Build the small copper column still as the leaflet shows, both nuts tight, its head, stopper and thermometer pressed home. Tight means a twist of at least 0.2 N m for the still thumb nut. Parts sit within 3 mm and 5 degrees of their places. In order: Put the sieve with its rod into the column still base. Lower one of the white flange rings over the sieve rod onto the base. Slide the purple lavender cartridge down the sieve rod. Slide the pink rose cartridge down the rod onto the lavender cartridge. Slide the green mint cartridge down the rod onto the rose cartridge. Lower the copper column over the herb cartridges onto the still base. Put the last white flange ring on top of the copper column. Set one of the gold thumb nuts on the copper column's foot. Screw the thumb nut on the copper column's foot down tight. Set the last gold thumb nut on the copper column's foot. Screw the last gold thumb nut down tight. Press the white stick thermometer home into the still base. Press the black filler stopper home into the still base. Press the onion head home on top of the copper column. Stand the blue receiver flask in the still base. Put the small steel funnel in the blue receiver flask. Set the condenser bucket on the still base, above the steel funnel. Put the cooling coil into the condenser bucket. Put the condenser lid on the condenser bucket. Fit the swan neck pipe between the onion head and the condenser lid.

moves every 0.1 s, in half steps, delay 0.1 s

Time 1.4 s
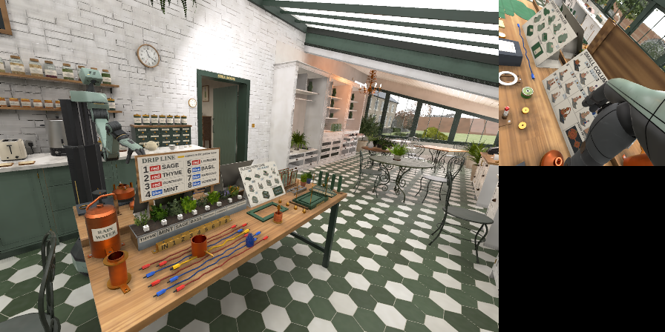C515 R312586577500600500599500487115t519487648i527625649m505626650r484626645e237585623

hold
Rm500498500
Ri497500500m500477498r500488501
Ri495500500m501448482r500451492
Ri493500499m502435455r502430465
Rm502453449r503439438
Rm502479463r504471444
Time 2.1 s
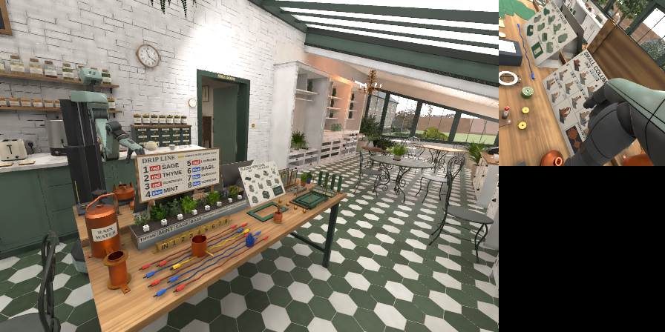C515 R312586577500600500599500487092t519487648i522624649m506573631r483577636e237585623

Rm501495485
Rm501498492
Ri500501500m500500495
R502508514500502500500t500503501i500497500m500500496r500500499
R507518535500506500500t500507501i500494500
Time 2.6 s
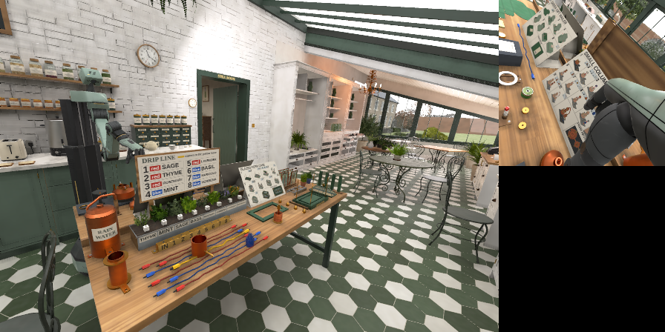C515 R312586577500600500599500487080t520487647i520621650m508552591r487548580e237585623

R513530561500508500500t500510501i500491500
R518540579500510500500t500511500i500490500
R519546587500512500500t500510500i500490500
R518546589500512500500t500510500i500489500
R518548589500512500500t500511500i500489500
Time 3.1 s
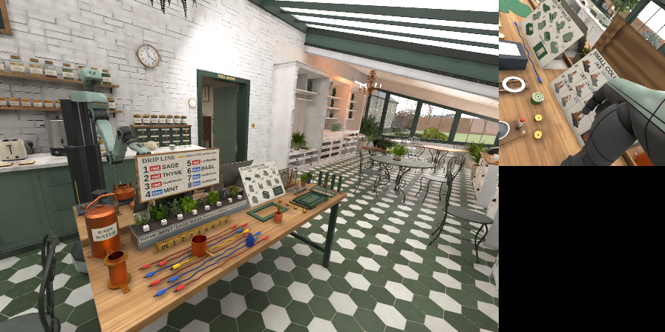C515 R316596596500600500597500478058t520502649i520606650m508553590r487548580e236594637

R521548588500514500500t500512500i500489500
R521546588500512500500t500511500i500489500
R520546590500512500500t500510500i500489500
R518548589500512500500t500510500i500489500
R518548589502512501500t500510500i500489500
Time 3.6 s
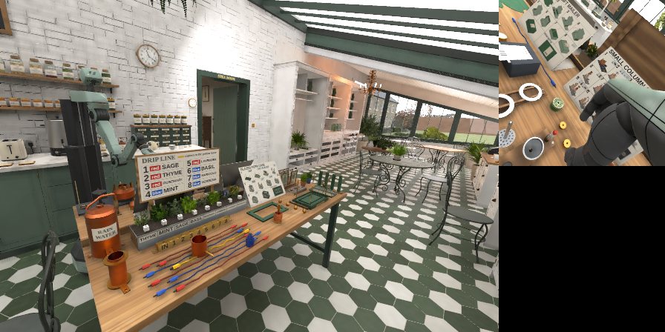C515 R322609621500600500594500466033t520518649i520589650m508552590r487548580e231604655

R519546587502512501500t500510500i501490500
R519546584500512500500t500510500i500495500
R516540575500510500500t500506500i500499500
R511530557500508500500t501510498i502487497m500500498r500500498
R507516535t499500500i500498500m500501500r499500500
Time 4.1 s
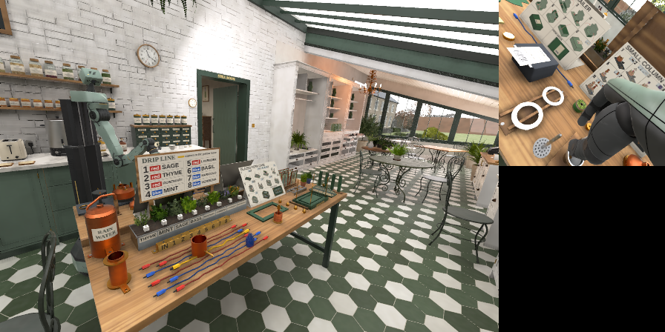C515 R327621644499600500590500455015t520532649i521579650m508552590r487548580e226608668

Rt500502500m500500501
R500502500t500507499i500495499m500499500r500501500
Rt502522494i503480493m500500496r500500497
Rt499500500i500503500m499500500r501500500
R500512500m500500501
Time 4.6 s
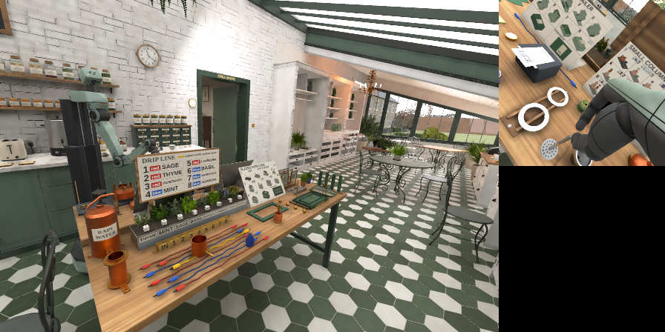C515 R327623646500600500589500455000t521546646i523562646m508552587r486549578e226609670

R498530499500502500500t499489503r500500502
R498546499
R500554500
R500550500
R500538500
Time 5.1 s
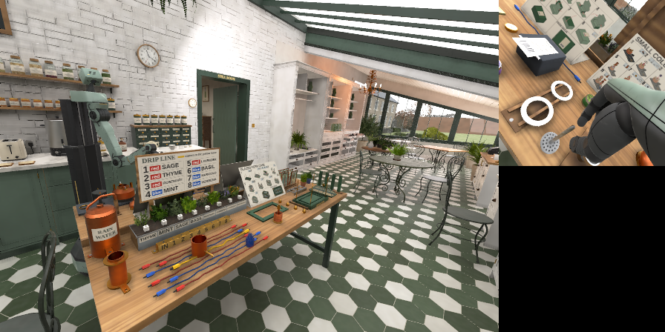C515 R327632646499600500589501454010t519535649i521577650m508552589r486548579e222611671

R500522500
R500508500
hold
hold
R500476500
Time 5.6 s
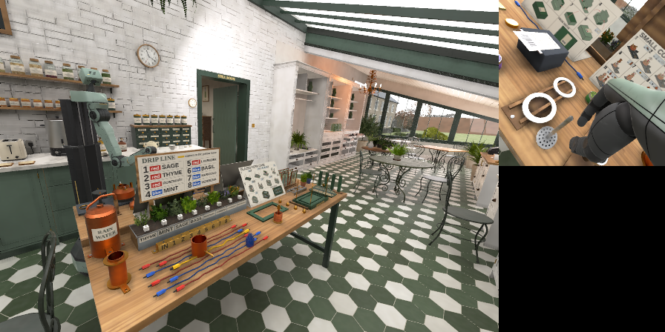C515 R327638646500600500589500454010t519535649i521577650m508552589r486548580e220611671

R498454499
R500446500
R500454500
R500472500
R500492500
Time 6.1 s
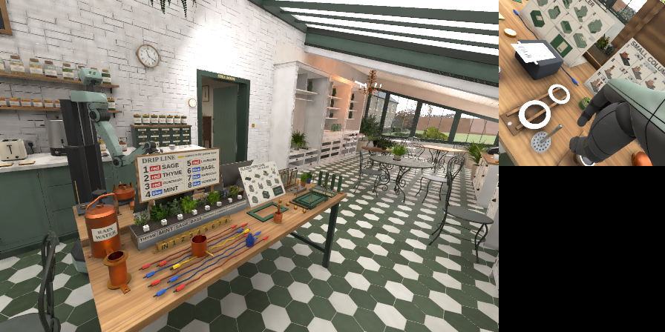C515 R327627646500600500589500454010t519535649i521577650m508552589r486548580e223610671

hold
hold
R511500522
R519504543
R515528538
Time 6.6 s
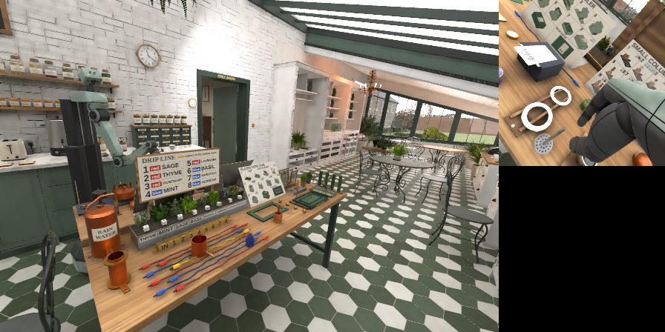C515 R329626649500600500589500454010t519535649i521577650m508552589r486548580e225609671

R508552520501498498500
R501552506
R498540499
R500522500
hold
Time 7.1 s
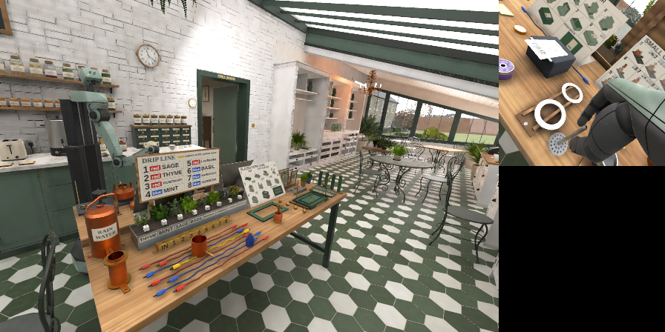C515 R330638653500600501589500455010t519535649i521577650m508552589r486548580e222611673

hold
R498500499
hold
hold
Rt500504500i500498500
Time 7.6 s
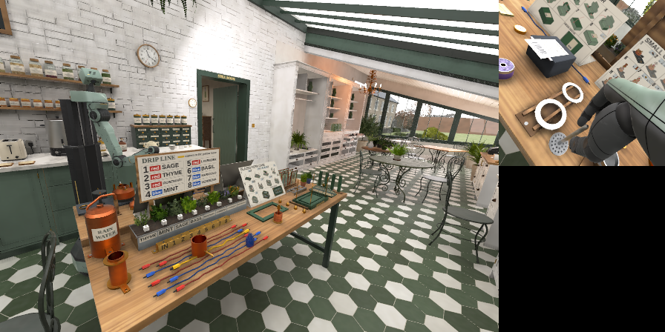C515 R330638653500600501589500455010t519535649i521577650m508552589r486548580e221611673

Rt500505500i500497500
Rt500505500
Rt500505500i500497500
Rt500504500i500497501
Rt500504500i500497501
Rt500505500i501495500
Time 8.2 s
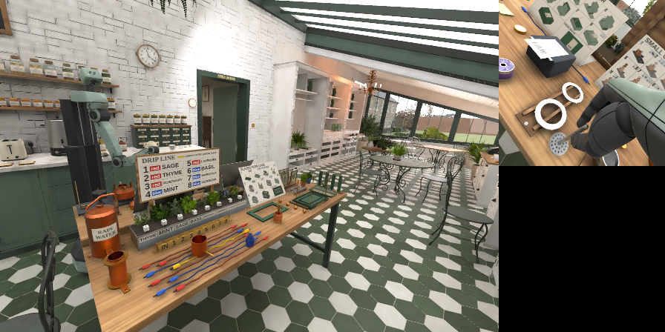C515 R330638653500600501589500455001t520542649i521573650m508552589r486548580e221611673

Rt500505500i501493500
Rt500505500i501494500
Rt500502499i500497499
Rt501506497i501495497m500500497r500500497
Rm500500496r500500496
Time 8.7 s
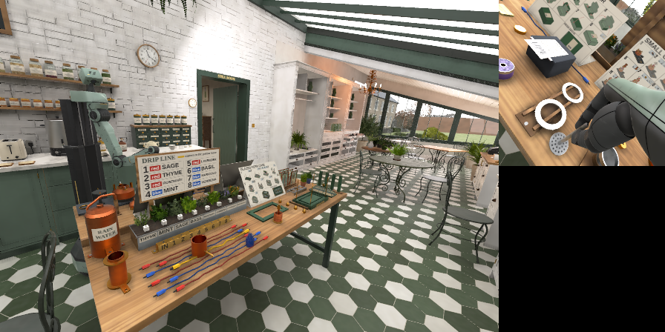C515 R330638653500600501589500455000t520545650i522568651m508552589r486548580e221611673

Rt501508498i501493498
Rt500507499m500500496r500500497
Rm500500496r500500497
hold
Rt501507498m500501497r500501497
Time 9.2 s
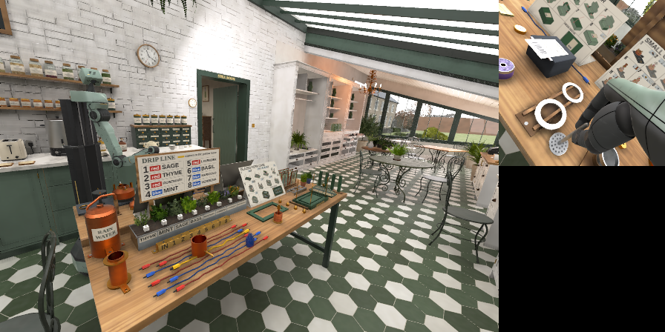C515 R330638653500600501589500455000t519546649i522568651m508552584r486549575e221611673

R500492500
R500480500
R500472500
R500472500
R500480500
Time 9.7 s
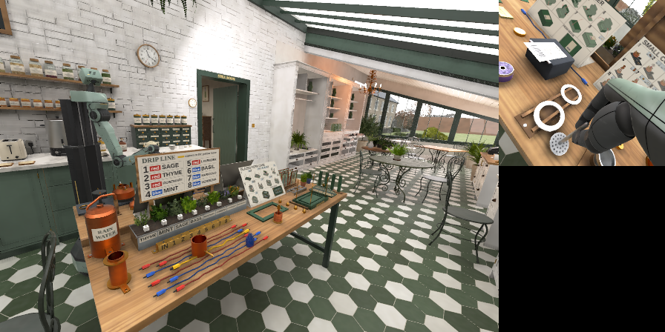C515 R330634653501600500589500454000t519546649i522568651m508553580r486550571e222611673

R502490501
hold
R500500500
hold
R498484499
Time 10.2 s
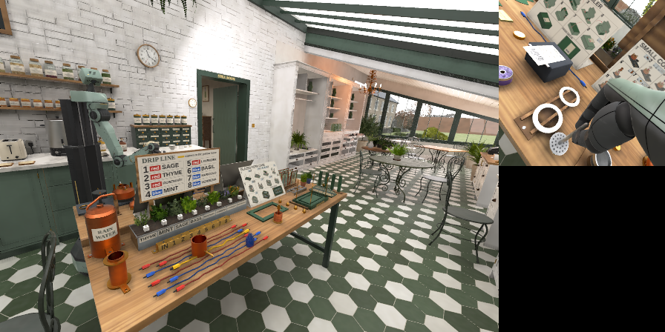C515 R330632653500600500589500455000t519546649i522568651m508553580r486550571e223610673

R496460495500502500500
R487442481
R469434461500504500500
R454440441
R446454428500504500500
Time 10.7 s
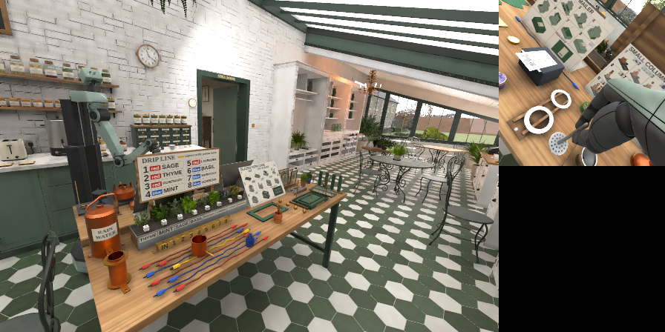C515 R327620649501600500588499453000t519546649i522568651m508553580r486550571e226609671

R440466421
R439470420502504501500
R437470419502506501500
R437470419499506502500
R439470420499504502500
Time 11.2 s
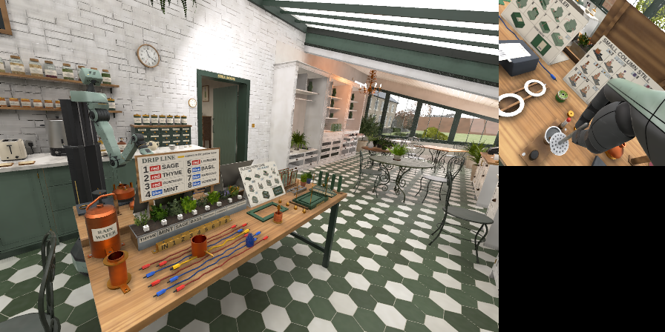C515 R311610628502600501586499449000t519546649i522568651m508553580r486550571e222610663

R439470420500504500500
R439470420500506500500
R439470420500506503500
R439470420500504503500
R439472420500504500500
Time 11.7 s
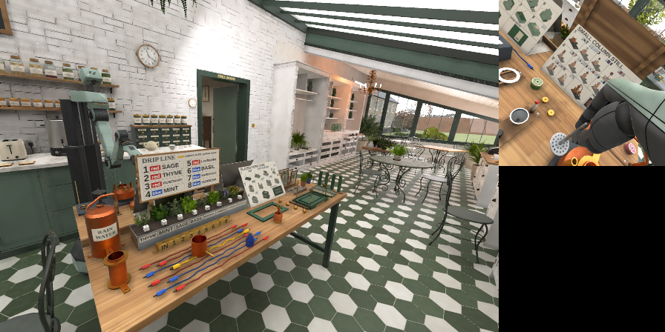C515 R293602605502600501584499445000t519546649i522568651m508553580r486550571e219608653

R442484423500504500500t502507498r500501500
R443508428500506500500
R458528446
R480542473
R495538494499502502500
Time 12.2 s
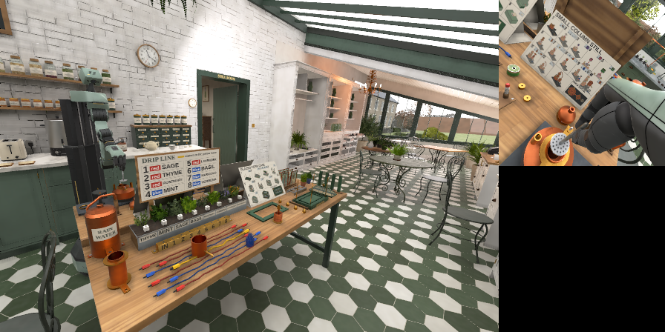C515 R279600586503600502582499442000t519546649i522568651m508553580r486550571e213607644

R500520503
hold
R500498500
hold
hold
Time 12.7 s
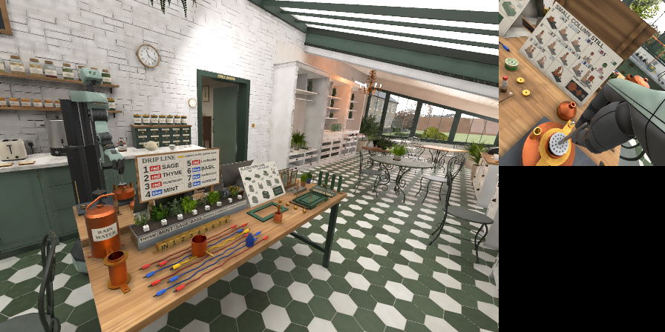C515 R277606584502600502581499442000t520546649i522569651m508553580r486550571e211609646

R499506502500500497500
R499514502
R499516502498502499500
R500514500
hold
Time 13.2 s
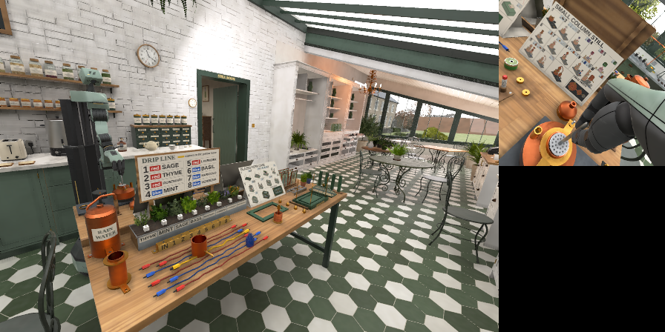C515 R277608585503600501581498441000t520546649i522569651m508553580r486550571e209610648

R500502500
hold
hold
R500508500
R500516500
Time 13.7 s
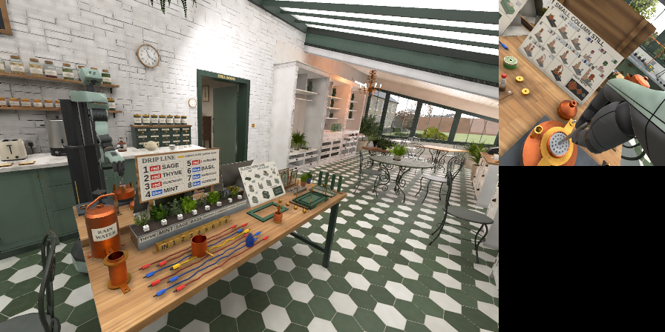C515 R277610584503600501581498441000t520546649i522569651m508553580r486550571e209610649

R500516500
R499512502
R499508502
hold
hold
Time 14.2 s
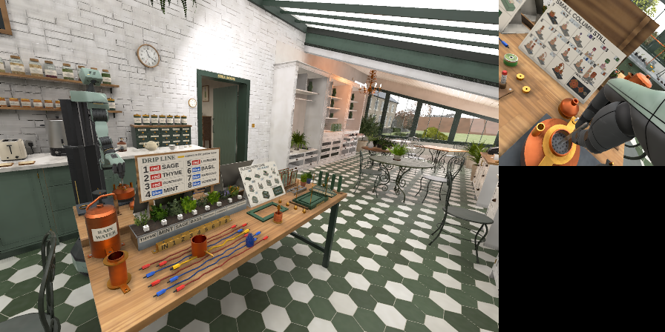C515 R277613585503600501581498441000t520546649i522568651m508553580r486550571e207611651

Rt502505499i501494499
Rt500502500i500498500
Rt500499500i500501500
hold
Rt500499499i500501499
Ri500501500
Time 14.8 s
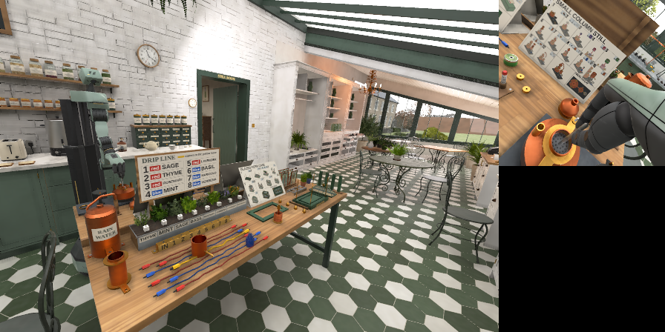C515 R277613585503600501581498441000t519545649i522570651m508553580r486550571e207611651

Rt500497500i499504500
Rt500493500i499506500m500500502r500499502
Rt500493500i499506499m500498504r500499505
Rm500498505r500499506
Ri500501500m500499505r500499505
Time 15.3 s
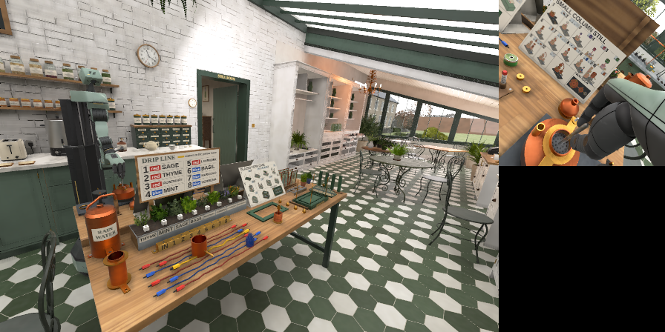C515 R277613585503600501581498441007t519538649i521575650m508552583r487549575e207611651

Rm500500503r500499503
Rm500500503r500499502
Rm500501503
Rr500500501
hold
hold
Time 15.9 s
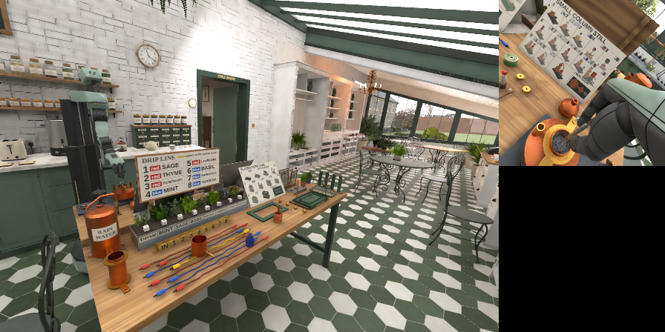C515 R277613585503600501581498441008t519537649i521576650m508552589r487548579e207611651

R500484500
R500468500
R498454499
R498450499
R500458500500496500500
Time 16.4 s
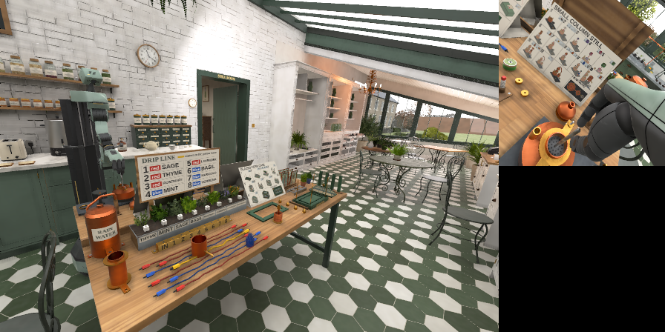C515 R277606584504600500581497441008t519537649i521576650m508553590r487548580e210610648

R500470500500494500500
R499484502
hold
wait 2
Rt500498500i500503500m500500501
Rt500488502i500515502m499501511
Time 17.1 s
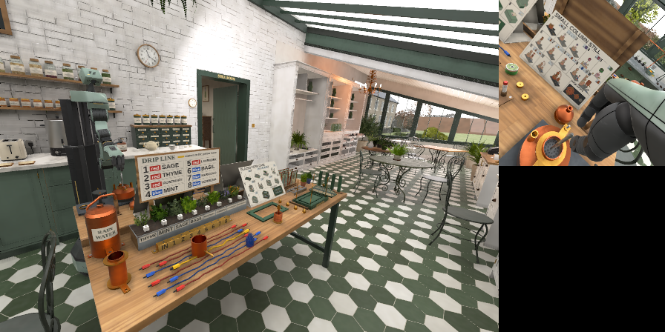C515 R277600585504600500582497443008t519537649i521576650m508553590r487548580e212608644

Rt500471503i502531503m498515539
Rt500461500i506540500m497547555
Rt500462496i506534496m500567545
Ri508519496m502551521
Rm503528503
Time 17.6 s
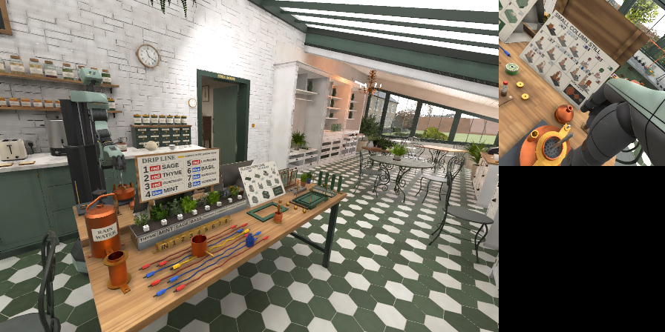C515 R277600585503600501582497443088t519499650i526617651m506594646r487548580e212608644

Rm501513500
hold
hold
Rm500501500
hold
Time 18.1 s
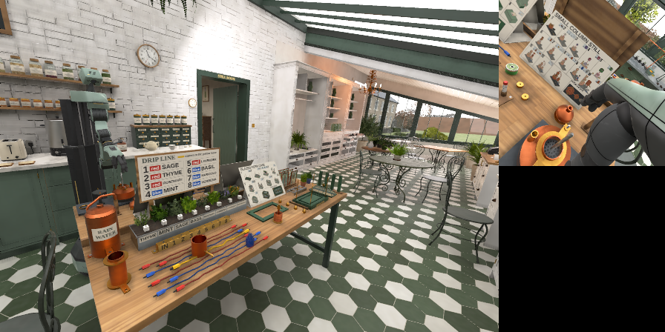C515 R277600585503600501582497443115t519487647i531625649m508626650r487548580e212608644

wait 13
R514508515500490500500t500509502i500497501m500497500
R531520532500480500500t500511502i500494501m500493500
R544528548500474500500i500491500m500490500
R553532557500468500500t500505500i500496500m500495500
R557536562500464500500i500498499m500495500
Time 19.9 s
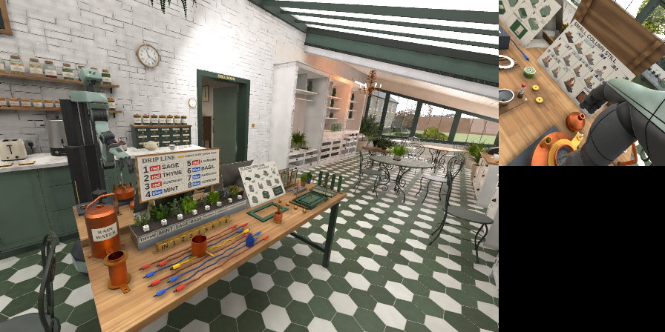C515 R283604591503600501589498454103t519497649i531618651m508619650r487548580e213608646

R557534562500464500500t500499500m500499500
R557530562500464500500t500504501i500496500m500496500r500500498
R557526562500464500500t500501500i500498500m500498500r500500501
R557522562500466500500t500503500m500499500r500501500
R557522562501466498500t500504500i500498500m500499500r500501498
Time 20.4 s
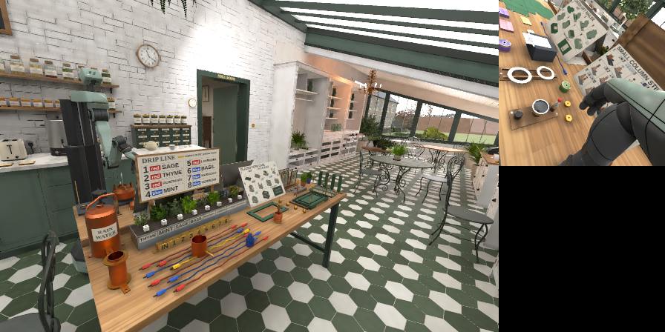C515 R300614610501600501600499491094t519500649i531614650m508614650r487548579e217609651

R557520562501464498500t500498500i500499500m501500500r500500501
R557516562501464498500i500501500r500499501
R558516560501464498500i500501500
R558520563500464500500
R557522562498466499500
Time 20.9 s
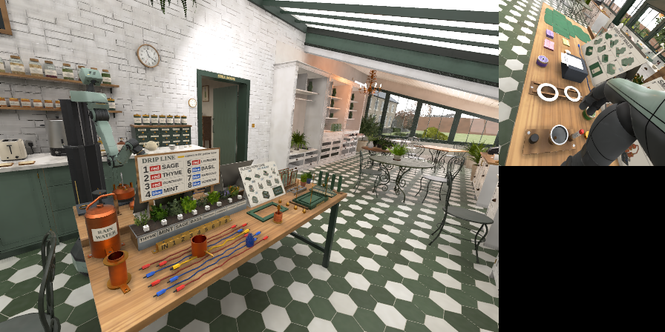C515 R316619627500600501597500525096t519498649i531614650m509614650r487548580e224606653

R557526562500466497500
R558532560501464498500
R558540560501464498500
R558550560500466497500
R557558562500466497500
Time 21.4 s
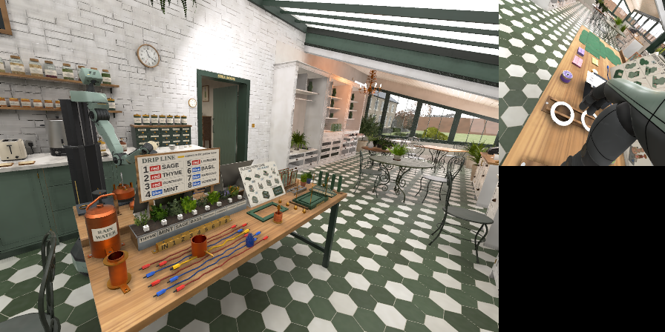C515 R332629645500600501582500557096t519498649i531614650m509614650r487548580e235602655

R553560560501466498500
R551556556500468497500
R542546544500474497500
R531532532500482497500
R516516516500490497500
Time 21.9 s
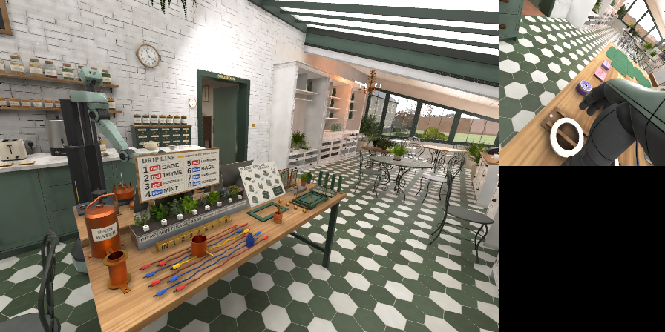C515 R346644660499600500563500578096t519498649i531614650m509614650r487548580e248594658

hold
hold
hold
hold
R500514500
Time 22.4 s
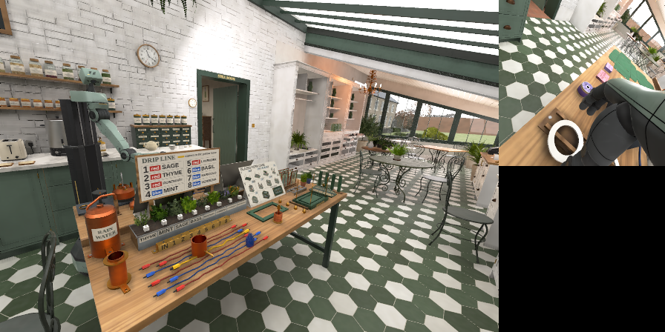C515 R347645661500600500560500580096t519498649i531614650m509614650r487548580e250592658

R500530500
R498540499
R498540499
R500534500
R500524500
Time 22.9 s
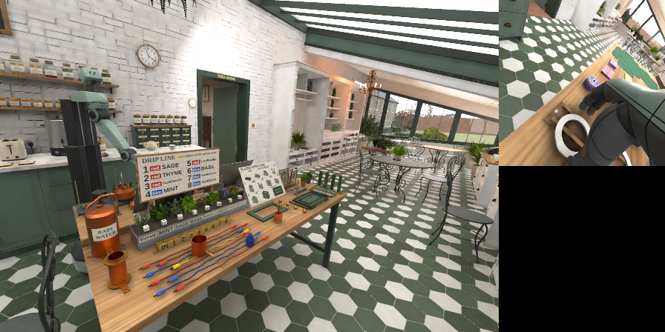C515 R347654661500600500560500580096t519498649i531614650m509614650r487548580e250593658

hold
R500502500
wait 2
Ri500498500m499498500
Rt500503500i500495500m499495500
Ri500495500
Ri500495500m500495500
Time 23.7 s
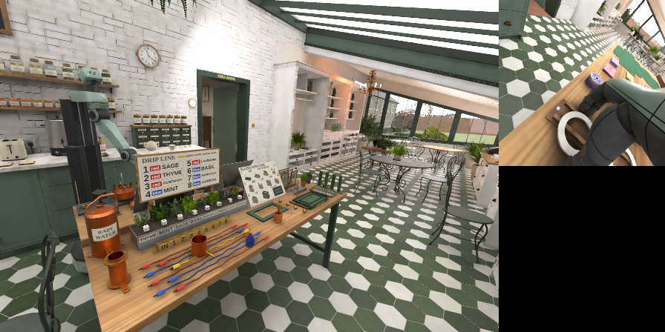C515 R347656661500600500561500580094t519499649i531612650m508612650r487548580e250592658

Rt500503500i500495500m500495500
Ri500495500m500495500
Rt500503500i500495500m500495500
Rt500502500i500495500m500495500
Rt500503500i500499500m500495500
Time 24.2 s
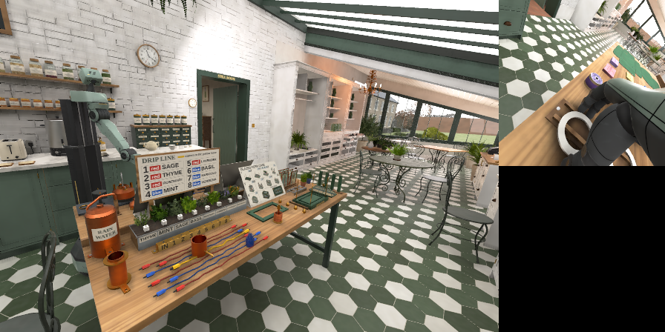C515 R347656661500600500561500580081t519504649i531604650m508604650r487548580e250592658

Rm500495500
Rt500503500m500495500
Rm501500500
Rt500501500i500498500m500498499r500500499
Rt500505500i500496500m500496499r500501497
Rt500508500i500494500m500494499r500500496
hold
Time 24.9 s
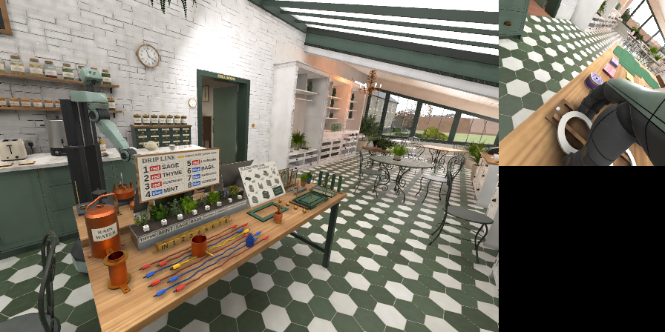C515 R347656661501600500561500580076t520506649i531603650m508601650r487548579e250592658

Rt500508500i500493500m500492499r500500497
R498500499r500500497
Rr500500497
R498496499r500501497
R498474499499502502500r500501497
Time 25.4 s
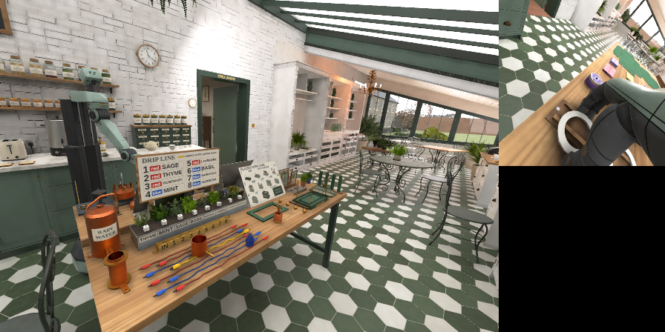C515 R347656661501600500561499580073t520508649i531602650m508600650r487548574e250592659

R498450496499504502500
R499438487500516500500t500509500i499496500m500494499r500501497
R500438473502530501500
R498448450502536501500
R498458430500536500500t500510500r500501498
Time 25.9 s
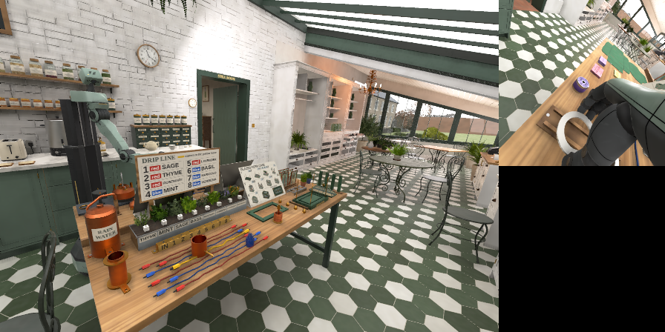C515 R347643658500600500571500571073t520507649i530600650m508599650r486550569e247595658

R495466416500536500500
R490472410500536500500
R479474419500536500500
R471472433499536502500
R466470444497536500500
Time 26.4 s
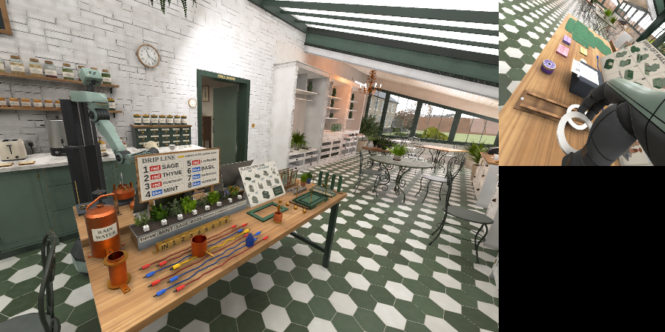C515 R344634636500600501591499542073t520507649i530600650m508599650r486551567e242597653

R460470452498536499500
R456468455499536502500
R457468457499536502500
R454468461499536502500
R452470464499536502500
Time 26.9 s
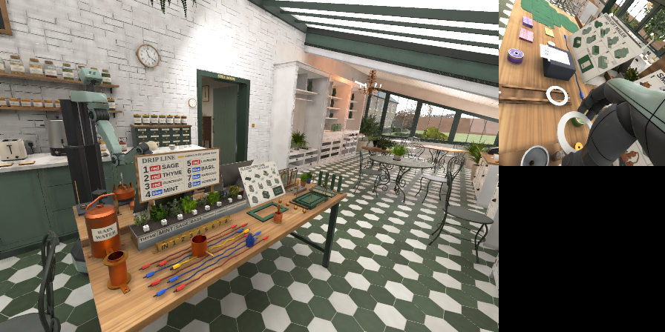C515 R333625621501600500600499507073t520507649i530600650m508599650r486551567e233602652

R454468465499536502500
R453466467499538502500
R451466468499536502500
R451468468500536503500
R451468468500536503500
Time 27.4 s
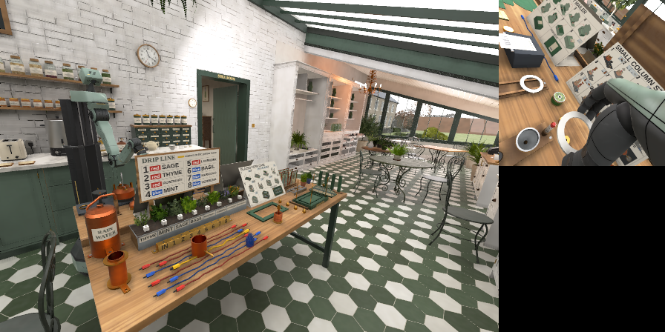C515 R319616612501600500596499472073t520507649i530600650m508599650r486551567e227606653

R449468469499536502500
R449470472499536502500
R450470470499536502500
R450470470500536503500
R450472470500536503500
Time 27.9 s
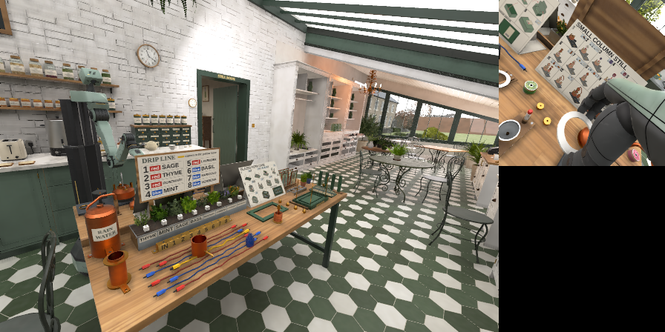C515 R305607603501600500580499440073t520507649i530600650m508599650r486551567e224607653

R450476470499536502500
R452478471499536502500
R453482469500536503500
R453486469500538503500
R453496469499536502500
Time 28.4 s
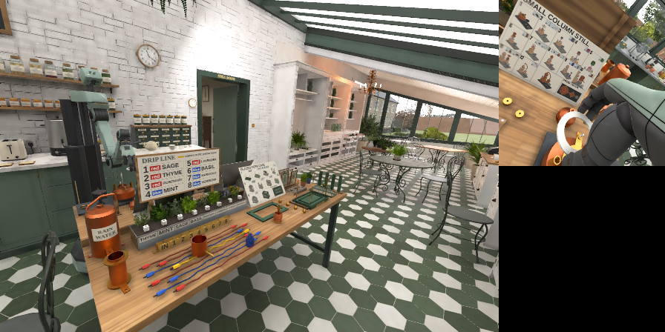C515 R291601594501600500554499416073t520507649i530600650m508599650r486551567e223607651

R455510471499536502500
R461540475500534503500
R471570479500532503500
R480592483499530502500
R488598489499526502500
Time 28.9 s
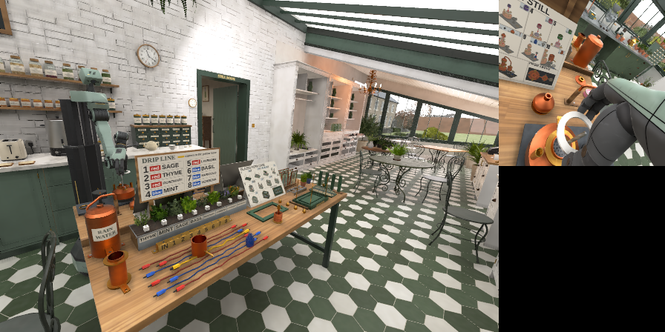C515 R280608586501600500522500402073t520507649i530600650m508599650r486551567e218609654

R492582497499518502500
R497560500497510500500
R502532501
R502510501500502500500
R500500500
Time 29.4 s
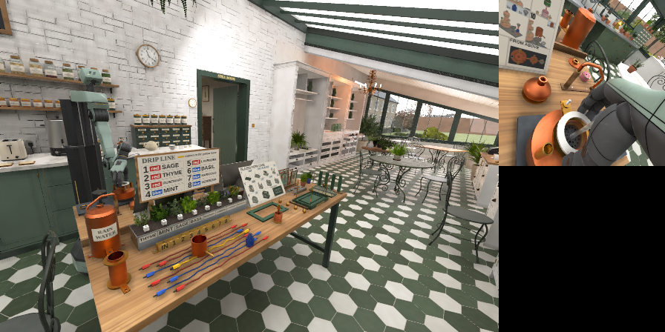C515 R278627585500600499507499400073t520507649i530600650m508599650r486551567e211612660

hold
R500500500
R498506499
R497512498500500497500
R498512499
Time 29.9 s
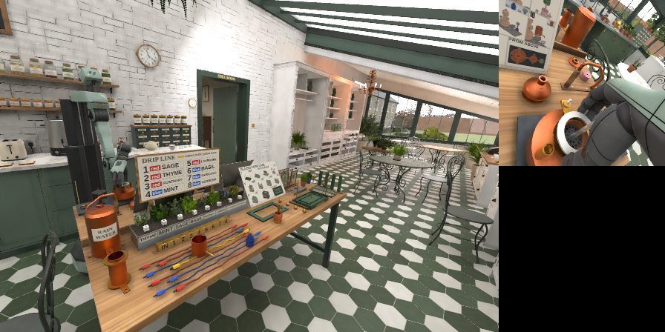C515 R278628585500600500506499400073t520507649i530600650m508599650r486551567e211612660

R500510500t499510500i501497500r500501500
R500512500
R500514500
hold
hold
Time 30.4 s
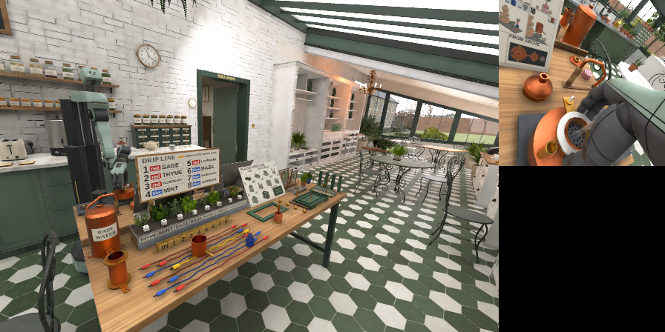C515 R277631585501600499506499400073t519507649i531600650m508598650r486552567e209613661

R498502499
hold
R500502500t501508500m500496500
Rt500503500i500499500m500499500
Rt500499500i500501500m500501500
hold
Rt500499500i500501500m500501500
Rt500499500i500502500m500501500
Rt500497500i500504500m500503500
Rt500493500i500509500m500508500r500498503
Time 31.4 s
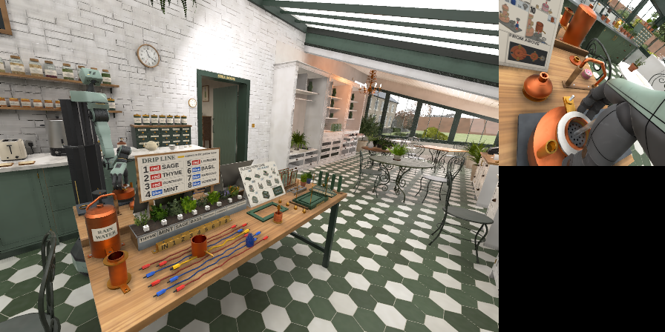C515 R277632585501600499506499400077t519505649i532601650m508600650r486552567e209613661

Rt501494500m500510500r500497507
Rt501497500i499505500r500497508
Rt501501500r500498508
Rt500503500r500499506
Rr500500504
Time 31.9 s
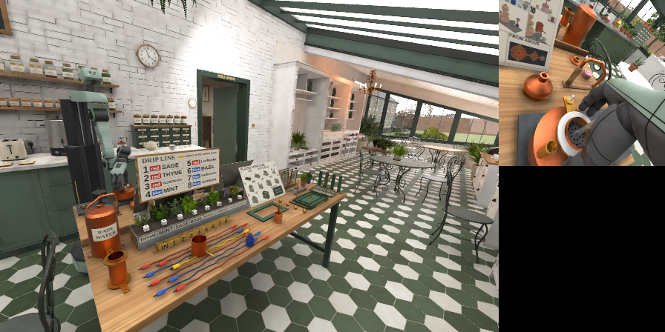C515 R277632584501600499506499400092t519499649i531610650m508610650r487548577e209613661

hold
hold
R500478500500498500500t500501500i500499500m500498500
R500456500500492500500t500505500i500495500m500495500
R500450500500480500500t500508500i500492500m500491500
R500456500500468500500t500511500i500490500m500490500
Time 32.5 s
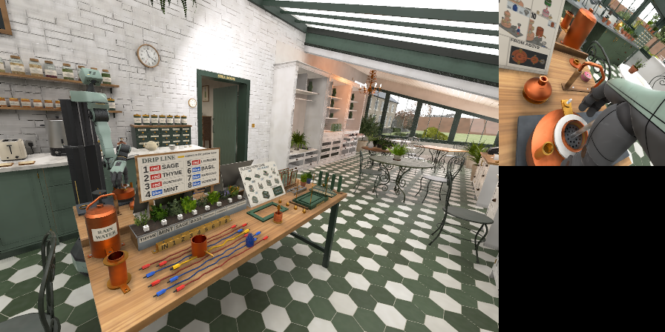C515 R277627585501600499509499400087t519502649i531609650m508609650r486548580e210613660

R500460500502464501500t500510500i500495500m500495500
R501462498502464501500t500504500i500495500m500495500
R501466498500462500500t500503500i500496500
R501472498500462500500t500501500i500499500m500498500
R501474498500464500500t500506500i500497500m500497500r500500498
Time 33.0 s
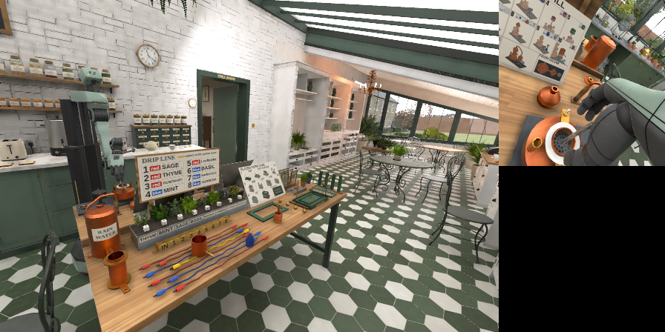C515 R278616584501600500542500409065t520514649i531598650m508598650r486548580e210612656

R504476501501464498500t500501500i500499500m500499500r500500501
R508482510501462498500t500502500i500498500m500498500r501500500
R511486522500462500500t500498500i501500500m500501500r500500501
R518488537500464500500t500499500i500501500
R523490548500464500500i500501500m500501500
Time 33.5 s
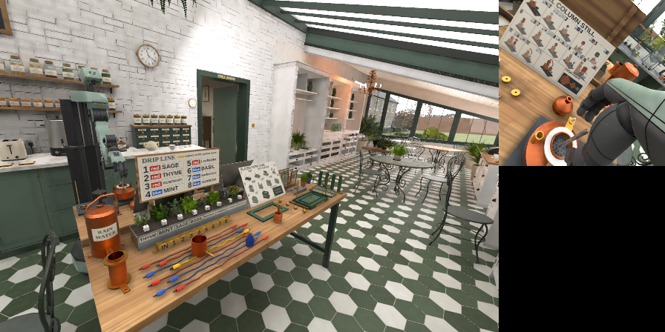C515 R279611586501600500569499428060t520517649i531596650m508596650r487548580e211611652

R526492557502464501500
R530492562503462500500
R530494568501462498500
R533496575501464498500
R534498580502464501500
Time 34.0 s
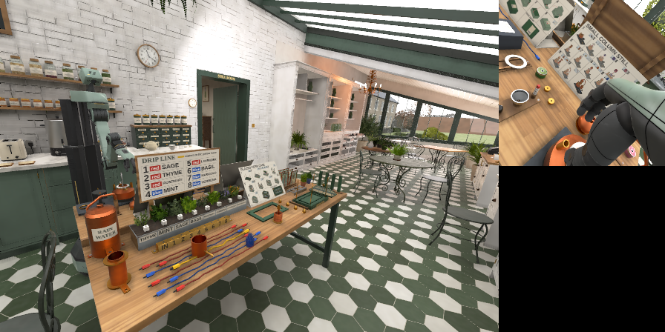C515 R287608603501600500592499460062t519516649i531597650m508597650r487548580e212611653

R536498584502462501500
R537498587503462500500
R537500590503464500500
R540500592501464498500
R543500596501462498500
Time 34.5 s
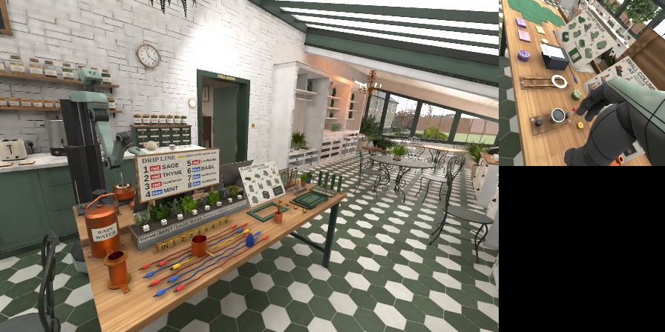C515 R297607627500600500600500495062t519516649i531597650m508597650r487548580e216611658

R544502597503462500500
R546502598503464500500
R547504597502464501500
R550506596501464498500
R554510594501464498500
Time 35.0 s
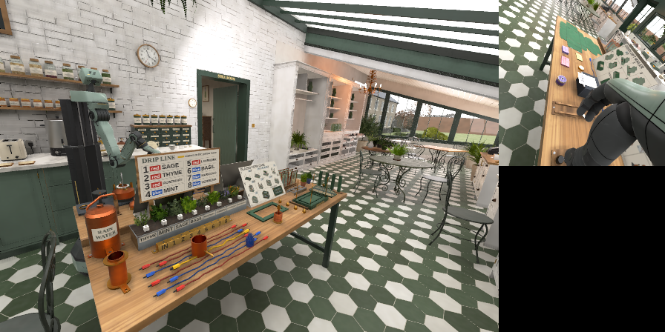C515 R309608654499600500595501531062t519516649i531597650m508597650r487548580e224609663

R555512592503466500500
R560516589503468500500
R565522585501470498500
R571528577501474498500
R577534564501480498500
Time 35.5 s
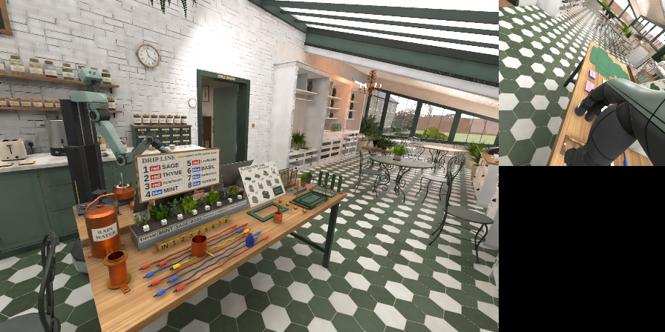C515 R325612679499600500580501560062t519516649i531597650m508597650r487548580e235604669

R585546545501488498500
R588554528
R588556518
R585554515i500499500
R577550512
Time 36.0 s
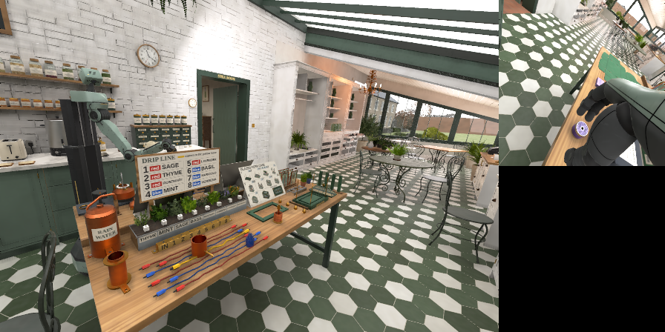C515 R346623690498600500573501568062t519516649i531597650m508597650r487548580e249595673

R568546511
R562542509
R556536508
R547528506
R525516503
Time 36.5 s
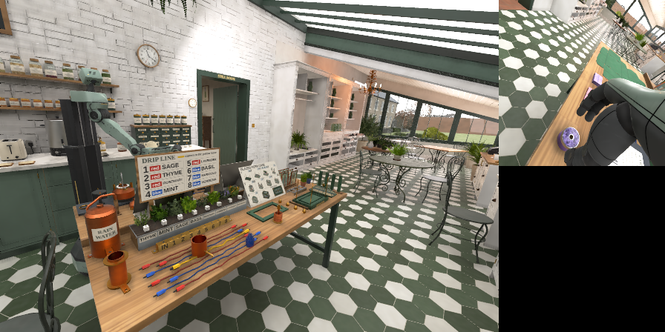C515 R366637694499600500573501568062t519516649i531596650m508597650r487548580e263583674

hold
hold
hold
hold
hold
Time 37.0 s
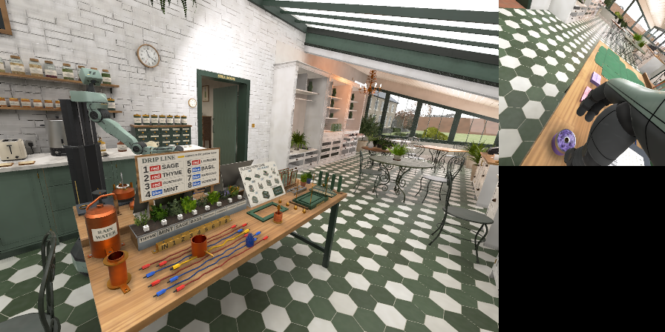C515 R370639695500600500573500568062t519516649i531596650m508597650r487548580e265580674

R501500498
R501500498
hold
hold
R500518500
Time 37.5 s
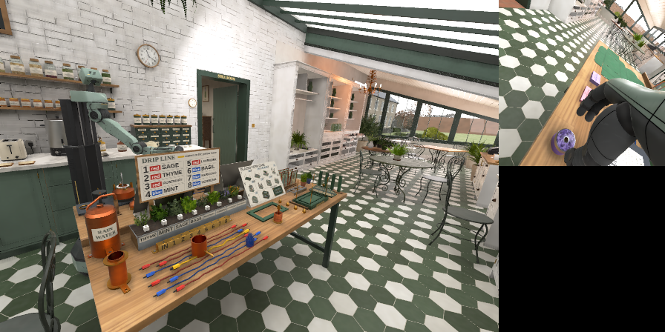C515 R370639695500600500573500568062t519516649i531596650m508597650r487548580e265580674

R498536499
R498548499
R498550499
R498542499
R500528500
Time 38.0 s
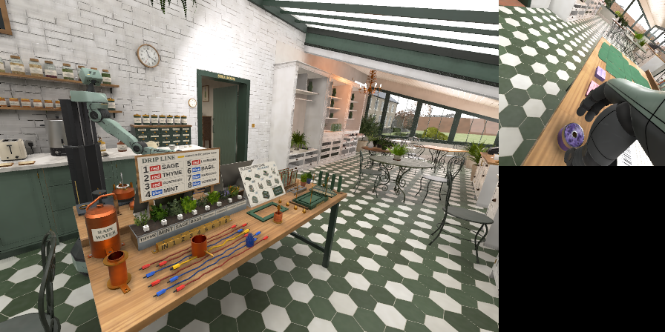C515 R370649694500600500573500568062t519516649i531596650m508597650r487548580e266579674

R500512500
hold
hold
hold
hold
R499500502
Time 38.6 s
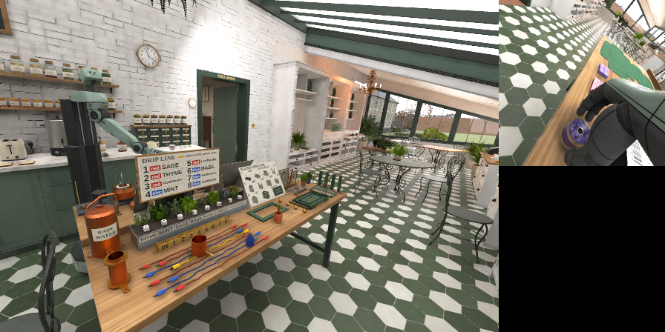C515 R370653694500600500573500568062t519516649i531596650m508597650r487548580e267578674

hold
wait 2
Rt500503500i500496500m500496500
Rt500505500i500495500m500495500
Ri500495500m500495500
Rt500504500i500495500m500495500
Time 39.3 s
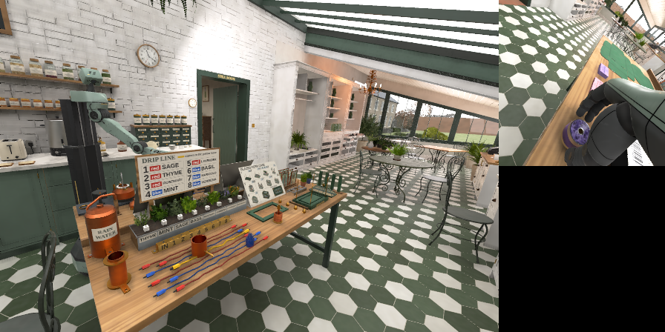C515 R369653695500600500573500568056t520518649i531593650m508594650r487548580e266579674

Rt500504500i500495500m500495500
Rt500504500i500495500m500495500
Rt500504500i500495500m500495500
Rt500504500i500494500m500495500
Rt500505500i500494500m500495500
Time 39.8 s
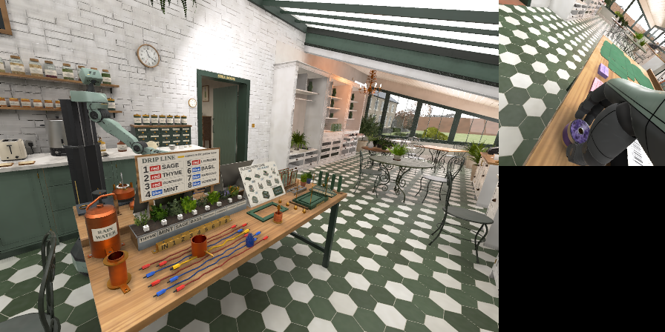C515 R369653695500600500573500568043t520524649i531586650m508586650r487548580e266579674

Rt500501500i500499500m500499500
Rt500506499i499498499m500498499r500500499
Rt501512497i499496498m500496498r500500496
Rt501514497i499494498m500495498
Rr500500496
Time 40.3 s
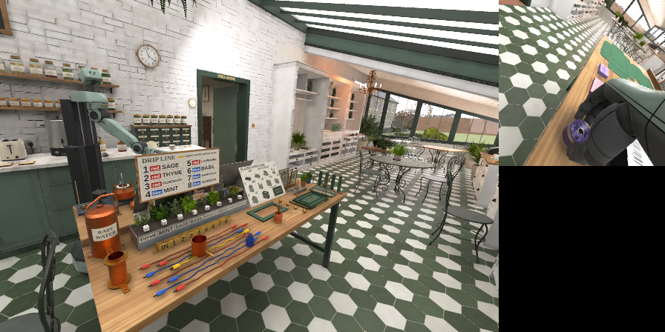C515 R369653695500600500573500568039t520525649i531584650m508584650r487548578e266579674

Rt501513498i499492499m500493498r500500497
Rr500500497
Rr500501497
Rr500501497
hold
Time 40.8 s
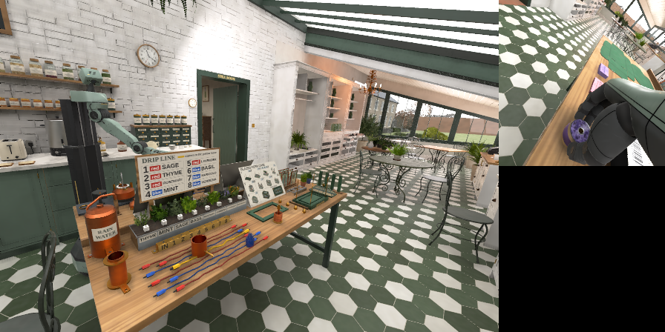C515 R369653695500600500573500568039t520526649i530583650m508584650r487549573e266579674

R500486500i500494499r500501497
R500462500
R496450495498506499500
R485454487500514500500r500501498
R474460482500518500500
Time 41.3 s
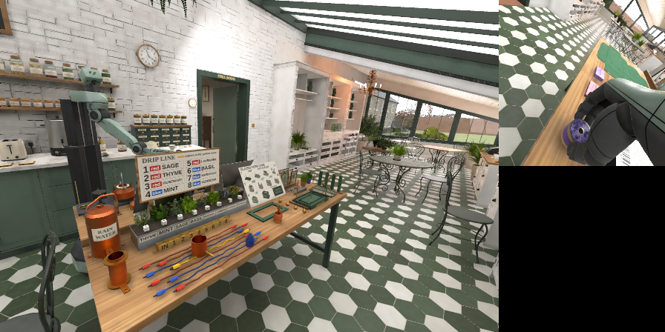C515 R369646694501600500575500566038t520526649i531583650m508584650r486550569e264582674

R468464473500520500500
R453480459500522503500
R438494446500524503500
R426504438499524502500
R421506435499524502500
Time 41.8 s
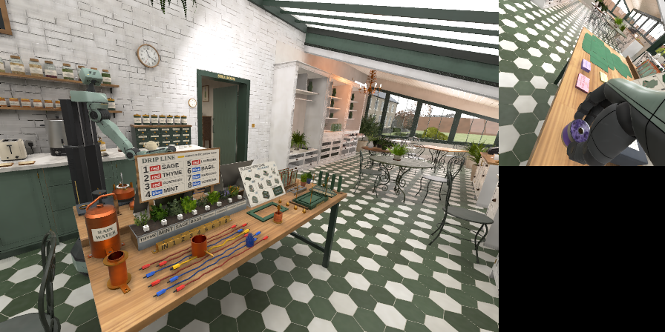C515 R358638685501600500587499550038t520526649i531583650m508584650r486551567e249596672

R421504435500526503500
R422500433500526503500
R421496432499528502500
R420492434499530502500
R421488435499530502500
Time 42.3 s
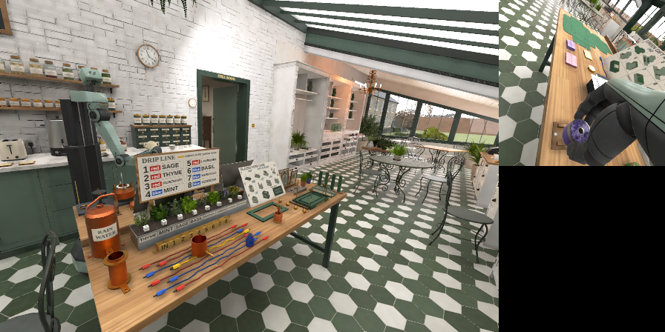C515 R336638666501600500596499526038t520526649i531583650m508584650r486551567e228608670

R422484433499530502500
R422484433500530503500
R422484433499532504500
R422484433498532503500
R421484435499532502500
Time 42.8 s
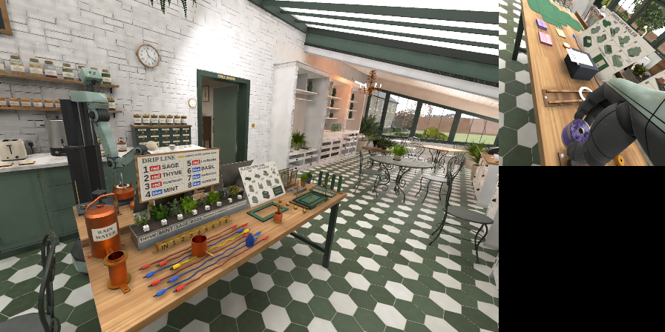C515 R314633648501600500600499497038t520526649i531583650m508584650r486551567e210614670

R421484435499532502500
R422484433500530503500
R424484434500530503500
R427486437499530502500
R439488447498524503500
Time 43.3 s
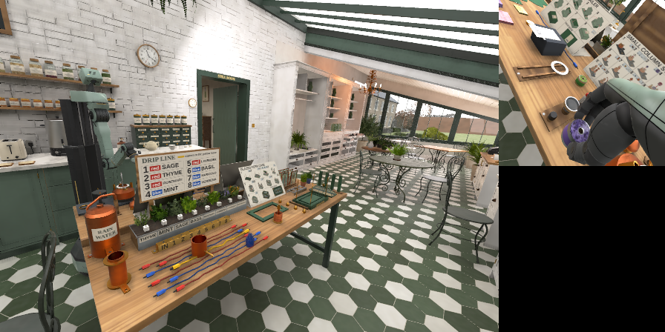C515 R292628630501600501595499467038t520526649i531583650m508584650r486551567e198616671

R456492462498518503500
R476496478499510502500
hold
hold
R500500500499500502500
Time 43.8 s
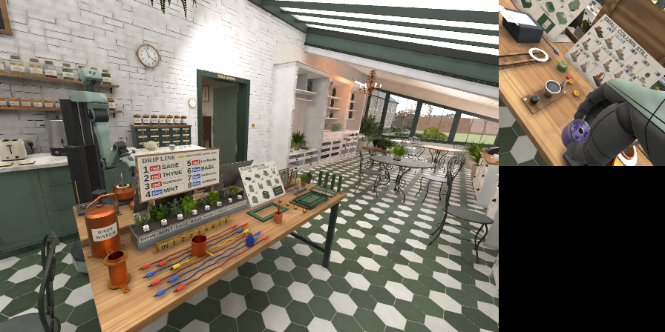C515 R282626621501600500589499455038t520526649i531583650m508584650r486551567e194617672

hold
R500498500
R500492500e501492498
R500478500e501478498
R500464500t502513497i499493498r500501500e501464498
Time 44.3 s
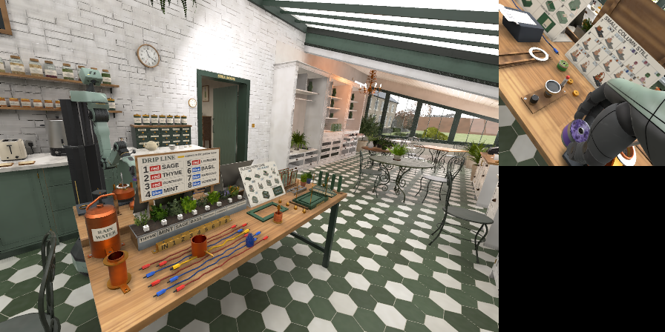C515 R282626621500600500589500455038t520526649i531583650m508584650r486551567e195616672

R500452500e505458496
R500450500e505458496
R500454500e504460498
R500462500e501460498
R500464500e500460500
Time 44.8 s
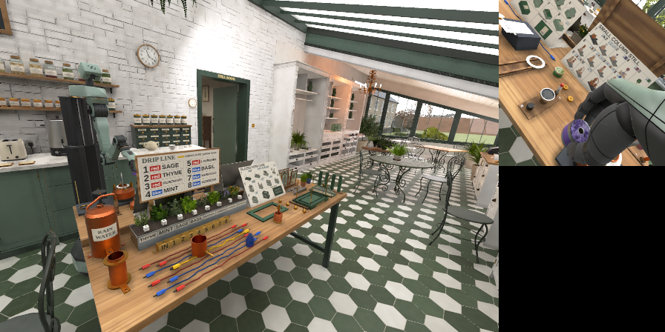C515 R282613621500600499589500454038t520526648i531583650m508584650r486552567e196605672

R500462500e500460500
R500460500e500460500
R500468500e496460502
R500484500e494470505
R500496500
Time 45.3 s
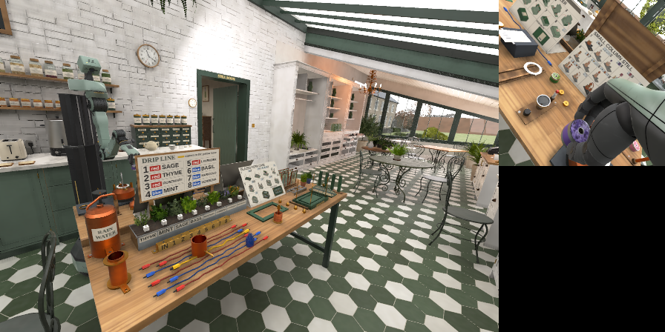C515 R282604621500600499589500454038t520526648i531583650m508584650r486552567e195594672

hold
hold
hold
R500498497
R496492475
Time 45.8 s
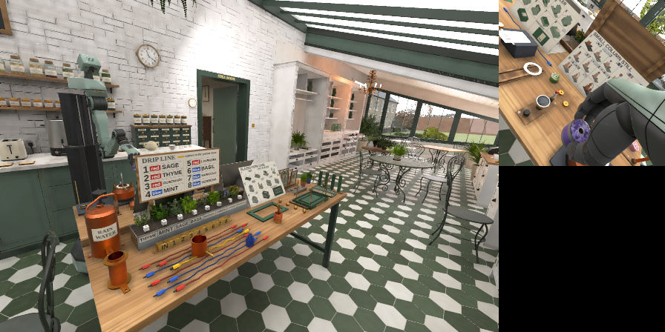C515 R282603621500600499589500455038t520526648i531583650m508584650r486552567e195593672

R492486448
R492482424503500500500
R490478407503498500500
R487466403
R487456410
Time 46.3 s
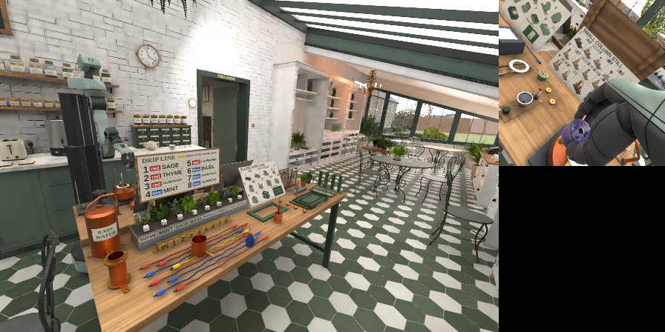C515 R280599605500600501589500455038t520526648i531583650m508584650r486552567e201591663

R489460421
R491476433500500500500
R494508459
R499534487
R500528500
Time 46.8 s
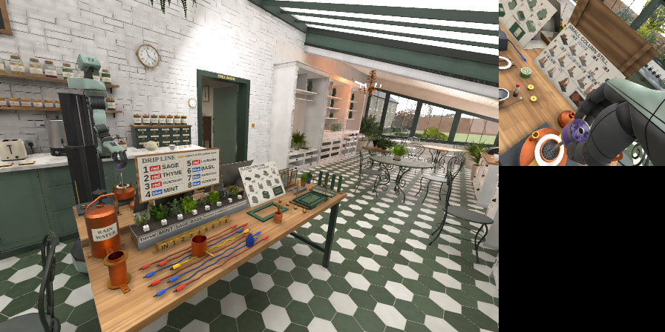C515 R278594585501600502590500456038t520526648i531583650m508584650r486552567e208587649

hold
hold
R500500500
R500502500
R502506501497500500500
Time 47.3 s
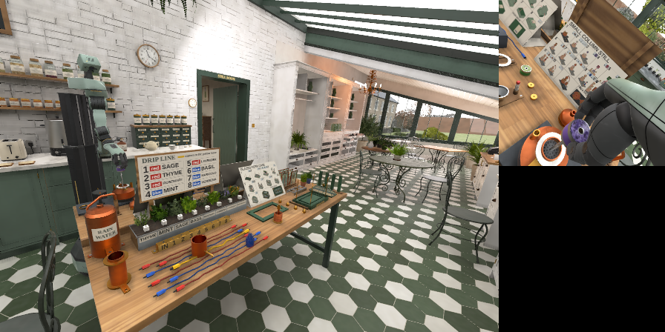C515 R278596585501600501590500455038t520526648i531583650m508584650r486552567e206588651

R502510501494500501500
R502510501
R500510500
R498514499
R498514499
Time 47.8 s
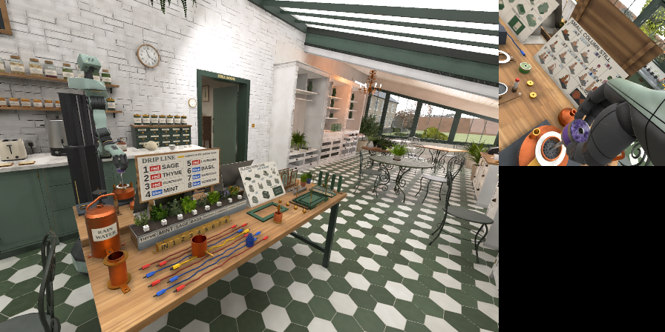C515 R278599585500600499590499455038t520526648i531583650m508584650r486552567e205588653

R500508500
hold
hold
hold
R500520500
R500542500
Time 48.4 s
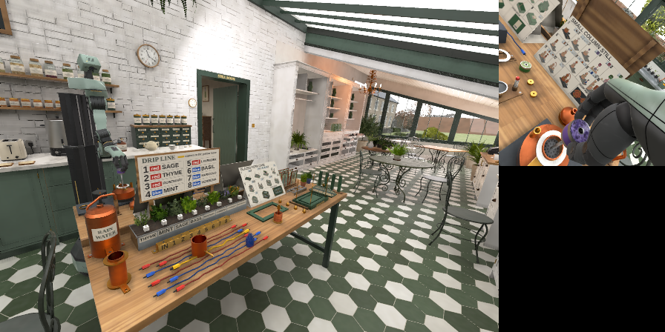C515 R278601585500600499590499455038t520526648i531583650m508584650r486552567e205589653

R499554502
R499560502
R500560500
R500556500
R499544502
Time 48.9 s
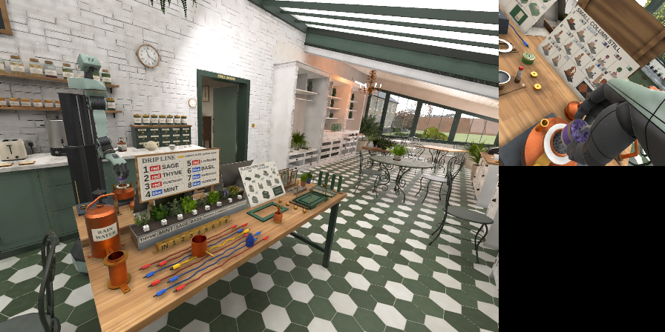C515 R278616585500600499590500456038t520526648i531583650m508584650r486552567e201590658

R499530502
R500520500
R500518500
R500520500
R500522500
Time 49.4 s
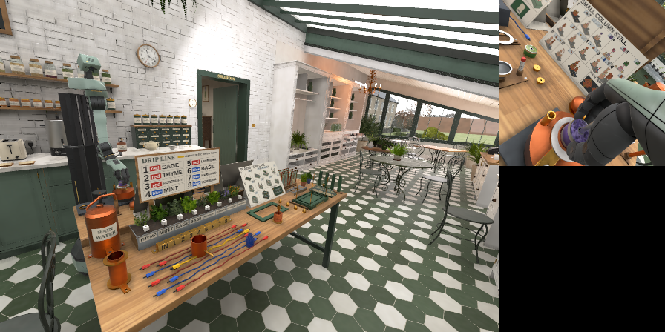C515 R278624585500600499590500456038t520526648i531583650m508584650r486552567e199591661

R500514500
hold
hold
Rt500507499i499497499m500497499
Rt500499500i500499500m500499500
Ri500501500m500501500
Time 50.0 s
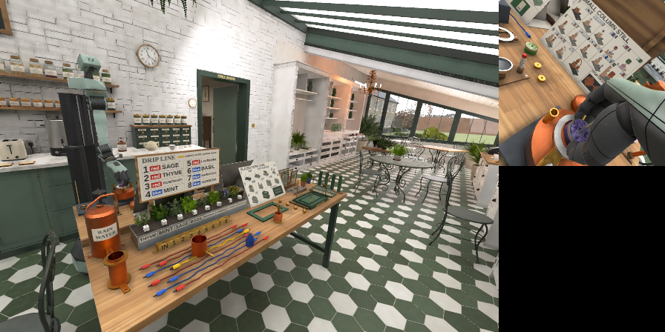C515 R278627585500600499590499455039t520525648i531583650m508583649r486552567e199591662

hold
Rt500500499i500502500m500502500
Rt500499500m500502500
Rt500495500i500505500m500506500r500500501
Ri500507500m500507500r500498505
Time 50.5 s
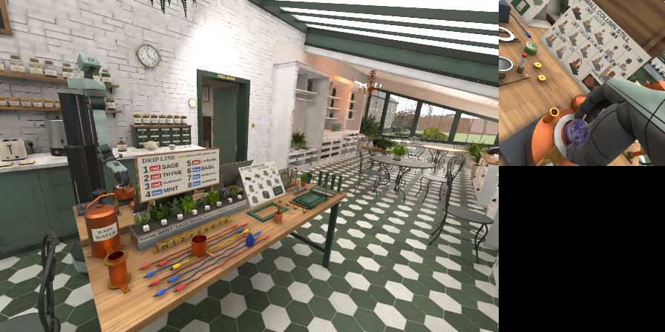C515 R278627585500600499590499455043t520523648i531585650m508585649r486552567e199591662

Rr500499506
Rt499500500i500504500r500499506
Rr500499506
Rr500498505
Rr500498505
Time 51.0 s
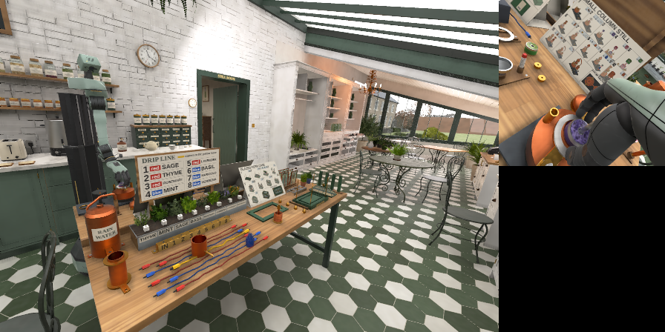C515 R278627585500600499590499455054t520519648i531592650m508592649r487550575e199591662

hold
hold
R500474500500502500500t500496500i500504500m500504500
R498448499500506500500
R494440488500518500500
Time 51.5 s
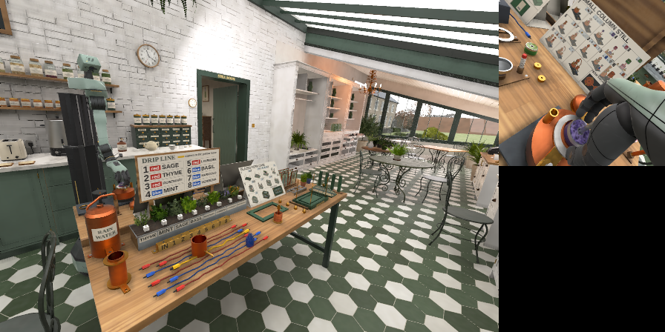C515 R278627585500600499589500455054t519519648i531593650m508592649r487548580e199591661

R487450474502530501500
R478470455502536501500
R469492437500538500500
R462506425500538500500
R460512421500536500500
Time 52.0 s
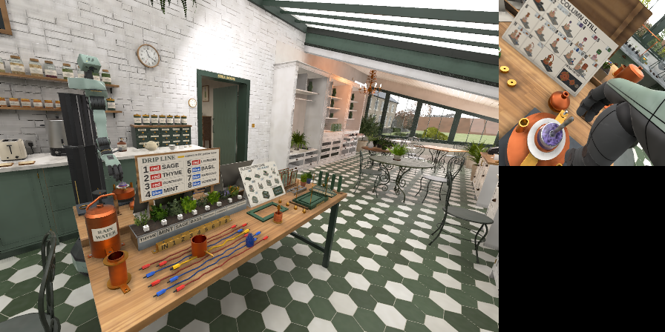C515 R273615575500600499573499432061t519516648i531596650m509596649r487548580e201590657

R461508424499536502500
R463502430499538502500
R467498433499538502500
R467494435497538500500
R469492437497538500500
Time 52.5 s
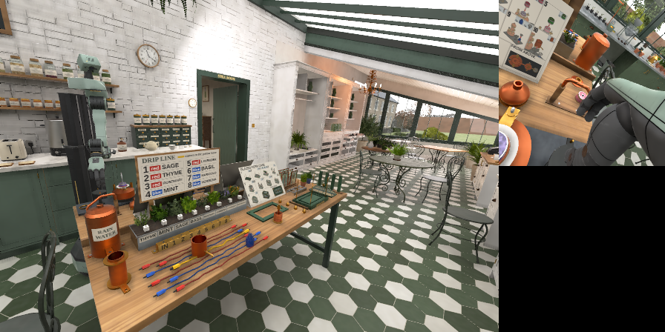C515 R262616555500600501545501410061t519516648i531596650m509596649r487548580e204588649

R469492439499536502500
R469488437499536502500
R469488437499538502500
R469490439499538502500
R469490439499538502500
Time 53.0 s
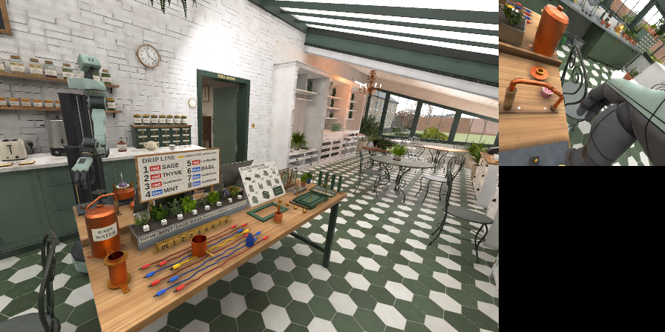C515 R254613537500600500510500400061t519516648i531596650m509596649r487548580e208583638

R469488439499536502500
R469488439497536500500
R469490439497538500500
R471490443500536500500
R476492454500528500500
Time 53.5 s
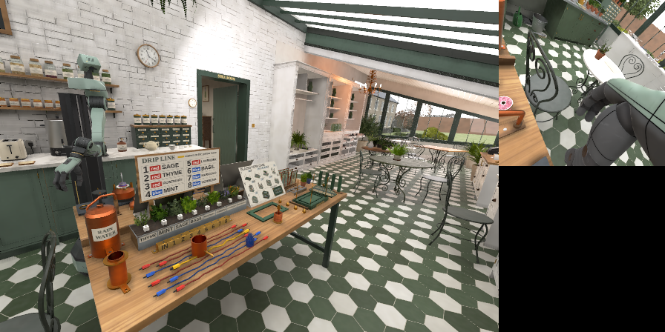C515 R245610520500600500473500404061t519516648i531596650m509596649r487548580e212575625

R483494466499520502500
R493496483499510502500
hold
hold
hold
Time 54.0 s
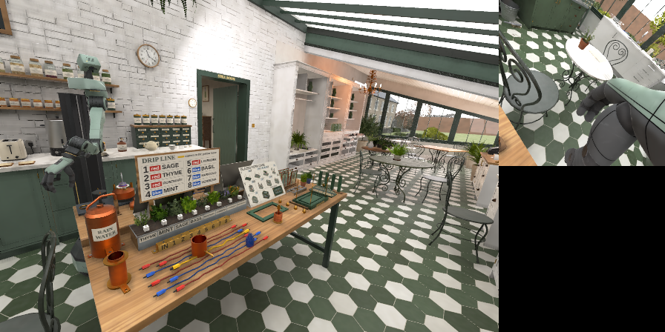C515 R241609512500600500458500409061t519516648i531596650m509596649r487548580e214569618

R500500500
B503500500
B511500499
B522500497
B534500496
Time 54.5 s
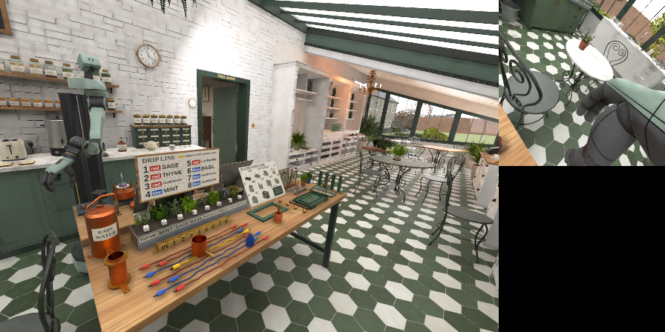C515 R242609512500600500458500409061t519516648i531596650m509596649r487548580e216569618

B543500496
R506502499 B550500495
B553500494
B554500494
B553500494
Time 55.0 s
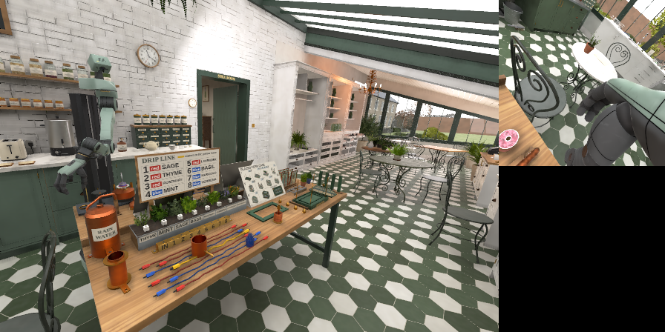C515 R264609507500600500457500410061t519516648i531596650m509596649r487548580e239569614

B549500494
B542500495
B532500496
B521500497
B510500499
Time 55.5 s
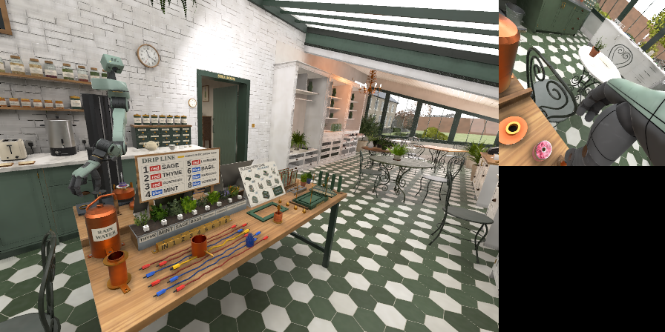C515 R286609502500600500455500411061t519516648i531596650m509596649r487548580e263569609

hold
hold
hold
hold
R503522500 B500500500
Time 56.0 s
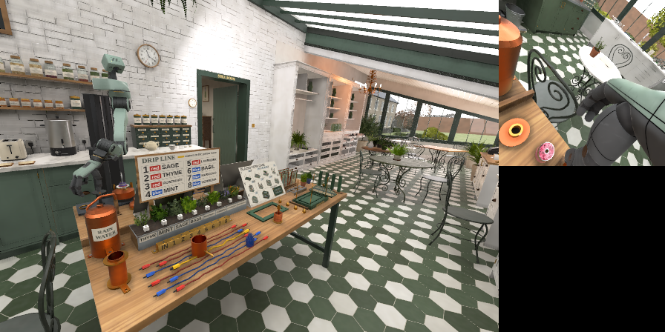C515 R287609501500600500455500411061t519516648i531596650m509596649r487548580e265569608

R500546500
R500568500
R500582500
R502588501
R503584500
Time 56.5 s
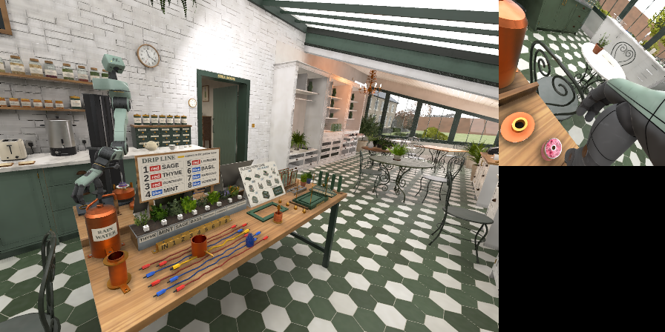C515 R287623501500600500455500411061t519516648i531596650m509596649r487548580e264570609

R503568500
R502548501498502499500
R502522501
R502506501
hold
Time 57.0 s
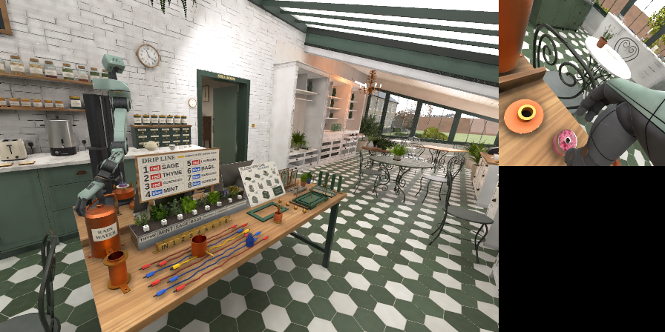C515 R288639501500600500454500411061t519516648i531596650m509596649r487548580e265569609

hold
R497516500
R496534502
R498546503
R498550503
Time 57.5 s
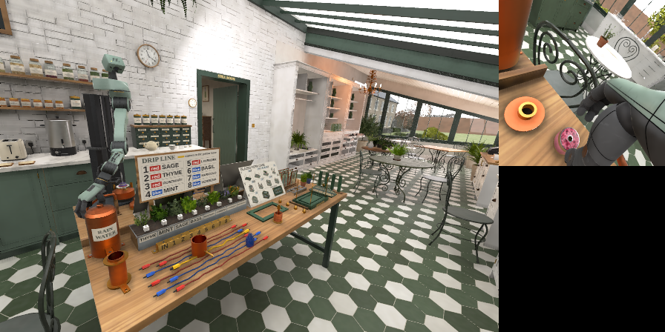C515 R288642501500600500454500411061t519516648i531596650m509596649r487548580e265569608

R499542502
R500528500499500502500
R500514500
hold
hold
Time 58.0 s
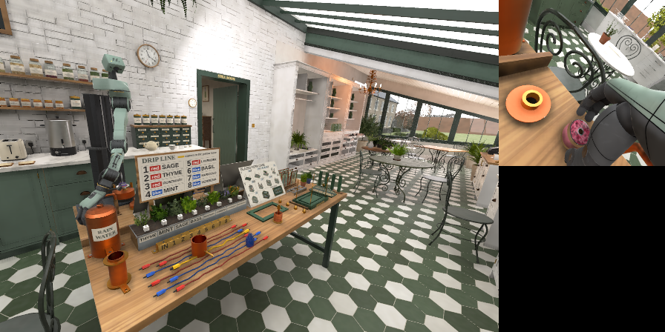C515 R287653501499600500454500411061t519516648i531596650m509596649r487548580e266566605

hold
Rt500505500i500496500m500497500
Rt500506500i500495500m500496500
Ri500495500m500495500
Rt500504500i500495500m500496500
Rt500503500i500495500m500496500
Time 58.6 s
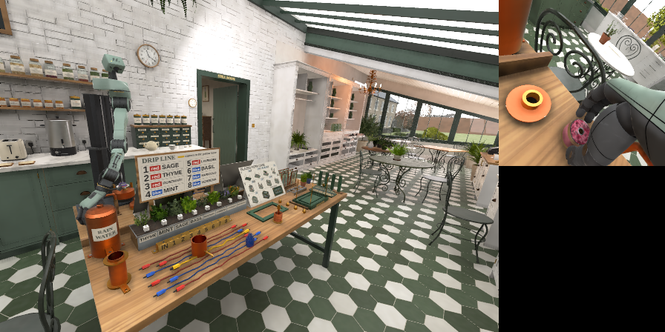C515 R287653502499600500454499411053t519520648i531592650m508593649r487548580e266566605

Rt500503500i500495500m500496500
Rt500503500i500495500m500496500
Rt500503500i500495500m500496500
Rt500503500i500495500m500496500
Rt500499500i499500500m500496500
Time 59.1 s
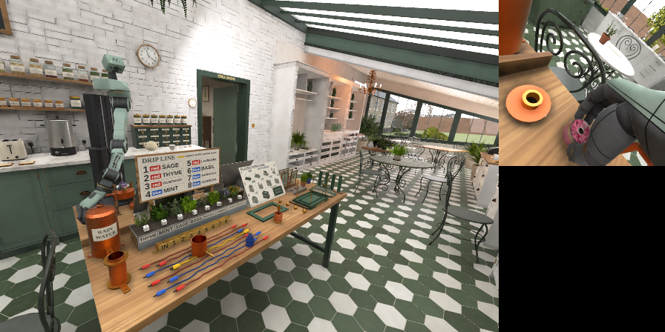C515 R287653502499600500454499411042t519525648i531585650m508586649r487548580e266566605

Rt500500501i499499500m500501500
Rt501506499i499498499m500499499r500500499
Rt501512498i500495499m500497499r500500496
Rt501514498i500494499m499495499
Rt501511498i499493499m499495499r500500496
Rt501512498i499492499m500493499r500500497
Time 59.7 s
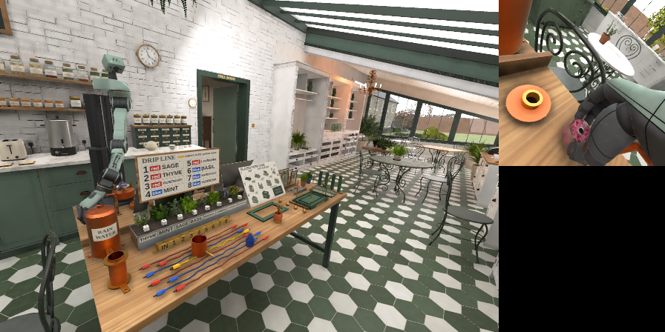C515 R287653502499600500454500411039t520526648i531584650m508585649r487548577e266566605

Rr500500497
Rr500501497
Ri499492498r500501497
R500486500
R500462500r500501497
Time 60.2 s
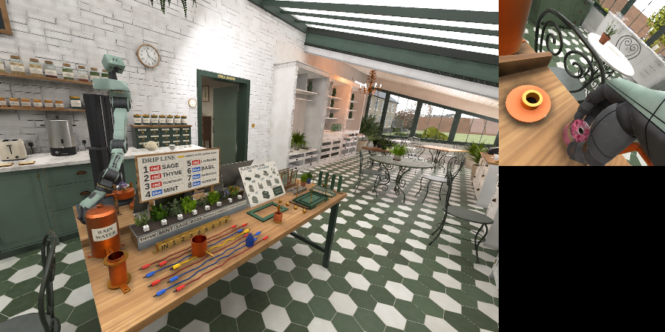C515 R287653502499600500454499411038t520526649i531583650m508584650r487549572e266566605

R502442501500494500500
R501432506500484500500
R500428507500480500500m500495498r500501498
R500418510502478501500
R501406516503478500500
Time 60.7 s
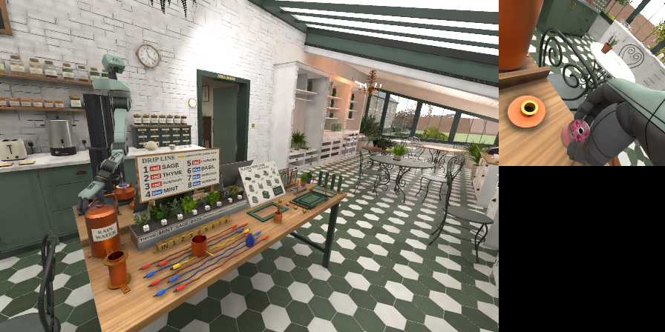C515 R288637502500600499463499407038t519526649i531582650m508584650r486550569e263573612

R503400520501478498500
R504400522500478500500
R503400527502478501500
R503404531502478501500
R500412542502472501500
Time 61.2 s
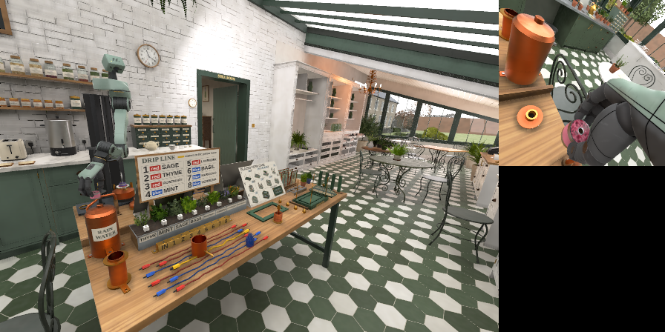C515 R288613508500600499481499402038t519526649i531582650m508584649r486551567e260577617

R499420553503468500500
R498438562503466500500
R494456567502464501500
R492472570502464501500
R492484570503464500500
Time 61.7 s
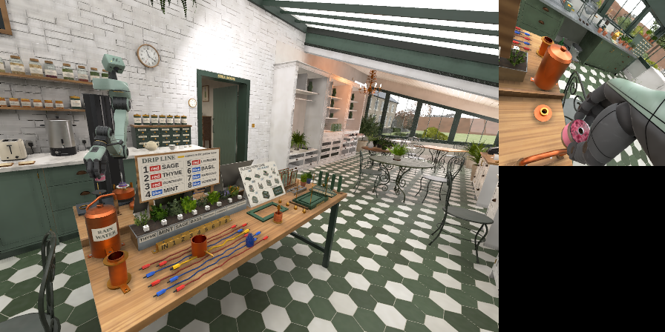C515 R288592522500600498510498401038t519526649i531582650m508584649r486551567e256580622

R490492576503464500500
R487494584503464500500
R486492593503466500500
R484492596503468500500
R481492599503470500500
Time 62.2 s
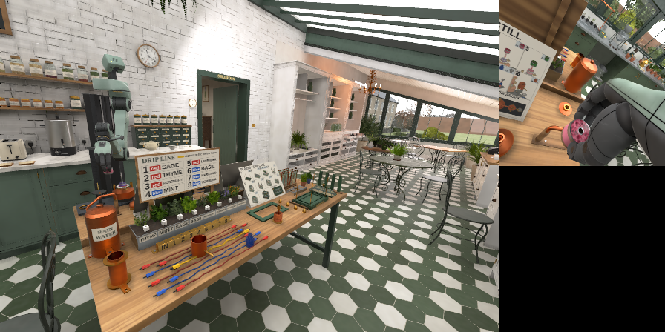C515 R285587546500600498546498411038t519526649i531582650m508584649r486551567e249587635

R483492601504472501500
R481496599504474501500
R480504598503474500500
R481520589503470500500
R486536576502468501500
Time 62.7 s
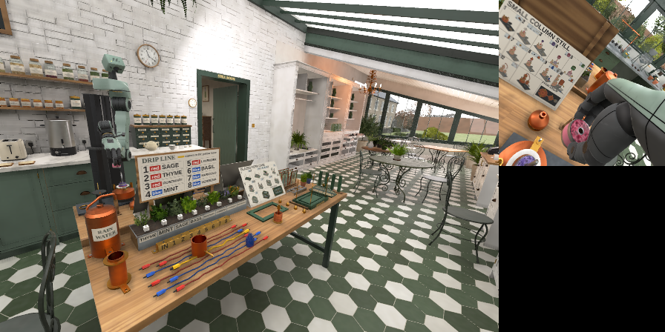C515 R280586574500600498568498426038t519526649i531582650m508584649r486551567e243592652

R492544546502476501500
R497546518503484500500
R498532503
R498512499502498501500
hold
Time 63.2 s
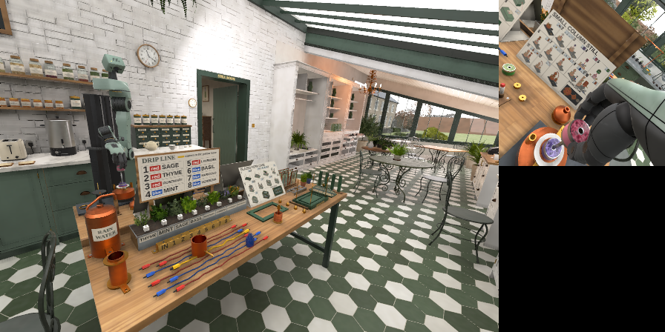C515 R278596585500600499581499441038t519526649i531582650m508584649r486551567e240593666

hold
R500506500
R500512500
R500512500
R500510500
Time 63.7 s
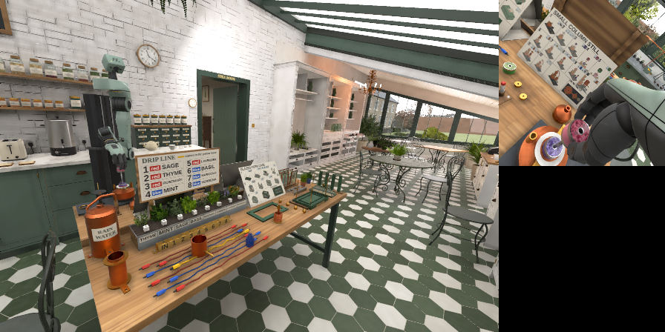C515 R278598585500600499581499441038t519526649i531582650m508584649r486551567e240593666

R500512500
R499512502
R500508500
hold
hold
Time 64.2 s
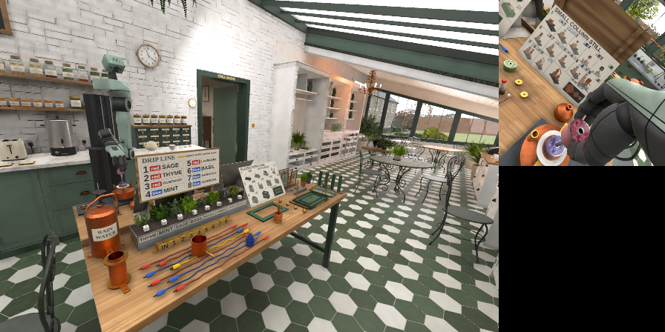C515 R278601585500600499581499441038t519526649i531582650m508584649r486551567e240593669

hold
R499516502
R499534502
R500544500
R500548500
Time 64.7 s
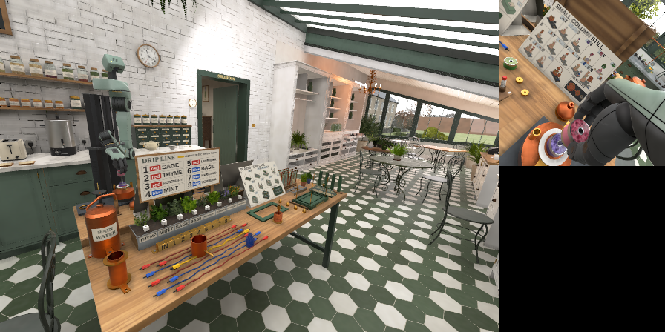C515 R278606585500600499581500441038t519526649i531582650m508584649r486551567e239593671

R500550500
R500548500
R500536503
R500524503
R500512500
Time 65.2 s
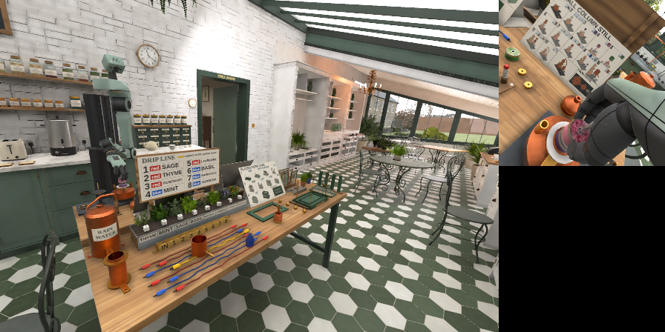C515 R278618585500600499581500441038t519526649i531582650m508584649r486551567e238593678

hold
hold
Rt502510498i499494499m500496499r500501500
Rt500503500i499498500m500499500r500501500
Rt500499500i500501500m500501500r500499500
Rr500499500
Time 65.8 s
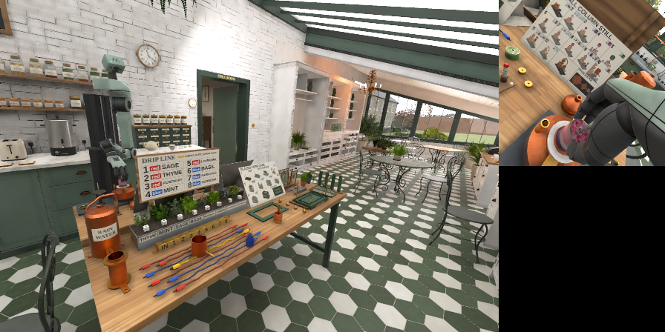C515 R278619585500600499581499441039t520525649i531583650m508584650r486552567e238593679

Ri500501500m500501500
Rt500499500i500501500m500501500
Rt500497500i500503500m500503500
Rt500493500i500509500m500507500r500499503
Rt500495500m500507500r500499506
Rt500498500r500497508
Rr500499507
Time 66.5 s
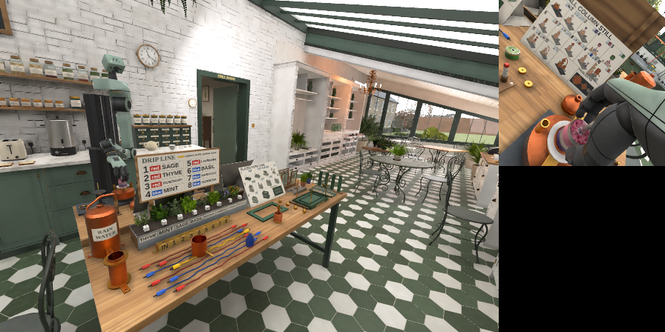C515 R278619585500600499581499441054t519518649i531592650m508592650r487550572e238593679

Rr500499506
Ri499500500
hold
Rr500500501
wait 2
R500474500t500497500i500503500m500504500
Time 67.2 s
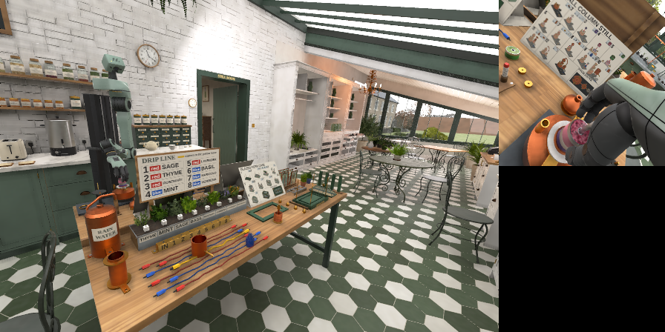C515 R278619585500600499581499441055t519519649i530593650m508593650r487548579e238593679

R505450503
R532452513t500497500
R563472522
R578508528
R586538531501500498500
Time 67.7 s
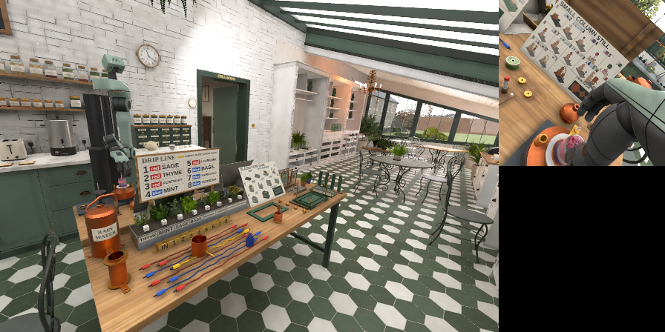C515 R285610588500600499581500441061t519516649i530596650m508597650r487548579e238593676

R591546534
R592540536
R595530535
R598520537500502497500
R601512537
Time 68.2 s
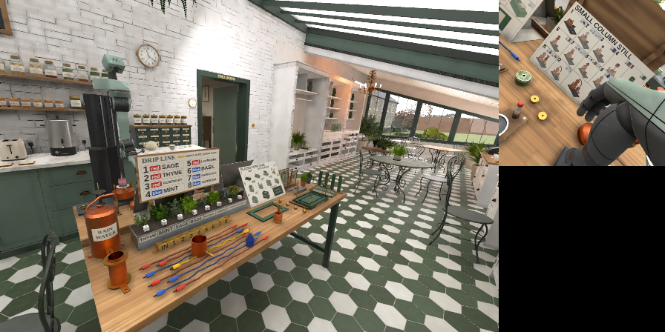C515 R307619596499600500581500441061t519516649i530596650m508597650r487548579e235593676

R600508536
R598512537
R597520536501500498500
R593534534
R592546533
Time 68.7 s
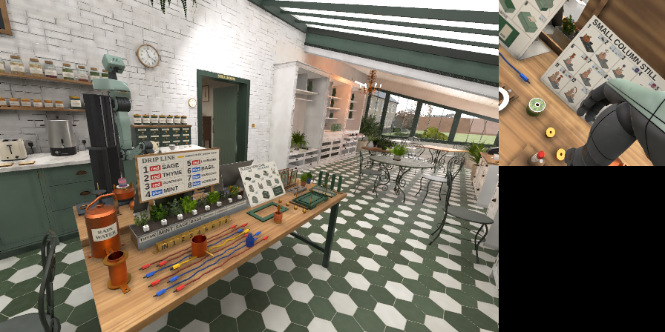C515 R335623607499600499580500440061t519516649i530596650m508597650r487548579e243593667

R586552531
R580554529
R564546523
R545532517501502498500
R523518509
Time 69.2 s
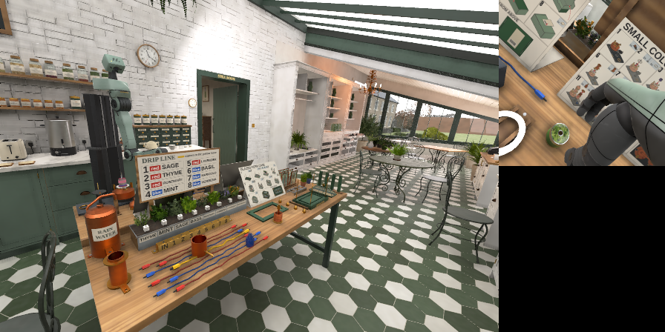C515 R360637616499600500580500440061t519516649i530596650m508597650r487548579e255592663

R506506502500500497500
hold
hold
hold
hold
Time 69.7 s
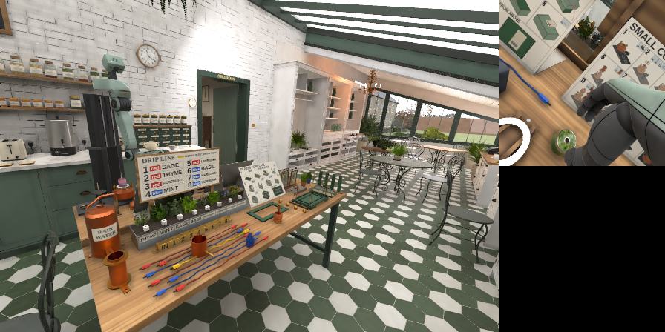C515 R363639617500600500580500440061t519516649i530596650m508597650r487548579e256592663

R500518500
R498536499
R497548500
R497550500
R498542499
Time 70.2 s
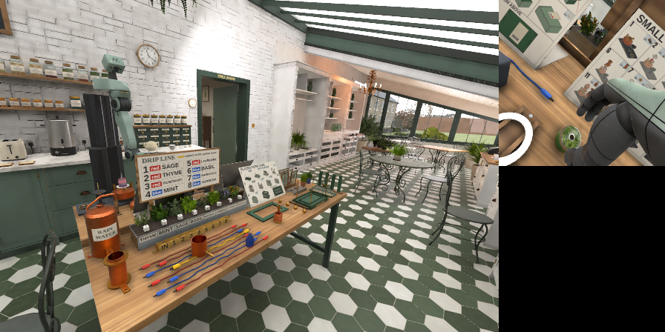C515 R363646617500600500580500440061t519516649i530596650m508597650r487548579e256592663

R500528500
R500514500
R500504500
hold
hold
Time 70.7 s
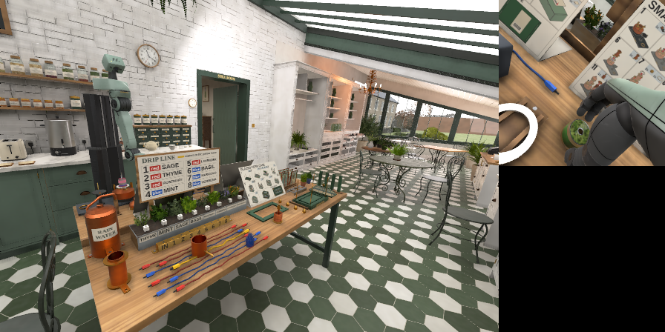C515 R363653617500600500580500440061t519516649i530596650m508597650r487548579e256592663

Rt500504500i500497500m500497500
Rt500506500i500495500m500495500
Ri500495500m500495500
Rt500504500i500494500m500495500
Rt500504500i500494500m500495500
Rt500504500i500494500m500495500
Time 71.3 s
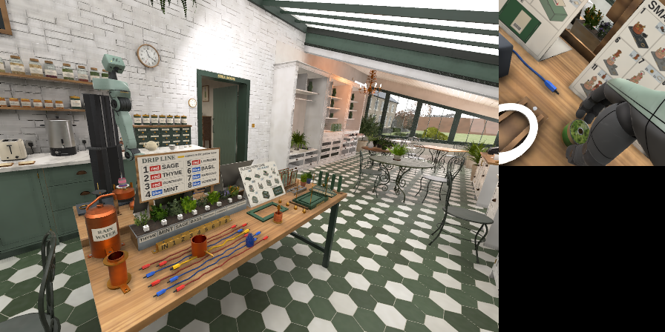C515 R363653617500600500580500440049t519522649i530589650m508591650r487548579e256592663

Rt500504500i500494500m500495500
Rt500504500i500494500m500495500
Rt500499500i500499500m500495500
Rm500495500
Rt500504499i500496499m500499500
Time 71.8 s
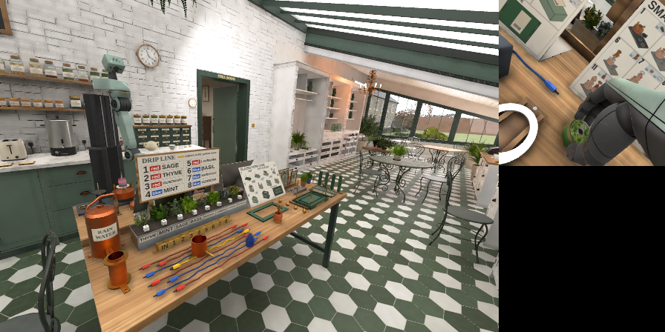C515 R363653617500600500580500440041t519523649i531584651m508584650r487548579e256592663

Rt501511498i500494499m500499499r500501498
Rr500500496
Rt501511499i499494499m500498499
Rt501510499m500497499r500500497
Rr500500497
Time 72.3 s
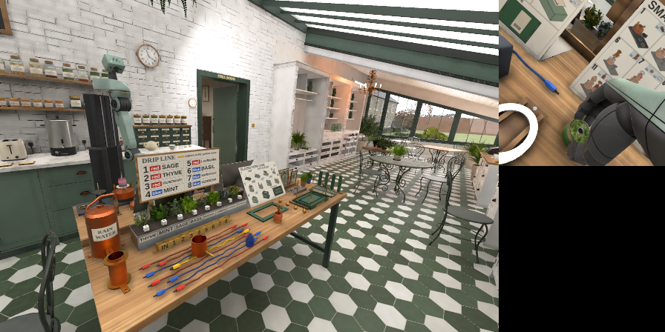C515 R363653617500600500580500440039t519525649i531584650m508584650r487548576e256592663

Rr500500497
Rr500501497
Rr500501497
R500486500
R500460500i499493498r500501497
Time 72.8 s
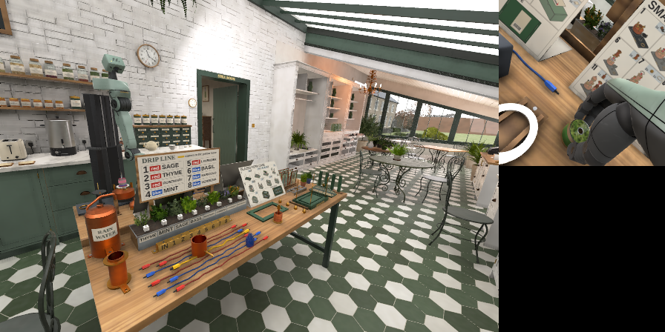C515 R363652617500600500580500440039t519525649i531584650m508584650r487549571e256592663

R488436496
R466422489
R440430477t501512498i499492499m500496499r500502498
R417450469t501513498m500495499
R406464463t502514497i499491498
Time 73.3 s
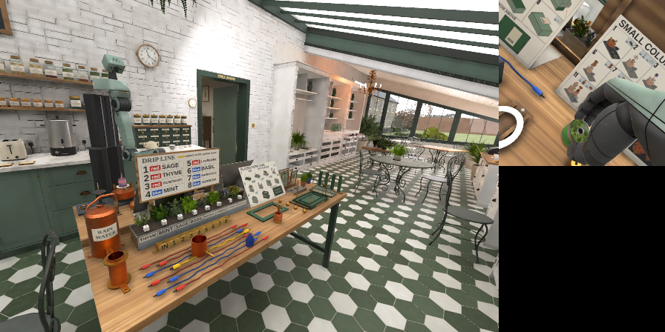C515 R353635613501600500580499440039t519525649i531583650m508583650r486551568e251593664

R403466464
R403462464
R408458464
R409454466500498503500
R409450466
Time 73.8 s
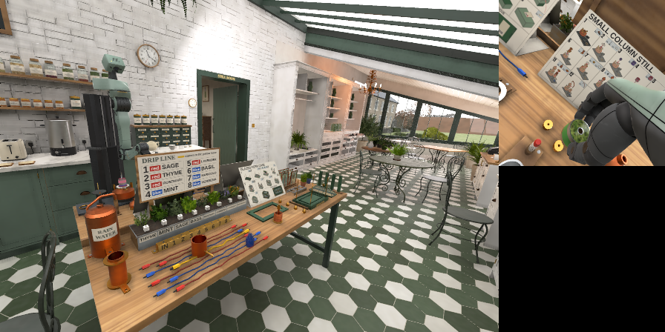C515 R327624604501600500580499440038t519526649i531583650m508583650r486552567e238593671

R411446467
R414442466
R415440467
R417436469
R420432468
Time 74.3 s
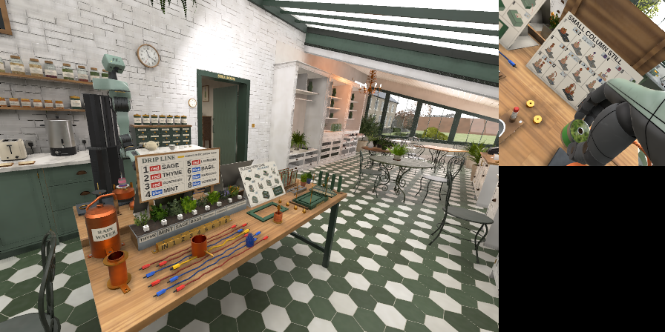C515 R303608595501600500580499441038t519526649i531583650m508583650r486552567e237593674

R421430469
R421436469500498503500
R418450467
R432480474
R462520485
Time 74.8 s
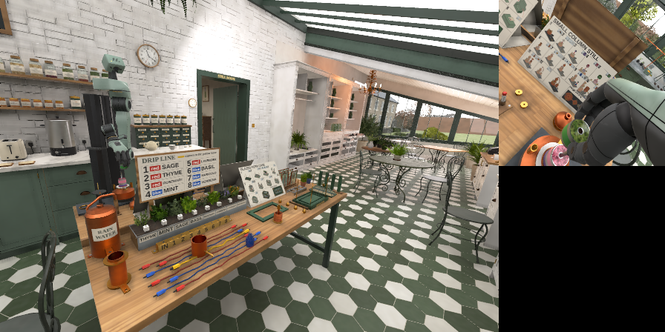C515 R281592586501600499581499441038t519526649i531583650m508583650r486552567e241593663

R486534495
hold
hold
R500500497
hold
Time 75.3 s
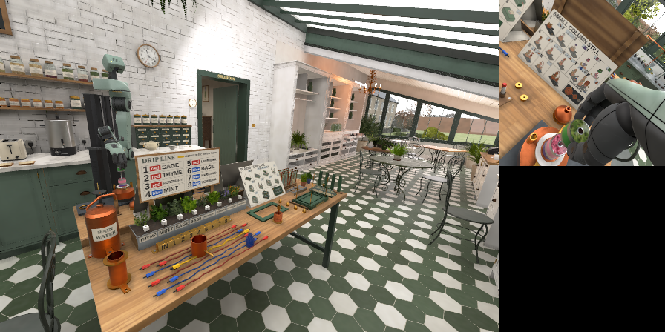C515 R278596585500600500581500441038t519526649i531583650m508583650r486552567e240593665

R498504499
R500508500497500500500
R500512500
R500512500
R498512499
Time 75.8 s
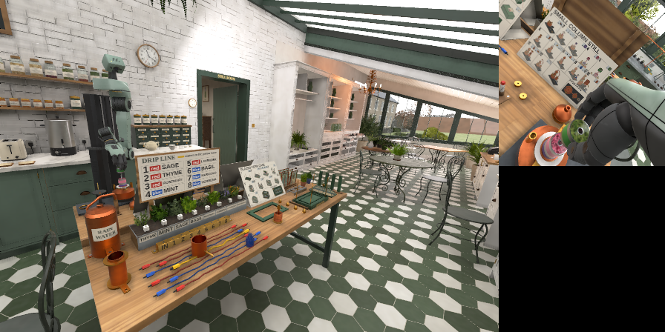C515 R278598585500600499581499441038t519526649i531583650m508583650r486552567e240593666

R498512499
R500510500
hold
hold
hold
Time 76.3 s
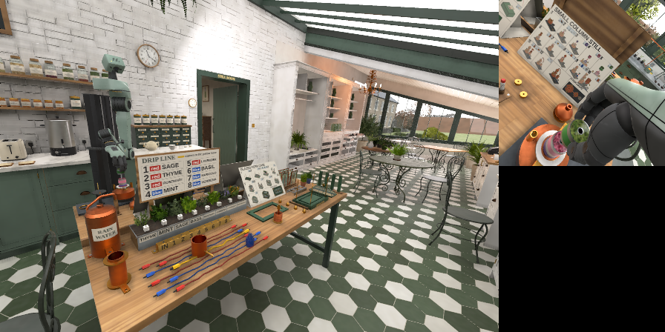C515 R278601585500600499581500441038t519526649i531583650m508583650r486552567e240593668

R500522500
R500544500
R499544502
R499534502
R500518500
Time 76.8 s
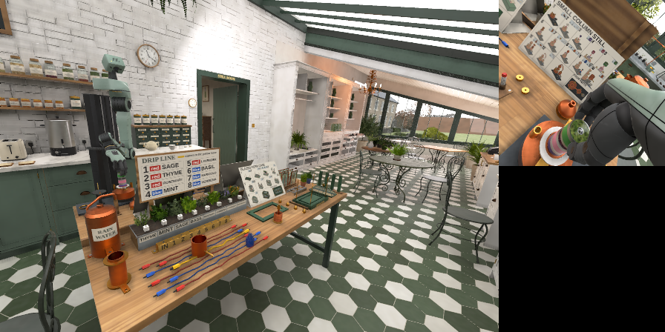C515 R278609585500600499581500441038t519526649i531583650m508583650r486552567e239593672

R500506500
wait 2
Rt501510499i499494499m500496499
Rt500503500i500498500m500499500
Rt500499500i500501500m500501500
hold
Ri500501500m500501500
Rt500499500i500501500m500501500
Rt500497500i500503500m500503500
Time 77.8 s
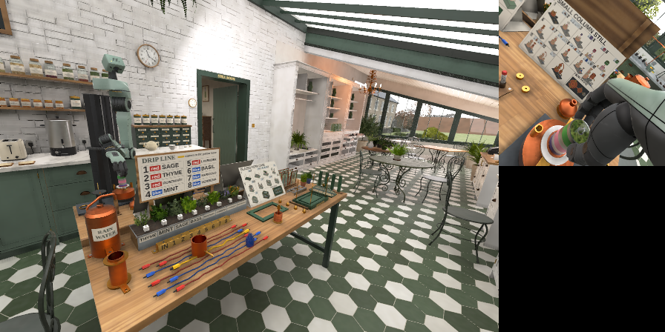C515 R278610585500600499581499441042t519523649i531585650m509585650r486552567e239593674

Rt500493500i500508500m500508500r500498504
Rt500495500r500497507
Rt500498500r500497508
Rt500501500r500498507
Rr500499505
Rr500500504
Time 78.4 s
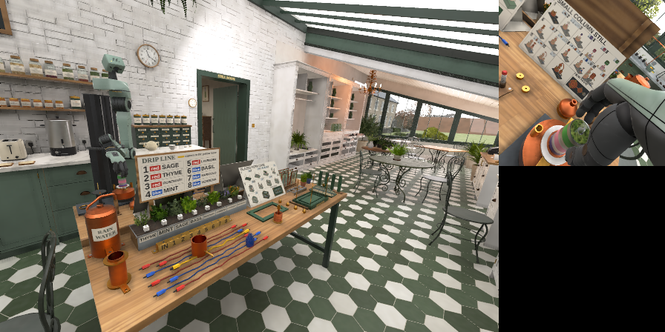C515 R278610585500600499581499441055t519518649i531593650m509592650r487548576e239593674

hold
hold
R500472500501500498500t500497500i500503500m500503500
R506448502502500497500t500494500i500506500m500507500
R526452511510498492500t500491500i500509500m500510500
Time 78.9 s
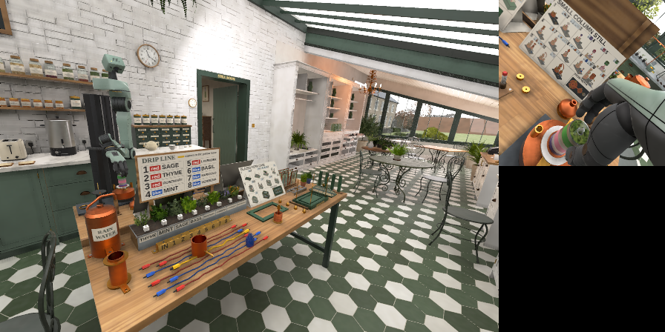C515 R278608585501600499581499441055t519519649i531593650m509593650r487548579e239593673

R552470520521496488500t500489500i500511500m500511500
R571504528522496486500t500488500i500511500m500511500
R583536531519496487500t500488500i500511500m500511500
R588540538515494489500t501491500i500509500m500509500
R593530541515494489500
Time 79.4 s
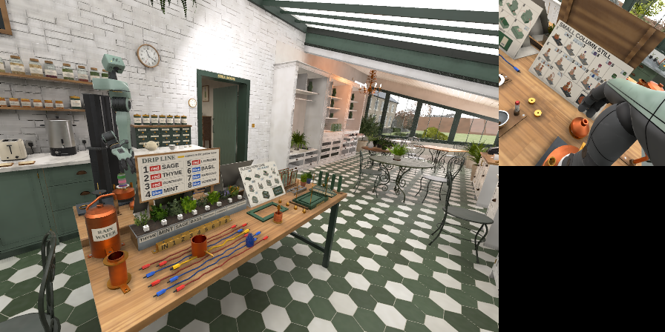C515 R293605591510598514583500444087t519503649i531609651m509609650r487548579e240593667

R596522541516496487500
R596518538516496487500t500499500
R596518538520494485500
R592518536524494483500
R575512529522496486500
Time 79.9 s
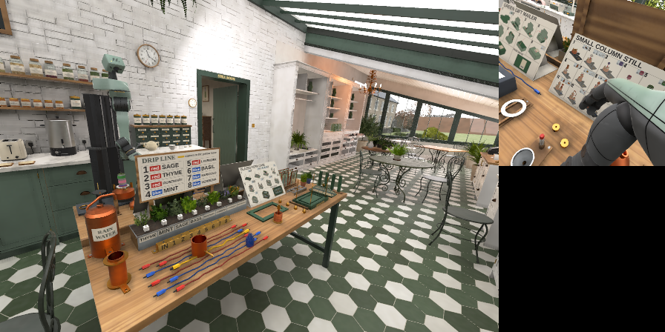C515 R320611603518593531586501449098t520497649i531615651m509615650r487548579e242593665

R553508522517498490500
R526506511509500491500
R508502503
hold
hold
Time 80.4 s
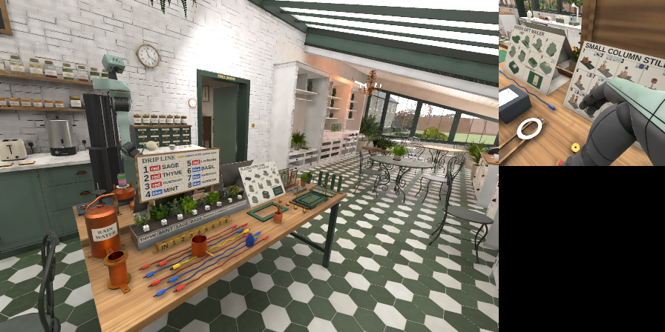C515 R333613608524587543587500451098t520497649i531615651m509615650r487548579e245593662

hold
B500500504
B500500510
B500500517
B500500524
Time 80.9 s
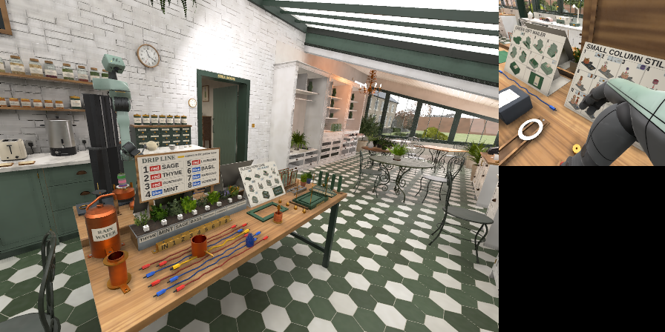C515 R333612610524587543588500452098t520497649i531615651m509615650r487548579e245593663

B500500530
R502500501 B500500537
R500500503 B500500542
B500500548
B500500552
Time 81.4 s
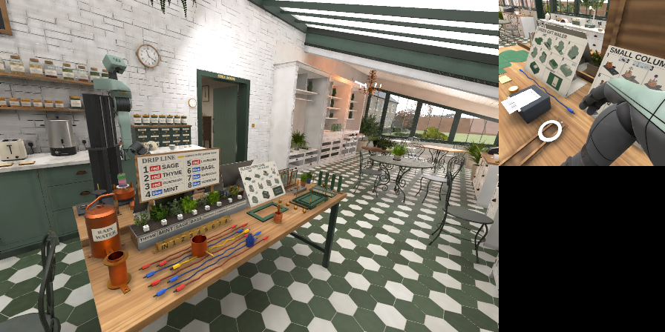C515 R340612622520587546592500461098t520497649i531615651m509615650r487548579e246593666

B500500556
B500500559
B500500563
R502500501 B500500565
B500500566
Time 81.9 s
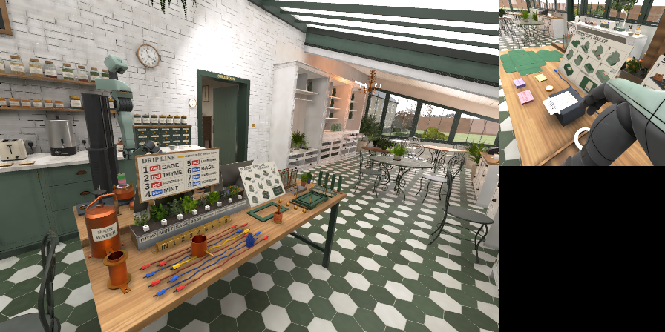C515 R348613652508587549599500484098t520497649i531615651m509615650r487548579e246593672

B500500566
B500500566
B500500566
B500500565
B500500562
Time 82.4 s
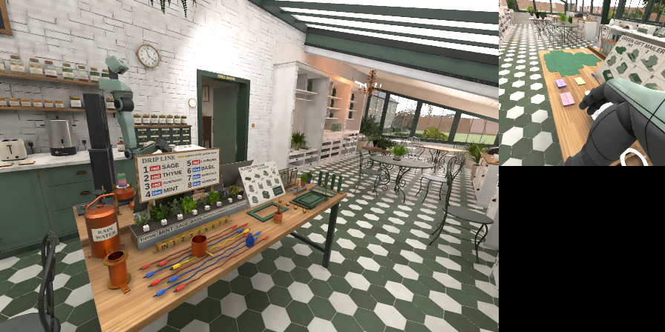C515 R349613686495587549599500510098t520497649i531615651m509615650r487548579e246593679

B500500558
R498500499 B500500555
B500500551
B500500546
B500500541
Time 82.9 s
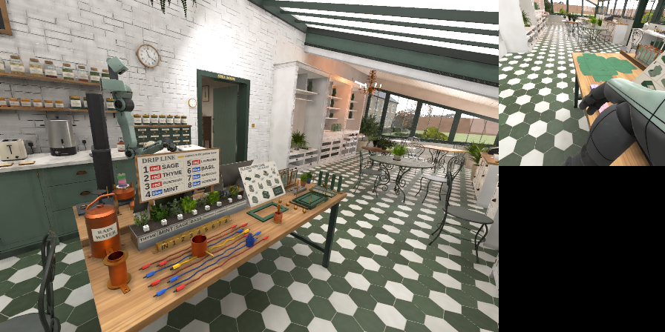C515 R343613714484587547595500532098t520497649i531615651m509615650r487548579e244593684

R501500498 B500500535
B500500528
B500500522
B500500515
R501500498 B500500508
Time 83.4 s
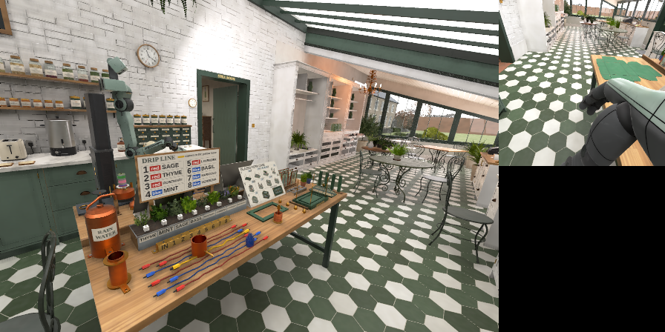C515 R337613730479587545590500544098t520497649i531615651m509615650r487548579e242593687

hold
B503500500
B506500500
B509500500
B512500501
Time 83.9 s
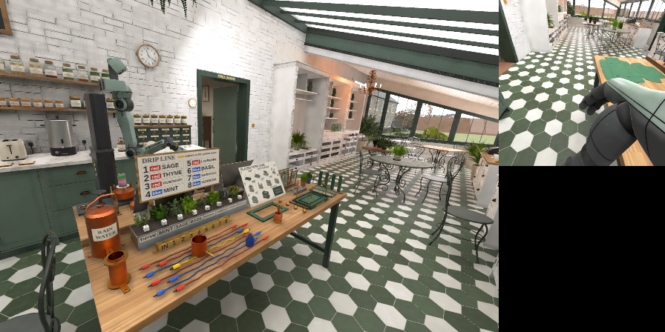C515 R337612732478587545589499545098t520497649i531615651m509615650r487548579e243593688

B516500501
B519500501
B522500501
B525500502
B528500502
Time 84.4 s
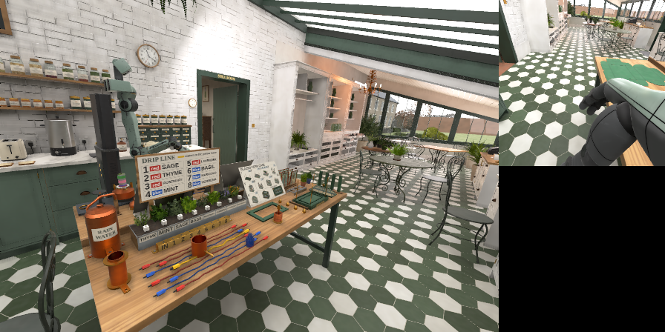C515 R343613739478587545589500545098t520497649i531615651m509615650r487548579e249593695

B531500502
B534500502
B537500503
B540500503
B542500503
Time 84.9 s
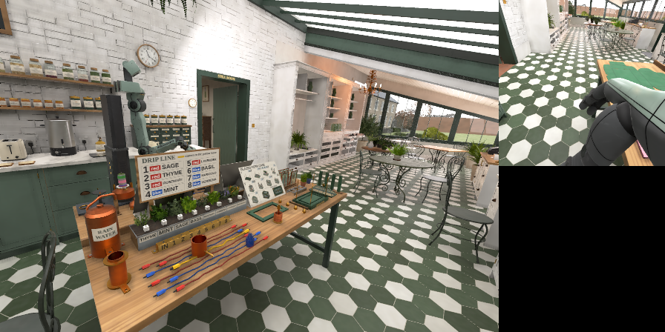C515 R355613753477587544589500546098t520497649i531615651m509615650r487548579e261593709

B545500503
B547500504
B549500504
B551500504
B553500504
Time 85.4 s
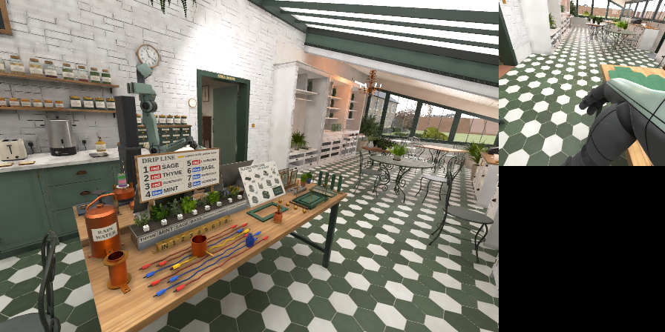C515 R371613774477587544588500547098t520497649i531615651m509615650r487548579e278593728

B555500504
B558500504
B559500504
B560501505
B561501505
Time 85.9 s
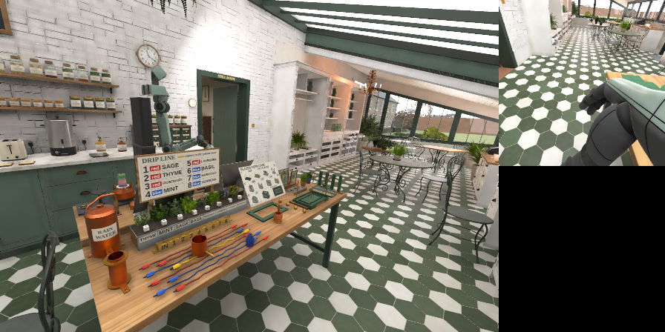C515 R391613799476587544588500548098t520497649i531615651m509615650r487548579e299593752

B563500503
B564500502
B565500504
B565500505
B566501505
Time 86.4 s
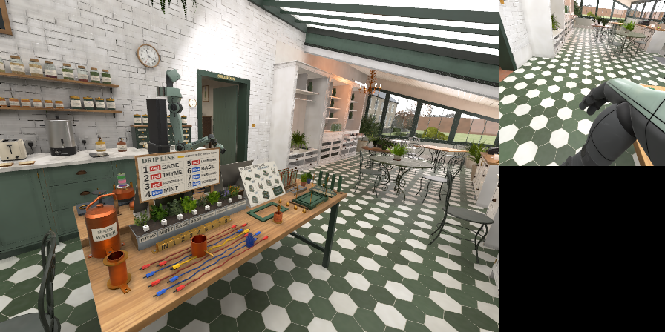C515 R410613825476587543587500550098t520497649i531615651m509615650r487548579e321593779

B566501505
B567500503
B567500503
B567500505
B567501505
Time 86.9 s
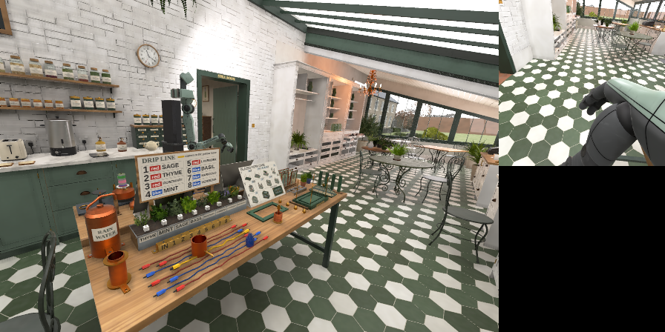C515 R435613859475587543586500551098t520497649i531615651m509615650r487548579e345593808

B566501505
B565500503
B565500503
B565500505
B563501505
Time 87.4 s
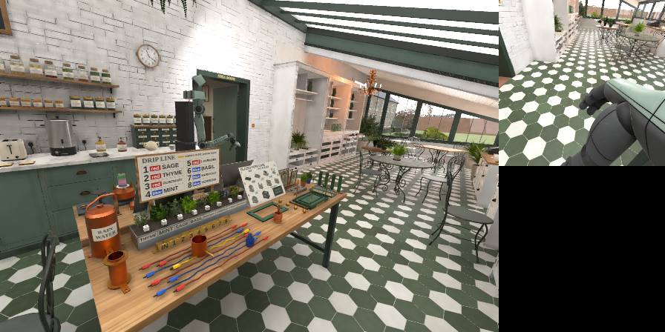C515 R455613887474587542585500553098t520497649i531615651m509615650r487548579e367593838

B562501505
B561500503
B559500502
B557500504
B556500504
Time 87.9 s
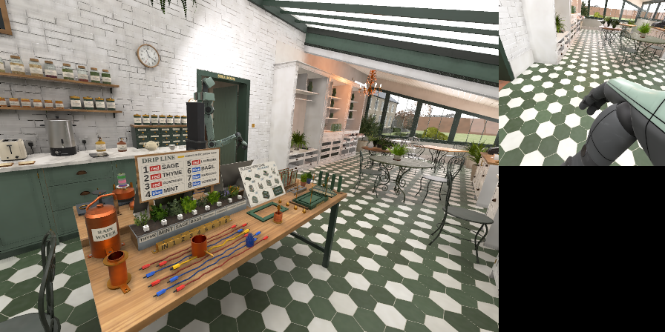C515 R475613916473587542584500554098t520497649i531615651m509615650r487548579e388593866

B554500504
B552500504
B550500504
B548500504
B545500503
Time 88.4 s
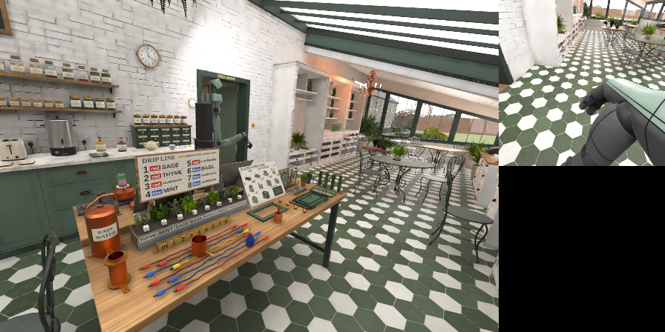C515 R494613945473587541583500556098t520497649i531615651m509615650r487548579e406593890

B543500503
B540500503
B538500503
B535500503
B532500503
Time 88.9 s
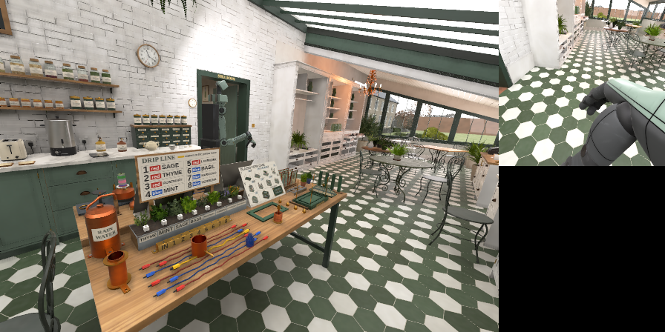C515 R507613965472587541583500556098t520497649i531615651m509615650r487548579e419593909

B529500502
B526500502
B523500501
B520500501
B517500501
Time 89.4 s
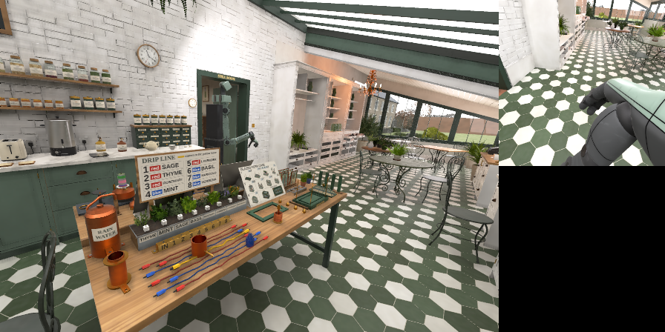C515 R515613979472587541582500557098t520497649i531615651m509615650r487548579e428593922

B514500501
B510500501
B507500501
hold
B502500499
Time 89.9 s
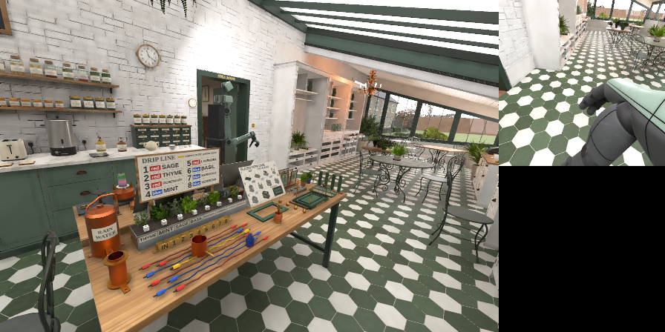C515 R519613985472587541582500557098t520497649i531615651m509615650r487548579e432593928

B504500496
B508500492
B512500488
B516500485
B520500481
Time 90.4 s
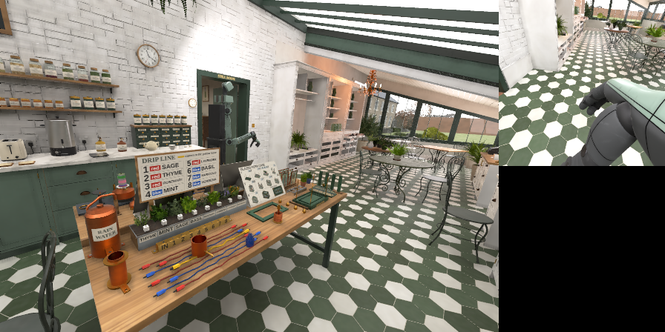C515 R522612985473587542583499556098t520497649i531615651m509615650r487548579e434593931

B525500477
B529500473
B532499469
B536499466
R501500498 B540499464
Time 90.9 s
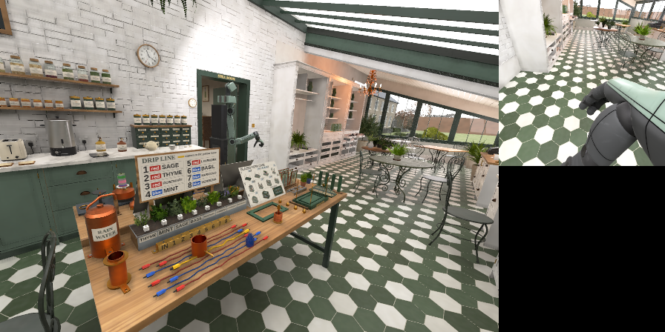C515 R537613986477587544588500548098t520497649i531615651m509615650r487548579e445593940

B543499461
B546498457
B549498454
B552498453
B554498451
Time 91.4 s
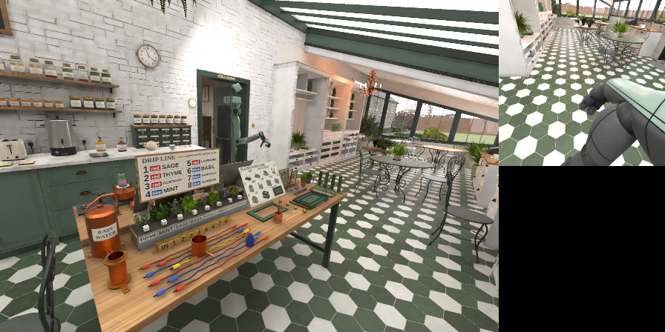C515 R563612985484587547594500533098t520497649i531615651m509615650r487548579e465593954

B556497447
B558497445
R501500498 B561497446
B562497444
B563496442
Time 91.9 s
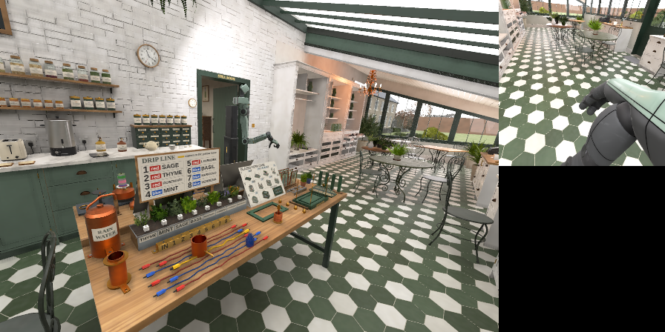C515 R596612976494587549599500513098t520497649i531615651m509615650r487548579e493593966

B564496441
B566496442
B566496442
B565496441
B565496441
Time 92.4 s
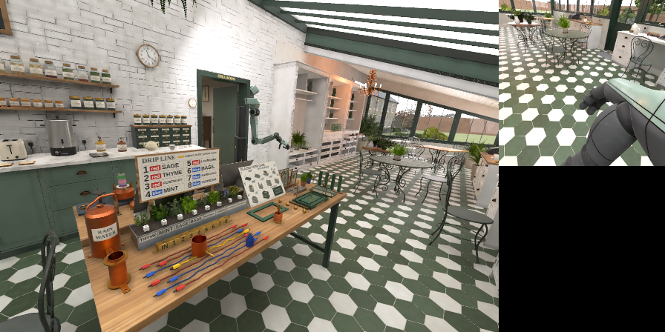C515 R630613959505587549599500490098t520497649i531615651m509615650r487548579e528593973

B565496441
B565496442
B564496443
B562496444
B560496446
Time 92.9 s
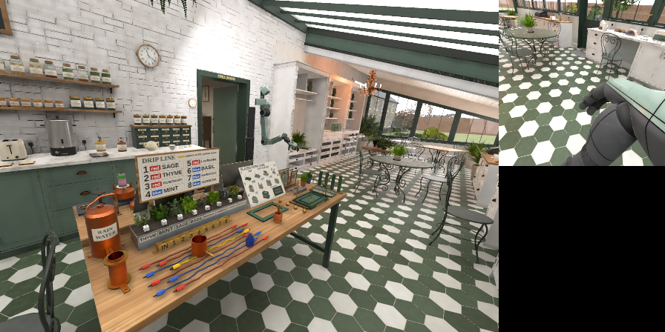C515 R660613934517587547594500467098t520497649i531615651m509615650r487548579e563593972

B559497448
B557497450
B554497450
B552497453
B549497456
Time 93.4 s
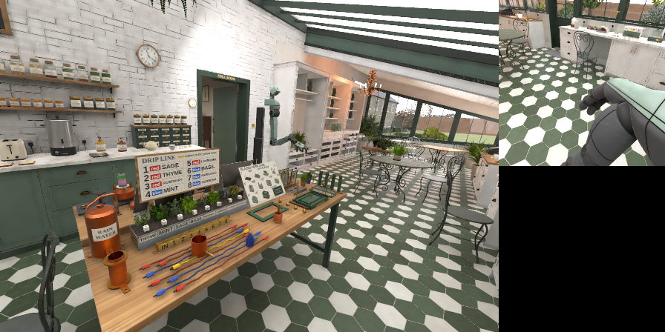C515 R680613907526587542585500448098t520497649i531615651m509615650r487548579e594593964

B546498459
B543498462
B540498464
B537498468
B533498473
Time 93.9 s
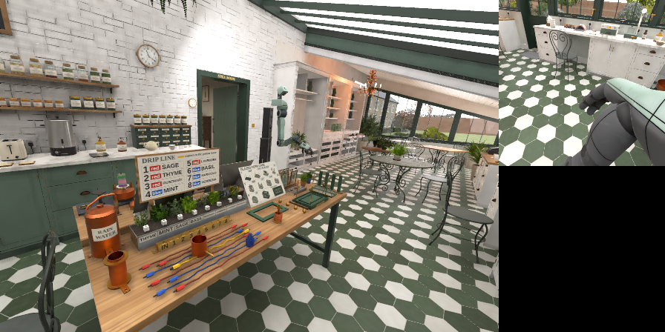C515 R691613885532587538577500436098t520497649i531615651m509615650r487548579e616593953

B529499476
B524499481
B520499484
R500498503 B517499487
B513499490
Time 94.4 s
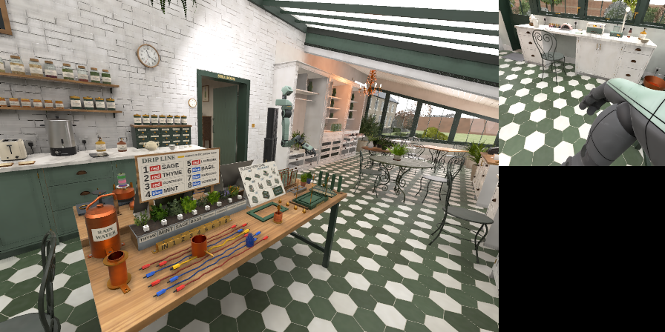C515 R698613868536587534569500428098t520497649i531615651m509615650r487548579e629593945

B508499493
B504499496
hold
B503499497
B506499496
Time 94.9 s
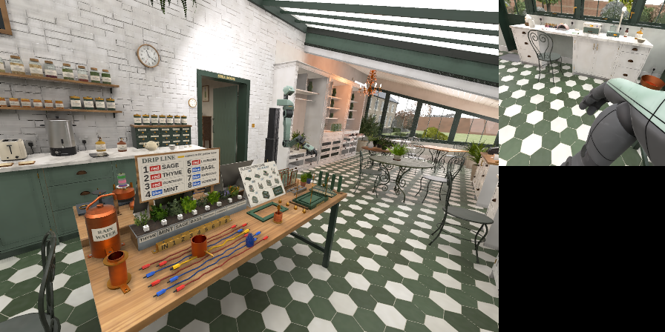C515 R700613864537587534568500426098t520497649i531615651m509615650r487548579e632593943

B510499497
B513499497
B516499498
B518499499
B521500498
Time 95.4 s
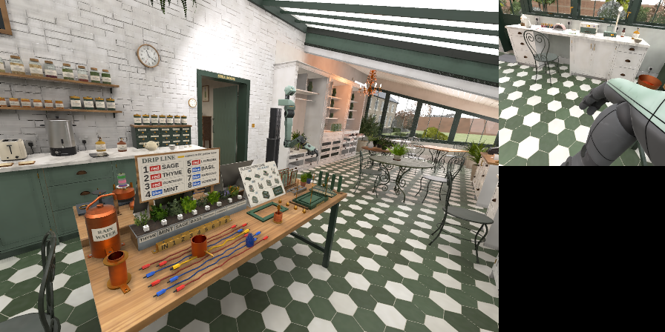C515 R703613859538587532566500425098t520497649i531615651m509615650r487548579e637593939

B525500498
B528500497
B531500498
B533500497
B536500496
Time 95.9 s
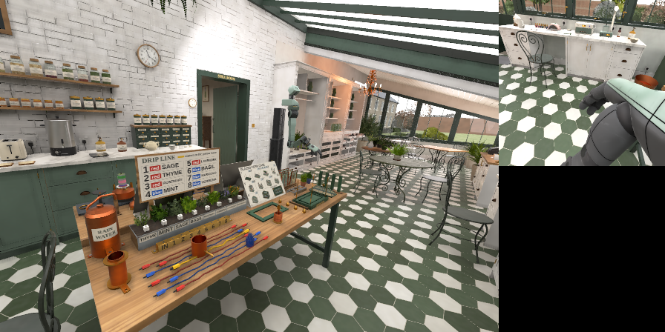C515 R710612850539587531563500423098t520497649i531615651m509615650r487548579e649593931

B539500494
B541500493
B543501492
B546501491
B548501487
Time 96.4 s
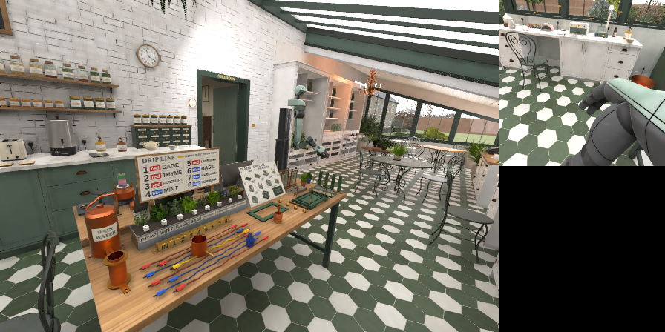C515 R726612834540587530560500420098t520497649i531615651m509615650r487548579e667593919

B551500485
B552500484
B554500484
B556500483
B558500482
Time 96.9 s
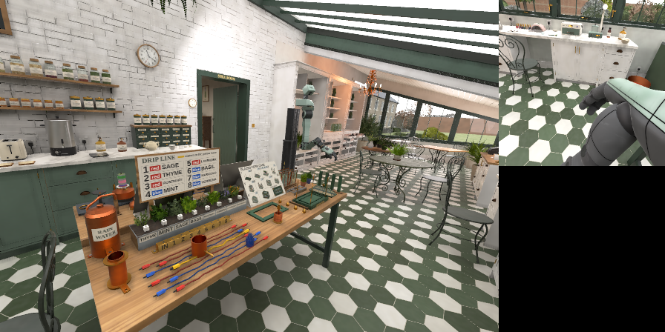C515 R744612814542587527555500417098t520497649i531615651m509615650r487548579e689593902

B559500480
B560500479
R498500499 B562499479
B563499478
B564499480
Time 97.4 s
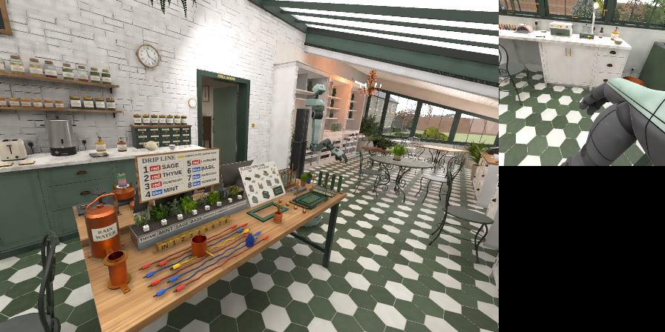C515 R762612788544587524549500413098t520497649i531615651m509615650r487548579e714593880

B565499480
B566499479
B567499479
B567499479
B567499478
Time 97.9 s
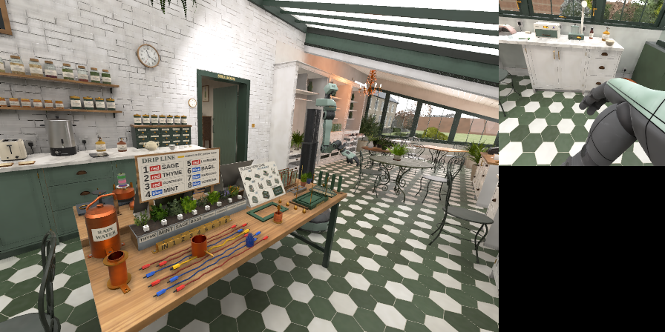C515 R778612762545587521543500410098t520497649i531615651m509615650r487548579e739593854

B567499478
B567499479
B566499479
B566499479
R499500502 B566499479
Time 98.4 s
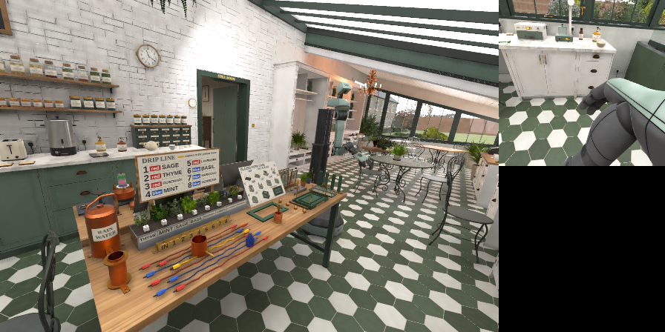C515 R794613730547587517535500406098t520497649i531615651m509615650r487548579e763593825

B565499479
B565499479
B563499480
B562499480
B562499481
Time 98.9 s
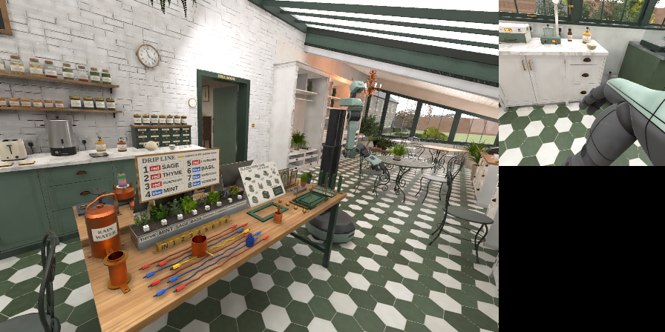C515 R807613695548587513527500404098t520497649i531615651m509615650r487548579e783593796

B560499481
B558499481
B556499482
B555499483
B553499484
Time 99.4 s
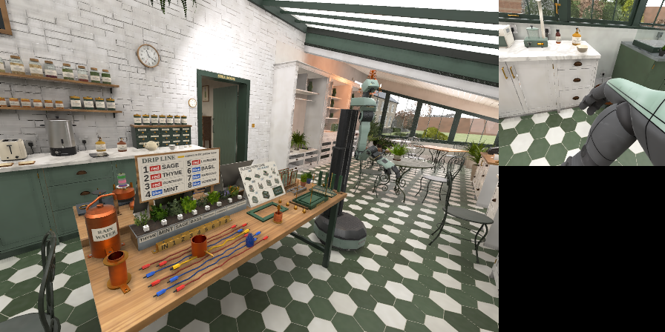C515 R816613665549587509519500402098t520497649i531615651m509615650r487548579e800593767

B551499485
B549499485
B547499486
B545499487
B542499488
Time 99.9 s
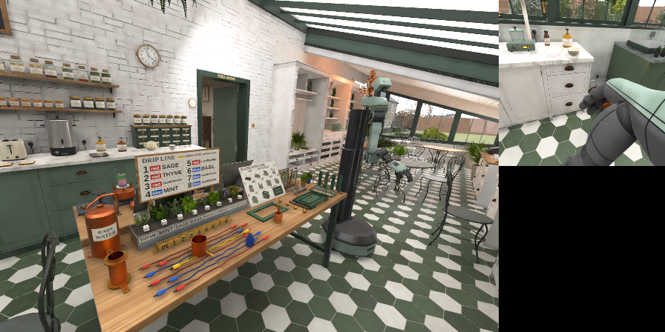C515 R822613639549587506513500401098t520497649i531615651m509615650r487548579e812593742

B540499488
B537499489
B534499491
B532499492
B529499492
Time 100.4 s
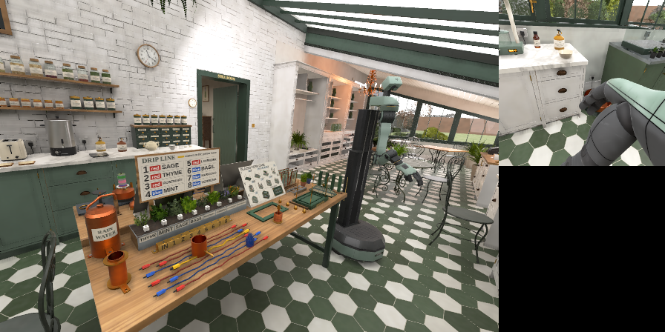C515 R826613619550587504509500400098t520497649i531615651m509615650r487548579e820593723

B525500493
B522500495
B520500494
B517500494
B514500495
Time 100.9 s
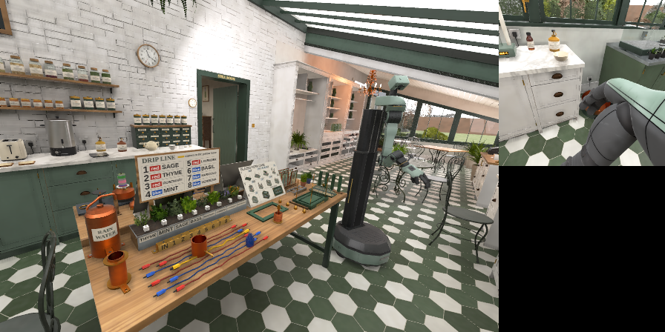C515 R828613606550587503506500400098t520497649i531615651m509615650r487548579e826593710

B511500495
B508500496
hold
B502500498
B504500496
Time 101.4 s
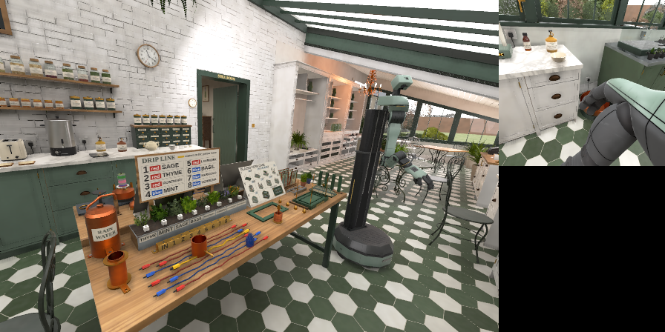C515 R829613601550587502505500400098t520497649i531615651m509615650r487548579e827593705

B509500492
R502502497 B514499487
B520499482
B525499479
R498500499 B530499476
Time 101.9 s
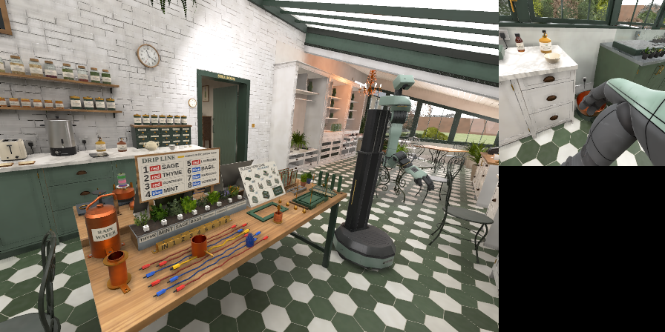C515 R826613597550587500501499400098t520497649i531615651m509615650r487548579e829593699

B535499471
B539499466
B544498461
B548498457
B551498456
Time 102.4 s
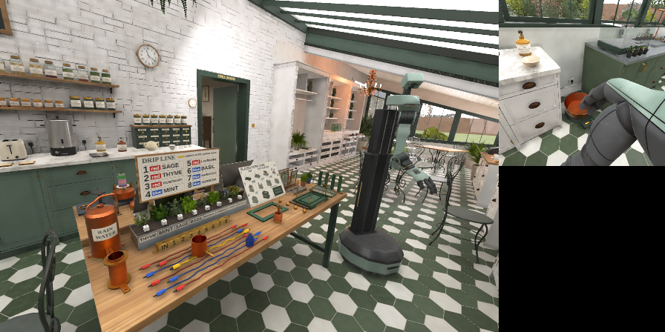C515 R815612577549587493488499401098t520497649i531615651m509615650r487548579e831593679

B554497452
B557497449
B559497448
B561497446
B563496444
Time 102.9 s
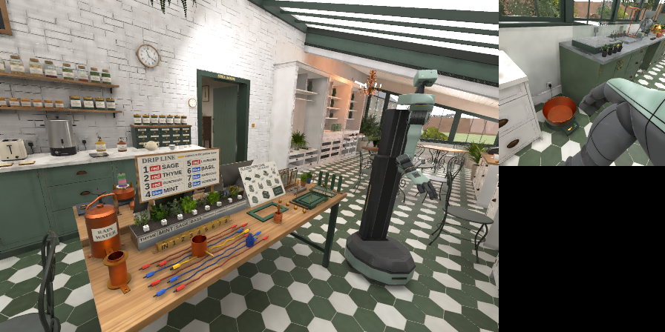C515 R795612552547587484469500405098t520497649i531615651m509615650r487548579e830593649

B564496443
R497500500 B564496444
B564496444
B564496445
B563497446
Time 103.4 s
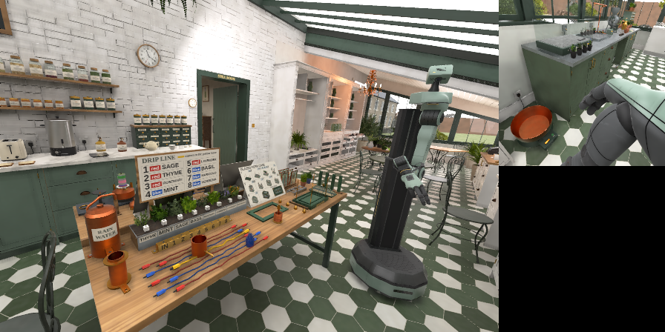C515 R765613529542587474448500414098t520497649i531615651m509615650r487548579e822593615

B561497447
B559497447
B557497449
B554497452
R500500500 B550497456
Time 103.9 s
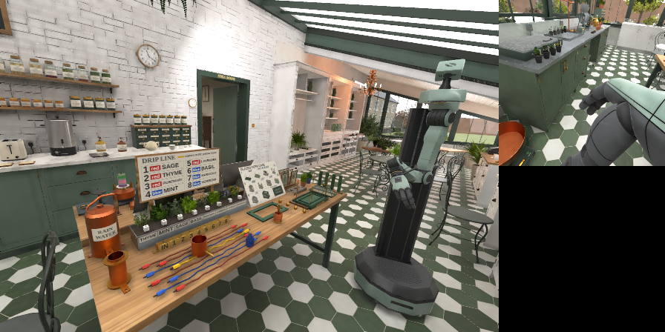C515 R733613513536587466431500427098t520497649i531615651m509615650r487548579e807593586

B547498460
B544498464
B540498467
B535499471
B530499476
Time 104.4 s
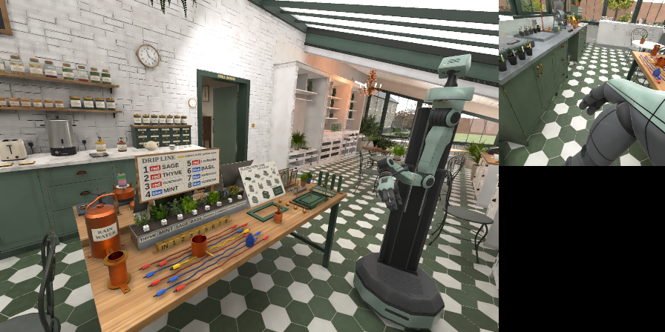C515 R709613506530587461421500438098t520497649i531615651m509615650r487548579e791593566

B525499480
B520499485
R503498500 B514499490
B508500494
B504500497
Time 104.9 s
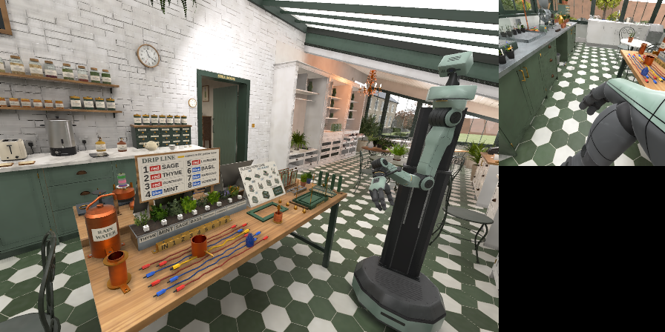C515 R694613503527587458416500446098t520497649i531615651m509615650r487548579e783593556

hold
hold
hold
hold
hold
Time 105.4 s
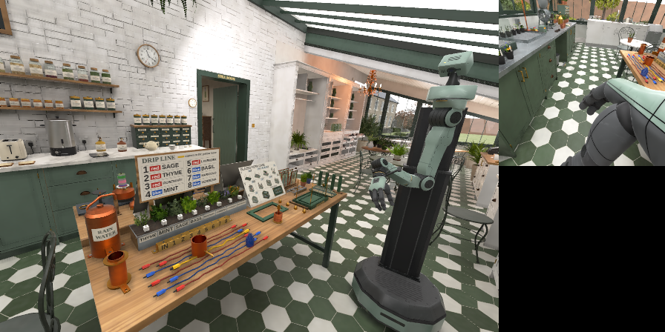C515 R693612503527587458416500446098t520497649i531615651m509615650r487548579e782593556

hold
hold
B501500500
B503500499
B507500498
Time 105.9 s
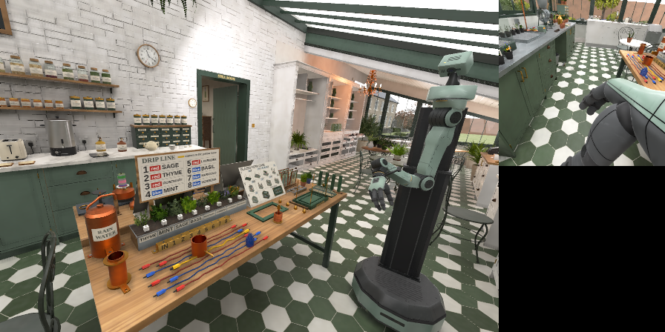C515 R693612503526587458416500446098t520497649i531615651m509615650r487548579e782593556

B511500497
B514500496
B518500495
B522500494
B525500493
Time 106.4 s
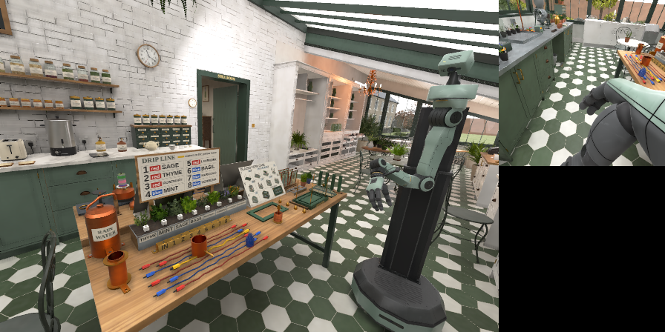C515 R687612500525587457414500448098t520497649i531615651m509615650r487548579e778593551

B529500491
B532500489
B535500487
B539500486
B542500484
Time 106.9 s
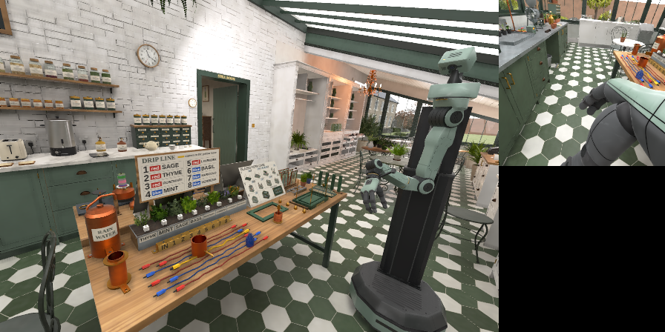C515 R674612492524587456412500452098t520497649i531615651m509615650r487548579e766593539

B545499482
B547499481
B550499482
B552499480
B554499479
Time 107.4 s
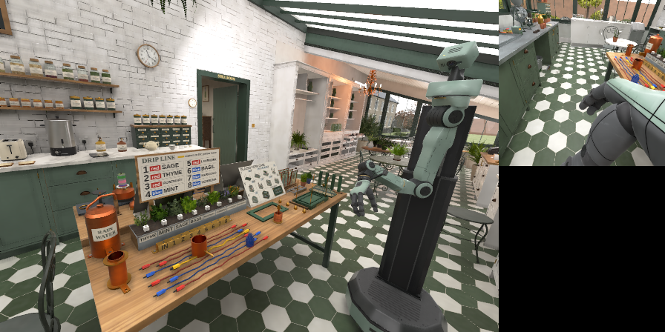C515 R653612481521587455409500458098t520497649i531615651m509615650r487548579e748593522

B557499478
B559499477
B560499476
R499500502 B561499476
B563499475
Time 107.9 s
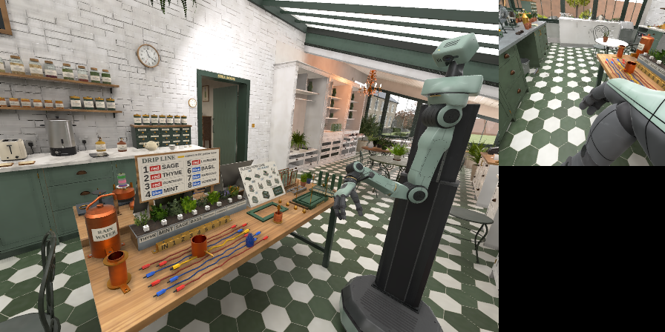C515 R625612470517587453406500466098t520497649i531615651m509615650r487548579e723593502

B564498475
B565498474
B566498476
B566498476
B566498475
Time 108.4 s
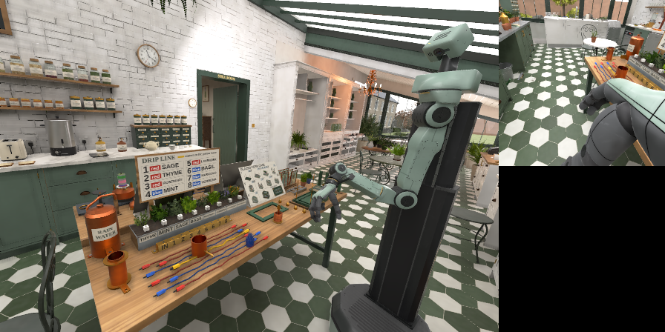C515 R592612460512587452403500475098t520497649i531615651m509615650r487548579e693593483

B566498475
R500500500 B566498475
B565498476
B565499476
B564499476
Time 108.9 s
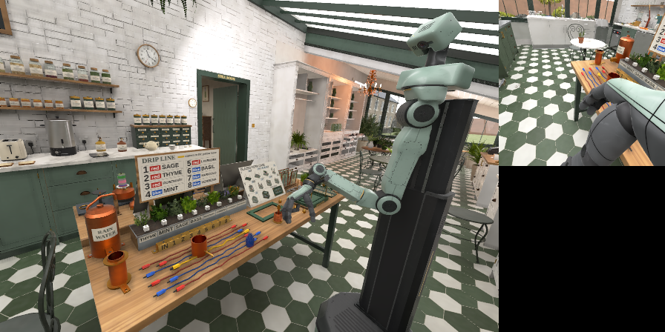C515 R561612454507587451401500484098t520497649i531615651m509615650r487548579e661593466

B563498475
B562498476
B560499478
B558499479
B557499478
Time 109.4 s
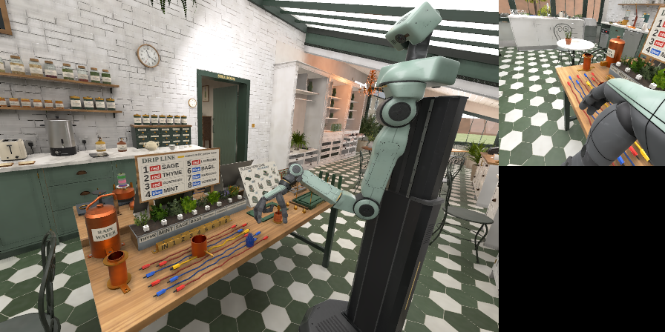C515 R525612451502587450400500495098t520497649i531615651m509615650r487548579e629593453

B555499479
B552499480
B550499481
B547499482
R501500498 B544499483
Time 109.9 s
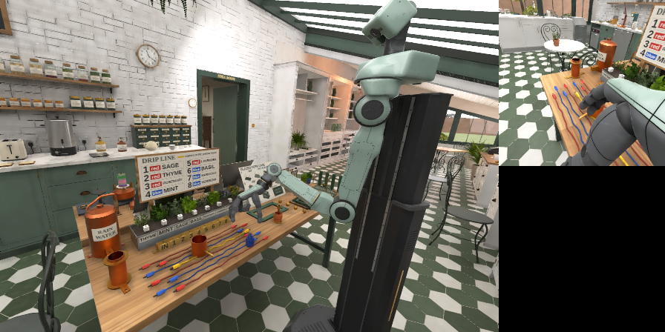C515 R497612450498587450400500503098t520497649i531615651m509615650r487548579e600593444

B542499484
B539499485
B535499487
B532499489
B529500491
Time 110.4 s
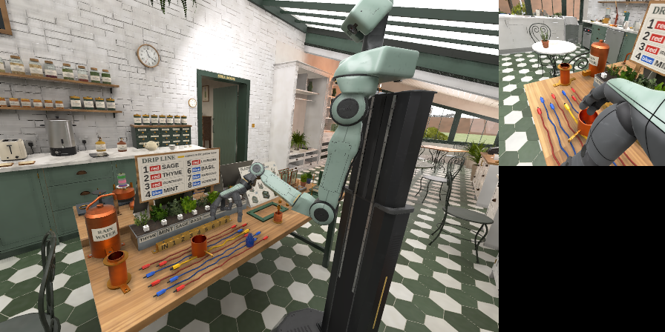C515 R477613452495587450400500509098t520497649i531615651m509615650r487548579e578593439

B526500492
B522500492
B518500493
B514500494
B511500495
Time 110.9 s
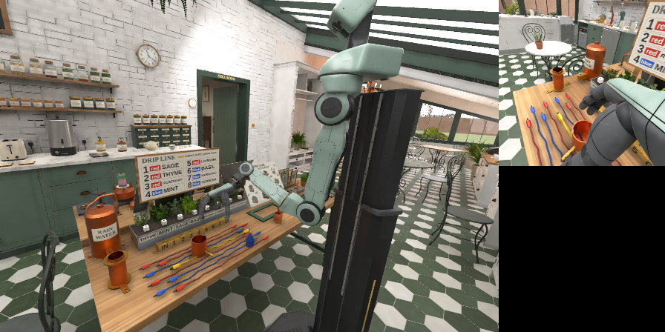C515 R464613453494587451401500512098t520497649i531615651m509615650r487548579e565593437

B507500496
hold
hold
hold
R478504489500502500500 B500500500
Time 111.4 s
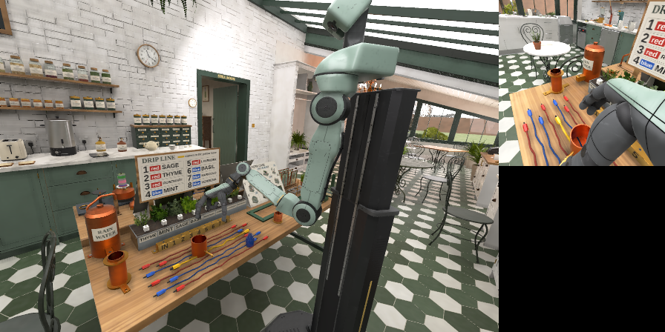C515 R460613453493587451401500513098t520497649i531615651m509615650r487548579e562593436

R448508476500506500500
R424512466500508500500
R411516459500508500500
R408516457500510500500
R406514456500512503500
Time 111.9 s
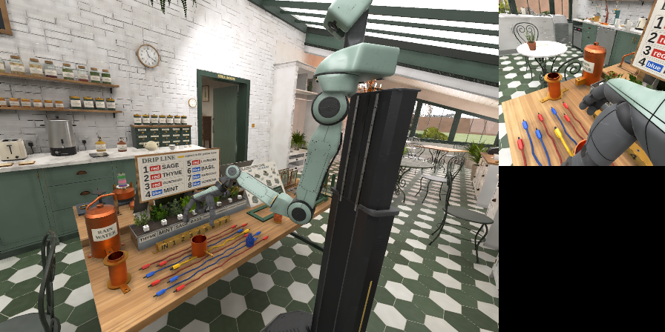C515 R445615446492587451402501518098t520497649i531615651m509615650r487548579e555592438

R405514455500512503500
R403514457502510501500
R403514457502510501500
R403514457500512503500
R405516455500512503500
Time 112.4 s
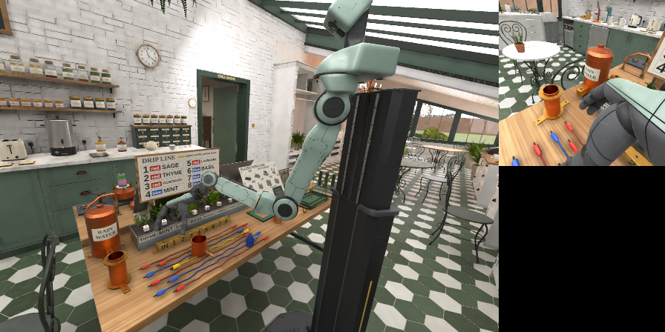C515 R421619435488587452403501526098t520497649i531615651m509615650r487548579e538588439

R406514456500512503500
R406514456500512503500
R409514458500510503500
R425510467500508503500
R448506476502508501500
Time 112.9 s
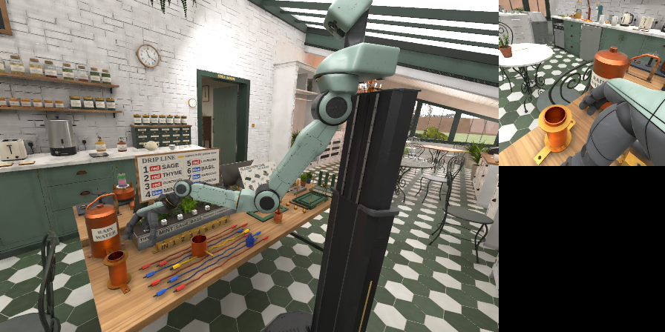C515 R392624422482586453407501536098t520497649i531615651m509615650r487548579e517579435

R475502487
R492500497
R500500500
hold
R499502502500498500500
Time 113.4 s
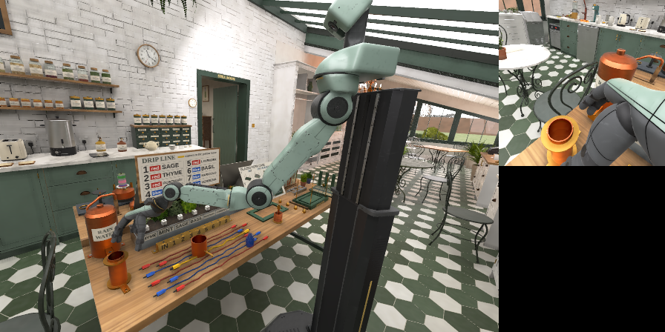C515 R385625419481587454408500539098t520497649i531615651m509615650r487548579e511575434

R492510501500492500500
R483520500499488502500
R481538489
R486554475500498500500
R489560468
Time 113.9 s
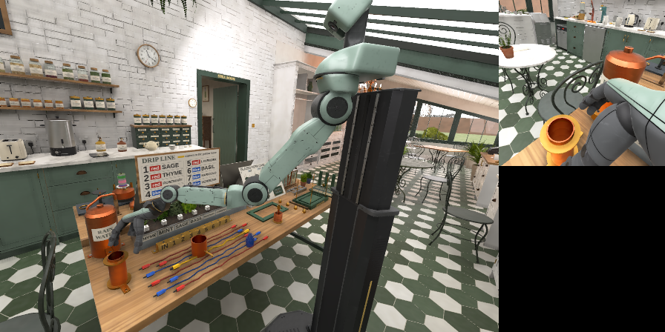C515 R382630418483586452406500533098t520497649i531615651m509615650r487548579e507572435

R490558466
R492548473
R494534481
R497518490
hold
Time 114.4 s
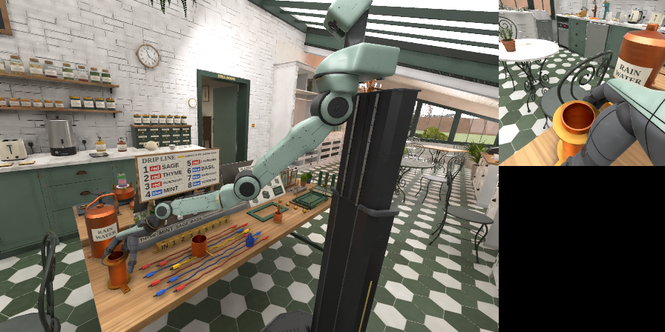C515 R379644410483586452406500533098t520497649i531615651m509615650r487548579e498565431

hold
hold
Rt500501500m499499500
Rt500504500i500497500m499495500
hold
Rt500504500m500495500
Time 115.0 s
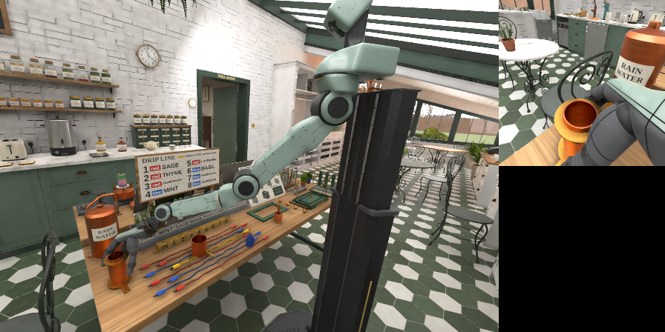C515 R379644410483586453406500533097t520498649i531615651m508614650r487548579e498564431

Rt500504500i500497500m500495500
Rt500504500m500495500
Rt500504500m500495500
Rt500504500i500497500m500495500
Rt500504500m500495500
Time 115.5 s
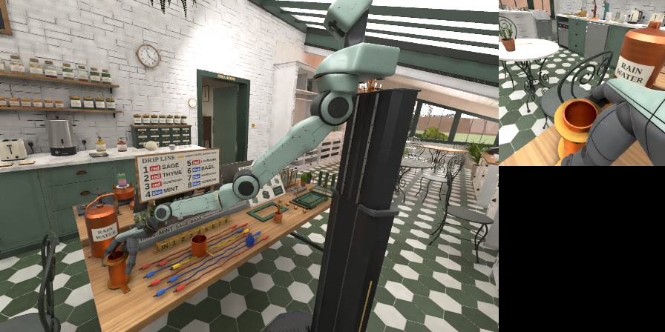C515 R379644410483586453406500533083t520505649i531610651m508605650r487548579e498564431

Rt500504500m500495500
Rt500504500i500497500m500495500
Rt500504500m500495500
Rt500504500m500495500
Rt500504500i500497500m500495500
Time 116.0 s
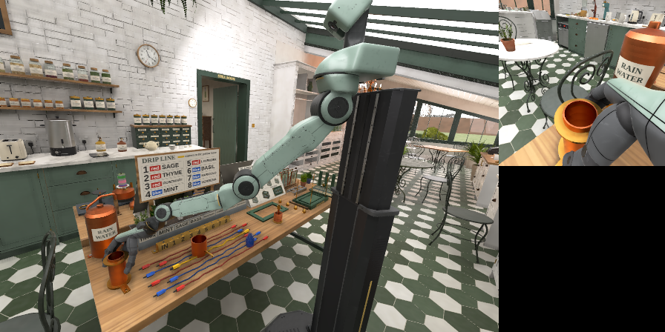C515 R379644410483586453406500533073t520510649i531606650m508598650r487548579e498564431

Rt500504500m500495500
Rt500504500i500497500m501495500
Rt500504500i500497500m501495500
Rt500504500i500497500m500494500
Rt500504500i500496500m500500499
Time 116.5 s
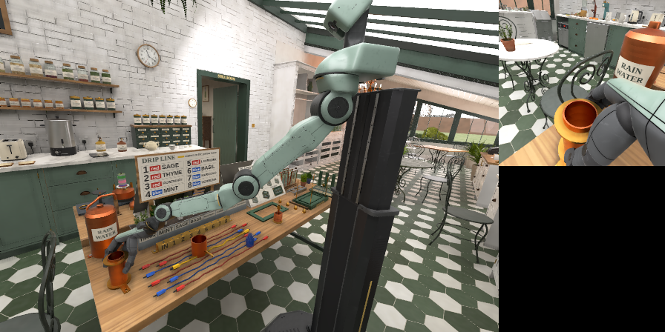C515 R379644410483586453406500533061t520516649i531602650m508591650r487548579e498564431

Rt500499500
Ri500496500
Ri500495500
hold
Ri500495500m500500501
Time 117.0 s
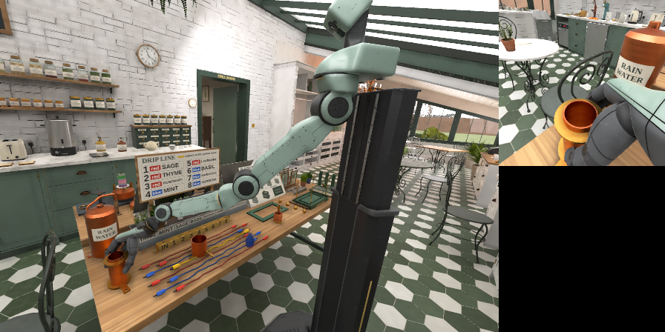C515 R379644410483586453406500533058t520517649i531596650m508591649r487548579e498564431

Ri500494500
Ri500494499
Ri500493500
Rt500510499i500495499m500495498r500500499
Rt501519497i499491498m499490497r500500496
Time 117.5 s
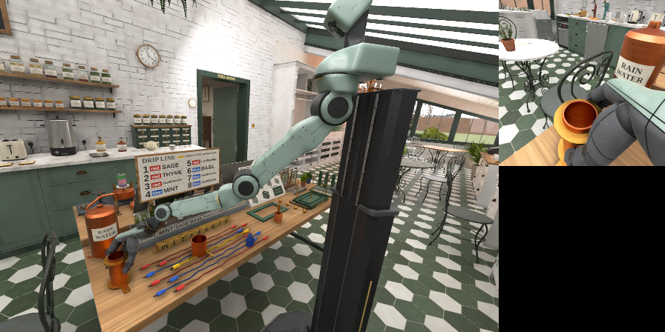C515 R379644410483586453406500533054t520516649i531588650m508591650r487548579e498564431

Rt502527495i498488497m499487496
Rr500500496
Rt502526495i499485497m500488497r500500497
Rr500500497
Rr500501497
hold
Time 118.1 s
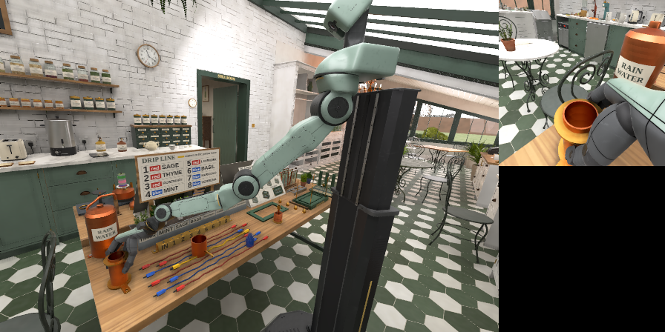C515 R379645410483586453406500533049t520519649i531587650m508588649r487549573e498564431

R500494500i498486497r500501497
R500474500
R500450500r500501497
R511440498
R526440498
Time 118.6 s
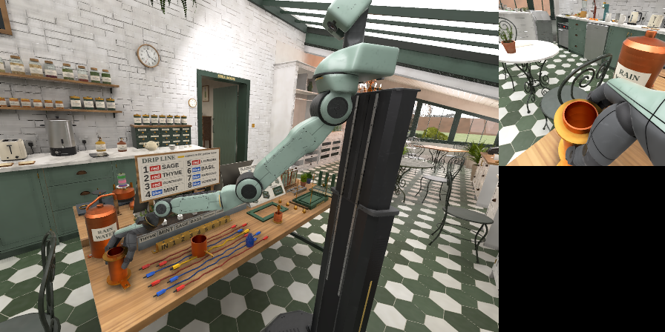C515 R379638410483587453406500533049t519519649i531587650m508588649r486550569e501567431

R532444500r500501499
R543454498
R562468499
R574476499498500499500
R582472499498502499500
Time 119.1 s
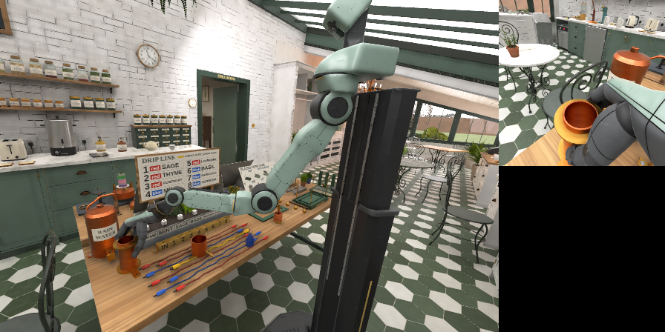C515 R392626410483587453406499534049t519519649i531587650m508588649r486551568e516578431

R587468498
R591462496
R591456496
R593452497500500500500
R593448497
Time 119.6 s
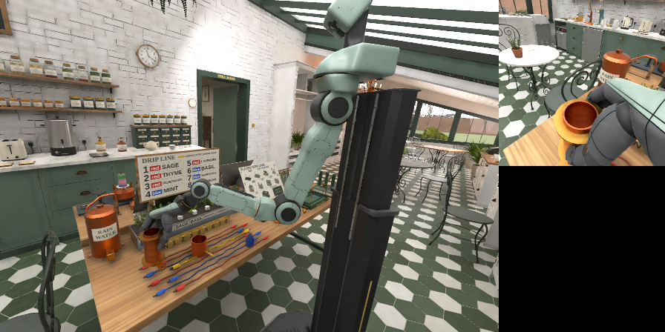C515 R417616409482587454406499535049t519519649i531587650m508588649r486551568e539589431

R591446496498500499500
R590446497
R590448497
R590448497500500497500
R588448496
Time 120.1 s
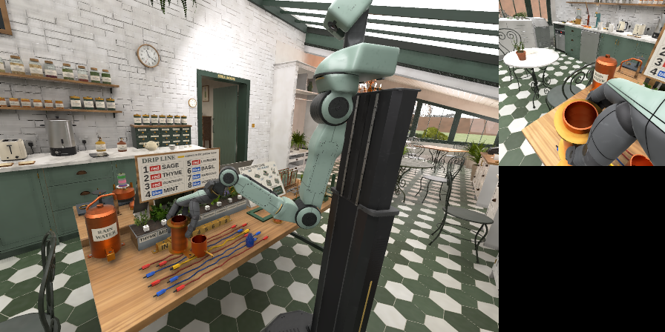C515 R442601409481587454407499537049t519519649i531587650m508588649r486551568e558593431

R587450495
R573458497
R553468498
R528482498
R508494499
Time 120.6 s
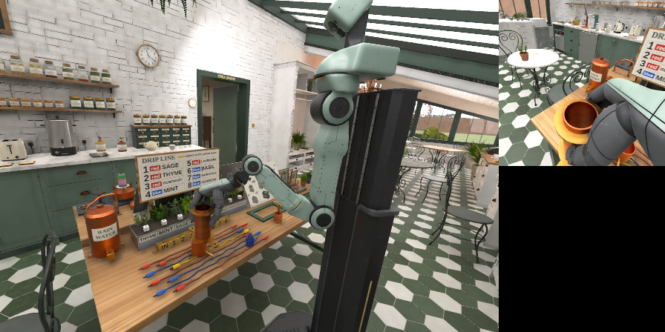C515 R462590408481587454407499537049t519519649i531587650m508588649r486551568e572593432

R501498498498500499500
hold
R500498500
hold
B500500499
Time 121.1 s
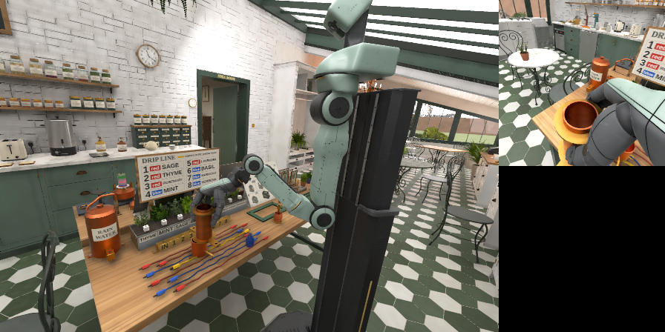C515 R462590408481586453407500537049t519519649i531587650m508588649r486551568e572593432

B500500497
B500500493
B500500490
B500500487
B500500484
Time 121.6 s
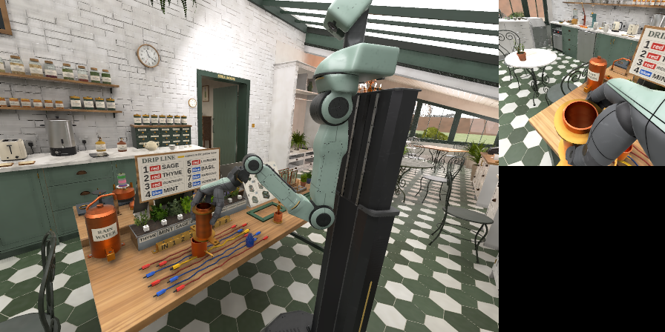C515 R461590411480586454408500540049t519519649i531587650m508588649r486551568e572593432

B500500481
B500500479
B500500476
B500500473
R500498503 B500500471
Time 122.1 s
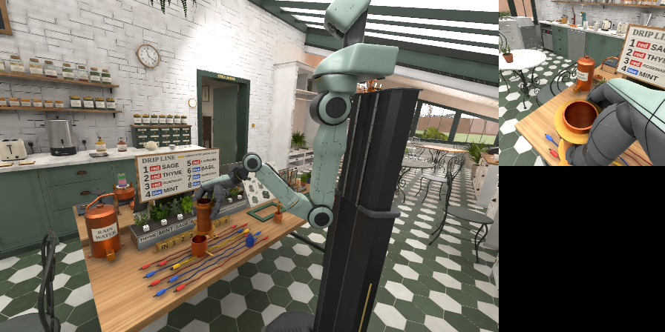C515 R460590421476586456412500547049t519519649i531587650m508588649r486551568e572593433

B500500468
B500500465
B500500463
B500500461
B500500458
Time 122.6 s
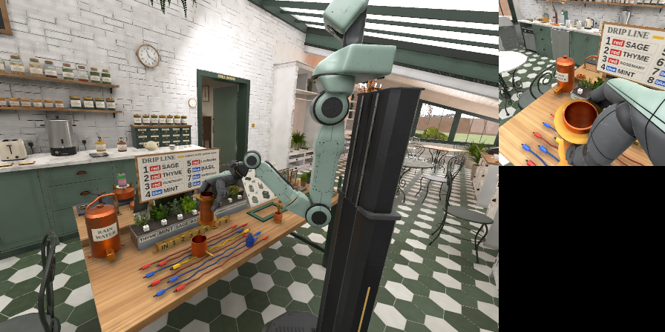C515 R459590439471586459419500558049t519519649i531587650m508588649r486551568e572593435

B500500455
B500500453
B500500451
B500500449
B500500447
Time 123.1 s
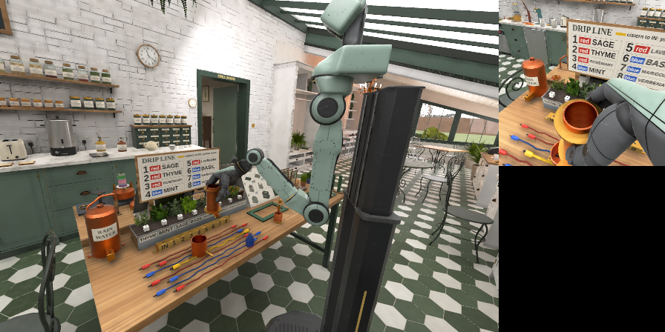C515 R462590462464586465431500572049t519519649i531587650m508588649r486551568e572593438

B500500445
Rt504527495 B500500443
B500500441
B500500440
B500500438
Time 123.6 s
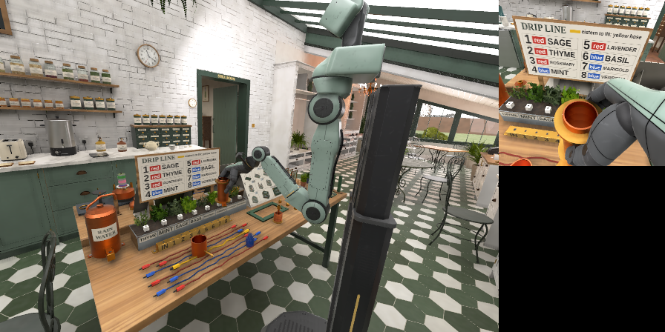C515 R471590490457586474448500585049t520519649i531587650m508588649r486551568e573593442

B500500437
B500500436
B500500434
B500500432
B500500432
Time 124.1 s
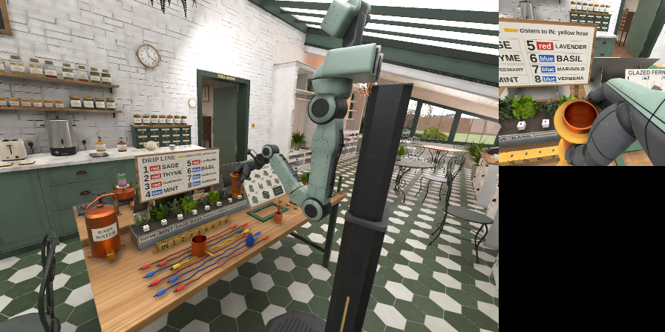C515 R488590517452586485471500596049t520519649i531587650m508588649r486551568e575593446

B500500432
R503496500 B500500431
B500500430
B500500429
B500500429
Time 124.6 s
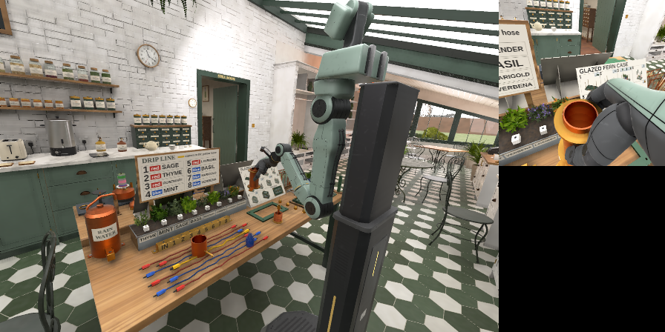C515 R514590541450586499498500600049t520519649i531587650m508588649r486551568e578593449

B500500429
R500498500 B500500429
B500500429
B500500429
B500500429
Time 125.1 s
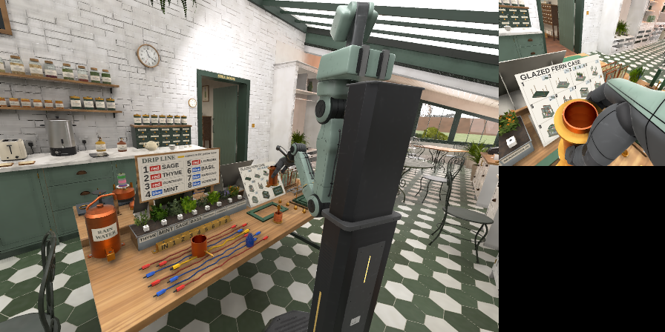C515 R542590557451586511522500597049t520519649i531587650m508588649r486551568e582593452

B500500429
B500500429
B500500431
Rt502527495 B500500432
B500500432
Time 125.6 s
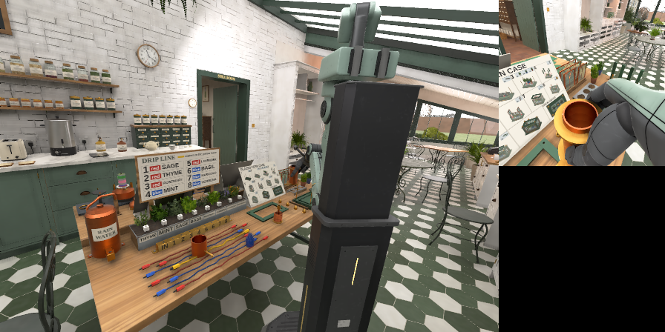C515 R580590565457586525550500586049t520519649i531587650m508588649r486551568e587593453

B500500432
B500500434
B500500435
B500500436
B500500438
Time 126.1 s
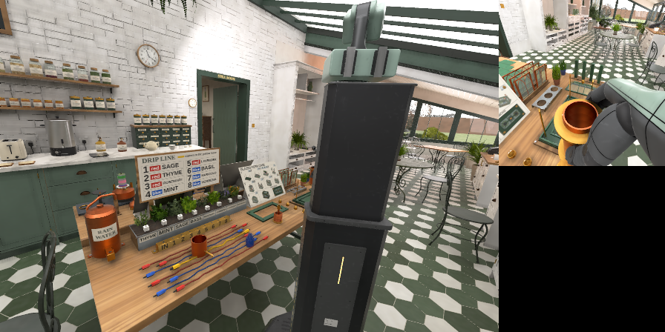C515 R611590564464586535569500572049t519519649i531587650m508588649r486551568e591593453

B500500440
B500500441
B500500443
B500500444
B500500446
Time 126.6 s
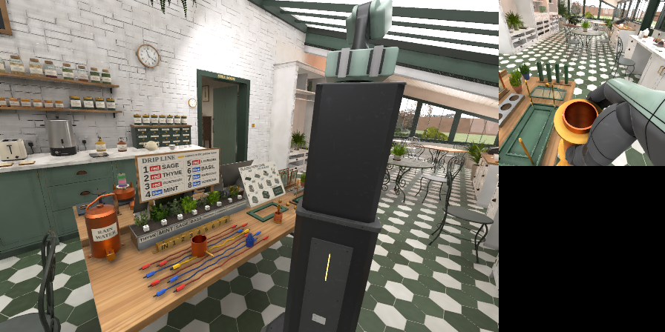C515 R640590555473586542584500554049t519519649i531587650m508588649r486551568e595593452

B500500449
B500500451
B500500453
B500500455
B500500457
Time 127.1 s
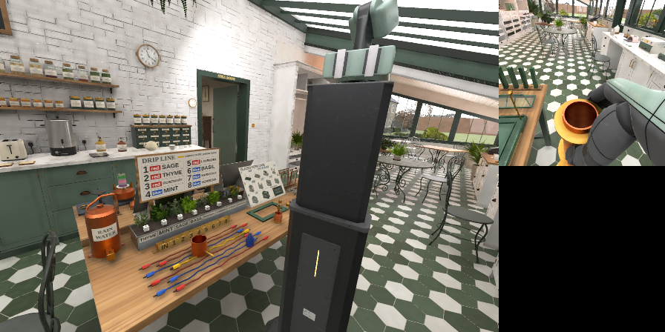C515 R664590541483586547594500535049t519519649i531587650m508588649r486551568e598593450

B500500460
R498498499 B500500462
B500500464
B500500467
B500500470
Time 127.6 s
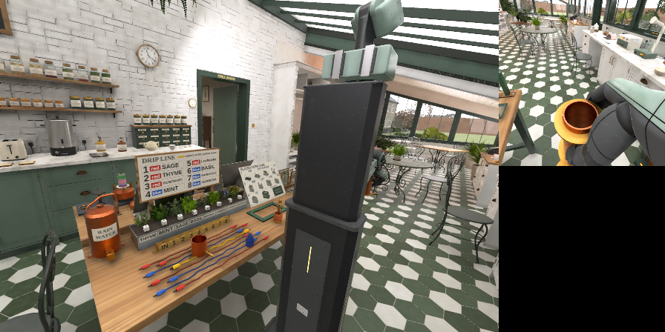C515 R678590530489586549598500522049t519519649i531587650m508588649r486551568e600593448

B500500473
B500500476
B500500478
B500500481
B500500484
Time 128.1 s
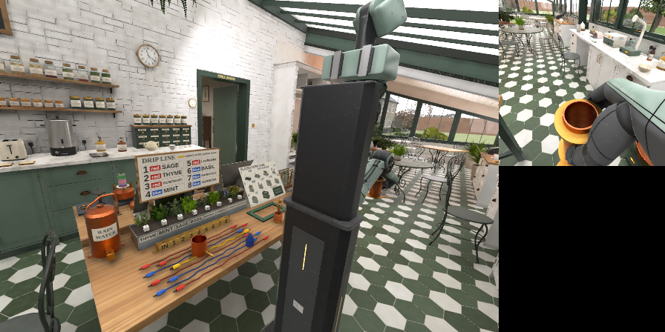C515 R687590520494586550599500511049t519519649i531587650m508588649r486551568e601593447

R499498502 B500500487
B500500490
B500500493
R498496499 B500500495
hold
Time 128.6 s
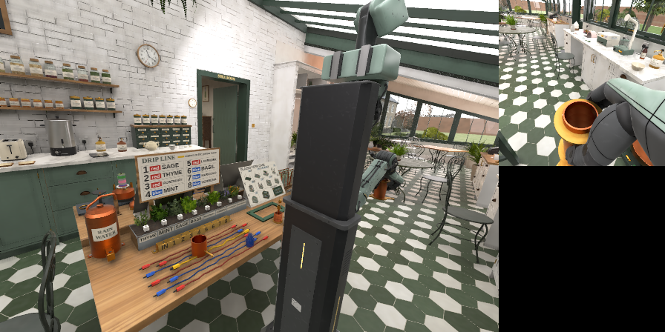C515 R691590516497586550600500507049t519519649i531587650m508588649r486551568e602593447

B502500500
B507500500
B512500500
B516500499
B520500499
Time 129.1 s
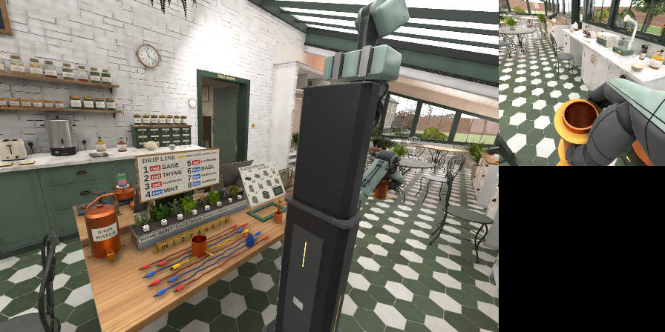C515 R694590518497586550600500506049t519519649i531587650m508588649r486551568e604593448

B524500498
B528500497
B532500497
B536500497
B540500497
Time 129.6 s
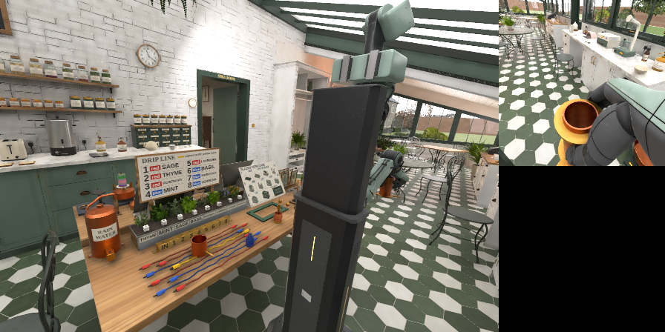C515 R707590526498586550600500505049t519519649i531587650m508588649r486551568e615593457

B543500496
B546499496
B549499496
B552500497
B555500497
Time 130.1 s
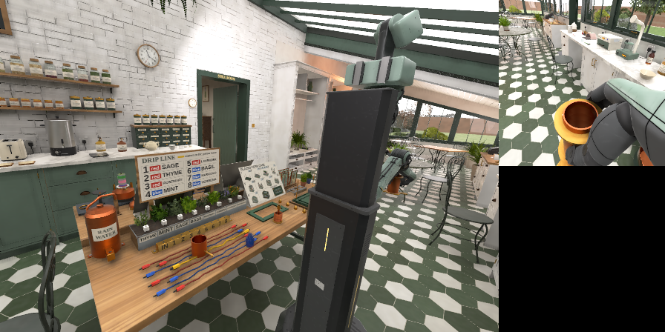C515 R728590540498586550600500504049t519519649i531587650m508588649r486551568e635593472

B557500495
B559499495
B561499495
B563500496
B564500496
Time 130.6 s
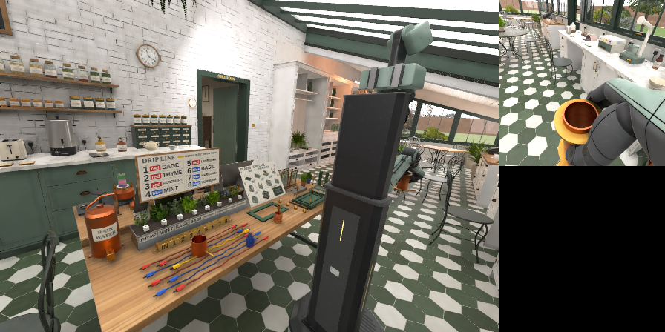C515 R756590557499586550600500502049t519519649i531587650m508588649r486551568e661593491

B565500494
B565499494
B566499494
B566500496
B565500497
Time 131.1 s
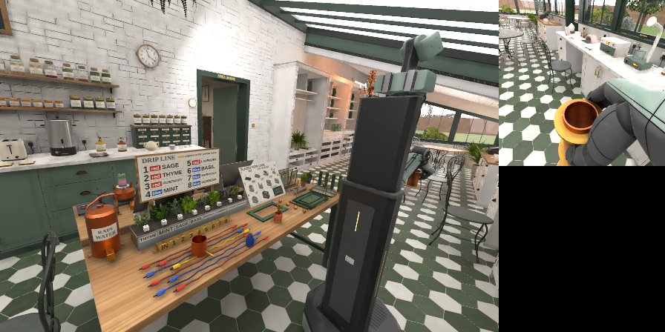C515 R788590576500586550600500500049t519519649i531587650m508588649r486551568e691593511

B564500495
B564500494
B563500494
B561499494
B559499495
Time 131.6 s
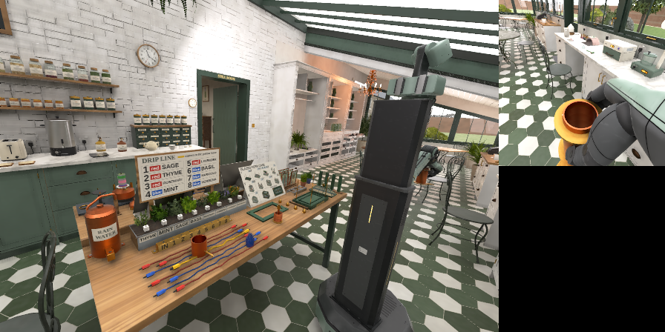C515 R819590594501586550600500498049t519519649i531587650m508588649r486551568e721593531

B558500497
B555500497
B553500495
B550500496
B547500496
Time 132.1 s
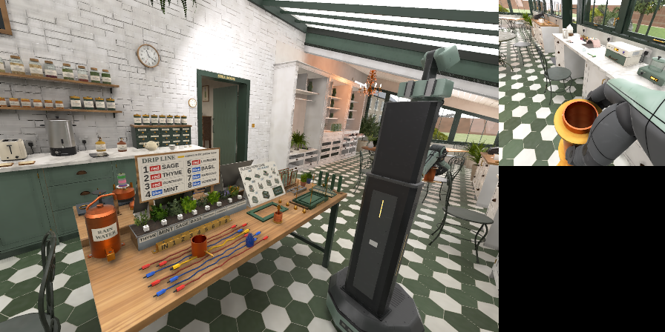C515 R846590609502586550600500496049t519519649i531587650m508588649r486551568e748593548

B543500496
B540500496
B536500497
B533500497
B529500497
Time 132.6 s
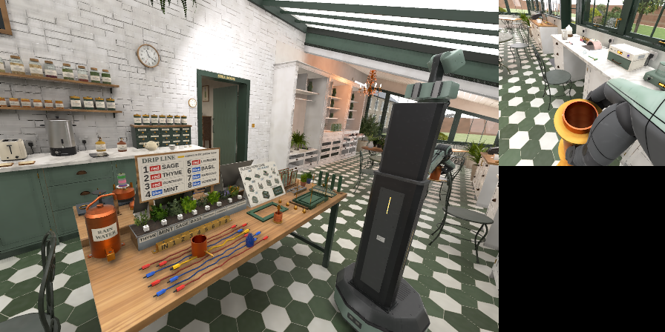C515 R867590620503586550600500495049t519519649i531587650m508588649r486551568e768593560

B525500498
B520500498
Rt504527495 B516500499
B512500499
B507500499
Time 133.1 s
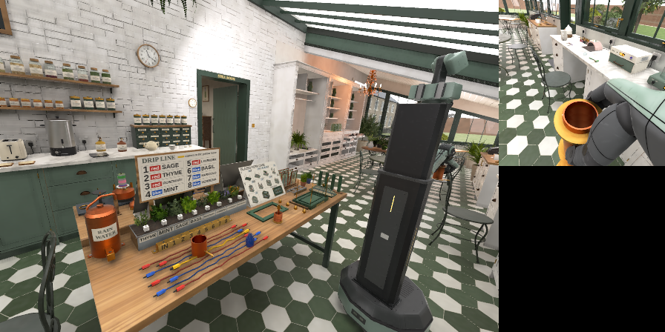C515 R877590625503586550600500494049t520519649i531587650m508588649r486551568e780593567

B503500500
B503500502
B506500506
B510500512
B515500517
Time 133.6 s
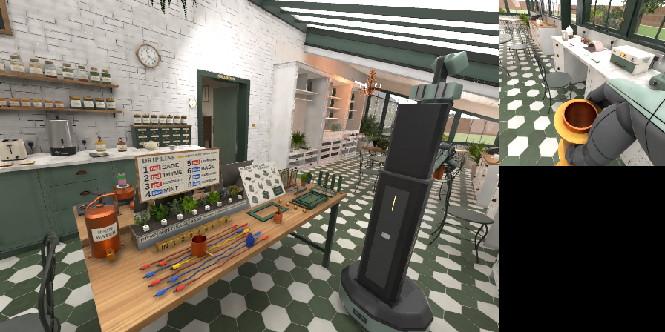C515 R878590628503586550600500495049t520519649i531587650m508588649r486551568e782593569

B520500522
B524500527
R499498502 B528501532
R499498502 B532501536
B536501538
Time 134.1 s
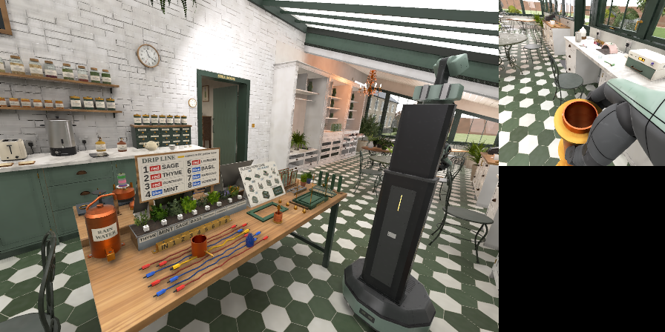C515 R882590646497586550600500506049t520519649i531587650m508588649r486551568e791593577

B540501543
B543502548
B547502552
R499498502 B550502553
B552503556
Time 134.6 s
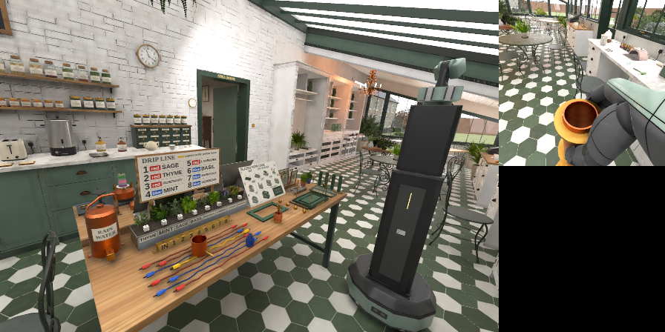C515 R884590679489586549597500523049t520519649i531587650m508588649r486551568e806593594

B555503560
B557503561
B559504563
Rt502527495 B560504566
B562504565
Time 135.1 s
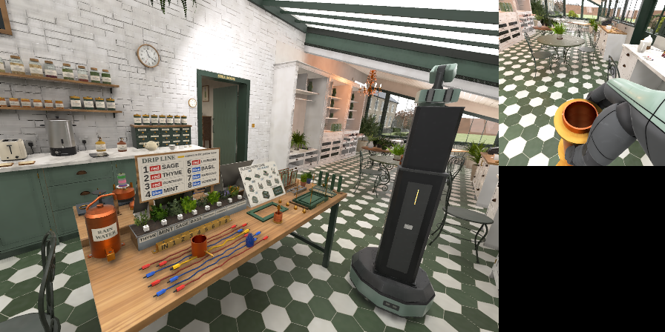C515 R877590724477586545589500546049t520519649i531587650m508588649r486551568e821593621

B563504566
B563504568
R497498500500498500500 B564504569
B564504568
B563504568
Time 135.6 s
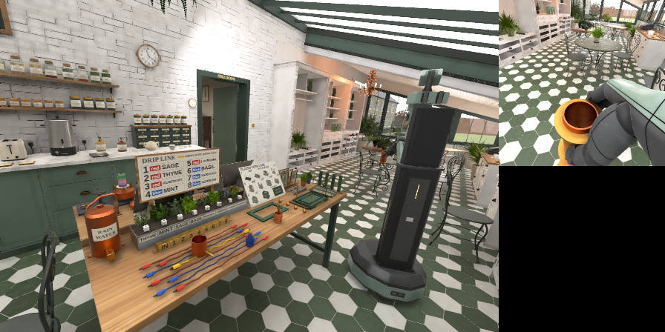C515 R857590769466586537573500568049t520519649i531587650m508588649r486551568e831593655

B562504567
R500496497 B562504566
B560504564
B558504562
B556504560
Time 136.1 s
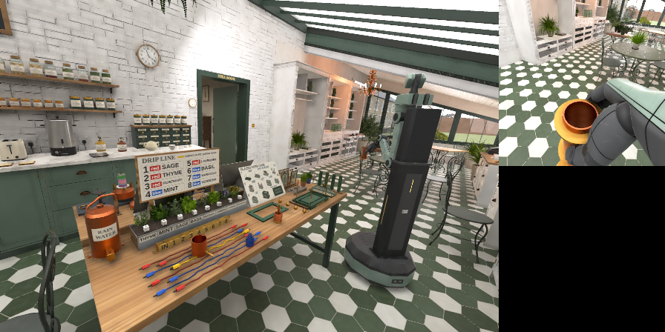C515 R826591806457586526553500585049t520519649i531587650m508588649r486551568e830593690

R500496497 B553504557
B551503553
B549503550
B546503548
B542503544
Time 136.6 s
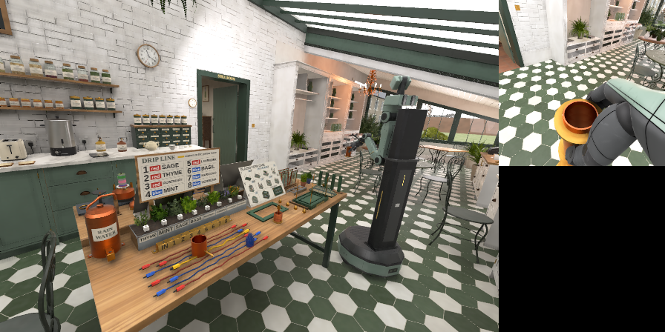C515 R794590831453586517533500594049t520519649i531587650m508588649r486551568e823593719

B538502540
B534502535
R502496497 B531502532
B527502527
B522501521
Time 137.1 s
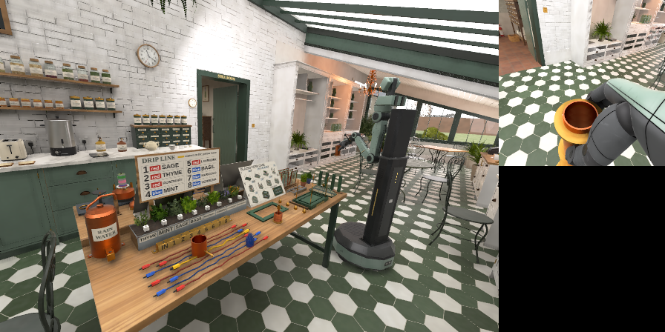C515 R769590843451586509518500598049t520519649i531587650m508588649r486551568e814593738

B517501515
R504496498500502500500 B513501512
B509501509
B505501505
R501496498
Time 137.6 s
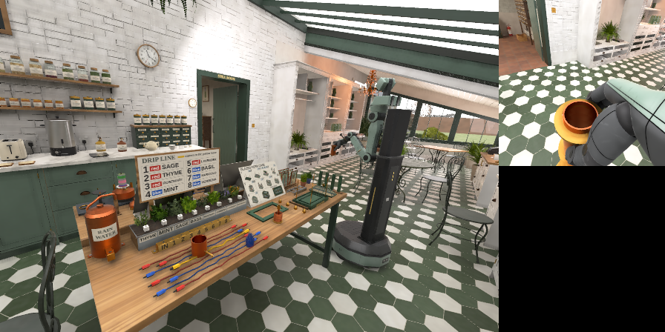C515 R760591848451587507514500599049t520519649i531587650m508588649r486551568e809593746

B502501503
B506501504
B509501504
B512501502
B515501502
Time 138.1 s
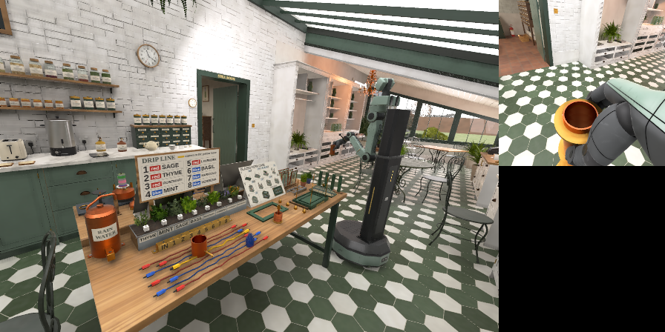C515 R757590849450587506513500599049t520519649i531587650m508588649r486551568e808593749

B518501502
B521501502
B524501501
B526500499
B529500499
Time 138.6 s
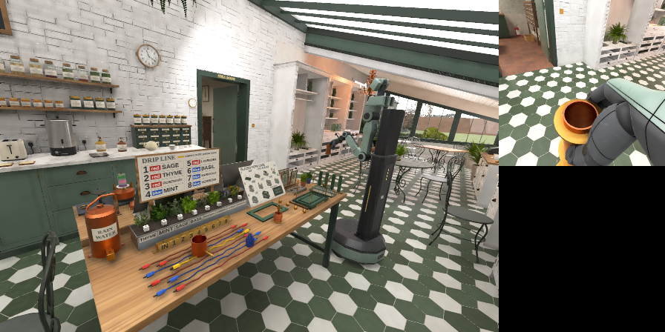C515 R747590857450587505509500600049t520519649i531587650m508588649r486551568e802593758

B532500502
B535500503
B537500503
B539500504
B542499506
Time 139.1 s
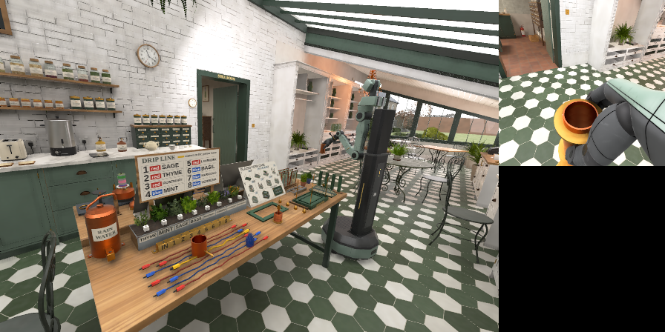C515 R733590872450587503506500600049t520519649i531587650m508588649r486551568e792593773

B545499507
B546499510
B549499512
B551500514
B552500515
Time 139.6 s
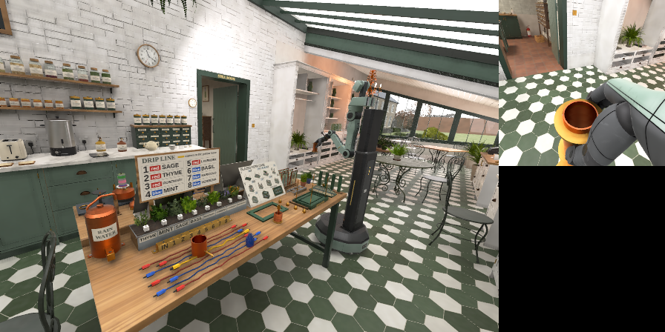C515 R715590891450587501501500600049t520519649i531587650m508588649r486551568e778593794

B554500515
B556500516
B558500518
B559500519
B561500520
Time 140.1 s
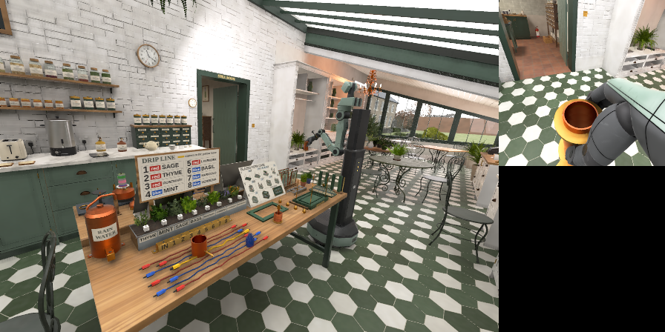C515 R693590909450587498496500600049t520519649i531587650m508588649r486551568e760593819

B562500520
B563501521
B564501522
B565501520
B565501520
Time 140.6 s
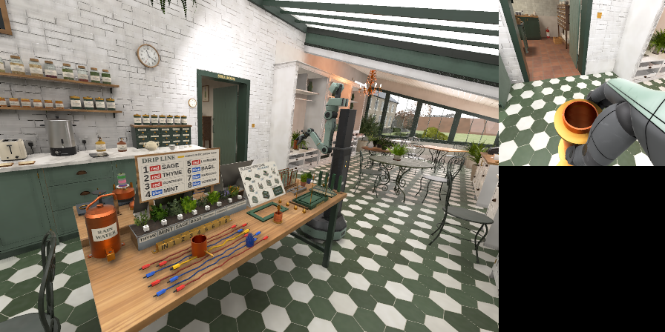C515 R660590932450587494487500599049t520519649i531587650m508588649r486551568e737593845

B566501520
B567501520
B567501520
B567501521
B567501521
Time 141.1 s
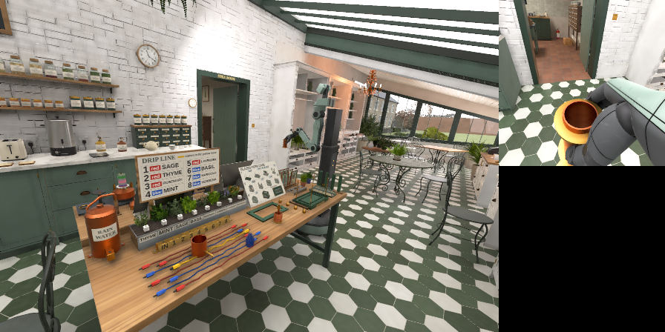C515 R627590952451587490480500598049t520519649i531587650m508588649r486551568e710593871

B567501520
B566501520
B566501521
B566501520
B565501520
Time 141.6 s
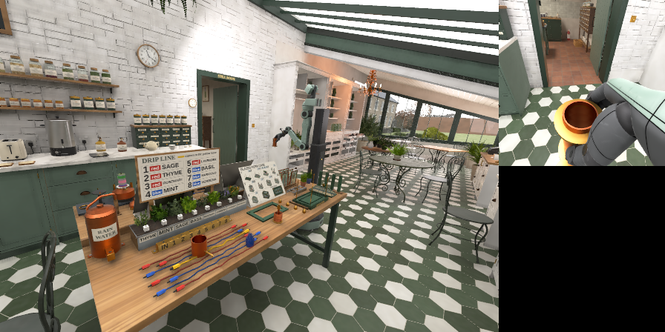C515 R592590969452587486472500596049t520519649i531587650m508588649r486551568e681593895

B565501520
B564501519
B563501519
B561501519
B560501518
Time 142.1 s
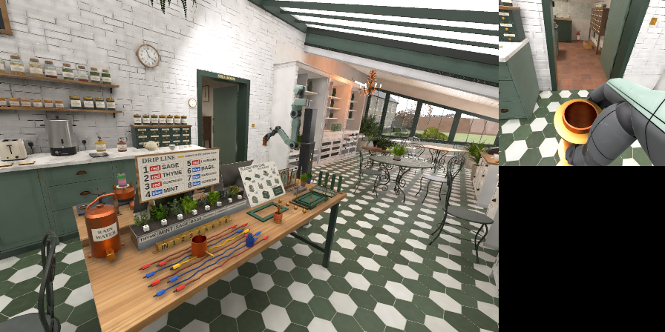C515 R561590982453587483466500594049t520519649i531587650m508588649r486551568e652593916

B559501518
B558501517
B555501516
B554501516
B552501516
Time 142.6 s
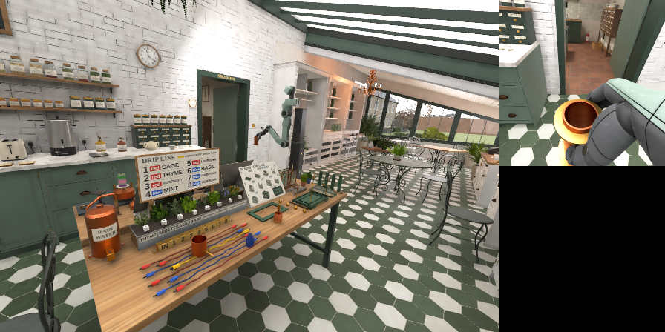C515 R525590993455587479459500591049t520519649i531587650m508588649r486551568e624593933

B550501515
B548501514
B546501513
B543501512
B541501511
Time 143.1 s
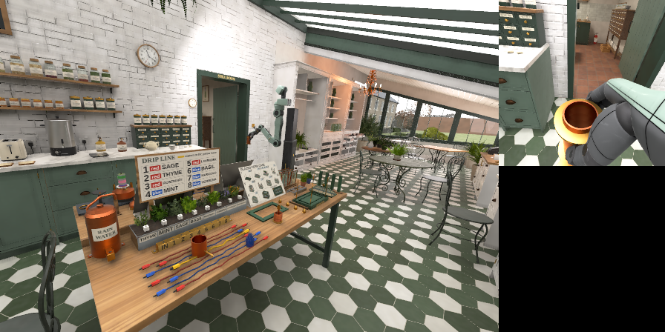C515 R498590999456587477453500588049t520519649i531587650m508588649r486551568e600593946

B539501510
B536501510
B533500509
B531500508
B529500509
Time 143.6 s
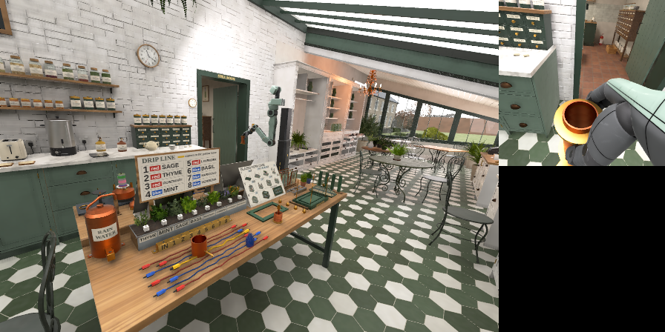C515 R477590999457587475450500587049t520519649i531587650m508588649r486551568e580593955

B526500509
B522500507
B519500506
B517500506
B514500505
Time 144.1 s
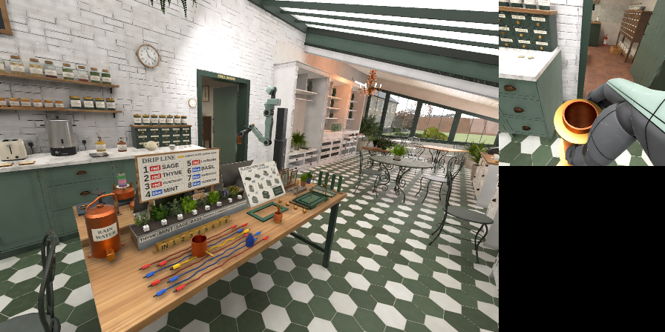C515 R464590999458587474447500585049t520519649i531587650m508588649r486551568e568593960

B511500504
B508500503
B505500502
hold
B503500503
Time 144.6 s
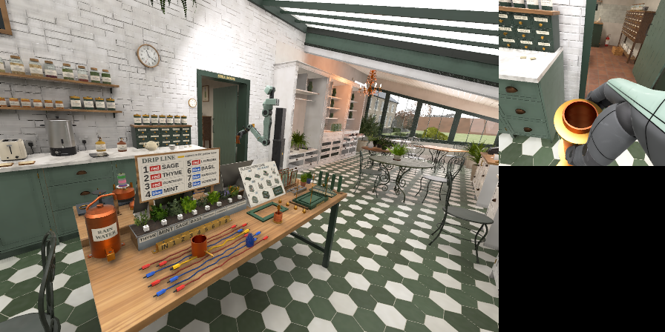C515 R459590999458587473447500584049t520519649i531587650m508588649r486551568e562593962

B507500507
B512500512
B517501518
B522501523
B527501527
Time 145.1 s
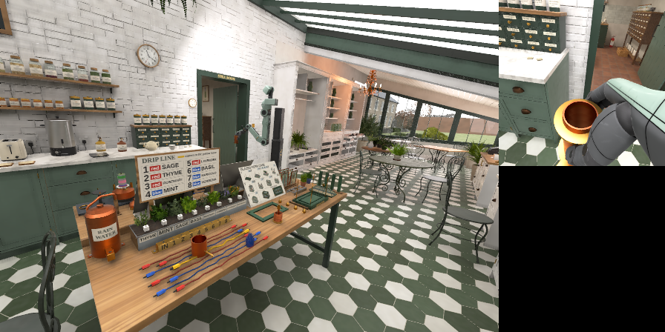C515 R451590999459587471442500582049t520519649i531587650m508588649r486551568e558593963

B531501531
R498498499 B536501536
B540502541
B544502546
B547502548
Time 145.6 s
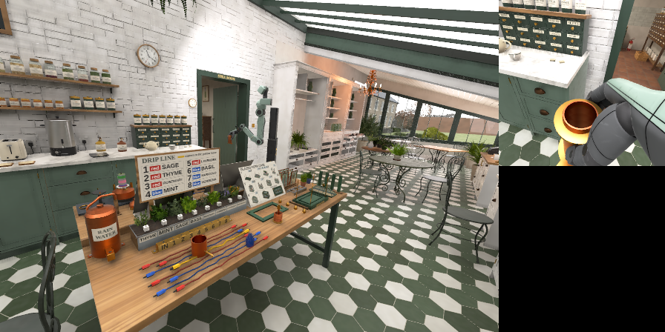C515 R427590991464587466431500573049t520519649i531587650m508588649r486551568e539593967

B551503553
B554503557
B557503558
B559503560
B561504563
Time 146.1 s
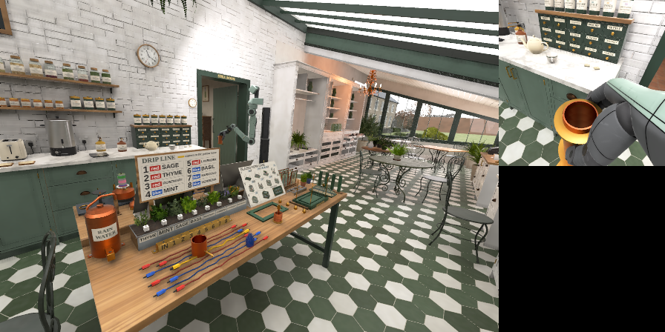C515 R394590967472587459417500556049t519519649i531587650m508588649r486551568e510593967

B562504566
B563504566
B564504566
R501498498 B565505566
B564505567
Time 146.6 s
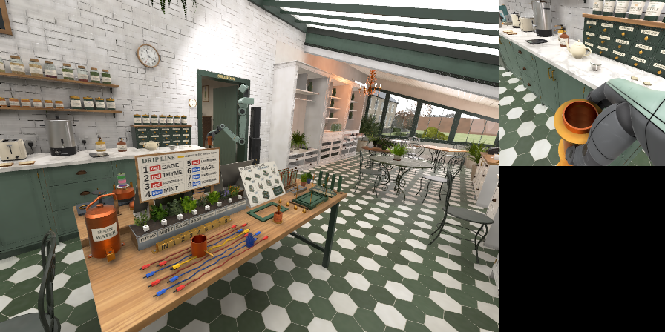C515 R364590928484587453406500533049t519519649i531587650m508588649r486551568e476593959

B564504565
B563504563
R503496500 B561504564
B560504563
B558504560
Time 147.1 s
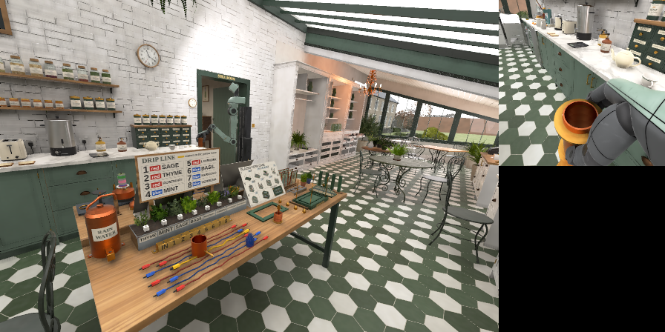C515 R344590884496587450400500508049t519519649i531587650m508588649r486551568e444593942

B556504557
B552504553
B549503549
B546503544
B542502541
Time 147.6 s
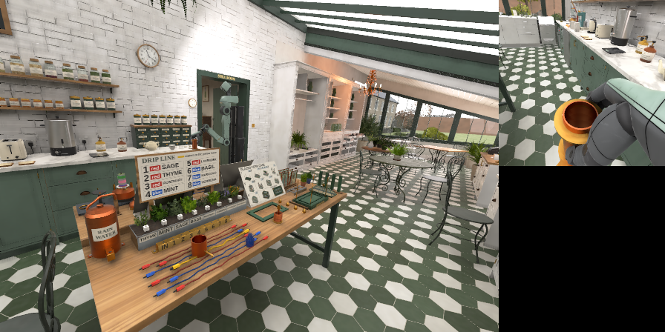C515 R337590843507587451401500486049t519519649i531587650m508588649r486551568e421593921

R500496503 B538502536
B534502532
B529501527
B525501521
R502496504 B520501517
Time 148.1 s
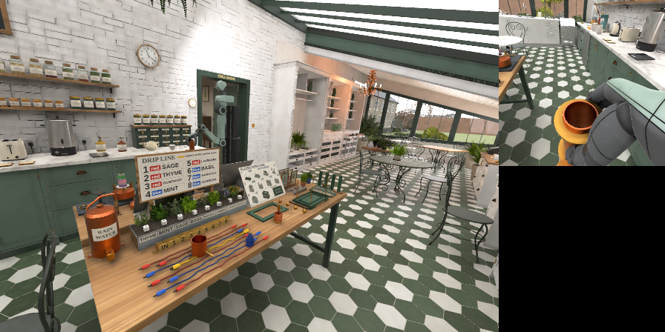C515 R337590816514587452404500472049t519519649i531587650m508588649r486551568e409593904

R499498504 B515501512
B510501508
hold
hold
hold
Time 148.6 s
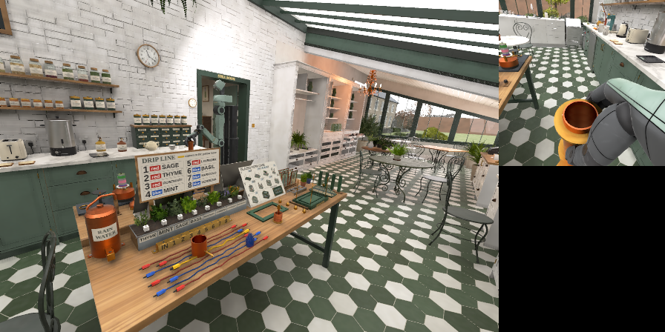C515 R336591809516587453405500469049t519519649i531587650m508588649r486551568e405593898

hold
hold
hold
hold
hold
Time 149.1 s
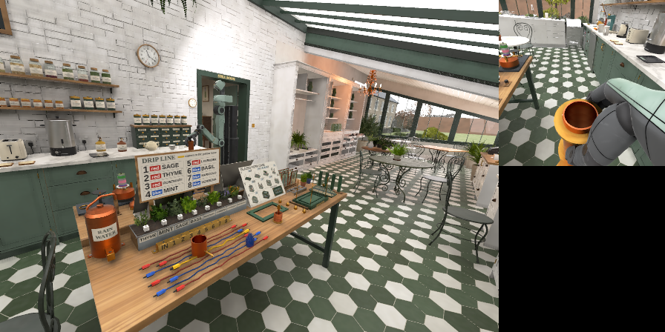C515 R337591809516587453405500468049t519519649i531587650m508588649r486551568e405593898

B500500500
B502500500
B506500500
B512500500
B518500499
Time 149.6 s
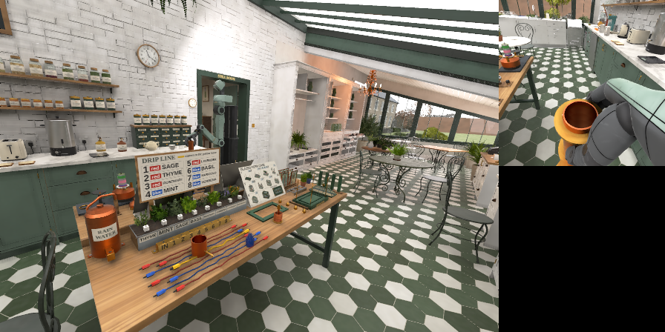C515 R337590808516587453405500468049t519519649i531587650m508588649r486551568e405593897

B523500497
B529500496
B534499496
B539499496
B544499499
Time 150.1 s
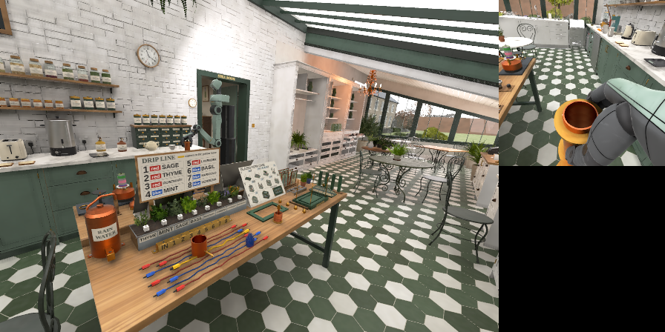C515 R329590793517587453406500466049t519519649i531587650m508588649r486551568e397593886

B548499501
B552499502
B555499503
B558499504
B560499505
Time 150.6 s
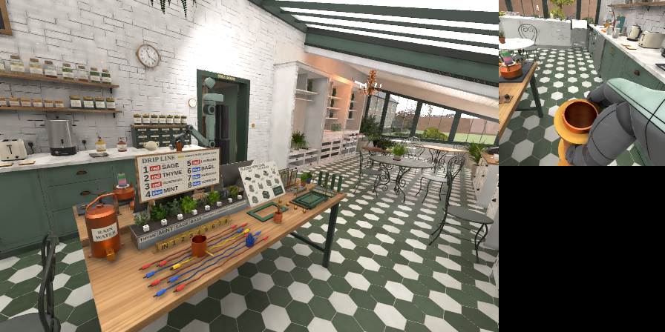C515 R316590771517587453406500465049t519519649i531587650m508588649r486551568e381593863

Rt503527494i498487498 B562499507
B563499508
B564499508
B564500509
B563500510
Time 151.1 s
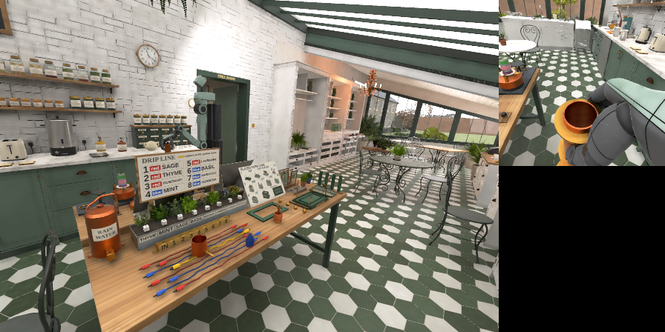C515 R298590741518587453407500463049t520520649i530588650m508588649r486551568e361593834

B563500507
B561500507
B559500507
B557500507
B553500507
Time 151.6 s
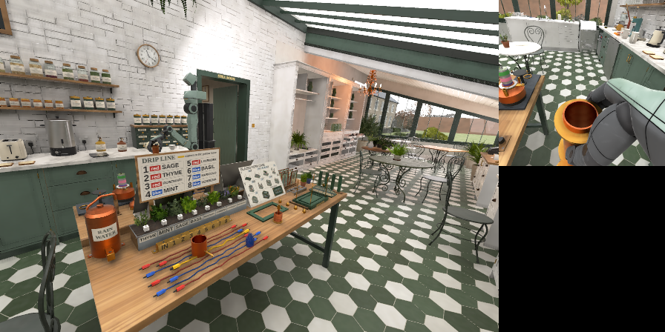C515 R280591707520587454408500460049t520520648i530588650m508588649r486551568e343593805

B549500506
B546500505
B542500505
B536500504
B531500504
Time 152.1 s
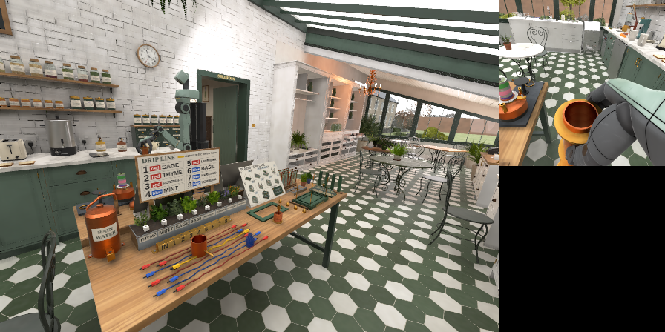C515 R269591684521587455409500459049t520520648i530588650m508588649r486551568e329593782

B526500503
B520500502
B515500501
B509500501
hold
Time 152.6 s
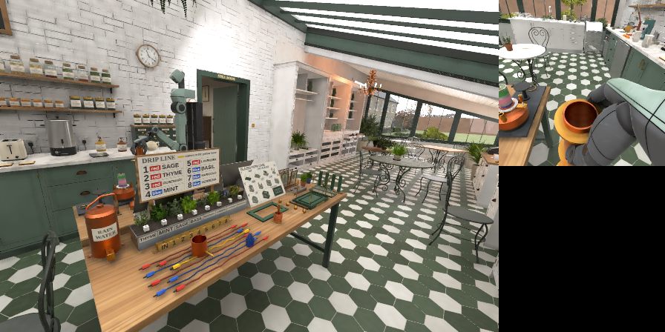C515 R264591673521587455409500458049t520520648i530588650m508588649r486551568e322593770

hold
R503496500 B500500500
R504496476500508500500
R508496447500516500500
R512494423500522500500
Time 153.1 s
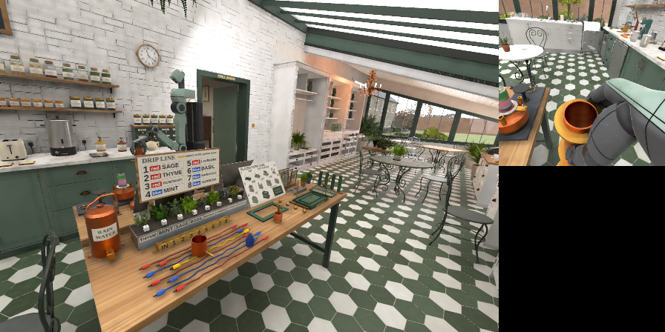C515 R265590669519587454408500462049t520520648i530588650m508588649r486551568e321593768

R515494413500526500500
R520492406500530500500
R520492402500532500500
R519490396498530499500
R519490396498530499500
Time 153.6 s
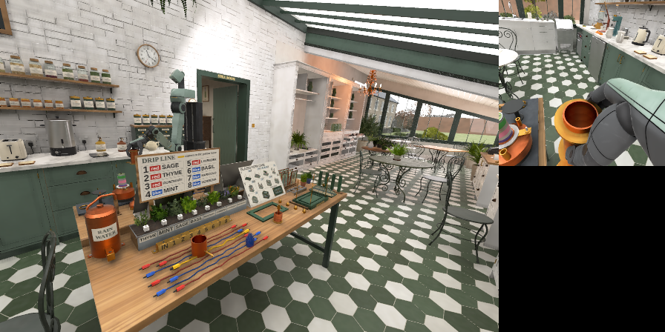C515 R269589643506587451401500488049t520520648i530588650m508588649r486551568e315592749

R518490398500530500500
R520488399499530502500
R519482401499528502500
R519478403500526500500
R517472407498524499500
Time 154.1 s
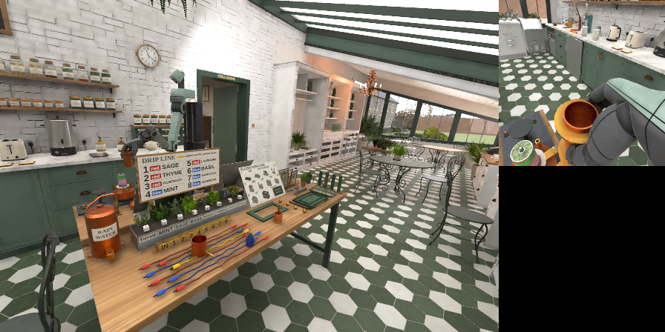C515 R273586614491587451401500517049t520520648i530588650m508588650r486551568e316581719

R516466411498522499500
R515472420498518499500
R512488438500518500500
R510502448500518500500
R509510455498516499500
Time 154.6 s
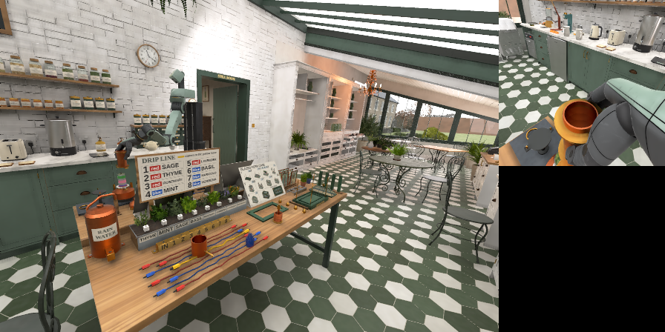C515 R277582592482587454407500537049t520520648i530588650m508588649r486551568e319562694

R506528475498512499500
R501536491498508499500
R500522500500504500500
hold
hold
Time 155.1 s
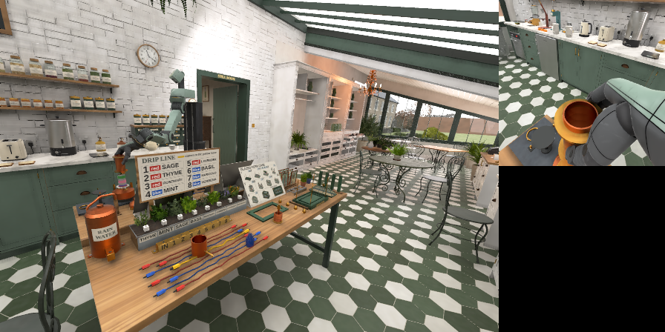C515 R278588586477586455411500546049t520520648i530588650m508588649r486551568e320554687

R500498503
hold
R499508502
R499522502
R500524503499498502500
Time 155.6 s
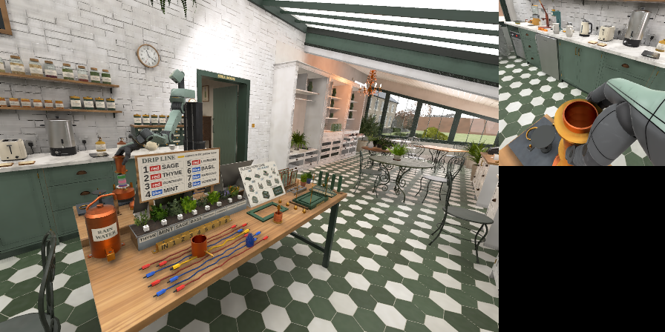C515 R278589586478586455411501545049t520520648i530588650m508588649r486551568e320554687

R500516503
R500510503
R499510502
R500508500t502527495i499486497
hold
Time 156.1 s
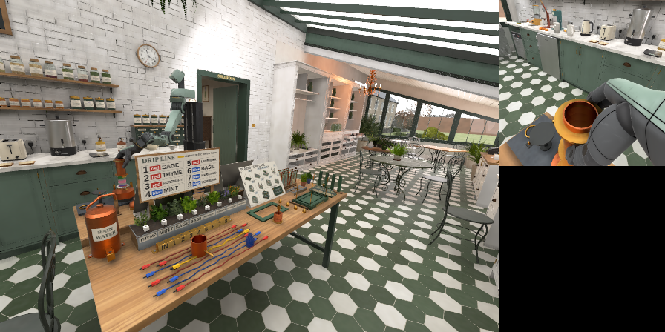C515 R278595587477586455410500545049t520520648i530588650m508588650r486551568e320556688

R502496501
hold
R500496503
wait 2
R500496503
hold
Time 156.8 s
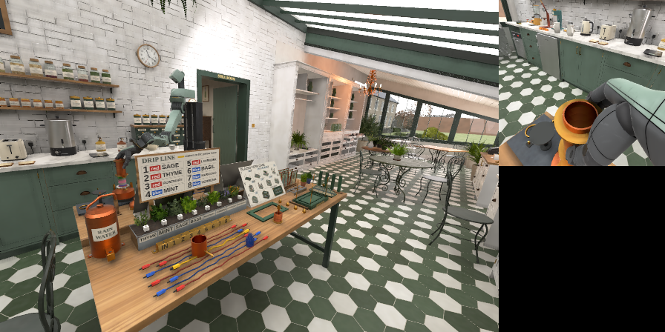C515 R278595586477586454410500544049t519520649i531588650m508588649r486551568e320556688

hold
R500516503
R499538502
R499552502
R502552501
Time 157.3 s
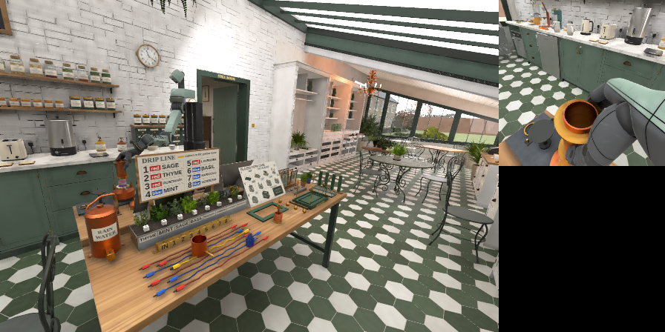C515 R278600587477586454410500544049t519520649i531588650m508588650r486551568e320556689

R500542503
R500526503
R500510503
hold
hold
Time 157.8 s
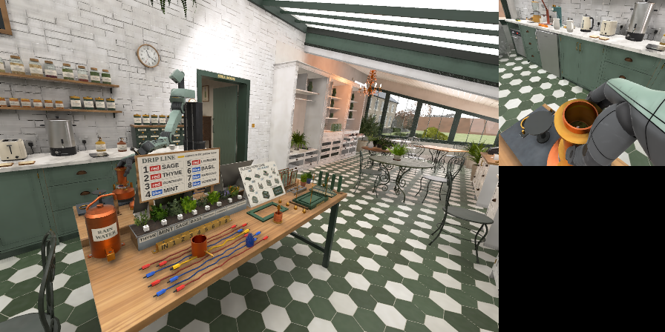C515 R278610587477586454410500545049t519520649i531588650m508588650r486551568e320556688

R500502500498502499500
R500508500
R500510500501502498500
R500508500
R500508500
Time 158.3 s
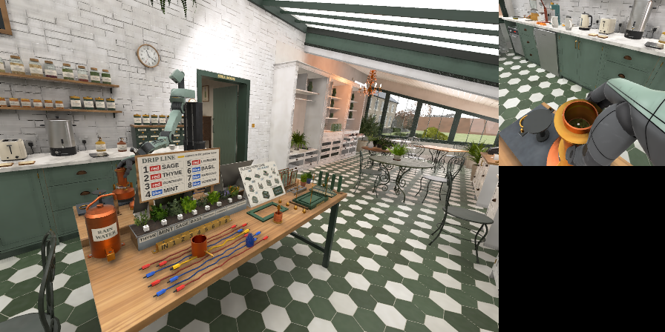C515 R278612587477586455411501546049t519520649i531588650m508588650r486551568e320555687

R500510503
R500510503
R500508503
hold
R502500501
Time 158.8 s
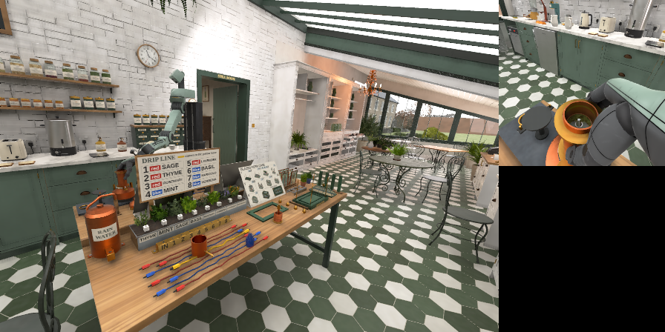C515 R278616587478586455411501546049t519520649i531587650m508588650r486551568e320554687

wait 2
R499500502t502520497i499490498m500491498
Rt501507499i500497499m500497499
Rt500499500i500501500m500501500
hold
Ri500501500m500501500
Rt500500499i500501500m500501500
Rt500498500i500503500m500503500
Rt500495500i500508500m500507500r500499503
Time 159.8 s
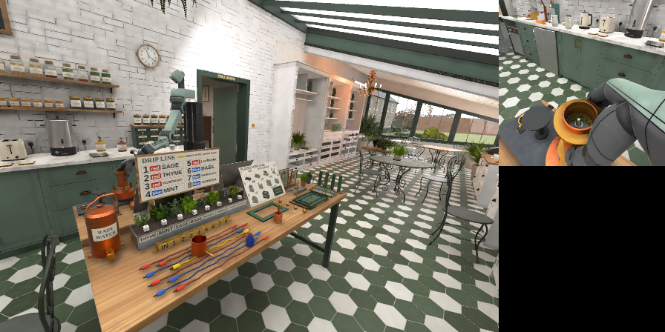C515 R278616587478586455411501546054t519517648i531590650m508590650r486551568e320554687

R500500500t500491500i500511500m500510500r500498507
Rt500491500i500512500m500511500r500497508
Rt500491500i500511500m500511500r500498508
Rt500491500i500510500m500511500
Rt500491500i500510500m500510500r500500503
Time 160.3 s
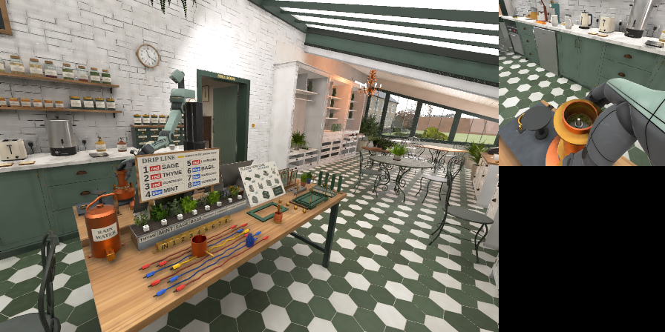C515 R278616587478586455411501546078t519506648i531604650m508603650r487548576e320554687

Rt500495500m500507500r500500502
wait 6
R500500500
hold
R501500498
hold
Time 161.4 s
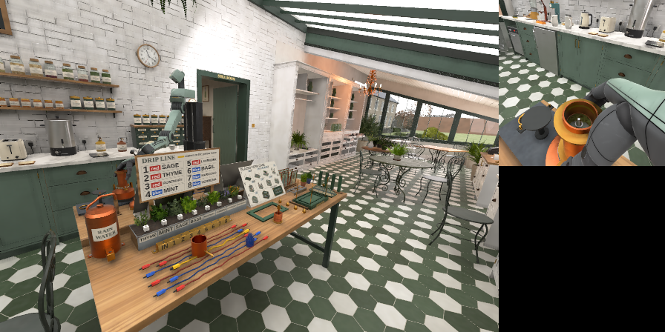C515 R278616587478586455411501546096t519499648i531614650m508614650r487548580e320554687

R500500500
R500496503
R504480512
R509460521
R515444530
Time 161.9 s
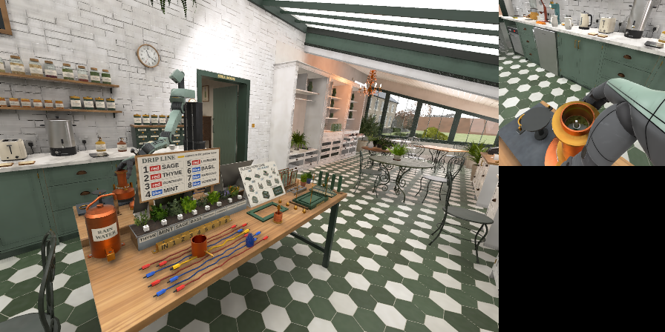C515 R278613588478586455411501546096t519499648i531614650m508614650r487548580e320556688

R519434535
R518434537502496501500
R516440533506484499500
R518454530507474497500
R525472527510468497500
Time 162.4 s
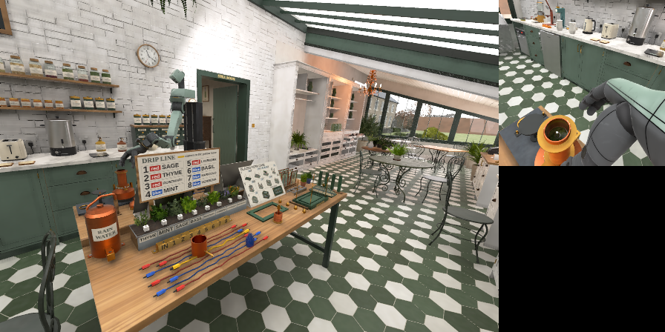C515 R284596597482587455408501538096t519499648i531614650m508614650r487548580e322566698

R533486526511466498500
R542500524511466498500
R547512523511464498500
R552522524510464500500
R553528525508464499500
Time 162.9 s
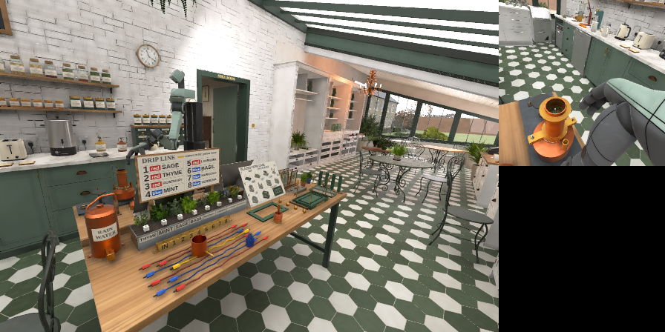C515 R295595605498592461400500505096t519499648i531614650m508614650r487548580e323575709

R553530525508464499500
R553530525507464500500
R552530524506466502500
R552528524506466502500
R550528526507464500500
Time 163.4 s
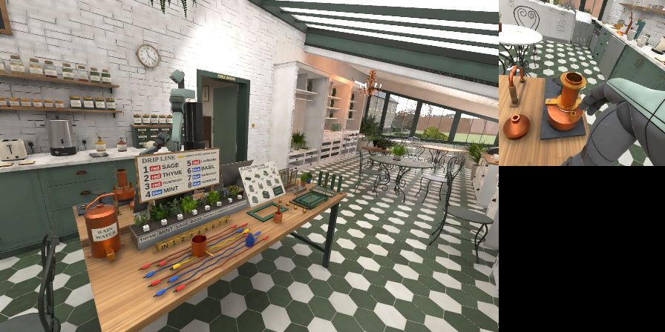C515 R311604612509595469404500471096t519499648i531614650m508614650r487548580e325582721

R548526526506462502500
R548526526506464502500
R549526525504464501500
R547526523503464502500
R546528525505464503500
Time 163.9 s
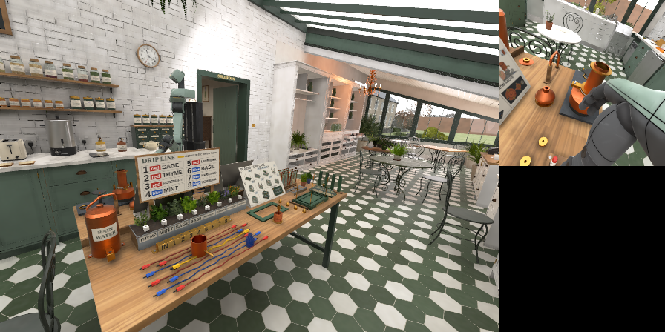C515 R324610619516596478418500443096t519499648i531614650m508614650r487548580e325587732

R548528526505464503500
R548528526503464502500
R546528525503464502500
R546530525504464505500
R549532525504464505500
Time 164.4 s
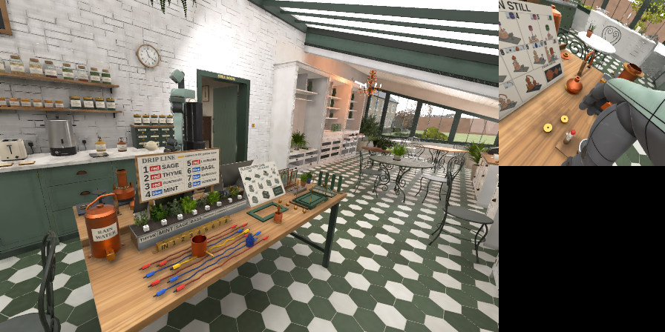C515 R338619627517598489446500416096t519499648i531614650m508614650r487548580e325590741

R549534525504464505500
R546536525504464505500
R548538526503464507500
R548540526501466508500
R549542525501466508500
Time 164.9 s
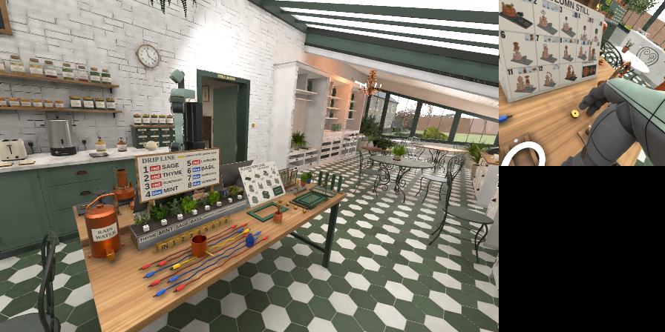C515 R352629635512599498478500402096t519499648i531614650m508614650r487548580e325591747

R549542525501464508500
R548544526500464507500
R546542525499466509500
R542538524499470509500
R533530519498476506500
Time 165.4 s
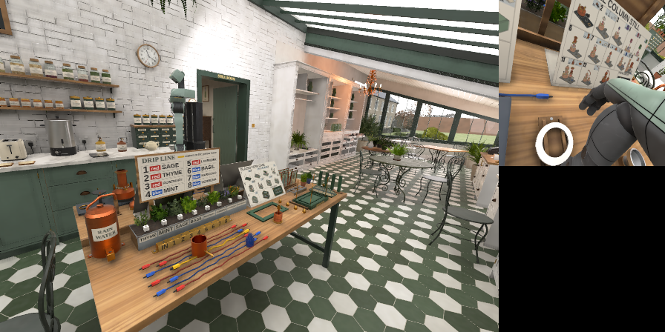C515 R364641642503600500512500401096t519499648i531614650m508614650r487548580e326592751

R522520513499484504500
hold
R502502501
hold
hold
R498514499
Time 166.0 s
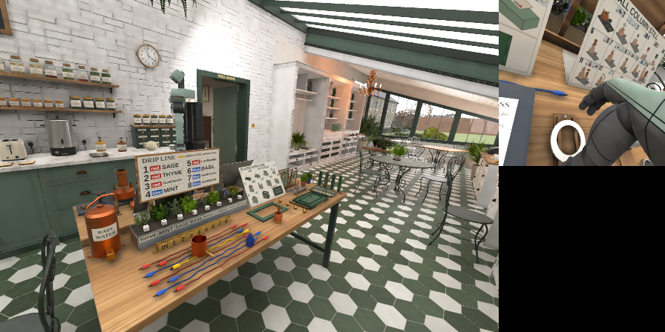C515 R368645644500600500521500402096t519499648i531614650m508614650r487548580e326592753

R497530498500498500500
R496538499
R497540500498500499500
R497534500
R500524500
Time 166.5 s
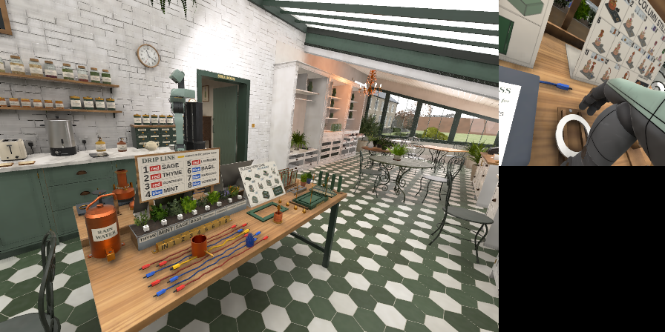C515 R368654644500600500522500402096t519499648i531614650m508614650r487548580e326592753

R500512500
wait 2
Ri499499500
Rt499503500i499500500m500498500
Rt499506500m500495500
Rt499507500
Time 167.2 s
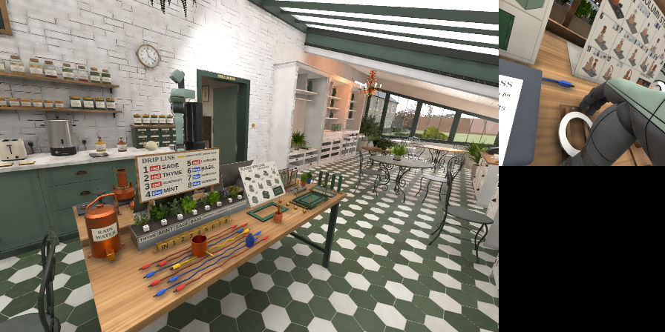C515 R368656644500600500522500402096t520498648i531615650m508613650r487548580e326592753

Rt499507500m500495500
Rt499507500m500495500
Rt499507500i500499500m500495500
Rt498508500m500495500
Rm500495500
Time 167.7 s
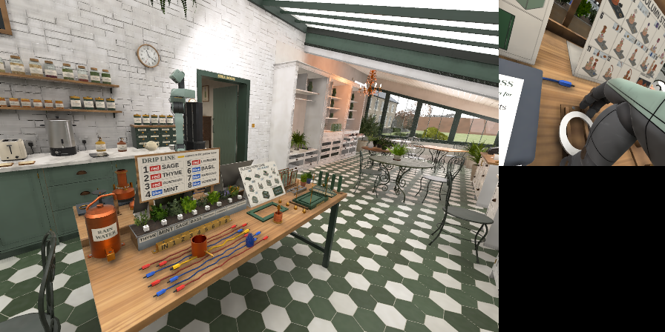C515 R368656644500600500522500402088t522503648i531616650m508605650r487548580e326592753

Rt498508500m500495500
Rm500495500
Rm500495500
Rt497508501m500495500
Rm500495500
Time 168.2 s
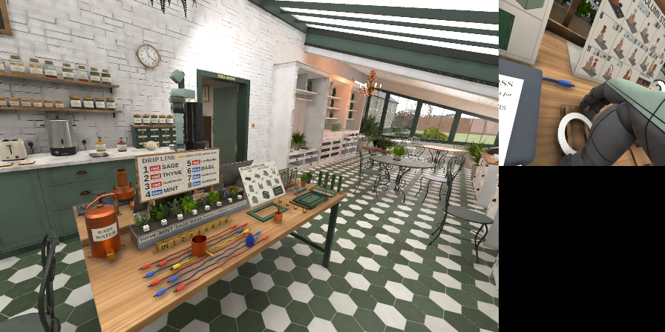C515 R368656644500600500522500402084t522505648i531616650m508600650r487548580e326592753

Rt497505501i500498501m500499500
Rt498510500i499495501m500498499r500501498
Rt498514500i499494501m500496499r500500496
Rm500495499
Ri499494501r500500496
Rr500500497
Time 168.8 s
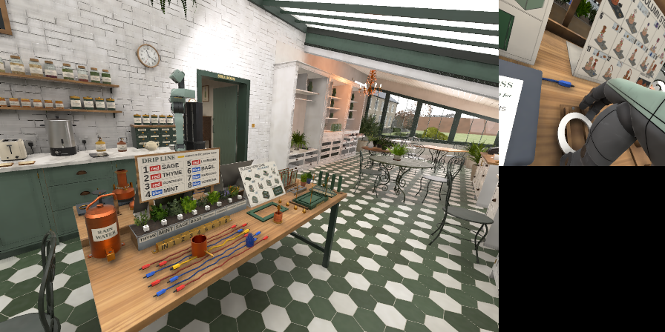C515 R368656644500600500522500402081t523507649i531615650m508599650r487548576e326592753

Rr500500497
Rt497512500r500501497
R500500500500500500500
Rr500501497
hold
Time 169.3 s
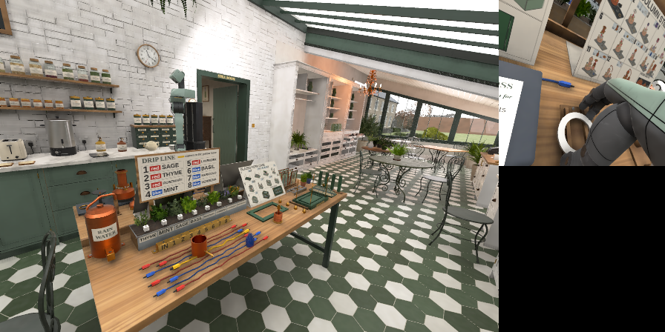C515 R368655644500600500521500402080t522508649i531614650m508600650r487549571e326592752

Rt497511500i500496500m500493499r500501497
R500500500500500500500
hold
Rr500501499
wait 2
Rt499505500i500499500m500497500
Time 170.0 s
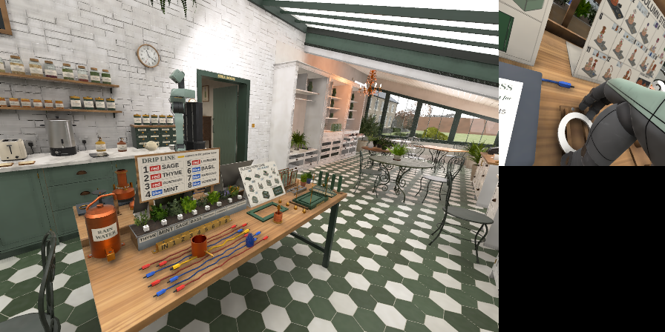C515 R368655644500600500521500402079t522508649i531613650m508600650r486551568e326592752

Rt500499500i500501500m500500501r500499500
Rm500501500
Rt500499500i500501500
Rt499499500i500501500m500501499
Rt499498500i500502500m500501500
Rt499494500i500506500m500506500r500500502
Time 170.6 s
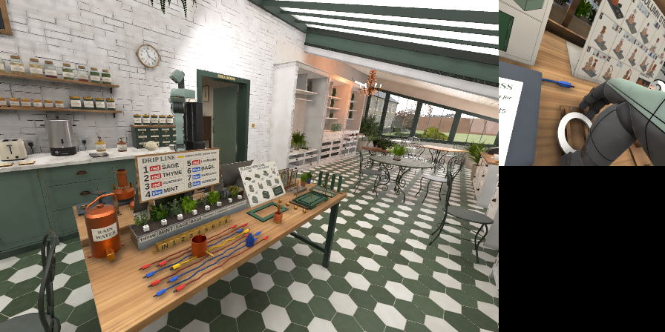C515 R368655644500600500521500402083t522506649i531614650m508602650r486550568e326592752

Rt498491500i500506500m500510500r500499506
Rt497491500m500510500r500498507
Rt498497500i499500500r500498508
R500486500500498500500t499501500i499498500r500499506
R498466499i499497500r500500504
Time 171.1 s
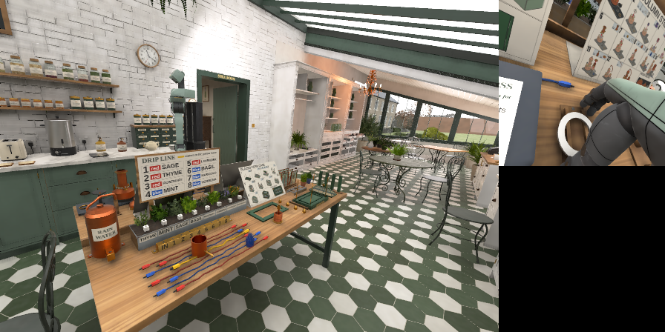C515 R368656644500600500521500402101t520496649i531621650m508613650r487548575e326592752

R498454499i500497500
R498454499i500497500r500500501
R500466500r500500501
R500484500i500498500
Ri500498500
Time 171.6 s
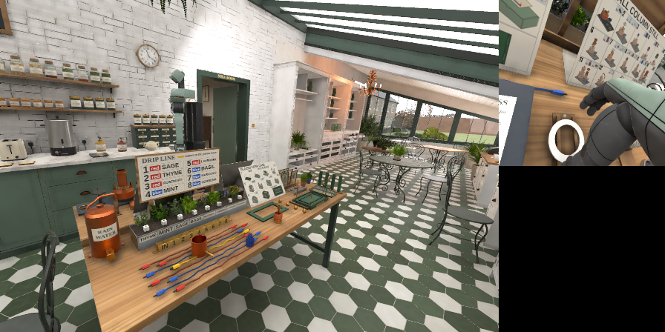C515 R368645644500600500522500402097t520498649i530616650m508613650r487548579e326592753

hold
hold
R500510500
R502524501
R502536501
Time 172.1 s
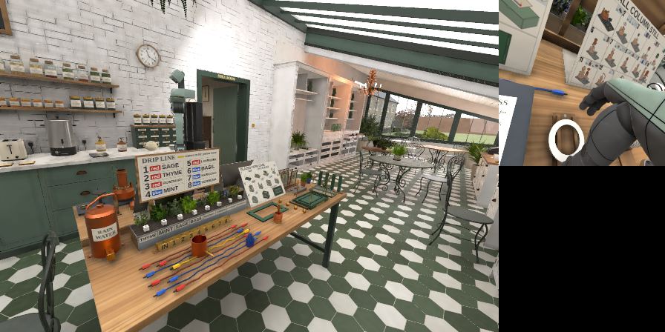C515 R368646644500600500522500402096t520498649i530614650m508613650r487548580e326592752

R502542501
R502538501
R499528502
R499516502
hold
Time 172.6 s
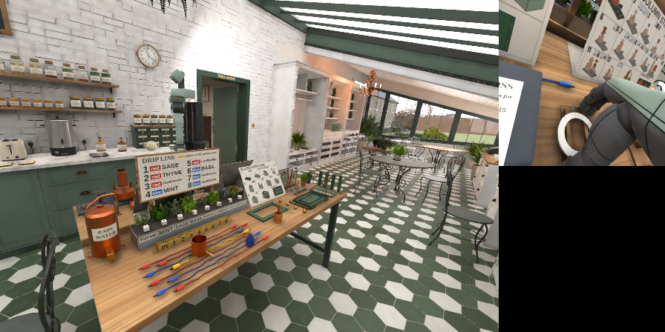C515 R368655644500600500522500402096t520498649i530614650m508613650r487548580e326592752

hold
Rt500505501i500497501m500498500r500500499
Rt500509501i500495501m500496500r500500496
Rt500510501i500494501m500495500
Rr500500496
Rt499507500i499493500m500497499r500500497
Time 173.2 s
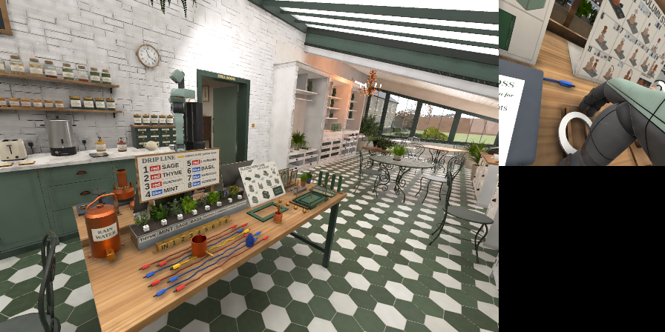C515 R368656644500600500522500402092t521502650i531615650m508611650r487548577e326592753

Rm500497500r500500497
Rt498506500m500497500r500501497
Rt498507500i499492501m500497500r500501497
Rt498505500i499493501m500499500r500500499
Rt498499500i499496501m500503500r500499503
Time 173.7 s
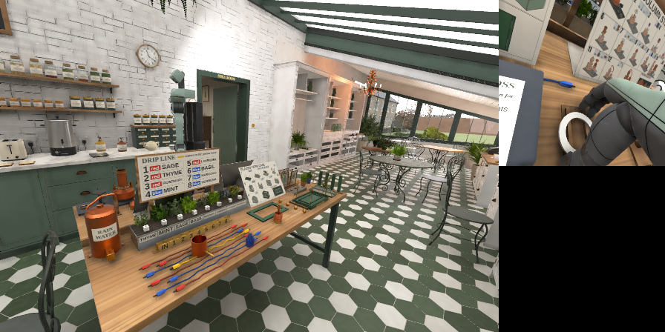C515 R368656644500600500522500402084t522506650i531613650m508606650r487549572e326592753

Rt497494499i500499500m500507500r500499507
Rt497492499i499500500m500508500r500499507
Rt497492499r500500505
Rt497495499
R498486499t498497499
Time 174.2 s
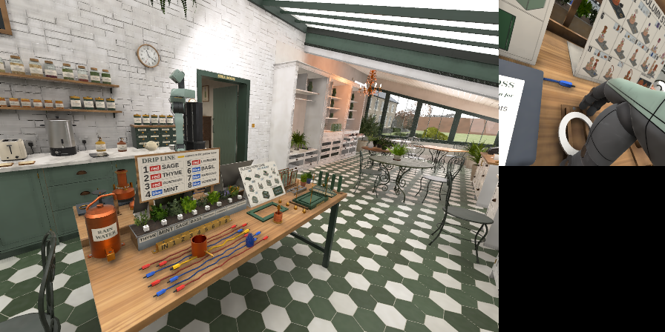C515 R368656644500600500522500402096t520499649i531615650m508613650r487548579e326592753

R500464500t499500500
R500450500t501501500
R500450500t501502501
R501466498
R501486498i501500500
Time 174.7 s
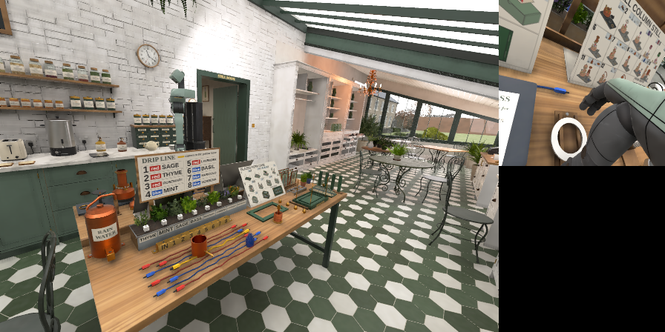C515 R368647644500600500522500402097t519498648i530613650m508614650r487548580e326592753

hold
hold
R500514500
R500530500
R500540500
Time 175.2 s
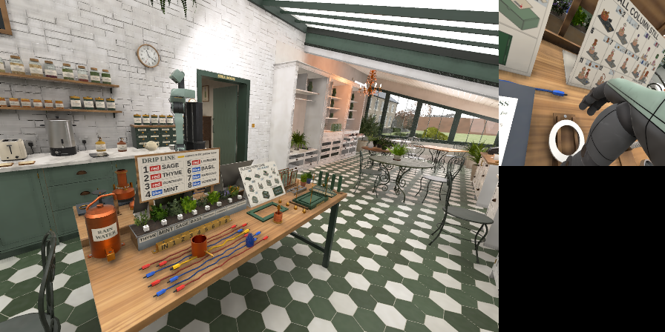C515 R368646644500600500522500402096t519499649i531613650m508614650r487548580e326592753

R500542500
R499534502
R499524502
hold
R500504500
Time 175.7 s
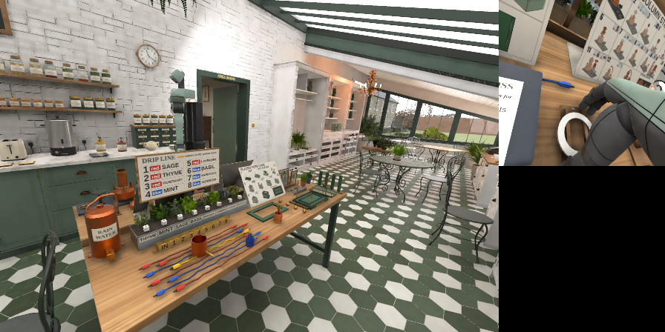C515 R368655644500600500522500402096t519499649i531614650m508614650r487548580e326592752

Ri499499500
hold
Rm500498500
Rt500504499m500495500
hold
Rt499504500m500495500
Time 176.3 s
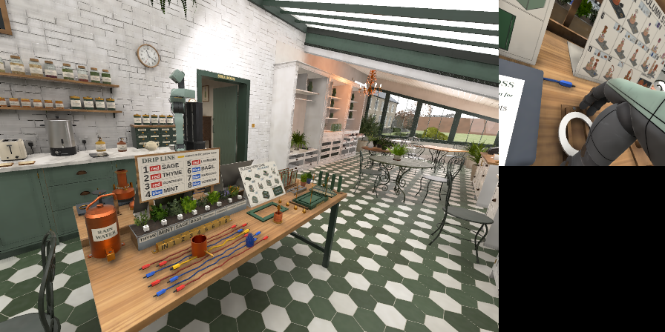C515 R368656644500600500522500402095t520499649i531615649m508612650r487548580e326592752

Rt499506500m500495500
Rt499507500m501500500
hold
Rt498507500
Rt498507501
Rt498507501
hold
Rt498505500
hold
hold
hold
Rt498505500
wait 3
Rt498505500
Rt498501500i500497501
Rt498505500i500495501m500498500r500500499
Rt498509500i499493501m500496500r500500497
Rt498512500i499493501m500495500r500500496
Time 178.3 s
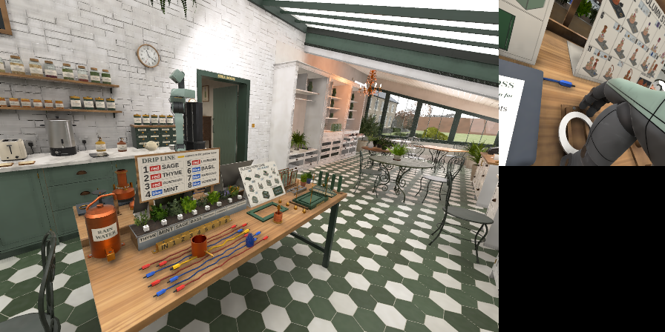C515 R368656644500600501522500402088t522505649i531615650m508609650r487548579e326592752

hold
Rt498511500i499493501m500495500r500500496
Rt498511500i499492501
Rm500497500r500500497
Ri499492500r500501497
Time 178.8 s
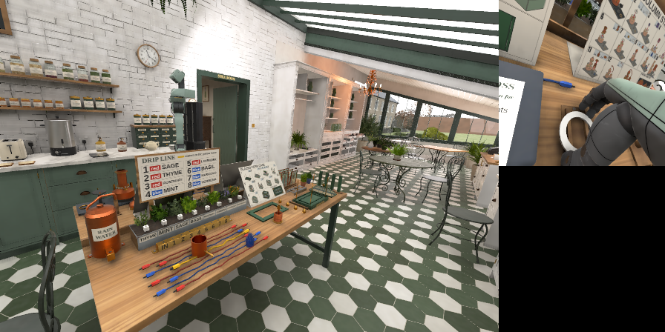C515 R368656644500600500522500402079t523510649i531613650m508604650r487548574e326592752

Rr500501497
R497502500m500497499r500501497
hold
Rr500501498
Rt497510500i499494501m500495500
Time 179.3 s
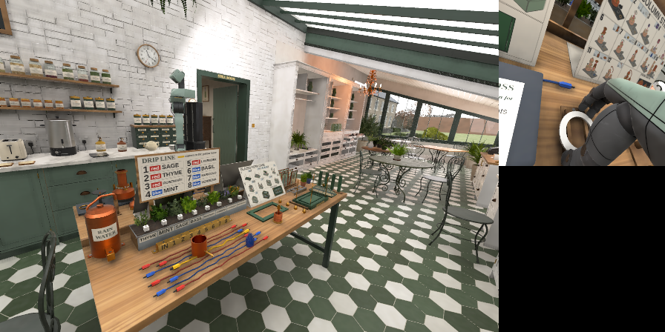C515 R369655644500600500522500402076t523512649i531610650m508604650r487549570e326592752

hold
Rt497510499r500502499
hold
hold
Rm500493499
hold
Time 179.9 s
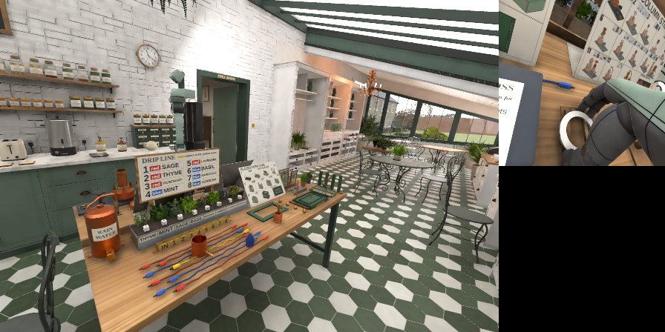C515 R369655644501600500522500402075t523513649i531609650m508605650r487552567e326592752

hold
R496480502
R494452501500498500500
R484428491500494500500i500496500
R469418481500490500500
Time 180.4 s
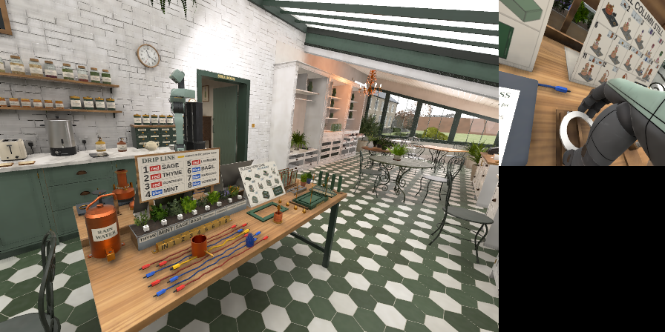C515 R368650644501600500523500403073t521513649i530605651m508605650r487552567e326592753

R451424465500488500500
R435436457502488501500
R427444451503488500500
R424452451500490500500t501510500i500498500
R422454450500490500500
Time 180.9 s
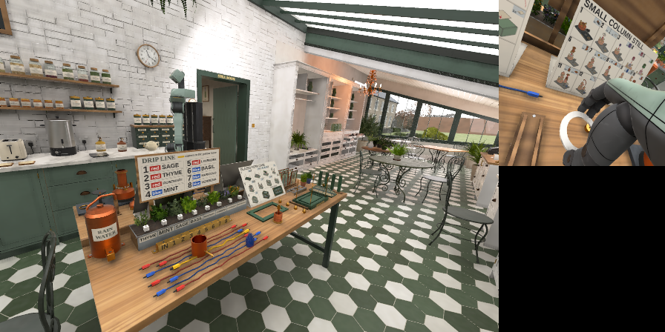C515 R351629633501600500534500406072t520513649i531604651m508605650r487552567e324591745

R422454450502488501500
R422452450500488500500
R422454450500488500500
R422454450500488500500
R422454450499488502500
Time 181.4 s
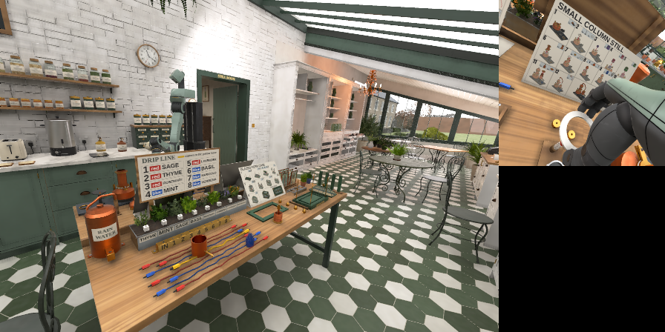C515 R330617619501600500545500411072t521513649i531604651m508605650r487552567e318585728

R421454452500488503500
R422454450502488501500
R422454450500490500500
R422454450500490500500
R422454450500488500500
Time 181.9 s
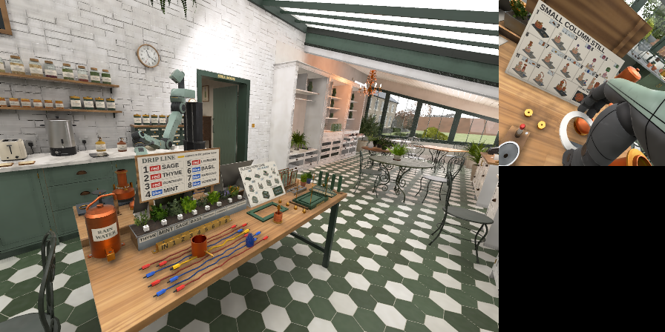C515 R308604605501600501555500416072t521513649i531604651m508605650r487552567e307574709

R422452450500490500500
R421454452497490500500t501510500i499498500
R425458454497490500500
R437476461500492500500
R450494467500492500500
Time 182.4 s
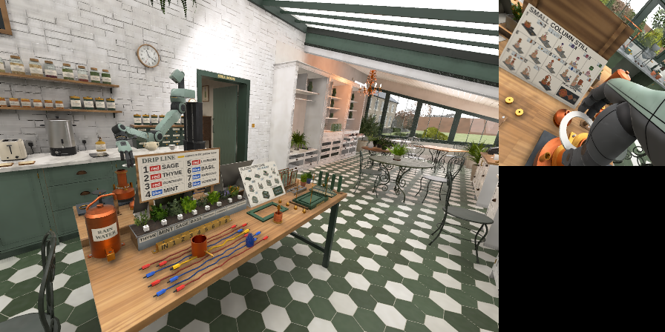C515 R286592592501600501563500423072t522513649i530604650m508605650r487552567e293555692

R456504472499490502500
R467512477499492502500
R482532490497494500500
R492534497497496500500
R498516499
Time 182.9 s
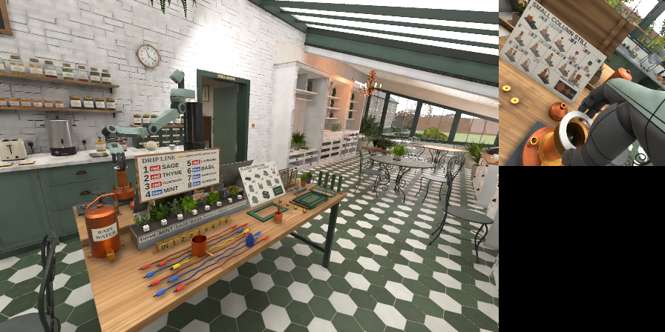C515 R278597587501600501569500428072t522513649i530604650m508605650r487552567e285539684

hold
R502502501
hold
R500504500502500501500
R500508500504500501500
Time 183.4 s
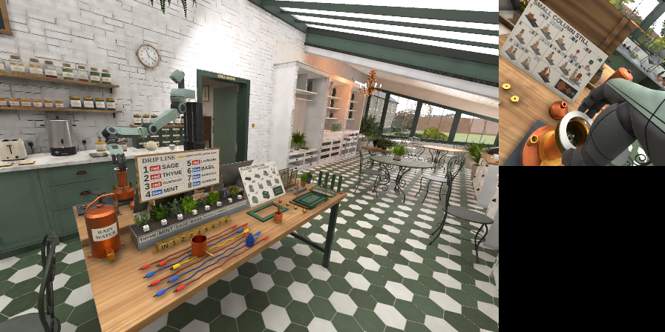C515 R278598586501600500569500428072t522513649i530604650m508605650r487552567e285539684

R501510498506500499500
R501512498
R500512500
R499516502
R498512499
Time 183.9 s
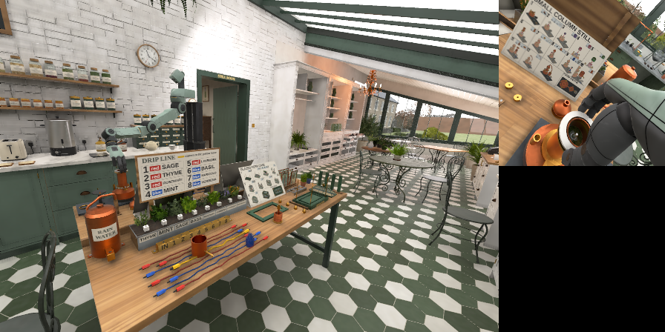C515 R278602586501600503570502428072t522513649i530604650m508605650r487552567e285534682

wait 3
Rt500505500i500499500m500497500
Rt501500500i500500501m500499500
Rt500499500i500501500m500501500
Ri500501500
Rt500499500m500501500
Ri500502500m500501500
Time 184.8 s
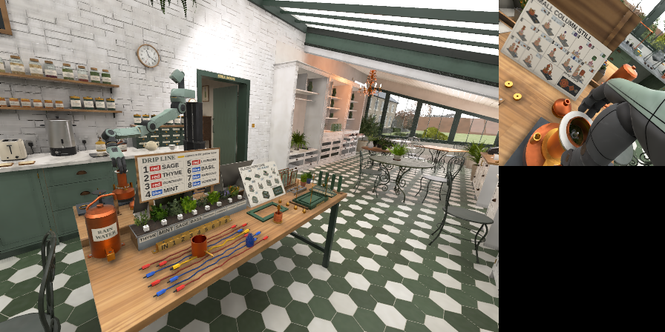C515 R278603586501600503569502428076t523511649i530606651m508606650r487552567e285533681

Rt499495500i500505500m500505500r500500501
Rt498491500i500506500m500506500r500498505
Rt497492499m500504500r500499506
Ri500501499m500501500r500499506
Rr500499506
Rt499499500r500498505
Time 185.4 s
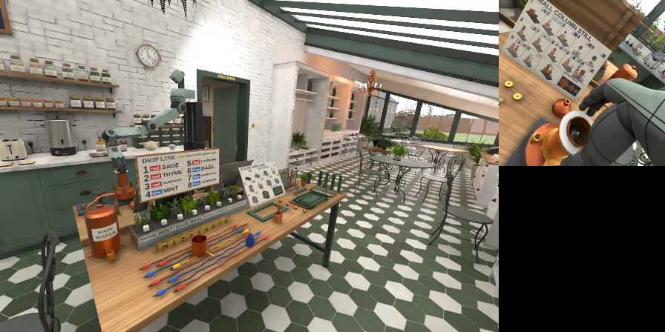C515 R278603586501600503569502428090t520502649i530611650m508612650r487550574e285533681

Rr500498505
hold
hold
R500484500
R500468500
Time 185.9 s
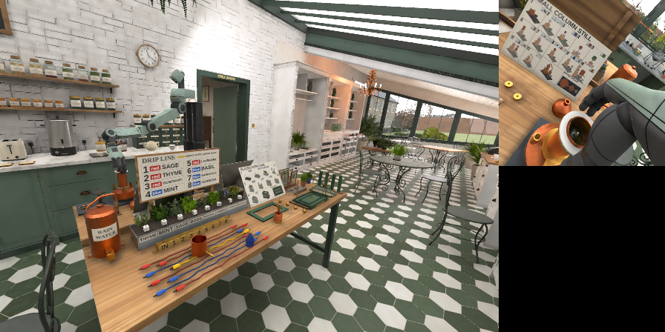C515 R278602586501600503569502428090t520501649i530611650m508611650r487548580e285533681

R501464498500502500500
R502468501
R502482501
hold
hold
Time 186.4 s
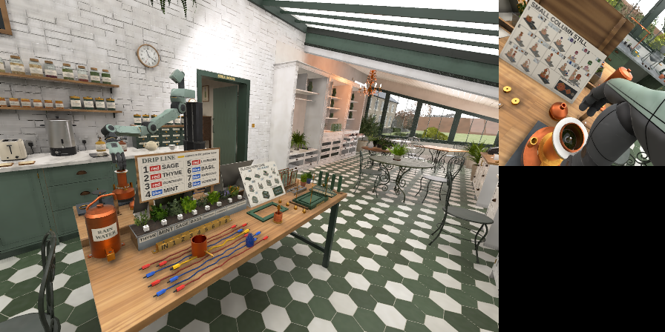C515 R278595586501600503569502427090t520501649i530611650m508611650r487548580e285536682

hold
Rm500498500
Rt500497500i498504500m499483497
Rt500491500i494509500m499461481
Rt500488499i492511499m500448456
Rt500489499i492509499m501460450
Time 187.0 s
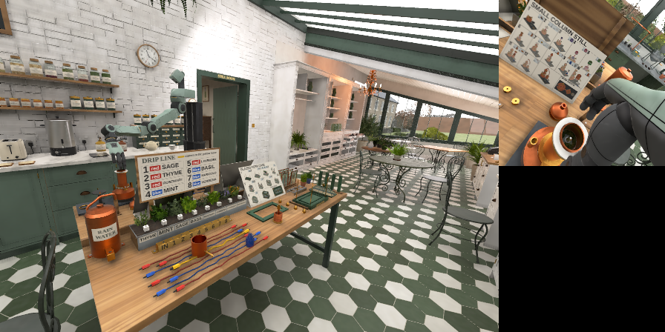C515 R278595586501600503569502427088t520500649i529613650m507601648r487548580e285535682

Ri495505499
hold
Rm500499493
Rm500500494
R512502504500502500500t500507501i500497501
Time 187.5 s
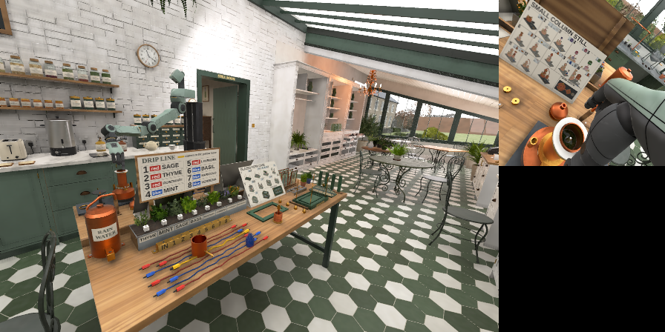C515 R278595586501600503569502427082t520487648i520624649m508552594r487548580e285535682

R533508509499508502500t500511501i500494501
R553518515499510502500t500513501i500491501
R567524520500512500500t500512500i500490500
R574532520500514500500t500511500i500494499
R575544521498514499500t500511500
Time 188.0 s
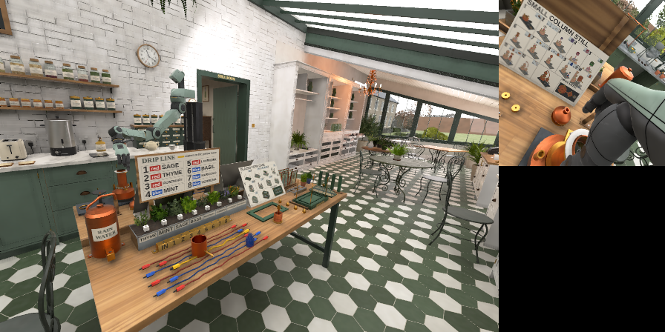C515 R288598589500600502563502423062t520501649i520612652m508552590r487548580e293550688

R573556522498514499500t500511500i500497499
R571562521500514500500t500511500i500494500
R569564519499514502500t500510500i500491500
R568568518499512502500t500510500i500489500
R563572518500512500500t500508500i500489500
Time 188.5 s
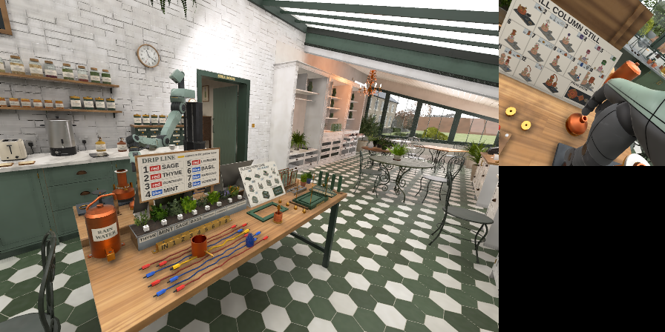C515 R308613594500600501552501414041t520518649i520603650m508552590r487548580e306567700

R557574516498512499500t500507500i500490500
R555576516497510500500t500501500i500490500
R550576516497510500500t500502500i500495500
R546572515497508500500i500494500
R536556511499506502500t500503499i500496499r500500499
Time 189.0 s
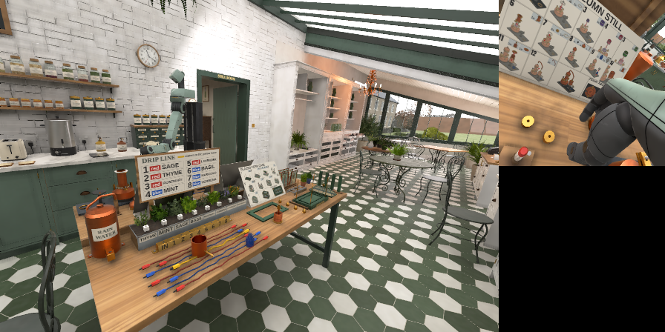C515 R323632598500600501543501410026t520526649i520589650m508552590r487548580e315575710

R524538507500504500500t500499500i499499500r500501500
R510516502498502499500t499500500i499500500r500501500
Rt500500501i499500500r500500501
R500498500t500501500
hold
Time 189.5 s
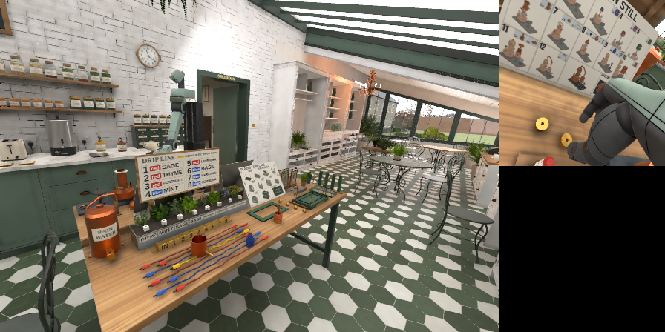C515 R330643601500600500539500408023t519527649i520586650m508552589r487549580e318577712

R500506500i500499500
R497520500
R497536500
R497548500
R497550500
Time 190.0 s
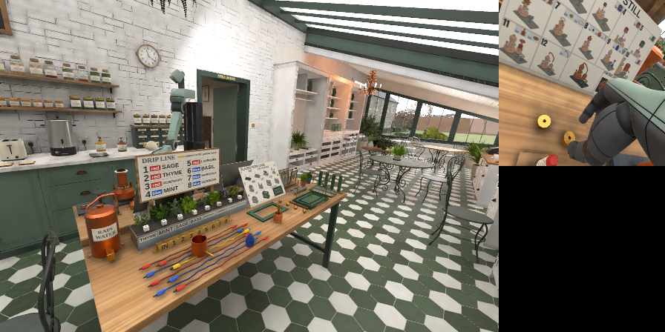C515 R330646601500600500539500408022t519528649i520585650m508552589r487548580e317577711

R497540500
R500526500
R500510500
hold
hold
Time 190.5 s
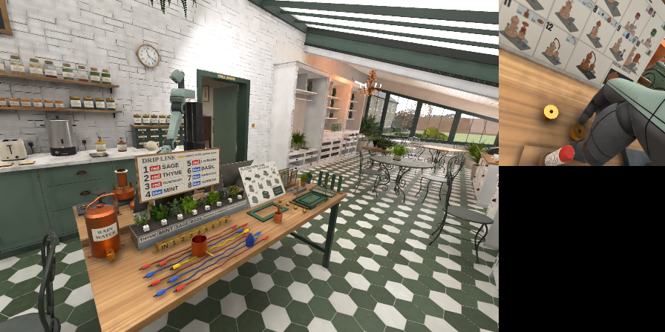C515 R330657600500600500539500408022t519528649i520585650m508552589r487548580e317575709

R500500500
Rt500502500i500497500
Rt500505500i501495500
hold
Rt500504500i501495500
Rt500504500i500495500
Rt500504500i500495500
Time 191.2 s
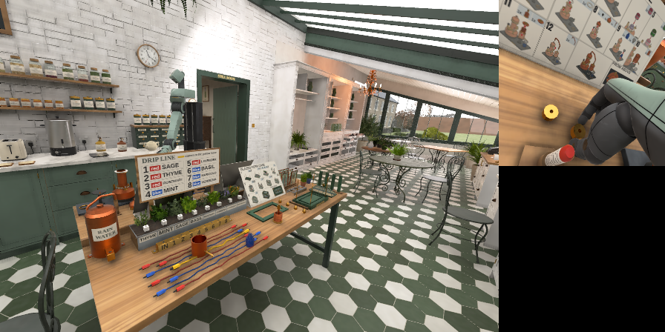C515 R330657601500600500539500408015t520532649i521580650m508552589r487548580e317575709

Rt500504500i500495500
Rt500504500i501495500
Rt500501499i500498499r500500499
Rt500505498i501495498m500500499r500500498
Rt500508497i501491497m500500496r500500496
Rt500510498i501490498
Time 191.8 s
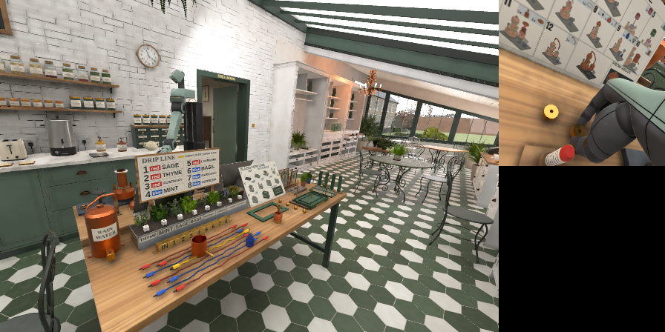C515 R330657601500600500539500408009t520535648i521576650m508552589r487548579e317575709

Rt501509498m500500496r500500496
Rm500500496r500500497
Rm500500496r500500497
Rm500500496r500500497
hold
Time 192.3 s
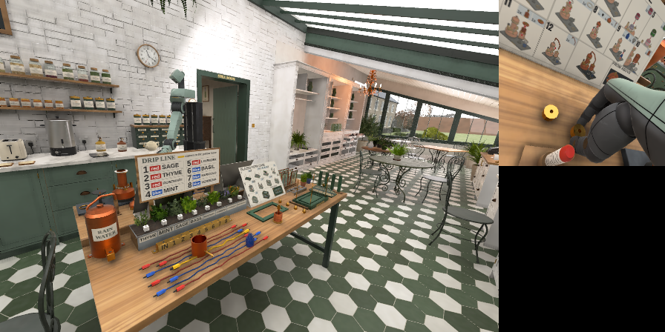C515 R330657601500600500539500408008t520536648i521574650m508553582r487549573e317575709

R500494500m500500496r500501497
R500472500500502500500
R497446500500504500500m500500497r500501497
R491432509500512500500m500501497
R484428516500522500500r500501498
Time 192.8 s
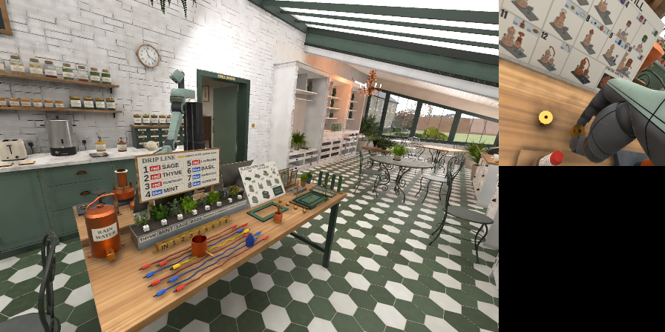C515 R329649601500600500536500407008t520536648i521575650m508553578r487550569e317577711

R473424525502524501500
R461420531502524501500
R454420538501524498500r500501499
R448422542503520500500
R442426545502520501500
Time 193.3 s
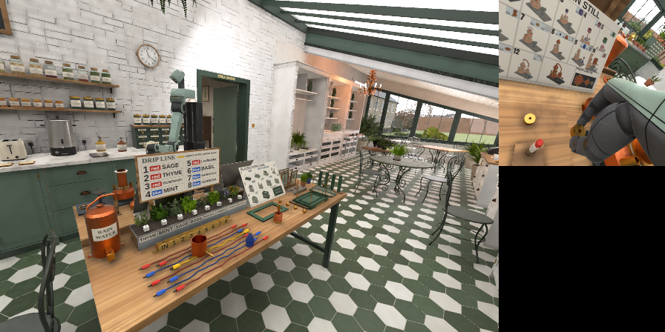C515 R321629608500600499517499401009t520536648i521575650m508554576r487551568e317583723

R437432544502522501500
R430444541503526500500
R419456536503532500500
R414474525503534500500
R412492517502534501500
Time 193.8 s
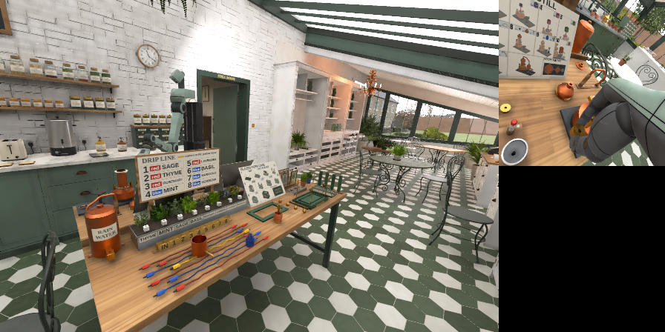C515 R300611620501600499489499401009t520536648i521575650m508554576r487551567e313586730

R415506506502536501500
R417516496502536501500
R422516479502536501500
R428510464502536501500
R439500440500534503500
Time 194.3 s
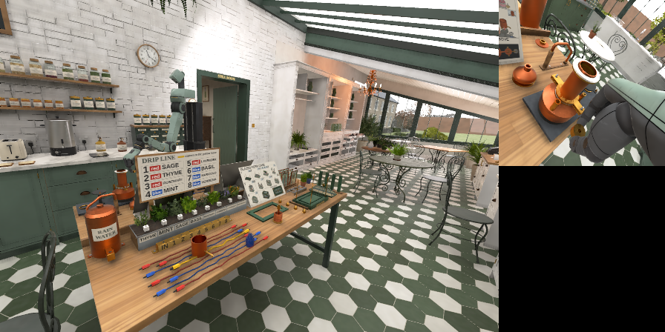C515 R277613619501600500456501410009t520536648i521575650m508554576r487551567e309585727

R453490418499530502500
R467498415499528502500
R475518424499530502500
R485534445498526503500
R495542472498516503500
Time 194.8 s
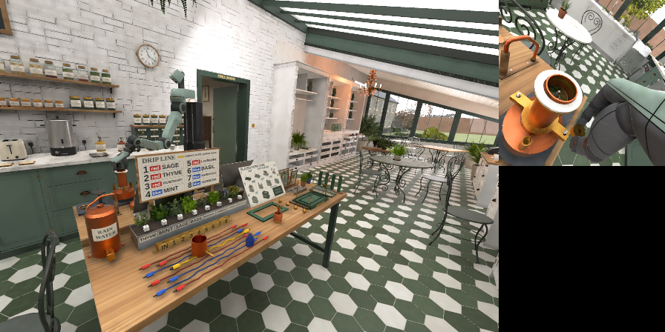C515 R266616599501600501432501426009t520536648i521575650m508554576r487551567e304573708

R500536493499508502500
R501516498499504502500
hold
hold
hold
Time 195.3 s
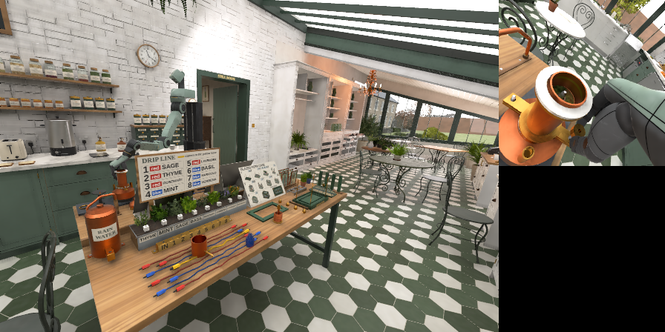C515 R266621597500600500428500431009t520536648i521575650m508554576r487551567e305570705

R499506502496500502500
R500512503495500504500
R500514503
R499512502499500502500
R500514500
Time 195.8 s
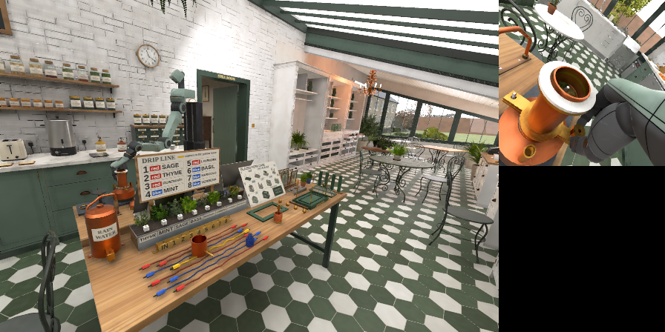C515 R266623597498600498428497431009t520536648i521575650m508554576r487551567e305572706

R500514500
hold
hold
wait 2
Rt501505499i501495499m500500501r500500501
Rt500496500i500504500m500500503r500499502
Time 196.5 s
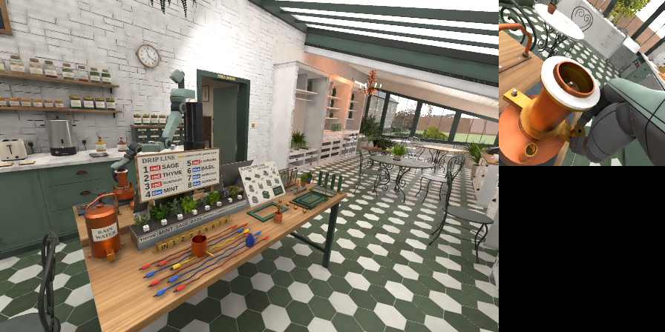C515 R266626597498600497428497431009t520536648i521574650m508554576r487551567e306572707

Rt498495500i502505500m500500504r500499503
Rt492497500i507503500r500499503
Rt486503500i512498500m500500503r500500503
Rt484508500i514493500
Rt490509500i510491500m500500502r500500502
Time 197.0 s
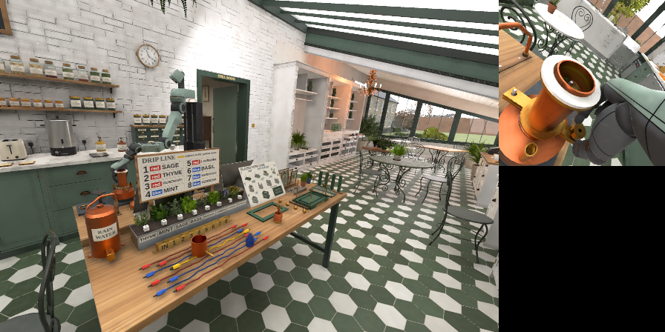C515 R266626597498600498428497431014t512532648i528578651m508554580r487550571e306572707

Rt499509500i503491499
Rt506511499i496489498m500500501
Rt509511499i493488497m500500501r500500501
Rt509506500i494492498
Rt509505499i495493497m500500501
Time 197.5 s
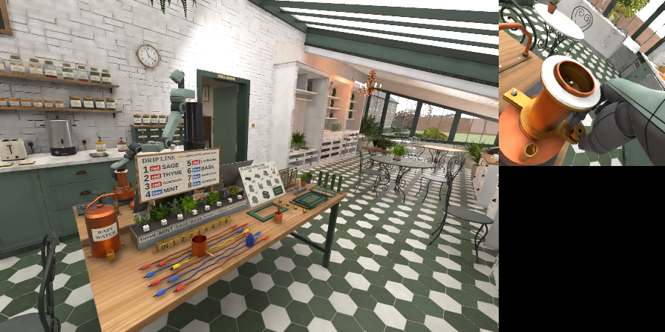C515 R266626597498600497428497431000t505543649i535567651m508554582r487550573e306572707

Rt510506499i495493497
Rt511506498i495493496
Rt512507498i494493497
Rt513508497i494492496m500500501r500499501
Rt512509497i494491496
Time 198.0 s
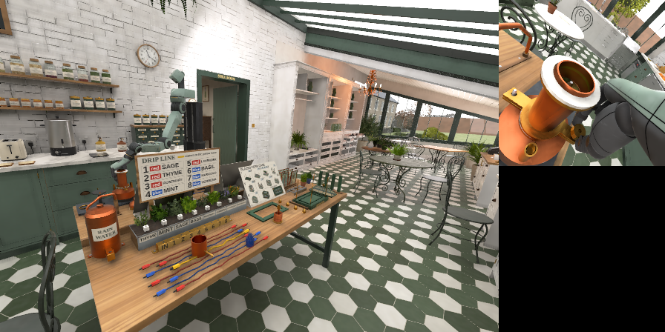C515 R266626597498600498428497431004t510539649i530571651m508554583r487550573e306572707

Rt511510497i495490497
Rt510511497
Rt504499500i497502500
Rt503497499i499504499
Rt501496499i500505499
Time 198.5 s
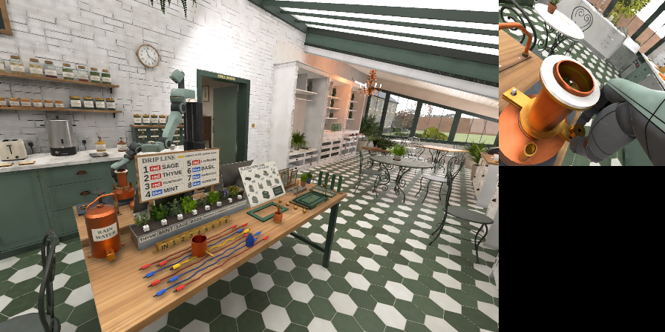C515 R266626597498600497428497431011t519534649i521575651m508554584r487549574e306572707

Rt496498500i505503500
Rt488501500i510499500
Rt484506500i514494500
Rt486509500i512492500
Rt495509500i506492500
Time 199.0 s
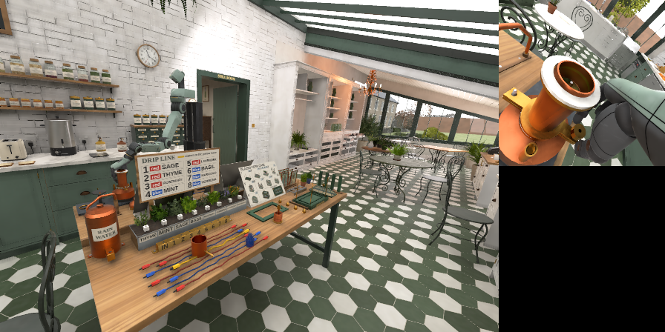C515 R266626597498600498428497431010t506535648i534575650m508554584r487549574e306572707

Rt503511499i498490498
Rt509512499i494488497
Rt510507500i494491498
R500500500t510506500i495492498
Rt510506499i495493497
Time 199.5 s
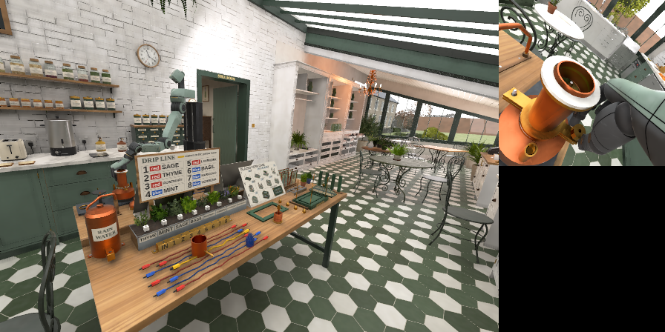C515 R266626597498600497428497431000t505543649i535568651m508554584r487549574e306572707

Rt511506498i494493496
Rt512506498i493493496
Rt513507498i493493497
Rt513509498i494492497
Rt513510497i495490497
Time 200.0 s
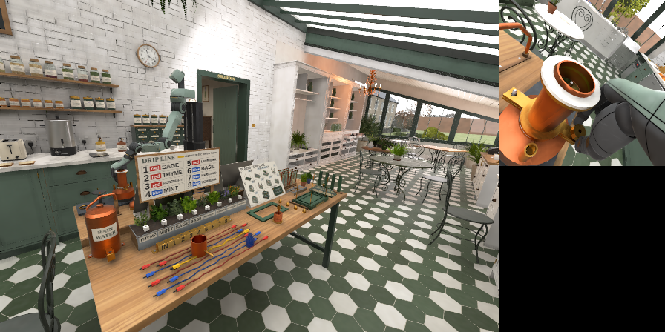C515 R266626597498600498428497431006t511537649i527573651m508554584r487549574e306572707

hold
Rt505499499i497500499
Rt503497499i499503499
Rt502496500i500505500
Rt499497500i503503500
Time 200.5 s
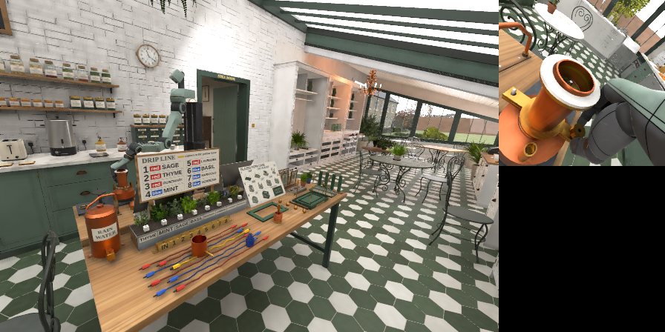C515 R266626597498600498428497431012t519534648i521576650m508554584r487549574e306572707

Rt492500500i508500500
Rt486505500i513495500
Rt485508500i514492500
Rt491509500i509492500
Rt500510500i501491499
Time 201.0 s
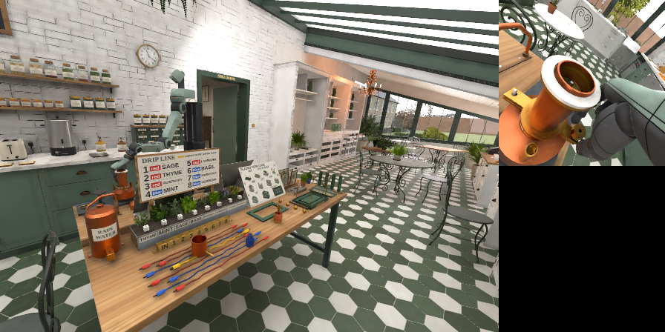C515 R266626597498600498428497431009t506536649i535574651m508554584r487549574e306572707

Rt507511499i495489497
Rt509511499i493489497
Rt510506500i494492498
Rt510506499i494493497
Rt511506499
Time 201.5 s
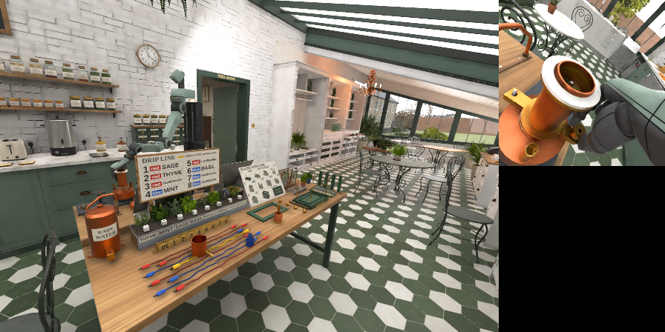C515 R266626597498600497428497431000t506542649i534568651m508554584r487549574e306572707

Rt511507498i494493496
Rt511507497i494492496
Rt512508497i493492497
Rt511509497i494491497
Rt510511497i495490497
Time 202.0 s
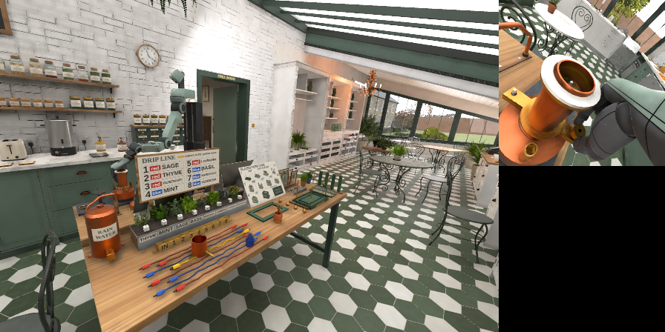C515 R266626597498600498428497431006t513538649i528572650m508554584r487549574e306572707

Rt508512497
Rt503498500i498502500
Rt501496499i500505499
Rt499496499
Rt494498500i506502500
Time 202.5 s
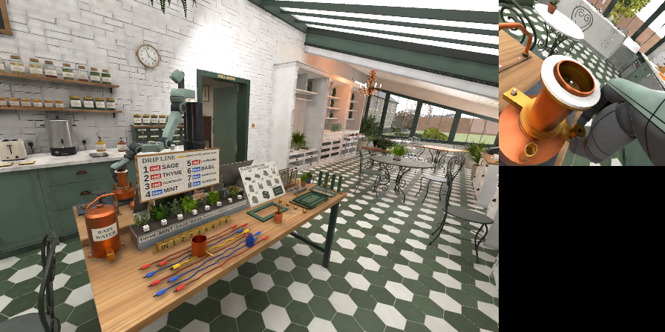C515 R266626597498600497428497431011t520534649i521576650m508554584r487549574e306572707

Rt488502500i512498500
Rt485507500i515494500
Rt488509500i511492500
Rt496509500i504491500
Rt504511499i496490498
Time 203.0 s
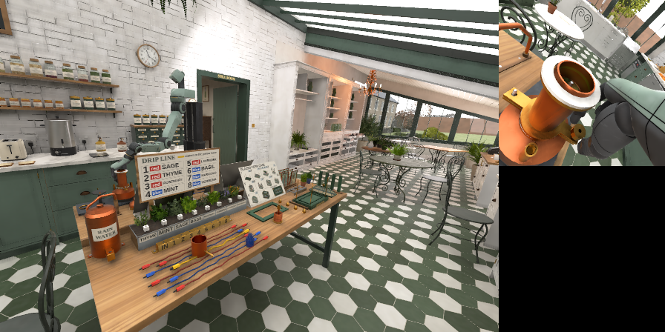C515 R266626597498600498428497431007t504537649i537573650m508554584r487549574e306572707

Rt509511499i493488497
Rt510507500i494492498
Ri496493498
Rt510506499i495493497
Rt511506498i495493497
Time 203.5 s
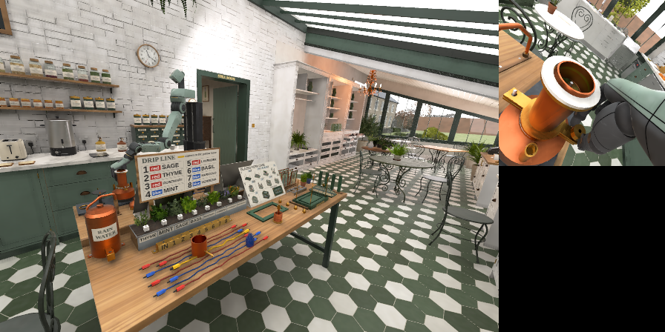C515 R266626597498600497428497431000t506542649i534568651m508554584r487549574e306572707

Rt512506497i494493496
Rt513507497i494493496
Rt513509497i494492496
Rt512510497i494491497
Rt511511497
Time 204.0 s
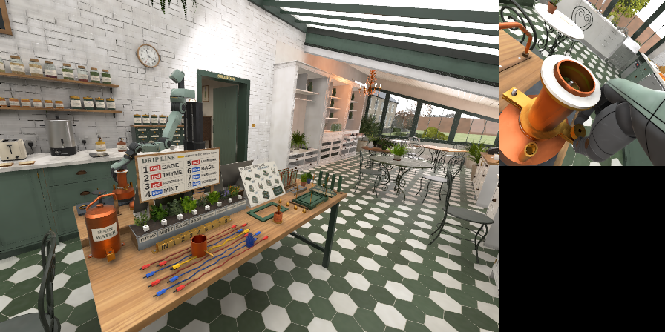C515 R266626597498600498428497431008t514536648i526573650m508554584r487549574e306572707

Rt505500500i496501500
Rt503497500i499503500
R501500498t501496500i500505500
Rt497498500i503503500
Rt490501500i509500500
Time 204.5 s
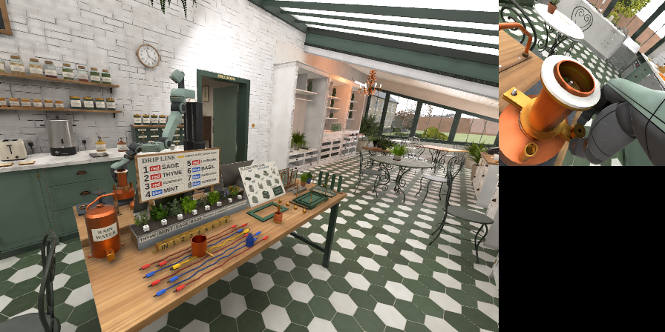C515 R266626597498600497428497431014t519532649i521578651m508554584r487549574e306572707

Rt485506500i514495500
Rt486508500i514492500
Rt493509499i508492499
Rt501510499i499490498
Rt508511499i494488497
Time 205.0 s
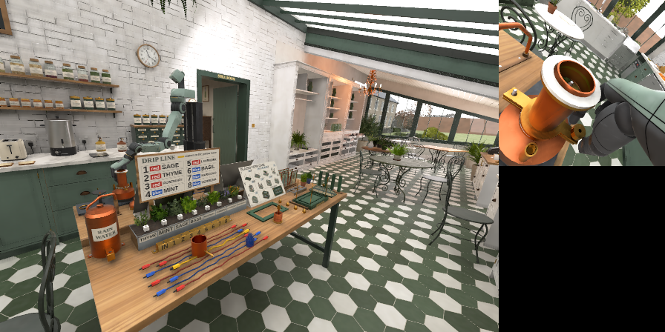C515 R266626597498600498428497431002t503540648i538570650m508554584r487549574e306572707

Rt509511499i493489497
Rt510507500i495492498
Rt511506499i495493497
Rt512506499i495493497
Rt512506498i493493496
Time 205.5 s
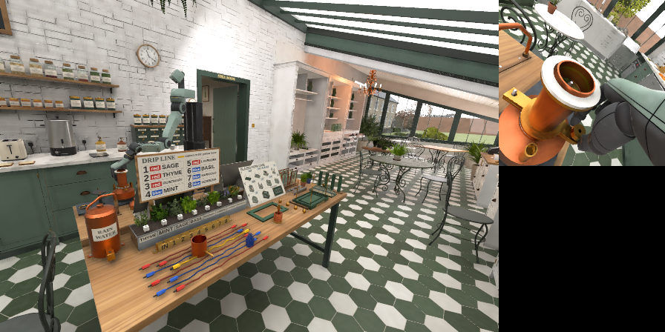C515 R266626597498600497428497431000t505542649i534569651m508554584r487549574e306572707

Rt513507497i493492496
Rt512508497i493491496
Rt511510497i494490497
Rt510511497
hold
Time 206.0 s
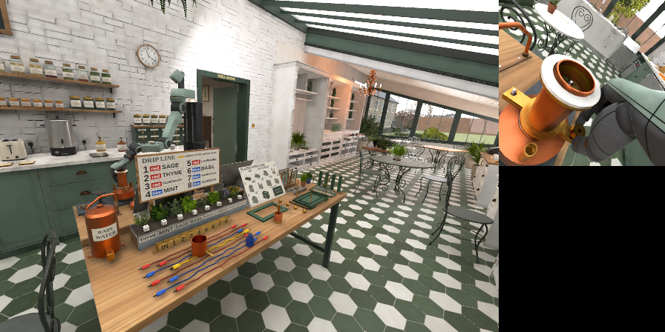C515 R265626597498600498428497431008t516536649i524574650m508554584r487549574e305572707

Rt502498500i499502500
Rt500495500i500505500
Rt498496500i502505500
Rt493499500i507502500
Rt486504500i512497500
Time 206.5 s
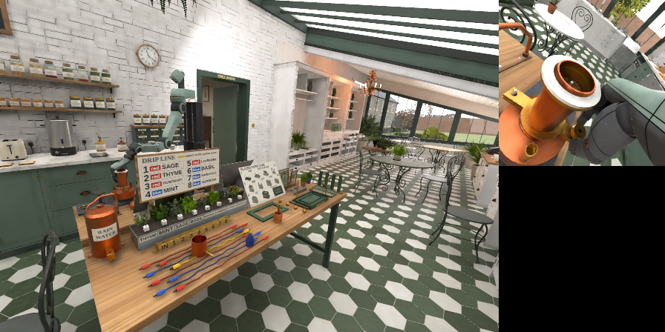C515 R266626597498600497428497431015t519532649i522578651m508554584r487549574e306572707

Rt484508500i514493500
Rt489509499i510491499
Rt498509499i502491499
Rt507510499i496489498
Rt510511499i494489497
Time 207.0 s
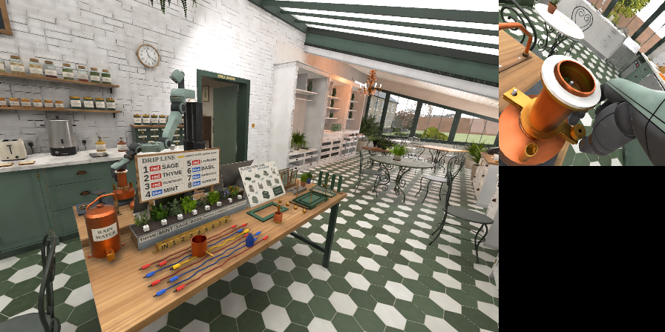C515 R266626597498600498428497431000t503542648i537568650m508554584r487549574e306572707

Rt510506500i495492498
Ri495493497
Rt510505499i494494497
Rt511506498i494493496
Rt512506498i494493497
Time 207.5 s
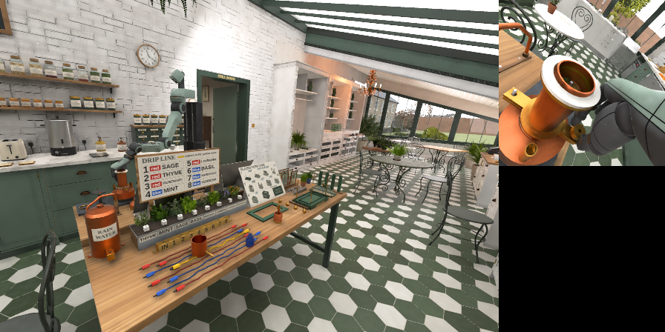C515 R266626597498600497428497431001t507541649i532569651m508554584r487549574e306572707

Rt513507497i494492496
Rt512509497i494491497
Rt512510497i495491497
Ri497490497
Rt504499500i497502500
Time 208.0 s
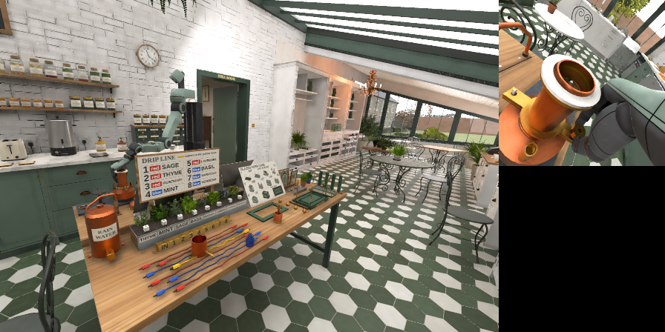C515 R266626597498600498428497431009t517536649i523574651m508554584r487549574e306572707

Rt502496500i499504500
Ri500505500
Rt496498500i505503500
Rt489502500i510499500
Rt484506500i514494500
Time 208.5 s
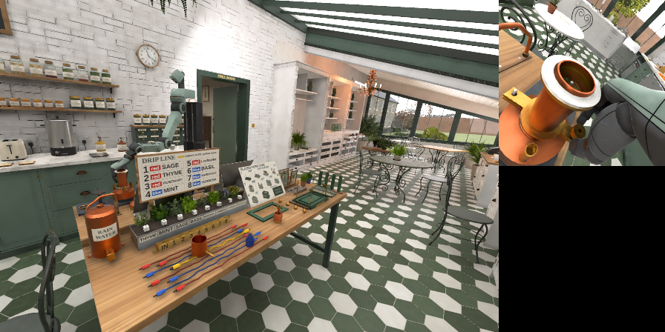C515 R266626597498600498428497431015t517532649i524578651m508554584r487549574e306572707

Rt486508499i512492499
Rt494509499i505492499
Rt503510499i498490498
Rt509511499i494488497
Rt511507500i495491498
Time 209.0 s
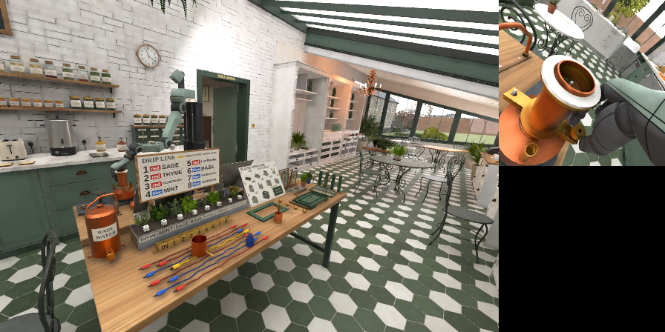C515 R266626597498600498428497431000t504543648i536568650m508554584r487549574e306572707

Ri495493498
Rt510506499i495493497
Rt510506499i494493497
Rt512506498i494493497
Rt513507498i494493497
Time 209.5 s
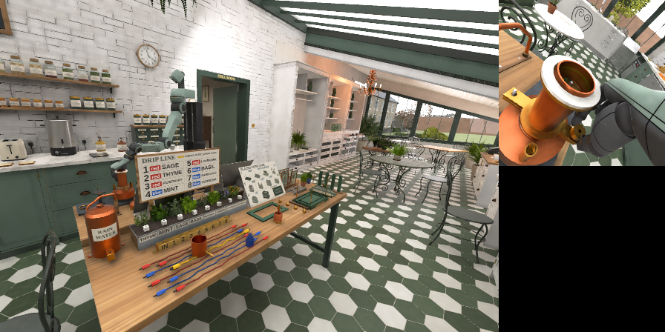C515 R266626597498600497428497431001t507541649i533569651m508554584r487549574e306572707

Rt514508497i494492496
Rt512510497i494491496
Rt511511497
Rt505500500i496501500
Rt503498500i498503500
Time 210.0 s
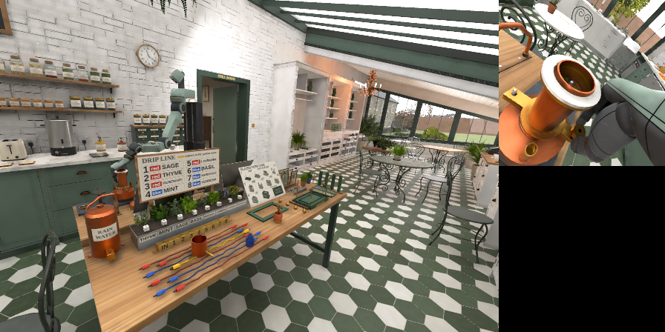C515 R266626597498600498428497431009t517536649i523574650m508554584r487549574e306572707

Rt501496500i499505500
Rt498497500i502503500
Rt492500499i509501500
R500500500t486505499i514496500
Rt485508500i514492500
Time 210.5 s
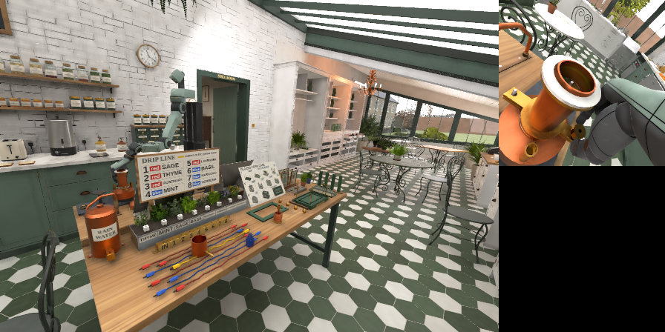C515 R266626597498600498428497431014t514532648i527578651m508554584r487549574e306572707

Rt491509500i508492499
Rt500510500i501491499
Rt507511499i495489498
Rt510511499i494488497
Rt510507500i495492498
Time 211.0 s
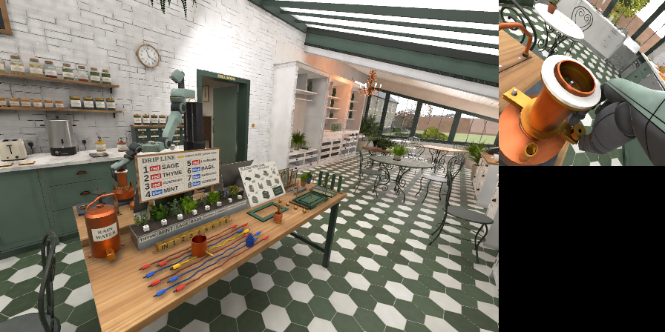C515 R266626597498600498428497431000t504543649i536568650m508554584r487549574e306572707

Rt510506499i495493497
Rt511506499i494493497
Rt512506498i494493496
Rt513507497i493493496
Rt513508497i493492496
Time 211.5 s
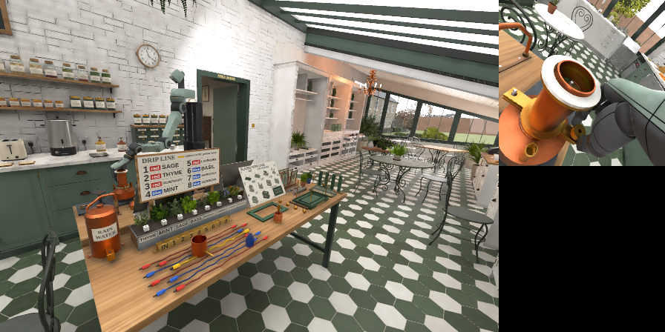C515 R266626597498600497428497431003t508539649i531571651m508554584r487549574e306572707

Rt513509497i494491496
Rt512511497i496490497
Ri498489497
Rt504499500i498501500
Rt502496500i499504500
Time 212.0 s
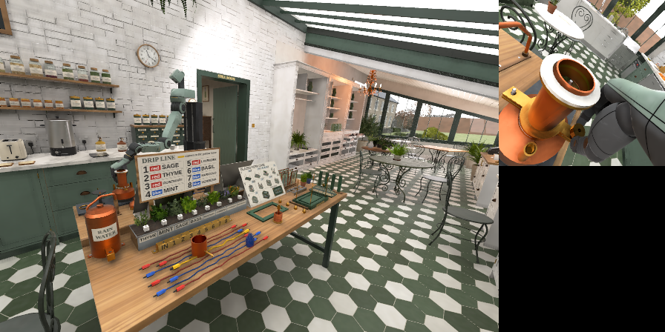C515 R265626597498600498428497431009t519536649i522575651m508554584r487549574e306572707

Rt500496500i501504500
Rt495498500i506502500
Rt488502500i512498500
Rt484507500i514493500
Rt488509500i511492500
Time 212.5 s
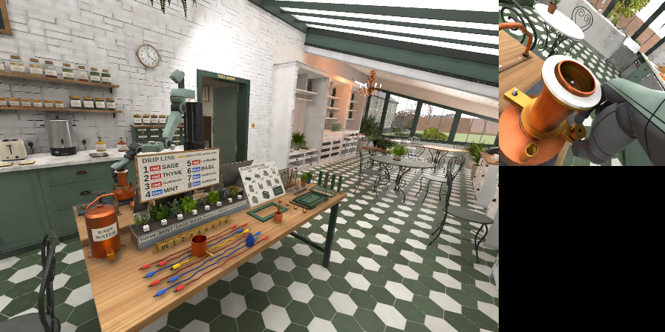C515 R266626597498600498428497431013t511533649i530577651m508554584r487549574e306572707

Rt496509499i504491499
Rt505511499i497490498
Rt509511499i493488497
Rt510507500i494492498
hold
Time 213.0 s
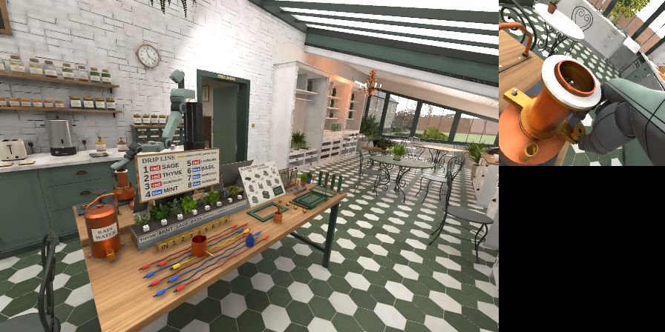C515 R266626597498600497428497431000t505543649i535567650m508554584r487549574e306572707

Rt510506499i495493497
Rt510507498i494493496
Rt511507497i493493496
Rt512508497i494492496
Rt512509497i495491497
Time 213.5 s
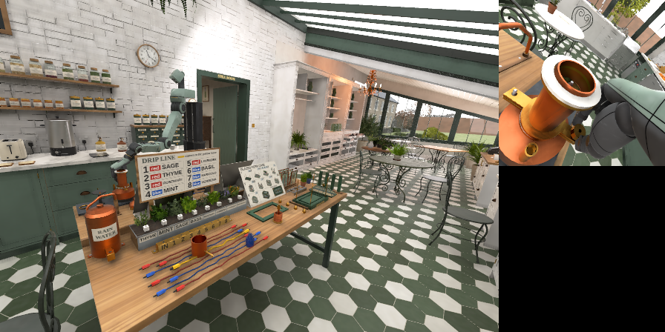C515 R266626597498600498428497431005t511539649i529572651m508554584r487549574e306572707

Rt511510497i495490497
hold
Rt504499500i497501500
Rt502497499i499504499
Rt501496499i500505499
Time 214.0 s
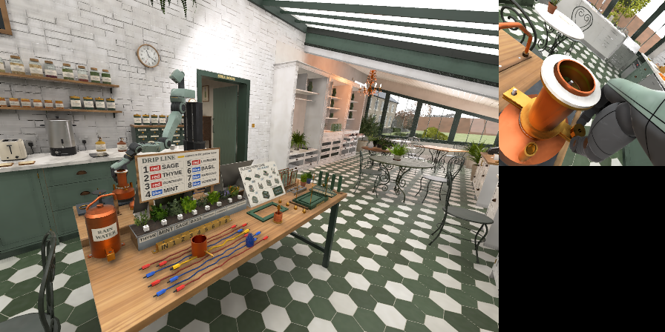C515 R266626597498600498428497431009t519535649i521574651m508554584r487549574e306572707

Rt497497500i503503500
Rt490500500i509500500
Rt485505500i514495500
Rt485509500i513492500
Rt492509500i507492500
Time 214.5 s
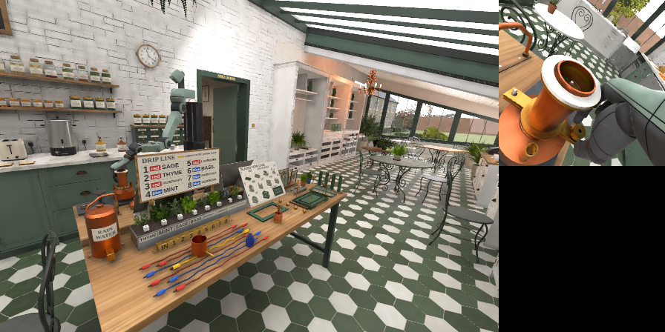C515 R266626597498600498428497431011t508534648i533575650m508554584r487549574e306572707

Rt501510500i499491499
Rt508511499i494489497
Rt510511499i494489497
Rt510506500i496493498
Rt510505499i495493497
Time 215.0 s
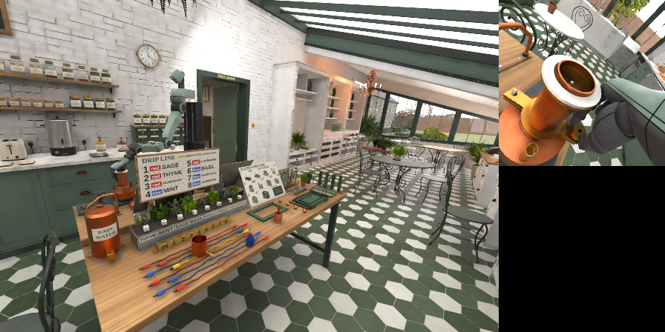C515 R266626597498600498428497431000t505543649i535568650m508554584r487549574e306572707

Rt511505499
Rt512506498i494493497
Rt513507498i494493497
Rt513508497i493492496
Rt513509497i494491497
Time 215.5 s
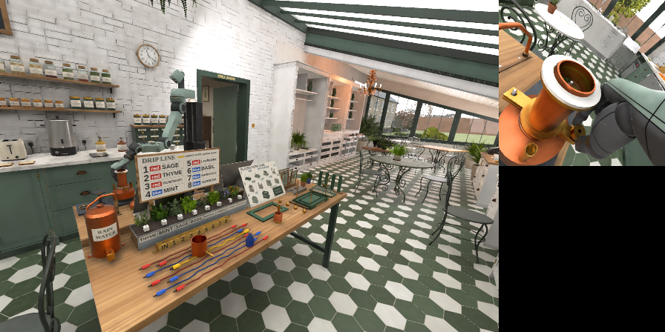C515 R266626597498600497428497431005t511538649i529572651m508554584r487549574e306572707

Ri495490497
Rt509512497
Rt503499499i498502499
Rt502496499i500505499
Rt499496500i502504500
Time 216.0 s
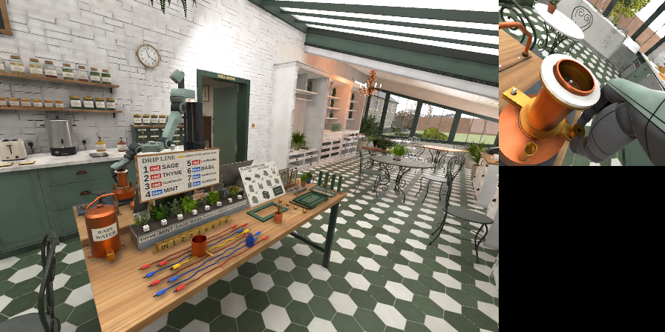C515 R265626597498600498428497431011t518534649i521575650m508554584r487549574e306572707

Rt493499500i507502500
Rt487504500i513497500
Rt485508500i515493500
Rt490509500i510492500
Rt498509500i502491499
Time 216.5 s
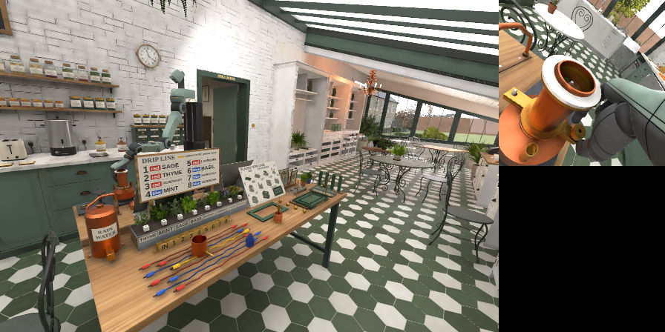C515 R266626597498600498428497431008t505536649i536574651m508554584r487549574e306572707

Rt506511499i495489498
Rt509511499i493488497
Rt510507500i494492498
Rt510506499
Rt511506499i495493497
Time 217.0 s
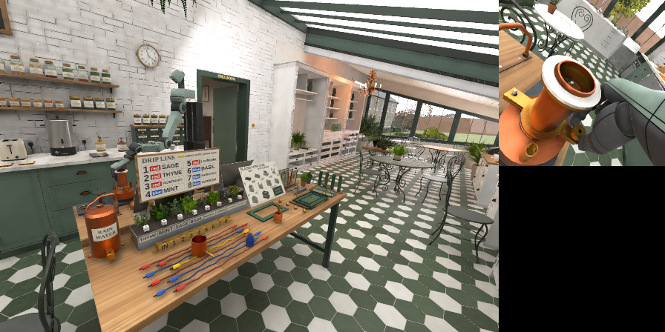C515 R266626597498600497428497431000t505542649i534569651m508554584r487549574e306572707

Rt512507498i495492496
Rt512508498i494492496
Rt512509497i493492496
Rt511510497i493491497
Rt510510496
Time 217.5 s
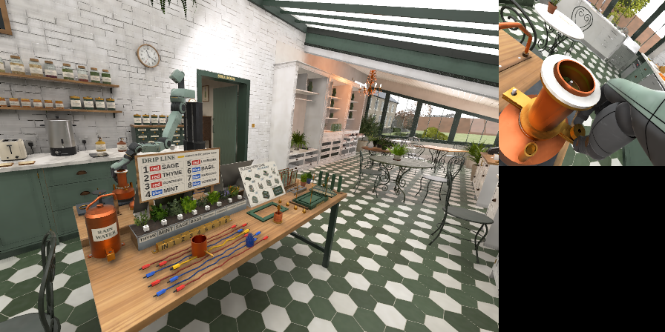C515 R266626597498600498428497431007t514537649i527573651m508554584r487549574e306572707

Rt508511497i497489497
Rt503499499i498501499
Rt501496500i499504500
Rt500496500i501505500
Rt496498500i505503500
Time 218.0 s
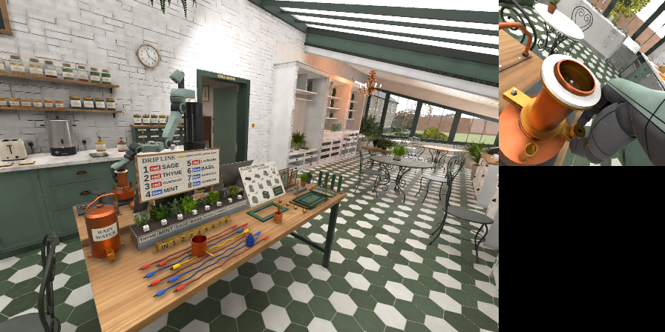C515 R266626597498600497428497431012t519534648i521576651m508554584r487549574e306572707

Rt489501500i511499500
Rt484506500i514494500
Rt486508500i512492500
Rt494509499i505491499
Rt504510499i498490498
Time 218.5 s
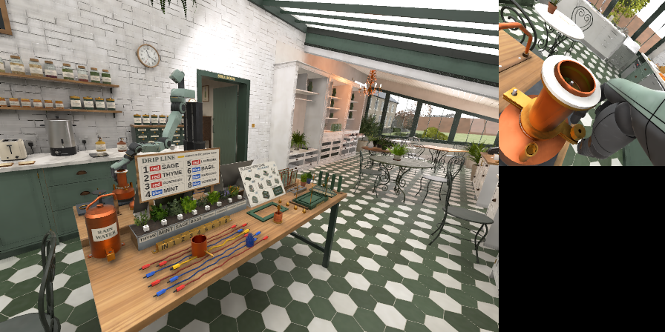C515 R266626597498600498428497431006t503538649i537572651m508554584r487549574e306572707

Rt509512499i494488497
Rt510507500i494492498
Rt509506500
Rt510505499i495493497
R500502500t511506499i495493497
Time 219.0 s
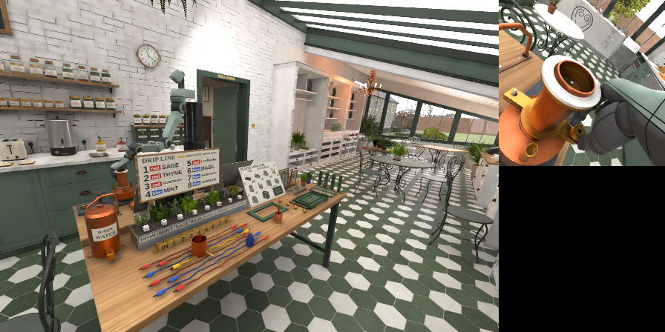C515 R266626597498600497428497431000t506542649i534568651m508554584r487549574e306572707

Rt512506498i494493497
Rt512507497i493493496
Rt513508497i494492496
Rt512510497i495491496
Ri496490497
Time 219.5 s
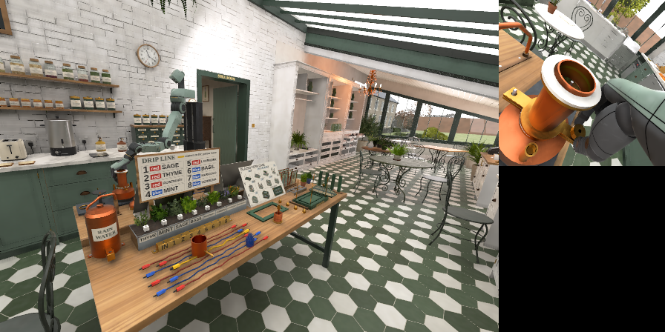C515 R266626597498600498428497431007t514537648i526573650m508554584r487549574e306572707

Rt505500500i496501500
Rt503498500i498503500
Rt502496500i500505500
Rt499497500i503503500
Rt492500500i508501500
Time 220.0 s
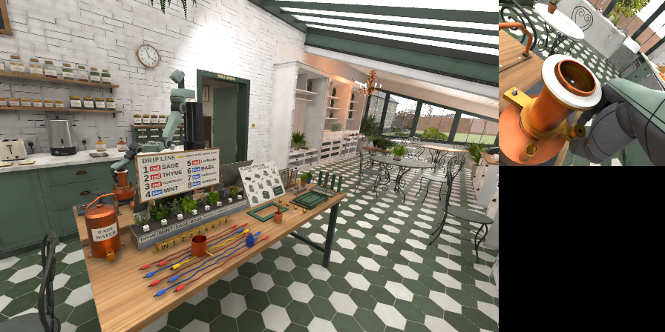C515 R266626597498600498428497431013t519533649i521577650m508554584r487549574e306572707

Rt486504500i513496500
Rt485508500i514492500
Rt491509499i509492499
Rt500510499i501491498
Rt507511499i495489498
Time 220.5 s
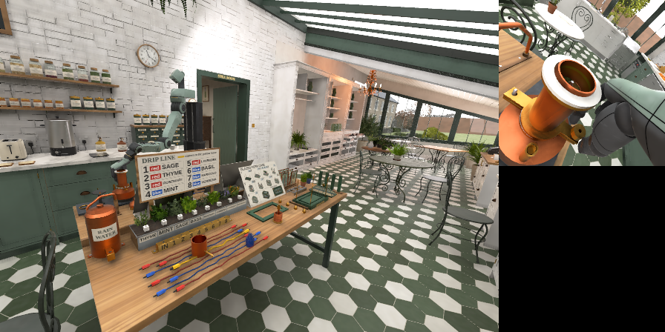C515 R266626597498600498428497431003t503540649i538570650m508554584r487549574e306572707

Rt509511499i493489497
Rt510507500i495492498
Rt510506499i495493497
Rt511506499i495493497
Rt512506498i494494497
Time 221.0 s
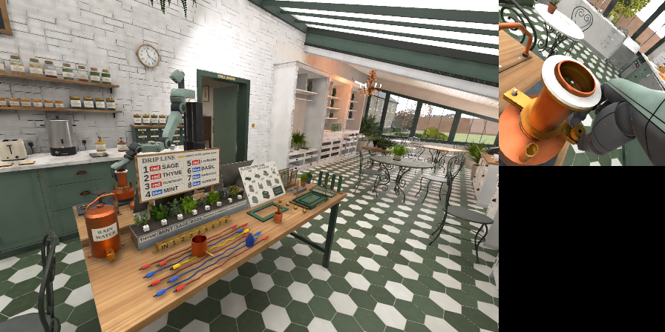C515 R266626597498600497428497431000t506541649i534568650m508554584r487549574e306572706

Rt512507498i493493497
Rt513508497i493492496
Rt512510497i494491496
Rt512511497i496490497
hold
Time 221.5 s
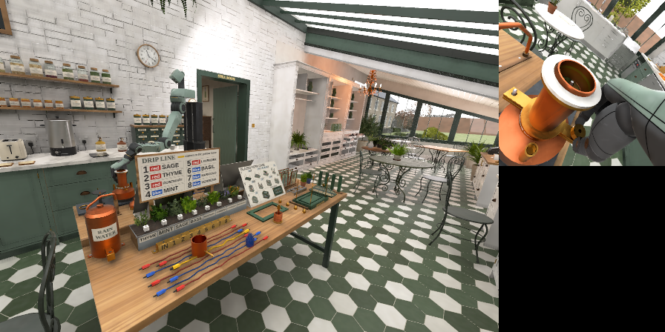C515 R266626597498600498428497431009t514536649i524574650m508554584r487549574e306572707

Rt504499500i498502500
Rt502496499i499504499
Rt500496499i500504499
Rt495499500i506502500
Rt488503500i512498500
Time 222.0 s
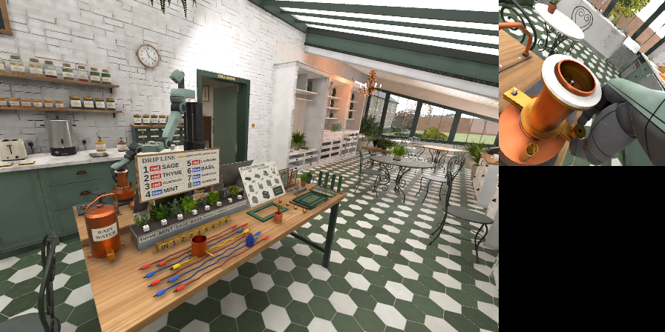C515 R266626597498600498428497431014t519532648i521578650m508554584r487549574e306572707

R499500502t485507500i515494500
Rt488509500i511492500
Rt496509500i504491500
Rt505511499i497490498
Rt509511499i493488497
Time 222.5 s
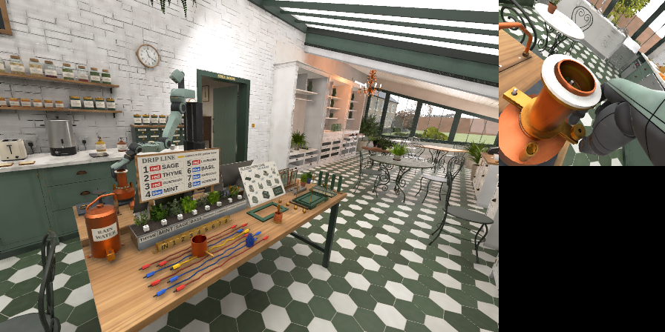C515 R266626597498600498428497431001t503541649i537569650m508554584r487549574e306572707

Rt510507499i494491497
Rt510506499i495492497
Rt511506499i495492497
Rt511506499i494492497
Rt512507498i493492496
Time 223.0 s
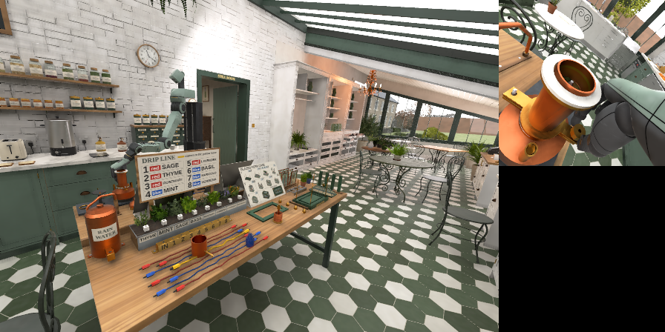C515 R266627597498600497428497431002t507541649i533570651m508554584r487549574e306572707

Rt512508497i493492496
Rt512509497i494491496
Rt510510497i495490497
Rt509511497
Rt503499500i497501500
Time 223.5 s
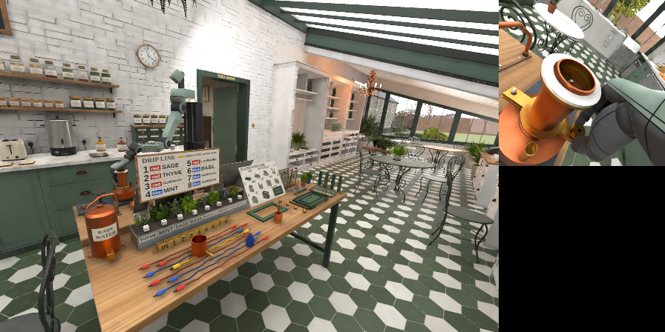C515 R265627597498600498428497431008t517536649i523574651m508554584r487549574e306572707

Rt502496500i499503500
Rt501495499i500505499
Rt497497499i504503499
Rt490501500i509500500
Rt485506500i514495500
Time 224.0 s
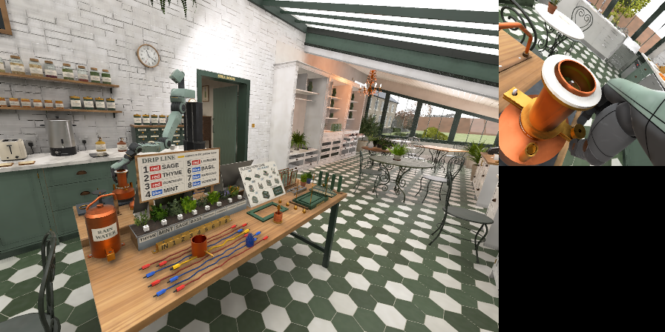C515 R266626597498600497428497431015t518532648i524578650m508554584r487549574e306572707

Rt485509500i513492500
Rt492509500i507492500
Rt501510500i499491499
Rt508511499i494489497
Rt510510499i494489497
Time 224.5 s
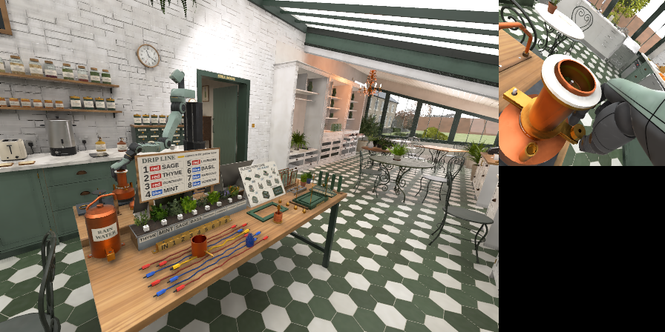C515 R266626597498600498428497431000t504543649i536568650m508554584r487549574e306572707

Rt510505500i495493498
Rt510505499
Rt511505499i495493497
Rt511506498i494493497
Rt512507497i493493496
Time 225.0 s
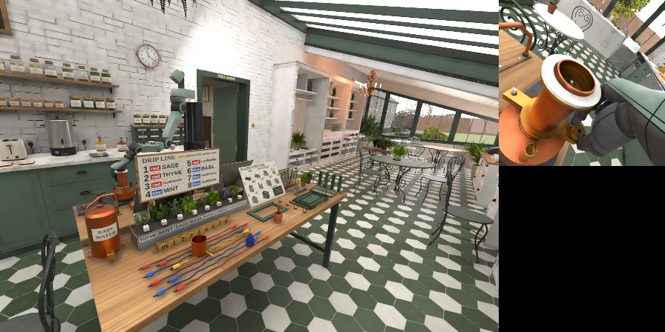C515 R266626597498600497428497431001t508541649i532569651m508554584r487549574e306572707

Rt513508497i493492496
Rt512509497i494491496
Rt511511497i496490497
Rt509512497
Rt503498500i498503500
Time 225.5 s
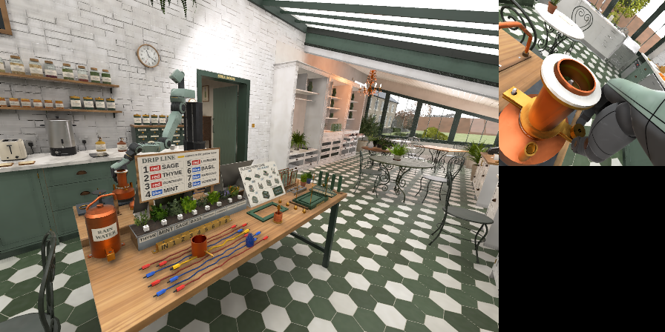C515 R266627597498600498428497431009t517536649i522574651m508554584r487549574e306572707

Rt502496500i499505500
Rt500496500i502504500
Rt493499500i507502500
Rt487503500i513497500
Rt484508500i514493500
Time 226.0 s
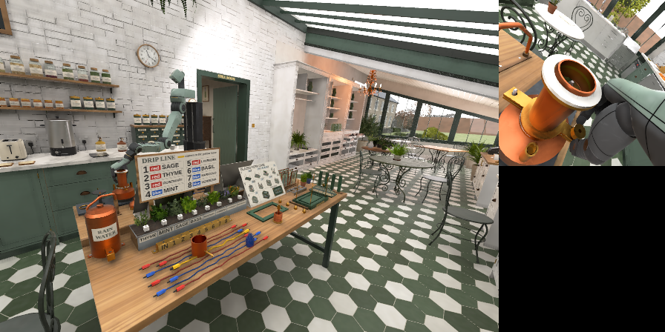C515 R266626597498600498428497431015t515532649i526578651m508554584r487549574e306572707

Rt490509499i510492499
Rt498510499i502491499
Rt506511499i496489498
Rt509511499i493488497
Rt510507500i495492498
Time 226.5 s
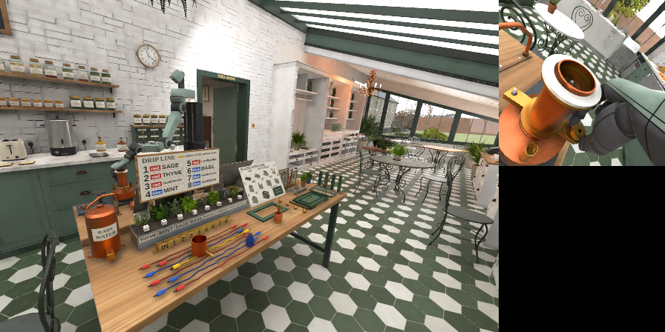C515 R266626597498600498428497431000t504543648i536568650m508554584r487549574e306572707

Rt510506499i495493497
Rt511506499i495493497
Rt512506498i494493496
Rt512507498i493493496
Rt513508497i493492496
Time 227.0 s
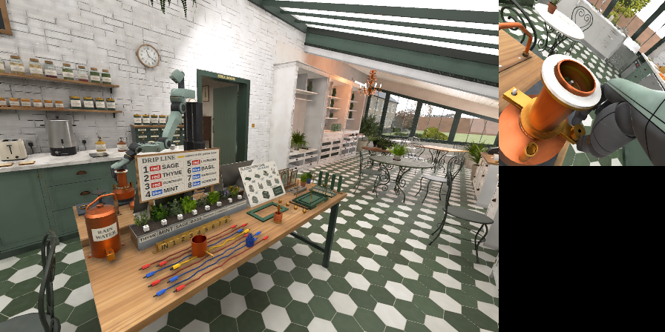C515 R266626597498600497428497431003t508540648i531571651m508554584r487549574e306572707

Rt513509497i494491496
Rt512510497i495490497
Rt510511497
Rt504499500i498501500
Rt502496500i500504500
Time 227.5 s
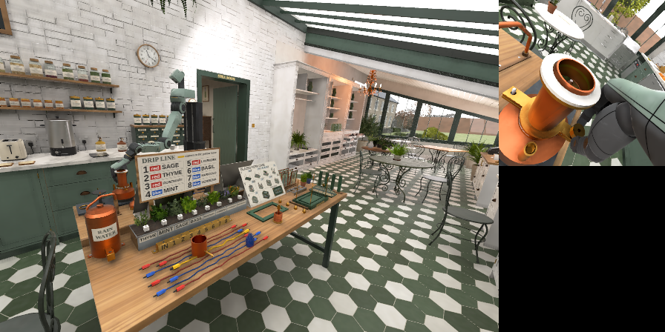C515 R265627597498600498428497431009t519536649i521575650m508554584r487549574e305572707

Rt500496500
Rt496498500i505502500
Rt489501500i511499500
Rt485506500i515494500
Rt486508500i512492500
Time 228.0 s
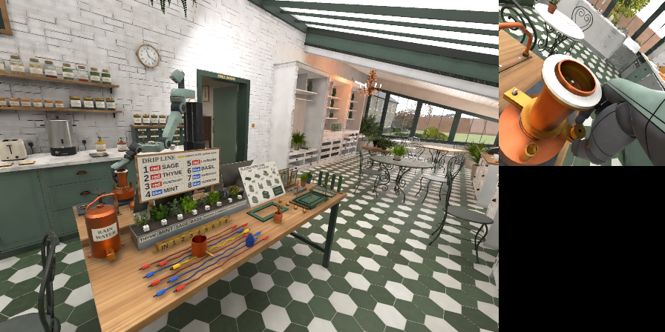C515 R266626597498600498428497431013t512533649i529577651m508554584r487549574e306572707

Rt494509499i505492499
Rt503510499i497490498
Rt509512499i494488497
Rt510507500i494491498
Rt510506500i495493498
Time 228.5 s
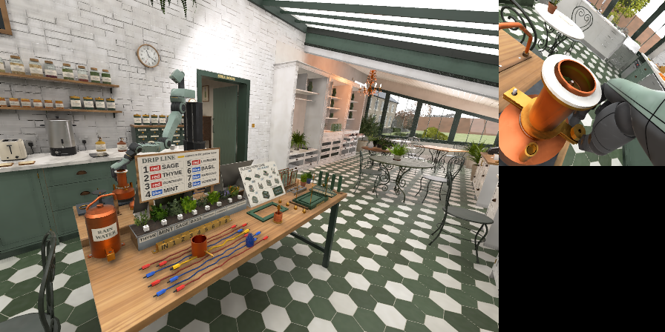C515 R266626597498600497428497431000t505543648i535567650m508554584r487549574e306572707

Rt510506499i495493497
Rt510506498i495493496
Rt511507497i494493496
Rt511507497i493492496
Rt512508497i494492497
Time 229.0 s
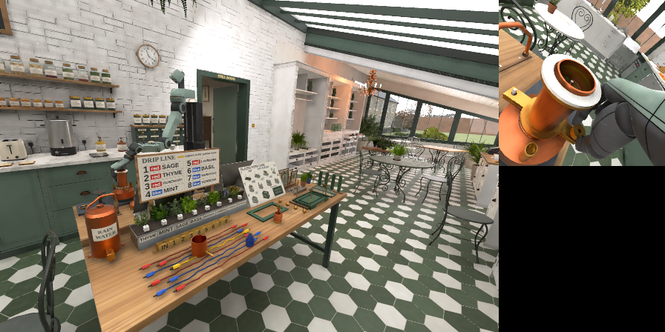C515 R266627597498600498428497431004t510539648i530571650m508554584r487549574e306572707

Rt511510497i495491497
Rt510511497i496490497
Rt504500500i496501500
Rt502497500i498503500
Rt501496500i500505500
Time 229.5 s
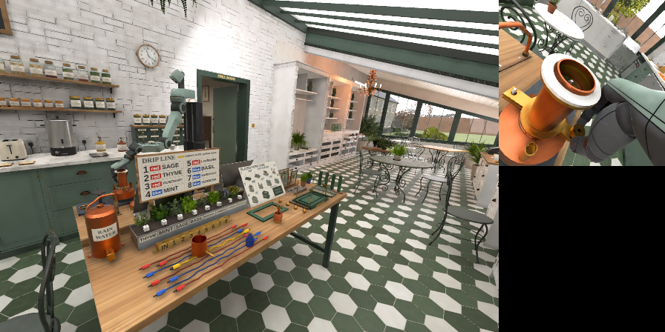C515 R266627597498600498428497431010t519535649i521575651m508554584r487549574e306572707

Rt498497500i503503500
Rt492500500i509501500
Rt486504500i513496500
Rt485508500i514493500
Rt491509500i508492500
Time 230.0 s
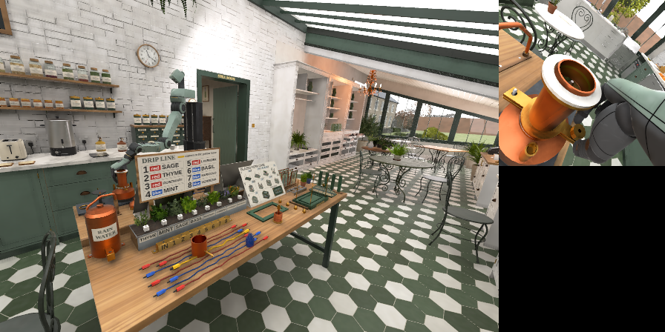C515 R266626597498600498428497431011t509534649i532576651m508554584r487549574e306572707

Rt500510499i501491498
Rt507511499i495489497
Rt509511499i493488497
R500500500t510506499i495492498
Ri495493498
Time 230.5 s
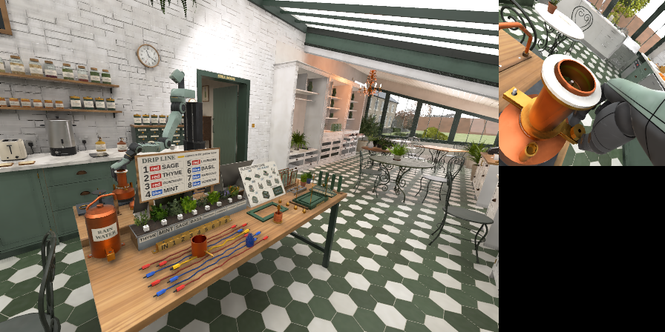C515 R266626597498600498428497431000t505543649i535567650m508554584r487549574e306572707

Rt511505499i495493497
Rt511506498i494493496
Rt513507498i494493496
Rt513508497i494492496
Rt513509497i494491497
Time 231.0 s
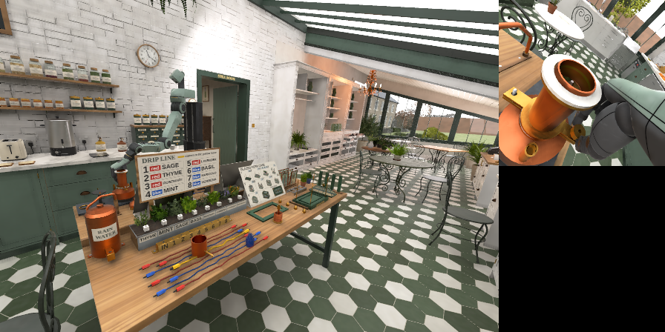C515 R266627597498600497428497431004t509539648i530571650m508554584r487549574e306572707

Rt512511497i495490497
hold
Rt504499500i498502500
Rt501496500i499504500
Ri501504500
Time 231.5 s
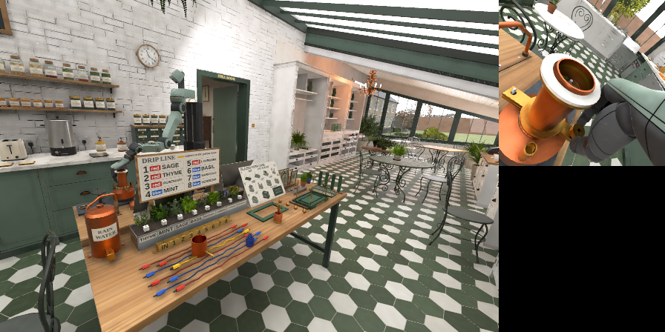C515 R265627597498600498428497431011t519534649i521575651m508554584r487549574e306572707

Rt495498500i506502500
Rt488503500i512498500
Rt484507500i514494500
Rt488509499i511492499
Rt496509499i503491499
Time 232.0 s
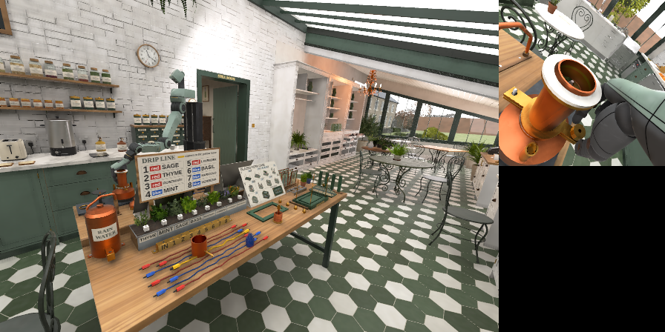C515 R266627597498600498428497431009t505536649i535574651m508554584r487549574e306572707

Rt505510499i497490498
Rt509511499i494488497
Rt510507500i494491498
Rt510507500
Rt511506499i495493497
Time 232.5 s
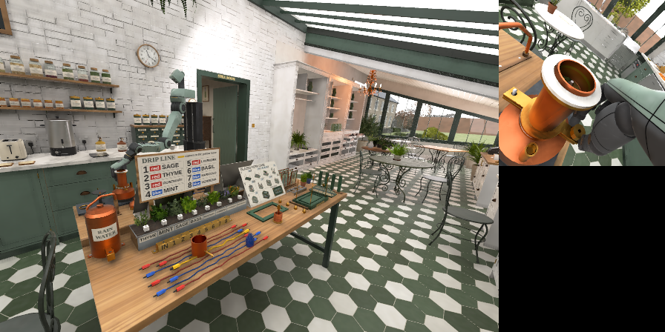C515 R266626597498600497428497431000t505542648i535568651m508554584r487549574e306572707

Rt511507498i494492496
Rt512507498i493492496
Rt512508497i493492496
Rt512509497i494491496
Rt511510496i495490496
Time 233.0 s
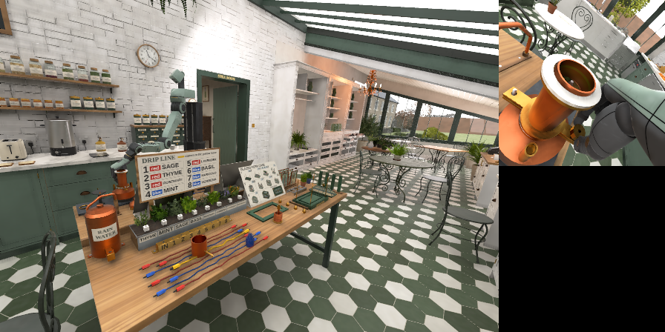C515 R266627597498600498428497431007t513537649i527573651m508554584r487549574e306572707

Rt509511497
Rt503499500i497501500
Rt501497500i499504500
Rt501496500i500505500
Rt497497500i504503500
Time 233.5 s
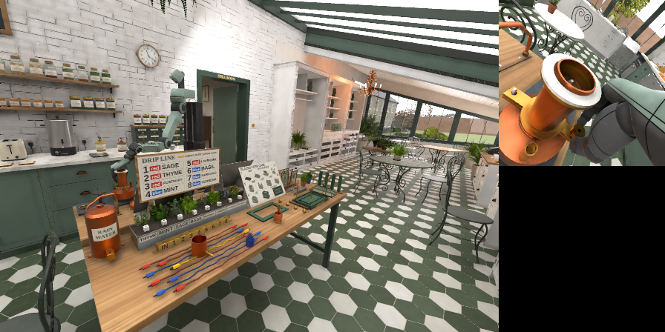C515 R266627597498600498428497431011t519534649i521576651m508554584r487549574e306572707

Rt490500500i509500500
Rt485505500i514495500
Rt485508500i513492500
Rt493509500i507491500
Rt501510499i499490498
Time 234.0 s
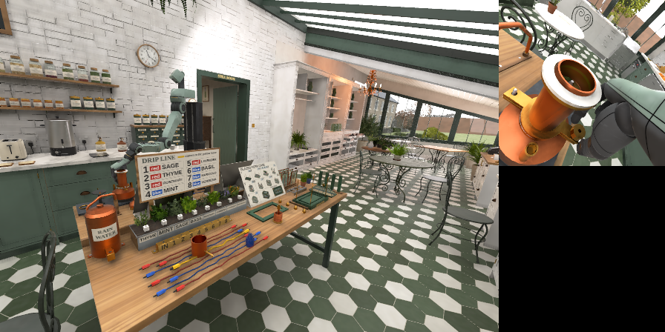C515 R266627597498600498428497431007t503537649i537573651m508554584r487549574e306572707

Rt508512499i494488497
Rt509511499i494489497
R500500500t510506500i495493498
Rt510505499
Rt511505499i494494497
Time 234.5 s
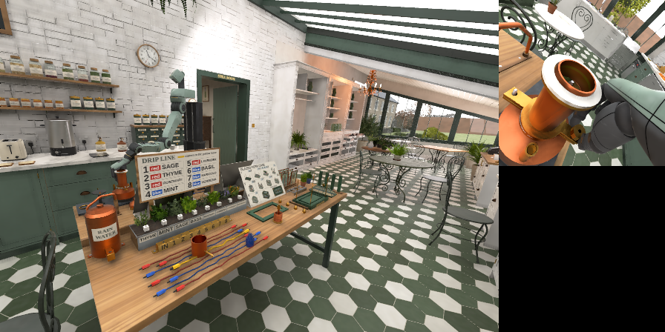C515 R266626597498600497428497431000t506543649i534568651m508554584r487549574e306572707

Rt512506498i494493497
Rt512507497i493493496
Rt512508497i494492496
Rt512510497i495491496
Rt511511497i496490497
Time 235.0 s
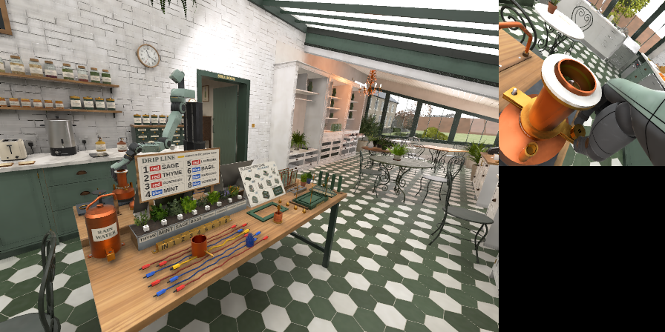C515 R266627597498600498428497431007t513537649i526573650m508554584r487549574e306572707

hold
Rt504498500i498503500
Rt501496500i499505500
Rt499496500i501505500
Rt493499500i507502500
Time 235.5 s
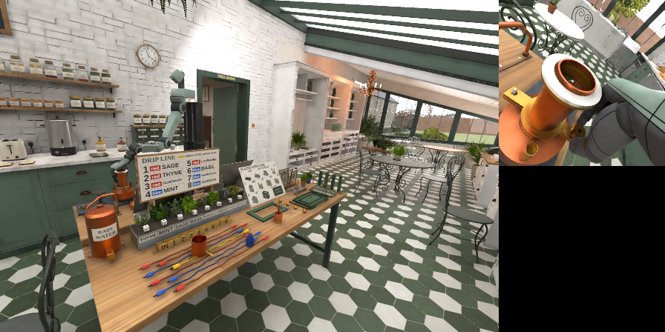C515 R266627597498600497428497431013t519533649i521577651m508554584r487549574e306572707

Rt487503500i513497500
Rt484508500i514492500
Rt489509499i510491499
Rt498510499i502491499
Rt506511499i496490498
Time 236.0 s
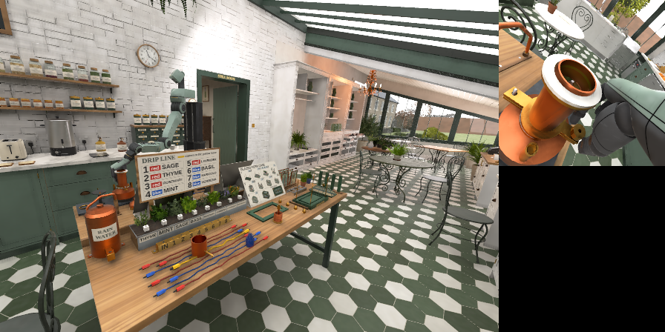C515 R266627597498600498428497431005t503538649i537572651m508554584r487549574e306572707

Rt510511499i494489497
Rt510506500i495492498
Rt510506499i495493497
Rt510506499i494493497
Rt511506498i494493496
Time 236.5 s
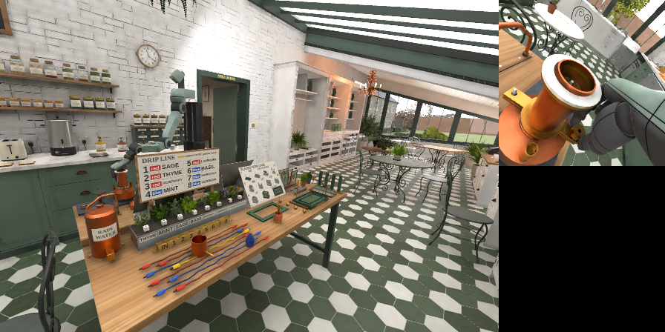C515 R266627597498600497428497431000t506542649i534568651m508554584r487549574e306572707

Rt513507498i494493497
Rt513508497i493492496
Rt513509497
Rt512510497i495490497
Rt510512497
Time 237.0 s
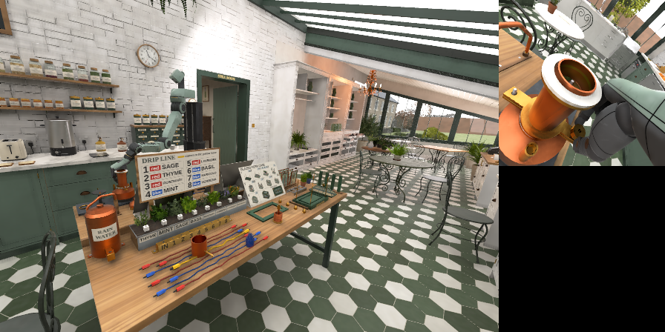C515 R266627597498600498428497431008t514536648i525574650m508554584r487549574e306572707

Rt505499500i497501500
Rt503497500i499504500
Rt501496499i500505499
Rt496498500i504503500
Rt489502500i510499500
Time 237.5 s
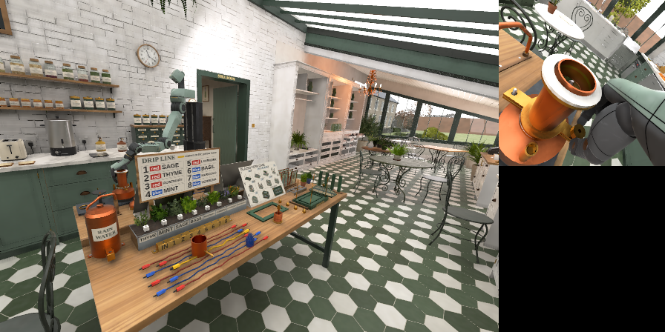C515 R266627597498600497428497431014t519532648i522578650m508554584r487549574e306572707

Rt485506500i515494500
Rt487509500i513492500
Rt495509499i506491499
Rt503510499i498490498
Rt509511499i494488497
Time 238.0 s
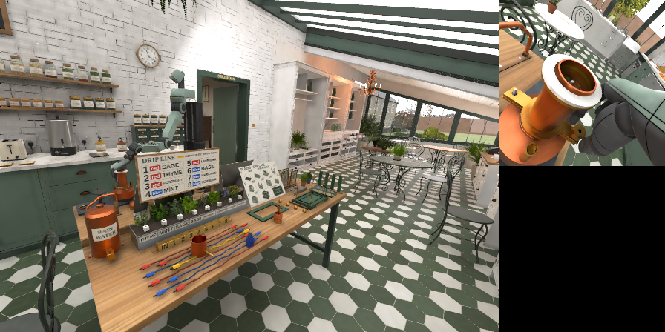C515 R266627597498600498428497431001t503541648i538569650m508554584r487549574e306572707

Rt510507500i494491498
Rt510507500i495492498
Rt510507499i494493497
Rt511507498i494493496
Rt511507498i493493496
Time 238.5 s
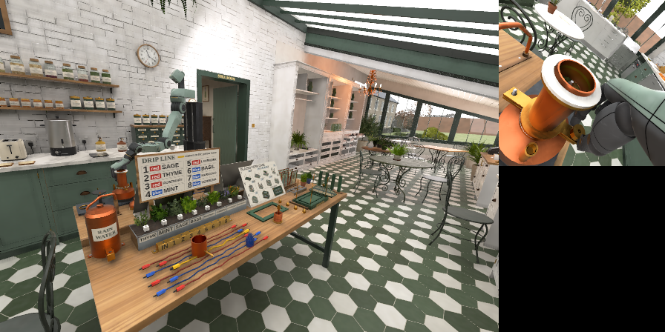C515 R266626597498600497428497431001t507541649i534569651m508554584r487549574e306572707

Rt512508497i494492496
Rt512509497i494491497
Rt511510497i495490497
Ri496490497
Rt503500500i496501500
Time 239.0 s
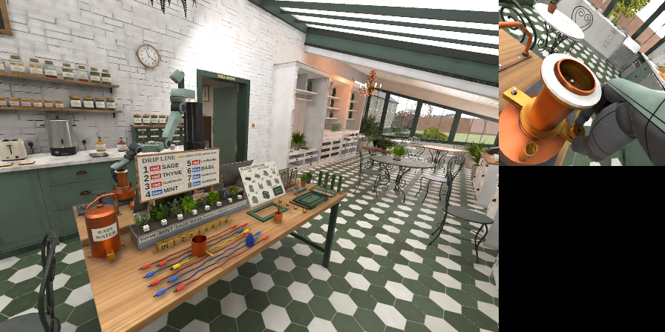C515 R266627597498600498428497431008t516536649i525573651m508554584r487549574e306572707

Rt502497500i498503500
Rt501495500i499505500
R500500500t499497499i503503499
Rt492500499i509501499
Rt486505500i513496500
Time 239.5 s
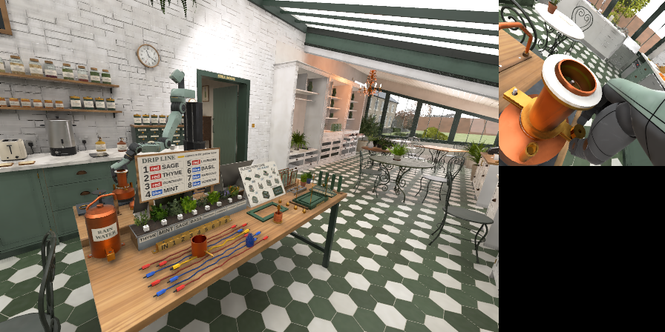C515 R266627597498600497428497431015t518532648i523578650m508554584r487549574e306572707

Rt485508500i514493500
Rt491509500i508492500
Rt500510499i501491499
Rt507511499i495489498
Rt509511499i493488497
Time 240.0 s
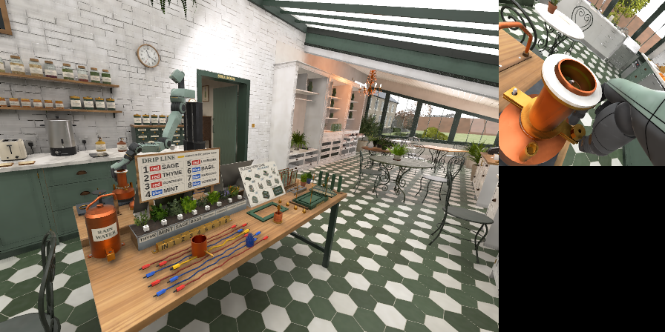C515 R266627597498600498428497431000t504543648i537568650m508554584r487549574e306572707

Rt510506500i495493498
Ri495493497
Rt511505499i495493497
Rt511506498i494493497
Rt512507497i494493496
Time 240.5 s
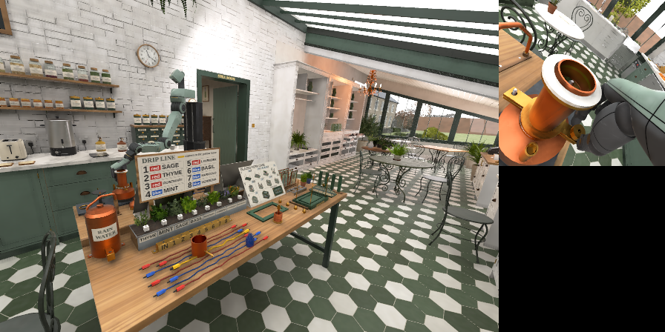C515 R266627597498600497428497431001t508541649i532569651m508554584r487549574e306572707

Rt512508497i493492496
Rt512509497i494491496
Rt511510497i495490497
Rt510512497i498490497
Rt504499500i498502500
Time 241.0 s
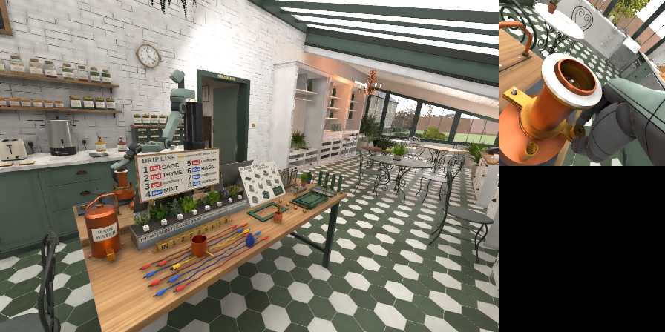C515 R266627597498600498428497431008t516536649i523573650m508554584r487549574e306572707

Rt502496500i499505500
Rt500496500i501505500
Rt494498500i506502500
Rt488503500i512498500
Rt484507500i514493500
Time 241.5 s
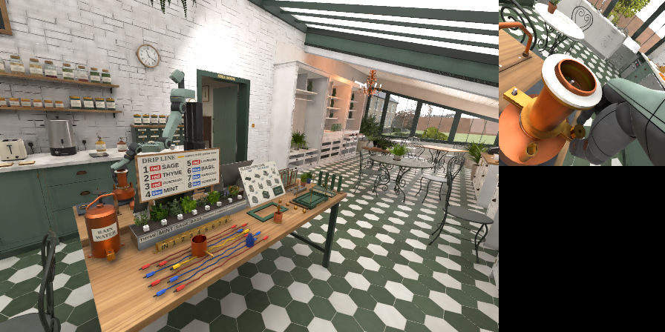C515 R266627597498600497428497431015t518532649i523579651m508554584r487549574e306572707

Rt488509500i511491500
Rt496509499i504491499
Rt505511499i497490498
Rt509511499i493489497
Rt510507500i494492498
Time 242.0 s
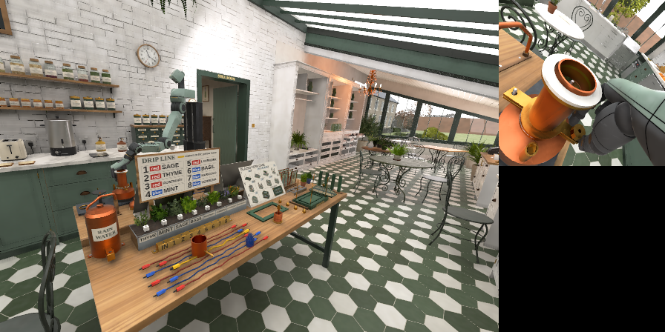C515 R266627597498600498428497431000t504543648i536568650m508554584r487549574e306572707

Rt510506499
Rt510506499i495493497
Rt511506498i494493496
Rt512507498i494493496
Rt513508497i494492496
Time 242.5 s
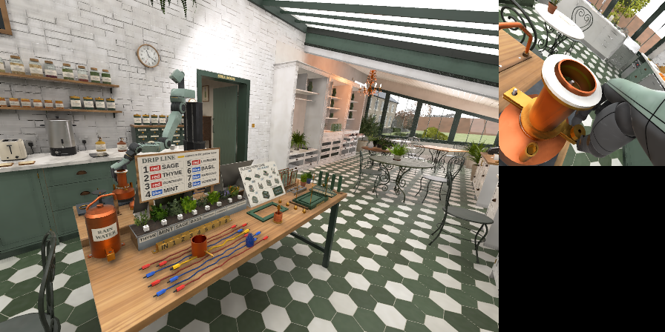C515 R266627597498600497428497431002t507540649i532570651m508554584r487549574e306572707

Rt513509497i494491496
Rt513510497i495490497
Ri496489497
Rt505499500i497501500
Rt503497500i499504500
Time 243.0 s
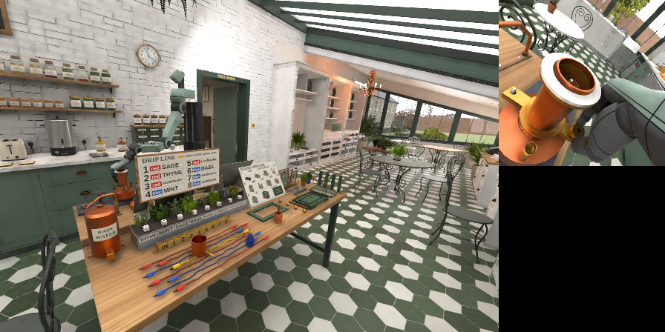C515 R265627597498600498428497431009t517536649i521574651m508554584r487549574e305572707

Rt502496500i500505500
Rt498497500i504503500
Rt491501500i510499500
Rt485505500i514495500
Rt485509500i513492500
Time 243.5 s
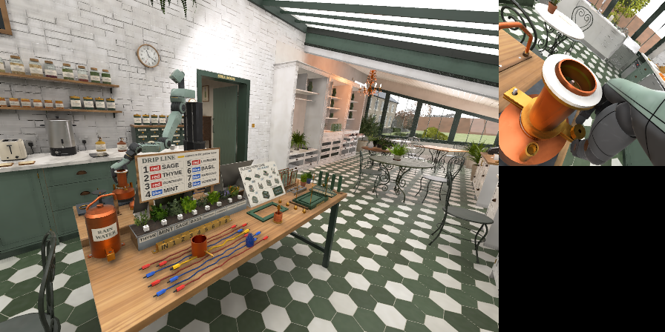C515 R266627597498600498428497431014t513532649i528578651m508554584r487549574e306572707

Rt493509499i507492499
Rt502510499i499491498
Rt508511499i494489497
Rt509510499i493489497
Rt510507500i495492498
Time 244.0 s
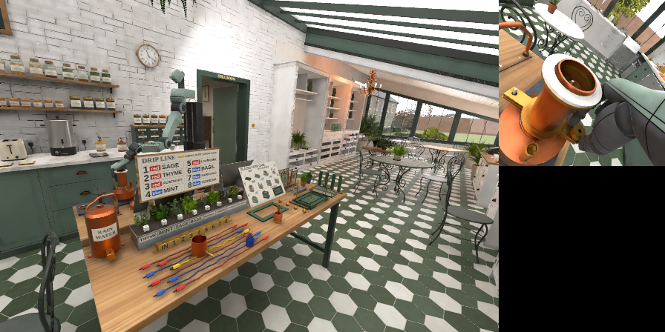C515 R266627597498600498428497431000t504543648i535568650m508554584r487549574e306572707

Rt511506499i495492497
Rt512506499i495493497
Rt513507498i494492496
Rt513507497i494492496
Rt513508497i493491496
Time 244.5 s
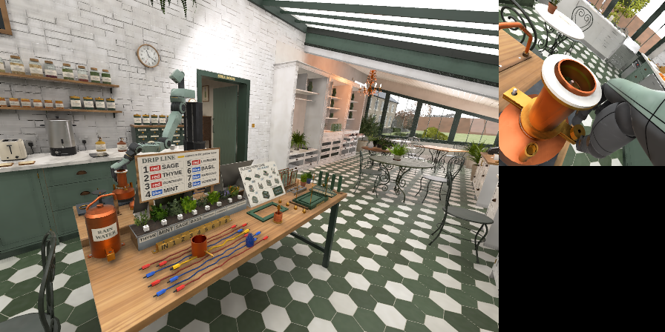C515 R266627597498600497428497430004t509539649i531571651m508554584r487549574e306572707

Rt513509497i494490496
Ri495490497
Rt511511497
Rt506507498i499493498
Rt505499500i500501500
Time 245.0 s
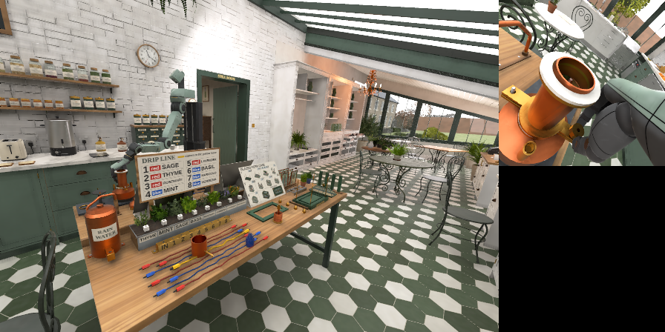C515 R265627598498600498428497431007t515537648i522573650m508554584r487549574e305572707

Rt504494500i499506500
hold
Ri500504500
hold
hold
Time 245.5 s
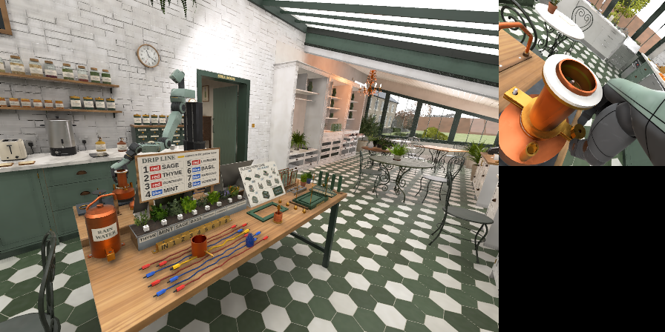C515 R266627597498600498428497431015t519532648i521579650m508554584r487549574e306572707

hold
R500500500t500500501i499501500m500500502r500500502
Rt500501501m500500503r500499505
Rr500499505
Rm500500503
R500500500500496500500
R500500500500490500500
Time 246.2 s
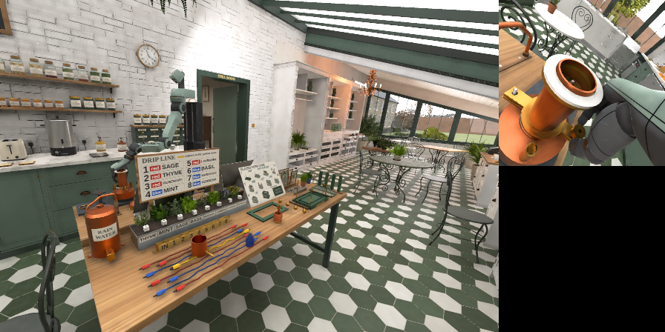C515 R266627597498600498428497431015t519532649i521580650m508553587r487548579e306572707

R500500500501482498500m500499501
R500502500501474498500m500499501
R500502500501470498500
R500502500501470498500
R498500499501474498500
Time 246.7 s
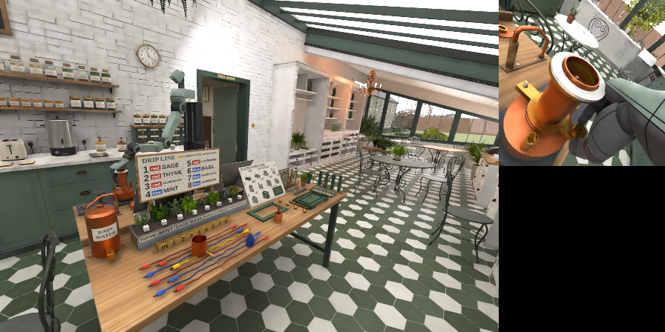C515 R266627597499600498443498418015t519532649i521580650m508552589r487548580e303573708

R500500500501480498500
R500498500501488498500
R500500500
hold
Rt500501500i500498500
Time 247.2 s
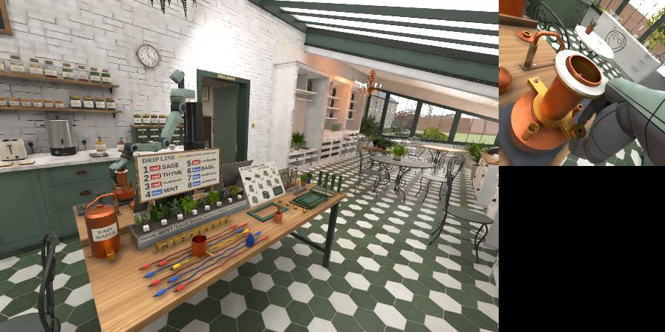C515 R266627597500600500457500410015t519532649i521580650m508552589r487548580e301572708

Rt500504500i500495500
Rt500505500i500494500
Rt500505500i501493500
Rt500501499i500497499
R500500500t502516495i503483494m500500498r500500498
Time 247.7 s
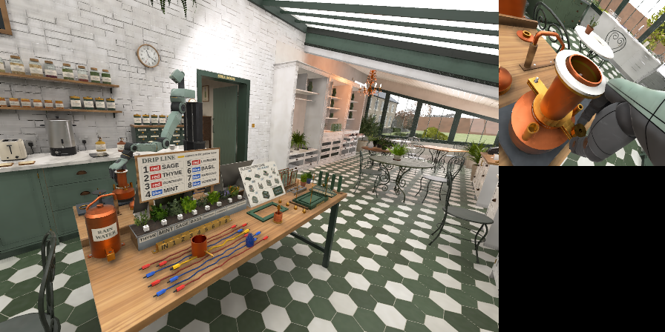C515 R266627597500600499457500410010t519535649i521576651m508552589r487548580e301572708

Rt503531489i505469487m500500496r500500496
Rt505539483i508462481
Ri502464482m500500496r500500496
Rt506538483i495464481m500500496r500500497
Rt511537484i503464482m500500496r500500497
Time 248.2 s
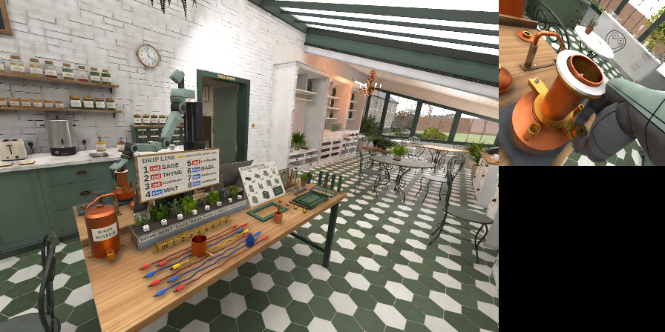C515 R266627597500600499456499410005t515538648i525572650m508552585r487548575e301573709

R496498502500506503500t513538484i505465483m500500496r500501497
R496498502502516504500m500500496r500501497
R496498502503522502500
R496498502503522502500t514538483m500500497r500501497
R495498504500524503500
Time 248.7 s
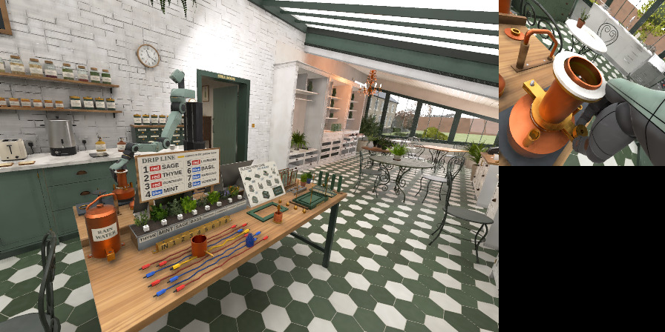C515 R266627596501600499446500416006t515537648i522572650m508553578r487549571e302572708

R497498505500524503500m500501498r500501498
R497498505502524501500
R495498504502524501500t514538483m500501499r500502499
R497498505502524501500
R497498505500526500500
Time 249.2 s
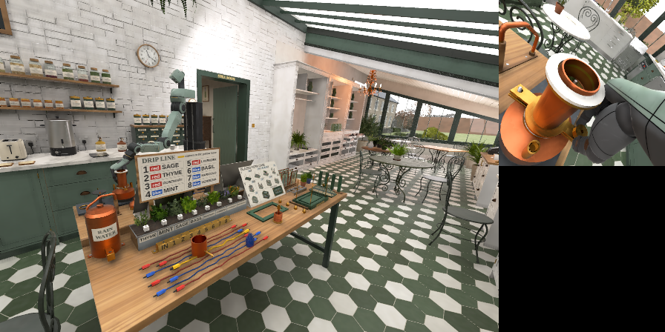C515 R266627597500600499431500427007t515537648i522572650m508554576r487551568e305571706

R497498505500526500500t515539483
R497498505502524501500
R497498505502524501500
R497498505502526501500
R497498505502520501500t517539483i507466484
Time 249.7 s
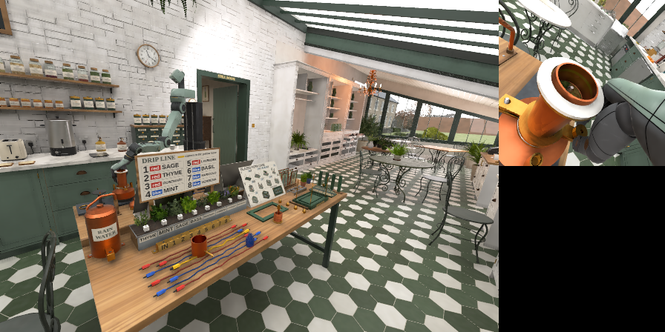C515 R266627597500600499416500445007t515537648i522572650m508554576r487552568e306569702

hold
hold
R499498502500500500500
hold
Rt519540482i507466484
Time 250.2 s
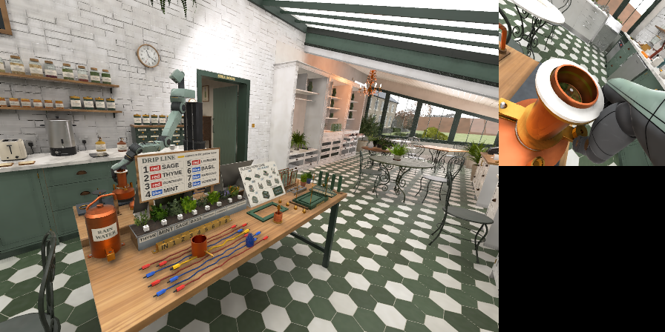C515 R266627596500600499414499448007t514537648i521573650m508554576r487552568e307568701

hold
R500500500500500500500
hold
hold
hold
Rt517536486i506469487
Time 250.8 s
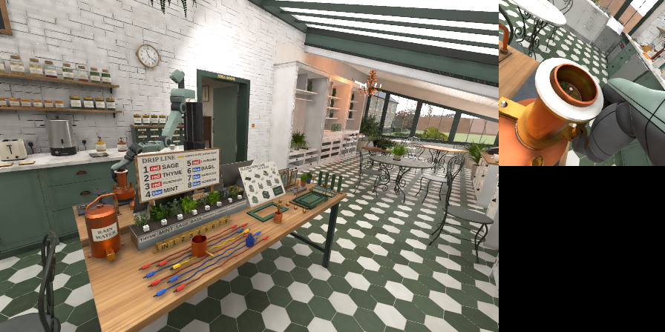C515 R266627597500600499415499447007t515537648i521573650m508554576r487552568e307568701

Rt509517495i502486495
Rt500499500i501500500
Ri500501500
hold
Rt501500500i499501500
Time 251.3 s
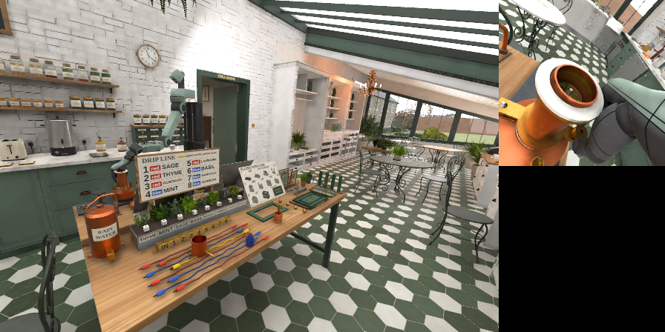C515 R266627596500600499415499448010t514535648i522574650m508554576r487552568e307568701

Rt502499500i500501500
Rt502495500i499505500m500500502r500499502
Rt504494500i499508499r500498506
Rt504495500i499507500m500499508
Rt503499500i500503500m500499505r500499506
Rt501501500m500499509r500499506
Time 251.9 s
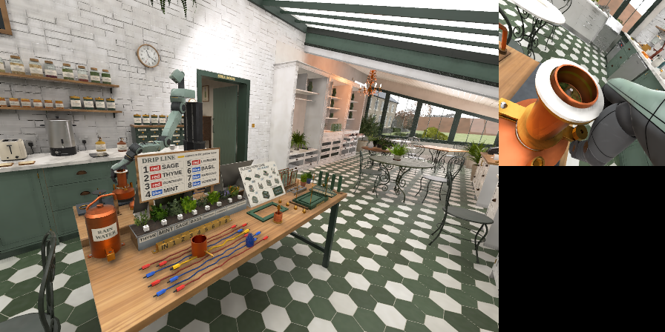C515 R266627596500600499414499448020t518529648i520582650m508553579r487550572e307568701

Rt501502500i500498500m499500507r500499505
Rr500499504
Rt501502501
Rt500500501m500500501
R499500502500498500500
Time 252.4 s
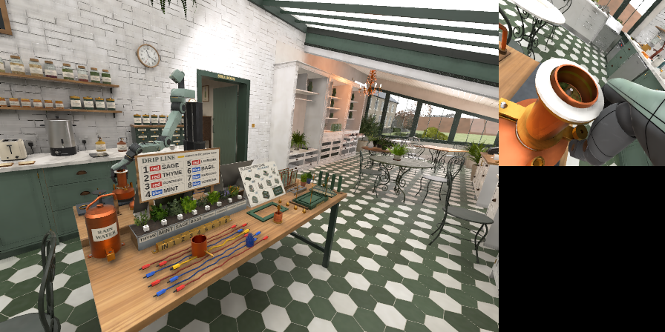C515 R266627596500600499414499448017t520531649i520582650m508553589r487549579e307568701

R498500503502494501500t501507499i501492499m500500499r500500499
R498498503503484500500t501514497i502486497m500500496r500500496
R499498502500474500500t500501500i499500500m500500499r500499500
R499498502500470500500t499497500m500500502r500500502
R500498500500468500500t499496500i499506501
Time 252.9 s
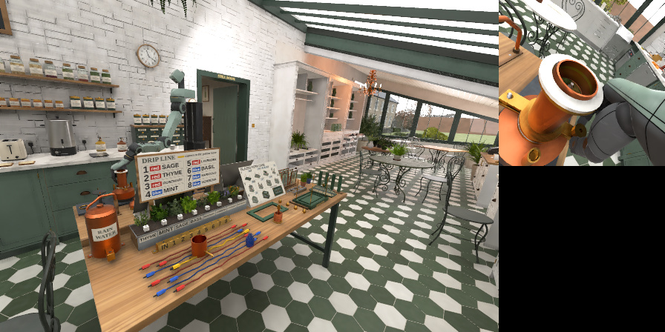C515 R266627597500600500423499436011t520534649i521577649m508552587r487548578e306570704

R500500500500468500500i499503501
R500500500500468500500t500499500i500501500
R500500500498468499500
R500500500498470499500t500501500
R500500500500476497500
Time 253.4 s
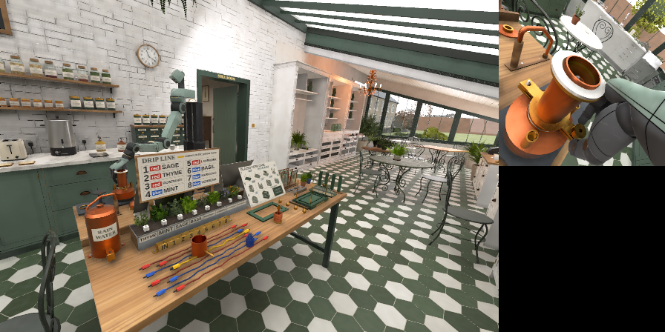C515 R266627597499600500444499417016t520531648i520580650m508552590r487549580e303572708

R500500500501482498500
R498500499500490500500
R500500500
hold
hold
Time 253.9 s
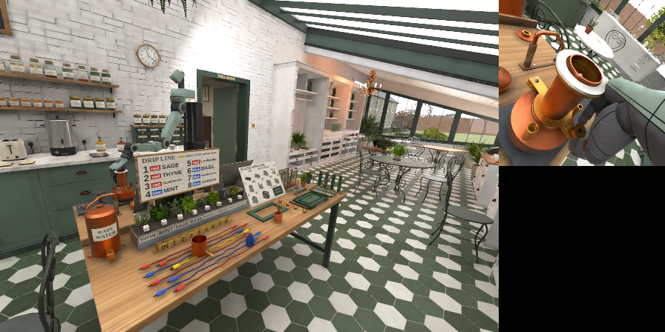C515 R266627597500600500456500410015t520532648i520580650m508552590r487549580e301572708

Rt500503500i500497500
Rt500504500i500496500
Rt500504500i500496500
Rt500501500i501496500
Rt500499500i500498500
Rt501510497i502490497m500500499r500500499
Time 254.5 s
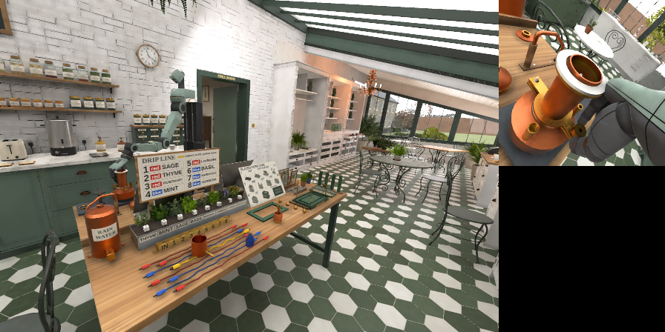C515 R266627597500600500456500410011t520535649i521577650m508552589r487549580e301573709

Rt502525492i504476491m500500496r500500496
Rt504538485i506465484
Rt504538484i506465483m500500496r500500496
Ri506464483m500500496r500500497
R501500498500506500500m500500496r500500497
R501500498500514500500m500500496r500500497
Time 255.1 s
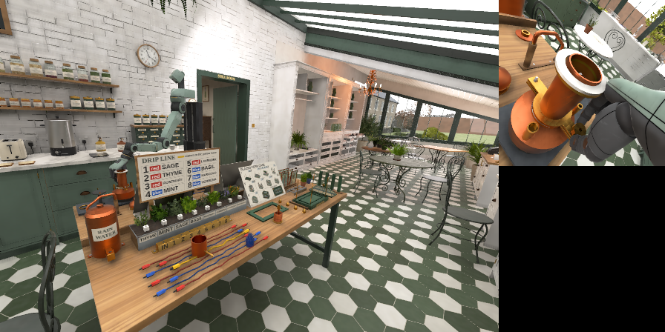C515 R266627597500600500455500411007t520538648i522575649m508553583r487549575e301573709

R500498500500520500500m500500496r500501497
R500500500500522500500
R498500499500522500500m500500497r500501497
R500498500502522501500t508536484m500501497r500501497
R499498502502522501500
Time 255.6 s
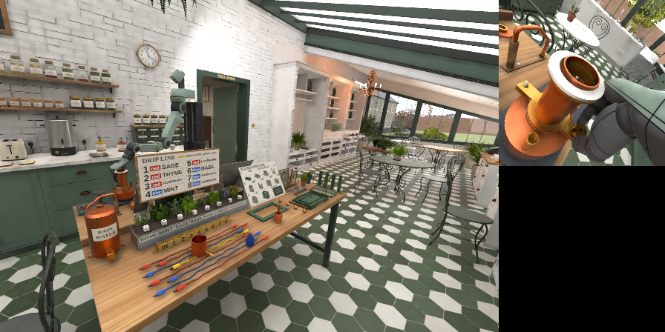C515 R266627597500600499438500421006t516538648i522574649m508553578r487550570e303572707

R497500500500522500500t510536485m500501498r500501498
R499498502500522500500
R499498502502522501500t512537484i505466484r500501499
R499500502502524501500
R499498502500524500500
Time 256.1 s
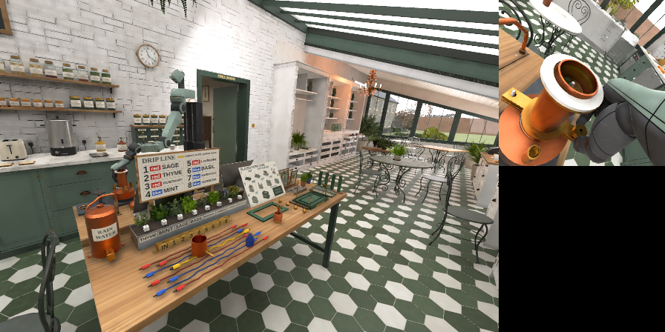C515 R266627597500600500423500436006t514538647i523573649m508554576r487551568e305570704

R499498502500522500500t515537484
R499498502502522501500
R498498503502516501500
Rt518537484
R500498503
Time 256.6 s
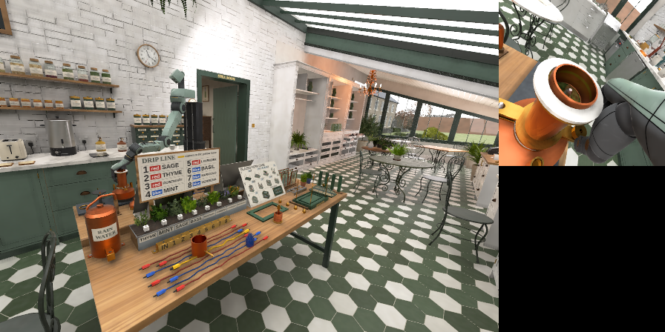C515 R266627597500600500413499450006t512538647i523573649m508554576r487552567e307568701

R500500503500502500500
Rt519537483i505467484
hold
Rt518533487i504470487
Rt509516496i502486496
Rt500501500i501500500
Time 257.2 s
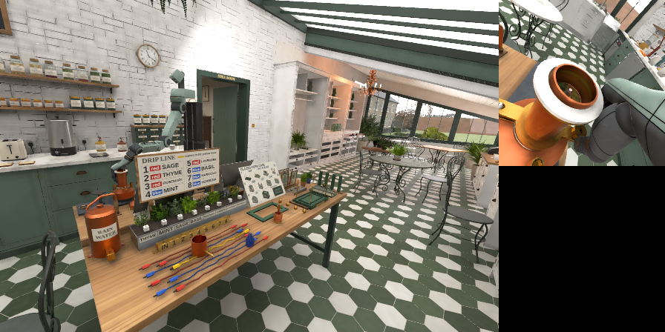C515 R266627597499600499413499450006t513538647i522573649m508554576r487552567e307568701

Rt500499500i501500500
Ri500500499
Rt501500500i500500499
Rt501499500i500501500
Rt502494500i499505500m500499502r500499502
R500498500t505492500i498507500m500499507r500498506
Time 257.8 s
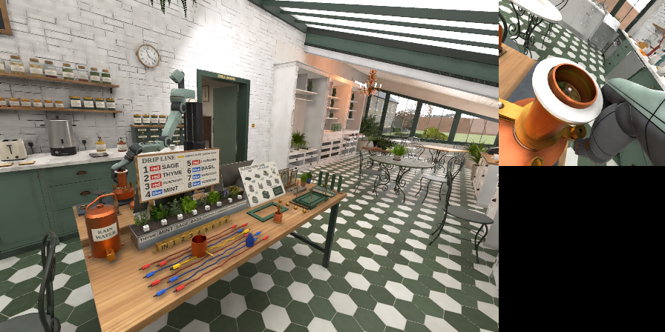C515 R266627597500600500413499451010t513536648i523576649m508554576r487552567e307568701

Rt505495501i497508500m500498509r500497508
Rt504499501i498503501m500499509r500498508
Ri499499501m500500507r500499506
Rm500500503r500500504
Rt501500500m500501503
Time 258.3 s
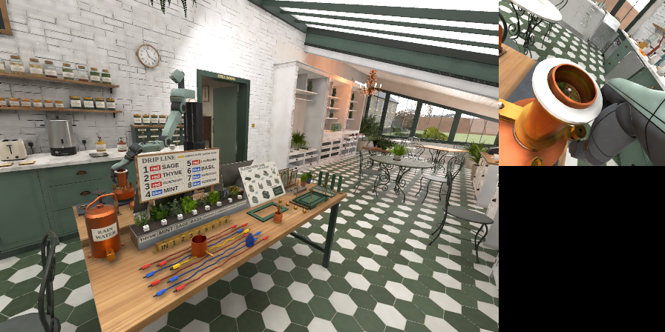C515 R266627597500600500413499451018t518530649i520584650m508552587r487548577e307567701

Rt501500500
Rt501501500i500498500
R500500500500494500500t501502500
R500500500500488500500
R499500502500480500500t500501500
R499500502500474500500
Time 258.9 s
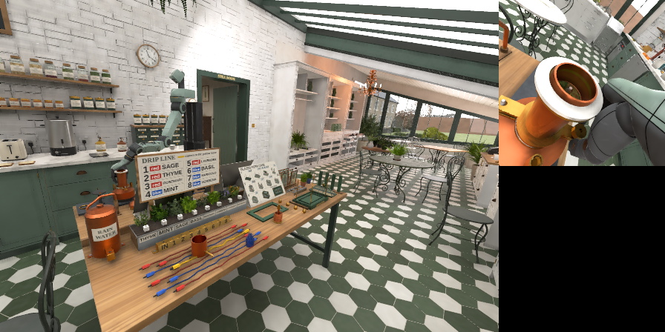C515 R266627597500600500416499445015t520532649i520580651m508553589r487549579e307568702

R500500500500470500500
R500500500500466500500
R500500500498466499500
R498498499498468499500
R500500500500468500500
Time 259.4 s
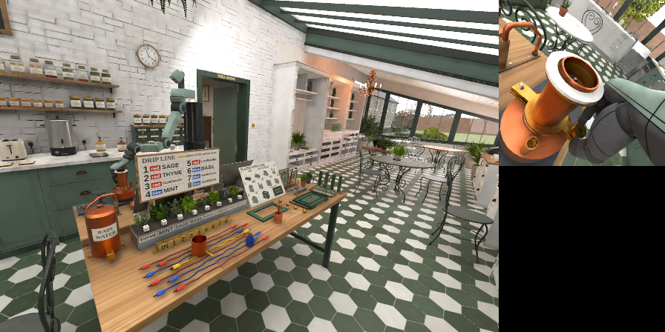C515 R266627597499600500434499425015t519532649i520580651m508553589r487549579e304572707

R499500502500470500500
R500500500500476497500
R500500500500484497500
R500500500500490500500
R500500500
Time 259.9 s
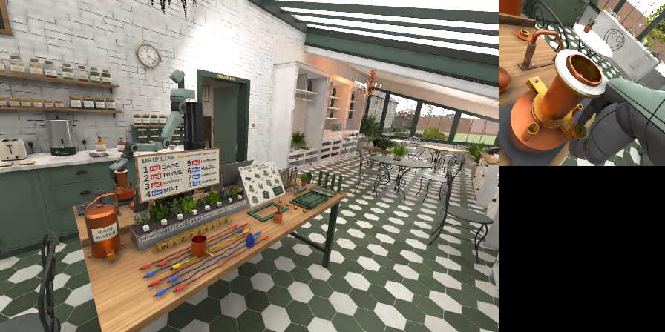C515 R266627597500600500456500410015t519532649i520580651m508553589r487549579e301572708

hold
Ri500498500
Rt500504500i500494500
Rt500505500i500493500
Rt500505500i501493500
Rt500502500i501495499
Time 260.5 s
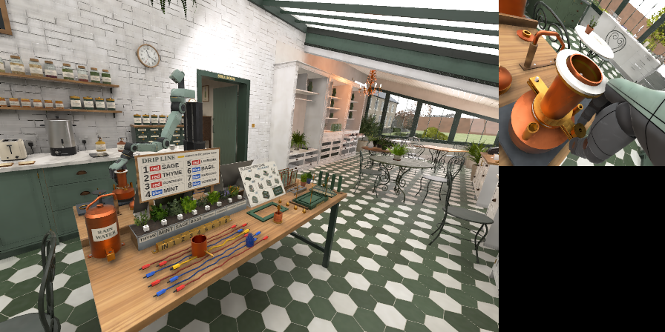C515 R266627597500600500457500410011t519534649i520576651m508553589r487549579e301572709

Rt501517495i503481493m500500498r500500498
Rt503531488i506468486m500499496r500500496
Rt505539483i508461481
Rm500500496r500500497
Ri508461481m500500496r500500497
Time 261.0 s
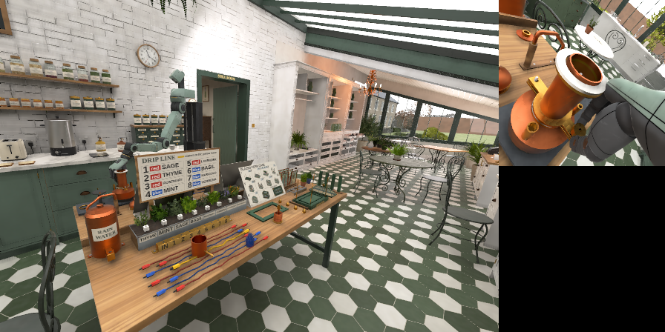C515 R266627597500600500456500410007t520537648i521574650m508552586r487549576e301573709

Rm500500496r500500497
R503498500500506500500m500500496r500500497
R502498501500516500500m500500496r500501497
R500500500500522500500
R500500500500522500500m500500497r500501497
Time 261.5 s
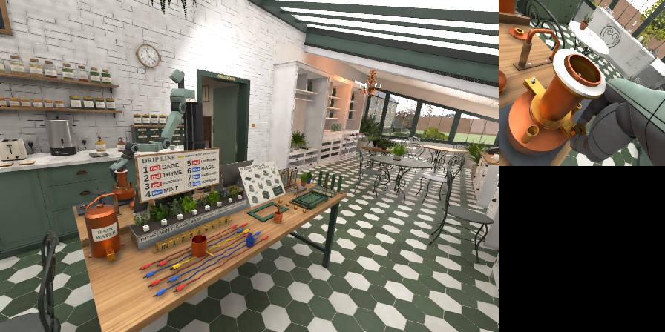C515 R266627597500600499449499414006t519537648i521574650m508553580r487549571e302573708

R500498500500522500500
R500498500500522500500t507533487i507465484m500501497r500501498
R499498502502522501500t507526491i505472489m500501497r500501498
R500498503502522501500t508519494i503479493m500501497r500501498
R500498503500522500500t508518495i503481494m500501498r500501498
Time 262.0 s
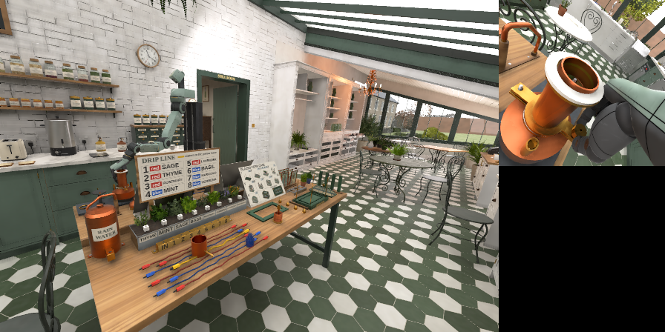C515 R266627597500600499432499427007t515537648i521573650m508554575r487551568e304572706

R500500503500522500500t509522493i504477491m500501500
R500500503502524501500t510526491i505473489r500501500
R500498503502524501500t511530489i506469487
R500498503500522500500t512534487i506466485
R500498503501522498500t513538484i507463482
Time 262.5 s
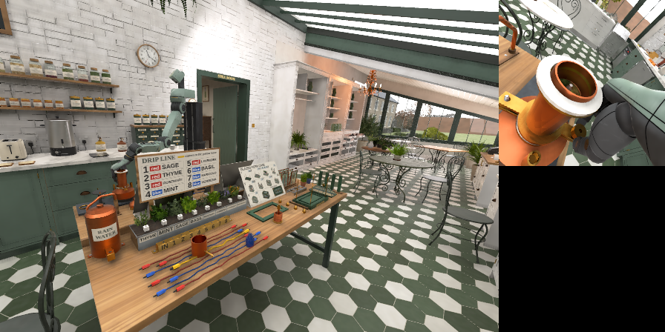C515 R266627597499600499418499443007t514537648i521573650m508555575r487552567e306570703

R500498503503518500500
Rt516538483
Rt517539483
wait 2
R500498503500500500500
Rt518538483
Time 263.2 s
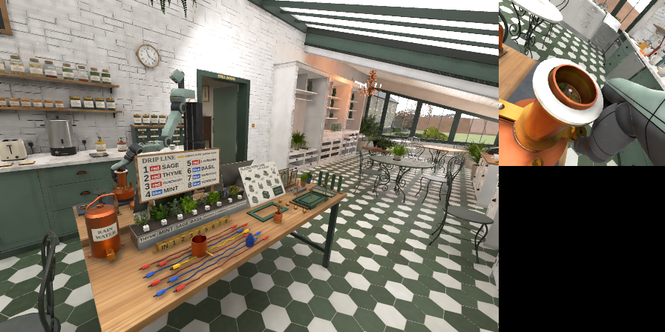C515 R266627597500600500413499450007t512538648i521572650m508555575r487552567e307567701

hold
Rt519539483i507464483
R500498500500500500500
hold
Rt520539483
hold
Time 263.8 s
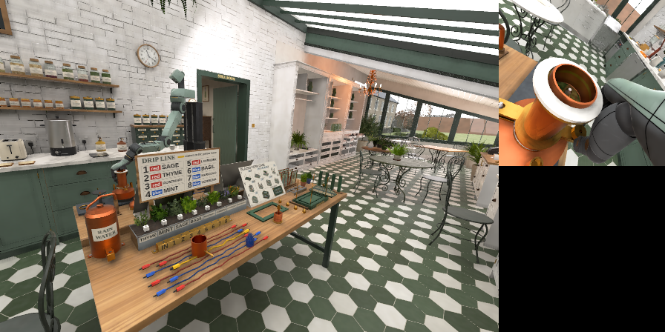C515 R266627597499600499414499449007t513537648i522572650m508555575r487552567e307568701

Rt517534486i505469486
Rt508515496i502487495
Rt499500500i499500500
Rt500499500i499501500
hold
R500500503t502500500i500501500
Rt501499500i500502500
Rt502495500i499505500m500500502r500499503
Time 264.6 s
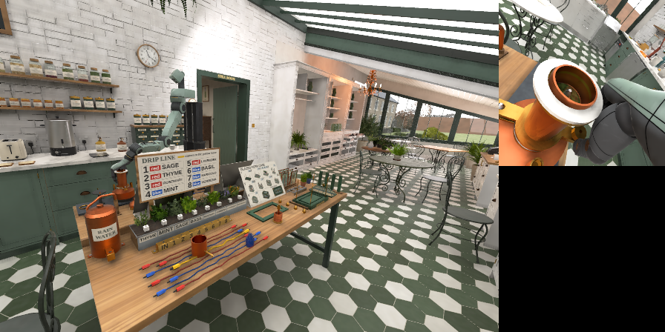C515 R266627597499600499414499450011t512535648i522575650m508555575r487552567e307568701

Rt505493500i499508499m500499507r500497507
Rt505496500i498506499m500500508r500497509
Rt504499501i499503500m499500507r500498508
Rm499499504r500499506
Rt501501500i500499500m500500503
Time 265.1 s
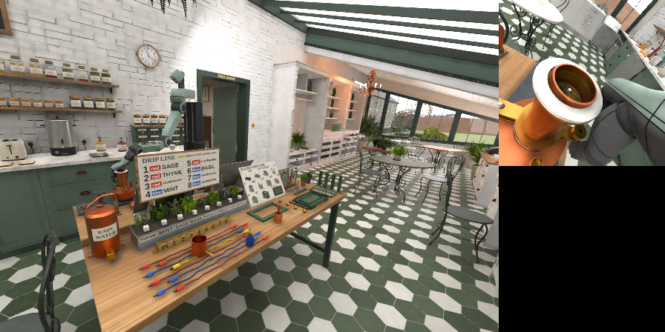C515 R266627597499600499413499450020t518529648i520583650m508554583r487549576e307568701

Rt501501500m500500503r500500502
hold
Rm500500502
Rm500500502
Rt500501500m500499503
R500500500500496500500t500502500i500499500
R500500503500490500500t501509498i501492498m500499499r500500499
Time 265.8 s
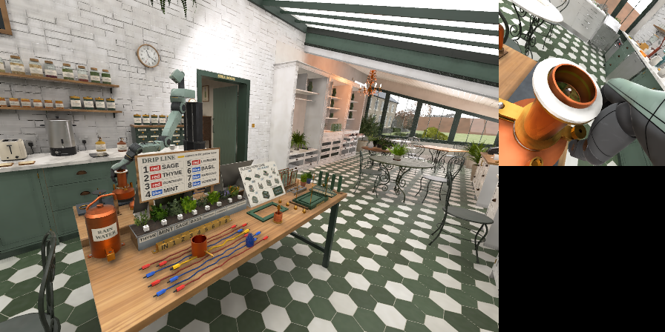C515 R266627597499600499414499450017t519531649i520582650m508553589r487548579e307568701

R500500503501480498500t500501500i500499500m500500501r500500501
R499500502500472500500t500505499i500495499m500500499r500500499
R498498499500470500500t501510498i501491498m500500497r500500497
R500500500500468500500t500497501i500501501m500500501r500500501
R500498500500466500500r500500502
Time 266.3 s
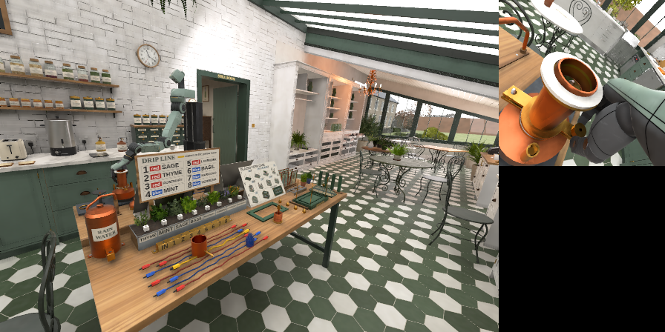C515 R266627597500600500427500431008t520537648i521576649m508552587r487549577e305571705

R500498500498468499500t499494501i499505501
R500500500498470499500t499497500i499502500
R499502502500470500500t500500499
R500500500501476498500t500501500
R500500500500484497500
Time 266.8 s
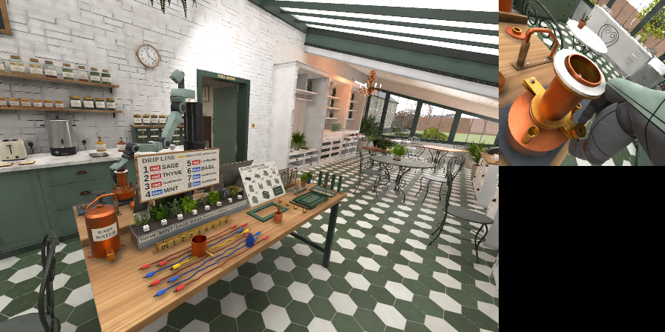C515 R266627597499600500451500413016t519531648i520581650m508552590r487549580e302573708

R498500499498490499500
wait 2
Rt500502500i500499500
Rt500505500i500496500
Rt500506500i501495500
Rt500506500i501495500
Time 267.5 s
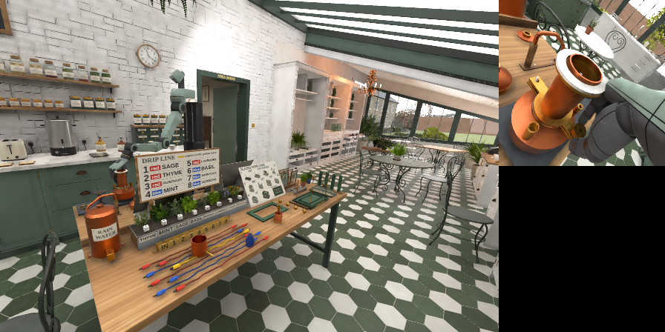C515 R266627597500600499457499410013t519534649i520580650m508552590r487549580e301573709

Rt500500499i501495500
Rt501512496i501489497m500500499r500500499
Rt503527491i504475491m500500496r500500496
Rt504534487i506469487
Rt502526491i504477491m500500496r500500496
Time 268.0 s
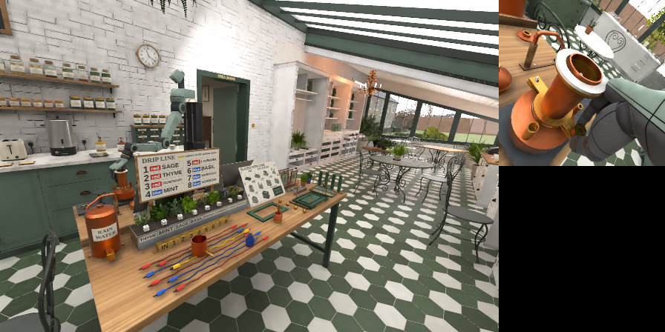C515 R266627597500600499457499410008t520537649i521575650m508552587r487549578e301573709

Rt503528490i505475490m500500496r500500497
Rt503532488i506471488m500500496r500500497
R500498500500508500500t504535485i506467485m500500496r500500497
R504498498500516500500t504539483i501464482m500500496r500501497
R504498498500520500500m500500496r500501497
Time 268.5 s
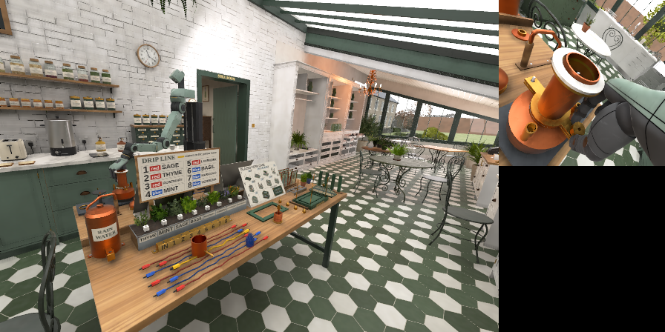C515 R265627598500600499453499411006t521537649i534573650m508552582r487549573e301573709

R494498501502522501500t507537484m500500496r500501497
R490498503503522502500t509537484m500501497r500501497
R488498506503522502500
R487498508502524504500
R487498508502526504500t512537483i505468484m500501499r500502499
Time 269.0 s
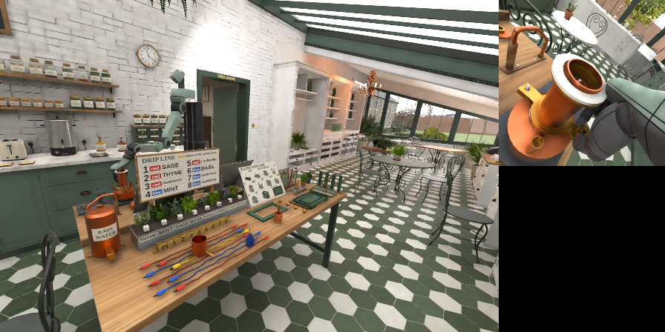C515 R268628596501600499436500423004t515539648i523572649m508553577r487550568e304572707

R486498510502526501500
R485498511502524501500
R485498511502526501500t514537483i505468485
R484498513502526501500t509537484i505468484
R485498514502526504500
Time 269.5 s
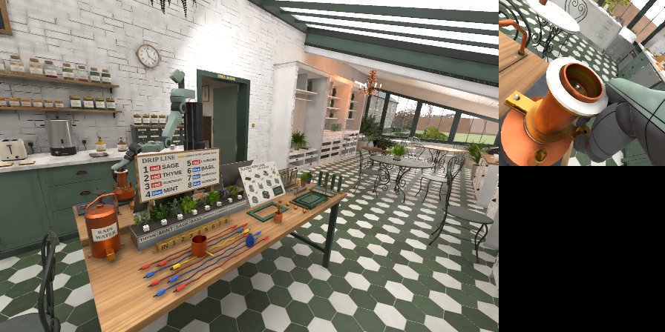C515 R268628596501600499422500437005t514539647i523572649m508554576r487552567e306570704

R486498512502526504500
R486498512502520501500
hold
hold
R498498503500500500500
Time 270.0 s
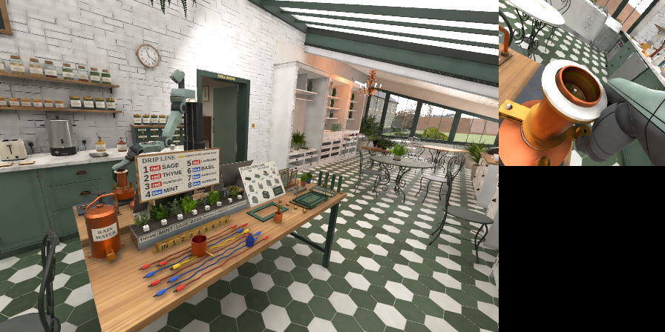C515 R268628596501600497414499449003t511540647i525571649m508554576r487552567e307569702

hold
hold
hold
R499498502500500500500
hold
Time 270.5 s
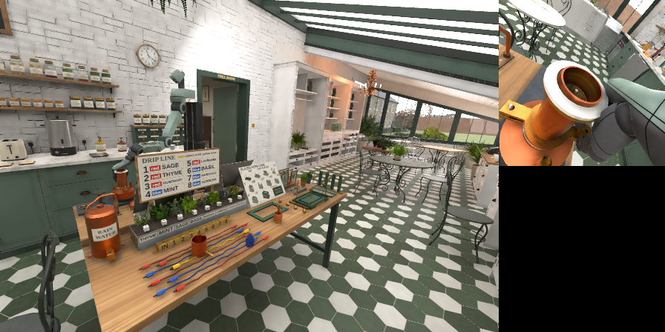C515 R268628595501600495414499448001t509541646i524569648m508554576r487552567e308569702

hold
hold
hold
R500500500500500500500
hold
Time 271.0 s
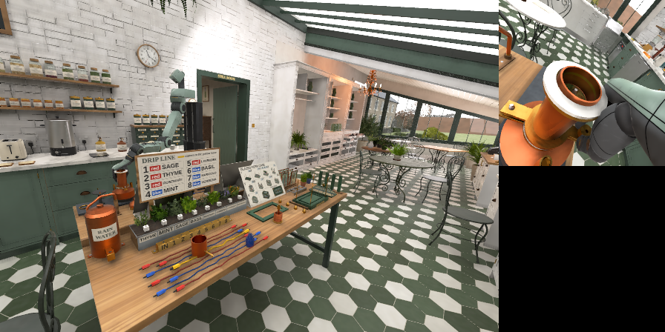C515 R268628595501600494415498448001t509541646i524569648m508554576r487552567e308569703

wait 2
Rt510523492i502480491
Rt502506499i500495499
Rt500499500i500501500
hold
Rt501499500i499501500
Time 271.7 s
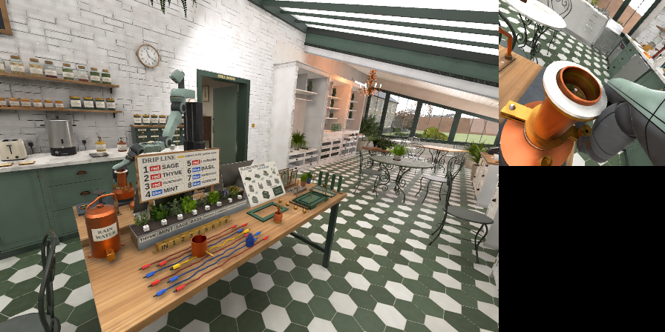C515 R268628595502600494415498448003t508540647i524570649m508554576r487552567e308569703

hold
R499500502t501497500i499503500
Rt506491501i498510501m500499505r500498504
Rt510490502i497514501m500498509r500497508
Rt512491502i496514501m500498509r500497508
Rt510494501i497506500m500500507r500499506
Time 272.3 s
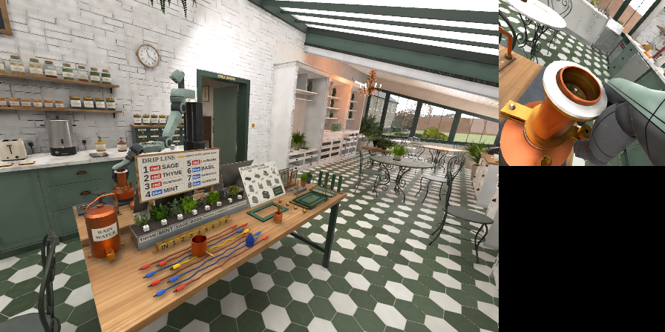C515 R268628595502600494415498448016t513532648i522580649m508553580r487550571e307569703

Rt507497500i499499500m500500505r500499505
Rt504499500i500496500m500500503
Rt502501500i500496500m500500502
Rt500502501
Rm499500501
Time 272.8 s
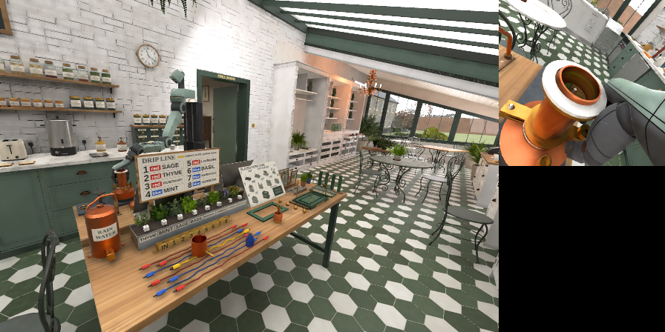C515 R268628595502600494415498448022t524526648i520584650m508552588r487548579e307570703

R502500497t498503500
R501500498t498503500
R494498505502498501500t498503500
R482498515504494501500t498502500
R481498513504492501500
R484498508504492501500
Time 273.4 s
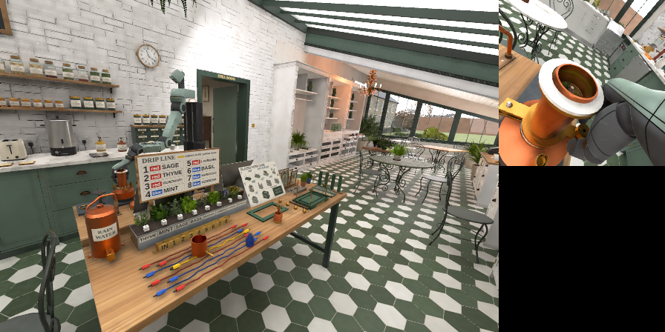C515 R267627597501600495416498446017t521531649i520582650m508552589r487548579e307570704

R492498504504492501500
R496498502503492502500t499500500
R496498502502492501500
R496500502502492501500
R495500504503492502500
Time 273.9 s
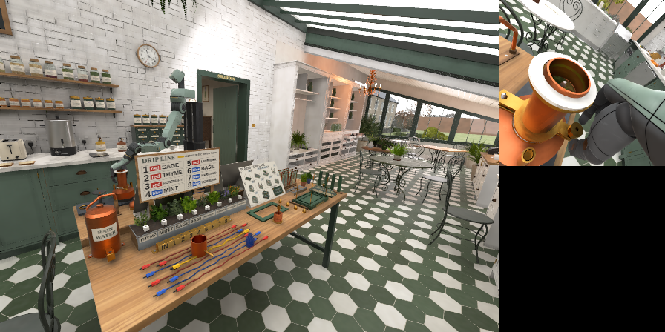C515 R264627598500600498421499439017t519531649i520582650m508552589r487548579e305571705

R495500504504492501500
R497498500503492500500
R498498499500492500500
R500500500500492500500
R502500501500492500500
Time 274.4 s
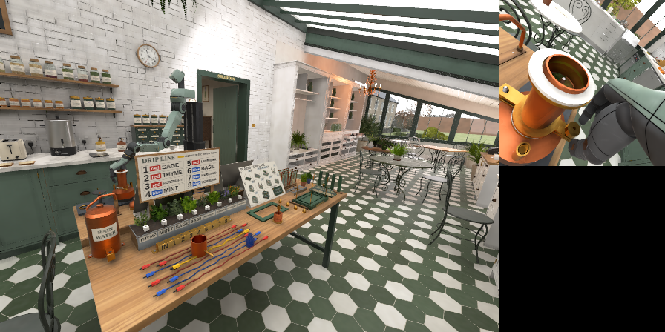C515 R263627599500600500426500433017t519531649i520582650m508552589r487548579e304571706

R500500500500490500500
R500500500500490500500
R500500500500492500500
R499500502500492500500
R499500502498492499500
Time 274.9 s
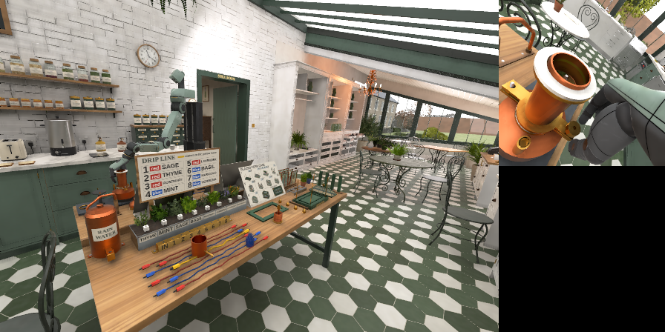C515 R263627599499600501432500427017t519531649i520582650m508552589r487548579e304572707

R500500500498490499500
R500500500500490500500
R500500500500492500500
R500500500500492500500
R500500500500490500500
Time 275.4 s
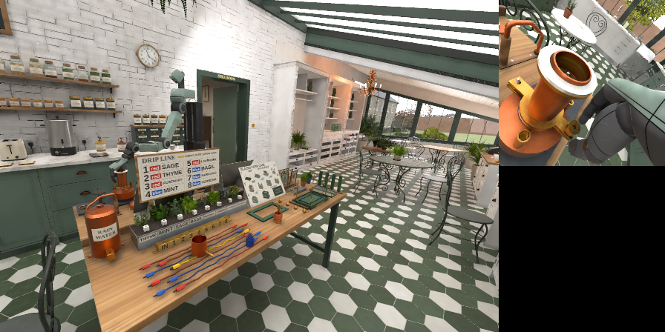C515 R263627599500600500438500421017t519531649i520582650m508552589r487548579e303573708

R500500500500492500500
R500500500500492500500
R500498500500490500500
R500498500500492500500
R500500500498492499500
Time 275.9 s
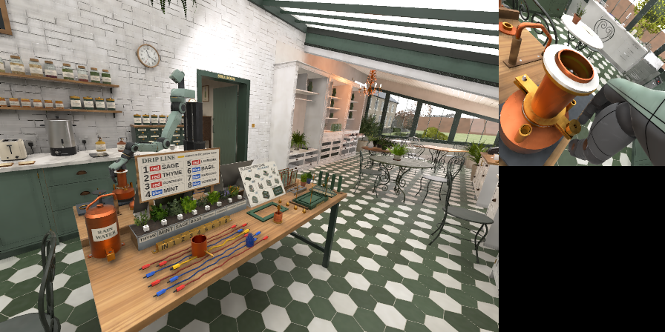C515 R263627599499600501445500417017t519531649i520582650m508552589r487548579e302573709

R500500500500490500500
R500500500500490500500
R500500500500492500500
hold
R500500500501498498500
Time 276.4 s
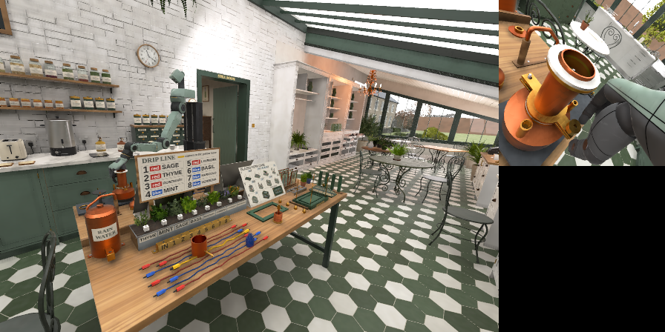C515 R263627599499600500452500412017t519531649i520582650m508552589r487548579e301573709

hold
hold
R504500498t500501500
R509500494497500500500t500504499i500499500
R511500491t501510498i501492499m500500498r500500498
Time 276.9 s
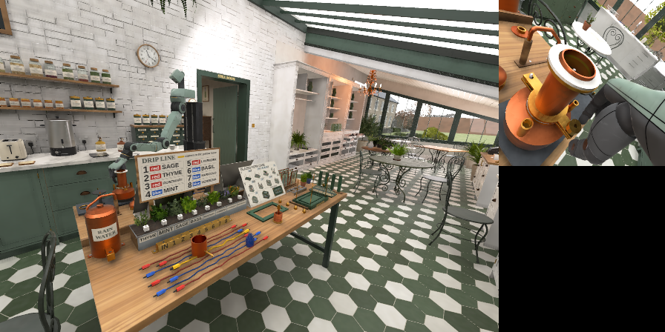C515 R264627599500600501454501411017t519531649i520582650m508552589r487548579e301573709

R510500492t500500499i500499501m500501501r500500501
R506500495t500503499i500497499m500501500r500501500
Rt501496501i500502501m500500502r500500501
Rt501497501m500500501
hold
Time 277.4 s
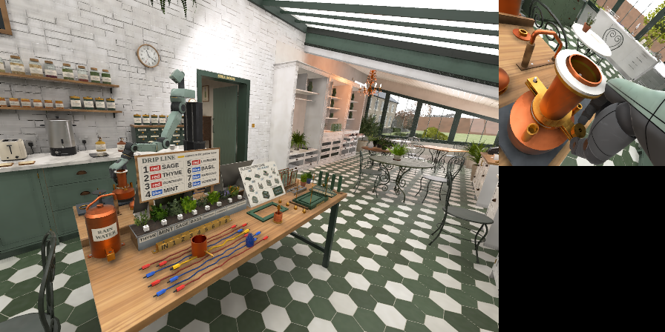C515 R266627597500600500454500411012t519534648i520579649m508553589r487549579e302573708

Rt500499500i500496500
Ri500494500
Ri500494500
Ri501494500
R500500500t500505499i501494498
Rt501517496i503483494m500500497r500500498
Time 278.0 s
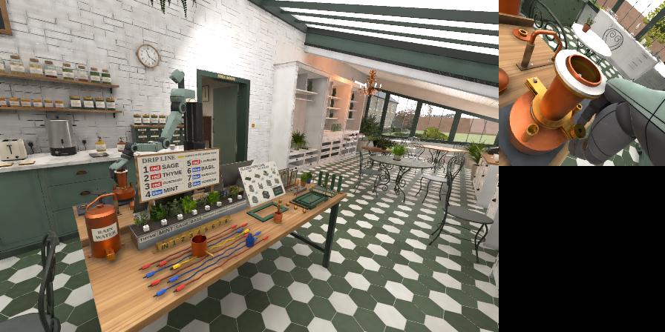C515 R266627597500600499454499411013t520532649i521576651m508552590r487548579e302572708

Rt503530490i505471487m500499496r500500496
Rt504538485i507463482m500500496
Rm500500496r500500496
Ri507463482m500500496r500500497
R503498500500508500500m500500496r500500497
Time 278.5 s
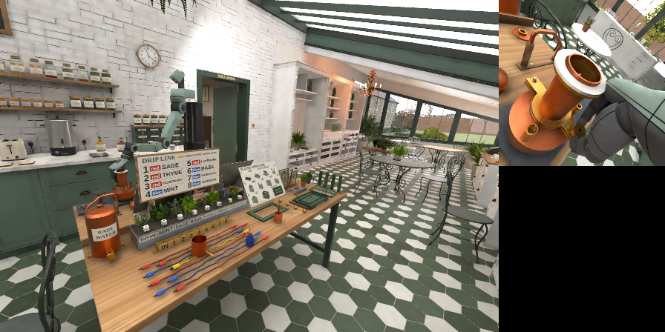C515 R265627597500600500454499411008t520536648i521573650m508552585r487548575e301572708

R503498500500516500500m500500496r500501497
R503498500500518500500
R502498501500520500500m500500496r500501497
R502498501500520500500
R502498501500520500500m500500497r500501497
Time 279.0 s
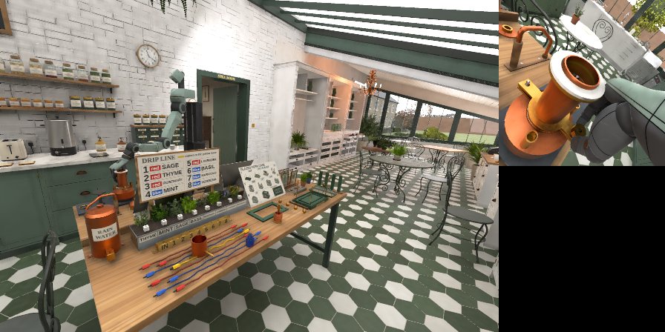C515 R266627597500600499442499419007t518537648i522573650m508553580r487549571e303572708

R499498502500520500500t508536485m500501498
R499498502500520500500
R499498502502520501500t509533487i505466484m500501499r499502499
R499498502502518501500t510527491i504473489m500501499
R499498502500520500500t511531488i504469486
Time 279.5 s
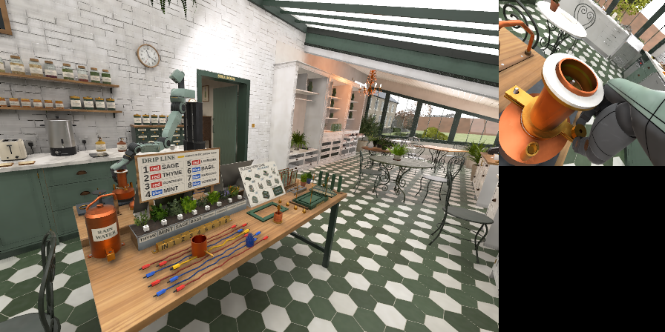C515 R266627597500600499427499431007t515537647i523572650m508554576r487551568e305571705

R502498501500518500500t511535486i501466483
R505498496500510500500t510537484i496465481
R504498498i502465482
R503498502t516537485
R499498504i506466484
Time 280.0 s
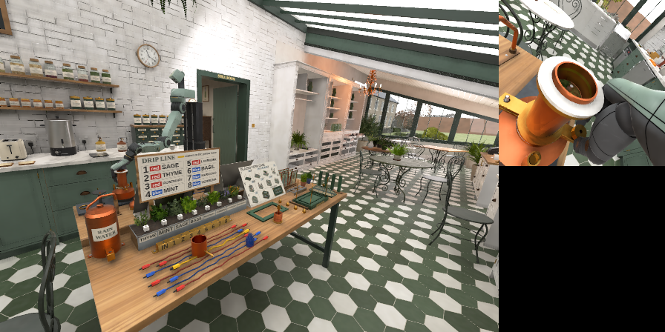C515 R266627597500600499419499441007t513537647i523571649m508554575r486552567e306569703

hold
hold
Rt515536486i506468485
Rt507518495i502484494
Rt499500500i501500500
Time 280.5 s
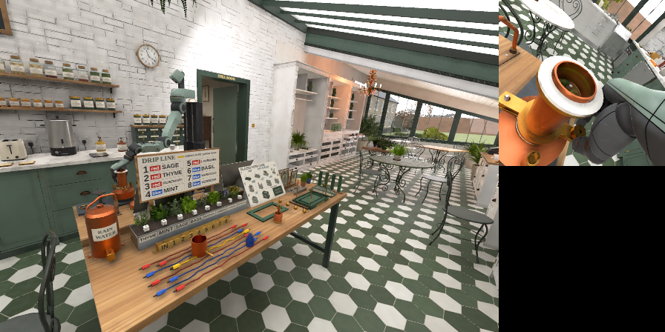C515 R266627597500600499420499440007t515537648i522572650m508554575r486552567e306569703

Rt500499500i501500500
Ri500501500
Rt501499500
Ri499500500
Rt501495500i499504500m500500501r500499501
Rt503495500i499507499m500499506r500498506
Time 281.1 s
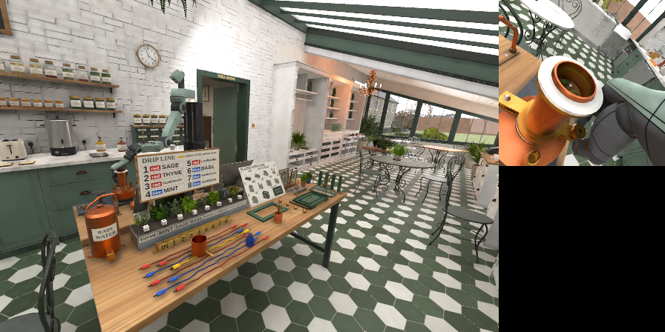C515 R266627597500600500419499441011t515534648i521575650m508554575r486552567e306569703

Rt503497500i498508499m500496507r501497508
Rt503499501i499504500m500499505r501497508
Rm500498505r500499506
Ri500499501m500499504r500500504
Rt501501500m500499504r500500503
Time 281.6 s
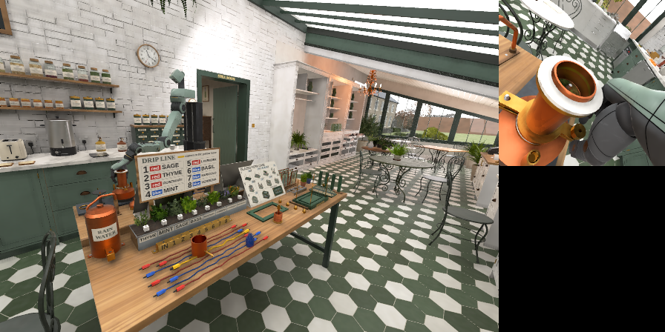C515 R266627597500600500419500441018t518530648i520583650m508552582r487548576e306569703

Ri500499500m500500503
Ri500499500
R500484500t501497500i500502500m500501502
R500458500m500501502
R514440515500506500500
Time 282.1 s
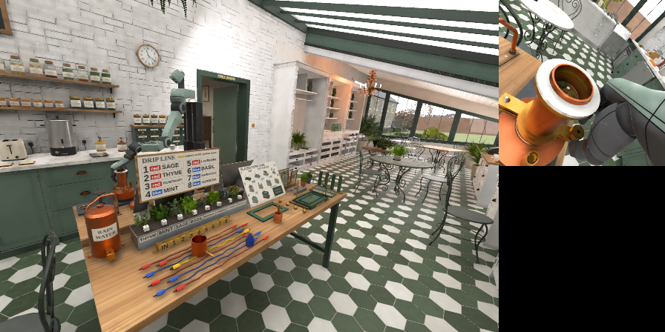C515 R266624597500600499419499441019t519529649i520584650m508551588r487548580e306569703

R535436537500514500500t500499500m500501502
R555456558502516501500
R567484569503514500500
R578508567503508500500
R587518557
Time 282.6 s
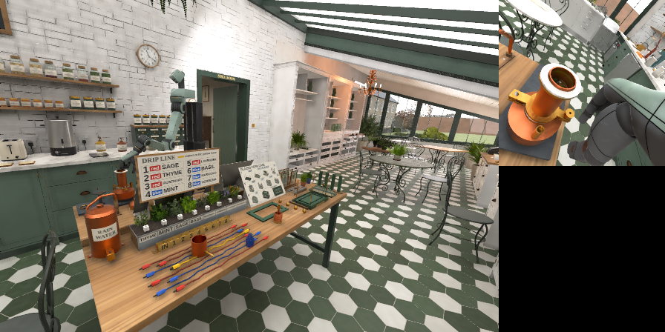C515 R279613610499600499413499450022t520528649i520585651m508552590r487548580e312576711

R596522541503498500500
R600524524503492500500
R602526511503488500500
R604528502501486498500
R604528495501484498500
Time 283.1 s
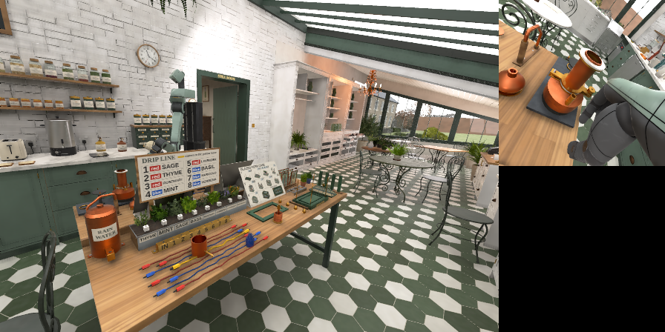C515 R306619618499600499417499445022t520528649i520585651m508552590r487548580e323583722

R602530491501482498500
R596536485501484498500
R593544480500486497500
R582554474498490499500
R565564467
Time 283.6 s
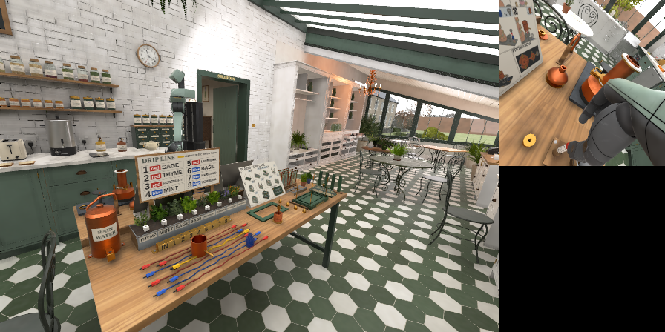C515 R333630614499600500425499433022t520528649i520585651m508552590r487548580e331582721

R551560465
R540548472500498497500
R523530482
R507512493
R500502500
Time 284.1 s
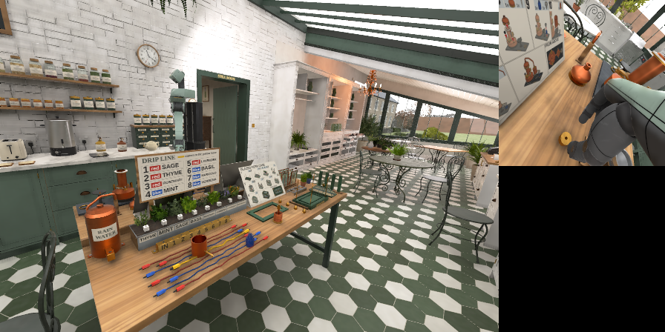C515 R344643607500600500427500432022t520528649i520585651m508552590r487548580e338576712

hold
hold
hold
R498518499
R496536499
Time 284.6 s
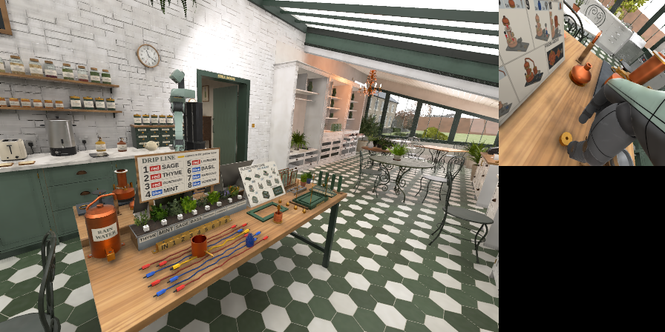C515 R344644607500600500427500432022t520528649i520585651m508552590r487548580e338576713

R496548499
R498550499
R498540499
R500528500
R499514502
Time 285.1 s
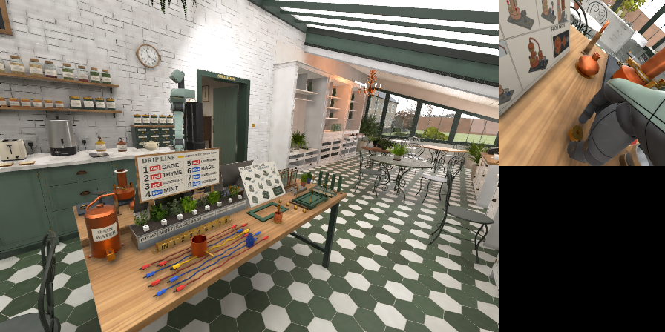C515 R344656607500600500426500432022t520528649i520585651m508552590r487548580e338573710

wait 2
R500502500
Ri499500499
Rt500502500i500497500
Rt500505500i501494500
Ri501495500
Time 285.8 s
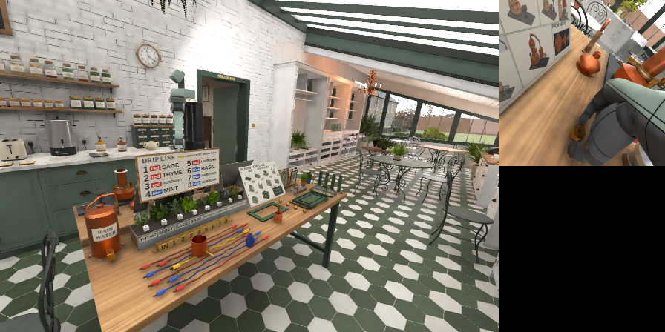C515 R344657607500600500427500432021t520528649i520584650m508552590r487548580e338573709

Rt500505500i501493500
Rt499504500i500494500
Rt499504500i500494500
Rt500504500i501493500
Rt500505500i501493500
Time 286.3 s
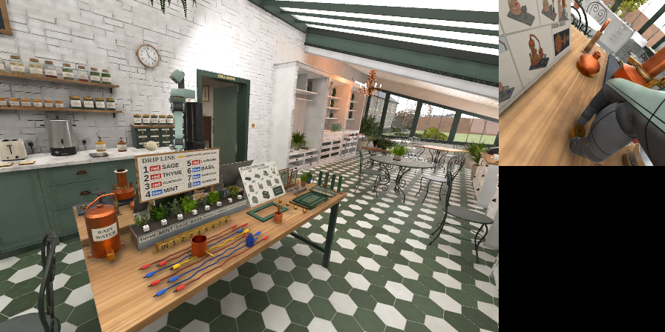C515 R344657607500600500427500432010t519535649i520577651m508552590r487548580e338573709

Rt501502500i501496499
Rt501506498i501493497m500500498r500500499
Rt501510497i501489496m500499496r500500496
Rt501511497i502489497
Ri502489497m500500496r500500496
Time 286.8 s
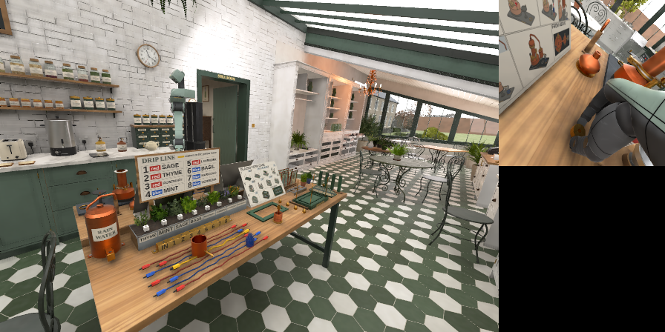C515 R344657607500600500426500432008t519536649i521575650m508552587r487548577e338573709

Rm500500496r500500497
Rm500500496r500500497
Rm500500496r500501497
Rm500500496r500501497
R502496501
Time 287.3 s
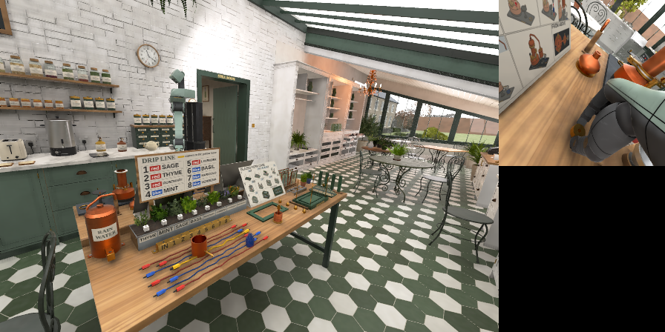C515 R344657607500600500426500432008t519536649i521575650m508552581r487549572e338573709

R500476500m500500497r500501497
R500450497
R500426500m500501498r500501498
R500408500m500501498r500501498
R500400500
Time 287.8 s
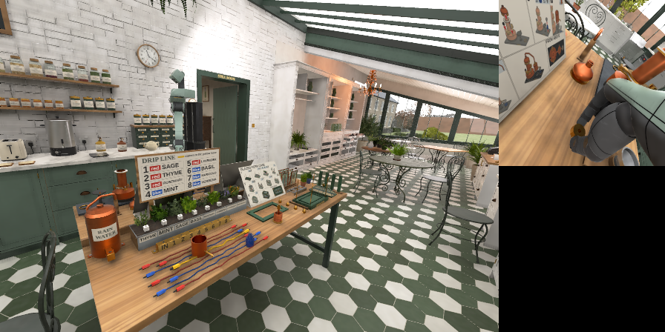C515 R344644607500600499426500432008t519536649i521574650m508552577r487550569e338575712

R500400500m500501499r500501499
R501400498
R500398497
R498400499
R500406500
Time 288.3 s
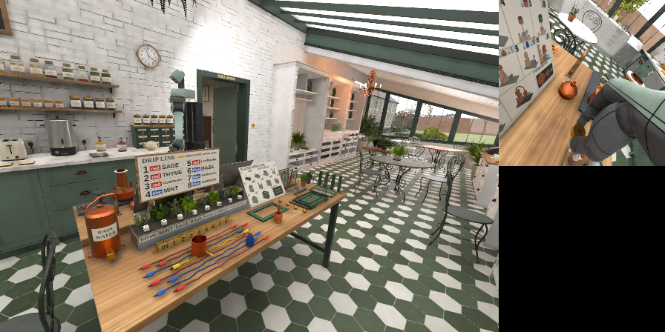C515 R344616607500600499427500432008t519536649i521574650m508554576r487552567e337576712

R501422498
R501444498
R498472499
R498490499
hold
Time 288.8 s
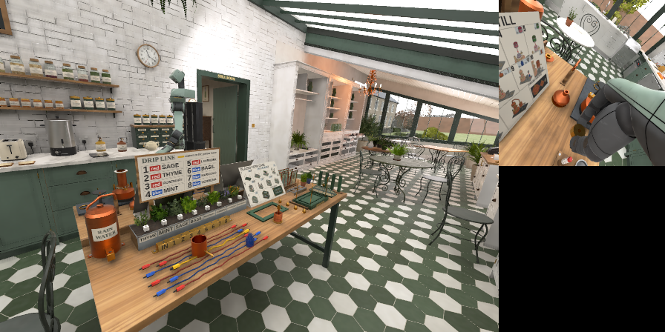C515 R344601607500600500427500432008t519536649i521574650m508554576r487552567e339573709

hold
R500498500
R500490500t502511497e500490500
R500474500e500474500
R500458500e501462498
R500450500e502458497
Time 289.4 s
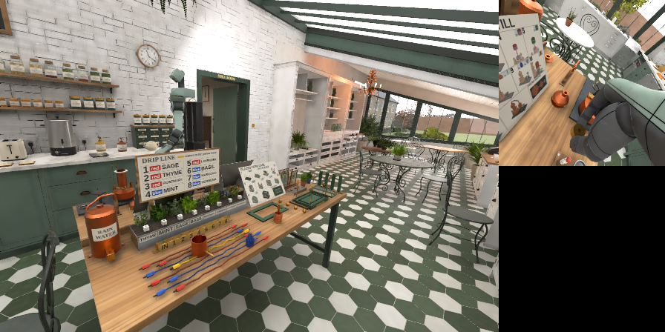C515 R344599607500600500426500432008t519537649i521575650m508554576r487552567e339570708

R500452500e501458498
R500458500e500460500
R499462502e500460500
R499470502e500462503
R500484500e499474504
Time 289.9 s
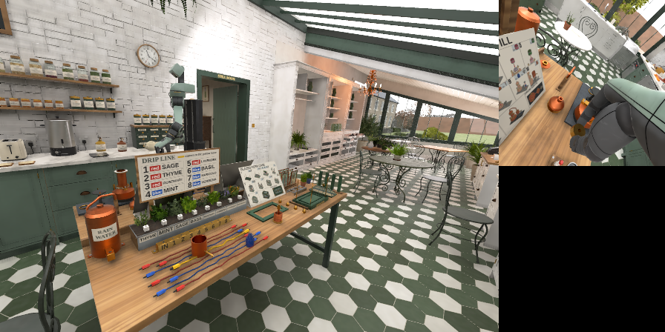C515 R344585607500600500426500432008t519537649i521575650m508554576r487552567e339558708

hold
hold
hold
hold
R502498501 B500500499
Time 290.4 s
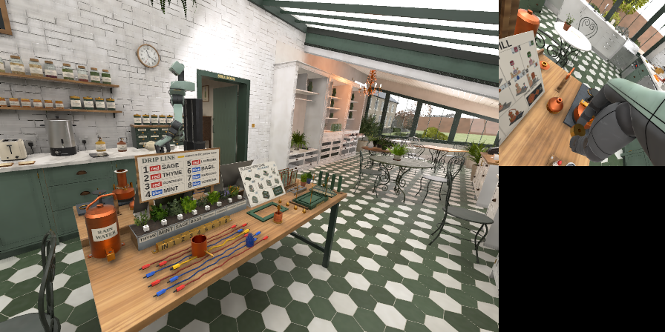C515 R344583607500600500427500432008t519537649i521575650m508554576r487552567e339555708

B504500493
B512500481
R495500497 B521499468
B528499457
B532499451
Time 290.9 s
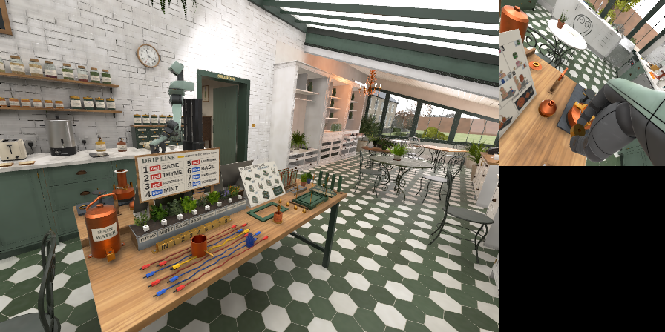C515 R332583603499600499423499436008t519537649i521575650m508554576r487552567e332555704

R496502499 B534498448
R499498504 B532498450
Rt503510497 B527499459
B520499471
B511500483
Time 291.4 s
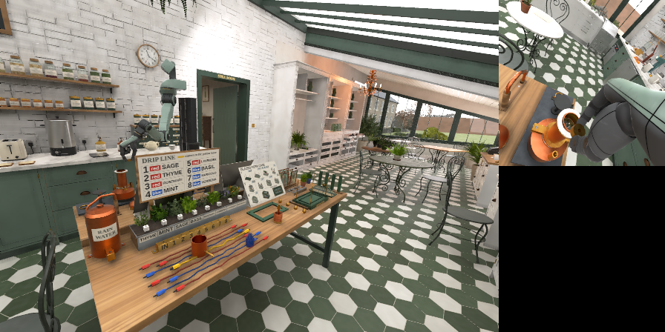C515 R287584591500600500412500452008t520537648i521575650m508554576r487552567e307555691

R509496501 B505500494
B508500499
R503498502 B517500498
B526500497
B534500497
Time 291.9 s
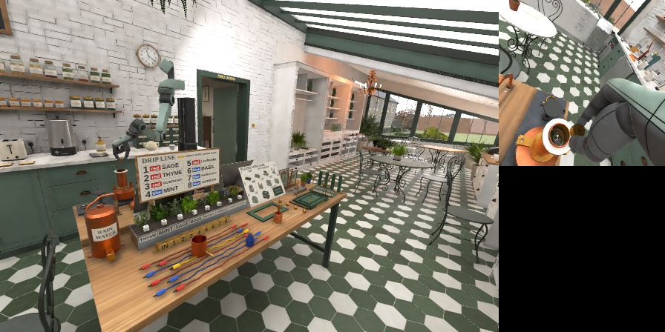C515 R279582589500600500411500455008t521536648i521574650m508554576r487552567e300555686

B541500496
B547500494
B552499494
Rt500510498 B556499493
B559500495
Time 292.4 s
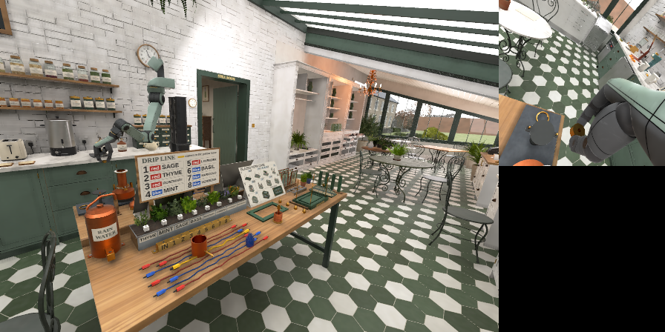C515 R259583574500600500410500456008t521536648i521575650m508554576r487552567e281555670

B560500495
B559499492
B558499492
B554500495
B550500496
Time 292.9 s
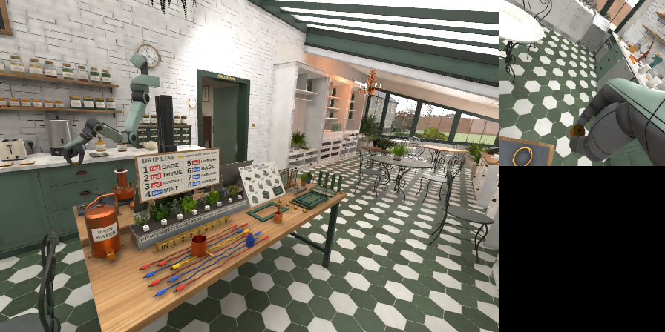C515 R229584553500600500409500459008t520536649i521574650m508554576r487552567e254555649

B545500495
B538500495
B530500496
B522500497
B514500498
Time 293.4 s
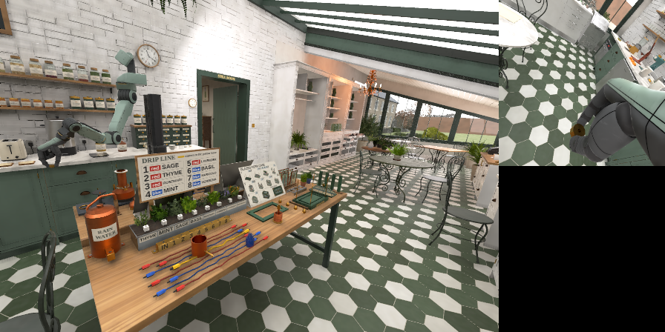C515 R206584536500600500408500460008t520536649i521574650m508554576r487552567e235555634

hold
hold
R508500503500498500500 B500500500
R526510501500490500500
R547522499500482500500
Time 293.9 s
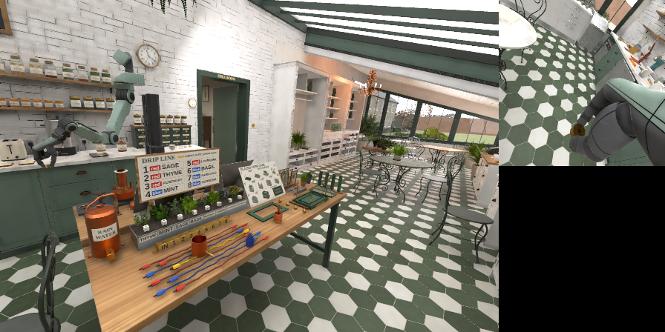C515 R204583535500600500408500460008t520536649i521574650m508554576r487552567e233555632

R572532499500472500500
R589538502500464500500
R597542502500462500500
R598542500498462499500
R595542501498462499500
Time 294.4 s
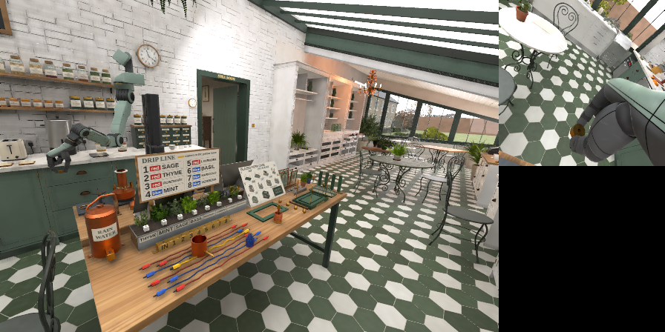C515 R221591534500600501421500439008t520536649i521574650m508554576r487552567e239560639

R590540500500462500500
R579536502500462500500
R567528503500462497500
R554522504500464497500
R542516503498464499500
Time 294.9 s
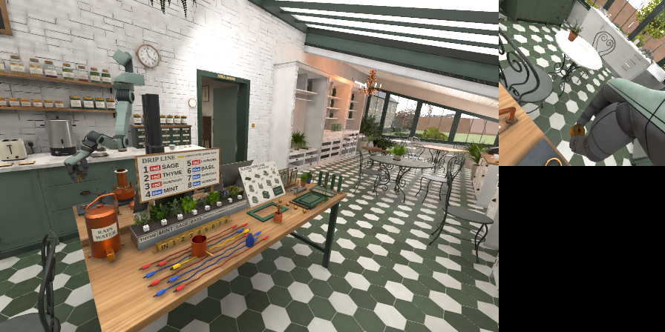C515 R248603535499600500451500413008t520536649i521574650m508554576r487552567e244564646

R535512503498462499500
R532512503500462497500
R528510505501462498500
R524506504500462500500
R520504502498462499500
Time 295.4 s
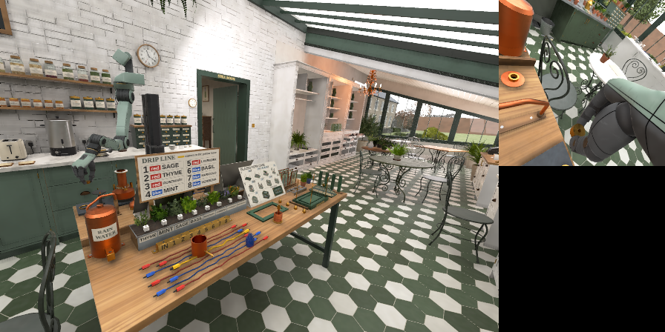C515 R258607536499600500485500401008t520536649i521574650m508554576r487552567e243565649

R519504504500462497500
R517504504500462497500
R517504504501462498500
R517504504500464500500
R515502503500464500500
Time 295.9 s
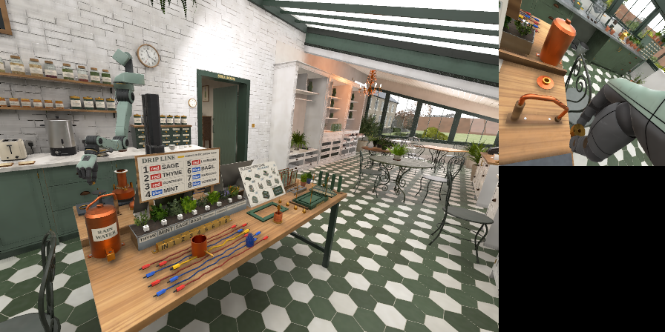C515 R263608537499600500519500402008t520536649i521574650m508554576r487552567e241566649

R512502504501462498500
R512500504500462497500
R511502505501464498500
R511500505500464500500
R511500505500462500500
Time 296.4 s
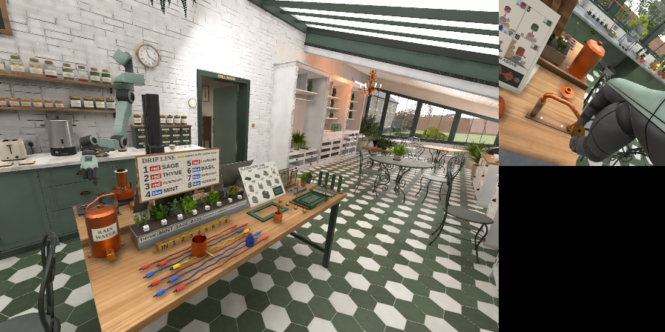C515 R267609538499600499552500415008t520536649i521574650m508554576r487552567e239564646

R509500504501462498500
R508500506501462498500
R510500507501464498500
R510500507500464500500
R510500507500462500500
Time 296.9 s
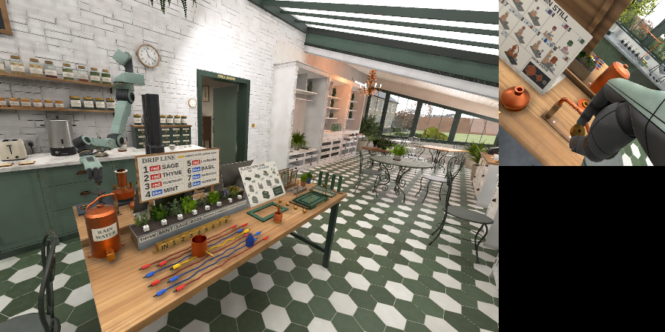C515 R270609539499600499579500439008t520536649i521574650m508554576r487552567e238560639

R511500508501462498500
R512500511501464498500
R512498511500464500500
R512500514502462501500
R512498514502462501500
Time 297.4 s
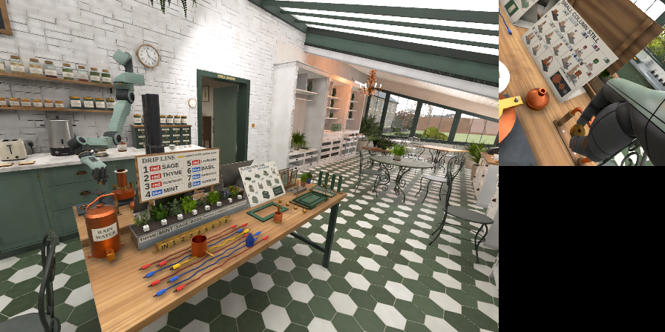C515 R274610542500600499597500475008t520536649i521574650m508554576r487552567e238555631

R513500516500464500500
R516500519501464498500
R517500522501462498500
R516498526500462500500
R519498533502464501500
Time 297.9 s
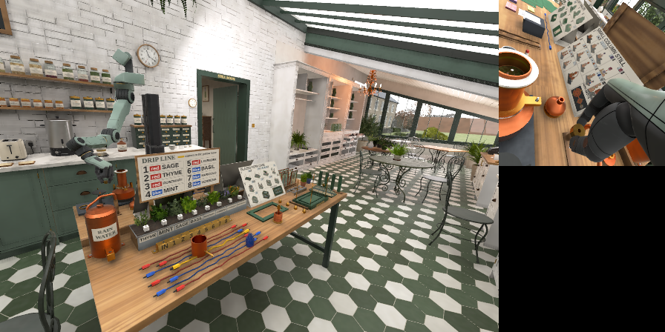C515 R278610547501600499599499512008t520536649i521574650m508554576r487552567e240549624

R522500545502464501500
R527500558500462500500
R533504575500462500500
R535512583502464501500
R529528574503464500500
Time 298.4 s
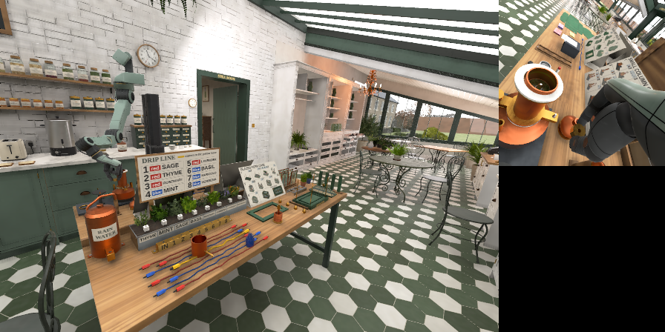C515 R285610561501600498589500546008t520536649i521574650m508554576r487552567e245551628

R521538554501466498500
R510528527501480498500
R503510507502494501500
hold
hold
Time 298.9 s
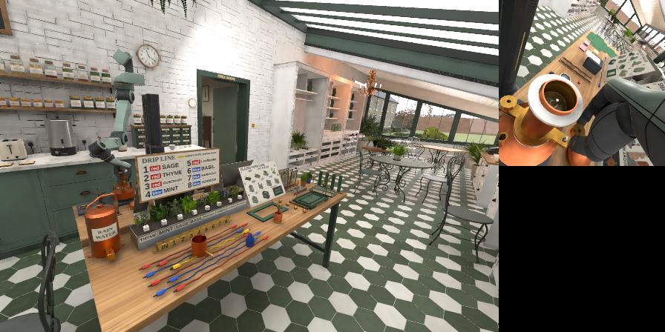C515 R290616573501600499575500566008t520536649i521574650m508554576r487552567e249555633

R500518503501494498500
R500534503501490498500
R500526503500494500500
hold
hold
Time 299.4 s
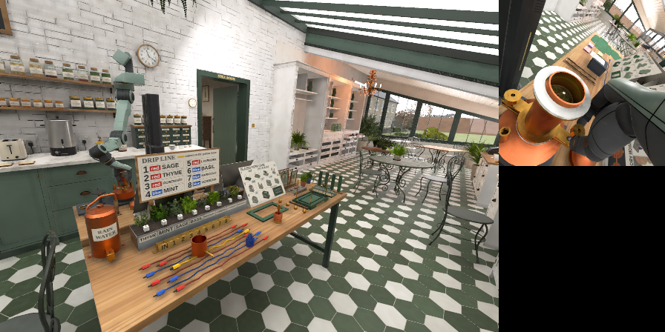C515 R290621574501600500572499569008t520536649i521574650m508554576r487552567e250553631

hold
R498506499
R498514496499500502500
R501516496
R501512498
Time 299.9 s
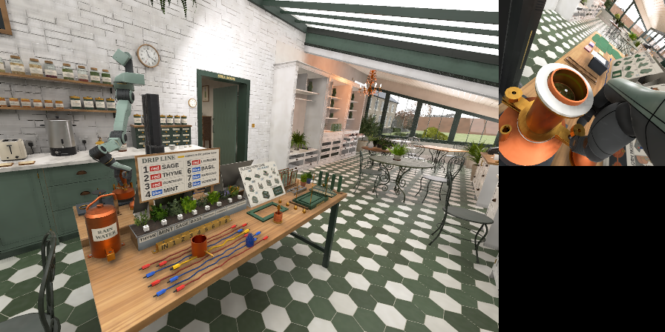C515 R290622573501600499572500569008t520536649i521574650m508554576r487552567e250553631

R500510500
R499510502
R499506502
R500502500
hold
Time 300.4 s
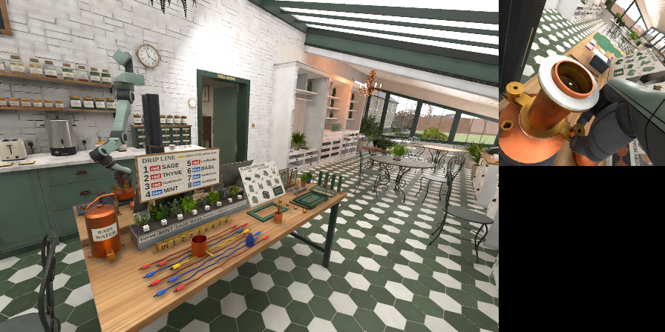C515 R290626573501600499572500569008t520536649i521574650m508554576r487552567e250553630

hold
Rt501505499i501495499m500500501r500500501
Rt500496500i500504500m500500503r500499502
Rt498495500i502505500m500500504r500499503
Rt492498500i507502500r500499503
Rt486503500i512497500m500500503r500500503
Rt484508500i514493500r500500502
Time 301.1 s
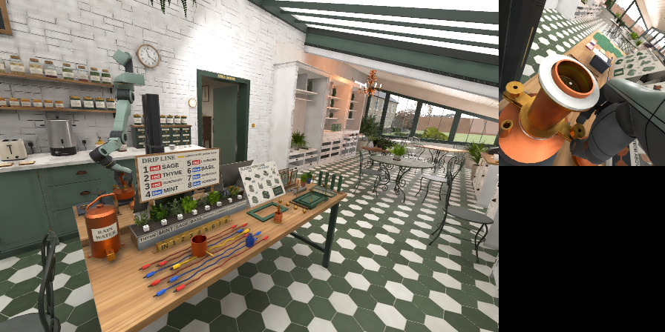C515 R290626573501600499572500569014t517532649i524578650m508554580r487550570e250553631

Rt490509500i510492500m500500502r500500502
Rt499509500i503491499
Rt507511499i496489498m500500501
Rt509511499i493488497m500500501r500500501
Rt509506500i494492498
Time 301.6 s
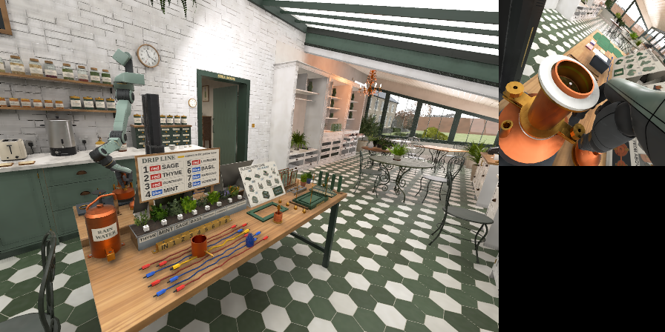C515 R290626573501600499572500569000t505543649i537568650m508553582r487550573e250553631

Rt509505499m500500501
Rt510505499i494493497
Rt511506498i493493496
Rt513506498i493493496m500500501
Rt513508497i493492496r500500501
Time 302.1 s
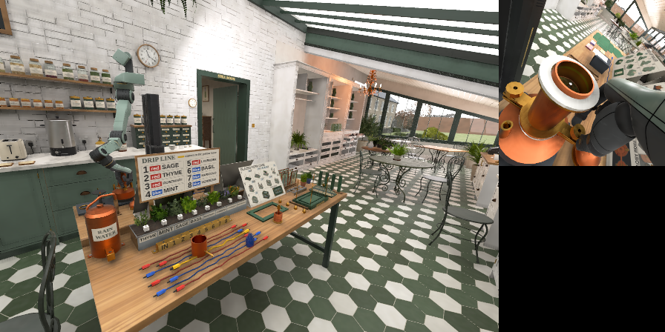C515 R290626573501600499572500569003t509540649i531571651m508553583r487550574e250553630

Rt513509497i494491496
Rt512511497i495489497
hold
Rt504499500i498501500
Rt502496499i499504499
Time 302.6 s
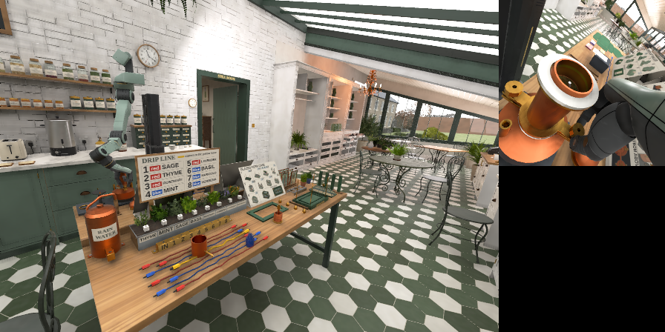C515 R290626573501600499572500569008t519536649i522575651m508553584r487550574e250552630

Rt501496499i499504499
Rt496497500i504502500
Rt489501500i511499500
Rt484506500i516494500
Rt485509500i514492500
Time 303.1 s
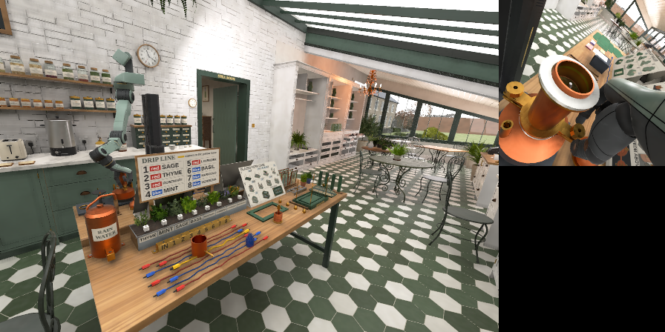C515 R290626573501600499572500569014t513533649i528578650m508553584r487550574e250553630

Rt493510500i506491500
Rt503511499i498490498
Rt509512499i493488497
Rt511507500
Ri494492498
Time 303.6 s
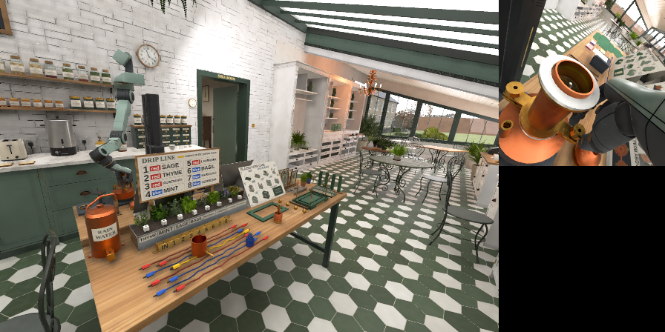C515 R290626573501600499572500569000t505544649i536568650m508553584r487550574e250553631

Rt510506499i494492497
Rt510506498i493492496
Rt511507498i493492496
Rt511507497i493491496
Rt512509497i494490496
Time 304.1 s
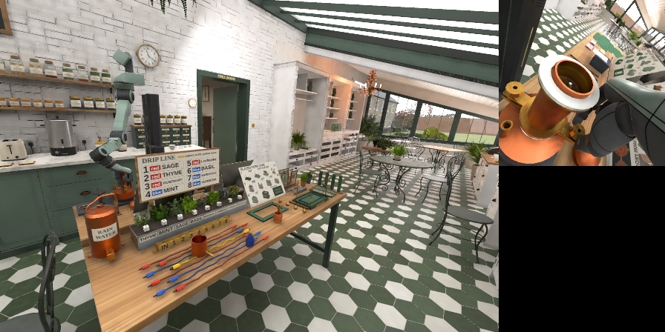C515 R290626573501600499572500569005t511539649i529573651m508553584r487550574e250553630

Rt511510496i495489496
Rt510511496
Rt504500500i497500500
Rt502497500i498503500
Rt502496500i499505500
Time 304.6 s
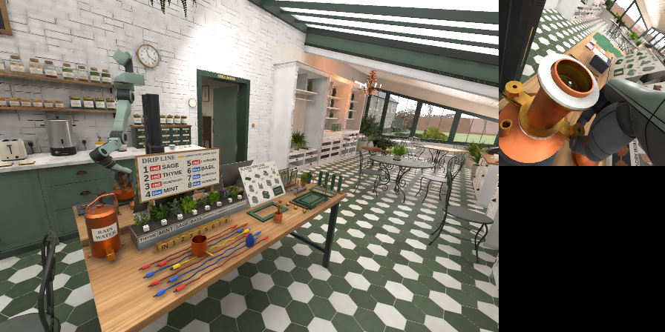C515 R290626573501600499572500569009t520536649i522574651m508553584r487550574e250553630

Rt498497499i501503499
Rt491499500i508501500
Rt484504500i514496500
Rt484508500i516492500
Rt490509500i509491500
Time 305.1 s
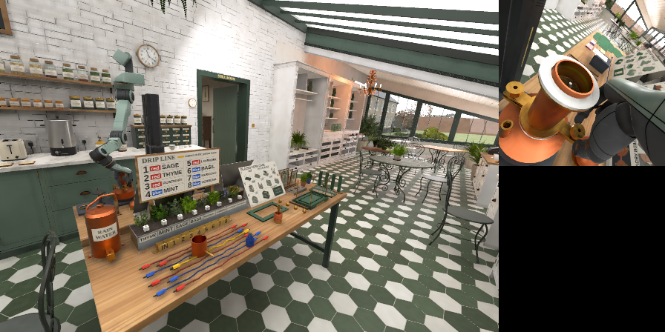C515 R290626573501600499572500569012t509534649i532576651m508554584r487550574e250553630

Rt500510500i501491499
Rt507511499i495489497
Rt510511499i494489497
R500500500t509506500i494492498
Rt509505499
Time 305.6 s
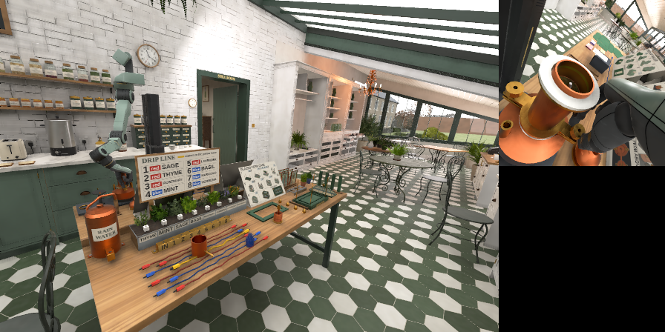C515 R290626573501600499572500569000t506544649i536568650m508554584r487550574e250553631

Rt510505499i494493497
Rt511506498i494493496
Rt512507498i493493496
Rt513508497i493492496
Rt513509497i494491497
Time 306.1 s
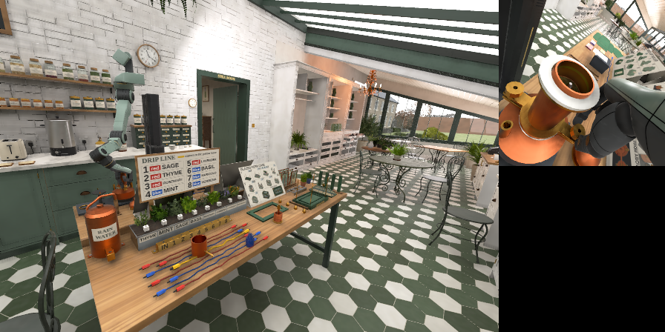C515 R290626573501600499572500569004t510539649i530572651m508554584r487550574e250553631

Rt512511497i496490497
Ri498489497
Rt504499499i497501499
Rt502496499i498504499
Rt501496499
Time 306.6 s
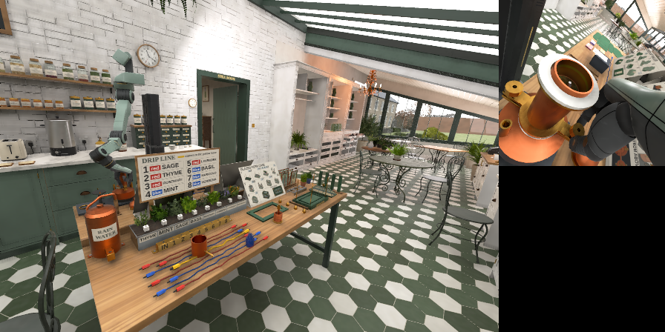C515 R290626573501600499572500569010t520535649i521576650m508554584r487550574e250553630

Rt495498500i506502500
Rt487502500i512498500
Rt483507500i516494500
Rt487510500i512492500
Rt495510500i504491500
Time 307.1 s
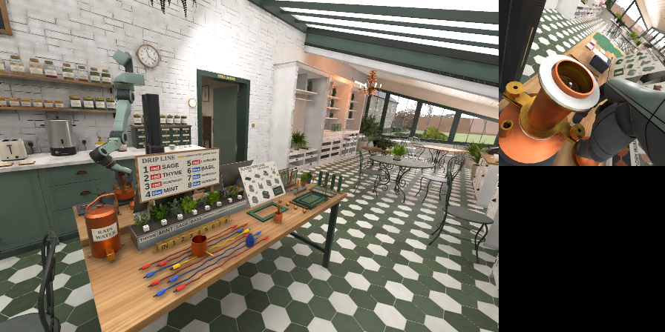C515 R290626573501600499572500569011t509534649i532576650m508554584r487550574e250553631

Rt504511499i497489498
Rt509511499i493488497
Rt510507500i494491498
Rt510505500i495492497
Rt511506499i495492497
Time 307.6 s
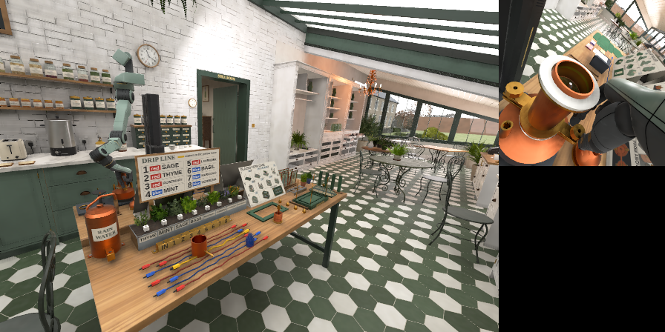C515 R290626573501600499572500569000t506543649i535569651m508554584r487550574e250553631

Rt511506498i494492496
Rt512506498i493492496
Rt512507497i492491496
Rt512509497i493490496
Rt511510497i494489497
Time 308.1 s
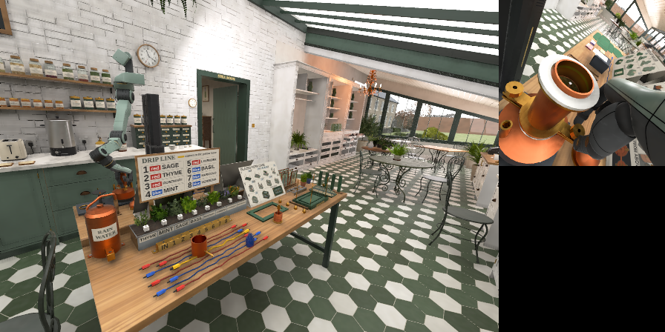C515 R290626573501600499572500569007t514538649i527574651m508554584r487550574e250553630

Rt509512497
Rt504499500i498501500
Rt502497499i499504499
R499500502t501495499i499505499
Rt497497500i503503500
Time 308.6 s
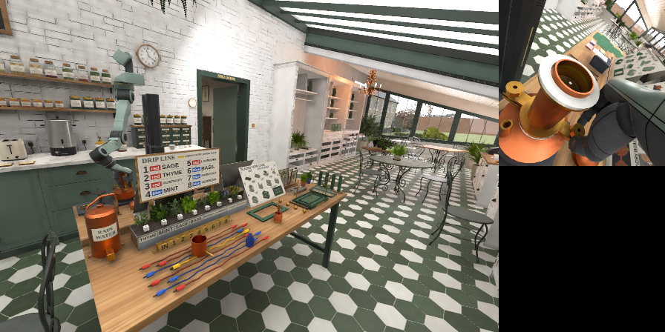C515 R290626573501600499572500569011t521534649i521577650m508554584r487550574e250553630

Rt490500500i510500500
Rt484505500i515495500
Rt484509500i515491500
Rt492509500i508491500
Rt501511500i499490499
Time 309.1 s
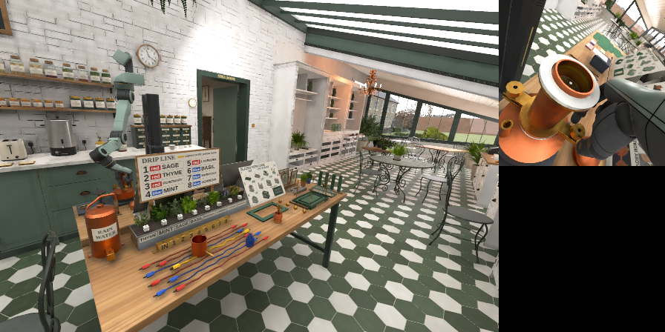C515 R290626573501600499572500569009t506536649i535574651m508554584r487550574e250553630

Rt508512499i494489497
Rt509511499i493489497
Rt510505499i495492497
Ri495493497
Rt511505499i494493497
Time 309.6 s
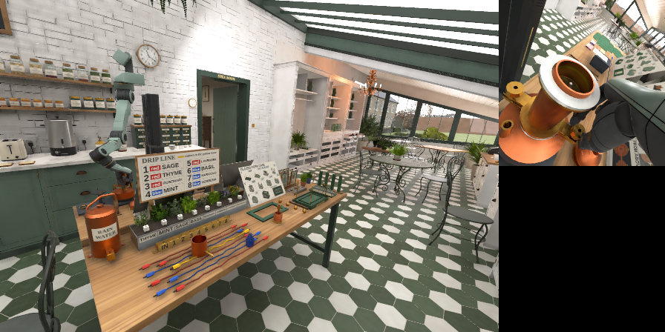C515 R290626573501600499572500569000t506543649i535568651m508554584r487550574e250553630

Rt511506498i493493496
Rt513507497i493492496
Rt513508497i493491496
Rt512510497i494490497
Rt511511497
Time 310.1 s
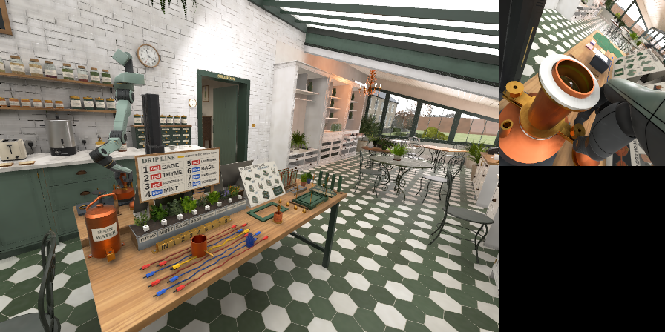C515 R290626573501600499572500569008t514537649i525574651m508554584r487550574e250553630

hold
Rt503498500i498502500
Rt502496499i498505499
Rt500496499i500504499
Rt493499500i507502500
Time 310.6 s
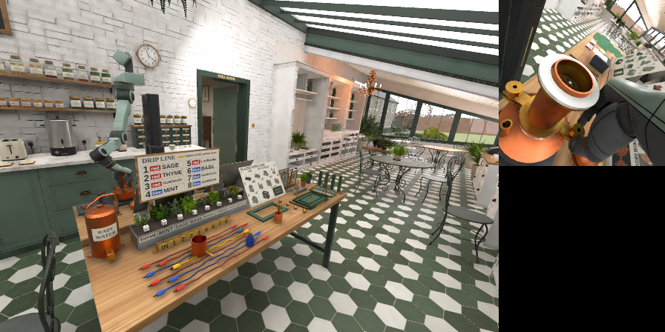C515 R290626573501600499572500569013t521533649i520577650m508554584r487550574e250552630

Rt486503500i514497500
Rt483508500i516493500
Rt489509500i511491500
Rt497510500i502491499
Rt506511500i496489498
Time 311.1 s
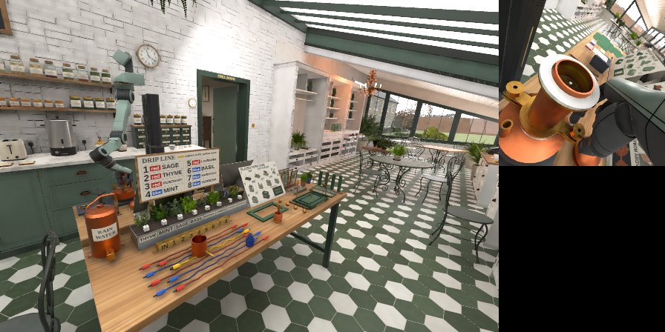C515 R290626573501600499572500569004t503539649i538571651m508554584r487550574e250553630

Rt509511499i493488497
Rt510506500i494491498
Rt510506499i494492497
Rt511506499i494492497
Rt511506498i493492496
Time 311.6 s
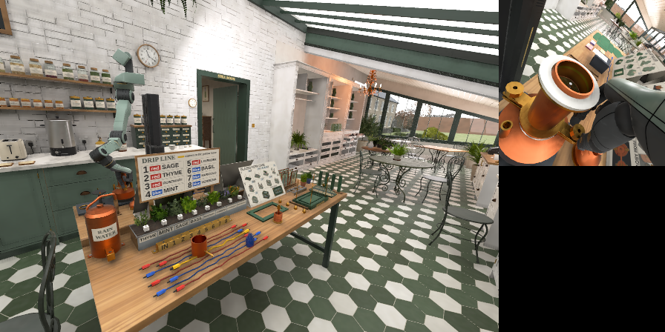C515 R290626573501600499572500569000t506542649i535570651m508554584r487550574e250553630

Rt512507498i493492496
Rt512508497i493491496
Rt512510497i494490496
Rt510511496i495489496
Rt509512496
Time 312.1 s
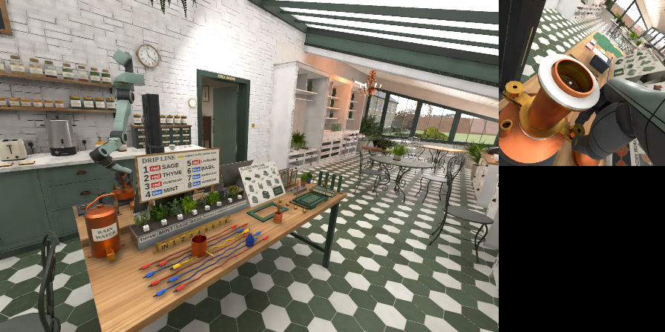C515 R290626573501600499572500569007t516537649i525574651m508554584r487550574e250553630

Rt503499500i498501500
Rt502496500i499504500
Rt501495500i500505500
Rt495497499i504503499
Rt488501500i511499500
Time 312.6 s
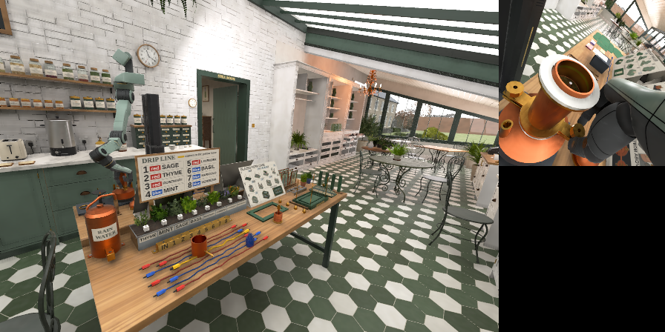C515 R290626573501600499572500569014t521532649i521578650m508554584r487550574e250553630

Rt483506500i515494500
Rt485509500i514492500
Rt493510499i506491499
Rt503511499i498490498
Rt509512499i493488497
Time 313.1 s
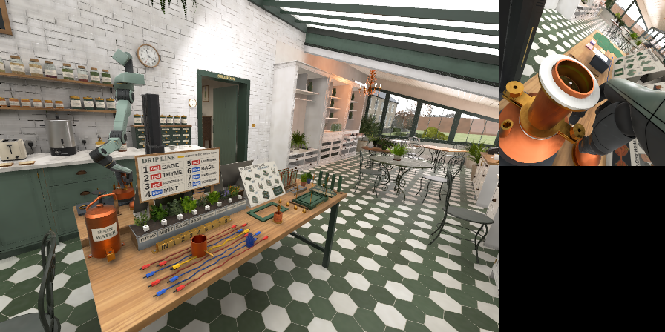C515 R290626573501600499572500569001t502541649i538570650m508554584r487550574e250553630

Rt511507500i494491498
Rt510505500i495492498
Rt510505499i495493497
Rt510505499i494493497
Rt512506498i494493496
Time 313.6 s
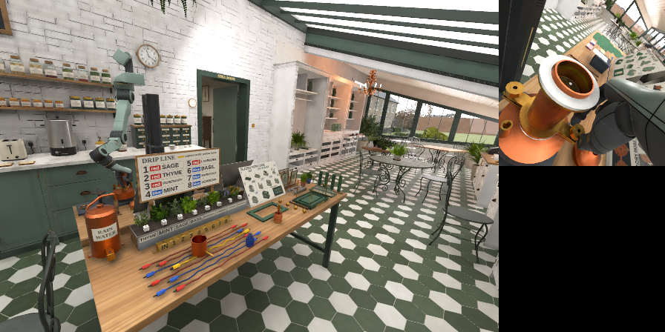C515 R290626573501600499572500569001t507542649i533570651m508554584r487550574e250553630

Rt512507497i493492496
Rt513508497i493491496
Rt513510497i494490497
hold
Rt505500500i497500500
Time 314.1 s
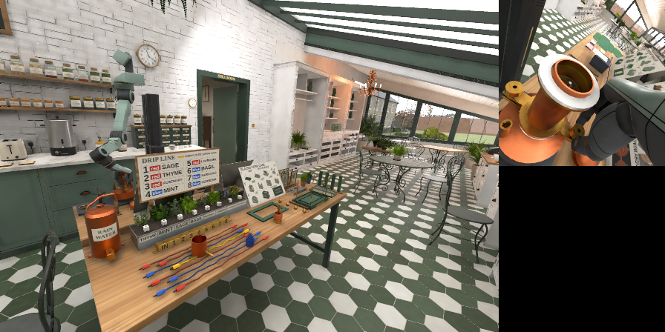C515 R290626573501600499572500569008t518536649i522574651m508554584r487550574e250553630

Rt503498500i499503500
Rt502496500i499505500
Rt499497499i502503499
Rt491500499i508501499
Rt485504500i514496500
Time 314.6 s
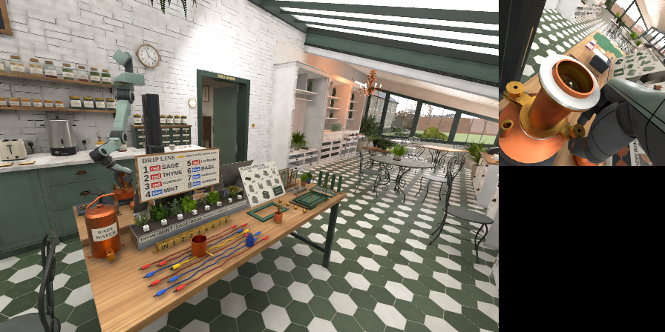C515 R290626573501600499572500569014t521533649i521578650m508554584r487550574e250553630

Rt483508500i515492500
Rt490509500i509491500
Rt499510500i501490499
Rt507511499i495489498
Rt510511499i493488497
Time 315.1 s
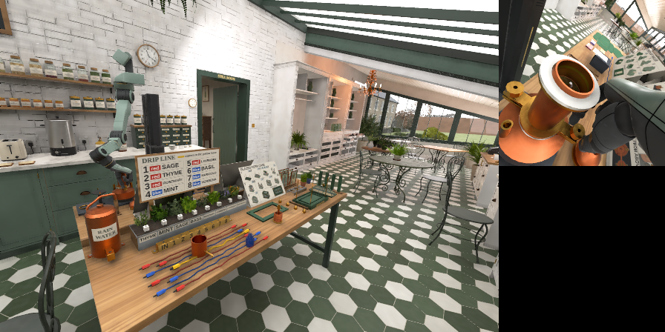C515 R290626573501600499572500569000t504543649i537569650m508554584r487550574e250553630

Rt510506499i494491497
Rt511505499i495492497
Rt511505499i494492497
Rt512506498i494492496
Rt512507498i493492496
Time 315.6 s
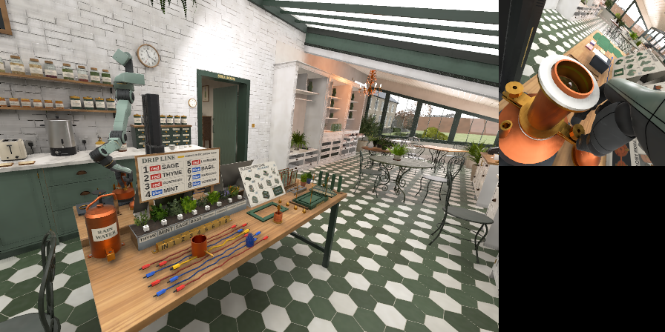C515 R290626573501600499572500569002t509541649i533571651m508554584r487550574e250553630

Rt512508497i493491496
Rt511510497i493490496
Rt510511497
Rt508512497i498489497
Rt503498500i498502500
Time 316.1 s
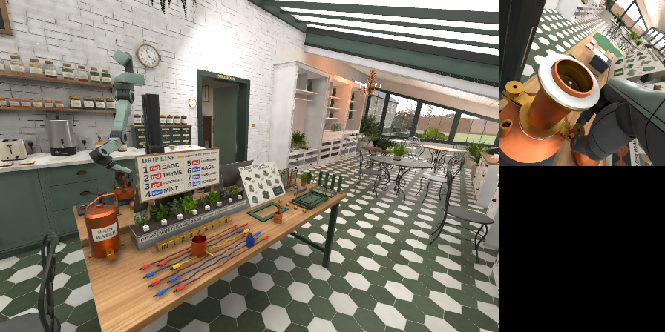C515 R290626573501600499572500569008t519537649i522574650m508554584r487550574e250553630

Rt502495500i499504500
Rt501495500i500504500
Rt494498500i505502500
Rt487502500i512498500
Rt483507500i516494500
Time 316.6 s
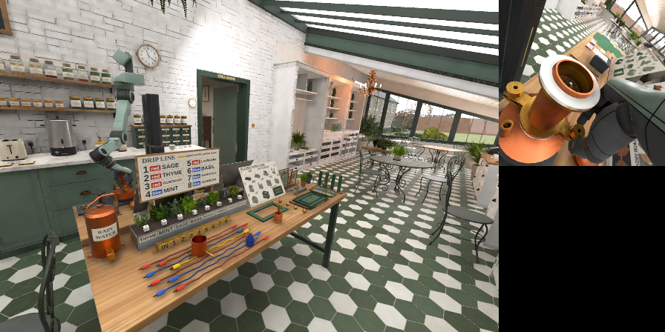C515 R290626573501600499572500569015t518532649i524578651m508554584r487550574e250553630

Rt487509499i513491499
Rt495510499i504491499
Rt505511499i497490498
Rt509511499i493489497
Rt510506500i494492498
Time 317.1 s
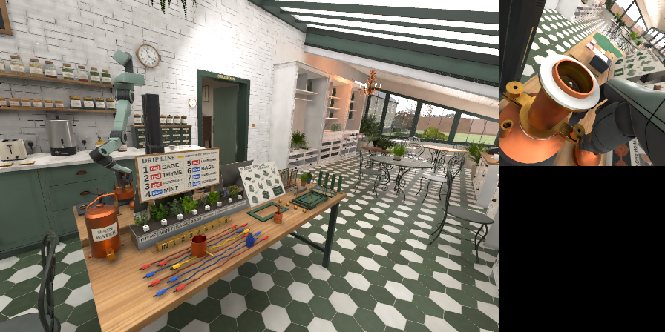C515 R290626573501600499572500569000t505544649i536568650m508554584r487550574e250553630

hold
Rt510505499i495493497
R500502500t511506498i494492496
Rt512506497i493493496
Rt513507497i493492496
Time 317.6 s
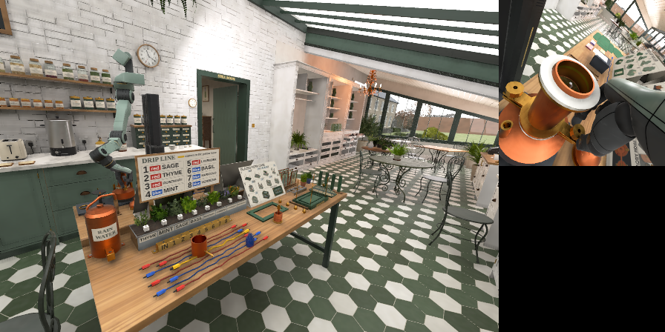C515 R290626573501600499572500569002t509540649i532571650m508554584r487550574e250553630

Rt513509497i494491496
Rt512511497i495490497
Rt511512497i497489497
Rt505500500i497501500
Rt503497500i498503500
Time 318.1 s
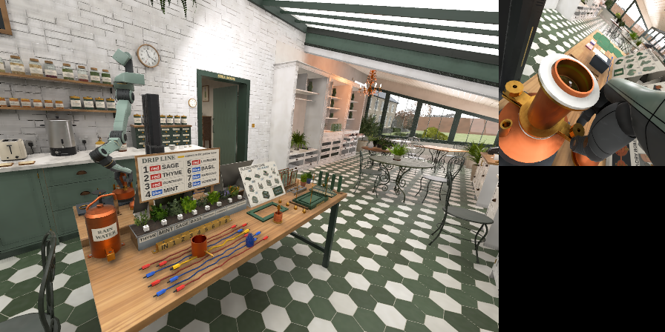C515 R290626573501600499572500569009t518536649i522574650m508554584r487550574e250552630

Rt502496500i499504500
Rt498497500i503503500
Rt490501500i510500500
Rt484505500i515495500
Rt484509500i515492500
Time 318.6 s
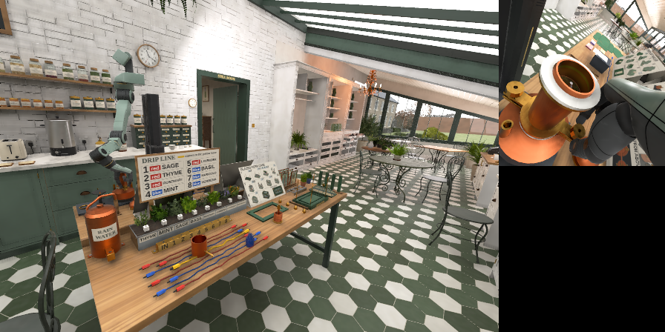C515 R290626573501600499572500569015t517532649i524578651m508554584r487550574e250553630

Rt492509499i508491499
Rt501510499i499490498
Rt508511499i494489497
Rt509510499i493489497
Rt510506500i494492498
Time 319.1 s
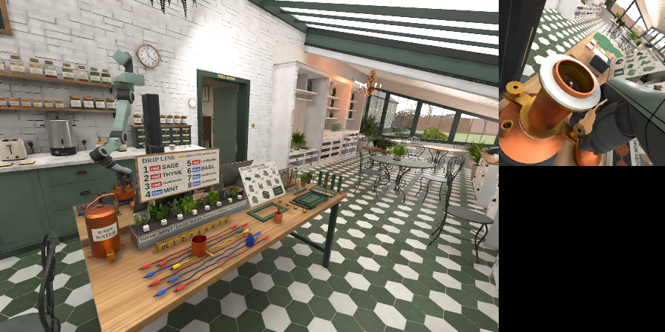C515 R290626573501600499572500569000t505543649i536568650m508554584r487550574e250553631

Rt510506499
Rt512506499i494492497
Rt511507498i493492496
Rt512508497i492492496
Rt512509497i493491496
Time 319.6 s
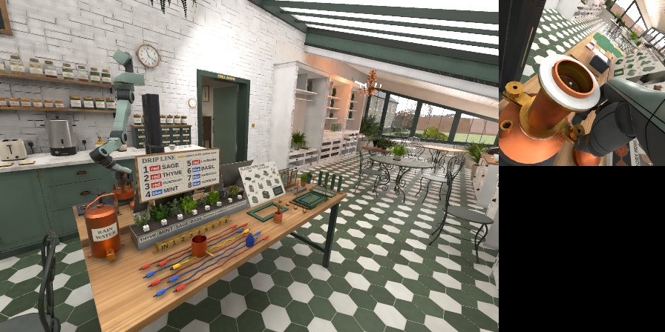C515 R290626573501600499572500569004t510539649i532571651m508554584r487550574e250553630

Rt511510496i494490496
Rt510511496
hold
Rt503498500i499502500
Rt501495500i499505500
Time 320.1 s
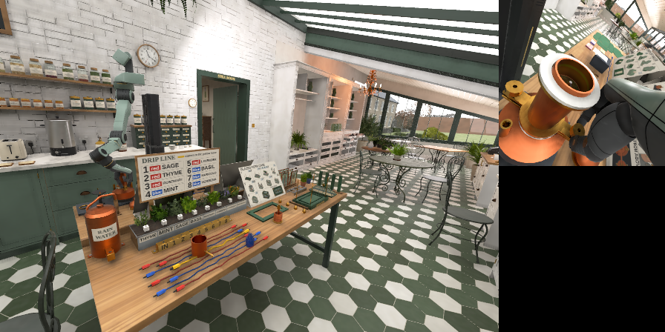C515 R290627573501600499572500569008t521536649i521574650m508554584r487550574e250553630

Rt499496500i500505500
Rt492498500i506502500
Rt485503500i513497500
Rt483508500i516492500
Rt488510500i511491500
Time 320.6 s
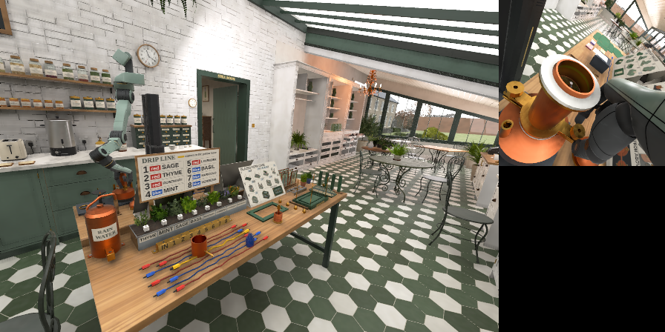C515 R290626573501600499572500569013t510533649i530577651m508554584r487550574e250553630

Rt498510500i503491499
Rt506511499i496489498
Rt510511499i493489497
Rt510506500i494492498
Rt510505499i495493497
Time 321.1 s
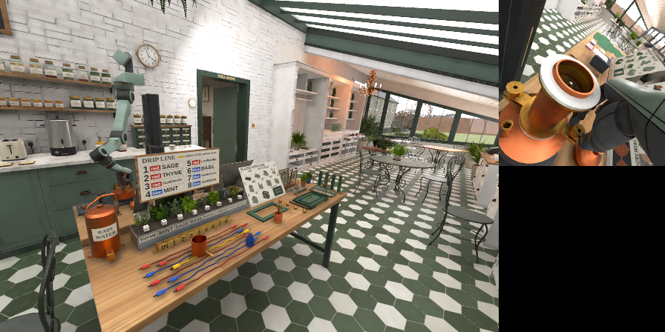C515 R290626573501600499572500569000t505544649i535568651m508554584r487550574e250553630

Rt511505499i495493497
Rt511506498i494493496
Rt512507497i493493496
Rt513508497i493492496
Rt512509497i493491497
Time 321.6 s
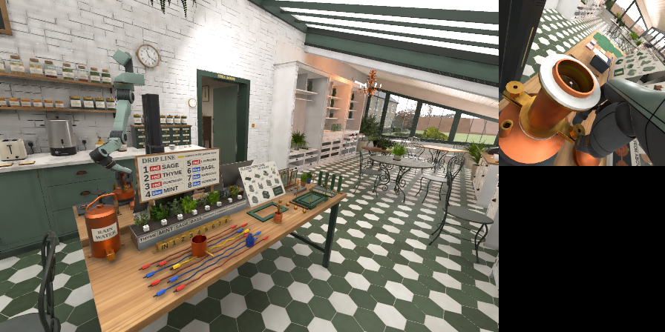C515 R290626573501600499572500569005t511539649i529572650m508554584r487550574e250553630

Rt512511497i495490497
Ri497489497
Rt505499500i498501500
Rt503496500i499504500
Rt501496499
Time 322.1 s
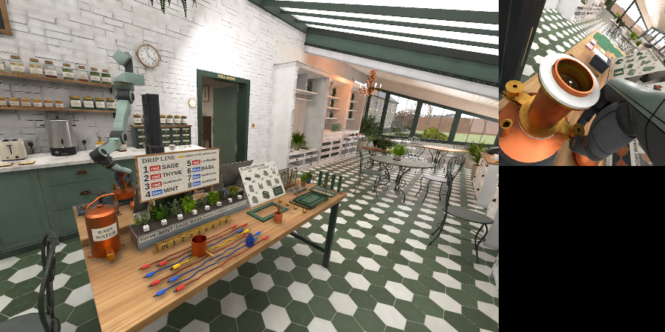C515 R290626573501600499572500569010t520535649i521576651m508554584r487550574e250552630

Rt496498499i504503499
Rt488502500i511499500
Rt483506500i515494500
Rt485509500i514492500
Rt493509499i506491499
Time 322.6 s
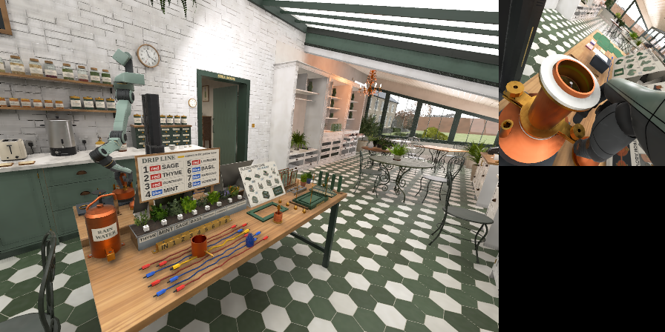C515 R290626573501600499572500569010t507535649i534575651m508554584r487550574e250553630

Rt503511499i498490498
Rt509512499i493488497
Rt511507500i494491498
hold
Rt511506499i495492497
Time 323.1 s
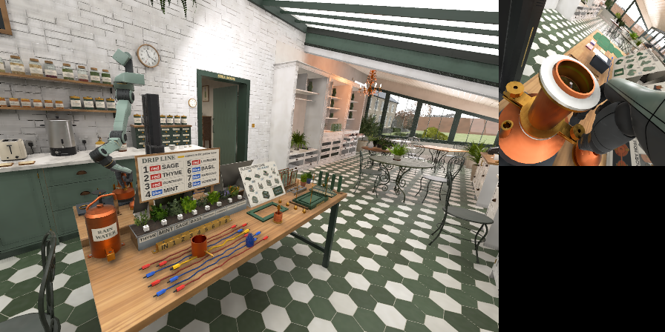C515 R290626573501600499572500569000t506543649i535569651m508554584r487550574e250553631

Rt511506498i494492496
Rt512506498i493492496
Rt512507497i492491496
Rt512509497i493491496
Rt511510497i494490496
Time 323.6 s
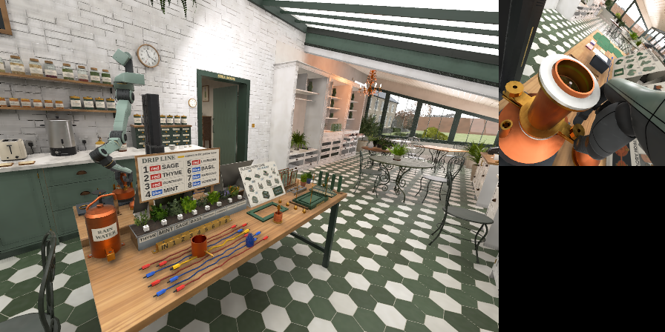C515 R290626573501600499572500569005t512538649i529573651m508554584r487550574e250553630

Rt509511497i496489497
Rt505500500i497500500
Rt503497500i499503500
Rt502495500i500505500
Rt498497500i501503500
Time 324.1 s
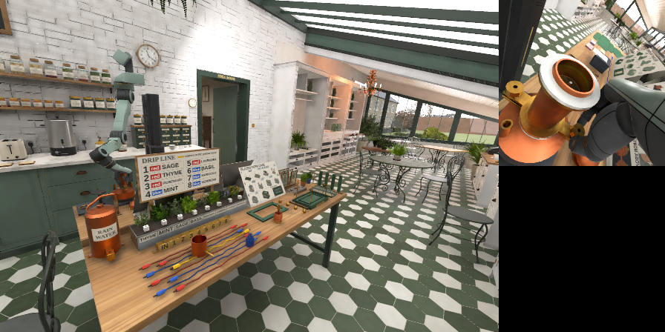C515 R290626573501600499572500569010t520535649i521576651m508554584r487550574e250553630

Rt491499500i508501500
Rt484504500i514496500
Rt483508500i515492500
Rt490510499i509491499
Rt500511499i501490498
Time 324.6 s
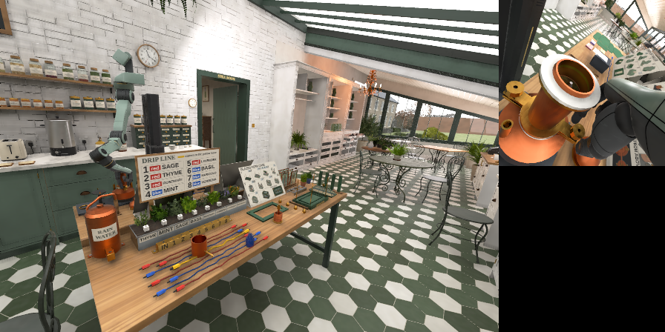C515 R290626573501600499572500569010t506535649i534575651m508554584r487550574e250553630

R500500500t507512499i495489497
Rt510511499i494489497
Rt510506500i495492498
Rt510505499i495493497
Rt511505499i494493497
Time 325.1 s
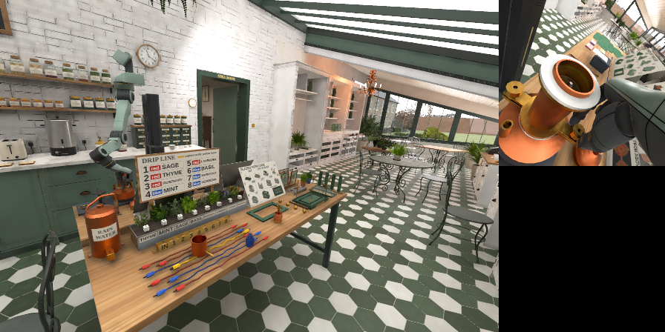C515 R290626573501600499572500569000t506544649i535568650m508554584r487550574e250553630

Rt511505498i493493496
Rt512506498i493493497
Rt513508497i493492496
Rt513509497i494491497
Rt512511497i495490497
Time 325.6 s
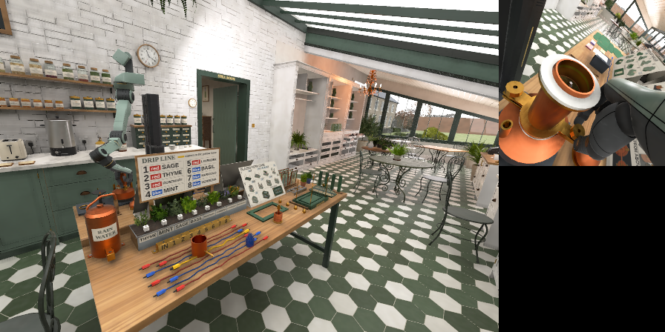C515 R290626573501600499572500569007t513537649i526573650m508554584r487550574e250553630

hold
Rt504499500i498501500
Rt502496500i499504500
Rt501496500i500504500
Rt494498499i505502499
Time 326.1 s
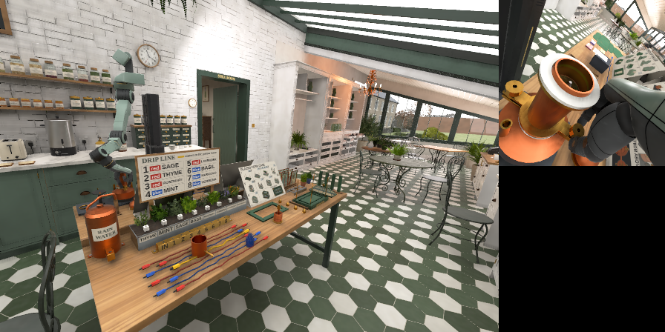C515 R290626573501600499572500569011t520534649i521576651m508554584r487550574e250552630

Rt487502500i512498500
Rt483507500i516494500
Rt487509500i512492500
Rt496510499i505491499
Rt505511499i497490498
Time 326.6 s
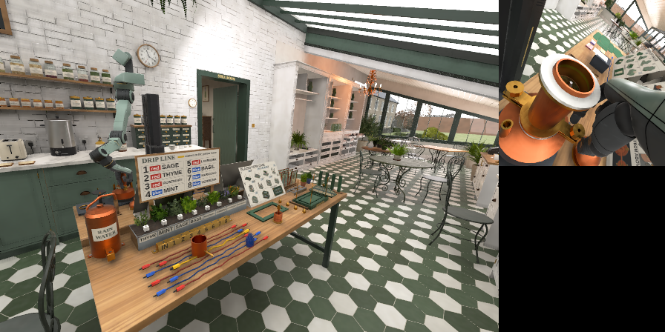C515 R290626573501600499572500569004t503539649i538572650m508554584r487550574e250553630

Rt509511499i493488497
Rt510507500i494491498
Ri495492497
Rt511506499i495492497
Rt511506498i494492496
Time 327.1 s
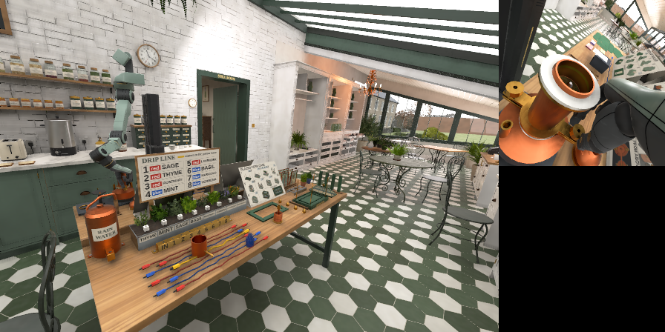C515 R290626573501600499572500569000t507542649i535570651m508554584r487550574e250553630

Rt512507497i493492496
Rt512508497i492491496
Rt512509497i493491496
Rt511510497i494490497
hold
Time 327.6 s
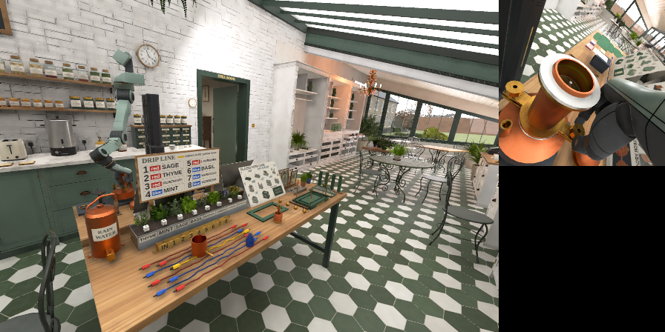C515 R290626573501600499572500569007t515537649i526574651m508554584r487550574e250553630

Rt504499500i497501500
Rt502496500i499503500
Rt501495500i499505500
Rt497497499i503503499
Rt489500500i509500500
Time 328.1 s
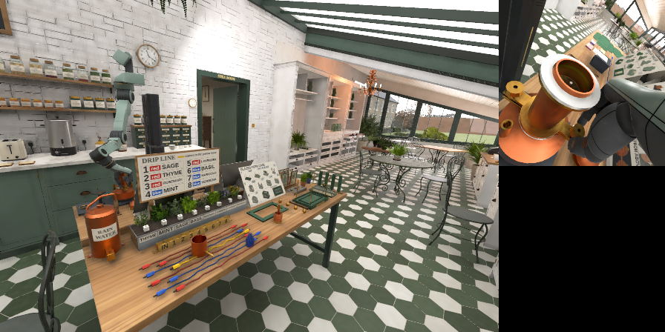C515 R290626573501600499572500569014t521532649i521578651m508554584r487550574e250553630

Rt484506500i515495500
Rt484509500i515492500
Rt492510499i508491499
Rt501510499i499490498
Rt508511499i494489497
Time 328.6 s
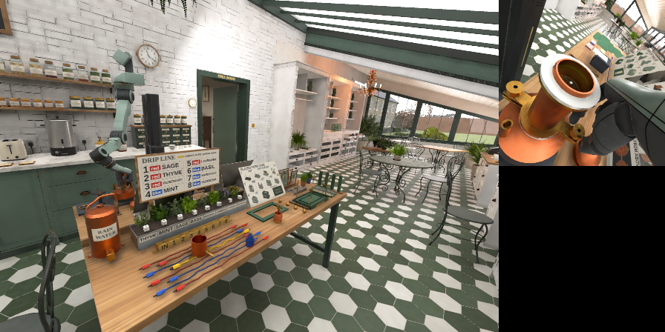C515 R290626573501600499572500569001t503541649i538570650m508554584r487550574e250553630

Rt509510499i493489497
Rt510506500i495492498
Rt510505500i495493498
Rt511505499i494493497
Rt511506498i493493496
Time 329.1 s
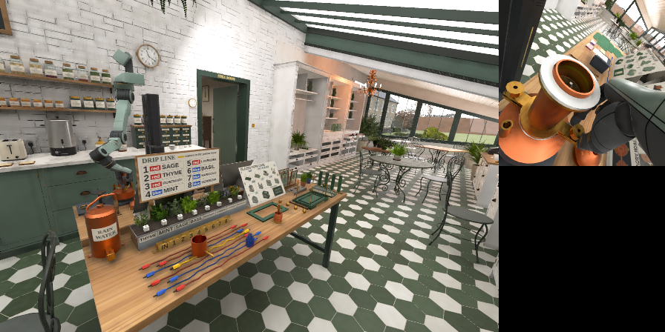C515 R290626573501600499572500569000t507542649i534569651m508554584r487550574e250553630

Rt513507497i493492496
Rt513508497i493491496
Rt513510497i494490497
Rt511511497
Ri499489497
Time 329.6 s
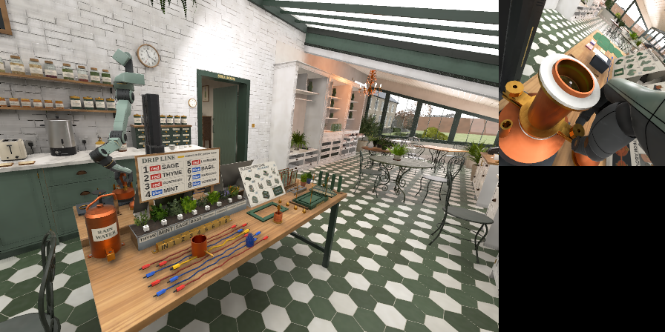C515 R290626573501600499572500569009t517536649i523574651m508554584r487550574e250553630

Rt503498500i499502500
Rt502496500i499505500
Rt500496499i501504499
Rt493499499i507502499
Rt486503500i513497500
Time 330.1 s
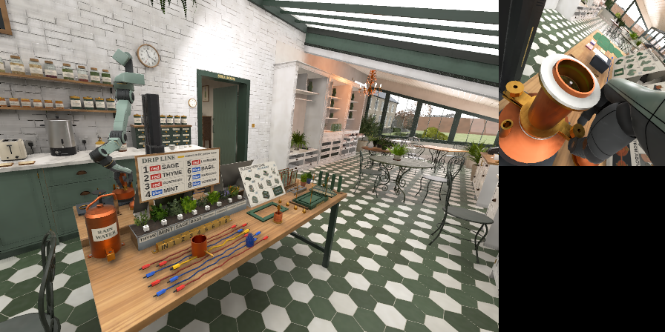C515 R290626573501600499572500569014t521533649i521578650m508554584r487550574e250553630

Rt483508500i515493500
Rt488509500i510491500
Rt498510499i503491499
Rt506511499i496489498
Rt510511499i494488497
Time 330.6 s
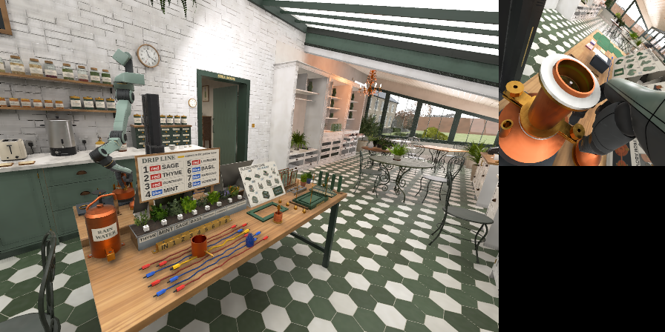C515 R290626573501600499572500569001t503541649i538570650m508554584r487550574e250553630

Rt510506500i494491498
Ri494492497
Rt511506499i494492497
Rt511506498i493492496
Rt512507498i493492496
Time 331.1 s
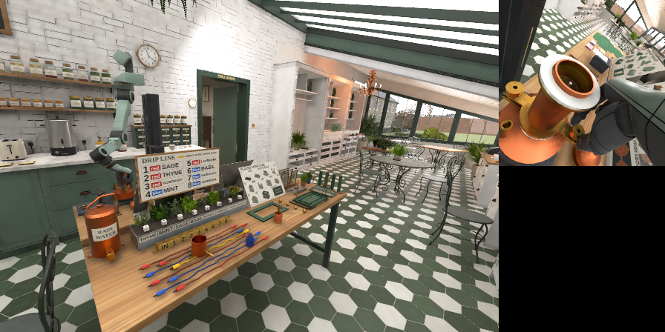C515 R290626573501600499572500569001t507541649i534570651m508554584r487550574e250553630

Rt512508497i493491496
Rt512509497i494490496
Rt511510496i495489496
Ri497489497
Rt503499500i497501500
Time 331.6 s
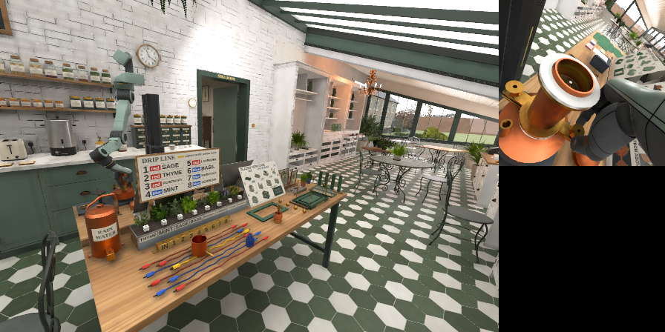C515 R290627573501600499572500569008t519536649i522574650m508554584r487550574e250552630

Rt502496500i499504500
Rt501496500i500505500
R499500502t495497500i504503500
Rt488501500i511499500
Rt483506500i515494500
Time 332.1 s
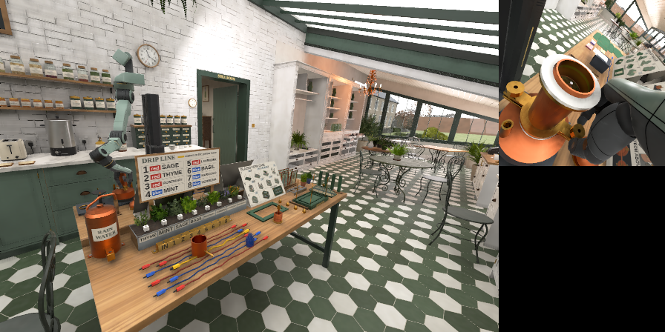C515 R290626573501600499572500569015t519532649i523579651m508554584r487550574e250553630

Rt485509500i514492500
Rt493510500i506491499
Rt503511499i498490498
Rt509512499i493488497
Rt511507500i494491498
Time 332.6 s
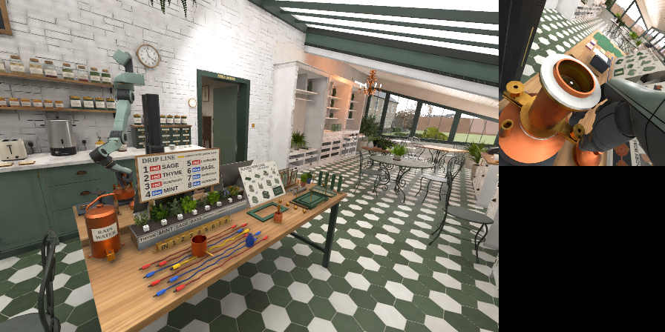C515 R290626573501600499572500569000t504544649i536568650m508554584r487550574e250553630

Rt510505500i495492498
Rt510505499i495493497
Rt511506498i494493496
Rt512506498i494493496
Rt513507497i493492496
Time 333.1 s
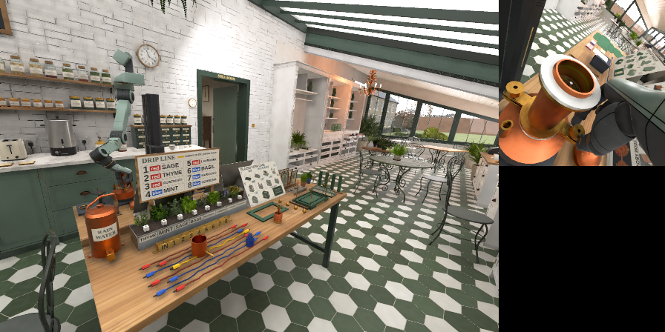C515 R290626573501600499572500569001t508541649i533570651m508554584r487550574e250553630

Rt513508497i493491497
Rt513510497i494490497
hold
Rt505500500i497500500
Rt503498500i498503500
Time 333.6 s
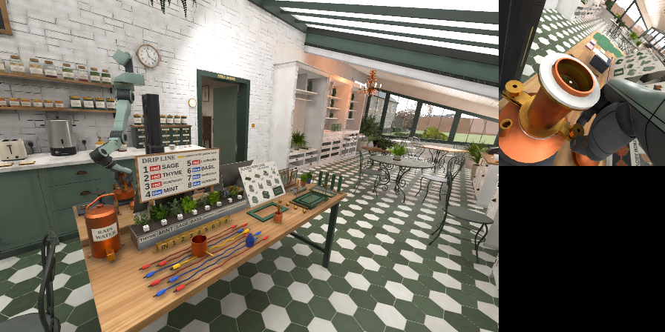C515 R290627573501600499572500569009t519536649i522574651m508554584r487550574e250552630

Rt503496499i499505499
R499500502t499497499i502503499
Rt491500500i508501500
Rt484504500i514496500
Rt483508500i515492500
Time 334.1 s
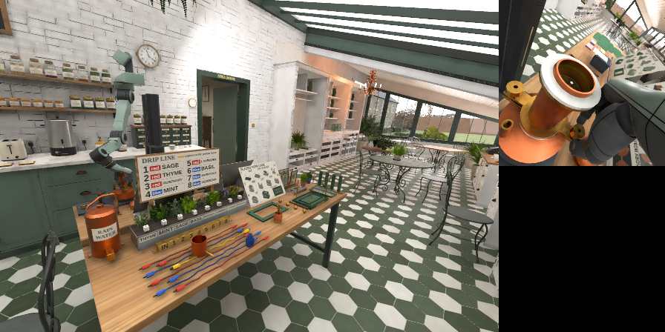C515 R290627573501600499572500569014t515532649i526579650m508554584r487550574e250553630

Rt490509500i509491500
Rt500510500i502491499
Rt508512499i495489497
Rt510511499i493488497
Rt510506499i494491497
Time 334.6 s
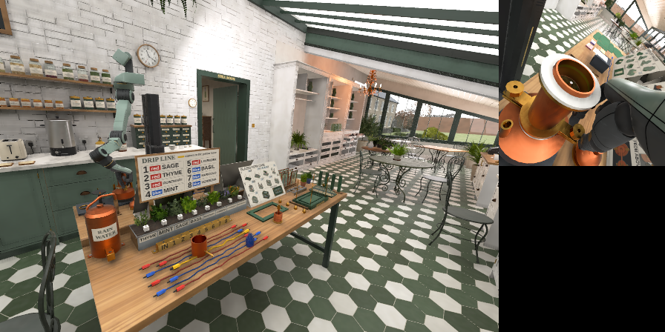C515 R290627573501600499572500569000t505544649i537569650m508554584r487550574e250553630

Ri495492497
Rt511505499i494492497
Rt511506498i493492496
Rt512507497i493492496
Rt512508497i493491496
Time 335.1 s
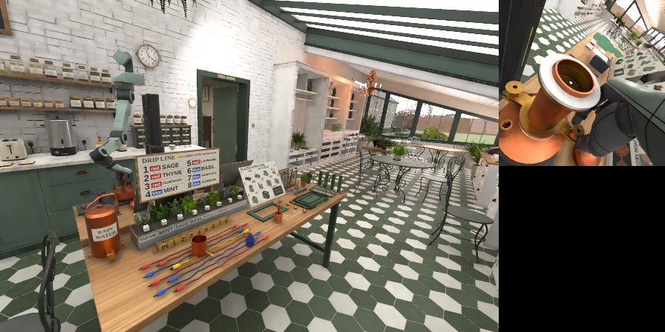C515 R290627573501600499572500569004t510539649i531572651m508554584r487550574e250552630

Rt512510497i494490496
Ri495489497
Rt509512497
Rt503498500i498502500
Rt502495500i499504500
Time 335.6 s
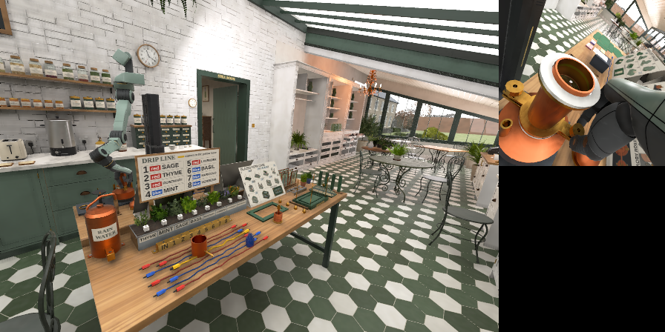C515 R290627573501600499572500569008t521537649i521575651m508554584r487550574e250552630

Rt500495499i500504499
Rt494498500i506502500
Rt486502500i512498500
Rt483507500i516494500
Rt487510500i512492500
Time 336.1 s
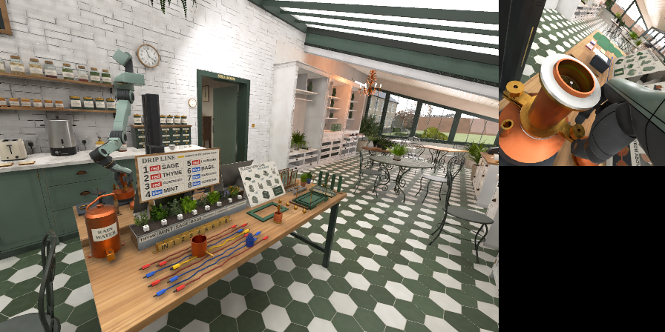C515 R290626573501600499572500569014t515532649i527578651m508554584r487550574e250553630

Rt496510499i505491499
Rt505511499i497490498
Rt509511499i493488497
Rt510506500i494492498
hold
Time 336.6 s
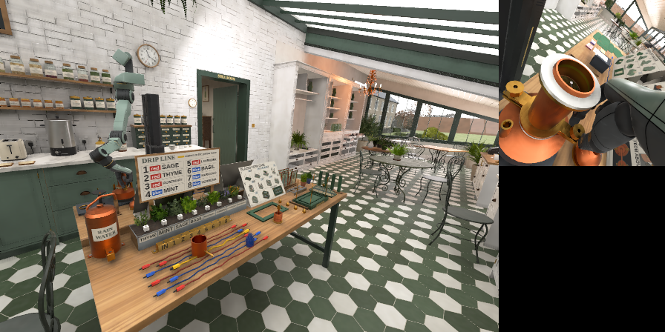C515 R290627573501600499572500569000t506544649i536568650m508554584r487550574e250553630

Rt510505499i495493497
Rt511505498i494493496
Rt512506498i493493496
Rt513507497i493492496
Rt513509497i493491497
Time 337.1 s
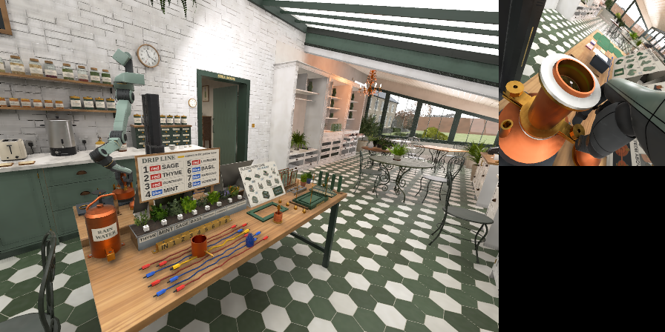C515 R290627573501600499572500569004t510539649i530572650m508554584r487550574e250553630

Rt512510497i494490497
Rt510512497
Rt505500500i497501500
Rt503497500i499503500
Rt502496500i499504500
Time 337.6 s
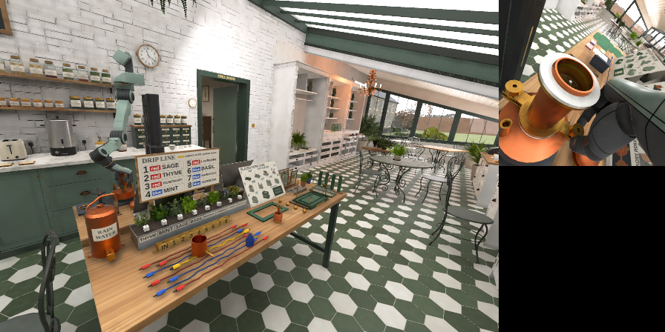C515 R290627573501600499572500569009t519536649i521575651m508554584r487550574e250552630

Rt498497499i503503499
Rt490500499i510500499
Rt484505500i515495500
Rt484509500i515492500
Rt492510500i508491500
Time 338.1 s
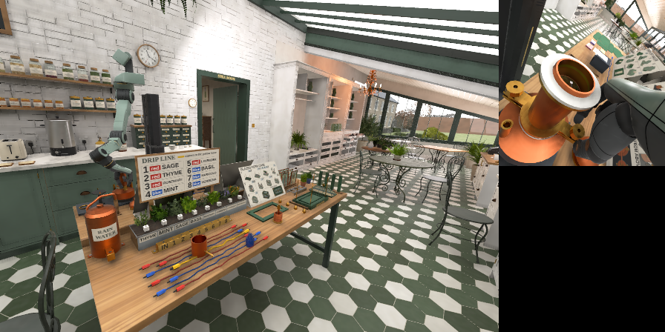C515 R290627573501600499572500569011t508534649i533576650m508554584r487550574e250553630

Rt501511500i499490499
Rt508511499i494489497
Rt509510499i493489497
Rt510506499i494492497
Rt511505499i494492497
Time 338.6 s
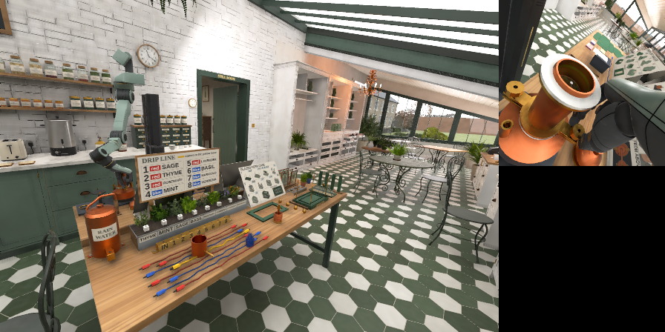C515 R290627573501600499572500569000t505544649i536569651m508554584r487550574e250553630

Rt512505499i494492497
Rt511506498i493492496
Rt511507497i493492496
Rt511509497i493491496
Rt511510497i494490497
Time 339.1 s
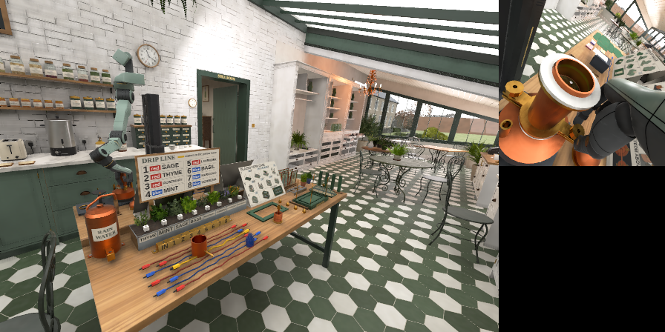C515 R290627573501600499572500569006t513538649i528573651m508554584r487550574e250552630

Rt510511497
hold
Rt503498499i499502499
Rt502495499i499505499
Rt499496500i500505500
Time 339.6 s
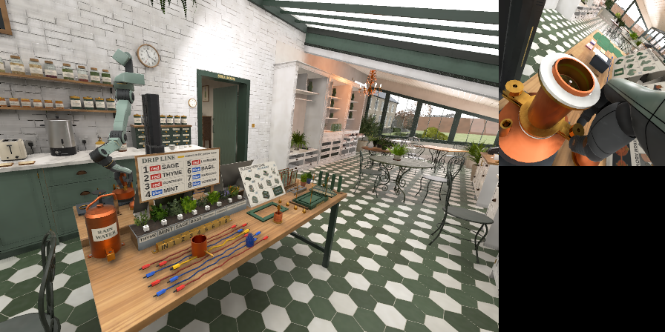C515 R290627573501600499572500569010t521535649i521575650m508554584r487550574e250552630

R499500502t492498500i506502500
Rt485503500i513497500
Rt483508500i515492500
Rt489509500i511491500
Rt498510500i503491499
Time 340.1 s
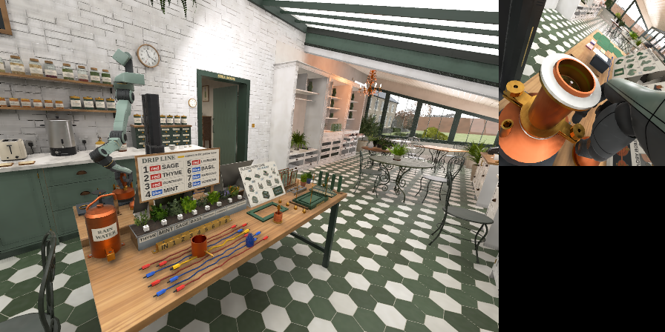C515 R290627573501600499572500569008t505536649i536574651m508554584r487550574e250553630

Rt506511499i496489498
Rt509511499i493489497
Rt509506500i494492498
Rt510505499
Rt511505499i495493497
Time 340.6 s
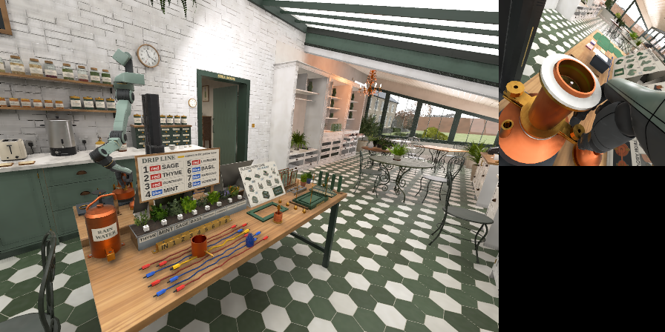C515 R290627573501600499572500569000t506543649i534569651m508554584r487550574e250553630

Rt511506498i494493496
Rt512507498i493493496
Rt513508497i493492496
Rt513509497i494491497
Rt512511497i495490497
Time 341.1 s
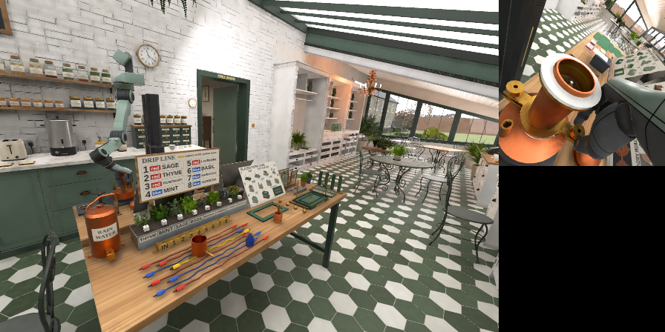C515 R290627573501600499572500569007t513537649i526574651m508554584r487550574e250553630

hold
Rt504500500i497501500
Rt503496500i499504500
Rt501496499
Rt496498499i504503499
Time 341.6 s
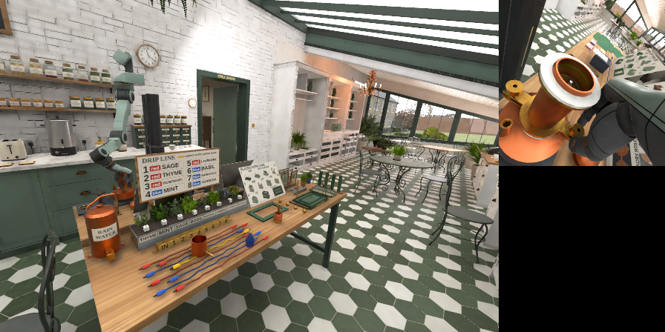C515 R290627573501600499572500569013t521533649i521577651m508554584r487550574e250552630

Rt488501500i511499500
Rt483506500i515494500
Rt485509500i514492500
Rt494510499i506491499
Rt503511499i498490498
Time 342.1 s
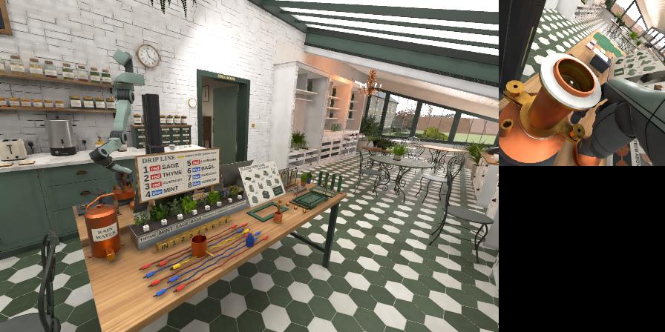C515 R290627573501600499572500569005t503538649i538572651m508554584r487550574e250553630

Rt509511499i493488497
Rt511507500i494491498
Rt510506500
Rt511506499i495492497
Rt511506498i494492496
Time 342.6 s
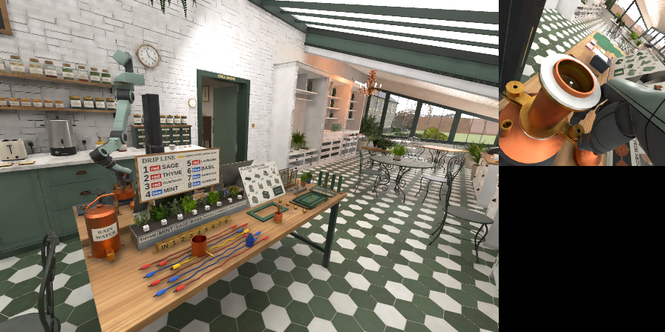C515 R290626573501600499572500569000t507542649i535570651m508554584r487550574e250553630

Rt512507498i493492496
Rt512507497i493491496
Rt512509497i493491496
Rt511510497i493490497
Rt510511497
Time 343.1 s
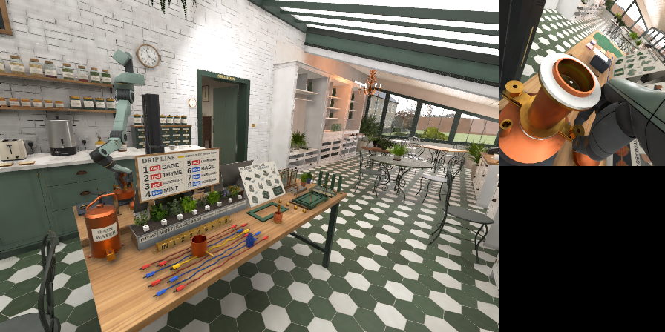C515 R290627573501600499572500569007t514537649i527573651m508554584r487550574e250552630

Rt505500500i497501500
Rt503497500i499503500
Rt502495500i499505500
Rt499497499i502503499
Rt491499499i508501499
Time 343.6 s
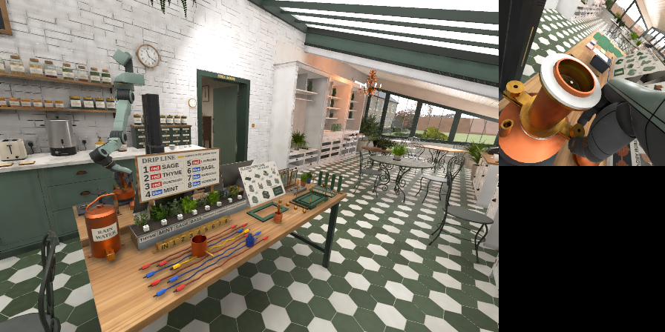C515 R290627573501600499572500569014t521533649i520578651m508554584r487550574e250552630

Rt485504500i515496500
Rt483508500i515492500
Rt490509500i509491500
Rt500510500i501490499
Rt507512499i495489497
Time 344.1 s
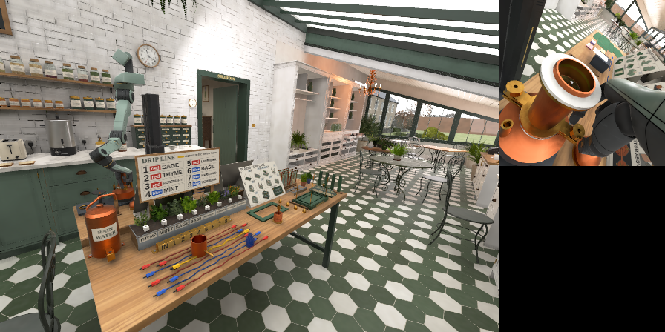C515 R290627573501600499572500569003t503540649i538570650m508554584r487550574e250553630

R500500500t509511499i493489497
Rt509506500i494492498
Rt510505499i495493497
Rt511505499i495493497
Rt512505498i494493496
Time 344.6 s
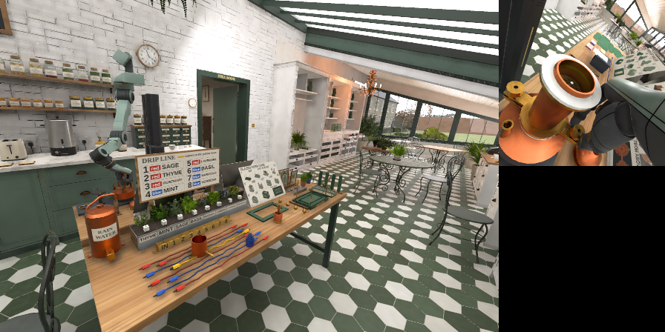C515 R290627573501600499572500569000t506543649i534569651m508554584r487550574e250553630

Rt513506498i493493497
Rt514507498i493492497
Rt514508498i493491497
Rt514510497
hold
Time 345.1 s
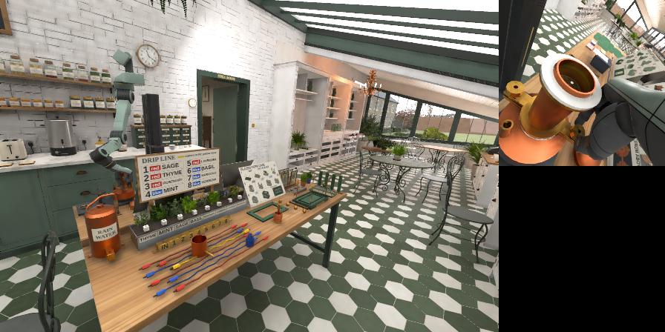C515 R290627573501600499572500570007t513537649i524573651m508554584r487550574e250552630

Rt508508497i499492497
Rt507501499i498500499
Rt507496500i498505499
Rt506496501i499505500
Rt502497500
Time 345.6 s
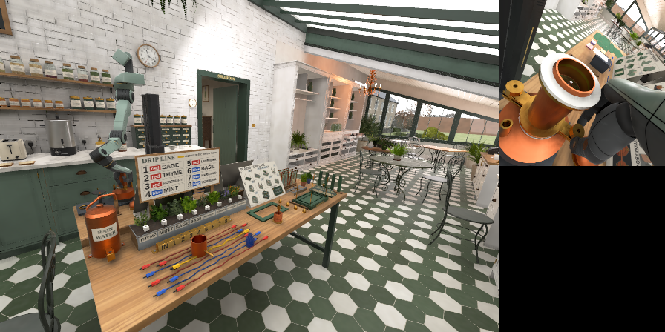C515 R290627573501600499572500569011t519535648i521576650m508554584r487550574e250552630

hold
Rt499499500i501500500
Rt500500501i500500499
Rt499500500i499501500m500500502r500499501
Rt499501500m499500503r500498505
hold
R500500500500498500500m500500502
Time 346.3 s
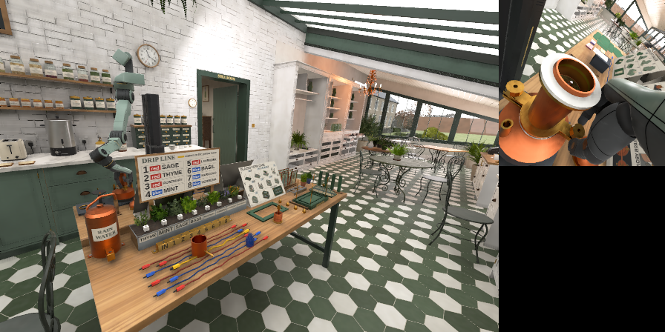C515 R290627573501600499572500569015t521532649i521580650m508553585r487550575e250553630

R499500502500490500500m500500502
R499500502500482500500
R500500500502476501500m500500502
R500500500502470501500m500499501
R500502500502470501500m500499501
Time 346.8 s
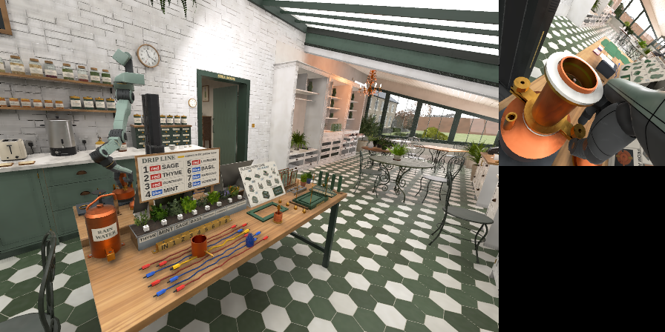C515 R289627573501600499563500578015t520532649i520580650m508553589r487548579e252549627

R499502502502474501500
R499500502500480500500
R500498500500486500500
hold
hold
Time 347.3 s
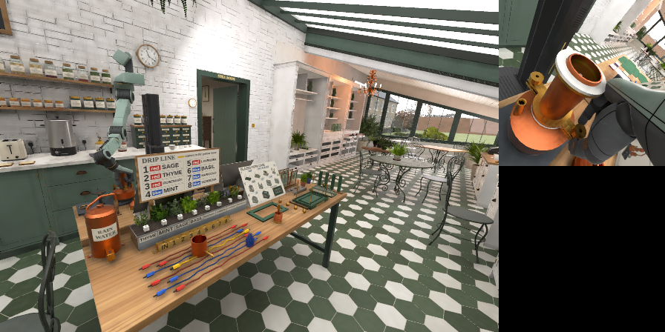C515 R289627573500600500544500590015t520532649i520580650m508552589r487548579e256542621

Rt499501500i500497500
Rt500505500i501494500
Rt500505500i501493500
Rt500505500i501493500
Rt500504499i501494498
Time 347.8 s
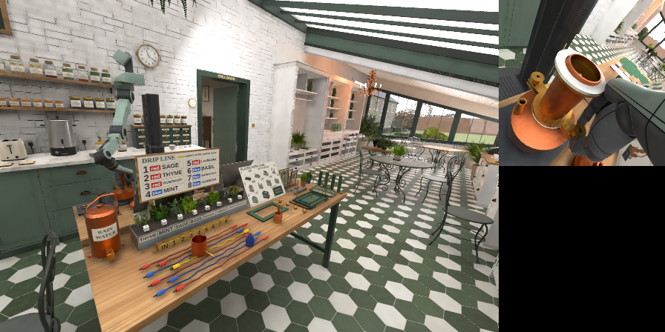C515 R289627573500600500544500590009t520535649i521576651m508552589r487548579e257542621

Rt501519494i503480493m500500497r500500498
Rt503533487i506467485m500500496r500500496
R500500500t504539483i507462481
Rm500500496r500500496
Ri507462481m500500496r500500497
Rm500500496r500500497
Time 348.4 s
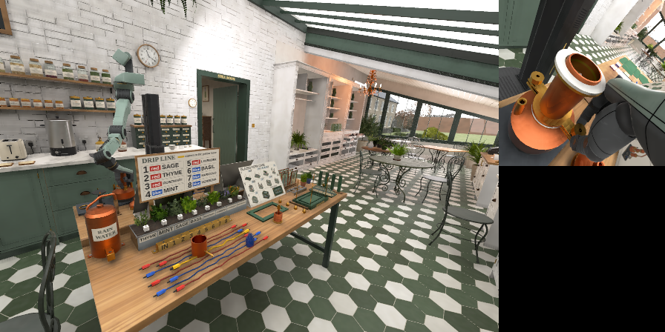C515 R289627573500600500544500590006t520538648i522574650m508552584r487549575e257542621

R499500502500506500500m500500496r500501497
R499500502500514500500
R499500502500520500500t505538483m500500496r500501497
R500500500500522500500
R500500500500522500500m500501497r500501497
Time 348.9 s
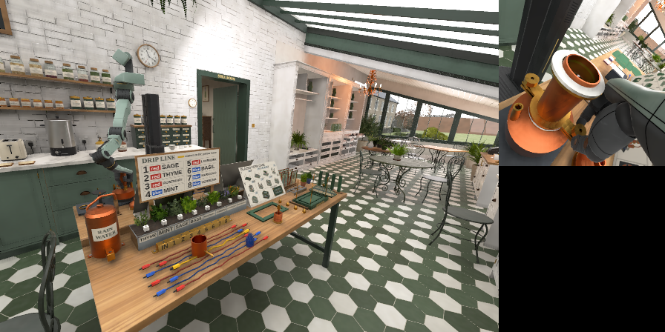C515 R289627573500600501554499584006t518538648i522573650m508553579r487550570e255545623

R500500500500520500500
R500500500500520500500
R503500500497522500500t510538483m500501499r500501499
R503500500498522499500
R501500498500522500500t513538484
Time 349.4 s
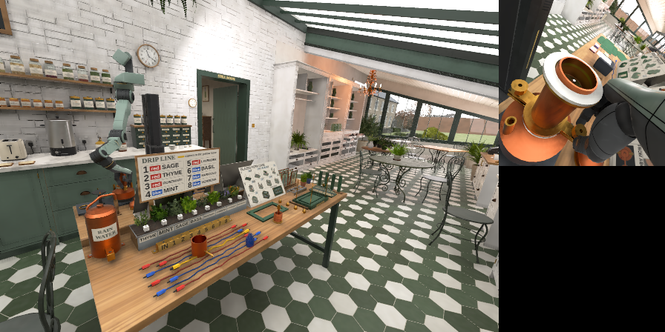C515 R289627574500600500570500571006t514538648i523573650m508554576r486551568e251551628

R501498498500522500500
R501498498498522499500
R502500497498522499500t516539483i506463482
R501500498500522500500
R501498498500514500500
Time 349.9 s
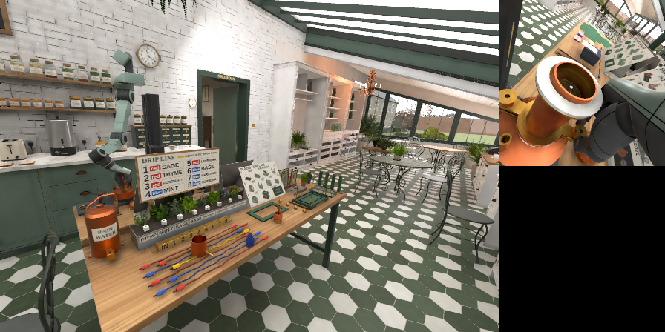C515 R289627574500600501583499556006t513538648i522572650m508554576r486551567e248556634

hold
Rt518539483i507464483
hold
hold
Rt511525492i503477492
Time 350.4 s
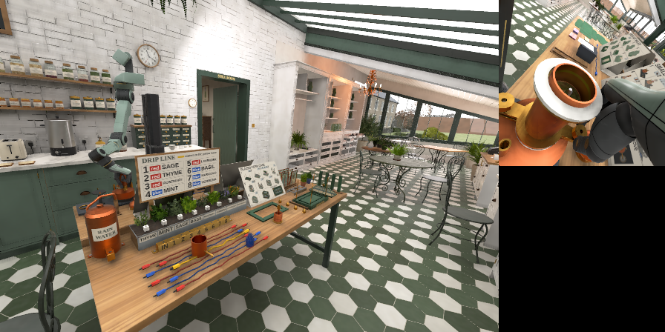C515 R289627574500600501585499553007t514538648i522573650m508554576r486551567e247557635

Rt501504499i500496499
Rt499500500i500500499
Rt500499500i501500500
Ri500500499
R500500497500502500500t501500500i500501500
Rt500497499i499503499
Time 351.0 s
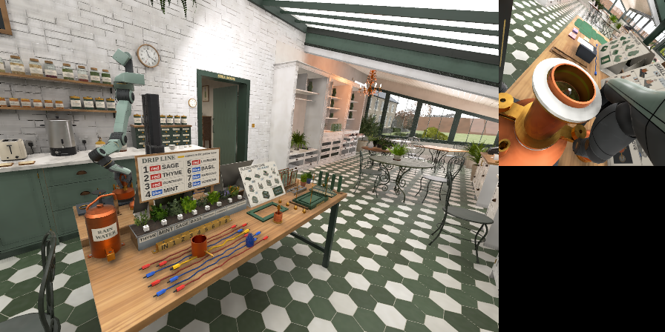C515 R289627573500600501585499552010t513535648i522575650m508554576r486551567e247557635

Rt503493500i499507500m500500502r500498505
Rt504494500i498508500m500498508r500499506
Rt505497500i499505500m500500508r500500508
Rt503501500i499500500m500500507r500499507
Ri500498500m500501504
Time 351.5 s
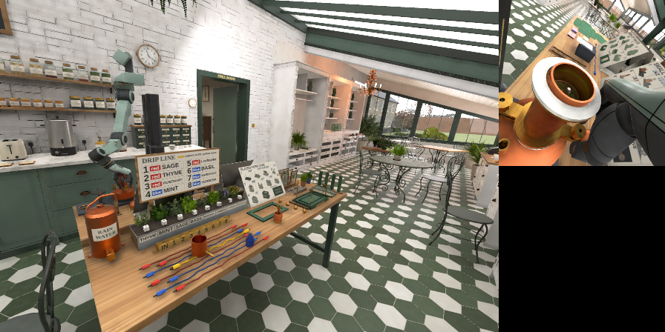C515 R289627573500600501586499552020t517529648i520584650m508553582r487550573e247557635

Rr500498504
Rm500500503
hold
R500500500500498500500t501501500i500498500m500499504
R500500500500492500500t501504500i501495499m500499502
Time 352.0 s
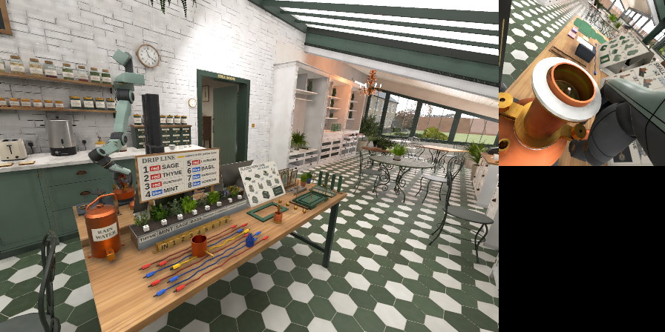C515 R289627573500600501586499552018t519531648i520582650m508553587r487548580e247557635

R500500500500484500500t501499500i500499500
R500500500500476500500t501500500i500499500
R502498501500472500500t501510498i501490498m500500498r500501498
R502498501500470500500t500501500i500500501m499500500r500501500
R499500502500468500500t500506499i501494499m500500499r500500499
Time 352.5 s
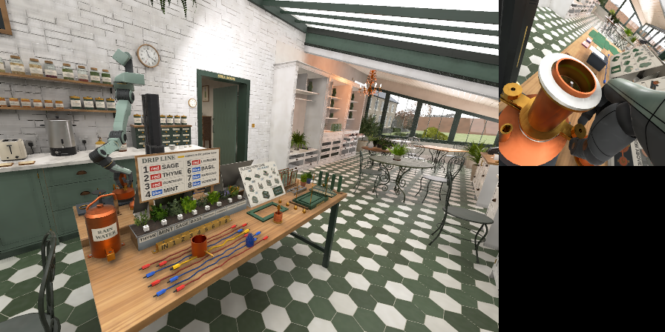C515 R289627573500600501574499568010t520535648i521575649m508552588r487549579e250553631

R499500502500468500500t499497501i499505501m500500502r500500501
R500498500499470502500t499497501
R502498501499470502500t499496501r500500501
R500500500500474500500
R500500500500482500500t500499500
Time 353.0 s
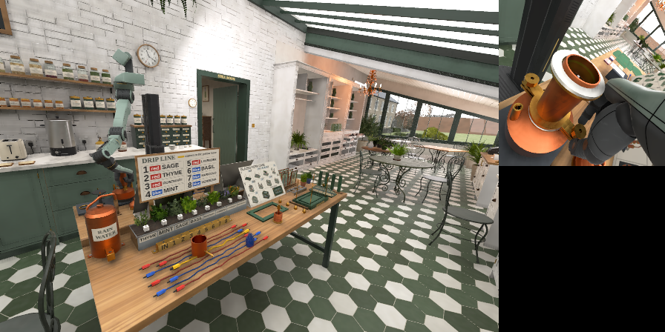C515 R289627573500600500550500587015t519532649i520580650m508552590r487549580e255546624

R500498500500488500500t500501500
Rt500501500
hold
Rt500501500i500498500
Rt500505500i501495500
Ri501494500
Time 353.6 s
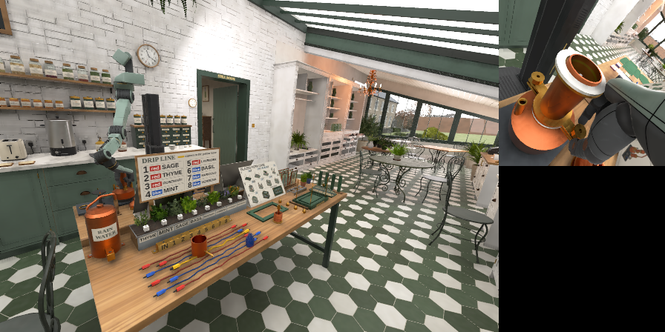C515 R289627573500600500544500590015t519532649i520580650m508552590r487549580e257543621

Rt500505500i501494500
Rt500504499i500496499
Rt502519494i503482493m500500497r500500498
Rt504533487i506468486m500499496r500500496
Rt504540483i507462482
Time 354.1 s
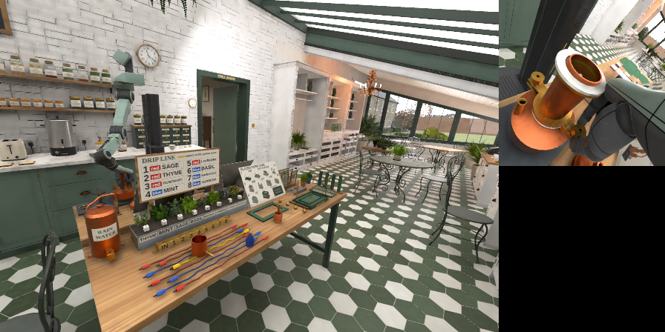C515 R289627573500600500544500590008t520536649i521574650m508552589r487549579e257543621

Ri507463483m500500496r500500496
Rm500500496r500500497
Rm500500496r500500497
R500500500500506500500i507463482m500500496r500501497
R500500500500514500500
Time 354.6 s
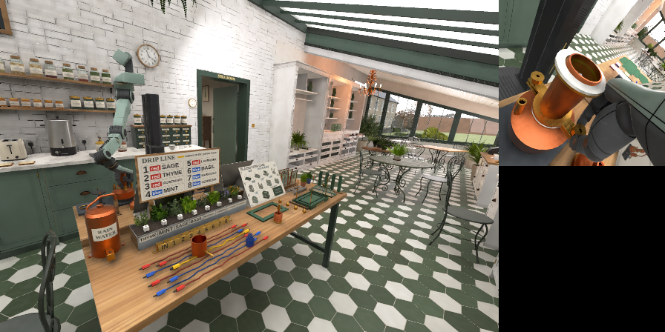C515 R289627573500600500545500589006t520537648i521574650m508552582r487549573e256542621

R499500502500520500500m500500496r500501497
R500500500500522500500
R500500500500520500500m500501497r500501497
R500500500500520500500
R501498498500520500500
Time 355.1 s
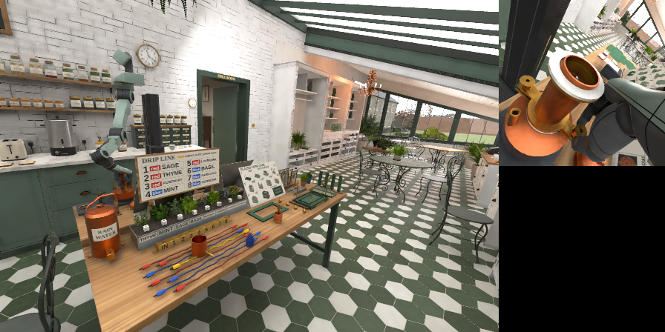C515 R289627573500600501561500579006t517538648i521574650m508553577r487550569e253547625

R503498500500522500500t509537484m500501498r500501499
R503498500498522499500
R501498498498520499500
R501498498500520500500t512538484i506465483
R502498497500522500500
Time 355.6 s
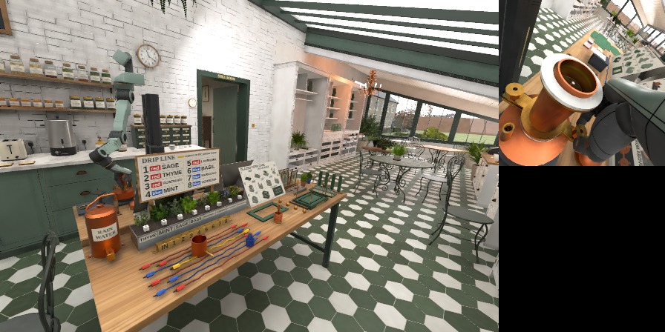C515 R289627574500600501576499565006t514538648i522573650m508554575r486552568e250553631

R502498497498522499500
R501500498498522499500t515538483
R501498498499516502500
hold
hold
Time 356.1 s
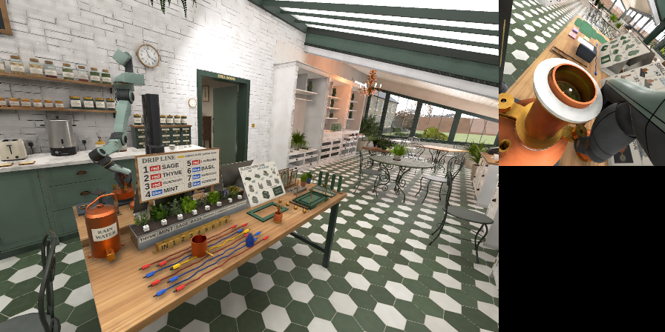C515 R289627574500600501586500552006t512538648i523572649m508554575r486552568e247557636

R501498496498500499500t515533487i504471487
Rt507514497i501487496
Rt500499500i499500500
Ri500501500
Rt500499500
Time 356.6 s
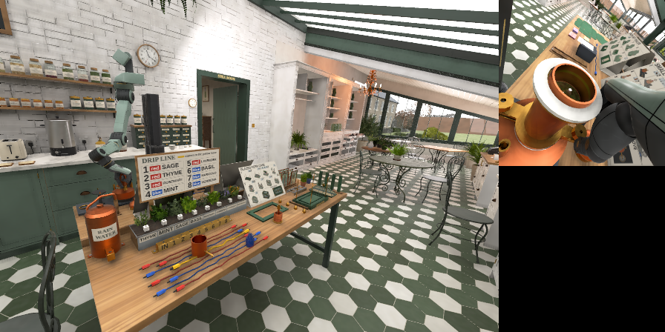C515 R289627574500600500585500552008t512536648i522574650m508554575r487552568e247557636

hold
Rt500498500i500501500
Rt502494500i499505500m500499503r500499502
Rt504494500i497508499m500498508r500498506
Rt505496500m500499510r500499506
Rt505499501i498503500m500499508r500499507
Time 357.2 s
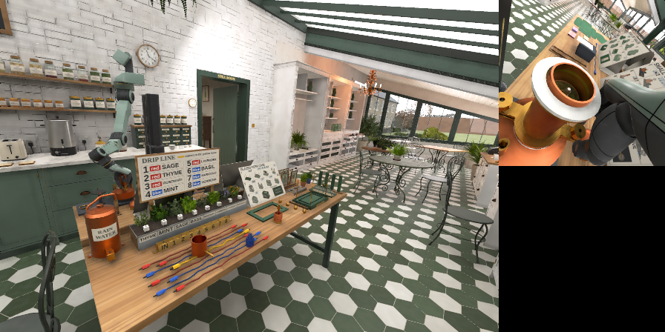C515 R289627573500600500586500552016t514531648i522580650m508553579r487550570e247557636

Ri500499501m499500506r500499506
Rm499500503r500498505
Rm500500503r500499503
Rm500501502
Rt501502500i500498500r500500501
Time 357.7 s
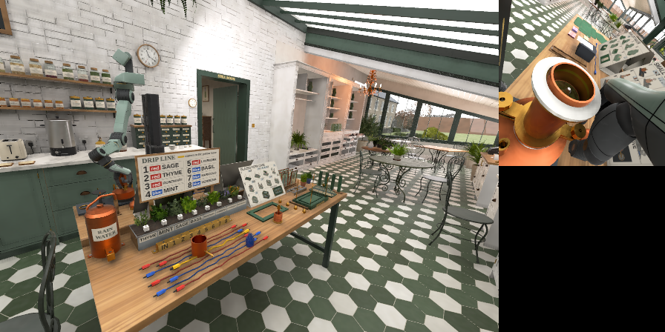C515 R289627573500600500586500552017t519530649i520582650m508552588r487548579e247557636

R499480502500502500500t501504499i500497499
R500452500500504500500t502511498i501490498m500500498r500500498
R499426494500512500500t501501500i500499500m500500501r500501500
R498410486502524501500t501506499i501493499m500500499r500500499
R497418476502532501500t499496501i499503501m500500501r500500501
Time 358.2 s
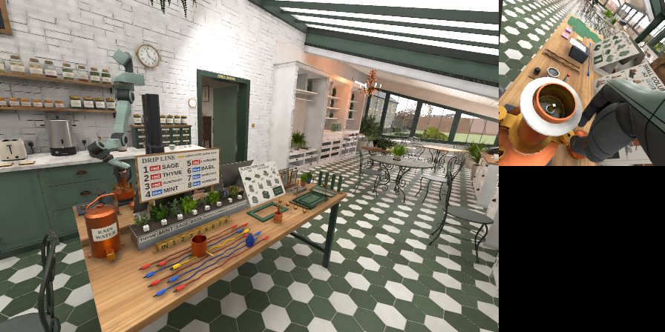C515 R289617572500600499588500547007t520537648i521576649m508552588r487548578e247558638

R497436469501536498500
R500458476501538498500r500500501
R502474487500538500500
R502482494500536500500
R503486500500536500500
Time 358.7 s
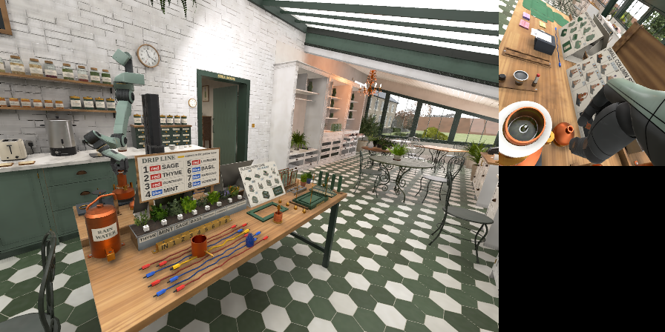C515 R289601566500600500599500512012t519534649i520578650m508552589r487548580e244560640

R503490502500538500500
R503492502500538500500
R505492503500536500500
R505494503500536500500
R504494505498536499500
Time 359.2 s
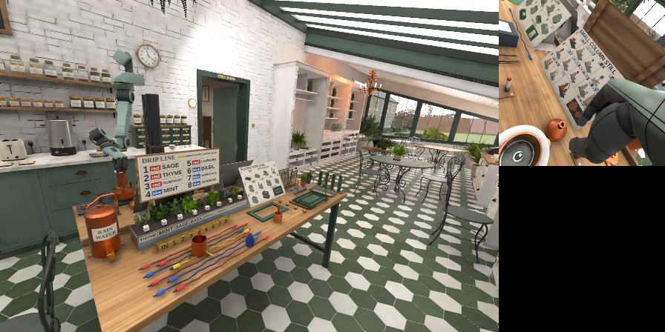C515 R290598567500600501597500476012t519534649i520578650m508552589r487549580e243565649

R504494505498536499500
R503494507499536502500
R500492507499536502500
R500490507500536500500
R498492506500536500500
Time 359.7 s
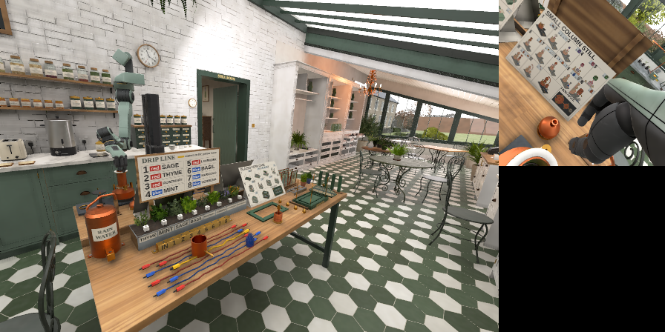C515 R291596568500600500582500443012t519534649i520578650m508552589r487549580e243569658

R494490508500536500500
R492488511500536500500
R486484512499536502500
R481482513499536502500
R480482515500536500500
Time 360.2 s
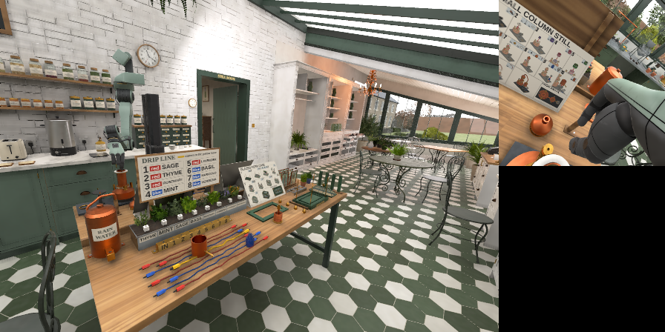C515 R288593571500600500557500418012t519534649i520578650m508552589r487549580e243572666

R480482515500536500500
R482484512500530500500
R486490510502520501500
R494494505500512503500
hold
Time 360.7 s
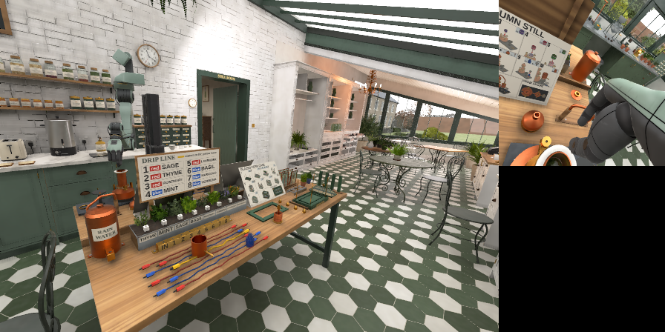C515 R284589574501600500534500406012t519534649i520578650m508552589r487549580e243573672

R500500500
hold
hold
B496500499
B488500498
B478500496
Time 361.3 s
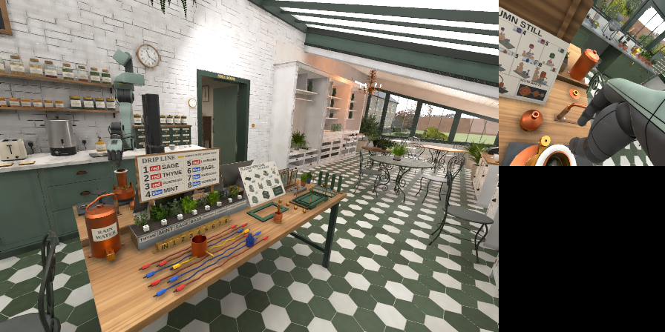C515 R283588574500600500532500405012t519534649i520578650m508552589r487549580e243573672

R505498503500500500500 B469500494
B461500492
B454500490
B448501489
B444501488
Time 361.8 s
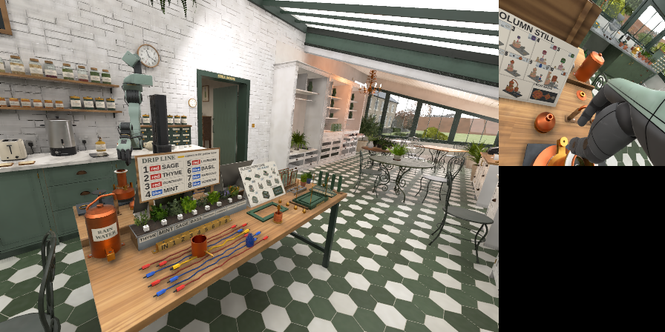C515 R293588584500600500530500405012t519534649i520578650m508552589r487549580e257573684

B442501490
B442501490
B443501490
B446500490
B450500491
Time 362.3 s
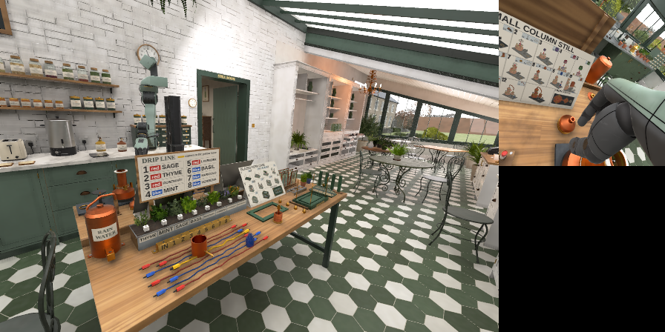C515 R314588604500600500525500403012t519534649i520578650m508552589r487549580e280573704

B456500491
B464500492
B473500494
B482500496
hold
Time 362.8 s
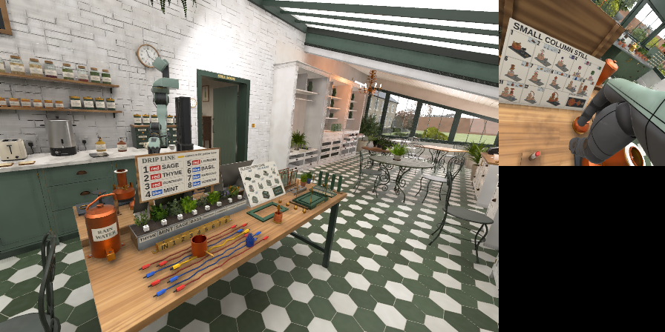C515 R328588616500600500523500403012t519534649i520578650m508552589r487549580e298573717

hold
hold
hold
hold
hold
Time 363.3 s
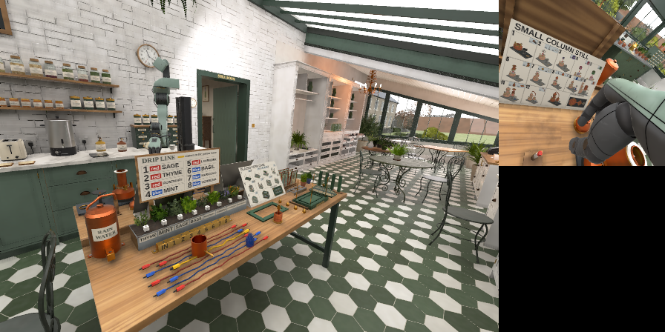C515 R329589617500600500522500402012t519534649i520578650m508552589r487549580e299573718

hold
hold
R498522499
R502546501
R504568505
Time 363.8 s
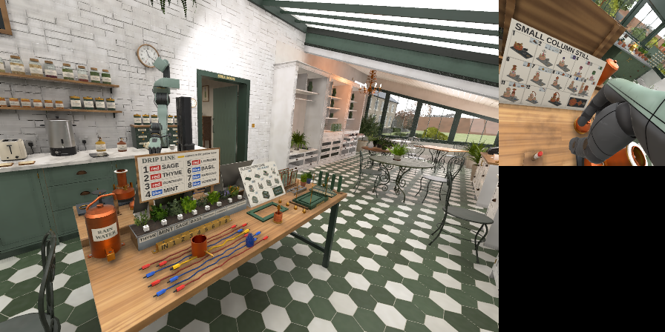C515 R329590617500600500522500402012t519534649i520578650m508552589r487549580e299573719

R504582505
R502588504
R500590503
R500590503
R502584504
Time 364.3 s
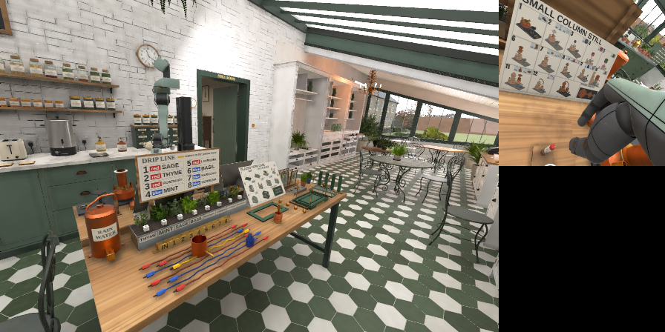C515 R330613617500600501522501403012t519534649i520578650m508552589r487549580e297575726

R502566504
R500548503
R500524500
R500506500
hold
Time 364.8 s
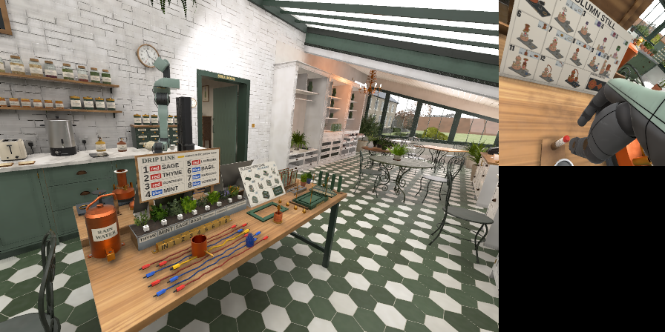C515 R331628618500600500522500403012t519534649i520578650m508552589r487549580e296575729

hold
R500518500
R498536499
R498546499
R498550499
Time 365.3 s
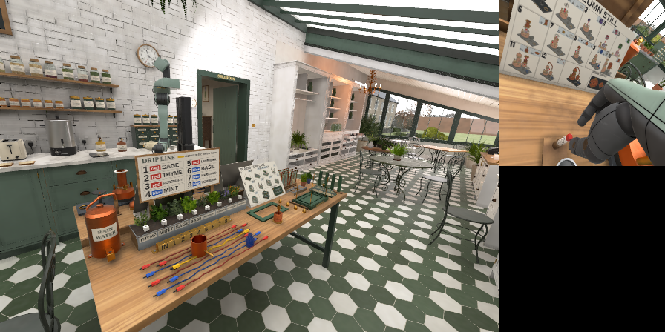C515 R331633618500600500522500403012t519534649i520578650m508552589r487549580e296575729

R499542502
R499528502
R500514500
hold
R500500500
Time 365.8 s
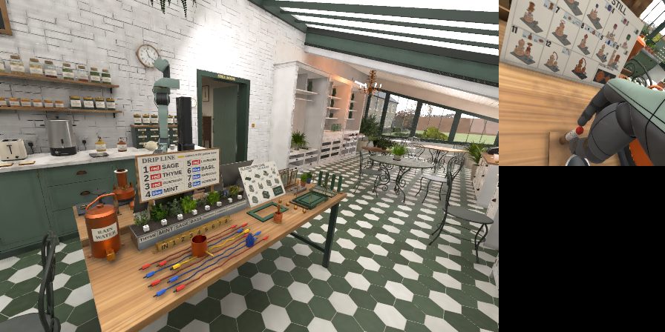C515 R330642618500600500522500403012t519534649i520578650m508552589r487549580e296575729

hold
Rt500503500i500498500
Rt500506500i501495500
Rt500506500
Rt500505500i501495500
Rt500505500i500495500
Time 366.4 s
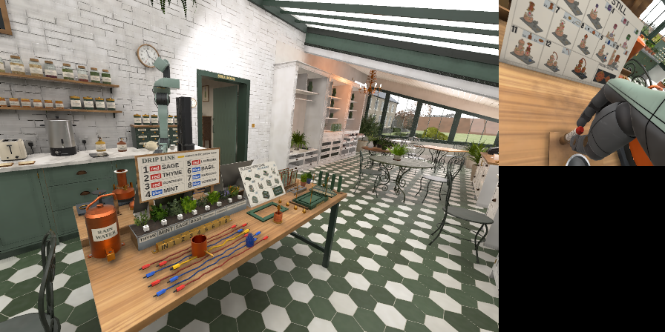C515 R330642618500600500522500403005t519539649i521574650m508552589r487549580e296575729

Rt500504500i500495500
Rt500505500i500495500
Rt500503499i500497499
Rt501505498i501495498m500500497r500500497
Rm500500496r500500496
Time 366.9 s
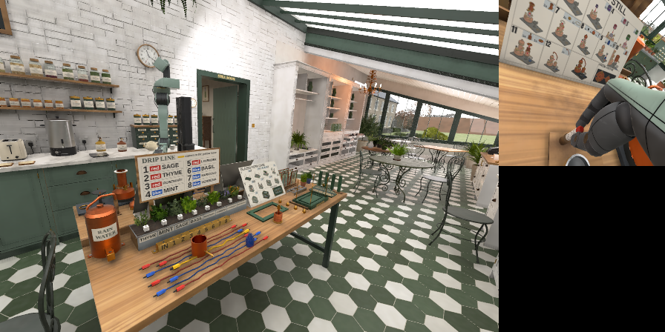C515 R330642618500600500522500403001t519542649i521570651m508552589r487549580e296575729

Rt500507498i501493498
Rm500500496r500500497
Rm500500496r500500497
R500496500
R500480500t501507499m500500497r500501497
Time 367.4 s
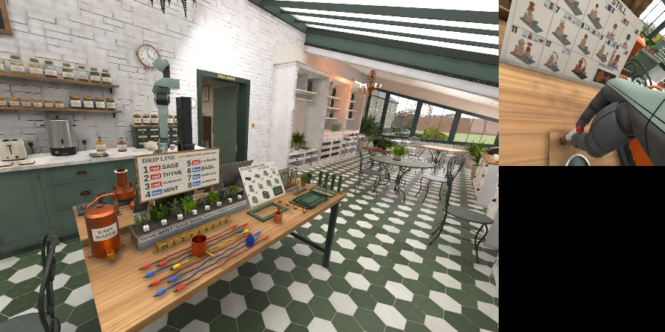C515 R330642618500600500522500402000t519542649i521570650m508553583r487549574e296575729

R500464500
R500460500
R500464500
R500480500
R500494500
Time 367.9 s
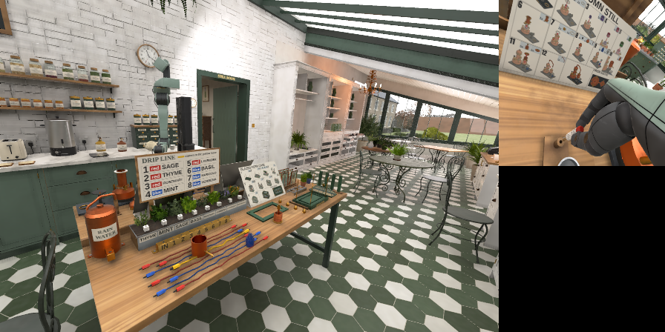C515 R330633618500600499522499402000t519543649i521570650m508553581r487550571e296575730

hold
hold
R496476495500496500500
R493452485500492500500
R479444461500490500500
R466448437502486501500
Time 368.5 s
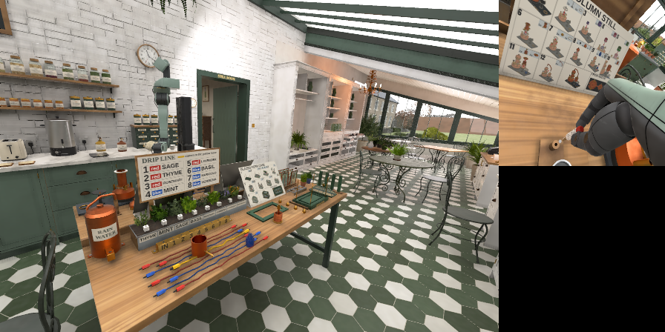C515 R330630617500600500524500403000t519543649i521570650m508553581r487550571e296575728

R456456420501486498500
R453468413501488498500
R452474412500490500500
R452476415499492502500
R449480416499494502500
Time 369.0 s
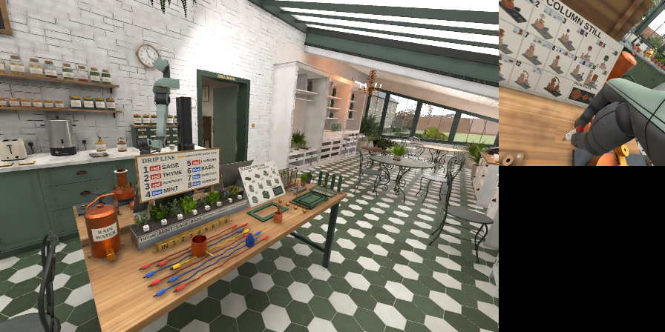C515 R318617595501600501537500407000t519543649i521570650m508553581r487550571e296570707

R445482418500496500500
R439482420
R434484424497502500500
R428484432497506500500
R421486439497512500500
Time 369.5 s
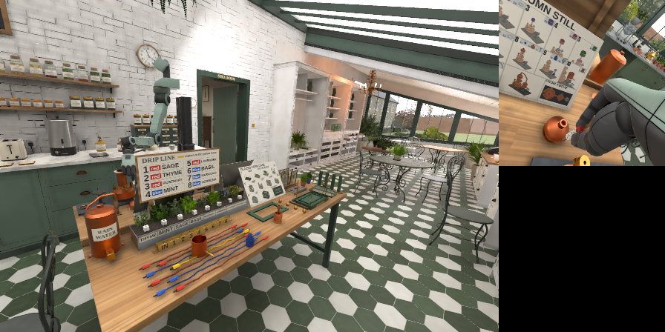C515 R302612572500600501539501408000t519543649i521570650m508553581r487550571e290558684

R415488447498516499500
R411490457500520500500
R405492465499526502500
R402494475499530502500
R400492489499530502500
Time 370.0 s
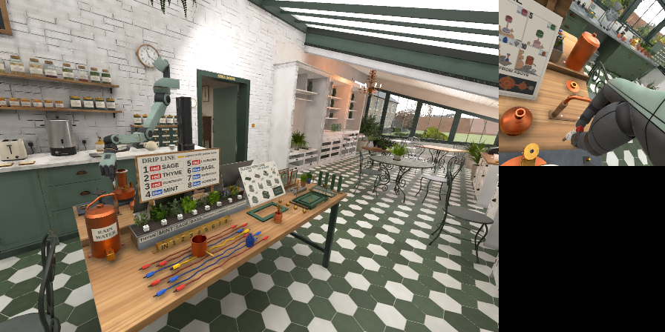C515 R280610559501600501526501404000t519543649i521570650m508553581r487550571e280547670

R404488501497530500500
R424482528499522502500
R447476551499512502500
R484476567499502502500
R519478574502490501500
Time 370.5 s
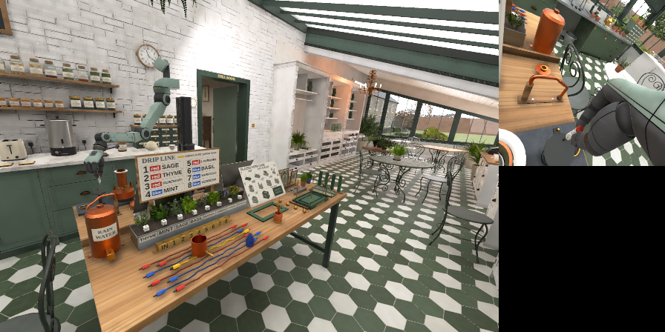C515 R256606560501600500502500400000t519543649i521570650m508553581r487550571e273550675

R536490577502480501500
R540510575500474500500
R532530562501474498500
R517544534504480498500
R506540512503488500500
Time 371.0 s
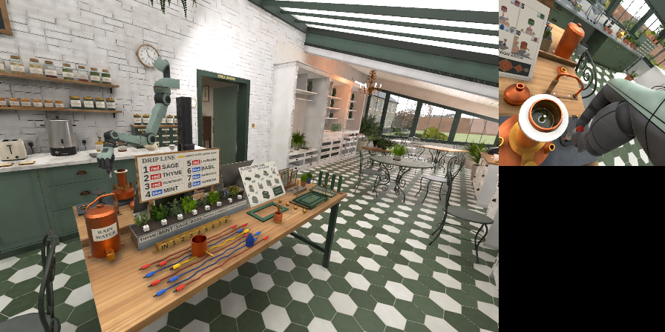C515 R261604580500600499516499401000t519543649i521570650m508553581r487550571e277562692

R503520502
R503504500501498498500
hold
hold
hold
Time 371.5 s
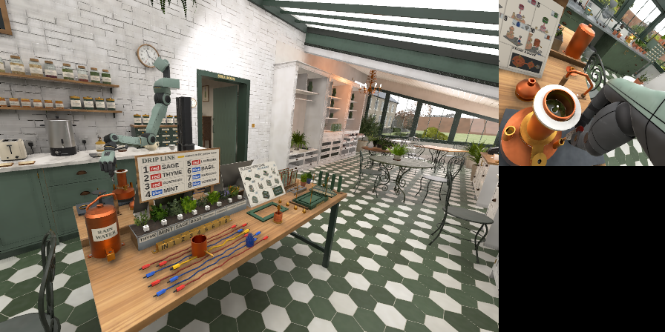C515 R263610583501600500524500403000t519543649i521570650m508553581r487550571e277562692

R499508502
R499516502
R500518500
R500516500
hold
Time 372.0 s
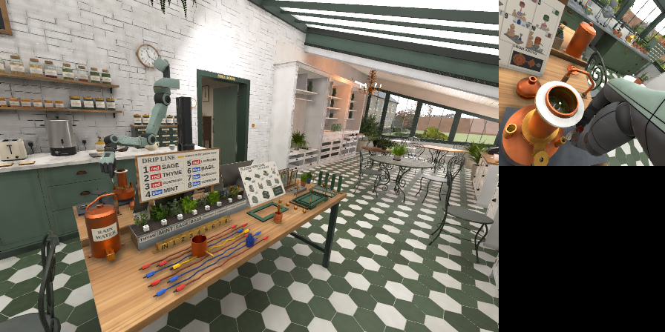C515 R262613583501600500524500403000t519543649i521570650m508553581r487550571e277562692

hold
R500500500
hold
hold
R500508500
R500518500
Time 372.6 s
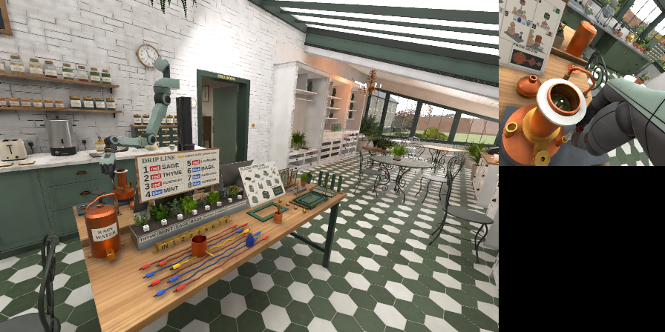C515 R263614583501600500524500403000t519543649i521570650m508553581r487550571e277562692

R500520500
R500514500
R500506500
hold
hold
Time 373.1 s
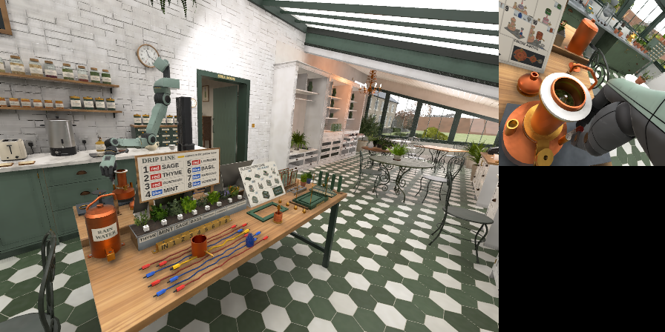C515 R263618583501600500524500403000t519543649i521570650m508553581r487550571e277562692

Rt502513496i502488497
Rt503520493i503481494m500500499r500501499
Rt503525491i504476491m500501498r500501498
Rm500501497
R500506500i504476490m500501497r500501498
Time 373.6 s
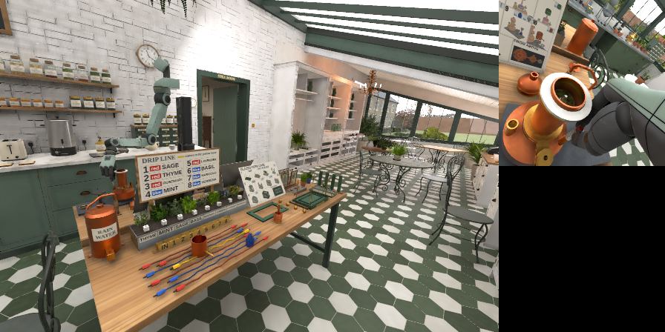C515 R263618583501600500524500403000t519544649i521569651m508553579r487551570e277562693

R499510502r500501498
R500514503t503522492i504478492m500500498
R500518503t504525491i505476491
R500524503
R500528503502500501500t503524491i502476490
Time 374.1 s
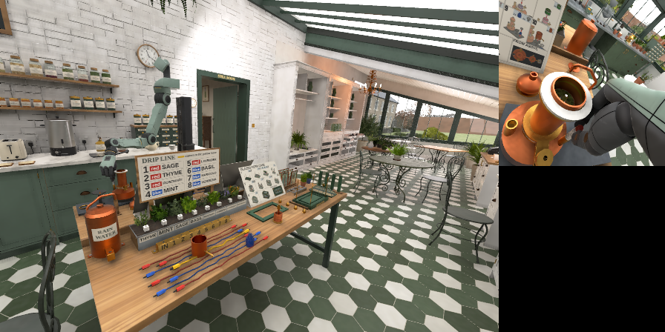C515 R262619583501600499524499403000t520544649i524569651m508554576r487552568e277562692

Rt506522491i494476489
Rt506521492i494479491r500500499
hold
hold
R497510498
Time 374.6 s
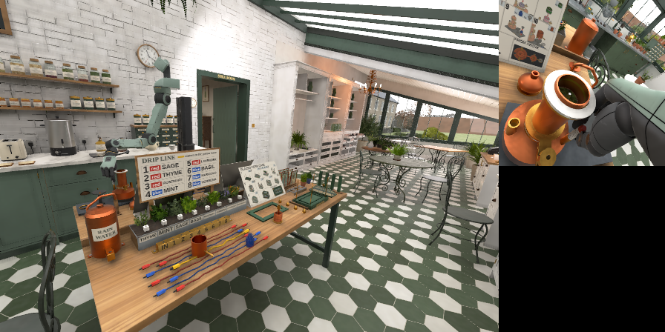C515 R263620583501600499524499403000t512547647i528566651m508554576r487552567e277563693

R496504499t512521493i499478490
R494500498
R494494498t510516495i500482492
Rt504506499i501494498
Rt501501500i502500500
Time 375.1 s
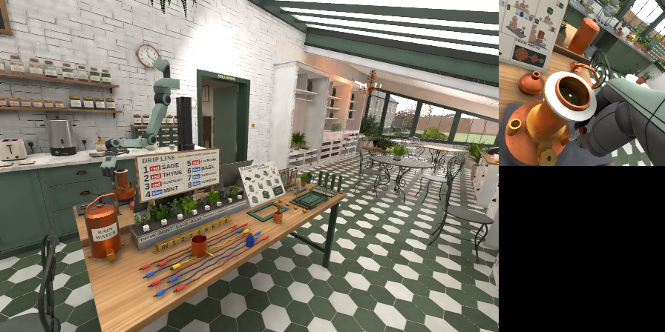C515 R264620583501600500524500403000t510545647i524566650m508554576r487551567e277563693

Rt501500500i501501500
Ri501500500
Rt500499499i501500499
Rt500497499i501501499
Rt503493500i499506499m500499504r500499504
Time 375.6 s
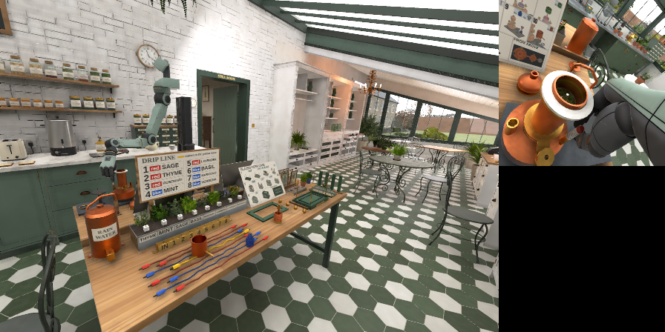C515 R262619583501600500524500403000t510545647i526570651m508554576r487551567e277563693

Rt505492501i496509499m500499507r500498506
Rt507494502i496507500m500500507r500499507
Ri496503500m500500507r500499507
Rt504499501i498499501m500500507r500499506
Ri498499500r500499505
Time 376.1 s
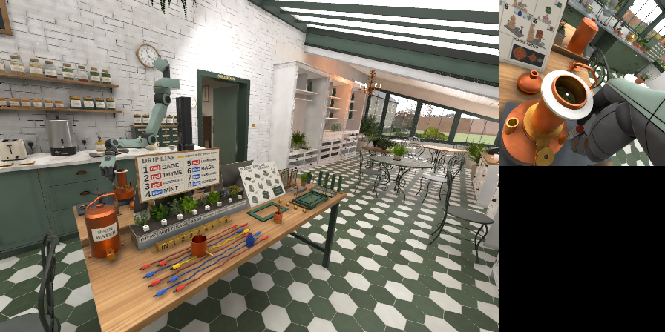C515 R262619583501600500524500403010t517536649i522578650m508553585r487549576e277563693

Ri499499500
hold
Rm500500501
hold
R500496500
R500476500
R499454502500502500500
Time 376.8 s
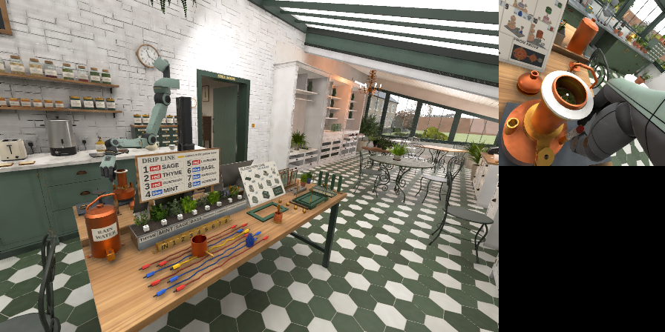C515 R262619583501600500524500403010t519536649i521577650m508553590r487549580e277563693

R494436501500510500500
R490432503500516500500
R485450504500518500500
R482476505500516500500
R488492504
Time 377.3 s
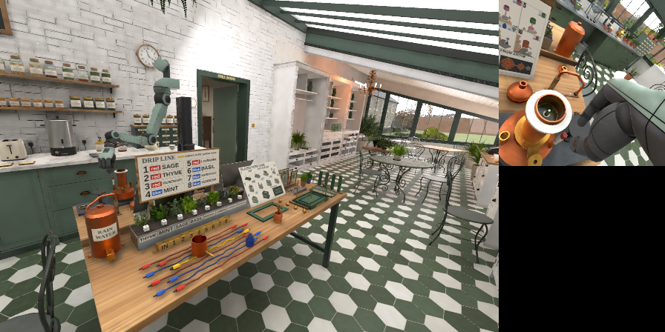C515 R261605583500600499515499401010t519536649i521577650m508553590r487549580e278563693

hold
R498500499
hold
Rt500499500
Rt500494501i500507502m499500505
Rt500480503i499523503m498504525
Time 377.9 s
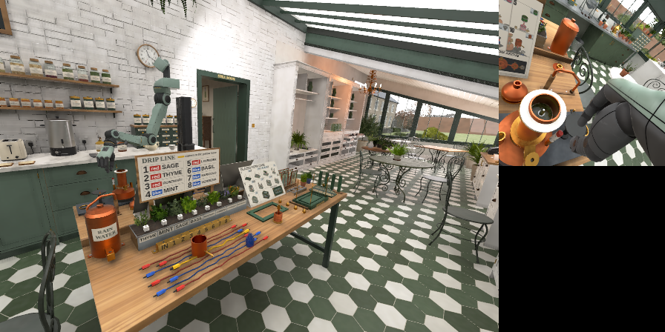C515 R259603584500600499510499401010t519536649i521577650m508553590r487549580e277563694

Rt500464501i506536501m497529549
Rt501461498i506537497m499557553
Rt501470496i506525496m502567533
Ri506513497m502540511
Rm502522500
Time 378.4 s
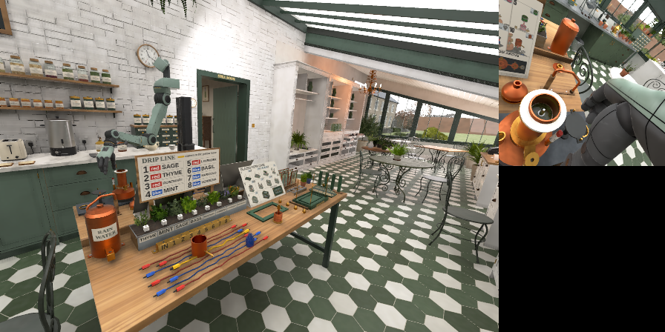C515 R259603584500600499510499401099t520494649i526620650m506604650r487549580e277563694

hold
Rt500499500i501501500
hold
hold
R520484502500508500500t500502501i500498501m500498500
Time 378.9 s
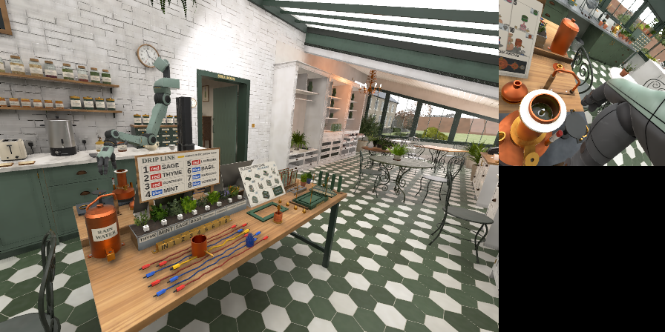C515 R259603584500600499510499401115t520487647i531626649m508625650r487549580e277563694

R545466505500516500500t500505501i500496500m500495500
R567454513502520501500t500508501i500492500m500491500
R580450522502524501500t500510501i500491500m500490500
R583462541500526500500t500510500i500490500m500489500
R579476561500526500500t500511500i500490500m500489500
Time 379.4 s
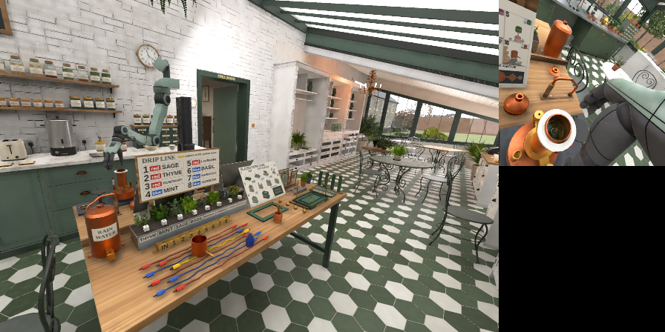C515 R270595586500600500497500400105t520494649i530618650m508619650r487549580e285566697

R576492573503524500500t499510500i500489500m500489500
R571506577503522500500t499510500i500489500m500489500
R565528575503520500500t500511500i500489500m500489500
R557548572503516500500t500510500i500489500m500489500
R546566567503514500500t500509500i500489500m500489500
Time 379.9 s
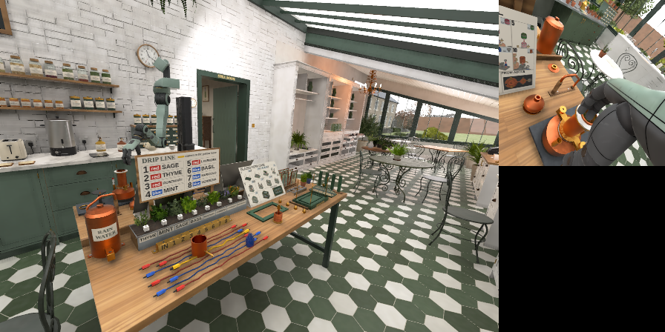C515 R292593606500600499472499404069t519511649i530600650m508600650r487549580e294572714

R538578561501510498500t500509500i500489500m500489500
R533584557500508500500t500509500i500489500m500489500
R530586555500508500500t500510500i500495500m500495500
R530586555501508498500t500504500i500499500m500499500
R530586555501508498500t501504499i500497499m500497499r500500499
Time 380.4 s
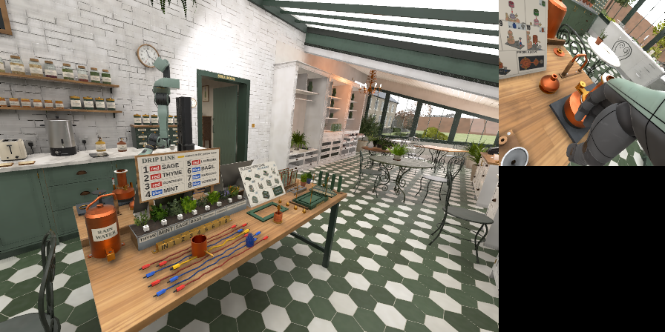C515 R303614623500600500462499408039t519525649i530583650m508583650r487549580e294576735

R529586552500508500500t500500499i500499500m500498500r500499500
R526582550500508500500i500501500m501500500
R520566541500506500500t500508499i500498500m500498499r500500499
R515546530500504500500t501517497i499493499m500493498r500500496
R508524516t502522495i499489498m499490497
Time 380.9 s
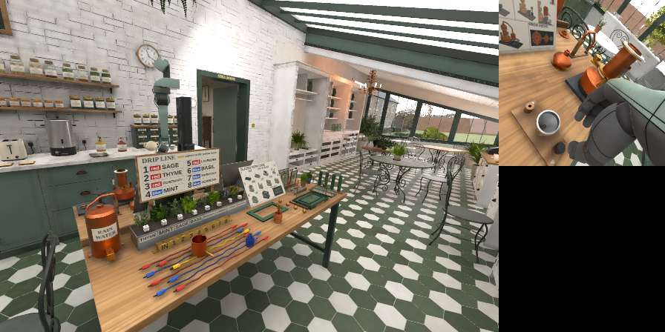C515 R310635636499600500455500410036t520528648i530583650m508583650r487548579e291576747

Rt500495501i500501500m500502501r500500502
R500500500501500498500t499488503i501505501
hold
R498502499
R498516499
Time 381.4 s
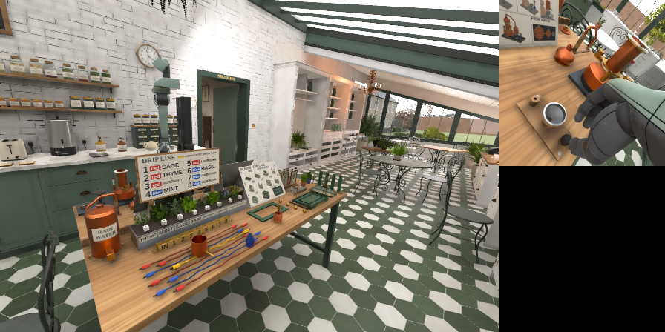C515 R311640639500600500454500411030t520532648i530581650m508581649r487548580e291576748

R498534499
R498546499
R497550500
R497542500
R499530502
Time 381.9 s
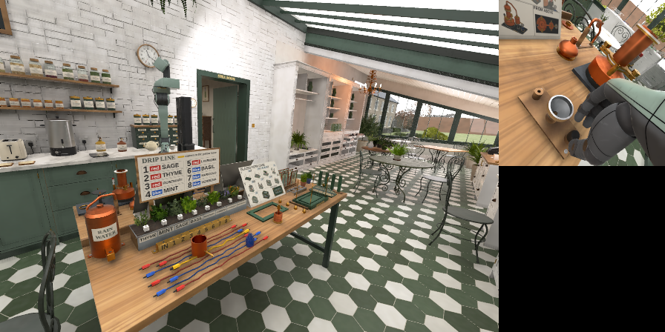C515 R311649638500600501454500411031t519531649i531581650m508582649r487548580e291576746

R502514501
hold
R500500500
hold
Rt500502500i500499500m500499500
Rt500506500i500496500m500496500
hold
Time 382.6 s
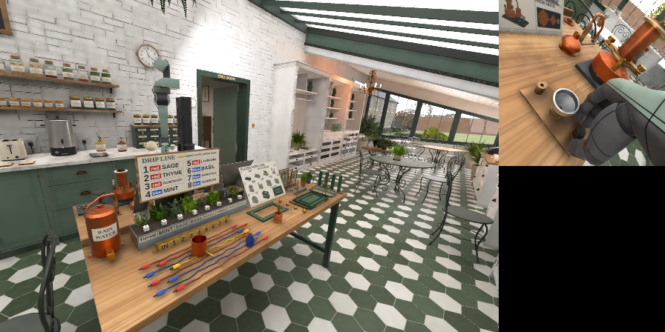C515 R311653638500600500454500411031t519531649i531581650m508582649r487548580e291576746

Rt500505500i500496500m500496500
Rt500504500i500496500m500496500
Rt500504500i500496500m500496500
Rt500499500i500496500m500496500
Ri500496500m500496500
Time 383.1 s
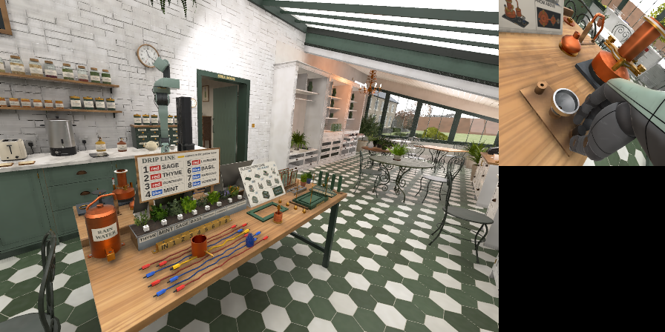C515 R311653638500600500454500411019t520537649i531575650m508576650r487548580e291576746

Ri500496500m500496500
Ri500495500m500495500
Ri500495500m500495500
Ri500495500m500501500
Rt501508498i499498499m500499499r500500499
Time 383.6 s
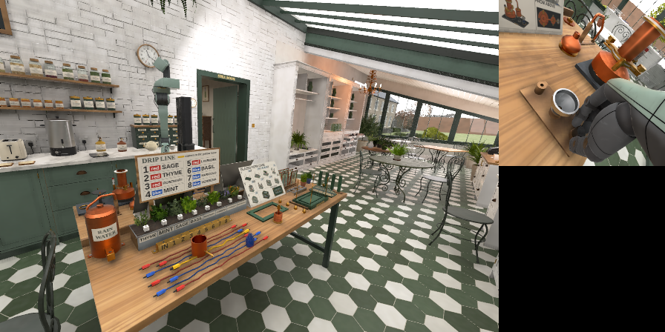C515 R311653638500600500454500411015t519535649i531569650m508569650r487548580e291576746

Rt502518495i499495497m499494497r500500497
Rt502521494i498493496m499492496r500500496
Rt502518495
Rt501516495i498492497m500491496r500500497
Rr500500497
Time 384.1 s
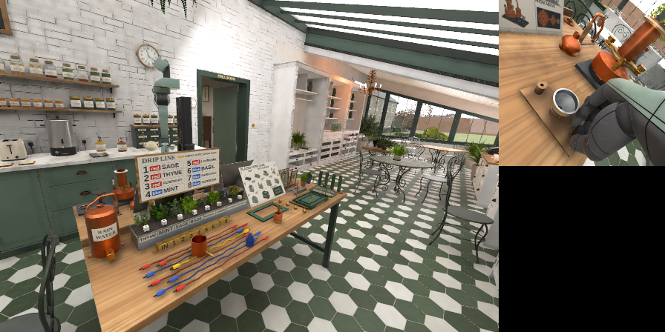C515 R311653638500600500454500411011t520539648i531569649m507570649r487548576e291576746

Rr500500497
Rr500501497
Rt501517495i498491497r500501497
R500496500
R500472500t501518495r500501497
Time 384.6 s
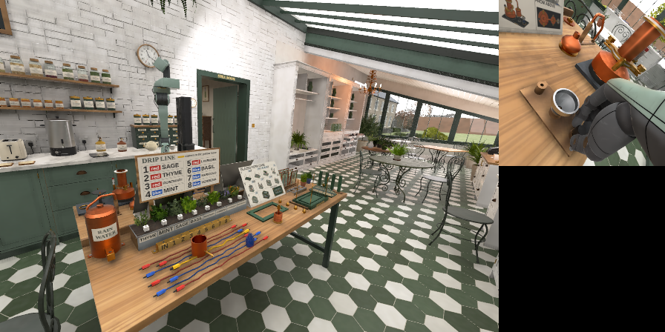C515 R311653638500600500454500411011t520538648i531569649m508570649r487549572e291576746

R498446499500502500500t501519494m500490496r500501497
R495434494500516500500t501520494i498490497
R489438488500530500500t501522493i498489496m499488495r500502498
R484456474500536500500t501523492i498488495m499488494
R476478464502538501500
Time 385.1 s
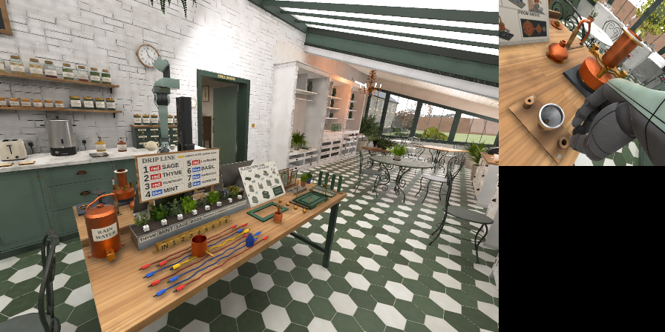C515 R310640637500600500444500417011t520539648i531568650m508570650r487551568e292576745

R468496463502538501500
R464500465502538501500i497489496
R462500474500538500500
R463498479500538500500
R463496484500538503500
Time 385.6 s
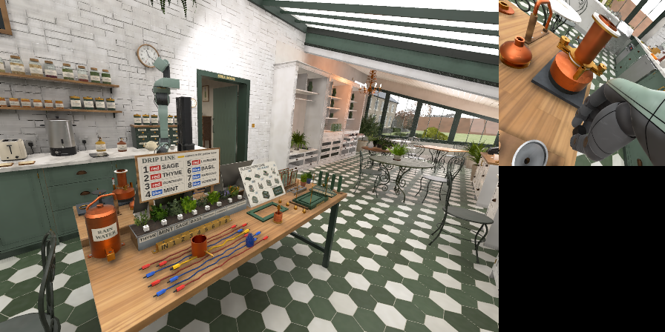C515 R301638628501600500418501443011t520539648i531568650m508570649r487552567e296575731

R463494484500538503500
R463494486500536500500
R463494486500536500500
R462492488502538501500
R465488487502538501500
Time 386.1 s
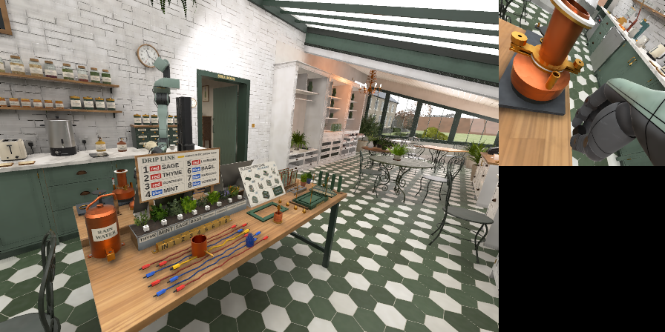C515 R291636624501600500404501472011t520539648i531568650m508570649r487552567e298573719

R467486484502538501500
R469482478499536502500
R475472470499536502500
R482462460502536501500
R495446445503532500500
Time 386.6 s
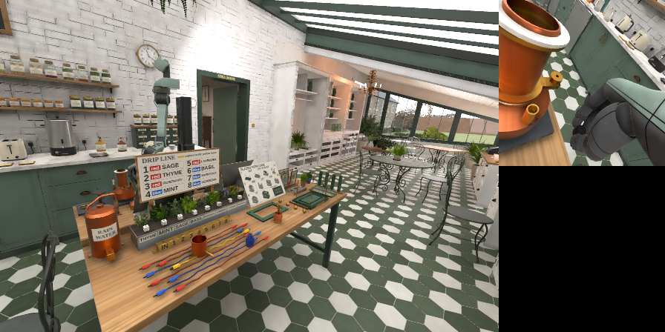C515 R282633619500600499400500509011t520539648i531568650m508570649r487552567e299569704

R508436433500528500500
R519442425500524500500
R525458427502522501500
R520490448500518500500
R510528475500512500500
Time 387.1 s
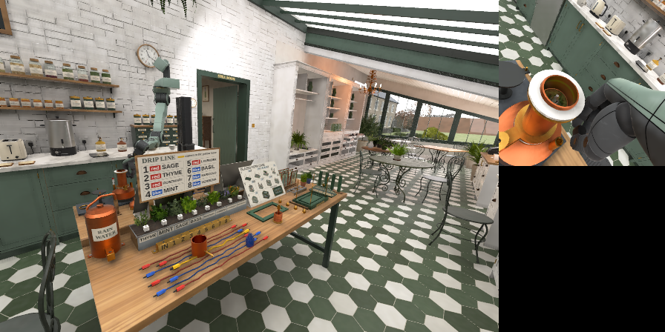C515 R283618602500600500407500537011t520539648i531568650m508570649r487552567e302553677

R502532494
R501512498498502499500
R500502500
hold
hold
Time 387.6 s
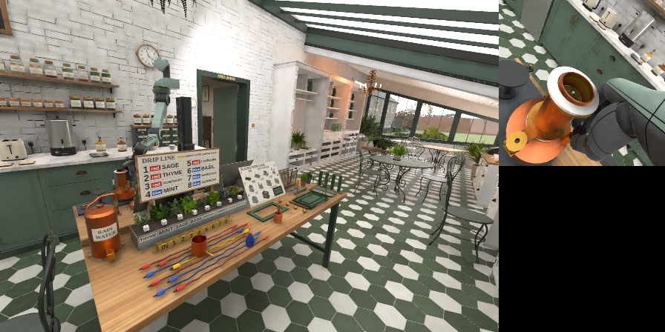C515 R285622597500600500410500544011t520539648i531568650m508570649r487552567e303548671

hold
R500508500
R501516498
R501518498
R501516498
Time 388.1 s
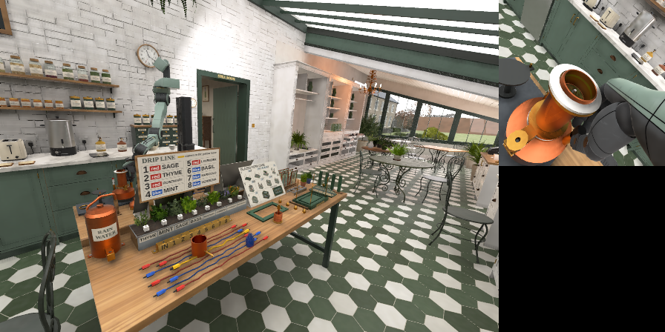C515 R285624597500600500410500544011t520539648i531568650m508570649r487552567e303547670

hold
R500502500
hold
hold
Rt502532487i497484493m499483491
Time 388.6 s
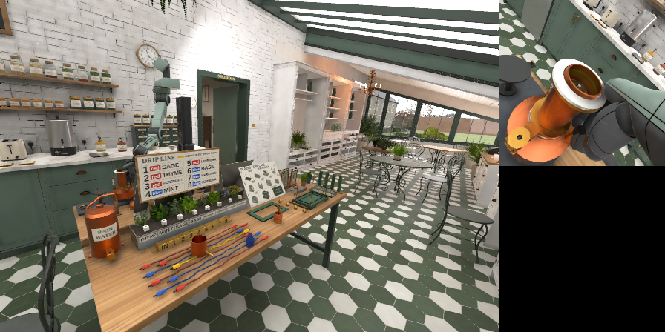C515 R285626597500600500410500544011t520539648i531568650m508570649r487552567e303547670

Rt502534486i497483493m499482491
hold
hold
R501504498
R501508498
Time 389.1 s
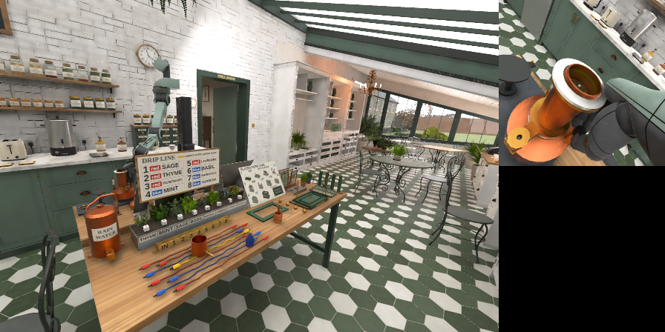C515 R285626597500600500410500544010t519539648i531567649m510570649r487552567e303547670

R501510498
R501514498
R501518498
R500520500
R500524500t505536485m497483492
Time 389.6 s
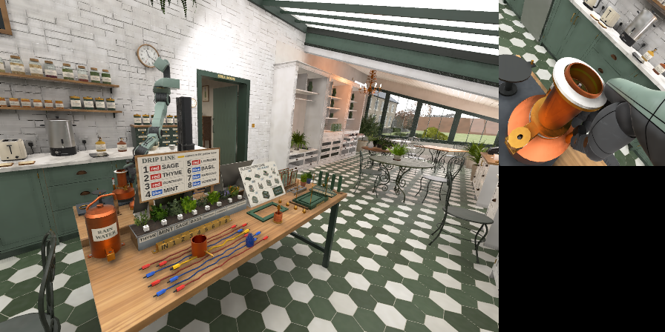C515 R285627597500600499410500545010t519539648i531567649m510570649r487552567e304545668

R500528500
hold
R500526500
hold
hold
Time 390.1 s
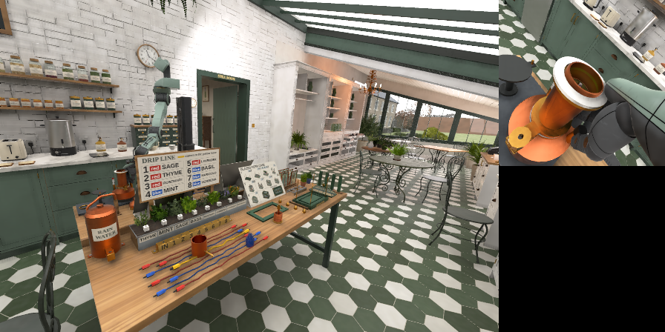C515 R285627597500600498410500544009t519540648i531567649m508570649r487552567e304545668

R500518500
R500512500
R500506500
R500502500t504527490i497488495m499487494
R500500500503500500500t501509497i499496498m500495498
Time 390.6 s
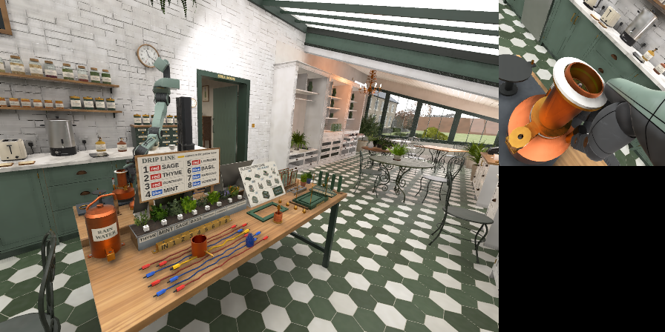C515 R285627597500600499410500544010t519539648i531567649m508570649r487552567e303546669

Rt500499500i500501500m501500500
Rm500501500
hold
Rt500500499i500501500m500501500
Rt500498500i500503500m500503500
Rt500494500i500509500m500507500r500498504
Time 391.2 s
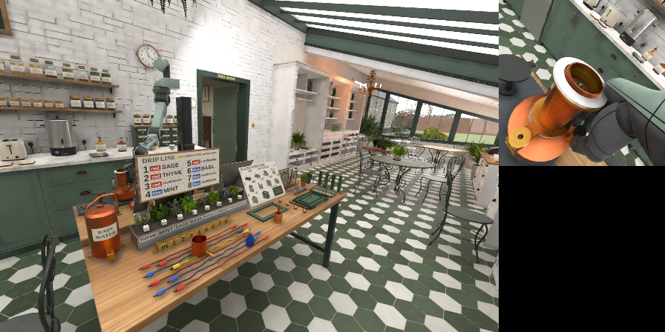C515 R285627597500600499411500545015t519537648i532569650m508572650r487552567e303546669

Ri500511500m500508500r500497507
Rt501498500i499510500m501505500r500497509
Ri499504500m501501500r500498507
Ri499499500r500499505
Rr500500503
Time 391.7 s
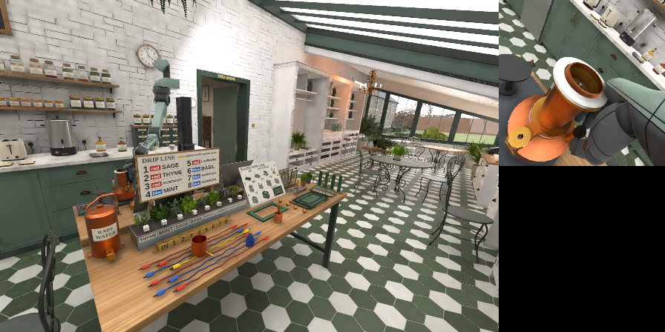C515 R286627597500600499411500545029t519532648i531581649m508580649r487548576e303546669

Rr500500502
hold
R500498500r500500501
R500476500
R499456502501498498500t500497500i500503500m500503500
R501462516501490498500t500496500i500505500m500505500
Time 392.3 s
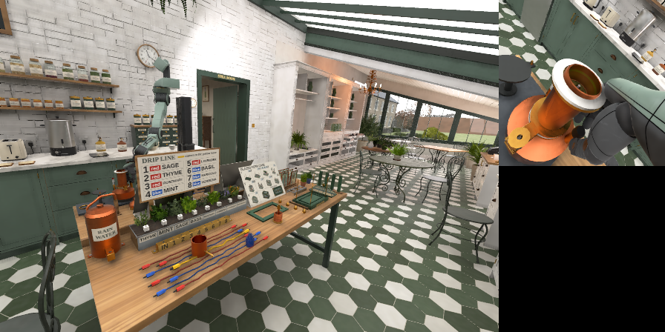C515 R286624597500600500410500545027t520533648i531579649m508579649r487548580e303547670

R501478533502482501500
R501498544502478501500
R502536556500478500500
R508564562500478500500
R519564553500472500500
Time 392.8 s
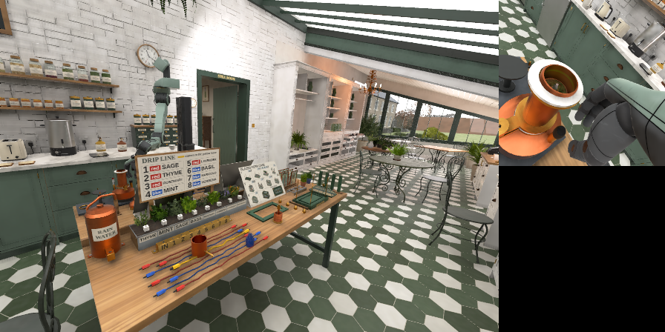C515 R286622606501600500405501530035t519529648i531584649m508584649r487548580e302559685

R528548537500468500500
R534530521499466502500
R539514508499466502500
R543504498500466500500
R542498493501464498500
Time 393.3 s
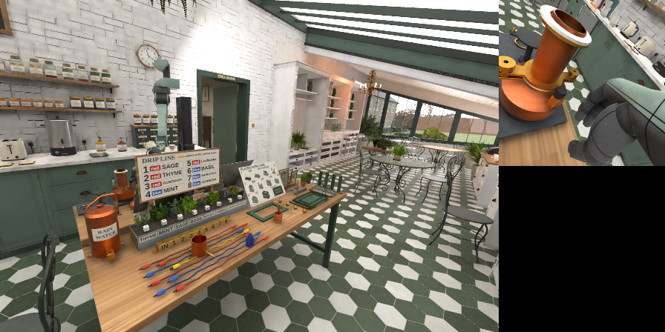C515 R294633614500600500400500500035t519529648i531584649m508584649r487548580e303568702

R541492487500464500500
R541490483500466500500
R539486479498466499500
R537484472498466499500
R533482464500466500500
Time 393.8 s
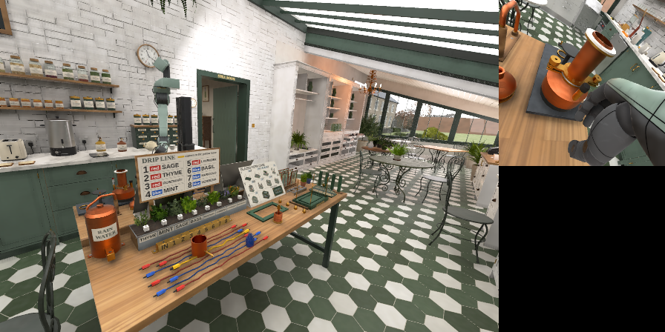C515 R305631611500600501405500470035t519529648i531584649m508584649r487548580e305569706

R528480456501464498500
R524478446500464497500
R516474433498466499500
R506468419498468499500
R498466408498470499500
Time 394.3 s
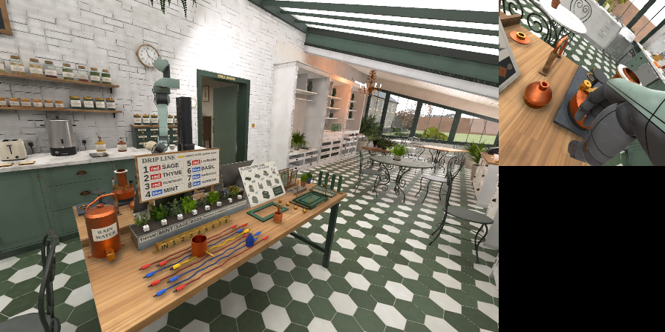C515 R313625597500600501423500436035t519529648i531584649m508584649r487548580e307567700

R496466404498470499500
R496466404498470499500
R495464406498470499500
R494466415498474499500
R494474435498480499500
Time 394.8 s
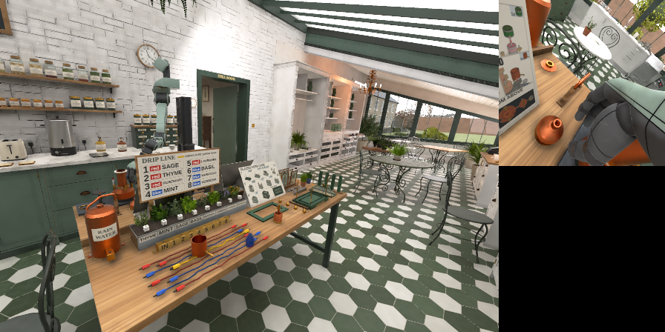C515 R313616570500600501445501416035t519529648i531584649m508584649r487548580e307556682

R497484456498486499500
R497492480
hold
hold
hold
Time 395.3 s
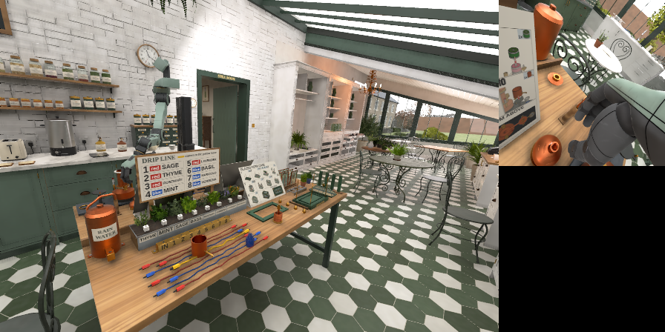C515 R312612560500600501454501411035t519529648i531584649m508584649r487548580e306550673

R500504500
R501514498e500514500
R500530500e500534500
R499544502e500544503
R500550500e500542500
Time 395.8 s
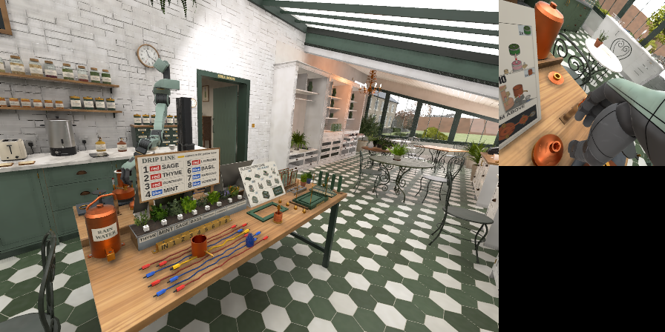C515 R312616560500600501454501411035t519529648i531584649m508584649r487548580e306553673

R500550500e500542500
R500544500e500542500
R500536500e499542502
R500522500e500538503
Re500518503
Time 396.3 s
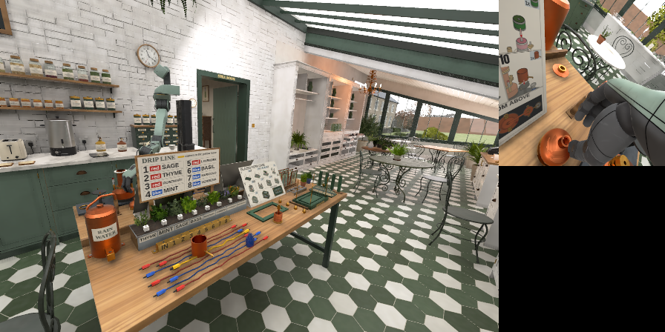C515 R312628560500600501454501411035t519529648i531584649m508584649r487548580e306565673

hold
hold
hold
hold
hold
R500500500497500500500
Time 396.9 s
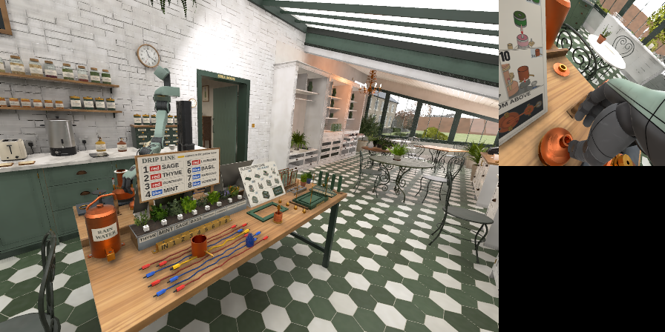C515 R312629560500600501454500411035t519529648i531584649m508584649r487548580e306567674

hold
hold
hold
hold
R499518502
R496538502
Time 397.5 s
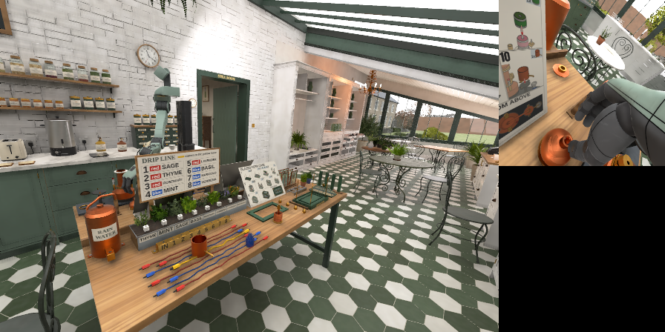C515 R312629560500600499454499411035t519529648i531584649m508584649r487548580e306568674

R496550502
R499550502
R499542502500500500500
R499528502
R500512500500500500500
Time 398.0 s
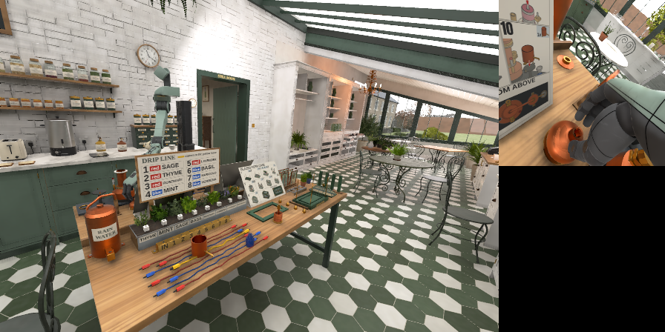C515 R311642561500600500454500411035t519529648i531584649m508584649r487548580e306567673

hold
R500500500
hold
Rt500501500m500499500
Rt500504500i500497500m500496500
hold
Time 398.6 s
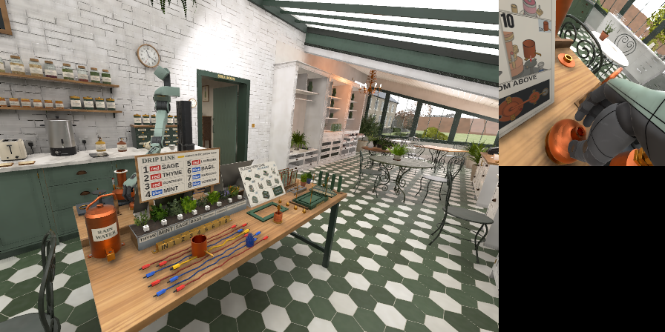C515 R311643560500600500454500411035t519529648i531584649m508584649r487548580e306566672

Ri500497500m500496500
Rt500503500i500497500m500496500
Ri500497500m500496500
Rt500503500i500497500m500496500
Rt500498500i500497500m500496500
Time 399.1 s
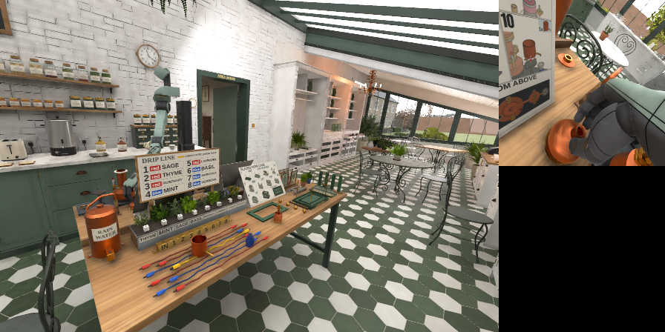C515 R311643560500600500454500411025t520534648i531579650m508577649r487548580e306566672

Ri500497500m500496500
Ri500497500m500496500
Ri500496500m500496500
Rm500496500
Ri500496500m500495500
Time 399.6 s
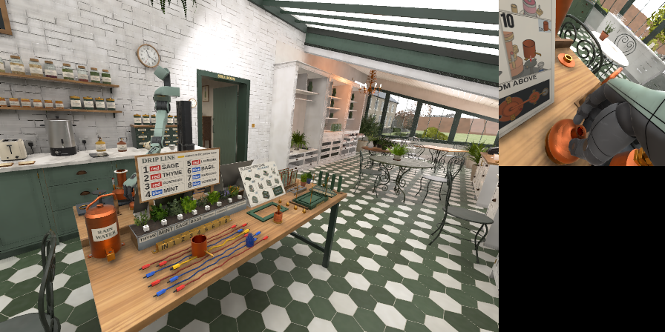C515 R311643560500600500454500411022t519532648i531575650m508572650r487548580e306566672

Ri500496500m500498500
Ri500496500m500501500
Ri500496500
Ri500496500
Rt500503500i500499500m500498500
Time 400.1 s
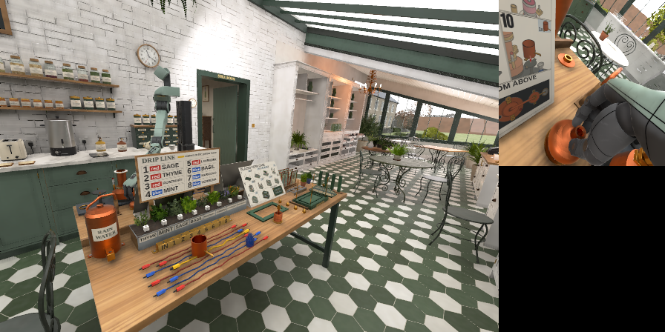C515 R311643560500600500454500411018t519532648i531569650m508570650r487548580e306566672

Rt501509499i499498499m499495499r500500498
Rm499495498r500500496
Ri499497498
Rt501509498i499495498m500496498r500500496
Rt501511497i499494498m500495498r500500497
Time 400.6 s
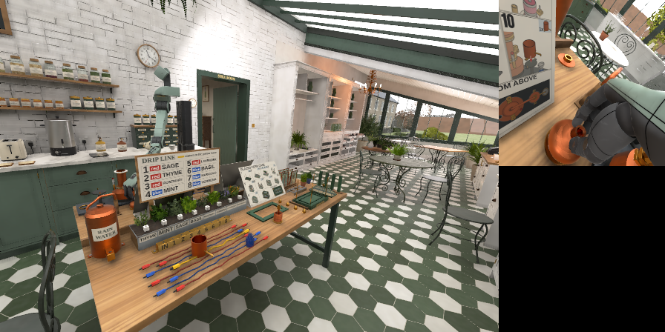C515 R312643561500600500454500411015t520534649i530569650m508568650r487548576e306566672

Rr500500497
Rt500512497i499493498m500494498r500501497
R500496500r500501497
R500476500
R500450500r500501497
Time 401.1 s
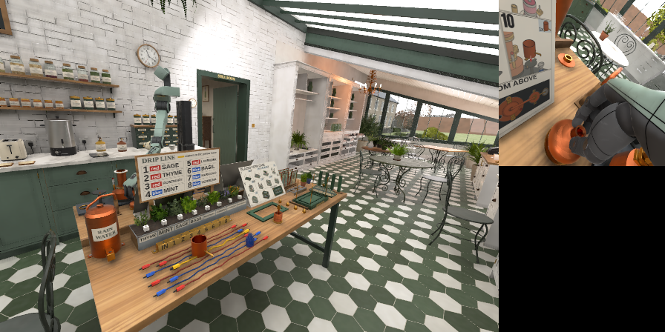C515 R311643561500600500454500411014t519535648i530568650m508568650r487549572e306566672

R496424502t501514497m499493497
R493406507t501513497r500501498
R489400509t501515496i499493497r500501498
R484400508t501516495i499492497m500492496r500502499
R480402511t501517495i498491497
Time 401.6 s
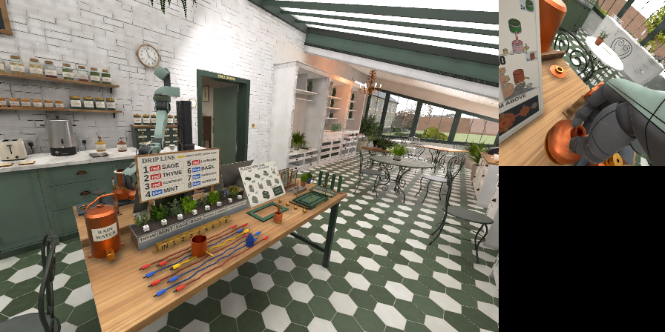C515 R310625561500600499454499411014t519535649i531568650m508568650r487550568e305570676

R478402514
R477402516503498500500
R476400517
R469404520
R463408525
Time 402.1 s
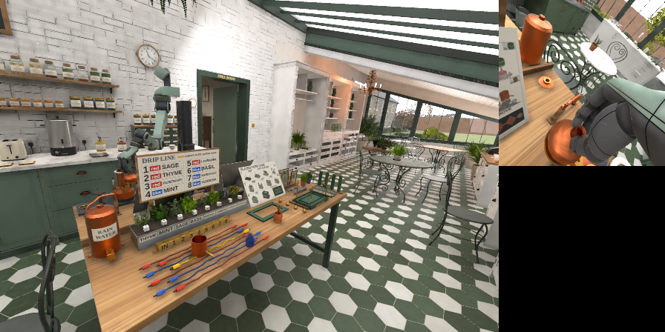C515 R304595566500600499455500411013t519535648i530568650m509568650r487552568e303569675

R450422533
R438436542502498501500
R425454550
R422470552
R429498548
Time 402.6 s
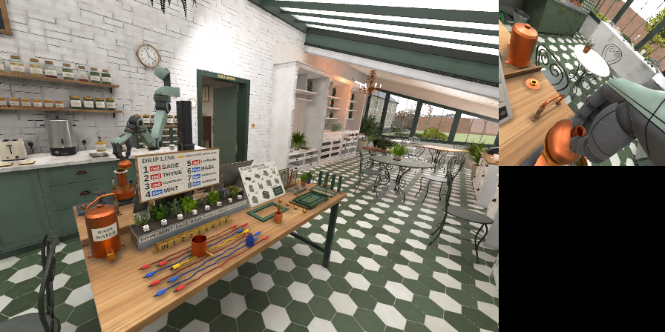C515 R292577574500600499456499410013t519535648i530568650m509568650r487552568e296570675

R442524540
R467540523
R488542506
R497526500
R499508502500498500500
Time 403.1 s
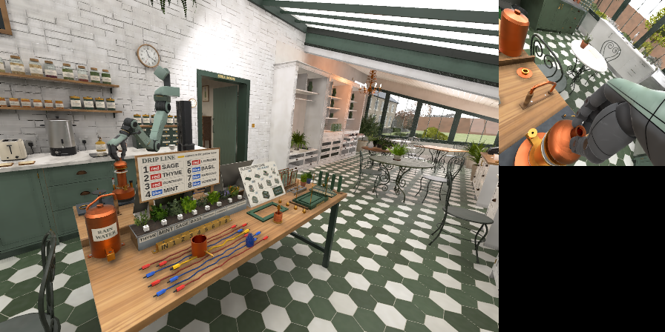C515 R277581584500600500456500410013t519535648i530568650m509568650r487552568e290576683

hold
hold
R499502502
R497508500497500500500
R497510500
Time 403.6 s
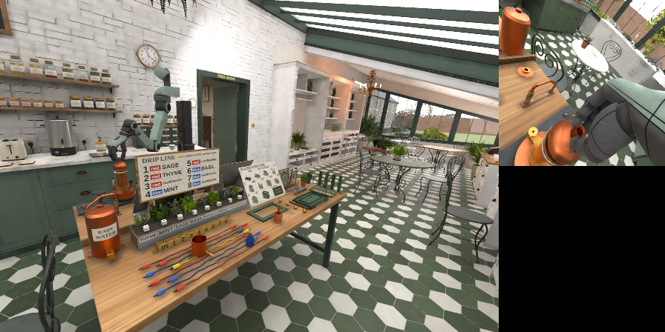C515 R277584585500600500457500410013t519535648i530568650m509568650r487552568e290576684

R500508500
hold
hold
hold
Rt502526491i498487495m498487493r500499500
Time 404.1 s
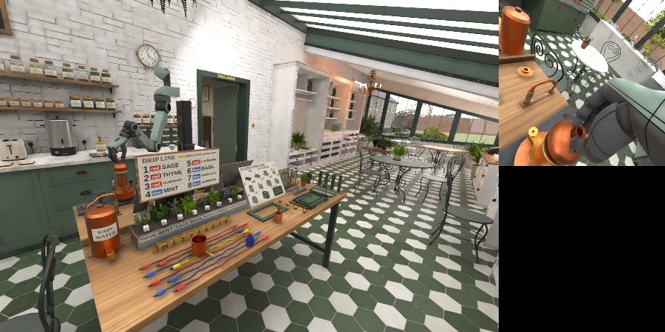C515 R277586584500600499457499410013t519535648i530568650m509568650r487552568e290577686

Rt504535487i497483493m498483491
Rt504535486i497482493
R499500502t504536486i496481492m499482491
R499504502
R499508502t502533487i496481492
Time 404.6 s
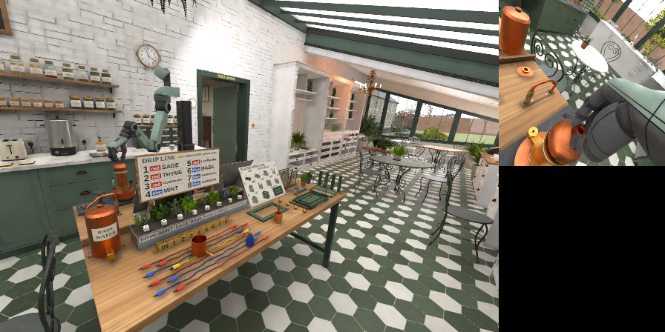C515 R277586584500600499457499410008t521539648i531568650m504565649r487551568e290577686

R499512502
R498516499t500532486i496480491
R498518499i494479491m504491495r500501500
R497522498
R497526498
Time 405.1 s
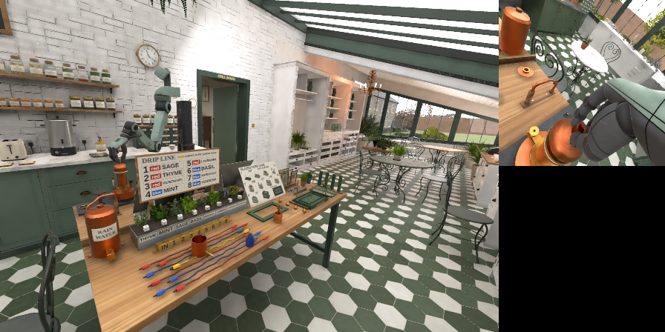C515 R277587585500600498457498410004t522541647i534568650m505560647r487552568e290578686

R498528496t502532486i493482492m501490494
hold
hold
hold
hold
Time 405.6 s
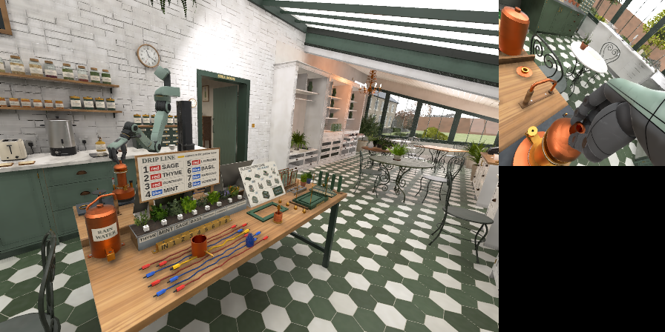C515 R276587585500600497457497410006t524539648i534570651m509559646r487552568e290578687

R505528496
R503532495
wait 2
R503534495
R505538496
hold
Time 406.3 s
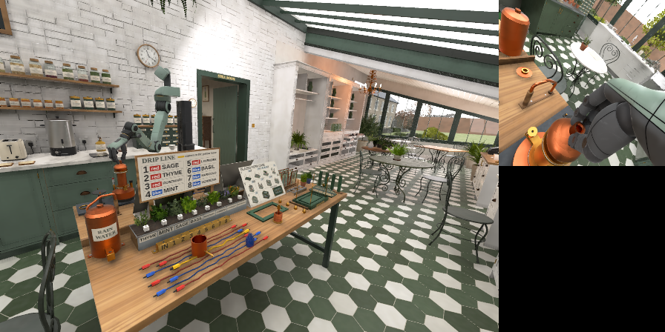C515 R276587585500600496457496410006t524538648i534569650m509558645r487552568e290578687

hold
hold
hold
R505530493
R505522493
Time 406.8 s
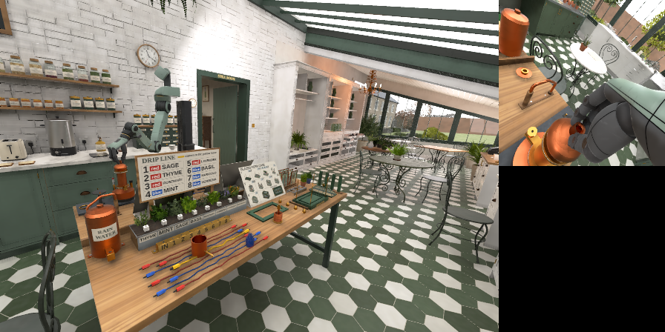C515 R276588585500600495457496410007t524538648i534569650m509558645r487552568e290579688

R506514492
R506508492
R506500495
R506496495t500527491i495485495m499494497
R506496492t500509498i498495499m499498499
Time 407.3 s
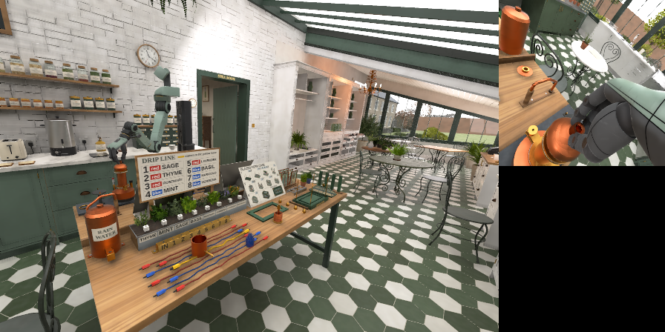C515 R276587585500600498457498410007t524538648i534570650m509558646r487552568e290578687

Rt500499500i500500499m500500499
R506496495i500501500m500501500
Rt500500499i500501500m501502500
Rt500500499i500501500
Rt500499499i500503499m501505500
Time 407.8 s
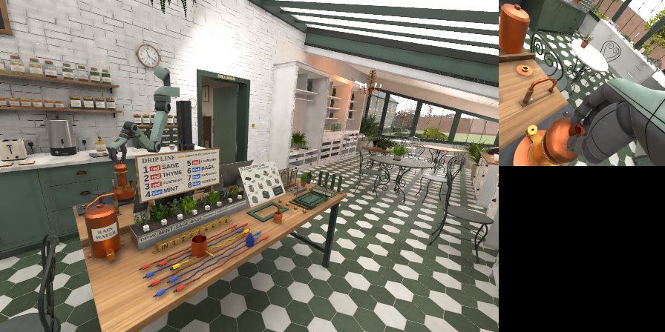C515 R276587585500600499457499410011t524534648i534571651m508557645r487552568e290578686

Rt498496500i499509499m501514502r500498503
Rt497492500i498510499m501525503r500497507
Rt497494501i497507500m500527504r500497508
Rt498498501m499514503r500498508
Rt498502501m499501502
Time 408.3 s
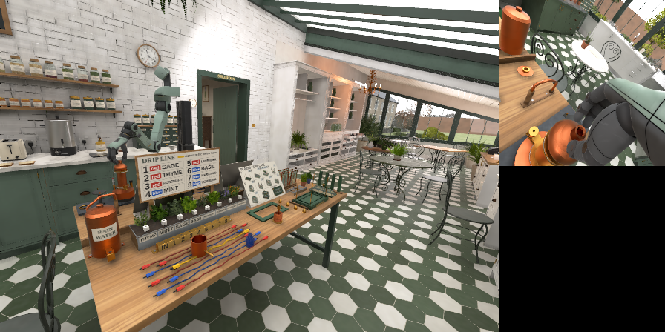C515 R277587584500600499457499410034t521528648i532581649m510580648r487549574e290578686

Rt499504500r500500503
Rt499504500r500500502
Rm500498500
hold
hold
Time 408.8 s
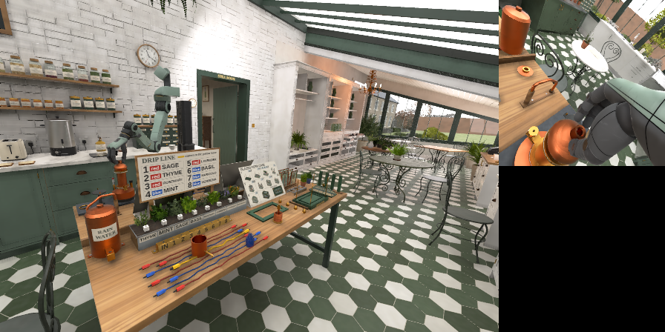C515 R277587585500600499457499410030t520531649i531581650m509581650r487548580e290578686

hold
R499474502t500496500i500503500m500504500
R497452505500502500500t500493500i499507500m500507500
R484452523500504500500t500490500i500510500m500510500
R469468544500506500500t500489500i500511500m500511500
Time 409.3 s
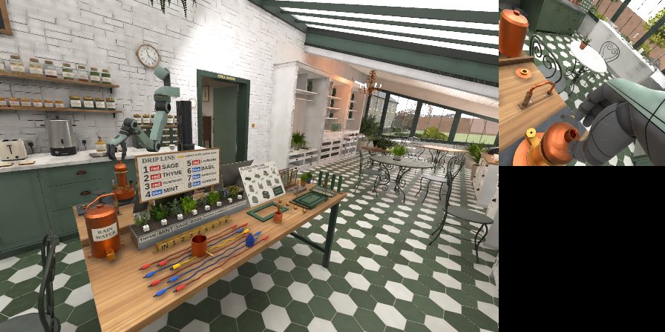C515 R276580586500600498456498410039t519527649i531586650m509585650r487548580e290576684

R459504559t500491500i500508500m500509500
R453540567502504501500
R451556573503506500500
R449552572501506498500
R447544575500506500500
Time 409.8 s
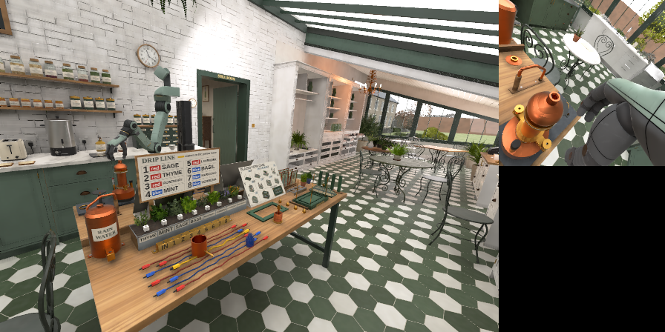C515 R264586603500600499451499413059t519517649i531595650m509596650r487548580e286583696

R446540577502506501500
R446536580502506501500
R446534580502506501500
R445532579503506500500
R445532579503506500500
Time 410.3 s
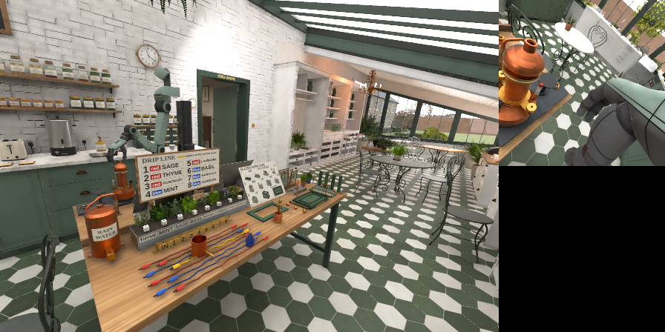C515 R249597625500600499447499415060t519517649i531595650m509596650r487548580e285590717

R446532577502508501500
R450530575502508501500
R459524562
R470518543502502501500
R483510520502502501500
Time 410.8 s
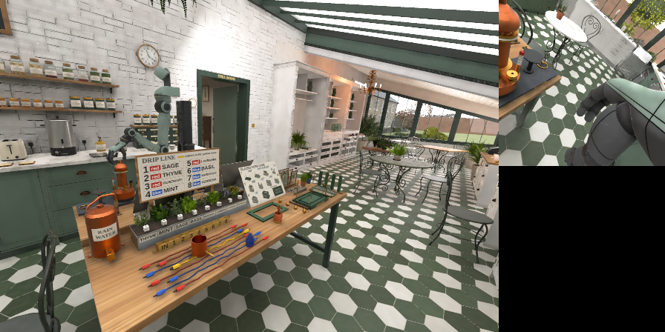C515 R235604645500600499442500418060t519517649i531595650m509596650r487548580e288593732

hold
R500500500
hold
hold
B500500498
B500500495
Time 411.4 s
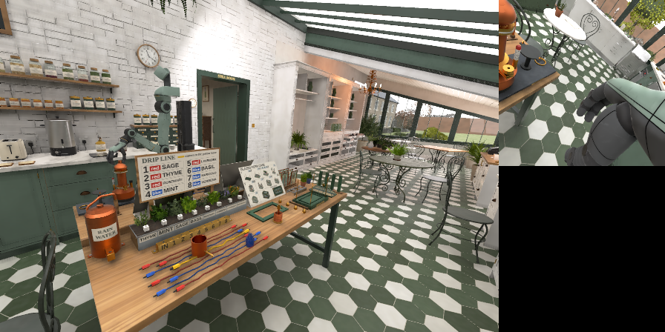C515 R234605646500600500442500419060t519517649i531595650m509596650r487548580e289593734

B500500491
B500500488
B500500484
B500500481
B500500477
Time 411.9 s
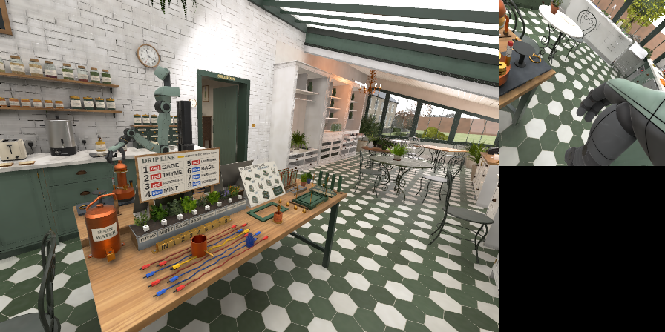C515 R230605649499600500439500421060t519517649i531595650m509596650r487548580e288593735

B500500474
B500500471
R499500502 B500500468
B500500465
B500500462
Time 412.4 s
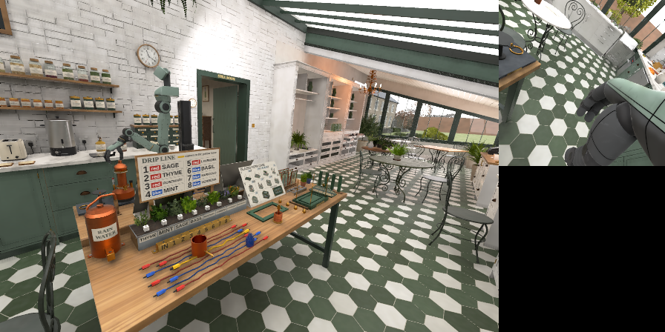C515 R220605658500600500431500428060t519517649i531595650m509596650r487548580e287593737

B500500459
B500500456
B500500453
B500500451
B500500448
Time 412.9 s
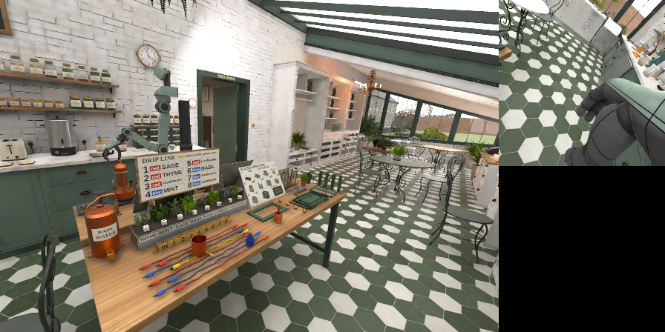C515 R205605674500600500420500440060t519517649i531595650m509596650r487548580e284593741

B500500446
R500500500500502500500 B500500444
B500500442
B500500440
B500500438
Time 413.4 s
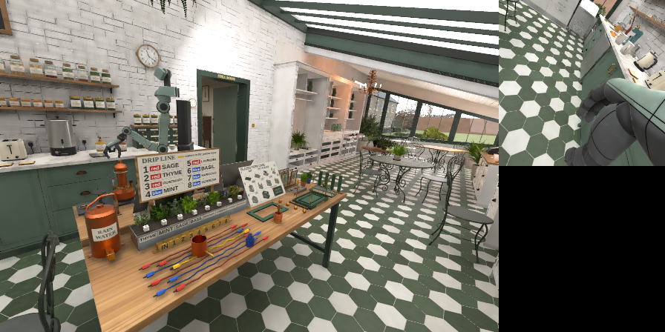C515 R191605698500600500409500459060t519517649i531595650m509596650r487548580e283593747

B499500436
B499500435
B500500433
B500500433
R499500502 B500500432
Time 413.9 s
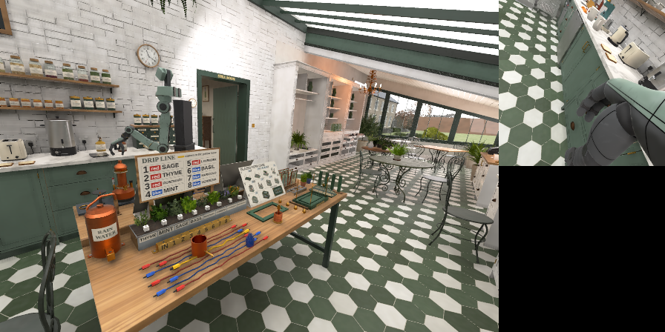C515 R182605729500600500401500483060t519517649i531595650m509596650r487548580e283593754

B500500431
B500500430
B500500430
B500500429
B500500429
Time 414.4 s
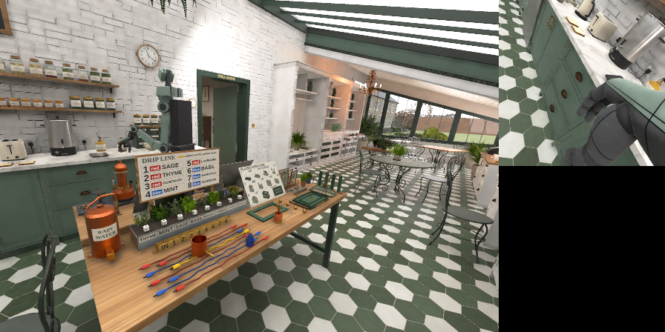C515 R180605761500600500400500507060t519517649i531595650m509596650r487548580e284593761

B500500429
B500500430
B500500430
B500500431
B500500431
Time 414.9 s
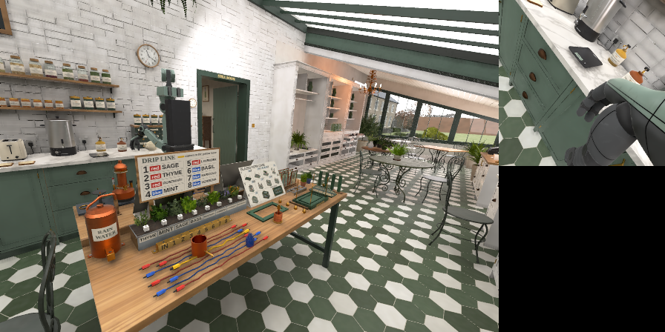C515 R188605796500600500406500534060t519517649i531595650m509596650r487548580e287593768

B500500432
B500500434
B500500435
B500500436
B500500438
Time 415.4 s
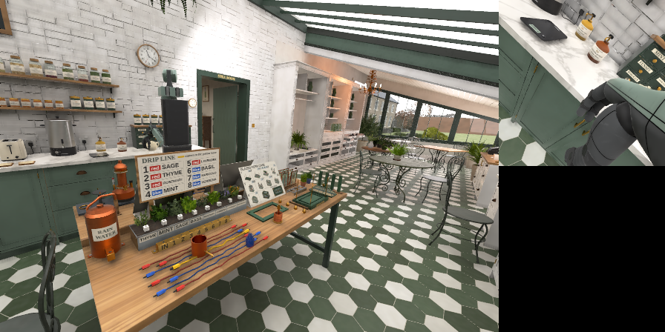C515 R203605826500600500418500558060t519517649i531595650m509596650r487548580e292593773

B500500440
B500500441
B500500443
B500500446
B500500448
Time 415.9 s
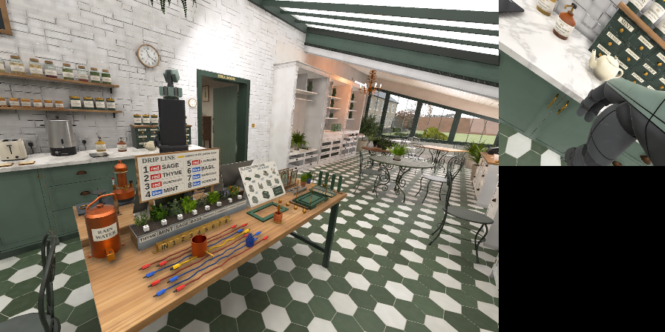C515 R226605851500600500436500577060t519517649i531595650m509596650r487548580e298593776

B500500451
B500500453
B500500456
B500500459
R498500499 B500500462
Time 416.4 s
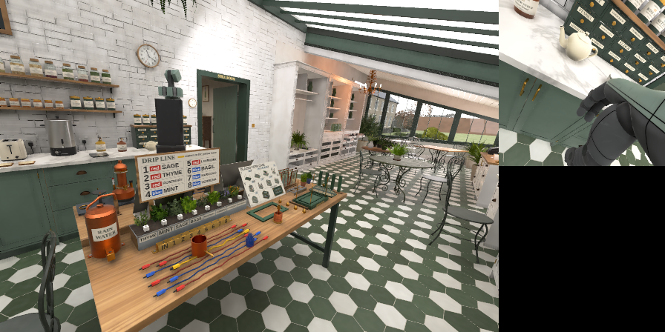C515 R245605864500600500450500587060t519517649i531595650m509596650r487548580e303593778

B500500464
B500500467
B500500471
B500500474
B500500477
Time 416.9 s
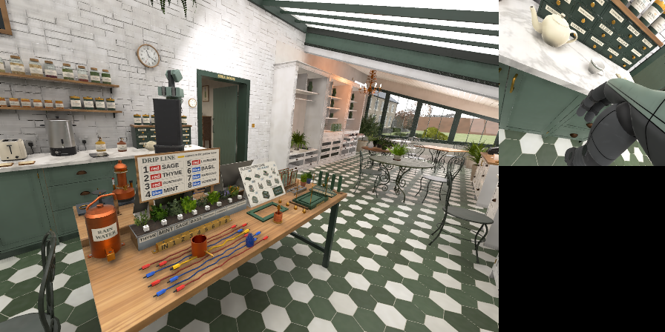C515 R262605873500600500464500593060t519517649i531595650m509596650r487548580e306593779

B500500481
B500500484
R498500499500498500500 B500500487
B500500491
B500500495
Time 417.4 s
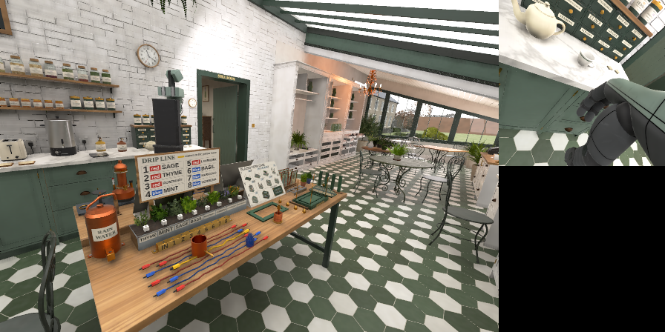C515 R271605876500600500470500595060t519517649i531595650m509596650r487548580e308593779

hold
B502500498
B507500496
B512500493
B517500490
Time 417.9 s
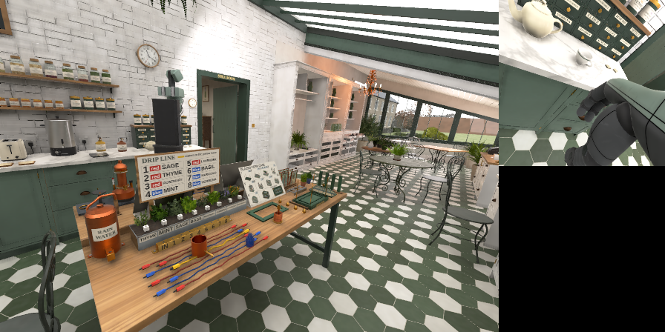C515 R273605877500600500471500596060t519517649i531595650m509596650r487548580e309593780

B522499486
B527499483
B531499483
B536499481
B540499477
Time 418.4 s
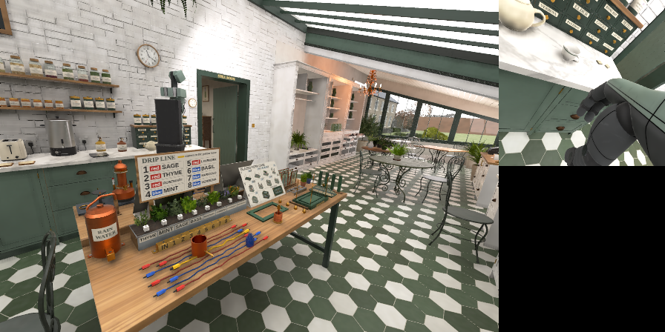C515 R280605890500600500476500597060t519517649i531595650m509596650r487548580e311593794

B544499474
B547499472
R502500501 B550498470
B553498467
B556498467
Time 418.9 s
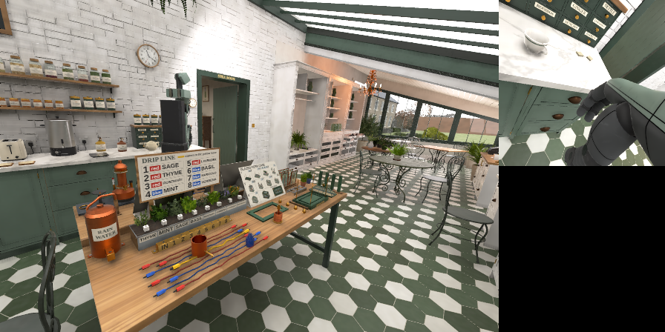C515 R296605917500600500486500599060t519517649i531595650m509596650r487548580e319593818

R502500501 B559498465
B561498464
B562498463
B564497461
B564497461
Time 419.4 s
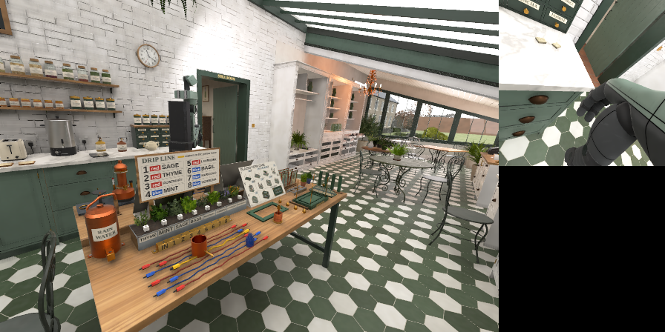C515 R326605953500600500501500600060t519517649i531595650m509596650r487548580e332593849

B565497463
B565498462
B564497462
B564497461
B563498463
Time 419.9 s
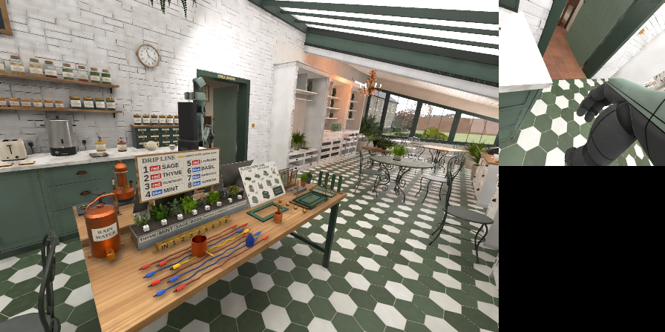C515 R362605984500600500517500599060t519517649i531595650m509596650r487548580e351593881

B561498465
B559498464
B557498465
B555498466
B552498469
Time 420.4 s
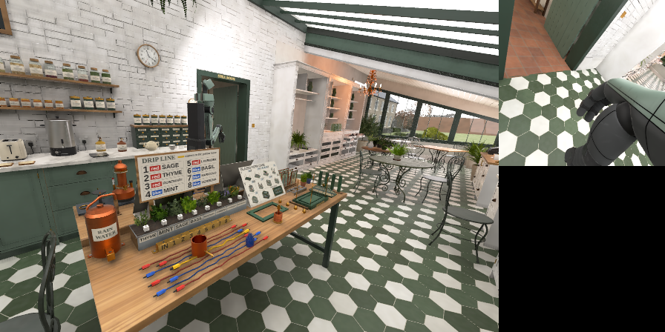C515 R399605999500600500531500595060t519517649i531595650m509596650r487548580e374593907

B549498471
B545498474
B541499476
B537499480
B533499481
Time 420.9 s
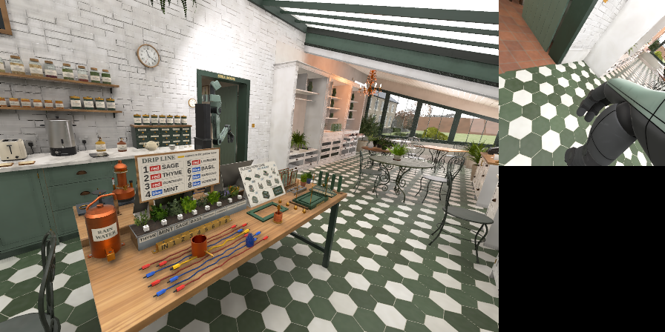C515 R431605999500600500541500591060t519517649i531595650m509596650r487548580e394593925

B529499484
B524499487
B519499491
B514499493
B509499495
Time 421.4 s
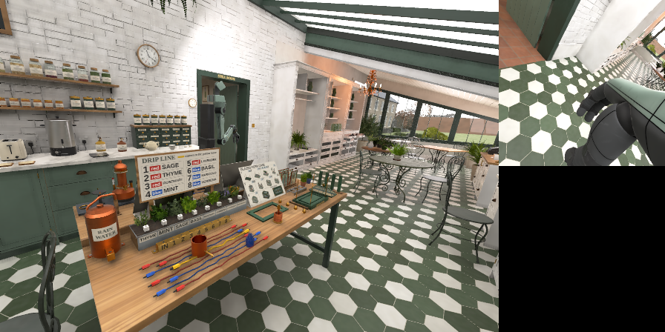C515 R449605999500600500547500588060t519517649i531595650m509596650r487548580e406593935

B504499497
B503499497
B506499495
R499500502 B510499492
B515499491
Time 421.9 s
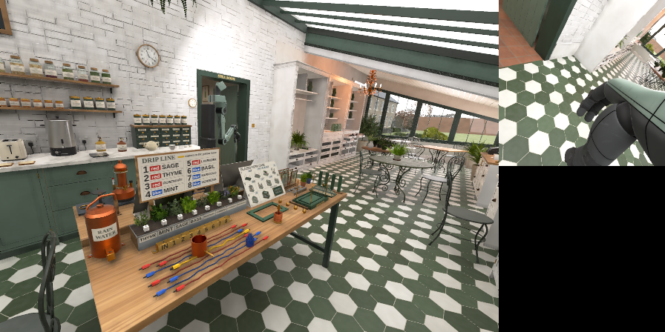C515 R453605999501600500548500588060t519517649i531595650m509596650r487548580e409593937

R503502502 B520499490
B525499489
B530499487
B534500486
B538500484
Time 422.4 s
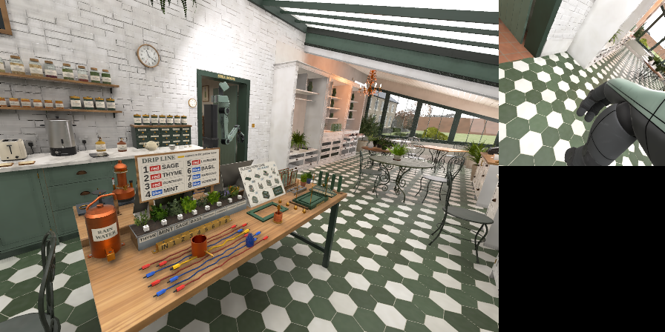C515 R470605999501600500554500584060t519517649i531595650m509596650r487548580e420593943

B542499479
B546499476
R503500500 B550499475
B552499473
B555499470
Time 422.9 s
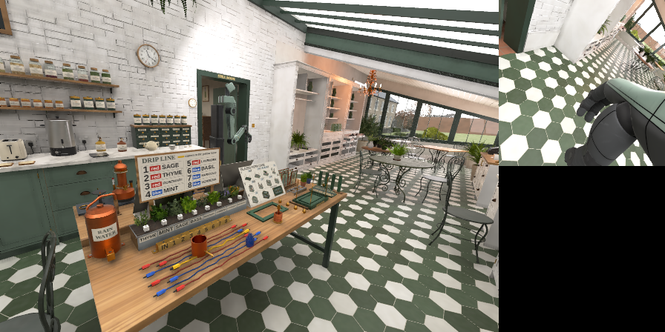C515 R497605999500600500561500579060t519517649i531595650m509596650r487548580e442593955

B558499468
B560499466
B561499464
B563499462
B564499460
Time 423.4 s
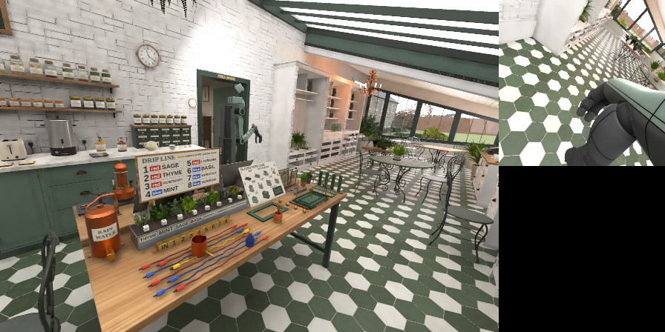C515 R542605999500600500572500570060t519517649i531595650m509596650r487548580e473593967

R501500498 B564498459
B565498459
B565498461
B564498460
B562498460
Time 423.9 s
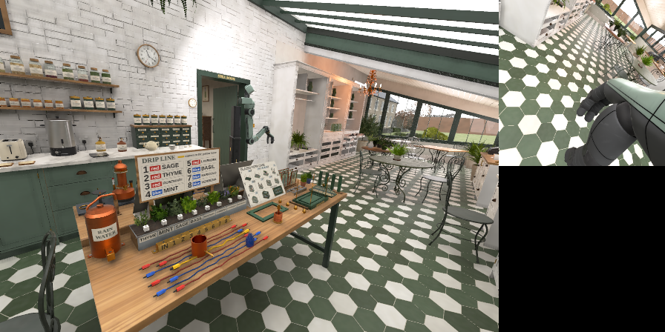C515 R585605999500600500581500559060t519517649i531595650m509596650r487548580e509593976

B561498462
B560498463
B559498464
B556498466
B553498468
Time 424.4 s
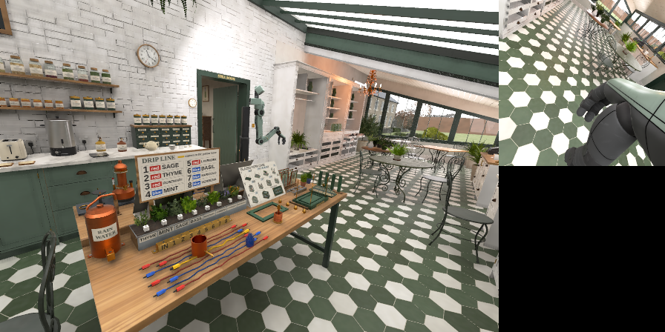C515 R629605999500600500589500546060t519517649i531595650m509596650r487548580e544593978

B549499470
B546499472
B543499473
B539499476
B535499479
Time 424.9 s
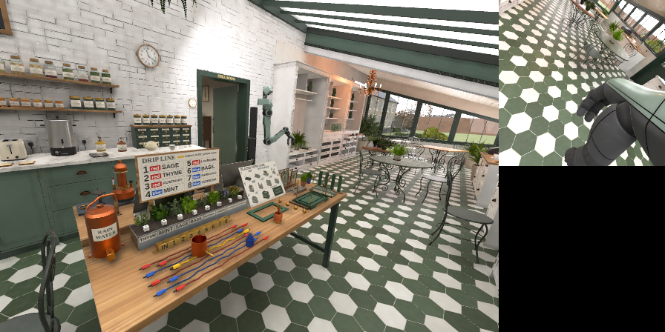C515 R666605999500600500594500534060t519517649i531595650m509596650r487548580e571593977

B530499481
R496498502 B526499484
B521499488
B516500491
B511500494
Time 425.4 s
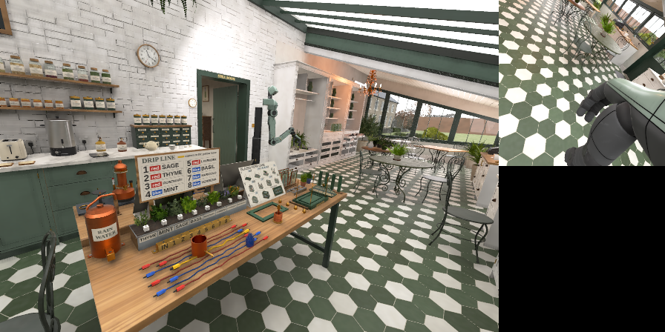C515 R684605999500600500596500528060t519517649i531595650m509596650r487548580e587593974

B506500495
B503500496
B502500497
B504500496
B507500495
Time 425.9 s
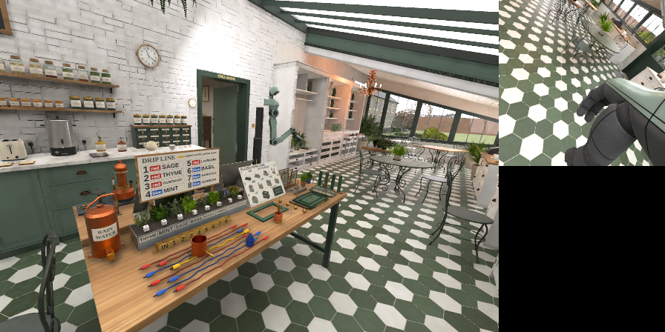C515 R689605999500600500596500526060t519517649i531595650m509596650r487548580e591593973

R503502500 B510500495
B513500495
B516500494
B518500493
B521500491
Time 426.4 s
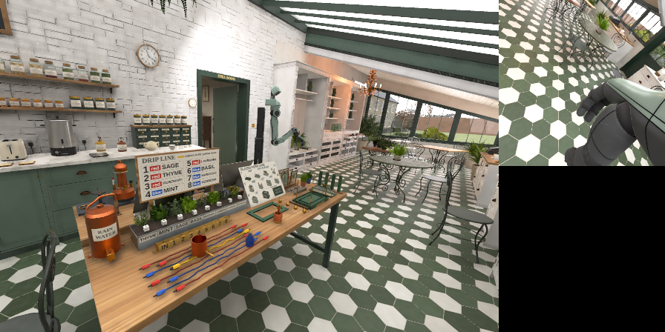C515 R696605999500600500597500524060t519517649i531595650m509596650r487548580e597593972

B524499490
B526499489
B528499490
B531500489
B534499487
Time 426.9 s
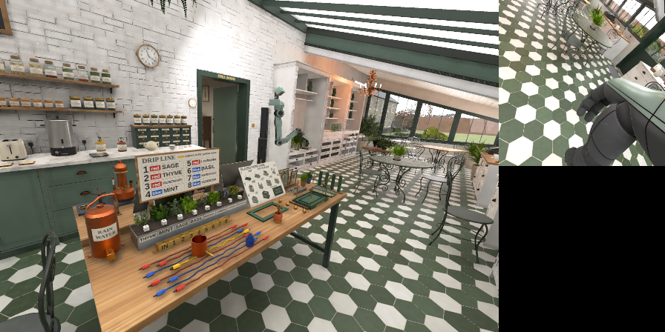C515 R711605996500600500598500520060t519517649i531595650m509596650r487548580e611593969

B536499484
B538499484
B540499483
B543499482
B545499481
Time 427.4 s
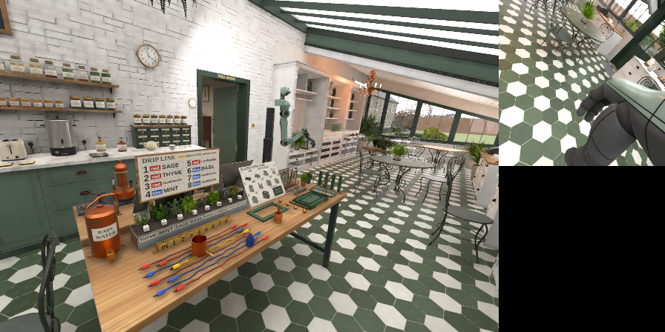C515 R730605986500600500599500514060t519517649i531595650m509596650r487548580e631593964

B546499480
R501500498 B548499479
B551499478
B553499477
B554499477
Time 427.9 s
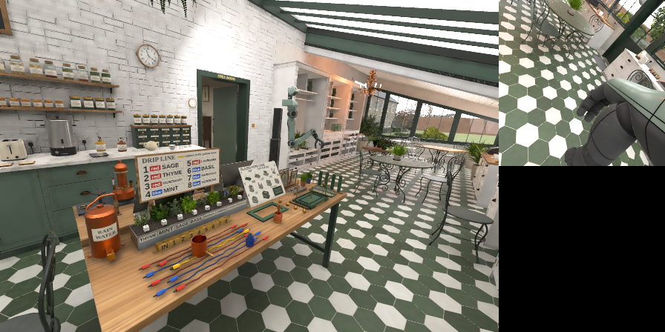C515 R756605969500600500600500506060t519517649i531595650m509596650r487548580e656593955

B555499476
B557499475
B558498474
B560498473
B561498474
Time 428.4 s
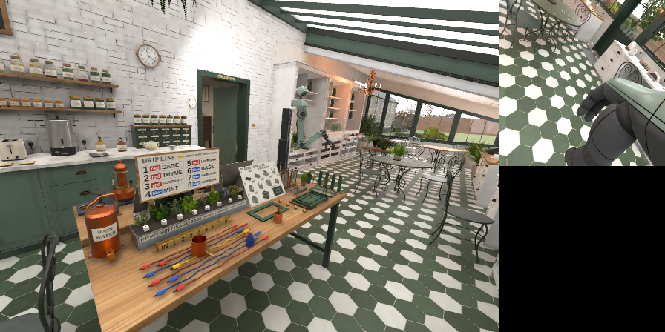C515 R789605944500600500600500496060t519517649i531595650m509596650r487548580e685593942

B562498473
B563498473
B564498473
B565498472
B565498472
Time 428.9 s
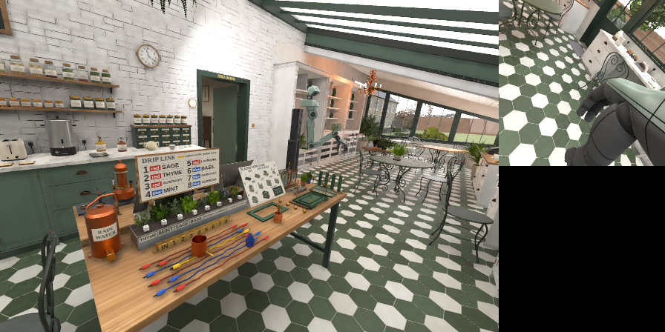C515 R819605914500600500599500485060t519517649i531595650m509596650r487548580e716593924

B566498473
B566498472
B567498472
B567498472
B567498472
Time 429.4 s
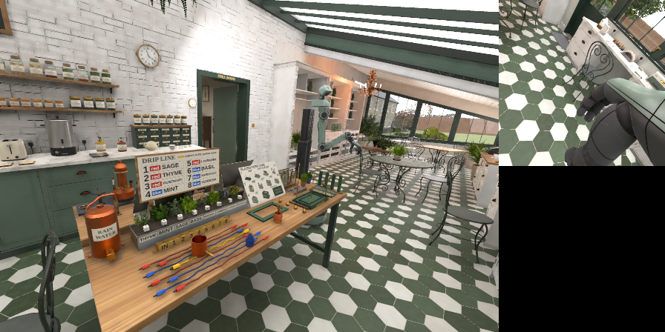C515 R845605883500600500597500474060t519517649i531595650m509596650r487548580e746593901

B567498472
B567499472
B567499472
B567498470
B566498470
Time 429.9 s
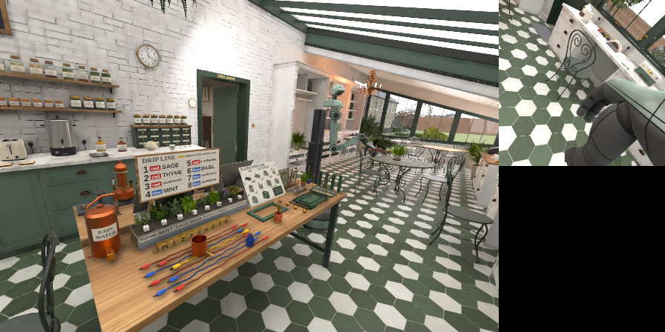C515 R872605842500600500593500463060t519517649i531595650m509596650r487548580e774593875

B565498472
R498500499 B565499472
B564499473
B563498471
B563498471
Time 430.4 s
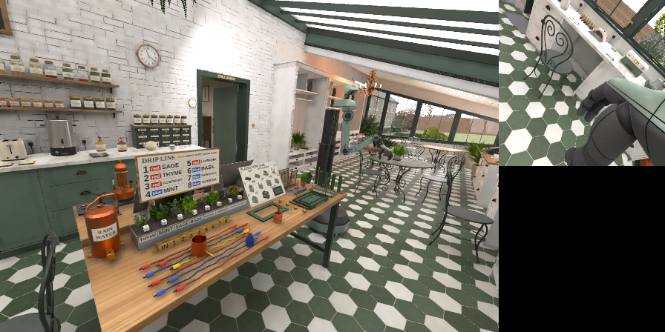C515 R890605806500600500588500453060t519517649i531595650m509596650r487548580e797593846

B562499474
B560499475
B559498473
B558498473
B556499476
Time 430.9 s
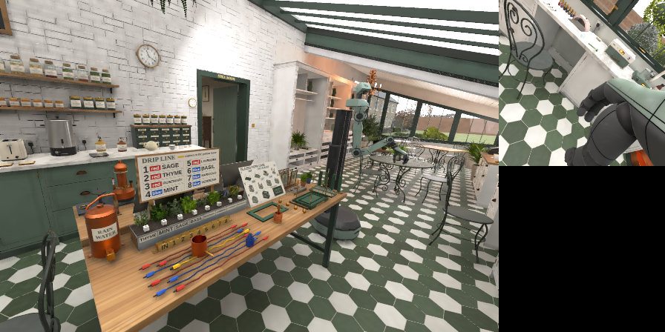C515 R905605763500600500582500443060t519517649i531595650m509596650r487548580e817593817

B554499477
B553499476
B551499477
B550499478
B548499479
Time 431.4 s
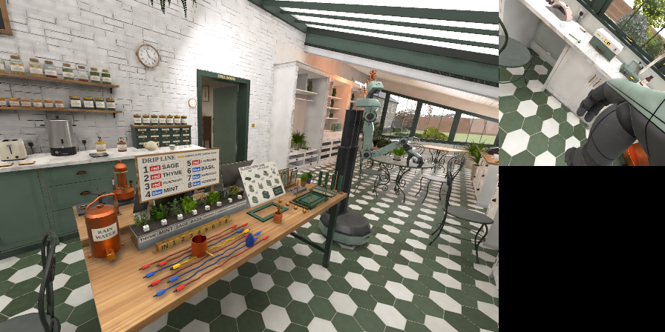C515 R914605728500600500577500436060t519517649i531595650m509596650r487548580e831593790

B545499480
B543499481
B541499482
R500498503 B539499483
B537499484
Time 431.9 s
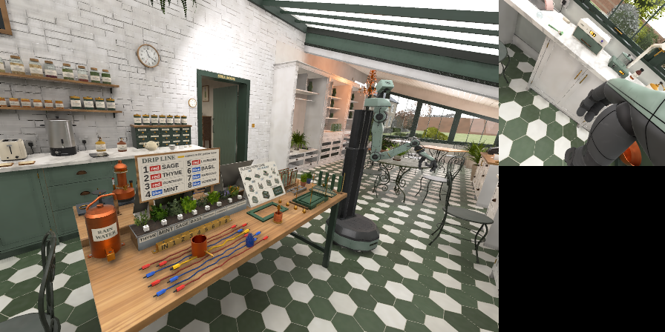C515 R919605698500600500571500430060t519517649i531595650m509596650r487548580e841593766

R500500500 B535499485
B532499487
B529499488
B527499489
B525500491
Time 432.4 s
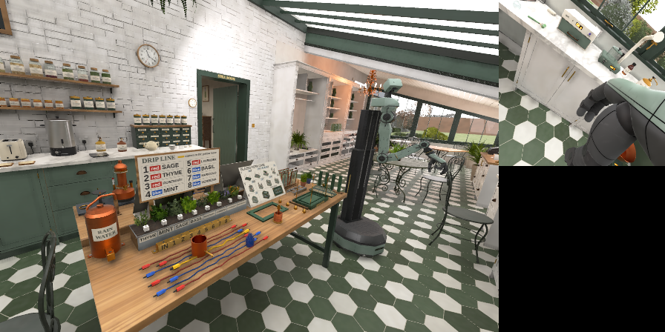C515 R921605677500600500567500426060t519517649i531595650m509596650r487548580e847593748

B522500493
B519500492
B517500492
B514500493
B511500494
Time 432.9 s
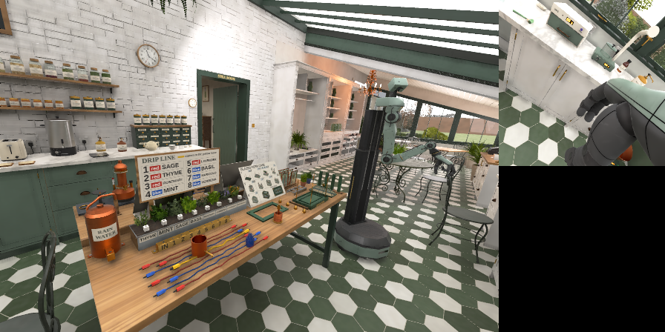C515 R922605662500600500564500423060t519517649i531595650m509596650r487548580e850593737

B509500495
B506500496
hold
hold
hold
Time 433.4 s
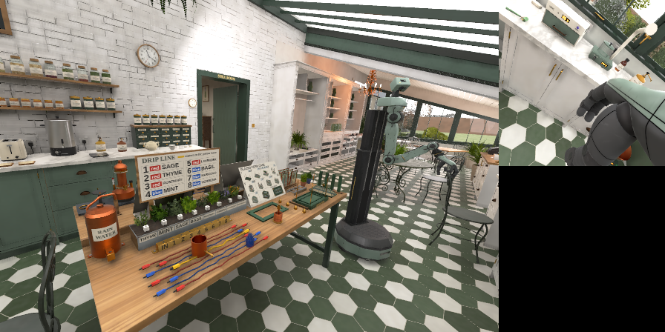C515 R922605657500600500563500423060t519517649i531595650m509596650r487548580e851593733

B501500500
B503500498
B506500495
B509500492
B512500490
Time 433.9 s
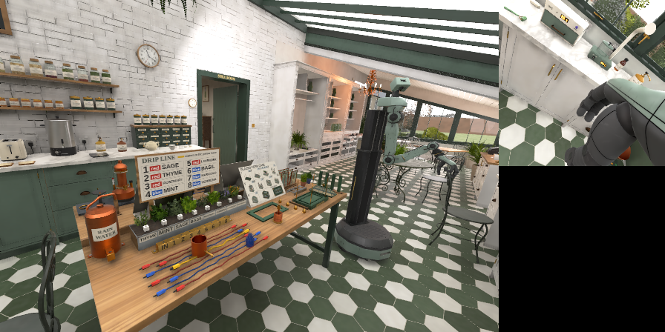C515 R921605655500600500563500422060t519517649i531595650m509596650r487548580e851593731

B516500487
B519500484
B522500482
B525500479
R498500499 B529499476
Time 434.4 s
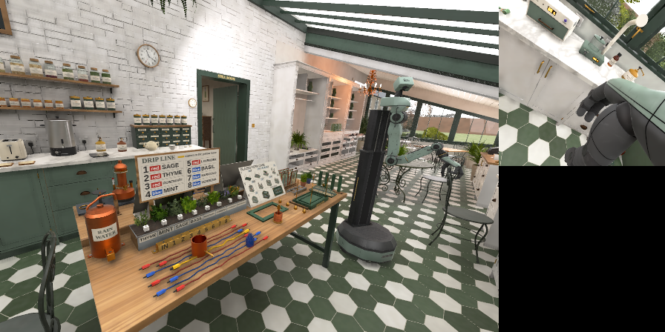C515 R918605641500600500558500419060t519517649i531595650m509596650r487548580e853593722

B532499473
B534499472
B537499469
B540499466
B542499463
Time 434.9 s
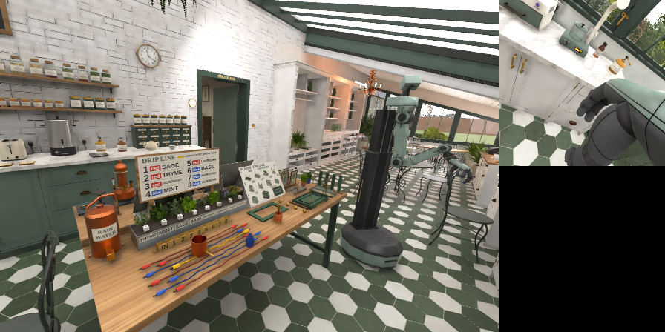C515 R911605619500600500550500413060t519517649i531595650m509596650r487548580e854593703

B544498460
B547498458
B550498458
B552498456
B553498454
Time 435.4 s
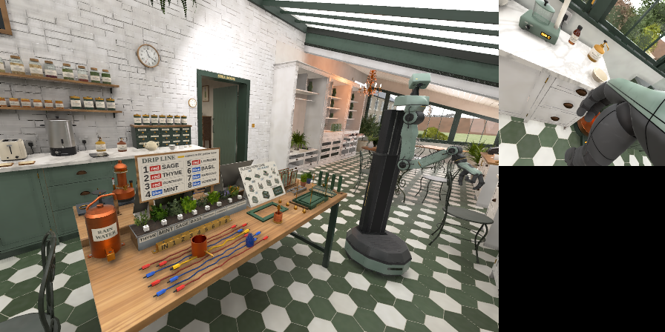C515 R894605582500600500535500406060t519517649i531595650m509596650r487548580e852593677

R498500499 B555497452
B557497450
B559497450
B561497449
B562497447
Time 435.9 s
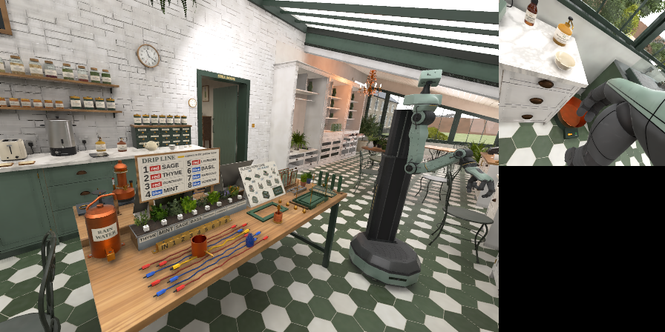C515 R867605545500600500516500401060t519517649i531595650m509596650r487548580e844593645

B563497446
B564497445
B564496444
B565496443
B566496445
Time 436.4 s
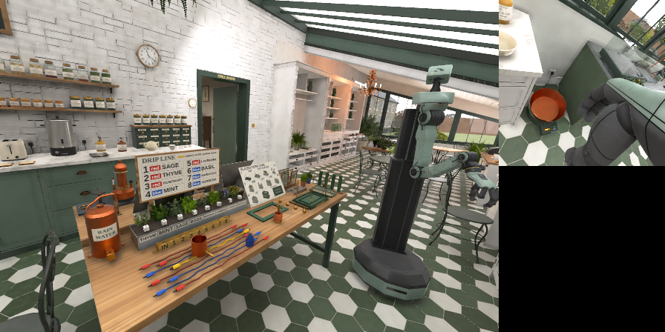C515 R828605509500600500494500400060t519517649i531595650m509596650r487548580e827593612

B566496444
B566496443
B566496444
B566496444
B566496444
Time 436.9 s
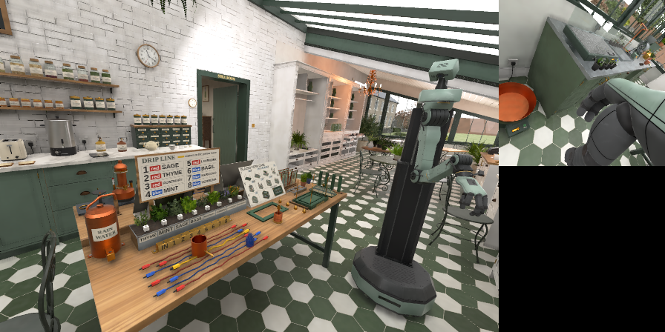C515 R781605481500600500472500404060t519517649i531595650m509596650r487548580e803593583

B566496444
B566496445
B565496446
B563497447
B562497449
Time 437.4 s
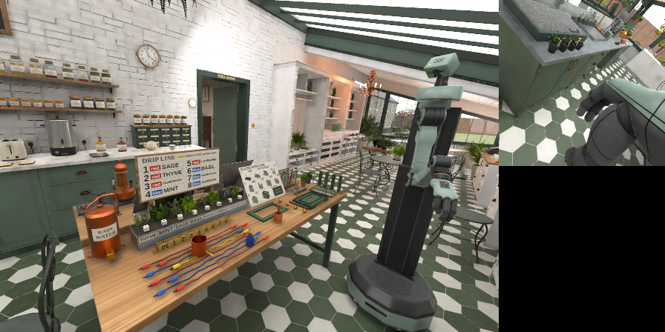C515 R729605465500600500451500413060t519517649i531595650m509596650r487548580e773593559

B561497449
B559497450
B558497451
B557497453
B555497455
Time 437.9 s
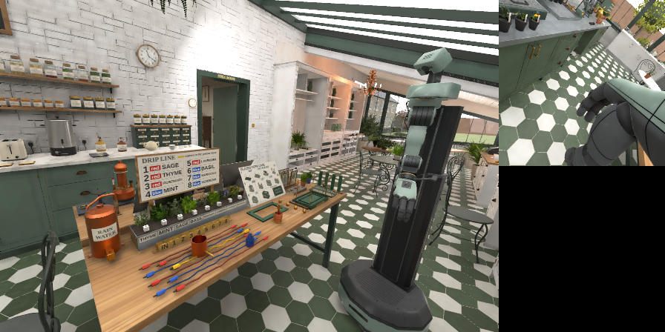C515 R679605461500600500435500424060t519517649i531595650m509596650r487548580e742593544

B552498457
B550498459
B549498460
B547498461
B544498464
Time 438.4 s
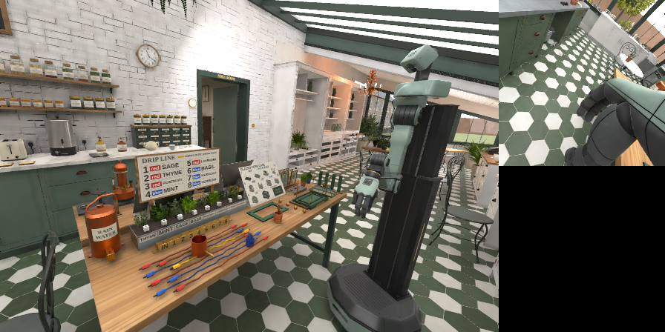C515 R636605466500600500422500437060t519517649i531595650m509596650r487548580e713593536

B541498467
B538499470
B536499472
B533499473
B530499476
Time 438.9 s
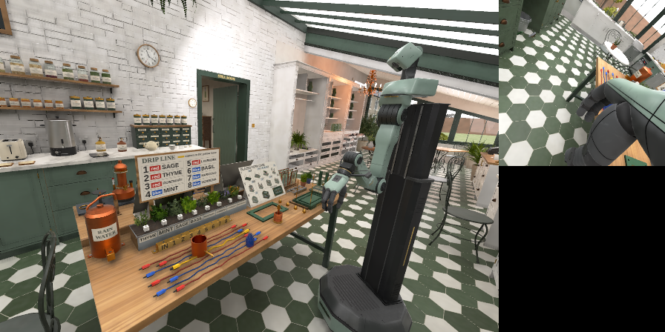C515 R607605474500600500415500447060t519517649i531595650m509596650r487548580e689593534

B527499479
B524500482
R504498498 B521500485
B518500486
B515500487
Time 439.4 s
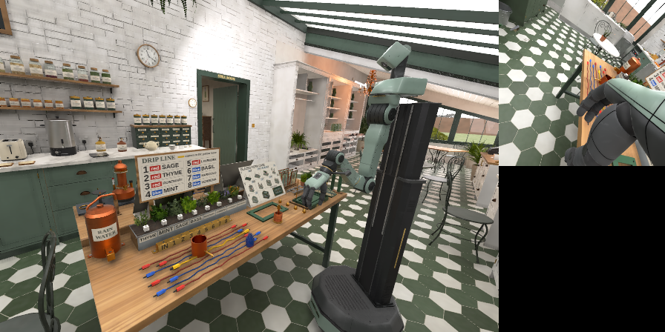C515 R585605482500600500410500456060t519517649i531595650m509596650r487548580e674593534

R500500500 B512500489
B509500491
B505500494
hold
hold
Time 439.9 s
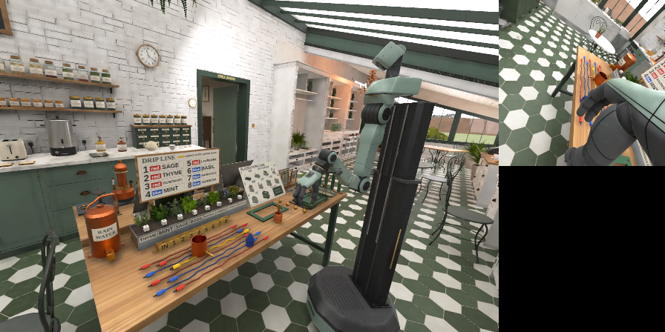C515 R576605486500600500409500459060t519517649i531595650m509596650r487548580e668593534

hold
hold
hold
hold
hold
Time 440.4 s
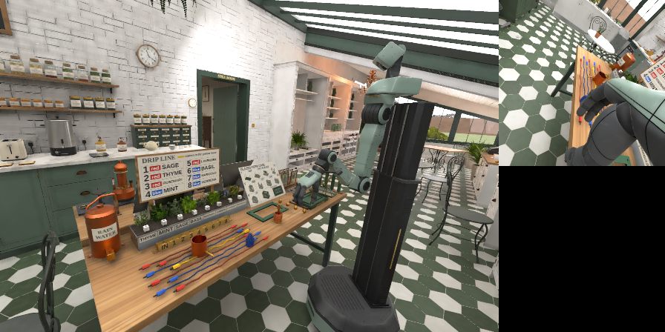C515 R576605486500600500409500459060t519517649i531595650m509596650r487548580e668593534

hold
R479508495
R454520489
R433530484
R419536482
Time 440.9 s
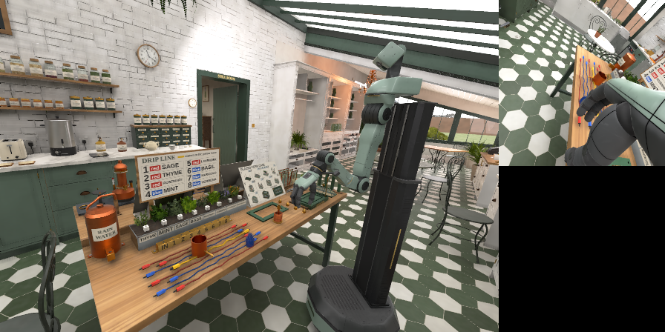C515 R571607485500600500409500459060t519517649i531595650m509596650r487548580e664593533

R413538481
R413536481499502502500
R413536481
R412538479
R411538481
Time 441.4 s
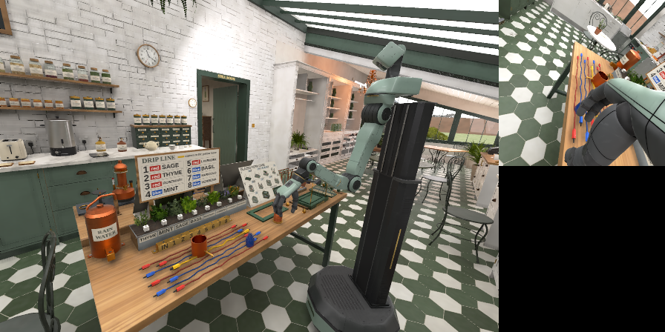C515 R548618480501600500408501460060t519517649i531595650m509596650r487548580e648589527

R411538481
R412538479498502503500
R413536481
R419534482
R424532483
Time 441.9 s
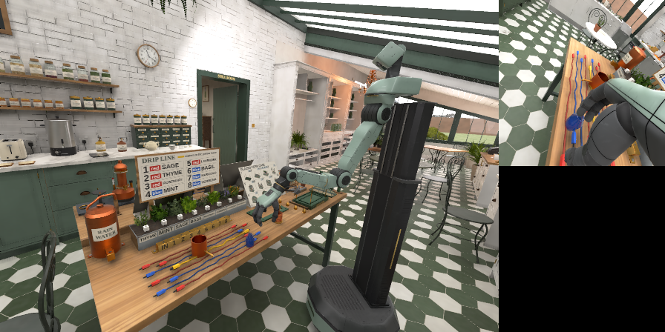C515 R523629474501600500408501461060t519517649i531595650m509596650r487548580e628581520

R437526485500502503500
R452520488
R471512492
R490504498
hold
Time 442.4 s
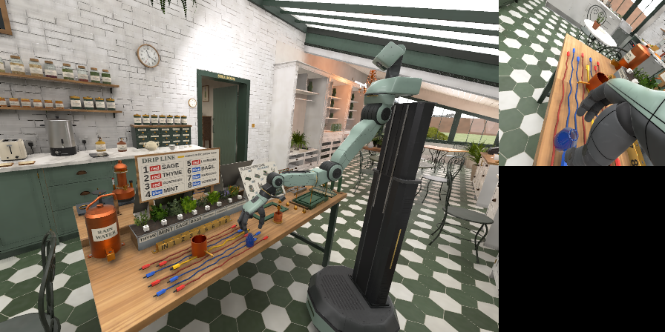C515 R508635471501600501408501461060t519517649i531595650m509596650r487548580e614570516

hold
R493520503499500502500
R487542505
R489556505
R496558502
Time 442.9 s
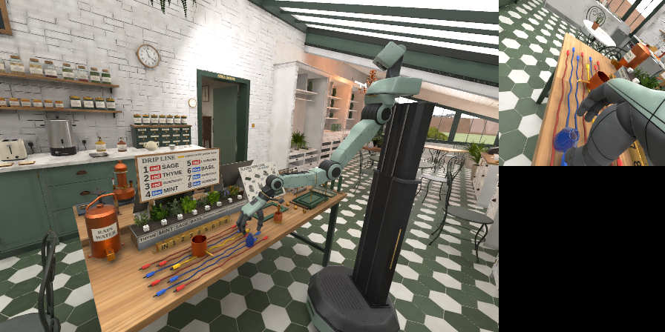C515 R507638471500600500408500461060t519517649i531595650m509596650r487548580e612569516

R502550501
R500536500
R500518500
hold
hold
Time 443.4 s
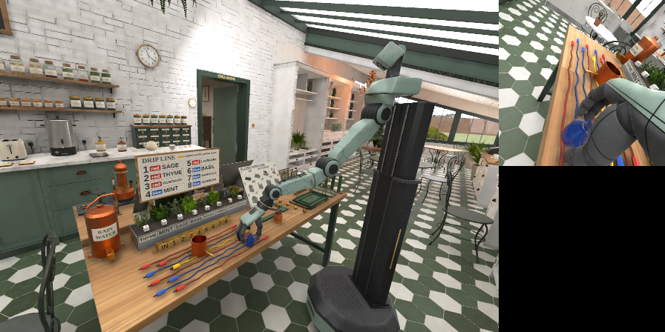C515 R506652471500600500408500461060t519517649i531595650m509596650r487548580e608565514

Rt500504500i500498500m500498500
Rt500507500i500495500m500494500
R500500500
Rt500505500i500495500m500494500
Rt500504500i500495500m500494500
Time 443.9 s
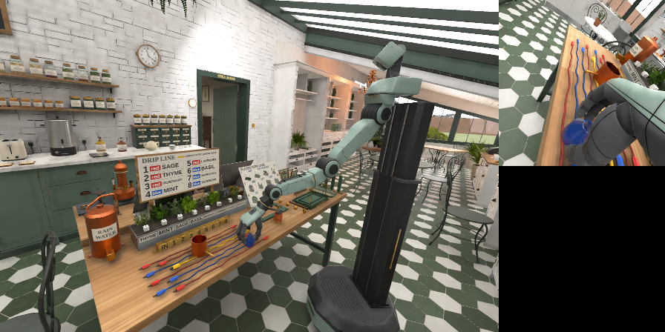C515 R506652471500600500408500461049t519523649i531591650m509591650r487548580e608565514

Rt500504500i500495500m500494500
Rt500504500i500496500m500494500
Rt500504500i500496500m500494500
Rt500499500i500496500m500499500
Ri500499500
Rt500505499m499497499r500500499
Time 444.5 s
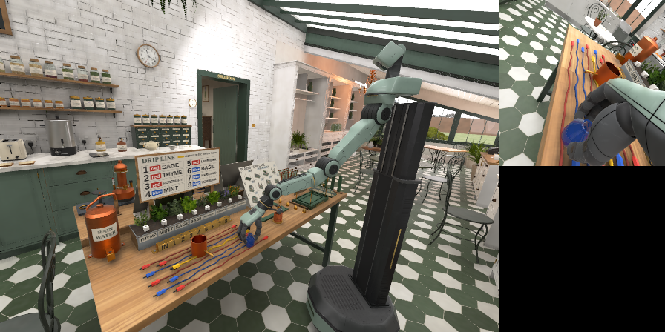C515 R506651471500600500408500461039t520526649i531584650m509583651r487548580e608565514

Rt501511498i500499499m499495498r500500497
Rt501508499i500499500m500496499r500500496
Rt500507499i500498500
Rt500507499i499497500m500496499r500500496
hold
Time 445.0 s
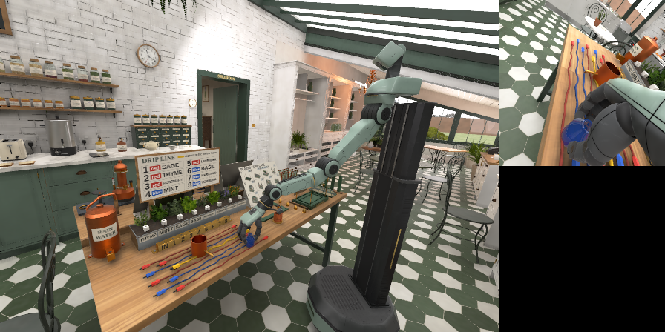C515 R506652471500600500408500461038t520527649i531585650m508583650r487548577e608565514

Rm500495498r500500497
R500496500t500508498i500497499r500501497
R500474500r500501497
R502448501
R515440503t500509499r500501497
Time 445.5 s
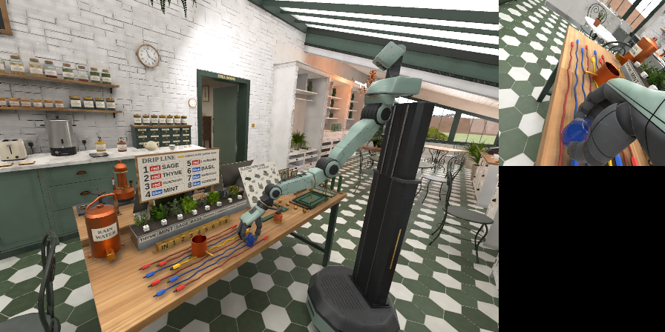C515 R505649471500600500408500461037t520527648i531584650m508583650r487549571e609566515

R525442506t500510499i499496500m500495499
R534446507i499496499m500494498r500501498
R549456510t500510498r500502499
R564468513501498498500
R575472516
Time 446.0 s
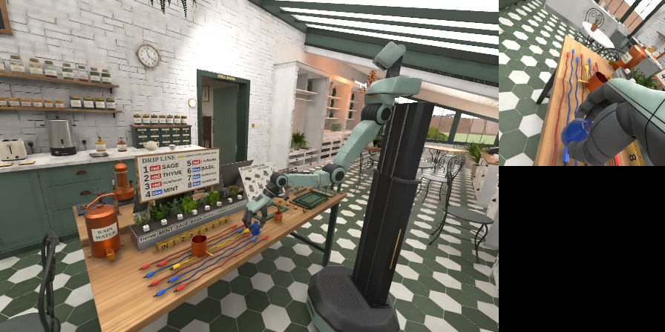C515 R514634473499600500408499462037t520527649i530584650m509583650r487551568e621576519

R582466516
R586460517
R587452519
R587446519500498497500
R588444518
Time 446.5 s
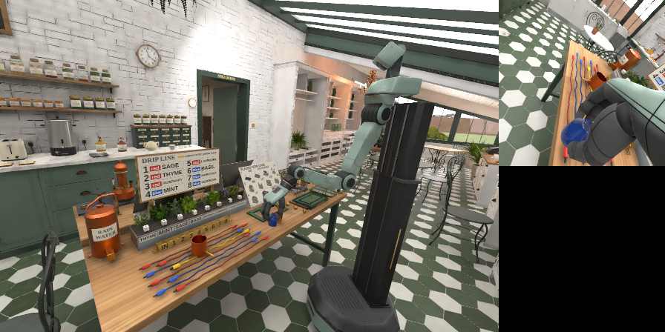C515 R536623478498600500408498461037t519527649i530584649m509583650r487552568e641587525

R588442518
R586440517
R585440518
R585440518
R582444516
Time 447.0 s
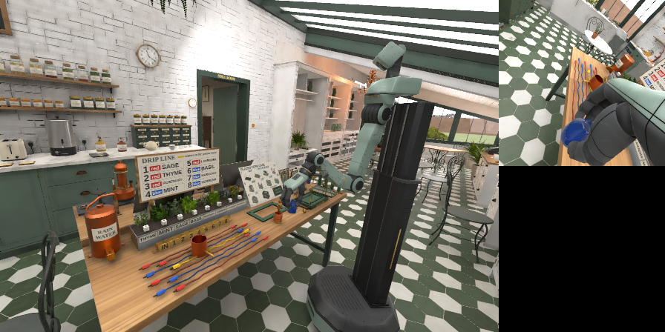C515 R560606483498600499408498460037t519527649i530584649m509583650r487552568e656591530

R567454513
R546468511
R524484504
hold
R500500500501498498500
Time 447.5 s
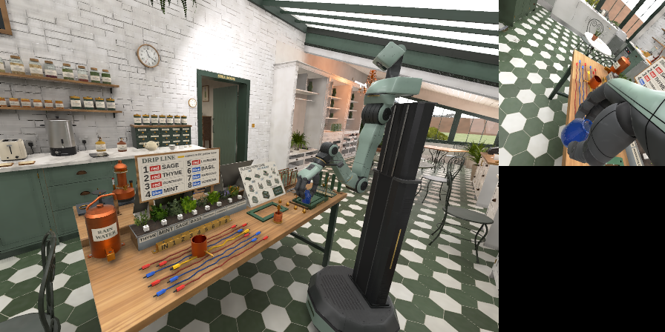C515 R576595486499600499408498460037t519527649i530584649m509583650r487552568e663593532

hold
hold
R500498500
R498490499e498490499
R498474499e498474499
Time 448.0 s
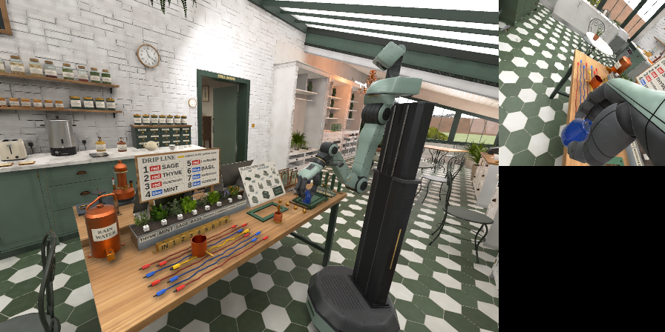C515 R576595487499600500409499459037t519527649i530584649m509583650r487552568e662592532

R500458500e498462499
R502450501e494458498
R500452500e494458498
R500458500e498460499
R500462500e500460500
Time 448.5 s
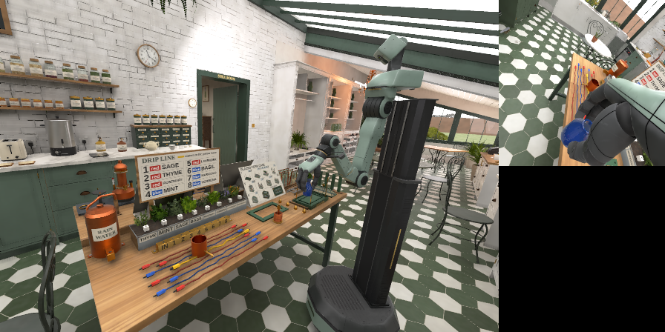C515 R576584486499600500409499459037t519527649i530584649m509583650r487552568e661583531

R500470500e505462503
R500484500e508472503
hold
hold
hold
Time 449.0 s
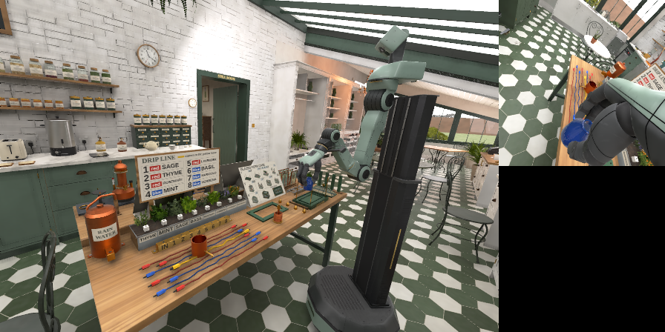C515 R576578486500600500409500459037t519527649i530584649m509583650r487552568e662575532

hold
hold
B500500498
B500500495
B500500490
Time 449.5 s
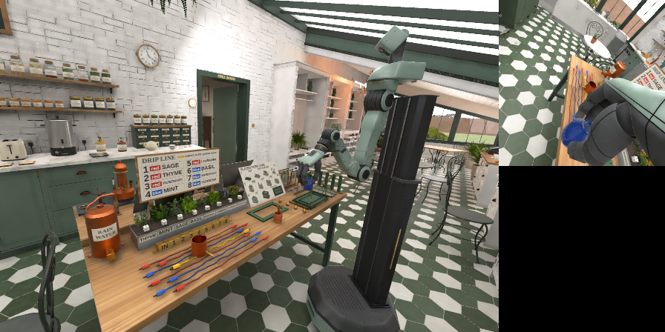C515 R576578487500600500409499460037t519527649i530584649m509583650r487552568e662575532

B500500484
B500500479
B500500475
R500500503 B500500471
B500500467
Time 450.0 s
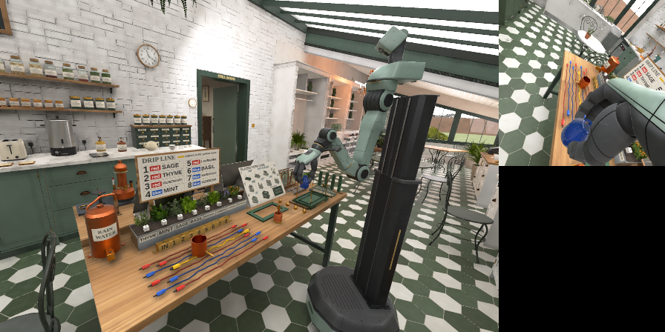C515 R573578494499600500406499466037t519527649i530584649m509583650r487552568e662575534

B500500463
B500500459
B500500455
B500500452
B500500449
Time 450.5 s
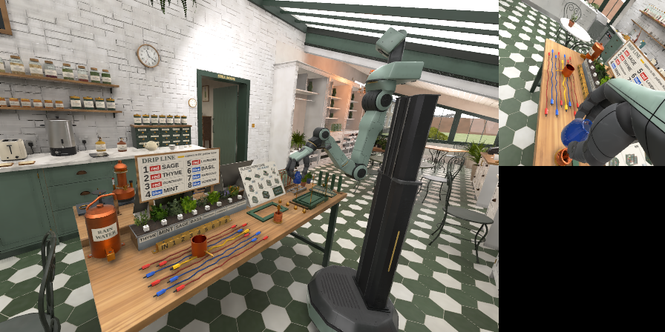C515 R567578514499600500402499480037t519527649i530584649m509583650r487552568e662575539

B500500446
B500500443
R499498502 B500500440
B500500438
B500500436
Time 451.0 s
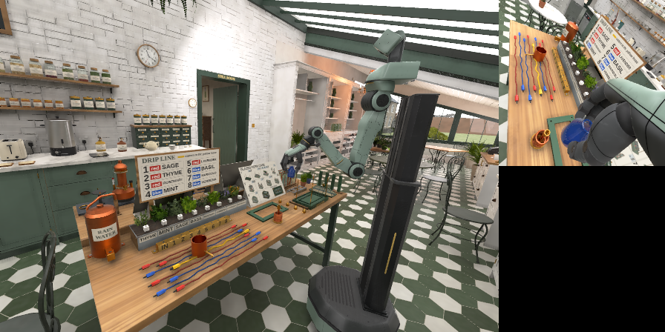C515 R565578542499600500400499501037t519527649i530584649m509583650r487552568e662575546

R502500501500502500500 B500500434
B500500433
B500500432
B500500431
B500500430
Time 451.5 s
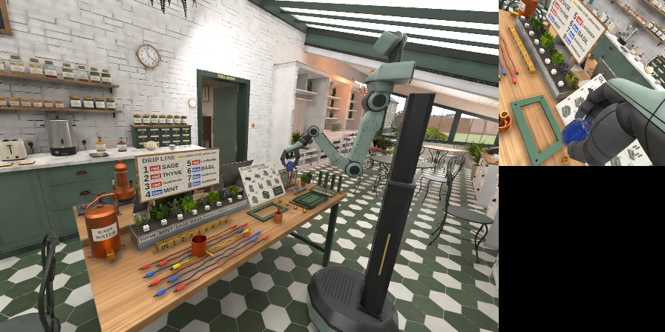C515 R570578575500600500404500528037t519527649i530584649m509583650r487552568e665575554

B500500430
B500500431
B500500432
B500500432
B500500434
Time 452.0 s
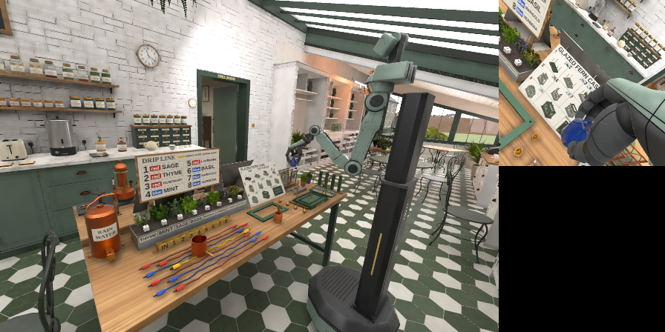C515 R584578607500600500415500552037t519527649i530584649m509583650r487552568e670575562

B500500435
B500500437
B500500439
B500500441
B500500444
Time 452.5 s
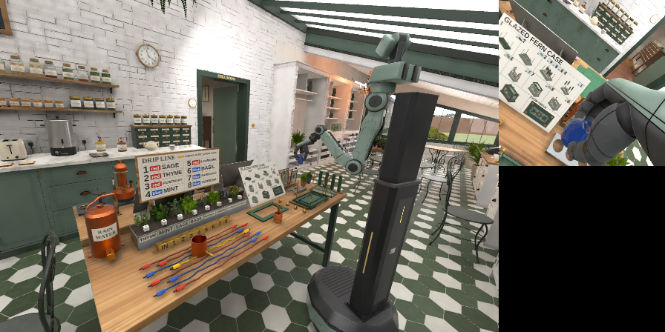C515 R605578632500600500431500572037t519527649i530584649m509583650r487552568e677575567

R498498499 B500500447
Rt499510498m499495499 B500500450
B500500454
B500500457
B500500461
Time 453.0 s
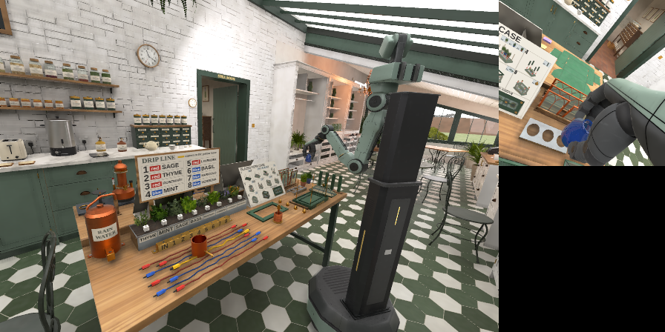C515 R623578647500600500445500584037t519528649i530584649m508583650r487552568e683575570

B500500465
B500500469
R498500499 B500500473
B500500478
B500500482
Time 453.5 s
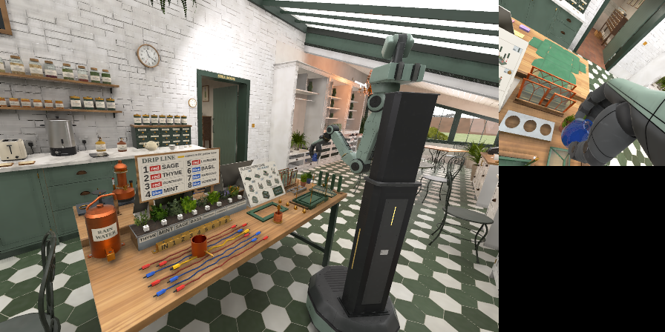C515 R640578657500600500458500591037t518528649i530584649m508583650r487552568e687575572

R498500499500498500500t502510498 B500500487
B500500492
B500500496
B500500497
B500500495
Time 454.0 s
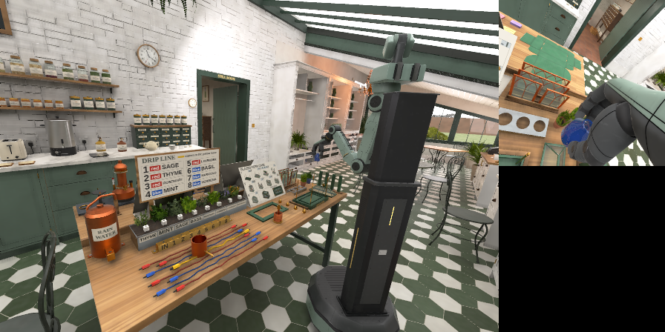C515 R645578659500600500461500592037t519528649i530584649m508583650r487552568e688575572

B500500490
B500500485
B500500480
B500500476
R502500501 B500500472
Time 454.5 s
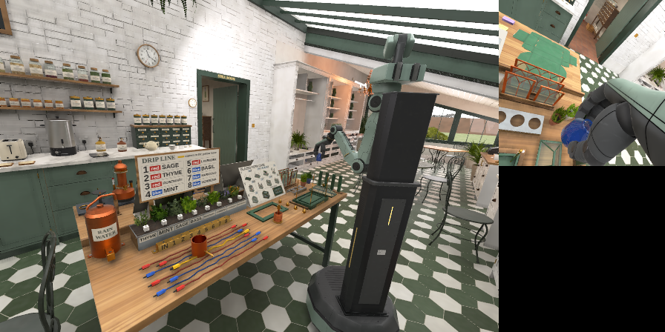C515 R651578661500600500466500594037t519528649i530584649m508583650r487552568e690575572

B500500468
B500500463
B500500459
R501498498 B500500456
B500500452
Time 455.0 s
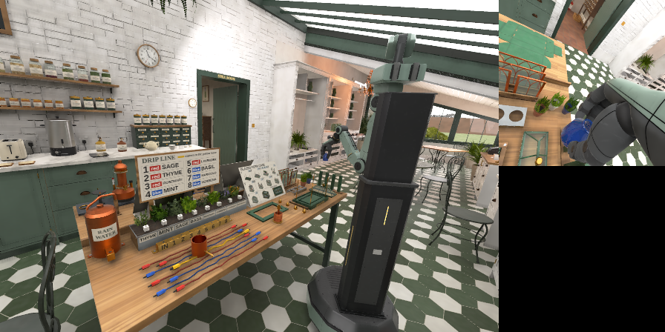C515 R665578666500600500477500597037t519528649i530584649m508583650r487552568e694575573

B500500449
R502500501t499510498 B500500446
B500500443
B500500440
B500500439
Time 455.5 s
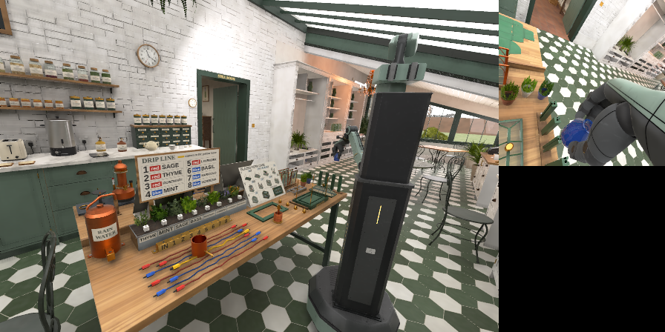C515 R691578669500600500496500600037t519528648i530584649m508583650r487552568e701575572

B500500436
B500500435
R501500498500502500500 B500500433
B500500432
B500500431
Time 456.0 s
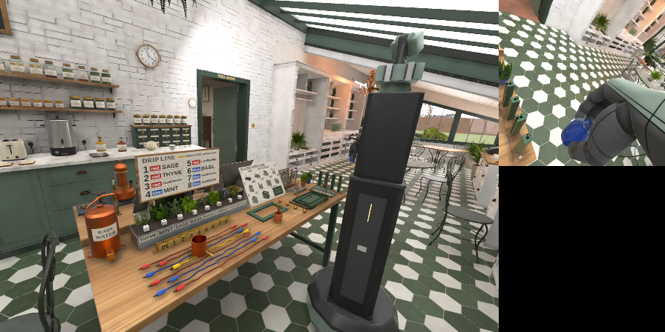C515 R723578666500600500521500598037t518528648i530584649m508583650r487552568e709575569

B500500431
B500500430
Rt501509498m500494498 B500500430
B500500431
B500500432
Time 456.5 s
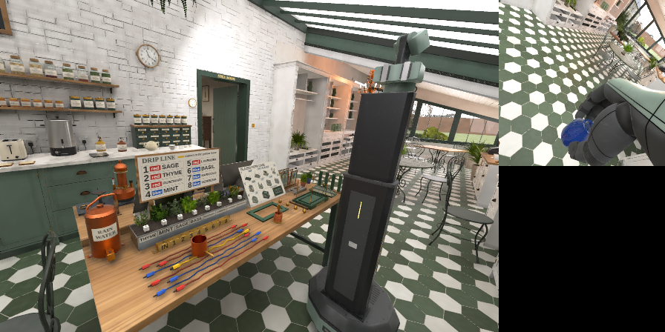C515 R759578652500600500549500587037t518528648i530584649m508583650r487552568e717575564

B500500434
B500500435
B500500436
B500500437
R499498502 B500500440
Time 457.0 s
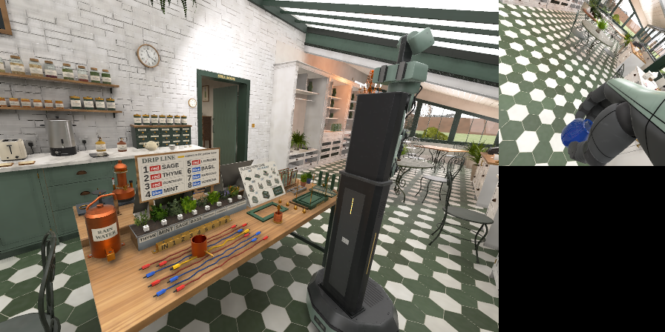C515 R786578632500600500570500571037t519528648i530584649m508583650r487552568e722575558

B500500443
B500500446
B500500449
B500500452
B500500455
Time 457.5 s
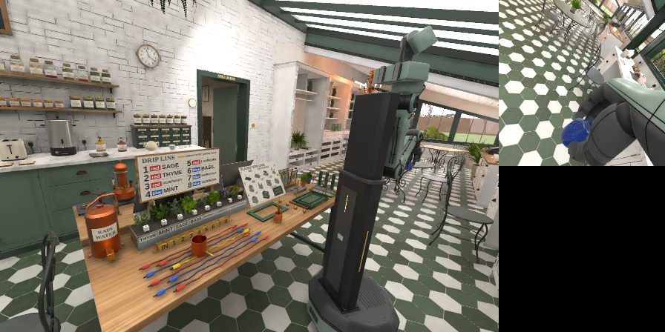C515 R802578612500600500583500556037t519528648i530584649m508583650r487552568e726575552

B500500459
B500500463
B500500467
B500500471
B500500475
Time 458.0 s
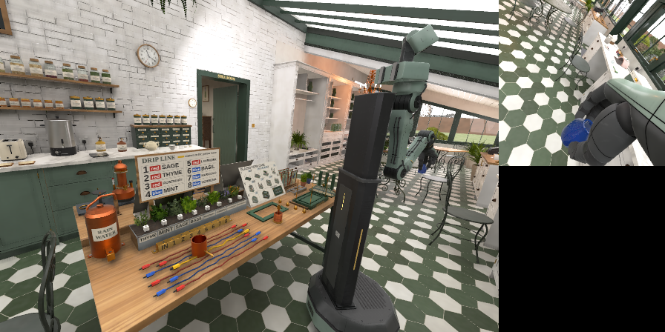C515 R813578594500600500591500542037t519528648i530584649m508583650r487552568e728575547

R499500502 B500500480
B500500485
R499500502500498500500 B500500489
B500500493
hold
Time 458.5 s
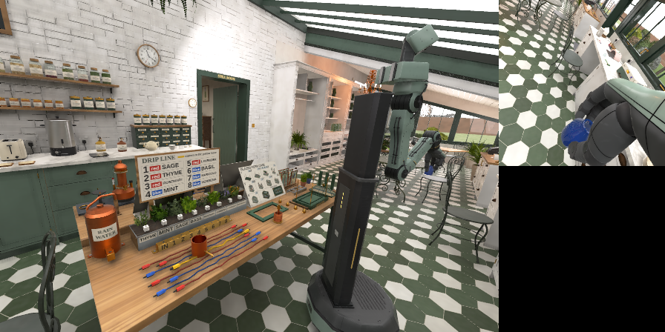C515 R817578584500600500594500535037t519528648i530584649m508583650r487552568e728575544

B502500502
B506500506
B509500510
B513500513
Rt502510498i500495499 B516500516
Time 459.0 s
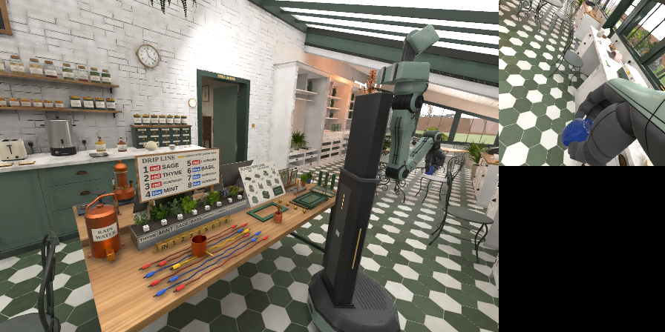C515 R818578585500600500593499536037t519528648i530584649m508583650r487552568e730575545

B519500520
B522500523
B526500526
R502500501 B529501529
B532501533
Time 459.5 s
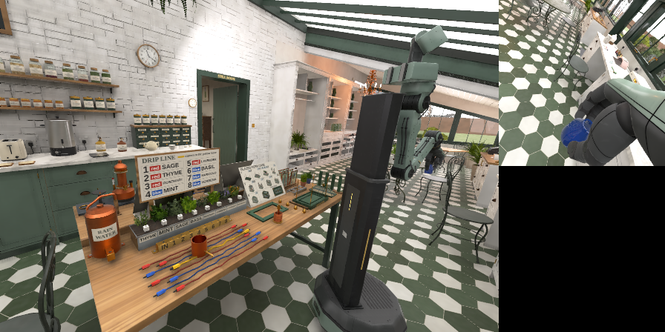C515 R825578594500600500591499542037t520528648i531584649m508583650r487552568e741575548

B535501534
B538501537
Rt500509499 B541501540
R499500502t500507499i499497500m501496499 B544502543
R500500503t500508499i499496500m501495499 B546502547
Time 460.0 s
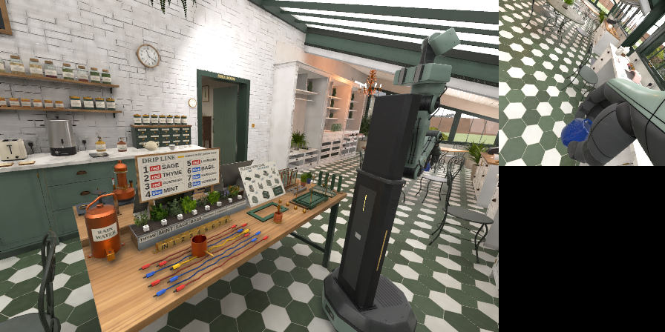C515 R836578612500600501584500554037t520528648i531584649m508583650r487552568e760575555

Rt500510498i499496499 B548502547
Ri499495499m500494498 B551502549
B553503552
B555503554
B557503554
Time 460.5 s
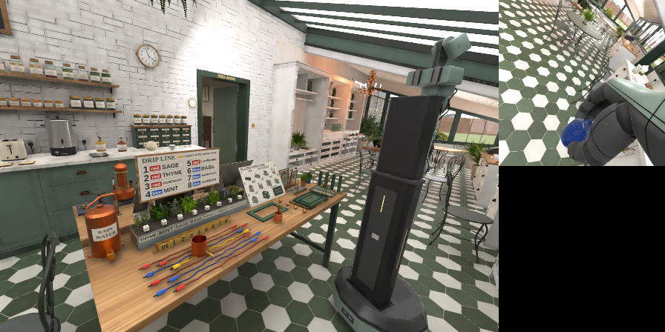C515 R847578643500600501571500570037t519527649i530584650m509583650r487552568e783575570

B559503556
B560503559
B561504561
B563504562
B564504561
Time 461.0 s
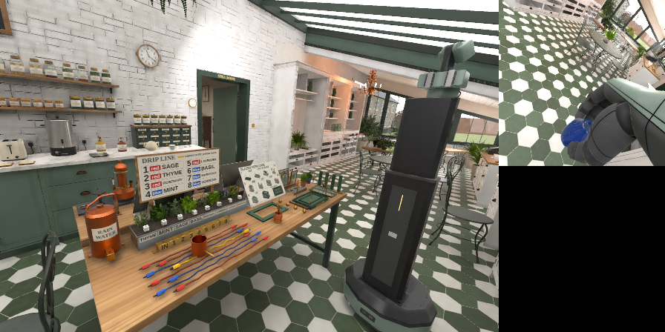C515 R853578674500600501556500583037t519527649i530584650m509583650r487552568e806575593

B565504562
B565504563
B566504564
B567504565
B567505565
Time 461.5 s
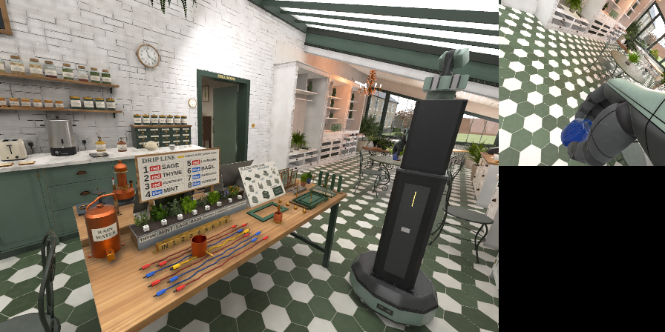C515 R851578713500600500534500594037t519527649i530584650m509583650r487552568e826575623

B566505565
B566504563
B566504562
B565504564
B565505563
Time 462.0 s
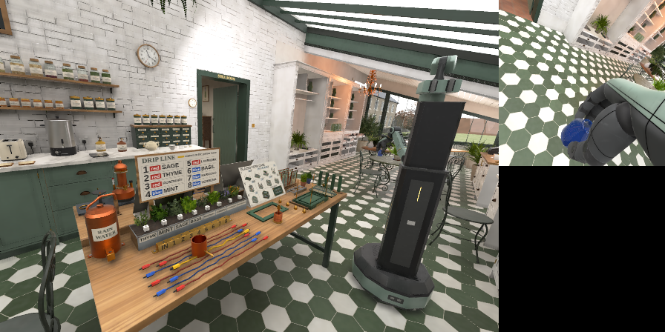C515 R836578756500600500506500600037t519527649i530584650m509583650r487552568e837575658

B564504562
B563504559
B562504560
B560504558
B558504556
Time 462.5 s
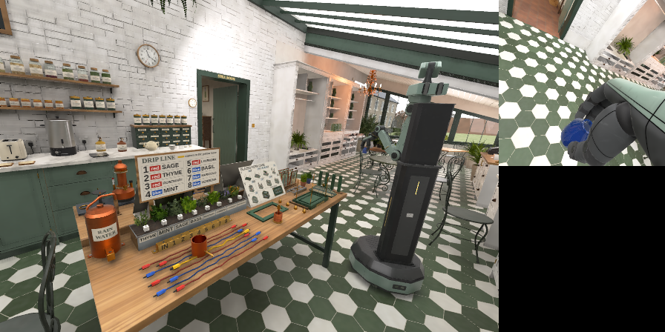C515 R815578788500600500481500598037t519527649i530584650m509583650r487552568e839575694

B557504554
B555504552
B553503549
B551503546
B548503545
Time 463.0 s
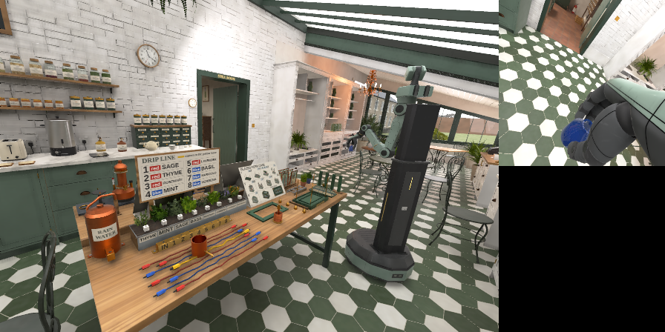C515 R789578811500600500460500592037t519527649i530584650m509583650r487552568e834575725

B546502542
B543502538
B540502536
B538502533
B536501530
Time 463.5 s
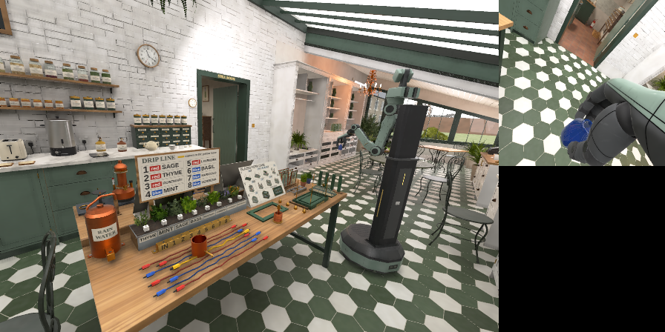C515 R765578825500600500445500583037t519527649i530584650m509583650r487552568e824575748

B532501527
B529501525
B526501522
R501498498 B523501518
R503500500 B519500515
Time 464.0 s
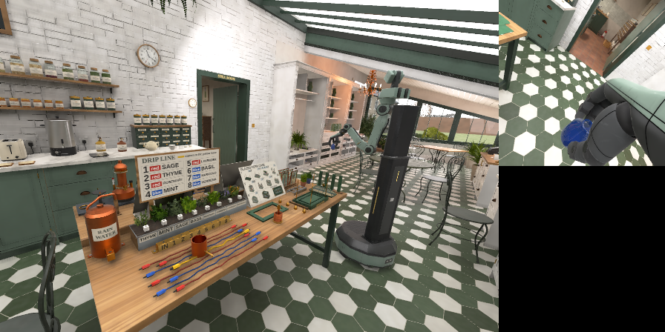C515 R749578833500600500436500577037t519527649i530584650m509583650r487552568e816575763

B516500512
B512500511
R501498498 B509500509
B506500507
hold
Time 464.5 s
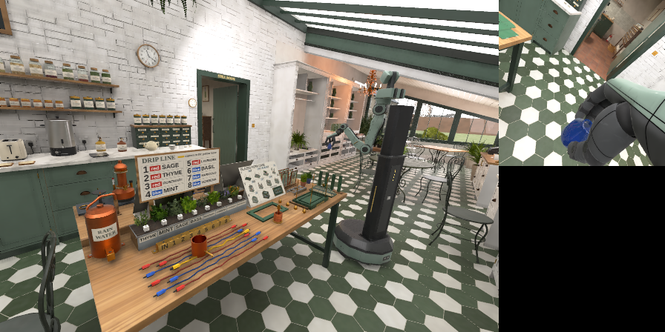C515 R741578837500600500432500573037t519527649i530584650m509583650r487552568e811575770

B502500503
B504500504
B507500504
B510500503
B513500503
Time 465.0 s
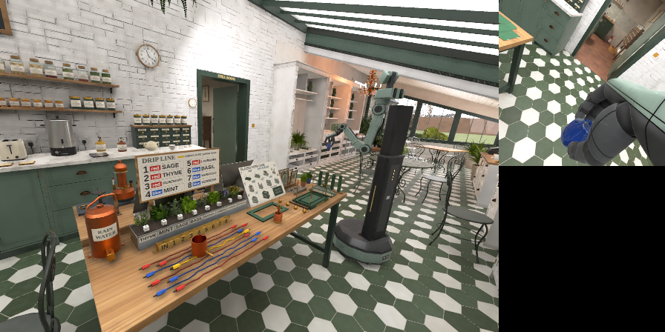C515 R738578837499600500431499572037t519527649i530584650m509583650r487552568e810575772

B516500504
B520500505
B523500505
B526500505
B529500507
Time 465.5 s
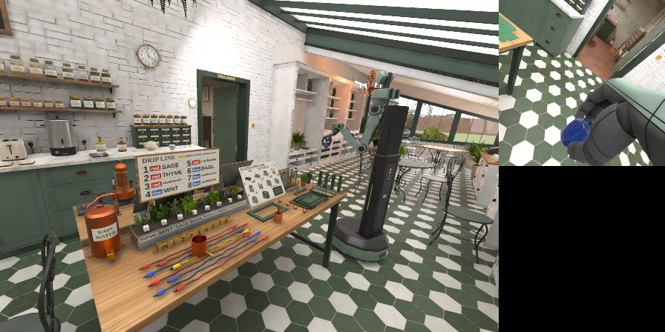C515 R732578844499600500429499570037t519527649i530584650m509583650r487552568e805575781

B532500508
B534500509
B537500510
B540500512
B542500513
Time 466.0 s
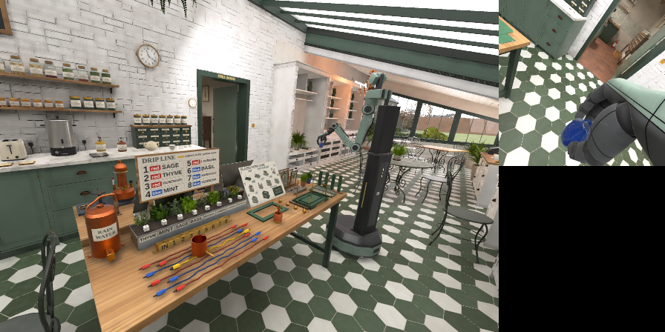C515 R721578857499600500427500568037t519527649i530584650m509583650r487552568e796575796

B544501514
B547501515
B550501514
B552501515
B553501516
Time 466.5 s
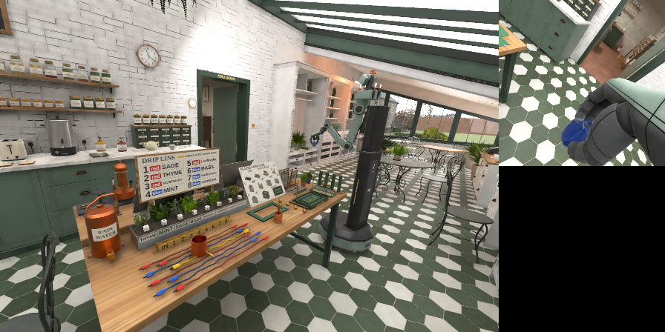C515 R704578874499600500423499564037t519527649i530584650m509583650r487552568e783575818

B555501517
B557501517
B558501517
B560501518
B562501519
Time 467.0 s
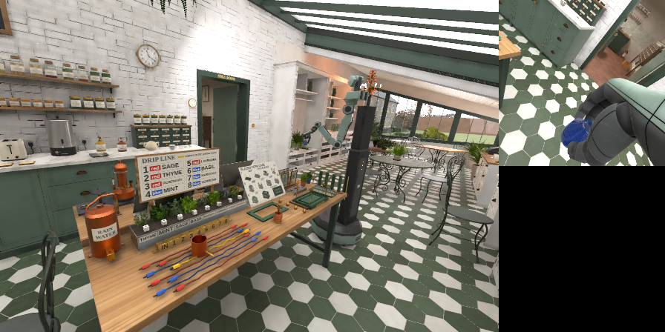C515 R682578894499600500419500558037t519527649i530584650m509583650r487552568e764575842

B563501519
B563501520
B565501520
B565501520
B566501521
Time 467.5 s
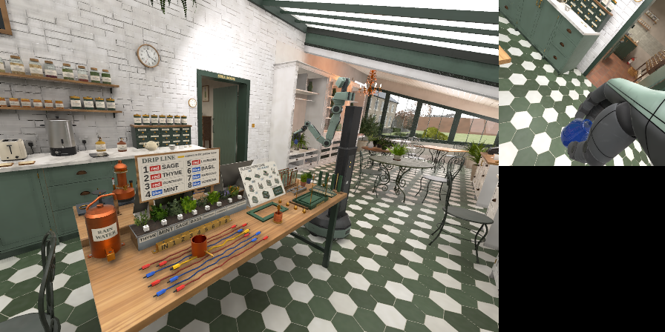C515 R655578914500600500414500552037t519527649i530584650m509583650r487552568e741575869

B567501522
B567502521
B566502521
B566501519
B567501519
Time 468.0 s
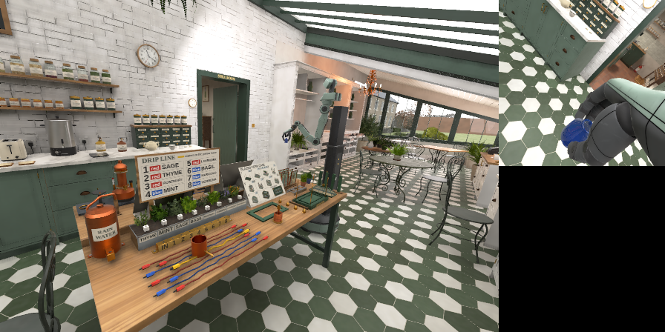C515 R625578933500600500410500544037t519527649i530584650m509583650r487552568e715575895

B567502521
B566502522
R498500499 B565501519
B565501518
B564501520
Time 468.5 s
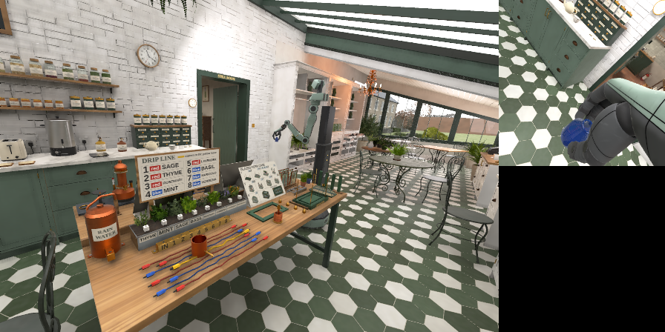C515 R598578948500600500407500538037t519527649i530584650m509583650r487552568e687575919

B563501520
B561501519
B560501519
R500498500 B559501518
B557501518
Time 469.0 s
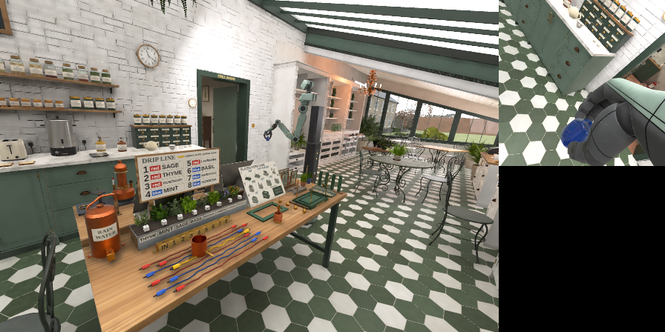C515 R567578961500600500405500531037t519527649i530584650m509583650r487552568e659575939

B555501517
B554501516
B551501516
B549501515
B547501514
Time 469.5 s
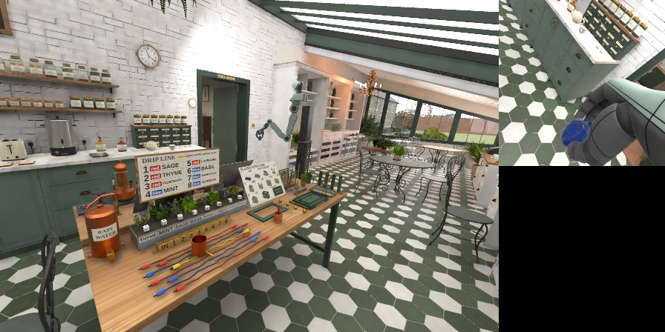C515 R537578972500600500403500523037t519527649i530584650m509583650r487552568e633575955

B545501514
B542501513
B540501511
B537501510
B534501509
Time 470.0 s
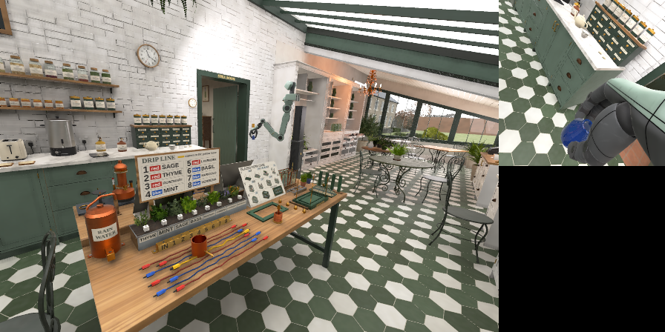C515 R517578978500600500402500518037t519527649i530584650m509583650r487552568e611575967

B531501508
B529500507
B526500505
B523500506
B520500506
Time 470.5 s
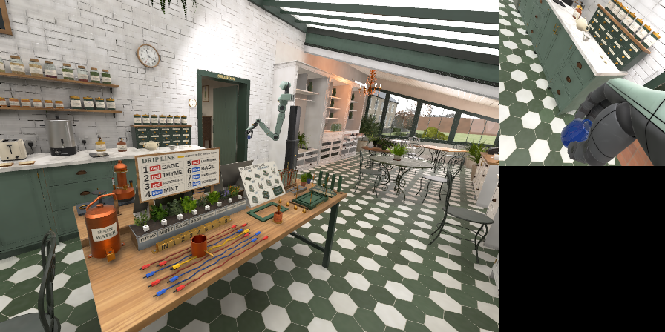C515 R499578982500600500401500514037t519527649i530584650m509583650r487552568e596575974

B517500505
B513500504
B510500504
B507500503
B504500503
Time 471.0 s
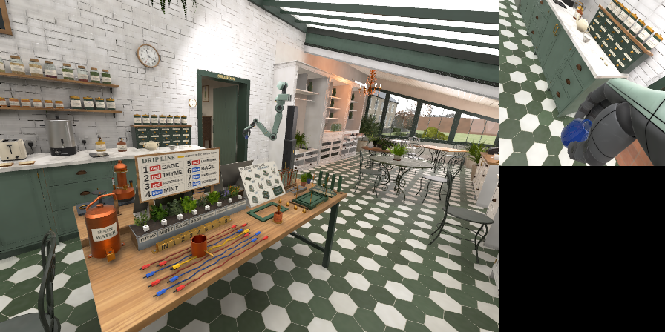C515 R491578984500600500401500513037t519527649i530584650m509583650r487552568e588575978

B502500503
Rt502510498i500496499m499494498 B504500505
B507500508
B512500511
B517500515
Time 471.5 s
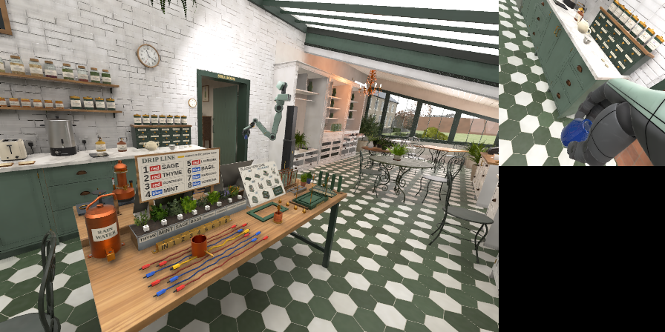C515 R489578983499600500401499512037t520527649i530584650m508583650r487552568e586575978

B521501518
Rt500510498 B525501521
Rt499507499i500497499m500496499 B529501523
B533501527
Rt499508499 B537501532
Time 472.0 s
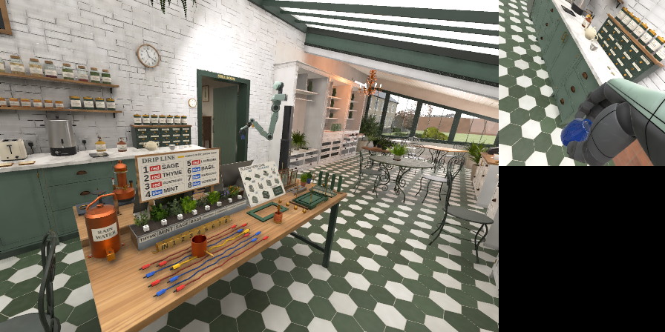C515 R476578978499600500400499503037t520527649i531584650m508582650r487552568e573575981

R498502499t500510499i500496500m500495499 B540501535
Rt501510498 B544502539
B547502543
R498500499 B550502544
B553502547
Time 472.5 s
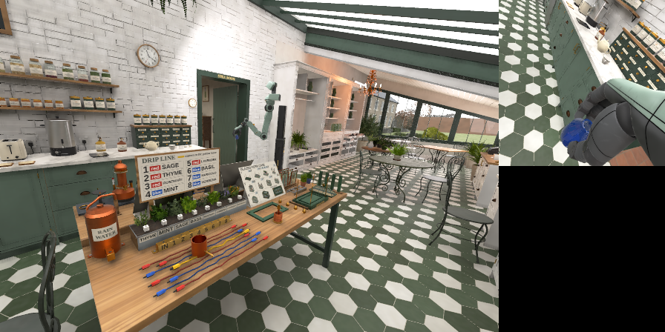C515 R455578966500600500401500489037t520528649i531584650m508583650r487552568e551575983

B555503550
B558503553
B560503553
B561503554
B562503556
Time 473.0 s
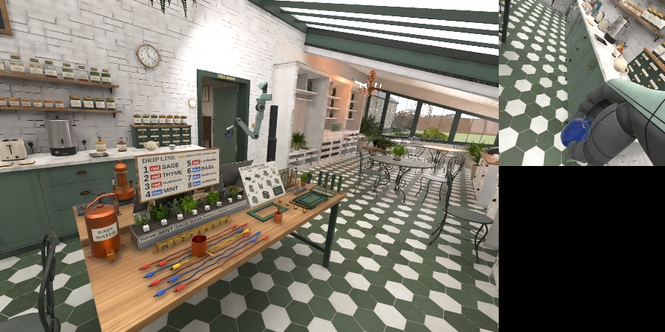C515 R432578948500600500404500471037t520528649i531584650m508583650r487552568e519575981

B564504558
B565504559
R500500497 B565504557
R500500497 B565504557
B565504558
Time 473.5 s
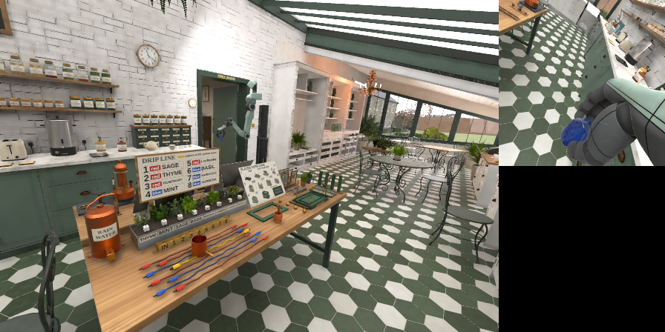C515 R405578916500600500414500449037t520528649i531584650m508583650r487552568e485575971

B564504557
B564504557
B564504556
B562504553
B560503551
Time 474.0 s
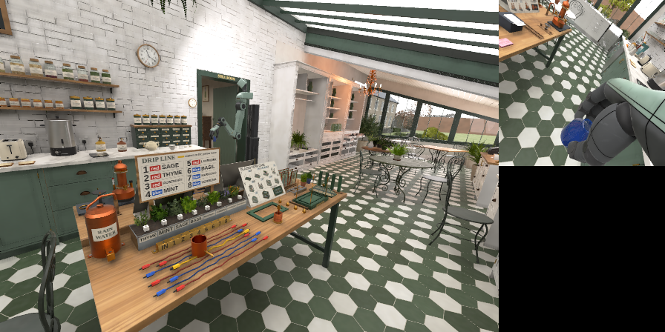C515 R389578881500600500429500430037t520528649i531584650m508583650r487552568e454575953

B558503549
B555503549
B553503546
Rt500509499i499495499m500494498 B551502543
B548502540
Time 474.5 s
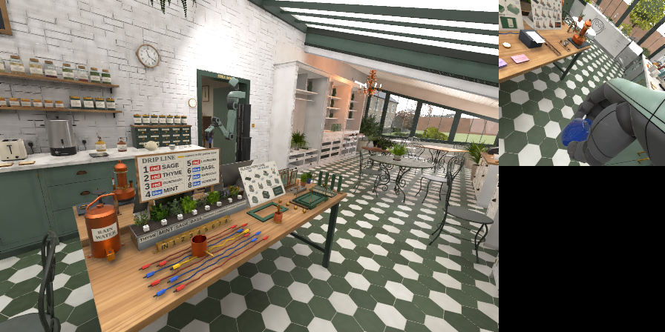C515 R382578848500600500444500417037t520528649i531584650m508583650r487552568e431575932

B545502538
B542502535
B538501531
B533501527
R500498503 B530501525
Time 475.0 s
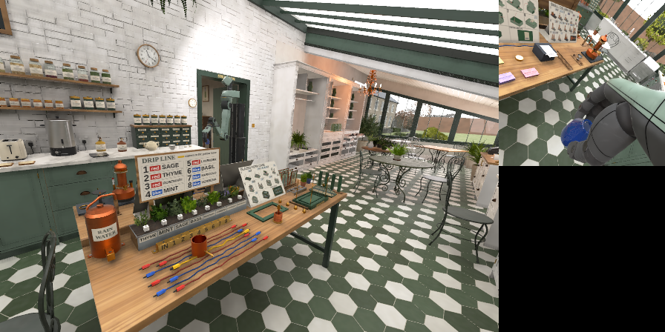C515 R380578822500600500458500409037t519527649i531584650m508583650r487552568e415575913

B526501521
B522500516
R499500502 B518500513
B514500511
B509500508
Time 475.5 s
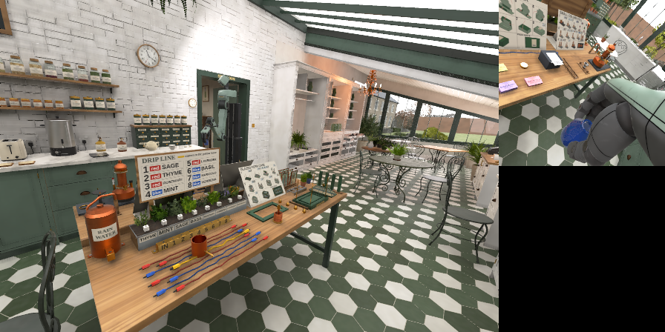C515 R380578809500600500465500406037t519527649i531584650m508583650r487552568e408575901

B504500505
hold
hold
R502498501
hold
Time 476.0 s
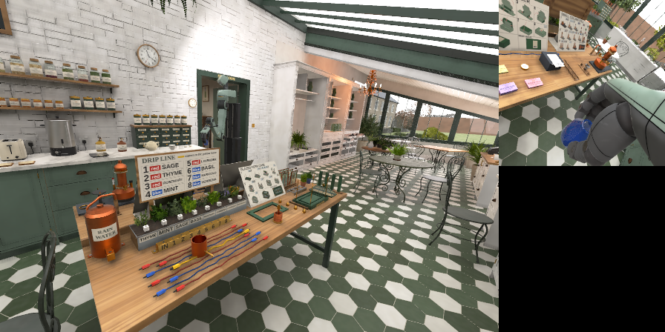C515 R380578806500600500467500406037t519527649i531584650m508583650r487552568e407575899

hold
hold
hold
hold
B502500500
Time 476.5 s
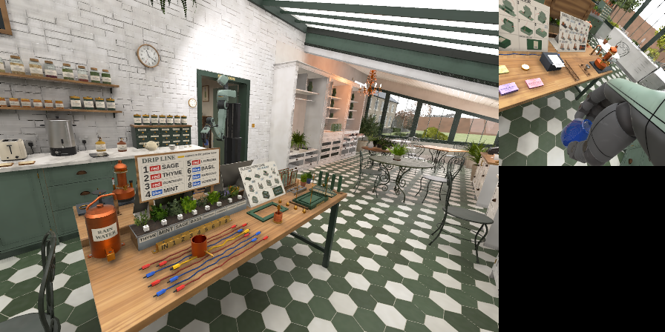C515 R381578805500600500467500406037t519527649i531584650m508583650r487552568e407575899

B506500500
B510500500
B514500500
B518500499
B522500499
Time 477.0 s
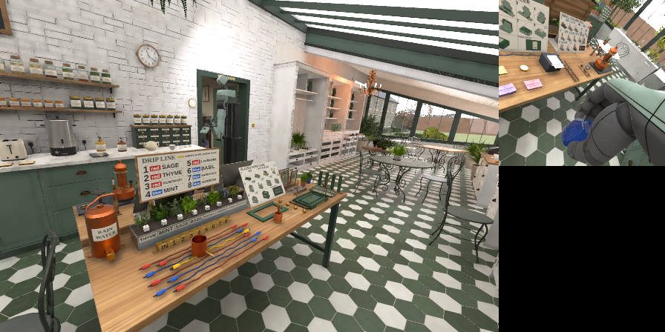C515 R379578802500600499467499405037t519527649i531584650m508583650r487552568e405575896

B526500499
B530500500
B534500500
B537500501
B540500501
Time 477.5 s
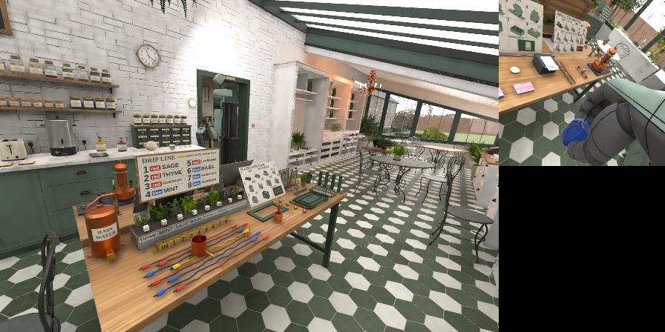C515 R370578790500600499468499405037t519527649i531584650m508583650r487552568e395575884

B544500502
B547500502
B549500503
B552500503
B555500503
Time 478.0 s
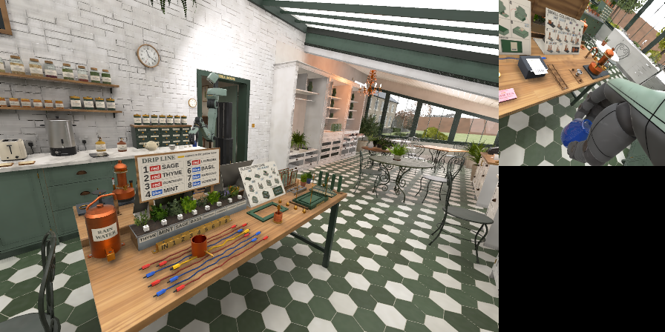C515 R355578770500600499469500405037t519527649i531584650m508583650r487552568e380575864

B557500504
B558500504
B560500504
B562500504
B564500505
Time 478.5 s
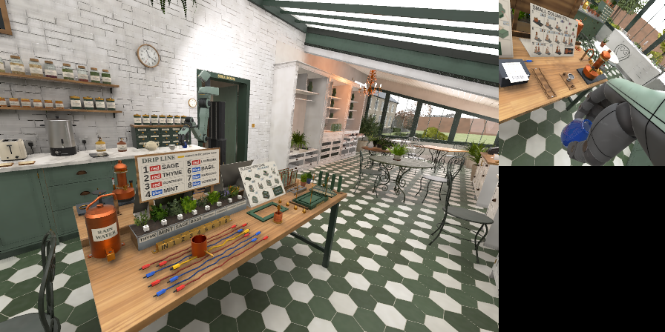C515 R337578744500600500470500405037t519527649i531584650m508583650r487552568e360575839

B565500505
B565500505
B566500504
B566500504
B566500505
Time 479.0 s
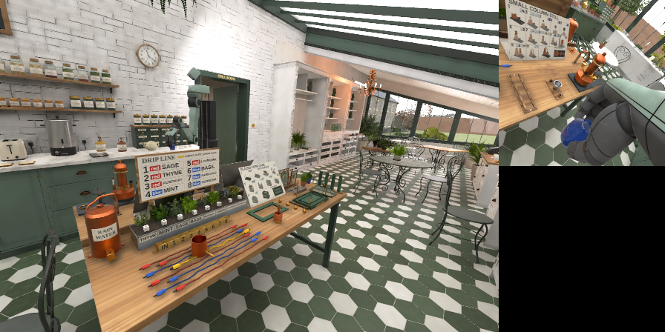C515 R317578715500600500471500404037t519527649i531584650m508583650r487552568e339575809

B565500505
B565500505
B564500504
B563500504
B562500504
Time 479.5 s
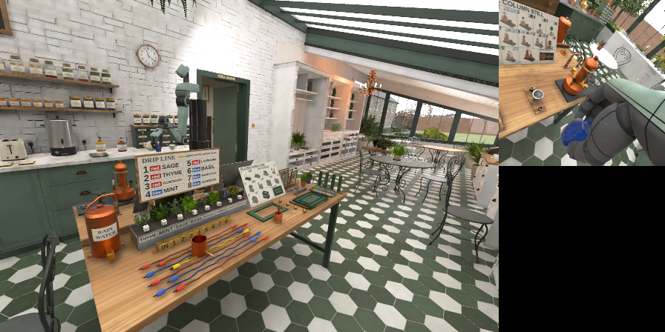C515 R297578685500600500473500404037t519527649i531584650m508583650r487552568e318575780

B561500505
B559500505
B556500504
B554500503
B552500504
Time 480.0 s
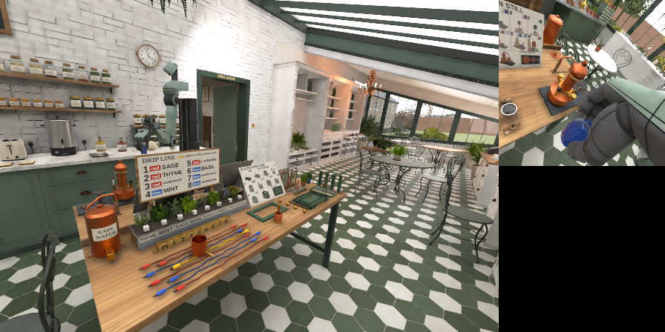C515 R280578657500600500474500403037t519527649i531584650m508583650r487552568e299575752

B550500504
B546500503
B543500503
B540500503
B537500502
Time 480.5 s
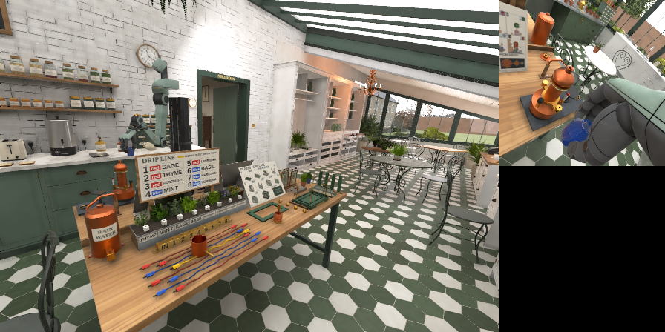C515 R267578636500600500475500403037t519527649i531584650m508583650r487552568e284575730

B533500502
B529500502
B526500502
B522500502
B518500501
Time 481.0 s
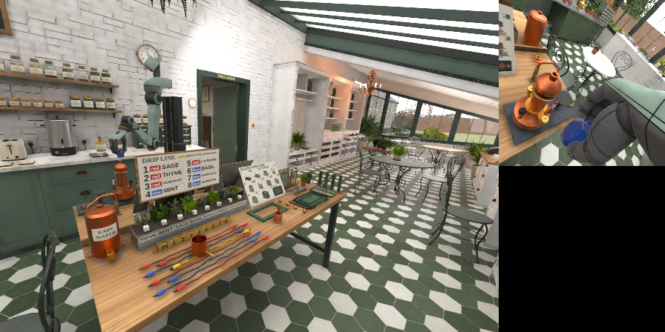C515 R257578619500600500476500403037t519527649i531584650m508583650r487552568e274575715

B514500501
B510500500
B506500500
hold
hold
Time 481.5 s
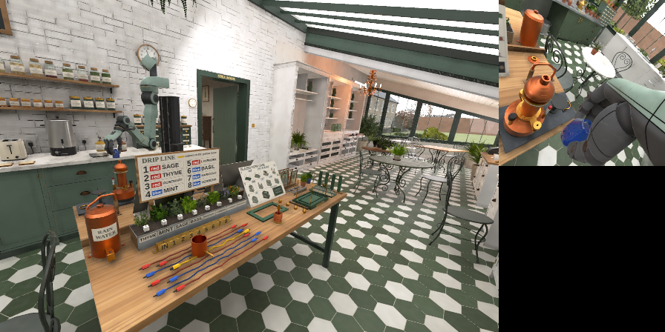C515 R253578613500600500477500403037t519527649i531584650m508583650r487552568e270575709

hold
R500506500e500506500
R498520499e500520500
R500536500e500534500
R500548500e501542506
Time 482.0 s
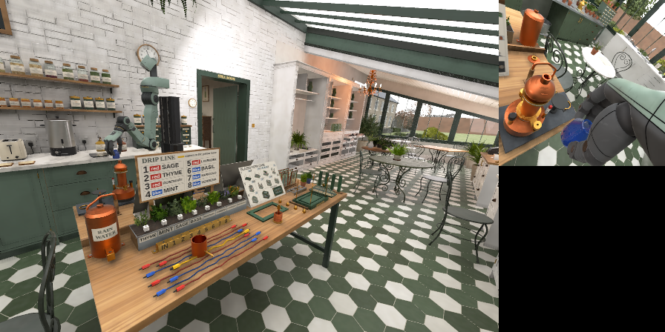C515 R253580613500600499477500403037t519527649i531584650m508583650r487552568e270577709

R500550500e501542506
R500544500e500540503
R500538500e500540500
R500532500e498540496
R500520500e497532490
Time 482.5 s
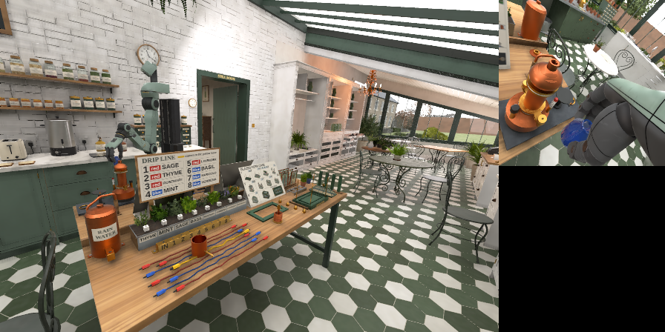C515 R253593613500600500477500403037t519527649i531584650m508583650r487552568e270588710

hold
hold
hold
hold
hold
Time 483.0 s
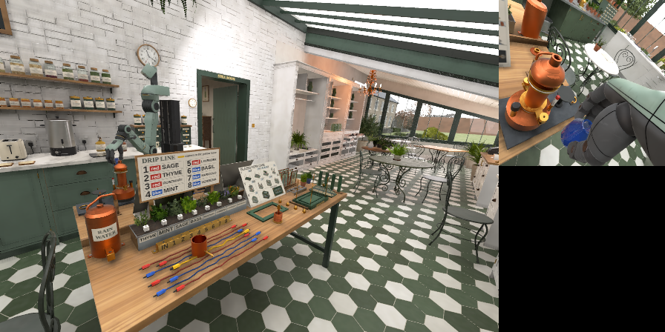C515 R253595613500600500477500403037t519527649i531584650m508583650r487552568e270592709

R498508479500496500500
R496516453500492500500
R493524429500486500500i499495499m500496499
R492530414500484500500
R490532407500484500500
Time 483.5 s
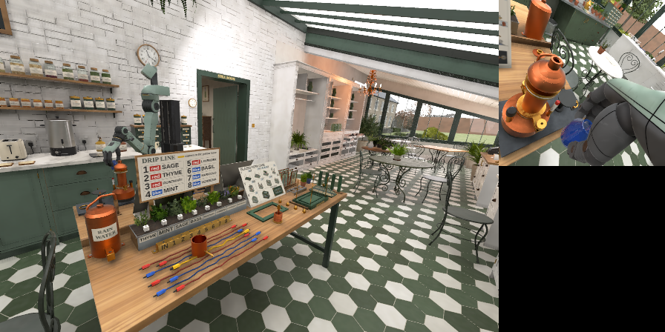C515 R253599604500600500483500401037t519527649i531584650m508583650r487552568e268591703

R490530407497484500500
R490530407497482500500
R490532407497484500500
R483534410497488500500
R476536412497490500500
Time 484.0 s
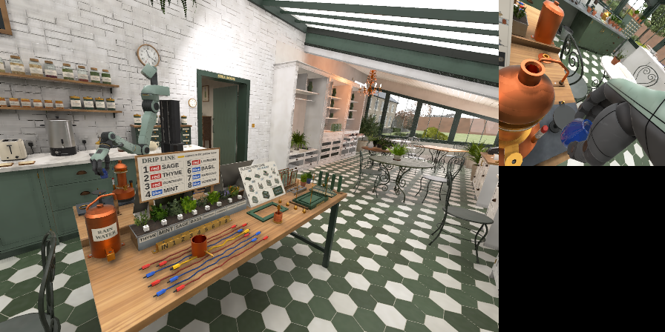C515 R250607580500600501498501400037t519527649i531584650m508583650r487552568e264585684

R467538415496494499500
R462540422
R455542429497504500500
R452542437497506500500
R459546447
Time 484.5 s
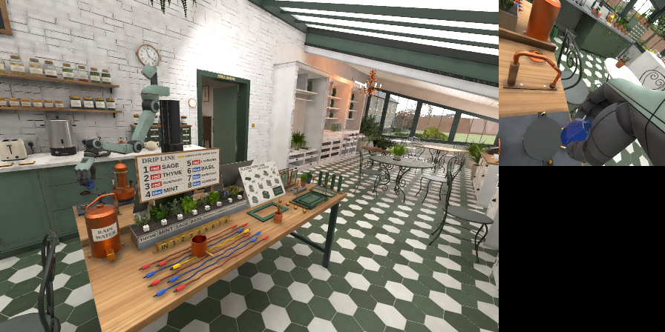C515 R242618557501600501504501400037t519527649i531584650m508583650r487552568e257575666

R469550454496504502500
R483556469496502502500
R507568493497494500500
R521572508497490500500
R516562509499492502500
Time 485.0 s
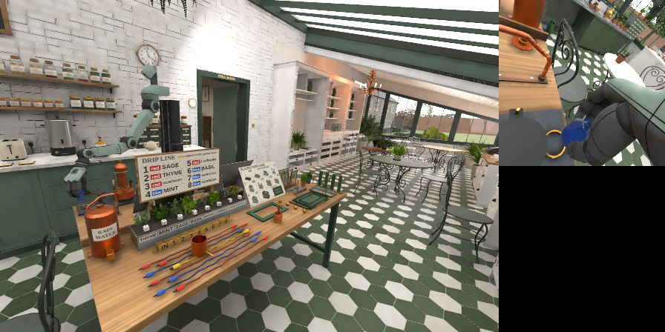C515 R235634545501600501503501400037t519527649i531584650m508583650r487552568e253566657

R505544506499496502500
R499520502
R500506500
hold
hold
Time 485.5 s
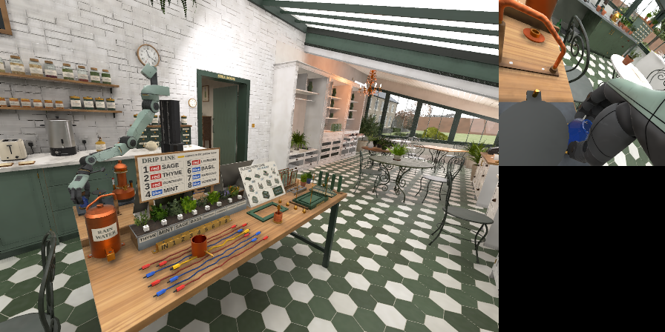C515 R237644546500600500507500400037t519527649i531584650m508583650r487552568e253566656

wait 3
R500500500
hold
hold
R500506500
R502512501
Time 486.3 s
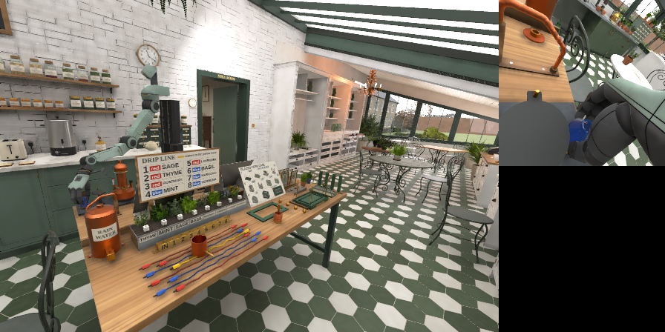C515 R237644546500600500507500400037t519527649i531584650m508583650r487552568e253566656

R500514500
R500512500
hold
hold
Rt501508499i499496499m500496499
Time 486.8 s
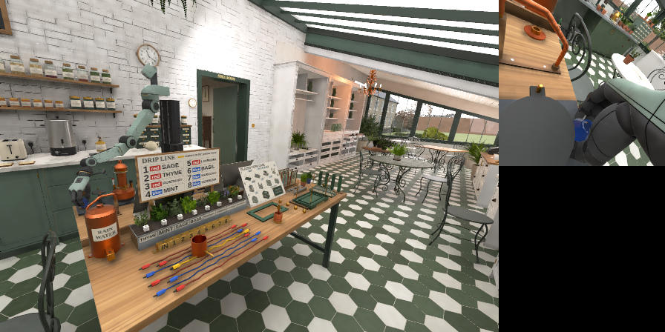C515 R237647546500600500507500400037t519527649i531584650m508583650r487552568e253565655

Rt500503500i500499500m500499500
Rt500499500i500501500m500501500
hold
R500502500t500499500i500501500m500501500
Rt500499500i500501500m500501500
Rt500497500i500503500m500503500
Rt500494500i500506500m500508500r500499503
Rt500495500r500499506
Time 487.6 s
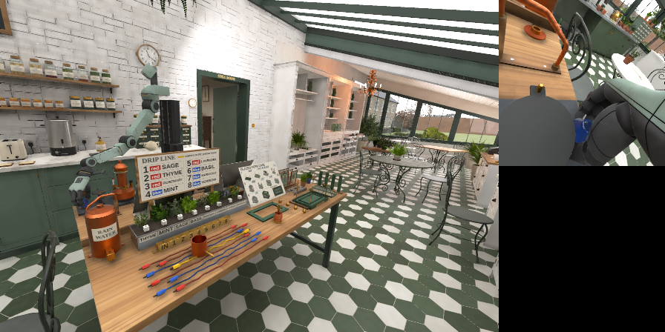C515 R237648546500600500507500400042t519525649i531586650m508585651r487552568e253565655

Rm500505499r500499506
Rt501500499m500501499r500499506
Rr500498505
Rr500498505
hold
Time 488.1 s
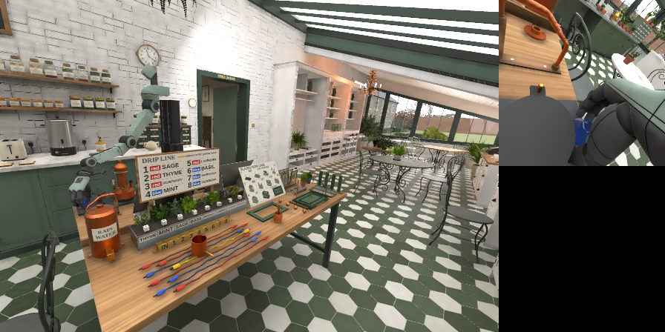C515 R237648546500600500507500400052t519521649i531591650m508592650r487550576e253565655

hold
R500474500r500500501
R500444500t500498500i500502500m500502500
R504422498501496498500t500494500i500506500m500505500
R514412490501490498500m500505500
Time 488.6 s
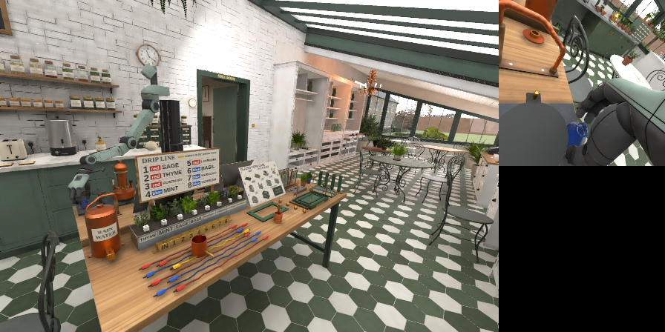C515 R237642546500600500507500400052t520520648i531592650m508592650r487548580e254567657

R538422470500482500500m500504500
R563444456500480500500
R583462458503484500500
R593472475
R594474502500500500500
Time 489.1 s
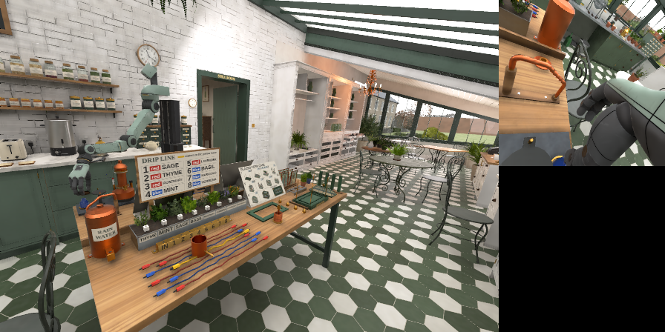C515 R247624539500600500520500402063t519515648i531597650m508598650r487548580e257562651

R592474526498508499500
R589472541498512499500
R586474551500514500500
R585476557501516498500
R581478562501518498500
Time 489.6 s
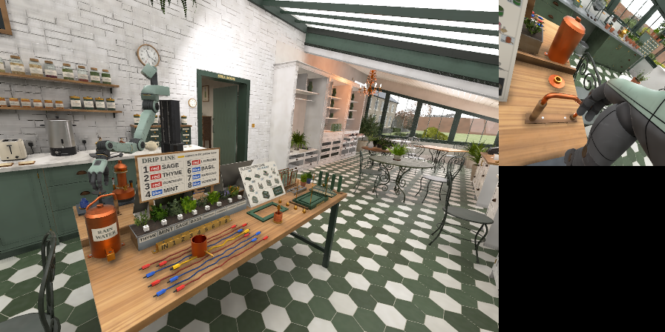C515 R276616545500600499514499401063t519515648i531597650m508598650r487548580e270572660

R577482569502516501500
R573486573503516500500
R570494578503514500500
R565504582503512500500
R557514586503510500500
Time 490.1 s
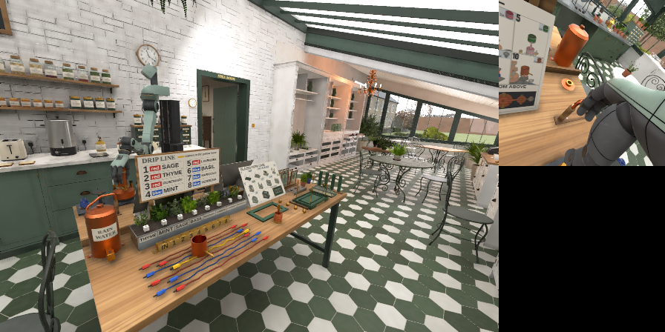C515 R295611562500600499499499400063t519515648i531597650m508598650r487548580e280582676

R549520591502508501500
R539528594
R534534595501502498500
R529538594501504498500
R526540594
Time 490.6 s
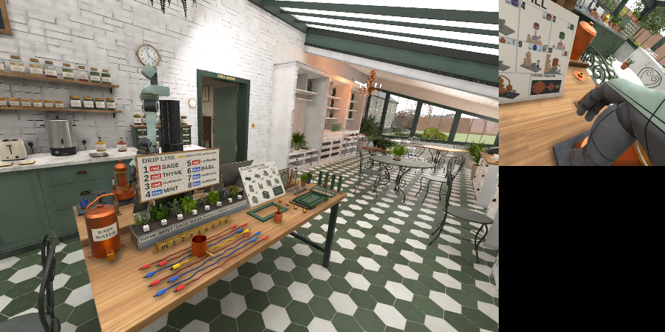C515 R310617590500600499491499400063t519515648i531597650m508598650r487548580e282590698

R528540593503502500500
R529538594
R528538593503502500500
R526536589
R521530574502502501500
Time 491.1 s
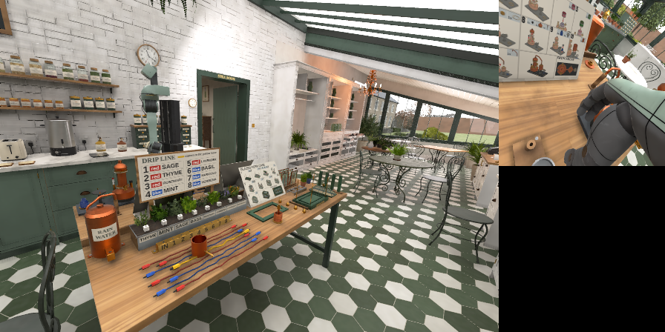C515 R317627613500600499489499401063t519515648i531597650m508598650r487548580e275593719

R516522553
R509514529
hold
R500500500501500498500
hold
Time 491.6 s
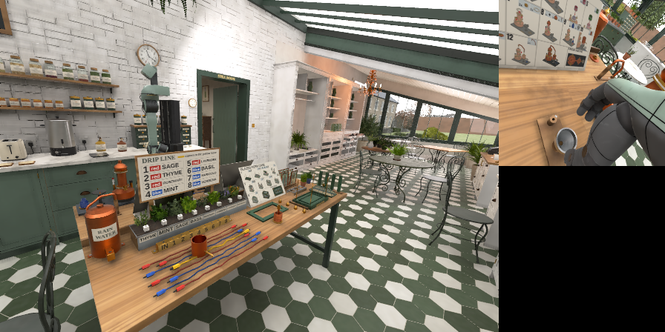C515 R321633628500600499488499401063t519515648i531597650m508598650r487548580e270593727

R500502500
R500516500
R498532499
R498546499
R497552500
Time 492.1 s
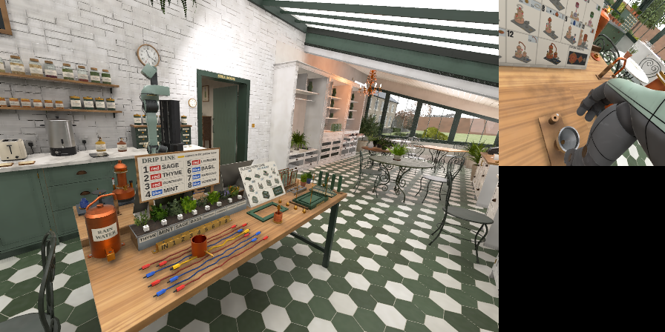C515 R321636628500600500487500401063t519515648i531597650m508598650r487548580e270593727

R497544500
R499530502
R499516502
hold
hold
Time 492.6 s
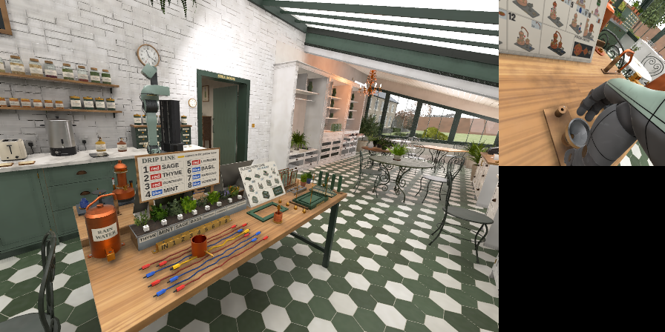C515 R321647628500600500488500401063t519515648i531597650m508598650r487548580e269593728

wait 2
Rt500503500i500499500m500499500
Rt500506500i500495500m500495500
hold
Rt500504500i500495500m500495500
Rt500504500i500495500m500495500
Ri500495500m500495500
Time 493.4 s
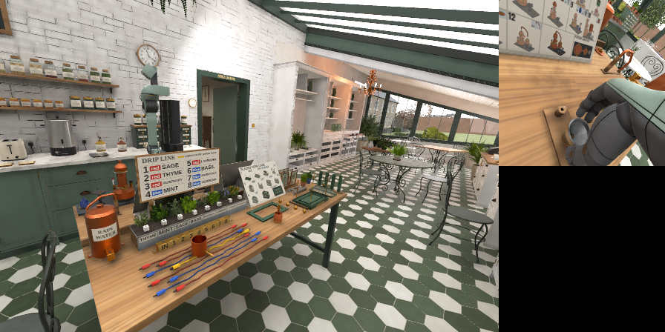C515 R321647628500600500487500401054t520520648i531593650m508593650r487548580e269593728

Rt500503500i500495500m500495500
Rt500503500i500495500m500495500
Rt500499500i500499500m500495500
Rm500495500
Rt500503500i500498500m500500499r500500499
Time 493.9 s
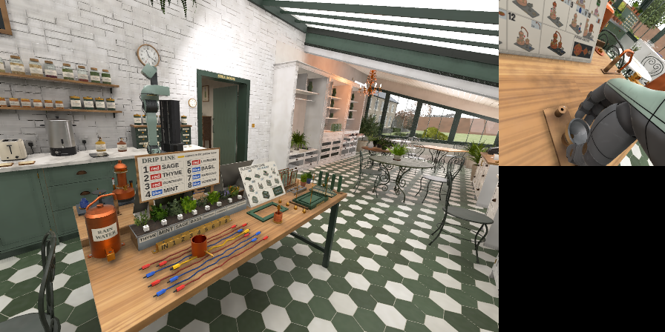C515 R321647628500600500487500401045t520522649i531587650m508585650r487548580e269593728

Rt500509499i500496499m500499499r500500497
Rt500510499r500500496
Ri499495499m500497500
Rt501508499r500500497
Rr500500497
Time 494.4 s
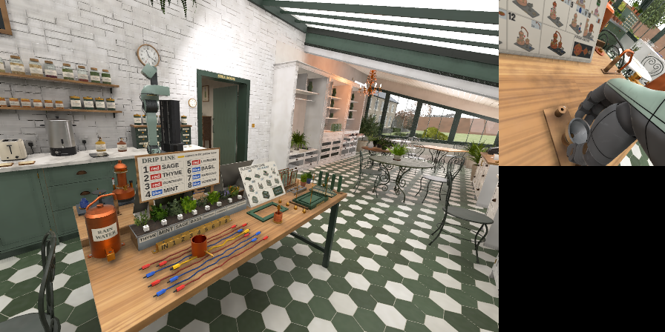C515 R321647628500600500487500401043t519524648i531586650m508586650r487549576e269593728

Rm500497499r500500497
R500496500r500501497
R501476498r500501497
R501450498
R498428486503506500500r500501497
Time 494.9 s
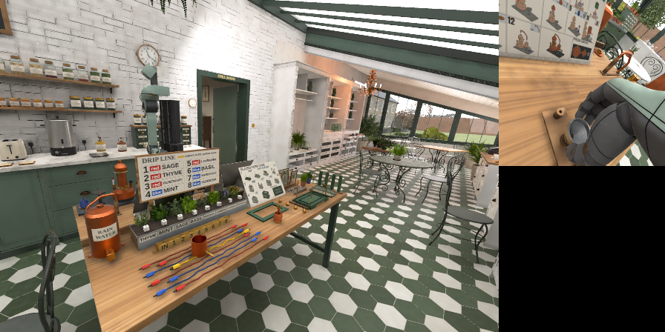C515 R321643628500600500487500401043t519524649i531586650m508585650r487550571e269593728

R495414469503510500500
R492418445500512500500
R489426426500512500500r500501498
R485436416502510501500
R483442410500508503500
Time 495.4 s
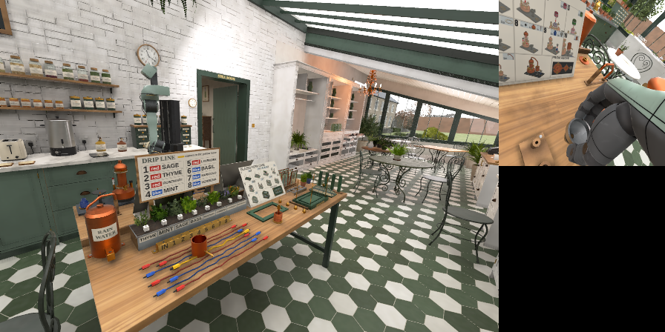C515 R319623617501600500479500402043t519524649i531586650m508585650r487551568e277593717

R481448409499508502500
R480456407
R475466404500504500500
R471474402
R467486401497500500500
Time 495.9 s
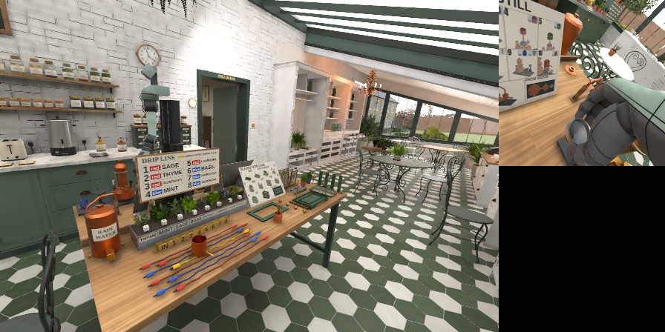C515 R313610588501600501473502404043t519524649i531586650m508585650r487551567e286588693

R461498402497496500500
R459512405497494500500
R455520407497494500500
R448526414497492500500
R438526422496490499500
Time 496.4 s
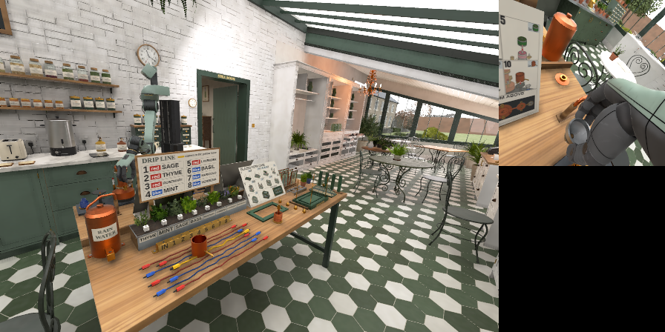C515 R303611564500600502476502403043t519524649i531586650m508585650r487551567e285580673

R424522434496492499500
R412518448497494498500
R402512463498494499500
R397506476497494500500
R396502488
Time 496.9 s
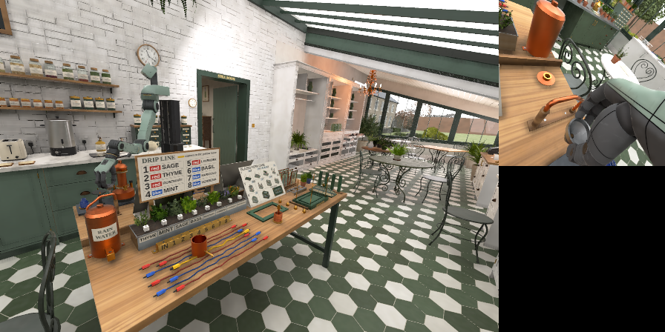C515 R278616546501600501484502401043t519524649i531586650m508585650r487551567e276573661

R395498497497498500500
R394500501
R394506504500498500500
R399518505500496500500
R407532503499496502500
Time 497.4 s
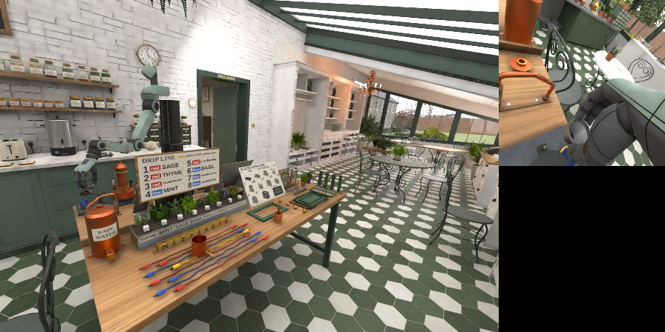C515 R248617546501600500487501401043t519524649i531586650m508585650r487551567e263571660

R440542502
R474546502500498500500
R494532501
hold
hold
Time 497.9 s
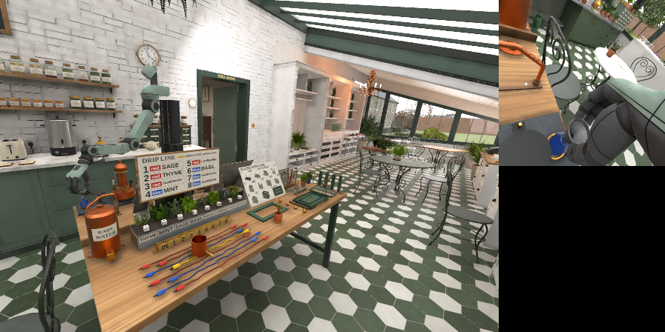C515 R237627546501600501490501401043t519524649i531586650m508585650r487551567e256570659

hold
R502506501499500502500
R502514501499500504500
R502516501
R501512498
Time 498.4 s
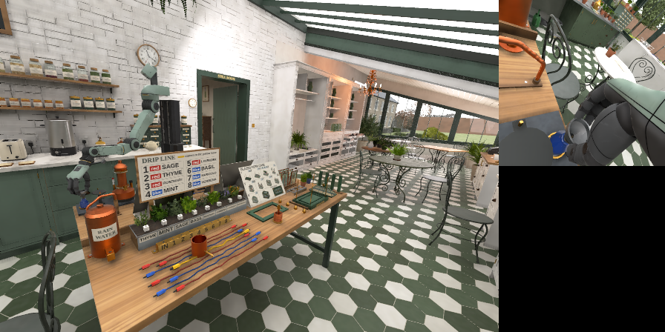C515 R237629546499600500490500401043t519524649i531586650m508585650r487551567e257570660

hold
hold
R500500500
hold
R500502500
R500508500
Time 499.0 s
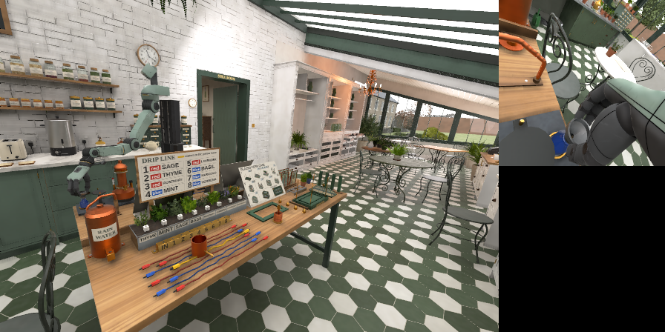C515 R237630546499600500490500401043t519524649i531586650m508585650r487551567e257570660

R499514502
R499510502
R500504500
hold
hold
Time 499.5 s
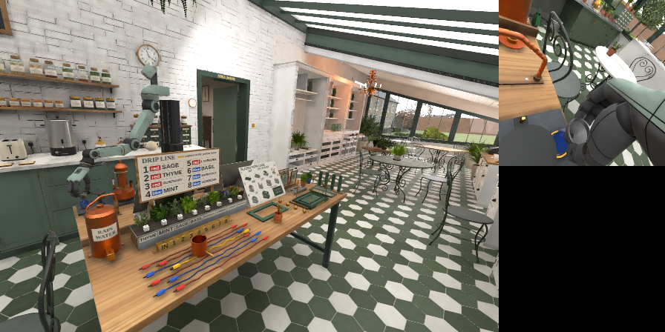C515 R237632546499600500490500401043t519524649i531586650m508585650r487551567e257570660

Rt501506499i500497499
Rt500502500i500499500m500499500
Rt500499500i500501500m500501500
hold
Rt500499500i500501500m500501500
Rt500499500i500501500m500501500
Rt500497500i500503500m500503500
Rt500495500i500506500m500507500r500499504
Rt500496500r500497507
Rt500499500r500497508
Rr500499507
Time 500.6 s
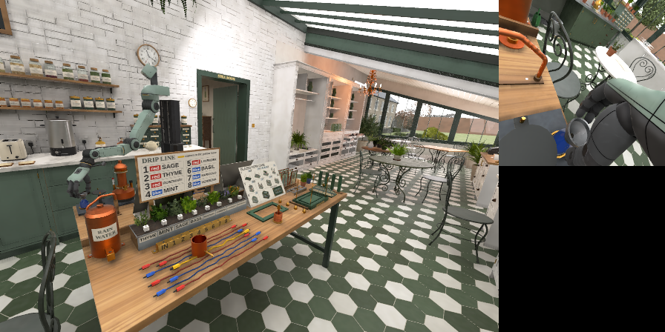C515 R237633546499600500490500401056t519518649i531593650m508593650r487549572e257570660

Rr500500505
Rr500500504
hold
hold
R500474500t500497500i500504500m500503500
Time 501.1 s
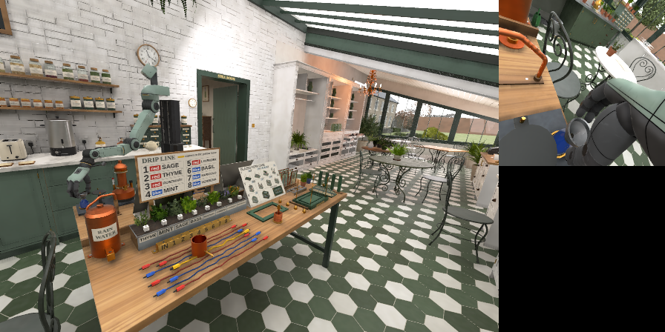C515 R237633546499600500490500401056t519518649i531593650m508594650r487548579e257570660

R499450504501504498500t500493500i500507500m500507500
R494442523501516498500t500490500i500510500m500510500
R488452545500528500500t500489500i500511500m500511500
R481480569500530500500t500491500i500509500m500509500
R473510586502528501500i500505500
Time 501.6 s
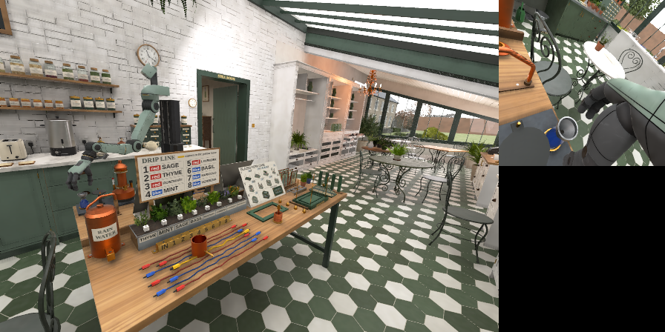C515 R235621553499600499475499403079t519507649i531606650m508605650r487548579e258574665

R470524594503528500500
R471522597501528498500
R470518599502530501500
R470512599502532501500
R471506597503534500500
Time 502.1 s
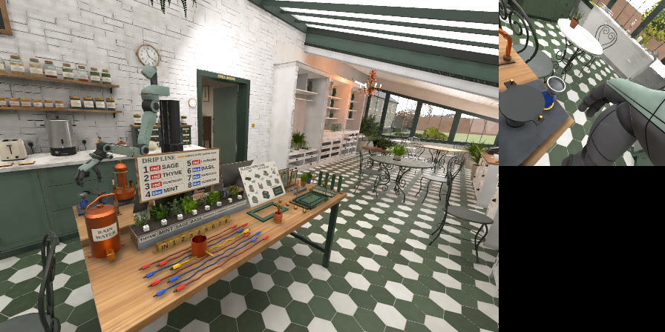C515 R227625579500600499449499414086t519504649i531609650m508609650r487548579e262586687

R471502597503536500500
R471500597502536501500
R471500597502534501500
R471500597503534500500
R471500597503536500500
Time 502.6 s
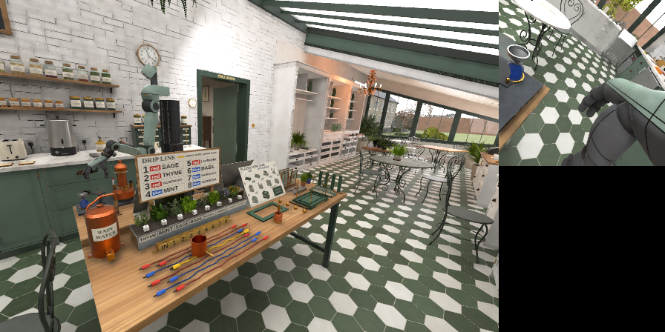C515 R219625606500600499424499435086t519504649i531609650m508609650r487548579e267592706

R472500595503536500500
R474498589502532501500
R478500573502526501500
R482500553503520500500
R490500528
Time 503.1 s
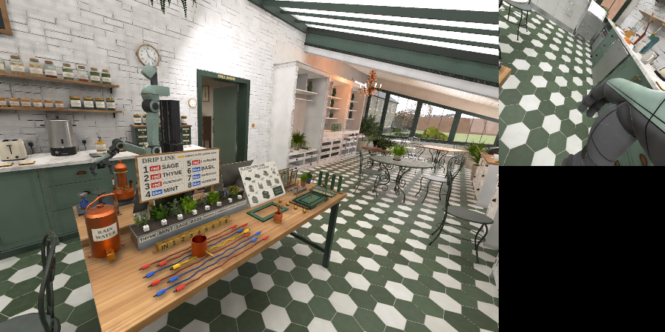C515 R213625628500600499409499458086t519504649i531609650m508609650r487548579e272593720

R497502508502504501500
hold
hold
hold
B500500499
B500500496
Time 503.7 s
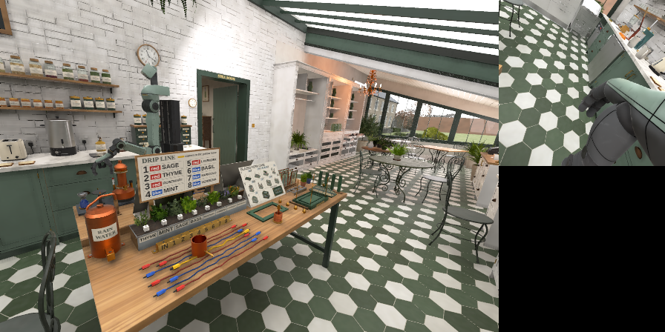C515 R212625631500600499407500463086t519504649i531609650m508609650r487548579e273593722

B500500493
B500500490
B500500487
B500500484
B500500481
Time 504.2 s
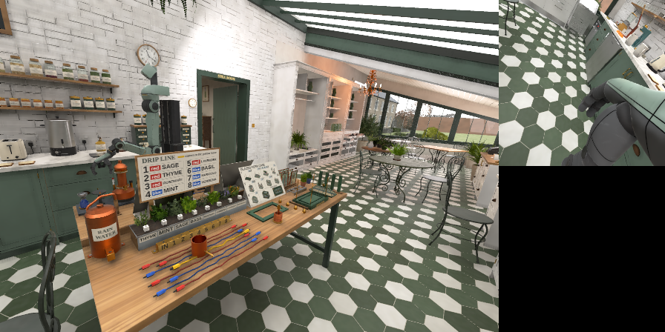C515 R209625634500600500406500466086t519504649i531609650m508609650r487548579e272593722

B500500478
B500500476
B500500474
B500500471
R497500500 B500500468
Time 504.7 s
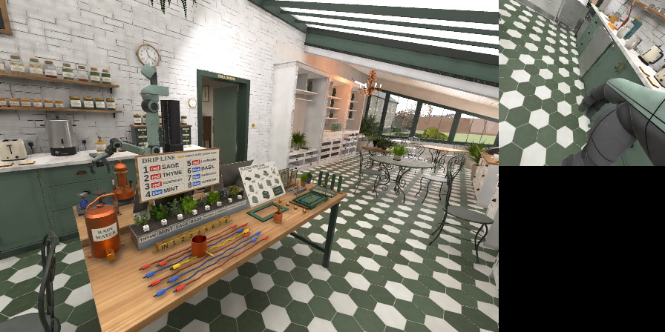C515 R200625641500600500403500474086t519504649i531609650m508609650r487548579e271593723

B500500465
B500500463
B500500461
B500500458
B500500456
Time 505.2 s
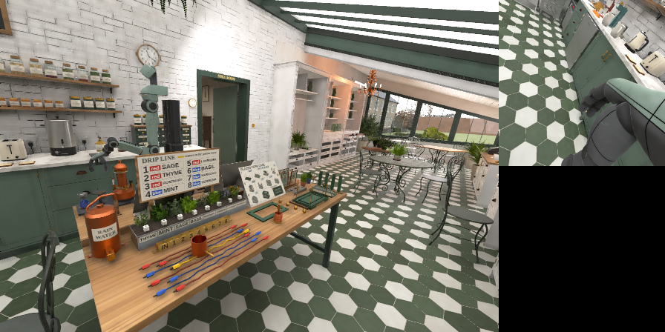C515 R187625653500600500401500488086t519504649i531609650m508609650r487548579e268593725

B500500454
B500500452
B500500449
B500500447
B500500446
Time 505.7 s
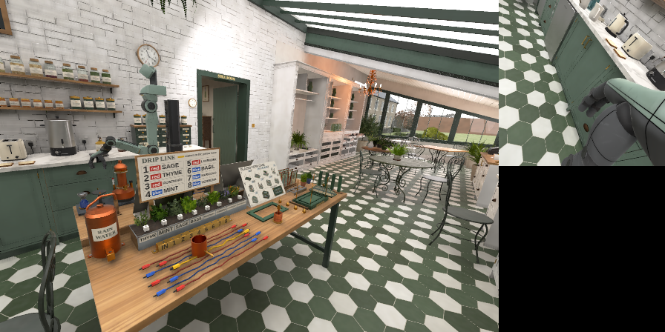C515 R173625672500600500400500506086t519504649i531609650m508609650r487548579e266593728

B500500444
B500500442
B500500440
B500500438
B500500437
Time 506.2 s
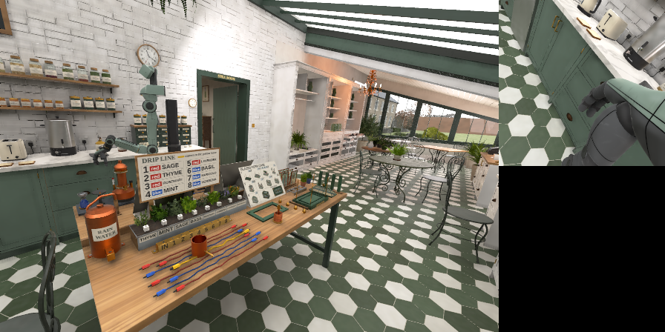C515 R160625699500600500404500528086t519504649i531609650m508609650r487548579e264593733

B500500436
B500500435
B500500434
B500500433
R502498501 B500500432
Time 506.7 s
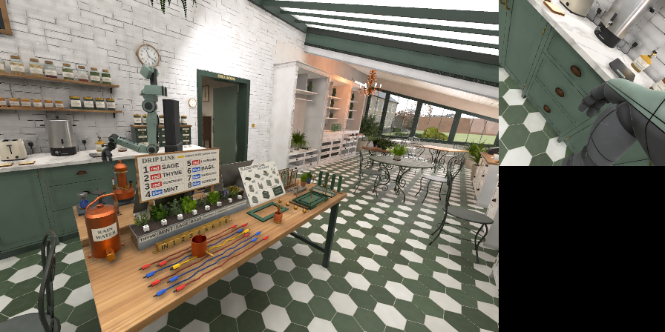C515 R154625731500600500414500551086t519504649i531609650m508609650r487548579e263593738

B500500431
B500500430
B500500430
B500500430
B500500429
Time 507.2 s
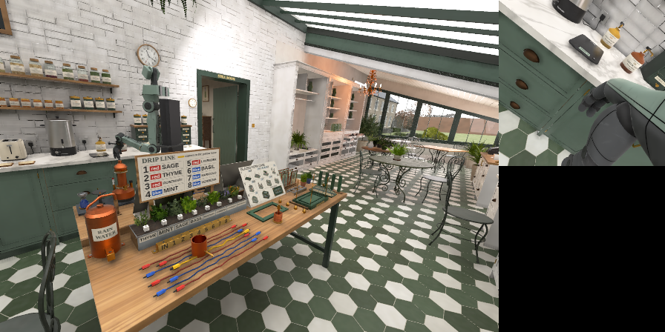C515 R157625766500600500431500572086t519504649i531609650m508609650r487548579e263593744

R500500500 B500500428
B500500428
B500500429
B500500429
R500500500 B500500429
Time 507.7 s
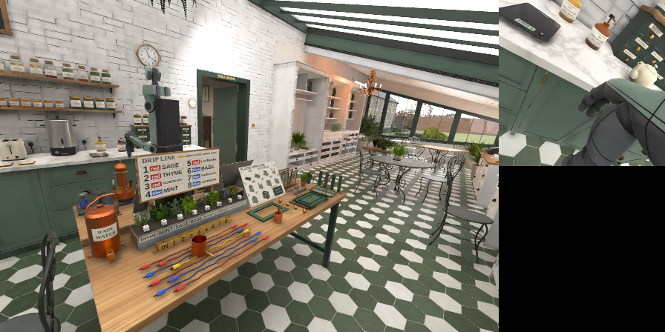C515 R169625800500600500453500588086t519504649i531609650m508609650r487548579e265593749

B500500429
B500500430
B500500431
B500500431
B500500432
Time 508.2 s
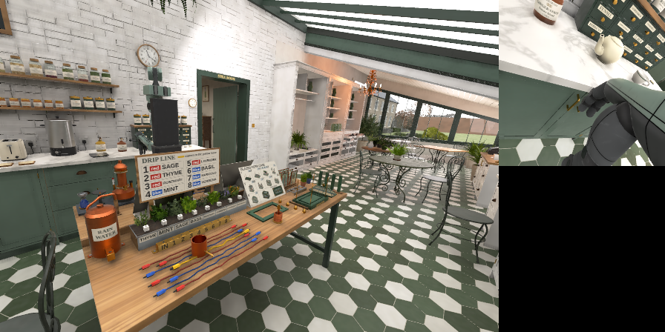C515 R190625829500600500479500598086t519504649i531609650m508609650r487548579e269593754

B500500433
B500500434
B500500435
B500500436
B500500438
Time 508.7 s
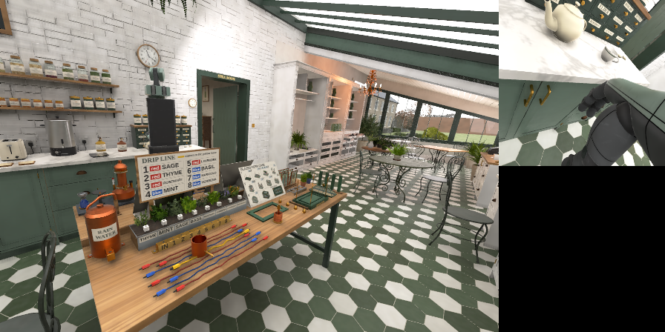C515 R213625849500600500503500600086t519504649i531609650m508609650r487548579e273593757

B500500440
B500500441
B500500442
B500500444
B500500446
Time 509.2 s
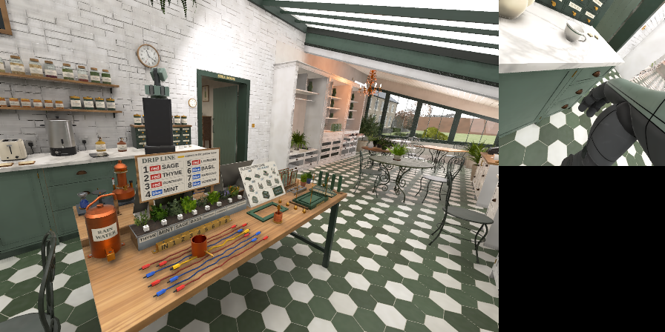C515 R244625863500600500528500596086t519504649i531609650m508609650r487548579e277593759

B500500448
B500500450
B500500452
B500500454
B500500457
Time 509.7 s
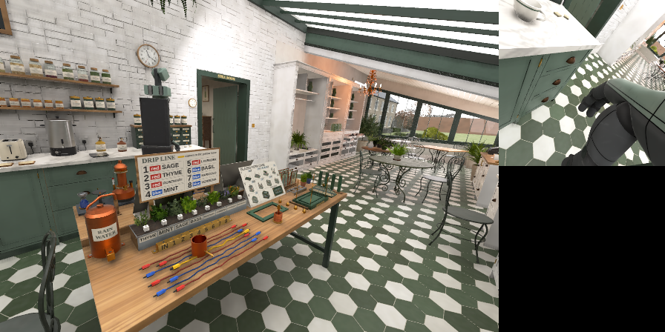C515 R269625869500600500547500588086t519504649i531609650m508609650r487548579e281593760

B500500459
R497500500 B500500461
B500500464
R500500500 B500500466
B500500469
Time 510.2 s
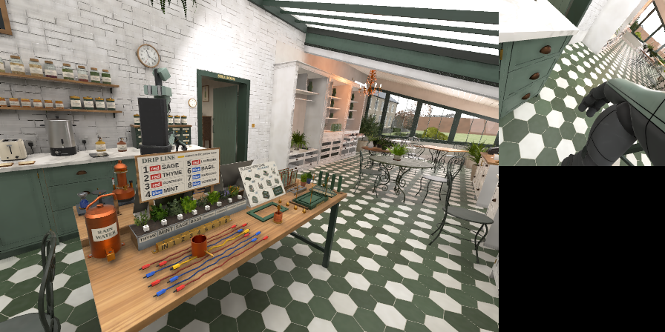C515 R289625869500600500560500580086t519504649i531609650m508609650r487548579e285593761

B500500472
B500500474
B500500476
B500500480
B500500483
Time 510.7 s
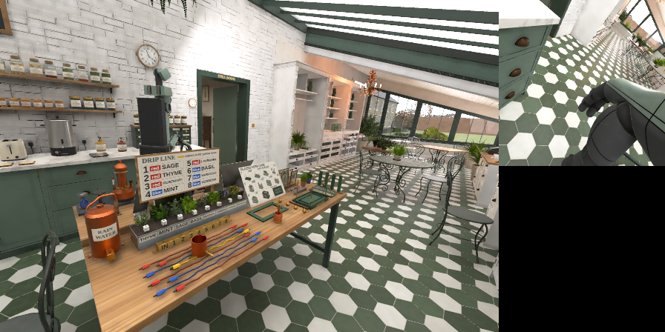C515 R304625868500600500568500573086t519504649i531609650m508609650r487548579e287593760

R497500500 B500500485
B500500488
B500500491
B500500494
B500500496
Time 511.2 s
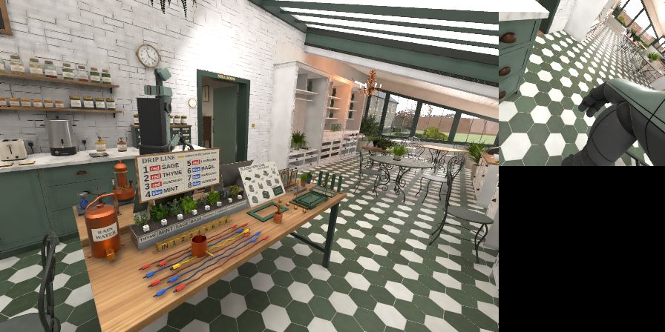C515 R310625867500600500572500569086t519504649i531609650m508609650r487548579e288593760

hold
B503500499
B507500498
B511500496
B514500493
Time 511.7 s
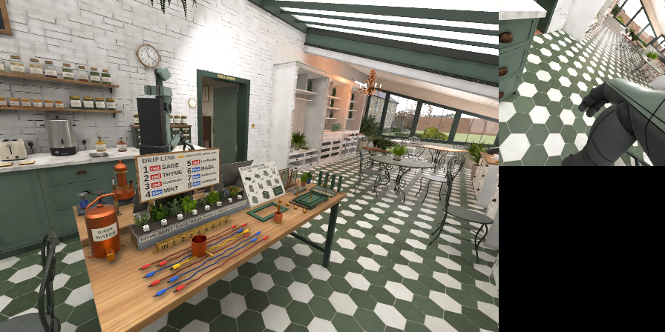C515 R311625867500600501573500569086t519504649i531609650m508609650r487548579e289593762

B518500492
B521500490
B525500489
B529500487
B532500485
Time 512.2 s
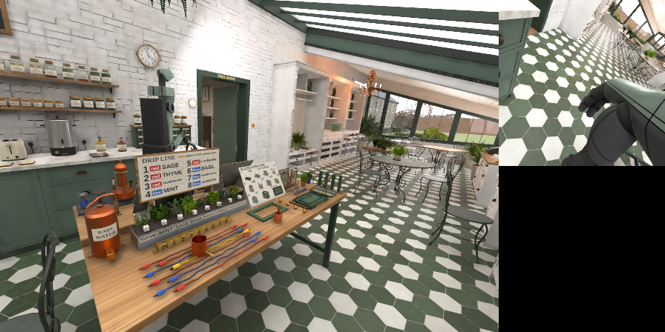C515 R317625876500600501575500566086t519504649i531609650m508609650r487548579e292593772

B535499484
B538499483
B542499483
B545499481
B547499480
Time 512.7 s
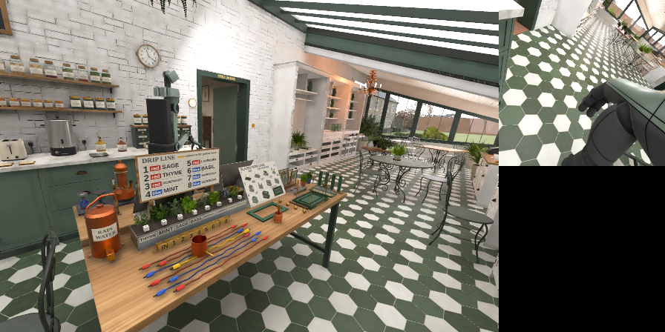C515 R332625894500600501579500561086t519504649i531609650m508609650r487548579e299593791

R502500501 B549499479
B552499477
B554499476
B557499475
R502502501 B558499474
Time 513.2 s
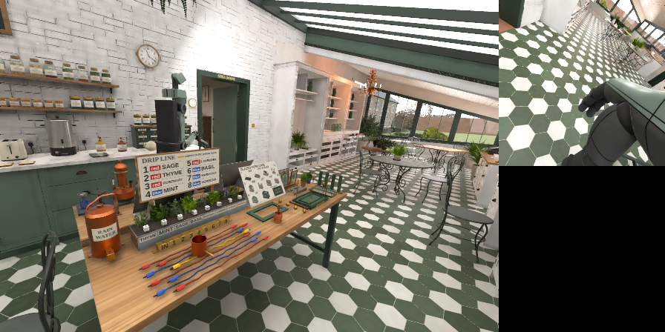C515 R352625917500600501584500554086t519504649i531609650m508609650r487548579e310593817

B560498473
B561498473
B563498474
B564498473
B565498472
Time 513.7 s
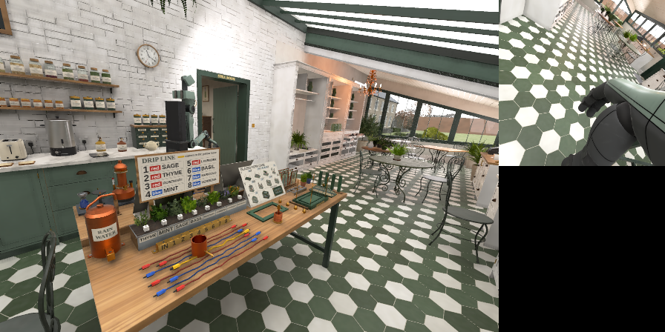C515 R379625942500600500589500545086t519504649i531609650m508609650r487548579e327593846

B565498473
B566498472
B567498472
B567498471
B566498471
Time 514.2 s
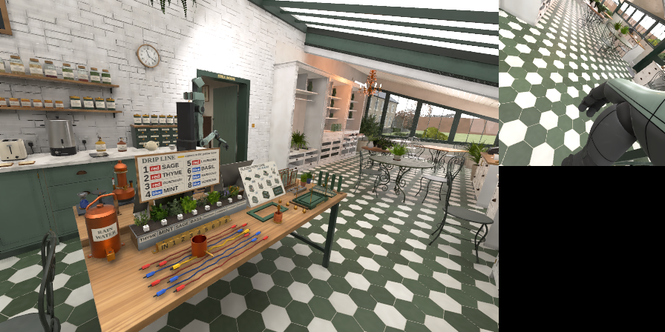C515 R411625965500600500594500535086t519504649i531609650m508609650r487548579e348593876

B565498472
B566498472
B565498472
B563498473
B562498474
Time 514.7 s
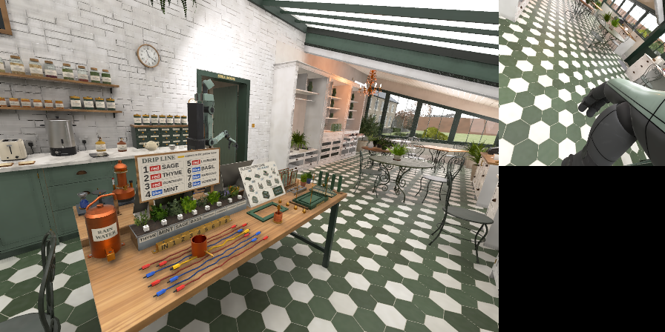C515 R446625985500600500597500524086t519504649i531609650m508609650r487548579e373593904

B561499474
B559499475
B557498474
B555498475
B553499478
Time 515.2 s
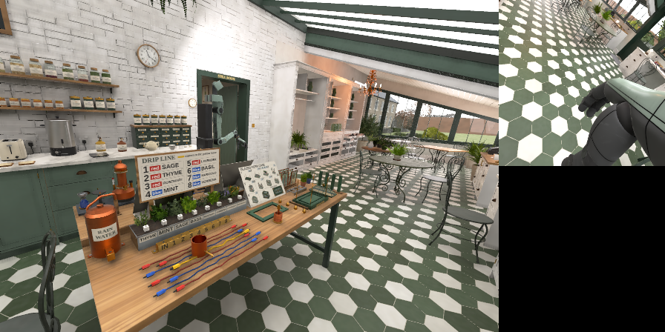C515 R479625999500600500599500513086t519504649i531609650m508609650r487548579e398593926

B551499479
B549499478
B546499480
B543499482
B540499483
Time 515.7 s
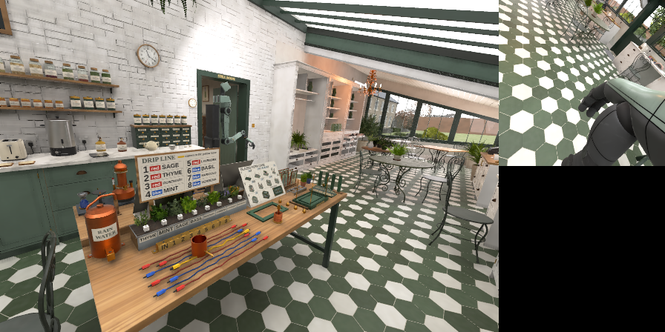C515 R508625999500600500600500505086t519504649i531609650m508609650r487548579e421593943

B537499484
R497498500 B534499485
B531499487
B528500489
B524500491
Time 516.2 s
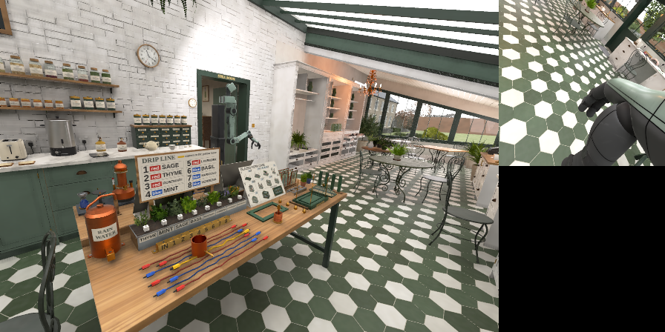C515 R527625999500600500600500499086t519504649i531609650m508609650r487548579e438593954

B520500491
B516500492
B513500494
B509500495
B505500496
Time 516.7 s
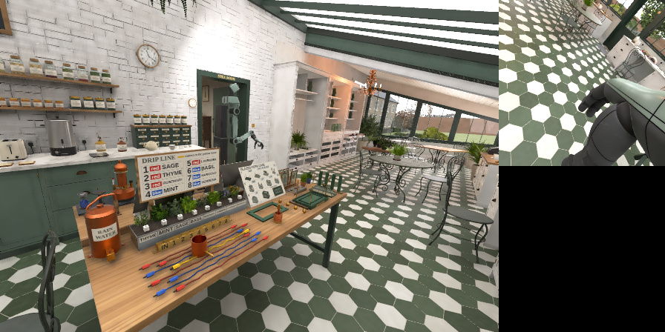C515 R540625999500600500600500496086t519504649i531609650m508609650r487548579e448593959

B503500497
B503500496
B507500493
B512500490
B517500487
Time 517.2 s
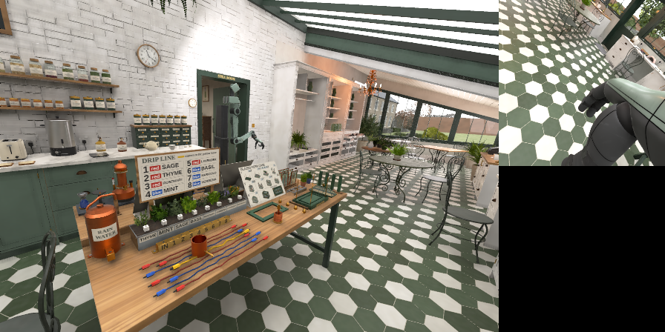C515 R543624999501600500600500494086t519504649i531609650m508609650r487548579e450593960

B522499484
B527499481
B531499479
R503502500 B535499476
R503502500 B539499472
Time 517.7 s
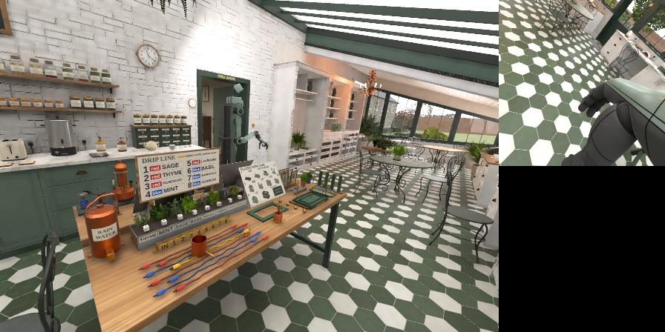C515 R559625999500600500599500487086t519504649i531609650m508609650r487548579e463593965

B543499468
B547498464
B550498462
R501500498 B553498461
B556498458
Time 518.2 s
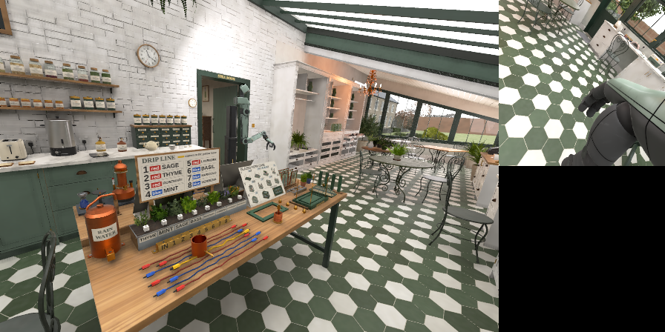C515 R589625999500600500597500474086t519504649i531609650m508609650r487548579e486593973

B558498456
B560497454
B562497452
B563497453
B564497452
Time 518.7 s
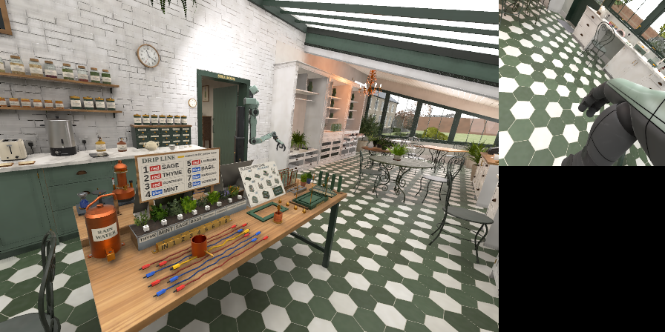C515 R627625995500600500591500458086t519504649i531609650m508609650r487548579e519593977

B565497451
B565497451
B564497451
B564497452
B564497452
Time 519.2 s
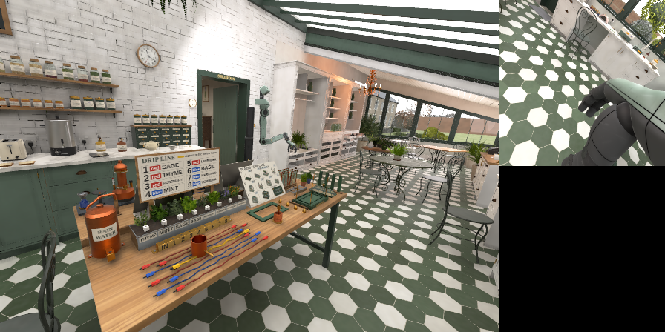C515 R665625973500600500581500441086t519504649i531609650m508609650r487548579e556593976

B562497453
B560497455
B558497457
B556497458
B553497461
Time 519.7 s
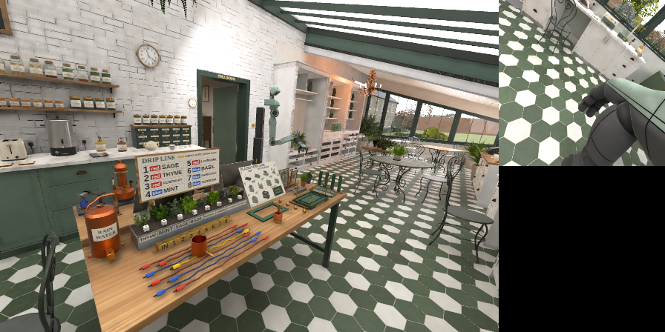C515 R696625945500600500568500427086t519504649i531609650m508609650r487548579e590593968

B550498464
B547498467
B544498468
B540498472
B535499476
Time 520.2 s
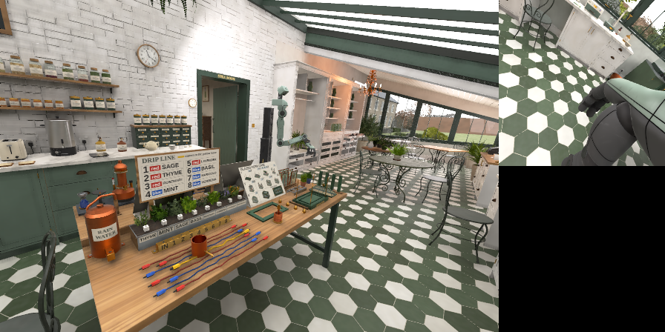C515 R717625918500600500557500418086t519504649i531609650m508609650r487548579e615593957

B531499480
B527499482
R500498503 B522499486
B518500490
B513500493
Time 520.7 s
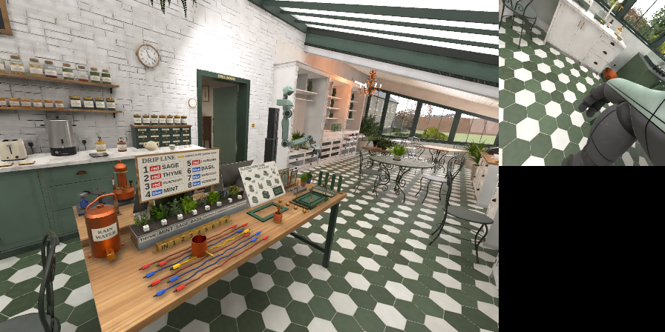C515 R727625902500600500550500413086t519504649i531609650m508609650r487548579e630593949

R497500500 B508500495
hold
B502500497
B504500496
B507500496
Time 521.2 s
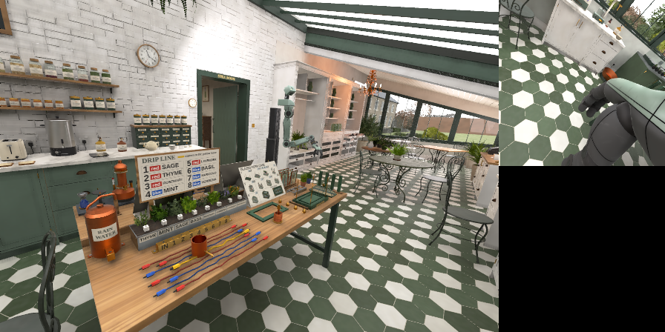C515 R731625898500600500548500412086t519504649i531609650m508609650r487548579e634593947

B511500496
B514500496
B517500496
B521500495
B524500494
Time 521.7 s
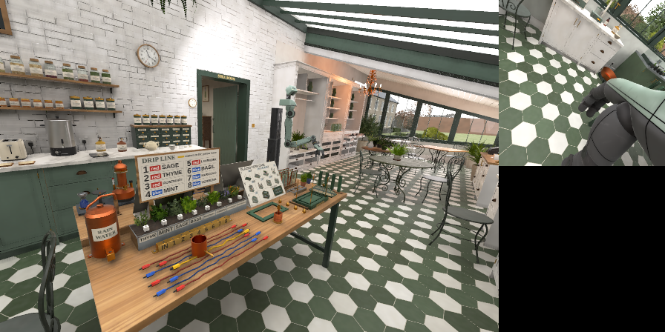C515 R735625892500600500546500411086t519504649i531609650m508609650r487548579e639593943

B526500494
B529500493
B533500492
B536500490
B538499489
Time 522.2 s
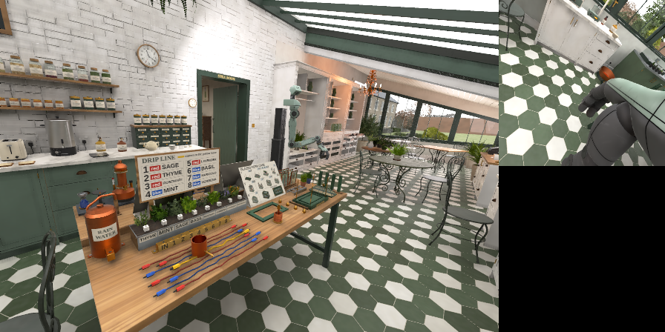C515 R747625881501600500543500410086t519504649i531609650m508609650r487548579e652593935

B541499487
B543499488
B545500488
B548500487
B551499484
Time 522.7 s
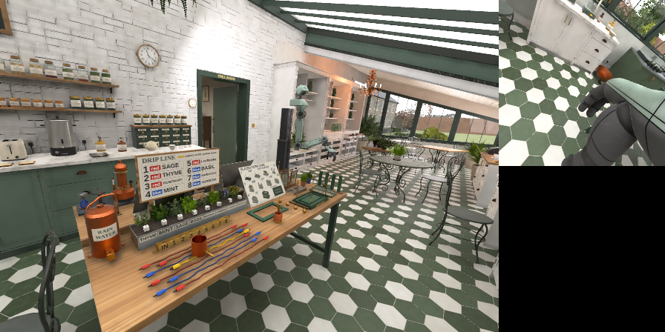C515 R763625863500600500539500408086t519504649i531609650m508609650r487548579e672593922

B553499483
B554499485
B556499484
B558499483
B559499482
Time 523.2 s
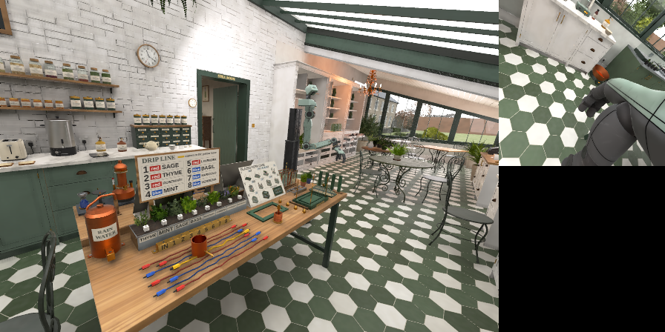C515 R783625839500600500533500405086t519504649i531609650m508609650r487548579e696593904

B561499481
B563499481
B564499481
B564499480
B564499480
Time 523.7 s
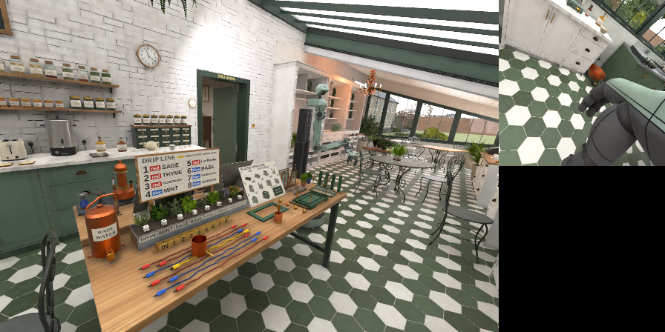C515 R804625810500600500525500403086t519504649i531609650m508609650r487548579e722593881

B565499480
B566499479
B567499478
B567499479
B567499479
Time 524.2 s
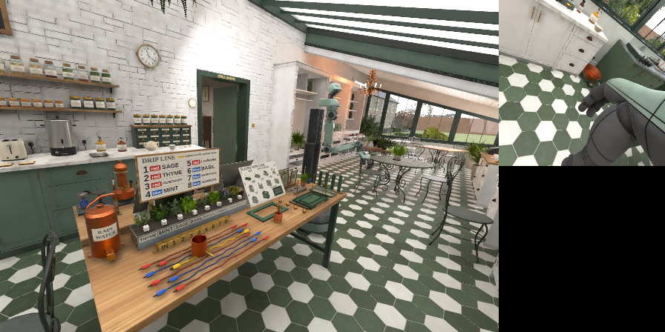C515 R822625781500600500518500402086t519504649i531609650m508609650r487548579e748593855

B566499479
B566498479
B566498479
B565499481
B564499481
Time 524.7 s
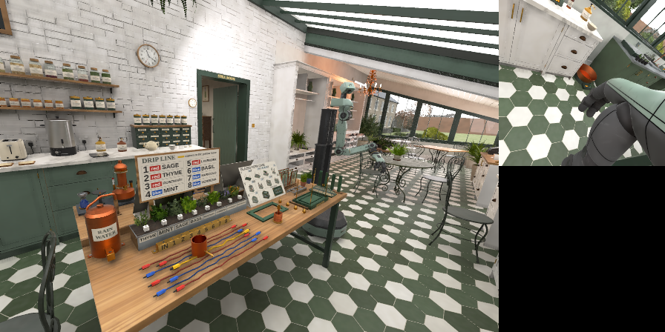C515 R841625743500600500509500400086t519504649i531609650m508609650r487548579e771593826

B564499479
B563499480
B561499481
B559499481
B558499482
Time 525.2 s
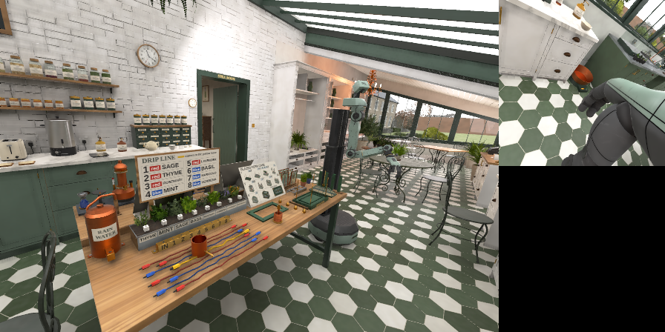C515 R855625708500600500502500400086t519504649i531609650m508609650r487548579e792593797

B557499483
B555499483
B553499483
B550499484
B548499486
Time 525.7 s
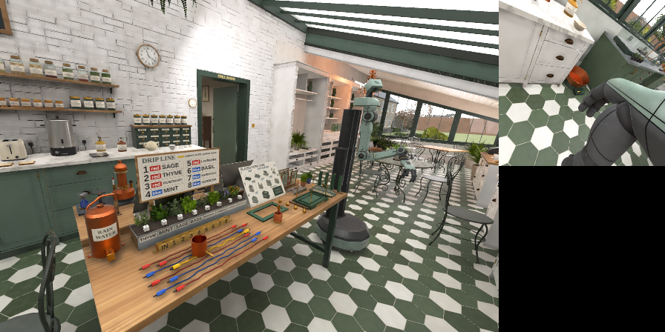C515 R865625677500600500495500400086t519504649i531609650m508609650r487548579e808593770

B546499487
B544499487
B541499487
B539499489
B536499490
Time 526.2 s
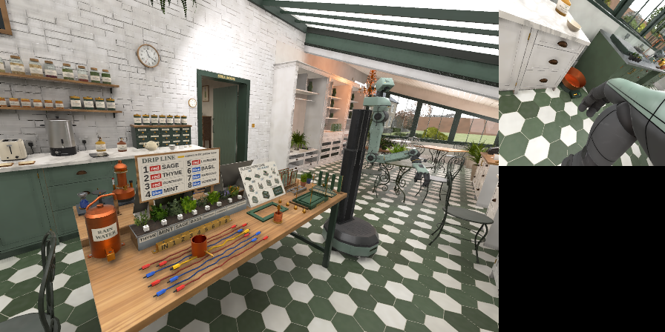C515 R871625652500600500489500401086t519504649i531609650m508609650r487548579e820593748

B533499491
B530499492
B528499493
B525500495
B521500496
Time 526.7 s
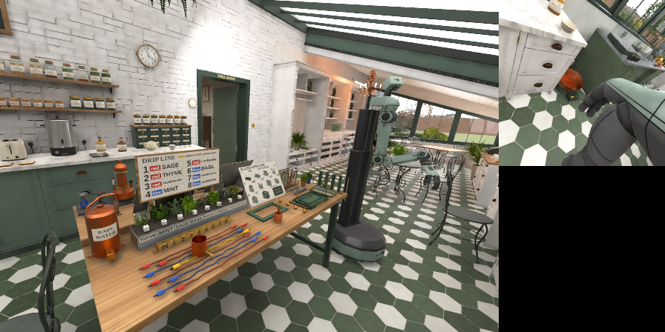C515 R875625633500600500485500401086t519504649i531609650m508609650r487548579e827593731

B518500495
B515500495
B511500496
B508500497
B505500497
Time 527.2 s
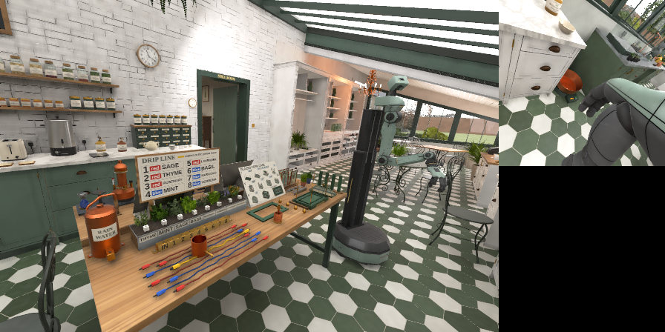C515 R877625624500600500484500401086t519504649i531609650m508609650r487548579e831593722

hold
B503500496
B507500493
B511500490
B515500487
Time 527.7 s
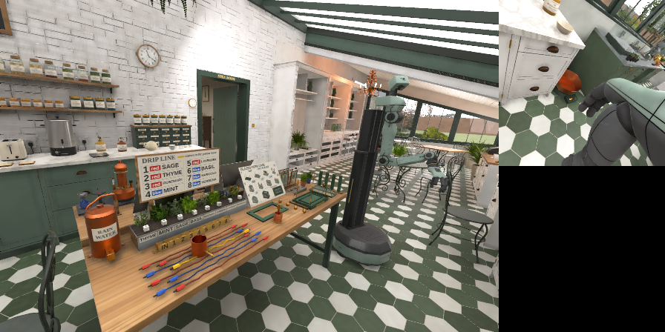C515 R877625621500600499482500402086t519504649i531609650m508609650r487548579e832593720

B520499484
B524499481
B528499480
B533499476
B537499472
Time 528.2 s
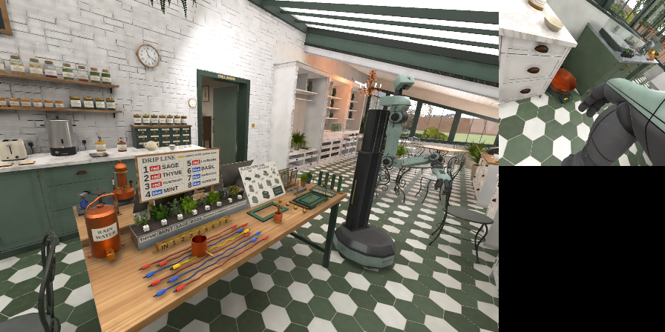C515 R872625606500600500475500403086t519504649i531609650m508609650r487548579e835593708

B540499468
B544499464
R498500499 B547498461
B550498458
B553498456
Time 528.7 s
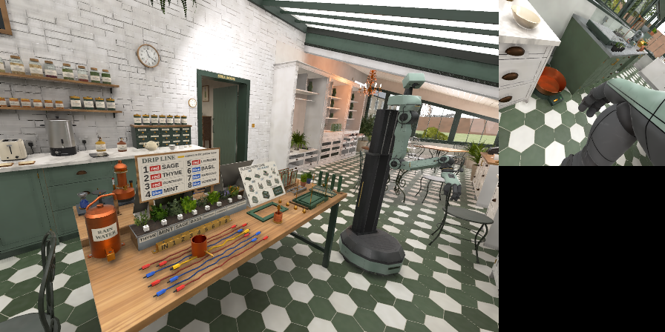C515 R862625579500600500462500407086t519504649i531609650m508609650r487548579e839593685

B556498454
B558497452
R498500499 B560497450
B561497450
B563497448
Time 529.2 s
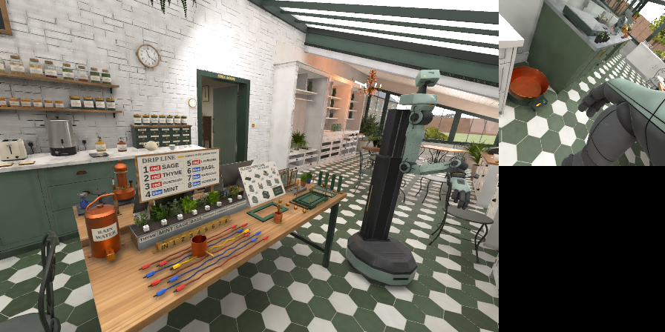C515 R845625548500600500448500415086t519504649i531609650m508609650r487548579e839593653

B563497447
B564496446
B565496446
B566496447
B565496448
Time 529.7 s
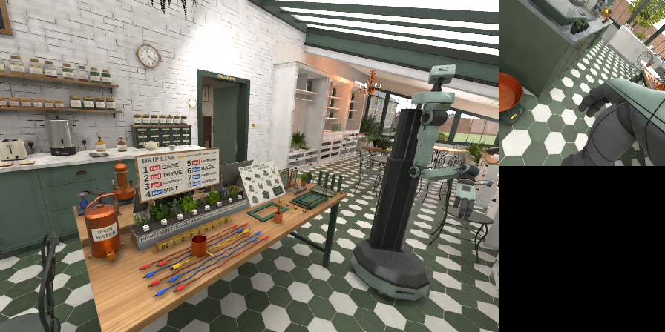C515 R813625510500600500430500429086t519504649i531609650m508609650r487548579e832593618

B564497448
B563497450
B562497449
B561497451
B559497452
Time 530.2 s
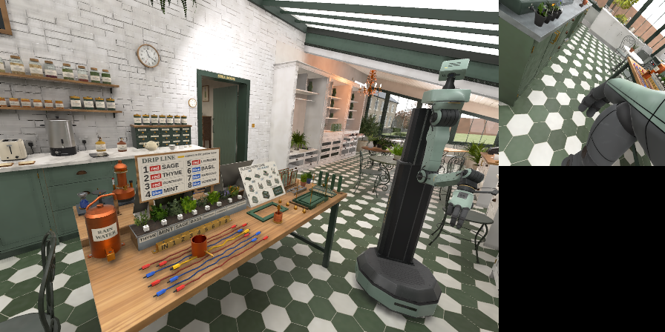C515 R780625486500600500417500443086t519504649i531609650m508609650r487548579e818593584

B557497454
B554497456
B552498459
B549498463
B546498464
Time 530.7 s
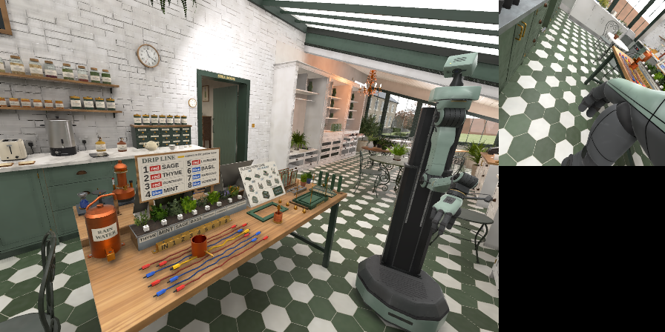C515 R741625467500600500408500462086t519504649i531609650m508609650r487548579e800593558

B542498467
B538499470
B535499474
B531499476
B527499480
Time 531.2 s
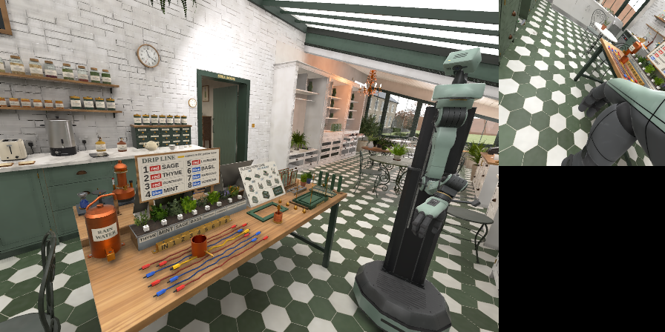C515 R713625459500600500403500474086t519504649i531609650m508609650r487548579e784593541

B522499485
R503500500 B518500488
B514500491
B510500492
R502498501
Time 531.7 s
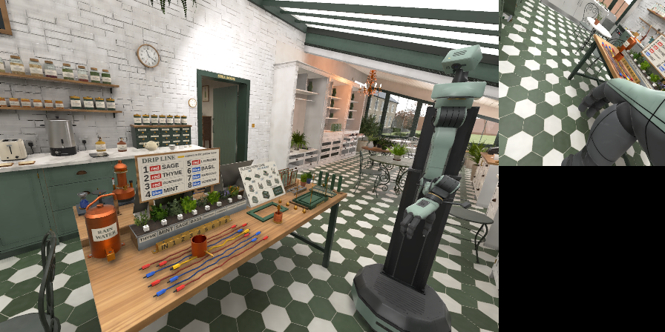C515 R699625455500600500402500481086t519504649i531609650m508609650r487548579e775593533

hold
hold
hold
hold
hold
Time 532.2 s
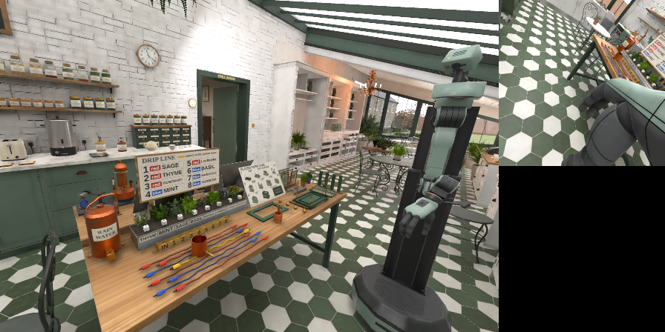C515 R698625455500600500402500481086t519504649i531609650m508609650r487548579e774593533

hold
hold
hold
B501500500
B505500498
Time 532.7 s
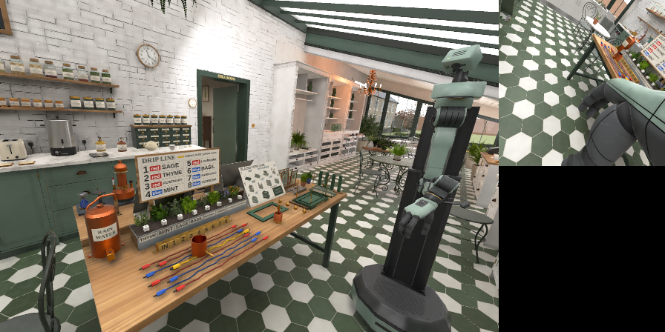C515 R698625455500600500402500481086t519504649i531609650m508609650r487548579e774593533

B510500495
B514500493
B519500492
B524500489
B529500487
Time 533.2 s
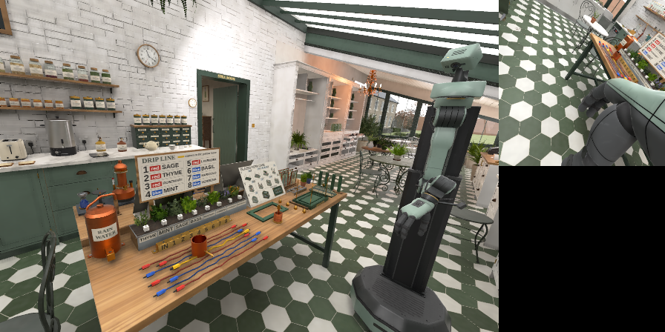C515 R691625453500600500401500484086t519504649i531609650m508609650r487548579e769593529

B533500485
B538500482
B541499478
B545499476
B549499476
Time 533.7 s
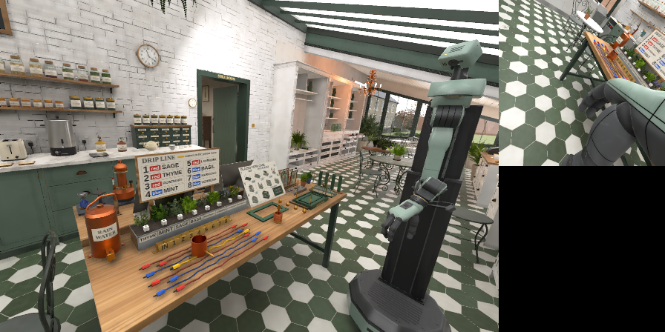C515 R673625448500600500401500490086t519504649i531609650m508609650r487548579e754593517

B552499473
B555499471
B557499470
R497500500 B559498468
R499500502 B561498466
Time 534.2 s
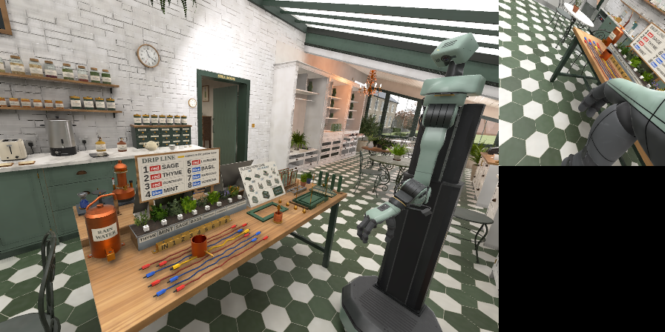C515 R642625441500600500400500500086t519504649i531609650m508609650r487548579e729593501

B563498468
B564498467
B564498466
B564498467
B565498467
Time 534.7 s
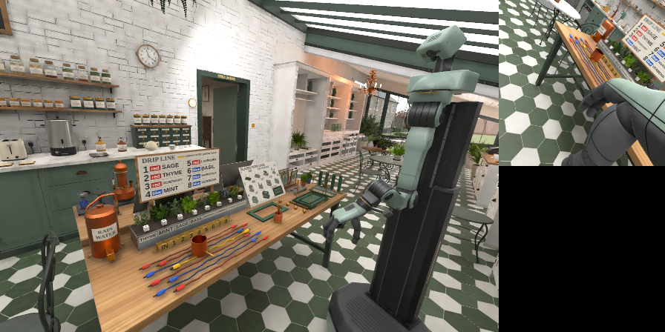C515 R599625437500600500401500514086t519504649i531609650m508609650r487548579e697593486

B565498466
B564498466
B562498467
B560498469
B559498470
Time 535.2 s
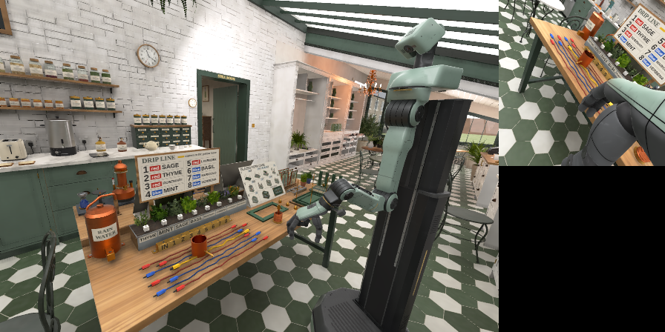C515 R559625439500600500404500527086t519504649i531609650m508609650r487548579e663593474

B557498471
B554498472
B551498474
B547499476
B544499478
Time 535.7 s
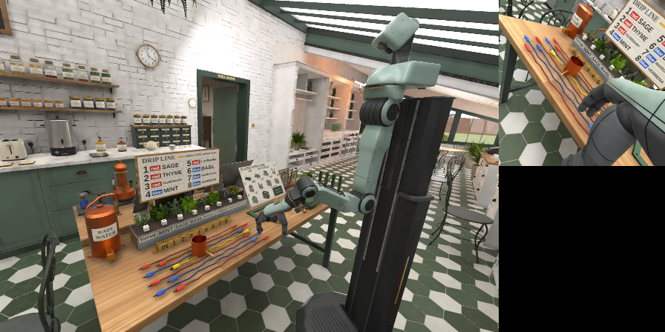C515 R528625445500600500407500537086t519504649i531609650m508609650r487548579e632593468

B540499479
B536499481
B532499484
R503498500 B528499486
B523499489
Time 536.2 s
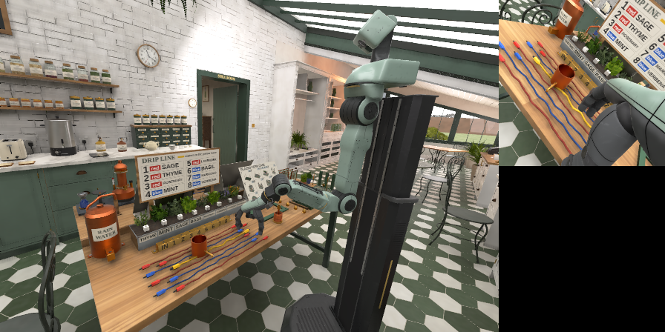C515 R502625452500600500411500546086t519504649i531609650m508609650r487548579e610593466

B518499492
B513500495
B508500496
hold
hold
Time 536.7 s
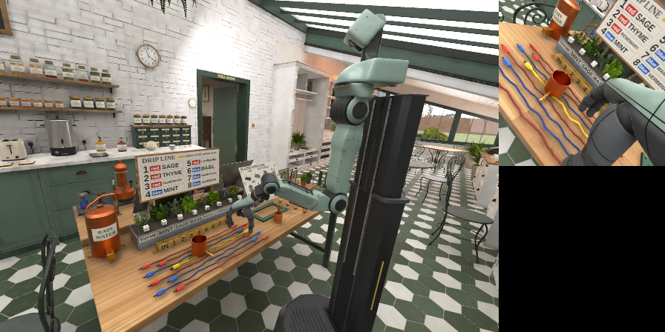C515 R493625455500600500412500548086t519504649i531609650m508609650r487548579e601593466

hold
R500500500
hold
hold
hold
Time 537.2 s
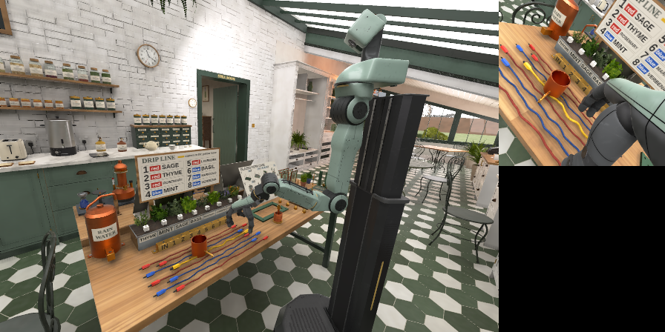C515 R493625455500600500412500548086t519504649i531609650m508609650r487548579e601593466

hold
R486502500500510500500
R468504500500520500500
R453506497500528500500
R446508496500534500500
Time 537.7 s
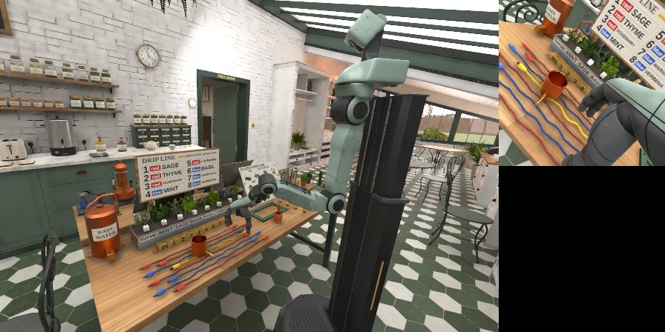C515 R490625455499600500416500555086t519504649i531609650m508609650r487548579e597593465

R441506497500536500500
R442506499500536500500
R442506499503536500500
R442508499503536500500
R441506497500536500500
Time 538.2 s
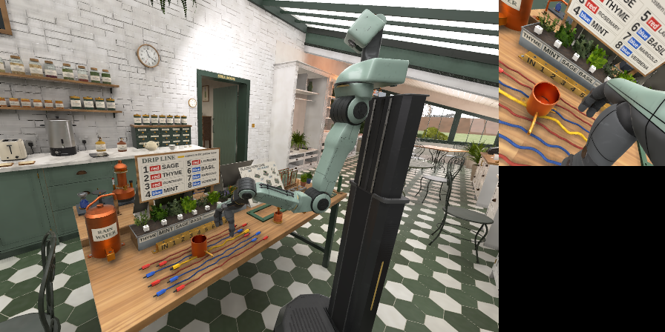C515 R474627455500600500440500580086t519504649i531609650m508609650r487548579e576589458

R442506499499536502500
R442506499500536500500
R443508497500534500500
R446506496500532500500
R450506499502532501500
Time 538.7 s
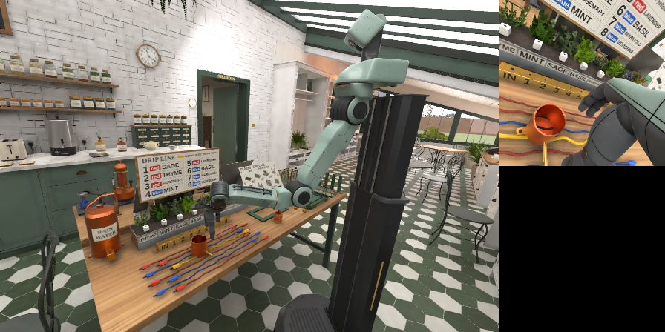C515 R459629454500600500468500595086t519504649i531609650m508609650r487548579e552579451

R457502499502526501500
R467502499500520500500
R481502499499512502500
R493500500499504502500
hold
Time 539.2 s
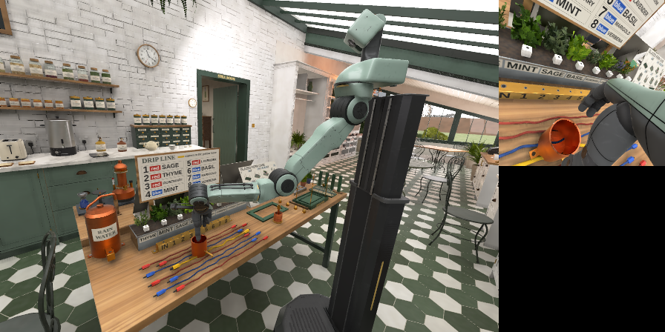C515 R447631454500600500493500600086t519504649i531609650m508609650r487548579e535566447

hold
R497518500500496500500
R493536503500490500500
R493548503500492500500
R497550500500496500500
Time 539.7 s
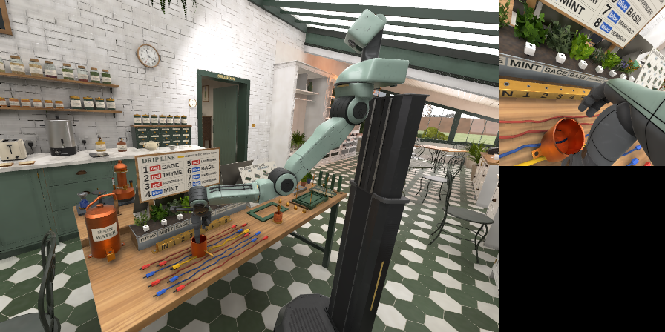C515 R446635454500600500491500600086t519504649i531609650m508609650r487548579e535566447

R499542502
R500528500
R500514500
hold
R500500500
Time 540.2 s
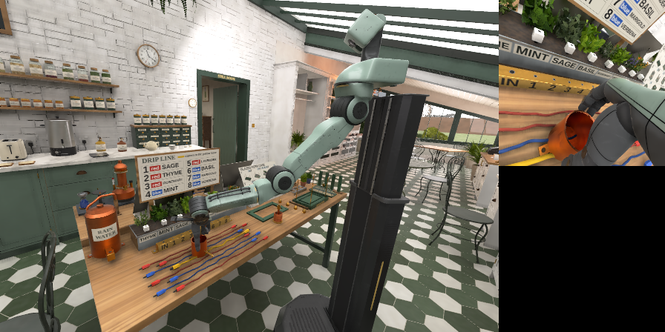C515 R445645454500600500489500599086t519504649i531609650m508609650r487548579e533563446

hold
Rt500502500i500499500m500498500
Rt500505500i500496500m500495500
Rt500505500
Rt500505500i500496500m500495500
Rt500504500i500496500m500495500
Rt500504500i500496500m500495500
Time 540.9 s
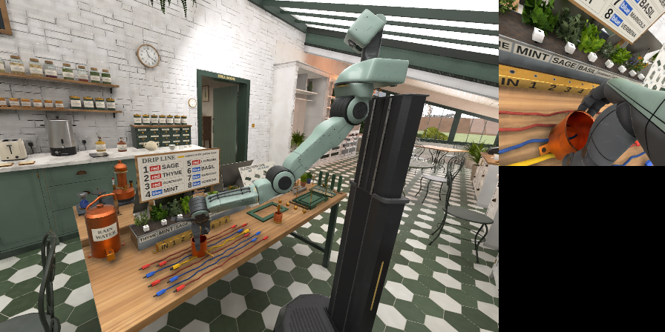C515 R445645454500600500489500599076t519508649i531605650m508604650r487548579e533563446

Rt500504500i500496500m500495500
Rt500499500i500495500m500495500
Rt500499500i500495500m500495500
Ri500495500m500500499
Ri500495500m500501500
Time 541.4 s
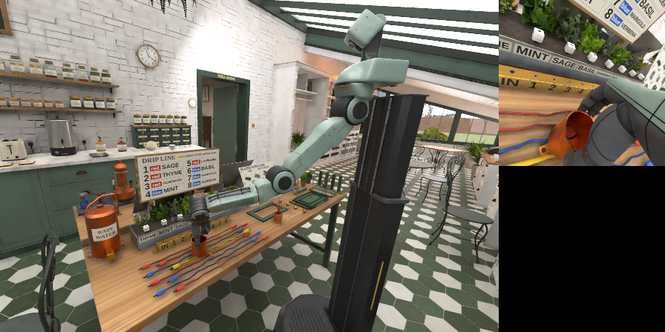C515 R445645454500600500489500599068t519510649i531598650m508597650r487548579e533563446

Rt500502500i500499500m500499500
Rt501509500i499497500m500495500r500500499
Rt501516499i499494499m500492498r500500496
Rt501520499i499491499m500491498
Rt501518499r500500496
Rt501519498i499490499m500490498r500500497
Rr500500497
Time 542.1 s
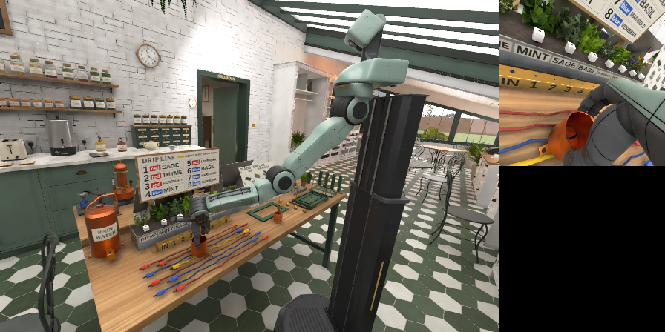C515 R445645454500600500489500599064t519512649i531596650m508596650r487548575e533563446

Rr500501497
Rr500501497
hold
Rr500501497
R502498501
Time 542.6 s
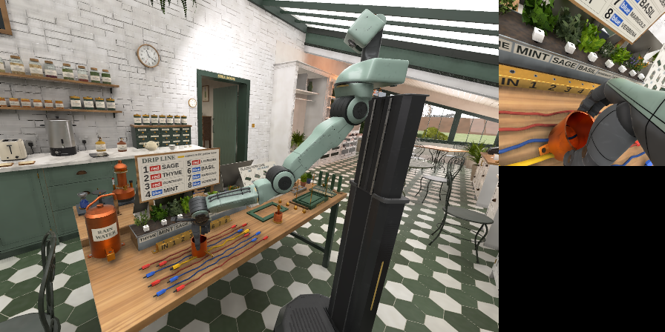C515 R445645454500600500489500599064t519512649i531596650m508596650r487549571e533563446

hold
Rr500502498
hold
hold
R500472500
R500448500500496500500
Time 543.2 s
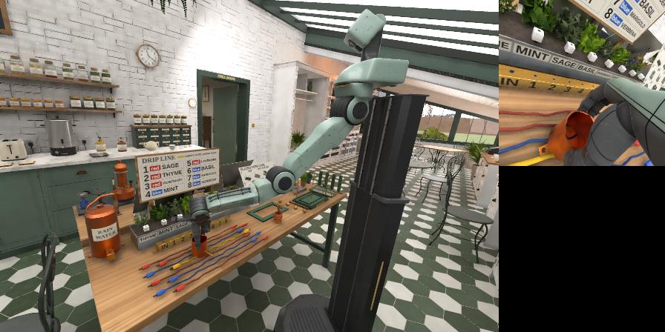C515 R446645454500600500489500599064t520512649i531596650m508596650r487552567e533564447

R501442498500484500500
R508448496500472500500
R516450492500466500500
R522452489500464500500
R530456485500464500500
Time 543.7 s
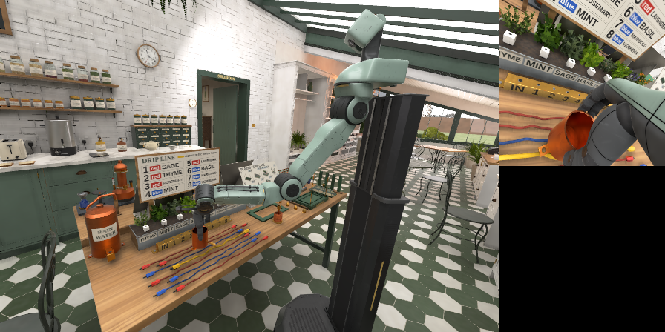C515 R447631453500600500471500596064t520512649i531596650m508596650r487552567e543573449

R537458479500464500500
R542462476500464500500
R544464475500464500500
R546468476500464500500
R544472475500464500500
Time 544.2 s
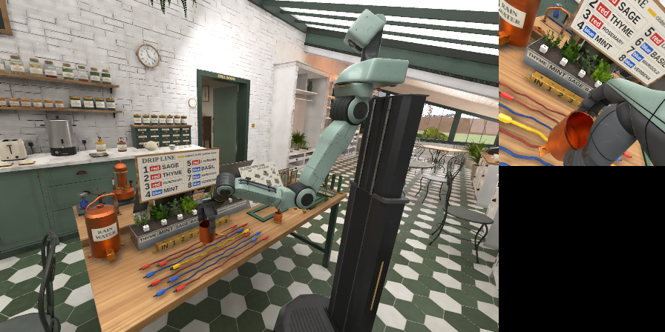C515 R458620447499600500439500579064t520512649i531596650m508596650r487552567e560583452

R543476477500464497500
R539478479500464497500
R539480479498464499500t500519498i500490499
R539482479500464500500
R538482478500464500500
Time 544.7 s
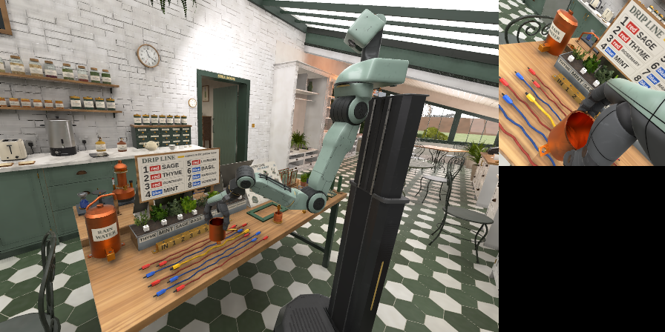C515 R470613441500600500415500553064t520512649i531595650m508596650r487552567e573588456

R537484479498464499500
R535484481498464499500
R535486481498464499500
R535486481498464499500
R534486483500464500500
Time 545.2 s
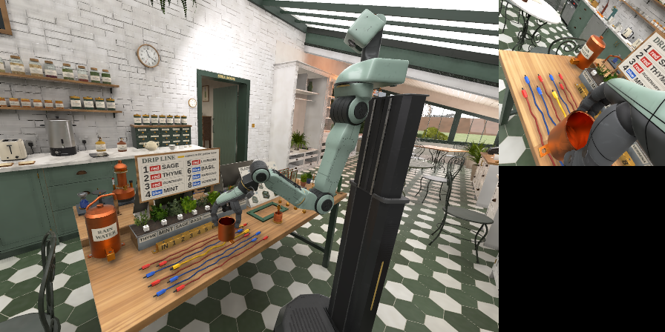C515 R480609435500600500402500520064t519512649i532595650m509596650r487552567e583591459

R534486483500464500500
R535484481498464499500
R535484481498464499500
R534484480498464499500
R535482481498464499500
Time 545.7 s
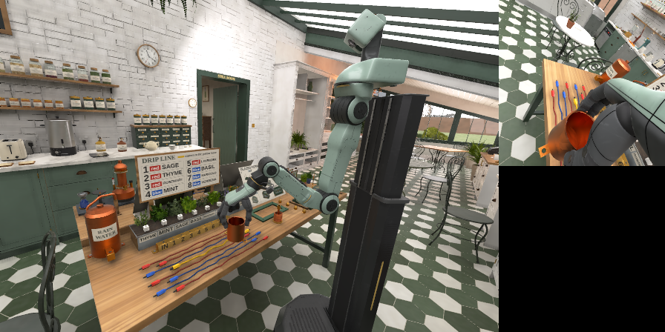C515 R489606430499600500401499488064t519512649i532595650m509596650r487552567e589592462

R535480481500462497500
R534480483501464498500
R534478483500464500500
R535476481498464499500
R535474481500464497500
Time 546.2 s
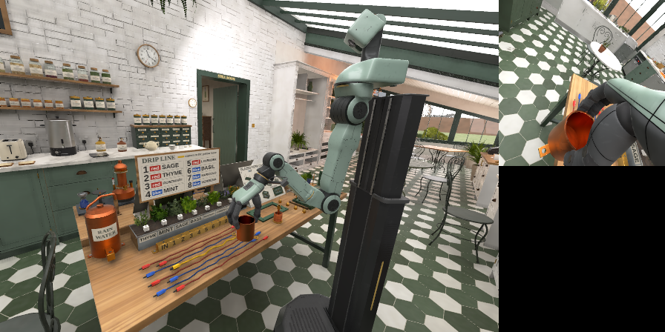C515 R499601425499600501411500454064t519512649i532595650m509596650r487552567e592593463

R533472481500464497500
R533474481498464499500t502519499i498490499
R533474481498464499500
R534474483500464497500
R529478484501470498500
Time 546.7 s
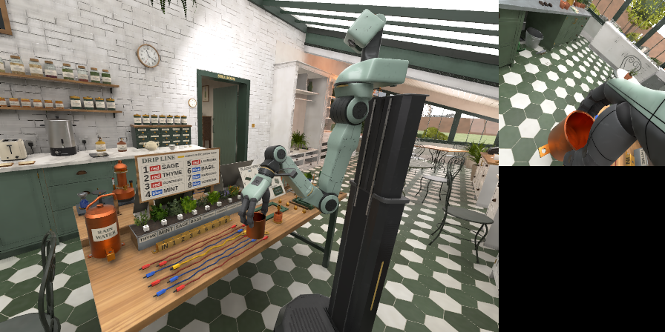C515 R508594419499600500433499426064t519512649i531595650m509596650r487552567e589592463

R521484488501478498500
R512490494500488497500
hold
hold
hold
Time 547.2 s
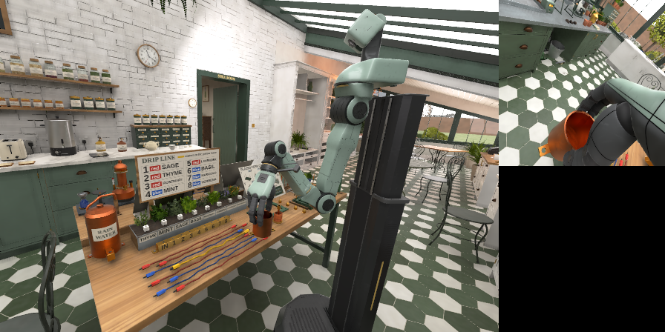C515 R514590416500600500450500413064t520512649i531595650m509596650r487552567e585592462

B500500499
B500500496
B500500493
B500500490
B500500487
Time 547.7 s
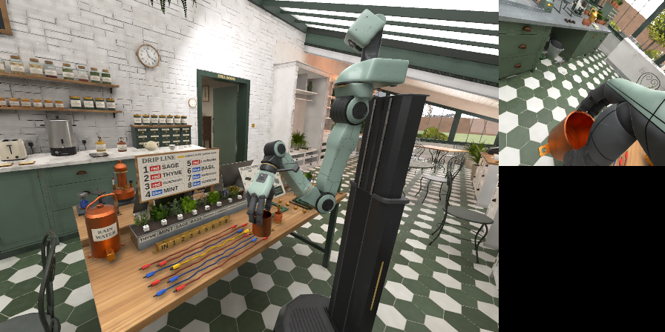C515 R514590417500600500449500414064t520512649i531595650m509596650r487552567e585592462

B500500484
B500500480
B500500477
B500500475
R500498503 B500500473
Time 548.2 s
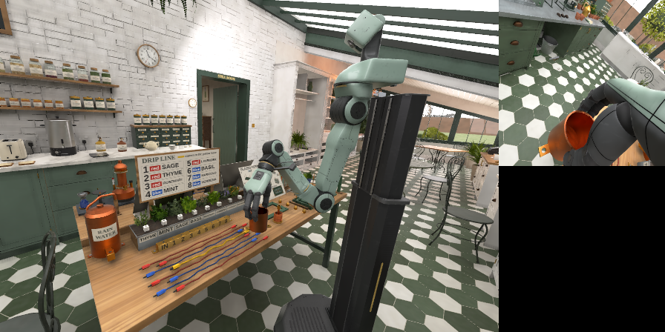C515 R510590425500600500443500418064t520512649i531595650m509596650r487552567e585592464

B500500470
B500500466
R500498500 B500500463
B500500461
B500500459
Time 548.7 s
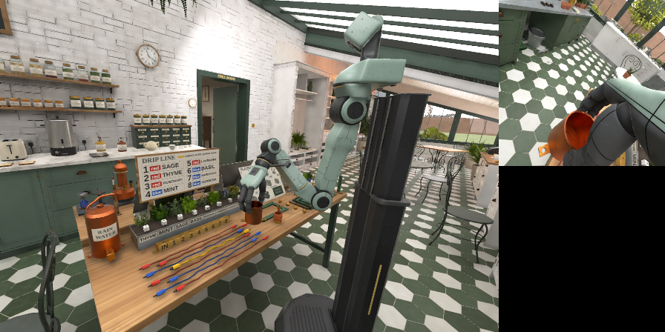C515 R506590439500600500434500425064t520512649i531595650m509596650r487552567e585592469

B500500456
B500500454
B500500452
B500500450
B500500447
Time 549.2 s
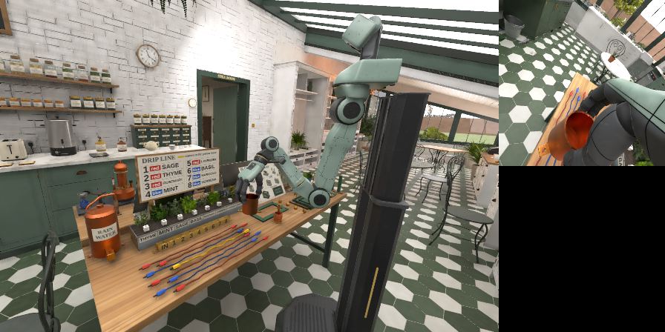C515 R503590460500600500422500438064t520512649i531595650m509596650r487552567e585592476

B500500445
B500500443
Rt500520498i499491499m499491499 B500500441
B500500440
B500500438
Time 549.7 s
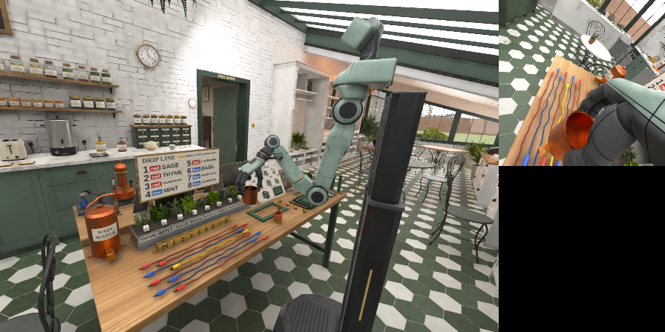C515 R504590486500600500410500456064t520512649i531595650m508596650r487552567e588592483

B500500437
R502498501 B500500436
B500500434
B500500433
R500498500 B500500432
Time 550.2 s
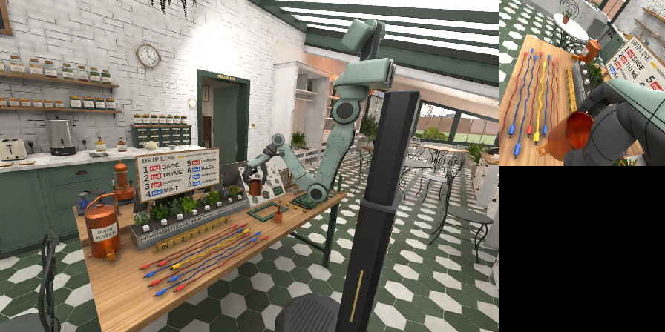C515 R512590515500600500402500480064t519512649i531595650m508596650r487552567e593592491

B500500431
B500500430
B500500430
B500500429
B500500429
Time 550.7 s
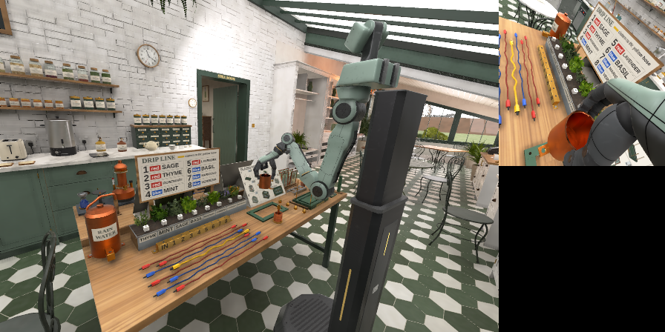C515 R528590542500600500400500506064t519512649i531595650m508596650r487552567e600592498

B500500429
B500500429
B500500429
B500500429
B500500430
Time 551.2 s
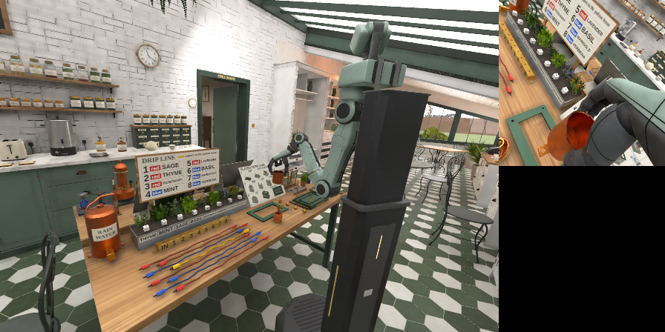C515 R552590565500600500406500534064t519512649i531595650m508596650r487552567e609592503

B500500430
B500500431
B500500431
B500500432
B500500433
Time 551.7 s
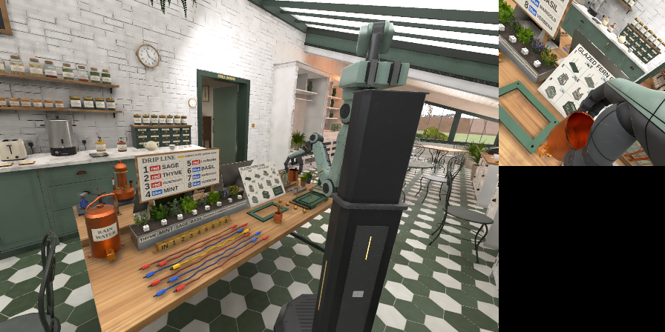C515 R578590580500600500417500556064t519512649i531595650m508596650r487552567e619592506

B500500434
B500500435
B500500437
B500500439
B500500441
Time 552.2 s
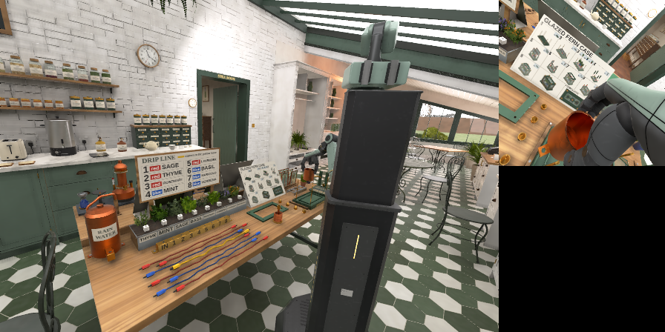C515 R608590587500600500434500575064t519512649i531595650m508596650r487552567e629592505

B500500442
B500500443
B500500446
B500500448
B500500450
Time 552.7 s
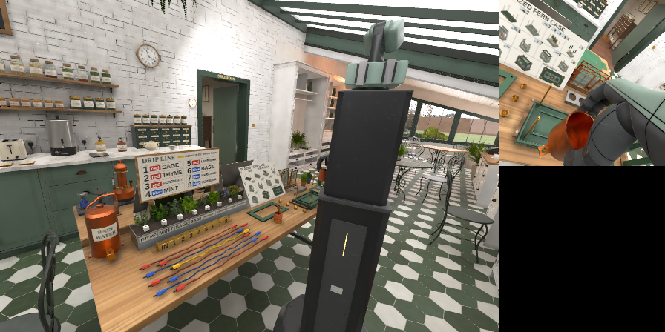C515 R638590587500600500454500589064t519512649i531595650m508596650r487552567e637592503

B500500452
B500500455
B500500457
B500500459
B500500462
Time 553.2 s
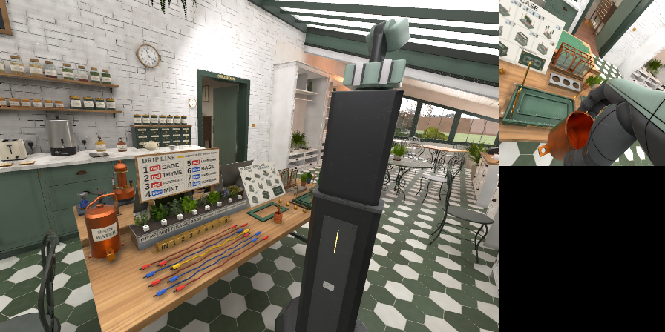C515 R659590582500600500471500596064t519512649i531595650m508596650r487552567e643592500

B500500465
R497498500 B500500467
B500500470
B500500473
B500500476
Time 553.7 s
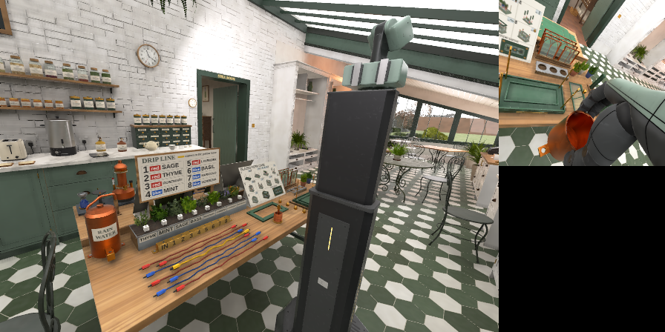C515 R674590576500600500485500599064t519512649i531595650m508596650r487552567e647592496

B500500479
B500500482
B500500485
B500500488
B500500490
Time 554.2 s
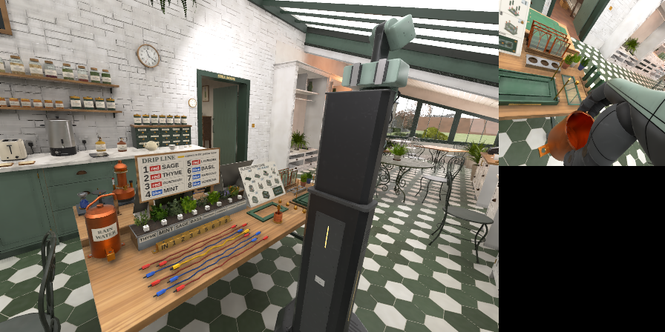C515 R682590572500600500492500600064t519512649i531595650m508596650r487552567e649592494

B500500493
hold
B501500500
B506500500
B511500499
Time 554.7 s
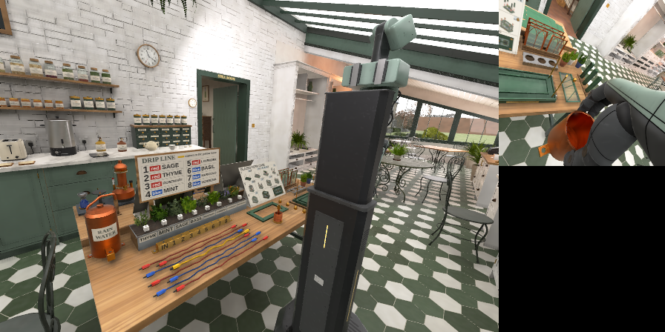C515 R684590571500600500494500600064t519512649i531595650m508596650r487552567e650592494

B517500498
B522500497
B528500496
B533500495
B537500494
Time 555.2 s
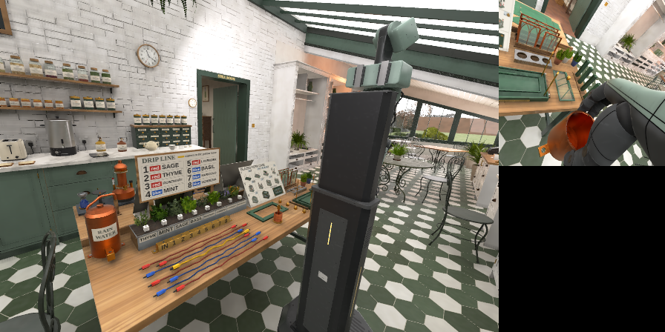C515 R693590577500600500495500600064t519512649i531595650m508596650r487552567e658592500

B541499493
B546499493
R502498501 B550500495
B553500494
B556499491
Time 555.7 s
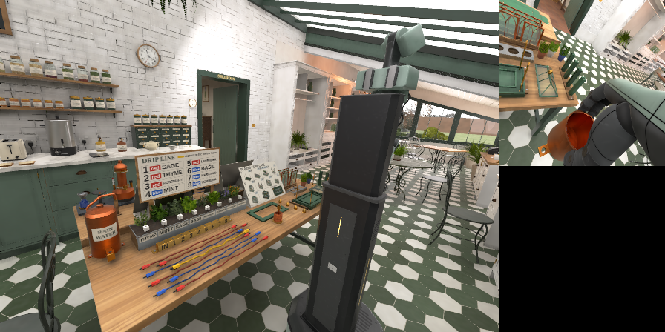C515 R712590588500600500498500600064t519512649i531595650m508596650r487552567e678592514

B559499491
B561499493
B562500492
B563499492
B564499490
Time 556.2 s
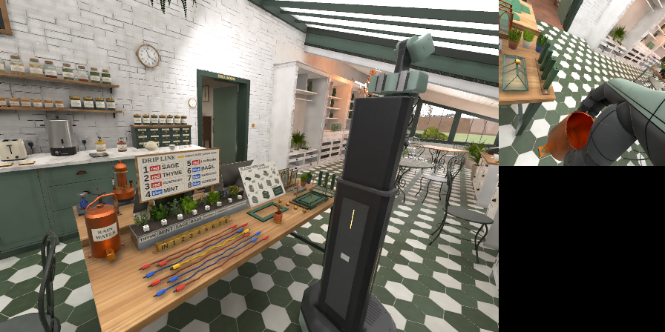C515 R745590607500600500501500600064t519512649i531595650m508596650r487552567e705592533

B565499492
B564500492
B563500492
B562499490
B560499490
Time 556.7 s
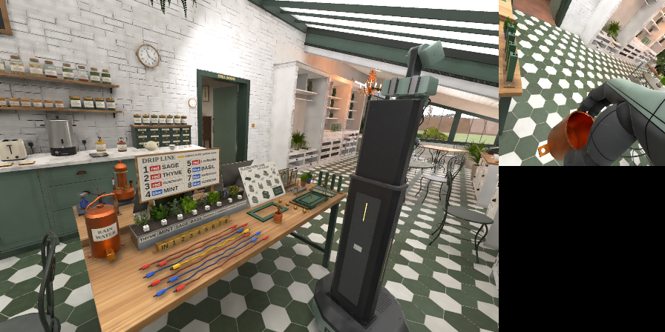C515 R775590623500600500504500600064t519512649i531595650m508596650r487552567e736592552

B558500493
B555500494
B552500492
B548500492
B544500493
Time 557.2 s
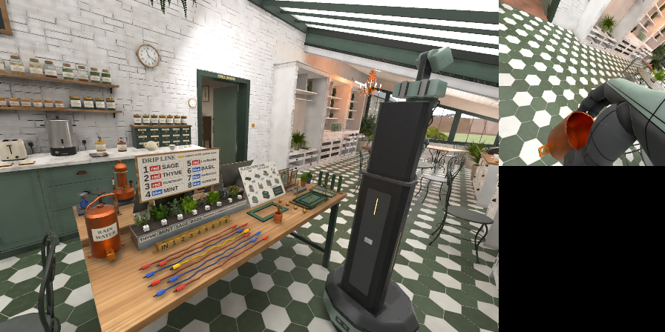C515 R808590639500600500508500600064t519512649i531595650m508596650r487552567e764592567

B540500494
B536500494
B531500495
B526500496
B520500497
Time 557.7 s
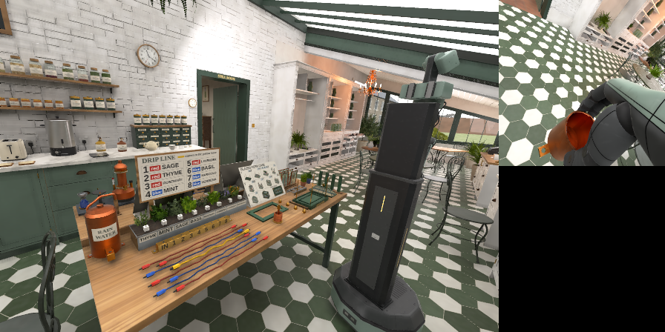C515 R829590648500600500510500600064t519512649i531595650m508596650r487552567e783592578

B515500497
B509500498
B504500500
B503500503
B506500506
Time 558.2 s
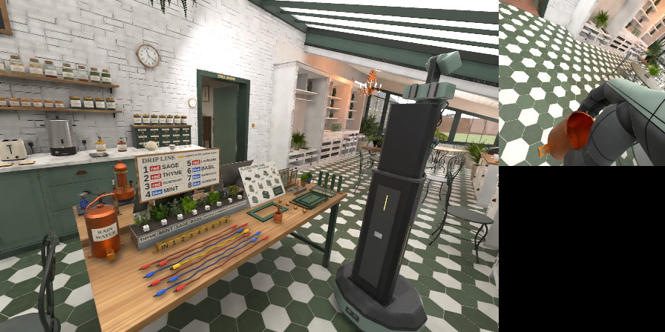C515 R836590651500600500511500599064t519512649i531595650m508596650r487552567e789592581

B510500511
B515500517
B520500522
B524500526
R499498502 B528501531
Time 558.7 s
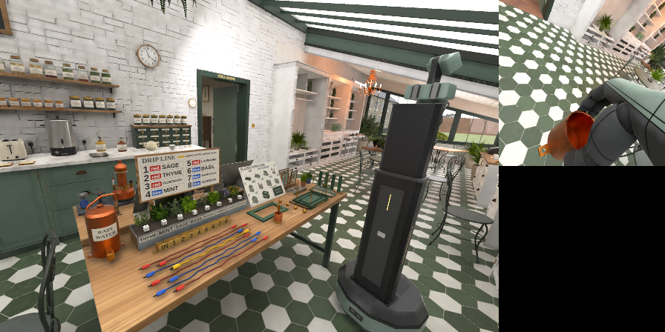C515 R837590658500600500506500600064t519512649i531595650m508596650r487552567e794592586

B533501536
B537501538
B540501542
B543502547
B547502551
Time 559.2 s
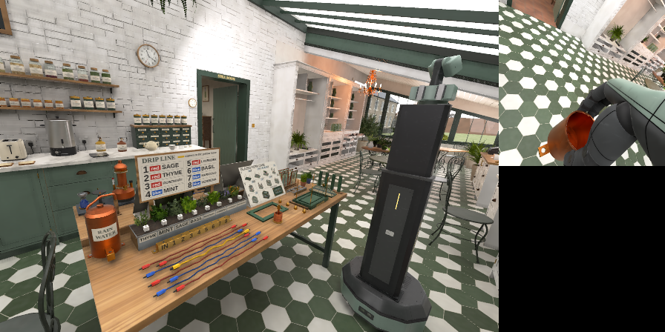C515 R838590679500600500492500600064t519512649i531595650m508596650r487552567e806592601

B550502553
R499500502 B553503556
Rt502519498m500490498 B556503559
B558503560
B560504563
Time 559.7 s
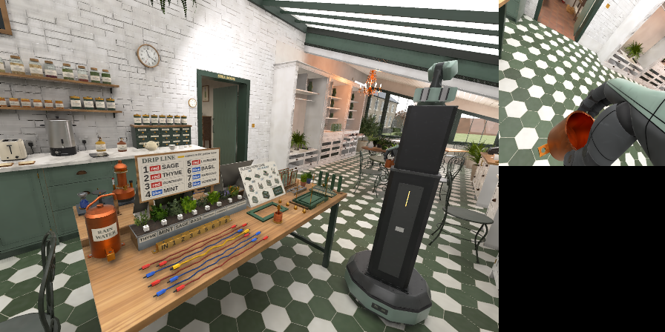C515 R834590710500600500471500596064t519512649i531595650m508596650r487552567e819592627

B562504565
B563504565
R499498502 B564504567
B565504568
B565504568
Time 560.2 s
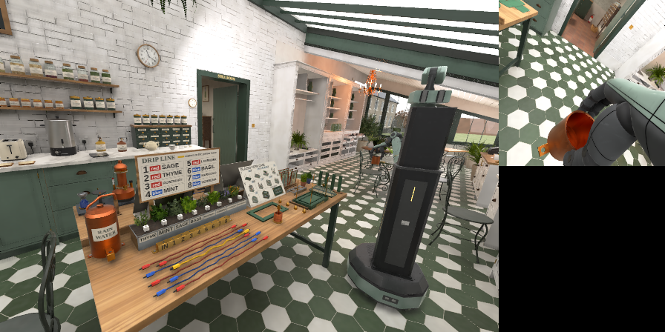C515 R822590745500600500447500585064t519512649i531595650m508596650r487552567e828592661

B565505568
B565505568
B564504566
B563504565
B562504565
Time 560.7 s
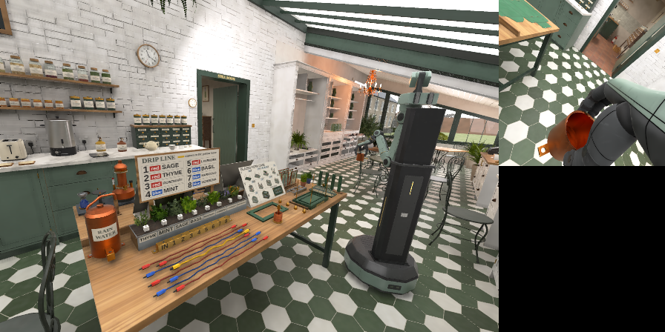C515 R799590777500600500427500568064t519512649i531595650m508596650r487552567e827592698

B561504564
B559504561
B556504558
B554504556
B551503553
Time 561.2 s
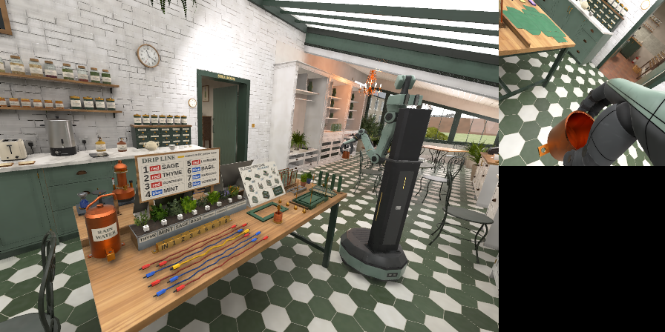C515 R771590801500600500412500548064t519512649i531595650m508596650r487552567e818592731

B549503549
B545503547
B541503543
B538502537
B535502533
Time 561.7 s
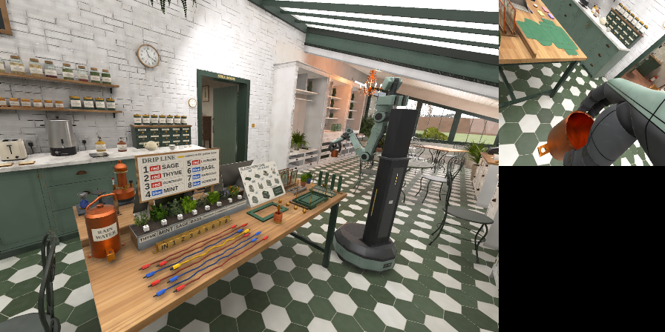C515 R745590814500600500404500529064t519512649i531595650m508596650r487552567e805592754

Rt500519498 B530502529
B525501524
B521501518
R504496498 B517501516
B513501511
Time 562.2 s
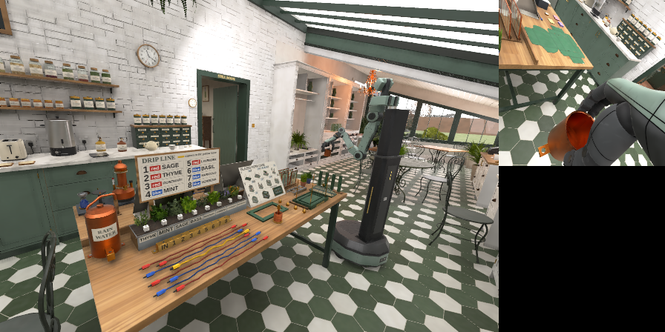C515 R730590819500600500402500519064t519512649i531595650m508596650r487552567e796592768

B508501507
hold
B502501502
B504501504
B506501504
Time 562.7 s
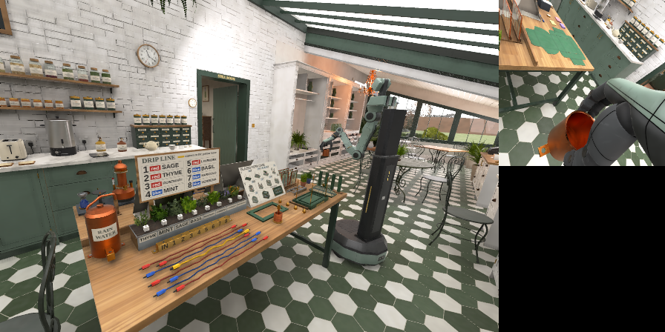C515 R725590821500600500401500516064t519512649i531595650m508596650r487552567e793592771

B509501503
B512501503
B515501502
B518501501
B521501501
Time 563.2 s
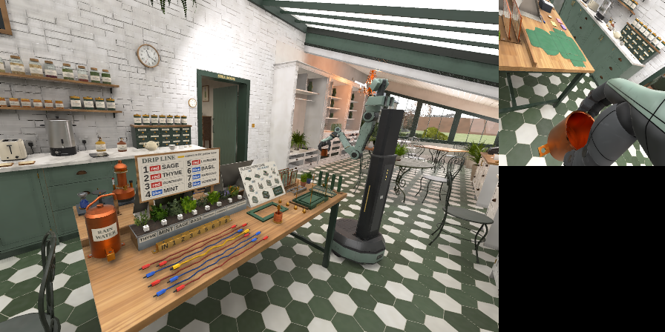C515 R721590824500600500401500513064t519512649i531595650m508596650r487552567e790592776

B524500501
B526500500
B529500501
B531500502
B534500502
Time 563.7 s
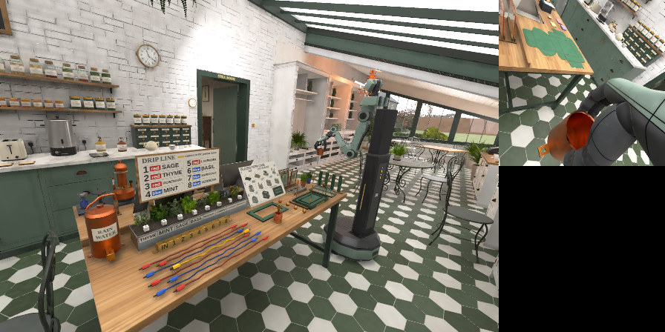C515 R711590833500600500400500510064t519512649i531595650m508596650r487552567e782592787

B537500503
B539499504
B541499506
B544499509
R500498500 B546499511
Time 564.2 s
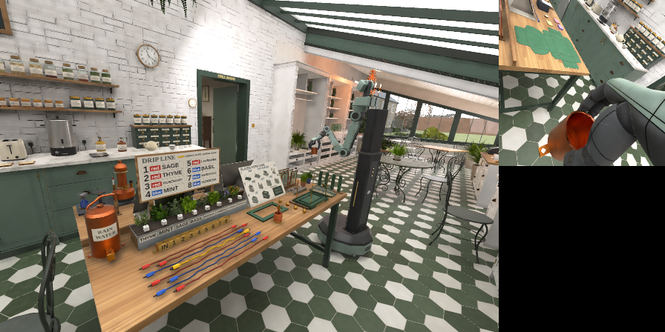C515 R700590846500600500400500507064t519512649i531595650m508596650r487552567e770592804

B548499513
B550500514
B552500516
B554500516
B555500517
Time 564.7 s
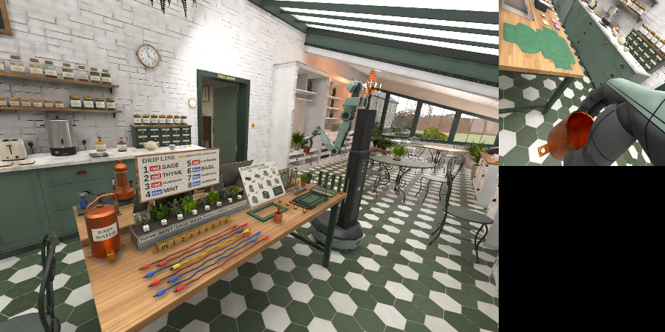C515 R679590866500600500400500501064t519512649i531595650m508596650r487552567e753592826

B557500518
B559500519
B560500520
B561501520
B562501521
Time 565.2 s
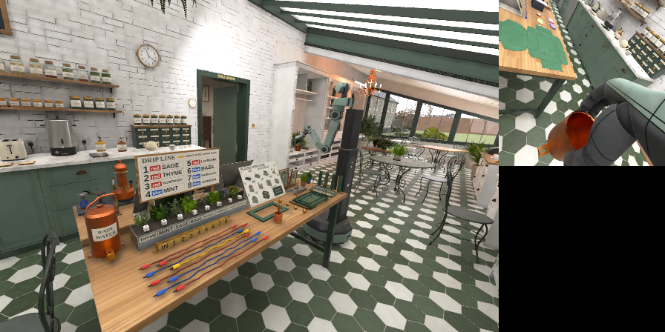C515 R658590883500600500400500496064t519512649i531595650m508596650r487552567e732592850

B563501519
B564501519
B565501520
B566501521
B567501521
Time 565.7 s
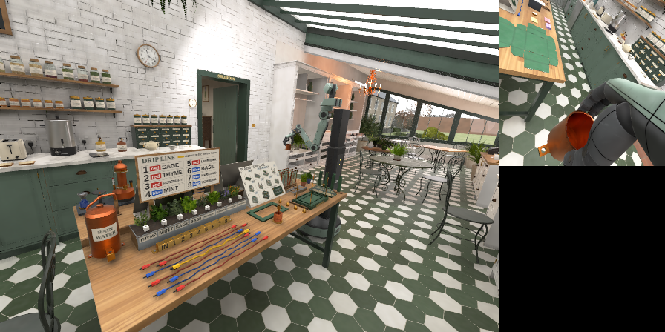C515 R628590904500600500401500487064t519512649i531595650m508596650r487552567e707592875

B566501520
B567501520
B567501521
B567501521
B567501521
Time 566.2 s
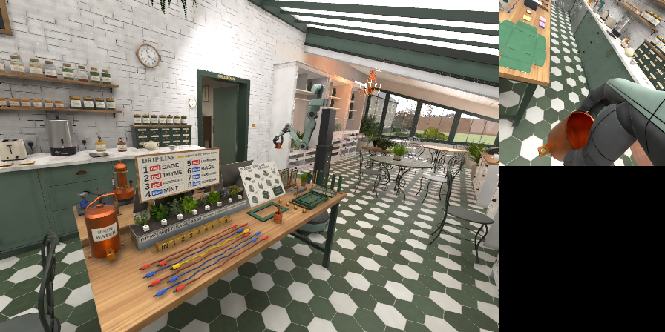C515 R597590922500600500402500479064t519512649i531595650m508596650r487552567e678592899

B567501520
B566501520
B566501520
B565501520
B565501520
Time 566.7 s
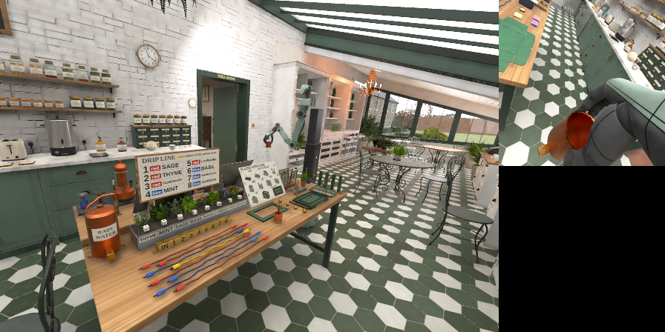C515 R565590937500600500404500472064t519512649i531595650m508596650r487552567e648592921

B564502520
B563502520
B562501517
B561501516
B559501518
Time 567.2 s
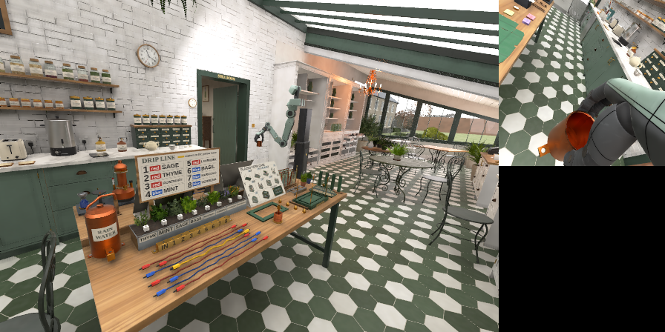C515 R537590948500600500406500465064t519512649i531595650m508596650r487552567e618592939

B558501517
B556501517
B555501517
B553501516
B551501515
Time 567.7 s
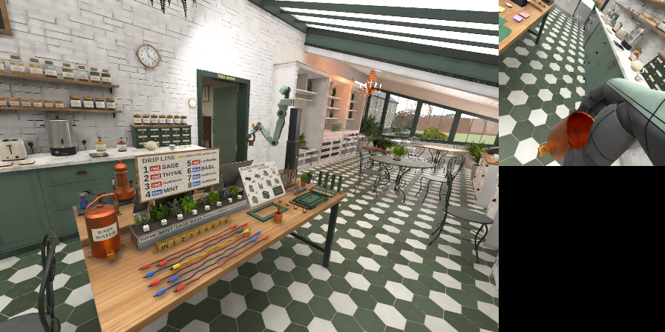C515 R508590957500600500409500459064t519512649i531595650m508596650r487552567e589592954

B549501514
B547501513
B545501513
B543501512
B540501511
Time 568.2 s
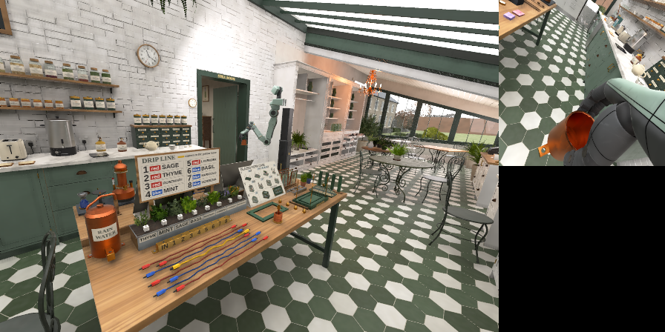C515 R480590964500600500412500453064t519512649i531595650m508596650r487552567e564592965

B538501510
B536501510
B533500509
B530500508
B527500509
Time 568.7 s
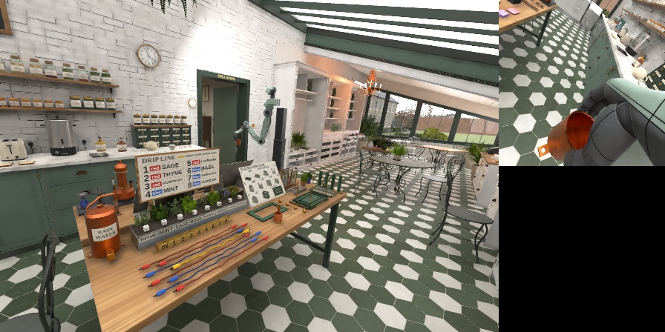C515 R461590968500600500414500449064t519512649i531595650m508596650r487552567e545592972

B525500508
B523500507
B520500506
B517500506
B514500505
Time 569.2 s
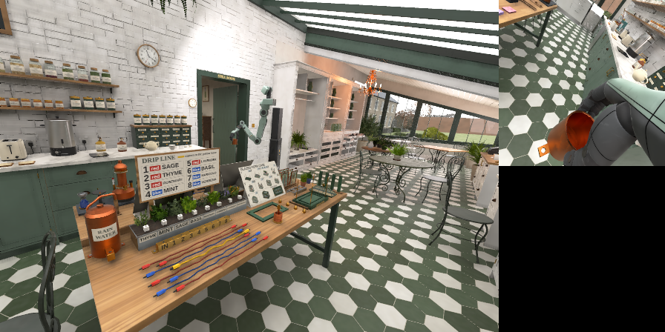C515 R448590970500600500415500447064t519512649i531595650m508596650r487552567e532592976

B511500504
B508500503
B505500502
hold
B502500503
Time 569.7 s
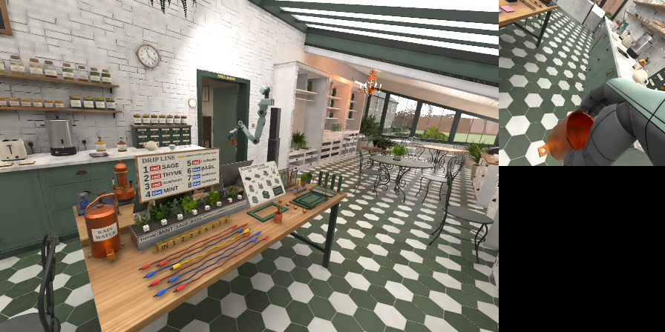C515 R443590970500600500416500446064t519512649i531595650m508596650r487552567e527592978

B505500507
B510500512
B515501518
B520501523
B525501525
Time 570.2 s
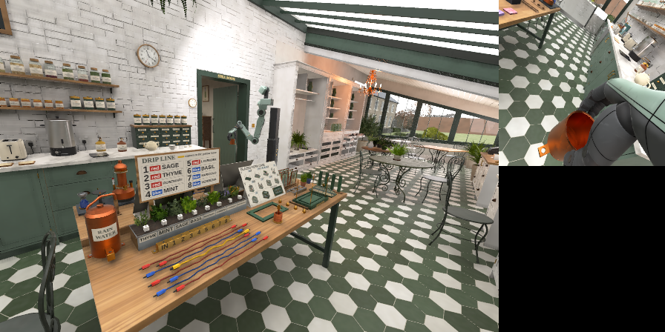C515 R439590967500600500418500443064t519512649i531595650m508596650r487552567e522592978

B529501529
B533501535
R498498499 B536501540
B540502545
B544502550
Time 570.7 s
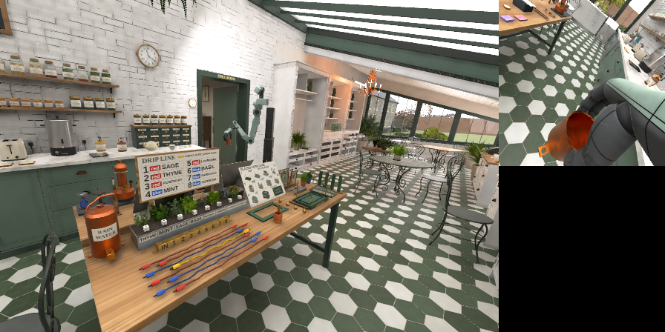C515 R424590956500600500426500433064t519512649i531595650m508596650r487552567e505592978

B547502552
B550503555
B553503559
B554503560
R500500497m501490497 B556504563
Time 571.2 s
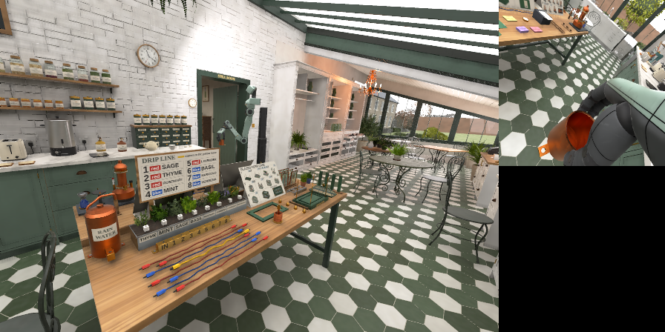C515 R403590935500600500442500419064t519512649i531595650m508596650r487552567e478592973

B558504566
R501498498 B560504565
B561504566
B561504567
B561504568
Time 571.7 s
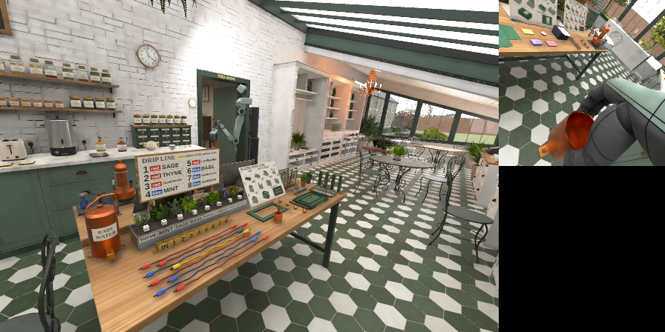C515 R385590903500600500465500406064t519512649i531595650m509596650r487552567e448592959

B560504567
B559504567
B559504565
B558504564
B555504562
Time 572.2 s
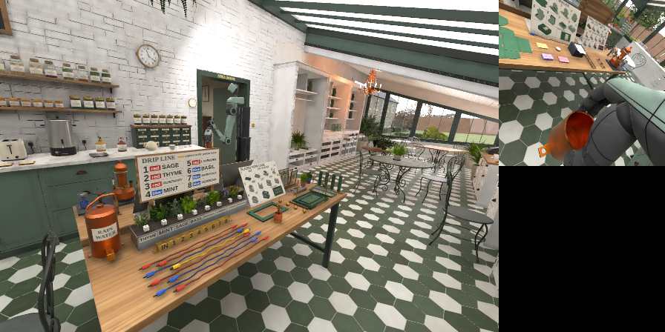C515 R375590867500600500491500400064t519512649i531595650m509596650r487552567e421592937

B553504559
B552504556
B549503552
B545503548
B542503545
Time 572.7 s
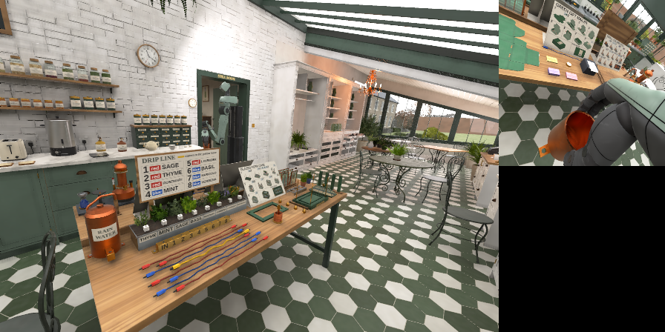C515 R375590836500600500512500401064t519512649i531595650m509596650r487552567e403592913

B539502540
Rt502520498m499490498 B535502534
B531502531
R499498502 B527501525
B522501519
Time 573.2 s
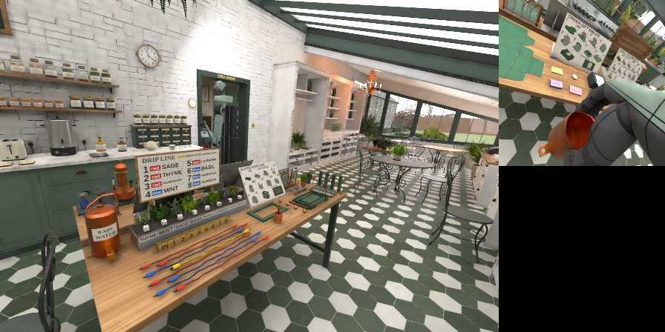C515 R380590811500600500530500405064t519512649i531595650m509596650r487552567e394592893

B517501515
B513501512
B509501508
B504501504
hold
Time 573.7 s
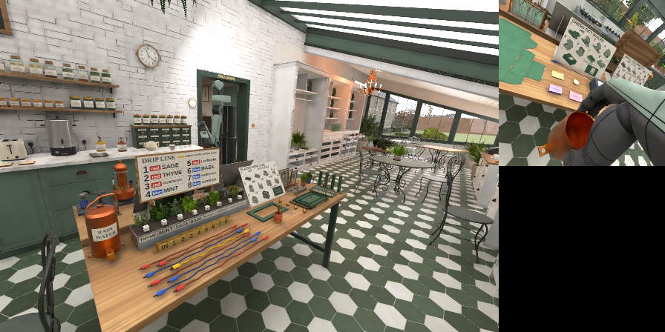C515 R382590800500600500537500407064t519512649i531595650m508596650r487552567e391592884

hold
hold
hold
R498498499
hold
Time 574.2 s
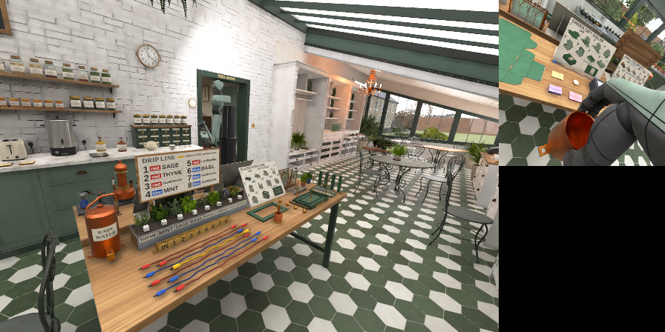C515 R382590800500600500537500407064t519512649i531595650m508596650r487552567e391592884

hold
B500500500
B501500500
B505500500
B510500499
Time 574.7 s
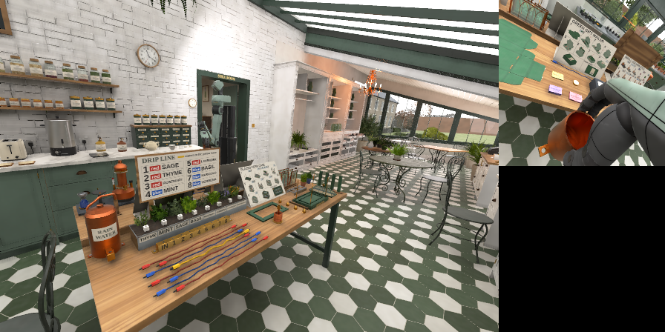C515 R382590800500600500537500407064t519512649i531595650m508596650r487552567e391592884

B514500497
B518500495
B522500495
B526500494
B531499493
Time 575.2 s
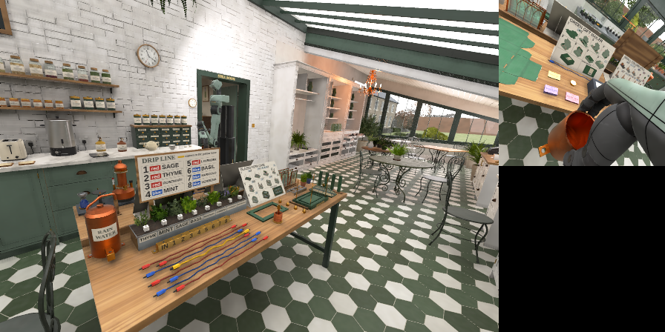C515 R379590793500600500538500408064t520512649i531595650m508596650r487552567e386592877

Rt500519498 B535499492
B538499494
B541499495
B545499495
B548498496
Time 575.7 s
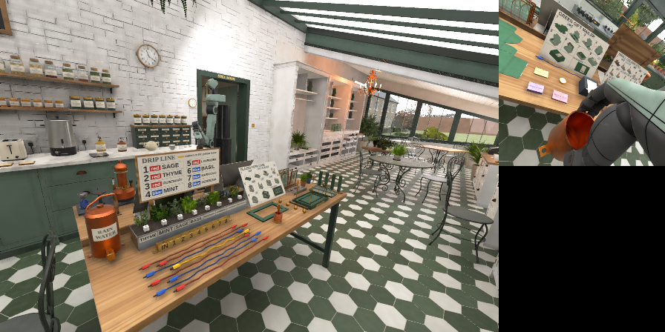C515 R368590776500600500538500407064t519512649i531595650m508596650r487552567e376592860

B551498497
B554498500
B556499501
B558499502
B560499501
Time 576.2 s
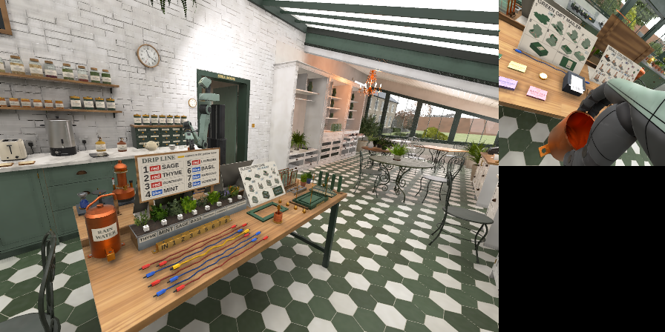C515 R353590754500600500537500407064t519512649i531595650m508596650r487552567e360592835

B562499502
B563499503
B565499503
B565499503
B565499503
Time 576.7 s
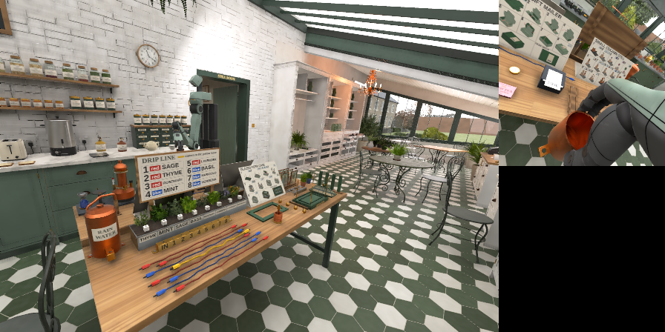C515 R335590725500600500537500407064t519512649i531595650m508596650r487552567e341592806

B566499503
B566500503
B565500503
B564500501
B563500501
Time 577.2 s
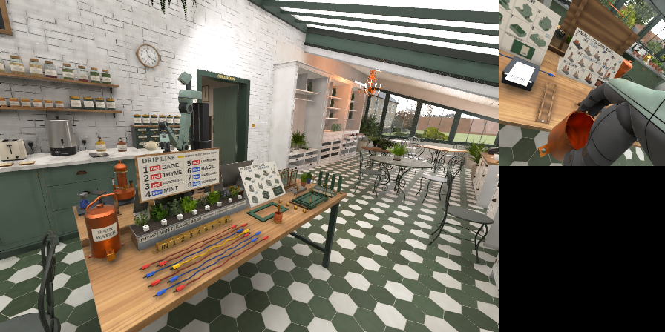C515 R314590691500600500538500407064t519512649i531595650m508596650r487552567e322592775

B562500501
B560500501
B558500501
B556500501
B554500501
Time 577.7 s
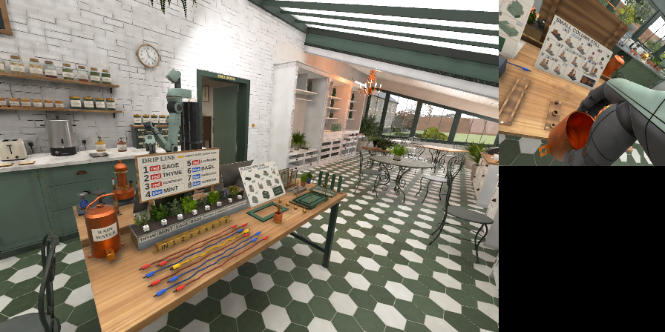C515 R296590662500600500538500408064t519512649i531595650m508596650r487552567e304592746

B552500501
B548500501
B545500501
B542500500
B538500500
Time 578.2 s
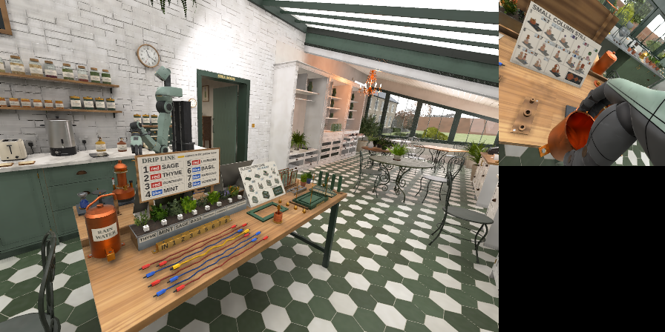C515 R282590638500600500538500408064t519512649i531595650m508596650r487552567e289592722

B534500500
B531500501
B527500501
B522500500
B518500500
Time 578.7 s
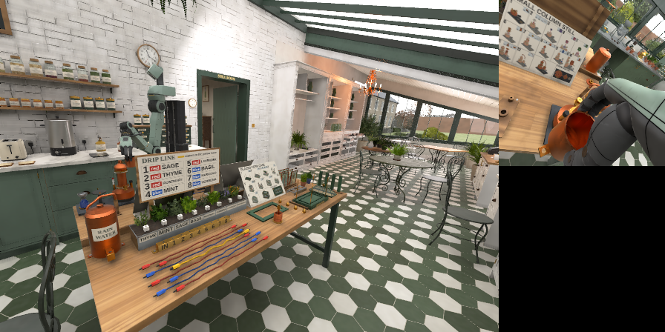C515 R273590623500600500539500408064t519512649i531595650m508596650r487552567e279592706

B514500500
B510500499
B505500499
hold
hold
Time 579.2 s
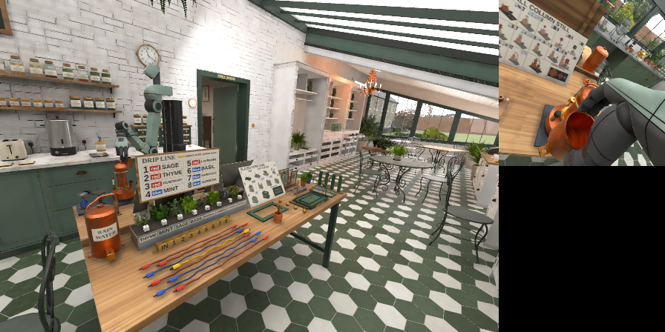C515 R269590616500600500539500408064t519512649i531595650m508596650r487552567e276592700

R483498483500496500500 B500500500
R463500459500492500500
R445502439500488500500
R433504428500486500500
R428502425500484500500
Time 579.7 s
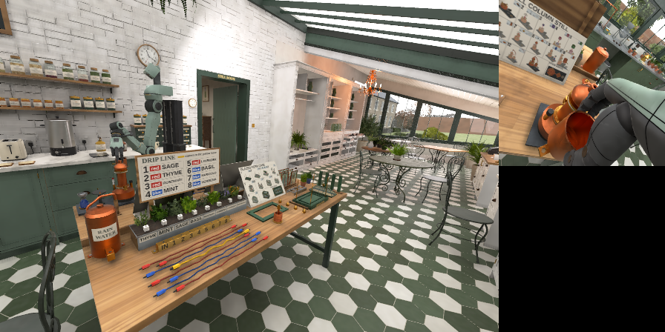C515 R264590610500600500543500410064t519512649i531595650m508596650r487552567e271590692

R430500426499484502500
R439498420499482502500
R452494412499480502500
R482486407499478502500
R514480407497476500500
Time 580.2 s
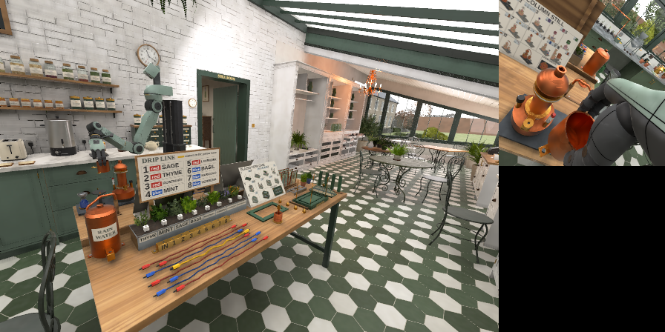C515 R244591586500600501559501419064t519512649i531595650m508596650r487552567e257579671

R539480417497472500500
R549488430499468502500
R541506448499466502500
R526522467497466500500
R510536482497464500500
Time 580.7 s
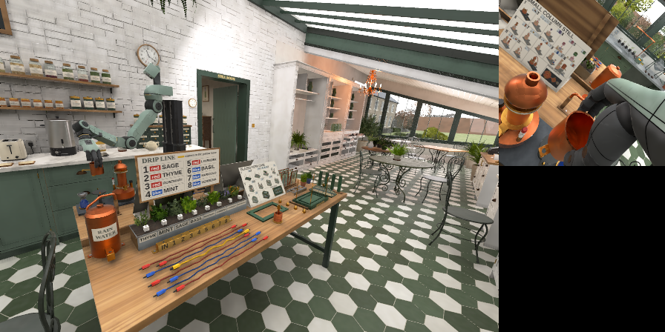C515 R251588566500600501578501437064t519512649i531595650m508596650r487552567e255565651

R501542491498464499500
R501546496498464499500
R501550496499464502500
R500552497499466502500
R500552497500468500500
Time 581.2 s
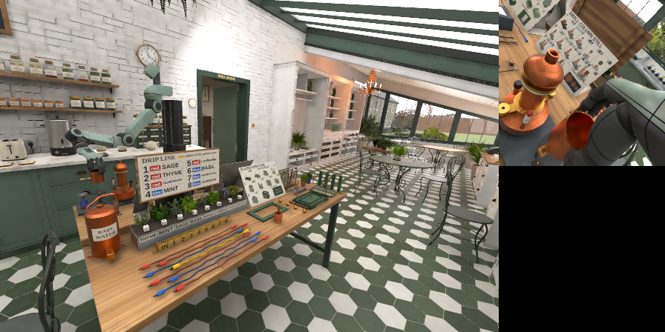C515 R253602561499600501596501471064t519512649i531595650m508596650r487552567e254557644

R500546500500476500500
R500534500500486500500
R500518500497494500500
hold
hold
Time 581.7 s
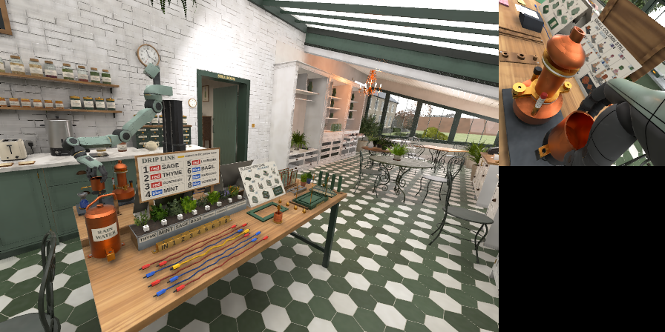C515 R253614561500600500599500490064t519512649i531595650m508596650r487552567e253550639

hold
R502506501
R500512500
R500512500
R500508500500502500500
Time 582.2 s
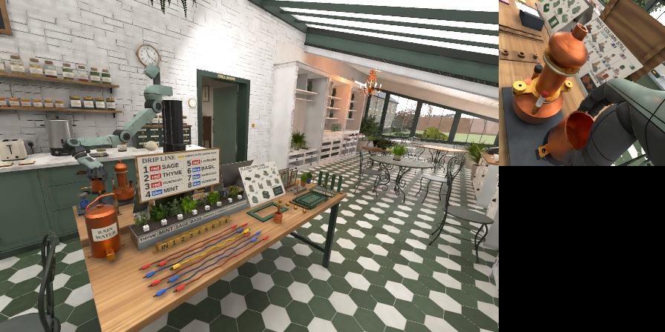C515 R253615561499600500599501490064t519512649i531595650m508596650r487552567e253551639

R500512500
R500514500
R500508500
hold
hold
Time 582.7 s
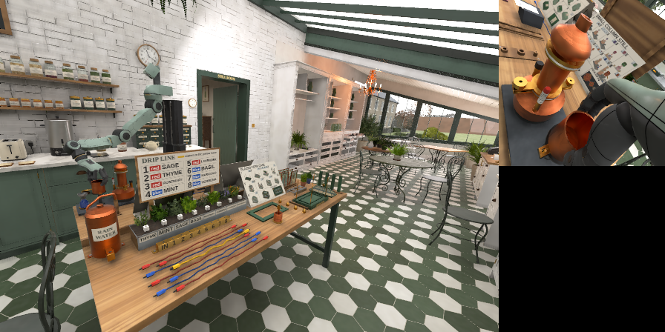C515 R253619561500600500599500489064t519512649i531595650m508596650r487552567e253550639

R499500502t501515499i499493500m500493499
Rt500505500i500498500m500497500
Rt500499500i500501500m500501500
hold
Rt500499500i500501500m500501500
Rt500499500i500501500
Rt500497500i500503500m500503500
Rt500495500i500508500m500508500r500498504
Rt501496500i500507500r500497507
Rt501499500m500504500r500497509
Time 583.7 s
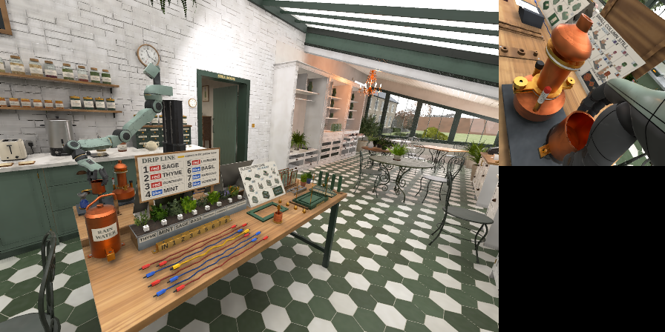C515 R253619561499600500599500489074t519507649i531600650m508601650r487551568e253550639

Rt501501500r500499507
Rt500502500r500500505
Rr500500503
Rr500500502
hold
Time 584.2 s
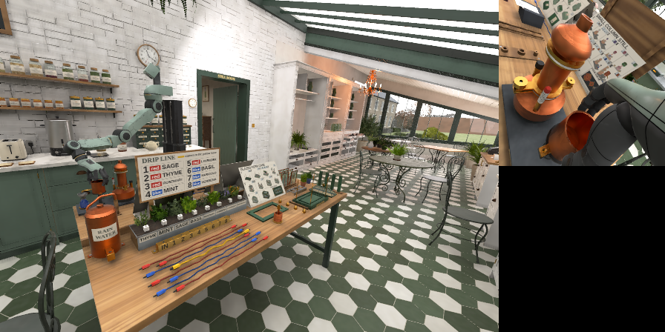C515 R253619561499600500599501489078t519507649i531605650m508605650r487549579e253550639

R500496500
R501474498
R502450501500502500500t500501500i500499500m500498500
R497442505500512500500t500505500i500496500m500495500
R493448510501524498500t500508500i500492500m500492500
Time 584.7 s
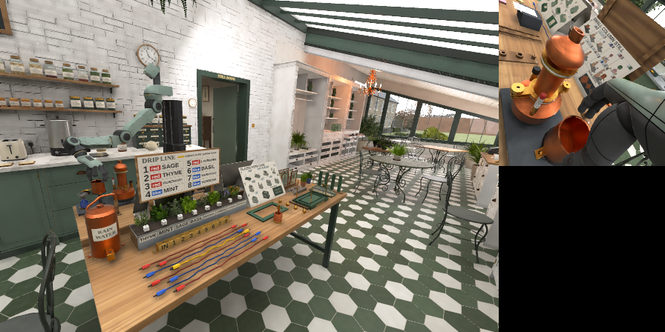C515 R253613561499600499599501488078t519507649i531605650m508605650r487549579e253552640

R485458521501532498500t500511500i500490500m500490500
R474470533501536498500t500511500i500489500m500489500
R466482545501538498500t500510500i500489500m500489500
R458492556502538501500t500509500i500495500m500495500
R451504563502536501500t500502500i500495500m500495500
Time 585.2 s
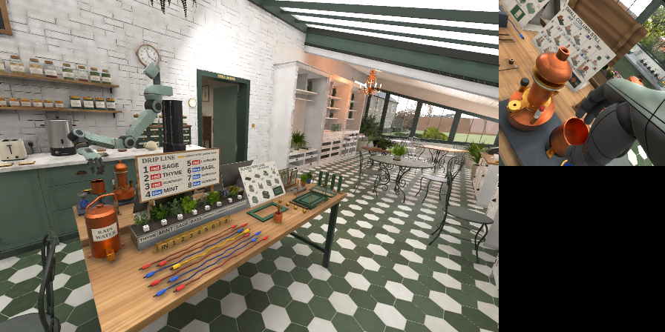C515 R247602569500600500590500456047t520522649i531589650m508588650r487549579e253564652

R446510567501536498500t500503500i500497500
R442514569501538498500t500500499i500498500m500498500
R440516568502538501500t500507499i500496499m500496499r500500499
R440516565502536501500t500502500i500499500m500499500r500500501
R439516562501536498500t500503500i500497500m500498500r500499500
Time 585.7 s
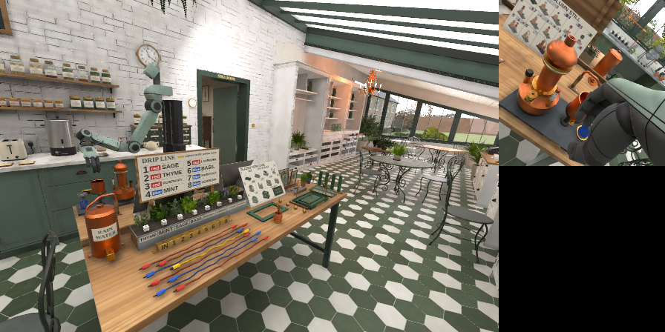C515 R233604586500600500571500430039t520527648i531585650m508585650r487549579e252577671

R440520561500536500500t500499500i500501500m500501500r500500501
R440522561502536501500t500499500m500501500
R441520563502536501500
R444520569502536501500
R448522574502536501500
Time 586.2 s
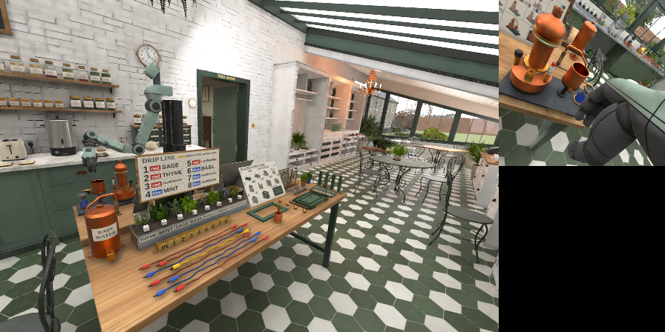C515 R214610606501600500539499408037t520528648i531585650m508584650r487549580e253584687

R453520577502536501500
R457520582502536501500
R461522587502536501500
R461522590502536501500
R461520590502536501500
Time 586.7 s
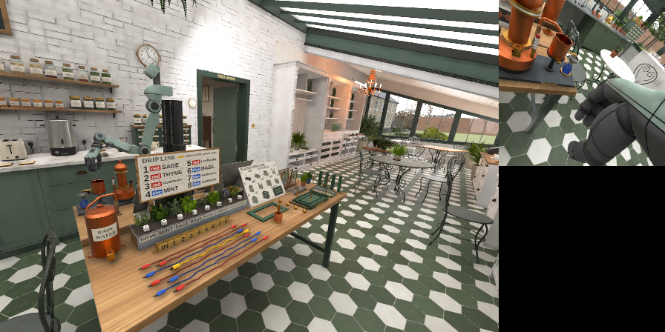C515 R202616629501600500505499400037t520528648i531585650m508585650r487549580e261590702

R462520588502536501500
R465520585502534501500
R471516570502528501500
R479512551502522501500
R488506528502512501500
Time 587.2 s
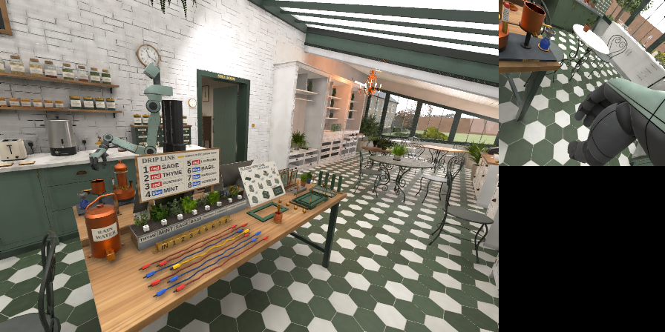C515 R192621651500600499474499404037t520528648i531585650m508585650r487549580e270592711

hold
hold
hold
hold
R500500500 B500500499
B500500496
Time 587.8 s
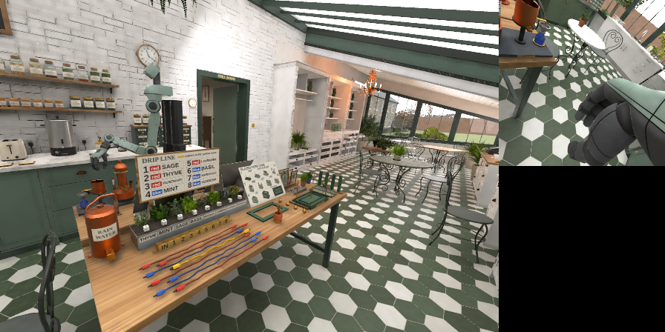C515 R191621653500600500470500404037t520528648i531585650m508585650r487549580e271593712

B500500493
B500500490
B500500487
B500500484
B500500481
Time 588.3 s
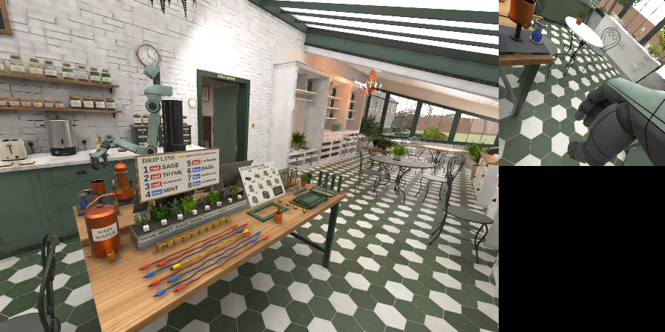C515 R189621656500600500468500405037t520528648i531585650m508585650r487549580e270593713

B500500478
B500500476
B500500473
B500500470
R499500502 B500500467
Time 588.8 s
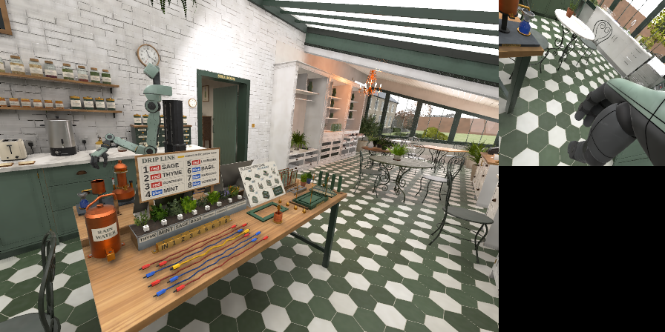C515 R183621664500600500461500408037t520528648i531585650m508585650r487549580e269593715

B500500465
B500500462
B500500460
B500500458
B500500455
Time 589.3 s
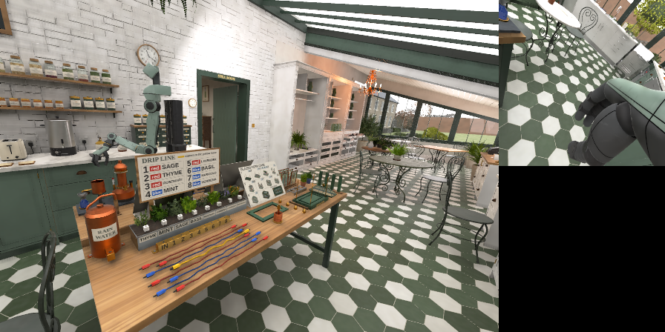C515 R174621682500600500447500415037t520528648i531585650m508585650r487549580e266593719

B500500453
B500500451
B500500448
B500500446
B500500445
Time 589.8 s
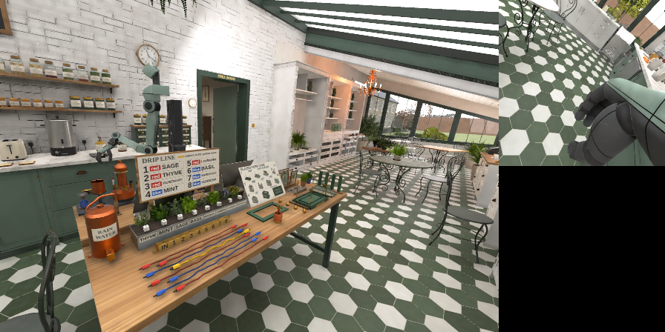C515 R167621702500600500434500425037t520528648i531585650m508585650r487549580e264593724

B500500443
B500500441
B500500439
B500500438
B500500437
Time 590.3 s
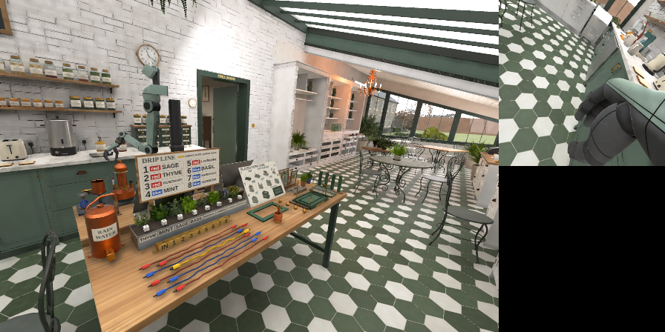C515 R163621734500600500417500444037t520528648i531585650m508585650r487549580e262593730

B500500436
B500500434
B500500433
R502500501 B500500432
B500500431
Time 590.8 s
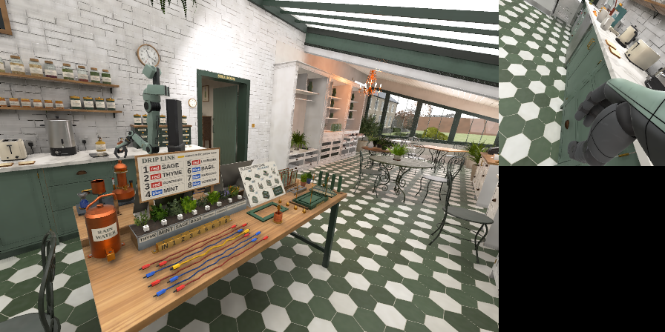C515 R167621767500600500406500466037t520528648i531585650m508585650r487549580e263593738

R500500500 B500500431
B500500430
B500500429
B500500429
B500500429
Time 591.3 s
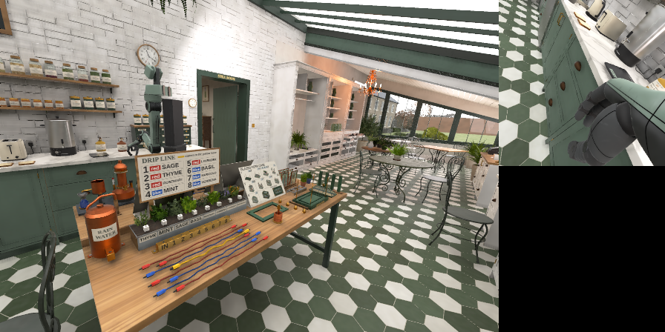C515 R181621800500600500400500493037t520528648i531585650m508585650r487549580e265593746

B500500429
B500500429
B500500429
B500500429
B500500430
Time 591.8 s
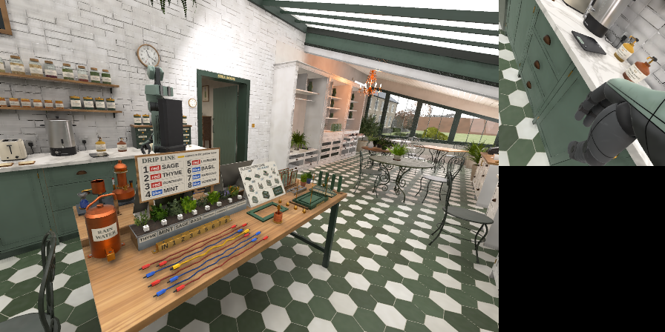C515 R204621828500600500402500521037t520528648i531585650m508585650r487549580e270593753

B500500430
B500500430
B500500431
B500500432
B500500434
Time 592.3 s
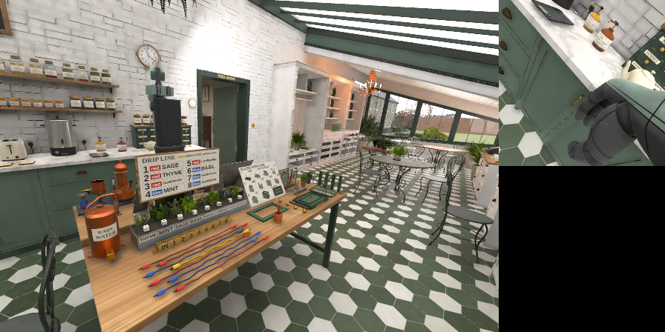C515 R232621848500600500411500546037t520528648i531585650m508585650r487549580e276593759

B500500435
B500500436
B500500436
B500500438
B500500440
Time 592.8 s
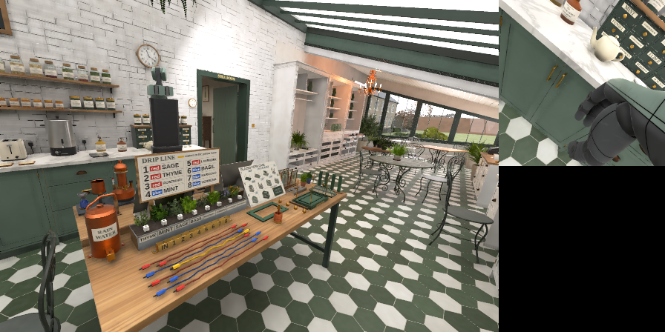C515 R263621860500600500426500567037t520528648i531585650m508585650r487549580e283593762

B500500442
B500500443
B500500445
B500500447
B500500449
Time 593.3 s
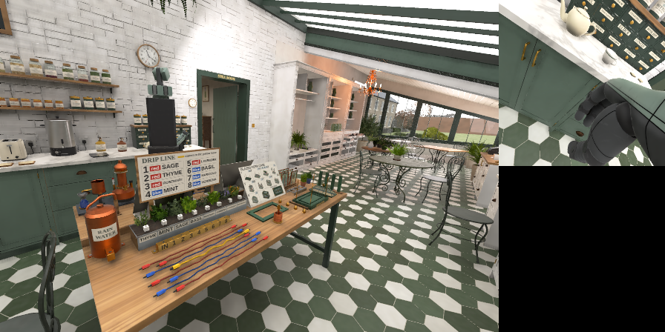C515 R292621863500600500443500582037t520528648i531585650m508585650r487549580e290593764

B500500451
B500500453
B500500456
B500500458
B500500460
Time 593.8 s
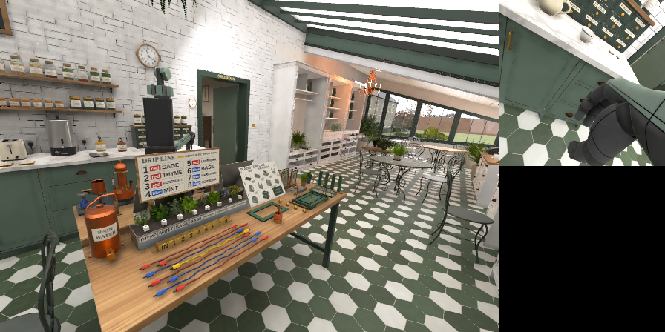C515 R314621861500600500458500591037t520528648i531585650m508585650r487549580e295593764

B500500463
B500500466
R497500500 B500500468
B500500470
B500500473
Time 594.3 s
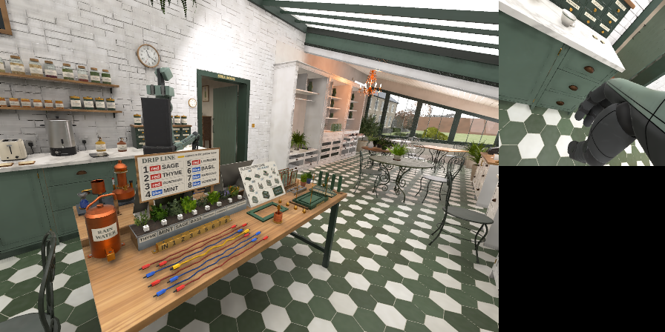C515 R334621856500600500472500596037t520528648i531585650m508585650r487549580e299593763

B500500477
B500500479
B500500482
B500500485
B500500488
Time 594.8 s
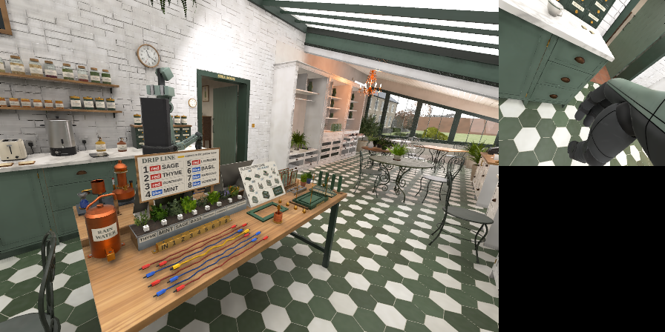C515 R345621852500600500481500598037t520528648i531585650m508585650r487549580e302593763

B500500490
B500500493
hold
B500500499
B502500499
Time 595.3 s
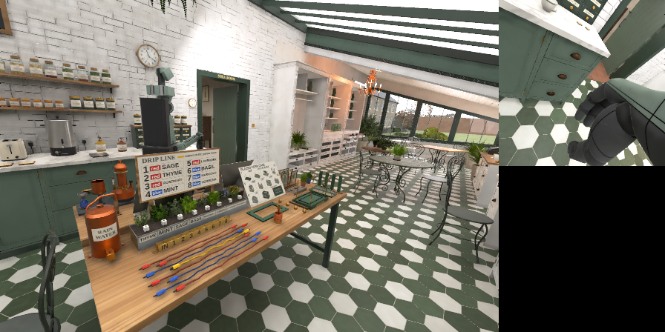C515 R349621851500600500484500599037t520528648i531585650m508585650r487549580e303593762

B505500497
R499500502 B508500496
B511500494
B514500492
B516500491
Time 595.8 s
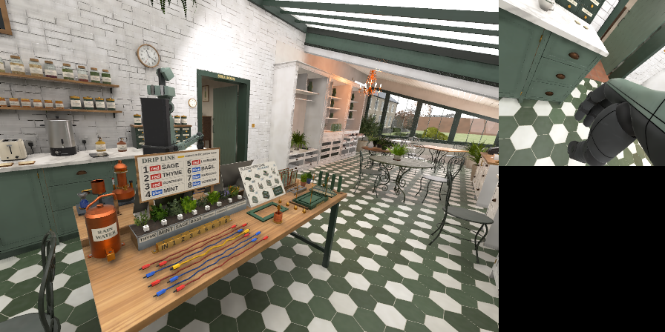C515 R350621853500600500485500599037t520528648i531585650m508585650r487549580e304593765

B519500490
B522500488
B524499486
B526499484
B529499485
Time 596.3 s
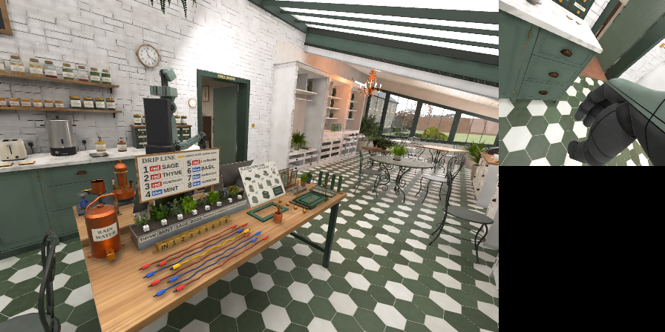C515 R357621861500600500490500600037t520528648i531585650m508585650r487549580e306593776

B532499484
B534499482
B536499481
B539499479
B542499478
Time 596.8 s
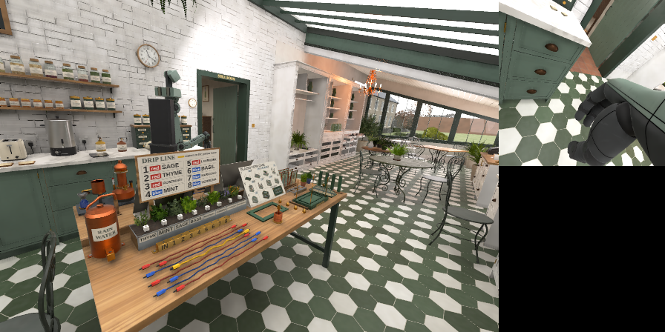C515 R368621875500600500497500600037t520528648i531585650m508585650r487549580e312593793

B543499477
R502502501 B545499475
B548499473
B549499473
B551499472
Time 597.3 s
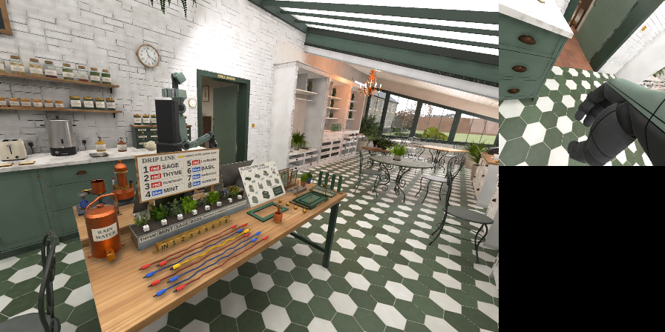C515 R385621891500600500507500600037t520528648i531585650m508585650r487549580e321593815

B553498470
B555498469
B556498470
B558498469
B559498468
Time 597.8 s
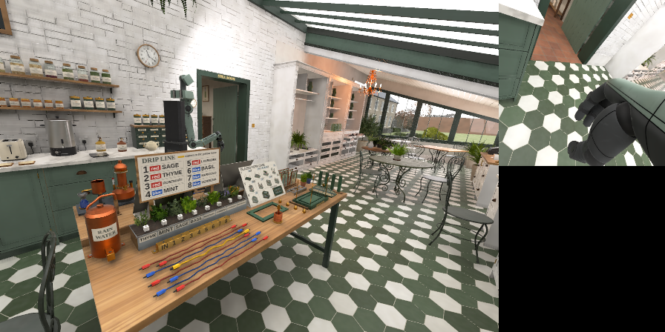C515 R408622909500600500518500598037t520528648i531585650m508585650r487549580e335593841

B560498467
B561498466
B563498466
B564498465
B564497464
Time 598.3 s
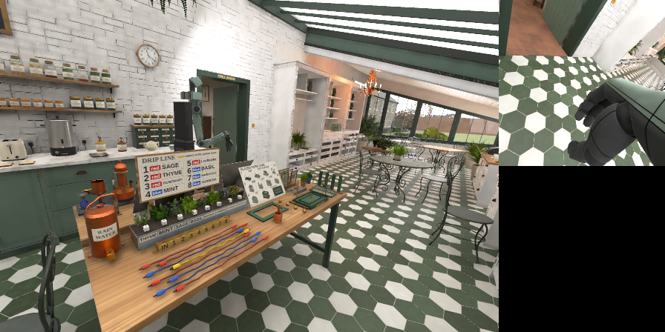C515 R435621926500600500531500595037t520528648i531585650m508585650r487549580e354593868

B565497464
B566498465
R501500498 B566498465
B567497462
B567497462
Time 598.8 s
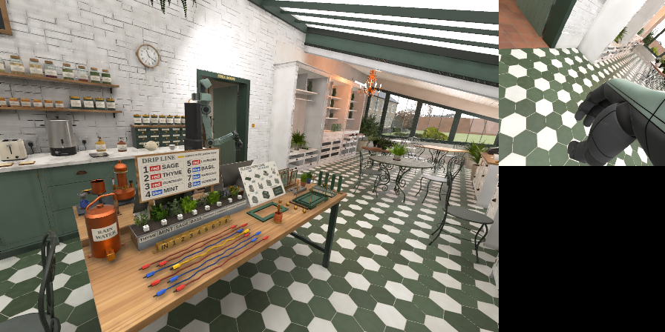C515 R464622939500600500543500590037t520528648i531585650m508585650r487549580e379593894

B567497464
B567497465
B567498465
B567498464
B567497462
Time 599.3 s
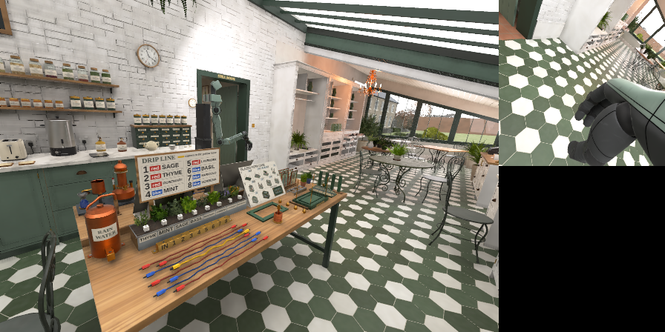C515 R502622949500600500557500582037t520528648i531585650m508585650r487549580e408593917

B566497463
B566498466
B565498466
B564498465
B563498465
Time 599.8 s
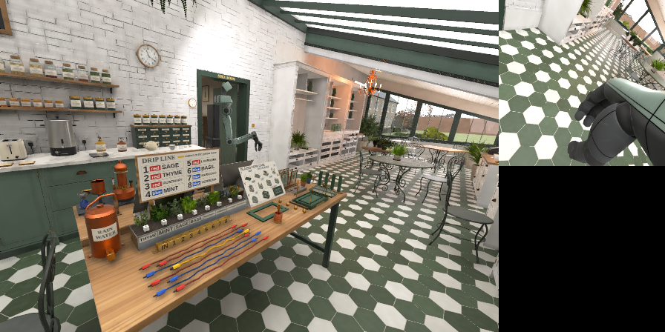C515 R537622953500600500569500573037t520528648i531585650m508585650r487549580e439593935

B563498466
B562498467
B560498467
B559498468
B558498469
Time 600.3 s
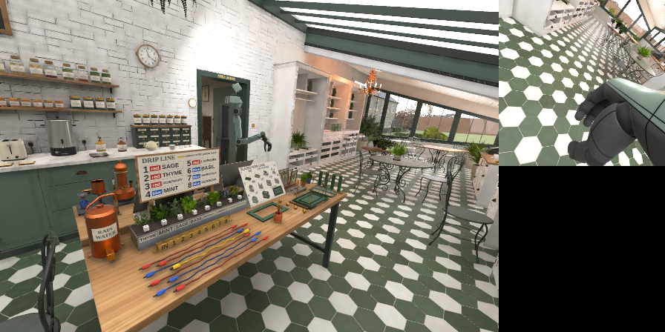C515 R571622952500600500578500563037t520528648i531585650m508585650r487549580e471593948

B557498469
B555498470
B553498472
B551498474
B549499475
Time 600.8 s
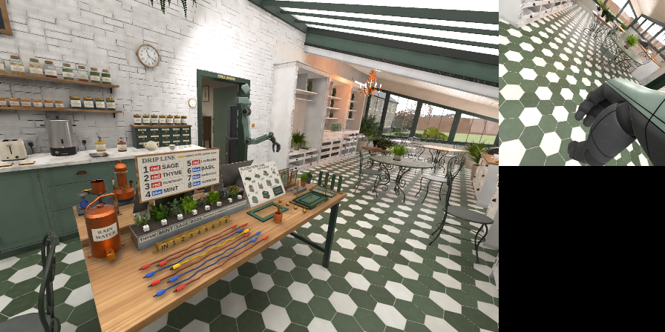C515 R600622947500600500585500553037t520528648i531585650m508585650r487549580e501593955

B547499476
B545499476
B544499477
B541499479
B539499480
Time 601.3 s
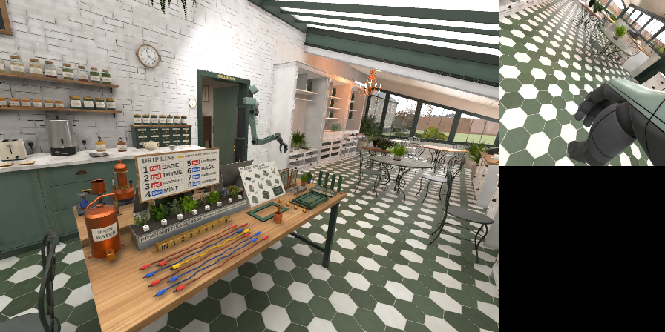C515 R624622941500600500590500544037t520528648i531585650m508585650r487549580e526593959

B537499481
R499498502 B534499482
B532499484
B530500486
B527500488
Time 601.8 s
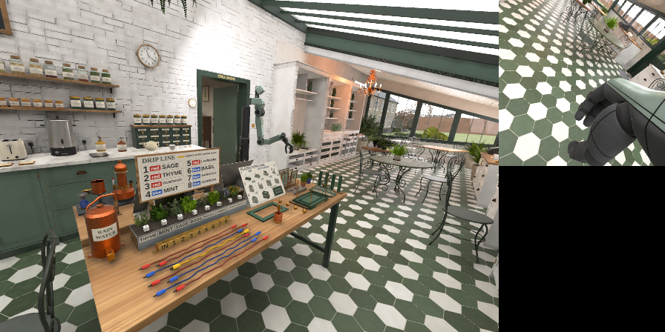C515 R642621934500600500593500536037t520528648i531585650m508585650r487549580e546593960

B524500488
B521500488
B519500490
B517500491
B514500492
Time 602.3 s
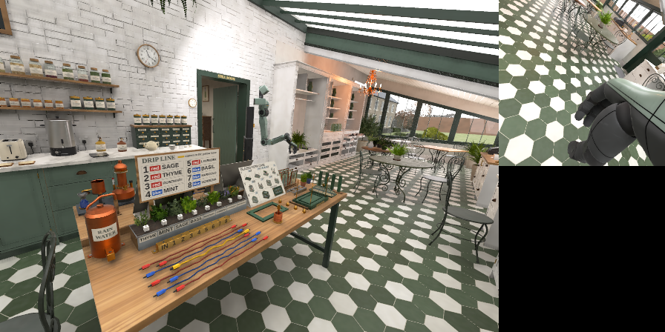C515 R654621929500600500595500532037t520528648i531585650m508585650r487549580e559593960

B511500492
B508500494
B505500495
hold
B501500498
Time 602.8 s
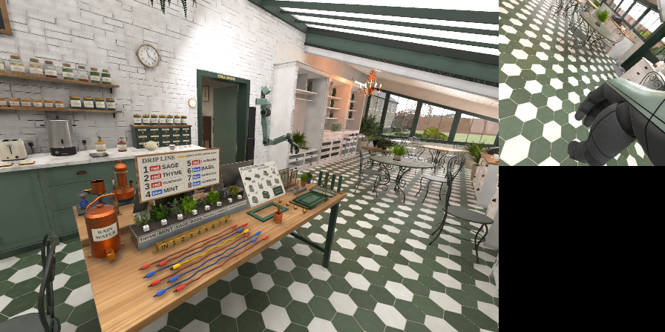C515 R659621927500600500595500530037t520528648i531585650m508585650r487549580e565593959

B503500497
B506500496
B509500495
B512500494
B515500493
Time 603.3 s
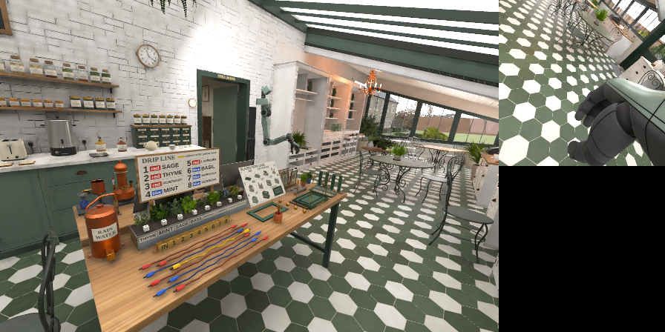C515 R661621926500600500596500529037t520528648i531585650m508585650r487549580e567593959

B518500492
B521500490
B523500489
B526500488
B529500486
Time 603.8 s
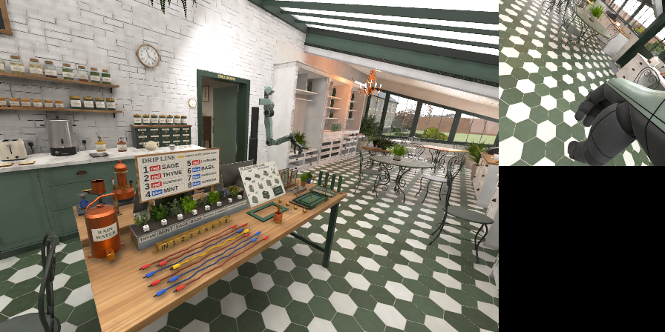C515 R670621921500600500597500525037t520528648i531585650m508585650r487549580e577593958

B532500484
B534499482
B537499480
B539499481
B542499480
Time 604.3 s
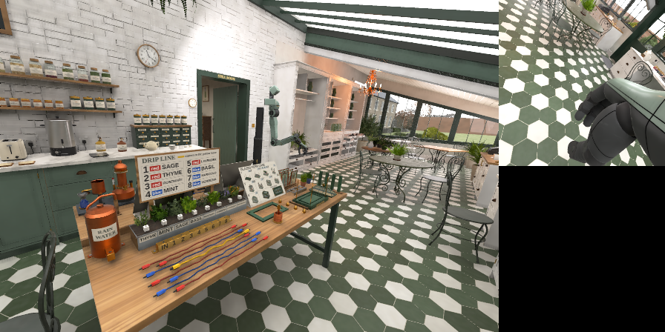C515 R685621913500600500598500519037t520528648i531585650m508585650r487549580e595593956

B544499478
B546499477
B548499476
B550499474
B552499473
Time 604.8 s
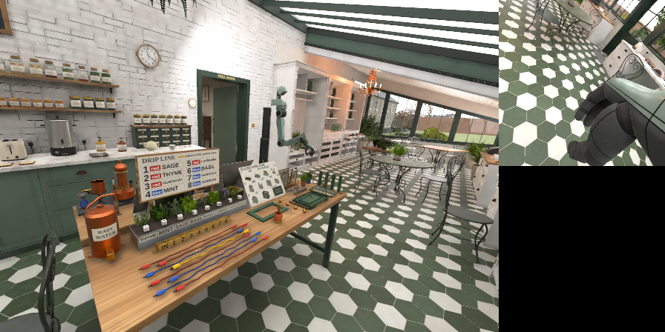C515 R705621900500600500599500510037t520528648i531585650m508585650r487549580e619593951

B554499472
B556498471
B558498470
B559498471
B560498470
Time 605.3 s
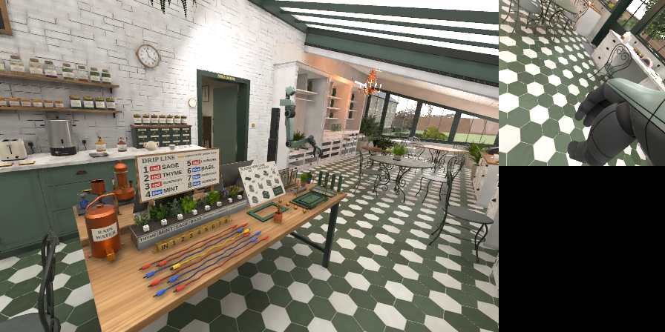C515 R727621881500600500600500499037t520528648i531585650m508585650r487549580e648593941

B561498469
R498500499 B563498469
B564498468
B564498467
B565498467
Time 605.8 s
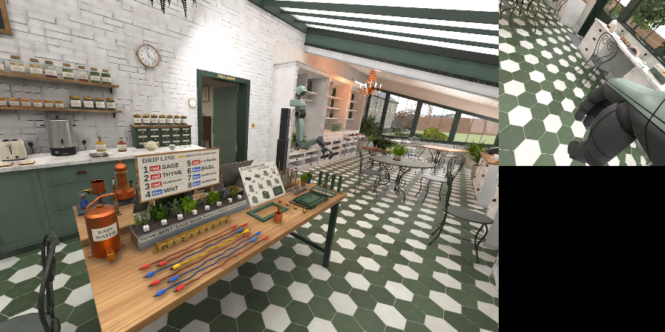C515 R750621858500600500599500486037t520528648i531585650m508585650r487549580e678593927

B566498467
B567498466
B567498466
B567497465
B567497465
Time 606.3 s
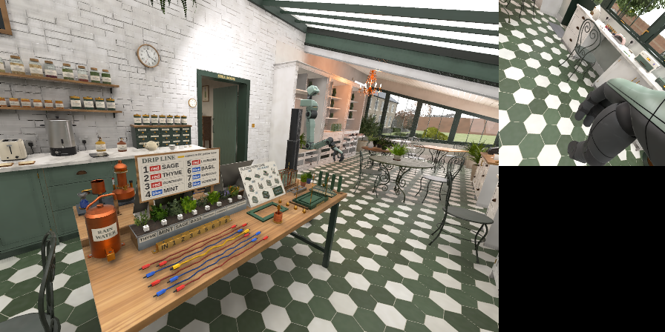C515 R771621830500600500596500474037t520528648i531585650m508585650r487549580e709593908

B567498468
B567498468
B566497466
B566497466
B565498468
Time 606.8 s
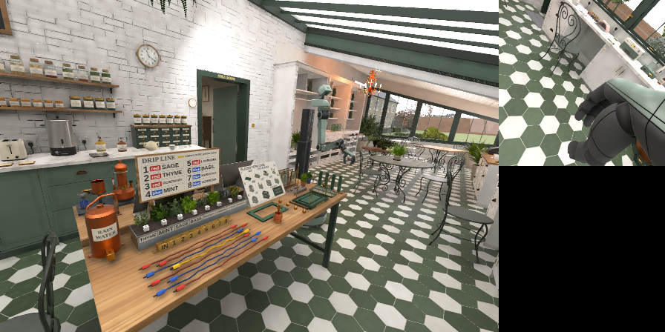C515 R788621798500600500592500460037t520528648i531585650m508585650r487549580e737593884

B565498469
R500500500 B564498468
B563498468
B562498469
B561498470
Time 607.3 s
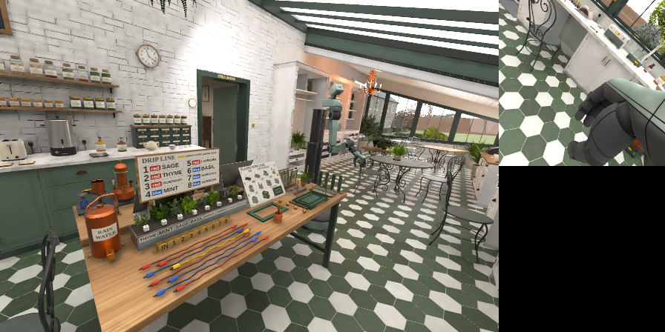C515 R799621770500600500587500450037t520528648i531585650m508585650r487549580e761593858

B559498471
B558498472
B557498473
B555498473
B553498475
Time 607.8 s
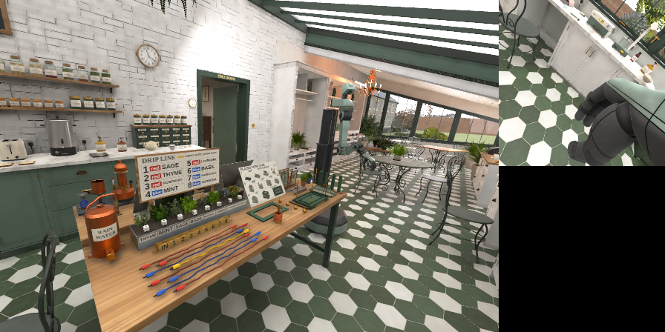C515 R808621736500600500579500439037t520528648i531585650m508585650r487549580e780593831

B551499477
B549499478
B547499477
B545499478
B543499480
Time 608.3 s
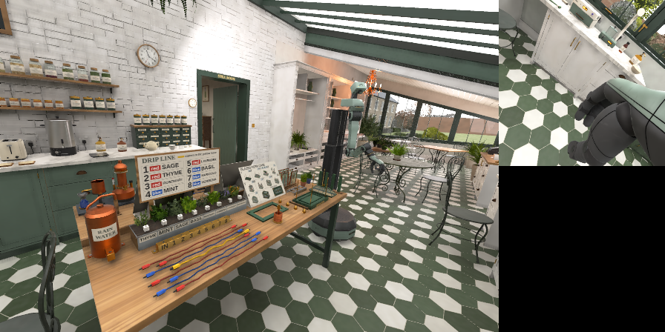C515 R811621709500600500573500431037t520528648i531585650m508585650r487549580e794593807

B540499481
B538499482
B535499484
R502500501 B533500486
B530500487
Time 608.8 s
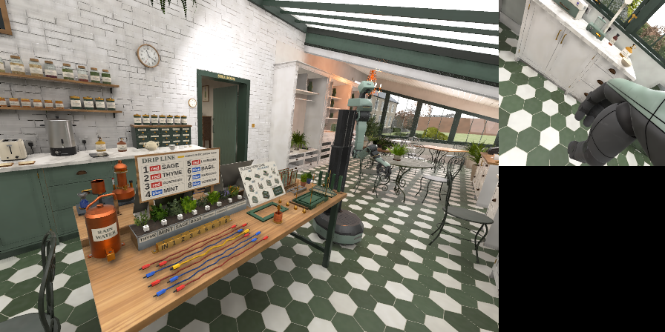C515 R812621688500600500567500426037t520528648i531585650m508585650r487549580e802593787

B528500486
R499498502 B525500488
B522500490
B519500490
B516500491
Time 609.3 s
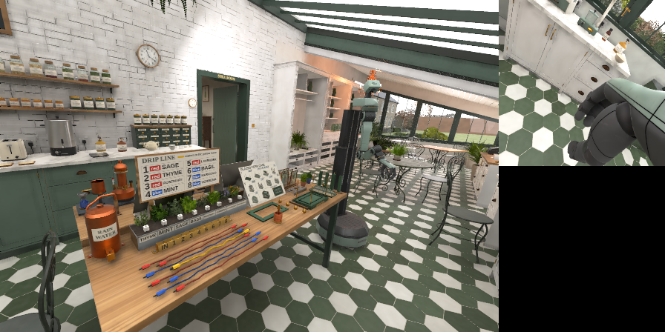C515 R812621674500600500563500422037t520528648i531585650m508585650r487549580e807593773

B514500492
B511500493
B507500495
B504500497
hold
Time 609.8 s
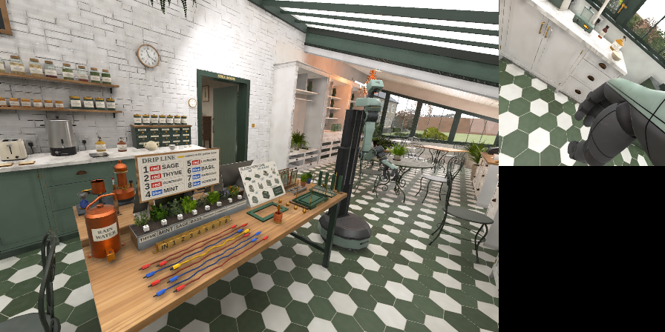C515 R812622668500600500561500421037t520528648i531585650m508585650r487549580e810593767

hold
hold
hold
hold
B502500500
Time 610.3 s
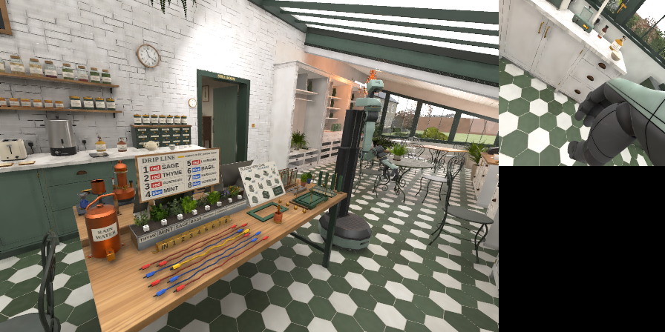C515 R812621667500600500561500421037t520528648i531585650m508585650r487549580e810593767

B510500498
B520500494
B530500492
B539500491
B547500489
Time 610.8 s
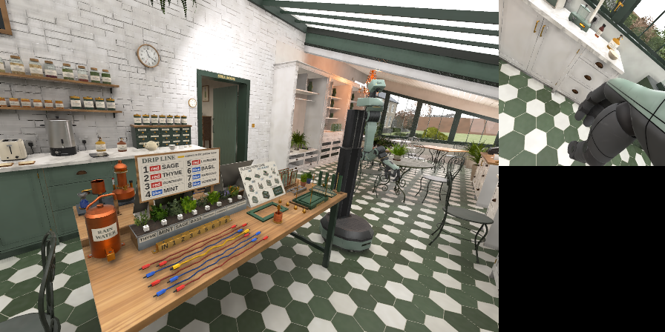C515 R812621662500600499560499420037t520528648i531585650m508585650r487549580e812593759

B552500486
B556499484
B557499482
B556499484
B554499485
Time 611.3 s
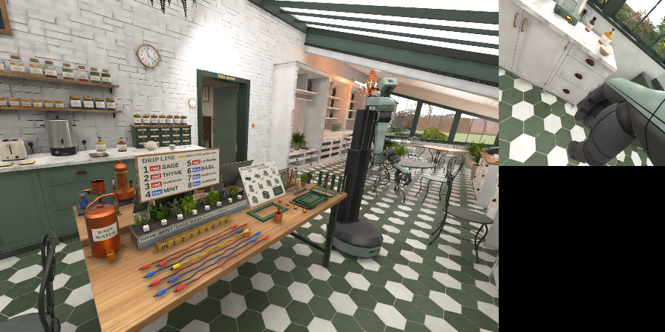C515 R815621632500600500555500416037t520528648i531585650m508585650r487549580e821593732

B550499486
B543500488
B535500491
B526500492
B516500494
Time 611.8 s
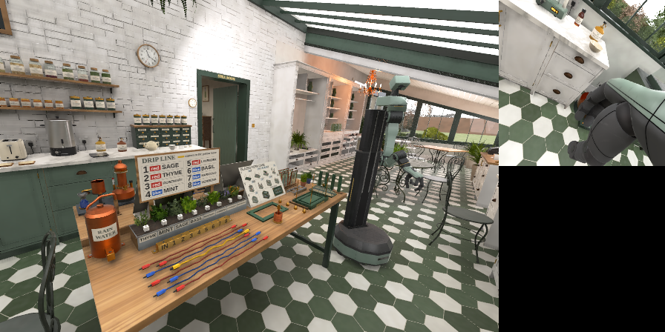C515 R817622607500600500551500414037t520528648i531585650m508585650r487549580e827593707

hold
B503500497
B506500495
B510500492
B514500490
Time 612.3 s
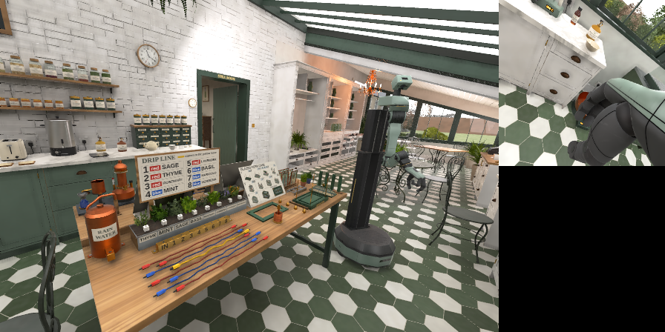C515 R816621603500600500549500413037t520528648i531585650m508585650r487549580e828593702

B518500487
B522500485
B526500482
B530499480
B533499477
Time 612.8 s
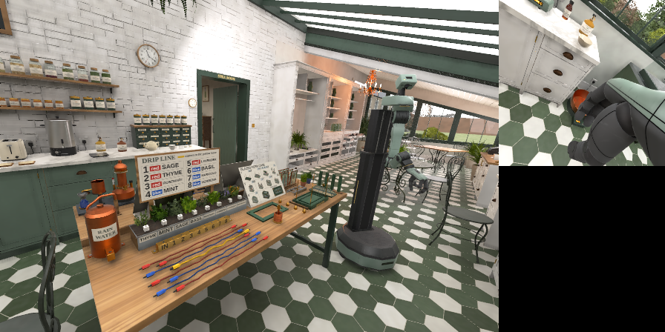C515 R812621593500600500545500410037t520528648i531585650m508585650r487549580e829593691

R500502497 B537499476
B540499473
B543499471
B546499469
R498500499 B549498466
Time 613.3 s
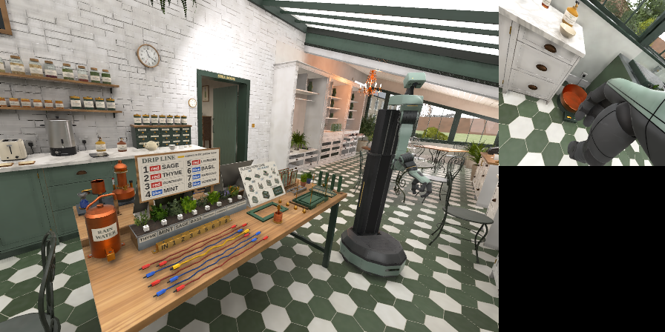C515 R802621575500600500535500406037t520528648i531585650m508585650r487549580e829593670

B552498464
B554498464
B556498462
B558498460
B560498459
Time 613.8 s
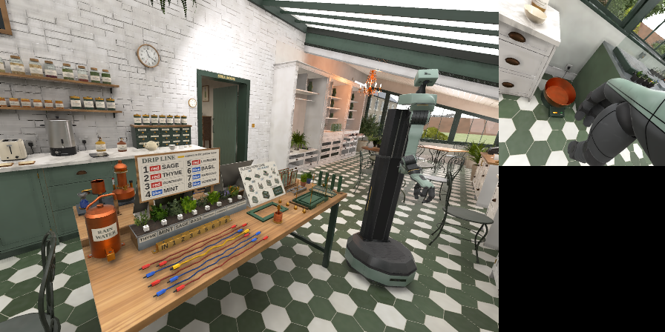C515 R785621551500600500521500402037t520528648i531585650m508585650r487549580e826593642

B562497458
B563497457
B564497457
B565497456
B565497456
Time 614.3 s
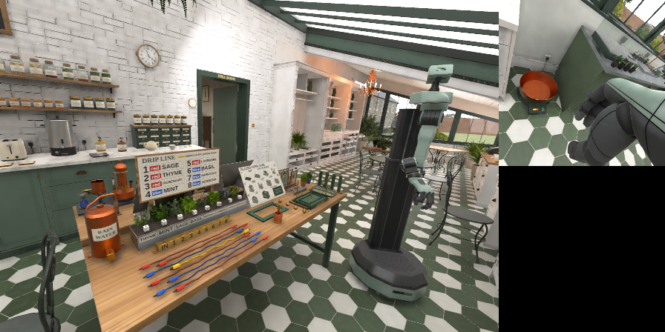C515 R762621526500600500505500400037t520528648i531585650m508585650r487549580e817593609

B565497456
B566497456
B566497456
B566497456
B565497456
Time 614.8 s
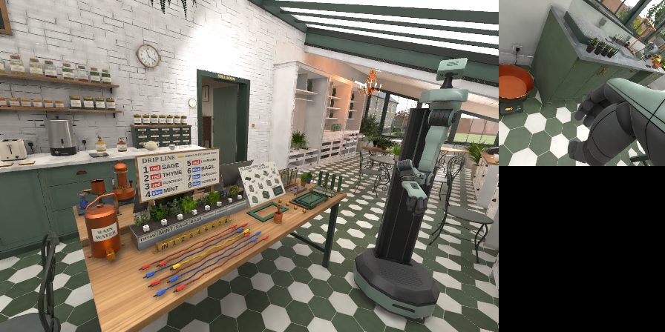C515 R733621505500600500487500401037t520528648i531585650m508585650r487549580e802593577

B563497457
B562497458
B561497459
B560497460
B558497462
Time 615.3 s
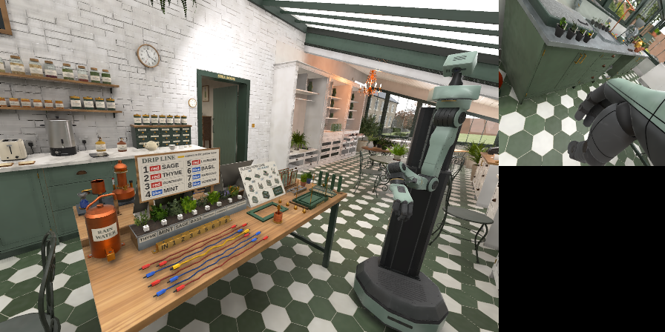C515 R702621489500600500470500404037t520528648i531585650m508585650r487549580e782593548

B556498463
B553498465
B551498466
B548498469
B545498471
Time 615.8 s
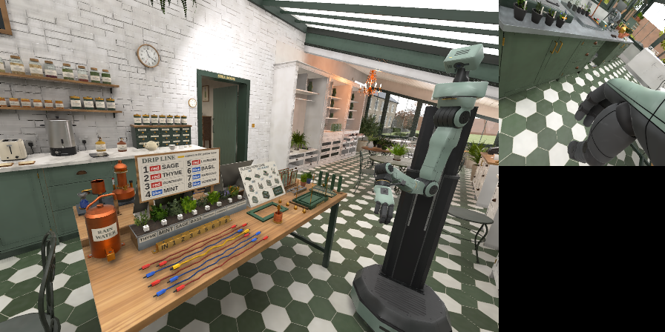C515 R676621481500600500458500409037t520528648i531585650m508585650r487549580e761593527

B542499474
B539499477
B535499477
B532499479
B529499483
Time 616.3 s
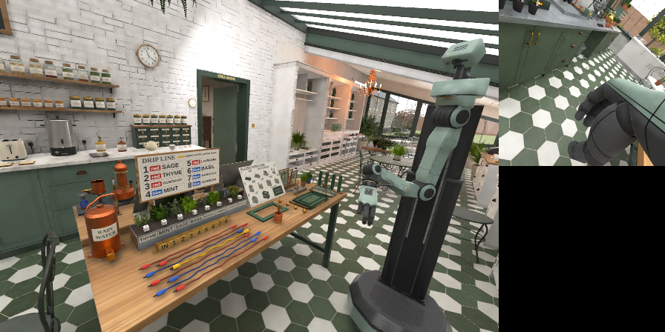C515 R651621476500600500447500415037t520528648i531585650m508585650r487549580e744593513

R503500500 B525500486
B521500489
B517500489
B513500491
B509500493
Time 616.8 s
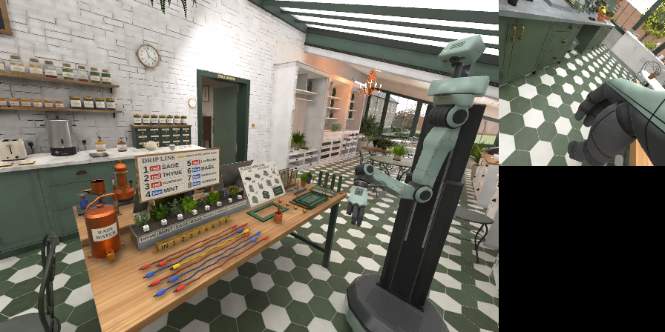C515 R639622475500600500442500418037t520528648i531585650m508585650r487549580e733593506

B505500495
hold
hold
R481498516500508500500 B500500500
R457500531500518500500
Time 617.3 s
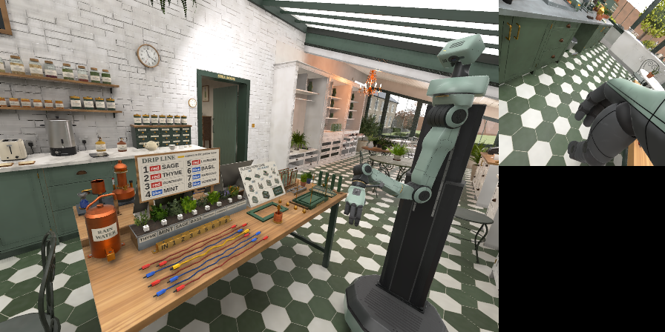C515 R636622474500600500441500419037t520528648i531585650m508585650r487549580e731593504

R435502544500528500500
R422500552500534500500
R418498557500534500500
R419498560502534501500
R417500559503536502500
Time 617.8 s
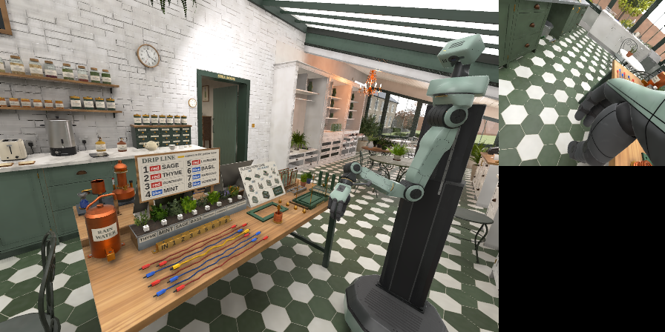C515 R618622486501600499422500437037t520528648i531585650m508585650r487549580e720591506

R415500558502536501500
R417498559500536503500
R417498559502536504500
R417500559502536501500
R417498559502536501500
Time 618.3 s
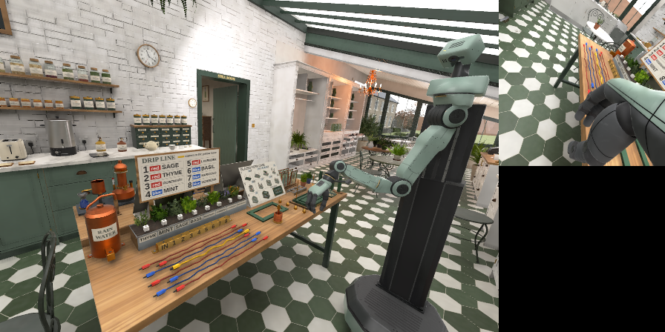C515 R597622501501600499407501464037t520528648i531585650m508585650r487549580e704586509

R417498559502536504500
R415500558502536504500
R417500559502536501500
R418498557502536501500
R420498554503534502500
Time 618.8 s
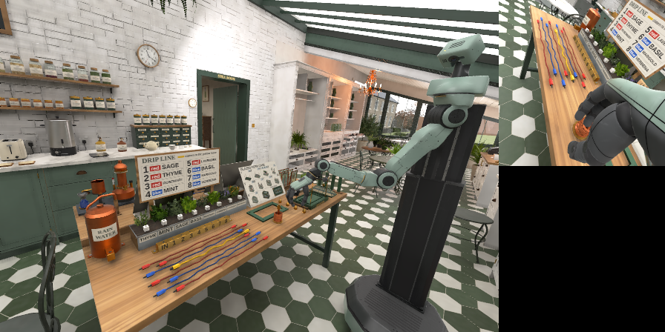C515 R574622518501600499400501497037t520528648i531585650m508585650r487549580e686575513

R427498551502532504500
R437498544502528504500
R453498533503520502500
R473498518503512502500
R491498506
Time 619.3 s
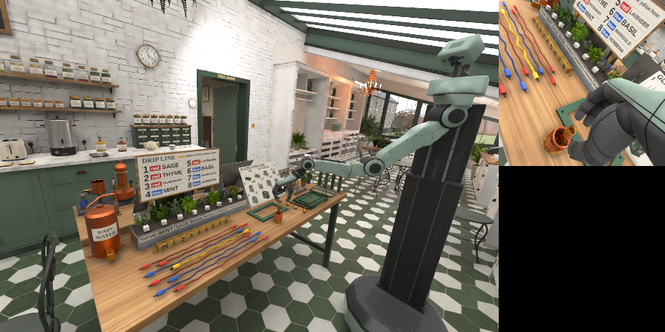C515 R553622532501600499404501528037t520528648i531585650m508585650r487549580e668560516

hold
hold
hold
hold
R497488500500508500500
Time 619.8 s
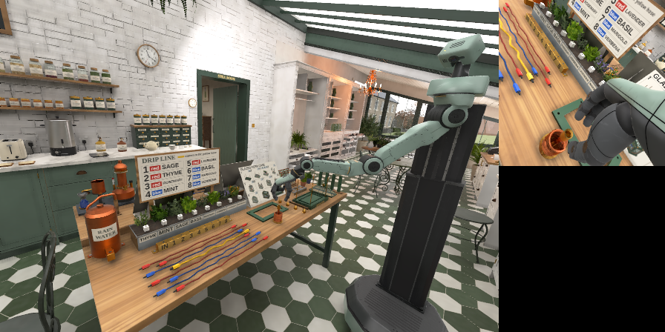C515 R552621533500600500405500530037t520528648i531585650m508585650r487549580e667559516

R496472502500516500500
R494458501500522500500
R494452501500526500500
R493448500500528500500
R491450499500528500500
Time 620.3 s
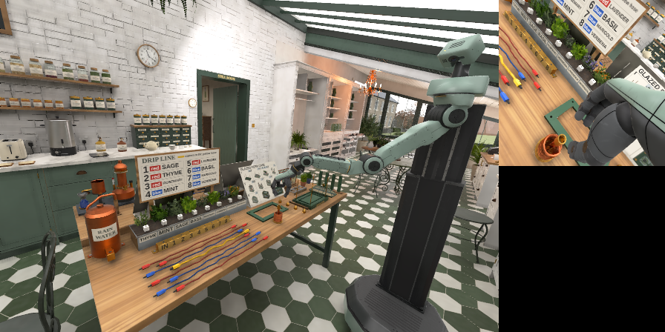C515 R551613534500600500411500545037t520528648i531585650m508585650r487549580e666558514

R493460500500522500500
R497474500501516498500
R498486499
R498494499500502500500
hold
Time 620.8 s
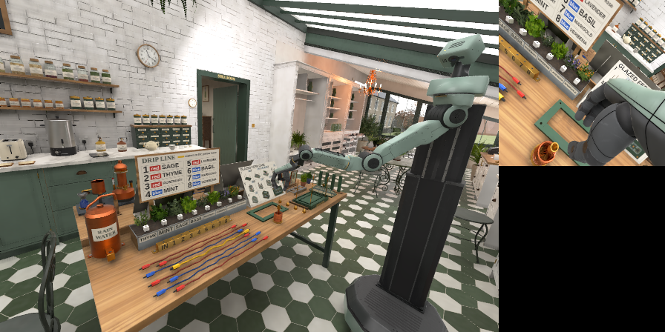C515 R549604534499600500420500560037t520528648i531585650m508585650r487549580e662553511

hold
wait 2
R502504501
R500518500e500516500
R500534500e498532499
R500546500e500540500
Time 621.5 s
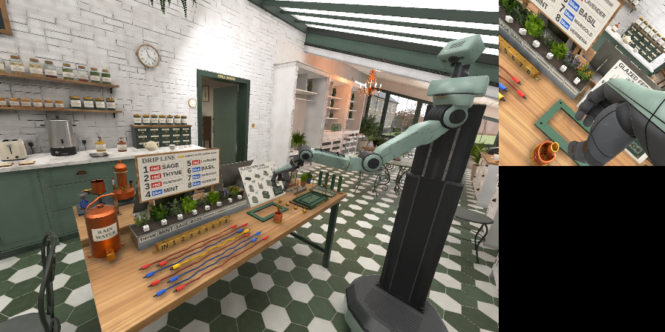C515 R549605534499600500420500561037t520528648i531585650m508585650r487549580e662555512

R500548500e500540500
R500542500e500538500
R500536500e498538499
R500534500e498538499
R501528498e498538499
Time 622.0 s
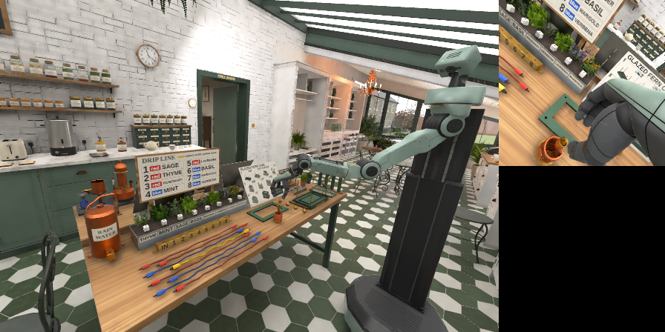C515 R549618534500600500420500561037t520528648i531585650m508585650r487549580e662566512

Re498524499
hold
hold
hold
hold
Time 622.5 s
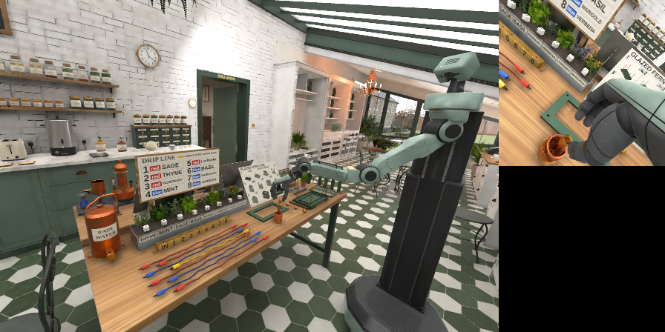C515 R549621534499600500420500561037t520528648i531585650m508585650r487549580e662571511

R500502500501500498500
hold
R500500500
hold
hold
R502518501
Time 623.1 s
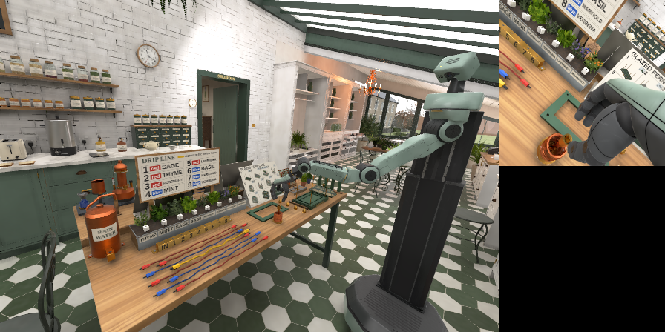C515 R549622534500600500420500561037t520528648i531585650m508585650r487549580e662570511

R502538501
R500548500
R500550500
R501542498
R501528498
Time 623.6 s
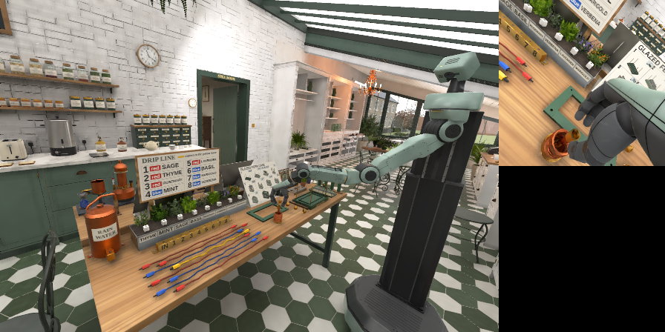C515 R549630534501600500420500561037t520528648i531585650m508585650r487549580e662570511

R501514498
hold
hold
hold
Rt500502500i500497500m500497500
Rt500504500i500496500m500495500
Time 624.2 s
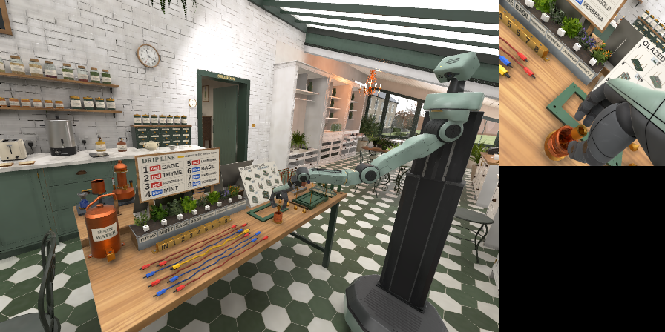C515 R550635534500600500420500561037t520528648i531585650m508585650r487549580e662571511

Ri500496500m500495500
Rt500503500i500496500m500495500
Rt500503500i500496500m500495500
Rt500503500i500496500m500495500
Rt500503500i500496500m500495500
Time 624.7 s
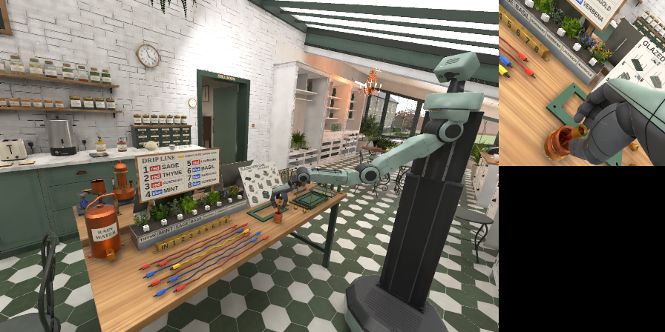C515 R550635534500600500420500561025t520533648i531578650m508577650r487549580e662571511

Rt500503500i500496500m500495500
Rt500503500i500496500m500495500
Rt500504500i500496500m500495500
Rt500499500i500496500m500495500
Ri500495500m500495500
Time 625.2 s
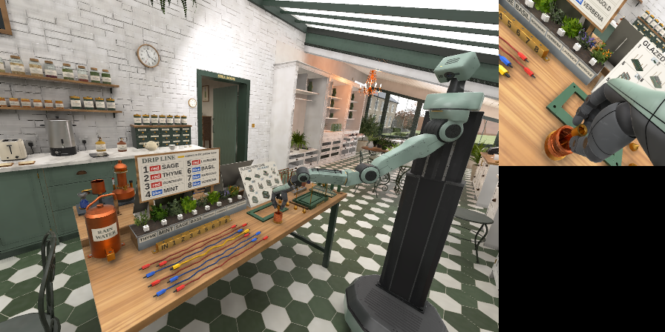C515 R550635533500600500420500561015t520536649i531572650m508569650r487549580e662571511

Ri500495500m500500499
Ri500495500m500501499
Rt500502500i499500500m500498500
Rt500507499i499498499m500495499r500500498
Rt500509498i499497498m500494498r500500496
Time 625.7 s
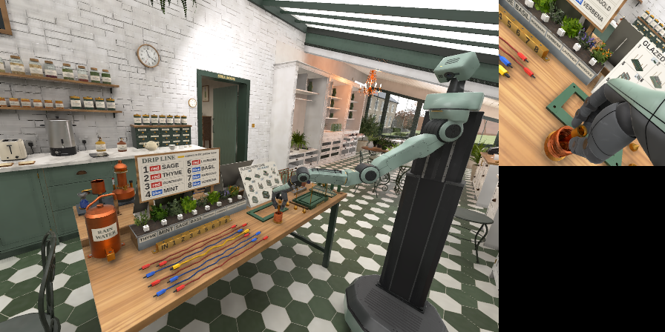C515 R550635534500600500420500561015t520534649i531568650m508568650r487549580e662571511

Rt501510498i499495498
Rm499495498r500500496
Rr500500497
Rr500500497
Rr500500497
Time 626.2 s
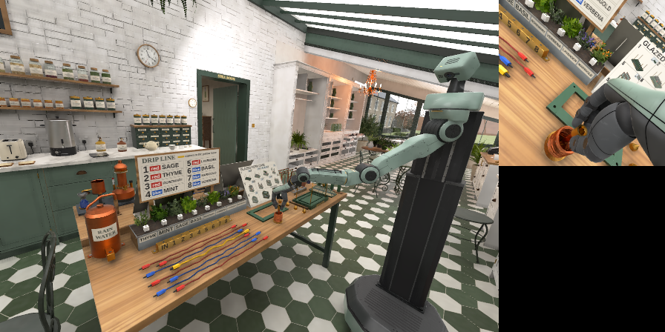C515 R550635533500600500420500560011t520536649i530568650m508566650r487549574e662571511

hold
R499486502t500509498r500501497
R499464502
R508446496500498500500m500495497r500501497
R525440486500494500500t500510497i499495498m500494497r500501498
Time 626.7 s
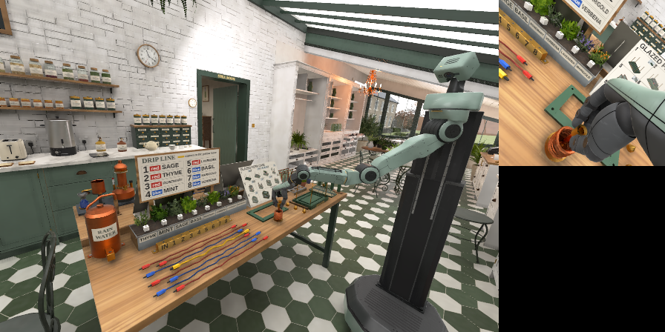C515 R550631534500600500420500560011t520537649i530568650m508566650r487550570e662571511

R538444478500492500500t500512496i499494498m500493496r500501498
R552462468498492499500m500493497r500502499
R568486460498492499500
R577500454500492497500t499512497i499495498
R583502448500492497500
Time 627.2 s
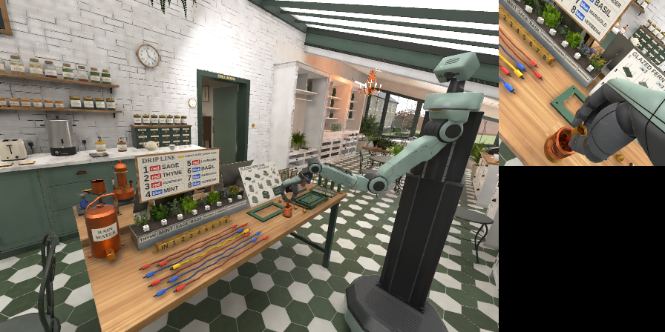C515 R562621527499600500417499555010t520537648i531567650m508566650r487552568e674583509

R586498448500492497500
R587496449500492497500
R587492449498492499500
R586490448498490499500
R586486448500490497500
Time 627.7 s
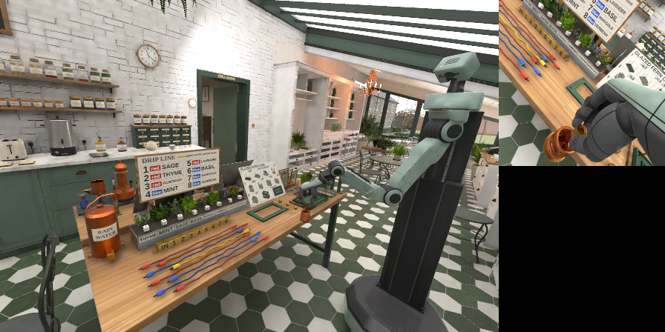C515 R585620513499600500413499549010t520537648i531567649m508566650r487552568e693598504

R586482448500490497500
R584480449500490497500
R584480449500490497500
R584480449500490497500
R586480448500490497500
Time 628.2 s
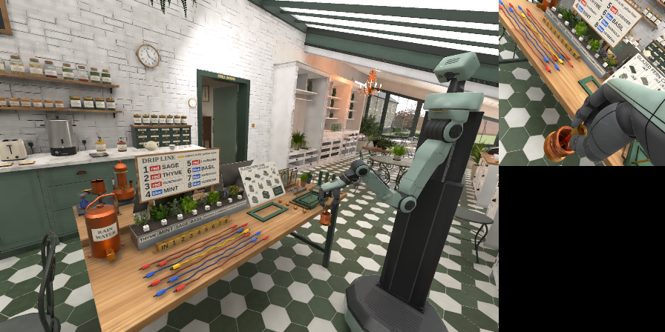C515 R609615499499600500408499540010t520537648i531567649m508566650r487552568e711605500

R586480448500488497500
R584482449500488497500
R582482450500490497500
R582482450500490497500
R572484457500492497500
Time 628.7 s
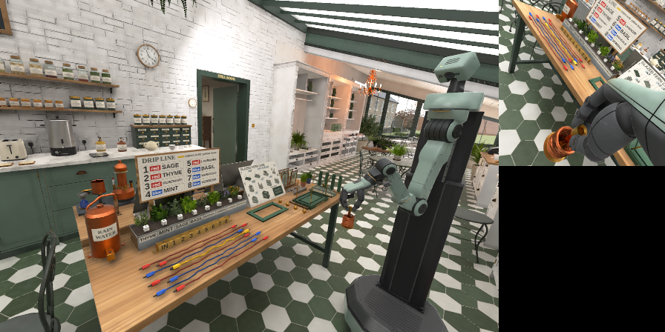C515 R635610483499600500405499530010t520537648i531567649m508566650r487552568e726609499

R553488469500494497500t498512497i499496499m499492496
R531492480
R511496491
hold
hold
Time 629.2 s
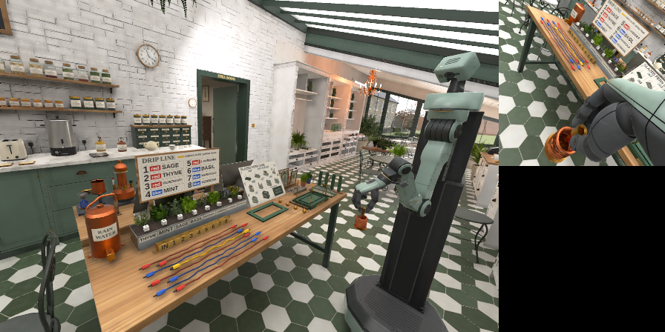C515 R645607477500600500404500527010t520537648i531568650m507566650r487552568e732610499

hold
B500500499
B500500495
B500500490
B500500485
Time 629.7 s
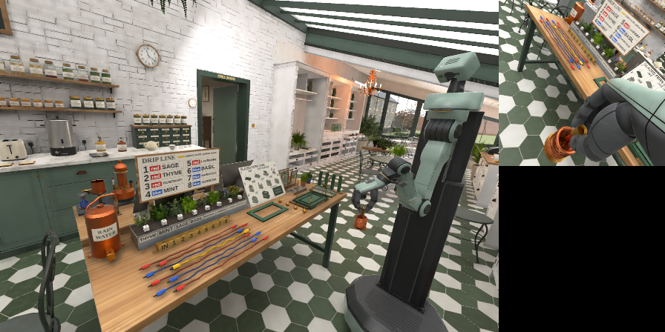C515 R645607478500600500404500527010t520537648i531568650m507566650r487552568e731610499

B500500481
B500500477
B500500472
B500500468
R500500503 B500500464
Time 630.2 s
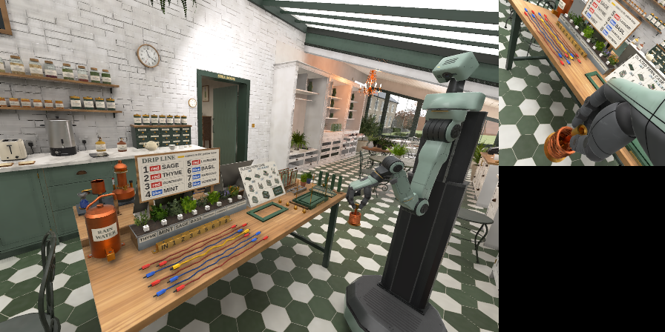C515 R642607489500600500407500536010t520537648i531568650m507566650r487552568e730610502

B500500459
B500500456
Rt497512497 B500500453
B500500449
B500500445
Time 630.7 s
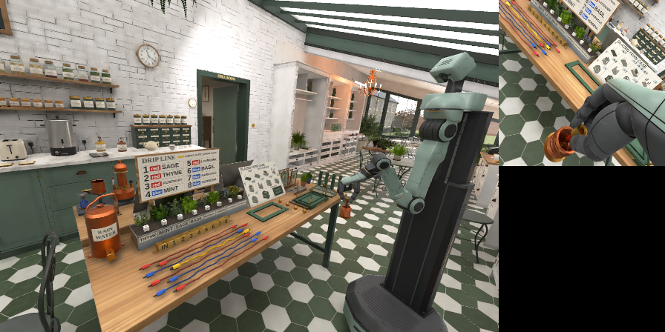C515 R639608509500600500414500551010t519537649i531568650m507566650r487552568e728610506

B500500443
B500500441
B500500439
B500500436
Rt500512496 B500500434
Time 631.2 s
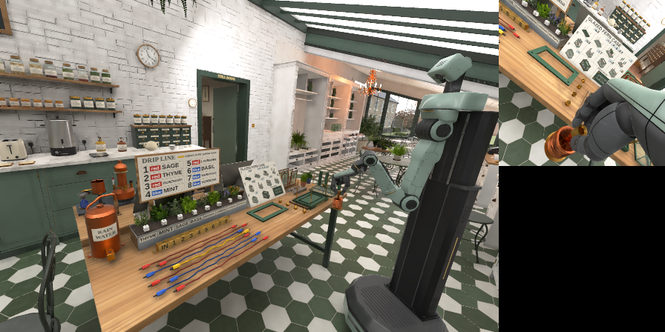C515 R640608536500600500428500569010t518537649i530568650m507566650r487552568e727610513

B500500433
B500500432
B500500432
B500500431
B500500431
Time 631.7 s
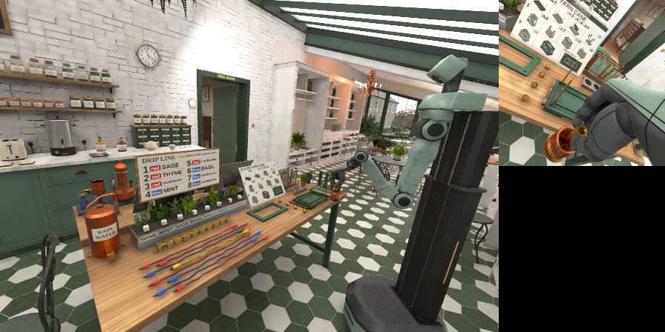C515 R648608564500600500446500584010t518538648i531568650m507566650r487552568e727610522

B500500430
R502498501 B500500431
B500500432
R500498500 B500500433
B500500434
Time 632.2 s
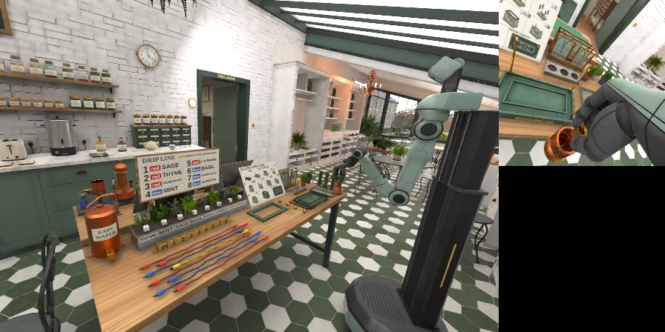C515 R664608592500600500471500596010t518538648i531568650m507566650r487552568e729610530

B500500436
B500500439
Ri500497499m500491495 B500500441
B500500444
B500500446
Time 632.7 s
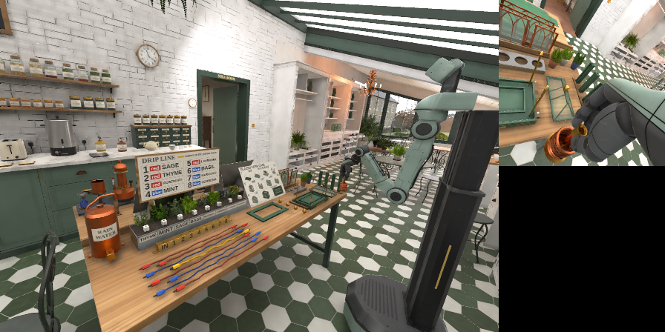C515 R687608614500600500497500600010t519537648i531568650m508566650r487552568e733610537

B500500449
B500500453
R498498499 B500500457
B500500460
B500500464
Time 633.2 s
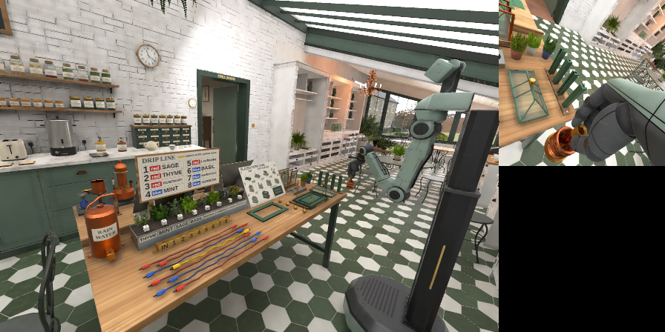C515 R706608625500600500515500599010t519537648i531568650m508566650r487552568e737610541

B500500468
Rt501512497i499497499 B500500472
B500500477
B500500482
B500500486
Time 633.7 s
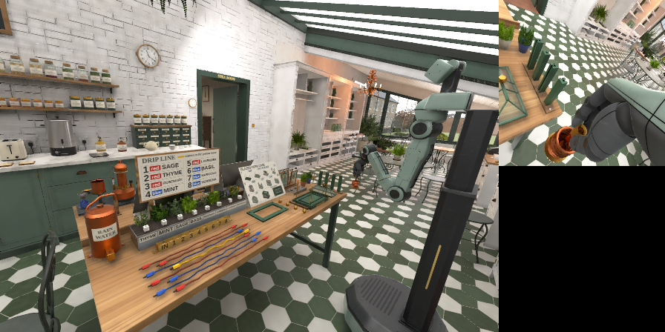C515 R718608630500600500526500596010t520537648i531568650m508566650r487552568e740610544

R498498499 B500500490
hold
B500500498
B500500495
B500500490
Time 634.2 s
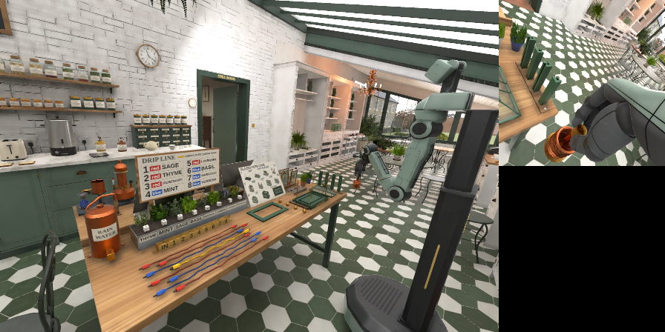C515 R721608631500600500529500596010t520537648i531568650m508566650r487552568e741610544

B500500486
B500500481
B500500476
B500500472
B500500468
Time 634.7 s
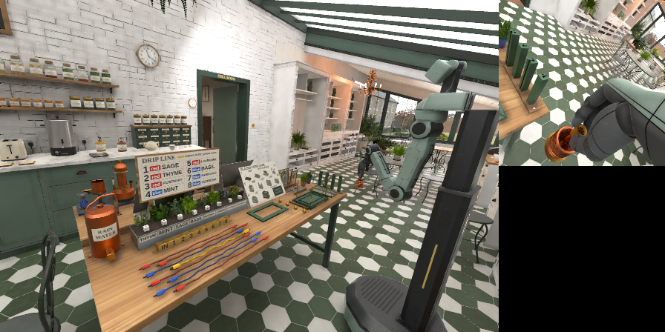C515 R728608633500600500535500594010t520537648i531568650m508566650r487552568e743610545

B500500463
R503498500 B500500459
B500500456
B500500452
B500500448
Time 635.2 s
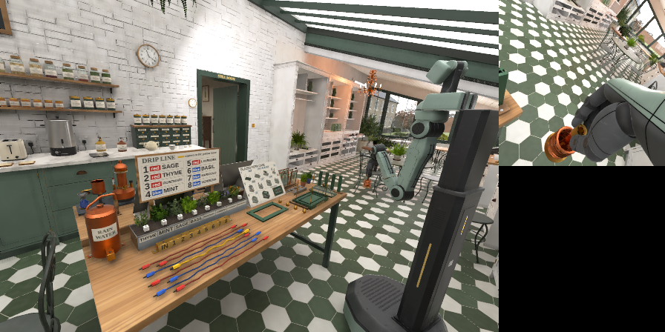C515 R748608637500600500550500587010t520537648i531568650m508566650r487552568e747610547

B500500446
B500500443
B500500440
B500500438
B500500436
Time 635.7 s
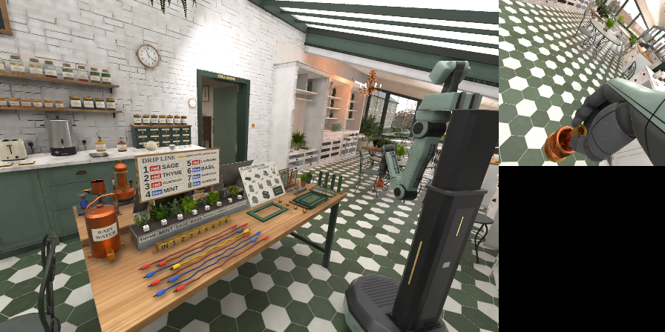C515 R772608636500600500566500575010t520537648i531568650m508566650r487552568e754610549

B500500434
B500500432
B500500432
B500500431
B500500431
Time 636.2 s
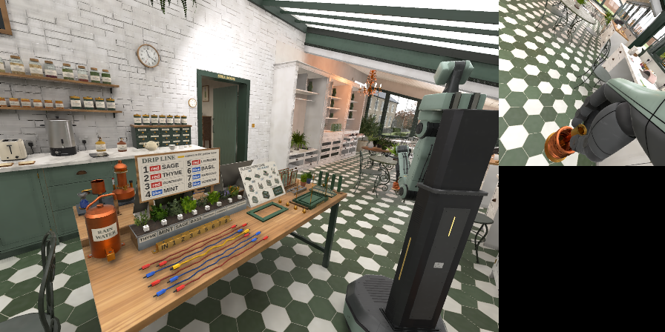C515 R805608628500600500584500554010t520537648i531568650m508566650r487552568e762610549

B500500431
B500500431
B500500432
B500500433
B500500433
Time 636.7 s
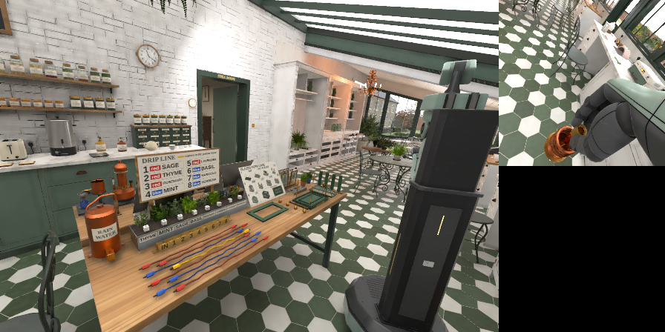C515 R830608613500600500595500532010t520537648i531568650m508566650r487552568e770610547

B500500435
B500500437
B500500439
B500500442
B500500445
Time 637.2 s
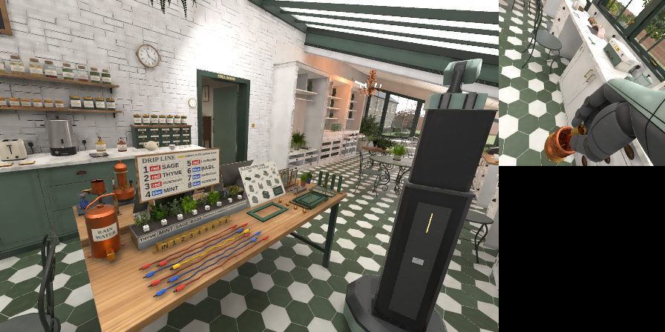C515 R853608590500600500600500505010t520537648i531568650m508566650r487552568e777610543

B500500448
B500500451
B500500454
B500500458
B500500462
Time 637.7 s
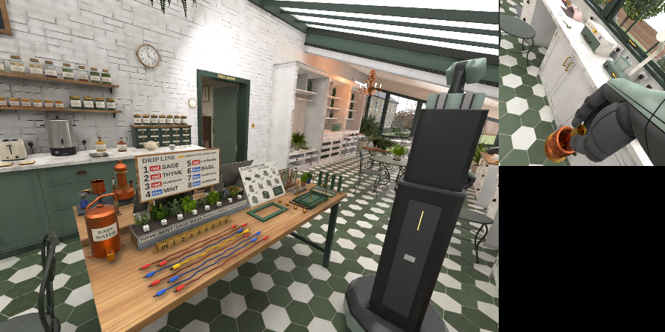C515 R866608570500600500599500486010t520537648i531568650m508566650r487552568e782610538

B500500466
B500500470
B500500475
R499498502 B500500480
B500500484
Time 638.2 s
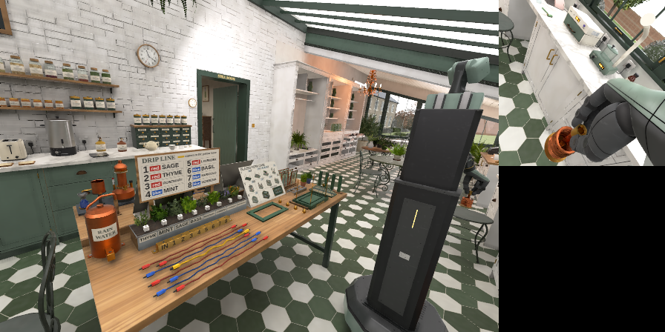C515 R871608557500600500597500474010t520537648i531568650m508566650r487552568e784610535

R499498502 B500500489
B500500493
hold
B502500501
B506500505
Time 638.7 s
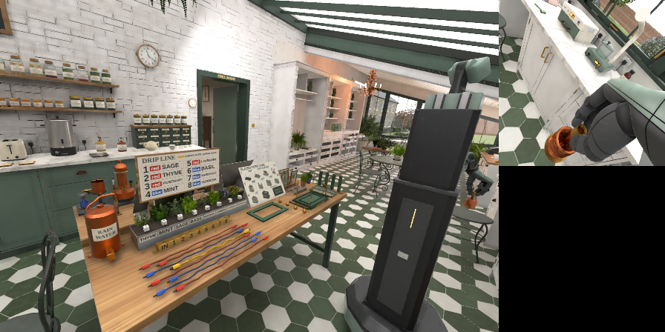C515 R872608554500600500596500471010t520537648i531568650m508565650r487552568e785610534

B510500507
B513500509
B516500511
B519500514
B523500516
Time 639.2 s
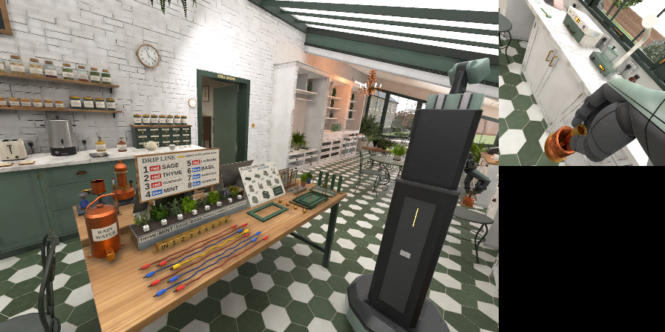C515 R876608562500600500597500474010t520537648i531568650m508565650r487552568e789610539

B526500518
Rt499512496m499491495 B530500520
R500500503500498500500 B533500522
B536501524
B538501526
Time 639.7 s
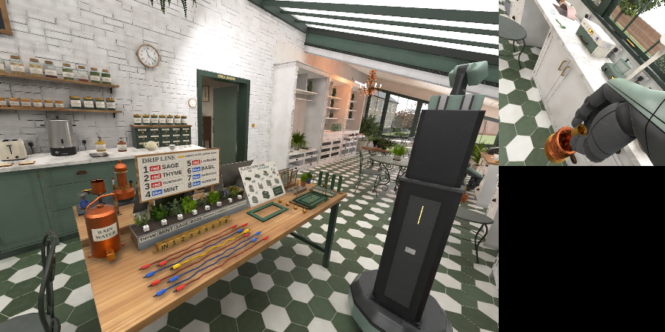C515 R885608581500600500598500482010t520538648i531568650m508565649r487552568e799610551

B541501526
B544501528
B547501530
B549501532
B552502534
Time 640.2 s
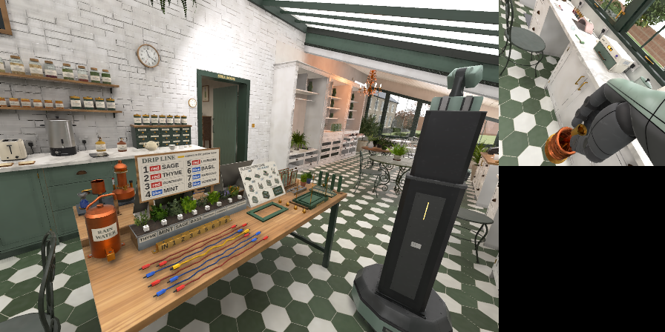C515 R896608611500600500600500493010t520538648i531568650m508565649r487552568e813610570

B554502536
B556502535
B557502537
B559502538
B561502539
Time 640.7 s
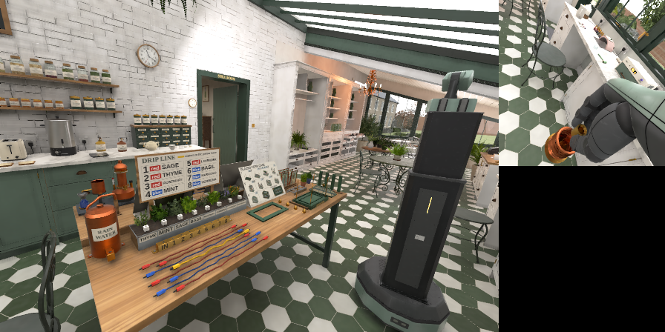C515 R904608650500600500600500508010t520538648i531568650m508565649r487552568e828610598

R499498502 B563502540
B563503542
B564503542
B565503540
B566503541
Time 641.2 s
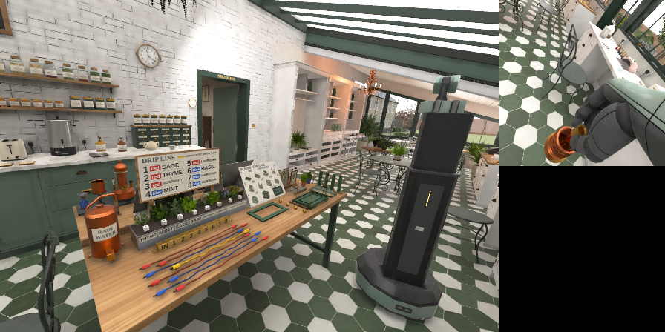C515 R907608696500600500597500523010t520538648i531568650m508565649r487552568e840610632

B566503542
B566503542
B567503542
B567503542
B566503542
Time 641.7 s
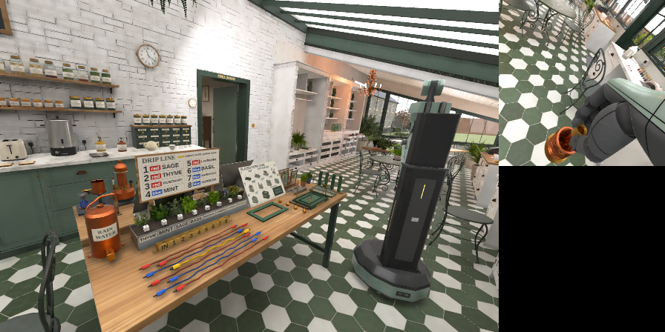C515 R902608744500600500592500540010t520538648i531568650m508565649r487552568e847610669

Rt498512497 B565503542
B565503541
B564503541
B563503540
B562503539
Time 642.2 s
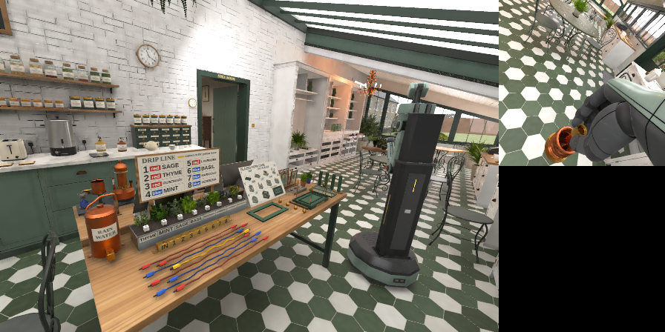C515 R889608789500600500584500554010t519537648i531568650m508565649r487552568e847610707

B560502537
B559502536
B557502537
B555502536
B553502534
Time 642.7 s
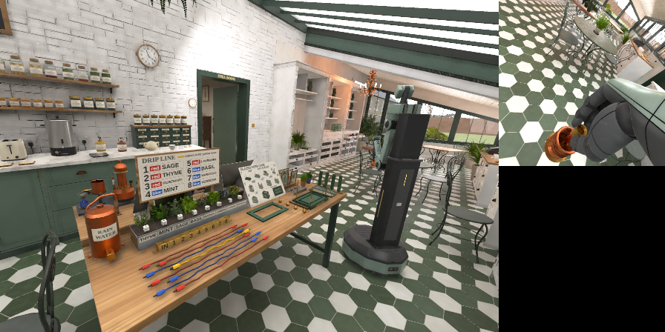C515 R871608828500600500575500566010t519537648i531568650m508565649r487552568e842610741

B551502533
B549502531
B546502529
B544502527
B541502525
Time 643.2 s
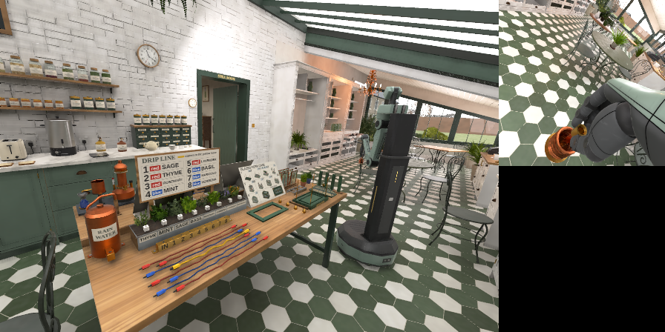C515 R853608856500600500567500574010t519537648i531568650m508565649r487552568e834610768

R501498498 B538501523
B535501520
B532501519
B528501516
B525501513
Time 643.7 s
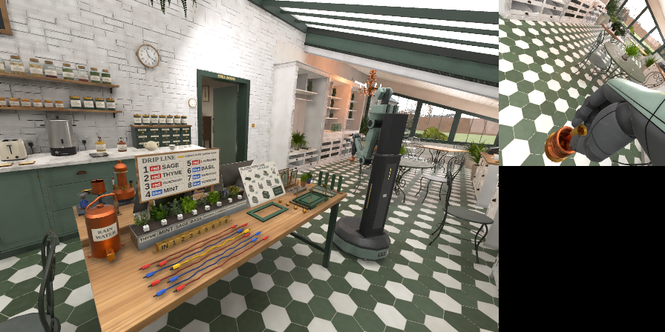C515 R835608879500600500559500581010t519537648i531568650m508565649r487552568e825610788

B522501511
B519501510
B516500508
B512500506
B508500505
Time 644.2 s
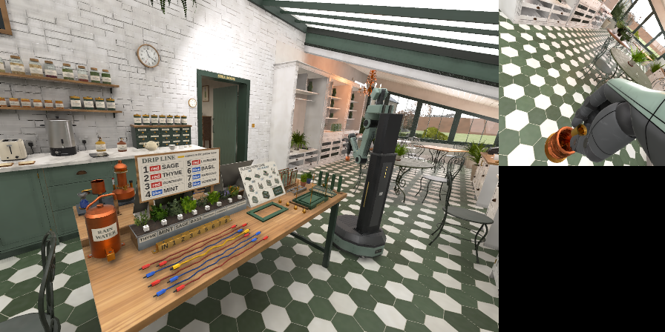C515 R826608889500600500555500583010t519537648i531568650m508565649r487552568e820610799

B505500505
hold
B502500503
B505500504
B509500504
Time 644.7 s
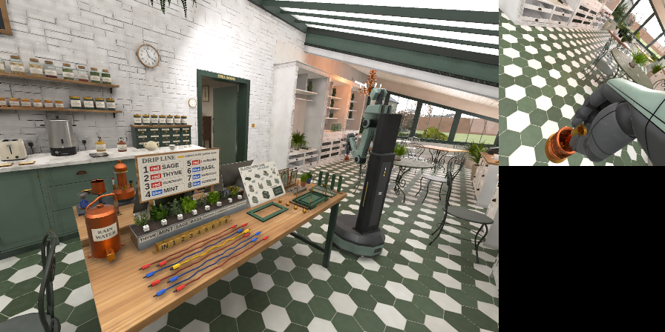C515 R824608891500600500554500584010t519537648i531568650m508565649r487552568e819610801

B513500504
B516500505
B519500506
B523500506
R500498500 B526500507
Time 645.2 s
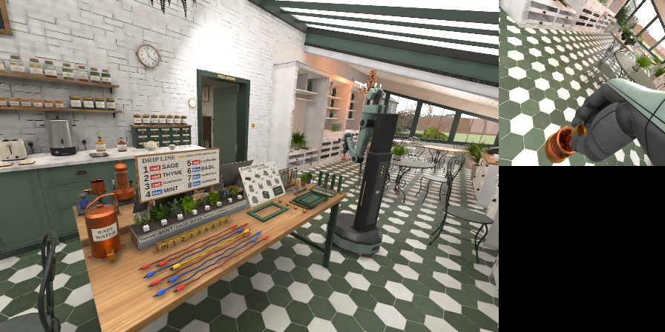C515 R818608899500600500552500585010t519537648i531568650m508565649r487552568e815610808

B529500509
B532500511
B536501512
B539501513
B541501513
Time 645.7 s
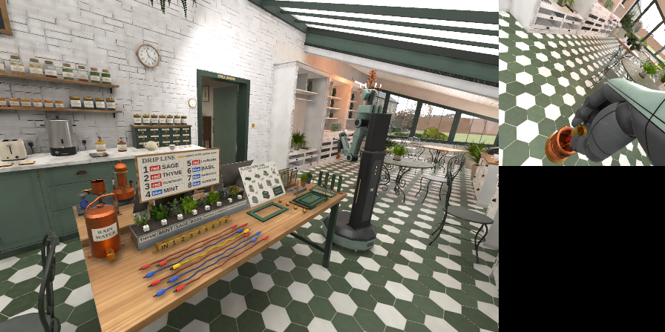C515 R807607913500600500548500588010t519537648i531568650m508565649r487552568e807610823

B543501514
B547501516
B549501516
B551501517
B553501518
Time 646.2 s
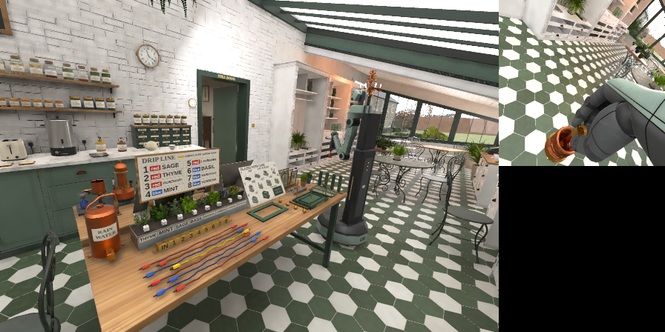C515 R785608937500600500542500591010t519537648i531568650m508565649r487552568e793610845

B556501519
B557501520
B559501520
B561501521
B562501522
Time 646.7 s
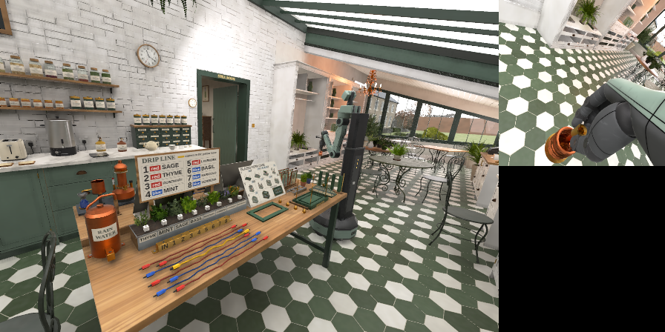C515 R761608959500600500535500594010t519537648i531568650m508565649r487552568e775610871

B563501523
B564501523
B565501524
B566501525
B566501525
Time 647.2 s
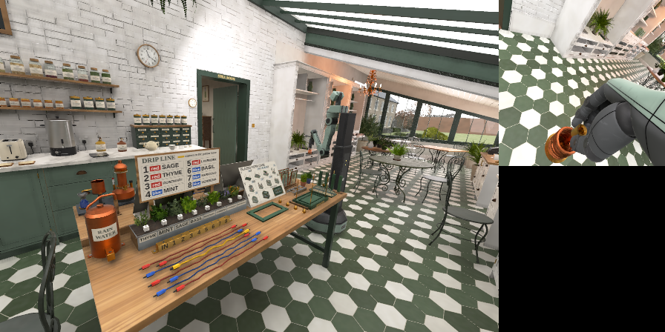C515 R727608988500600500526500597010t519537648i531568650m508565649r487552568e751610898

B566501525
B567502526
B566502526
B566501523
B565501523
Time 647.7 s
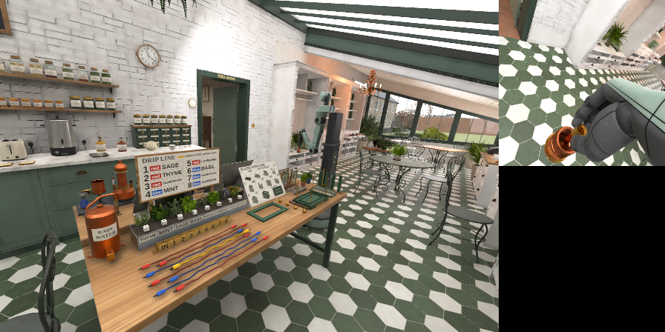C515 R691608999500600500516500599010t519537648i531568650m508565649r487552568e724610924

B565502526
B564502525
B563501522
B562501521
B561501523
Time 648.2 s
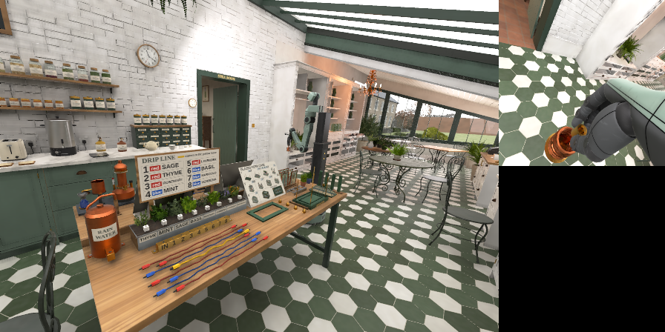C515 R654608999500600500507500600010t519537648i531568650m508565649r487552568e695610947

B559501523
B557501522
B555501521
B553501520
B551501519
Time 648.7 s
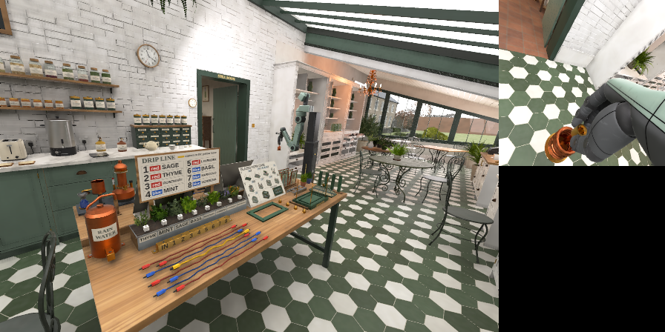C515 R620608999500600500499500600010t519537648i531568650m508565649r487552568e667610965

B548501518
B546501517
B544501515
B541501514
B538501513
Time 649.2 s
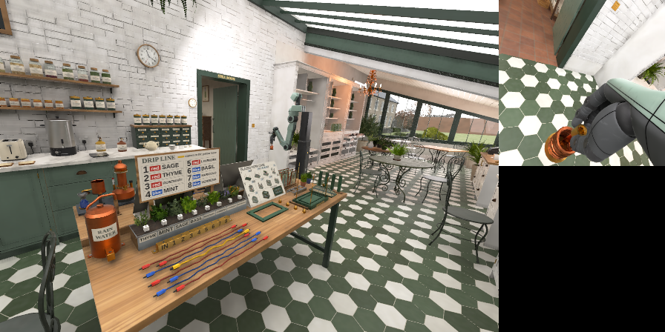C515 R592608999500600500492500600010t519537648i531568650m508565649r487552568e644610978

B535501512
B531501511
B528501510
B526501508
B522501507
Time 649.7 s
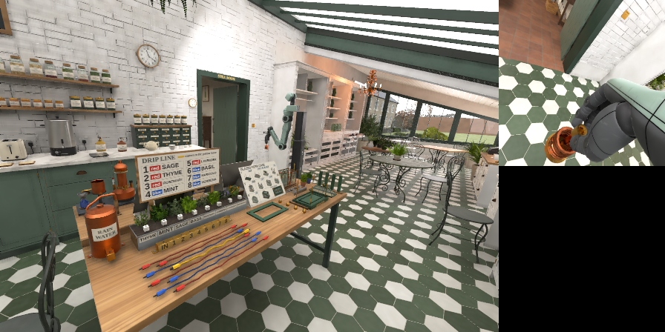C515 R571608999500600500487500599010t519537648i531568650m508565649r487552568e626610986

B519500505
B515500504
B512500505
B508500505
B505500503
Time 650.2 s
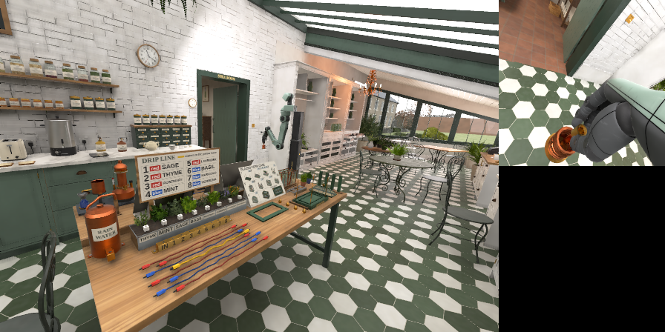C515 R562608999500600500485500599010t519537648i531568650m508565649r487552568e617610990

hold
B503500504
B506500507
B511500508
B515501510
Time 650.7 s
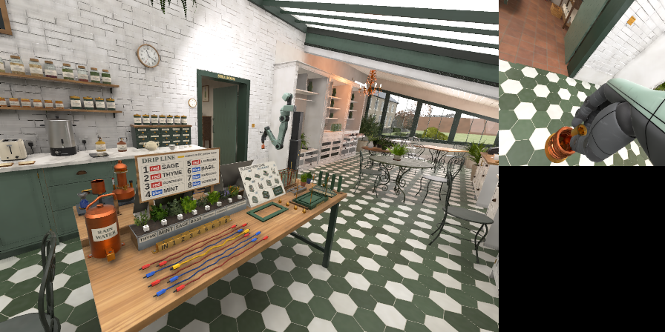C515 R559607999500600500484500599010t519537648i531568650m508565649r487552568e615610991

B519501512
B523501514
B527501516
B531501518
B535501521
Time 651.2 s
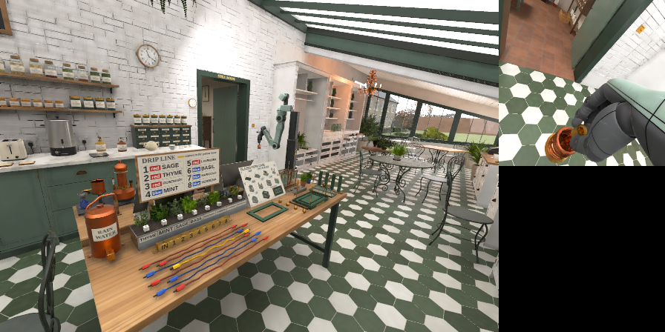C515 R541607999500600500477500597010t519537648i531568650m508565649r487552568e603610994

B538501524
B541501526
B544501528
B547501531
B550502534
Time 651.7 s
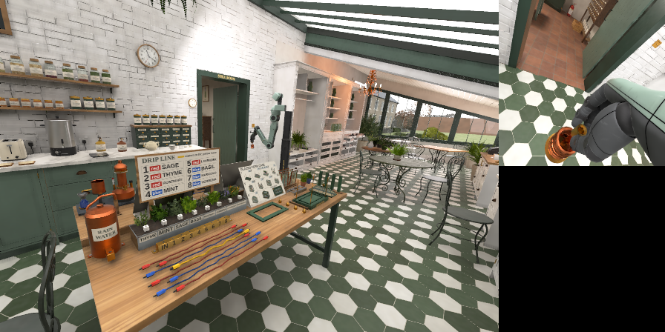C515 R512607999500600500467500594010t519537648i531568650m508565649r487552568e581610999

B553502537
B555502537
B557502538
B559502540
B561502541
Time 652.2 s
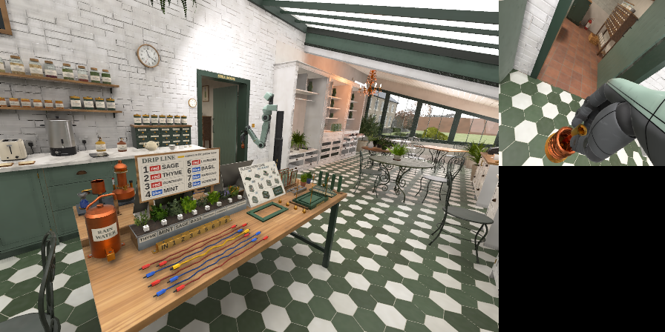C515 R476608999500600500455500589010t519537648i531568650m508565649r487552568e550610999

B562502543
B563503544
R500498497 B564503545
B565503543
B566503544
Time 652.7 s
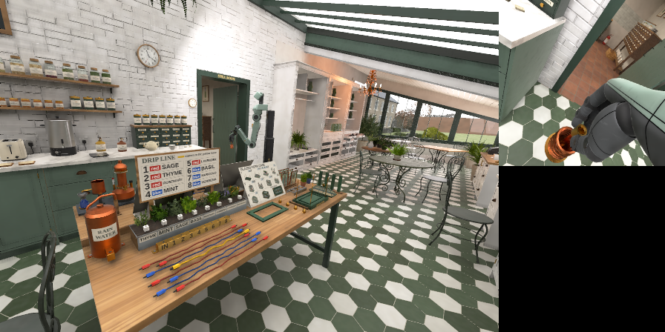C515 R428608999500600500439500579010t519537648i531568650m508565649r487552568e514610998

B566503545
B565503544
B564503544
B564503543
B564502542
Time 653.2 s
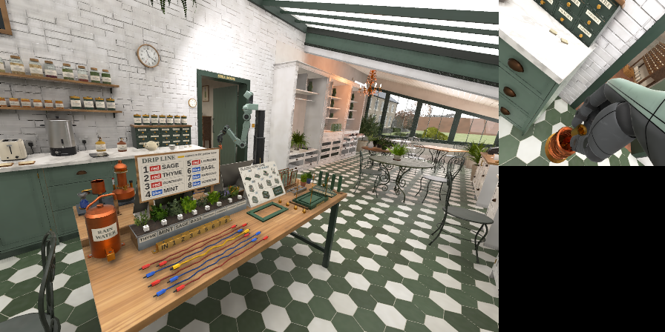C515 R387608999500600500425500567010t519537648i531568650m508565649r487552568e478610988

B563502541
Rt500513496 B561502543
B559502542
B557502540
B555502538
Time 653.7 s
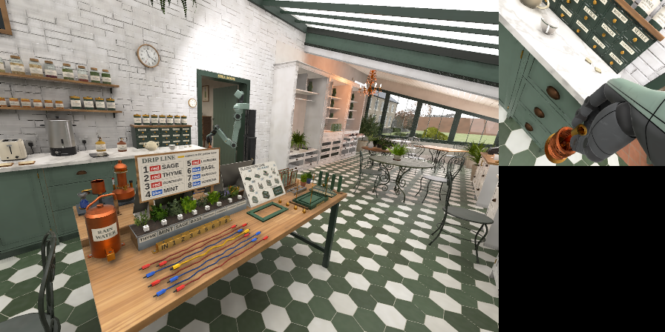C515 R353608977500600500416500554010t520538648i531568650m508565649r487552568e445610973

B553502536
B551502534
B548502533
B544502530
B541501527
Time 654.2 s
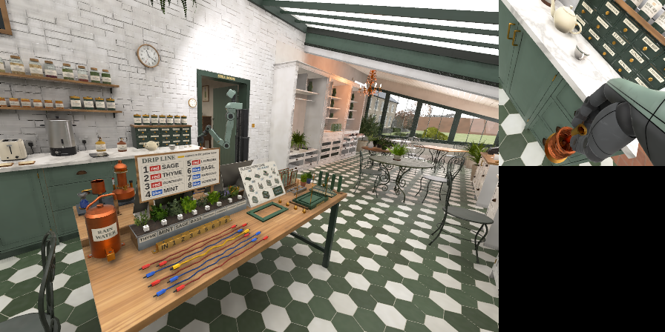C515 R329608947500600500409500541010t520538648i531568650m508565649r487552568e420610957

B538501525
B535501524
B531501520
R502498501 B528501517
R502498504 B524501515
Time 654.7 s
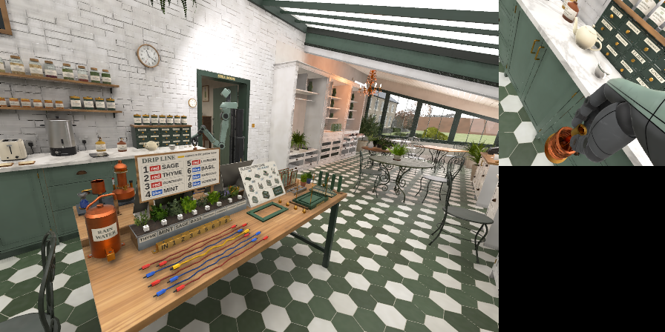C515 R315608925500600500405500532010t520538648i531568650m508565649r487552568e404610943

B519501511
B515500509
B511500507
B507500506
B504500504
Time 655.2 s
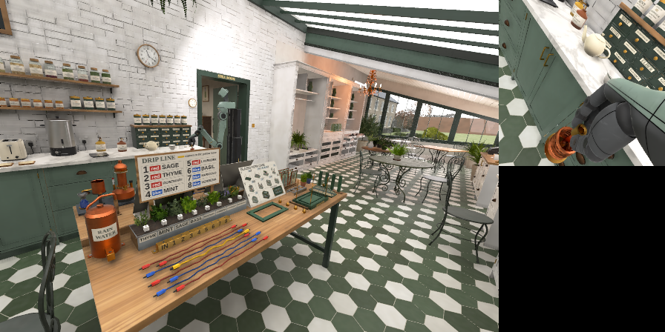C515 R309608916500600500404500529010t520538648i531568650m508565649r487552568e397610936

hold
B503500502
B506500502
B509500501
B511500501
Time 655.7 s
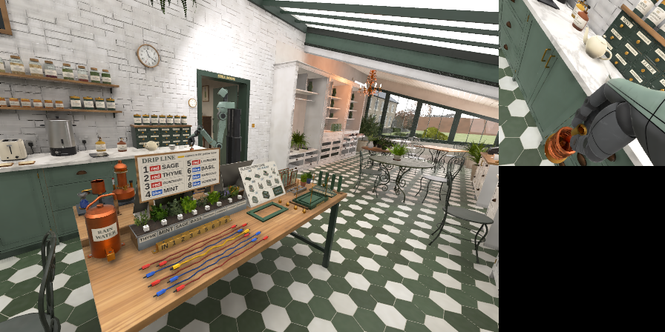C515 R308608914500600500404500528010t520538648i531568650m508565649r487552568e395610934

B514500500
B517500500
B520500500
B523500500
B525500500
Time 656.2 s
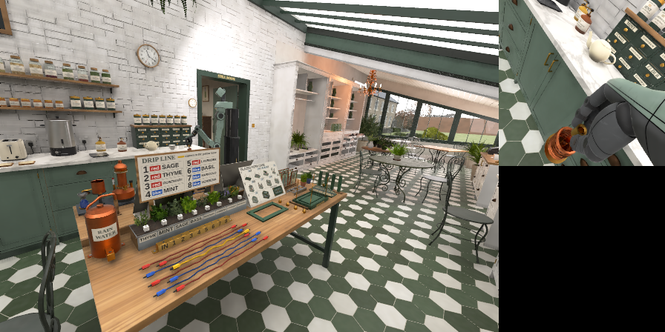C515 R301608907500600500404500527010t520538648i531568650m508565649r487552568e389610928

Rt499512496i499495498 B527500500
B530500501
B533500501
B535500501
B537500502
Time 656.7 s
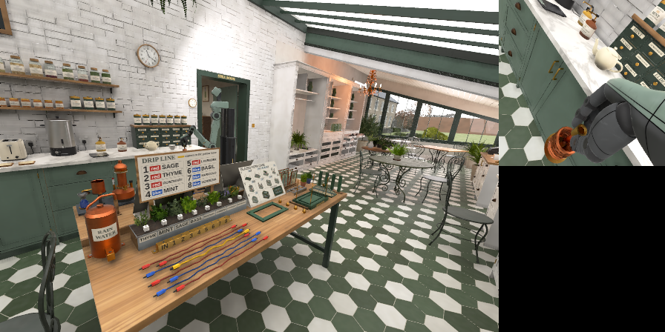C515 R288608896500600500404500527010t520538648i531568649m508565649r487552568e376610918

B539500502
B541500502
B544500503
B546500504
B548500504
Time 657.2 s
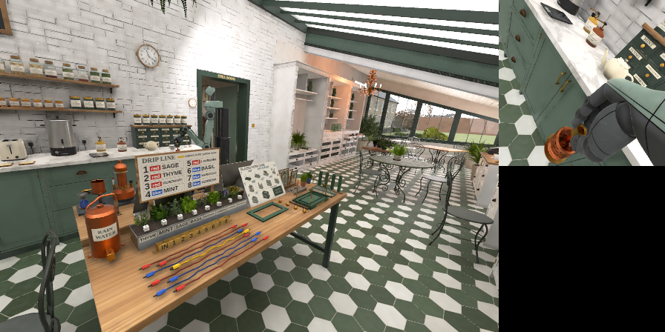C515 R272608882500600500403500526010t520538648i531568649m508565649r487552568e359610904

B549500503
B552500503
B554500504
B555500505
B556500505
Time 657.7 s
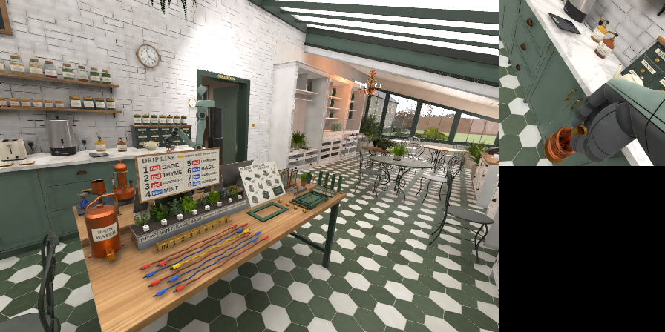C515 R251608862500600500403500524010t520538648i531568649m508565649r487552568e337610885

B558501504
B559501504
B560500503
B562500503
B563500505
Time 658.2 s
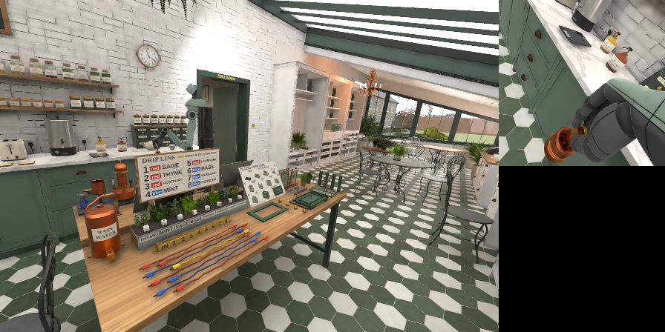C515 R224608837500600500403500523010t520538648i531568649m508565649r487552568e313610864

B564501505
B565501505
B565500503
B565500503
B566500505
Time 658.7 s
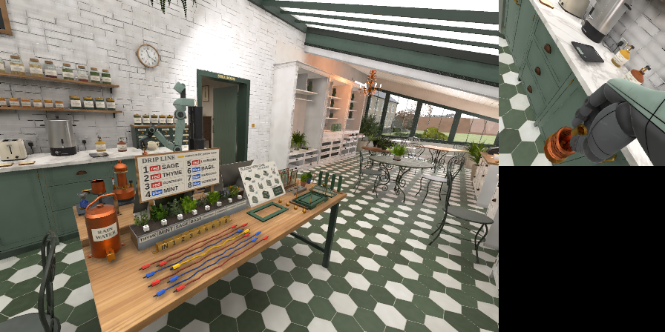C515 R198608811500600500402500521010t520538648i531568649m508565649r487552568e287610839

B567500505
B568501505
B568501506
B567500504
B567500503
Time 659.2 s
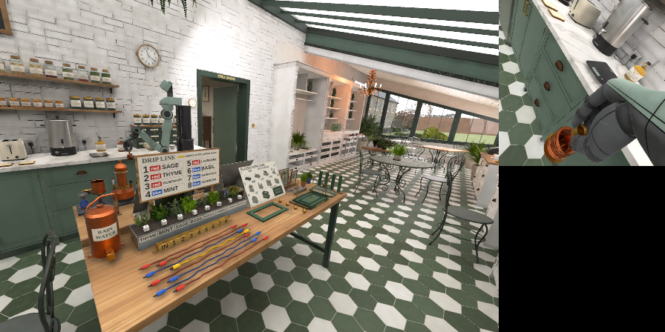C515 R171608782500600500402500519010t520538648i531568649m508565649r487552568e259610813

B567500505
B567501505
B566501505
B566500504
B566500503
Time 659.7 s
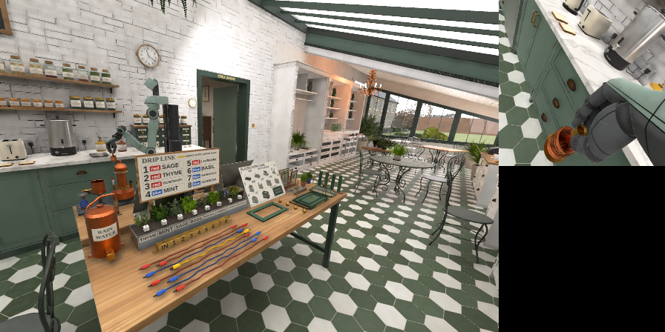C515 R145608755500600500401500517010t520538648i531568649m508565649r487552568e233610787

B565500505
B564501505
B562501505
B562500503
B561500503
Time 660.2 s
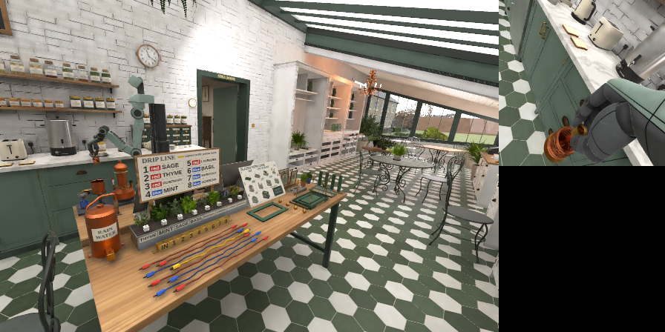C515 R121608727500600500401500515010t520538648i531568649m508565649r487552568e207610761

R500498500 B559500505
B558500505
B557500504
B555500504
B554501504
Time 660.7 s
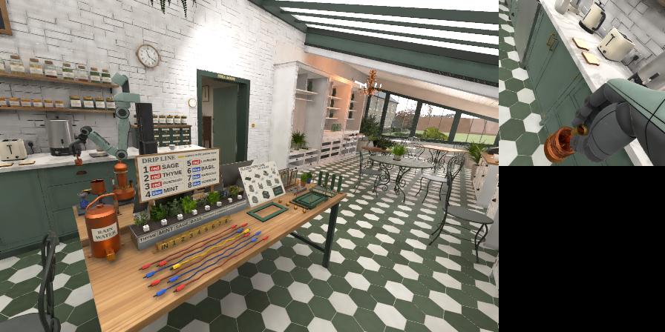C515 R099608702500600500401500514010t520538648i531568649m508565649r487552568e185610737

B552501504
B550500502
B548500502
B546500504
B544500503
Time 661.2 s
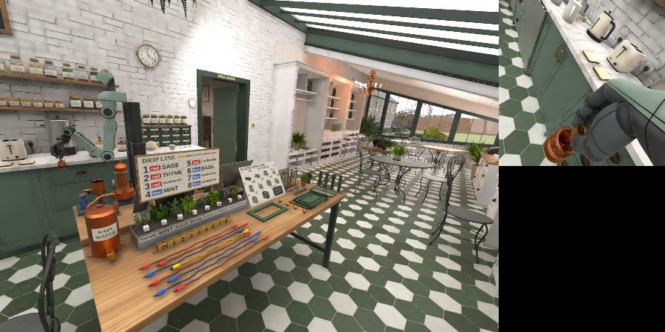C515 R080608680500600500401500512010t520538648i531568649m508565649r487552568e165610715

B542500503
B539500503
B537500503
B535500503
B533500503
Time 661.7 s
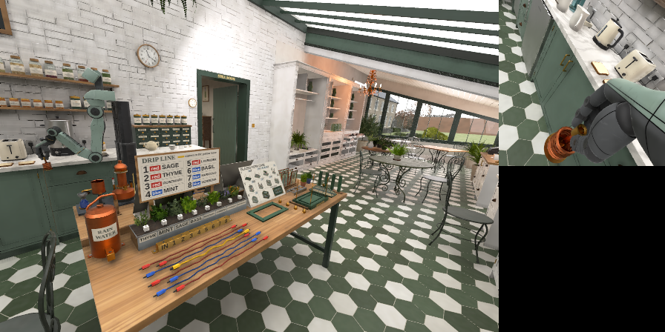C515 R066608662500600500401500511010t520538648i531568649m508565649r487552568e150610698

B530500502
B528500502
B525500502
B523500502
B520500502
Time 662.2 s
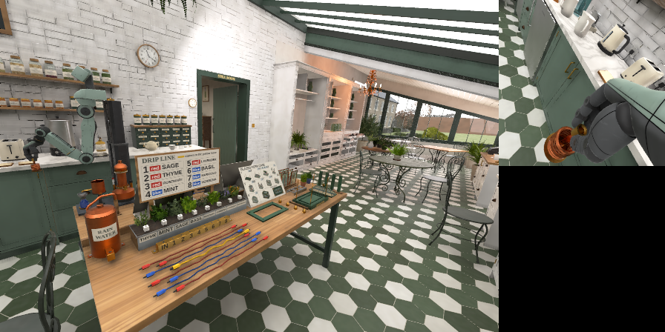C515 R056608650500600500401500511010t520538648i531568649m508565649r487552568e139610686

B517500502
B514500501
B512500501
B510500501
B507500501
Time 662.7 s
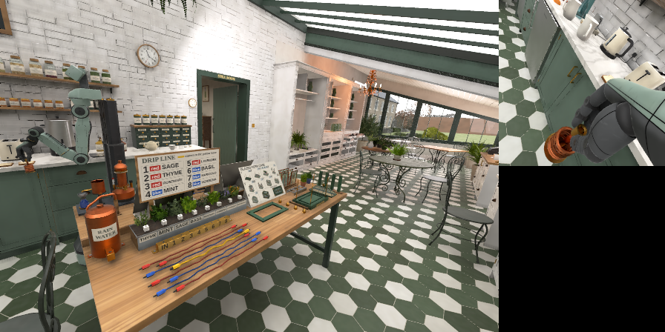C515 R050608643500600500401500510010t520538648i531568649m508565649r487552568e133610679

hold
B501500501
Rt498512497
hold
hold
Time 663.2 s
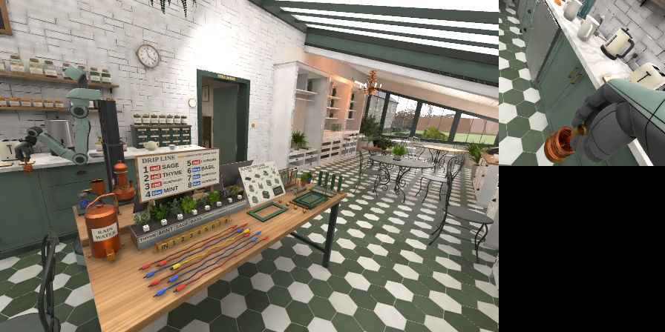C515 R049607642500600500401500510010t519538648i531568649m508565649r487552568e132610677

hold
hold
hold
B502500501
B507500503
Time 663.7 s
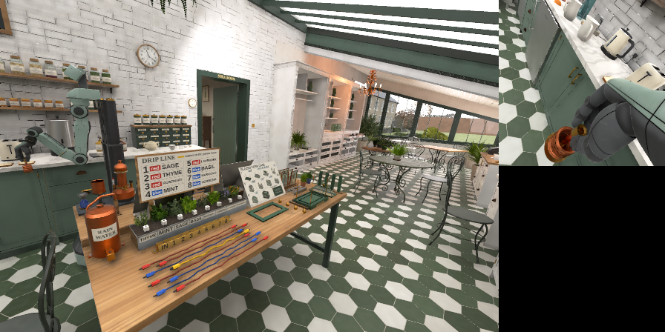C515 R049608642500600500400500510010t519537648i531567649m508565649r487552568e132610677

B513500506
B519500509
B525500512
B531500515
B536501518
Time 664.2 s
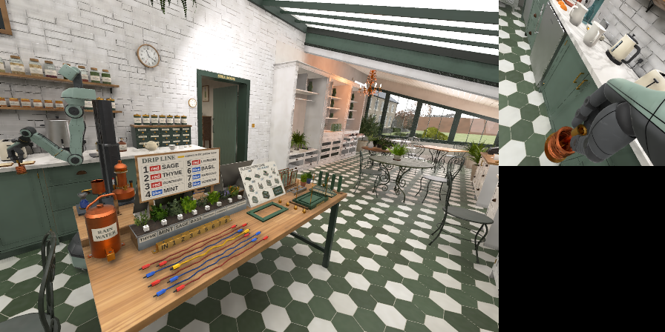C515 R045607631500600500400500507010t519537648i531567649m508565649r487552568e127610670

B541501521
B545501521
B549501523
B553501526
B557501528
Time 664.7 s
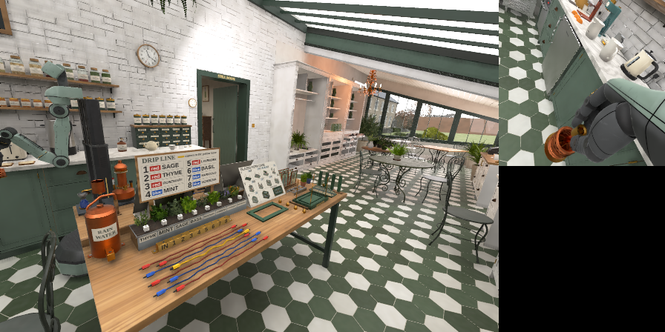C515 R036608602500600500400500498010t519537648i531567649m508565649r487552568e114610650

B559502529
B561502530
R501498498 B563502530
B563502530
B563502531
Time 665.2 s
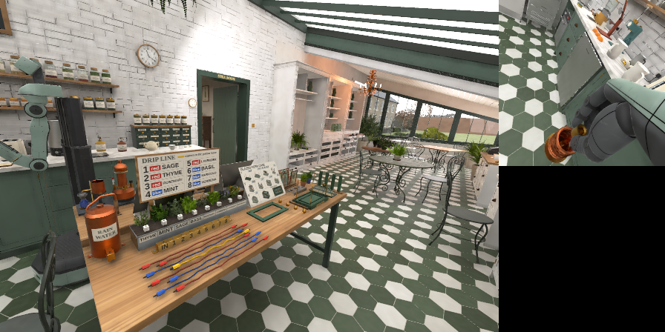C515 R027608562500600500401500486010t519537648i531567649m508565649r487552568e100610619

B563502530
B562502530
Rt500513496 B561502529
B558502528
R502498501 B555501527
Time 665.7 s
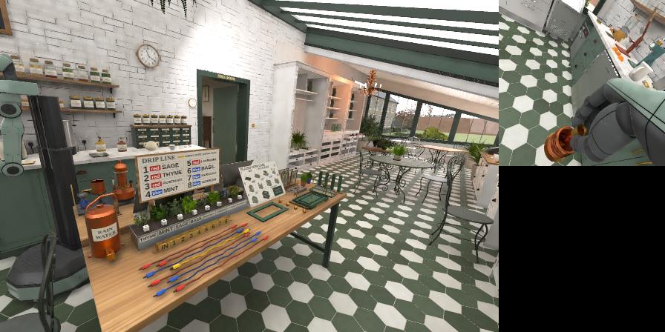C515 R023608524500600500403500476010t519537648i531567649m508565649r487552568e088610585

B552501525
B549501524
B545501522
B539501520
B534501517
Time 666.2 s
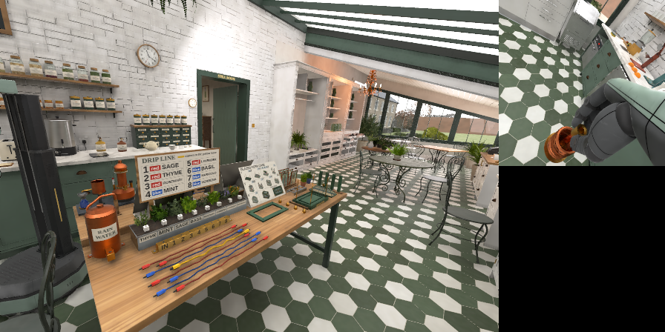C515 R023608490500600500406500466009t519538648i531568649m508565649r487552568e082610557

B529501513
B524501511
R499498502 B518500508
B512500505
hold
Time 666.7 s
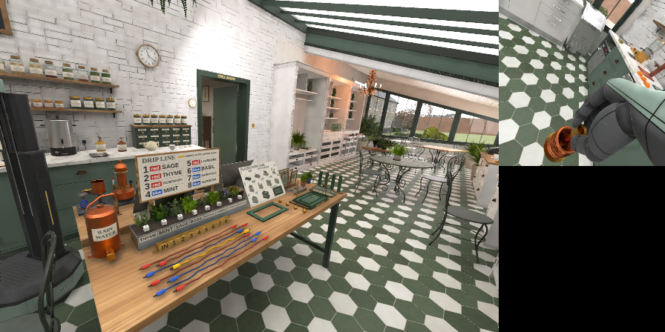C515 R024608471500600500408500461009t519538648i531568649m508565649r487552568e079610542

B502500505
B505500510
B509500517
B514501524
R501500496 B518501531
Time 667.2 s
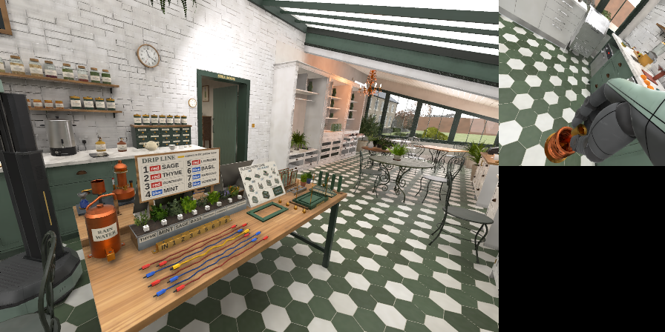C515 R027607465500600500409500458009t519538648i531568649m508565649r487552568e080610539

B522501535
B526501540
B529501546
R502500497 B532502552
B534502557
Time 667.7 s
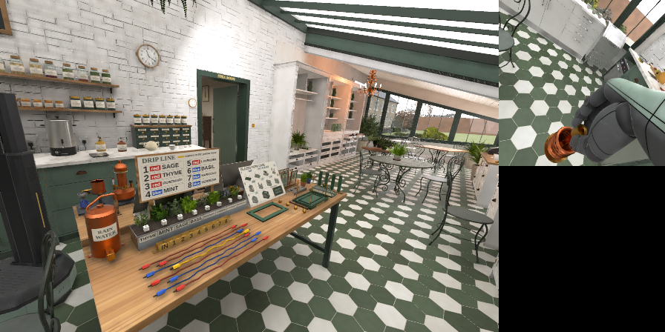C515 R043607443500600500417500444009t519538648i531568649m508565649r487552568e083610524

B536502559
B538502562
B539503564
B540503566
B540503564
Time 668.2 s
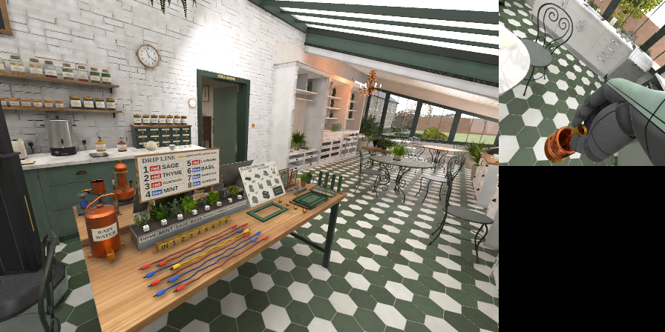C515 R074608414500600500434500425009t519538648i531568649m508565649r487552568e092610504

B539503563
B538503562
B536502559
B534502556
B532502553
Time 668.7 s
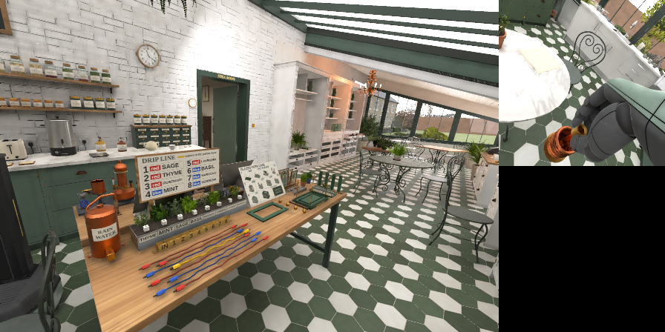C515 R110608394500600500454500411009t519538648i531568649m508565649r487552568e106610485

B530502549
B526502542
B522501536
B518501529
B514501523
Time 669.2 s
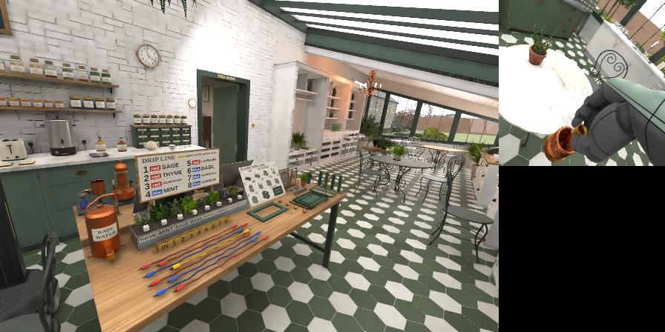C515 R139608385500600500470500405009t519538648i531568649m508565649r487552568e120610474

B510501517
R497498500 B506501510
hold
hold
hold
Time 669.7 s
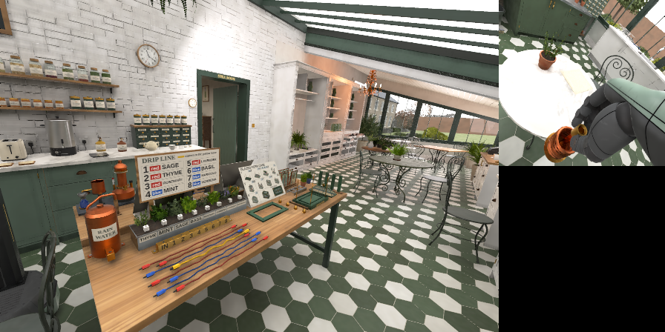C515 R145608383500600500473500404009t519538648i531568649m508565649r487552568e124610471

hold
R500498500
hold
hold
R507502505500490500500 B500500500
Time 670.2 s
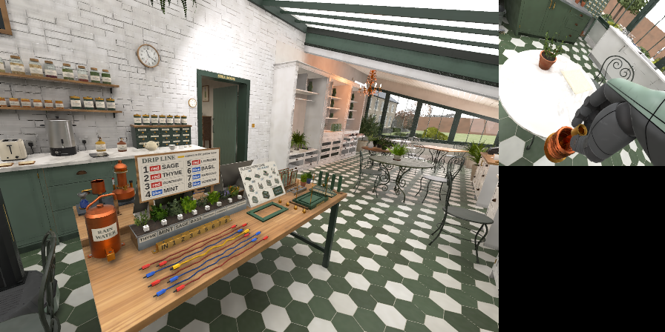C515 R145608384500600500474500404009t519538648i531568649m508565649r487552568e124610471

R516504512500480500500
R524508514500472500500
R527510517500466500500
R528510520498464499500
R528510520500464497500
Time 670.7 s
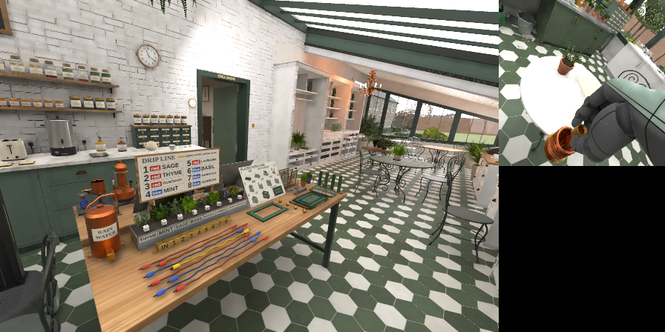C515 R151610387499600500498500400009t519538648i531568649m508565649r487552568e122610475

R529512518501464498500
R529512518501462498500
R531512519501462498500
R531512519498462499500
R529510518498464499500
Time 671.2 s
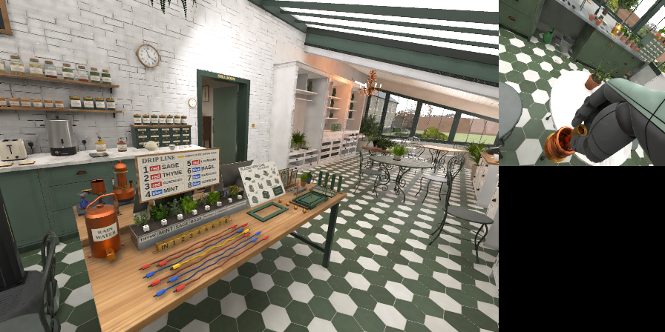C515 R159614392500600500533500406009t519538648i531568649m508565649r487552568e120611480

R528510520501464498500
R529512518501462498500
R529512518501462498500
R529512518501464498500
R529510518501464498500
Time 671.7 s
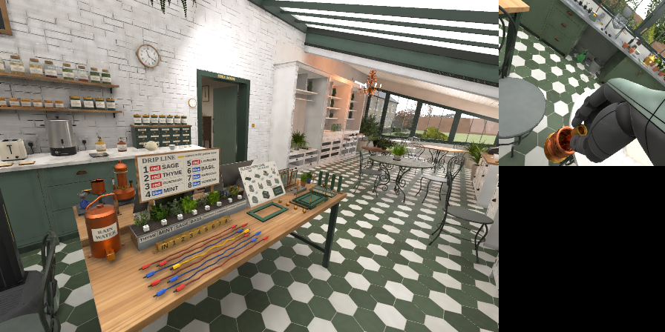C515 R167617397500600500562500421009t519538648i531568649m508565649r487552568e119611482

R531510519501464498500
R531510522501464498500
R535508527501462498500
R539508532501462498500
R546504539500464500500
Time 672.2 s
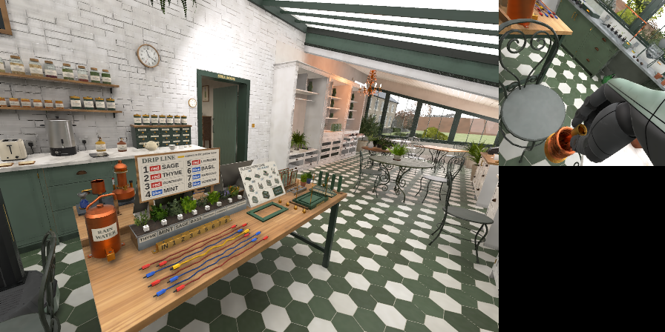C515 R177620404500600500587500452009t519538648i531568649m508565649r487552568e120611480

R551500548500464500500
R561496560501464498500
R567494569501464498500
R571490577501466498500
R571486579501470498500
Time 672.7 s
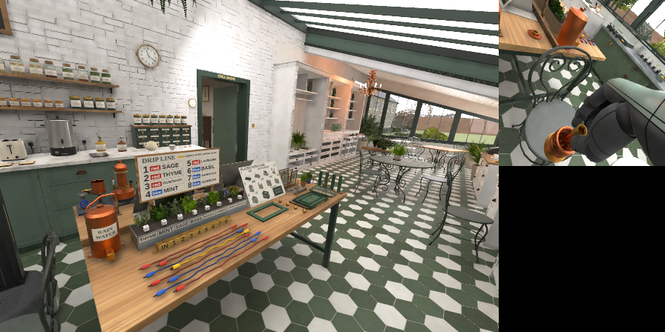C515 R193620420500600500599500485009t519538648i531568649m508565649r487552568e121611479

R571484579501474498500
R571482579502478497500
R568482580504480498500
R567480582503480500500
R567480582501482498500
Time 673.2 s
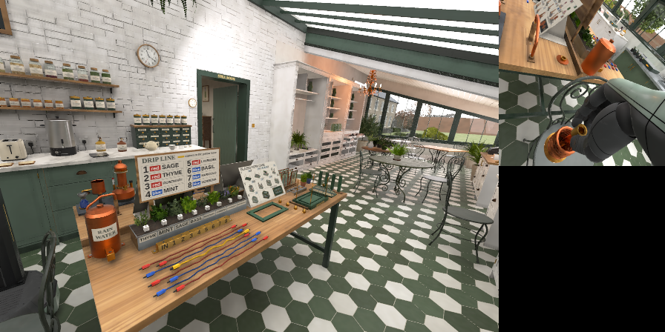C515 R213616442500600500600500508009t519538648i531568649m508565649r487552568e126610476

R569478583502484497500
R567478582502486497500
R567476582501488498500
R567476582501488498500
R567476582501488498500
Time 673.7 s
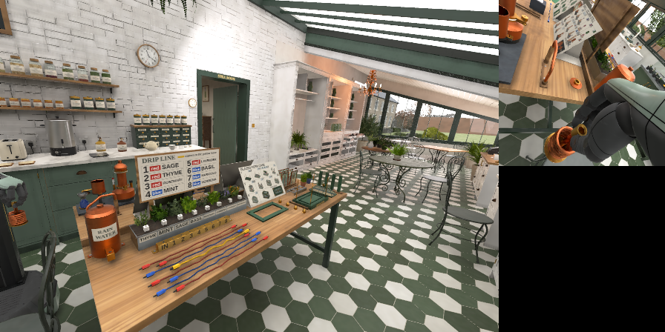C515 R232611466500600500597500523009t519538648i531568649m508565649r487552568e139608474

R566476583503490500500
R565474585504490498500
R563472584502490497500
R562472585501488498500
R559472586501488498500
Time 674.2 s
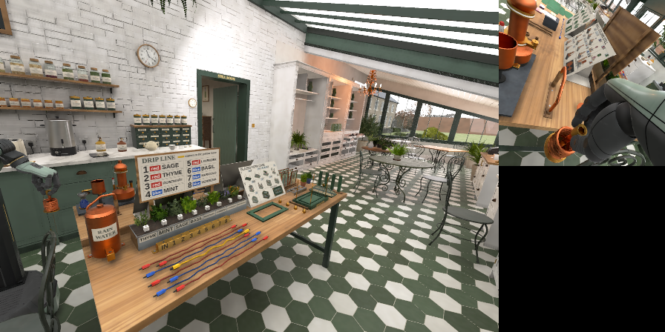C515 R248605487500600501594500533009t519538648i531568649m508565649r487552568e156604478

R558472587501488498500
R554470590501488498500
R552468590501486498500
R546468591501486498500
R541466595502486497500
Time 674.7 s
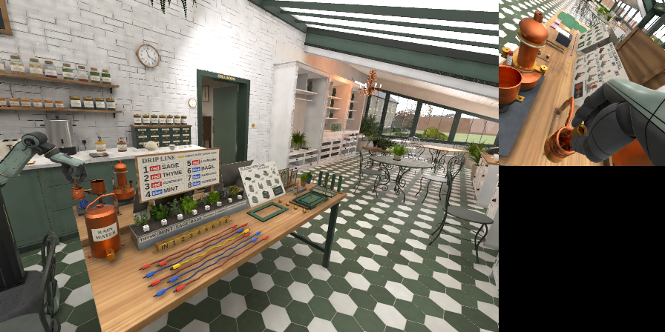C515 R263598511499600501589500545009t519538648i531568649m508565649r487552568e173595487

R531464598502484497500
R522464591501484498500
R510476556
hold
R500496497503500500500
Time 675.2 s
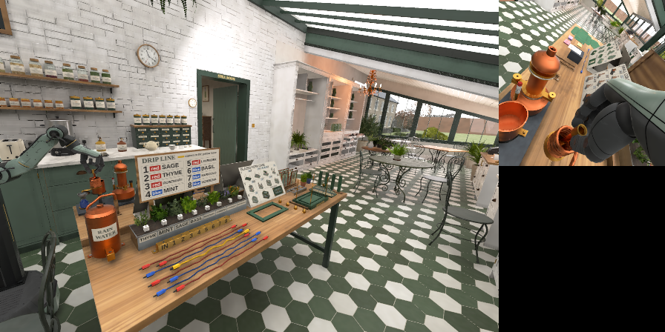C515 R271590535500600501583500556009t519538648i531568649m508565649r487552568e183586497

hold
hold
R486480541501492498500
R469464579501484498500
R451460588500480500500
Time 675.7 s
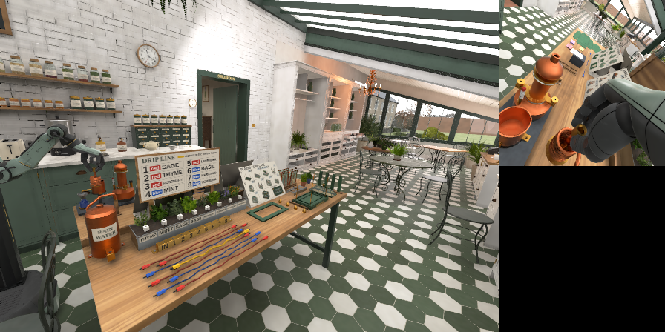C515 R269587541501600502580498560009t519538648i531568649m508565649r487552568e183586498

R436466580500476500500t501513496i498495499m500492496
R435486572500472500500
R443506560502470501500
R464526538502476501500
R485536514502484501500
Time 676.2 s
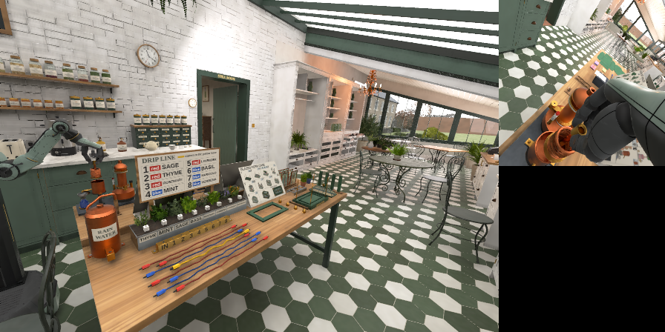C515 R253584560501600502563498578010t520538648i531569650m508565649r487552568e181586508

R496526502
R500508497502498501500
hold
R500498500
hold
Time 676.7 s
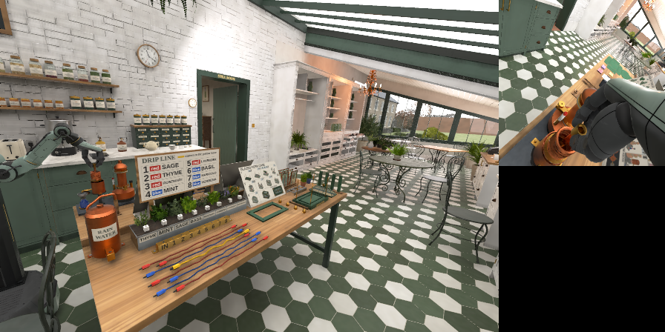C515 R252588561500600503559498581010t520538648i531569650m508565649r487552568e179588507

R503502500501500498500
R503506500504500498500t499512497
R501508498
R501508498
R500512500
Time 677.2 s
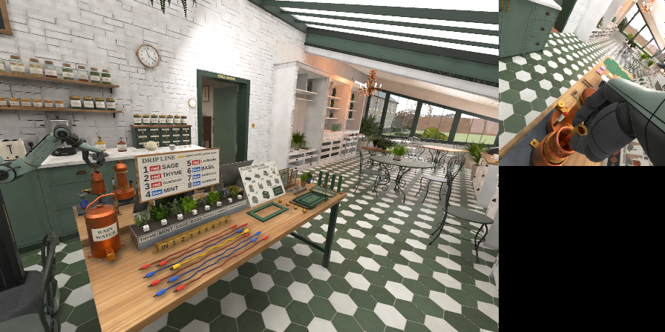C515 R253590561501600505559496581010t520538648i530568650m508565649r487552568e178589506

R498512499
R498506499
hold
hold
R500520500t498513496
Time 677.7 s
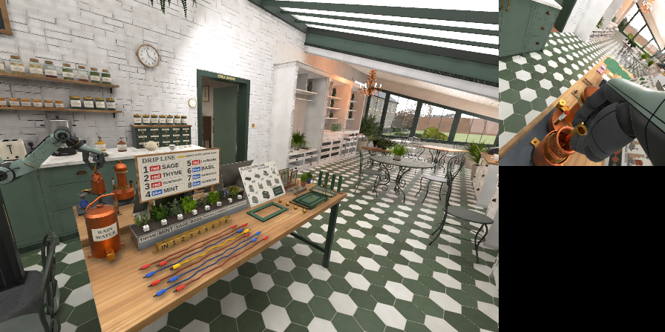C515 R253592561501600505559496581010t520538648i530568650m508565649r487552568e176590505

R500542500
R498554499
R498554499
R498546499
R500532500
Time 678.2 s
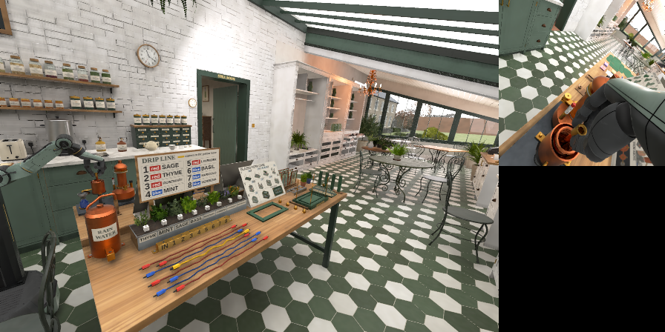C515 R253604561501600504559496581010t520538648i530568650m508566649r487552568e172593503

R500514500
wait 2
R498500499t499506498i500497499m500496498
Rt500501500i500499500m500499500
Rt500499500i500501500m500501500
Rm500501500
Rt500499500i499501500m500501500
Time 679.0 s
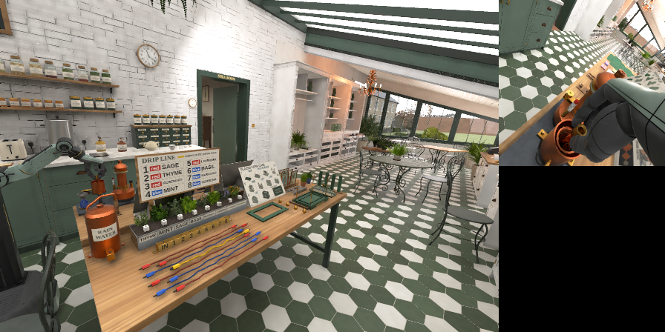C515 R253608561501600505559496581012t520536648i531569651m508567650r487552568e170595503

Ri500501500m500501500
R499500502t500495500i500506500m500506500r500500501
Rt500491500i500513499m500514499r500498505
Rt500493500i500511499m500515499r500497508
Rt500497500i500506500m500508500r500497508
Rt500501500r500499506
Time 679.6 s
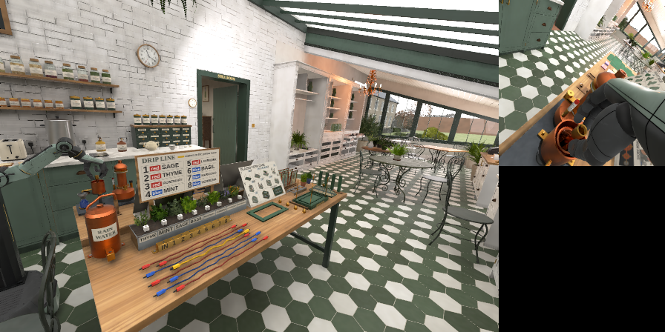C515 R253608561501600505559496581032t519529648i531581650m508579649r487550572e170595503

Rt500502500i500499500r500500504
Rt500503500
hold
hold
R500474497
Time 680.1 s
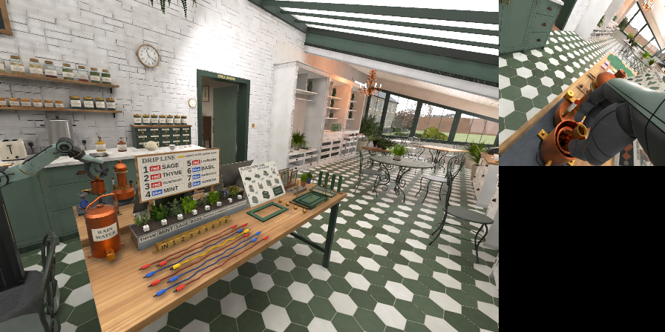C515 R253608561501600505559496581031t520531648i531581650m508581649r487549579e170595503

R502448494500502500500t500497500i500503500m500503500
R514436480500514500500t500494500i500506500m500506500
R525444464497526500500t500494500i500506500m500506500
R542478444497530500500
R556514427499528502500t500498500
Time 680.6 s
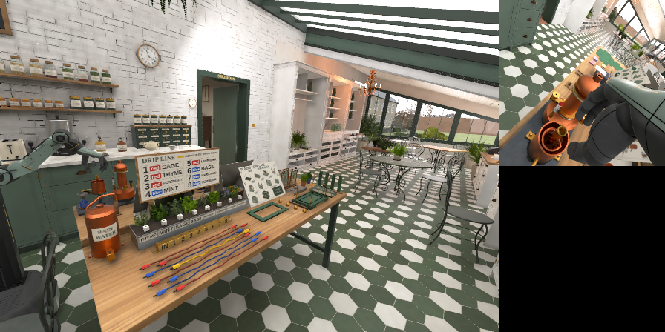C515 R257595556502600504569496572042t520526648i531587650m508587650r487549579e175591503

R561534423499526502500
R561540423498526499500
R559542424498528499500
R559542424498528499500
R559542424498530499500
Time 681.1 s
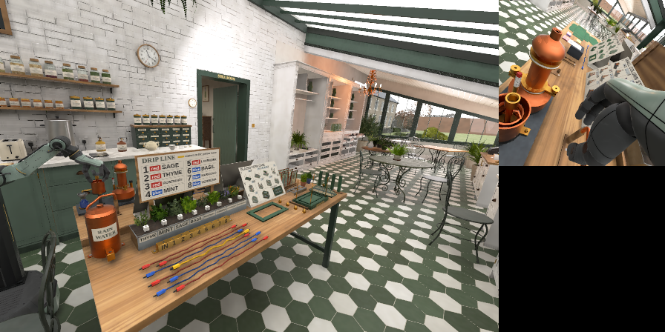C515 R274605534501600503586498552043t519525648i531587650m508588650r487549579e177591496

R560544422498532499500
R559544424498532499500
R557546425498532499500
R558548428498530499500
R557552430498530499500
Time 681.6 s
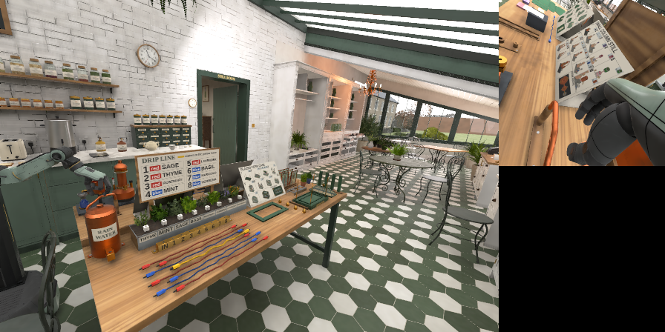C515 R290617513500600502597499524043t519525648i531587650m508588650r487549579e181589490

R554558430497530498500
R553562432497528498500
R550564435498526499500
R547560440498526499500
R537550450498522499500
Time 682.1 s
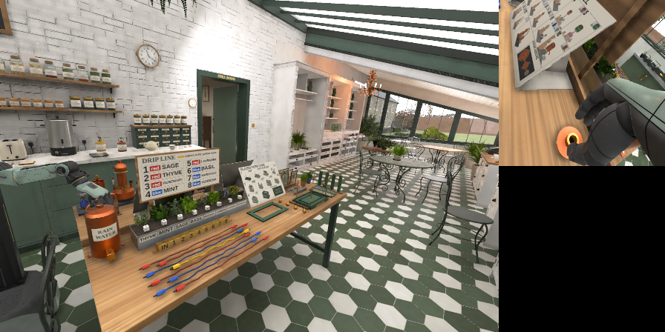C515 R304632496499600501600501500043t519525648i531587650m508588650r487549579e188583486

R527536465498514499500
R513518482498508499500
hold
R499500502
hold
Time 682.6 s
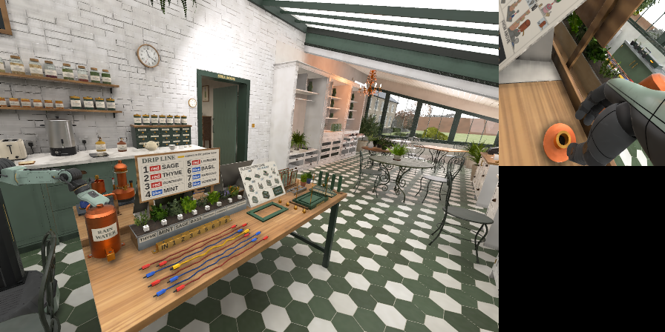C515 R310640487499600500599501487043t519525648i531587650m508588650r487549579e194578484

hold
hold
R500502500
hold
hold
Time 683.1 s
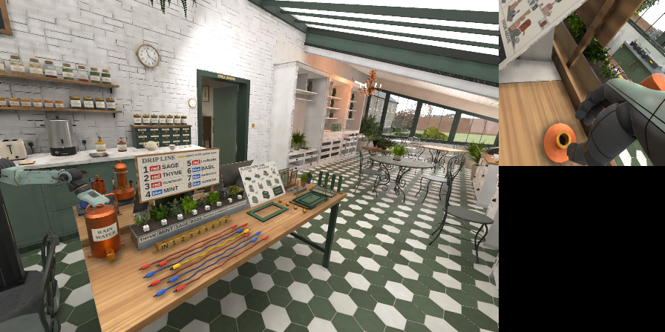C515 R310641487499600500599501487043t519525648i531587650m508588650r487549579e194578484

R503500500
hold
R500498500
R499508502
R498524503
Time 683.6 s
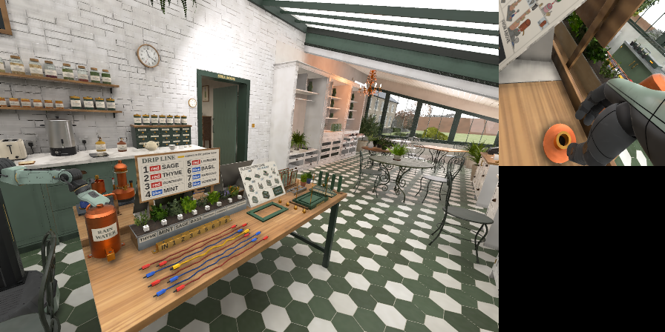C515 R310641487499600500599501487043t519525648i531587650m508588650r487549579e194578484

R499540504
R498550506
R499546504500500497500
R499536502
R499522502
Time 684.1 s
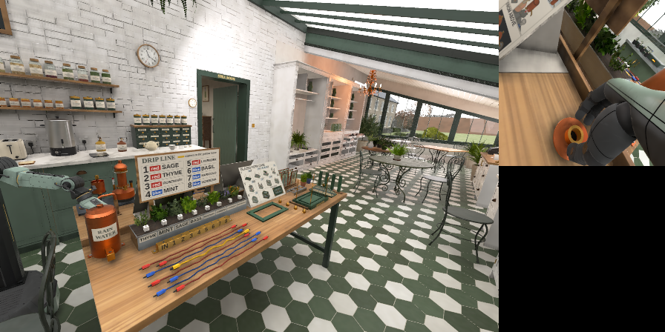C515 R310652489500600500599500487043t519525648i531587650m508588650r487549579e196576484

R499508502500500500500
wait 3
Rt500502500i500499500m500499500
Rt500505500i500496500m500496500
hold
Rt500504500i500496500m500496500
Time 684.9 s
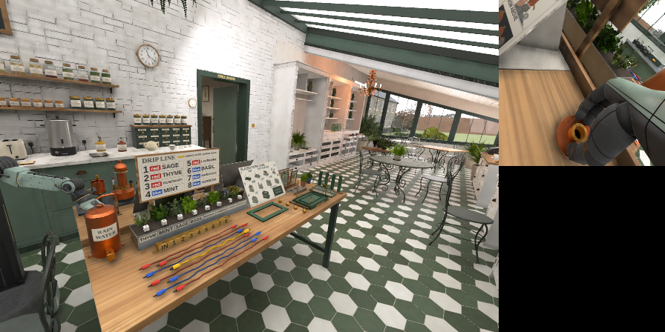C515 R310654489500600500599500487041t520526648i531586650m508586650r487549579e196575485

Rt500503500i500496500m500496500
Rt500503500i500496500m500496500
Rt500504500i500496500m500496500
Rt500504500i500496500m500496500
Rt500504500i500496500m500496500
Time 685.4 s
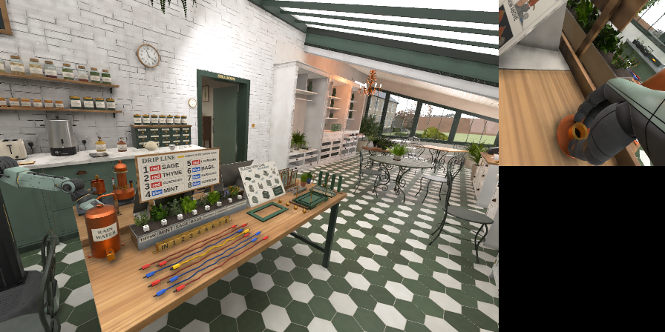C515 R310654489500600500599500487029t520531649i531580650m508580650r487549579e196575485

Rt500499500i500496500m500501500
Rt500502500i500499500m500499500
Rt500509498i499497499m500496498r500500499
Rt501515496i499495498m500493497r500500496
Rt501512497i499496499m500495498
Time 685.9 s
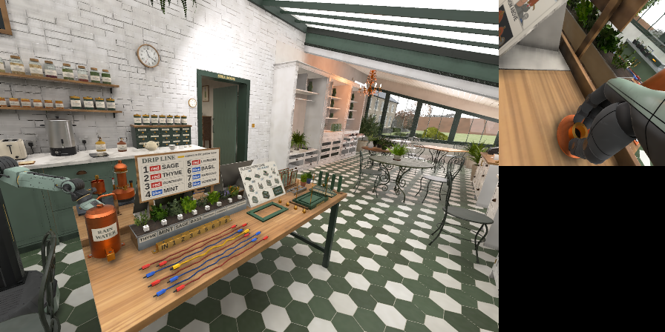C515 R310654489500600500599500487025t520533649i530577650m508578650r487549579e196575485

Ri500495499m500494499r500500496
Rr500500497
Rr500500497
Rm499494498r500501497
hold
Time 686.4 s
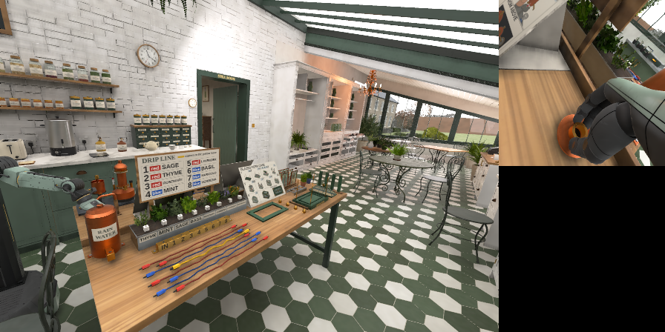C515 R310654489500600500599500487024t520534648i531576650m509578650r487549573e196575485

R498496499t501512498r500501497
R501474498t501512497r500501497
R500448500500498500500r500501497
R493430510500490500500t501513496i499494498m500493497
R486422517500482500500t501514496m500492497r500501499
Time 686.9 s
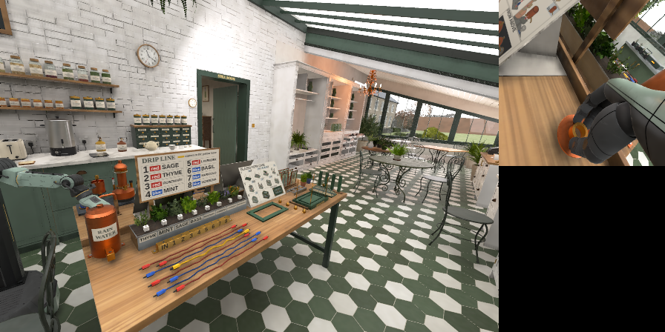C515 R310649489500600500599500488024t520534649i531576650m508578650r487551569e194577484

R478418528500480500500t501515496i498493498
R468416541502480501500
R460420550500480503500
R455424557500480503500
R452430561500478503500
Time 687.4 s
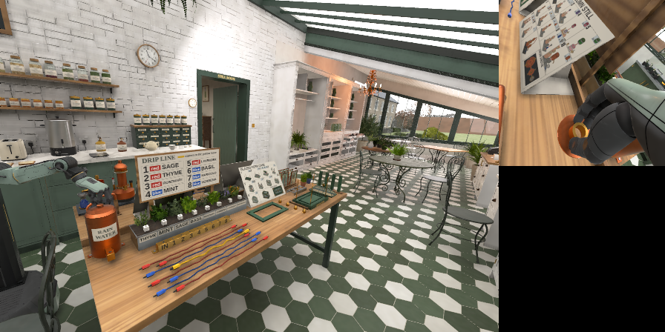C515 R302624499501600500600499508024t520534648i530576650m508578650r487552568e188584486

R448436566500478503500
R445444571500476503500
R443450575500472503500
R439460577500468503500
R439468579502466501500
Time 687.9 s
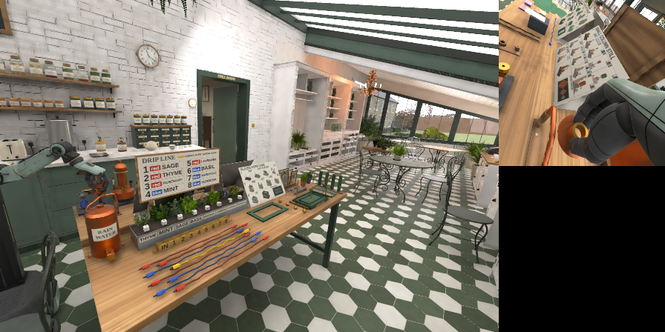C515 R286608518501600500595499531024t520534648i530576650m508578650r487552568e182588491

R438470581502468501500
R436470580500468503500
R436468580500468503500
R439464579500470503500
R440458578500474503500
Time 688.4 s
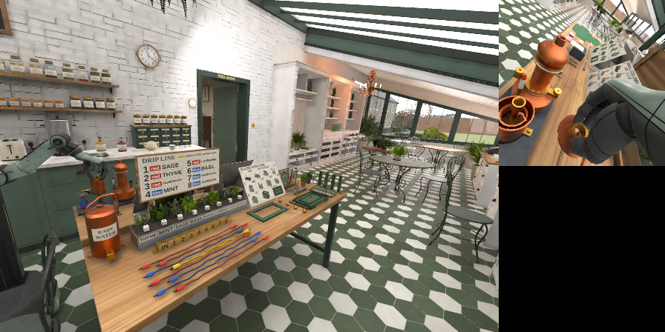C515 R271601538501600500583499556024t520534648i530576650m508578650r487552568e178590498

R441452576500476503500
R445466571502474501500
R448488566502468501500
R461516548500472503500
R483536525500482503500
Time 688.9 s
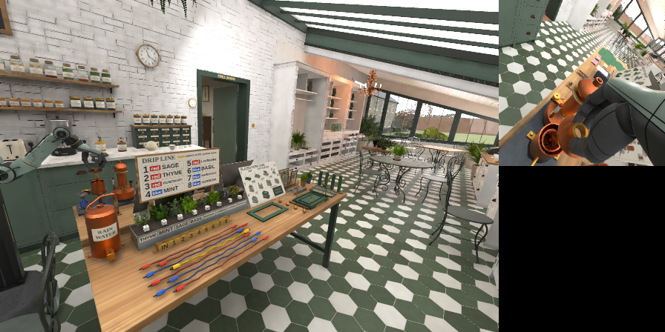C515 R255592558501600500566499575024t520534648i530576650m508578650r487552568e177589506

R495534507502490501500
R500514500
R500502500
hold
hold
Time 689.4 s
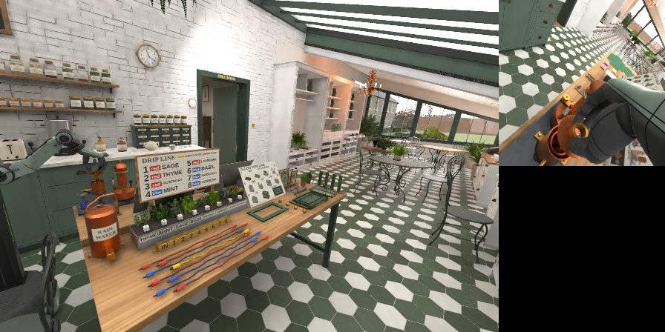C515 R252598561500600500558500581024t520534648i530576650m508578650r487552568e175591506

hold
R500508500
R500514500502500501500
R500516500
R500514500
R500512500
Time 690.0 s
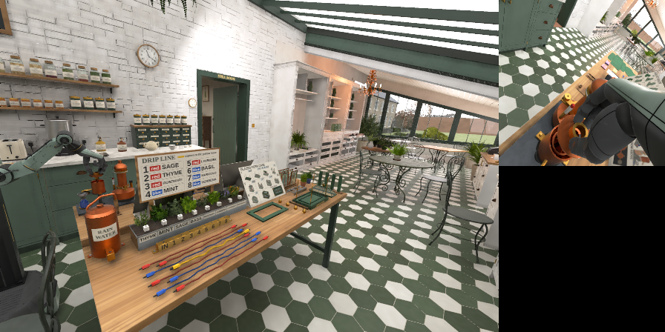C515 R252601561500600501558500581024t520534648i530576650m508578650r487552568e174592505

R500510500
Rt500515496
hold
hold
hold
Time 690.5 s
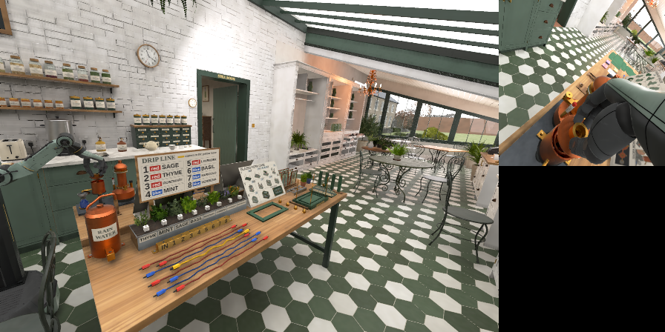C515 R253603561500600501559499581024t519534648i530576650m508578650r487552568e173592505

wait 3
R499516502
R499534502
R500534500
R500522500
R500516500
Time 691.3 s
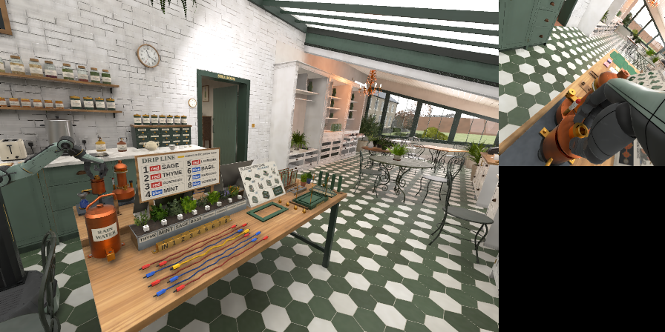C515 R252608561499600501558500581024t519534648i530576650m508578650r487552568e171594504

R498514499
hold
R500502500
hold
hold
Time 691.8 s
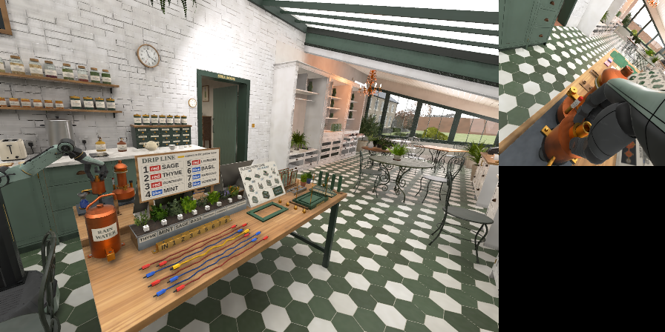C515 R252611561500600501559499581024t519534648i530576650m508578650r487552568e169595503

Rt500507498i500497499m500496498
Rt500499500i500499500m500499500
Ri500501500m500501500
hold
Rt500499500i500501500m500501500
Ri500502500m500501500
Rt500495500i500506500m500505500r500500501
Rt500493500i500508500m500507500r500498505
Rt500492500r500497508
Rt501493500m500503500r500497508
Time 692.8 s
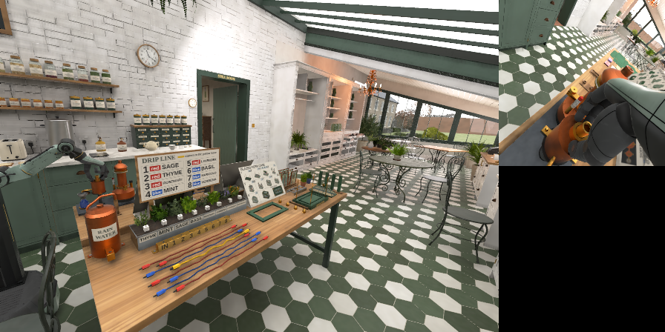C515 R252611561500600501559500581037t519528648i531584650m508585650r487550571e169595503

Rr500499506
Rr500500504
Rt500503500
Rr500500502
Rt500504500
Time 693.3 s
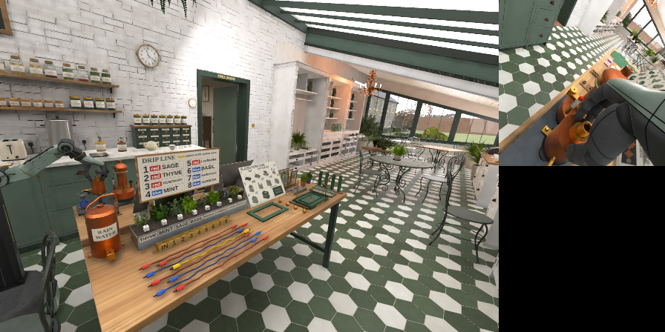C515 R252611561500600501559499581044t520523648i531586650m508586650r487549579e169595503

Rt500501500i500499500
Rt500507499i500496499m500496499r500500498
R500486500500502500500t500512498i499493499m500493498r500500496
R500462500500504500500t501515498i499493499m500492498
R507446490500512500500t501511498i499494499m500494499r500500496
R518444478500522500500t499494502i501503501m500502502r500500503
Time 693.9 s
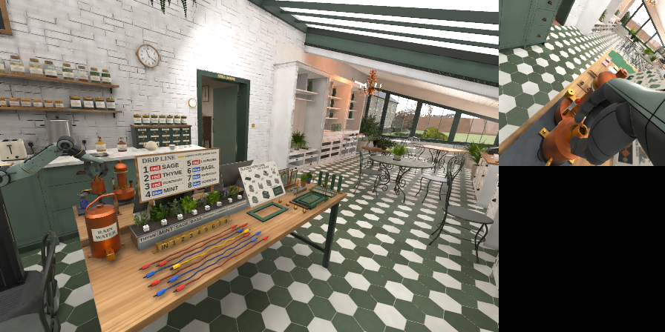C515 R253606561500600501561500579022t520538647i530578649m508579648r487548576e170594504

R514466480500518500500t499493502i501502501m500501502r500500504
R505490493t499498501i501501501m500501501r500500503
R500500500t500498500i500501500m500500501r500500501
R500500500500500500500t500499500i500499500m500499500r500500501
R508500489500506500500t500498501m501500500
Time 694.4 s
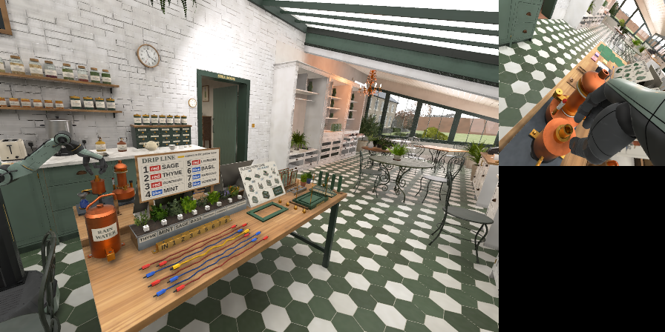C515 R255600558500600501568499573026t520535648i531580650m508580650r487548579e173592504

R518498474500514500500m500500499
R530496460500524500500
R540496450500530500500
R539498452500534500500m500500501
R532500459498536499500
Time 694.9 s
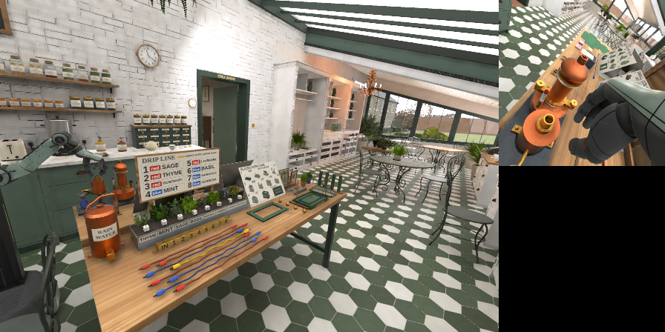C515 R262599548500600501582499558028t520533649i531579650m508580649r487548580e175592502

R523502467498536499500i500501500
R517502475498534499500
R513502482498534499500
R509504487498534499500
R508506489498534499500
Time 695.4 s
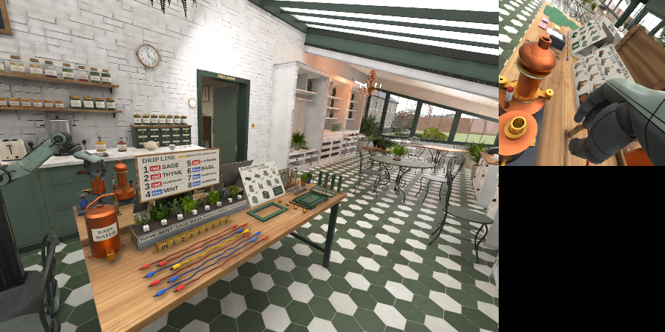C515 R268600541500600501596499527028t520533649i531580650m508580650r487548580e174592502

R507504490498536499500
R505504489500536500500
R507504490500534500500
R507506490497534500500
R508506489497534500500
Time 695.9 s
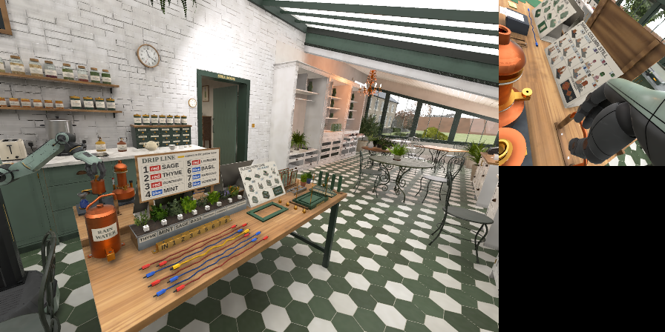C515 R270601538500600501600500493028t520533649i531580650m508580650r487548580e174592505

R511508488500534500500
R512508486500534500500
R514508483498534499500
R518510481498534499500
R526516477499536502500
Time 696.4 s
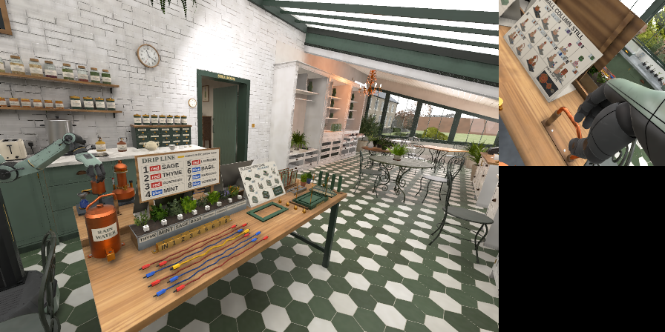C515 R273603534501600501593500463028t520533649i531580650m508580650r487548580e176589509

R535518471499536502500
R540520467500534500500
R541520466498532499500
R533518470498528499500
R525512478500520500500
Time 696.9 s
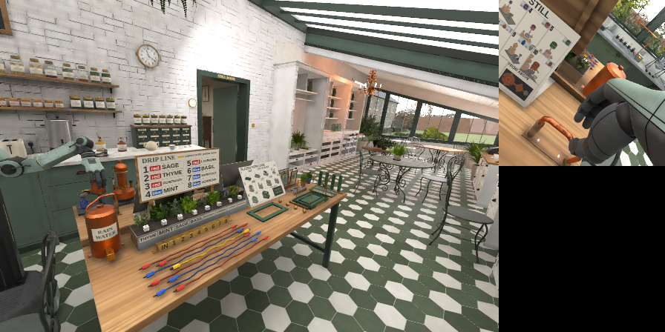C515 R284609525500600500574500433028t520533649i531580650m508580650r487548580e184582510

R514506488500512500500
hold
R500500500
hold
hold
R499512502
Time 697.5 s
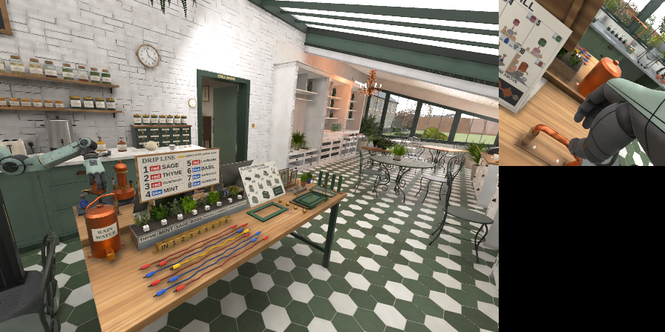C515 R287610523500600500568500427028t520533649i531580650m508580650r487548580e187579510

R498530503498498499500
R497544505500496497500
R498550503
R497546500
R499534502
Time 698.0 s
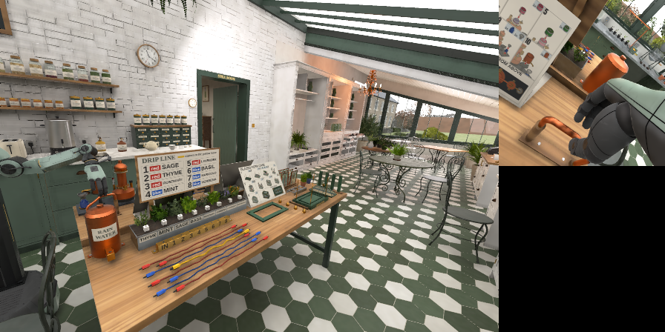C515 R286619524500600500570499428028t520533649i531580650m508580650r487548580e185582510

R500518500
hold
R498500499
hold
Rt500501500m500498500
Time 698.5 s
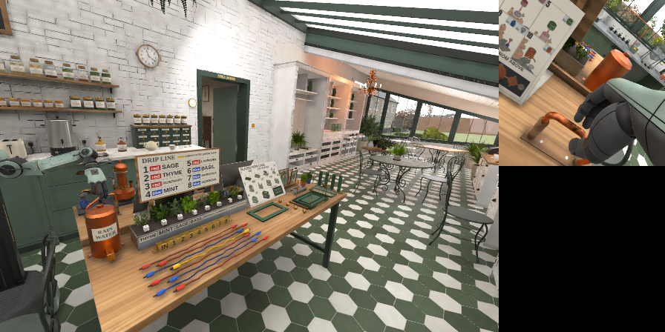C515 R286624524501600500570499428028t520533649i531580650m508580650r487548580e184583509

Rt500505500i500497501m500495500
Rt500506500i500496501m500494500
Ri500495500m500494500
Rt500505500i500493500m500494500
Rt500505500i500493500m500494500
Rt500505500i500494500m500494500
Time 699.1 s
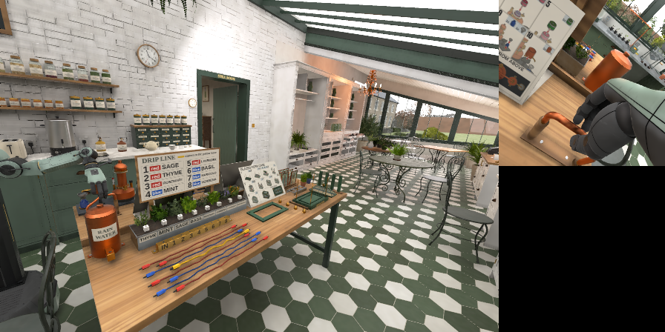C515 R286624524501600500570499428015t520539649i531575650m508572650r487548580e183583509

R500500500t500500499i500493499m500499499
Rt500500499
Rt500510497i499495498m500495497r500500499
Rt502521494i498493497m499490496r500500496
Rt503529490i497489496m499487495
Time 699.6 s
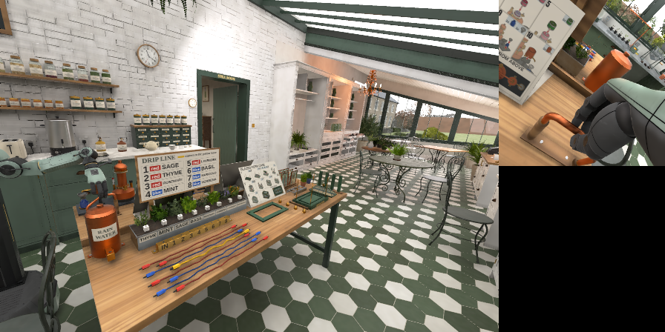C515 R286624524501600500570499428010t520539649i531568650m508569649r487548580e183583509

Ri498488495r500500496
Ri498487495m499487494r500500497
Rr500500497
Rr500500497
Rr500501497
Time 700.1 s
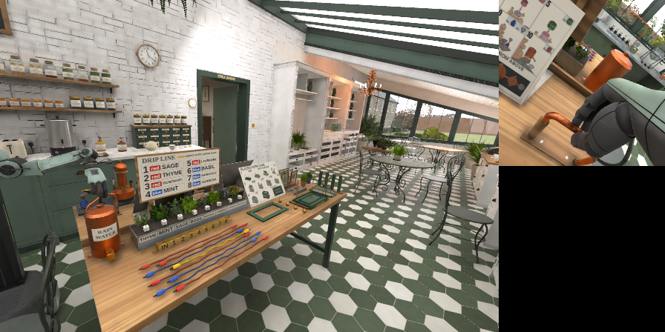C515 R286624524501600500570499428007t520542649i531568650m509568650r487549574e183583509

hold
R500480500r500501497
R500454500
R490436490500492500500r500501497
R476432476500480500500
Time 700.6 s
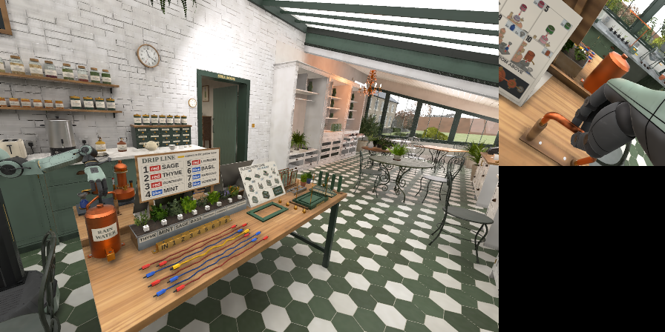C515 R286620524501600500570499428007t520542649i531568650m509568650r487550570e184582510

R459452457502476501500
R442484440500476503500m498486493r500501499
R431510427499478502500
R428522425500482500500
R428524422499488502500
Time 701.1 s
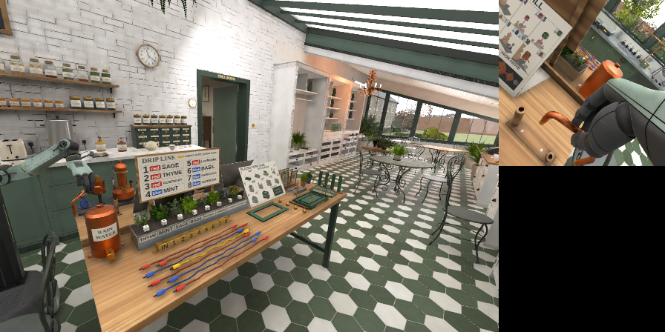C515 R274611511501600500583499444007t520542649i531568650m507568650r487551567e173593500

R430520419499496502500
R432516416499502502500
R435512415499508502500
R436510414500512503500
R437506412500516503500
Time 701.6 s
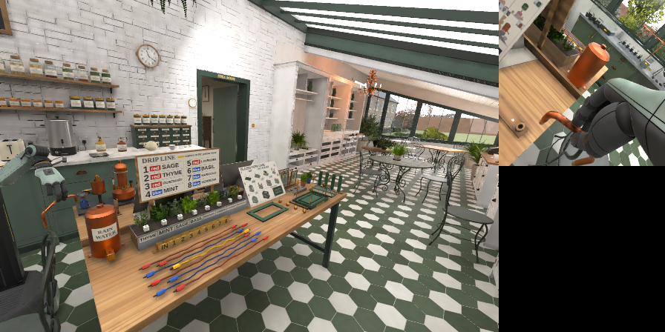C515 R254615488501600500584499446007t520542649i531568650m507568650r487551567e154604488

R438502410499518502500
R441498410499516502500
R441494410499514502500
R441488410499510502500
R443478411497502500500
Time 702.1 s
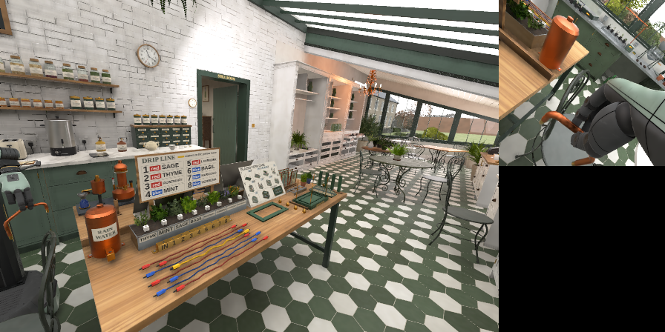C515 R239616466501600501577500436007t520542649i531568650m507568650r487551567e141608481

R449468413497494500500
R452460415499486502500
R454456416499480502500
R460458425499480502500
R467466443499486502500
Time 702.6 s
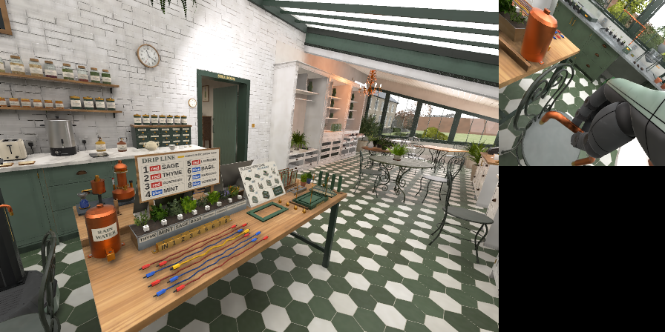C515 R223606439501600500581499442007t520542649i531568650m507568650r487551567e137609475

R479476463499490502500
R492490484
hold
hold
hold
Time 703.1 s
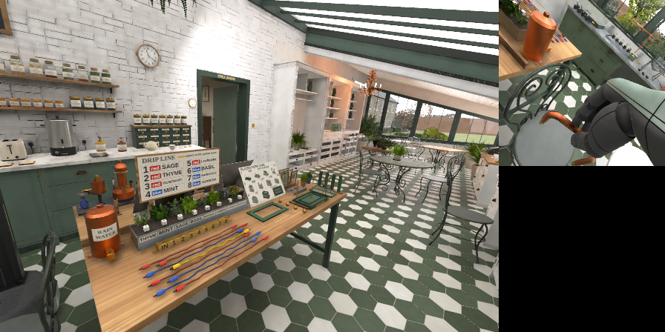C515 R218601430500600500586500449007t520542649i531568650m507568650r487551567e140608470

hold
hold
B495500500
B484500501
Rt502526490 B472500501
B462500502
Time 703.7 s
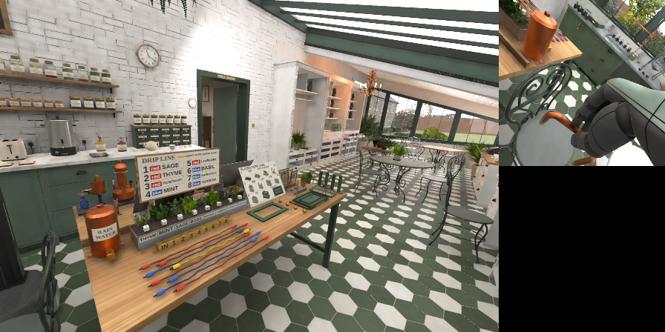C515 R218602431500600500586500449007t520542649i531568650m507568650r487551567e138608472

B454500502
B449500503
B446500503
B446500503
B449500502
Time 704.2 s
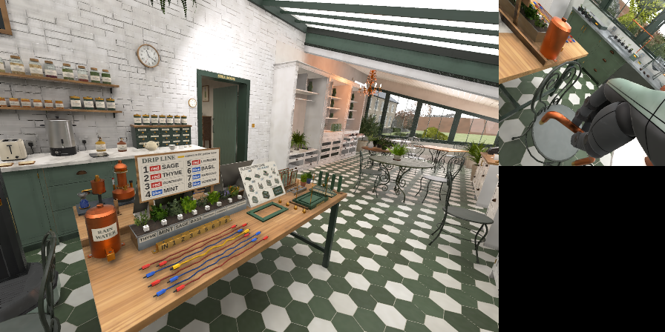C515 R201601454500600500586500450007t519542649i531568650m507568650r487551567e122608493

B454500502
B462500502
B471500502
B483500501
hold
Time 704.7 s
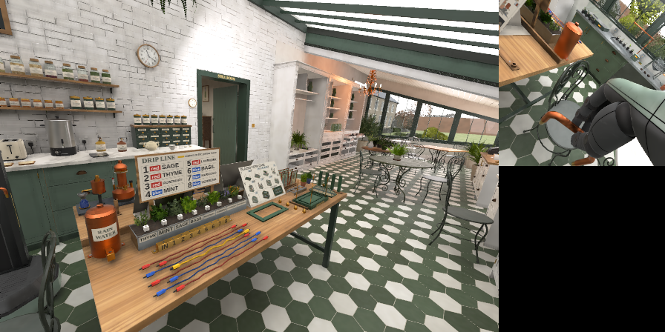C515 R186601473500600500587500450007t519542649i531568650m507568650r487551567e107608511

Rm500486492
hold
hold
hold
hold
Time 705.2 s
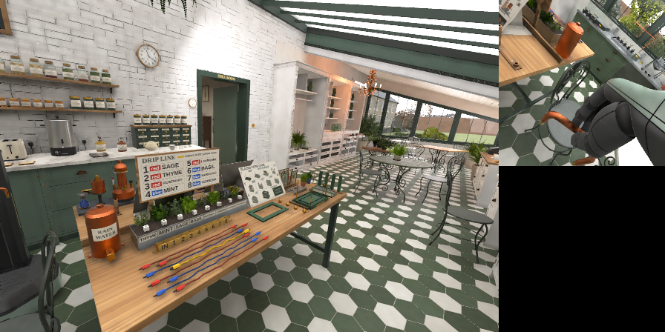C515 R185601473500600500587500450007t520542649i531568650m508568649r487551567e106608512

hold
hold
hold
hold
R520492517
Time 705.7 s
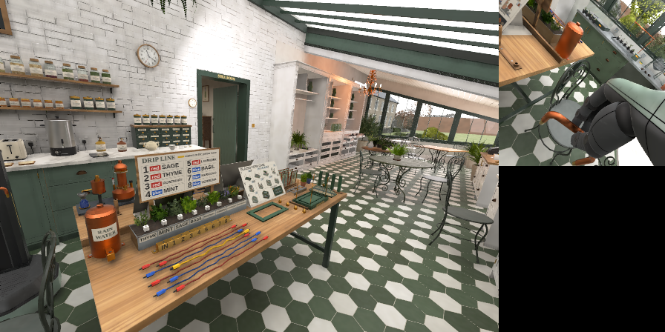C515 R185601474500600500587500450007t520542649i531568650m508568649r487551567e106608512

R545488534500502500500
R566484549499504502500
R578480560497506500500
R583478566
R582478565500504500500
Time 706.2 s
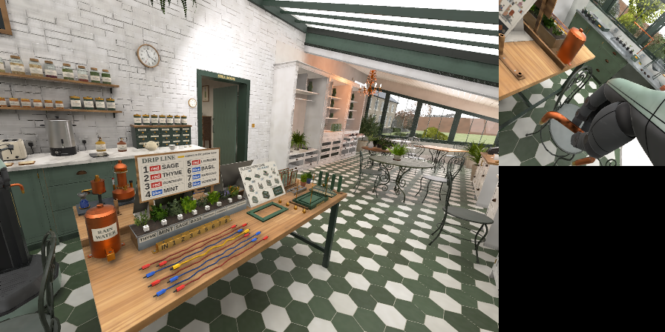C515 R199598484499600499585500448007t520542649i531568650m508568649r487551567e117605513

R580476564500506500500
R580476566
R578476570500504497500
R576474573500506497500
R572472575498506499500
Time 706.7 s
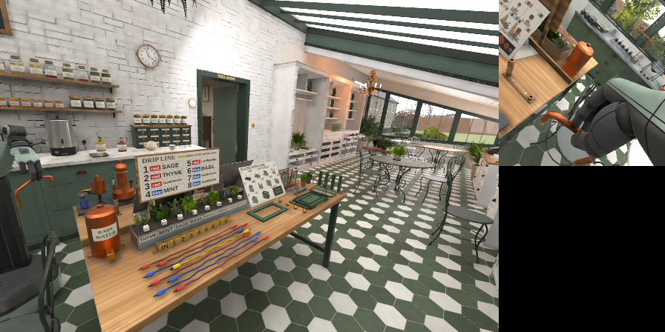C515 R221592502499600498583500444007t520542649i531568650m508568649r487551567e136597520

R568472577498506499500
R567472579
R567472579501504498500
R564470579500506500500
R560468581498506499500
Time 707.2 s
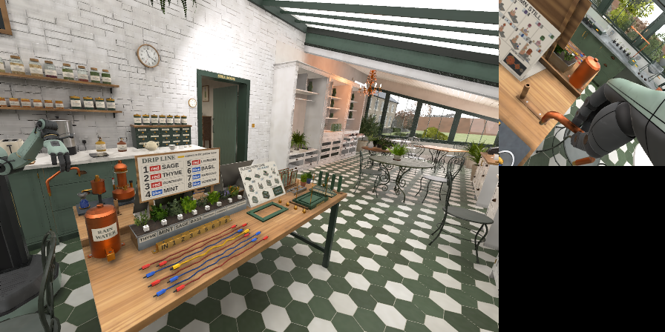C515 R241584524499600498579500439007t520542649i531568650m508568649r487551567e152585532

R557464582500506497500
R553462584501506498500
R549458583500506500500t501525491
R545452585498504499500
R538448585500504497500
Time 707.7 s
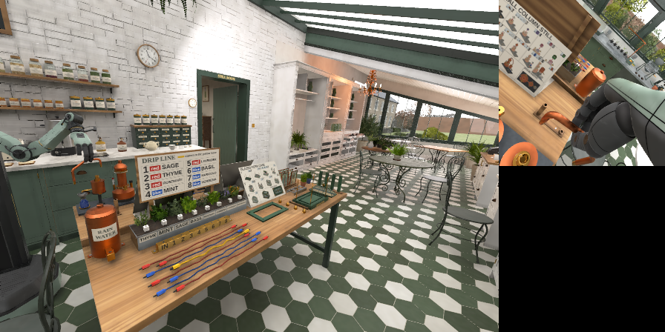C515 R255576545498600497576500435007t520542649i531568650m508568649r487551567e165568546

R532448586501504498500
R528460586498506499500
R526480582498508499500
R517512556
R507536525501502498500
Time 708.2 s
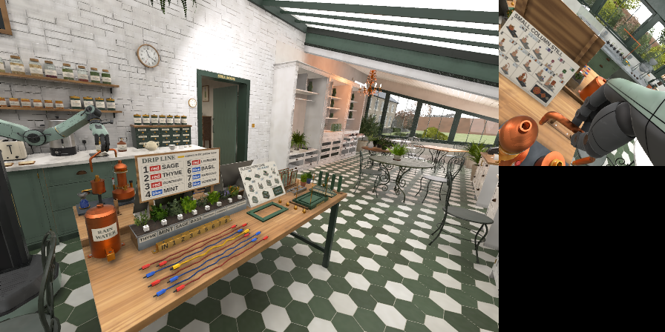C515 R266564571497600496571499430007t519542649i531568650m508568649r487551567e172546561

R502532504501502498500
hold
R498500499500500500500
hold
hold
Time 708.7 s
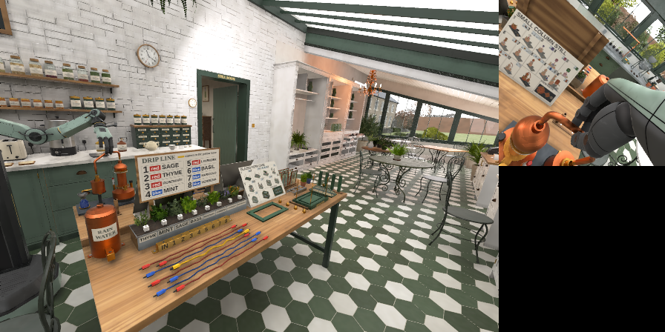C515 R267569575498600496570498429007t519542649i531568650m508568649r487551567e172546563

R500506497502498501500
R501512496503498502500
R501516496
R500516497
R498520499
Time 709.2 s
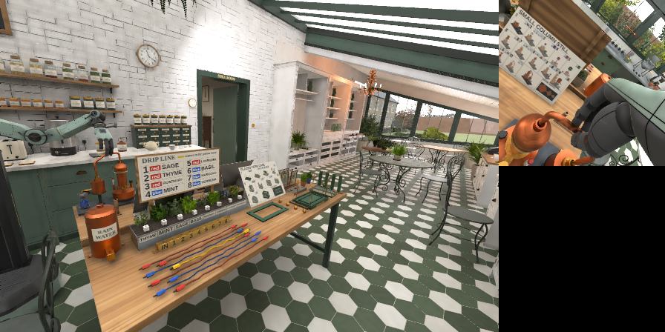C515 R267572574497600497571500430007t519542649i531568650m508568649r487551567e172547562

R500520500
R500514500
hold
R498500499
hold
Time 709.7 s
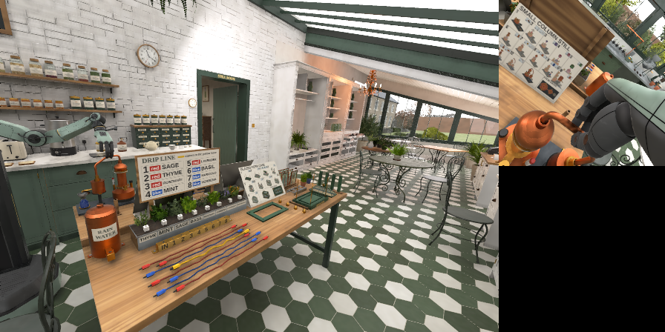C515 R267576574497600497571500430007t519542649i531568650m508568649r487551567e171549562

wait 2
Rt501513496i498494498m500492496
Rt499500500i500499500m500499500
Rt500499500i500501500m500501500
hold
Rt500500499i500501500m500501500
Ri500501500m500501500
Rt500496500i500506500m500506500r500500501
Rt500493500i500508500m500510500r500498506
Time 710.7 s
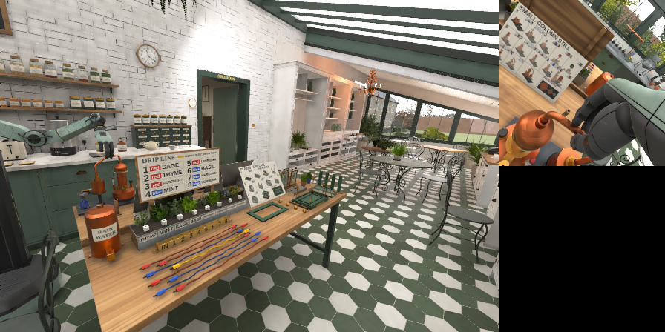C515 R267576574497600497571500430012t519539649i531570650m508570650r487551567e171549561

Rt500494500m500507500
Rt500498500r500499506
Rt500501500r500499507
Rr500499506
hold
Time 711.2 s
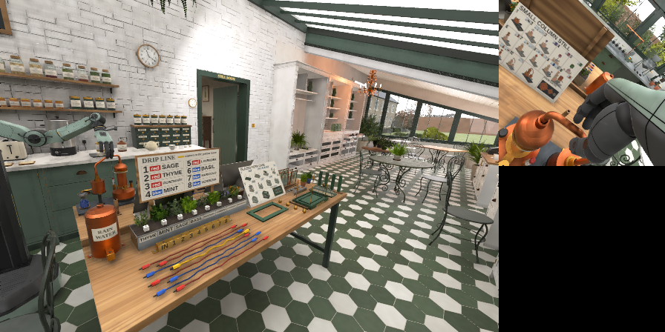C515 R267576574497600497571500430025t519534649i531578650m508578650r487549577e171549561

Rr500500502
hold
hold
R500474500
R502446501t500499500i500502500m500501500
R503422502t500495500i500505500m500505500
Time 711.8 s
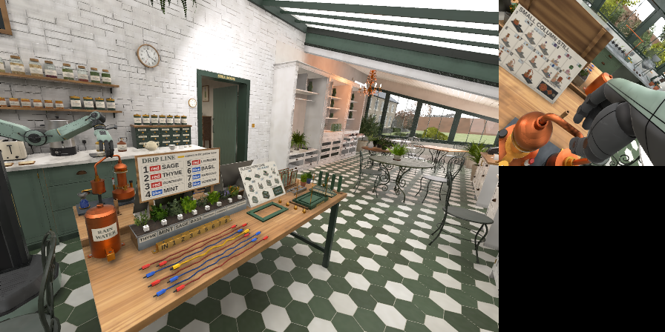C515 R267572574497600497571500430024t519534649i531578650m508578650r487549580e171548562

R500408503t500492500i500508500m500508500
R502400504t500490500i500510500m500511500
R503402502t500489500i500511500m500511500
R503422502m500508500
R502444501t500495500
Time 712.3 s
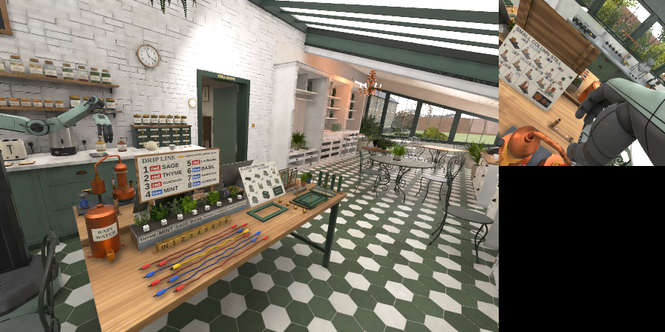C515 R268547575497600497571500430049t519522649i531591650m508591650r487549580e176532564

R500472500
R500490500
hold
hold
hold
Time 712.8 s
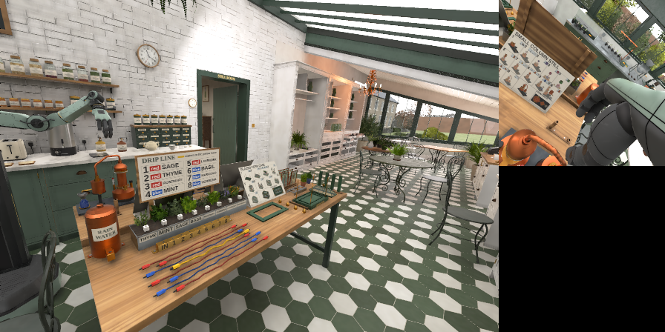C515 R268541575497600497571500430055t519519649i531593650m508594650r487549580e177526565

hold
hold
hold
hold
hold
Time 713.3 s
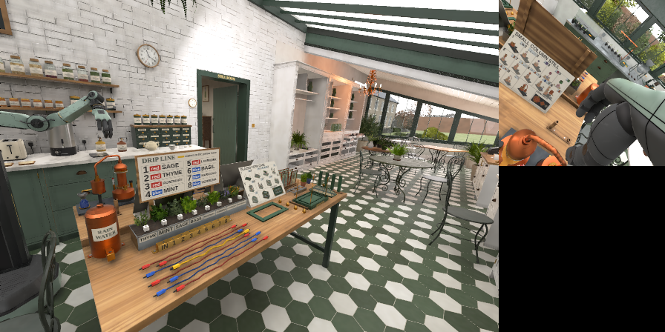C515 R268541575497600497571500430055t519519649i531593650m508594650r487549580e177526565

done
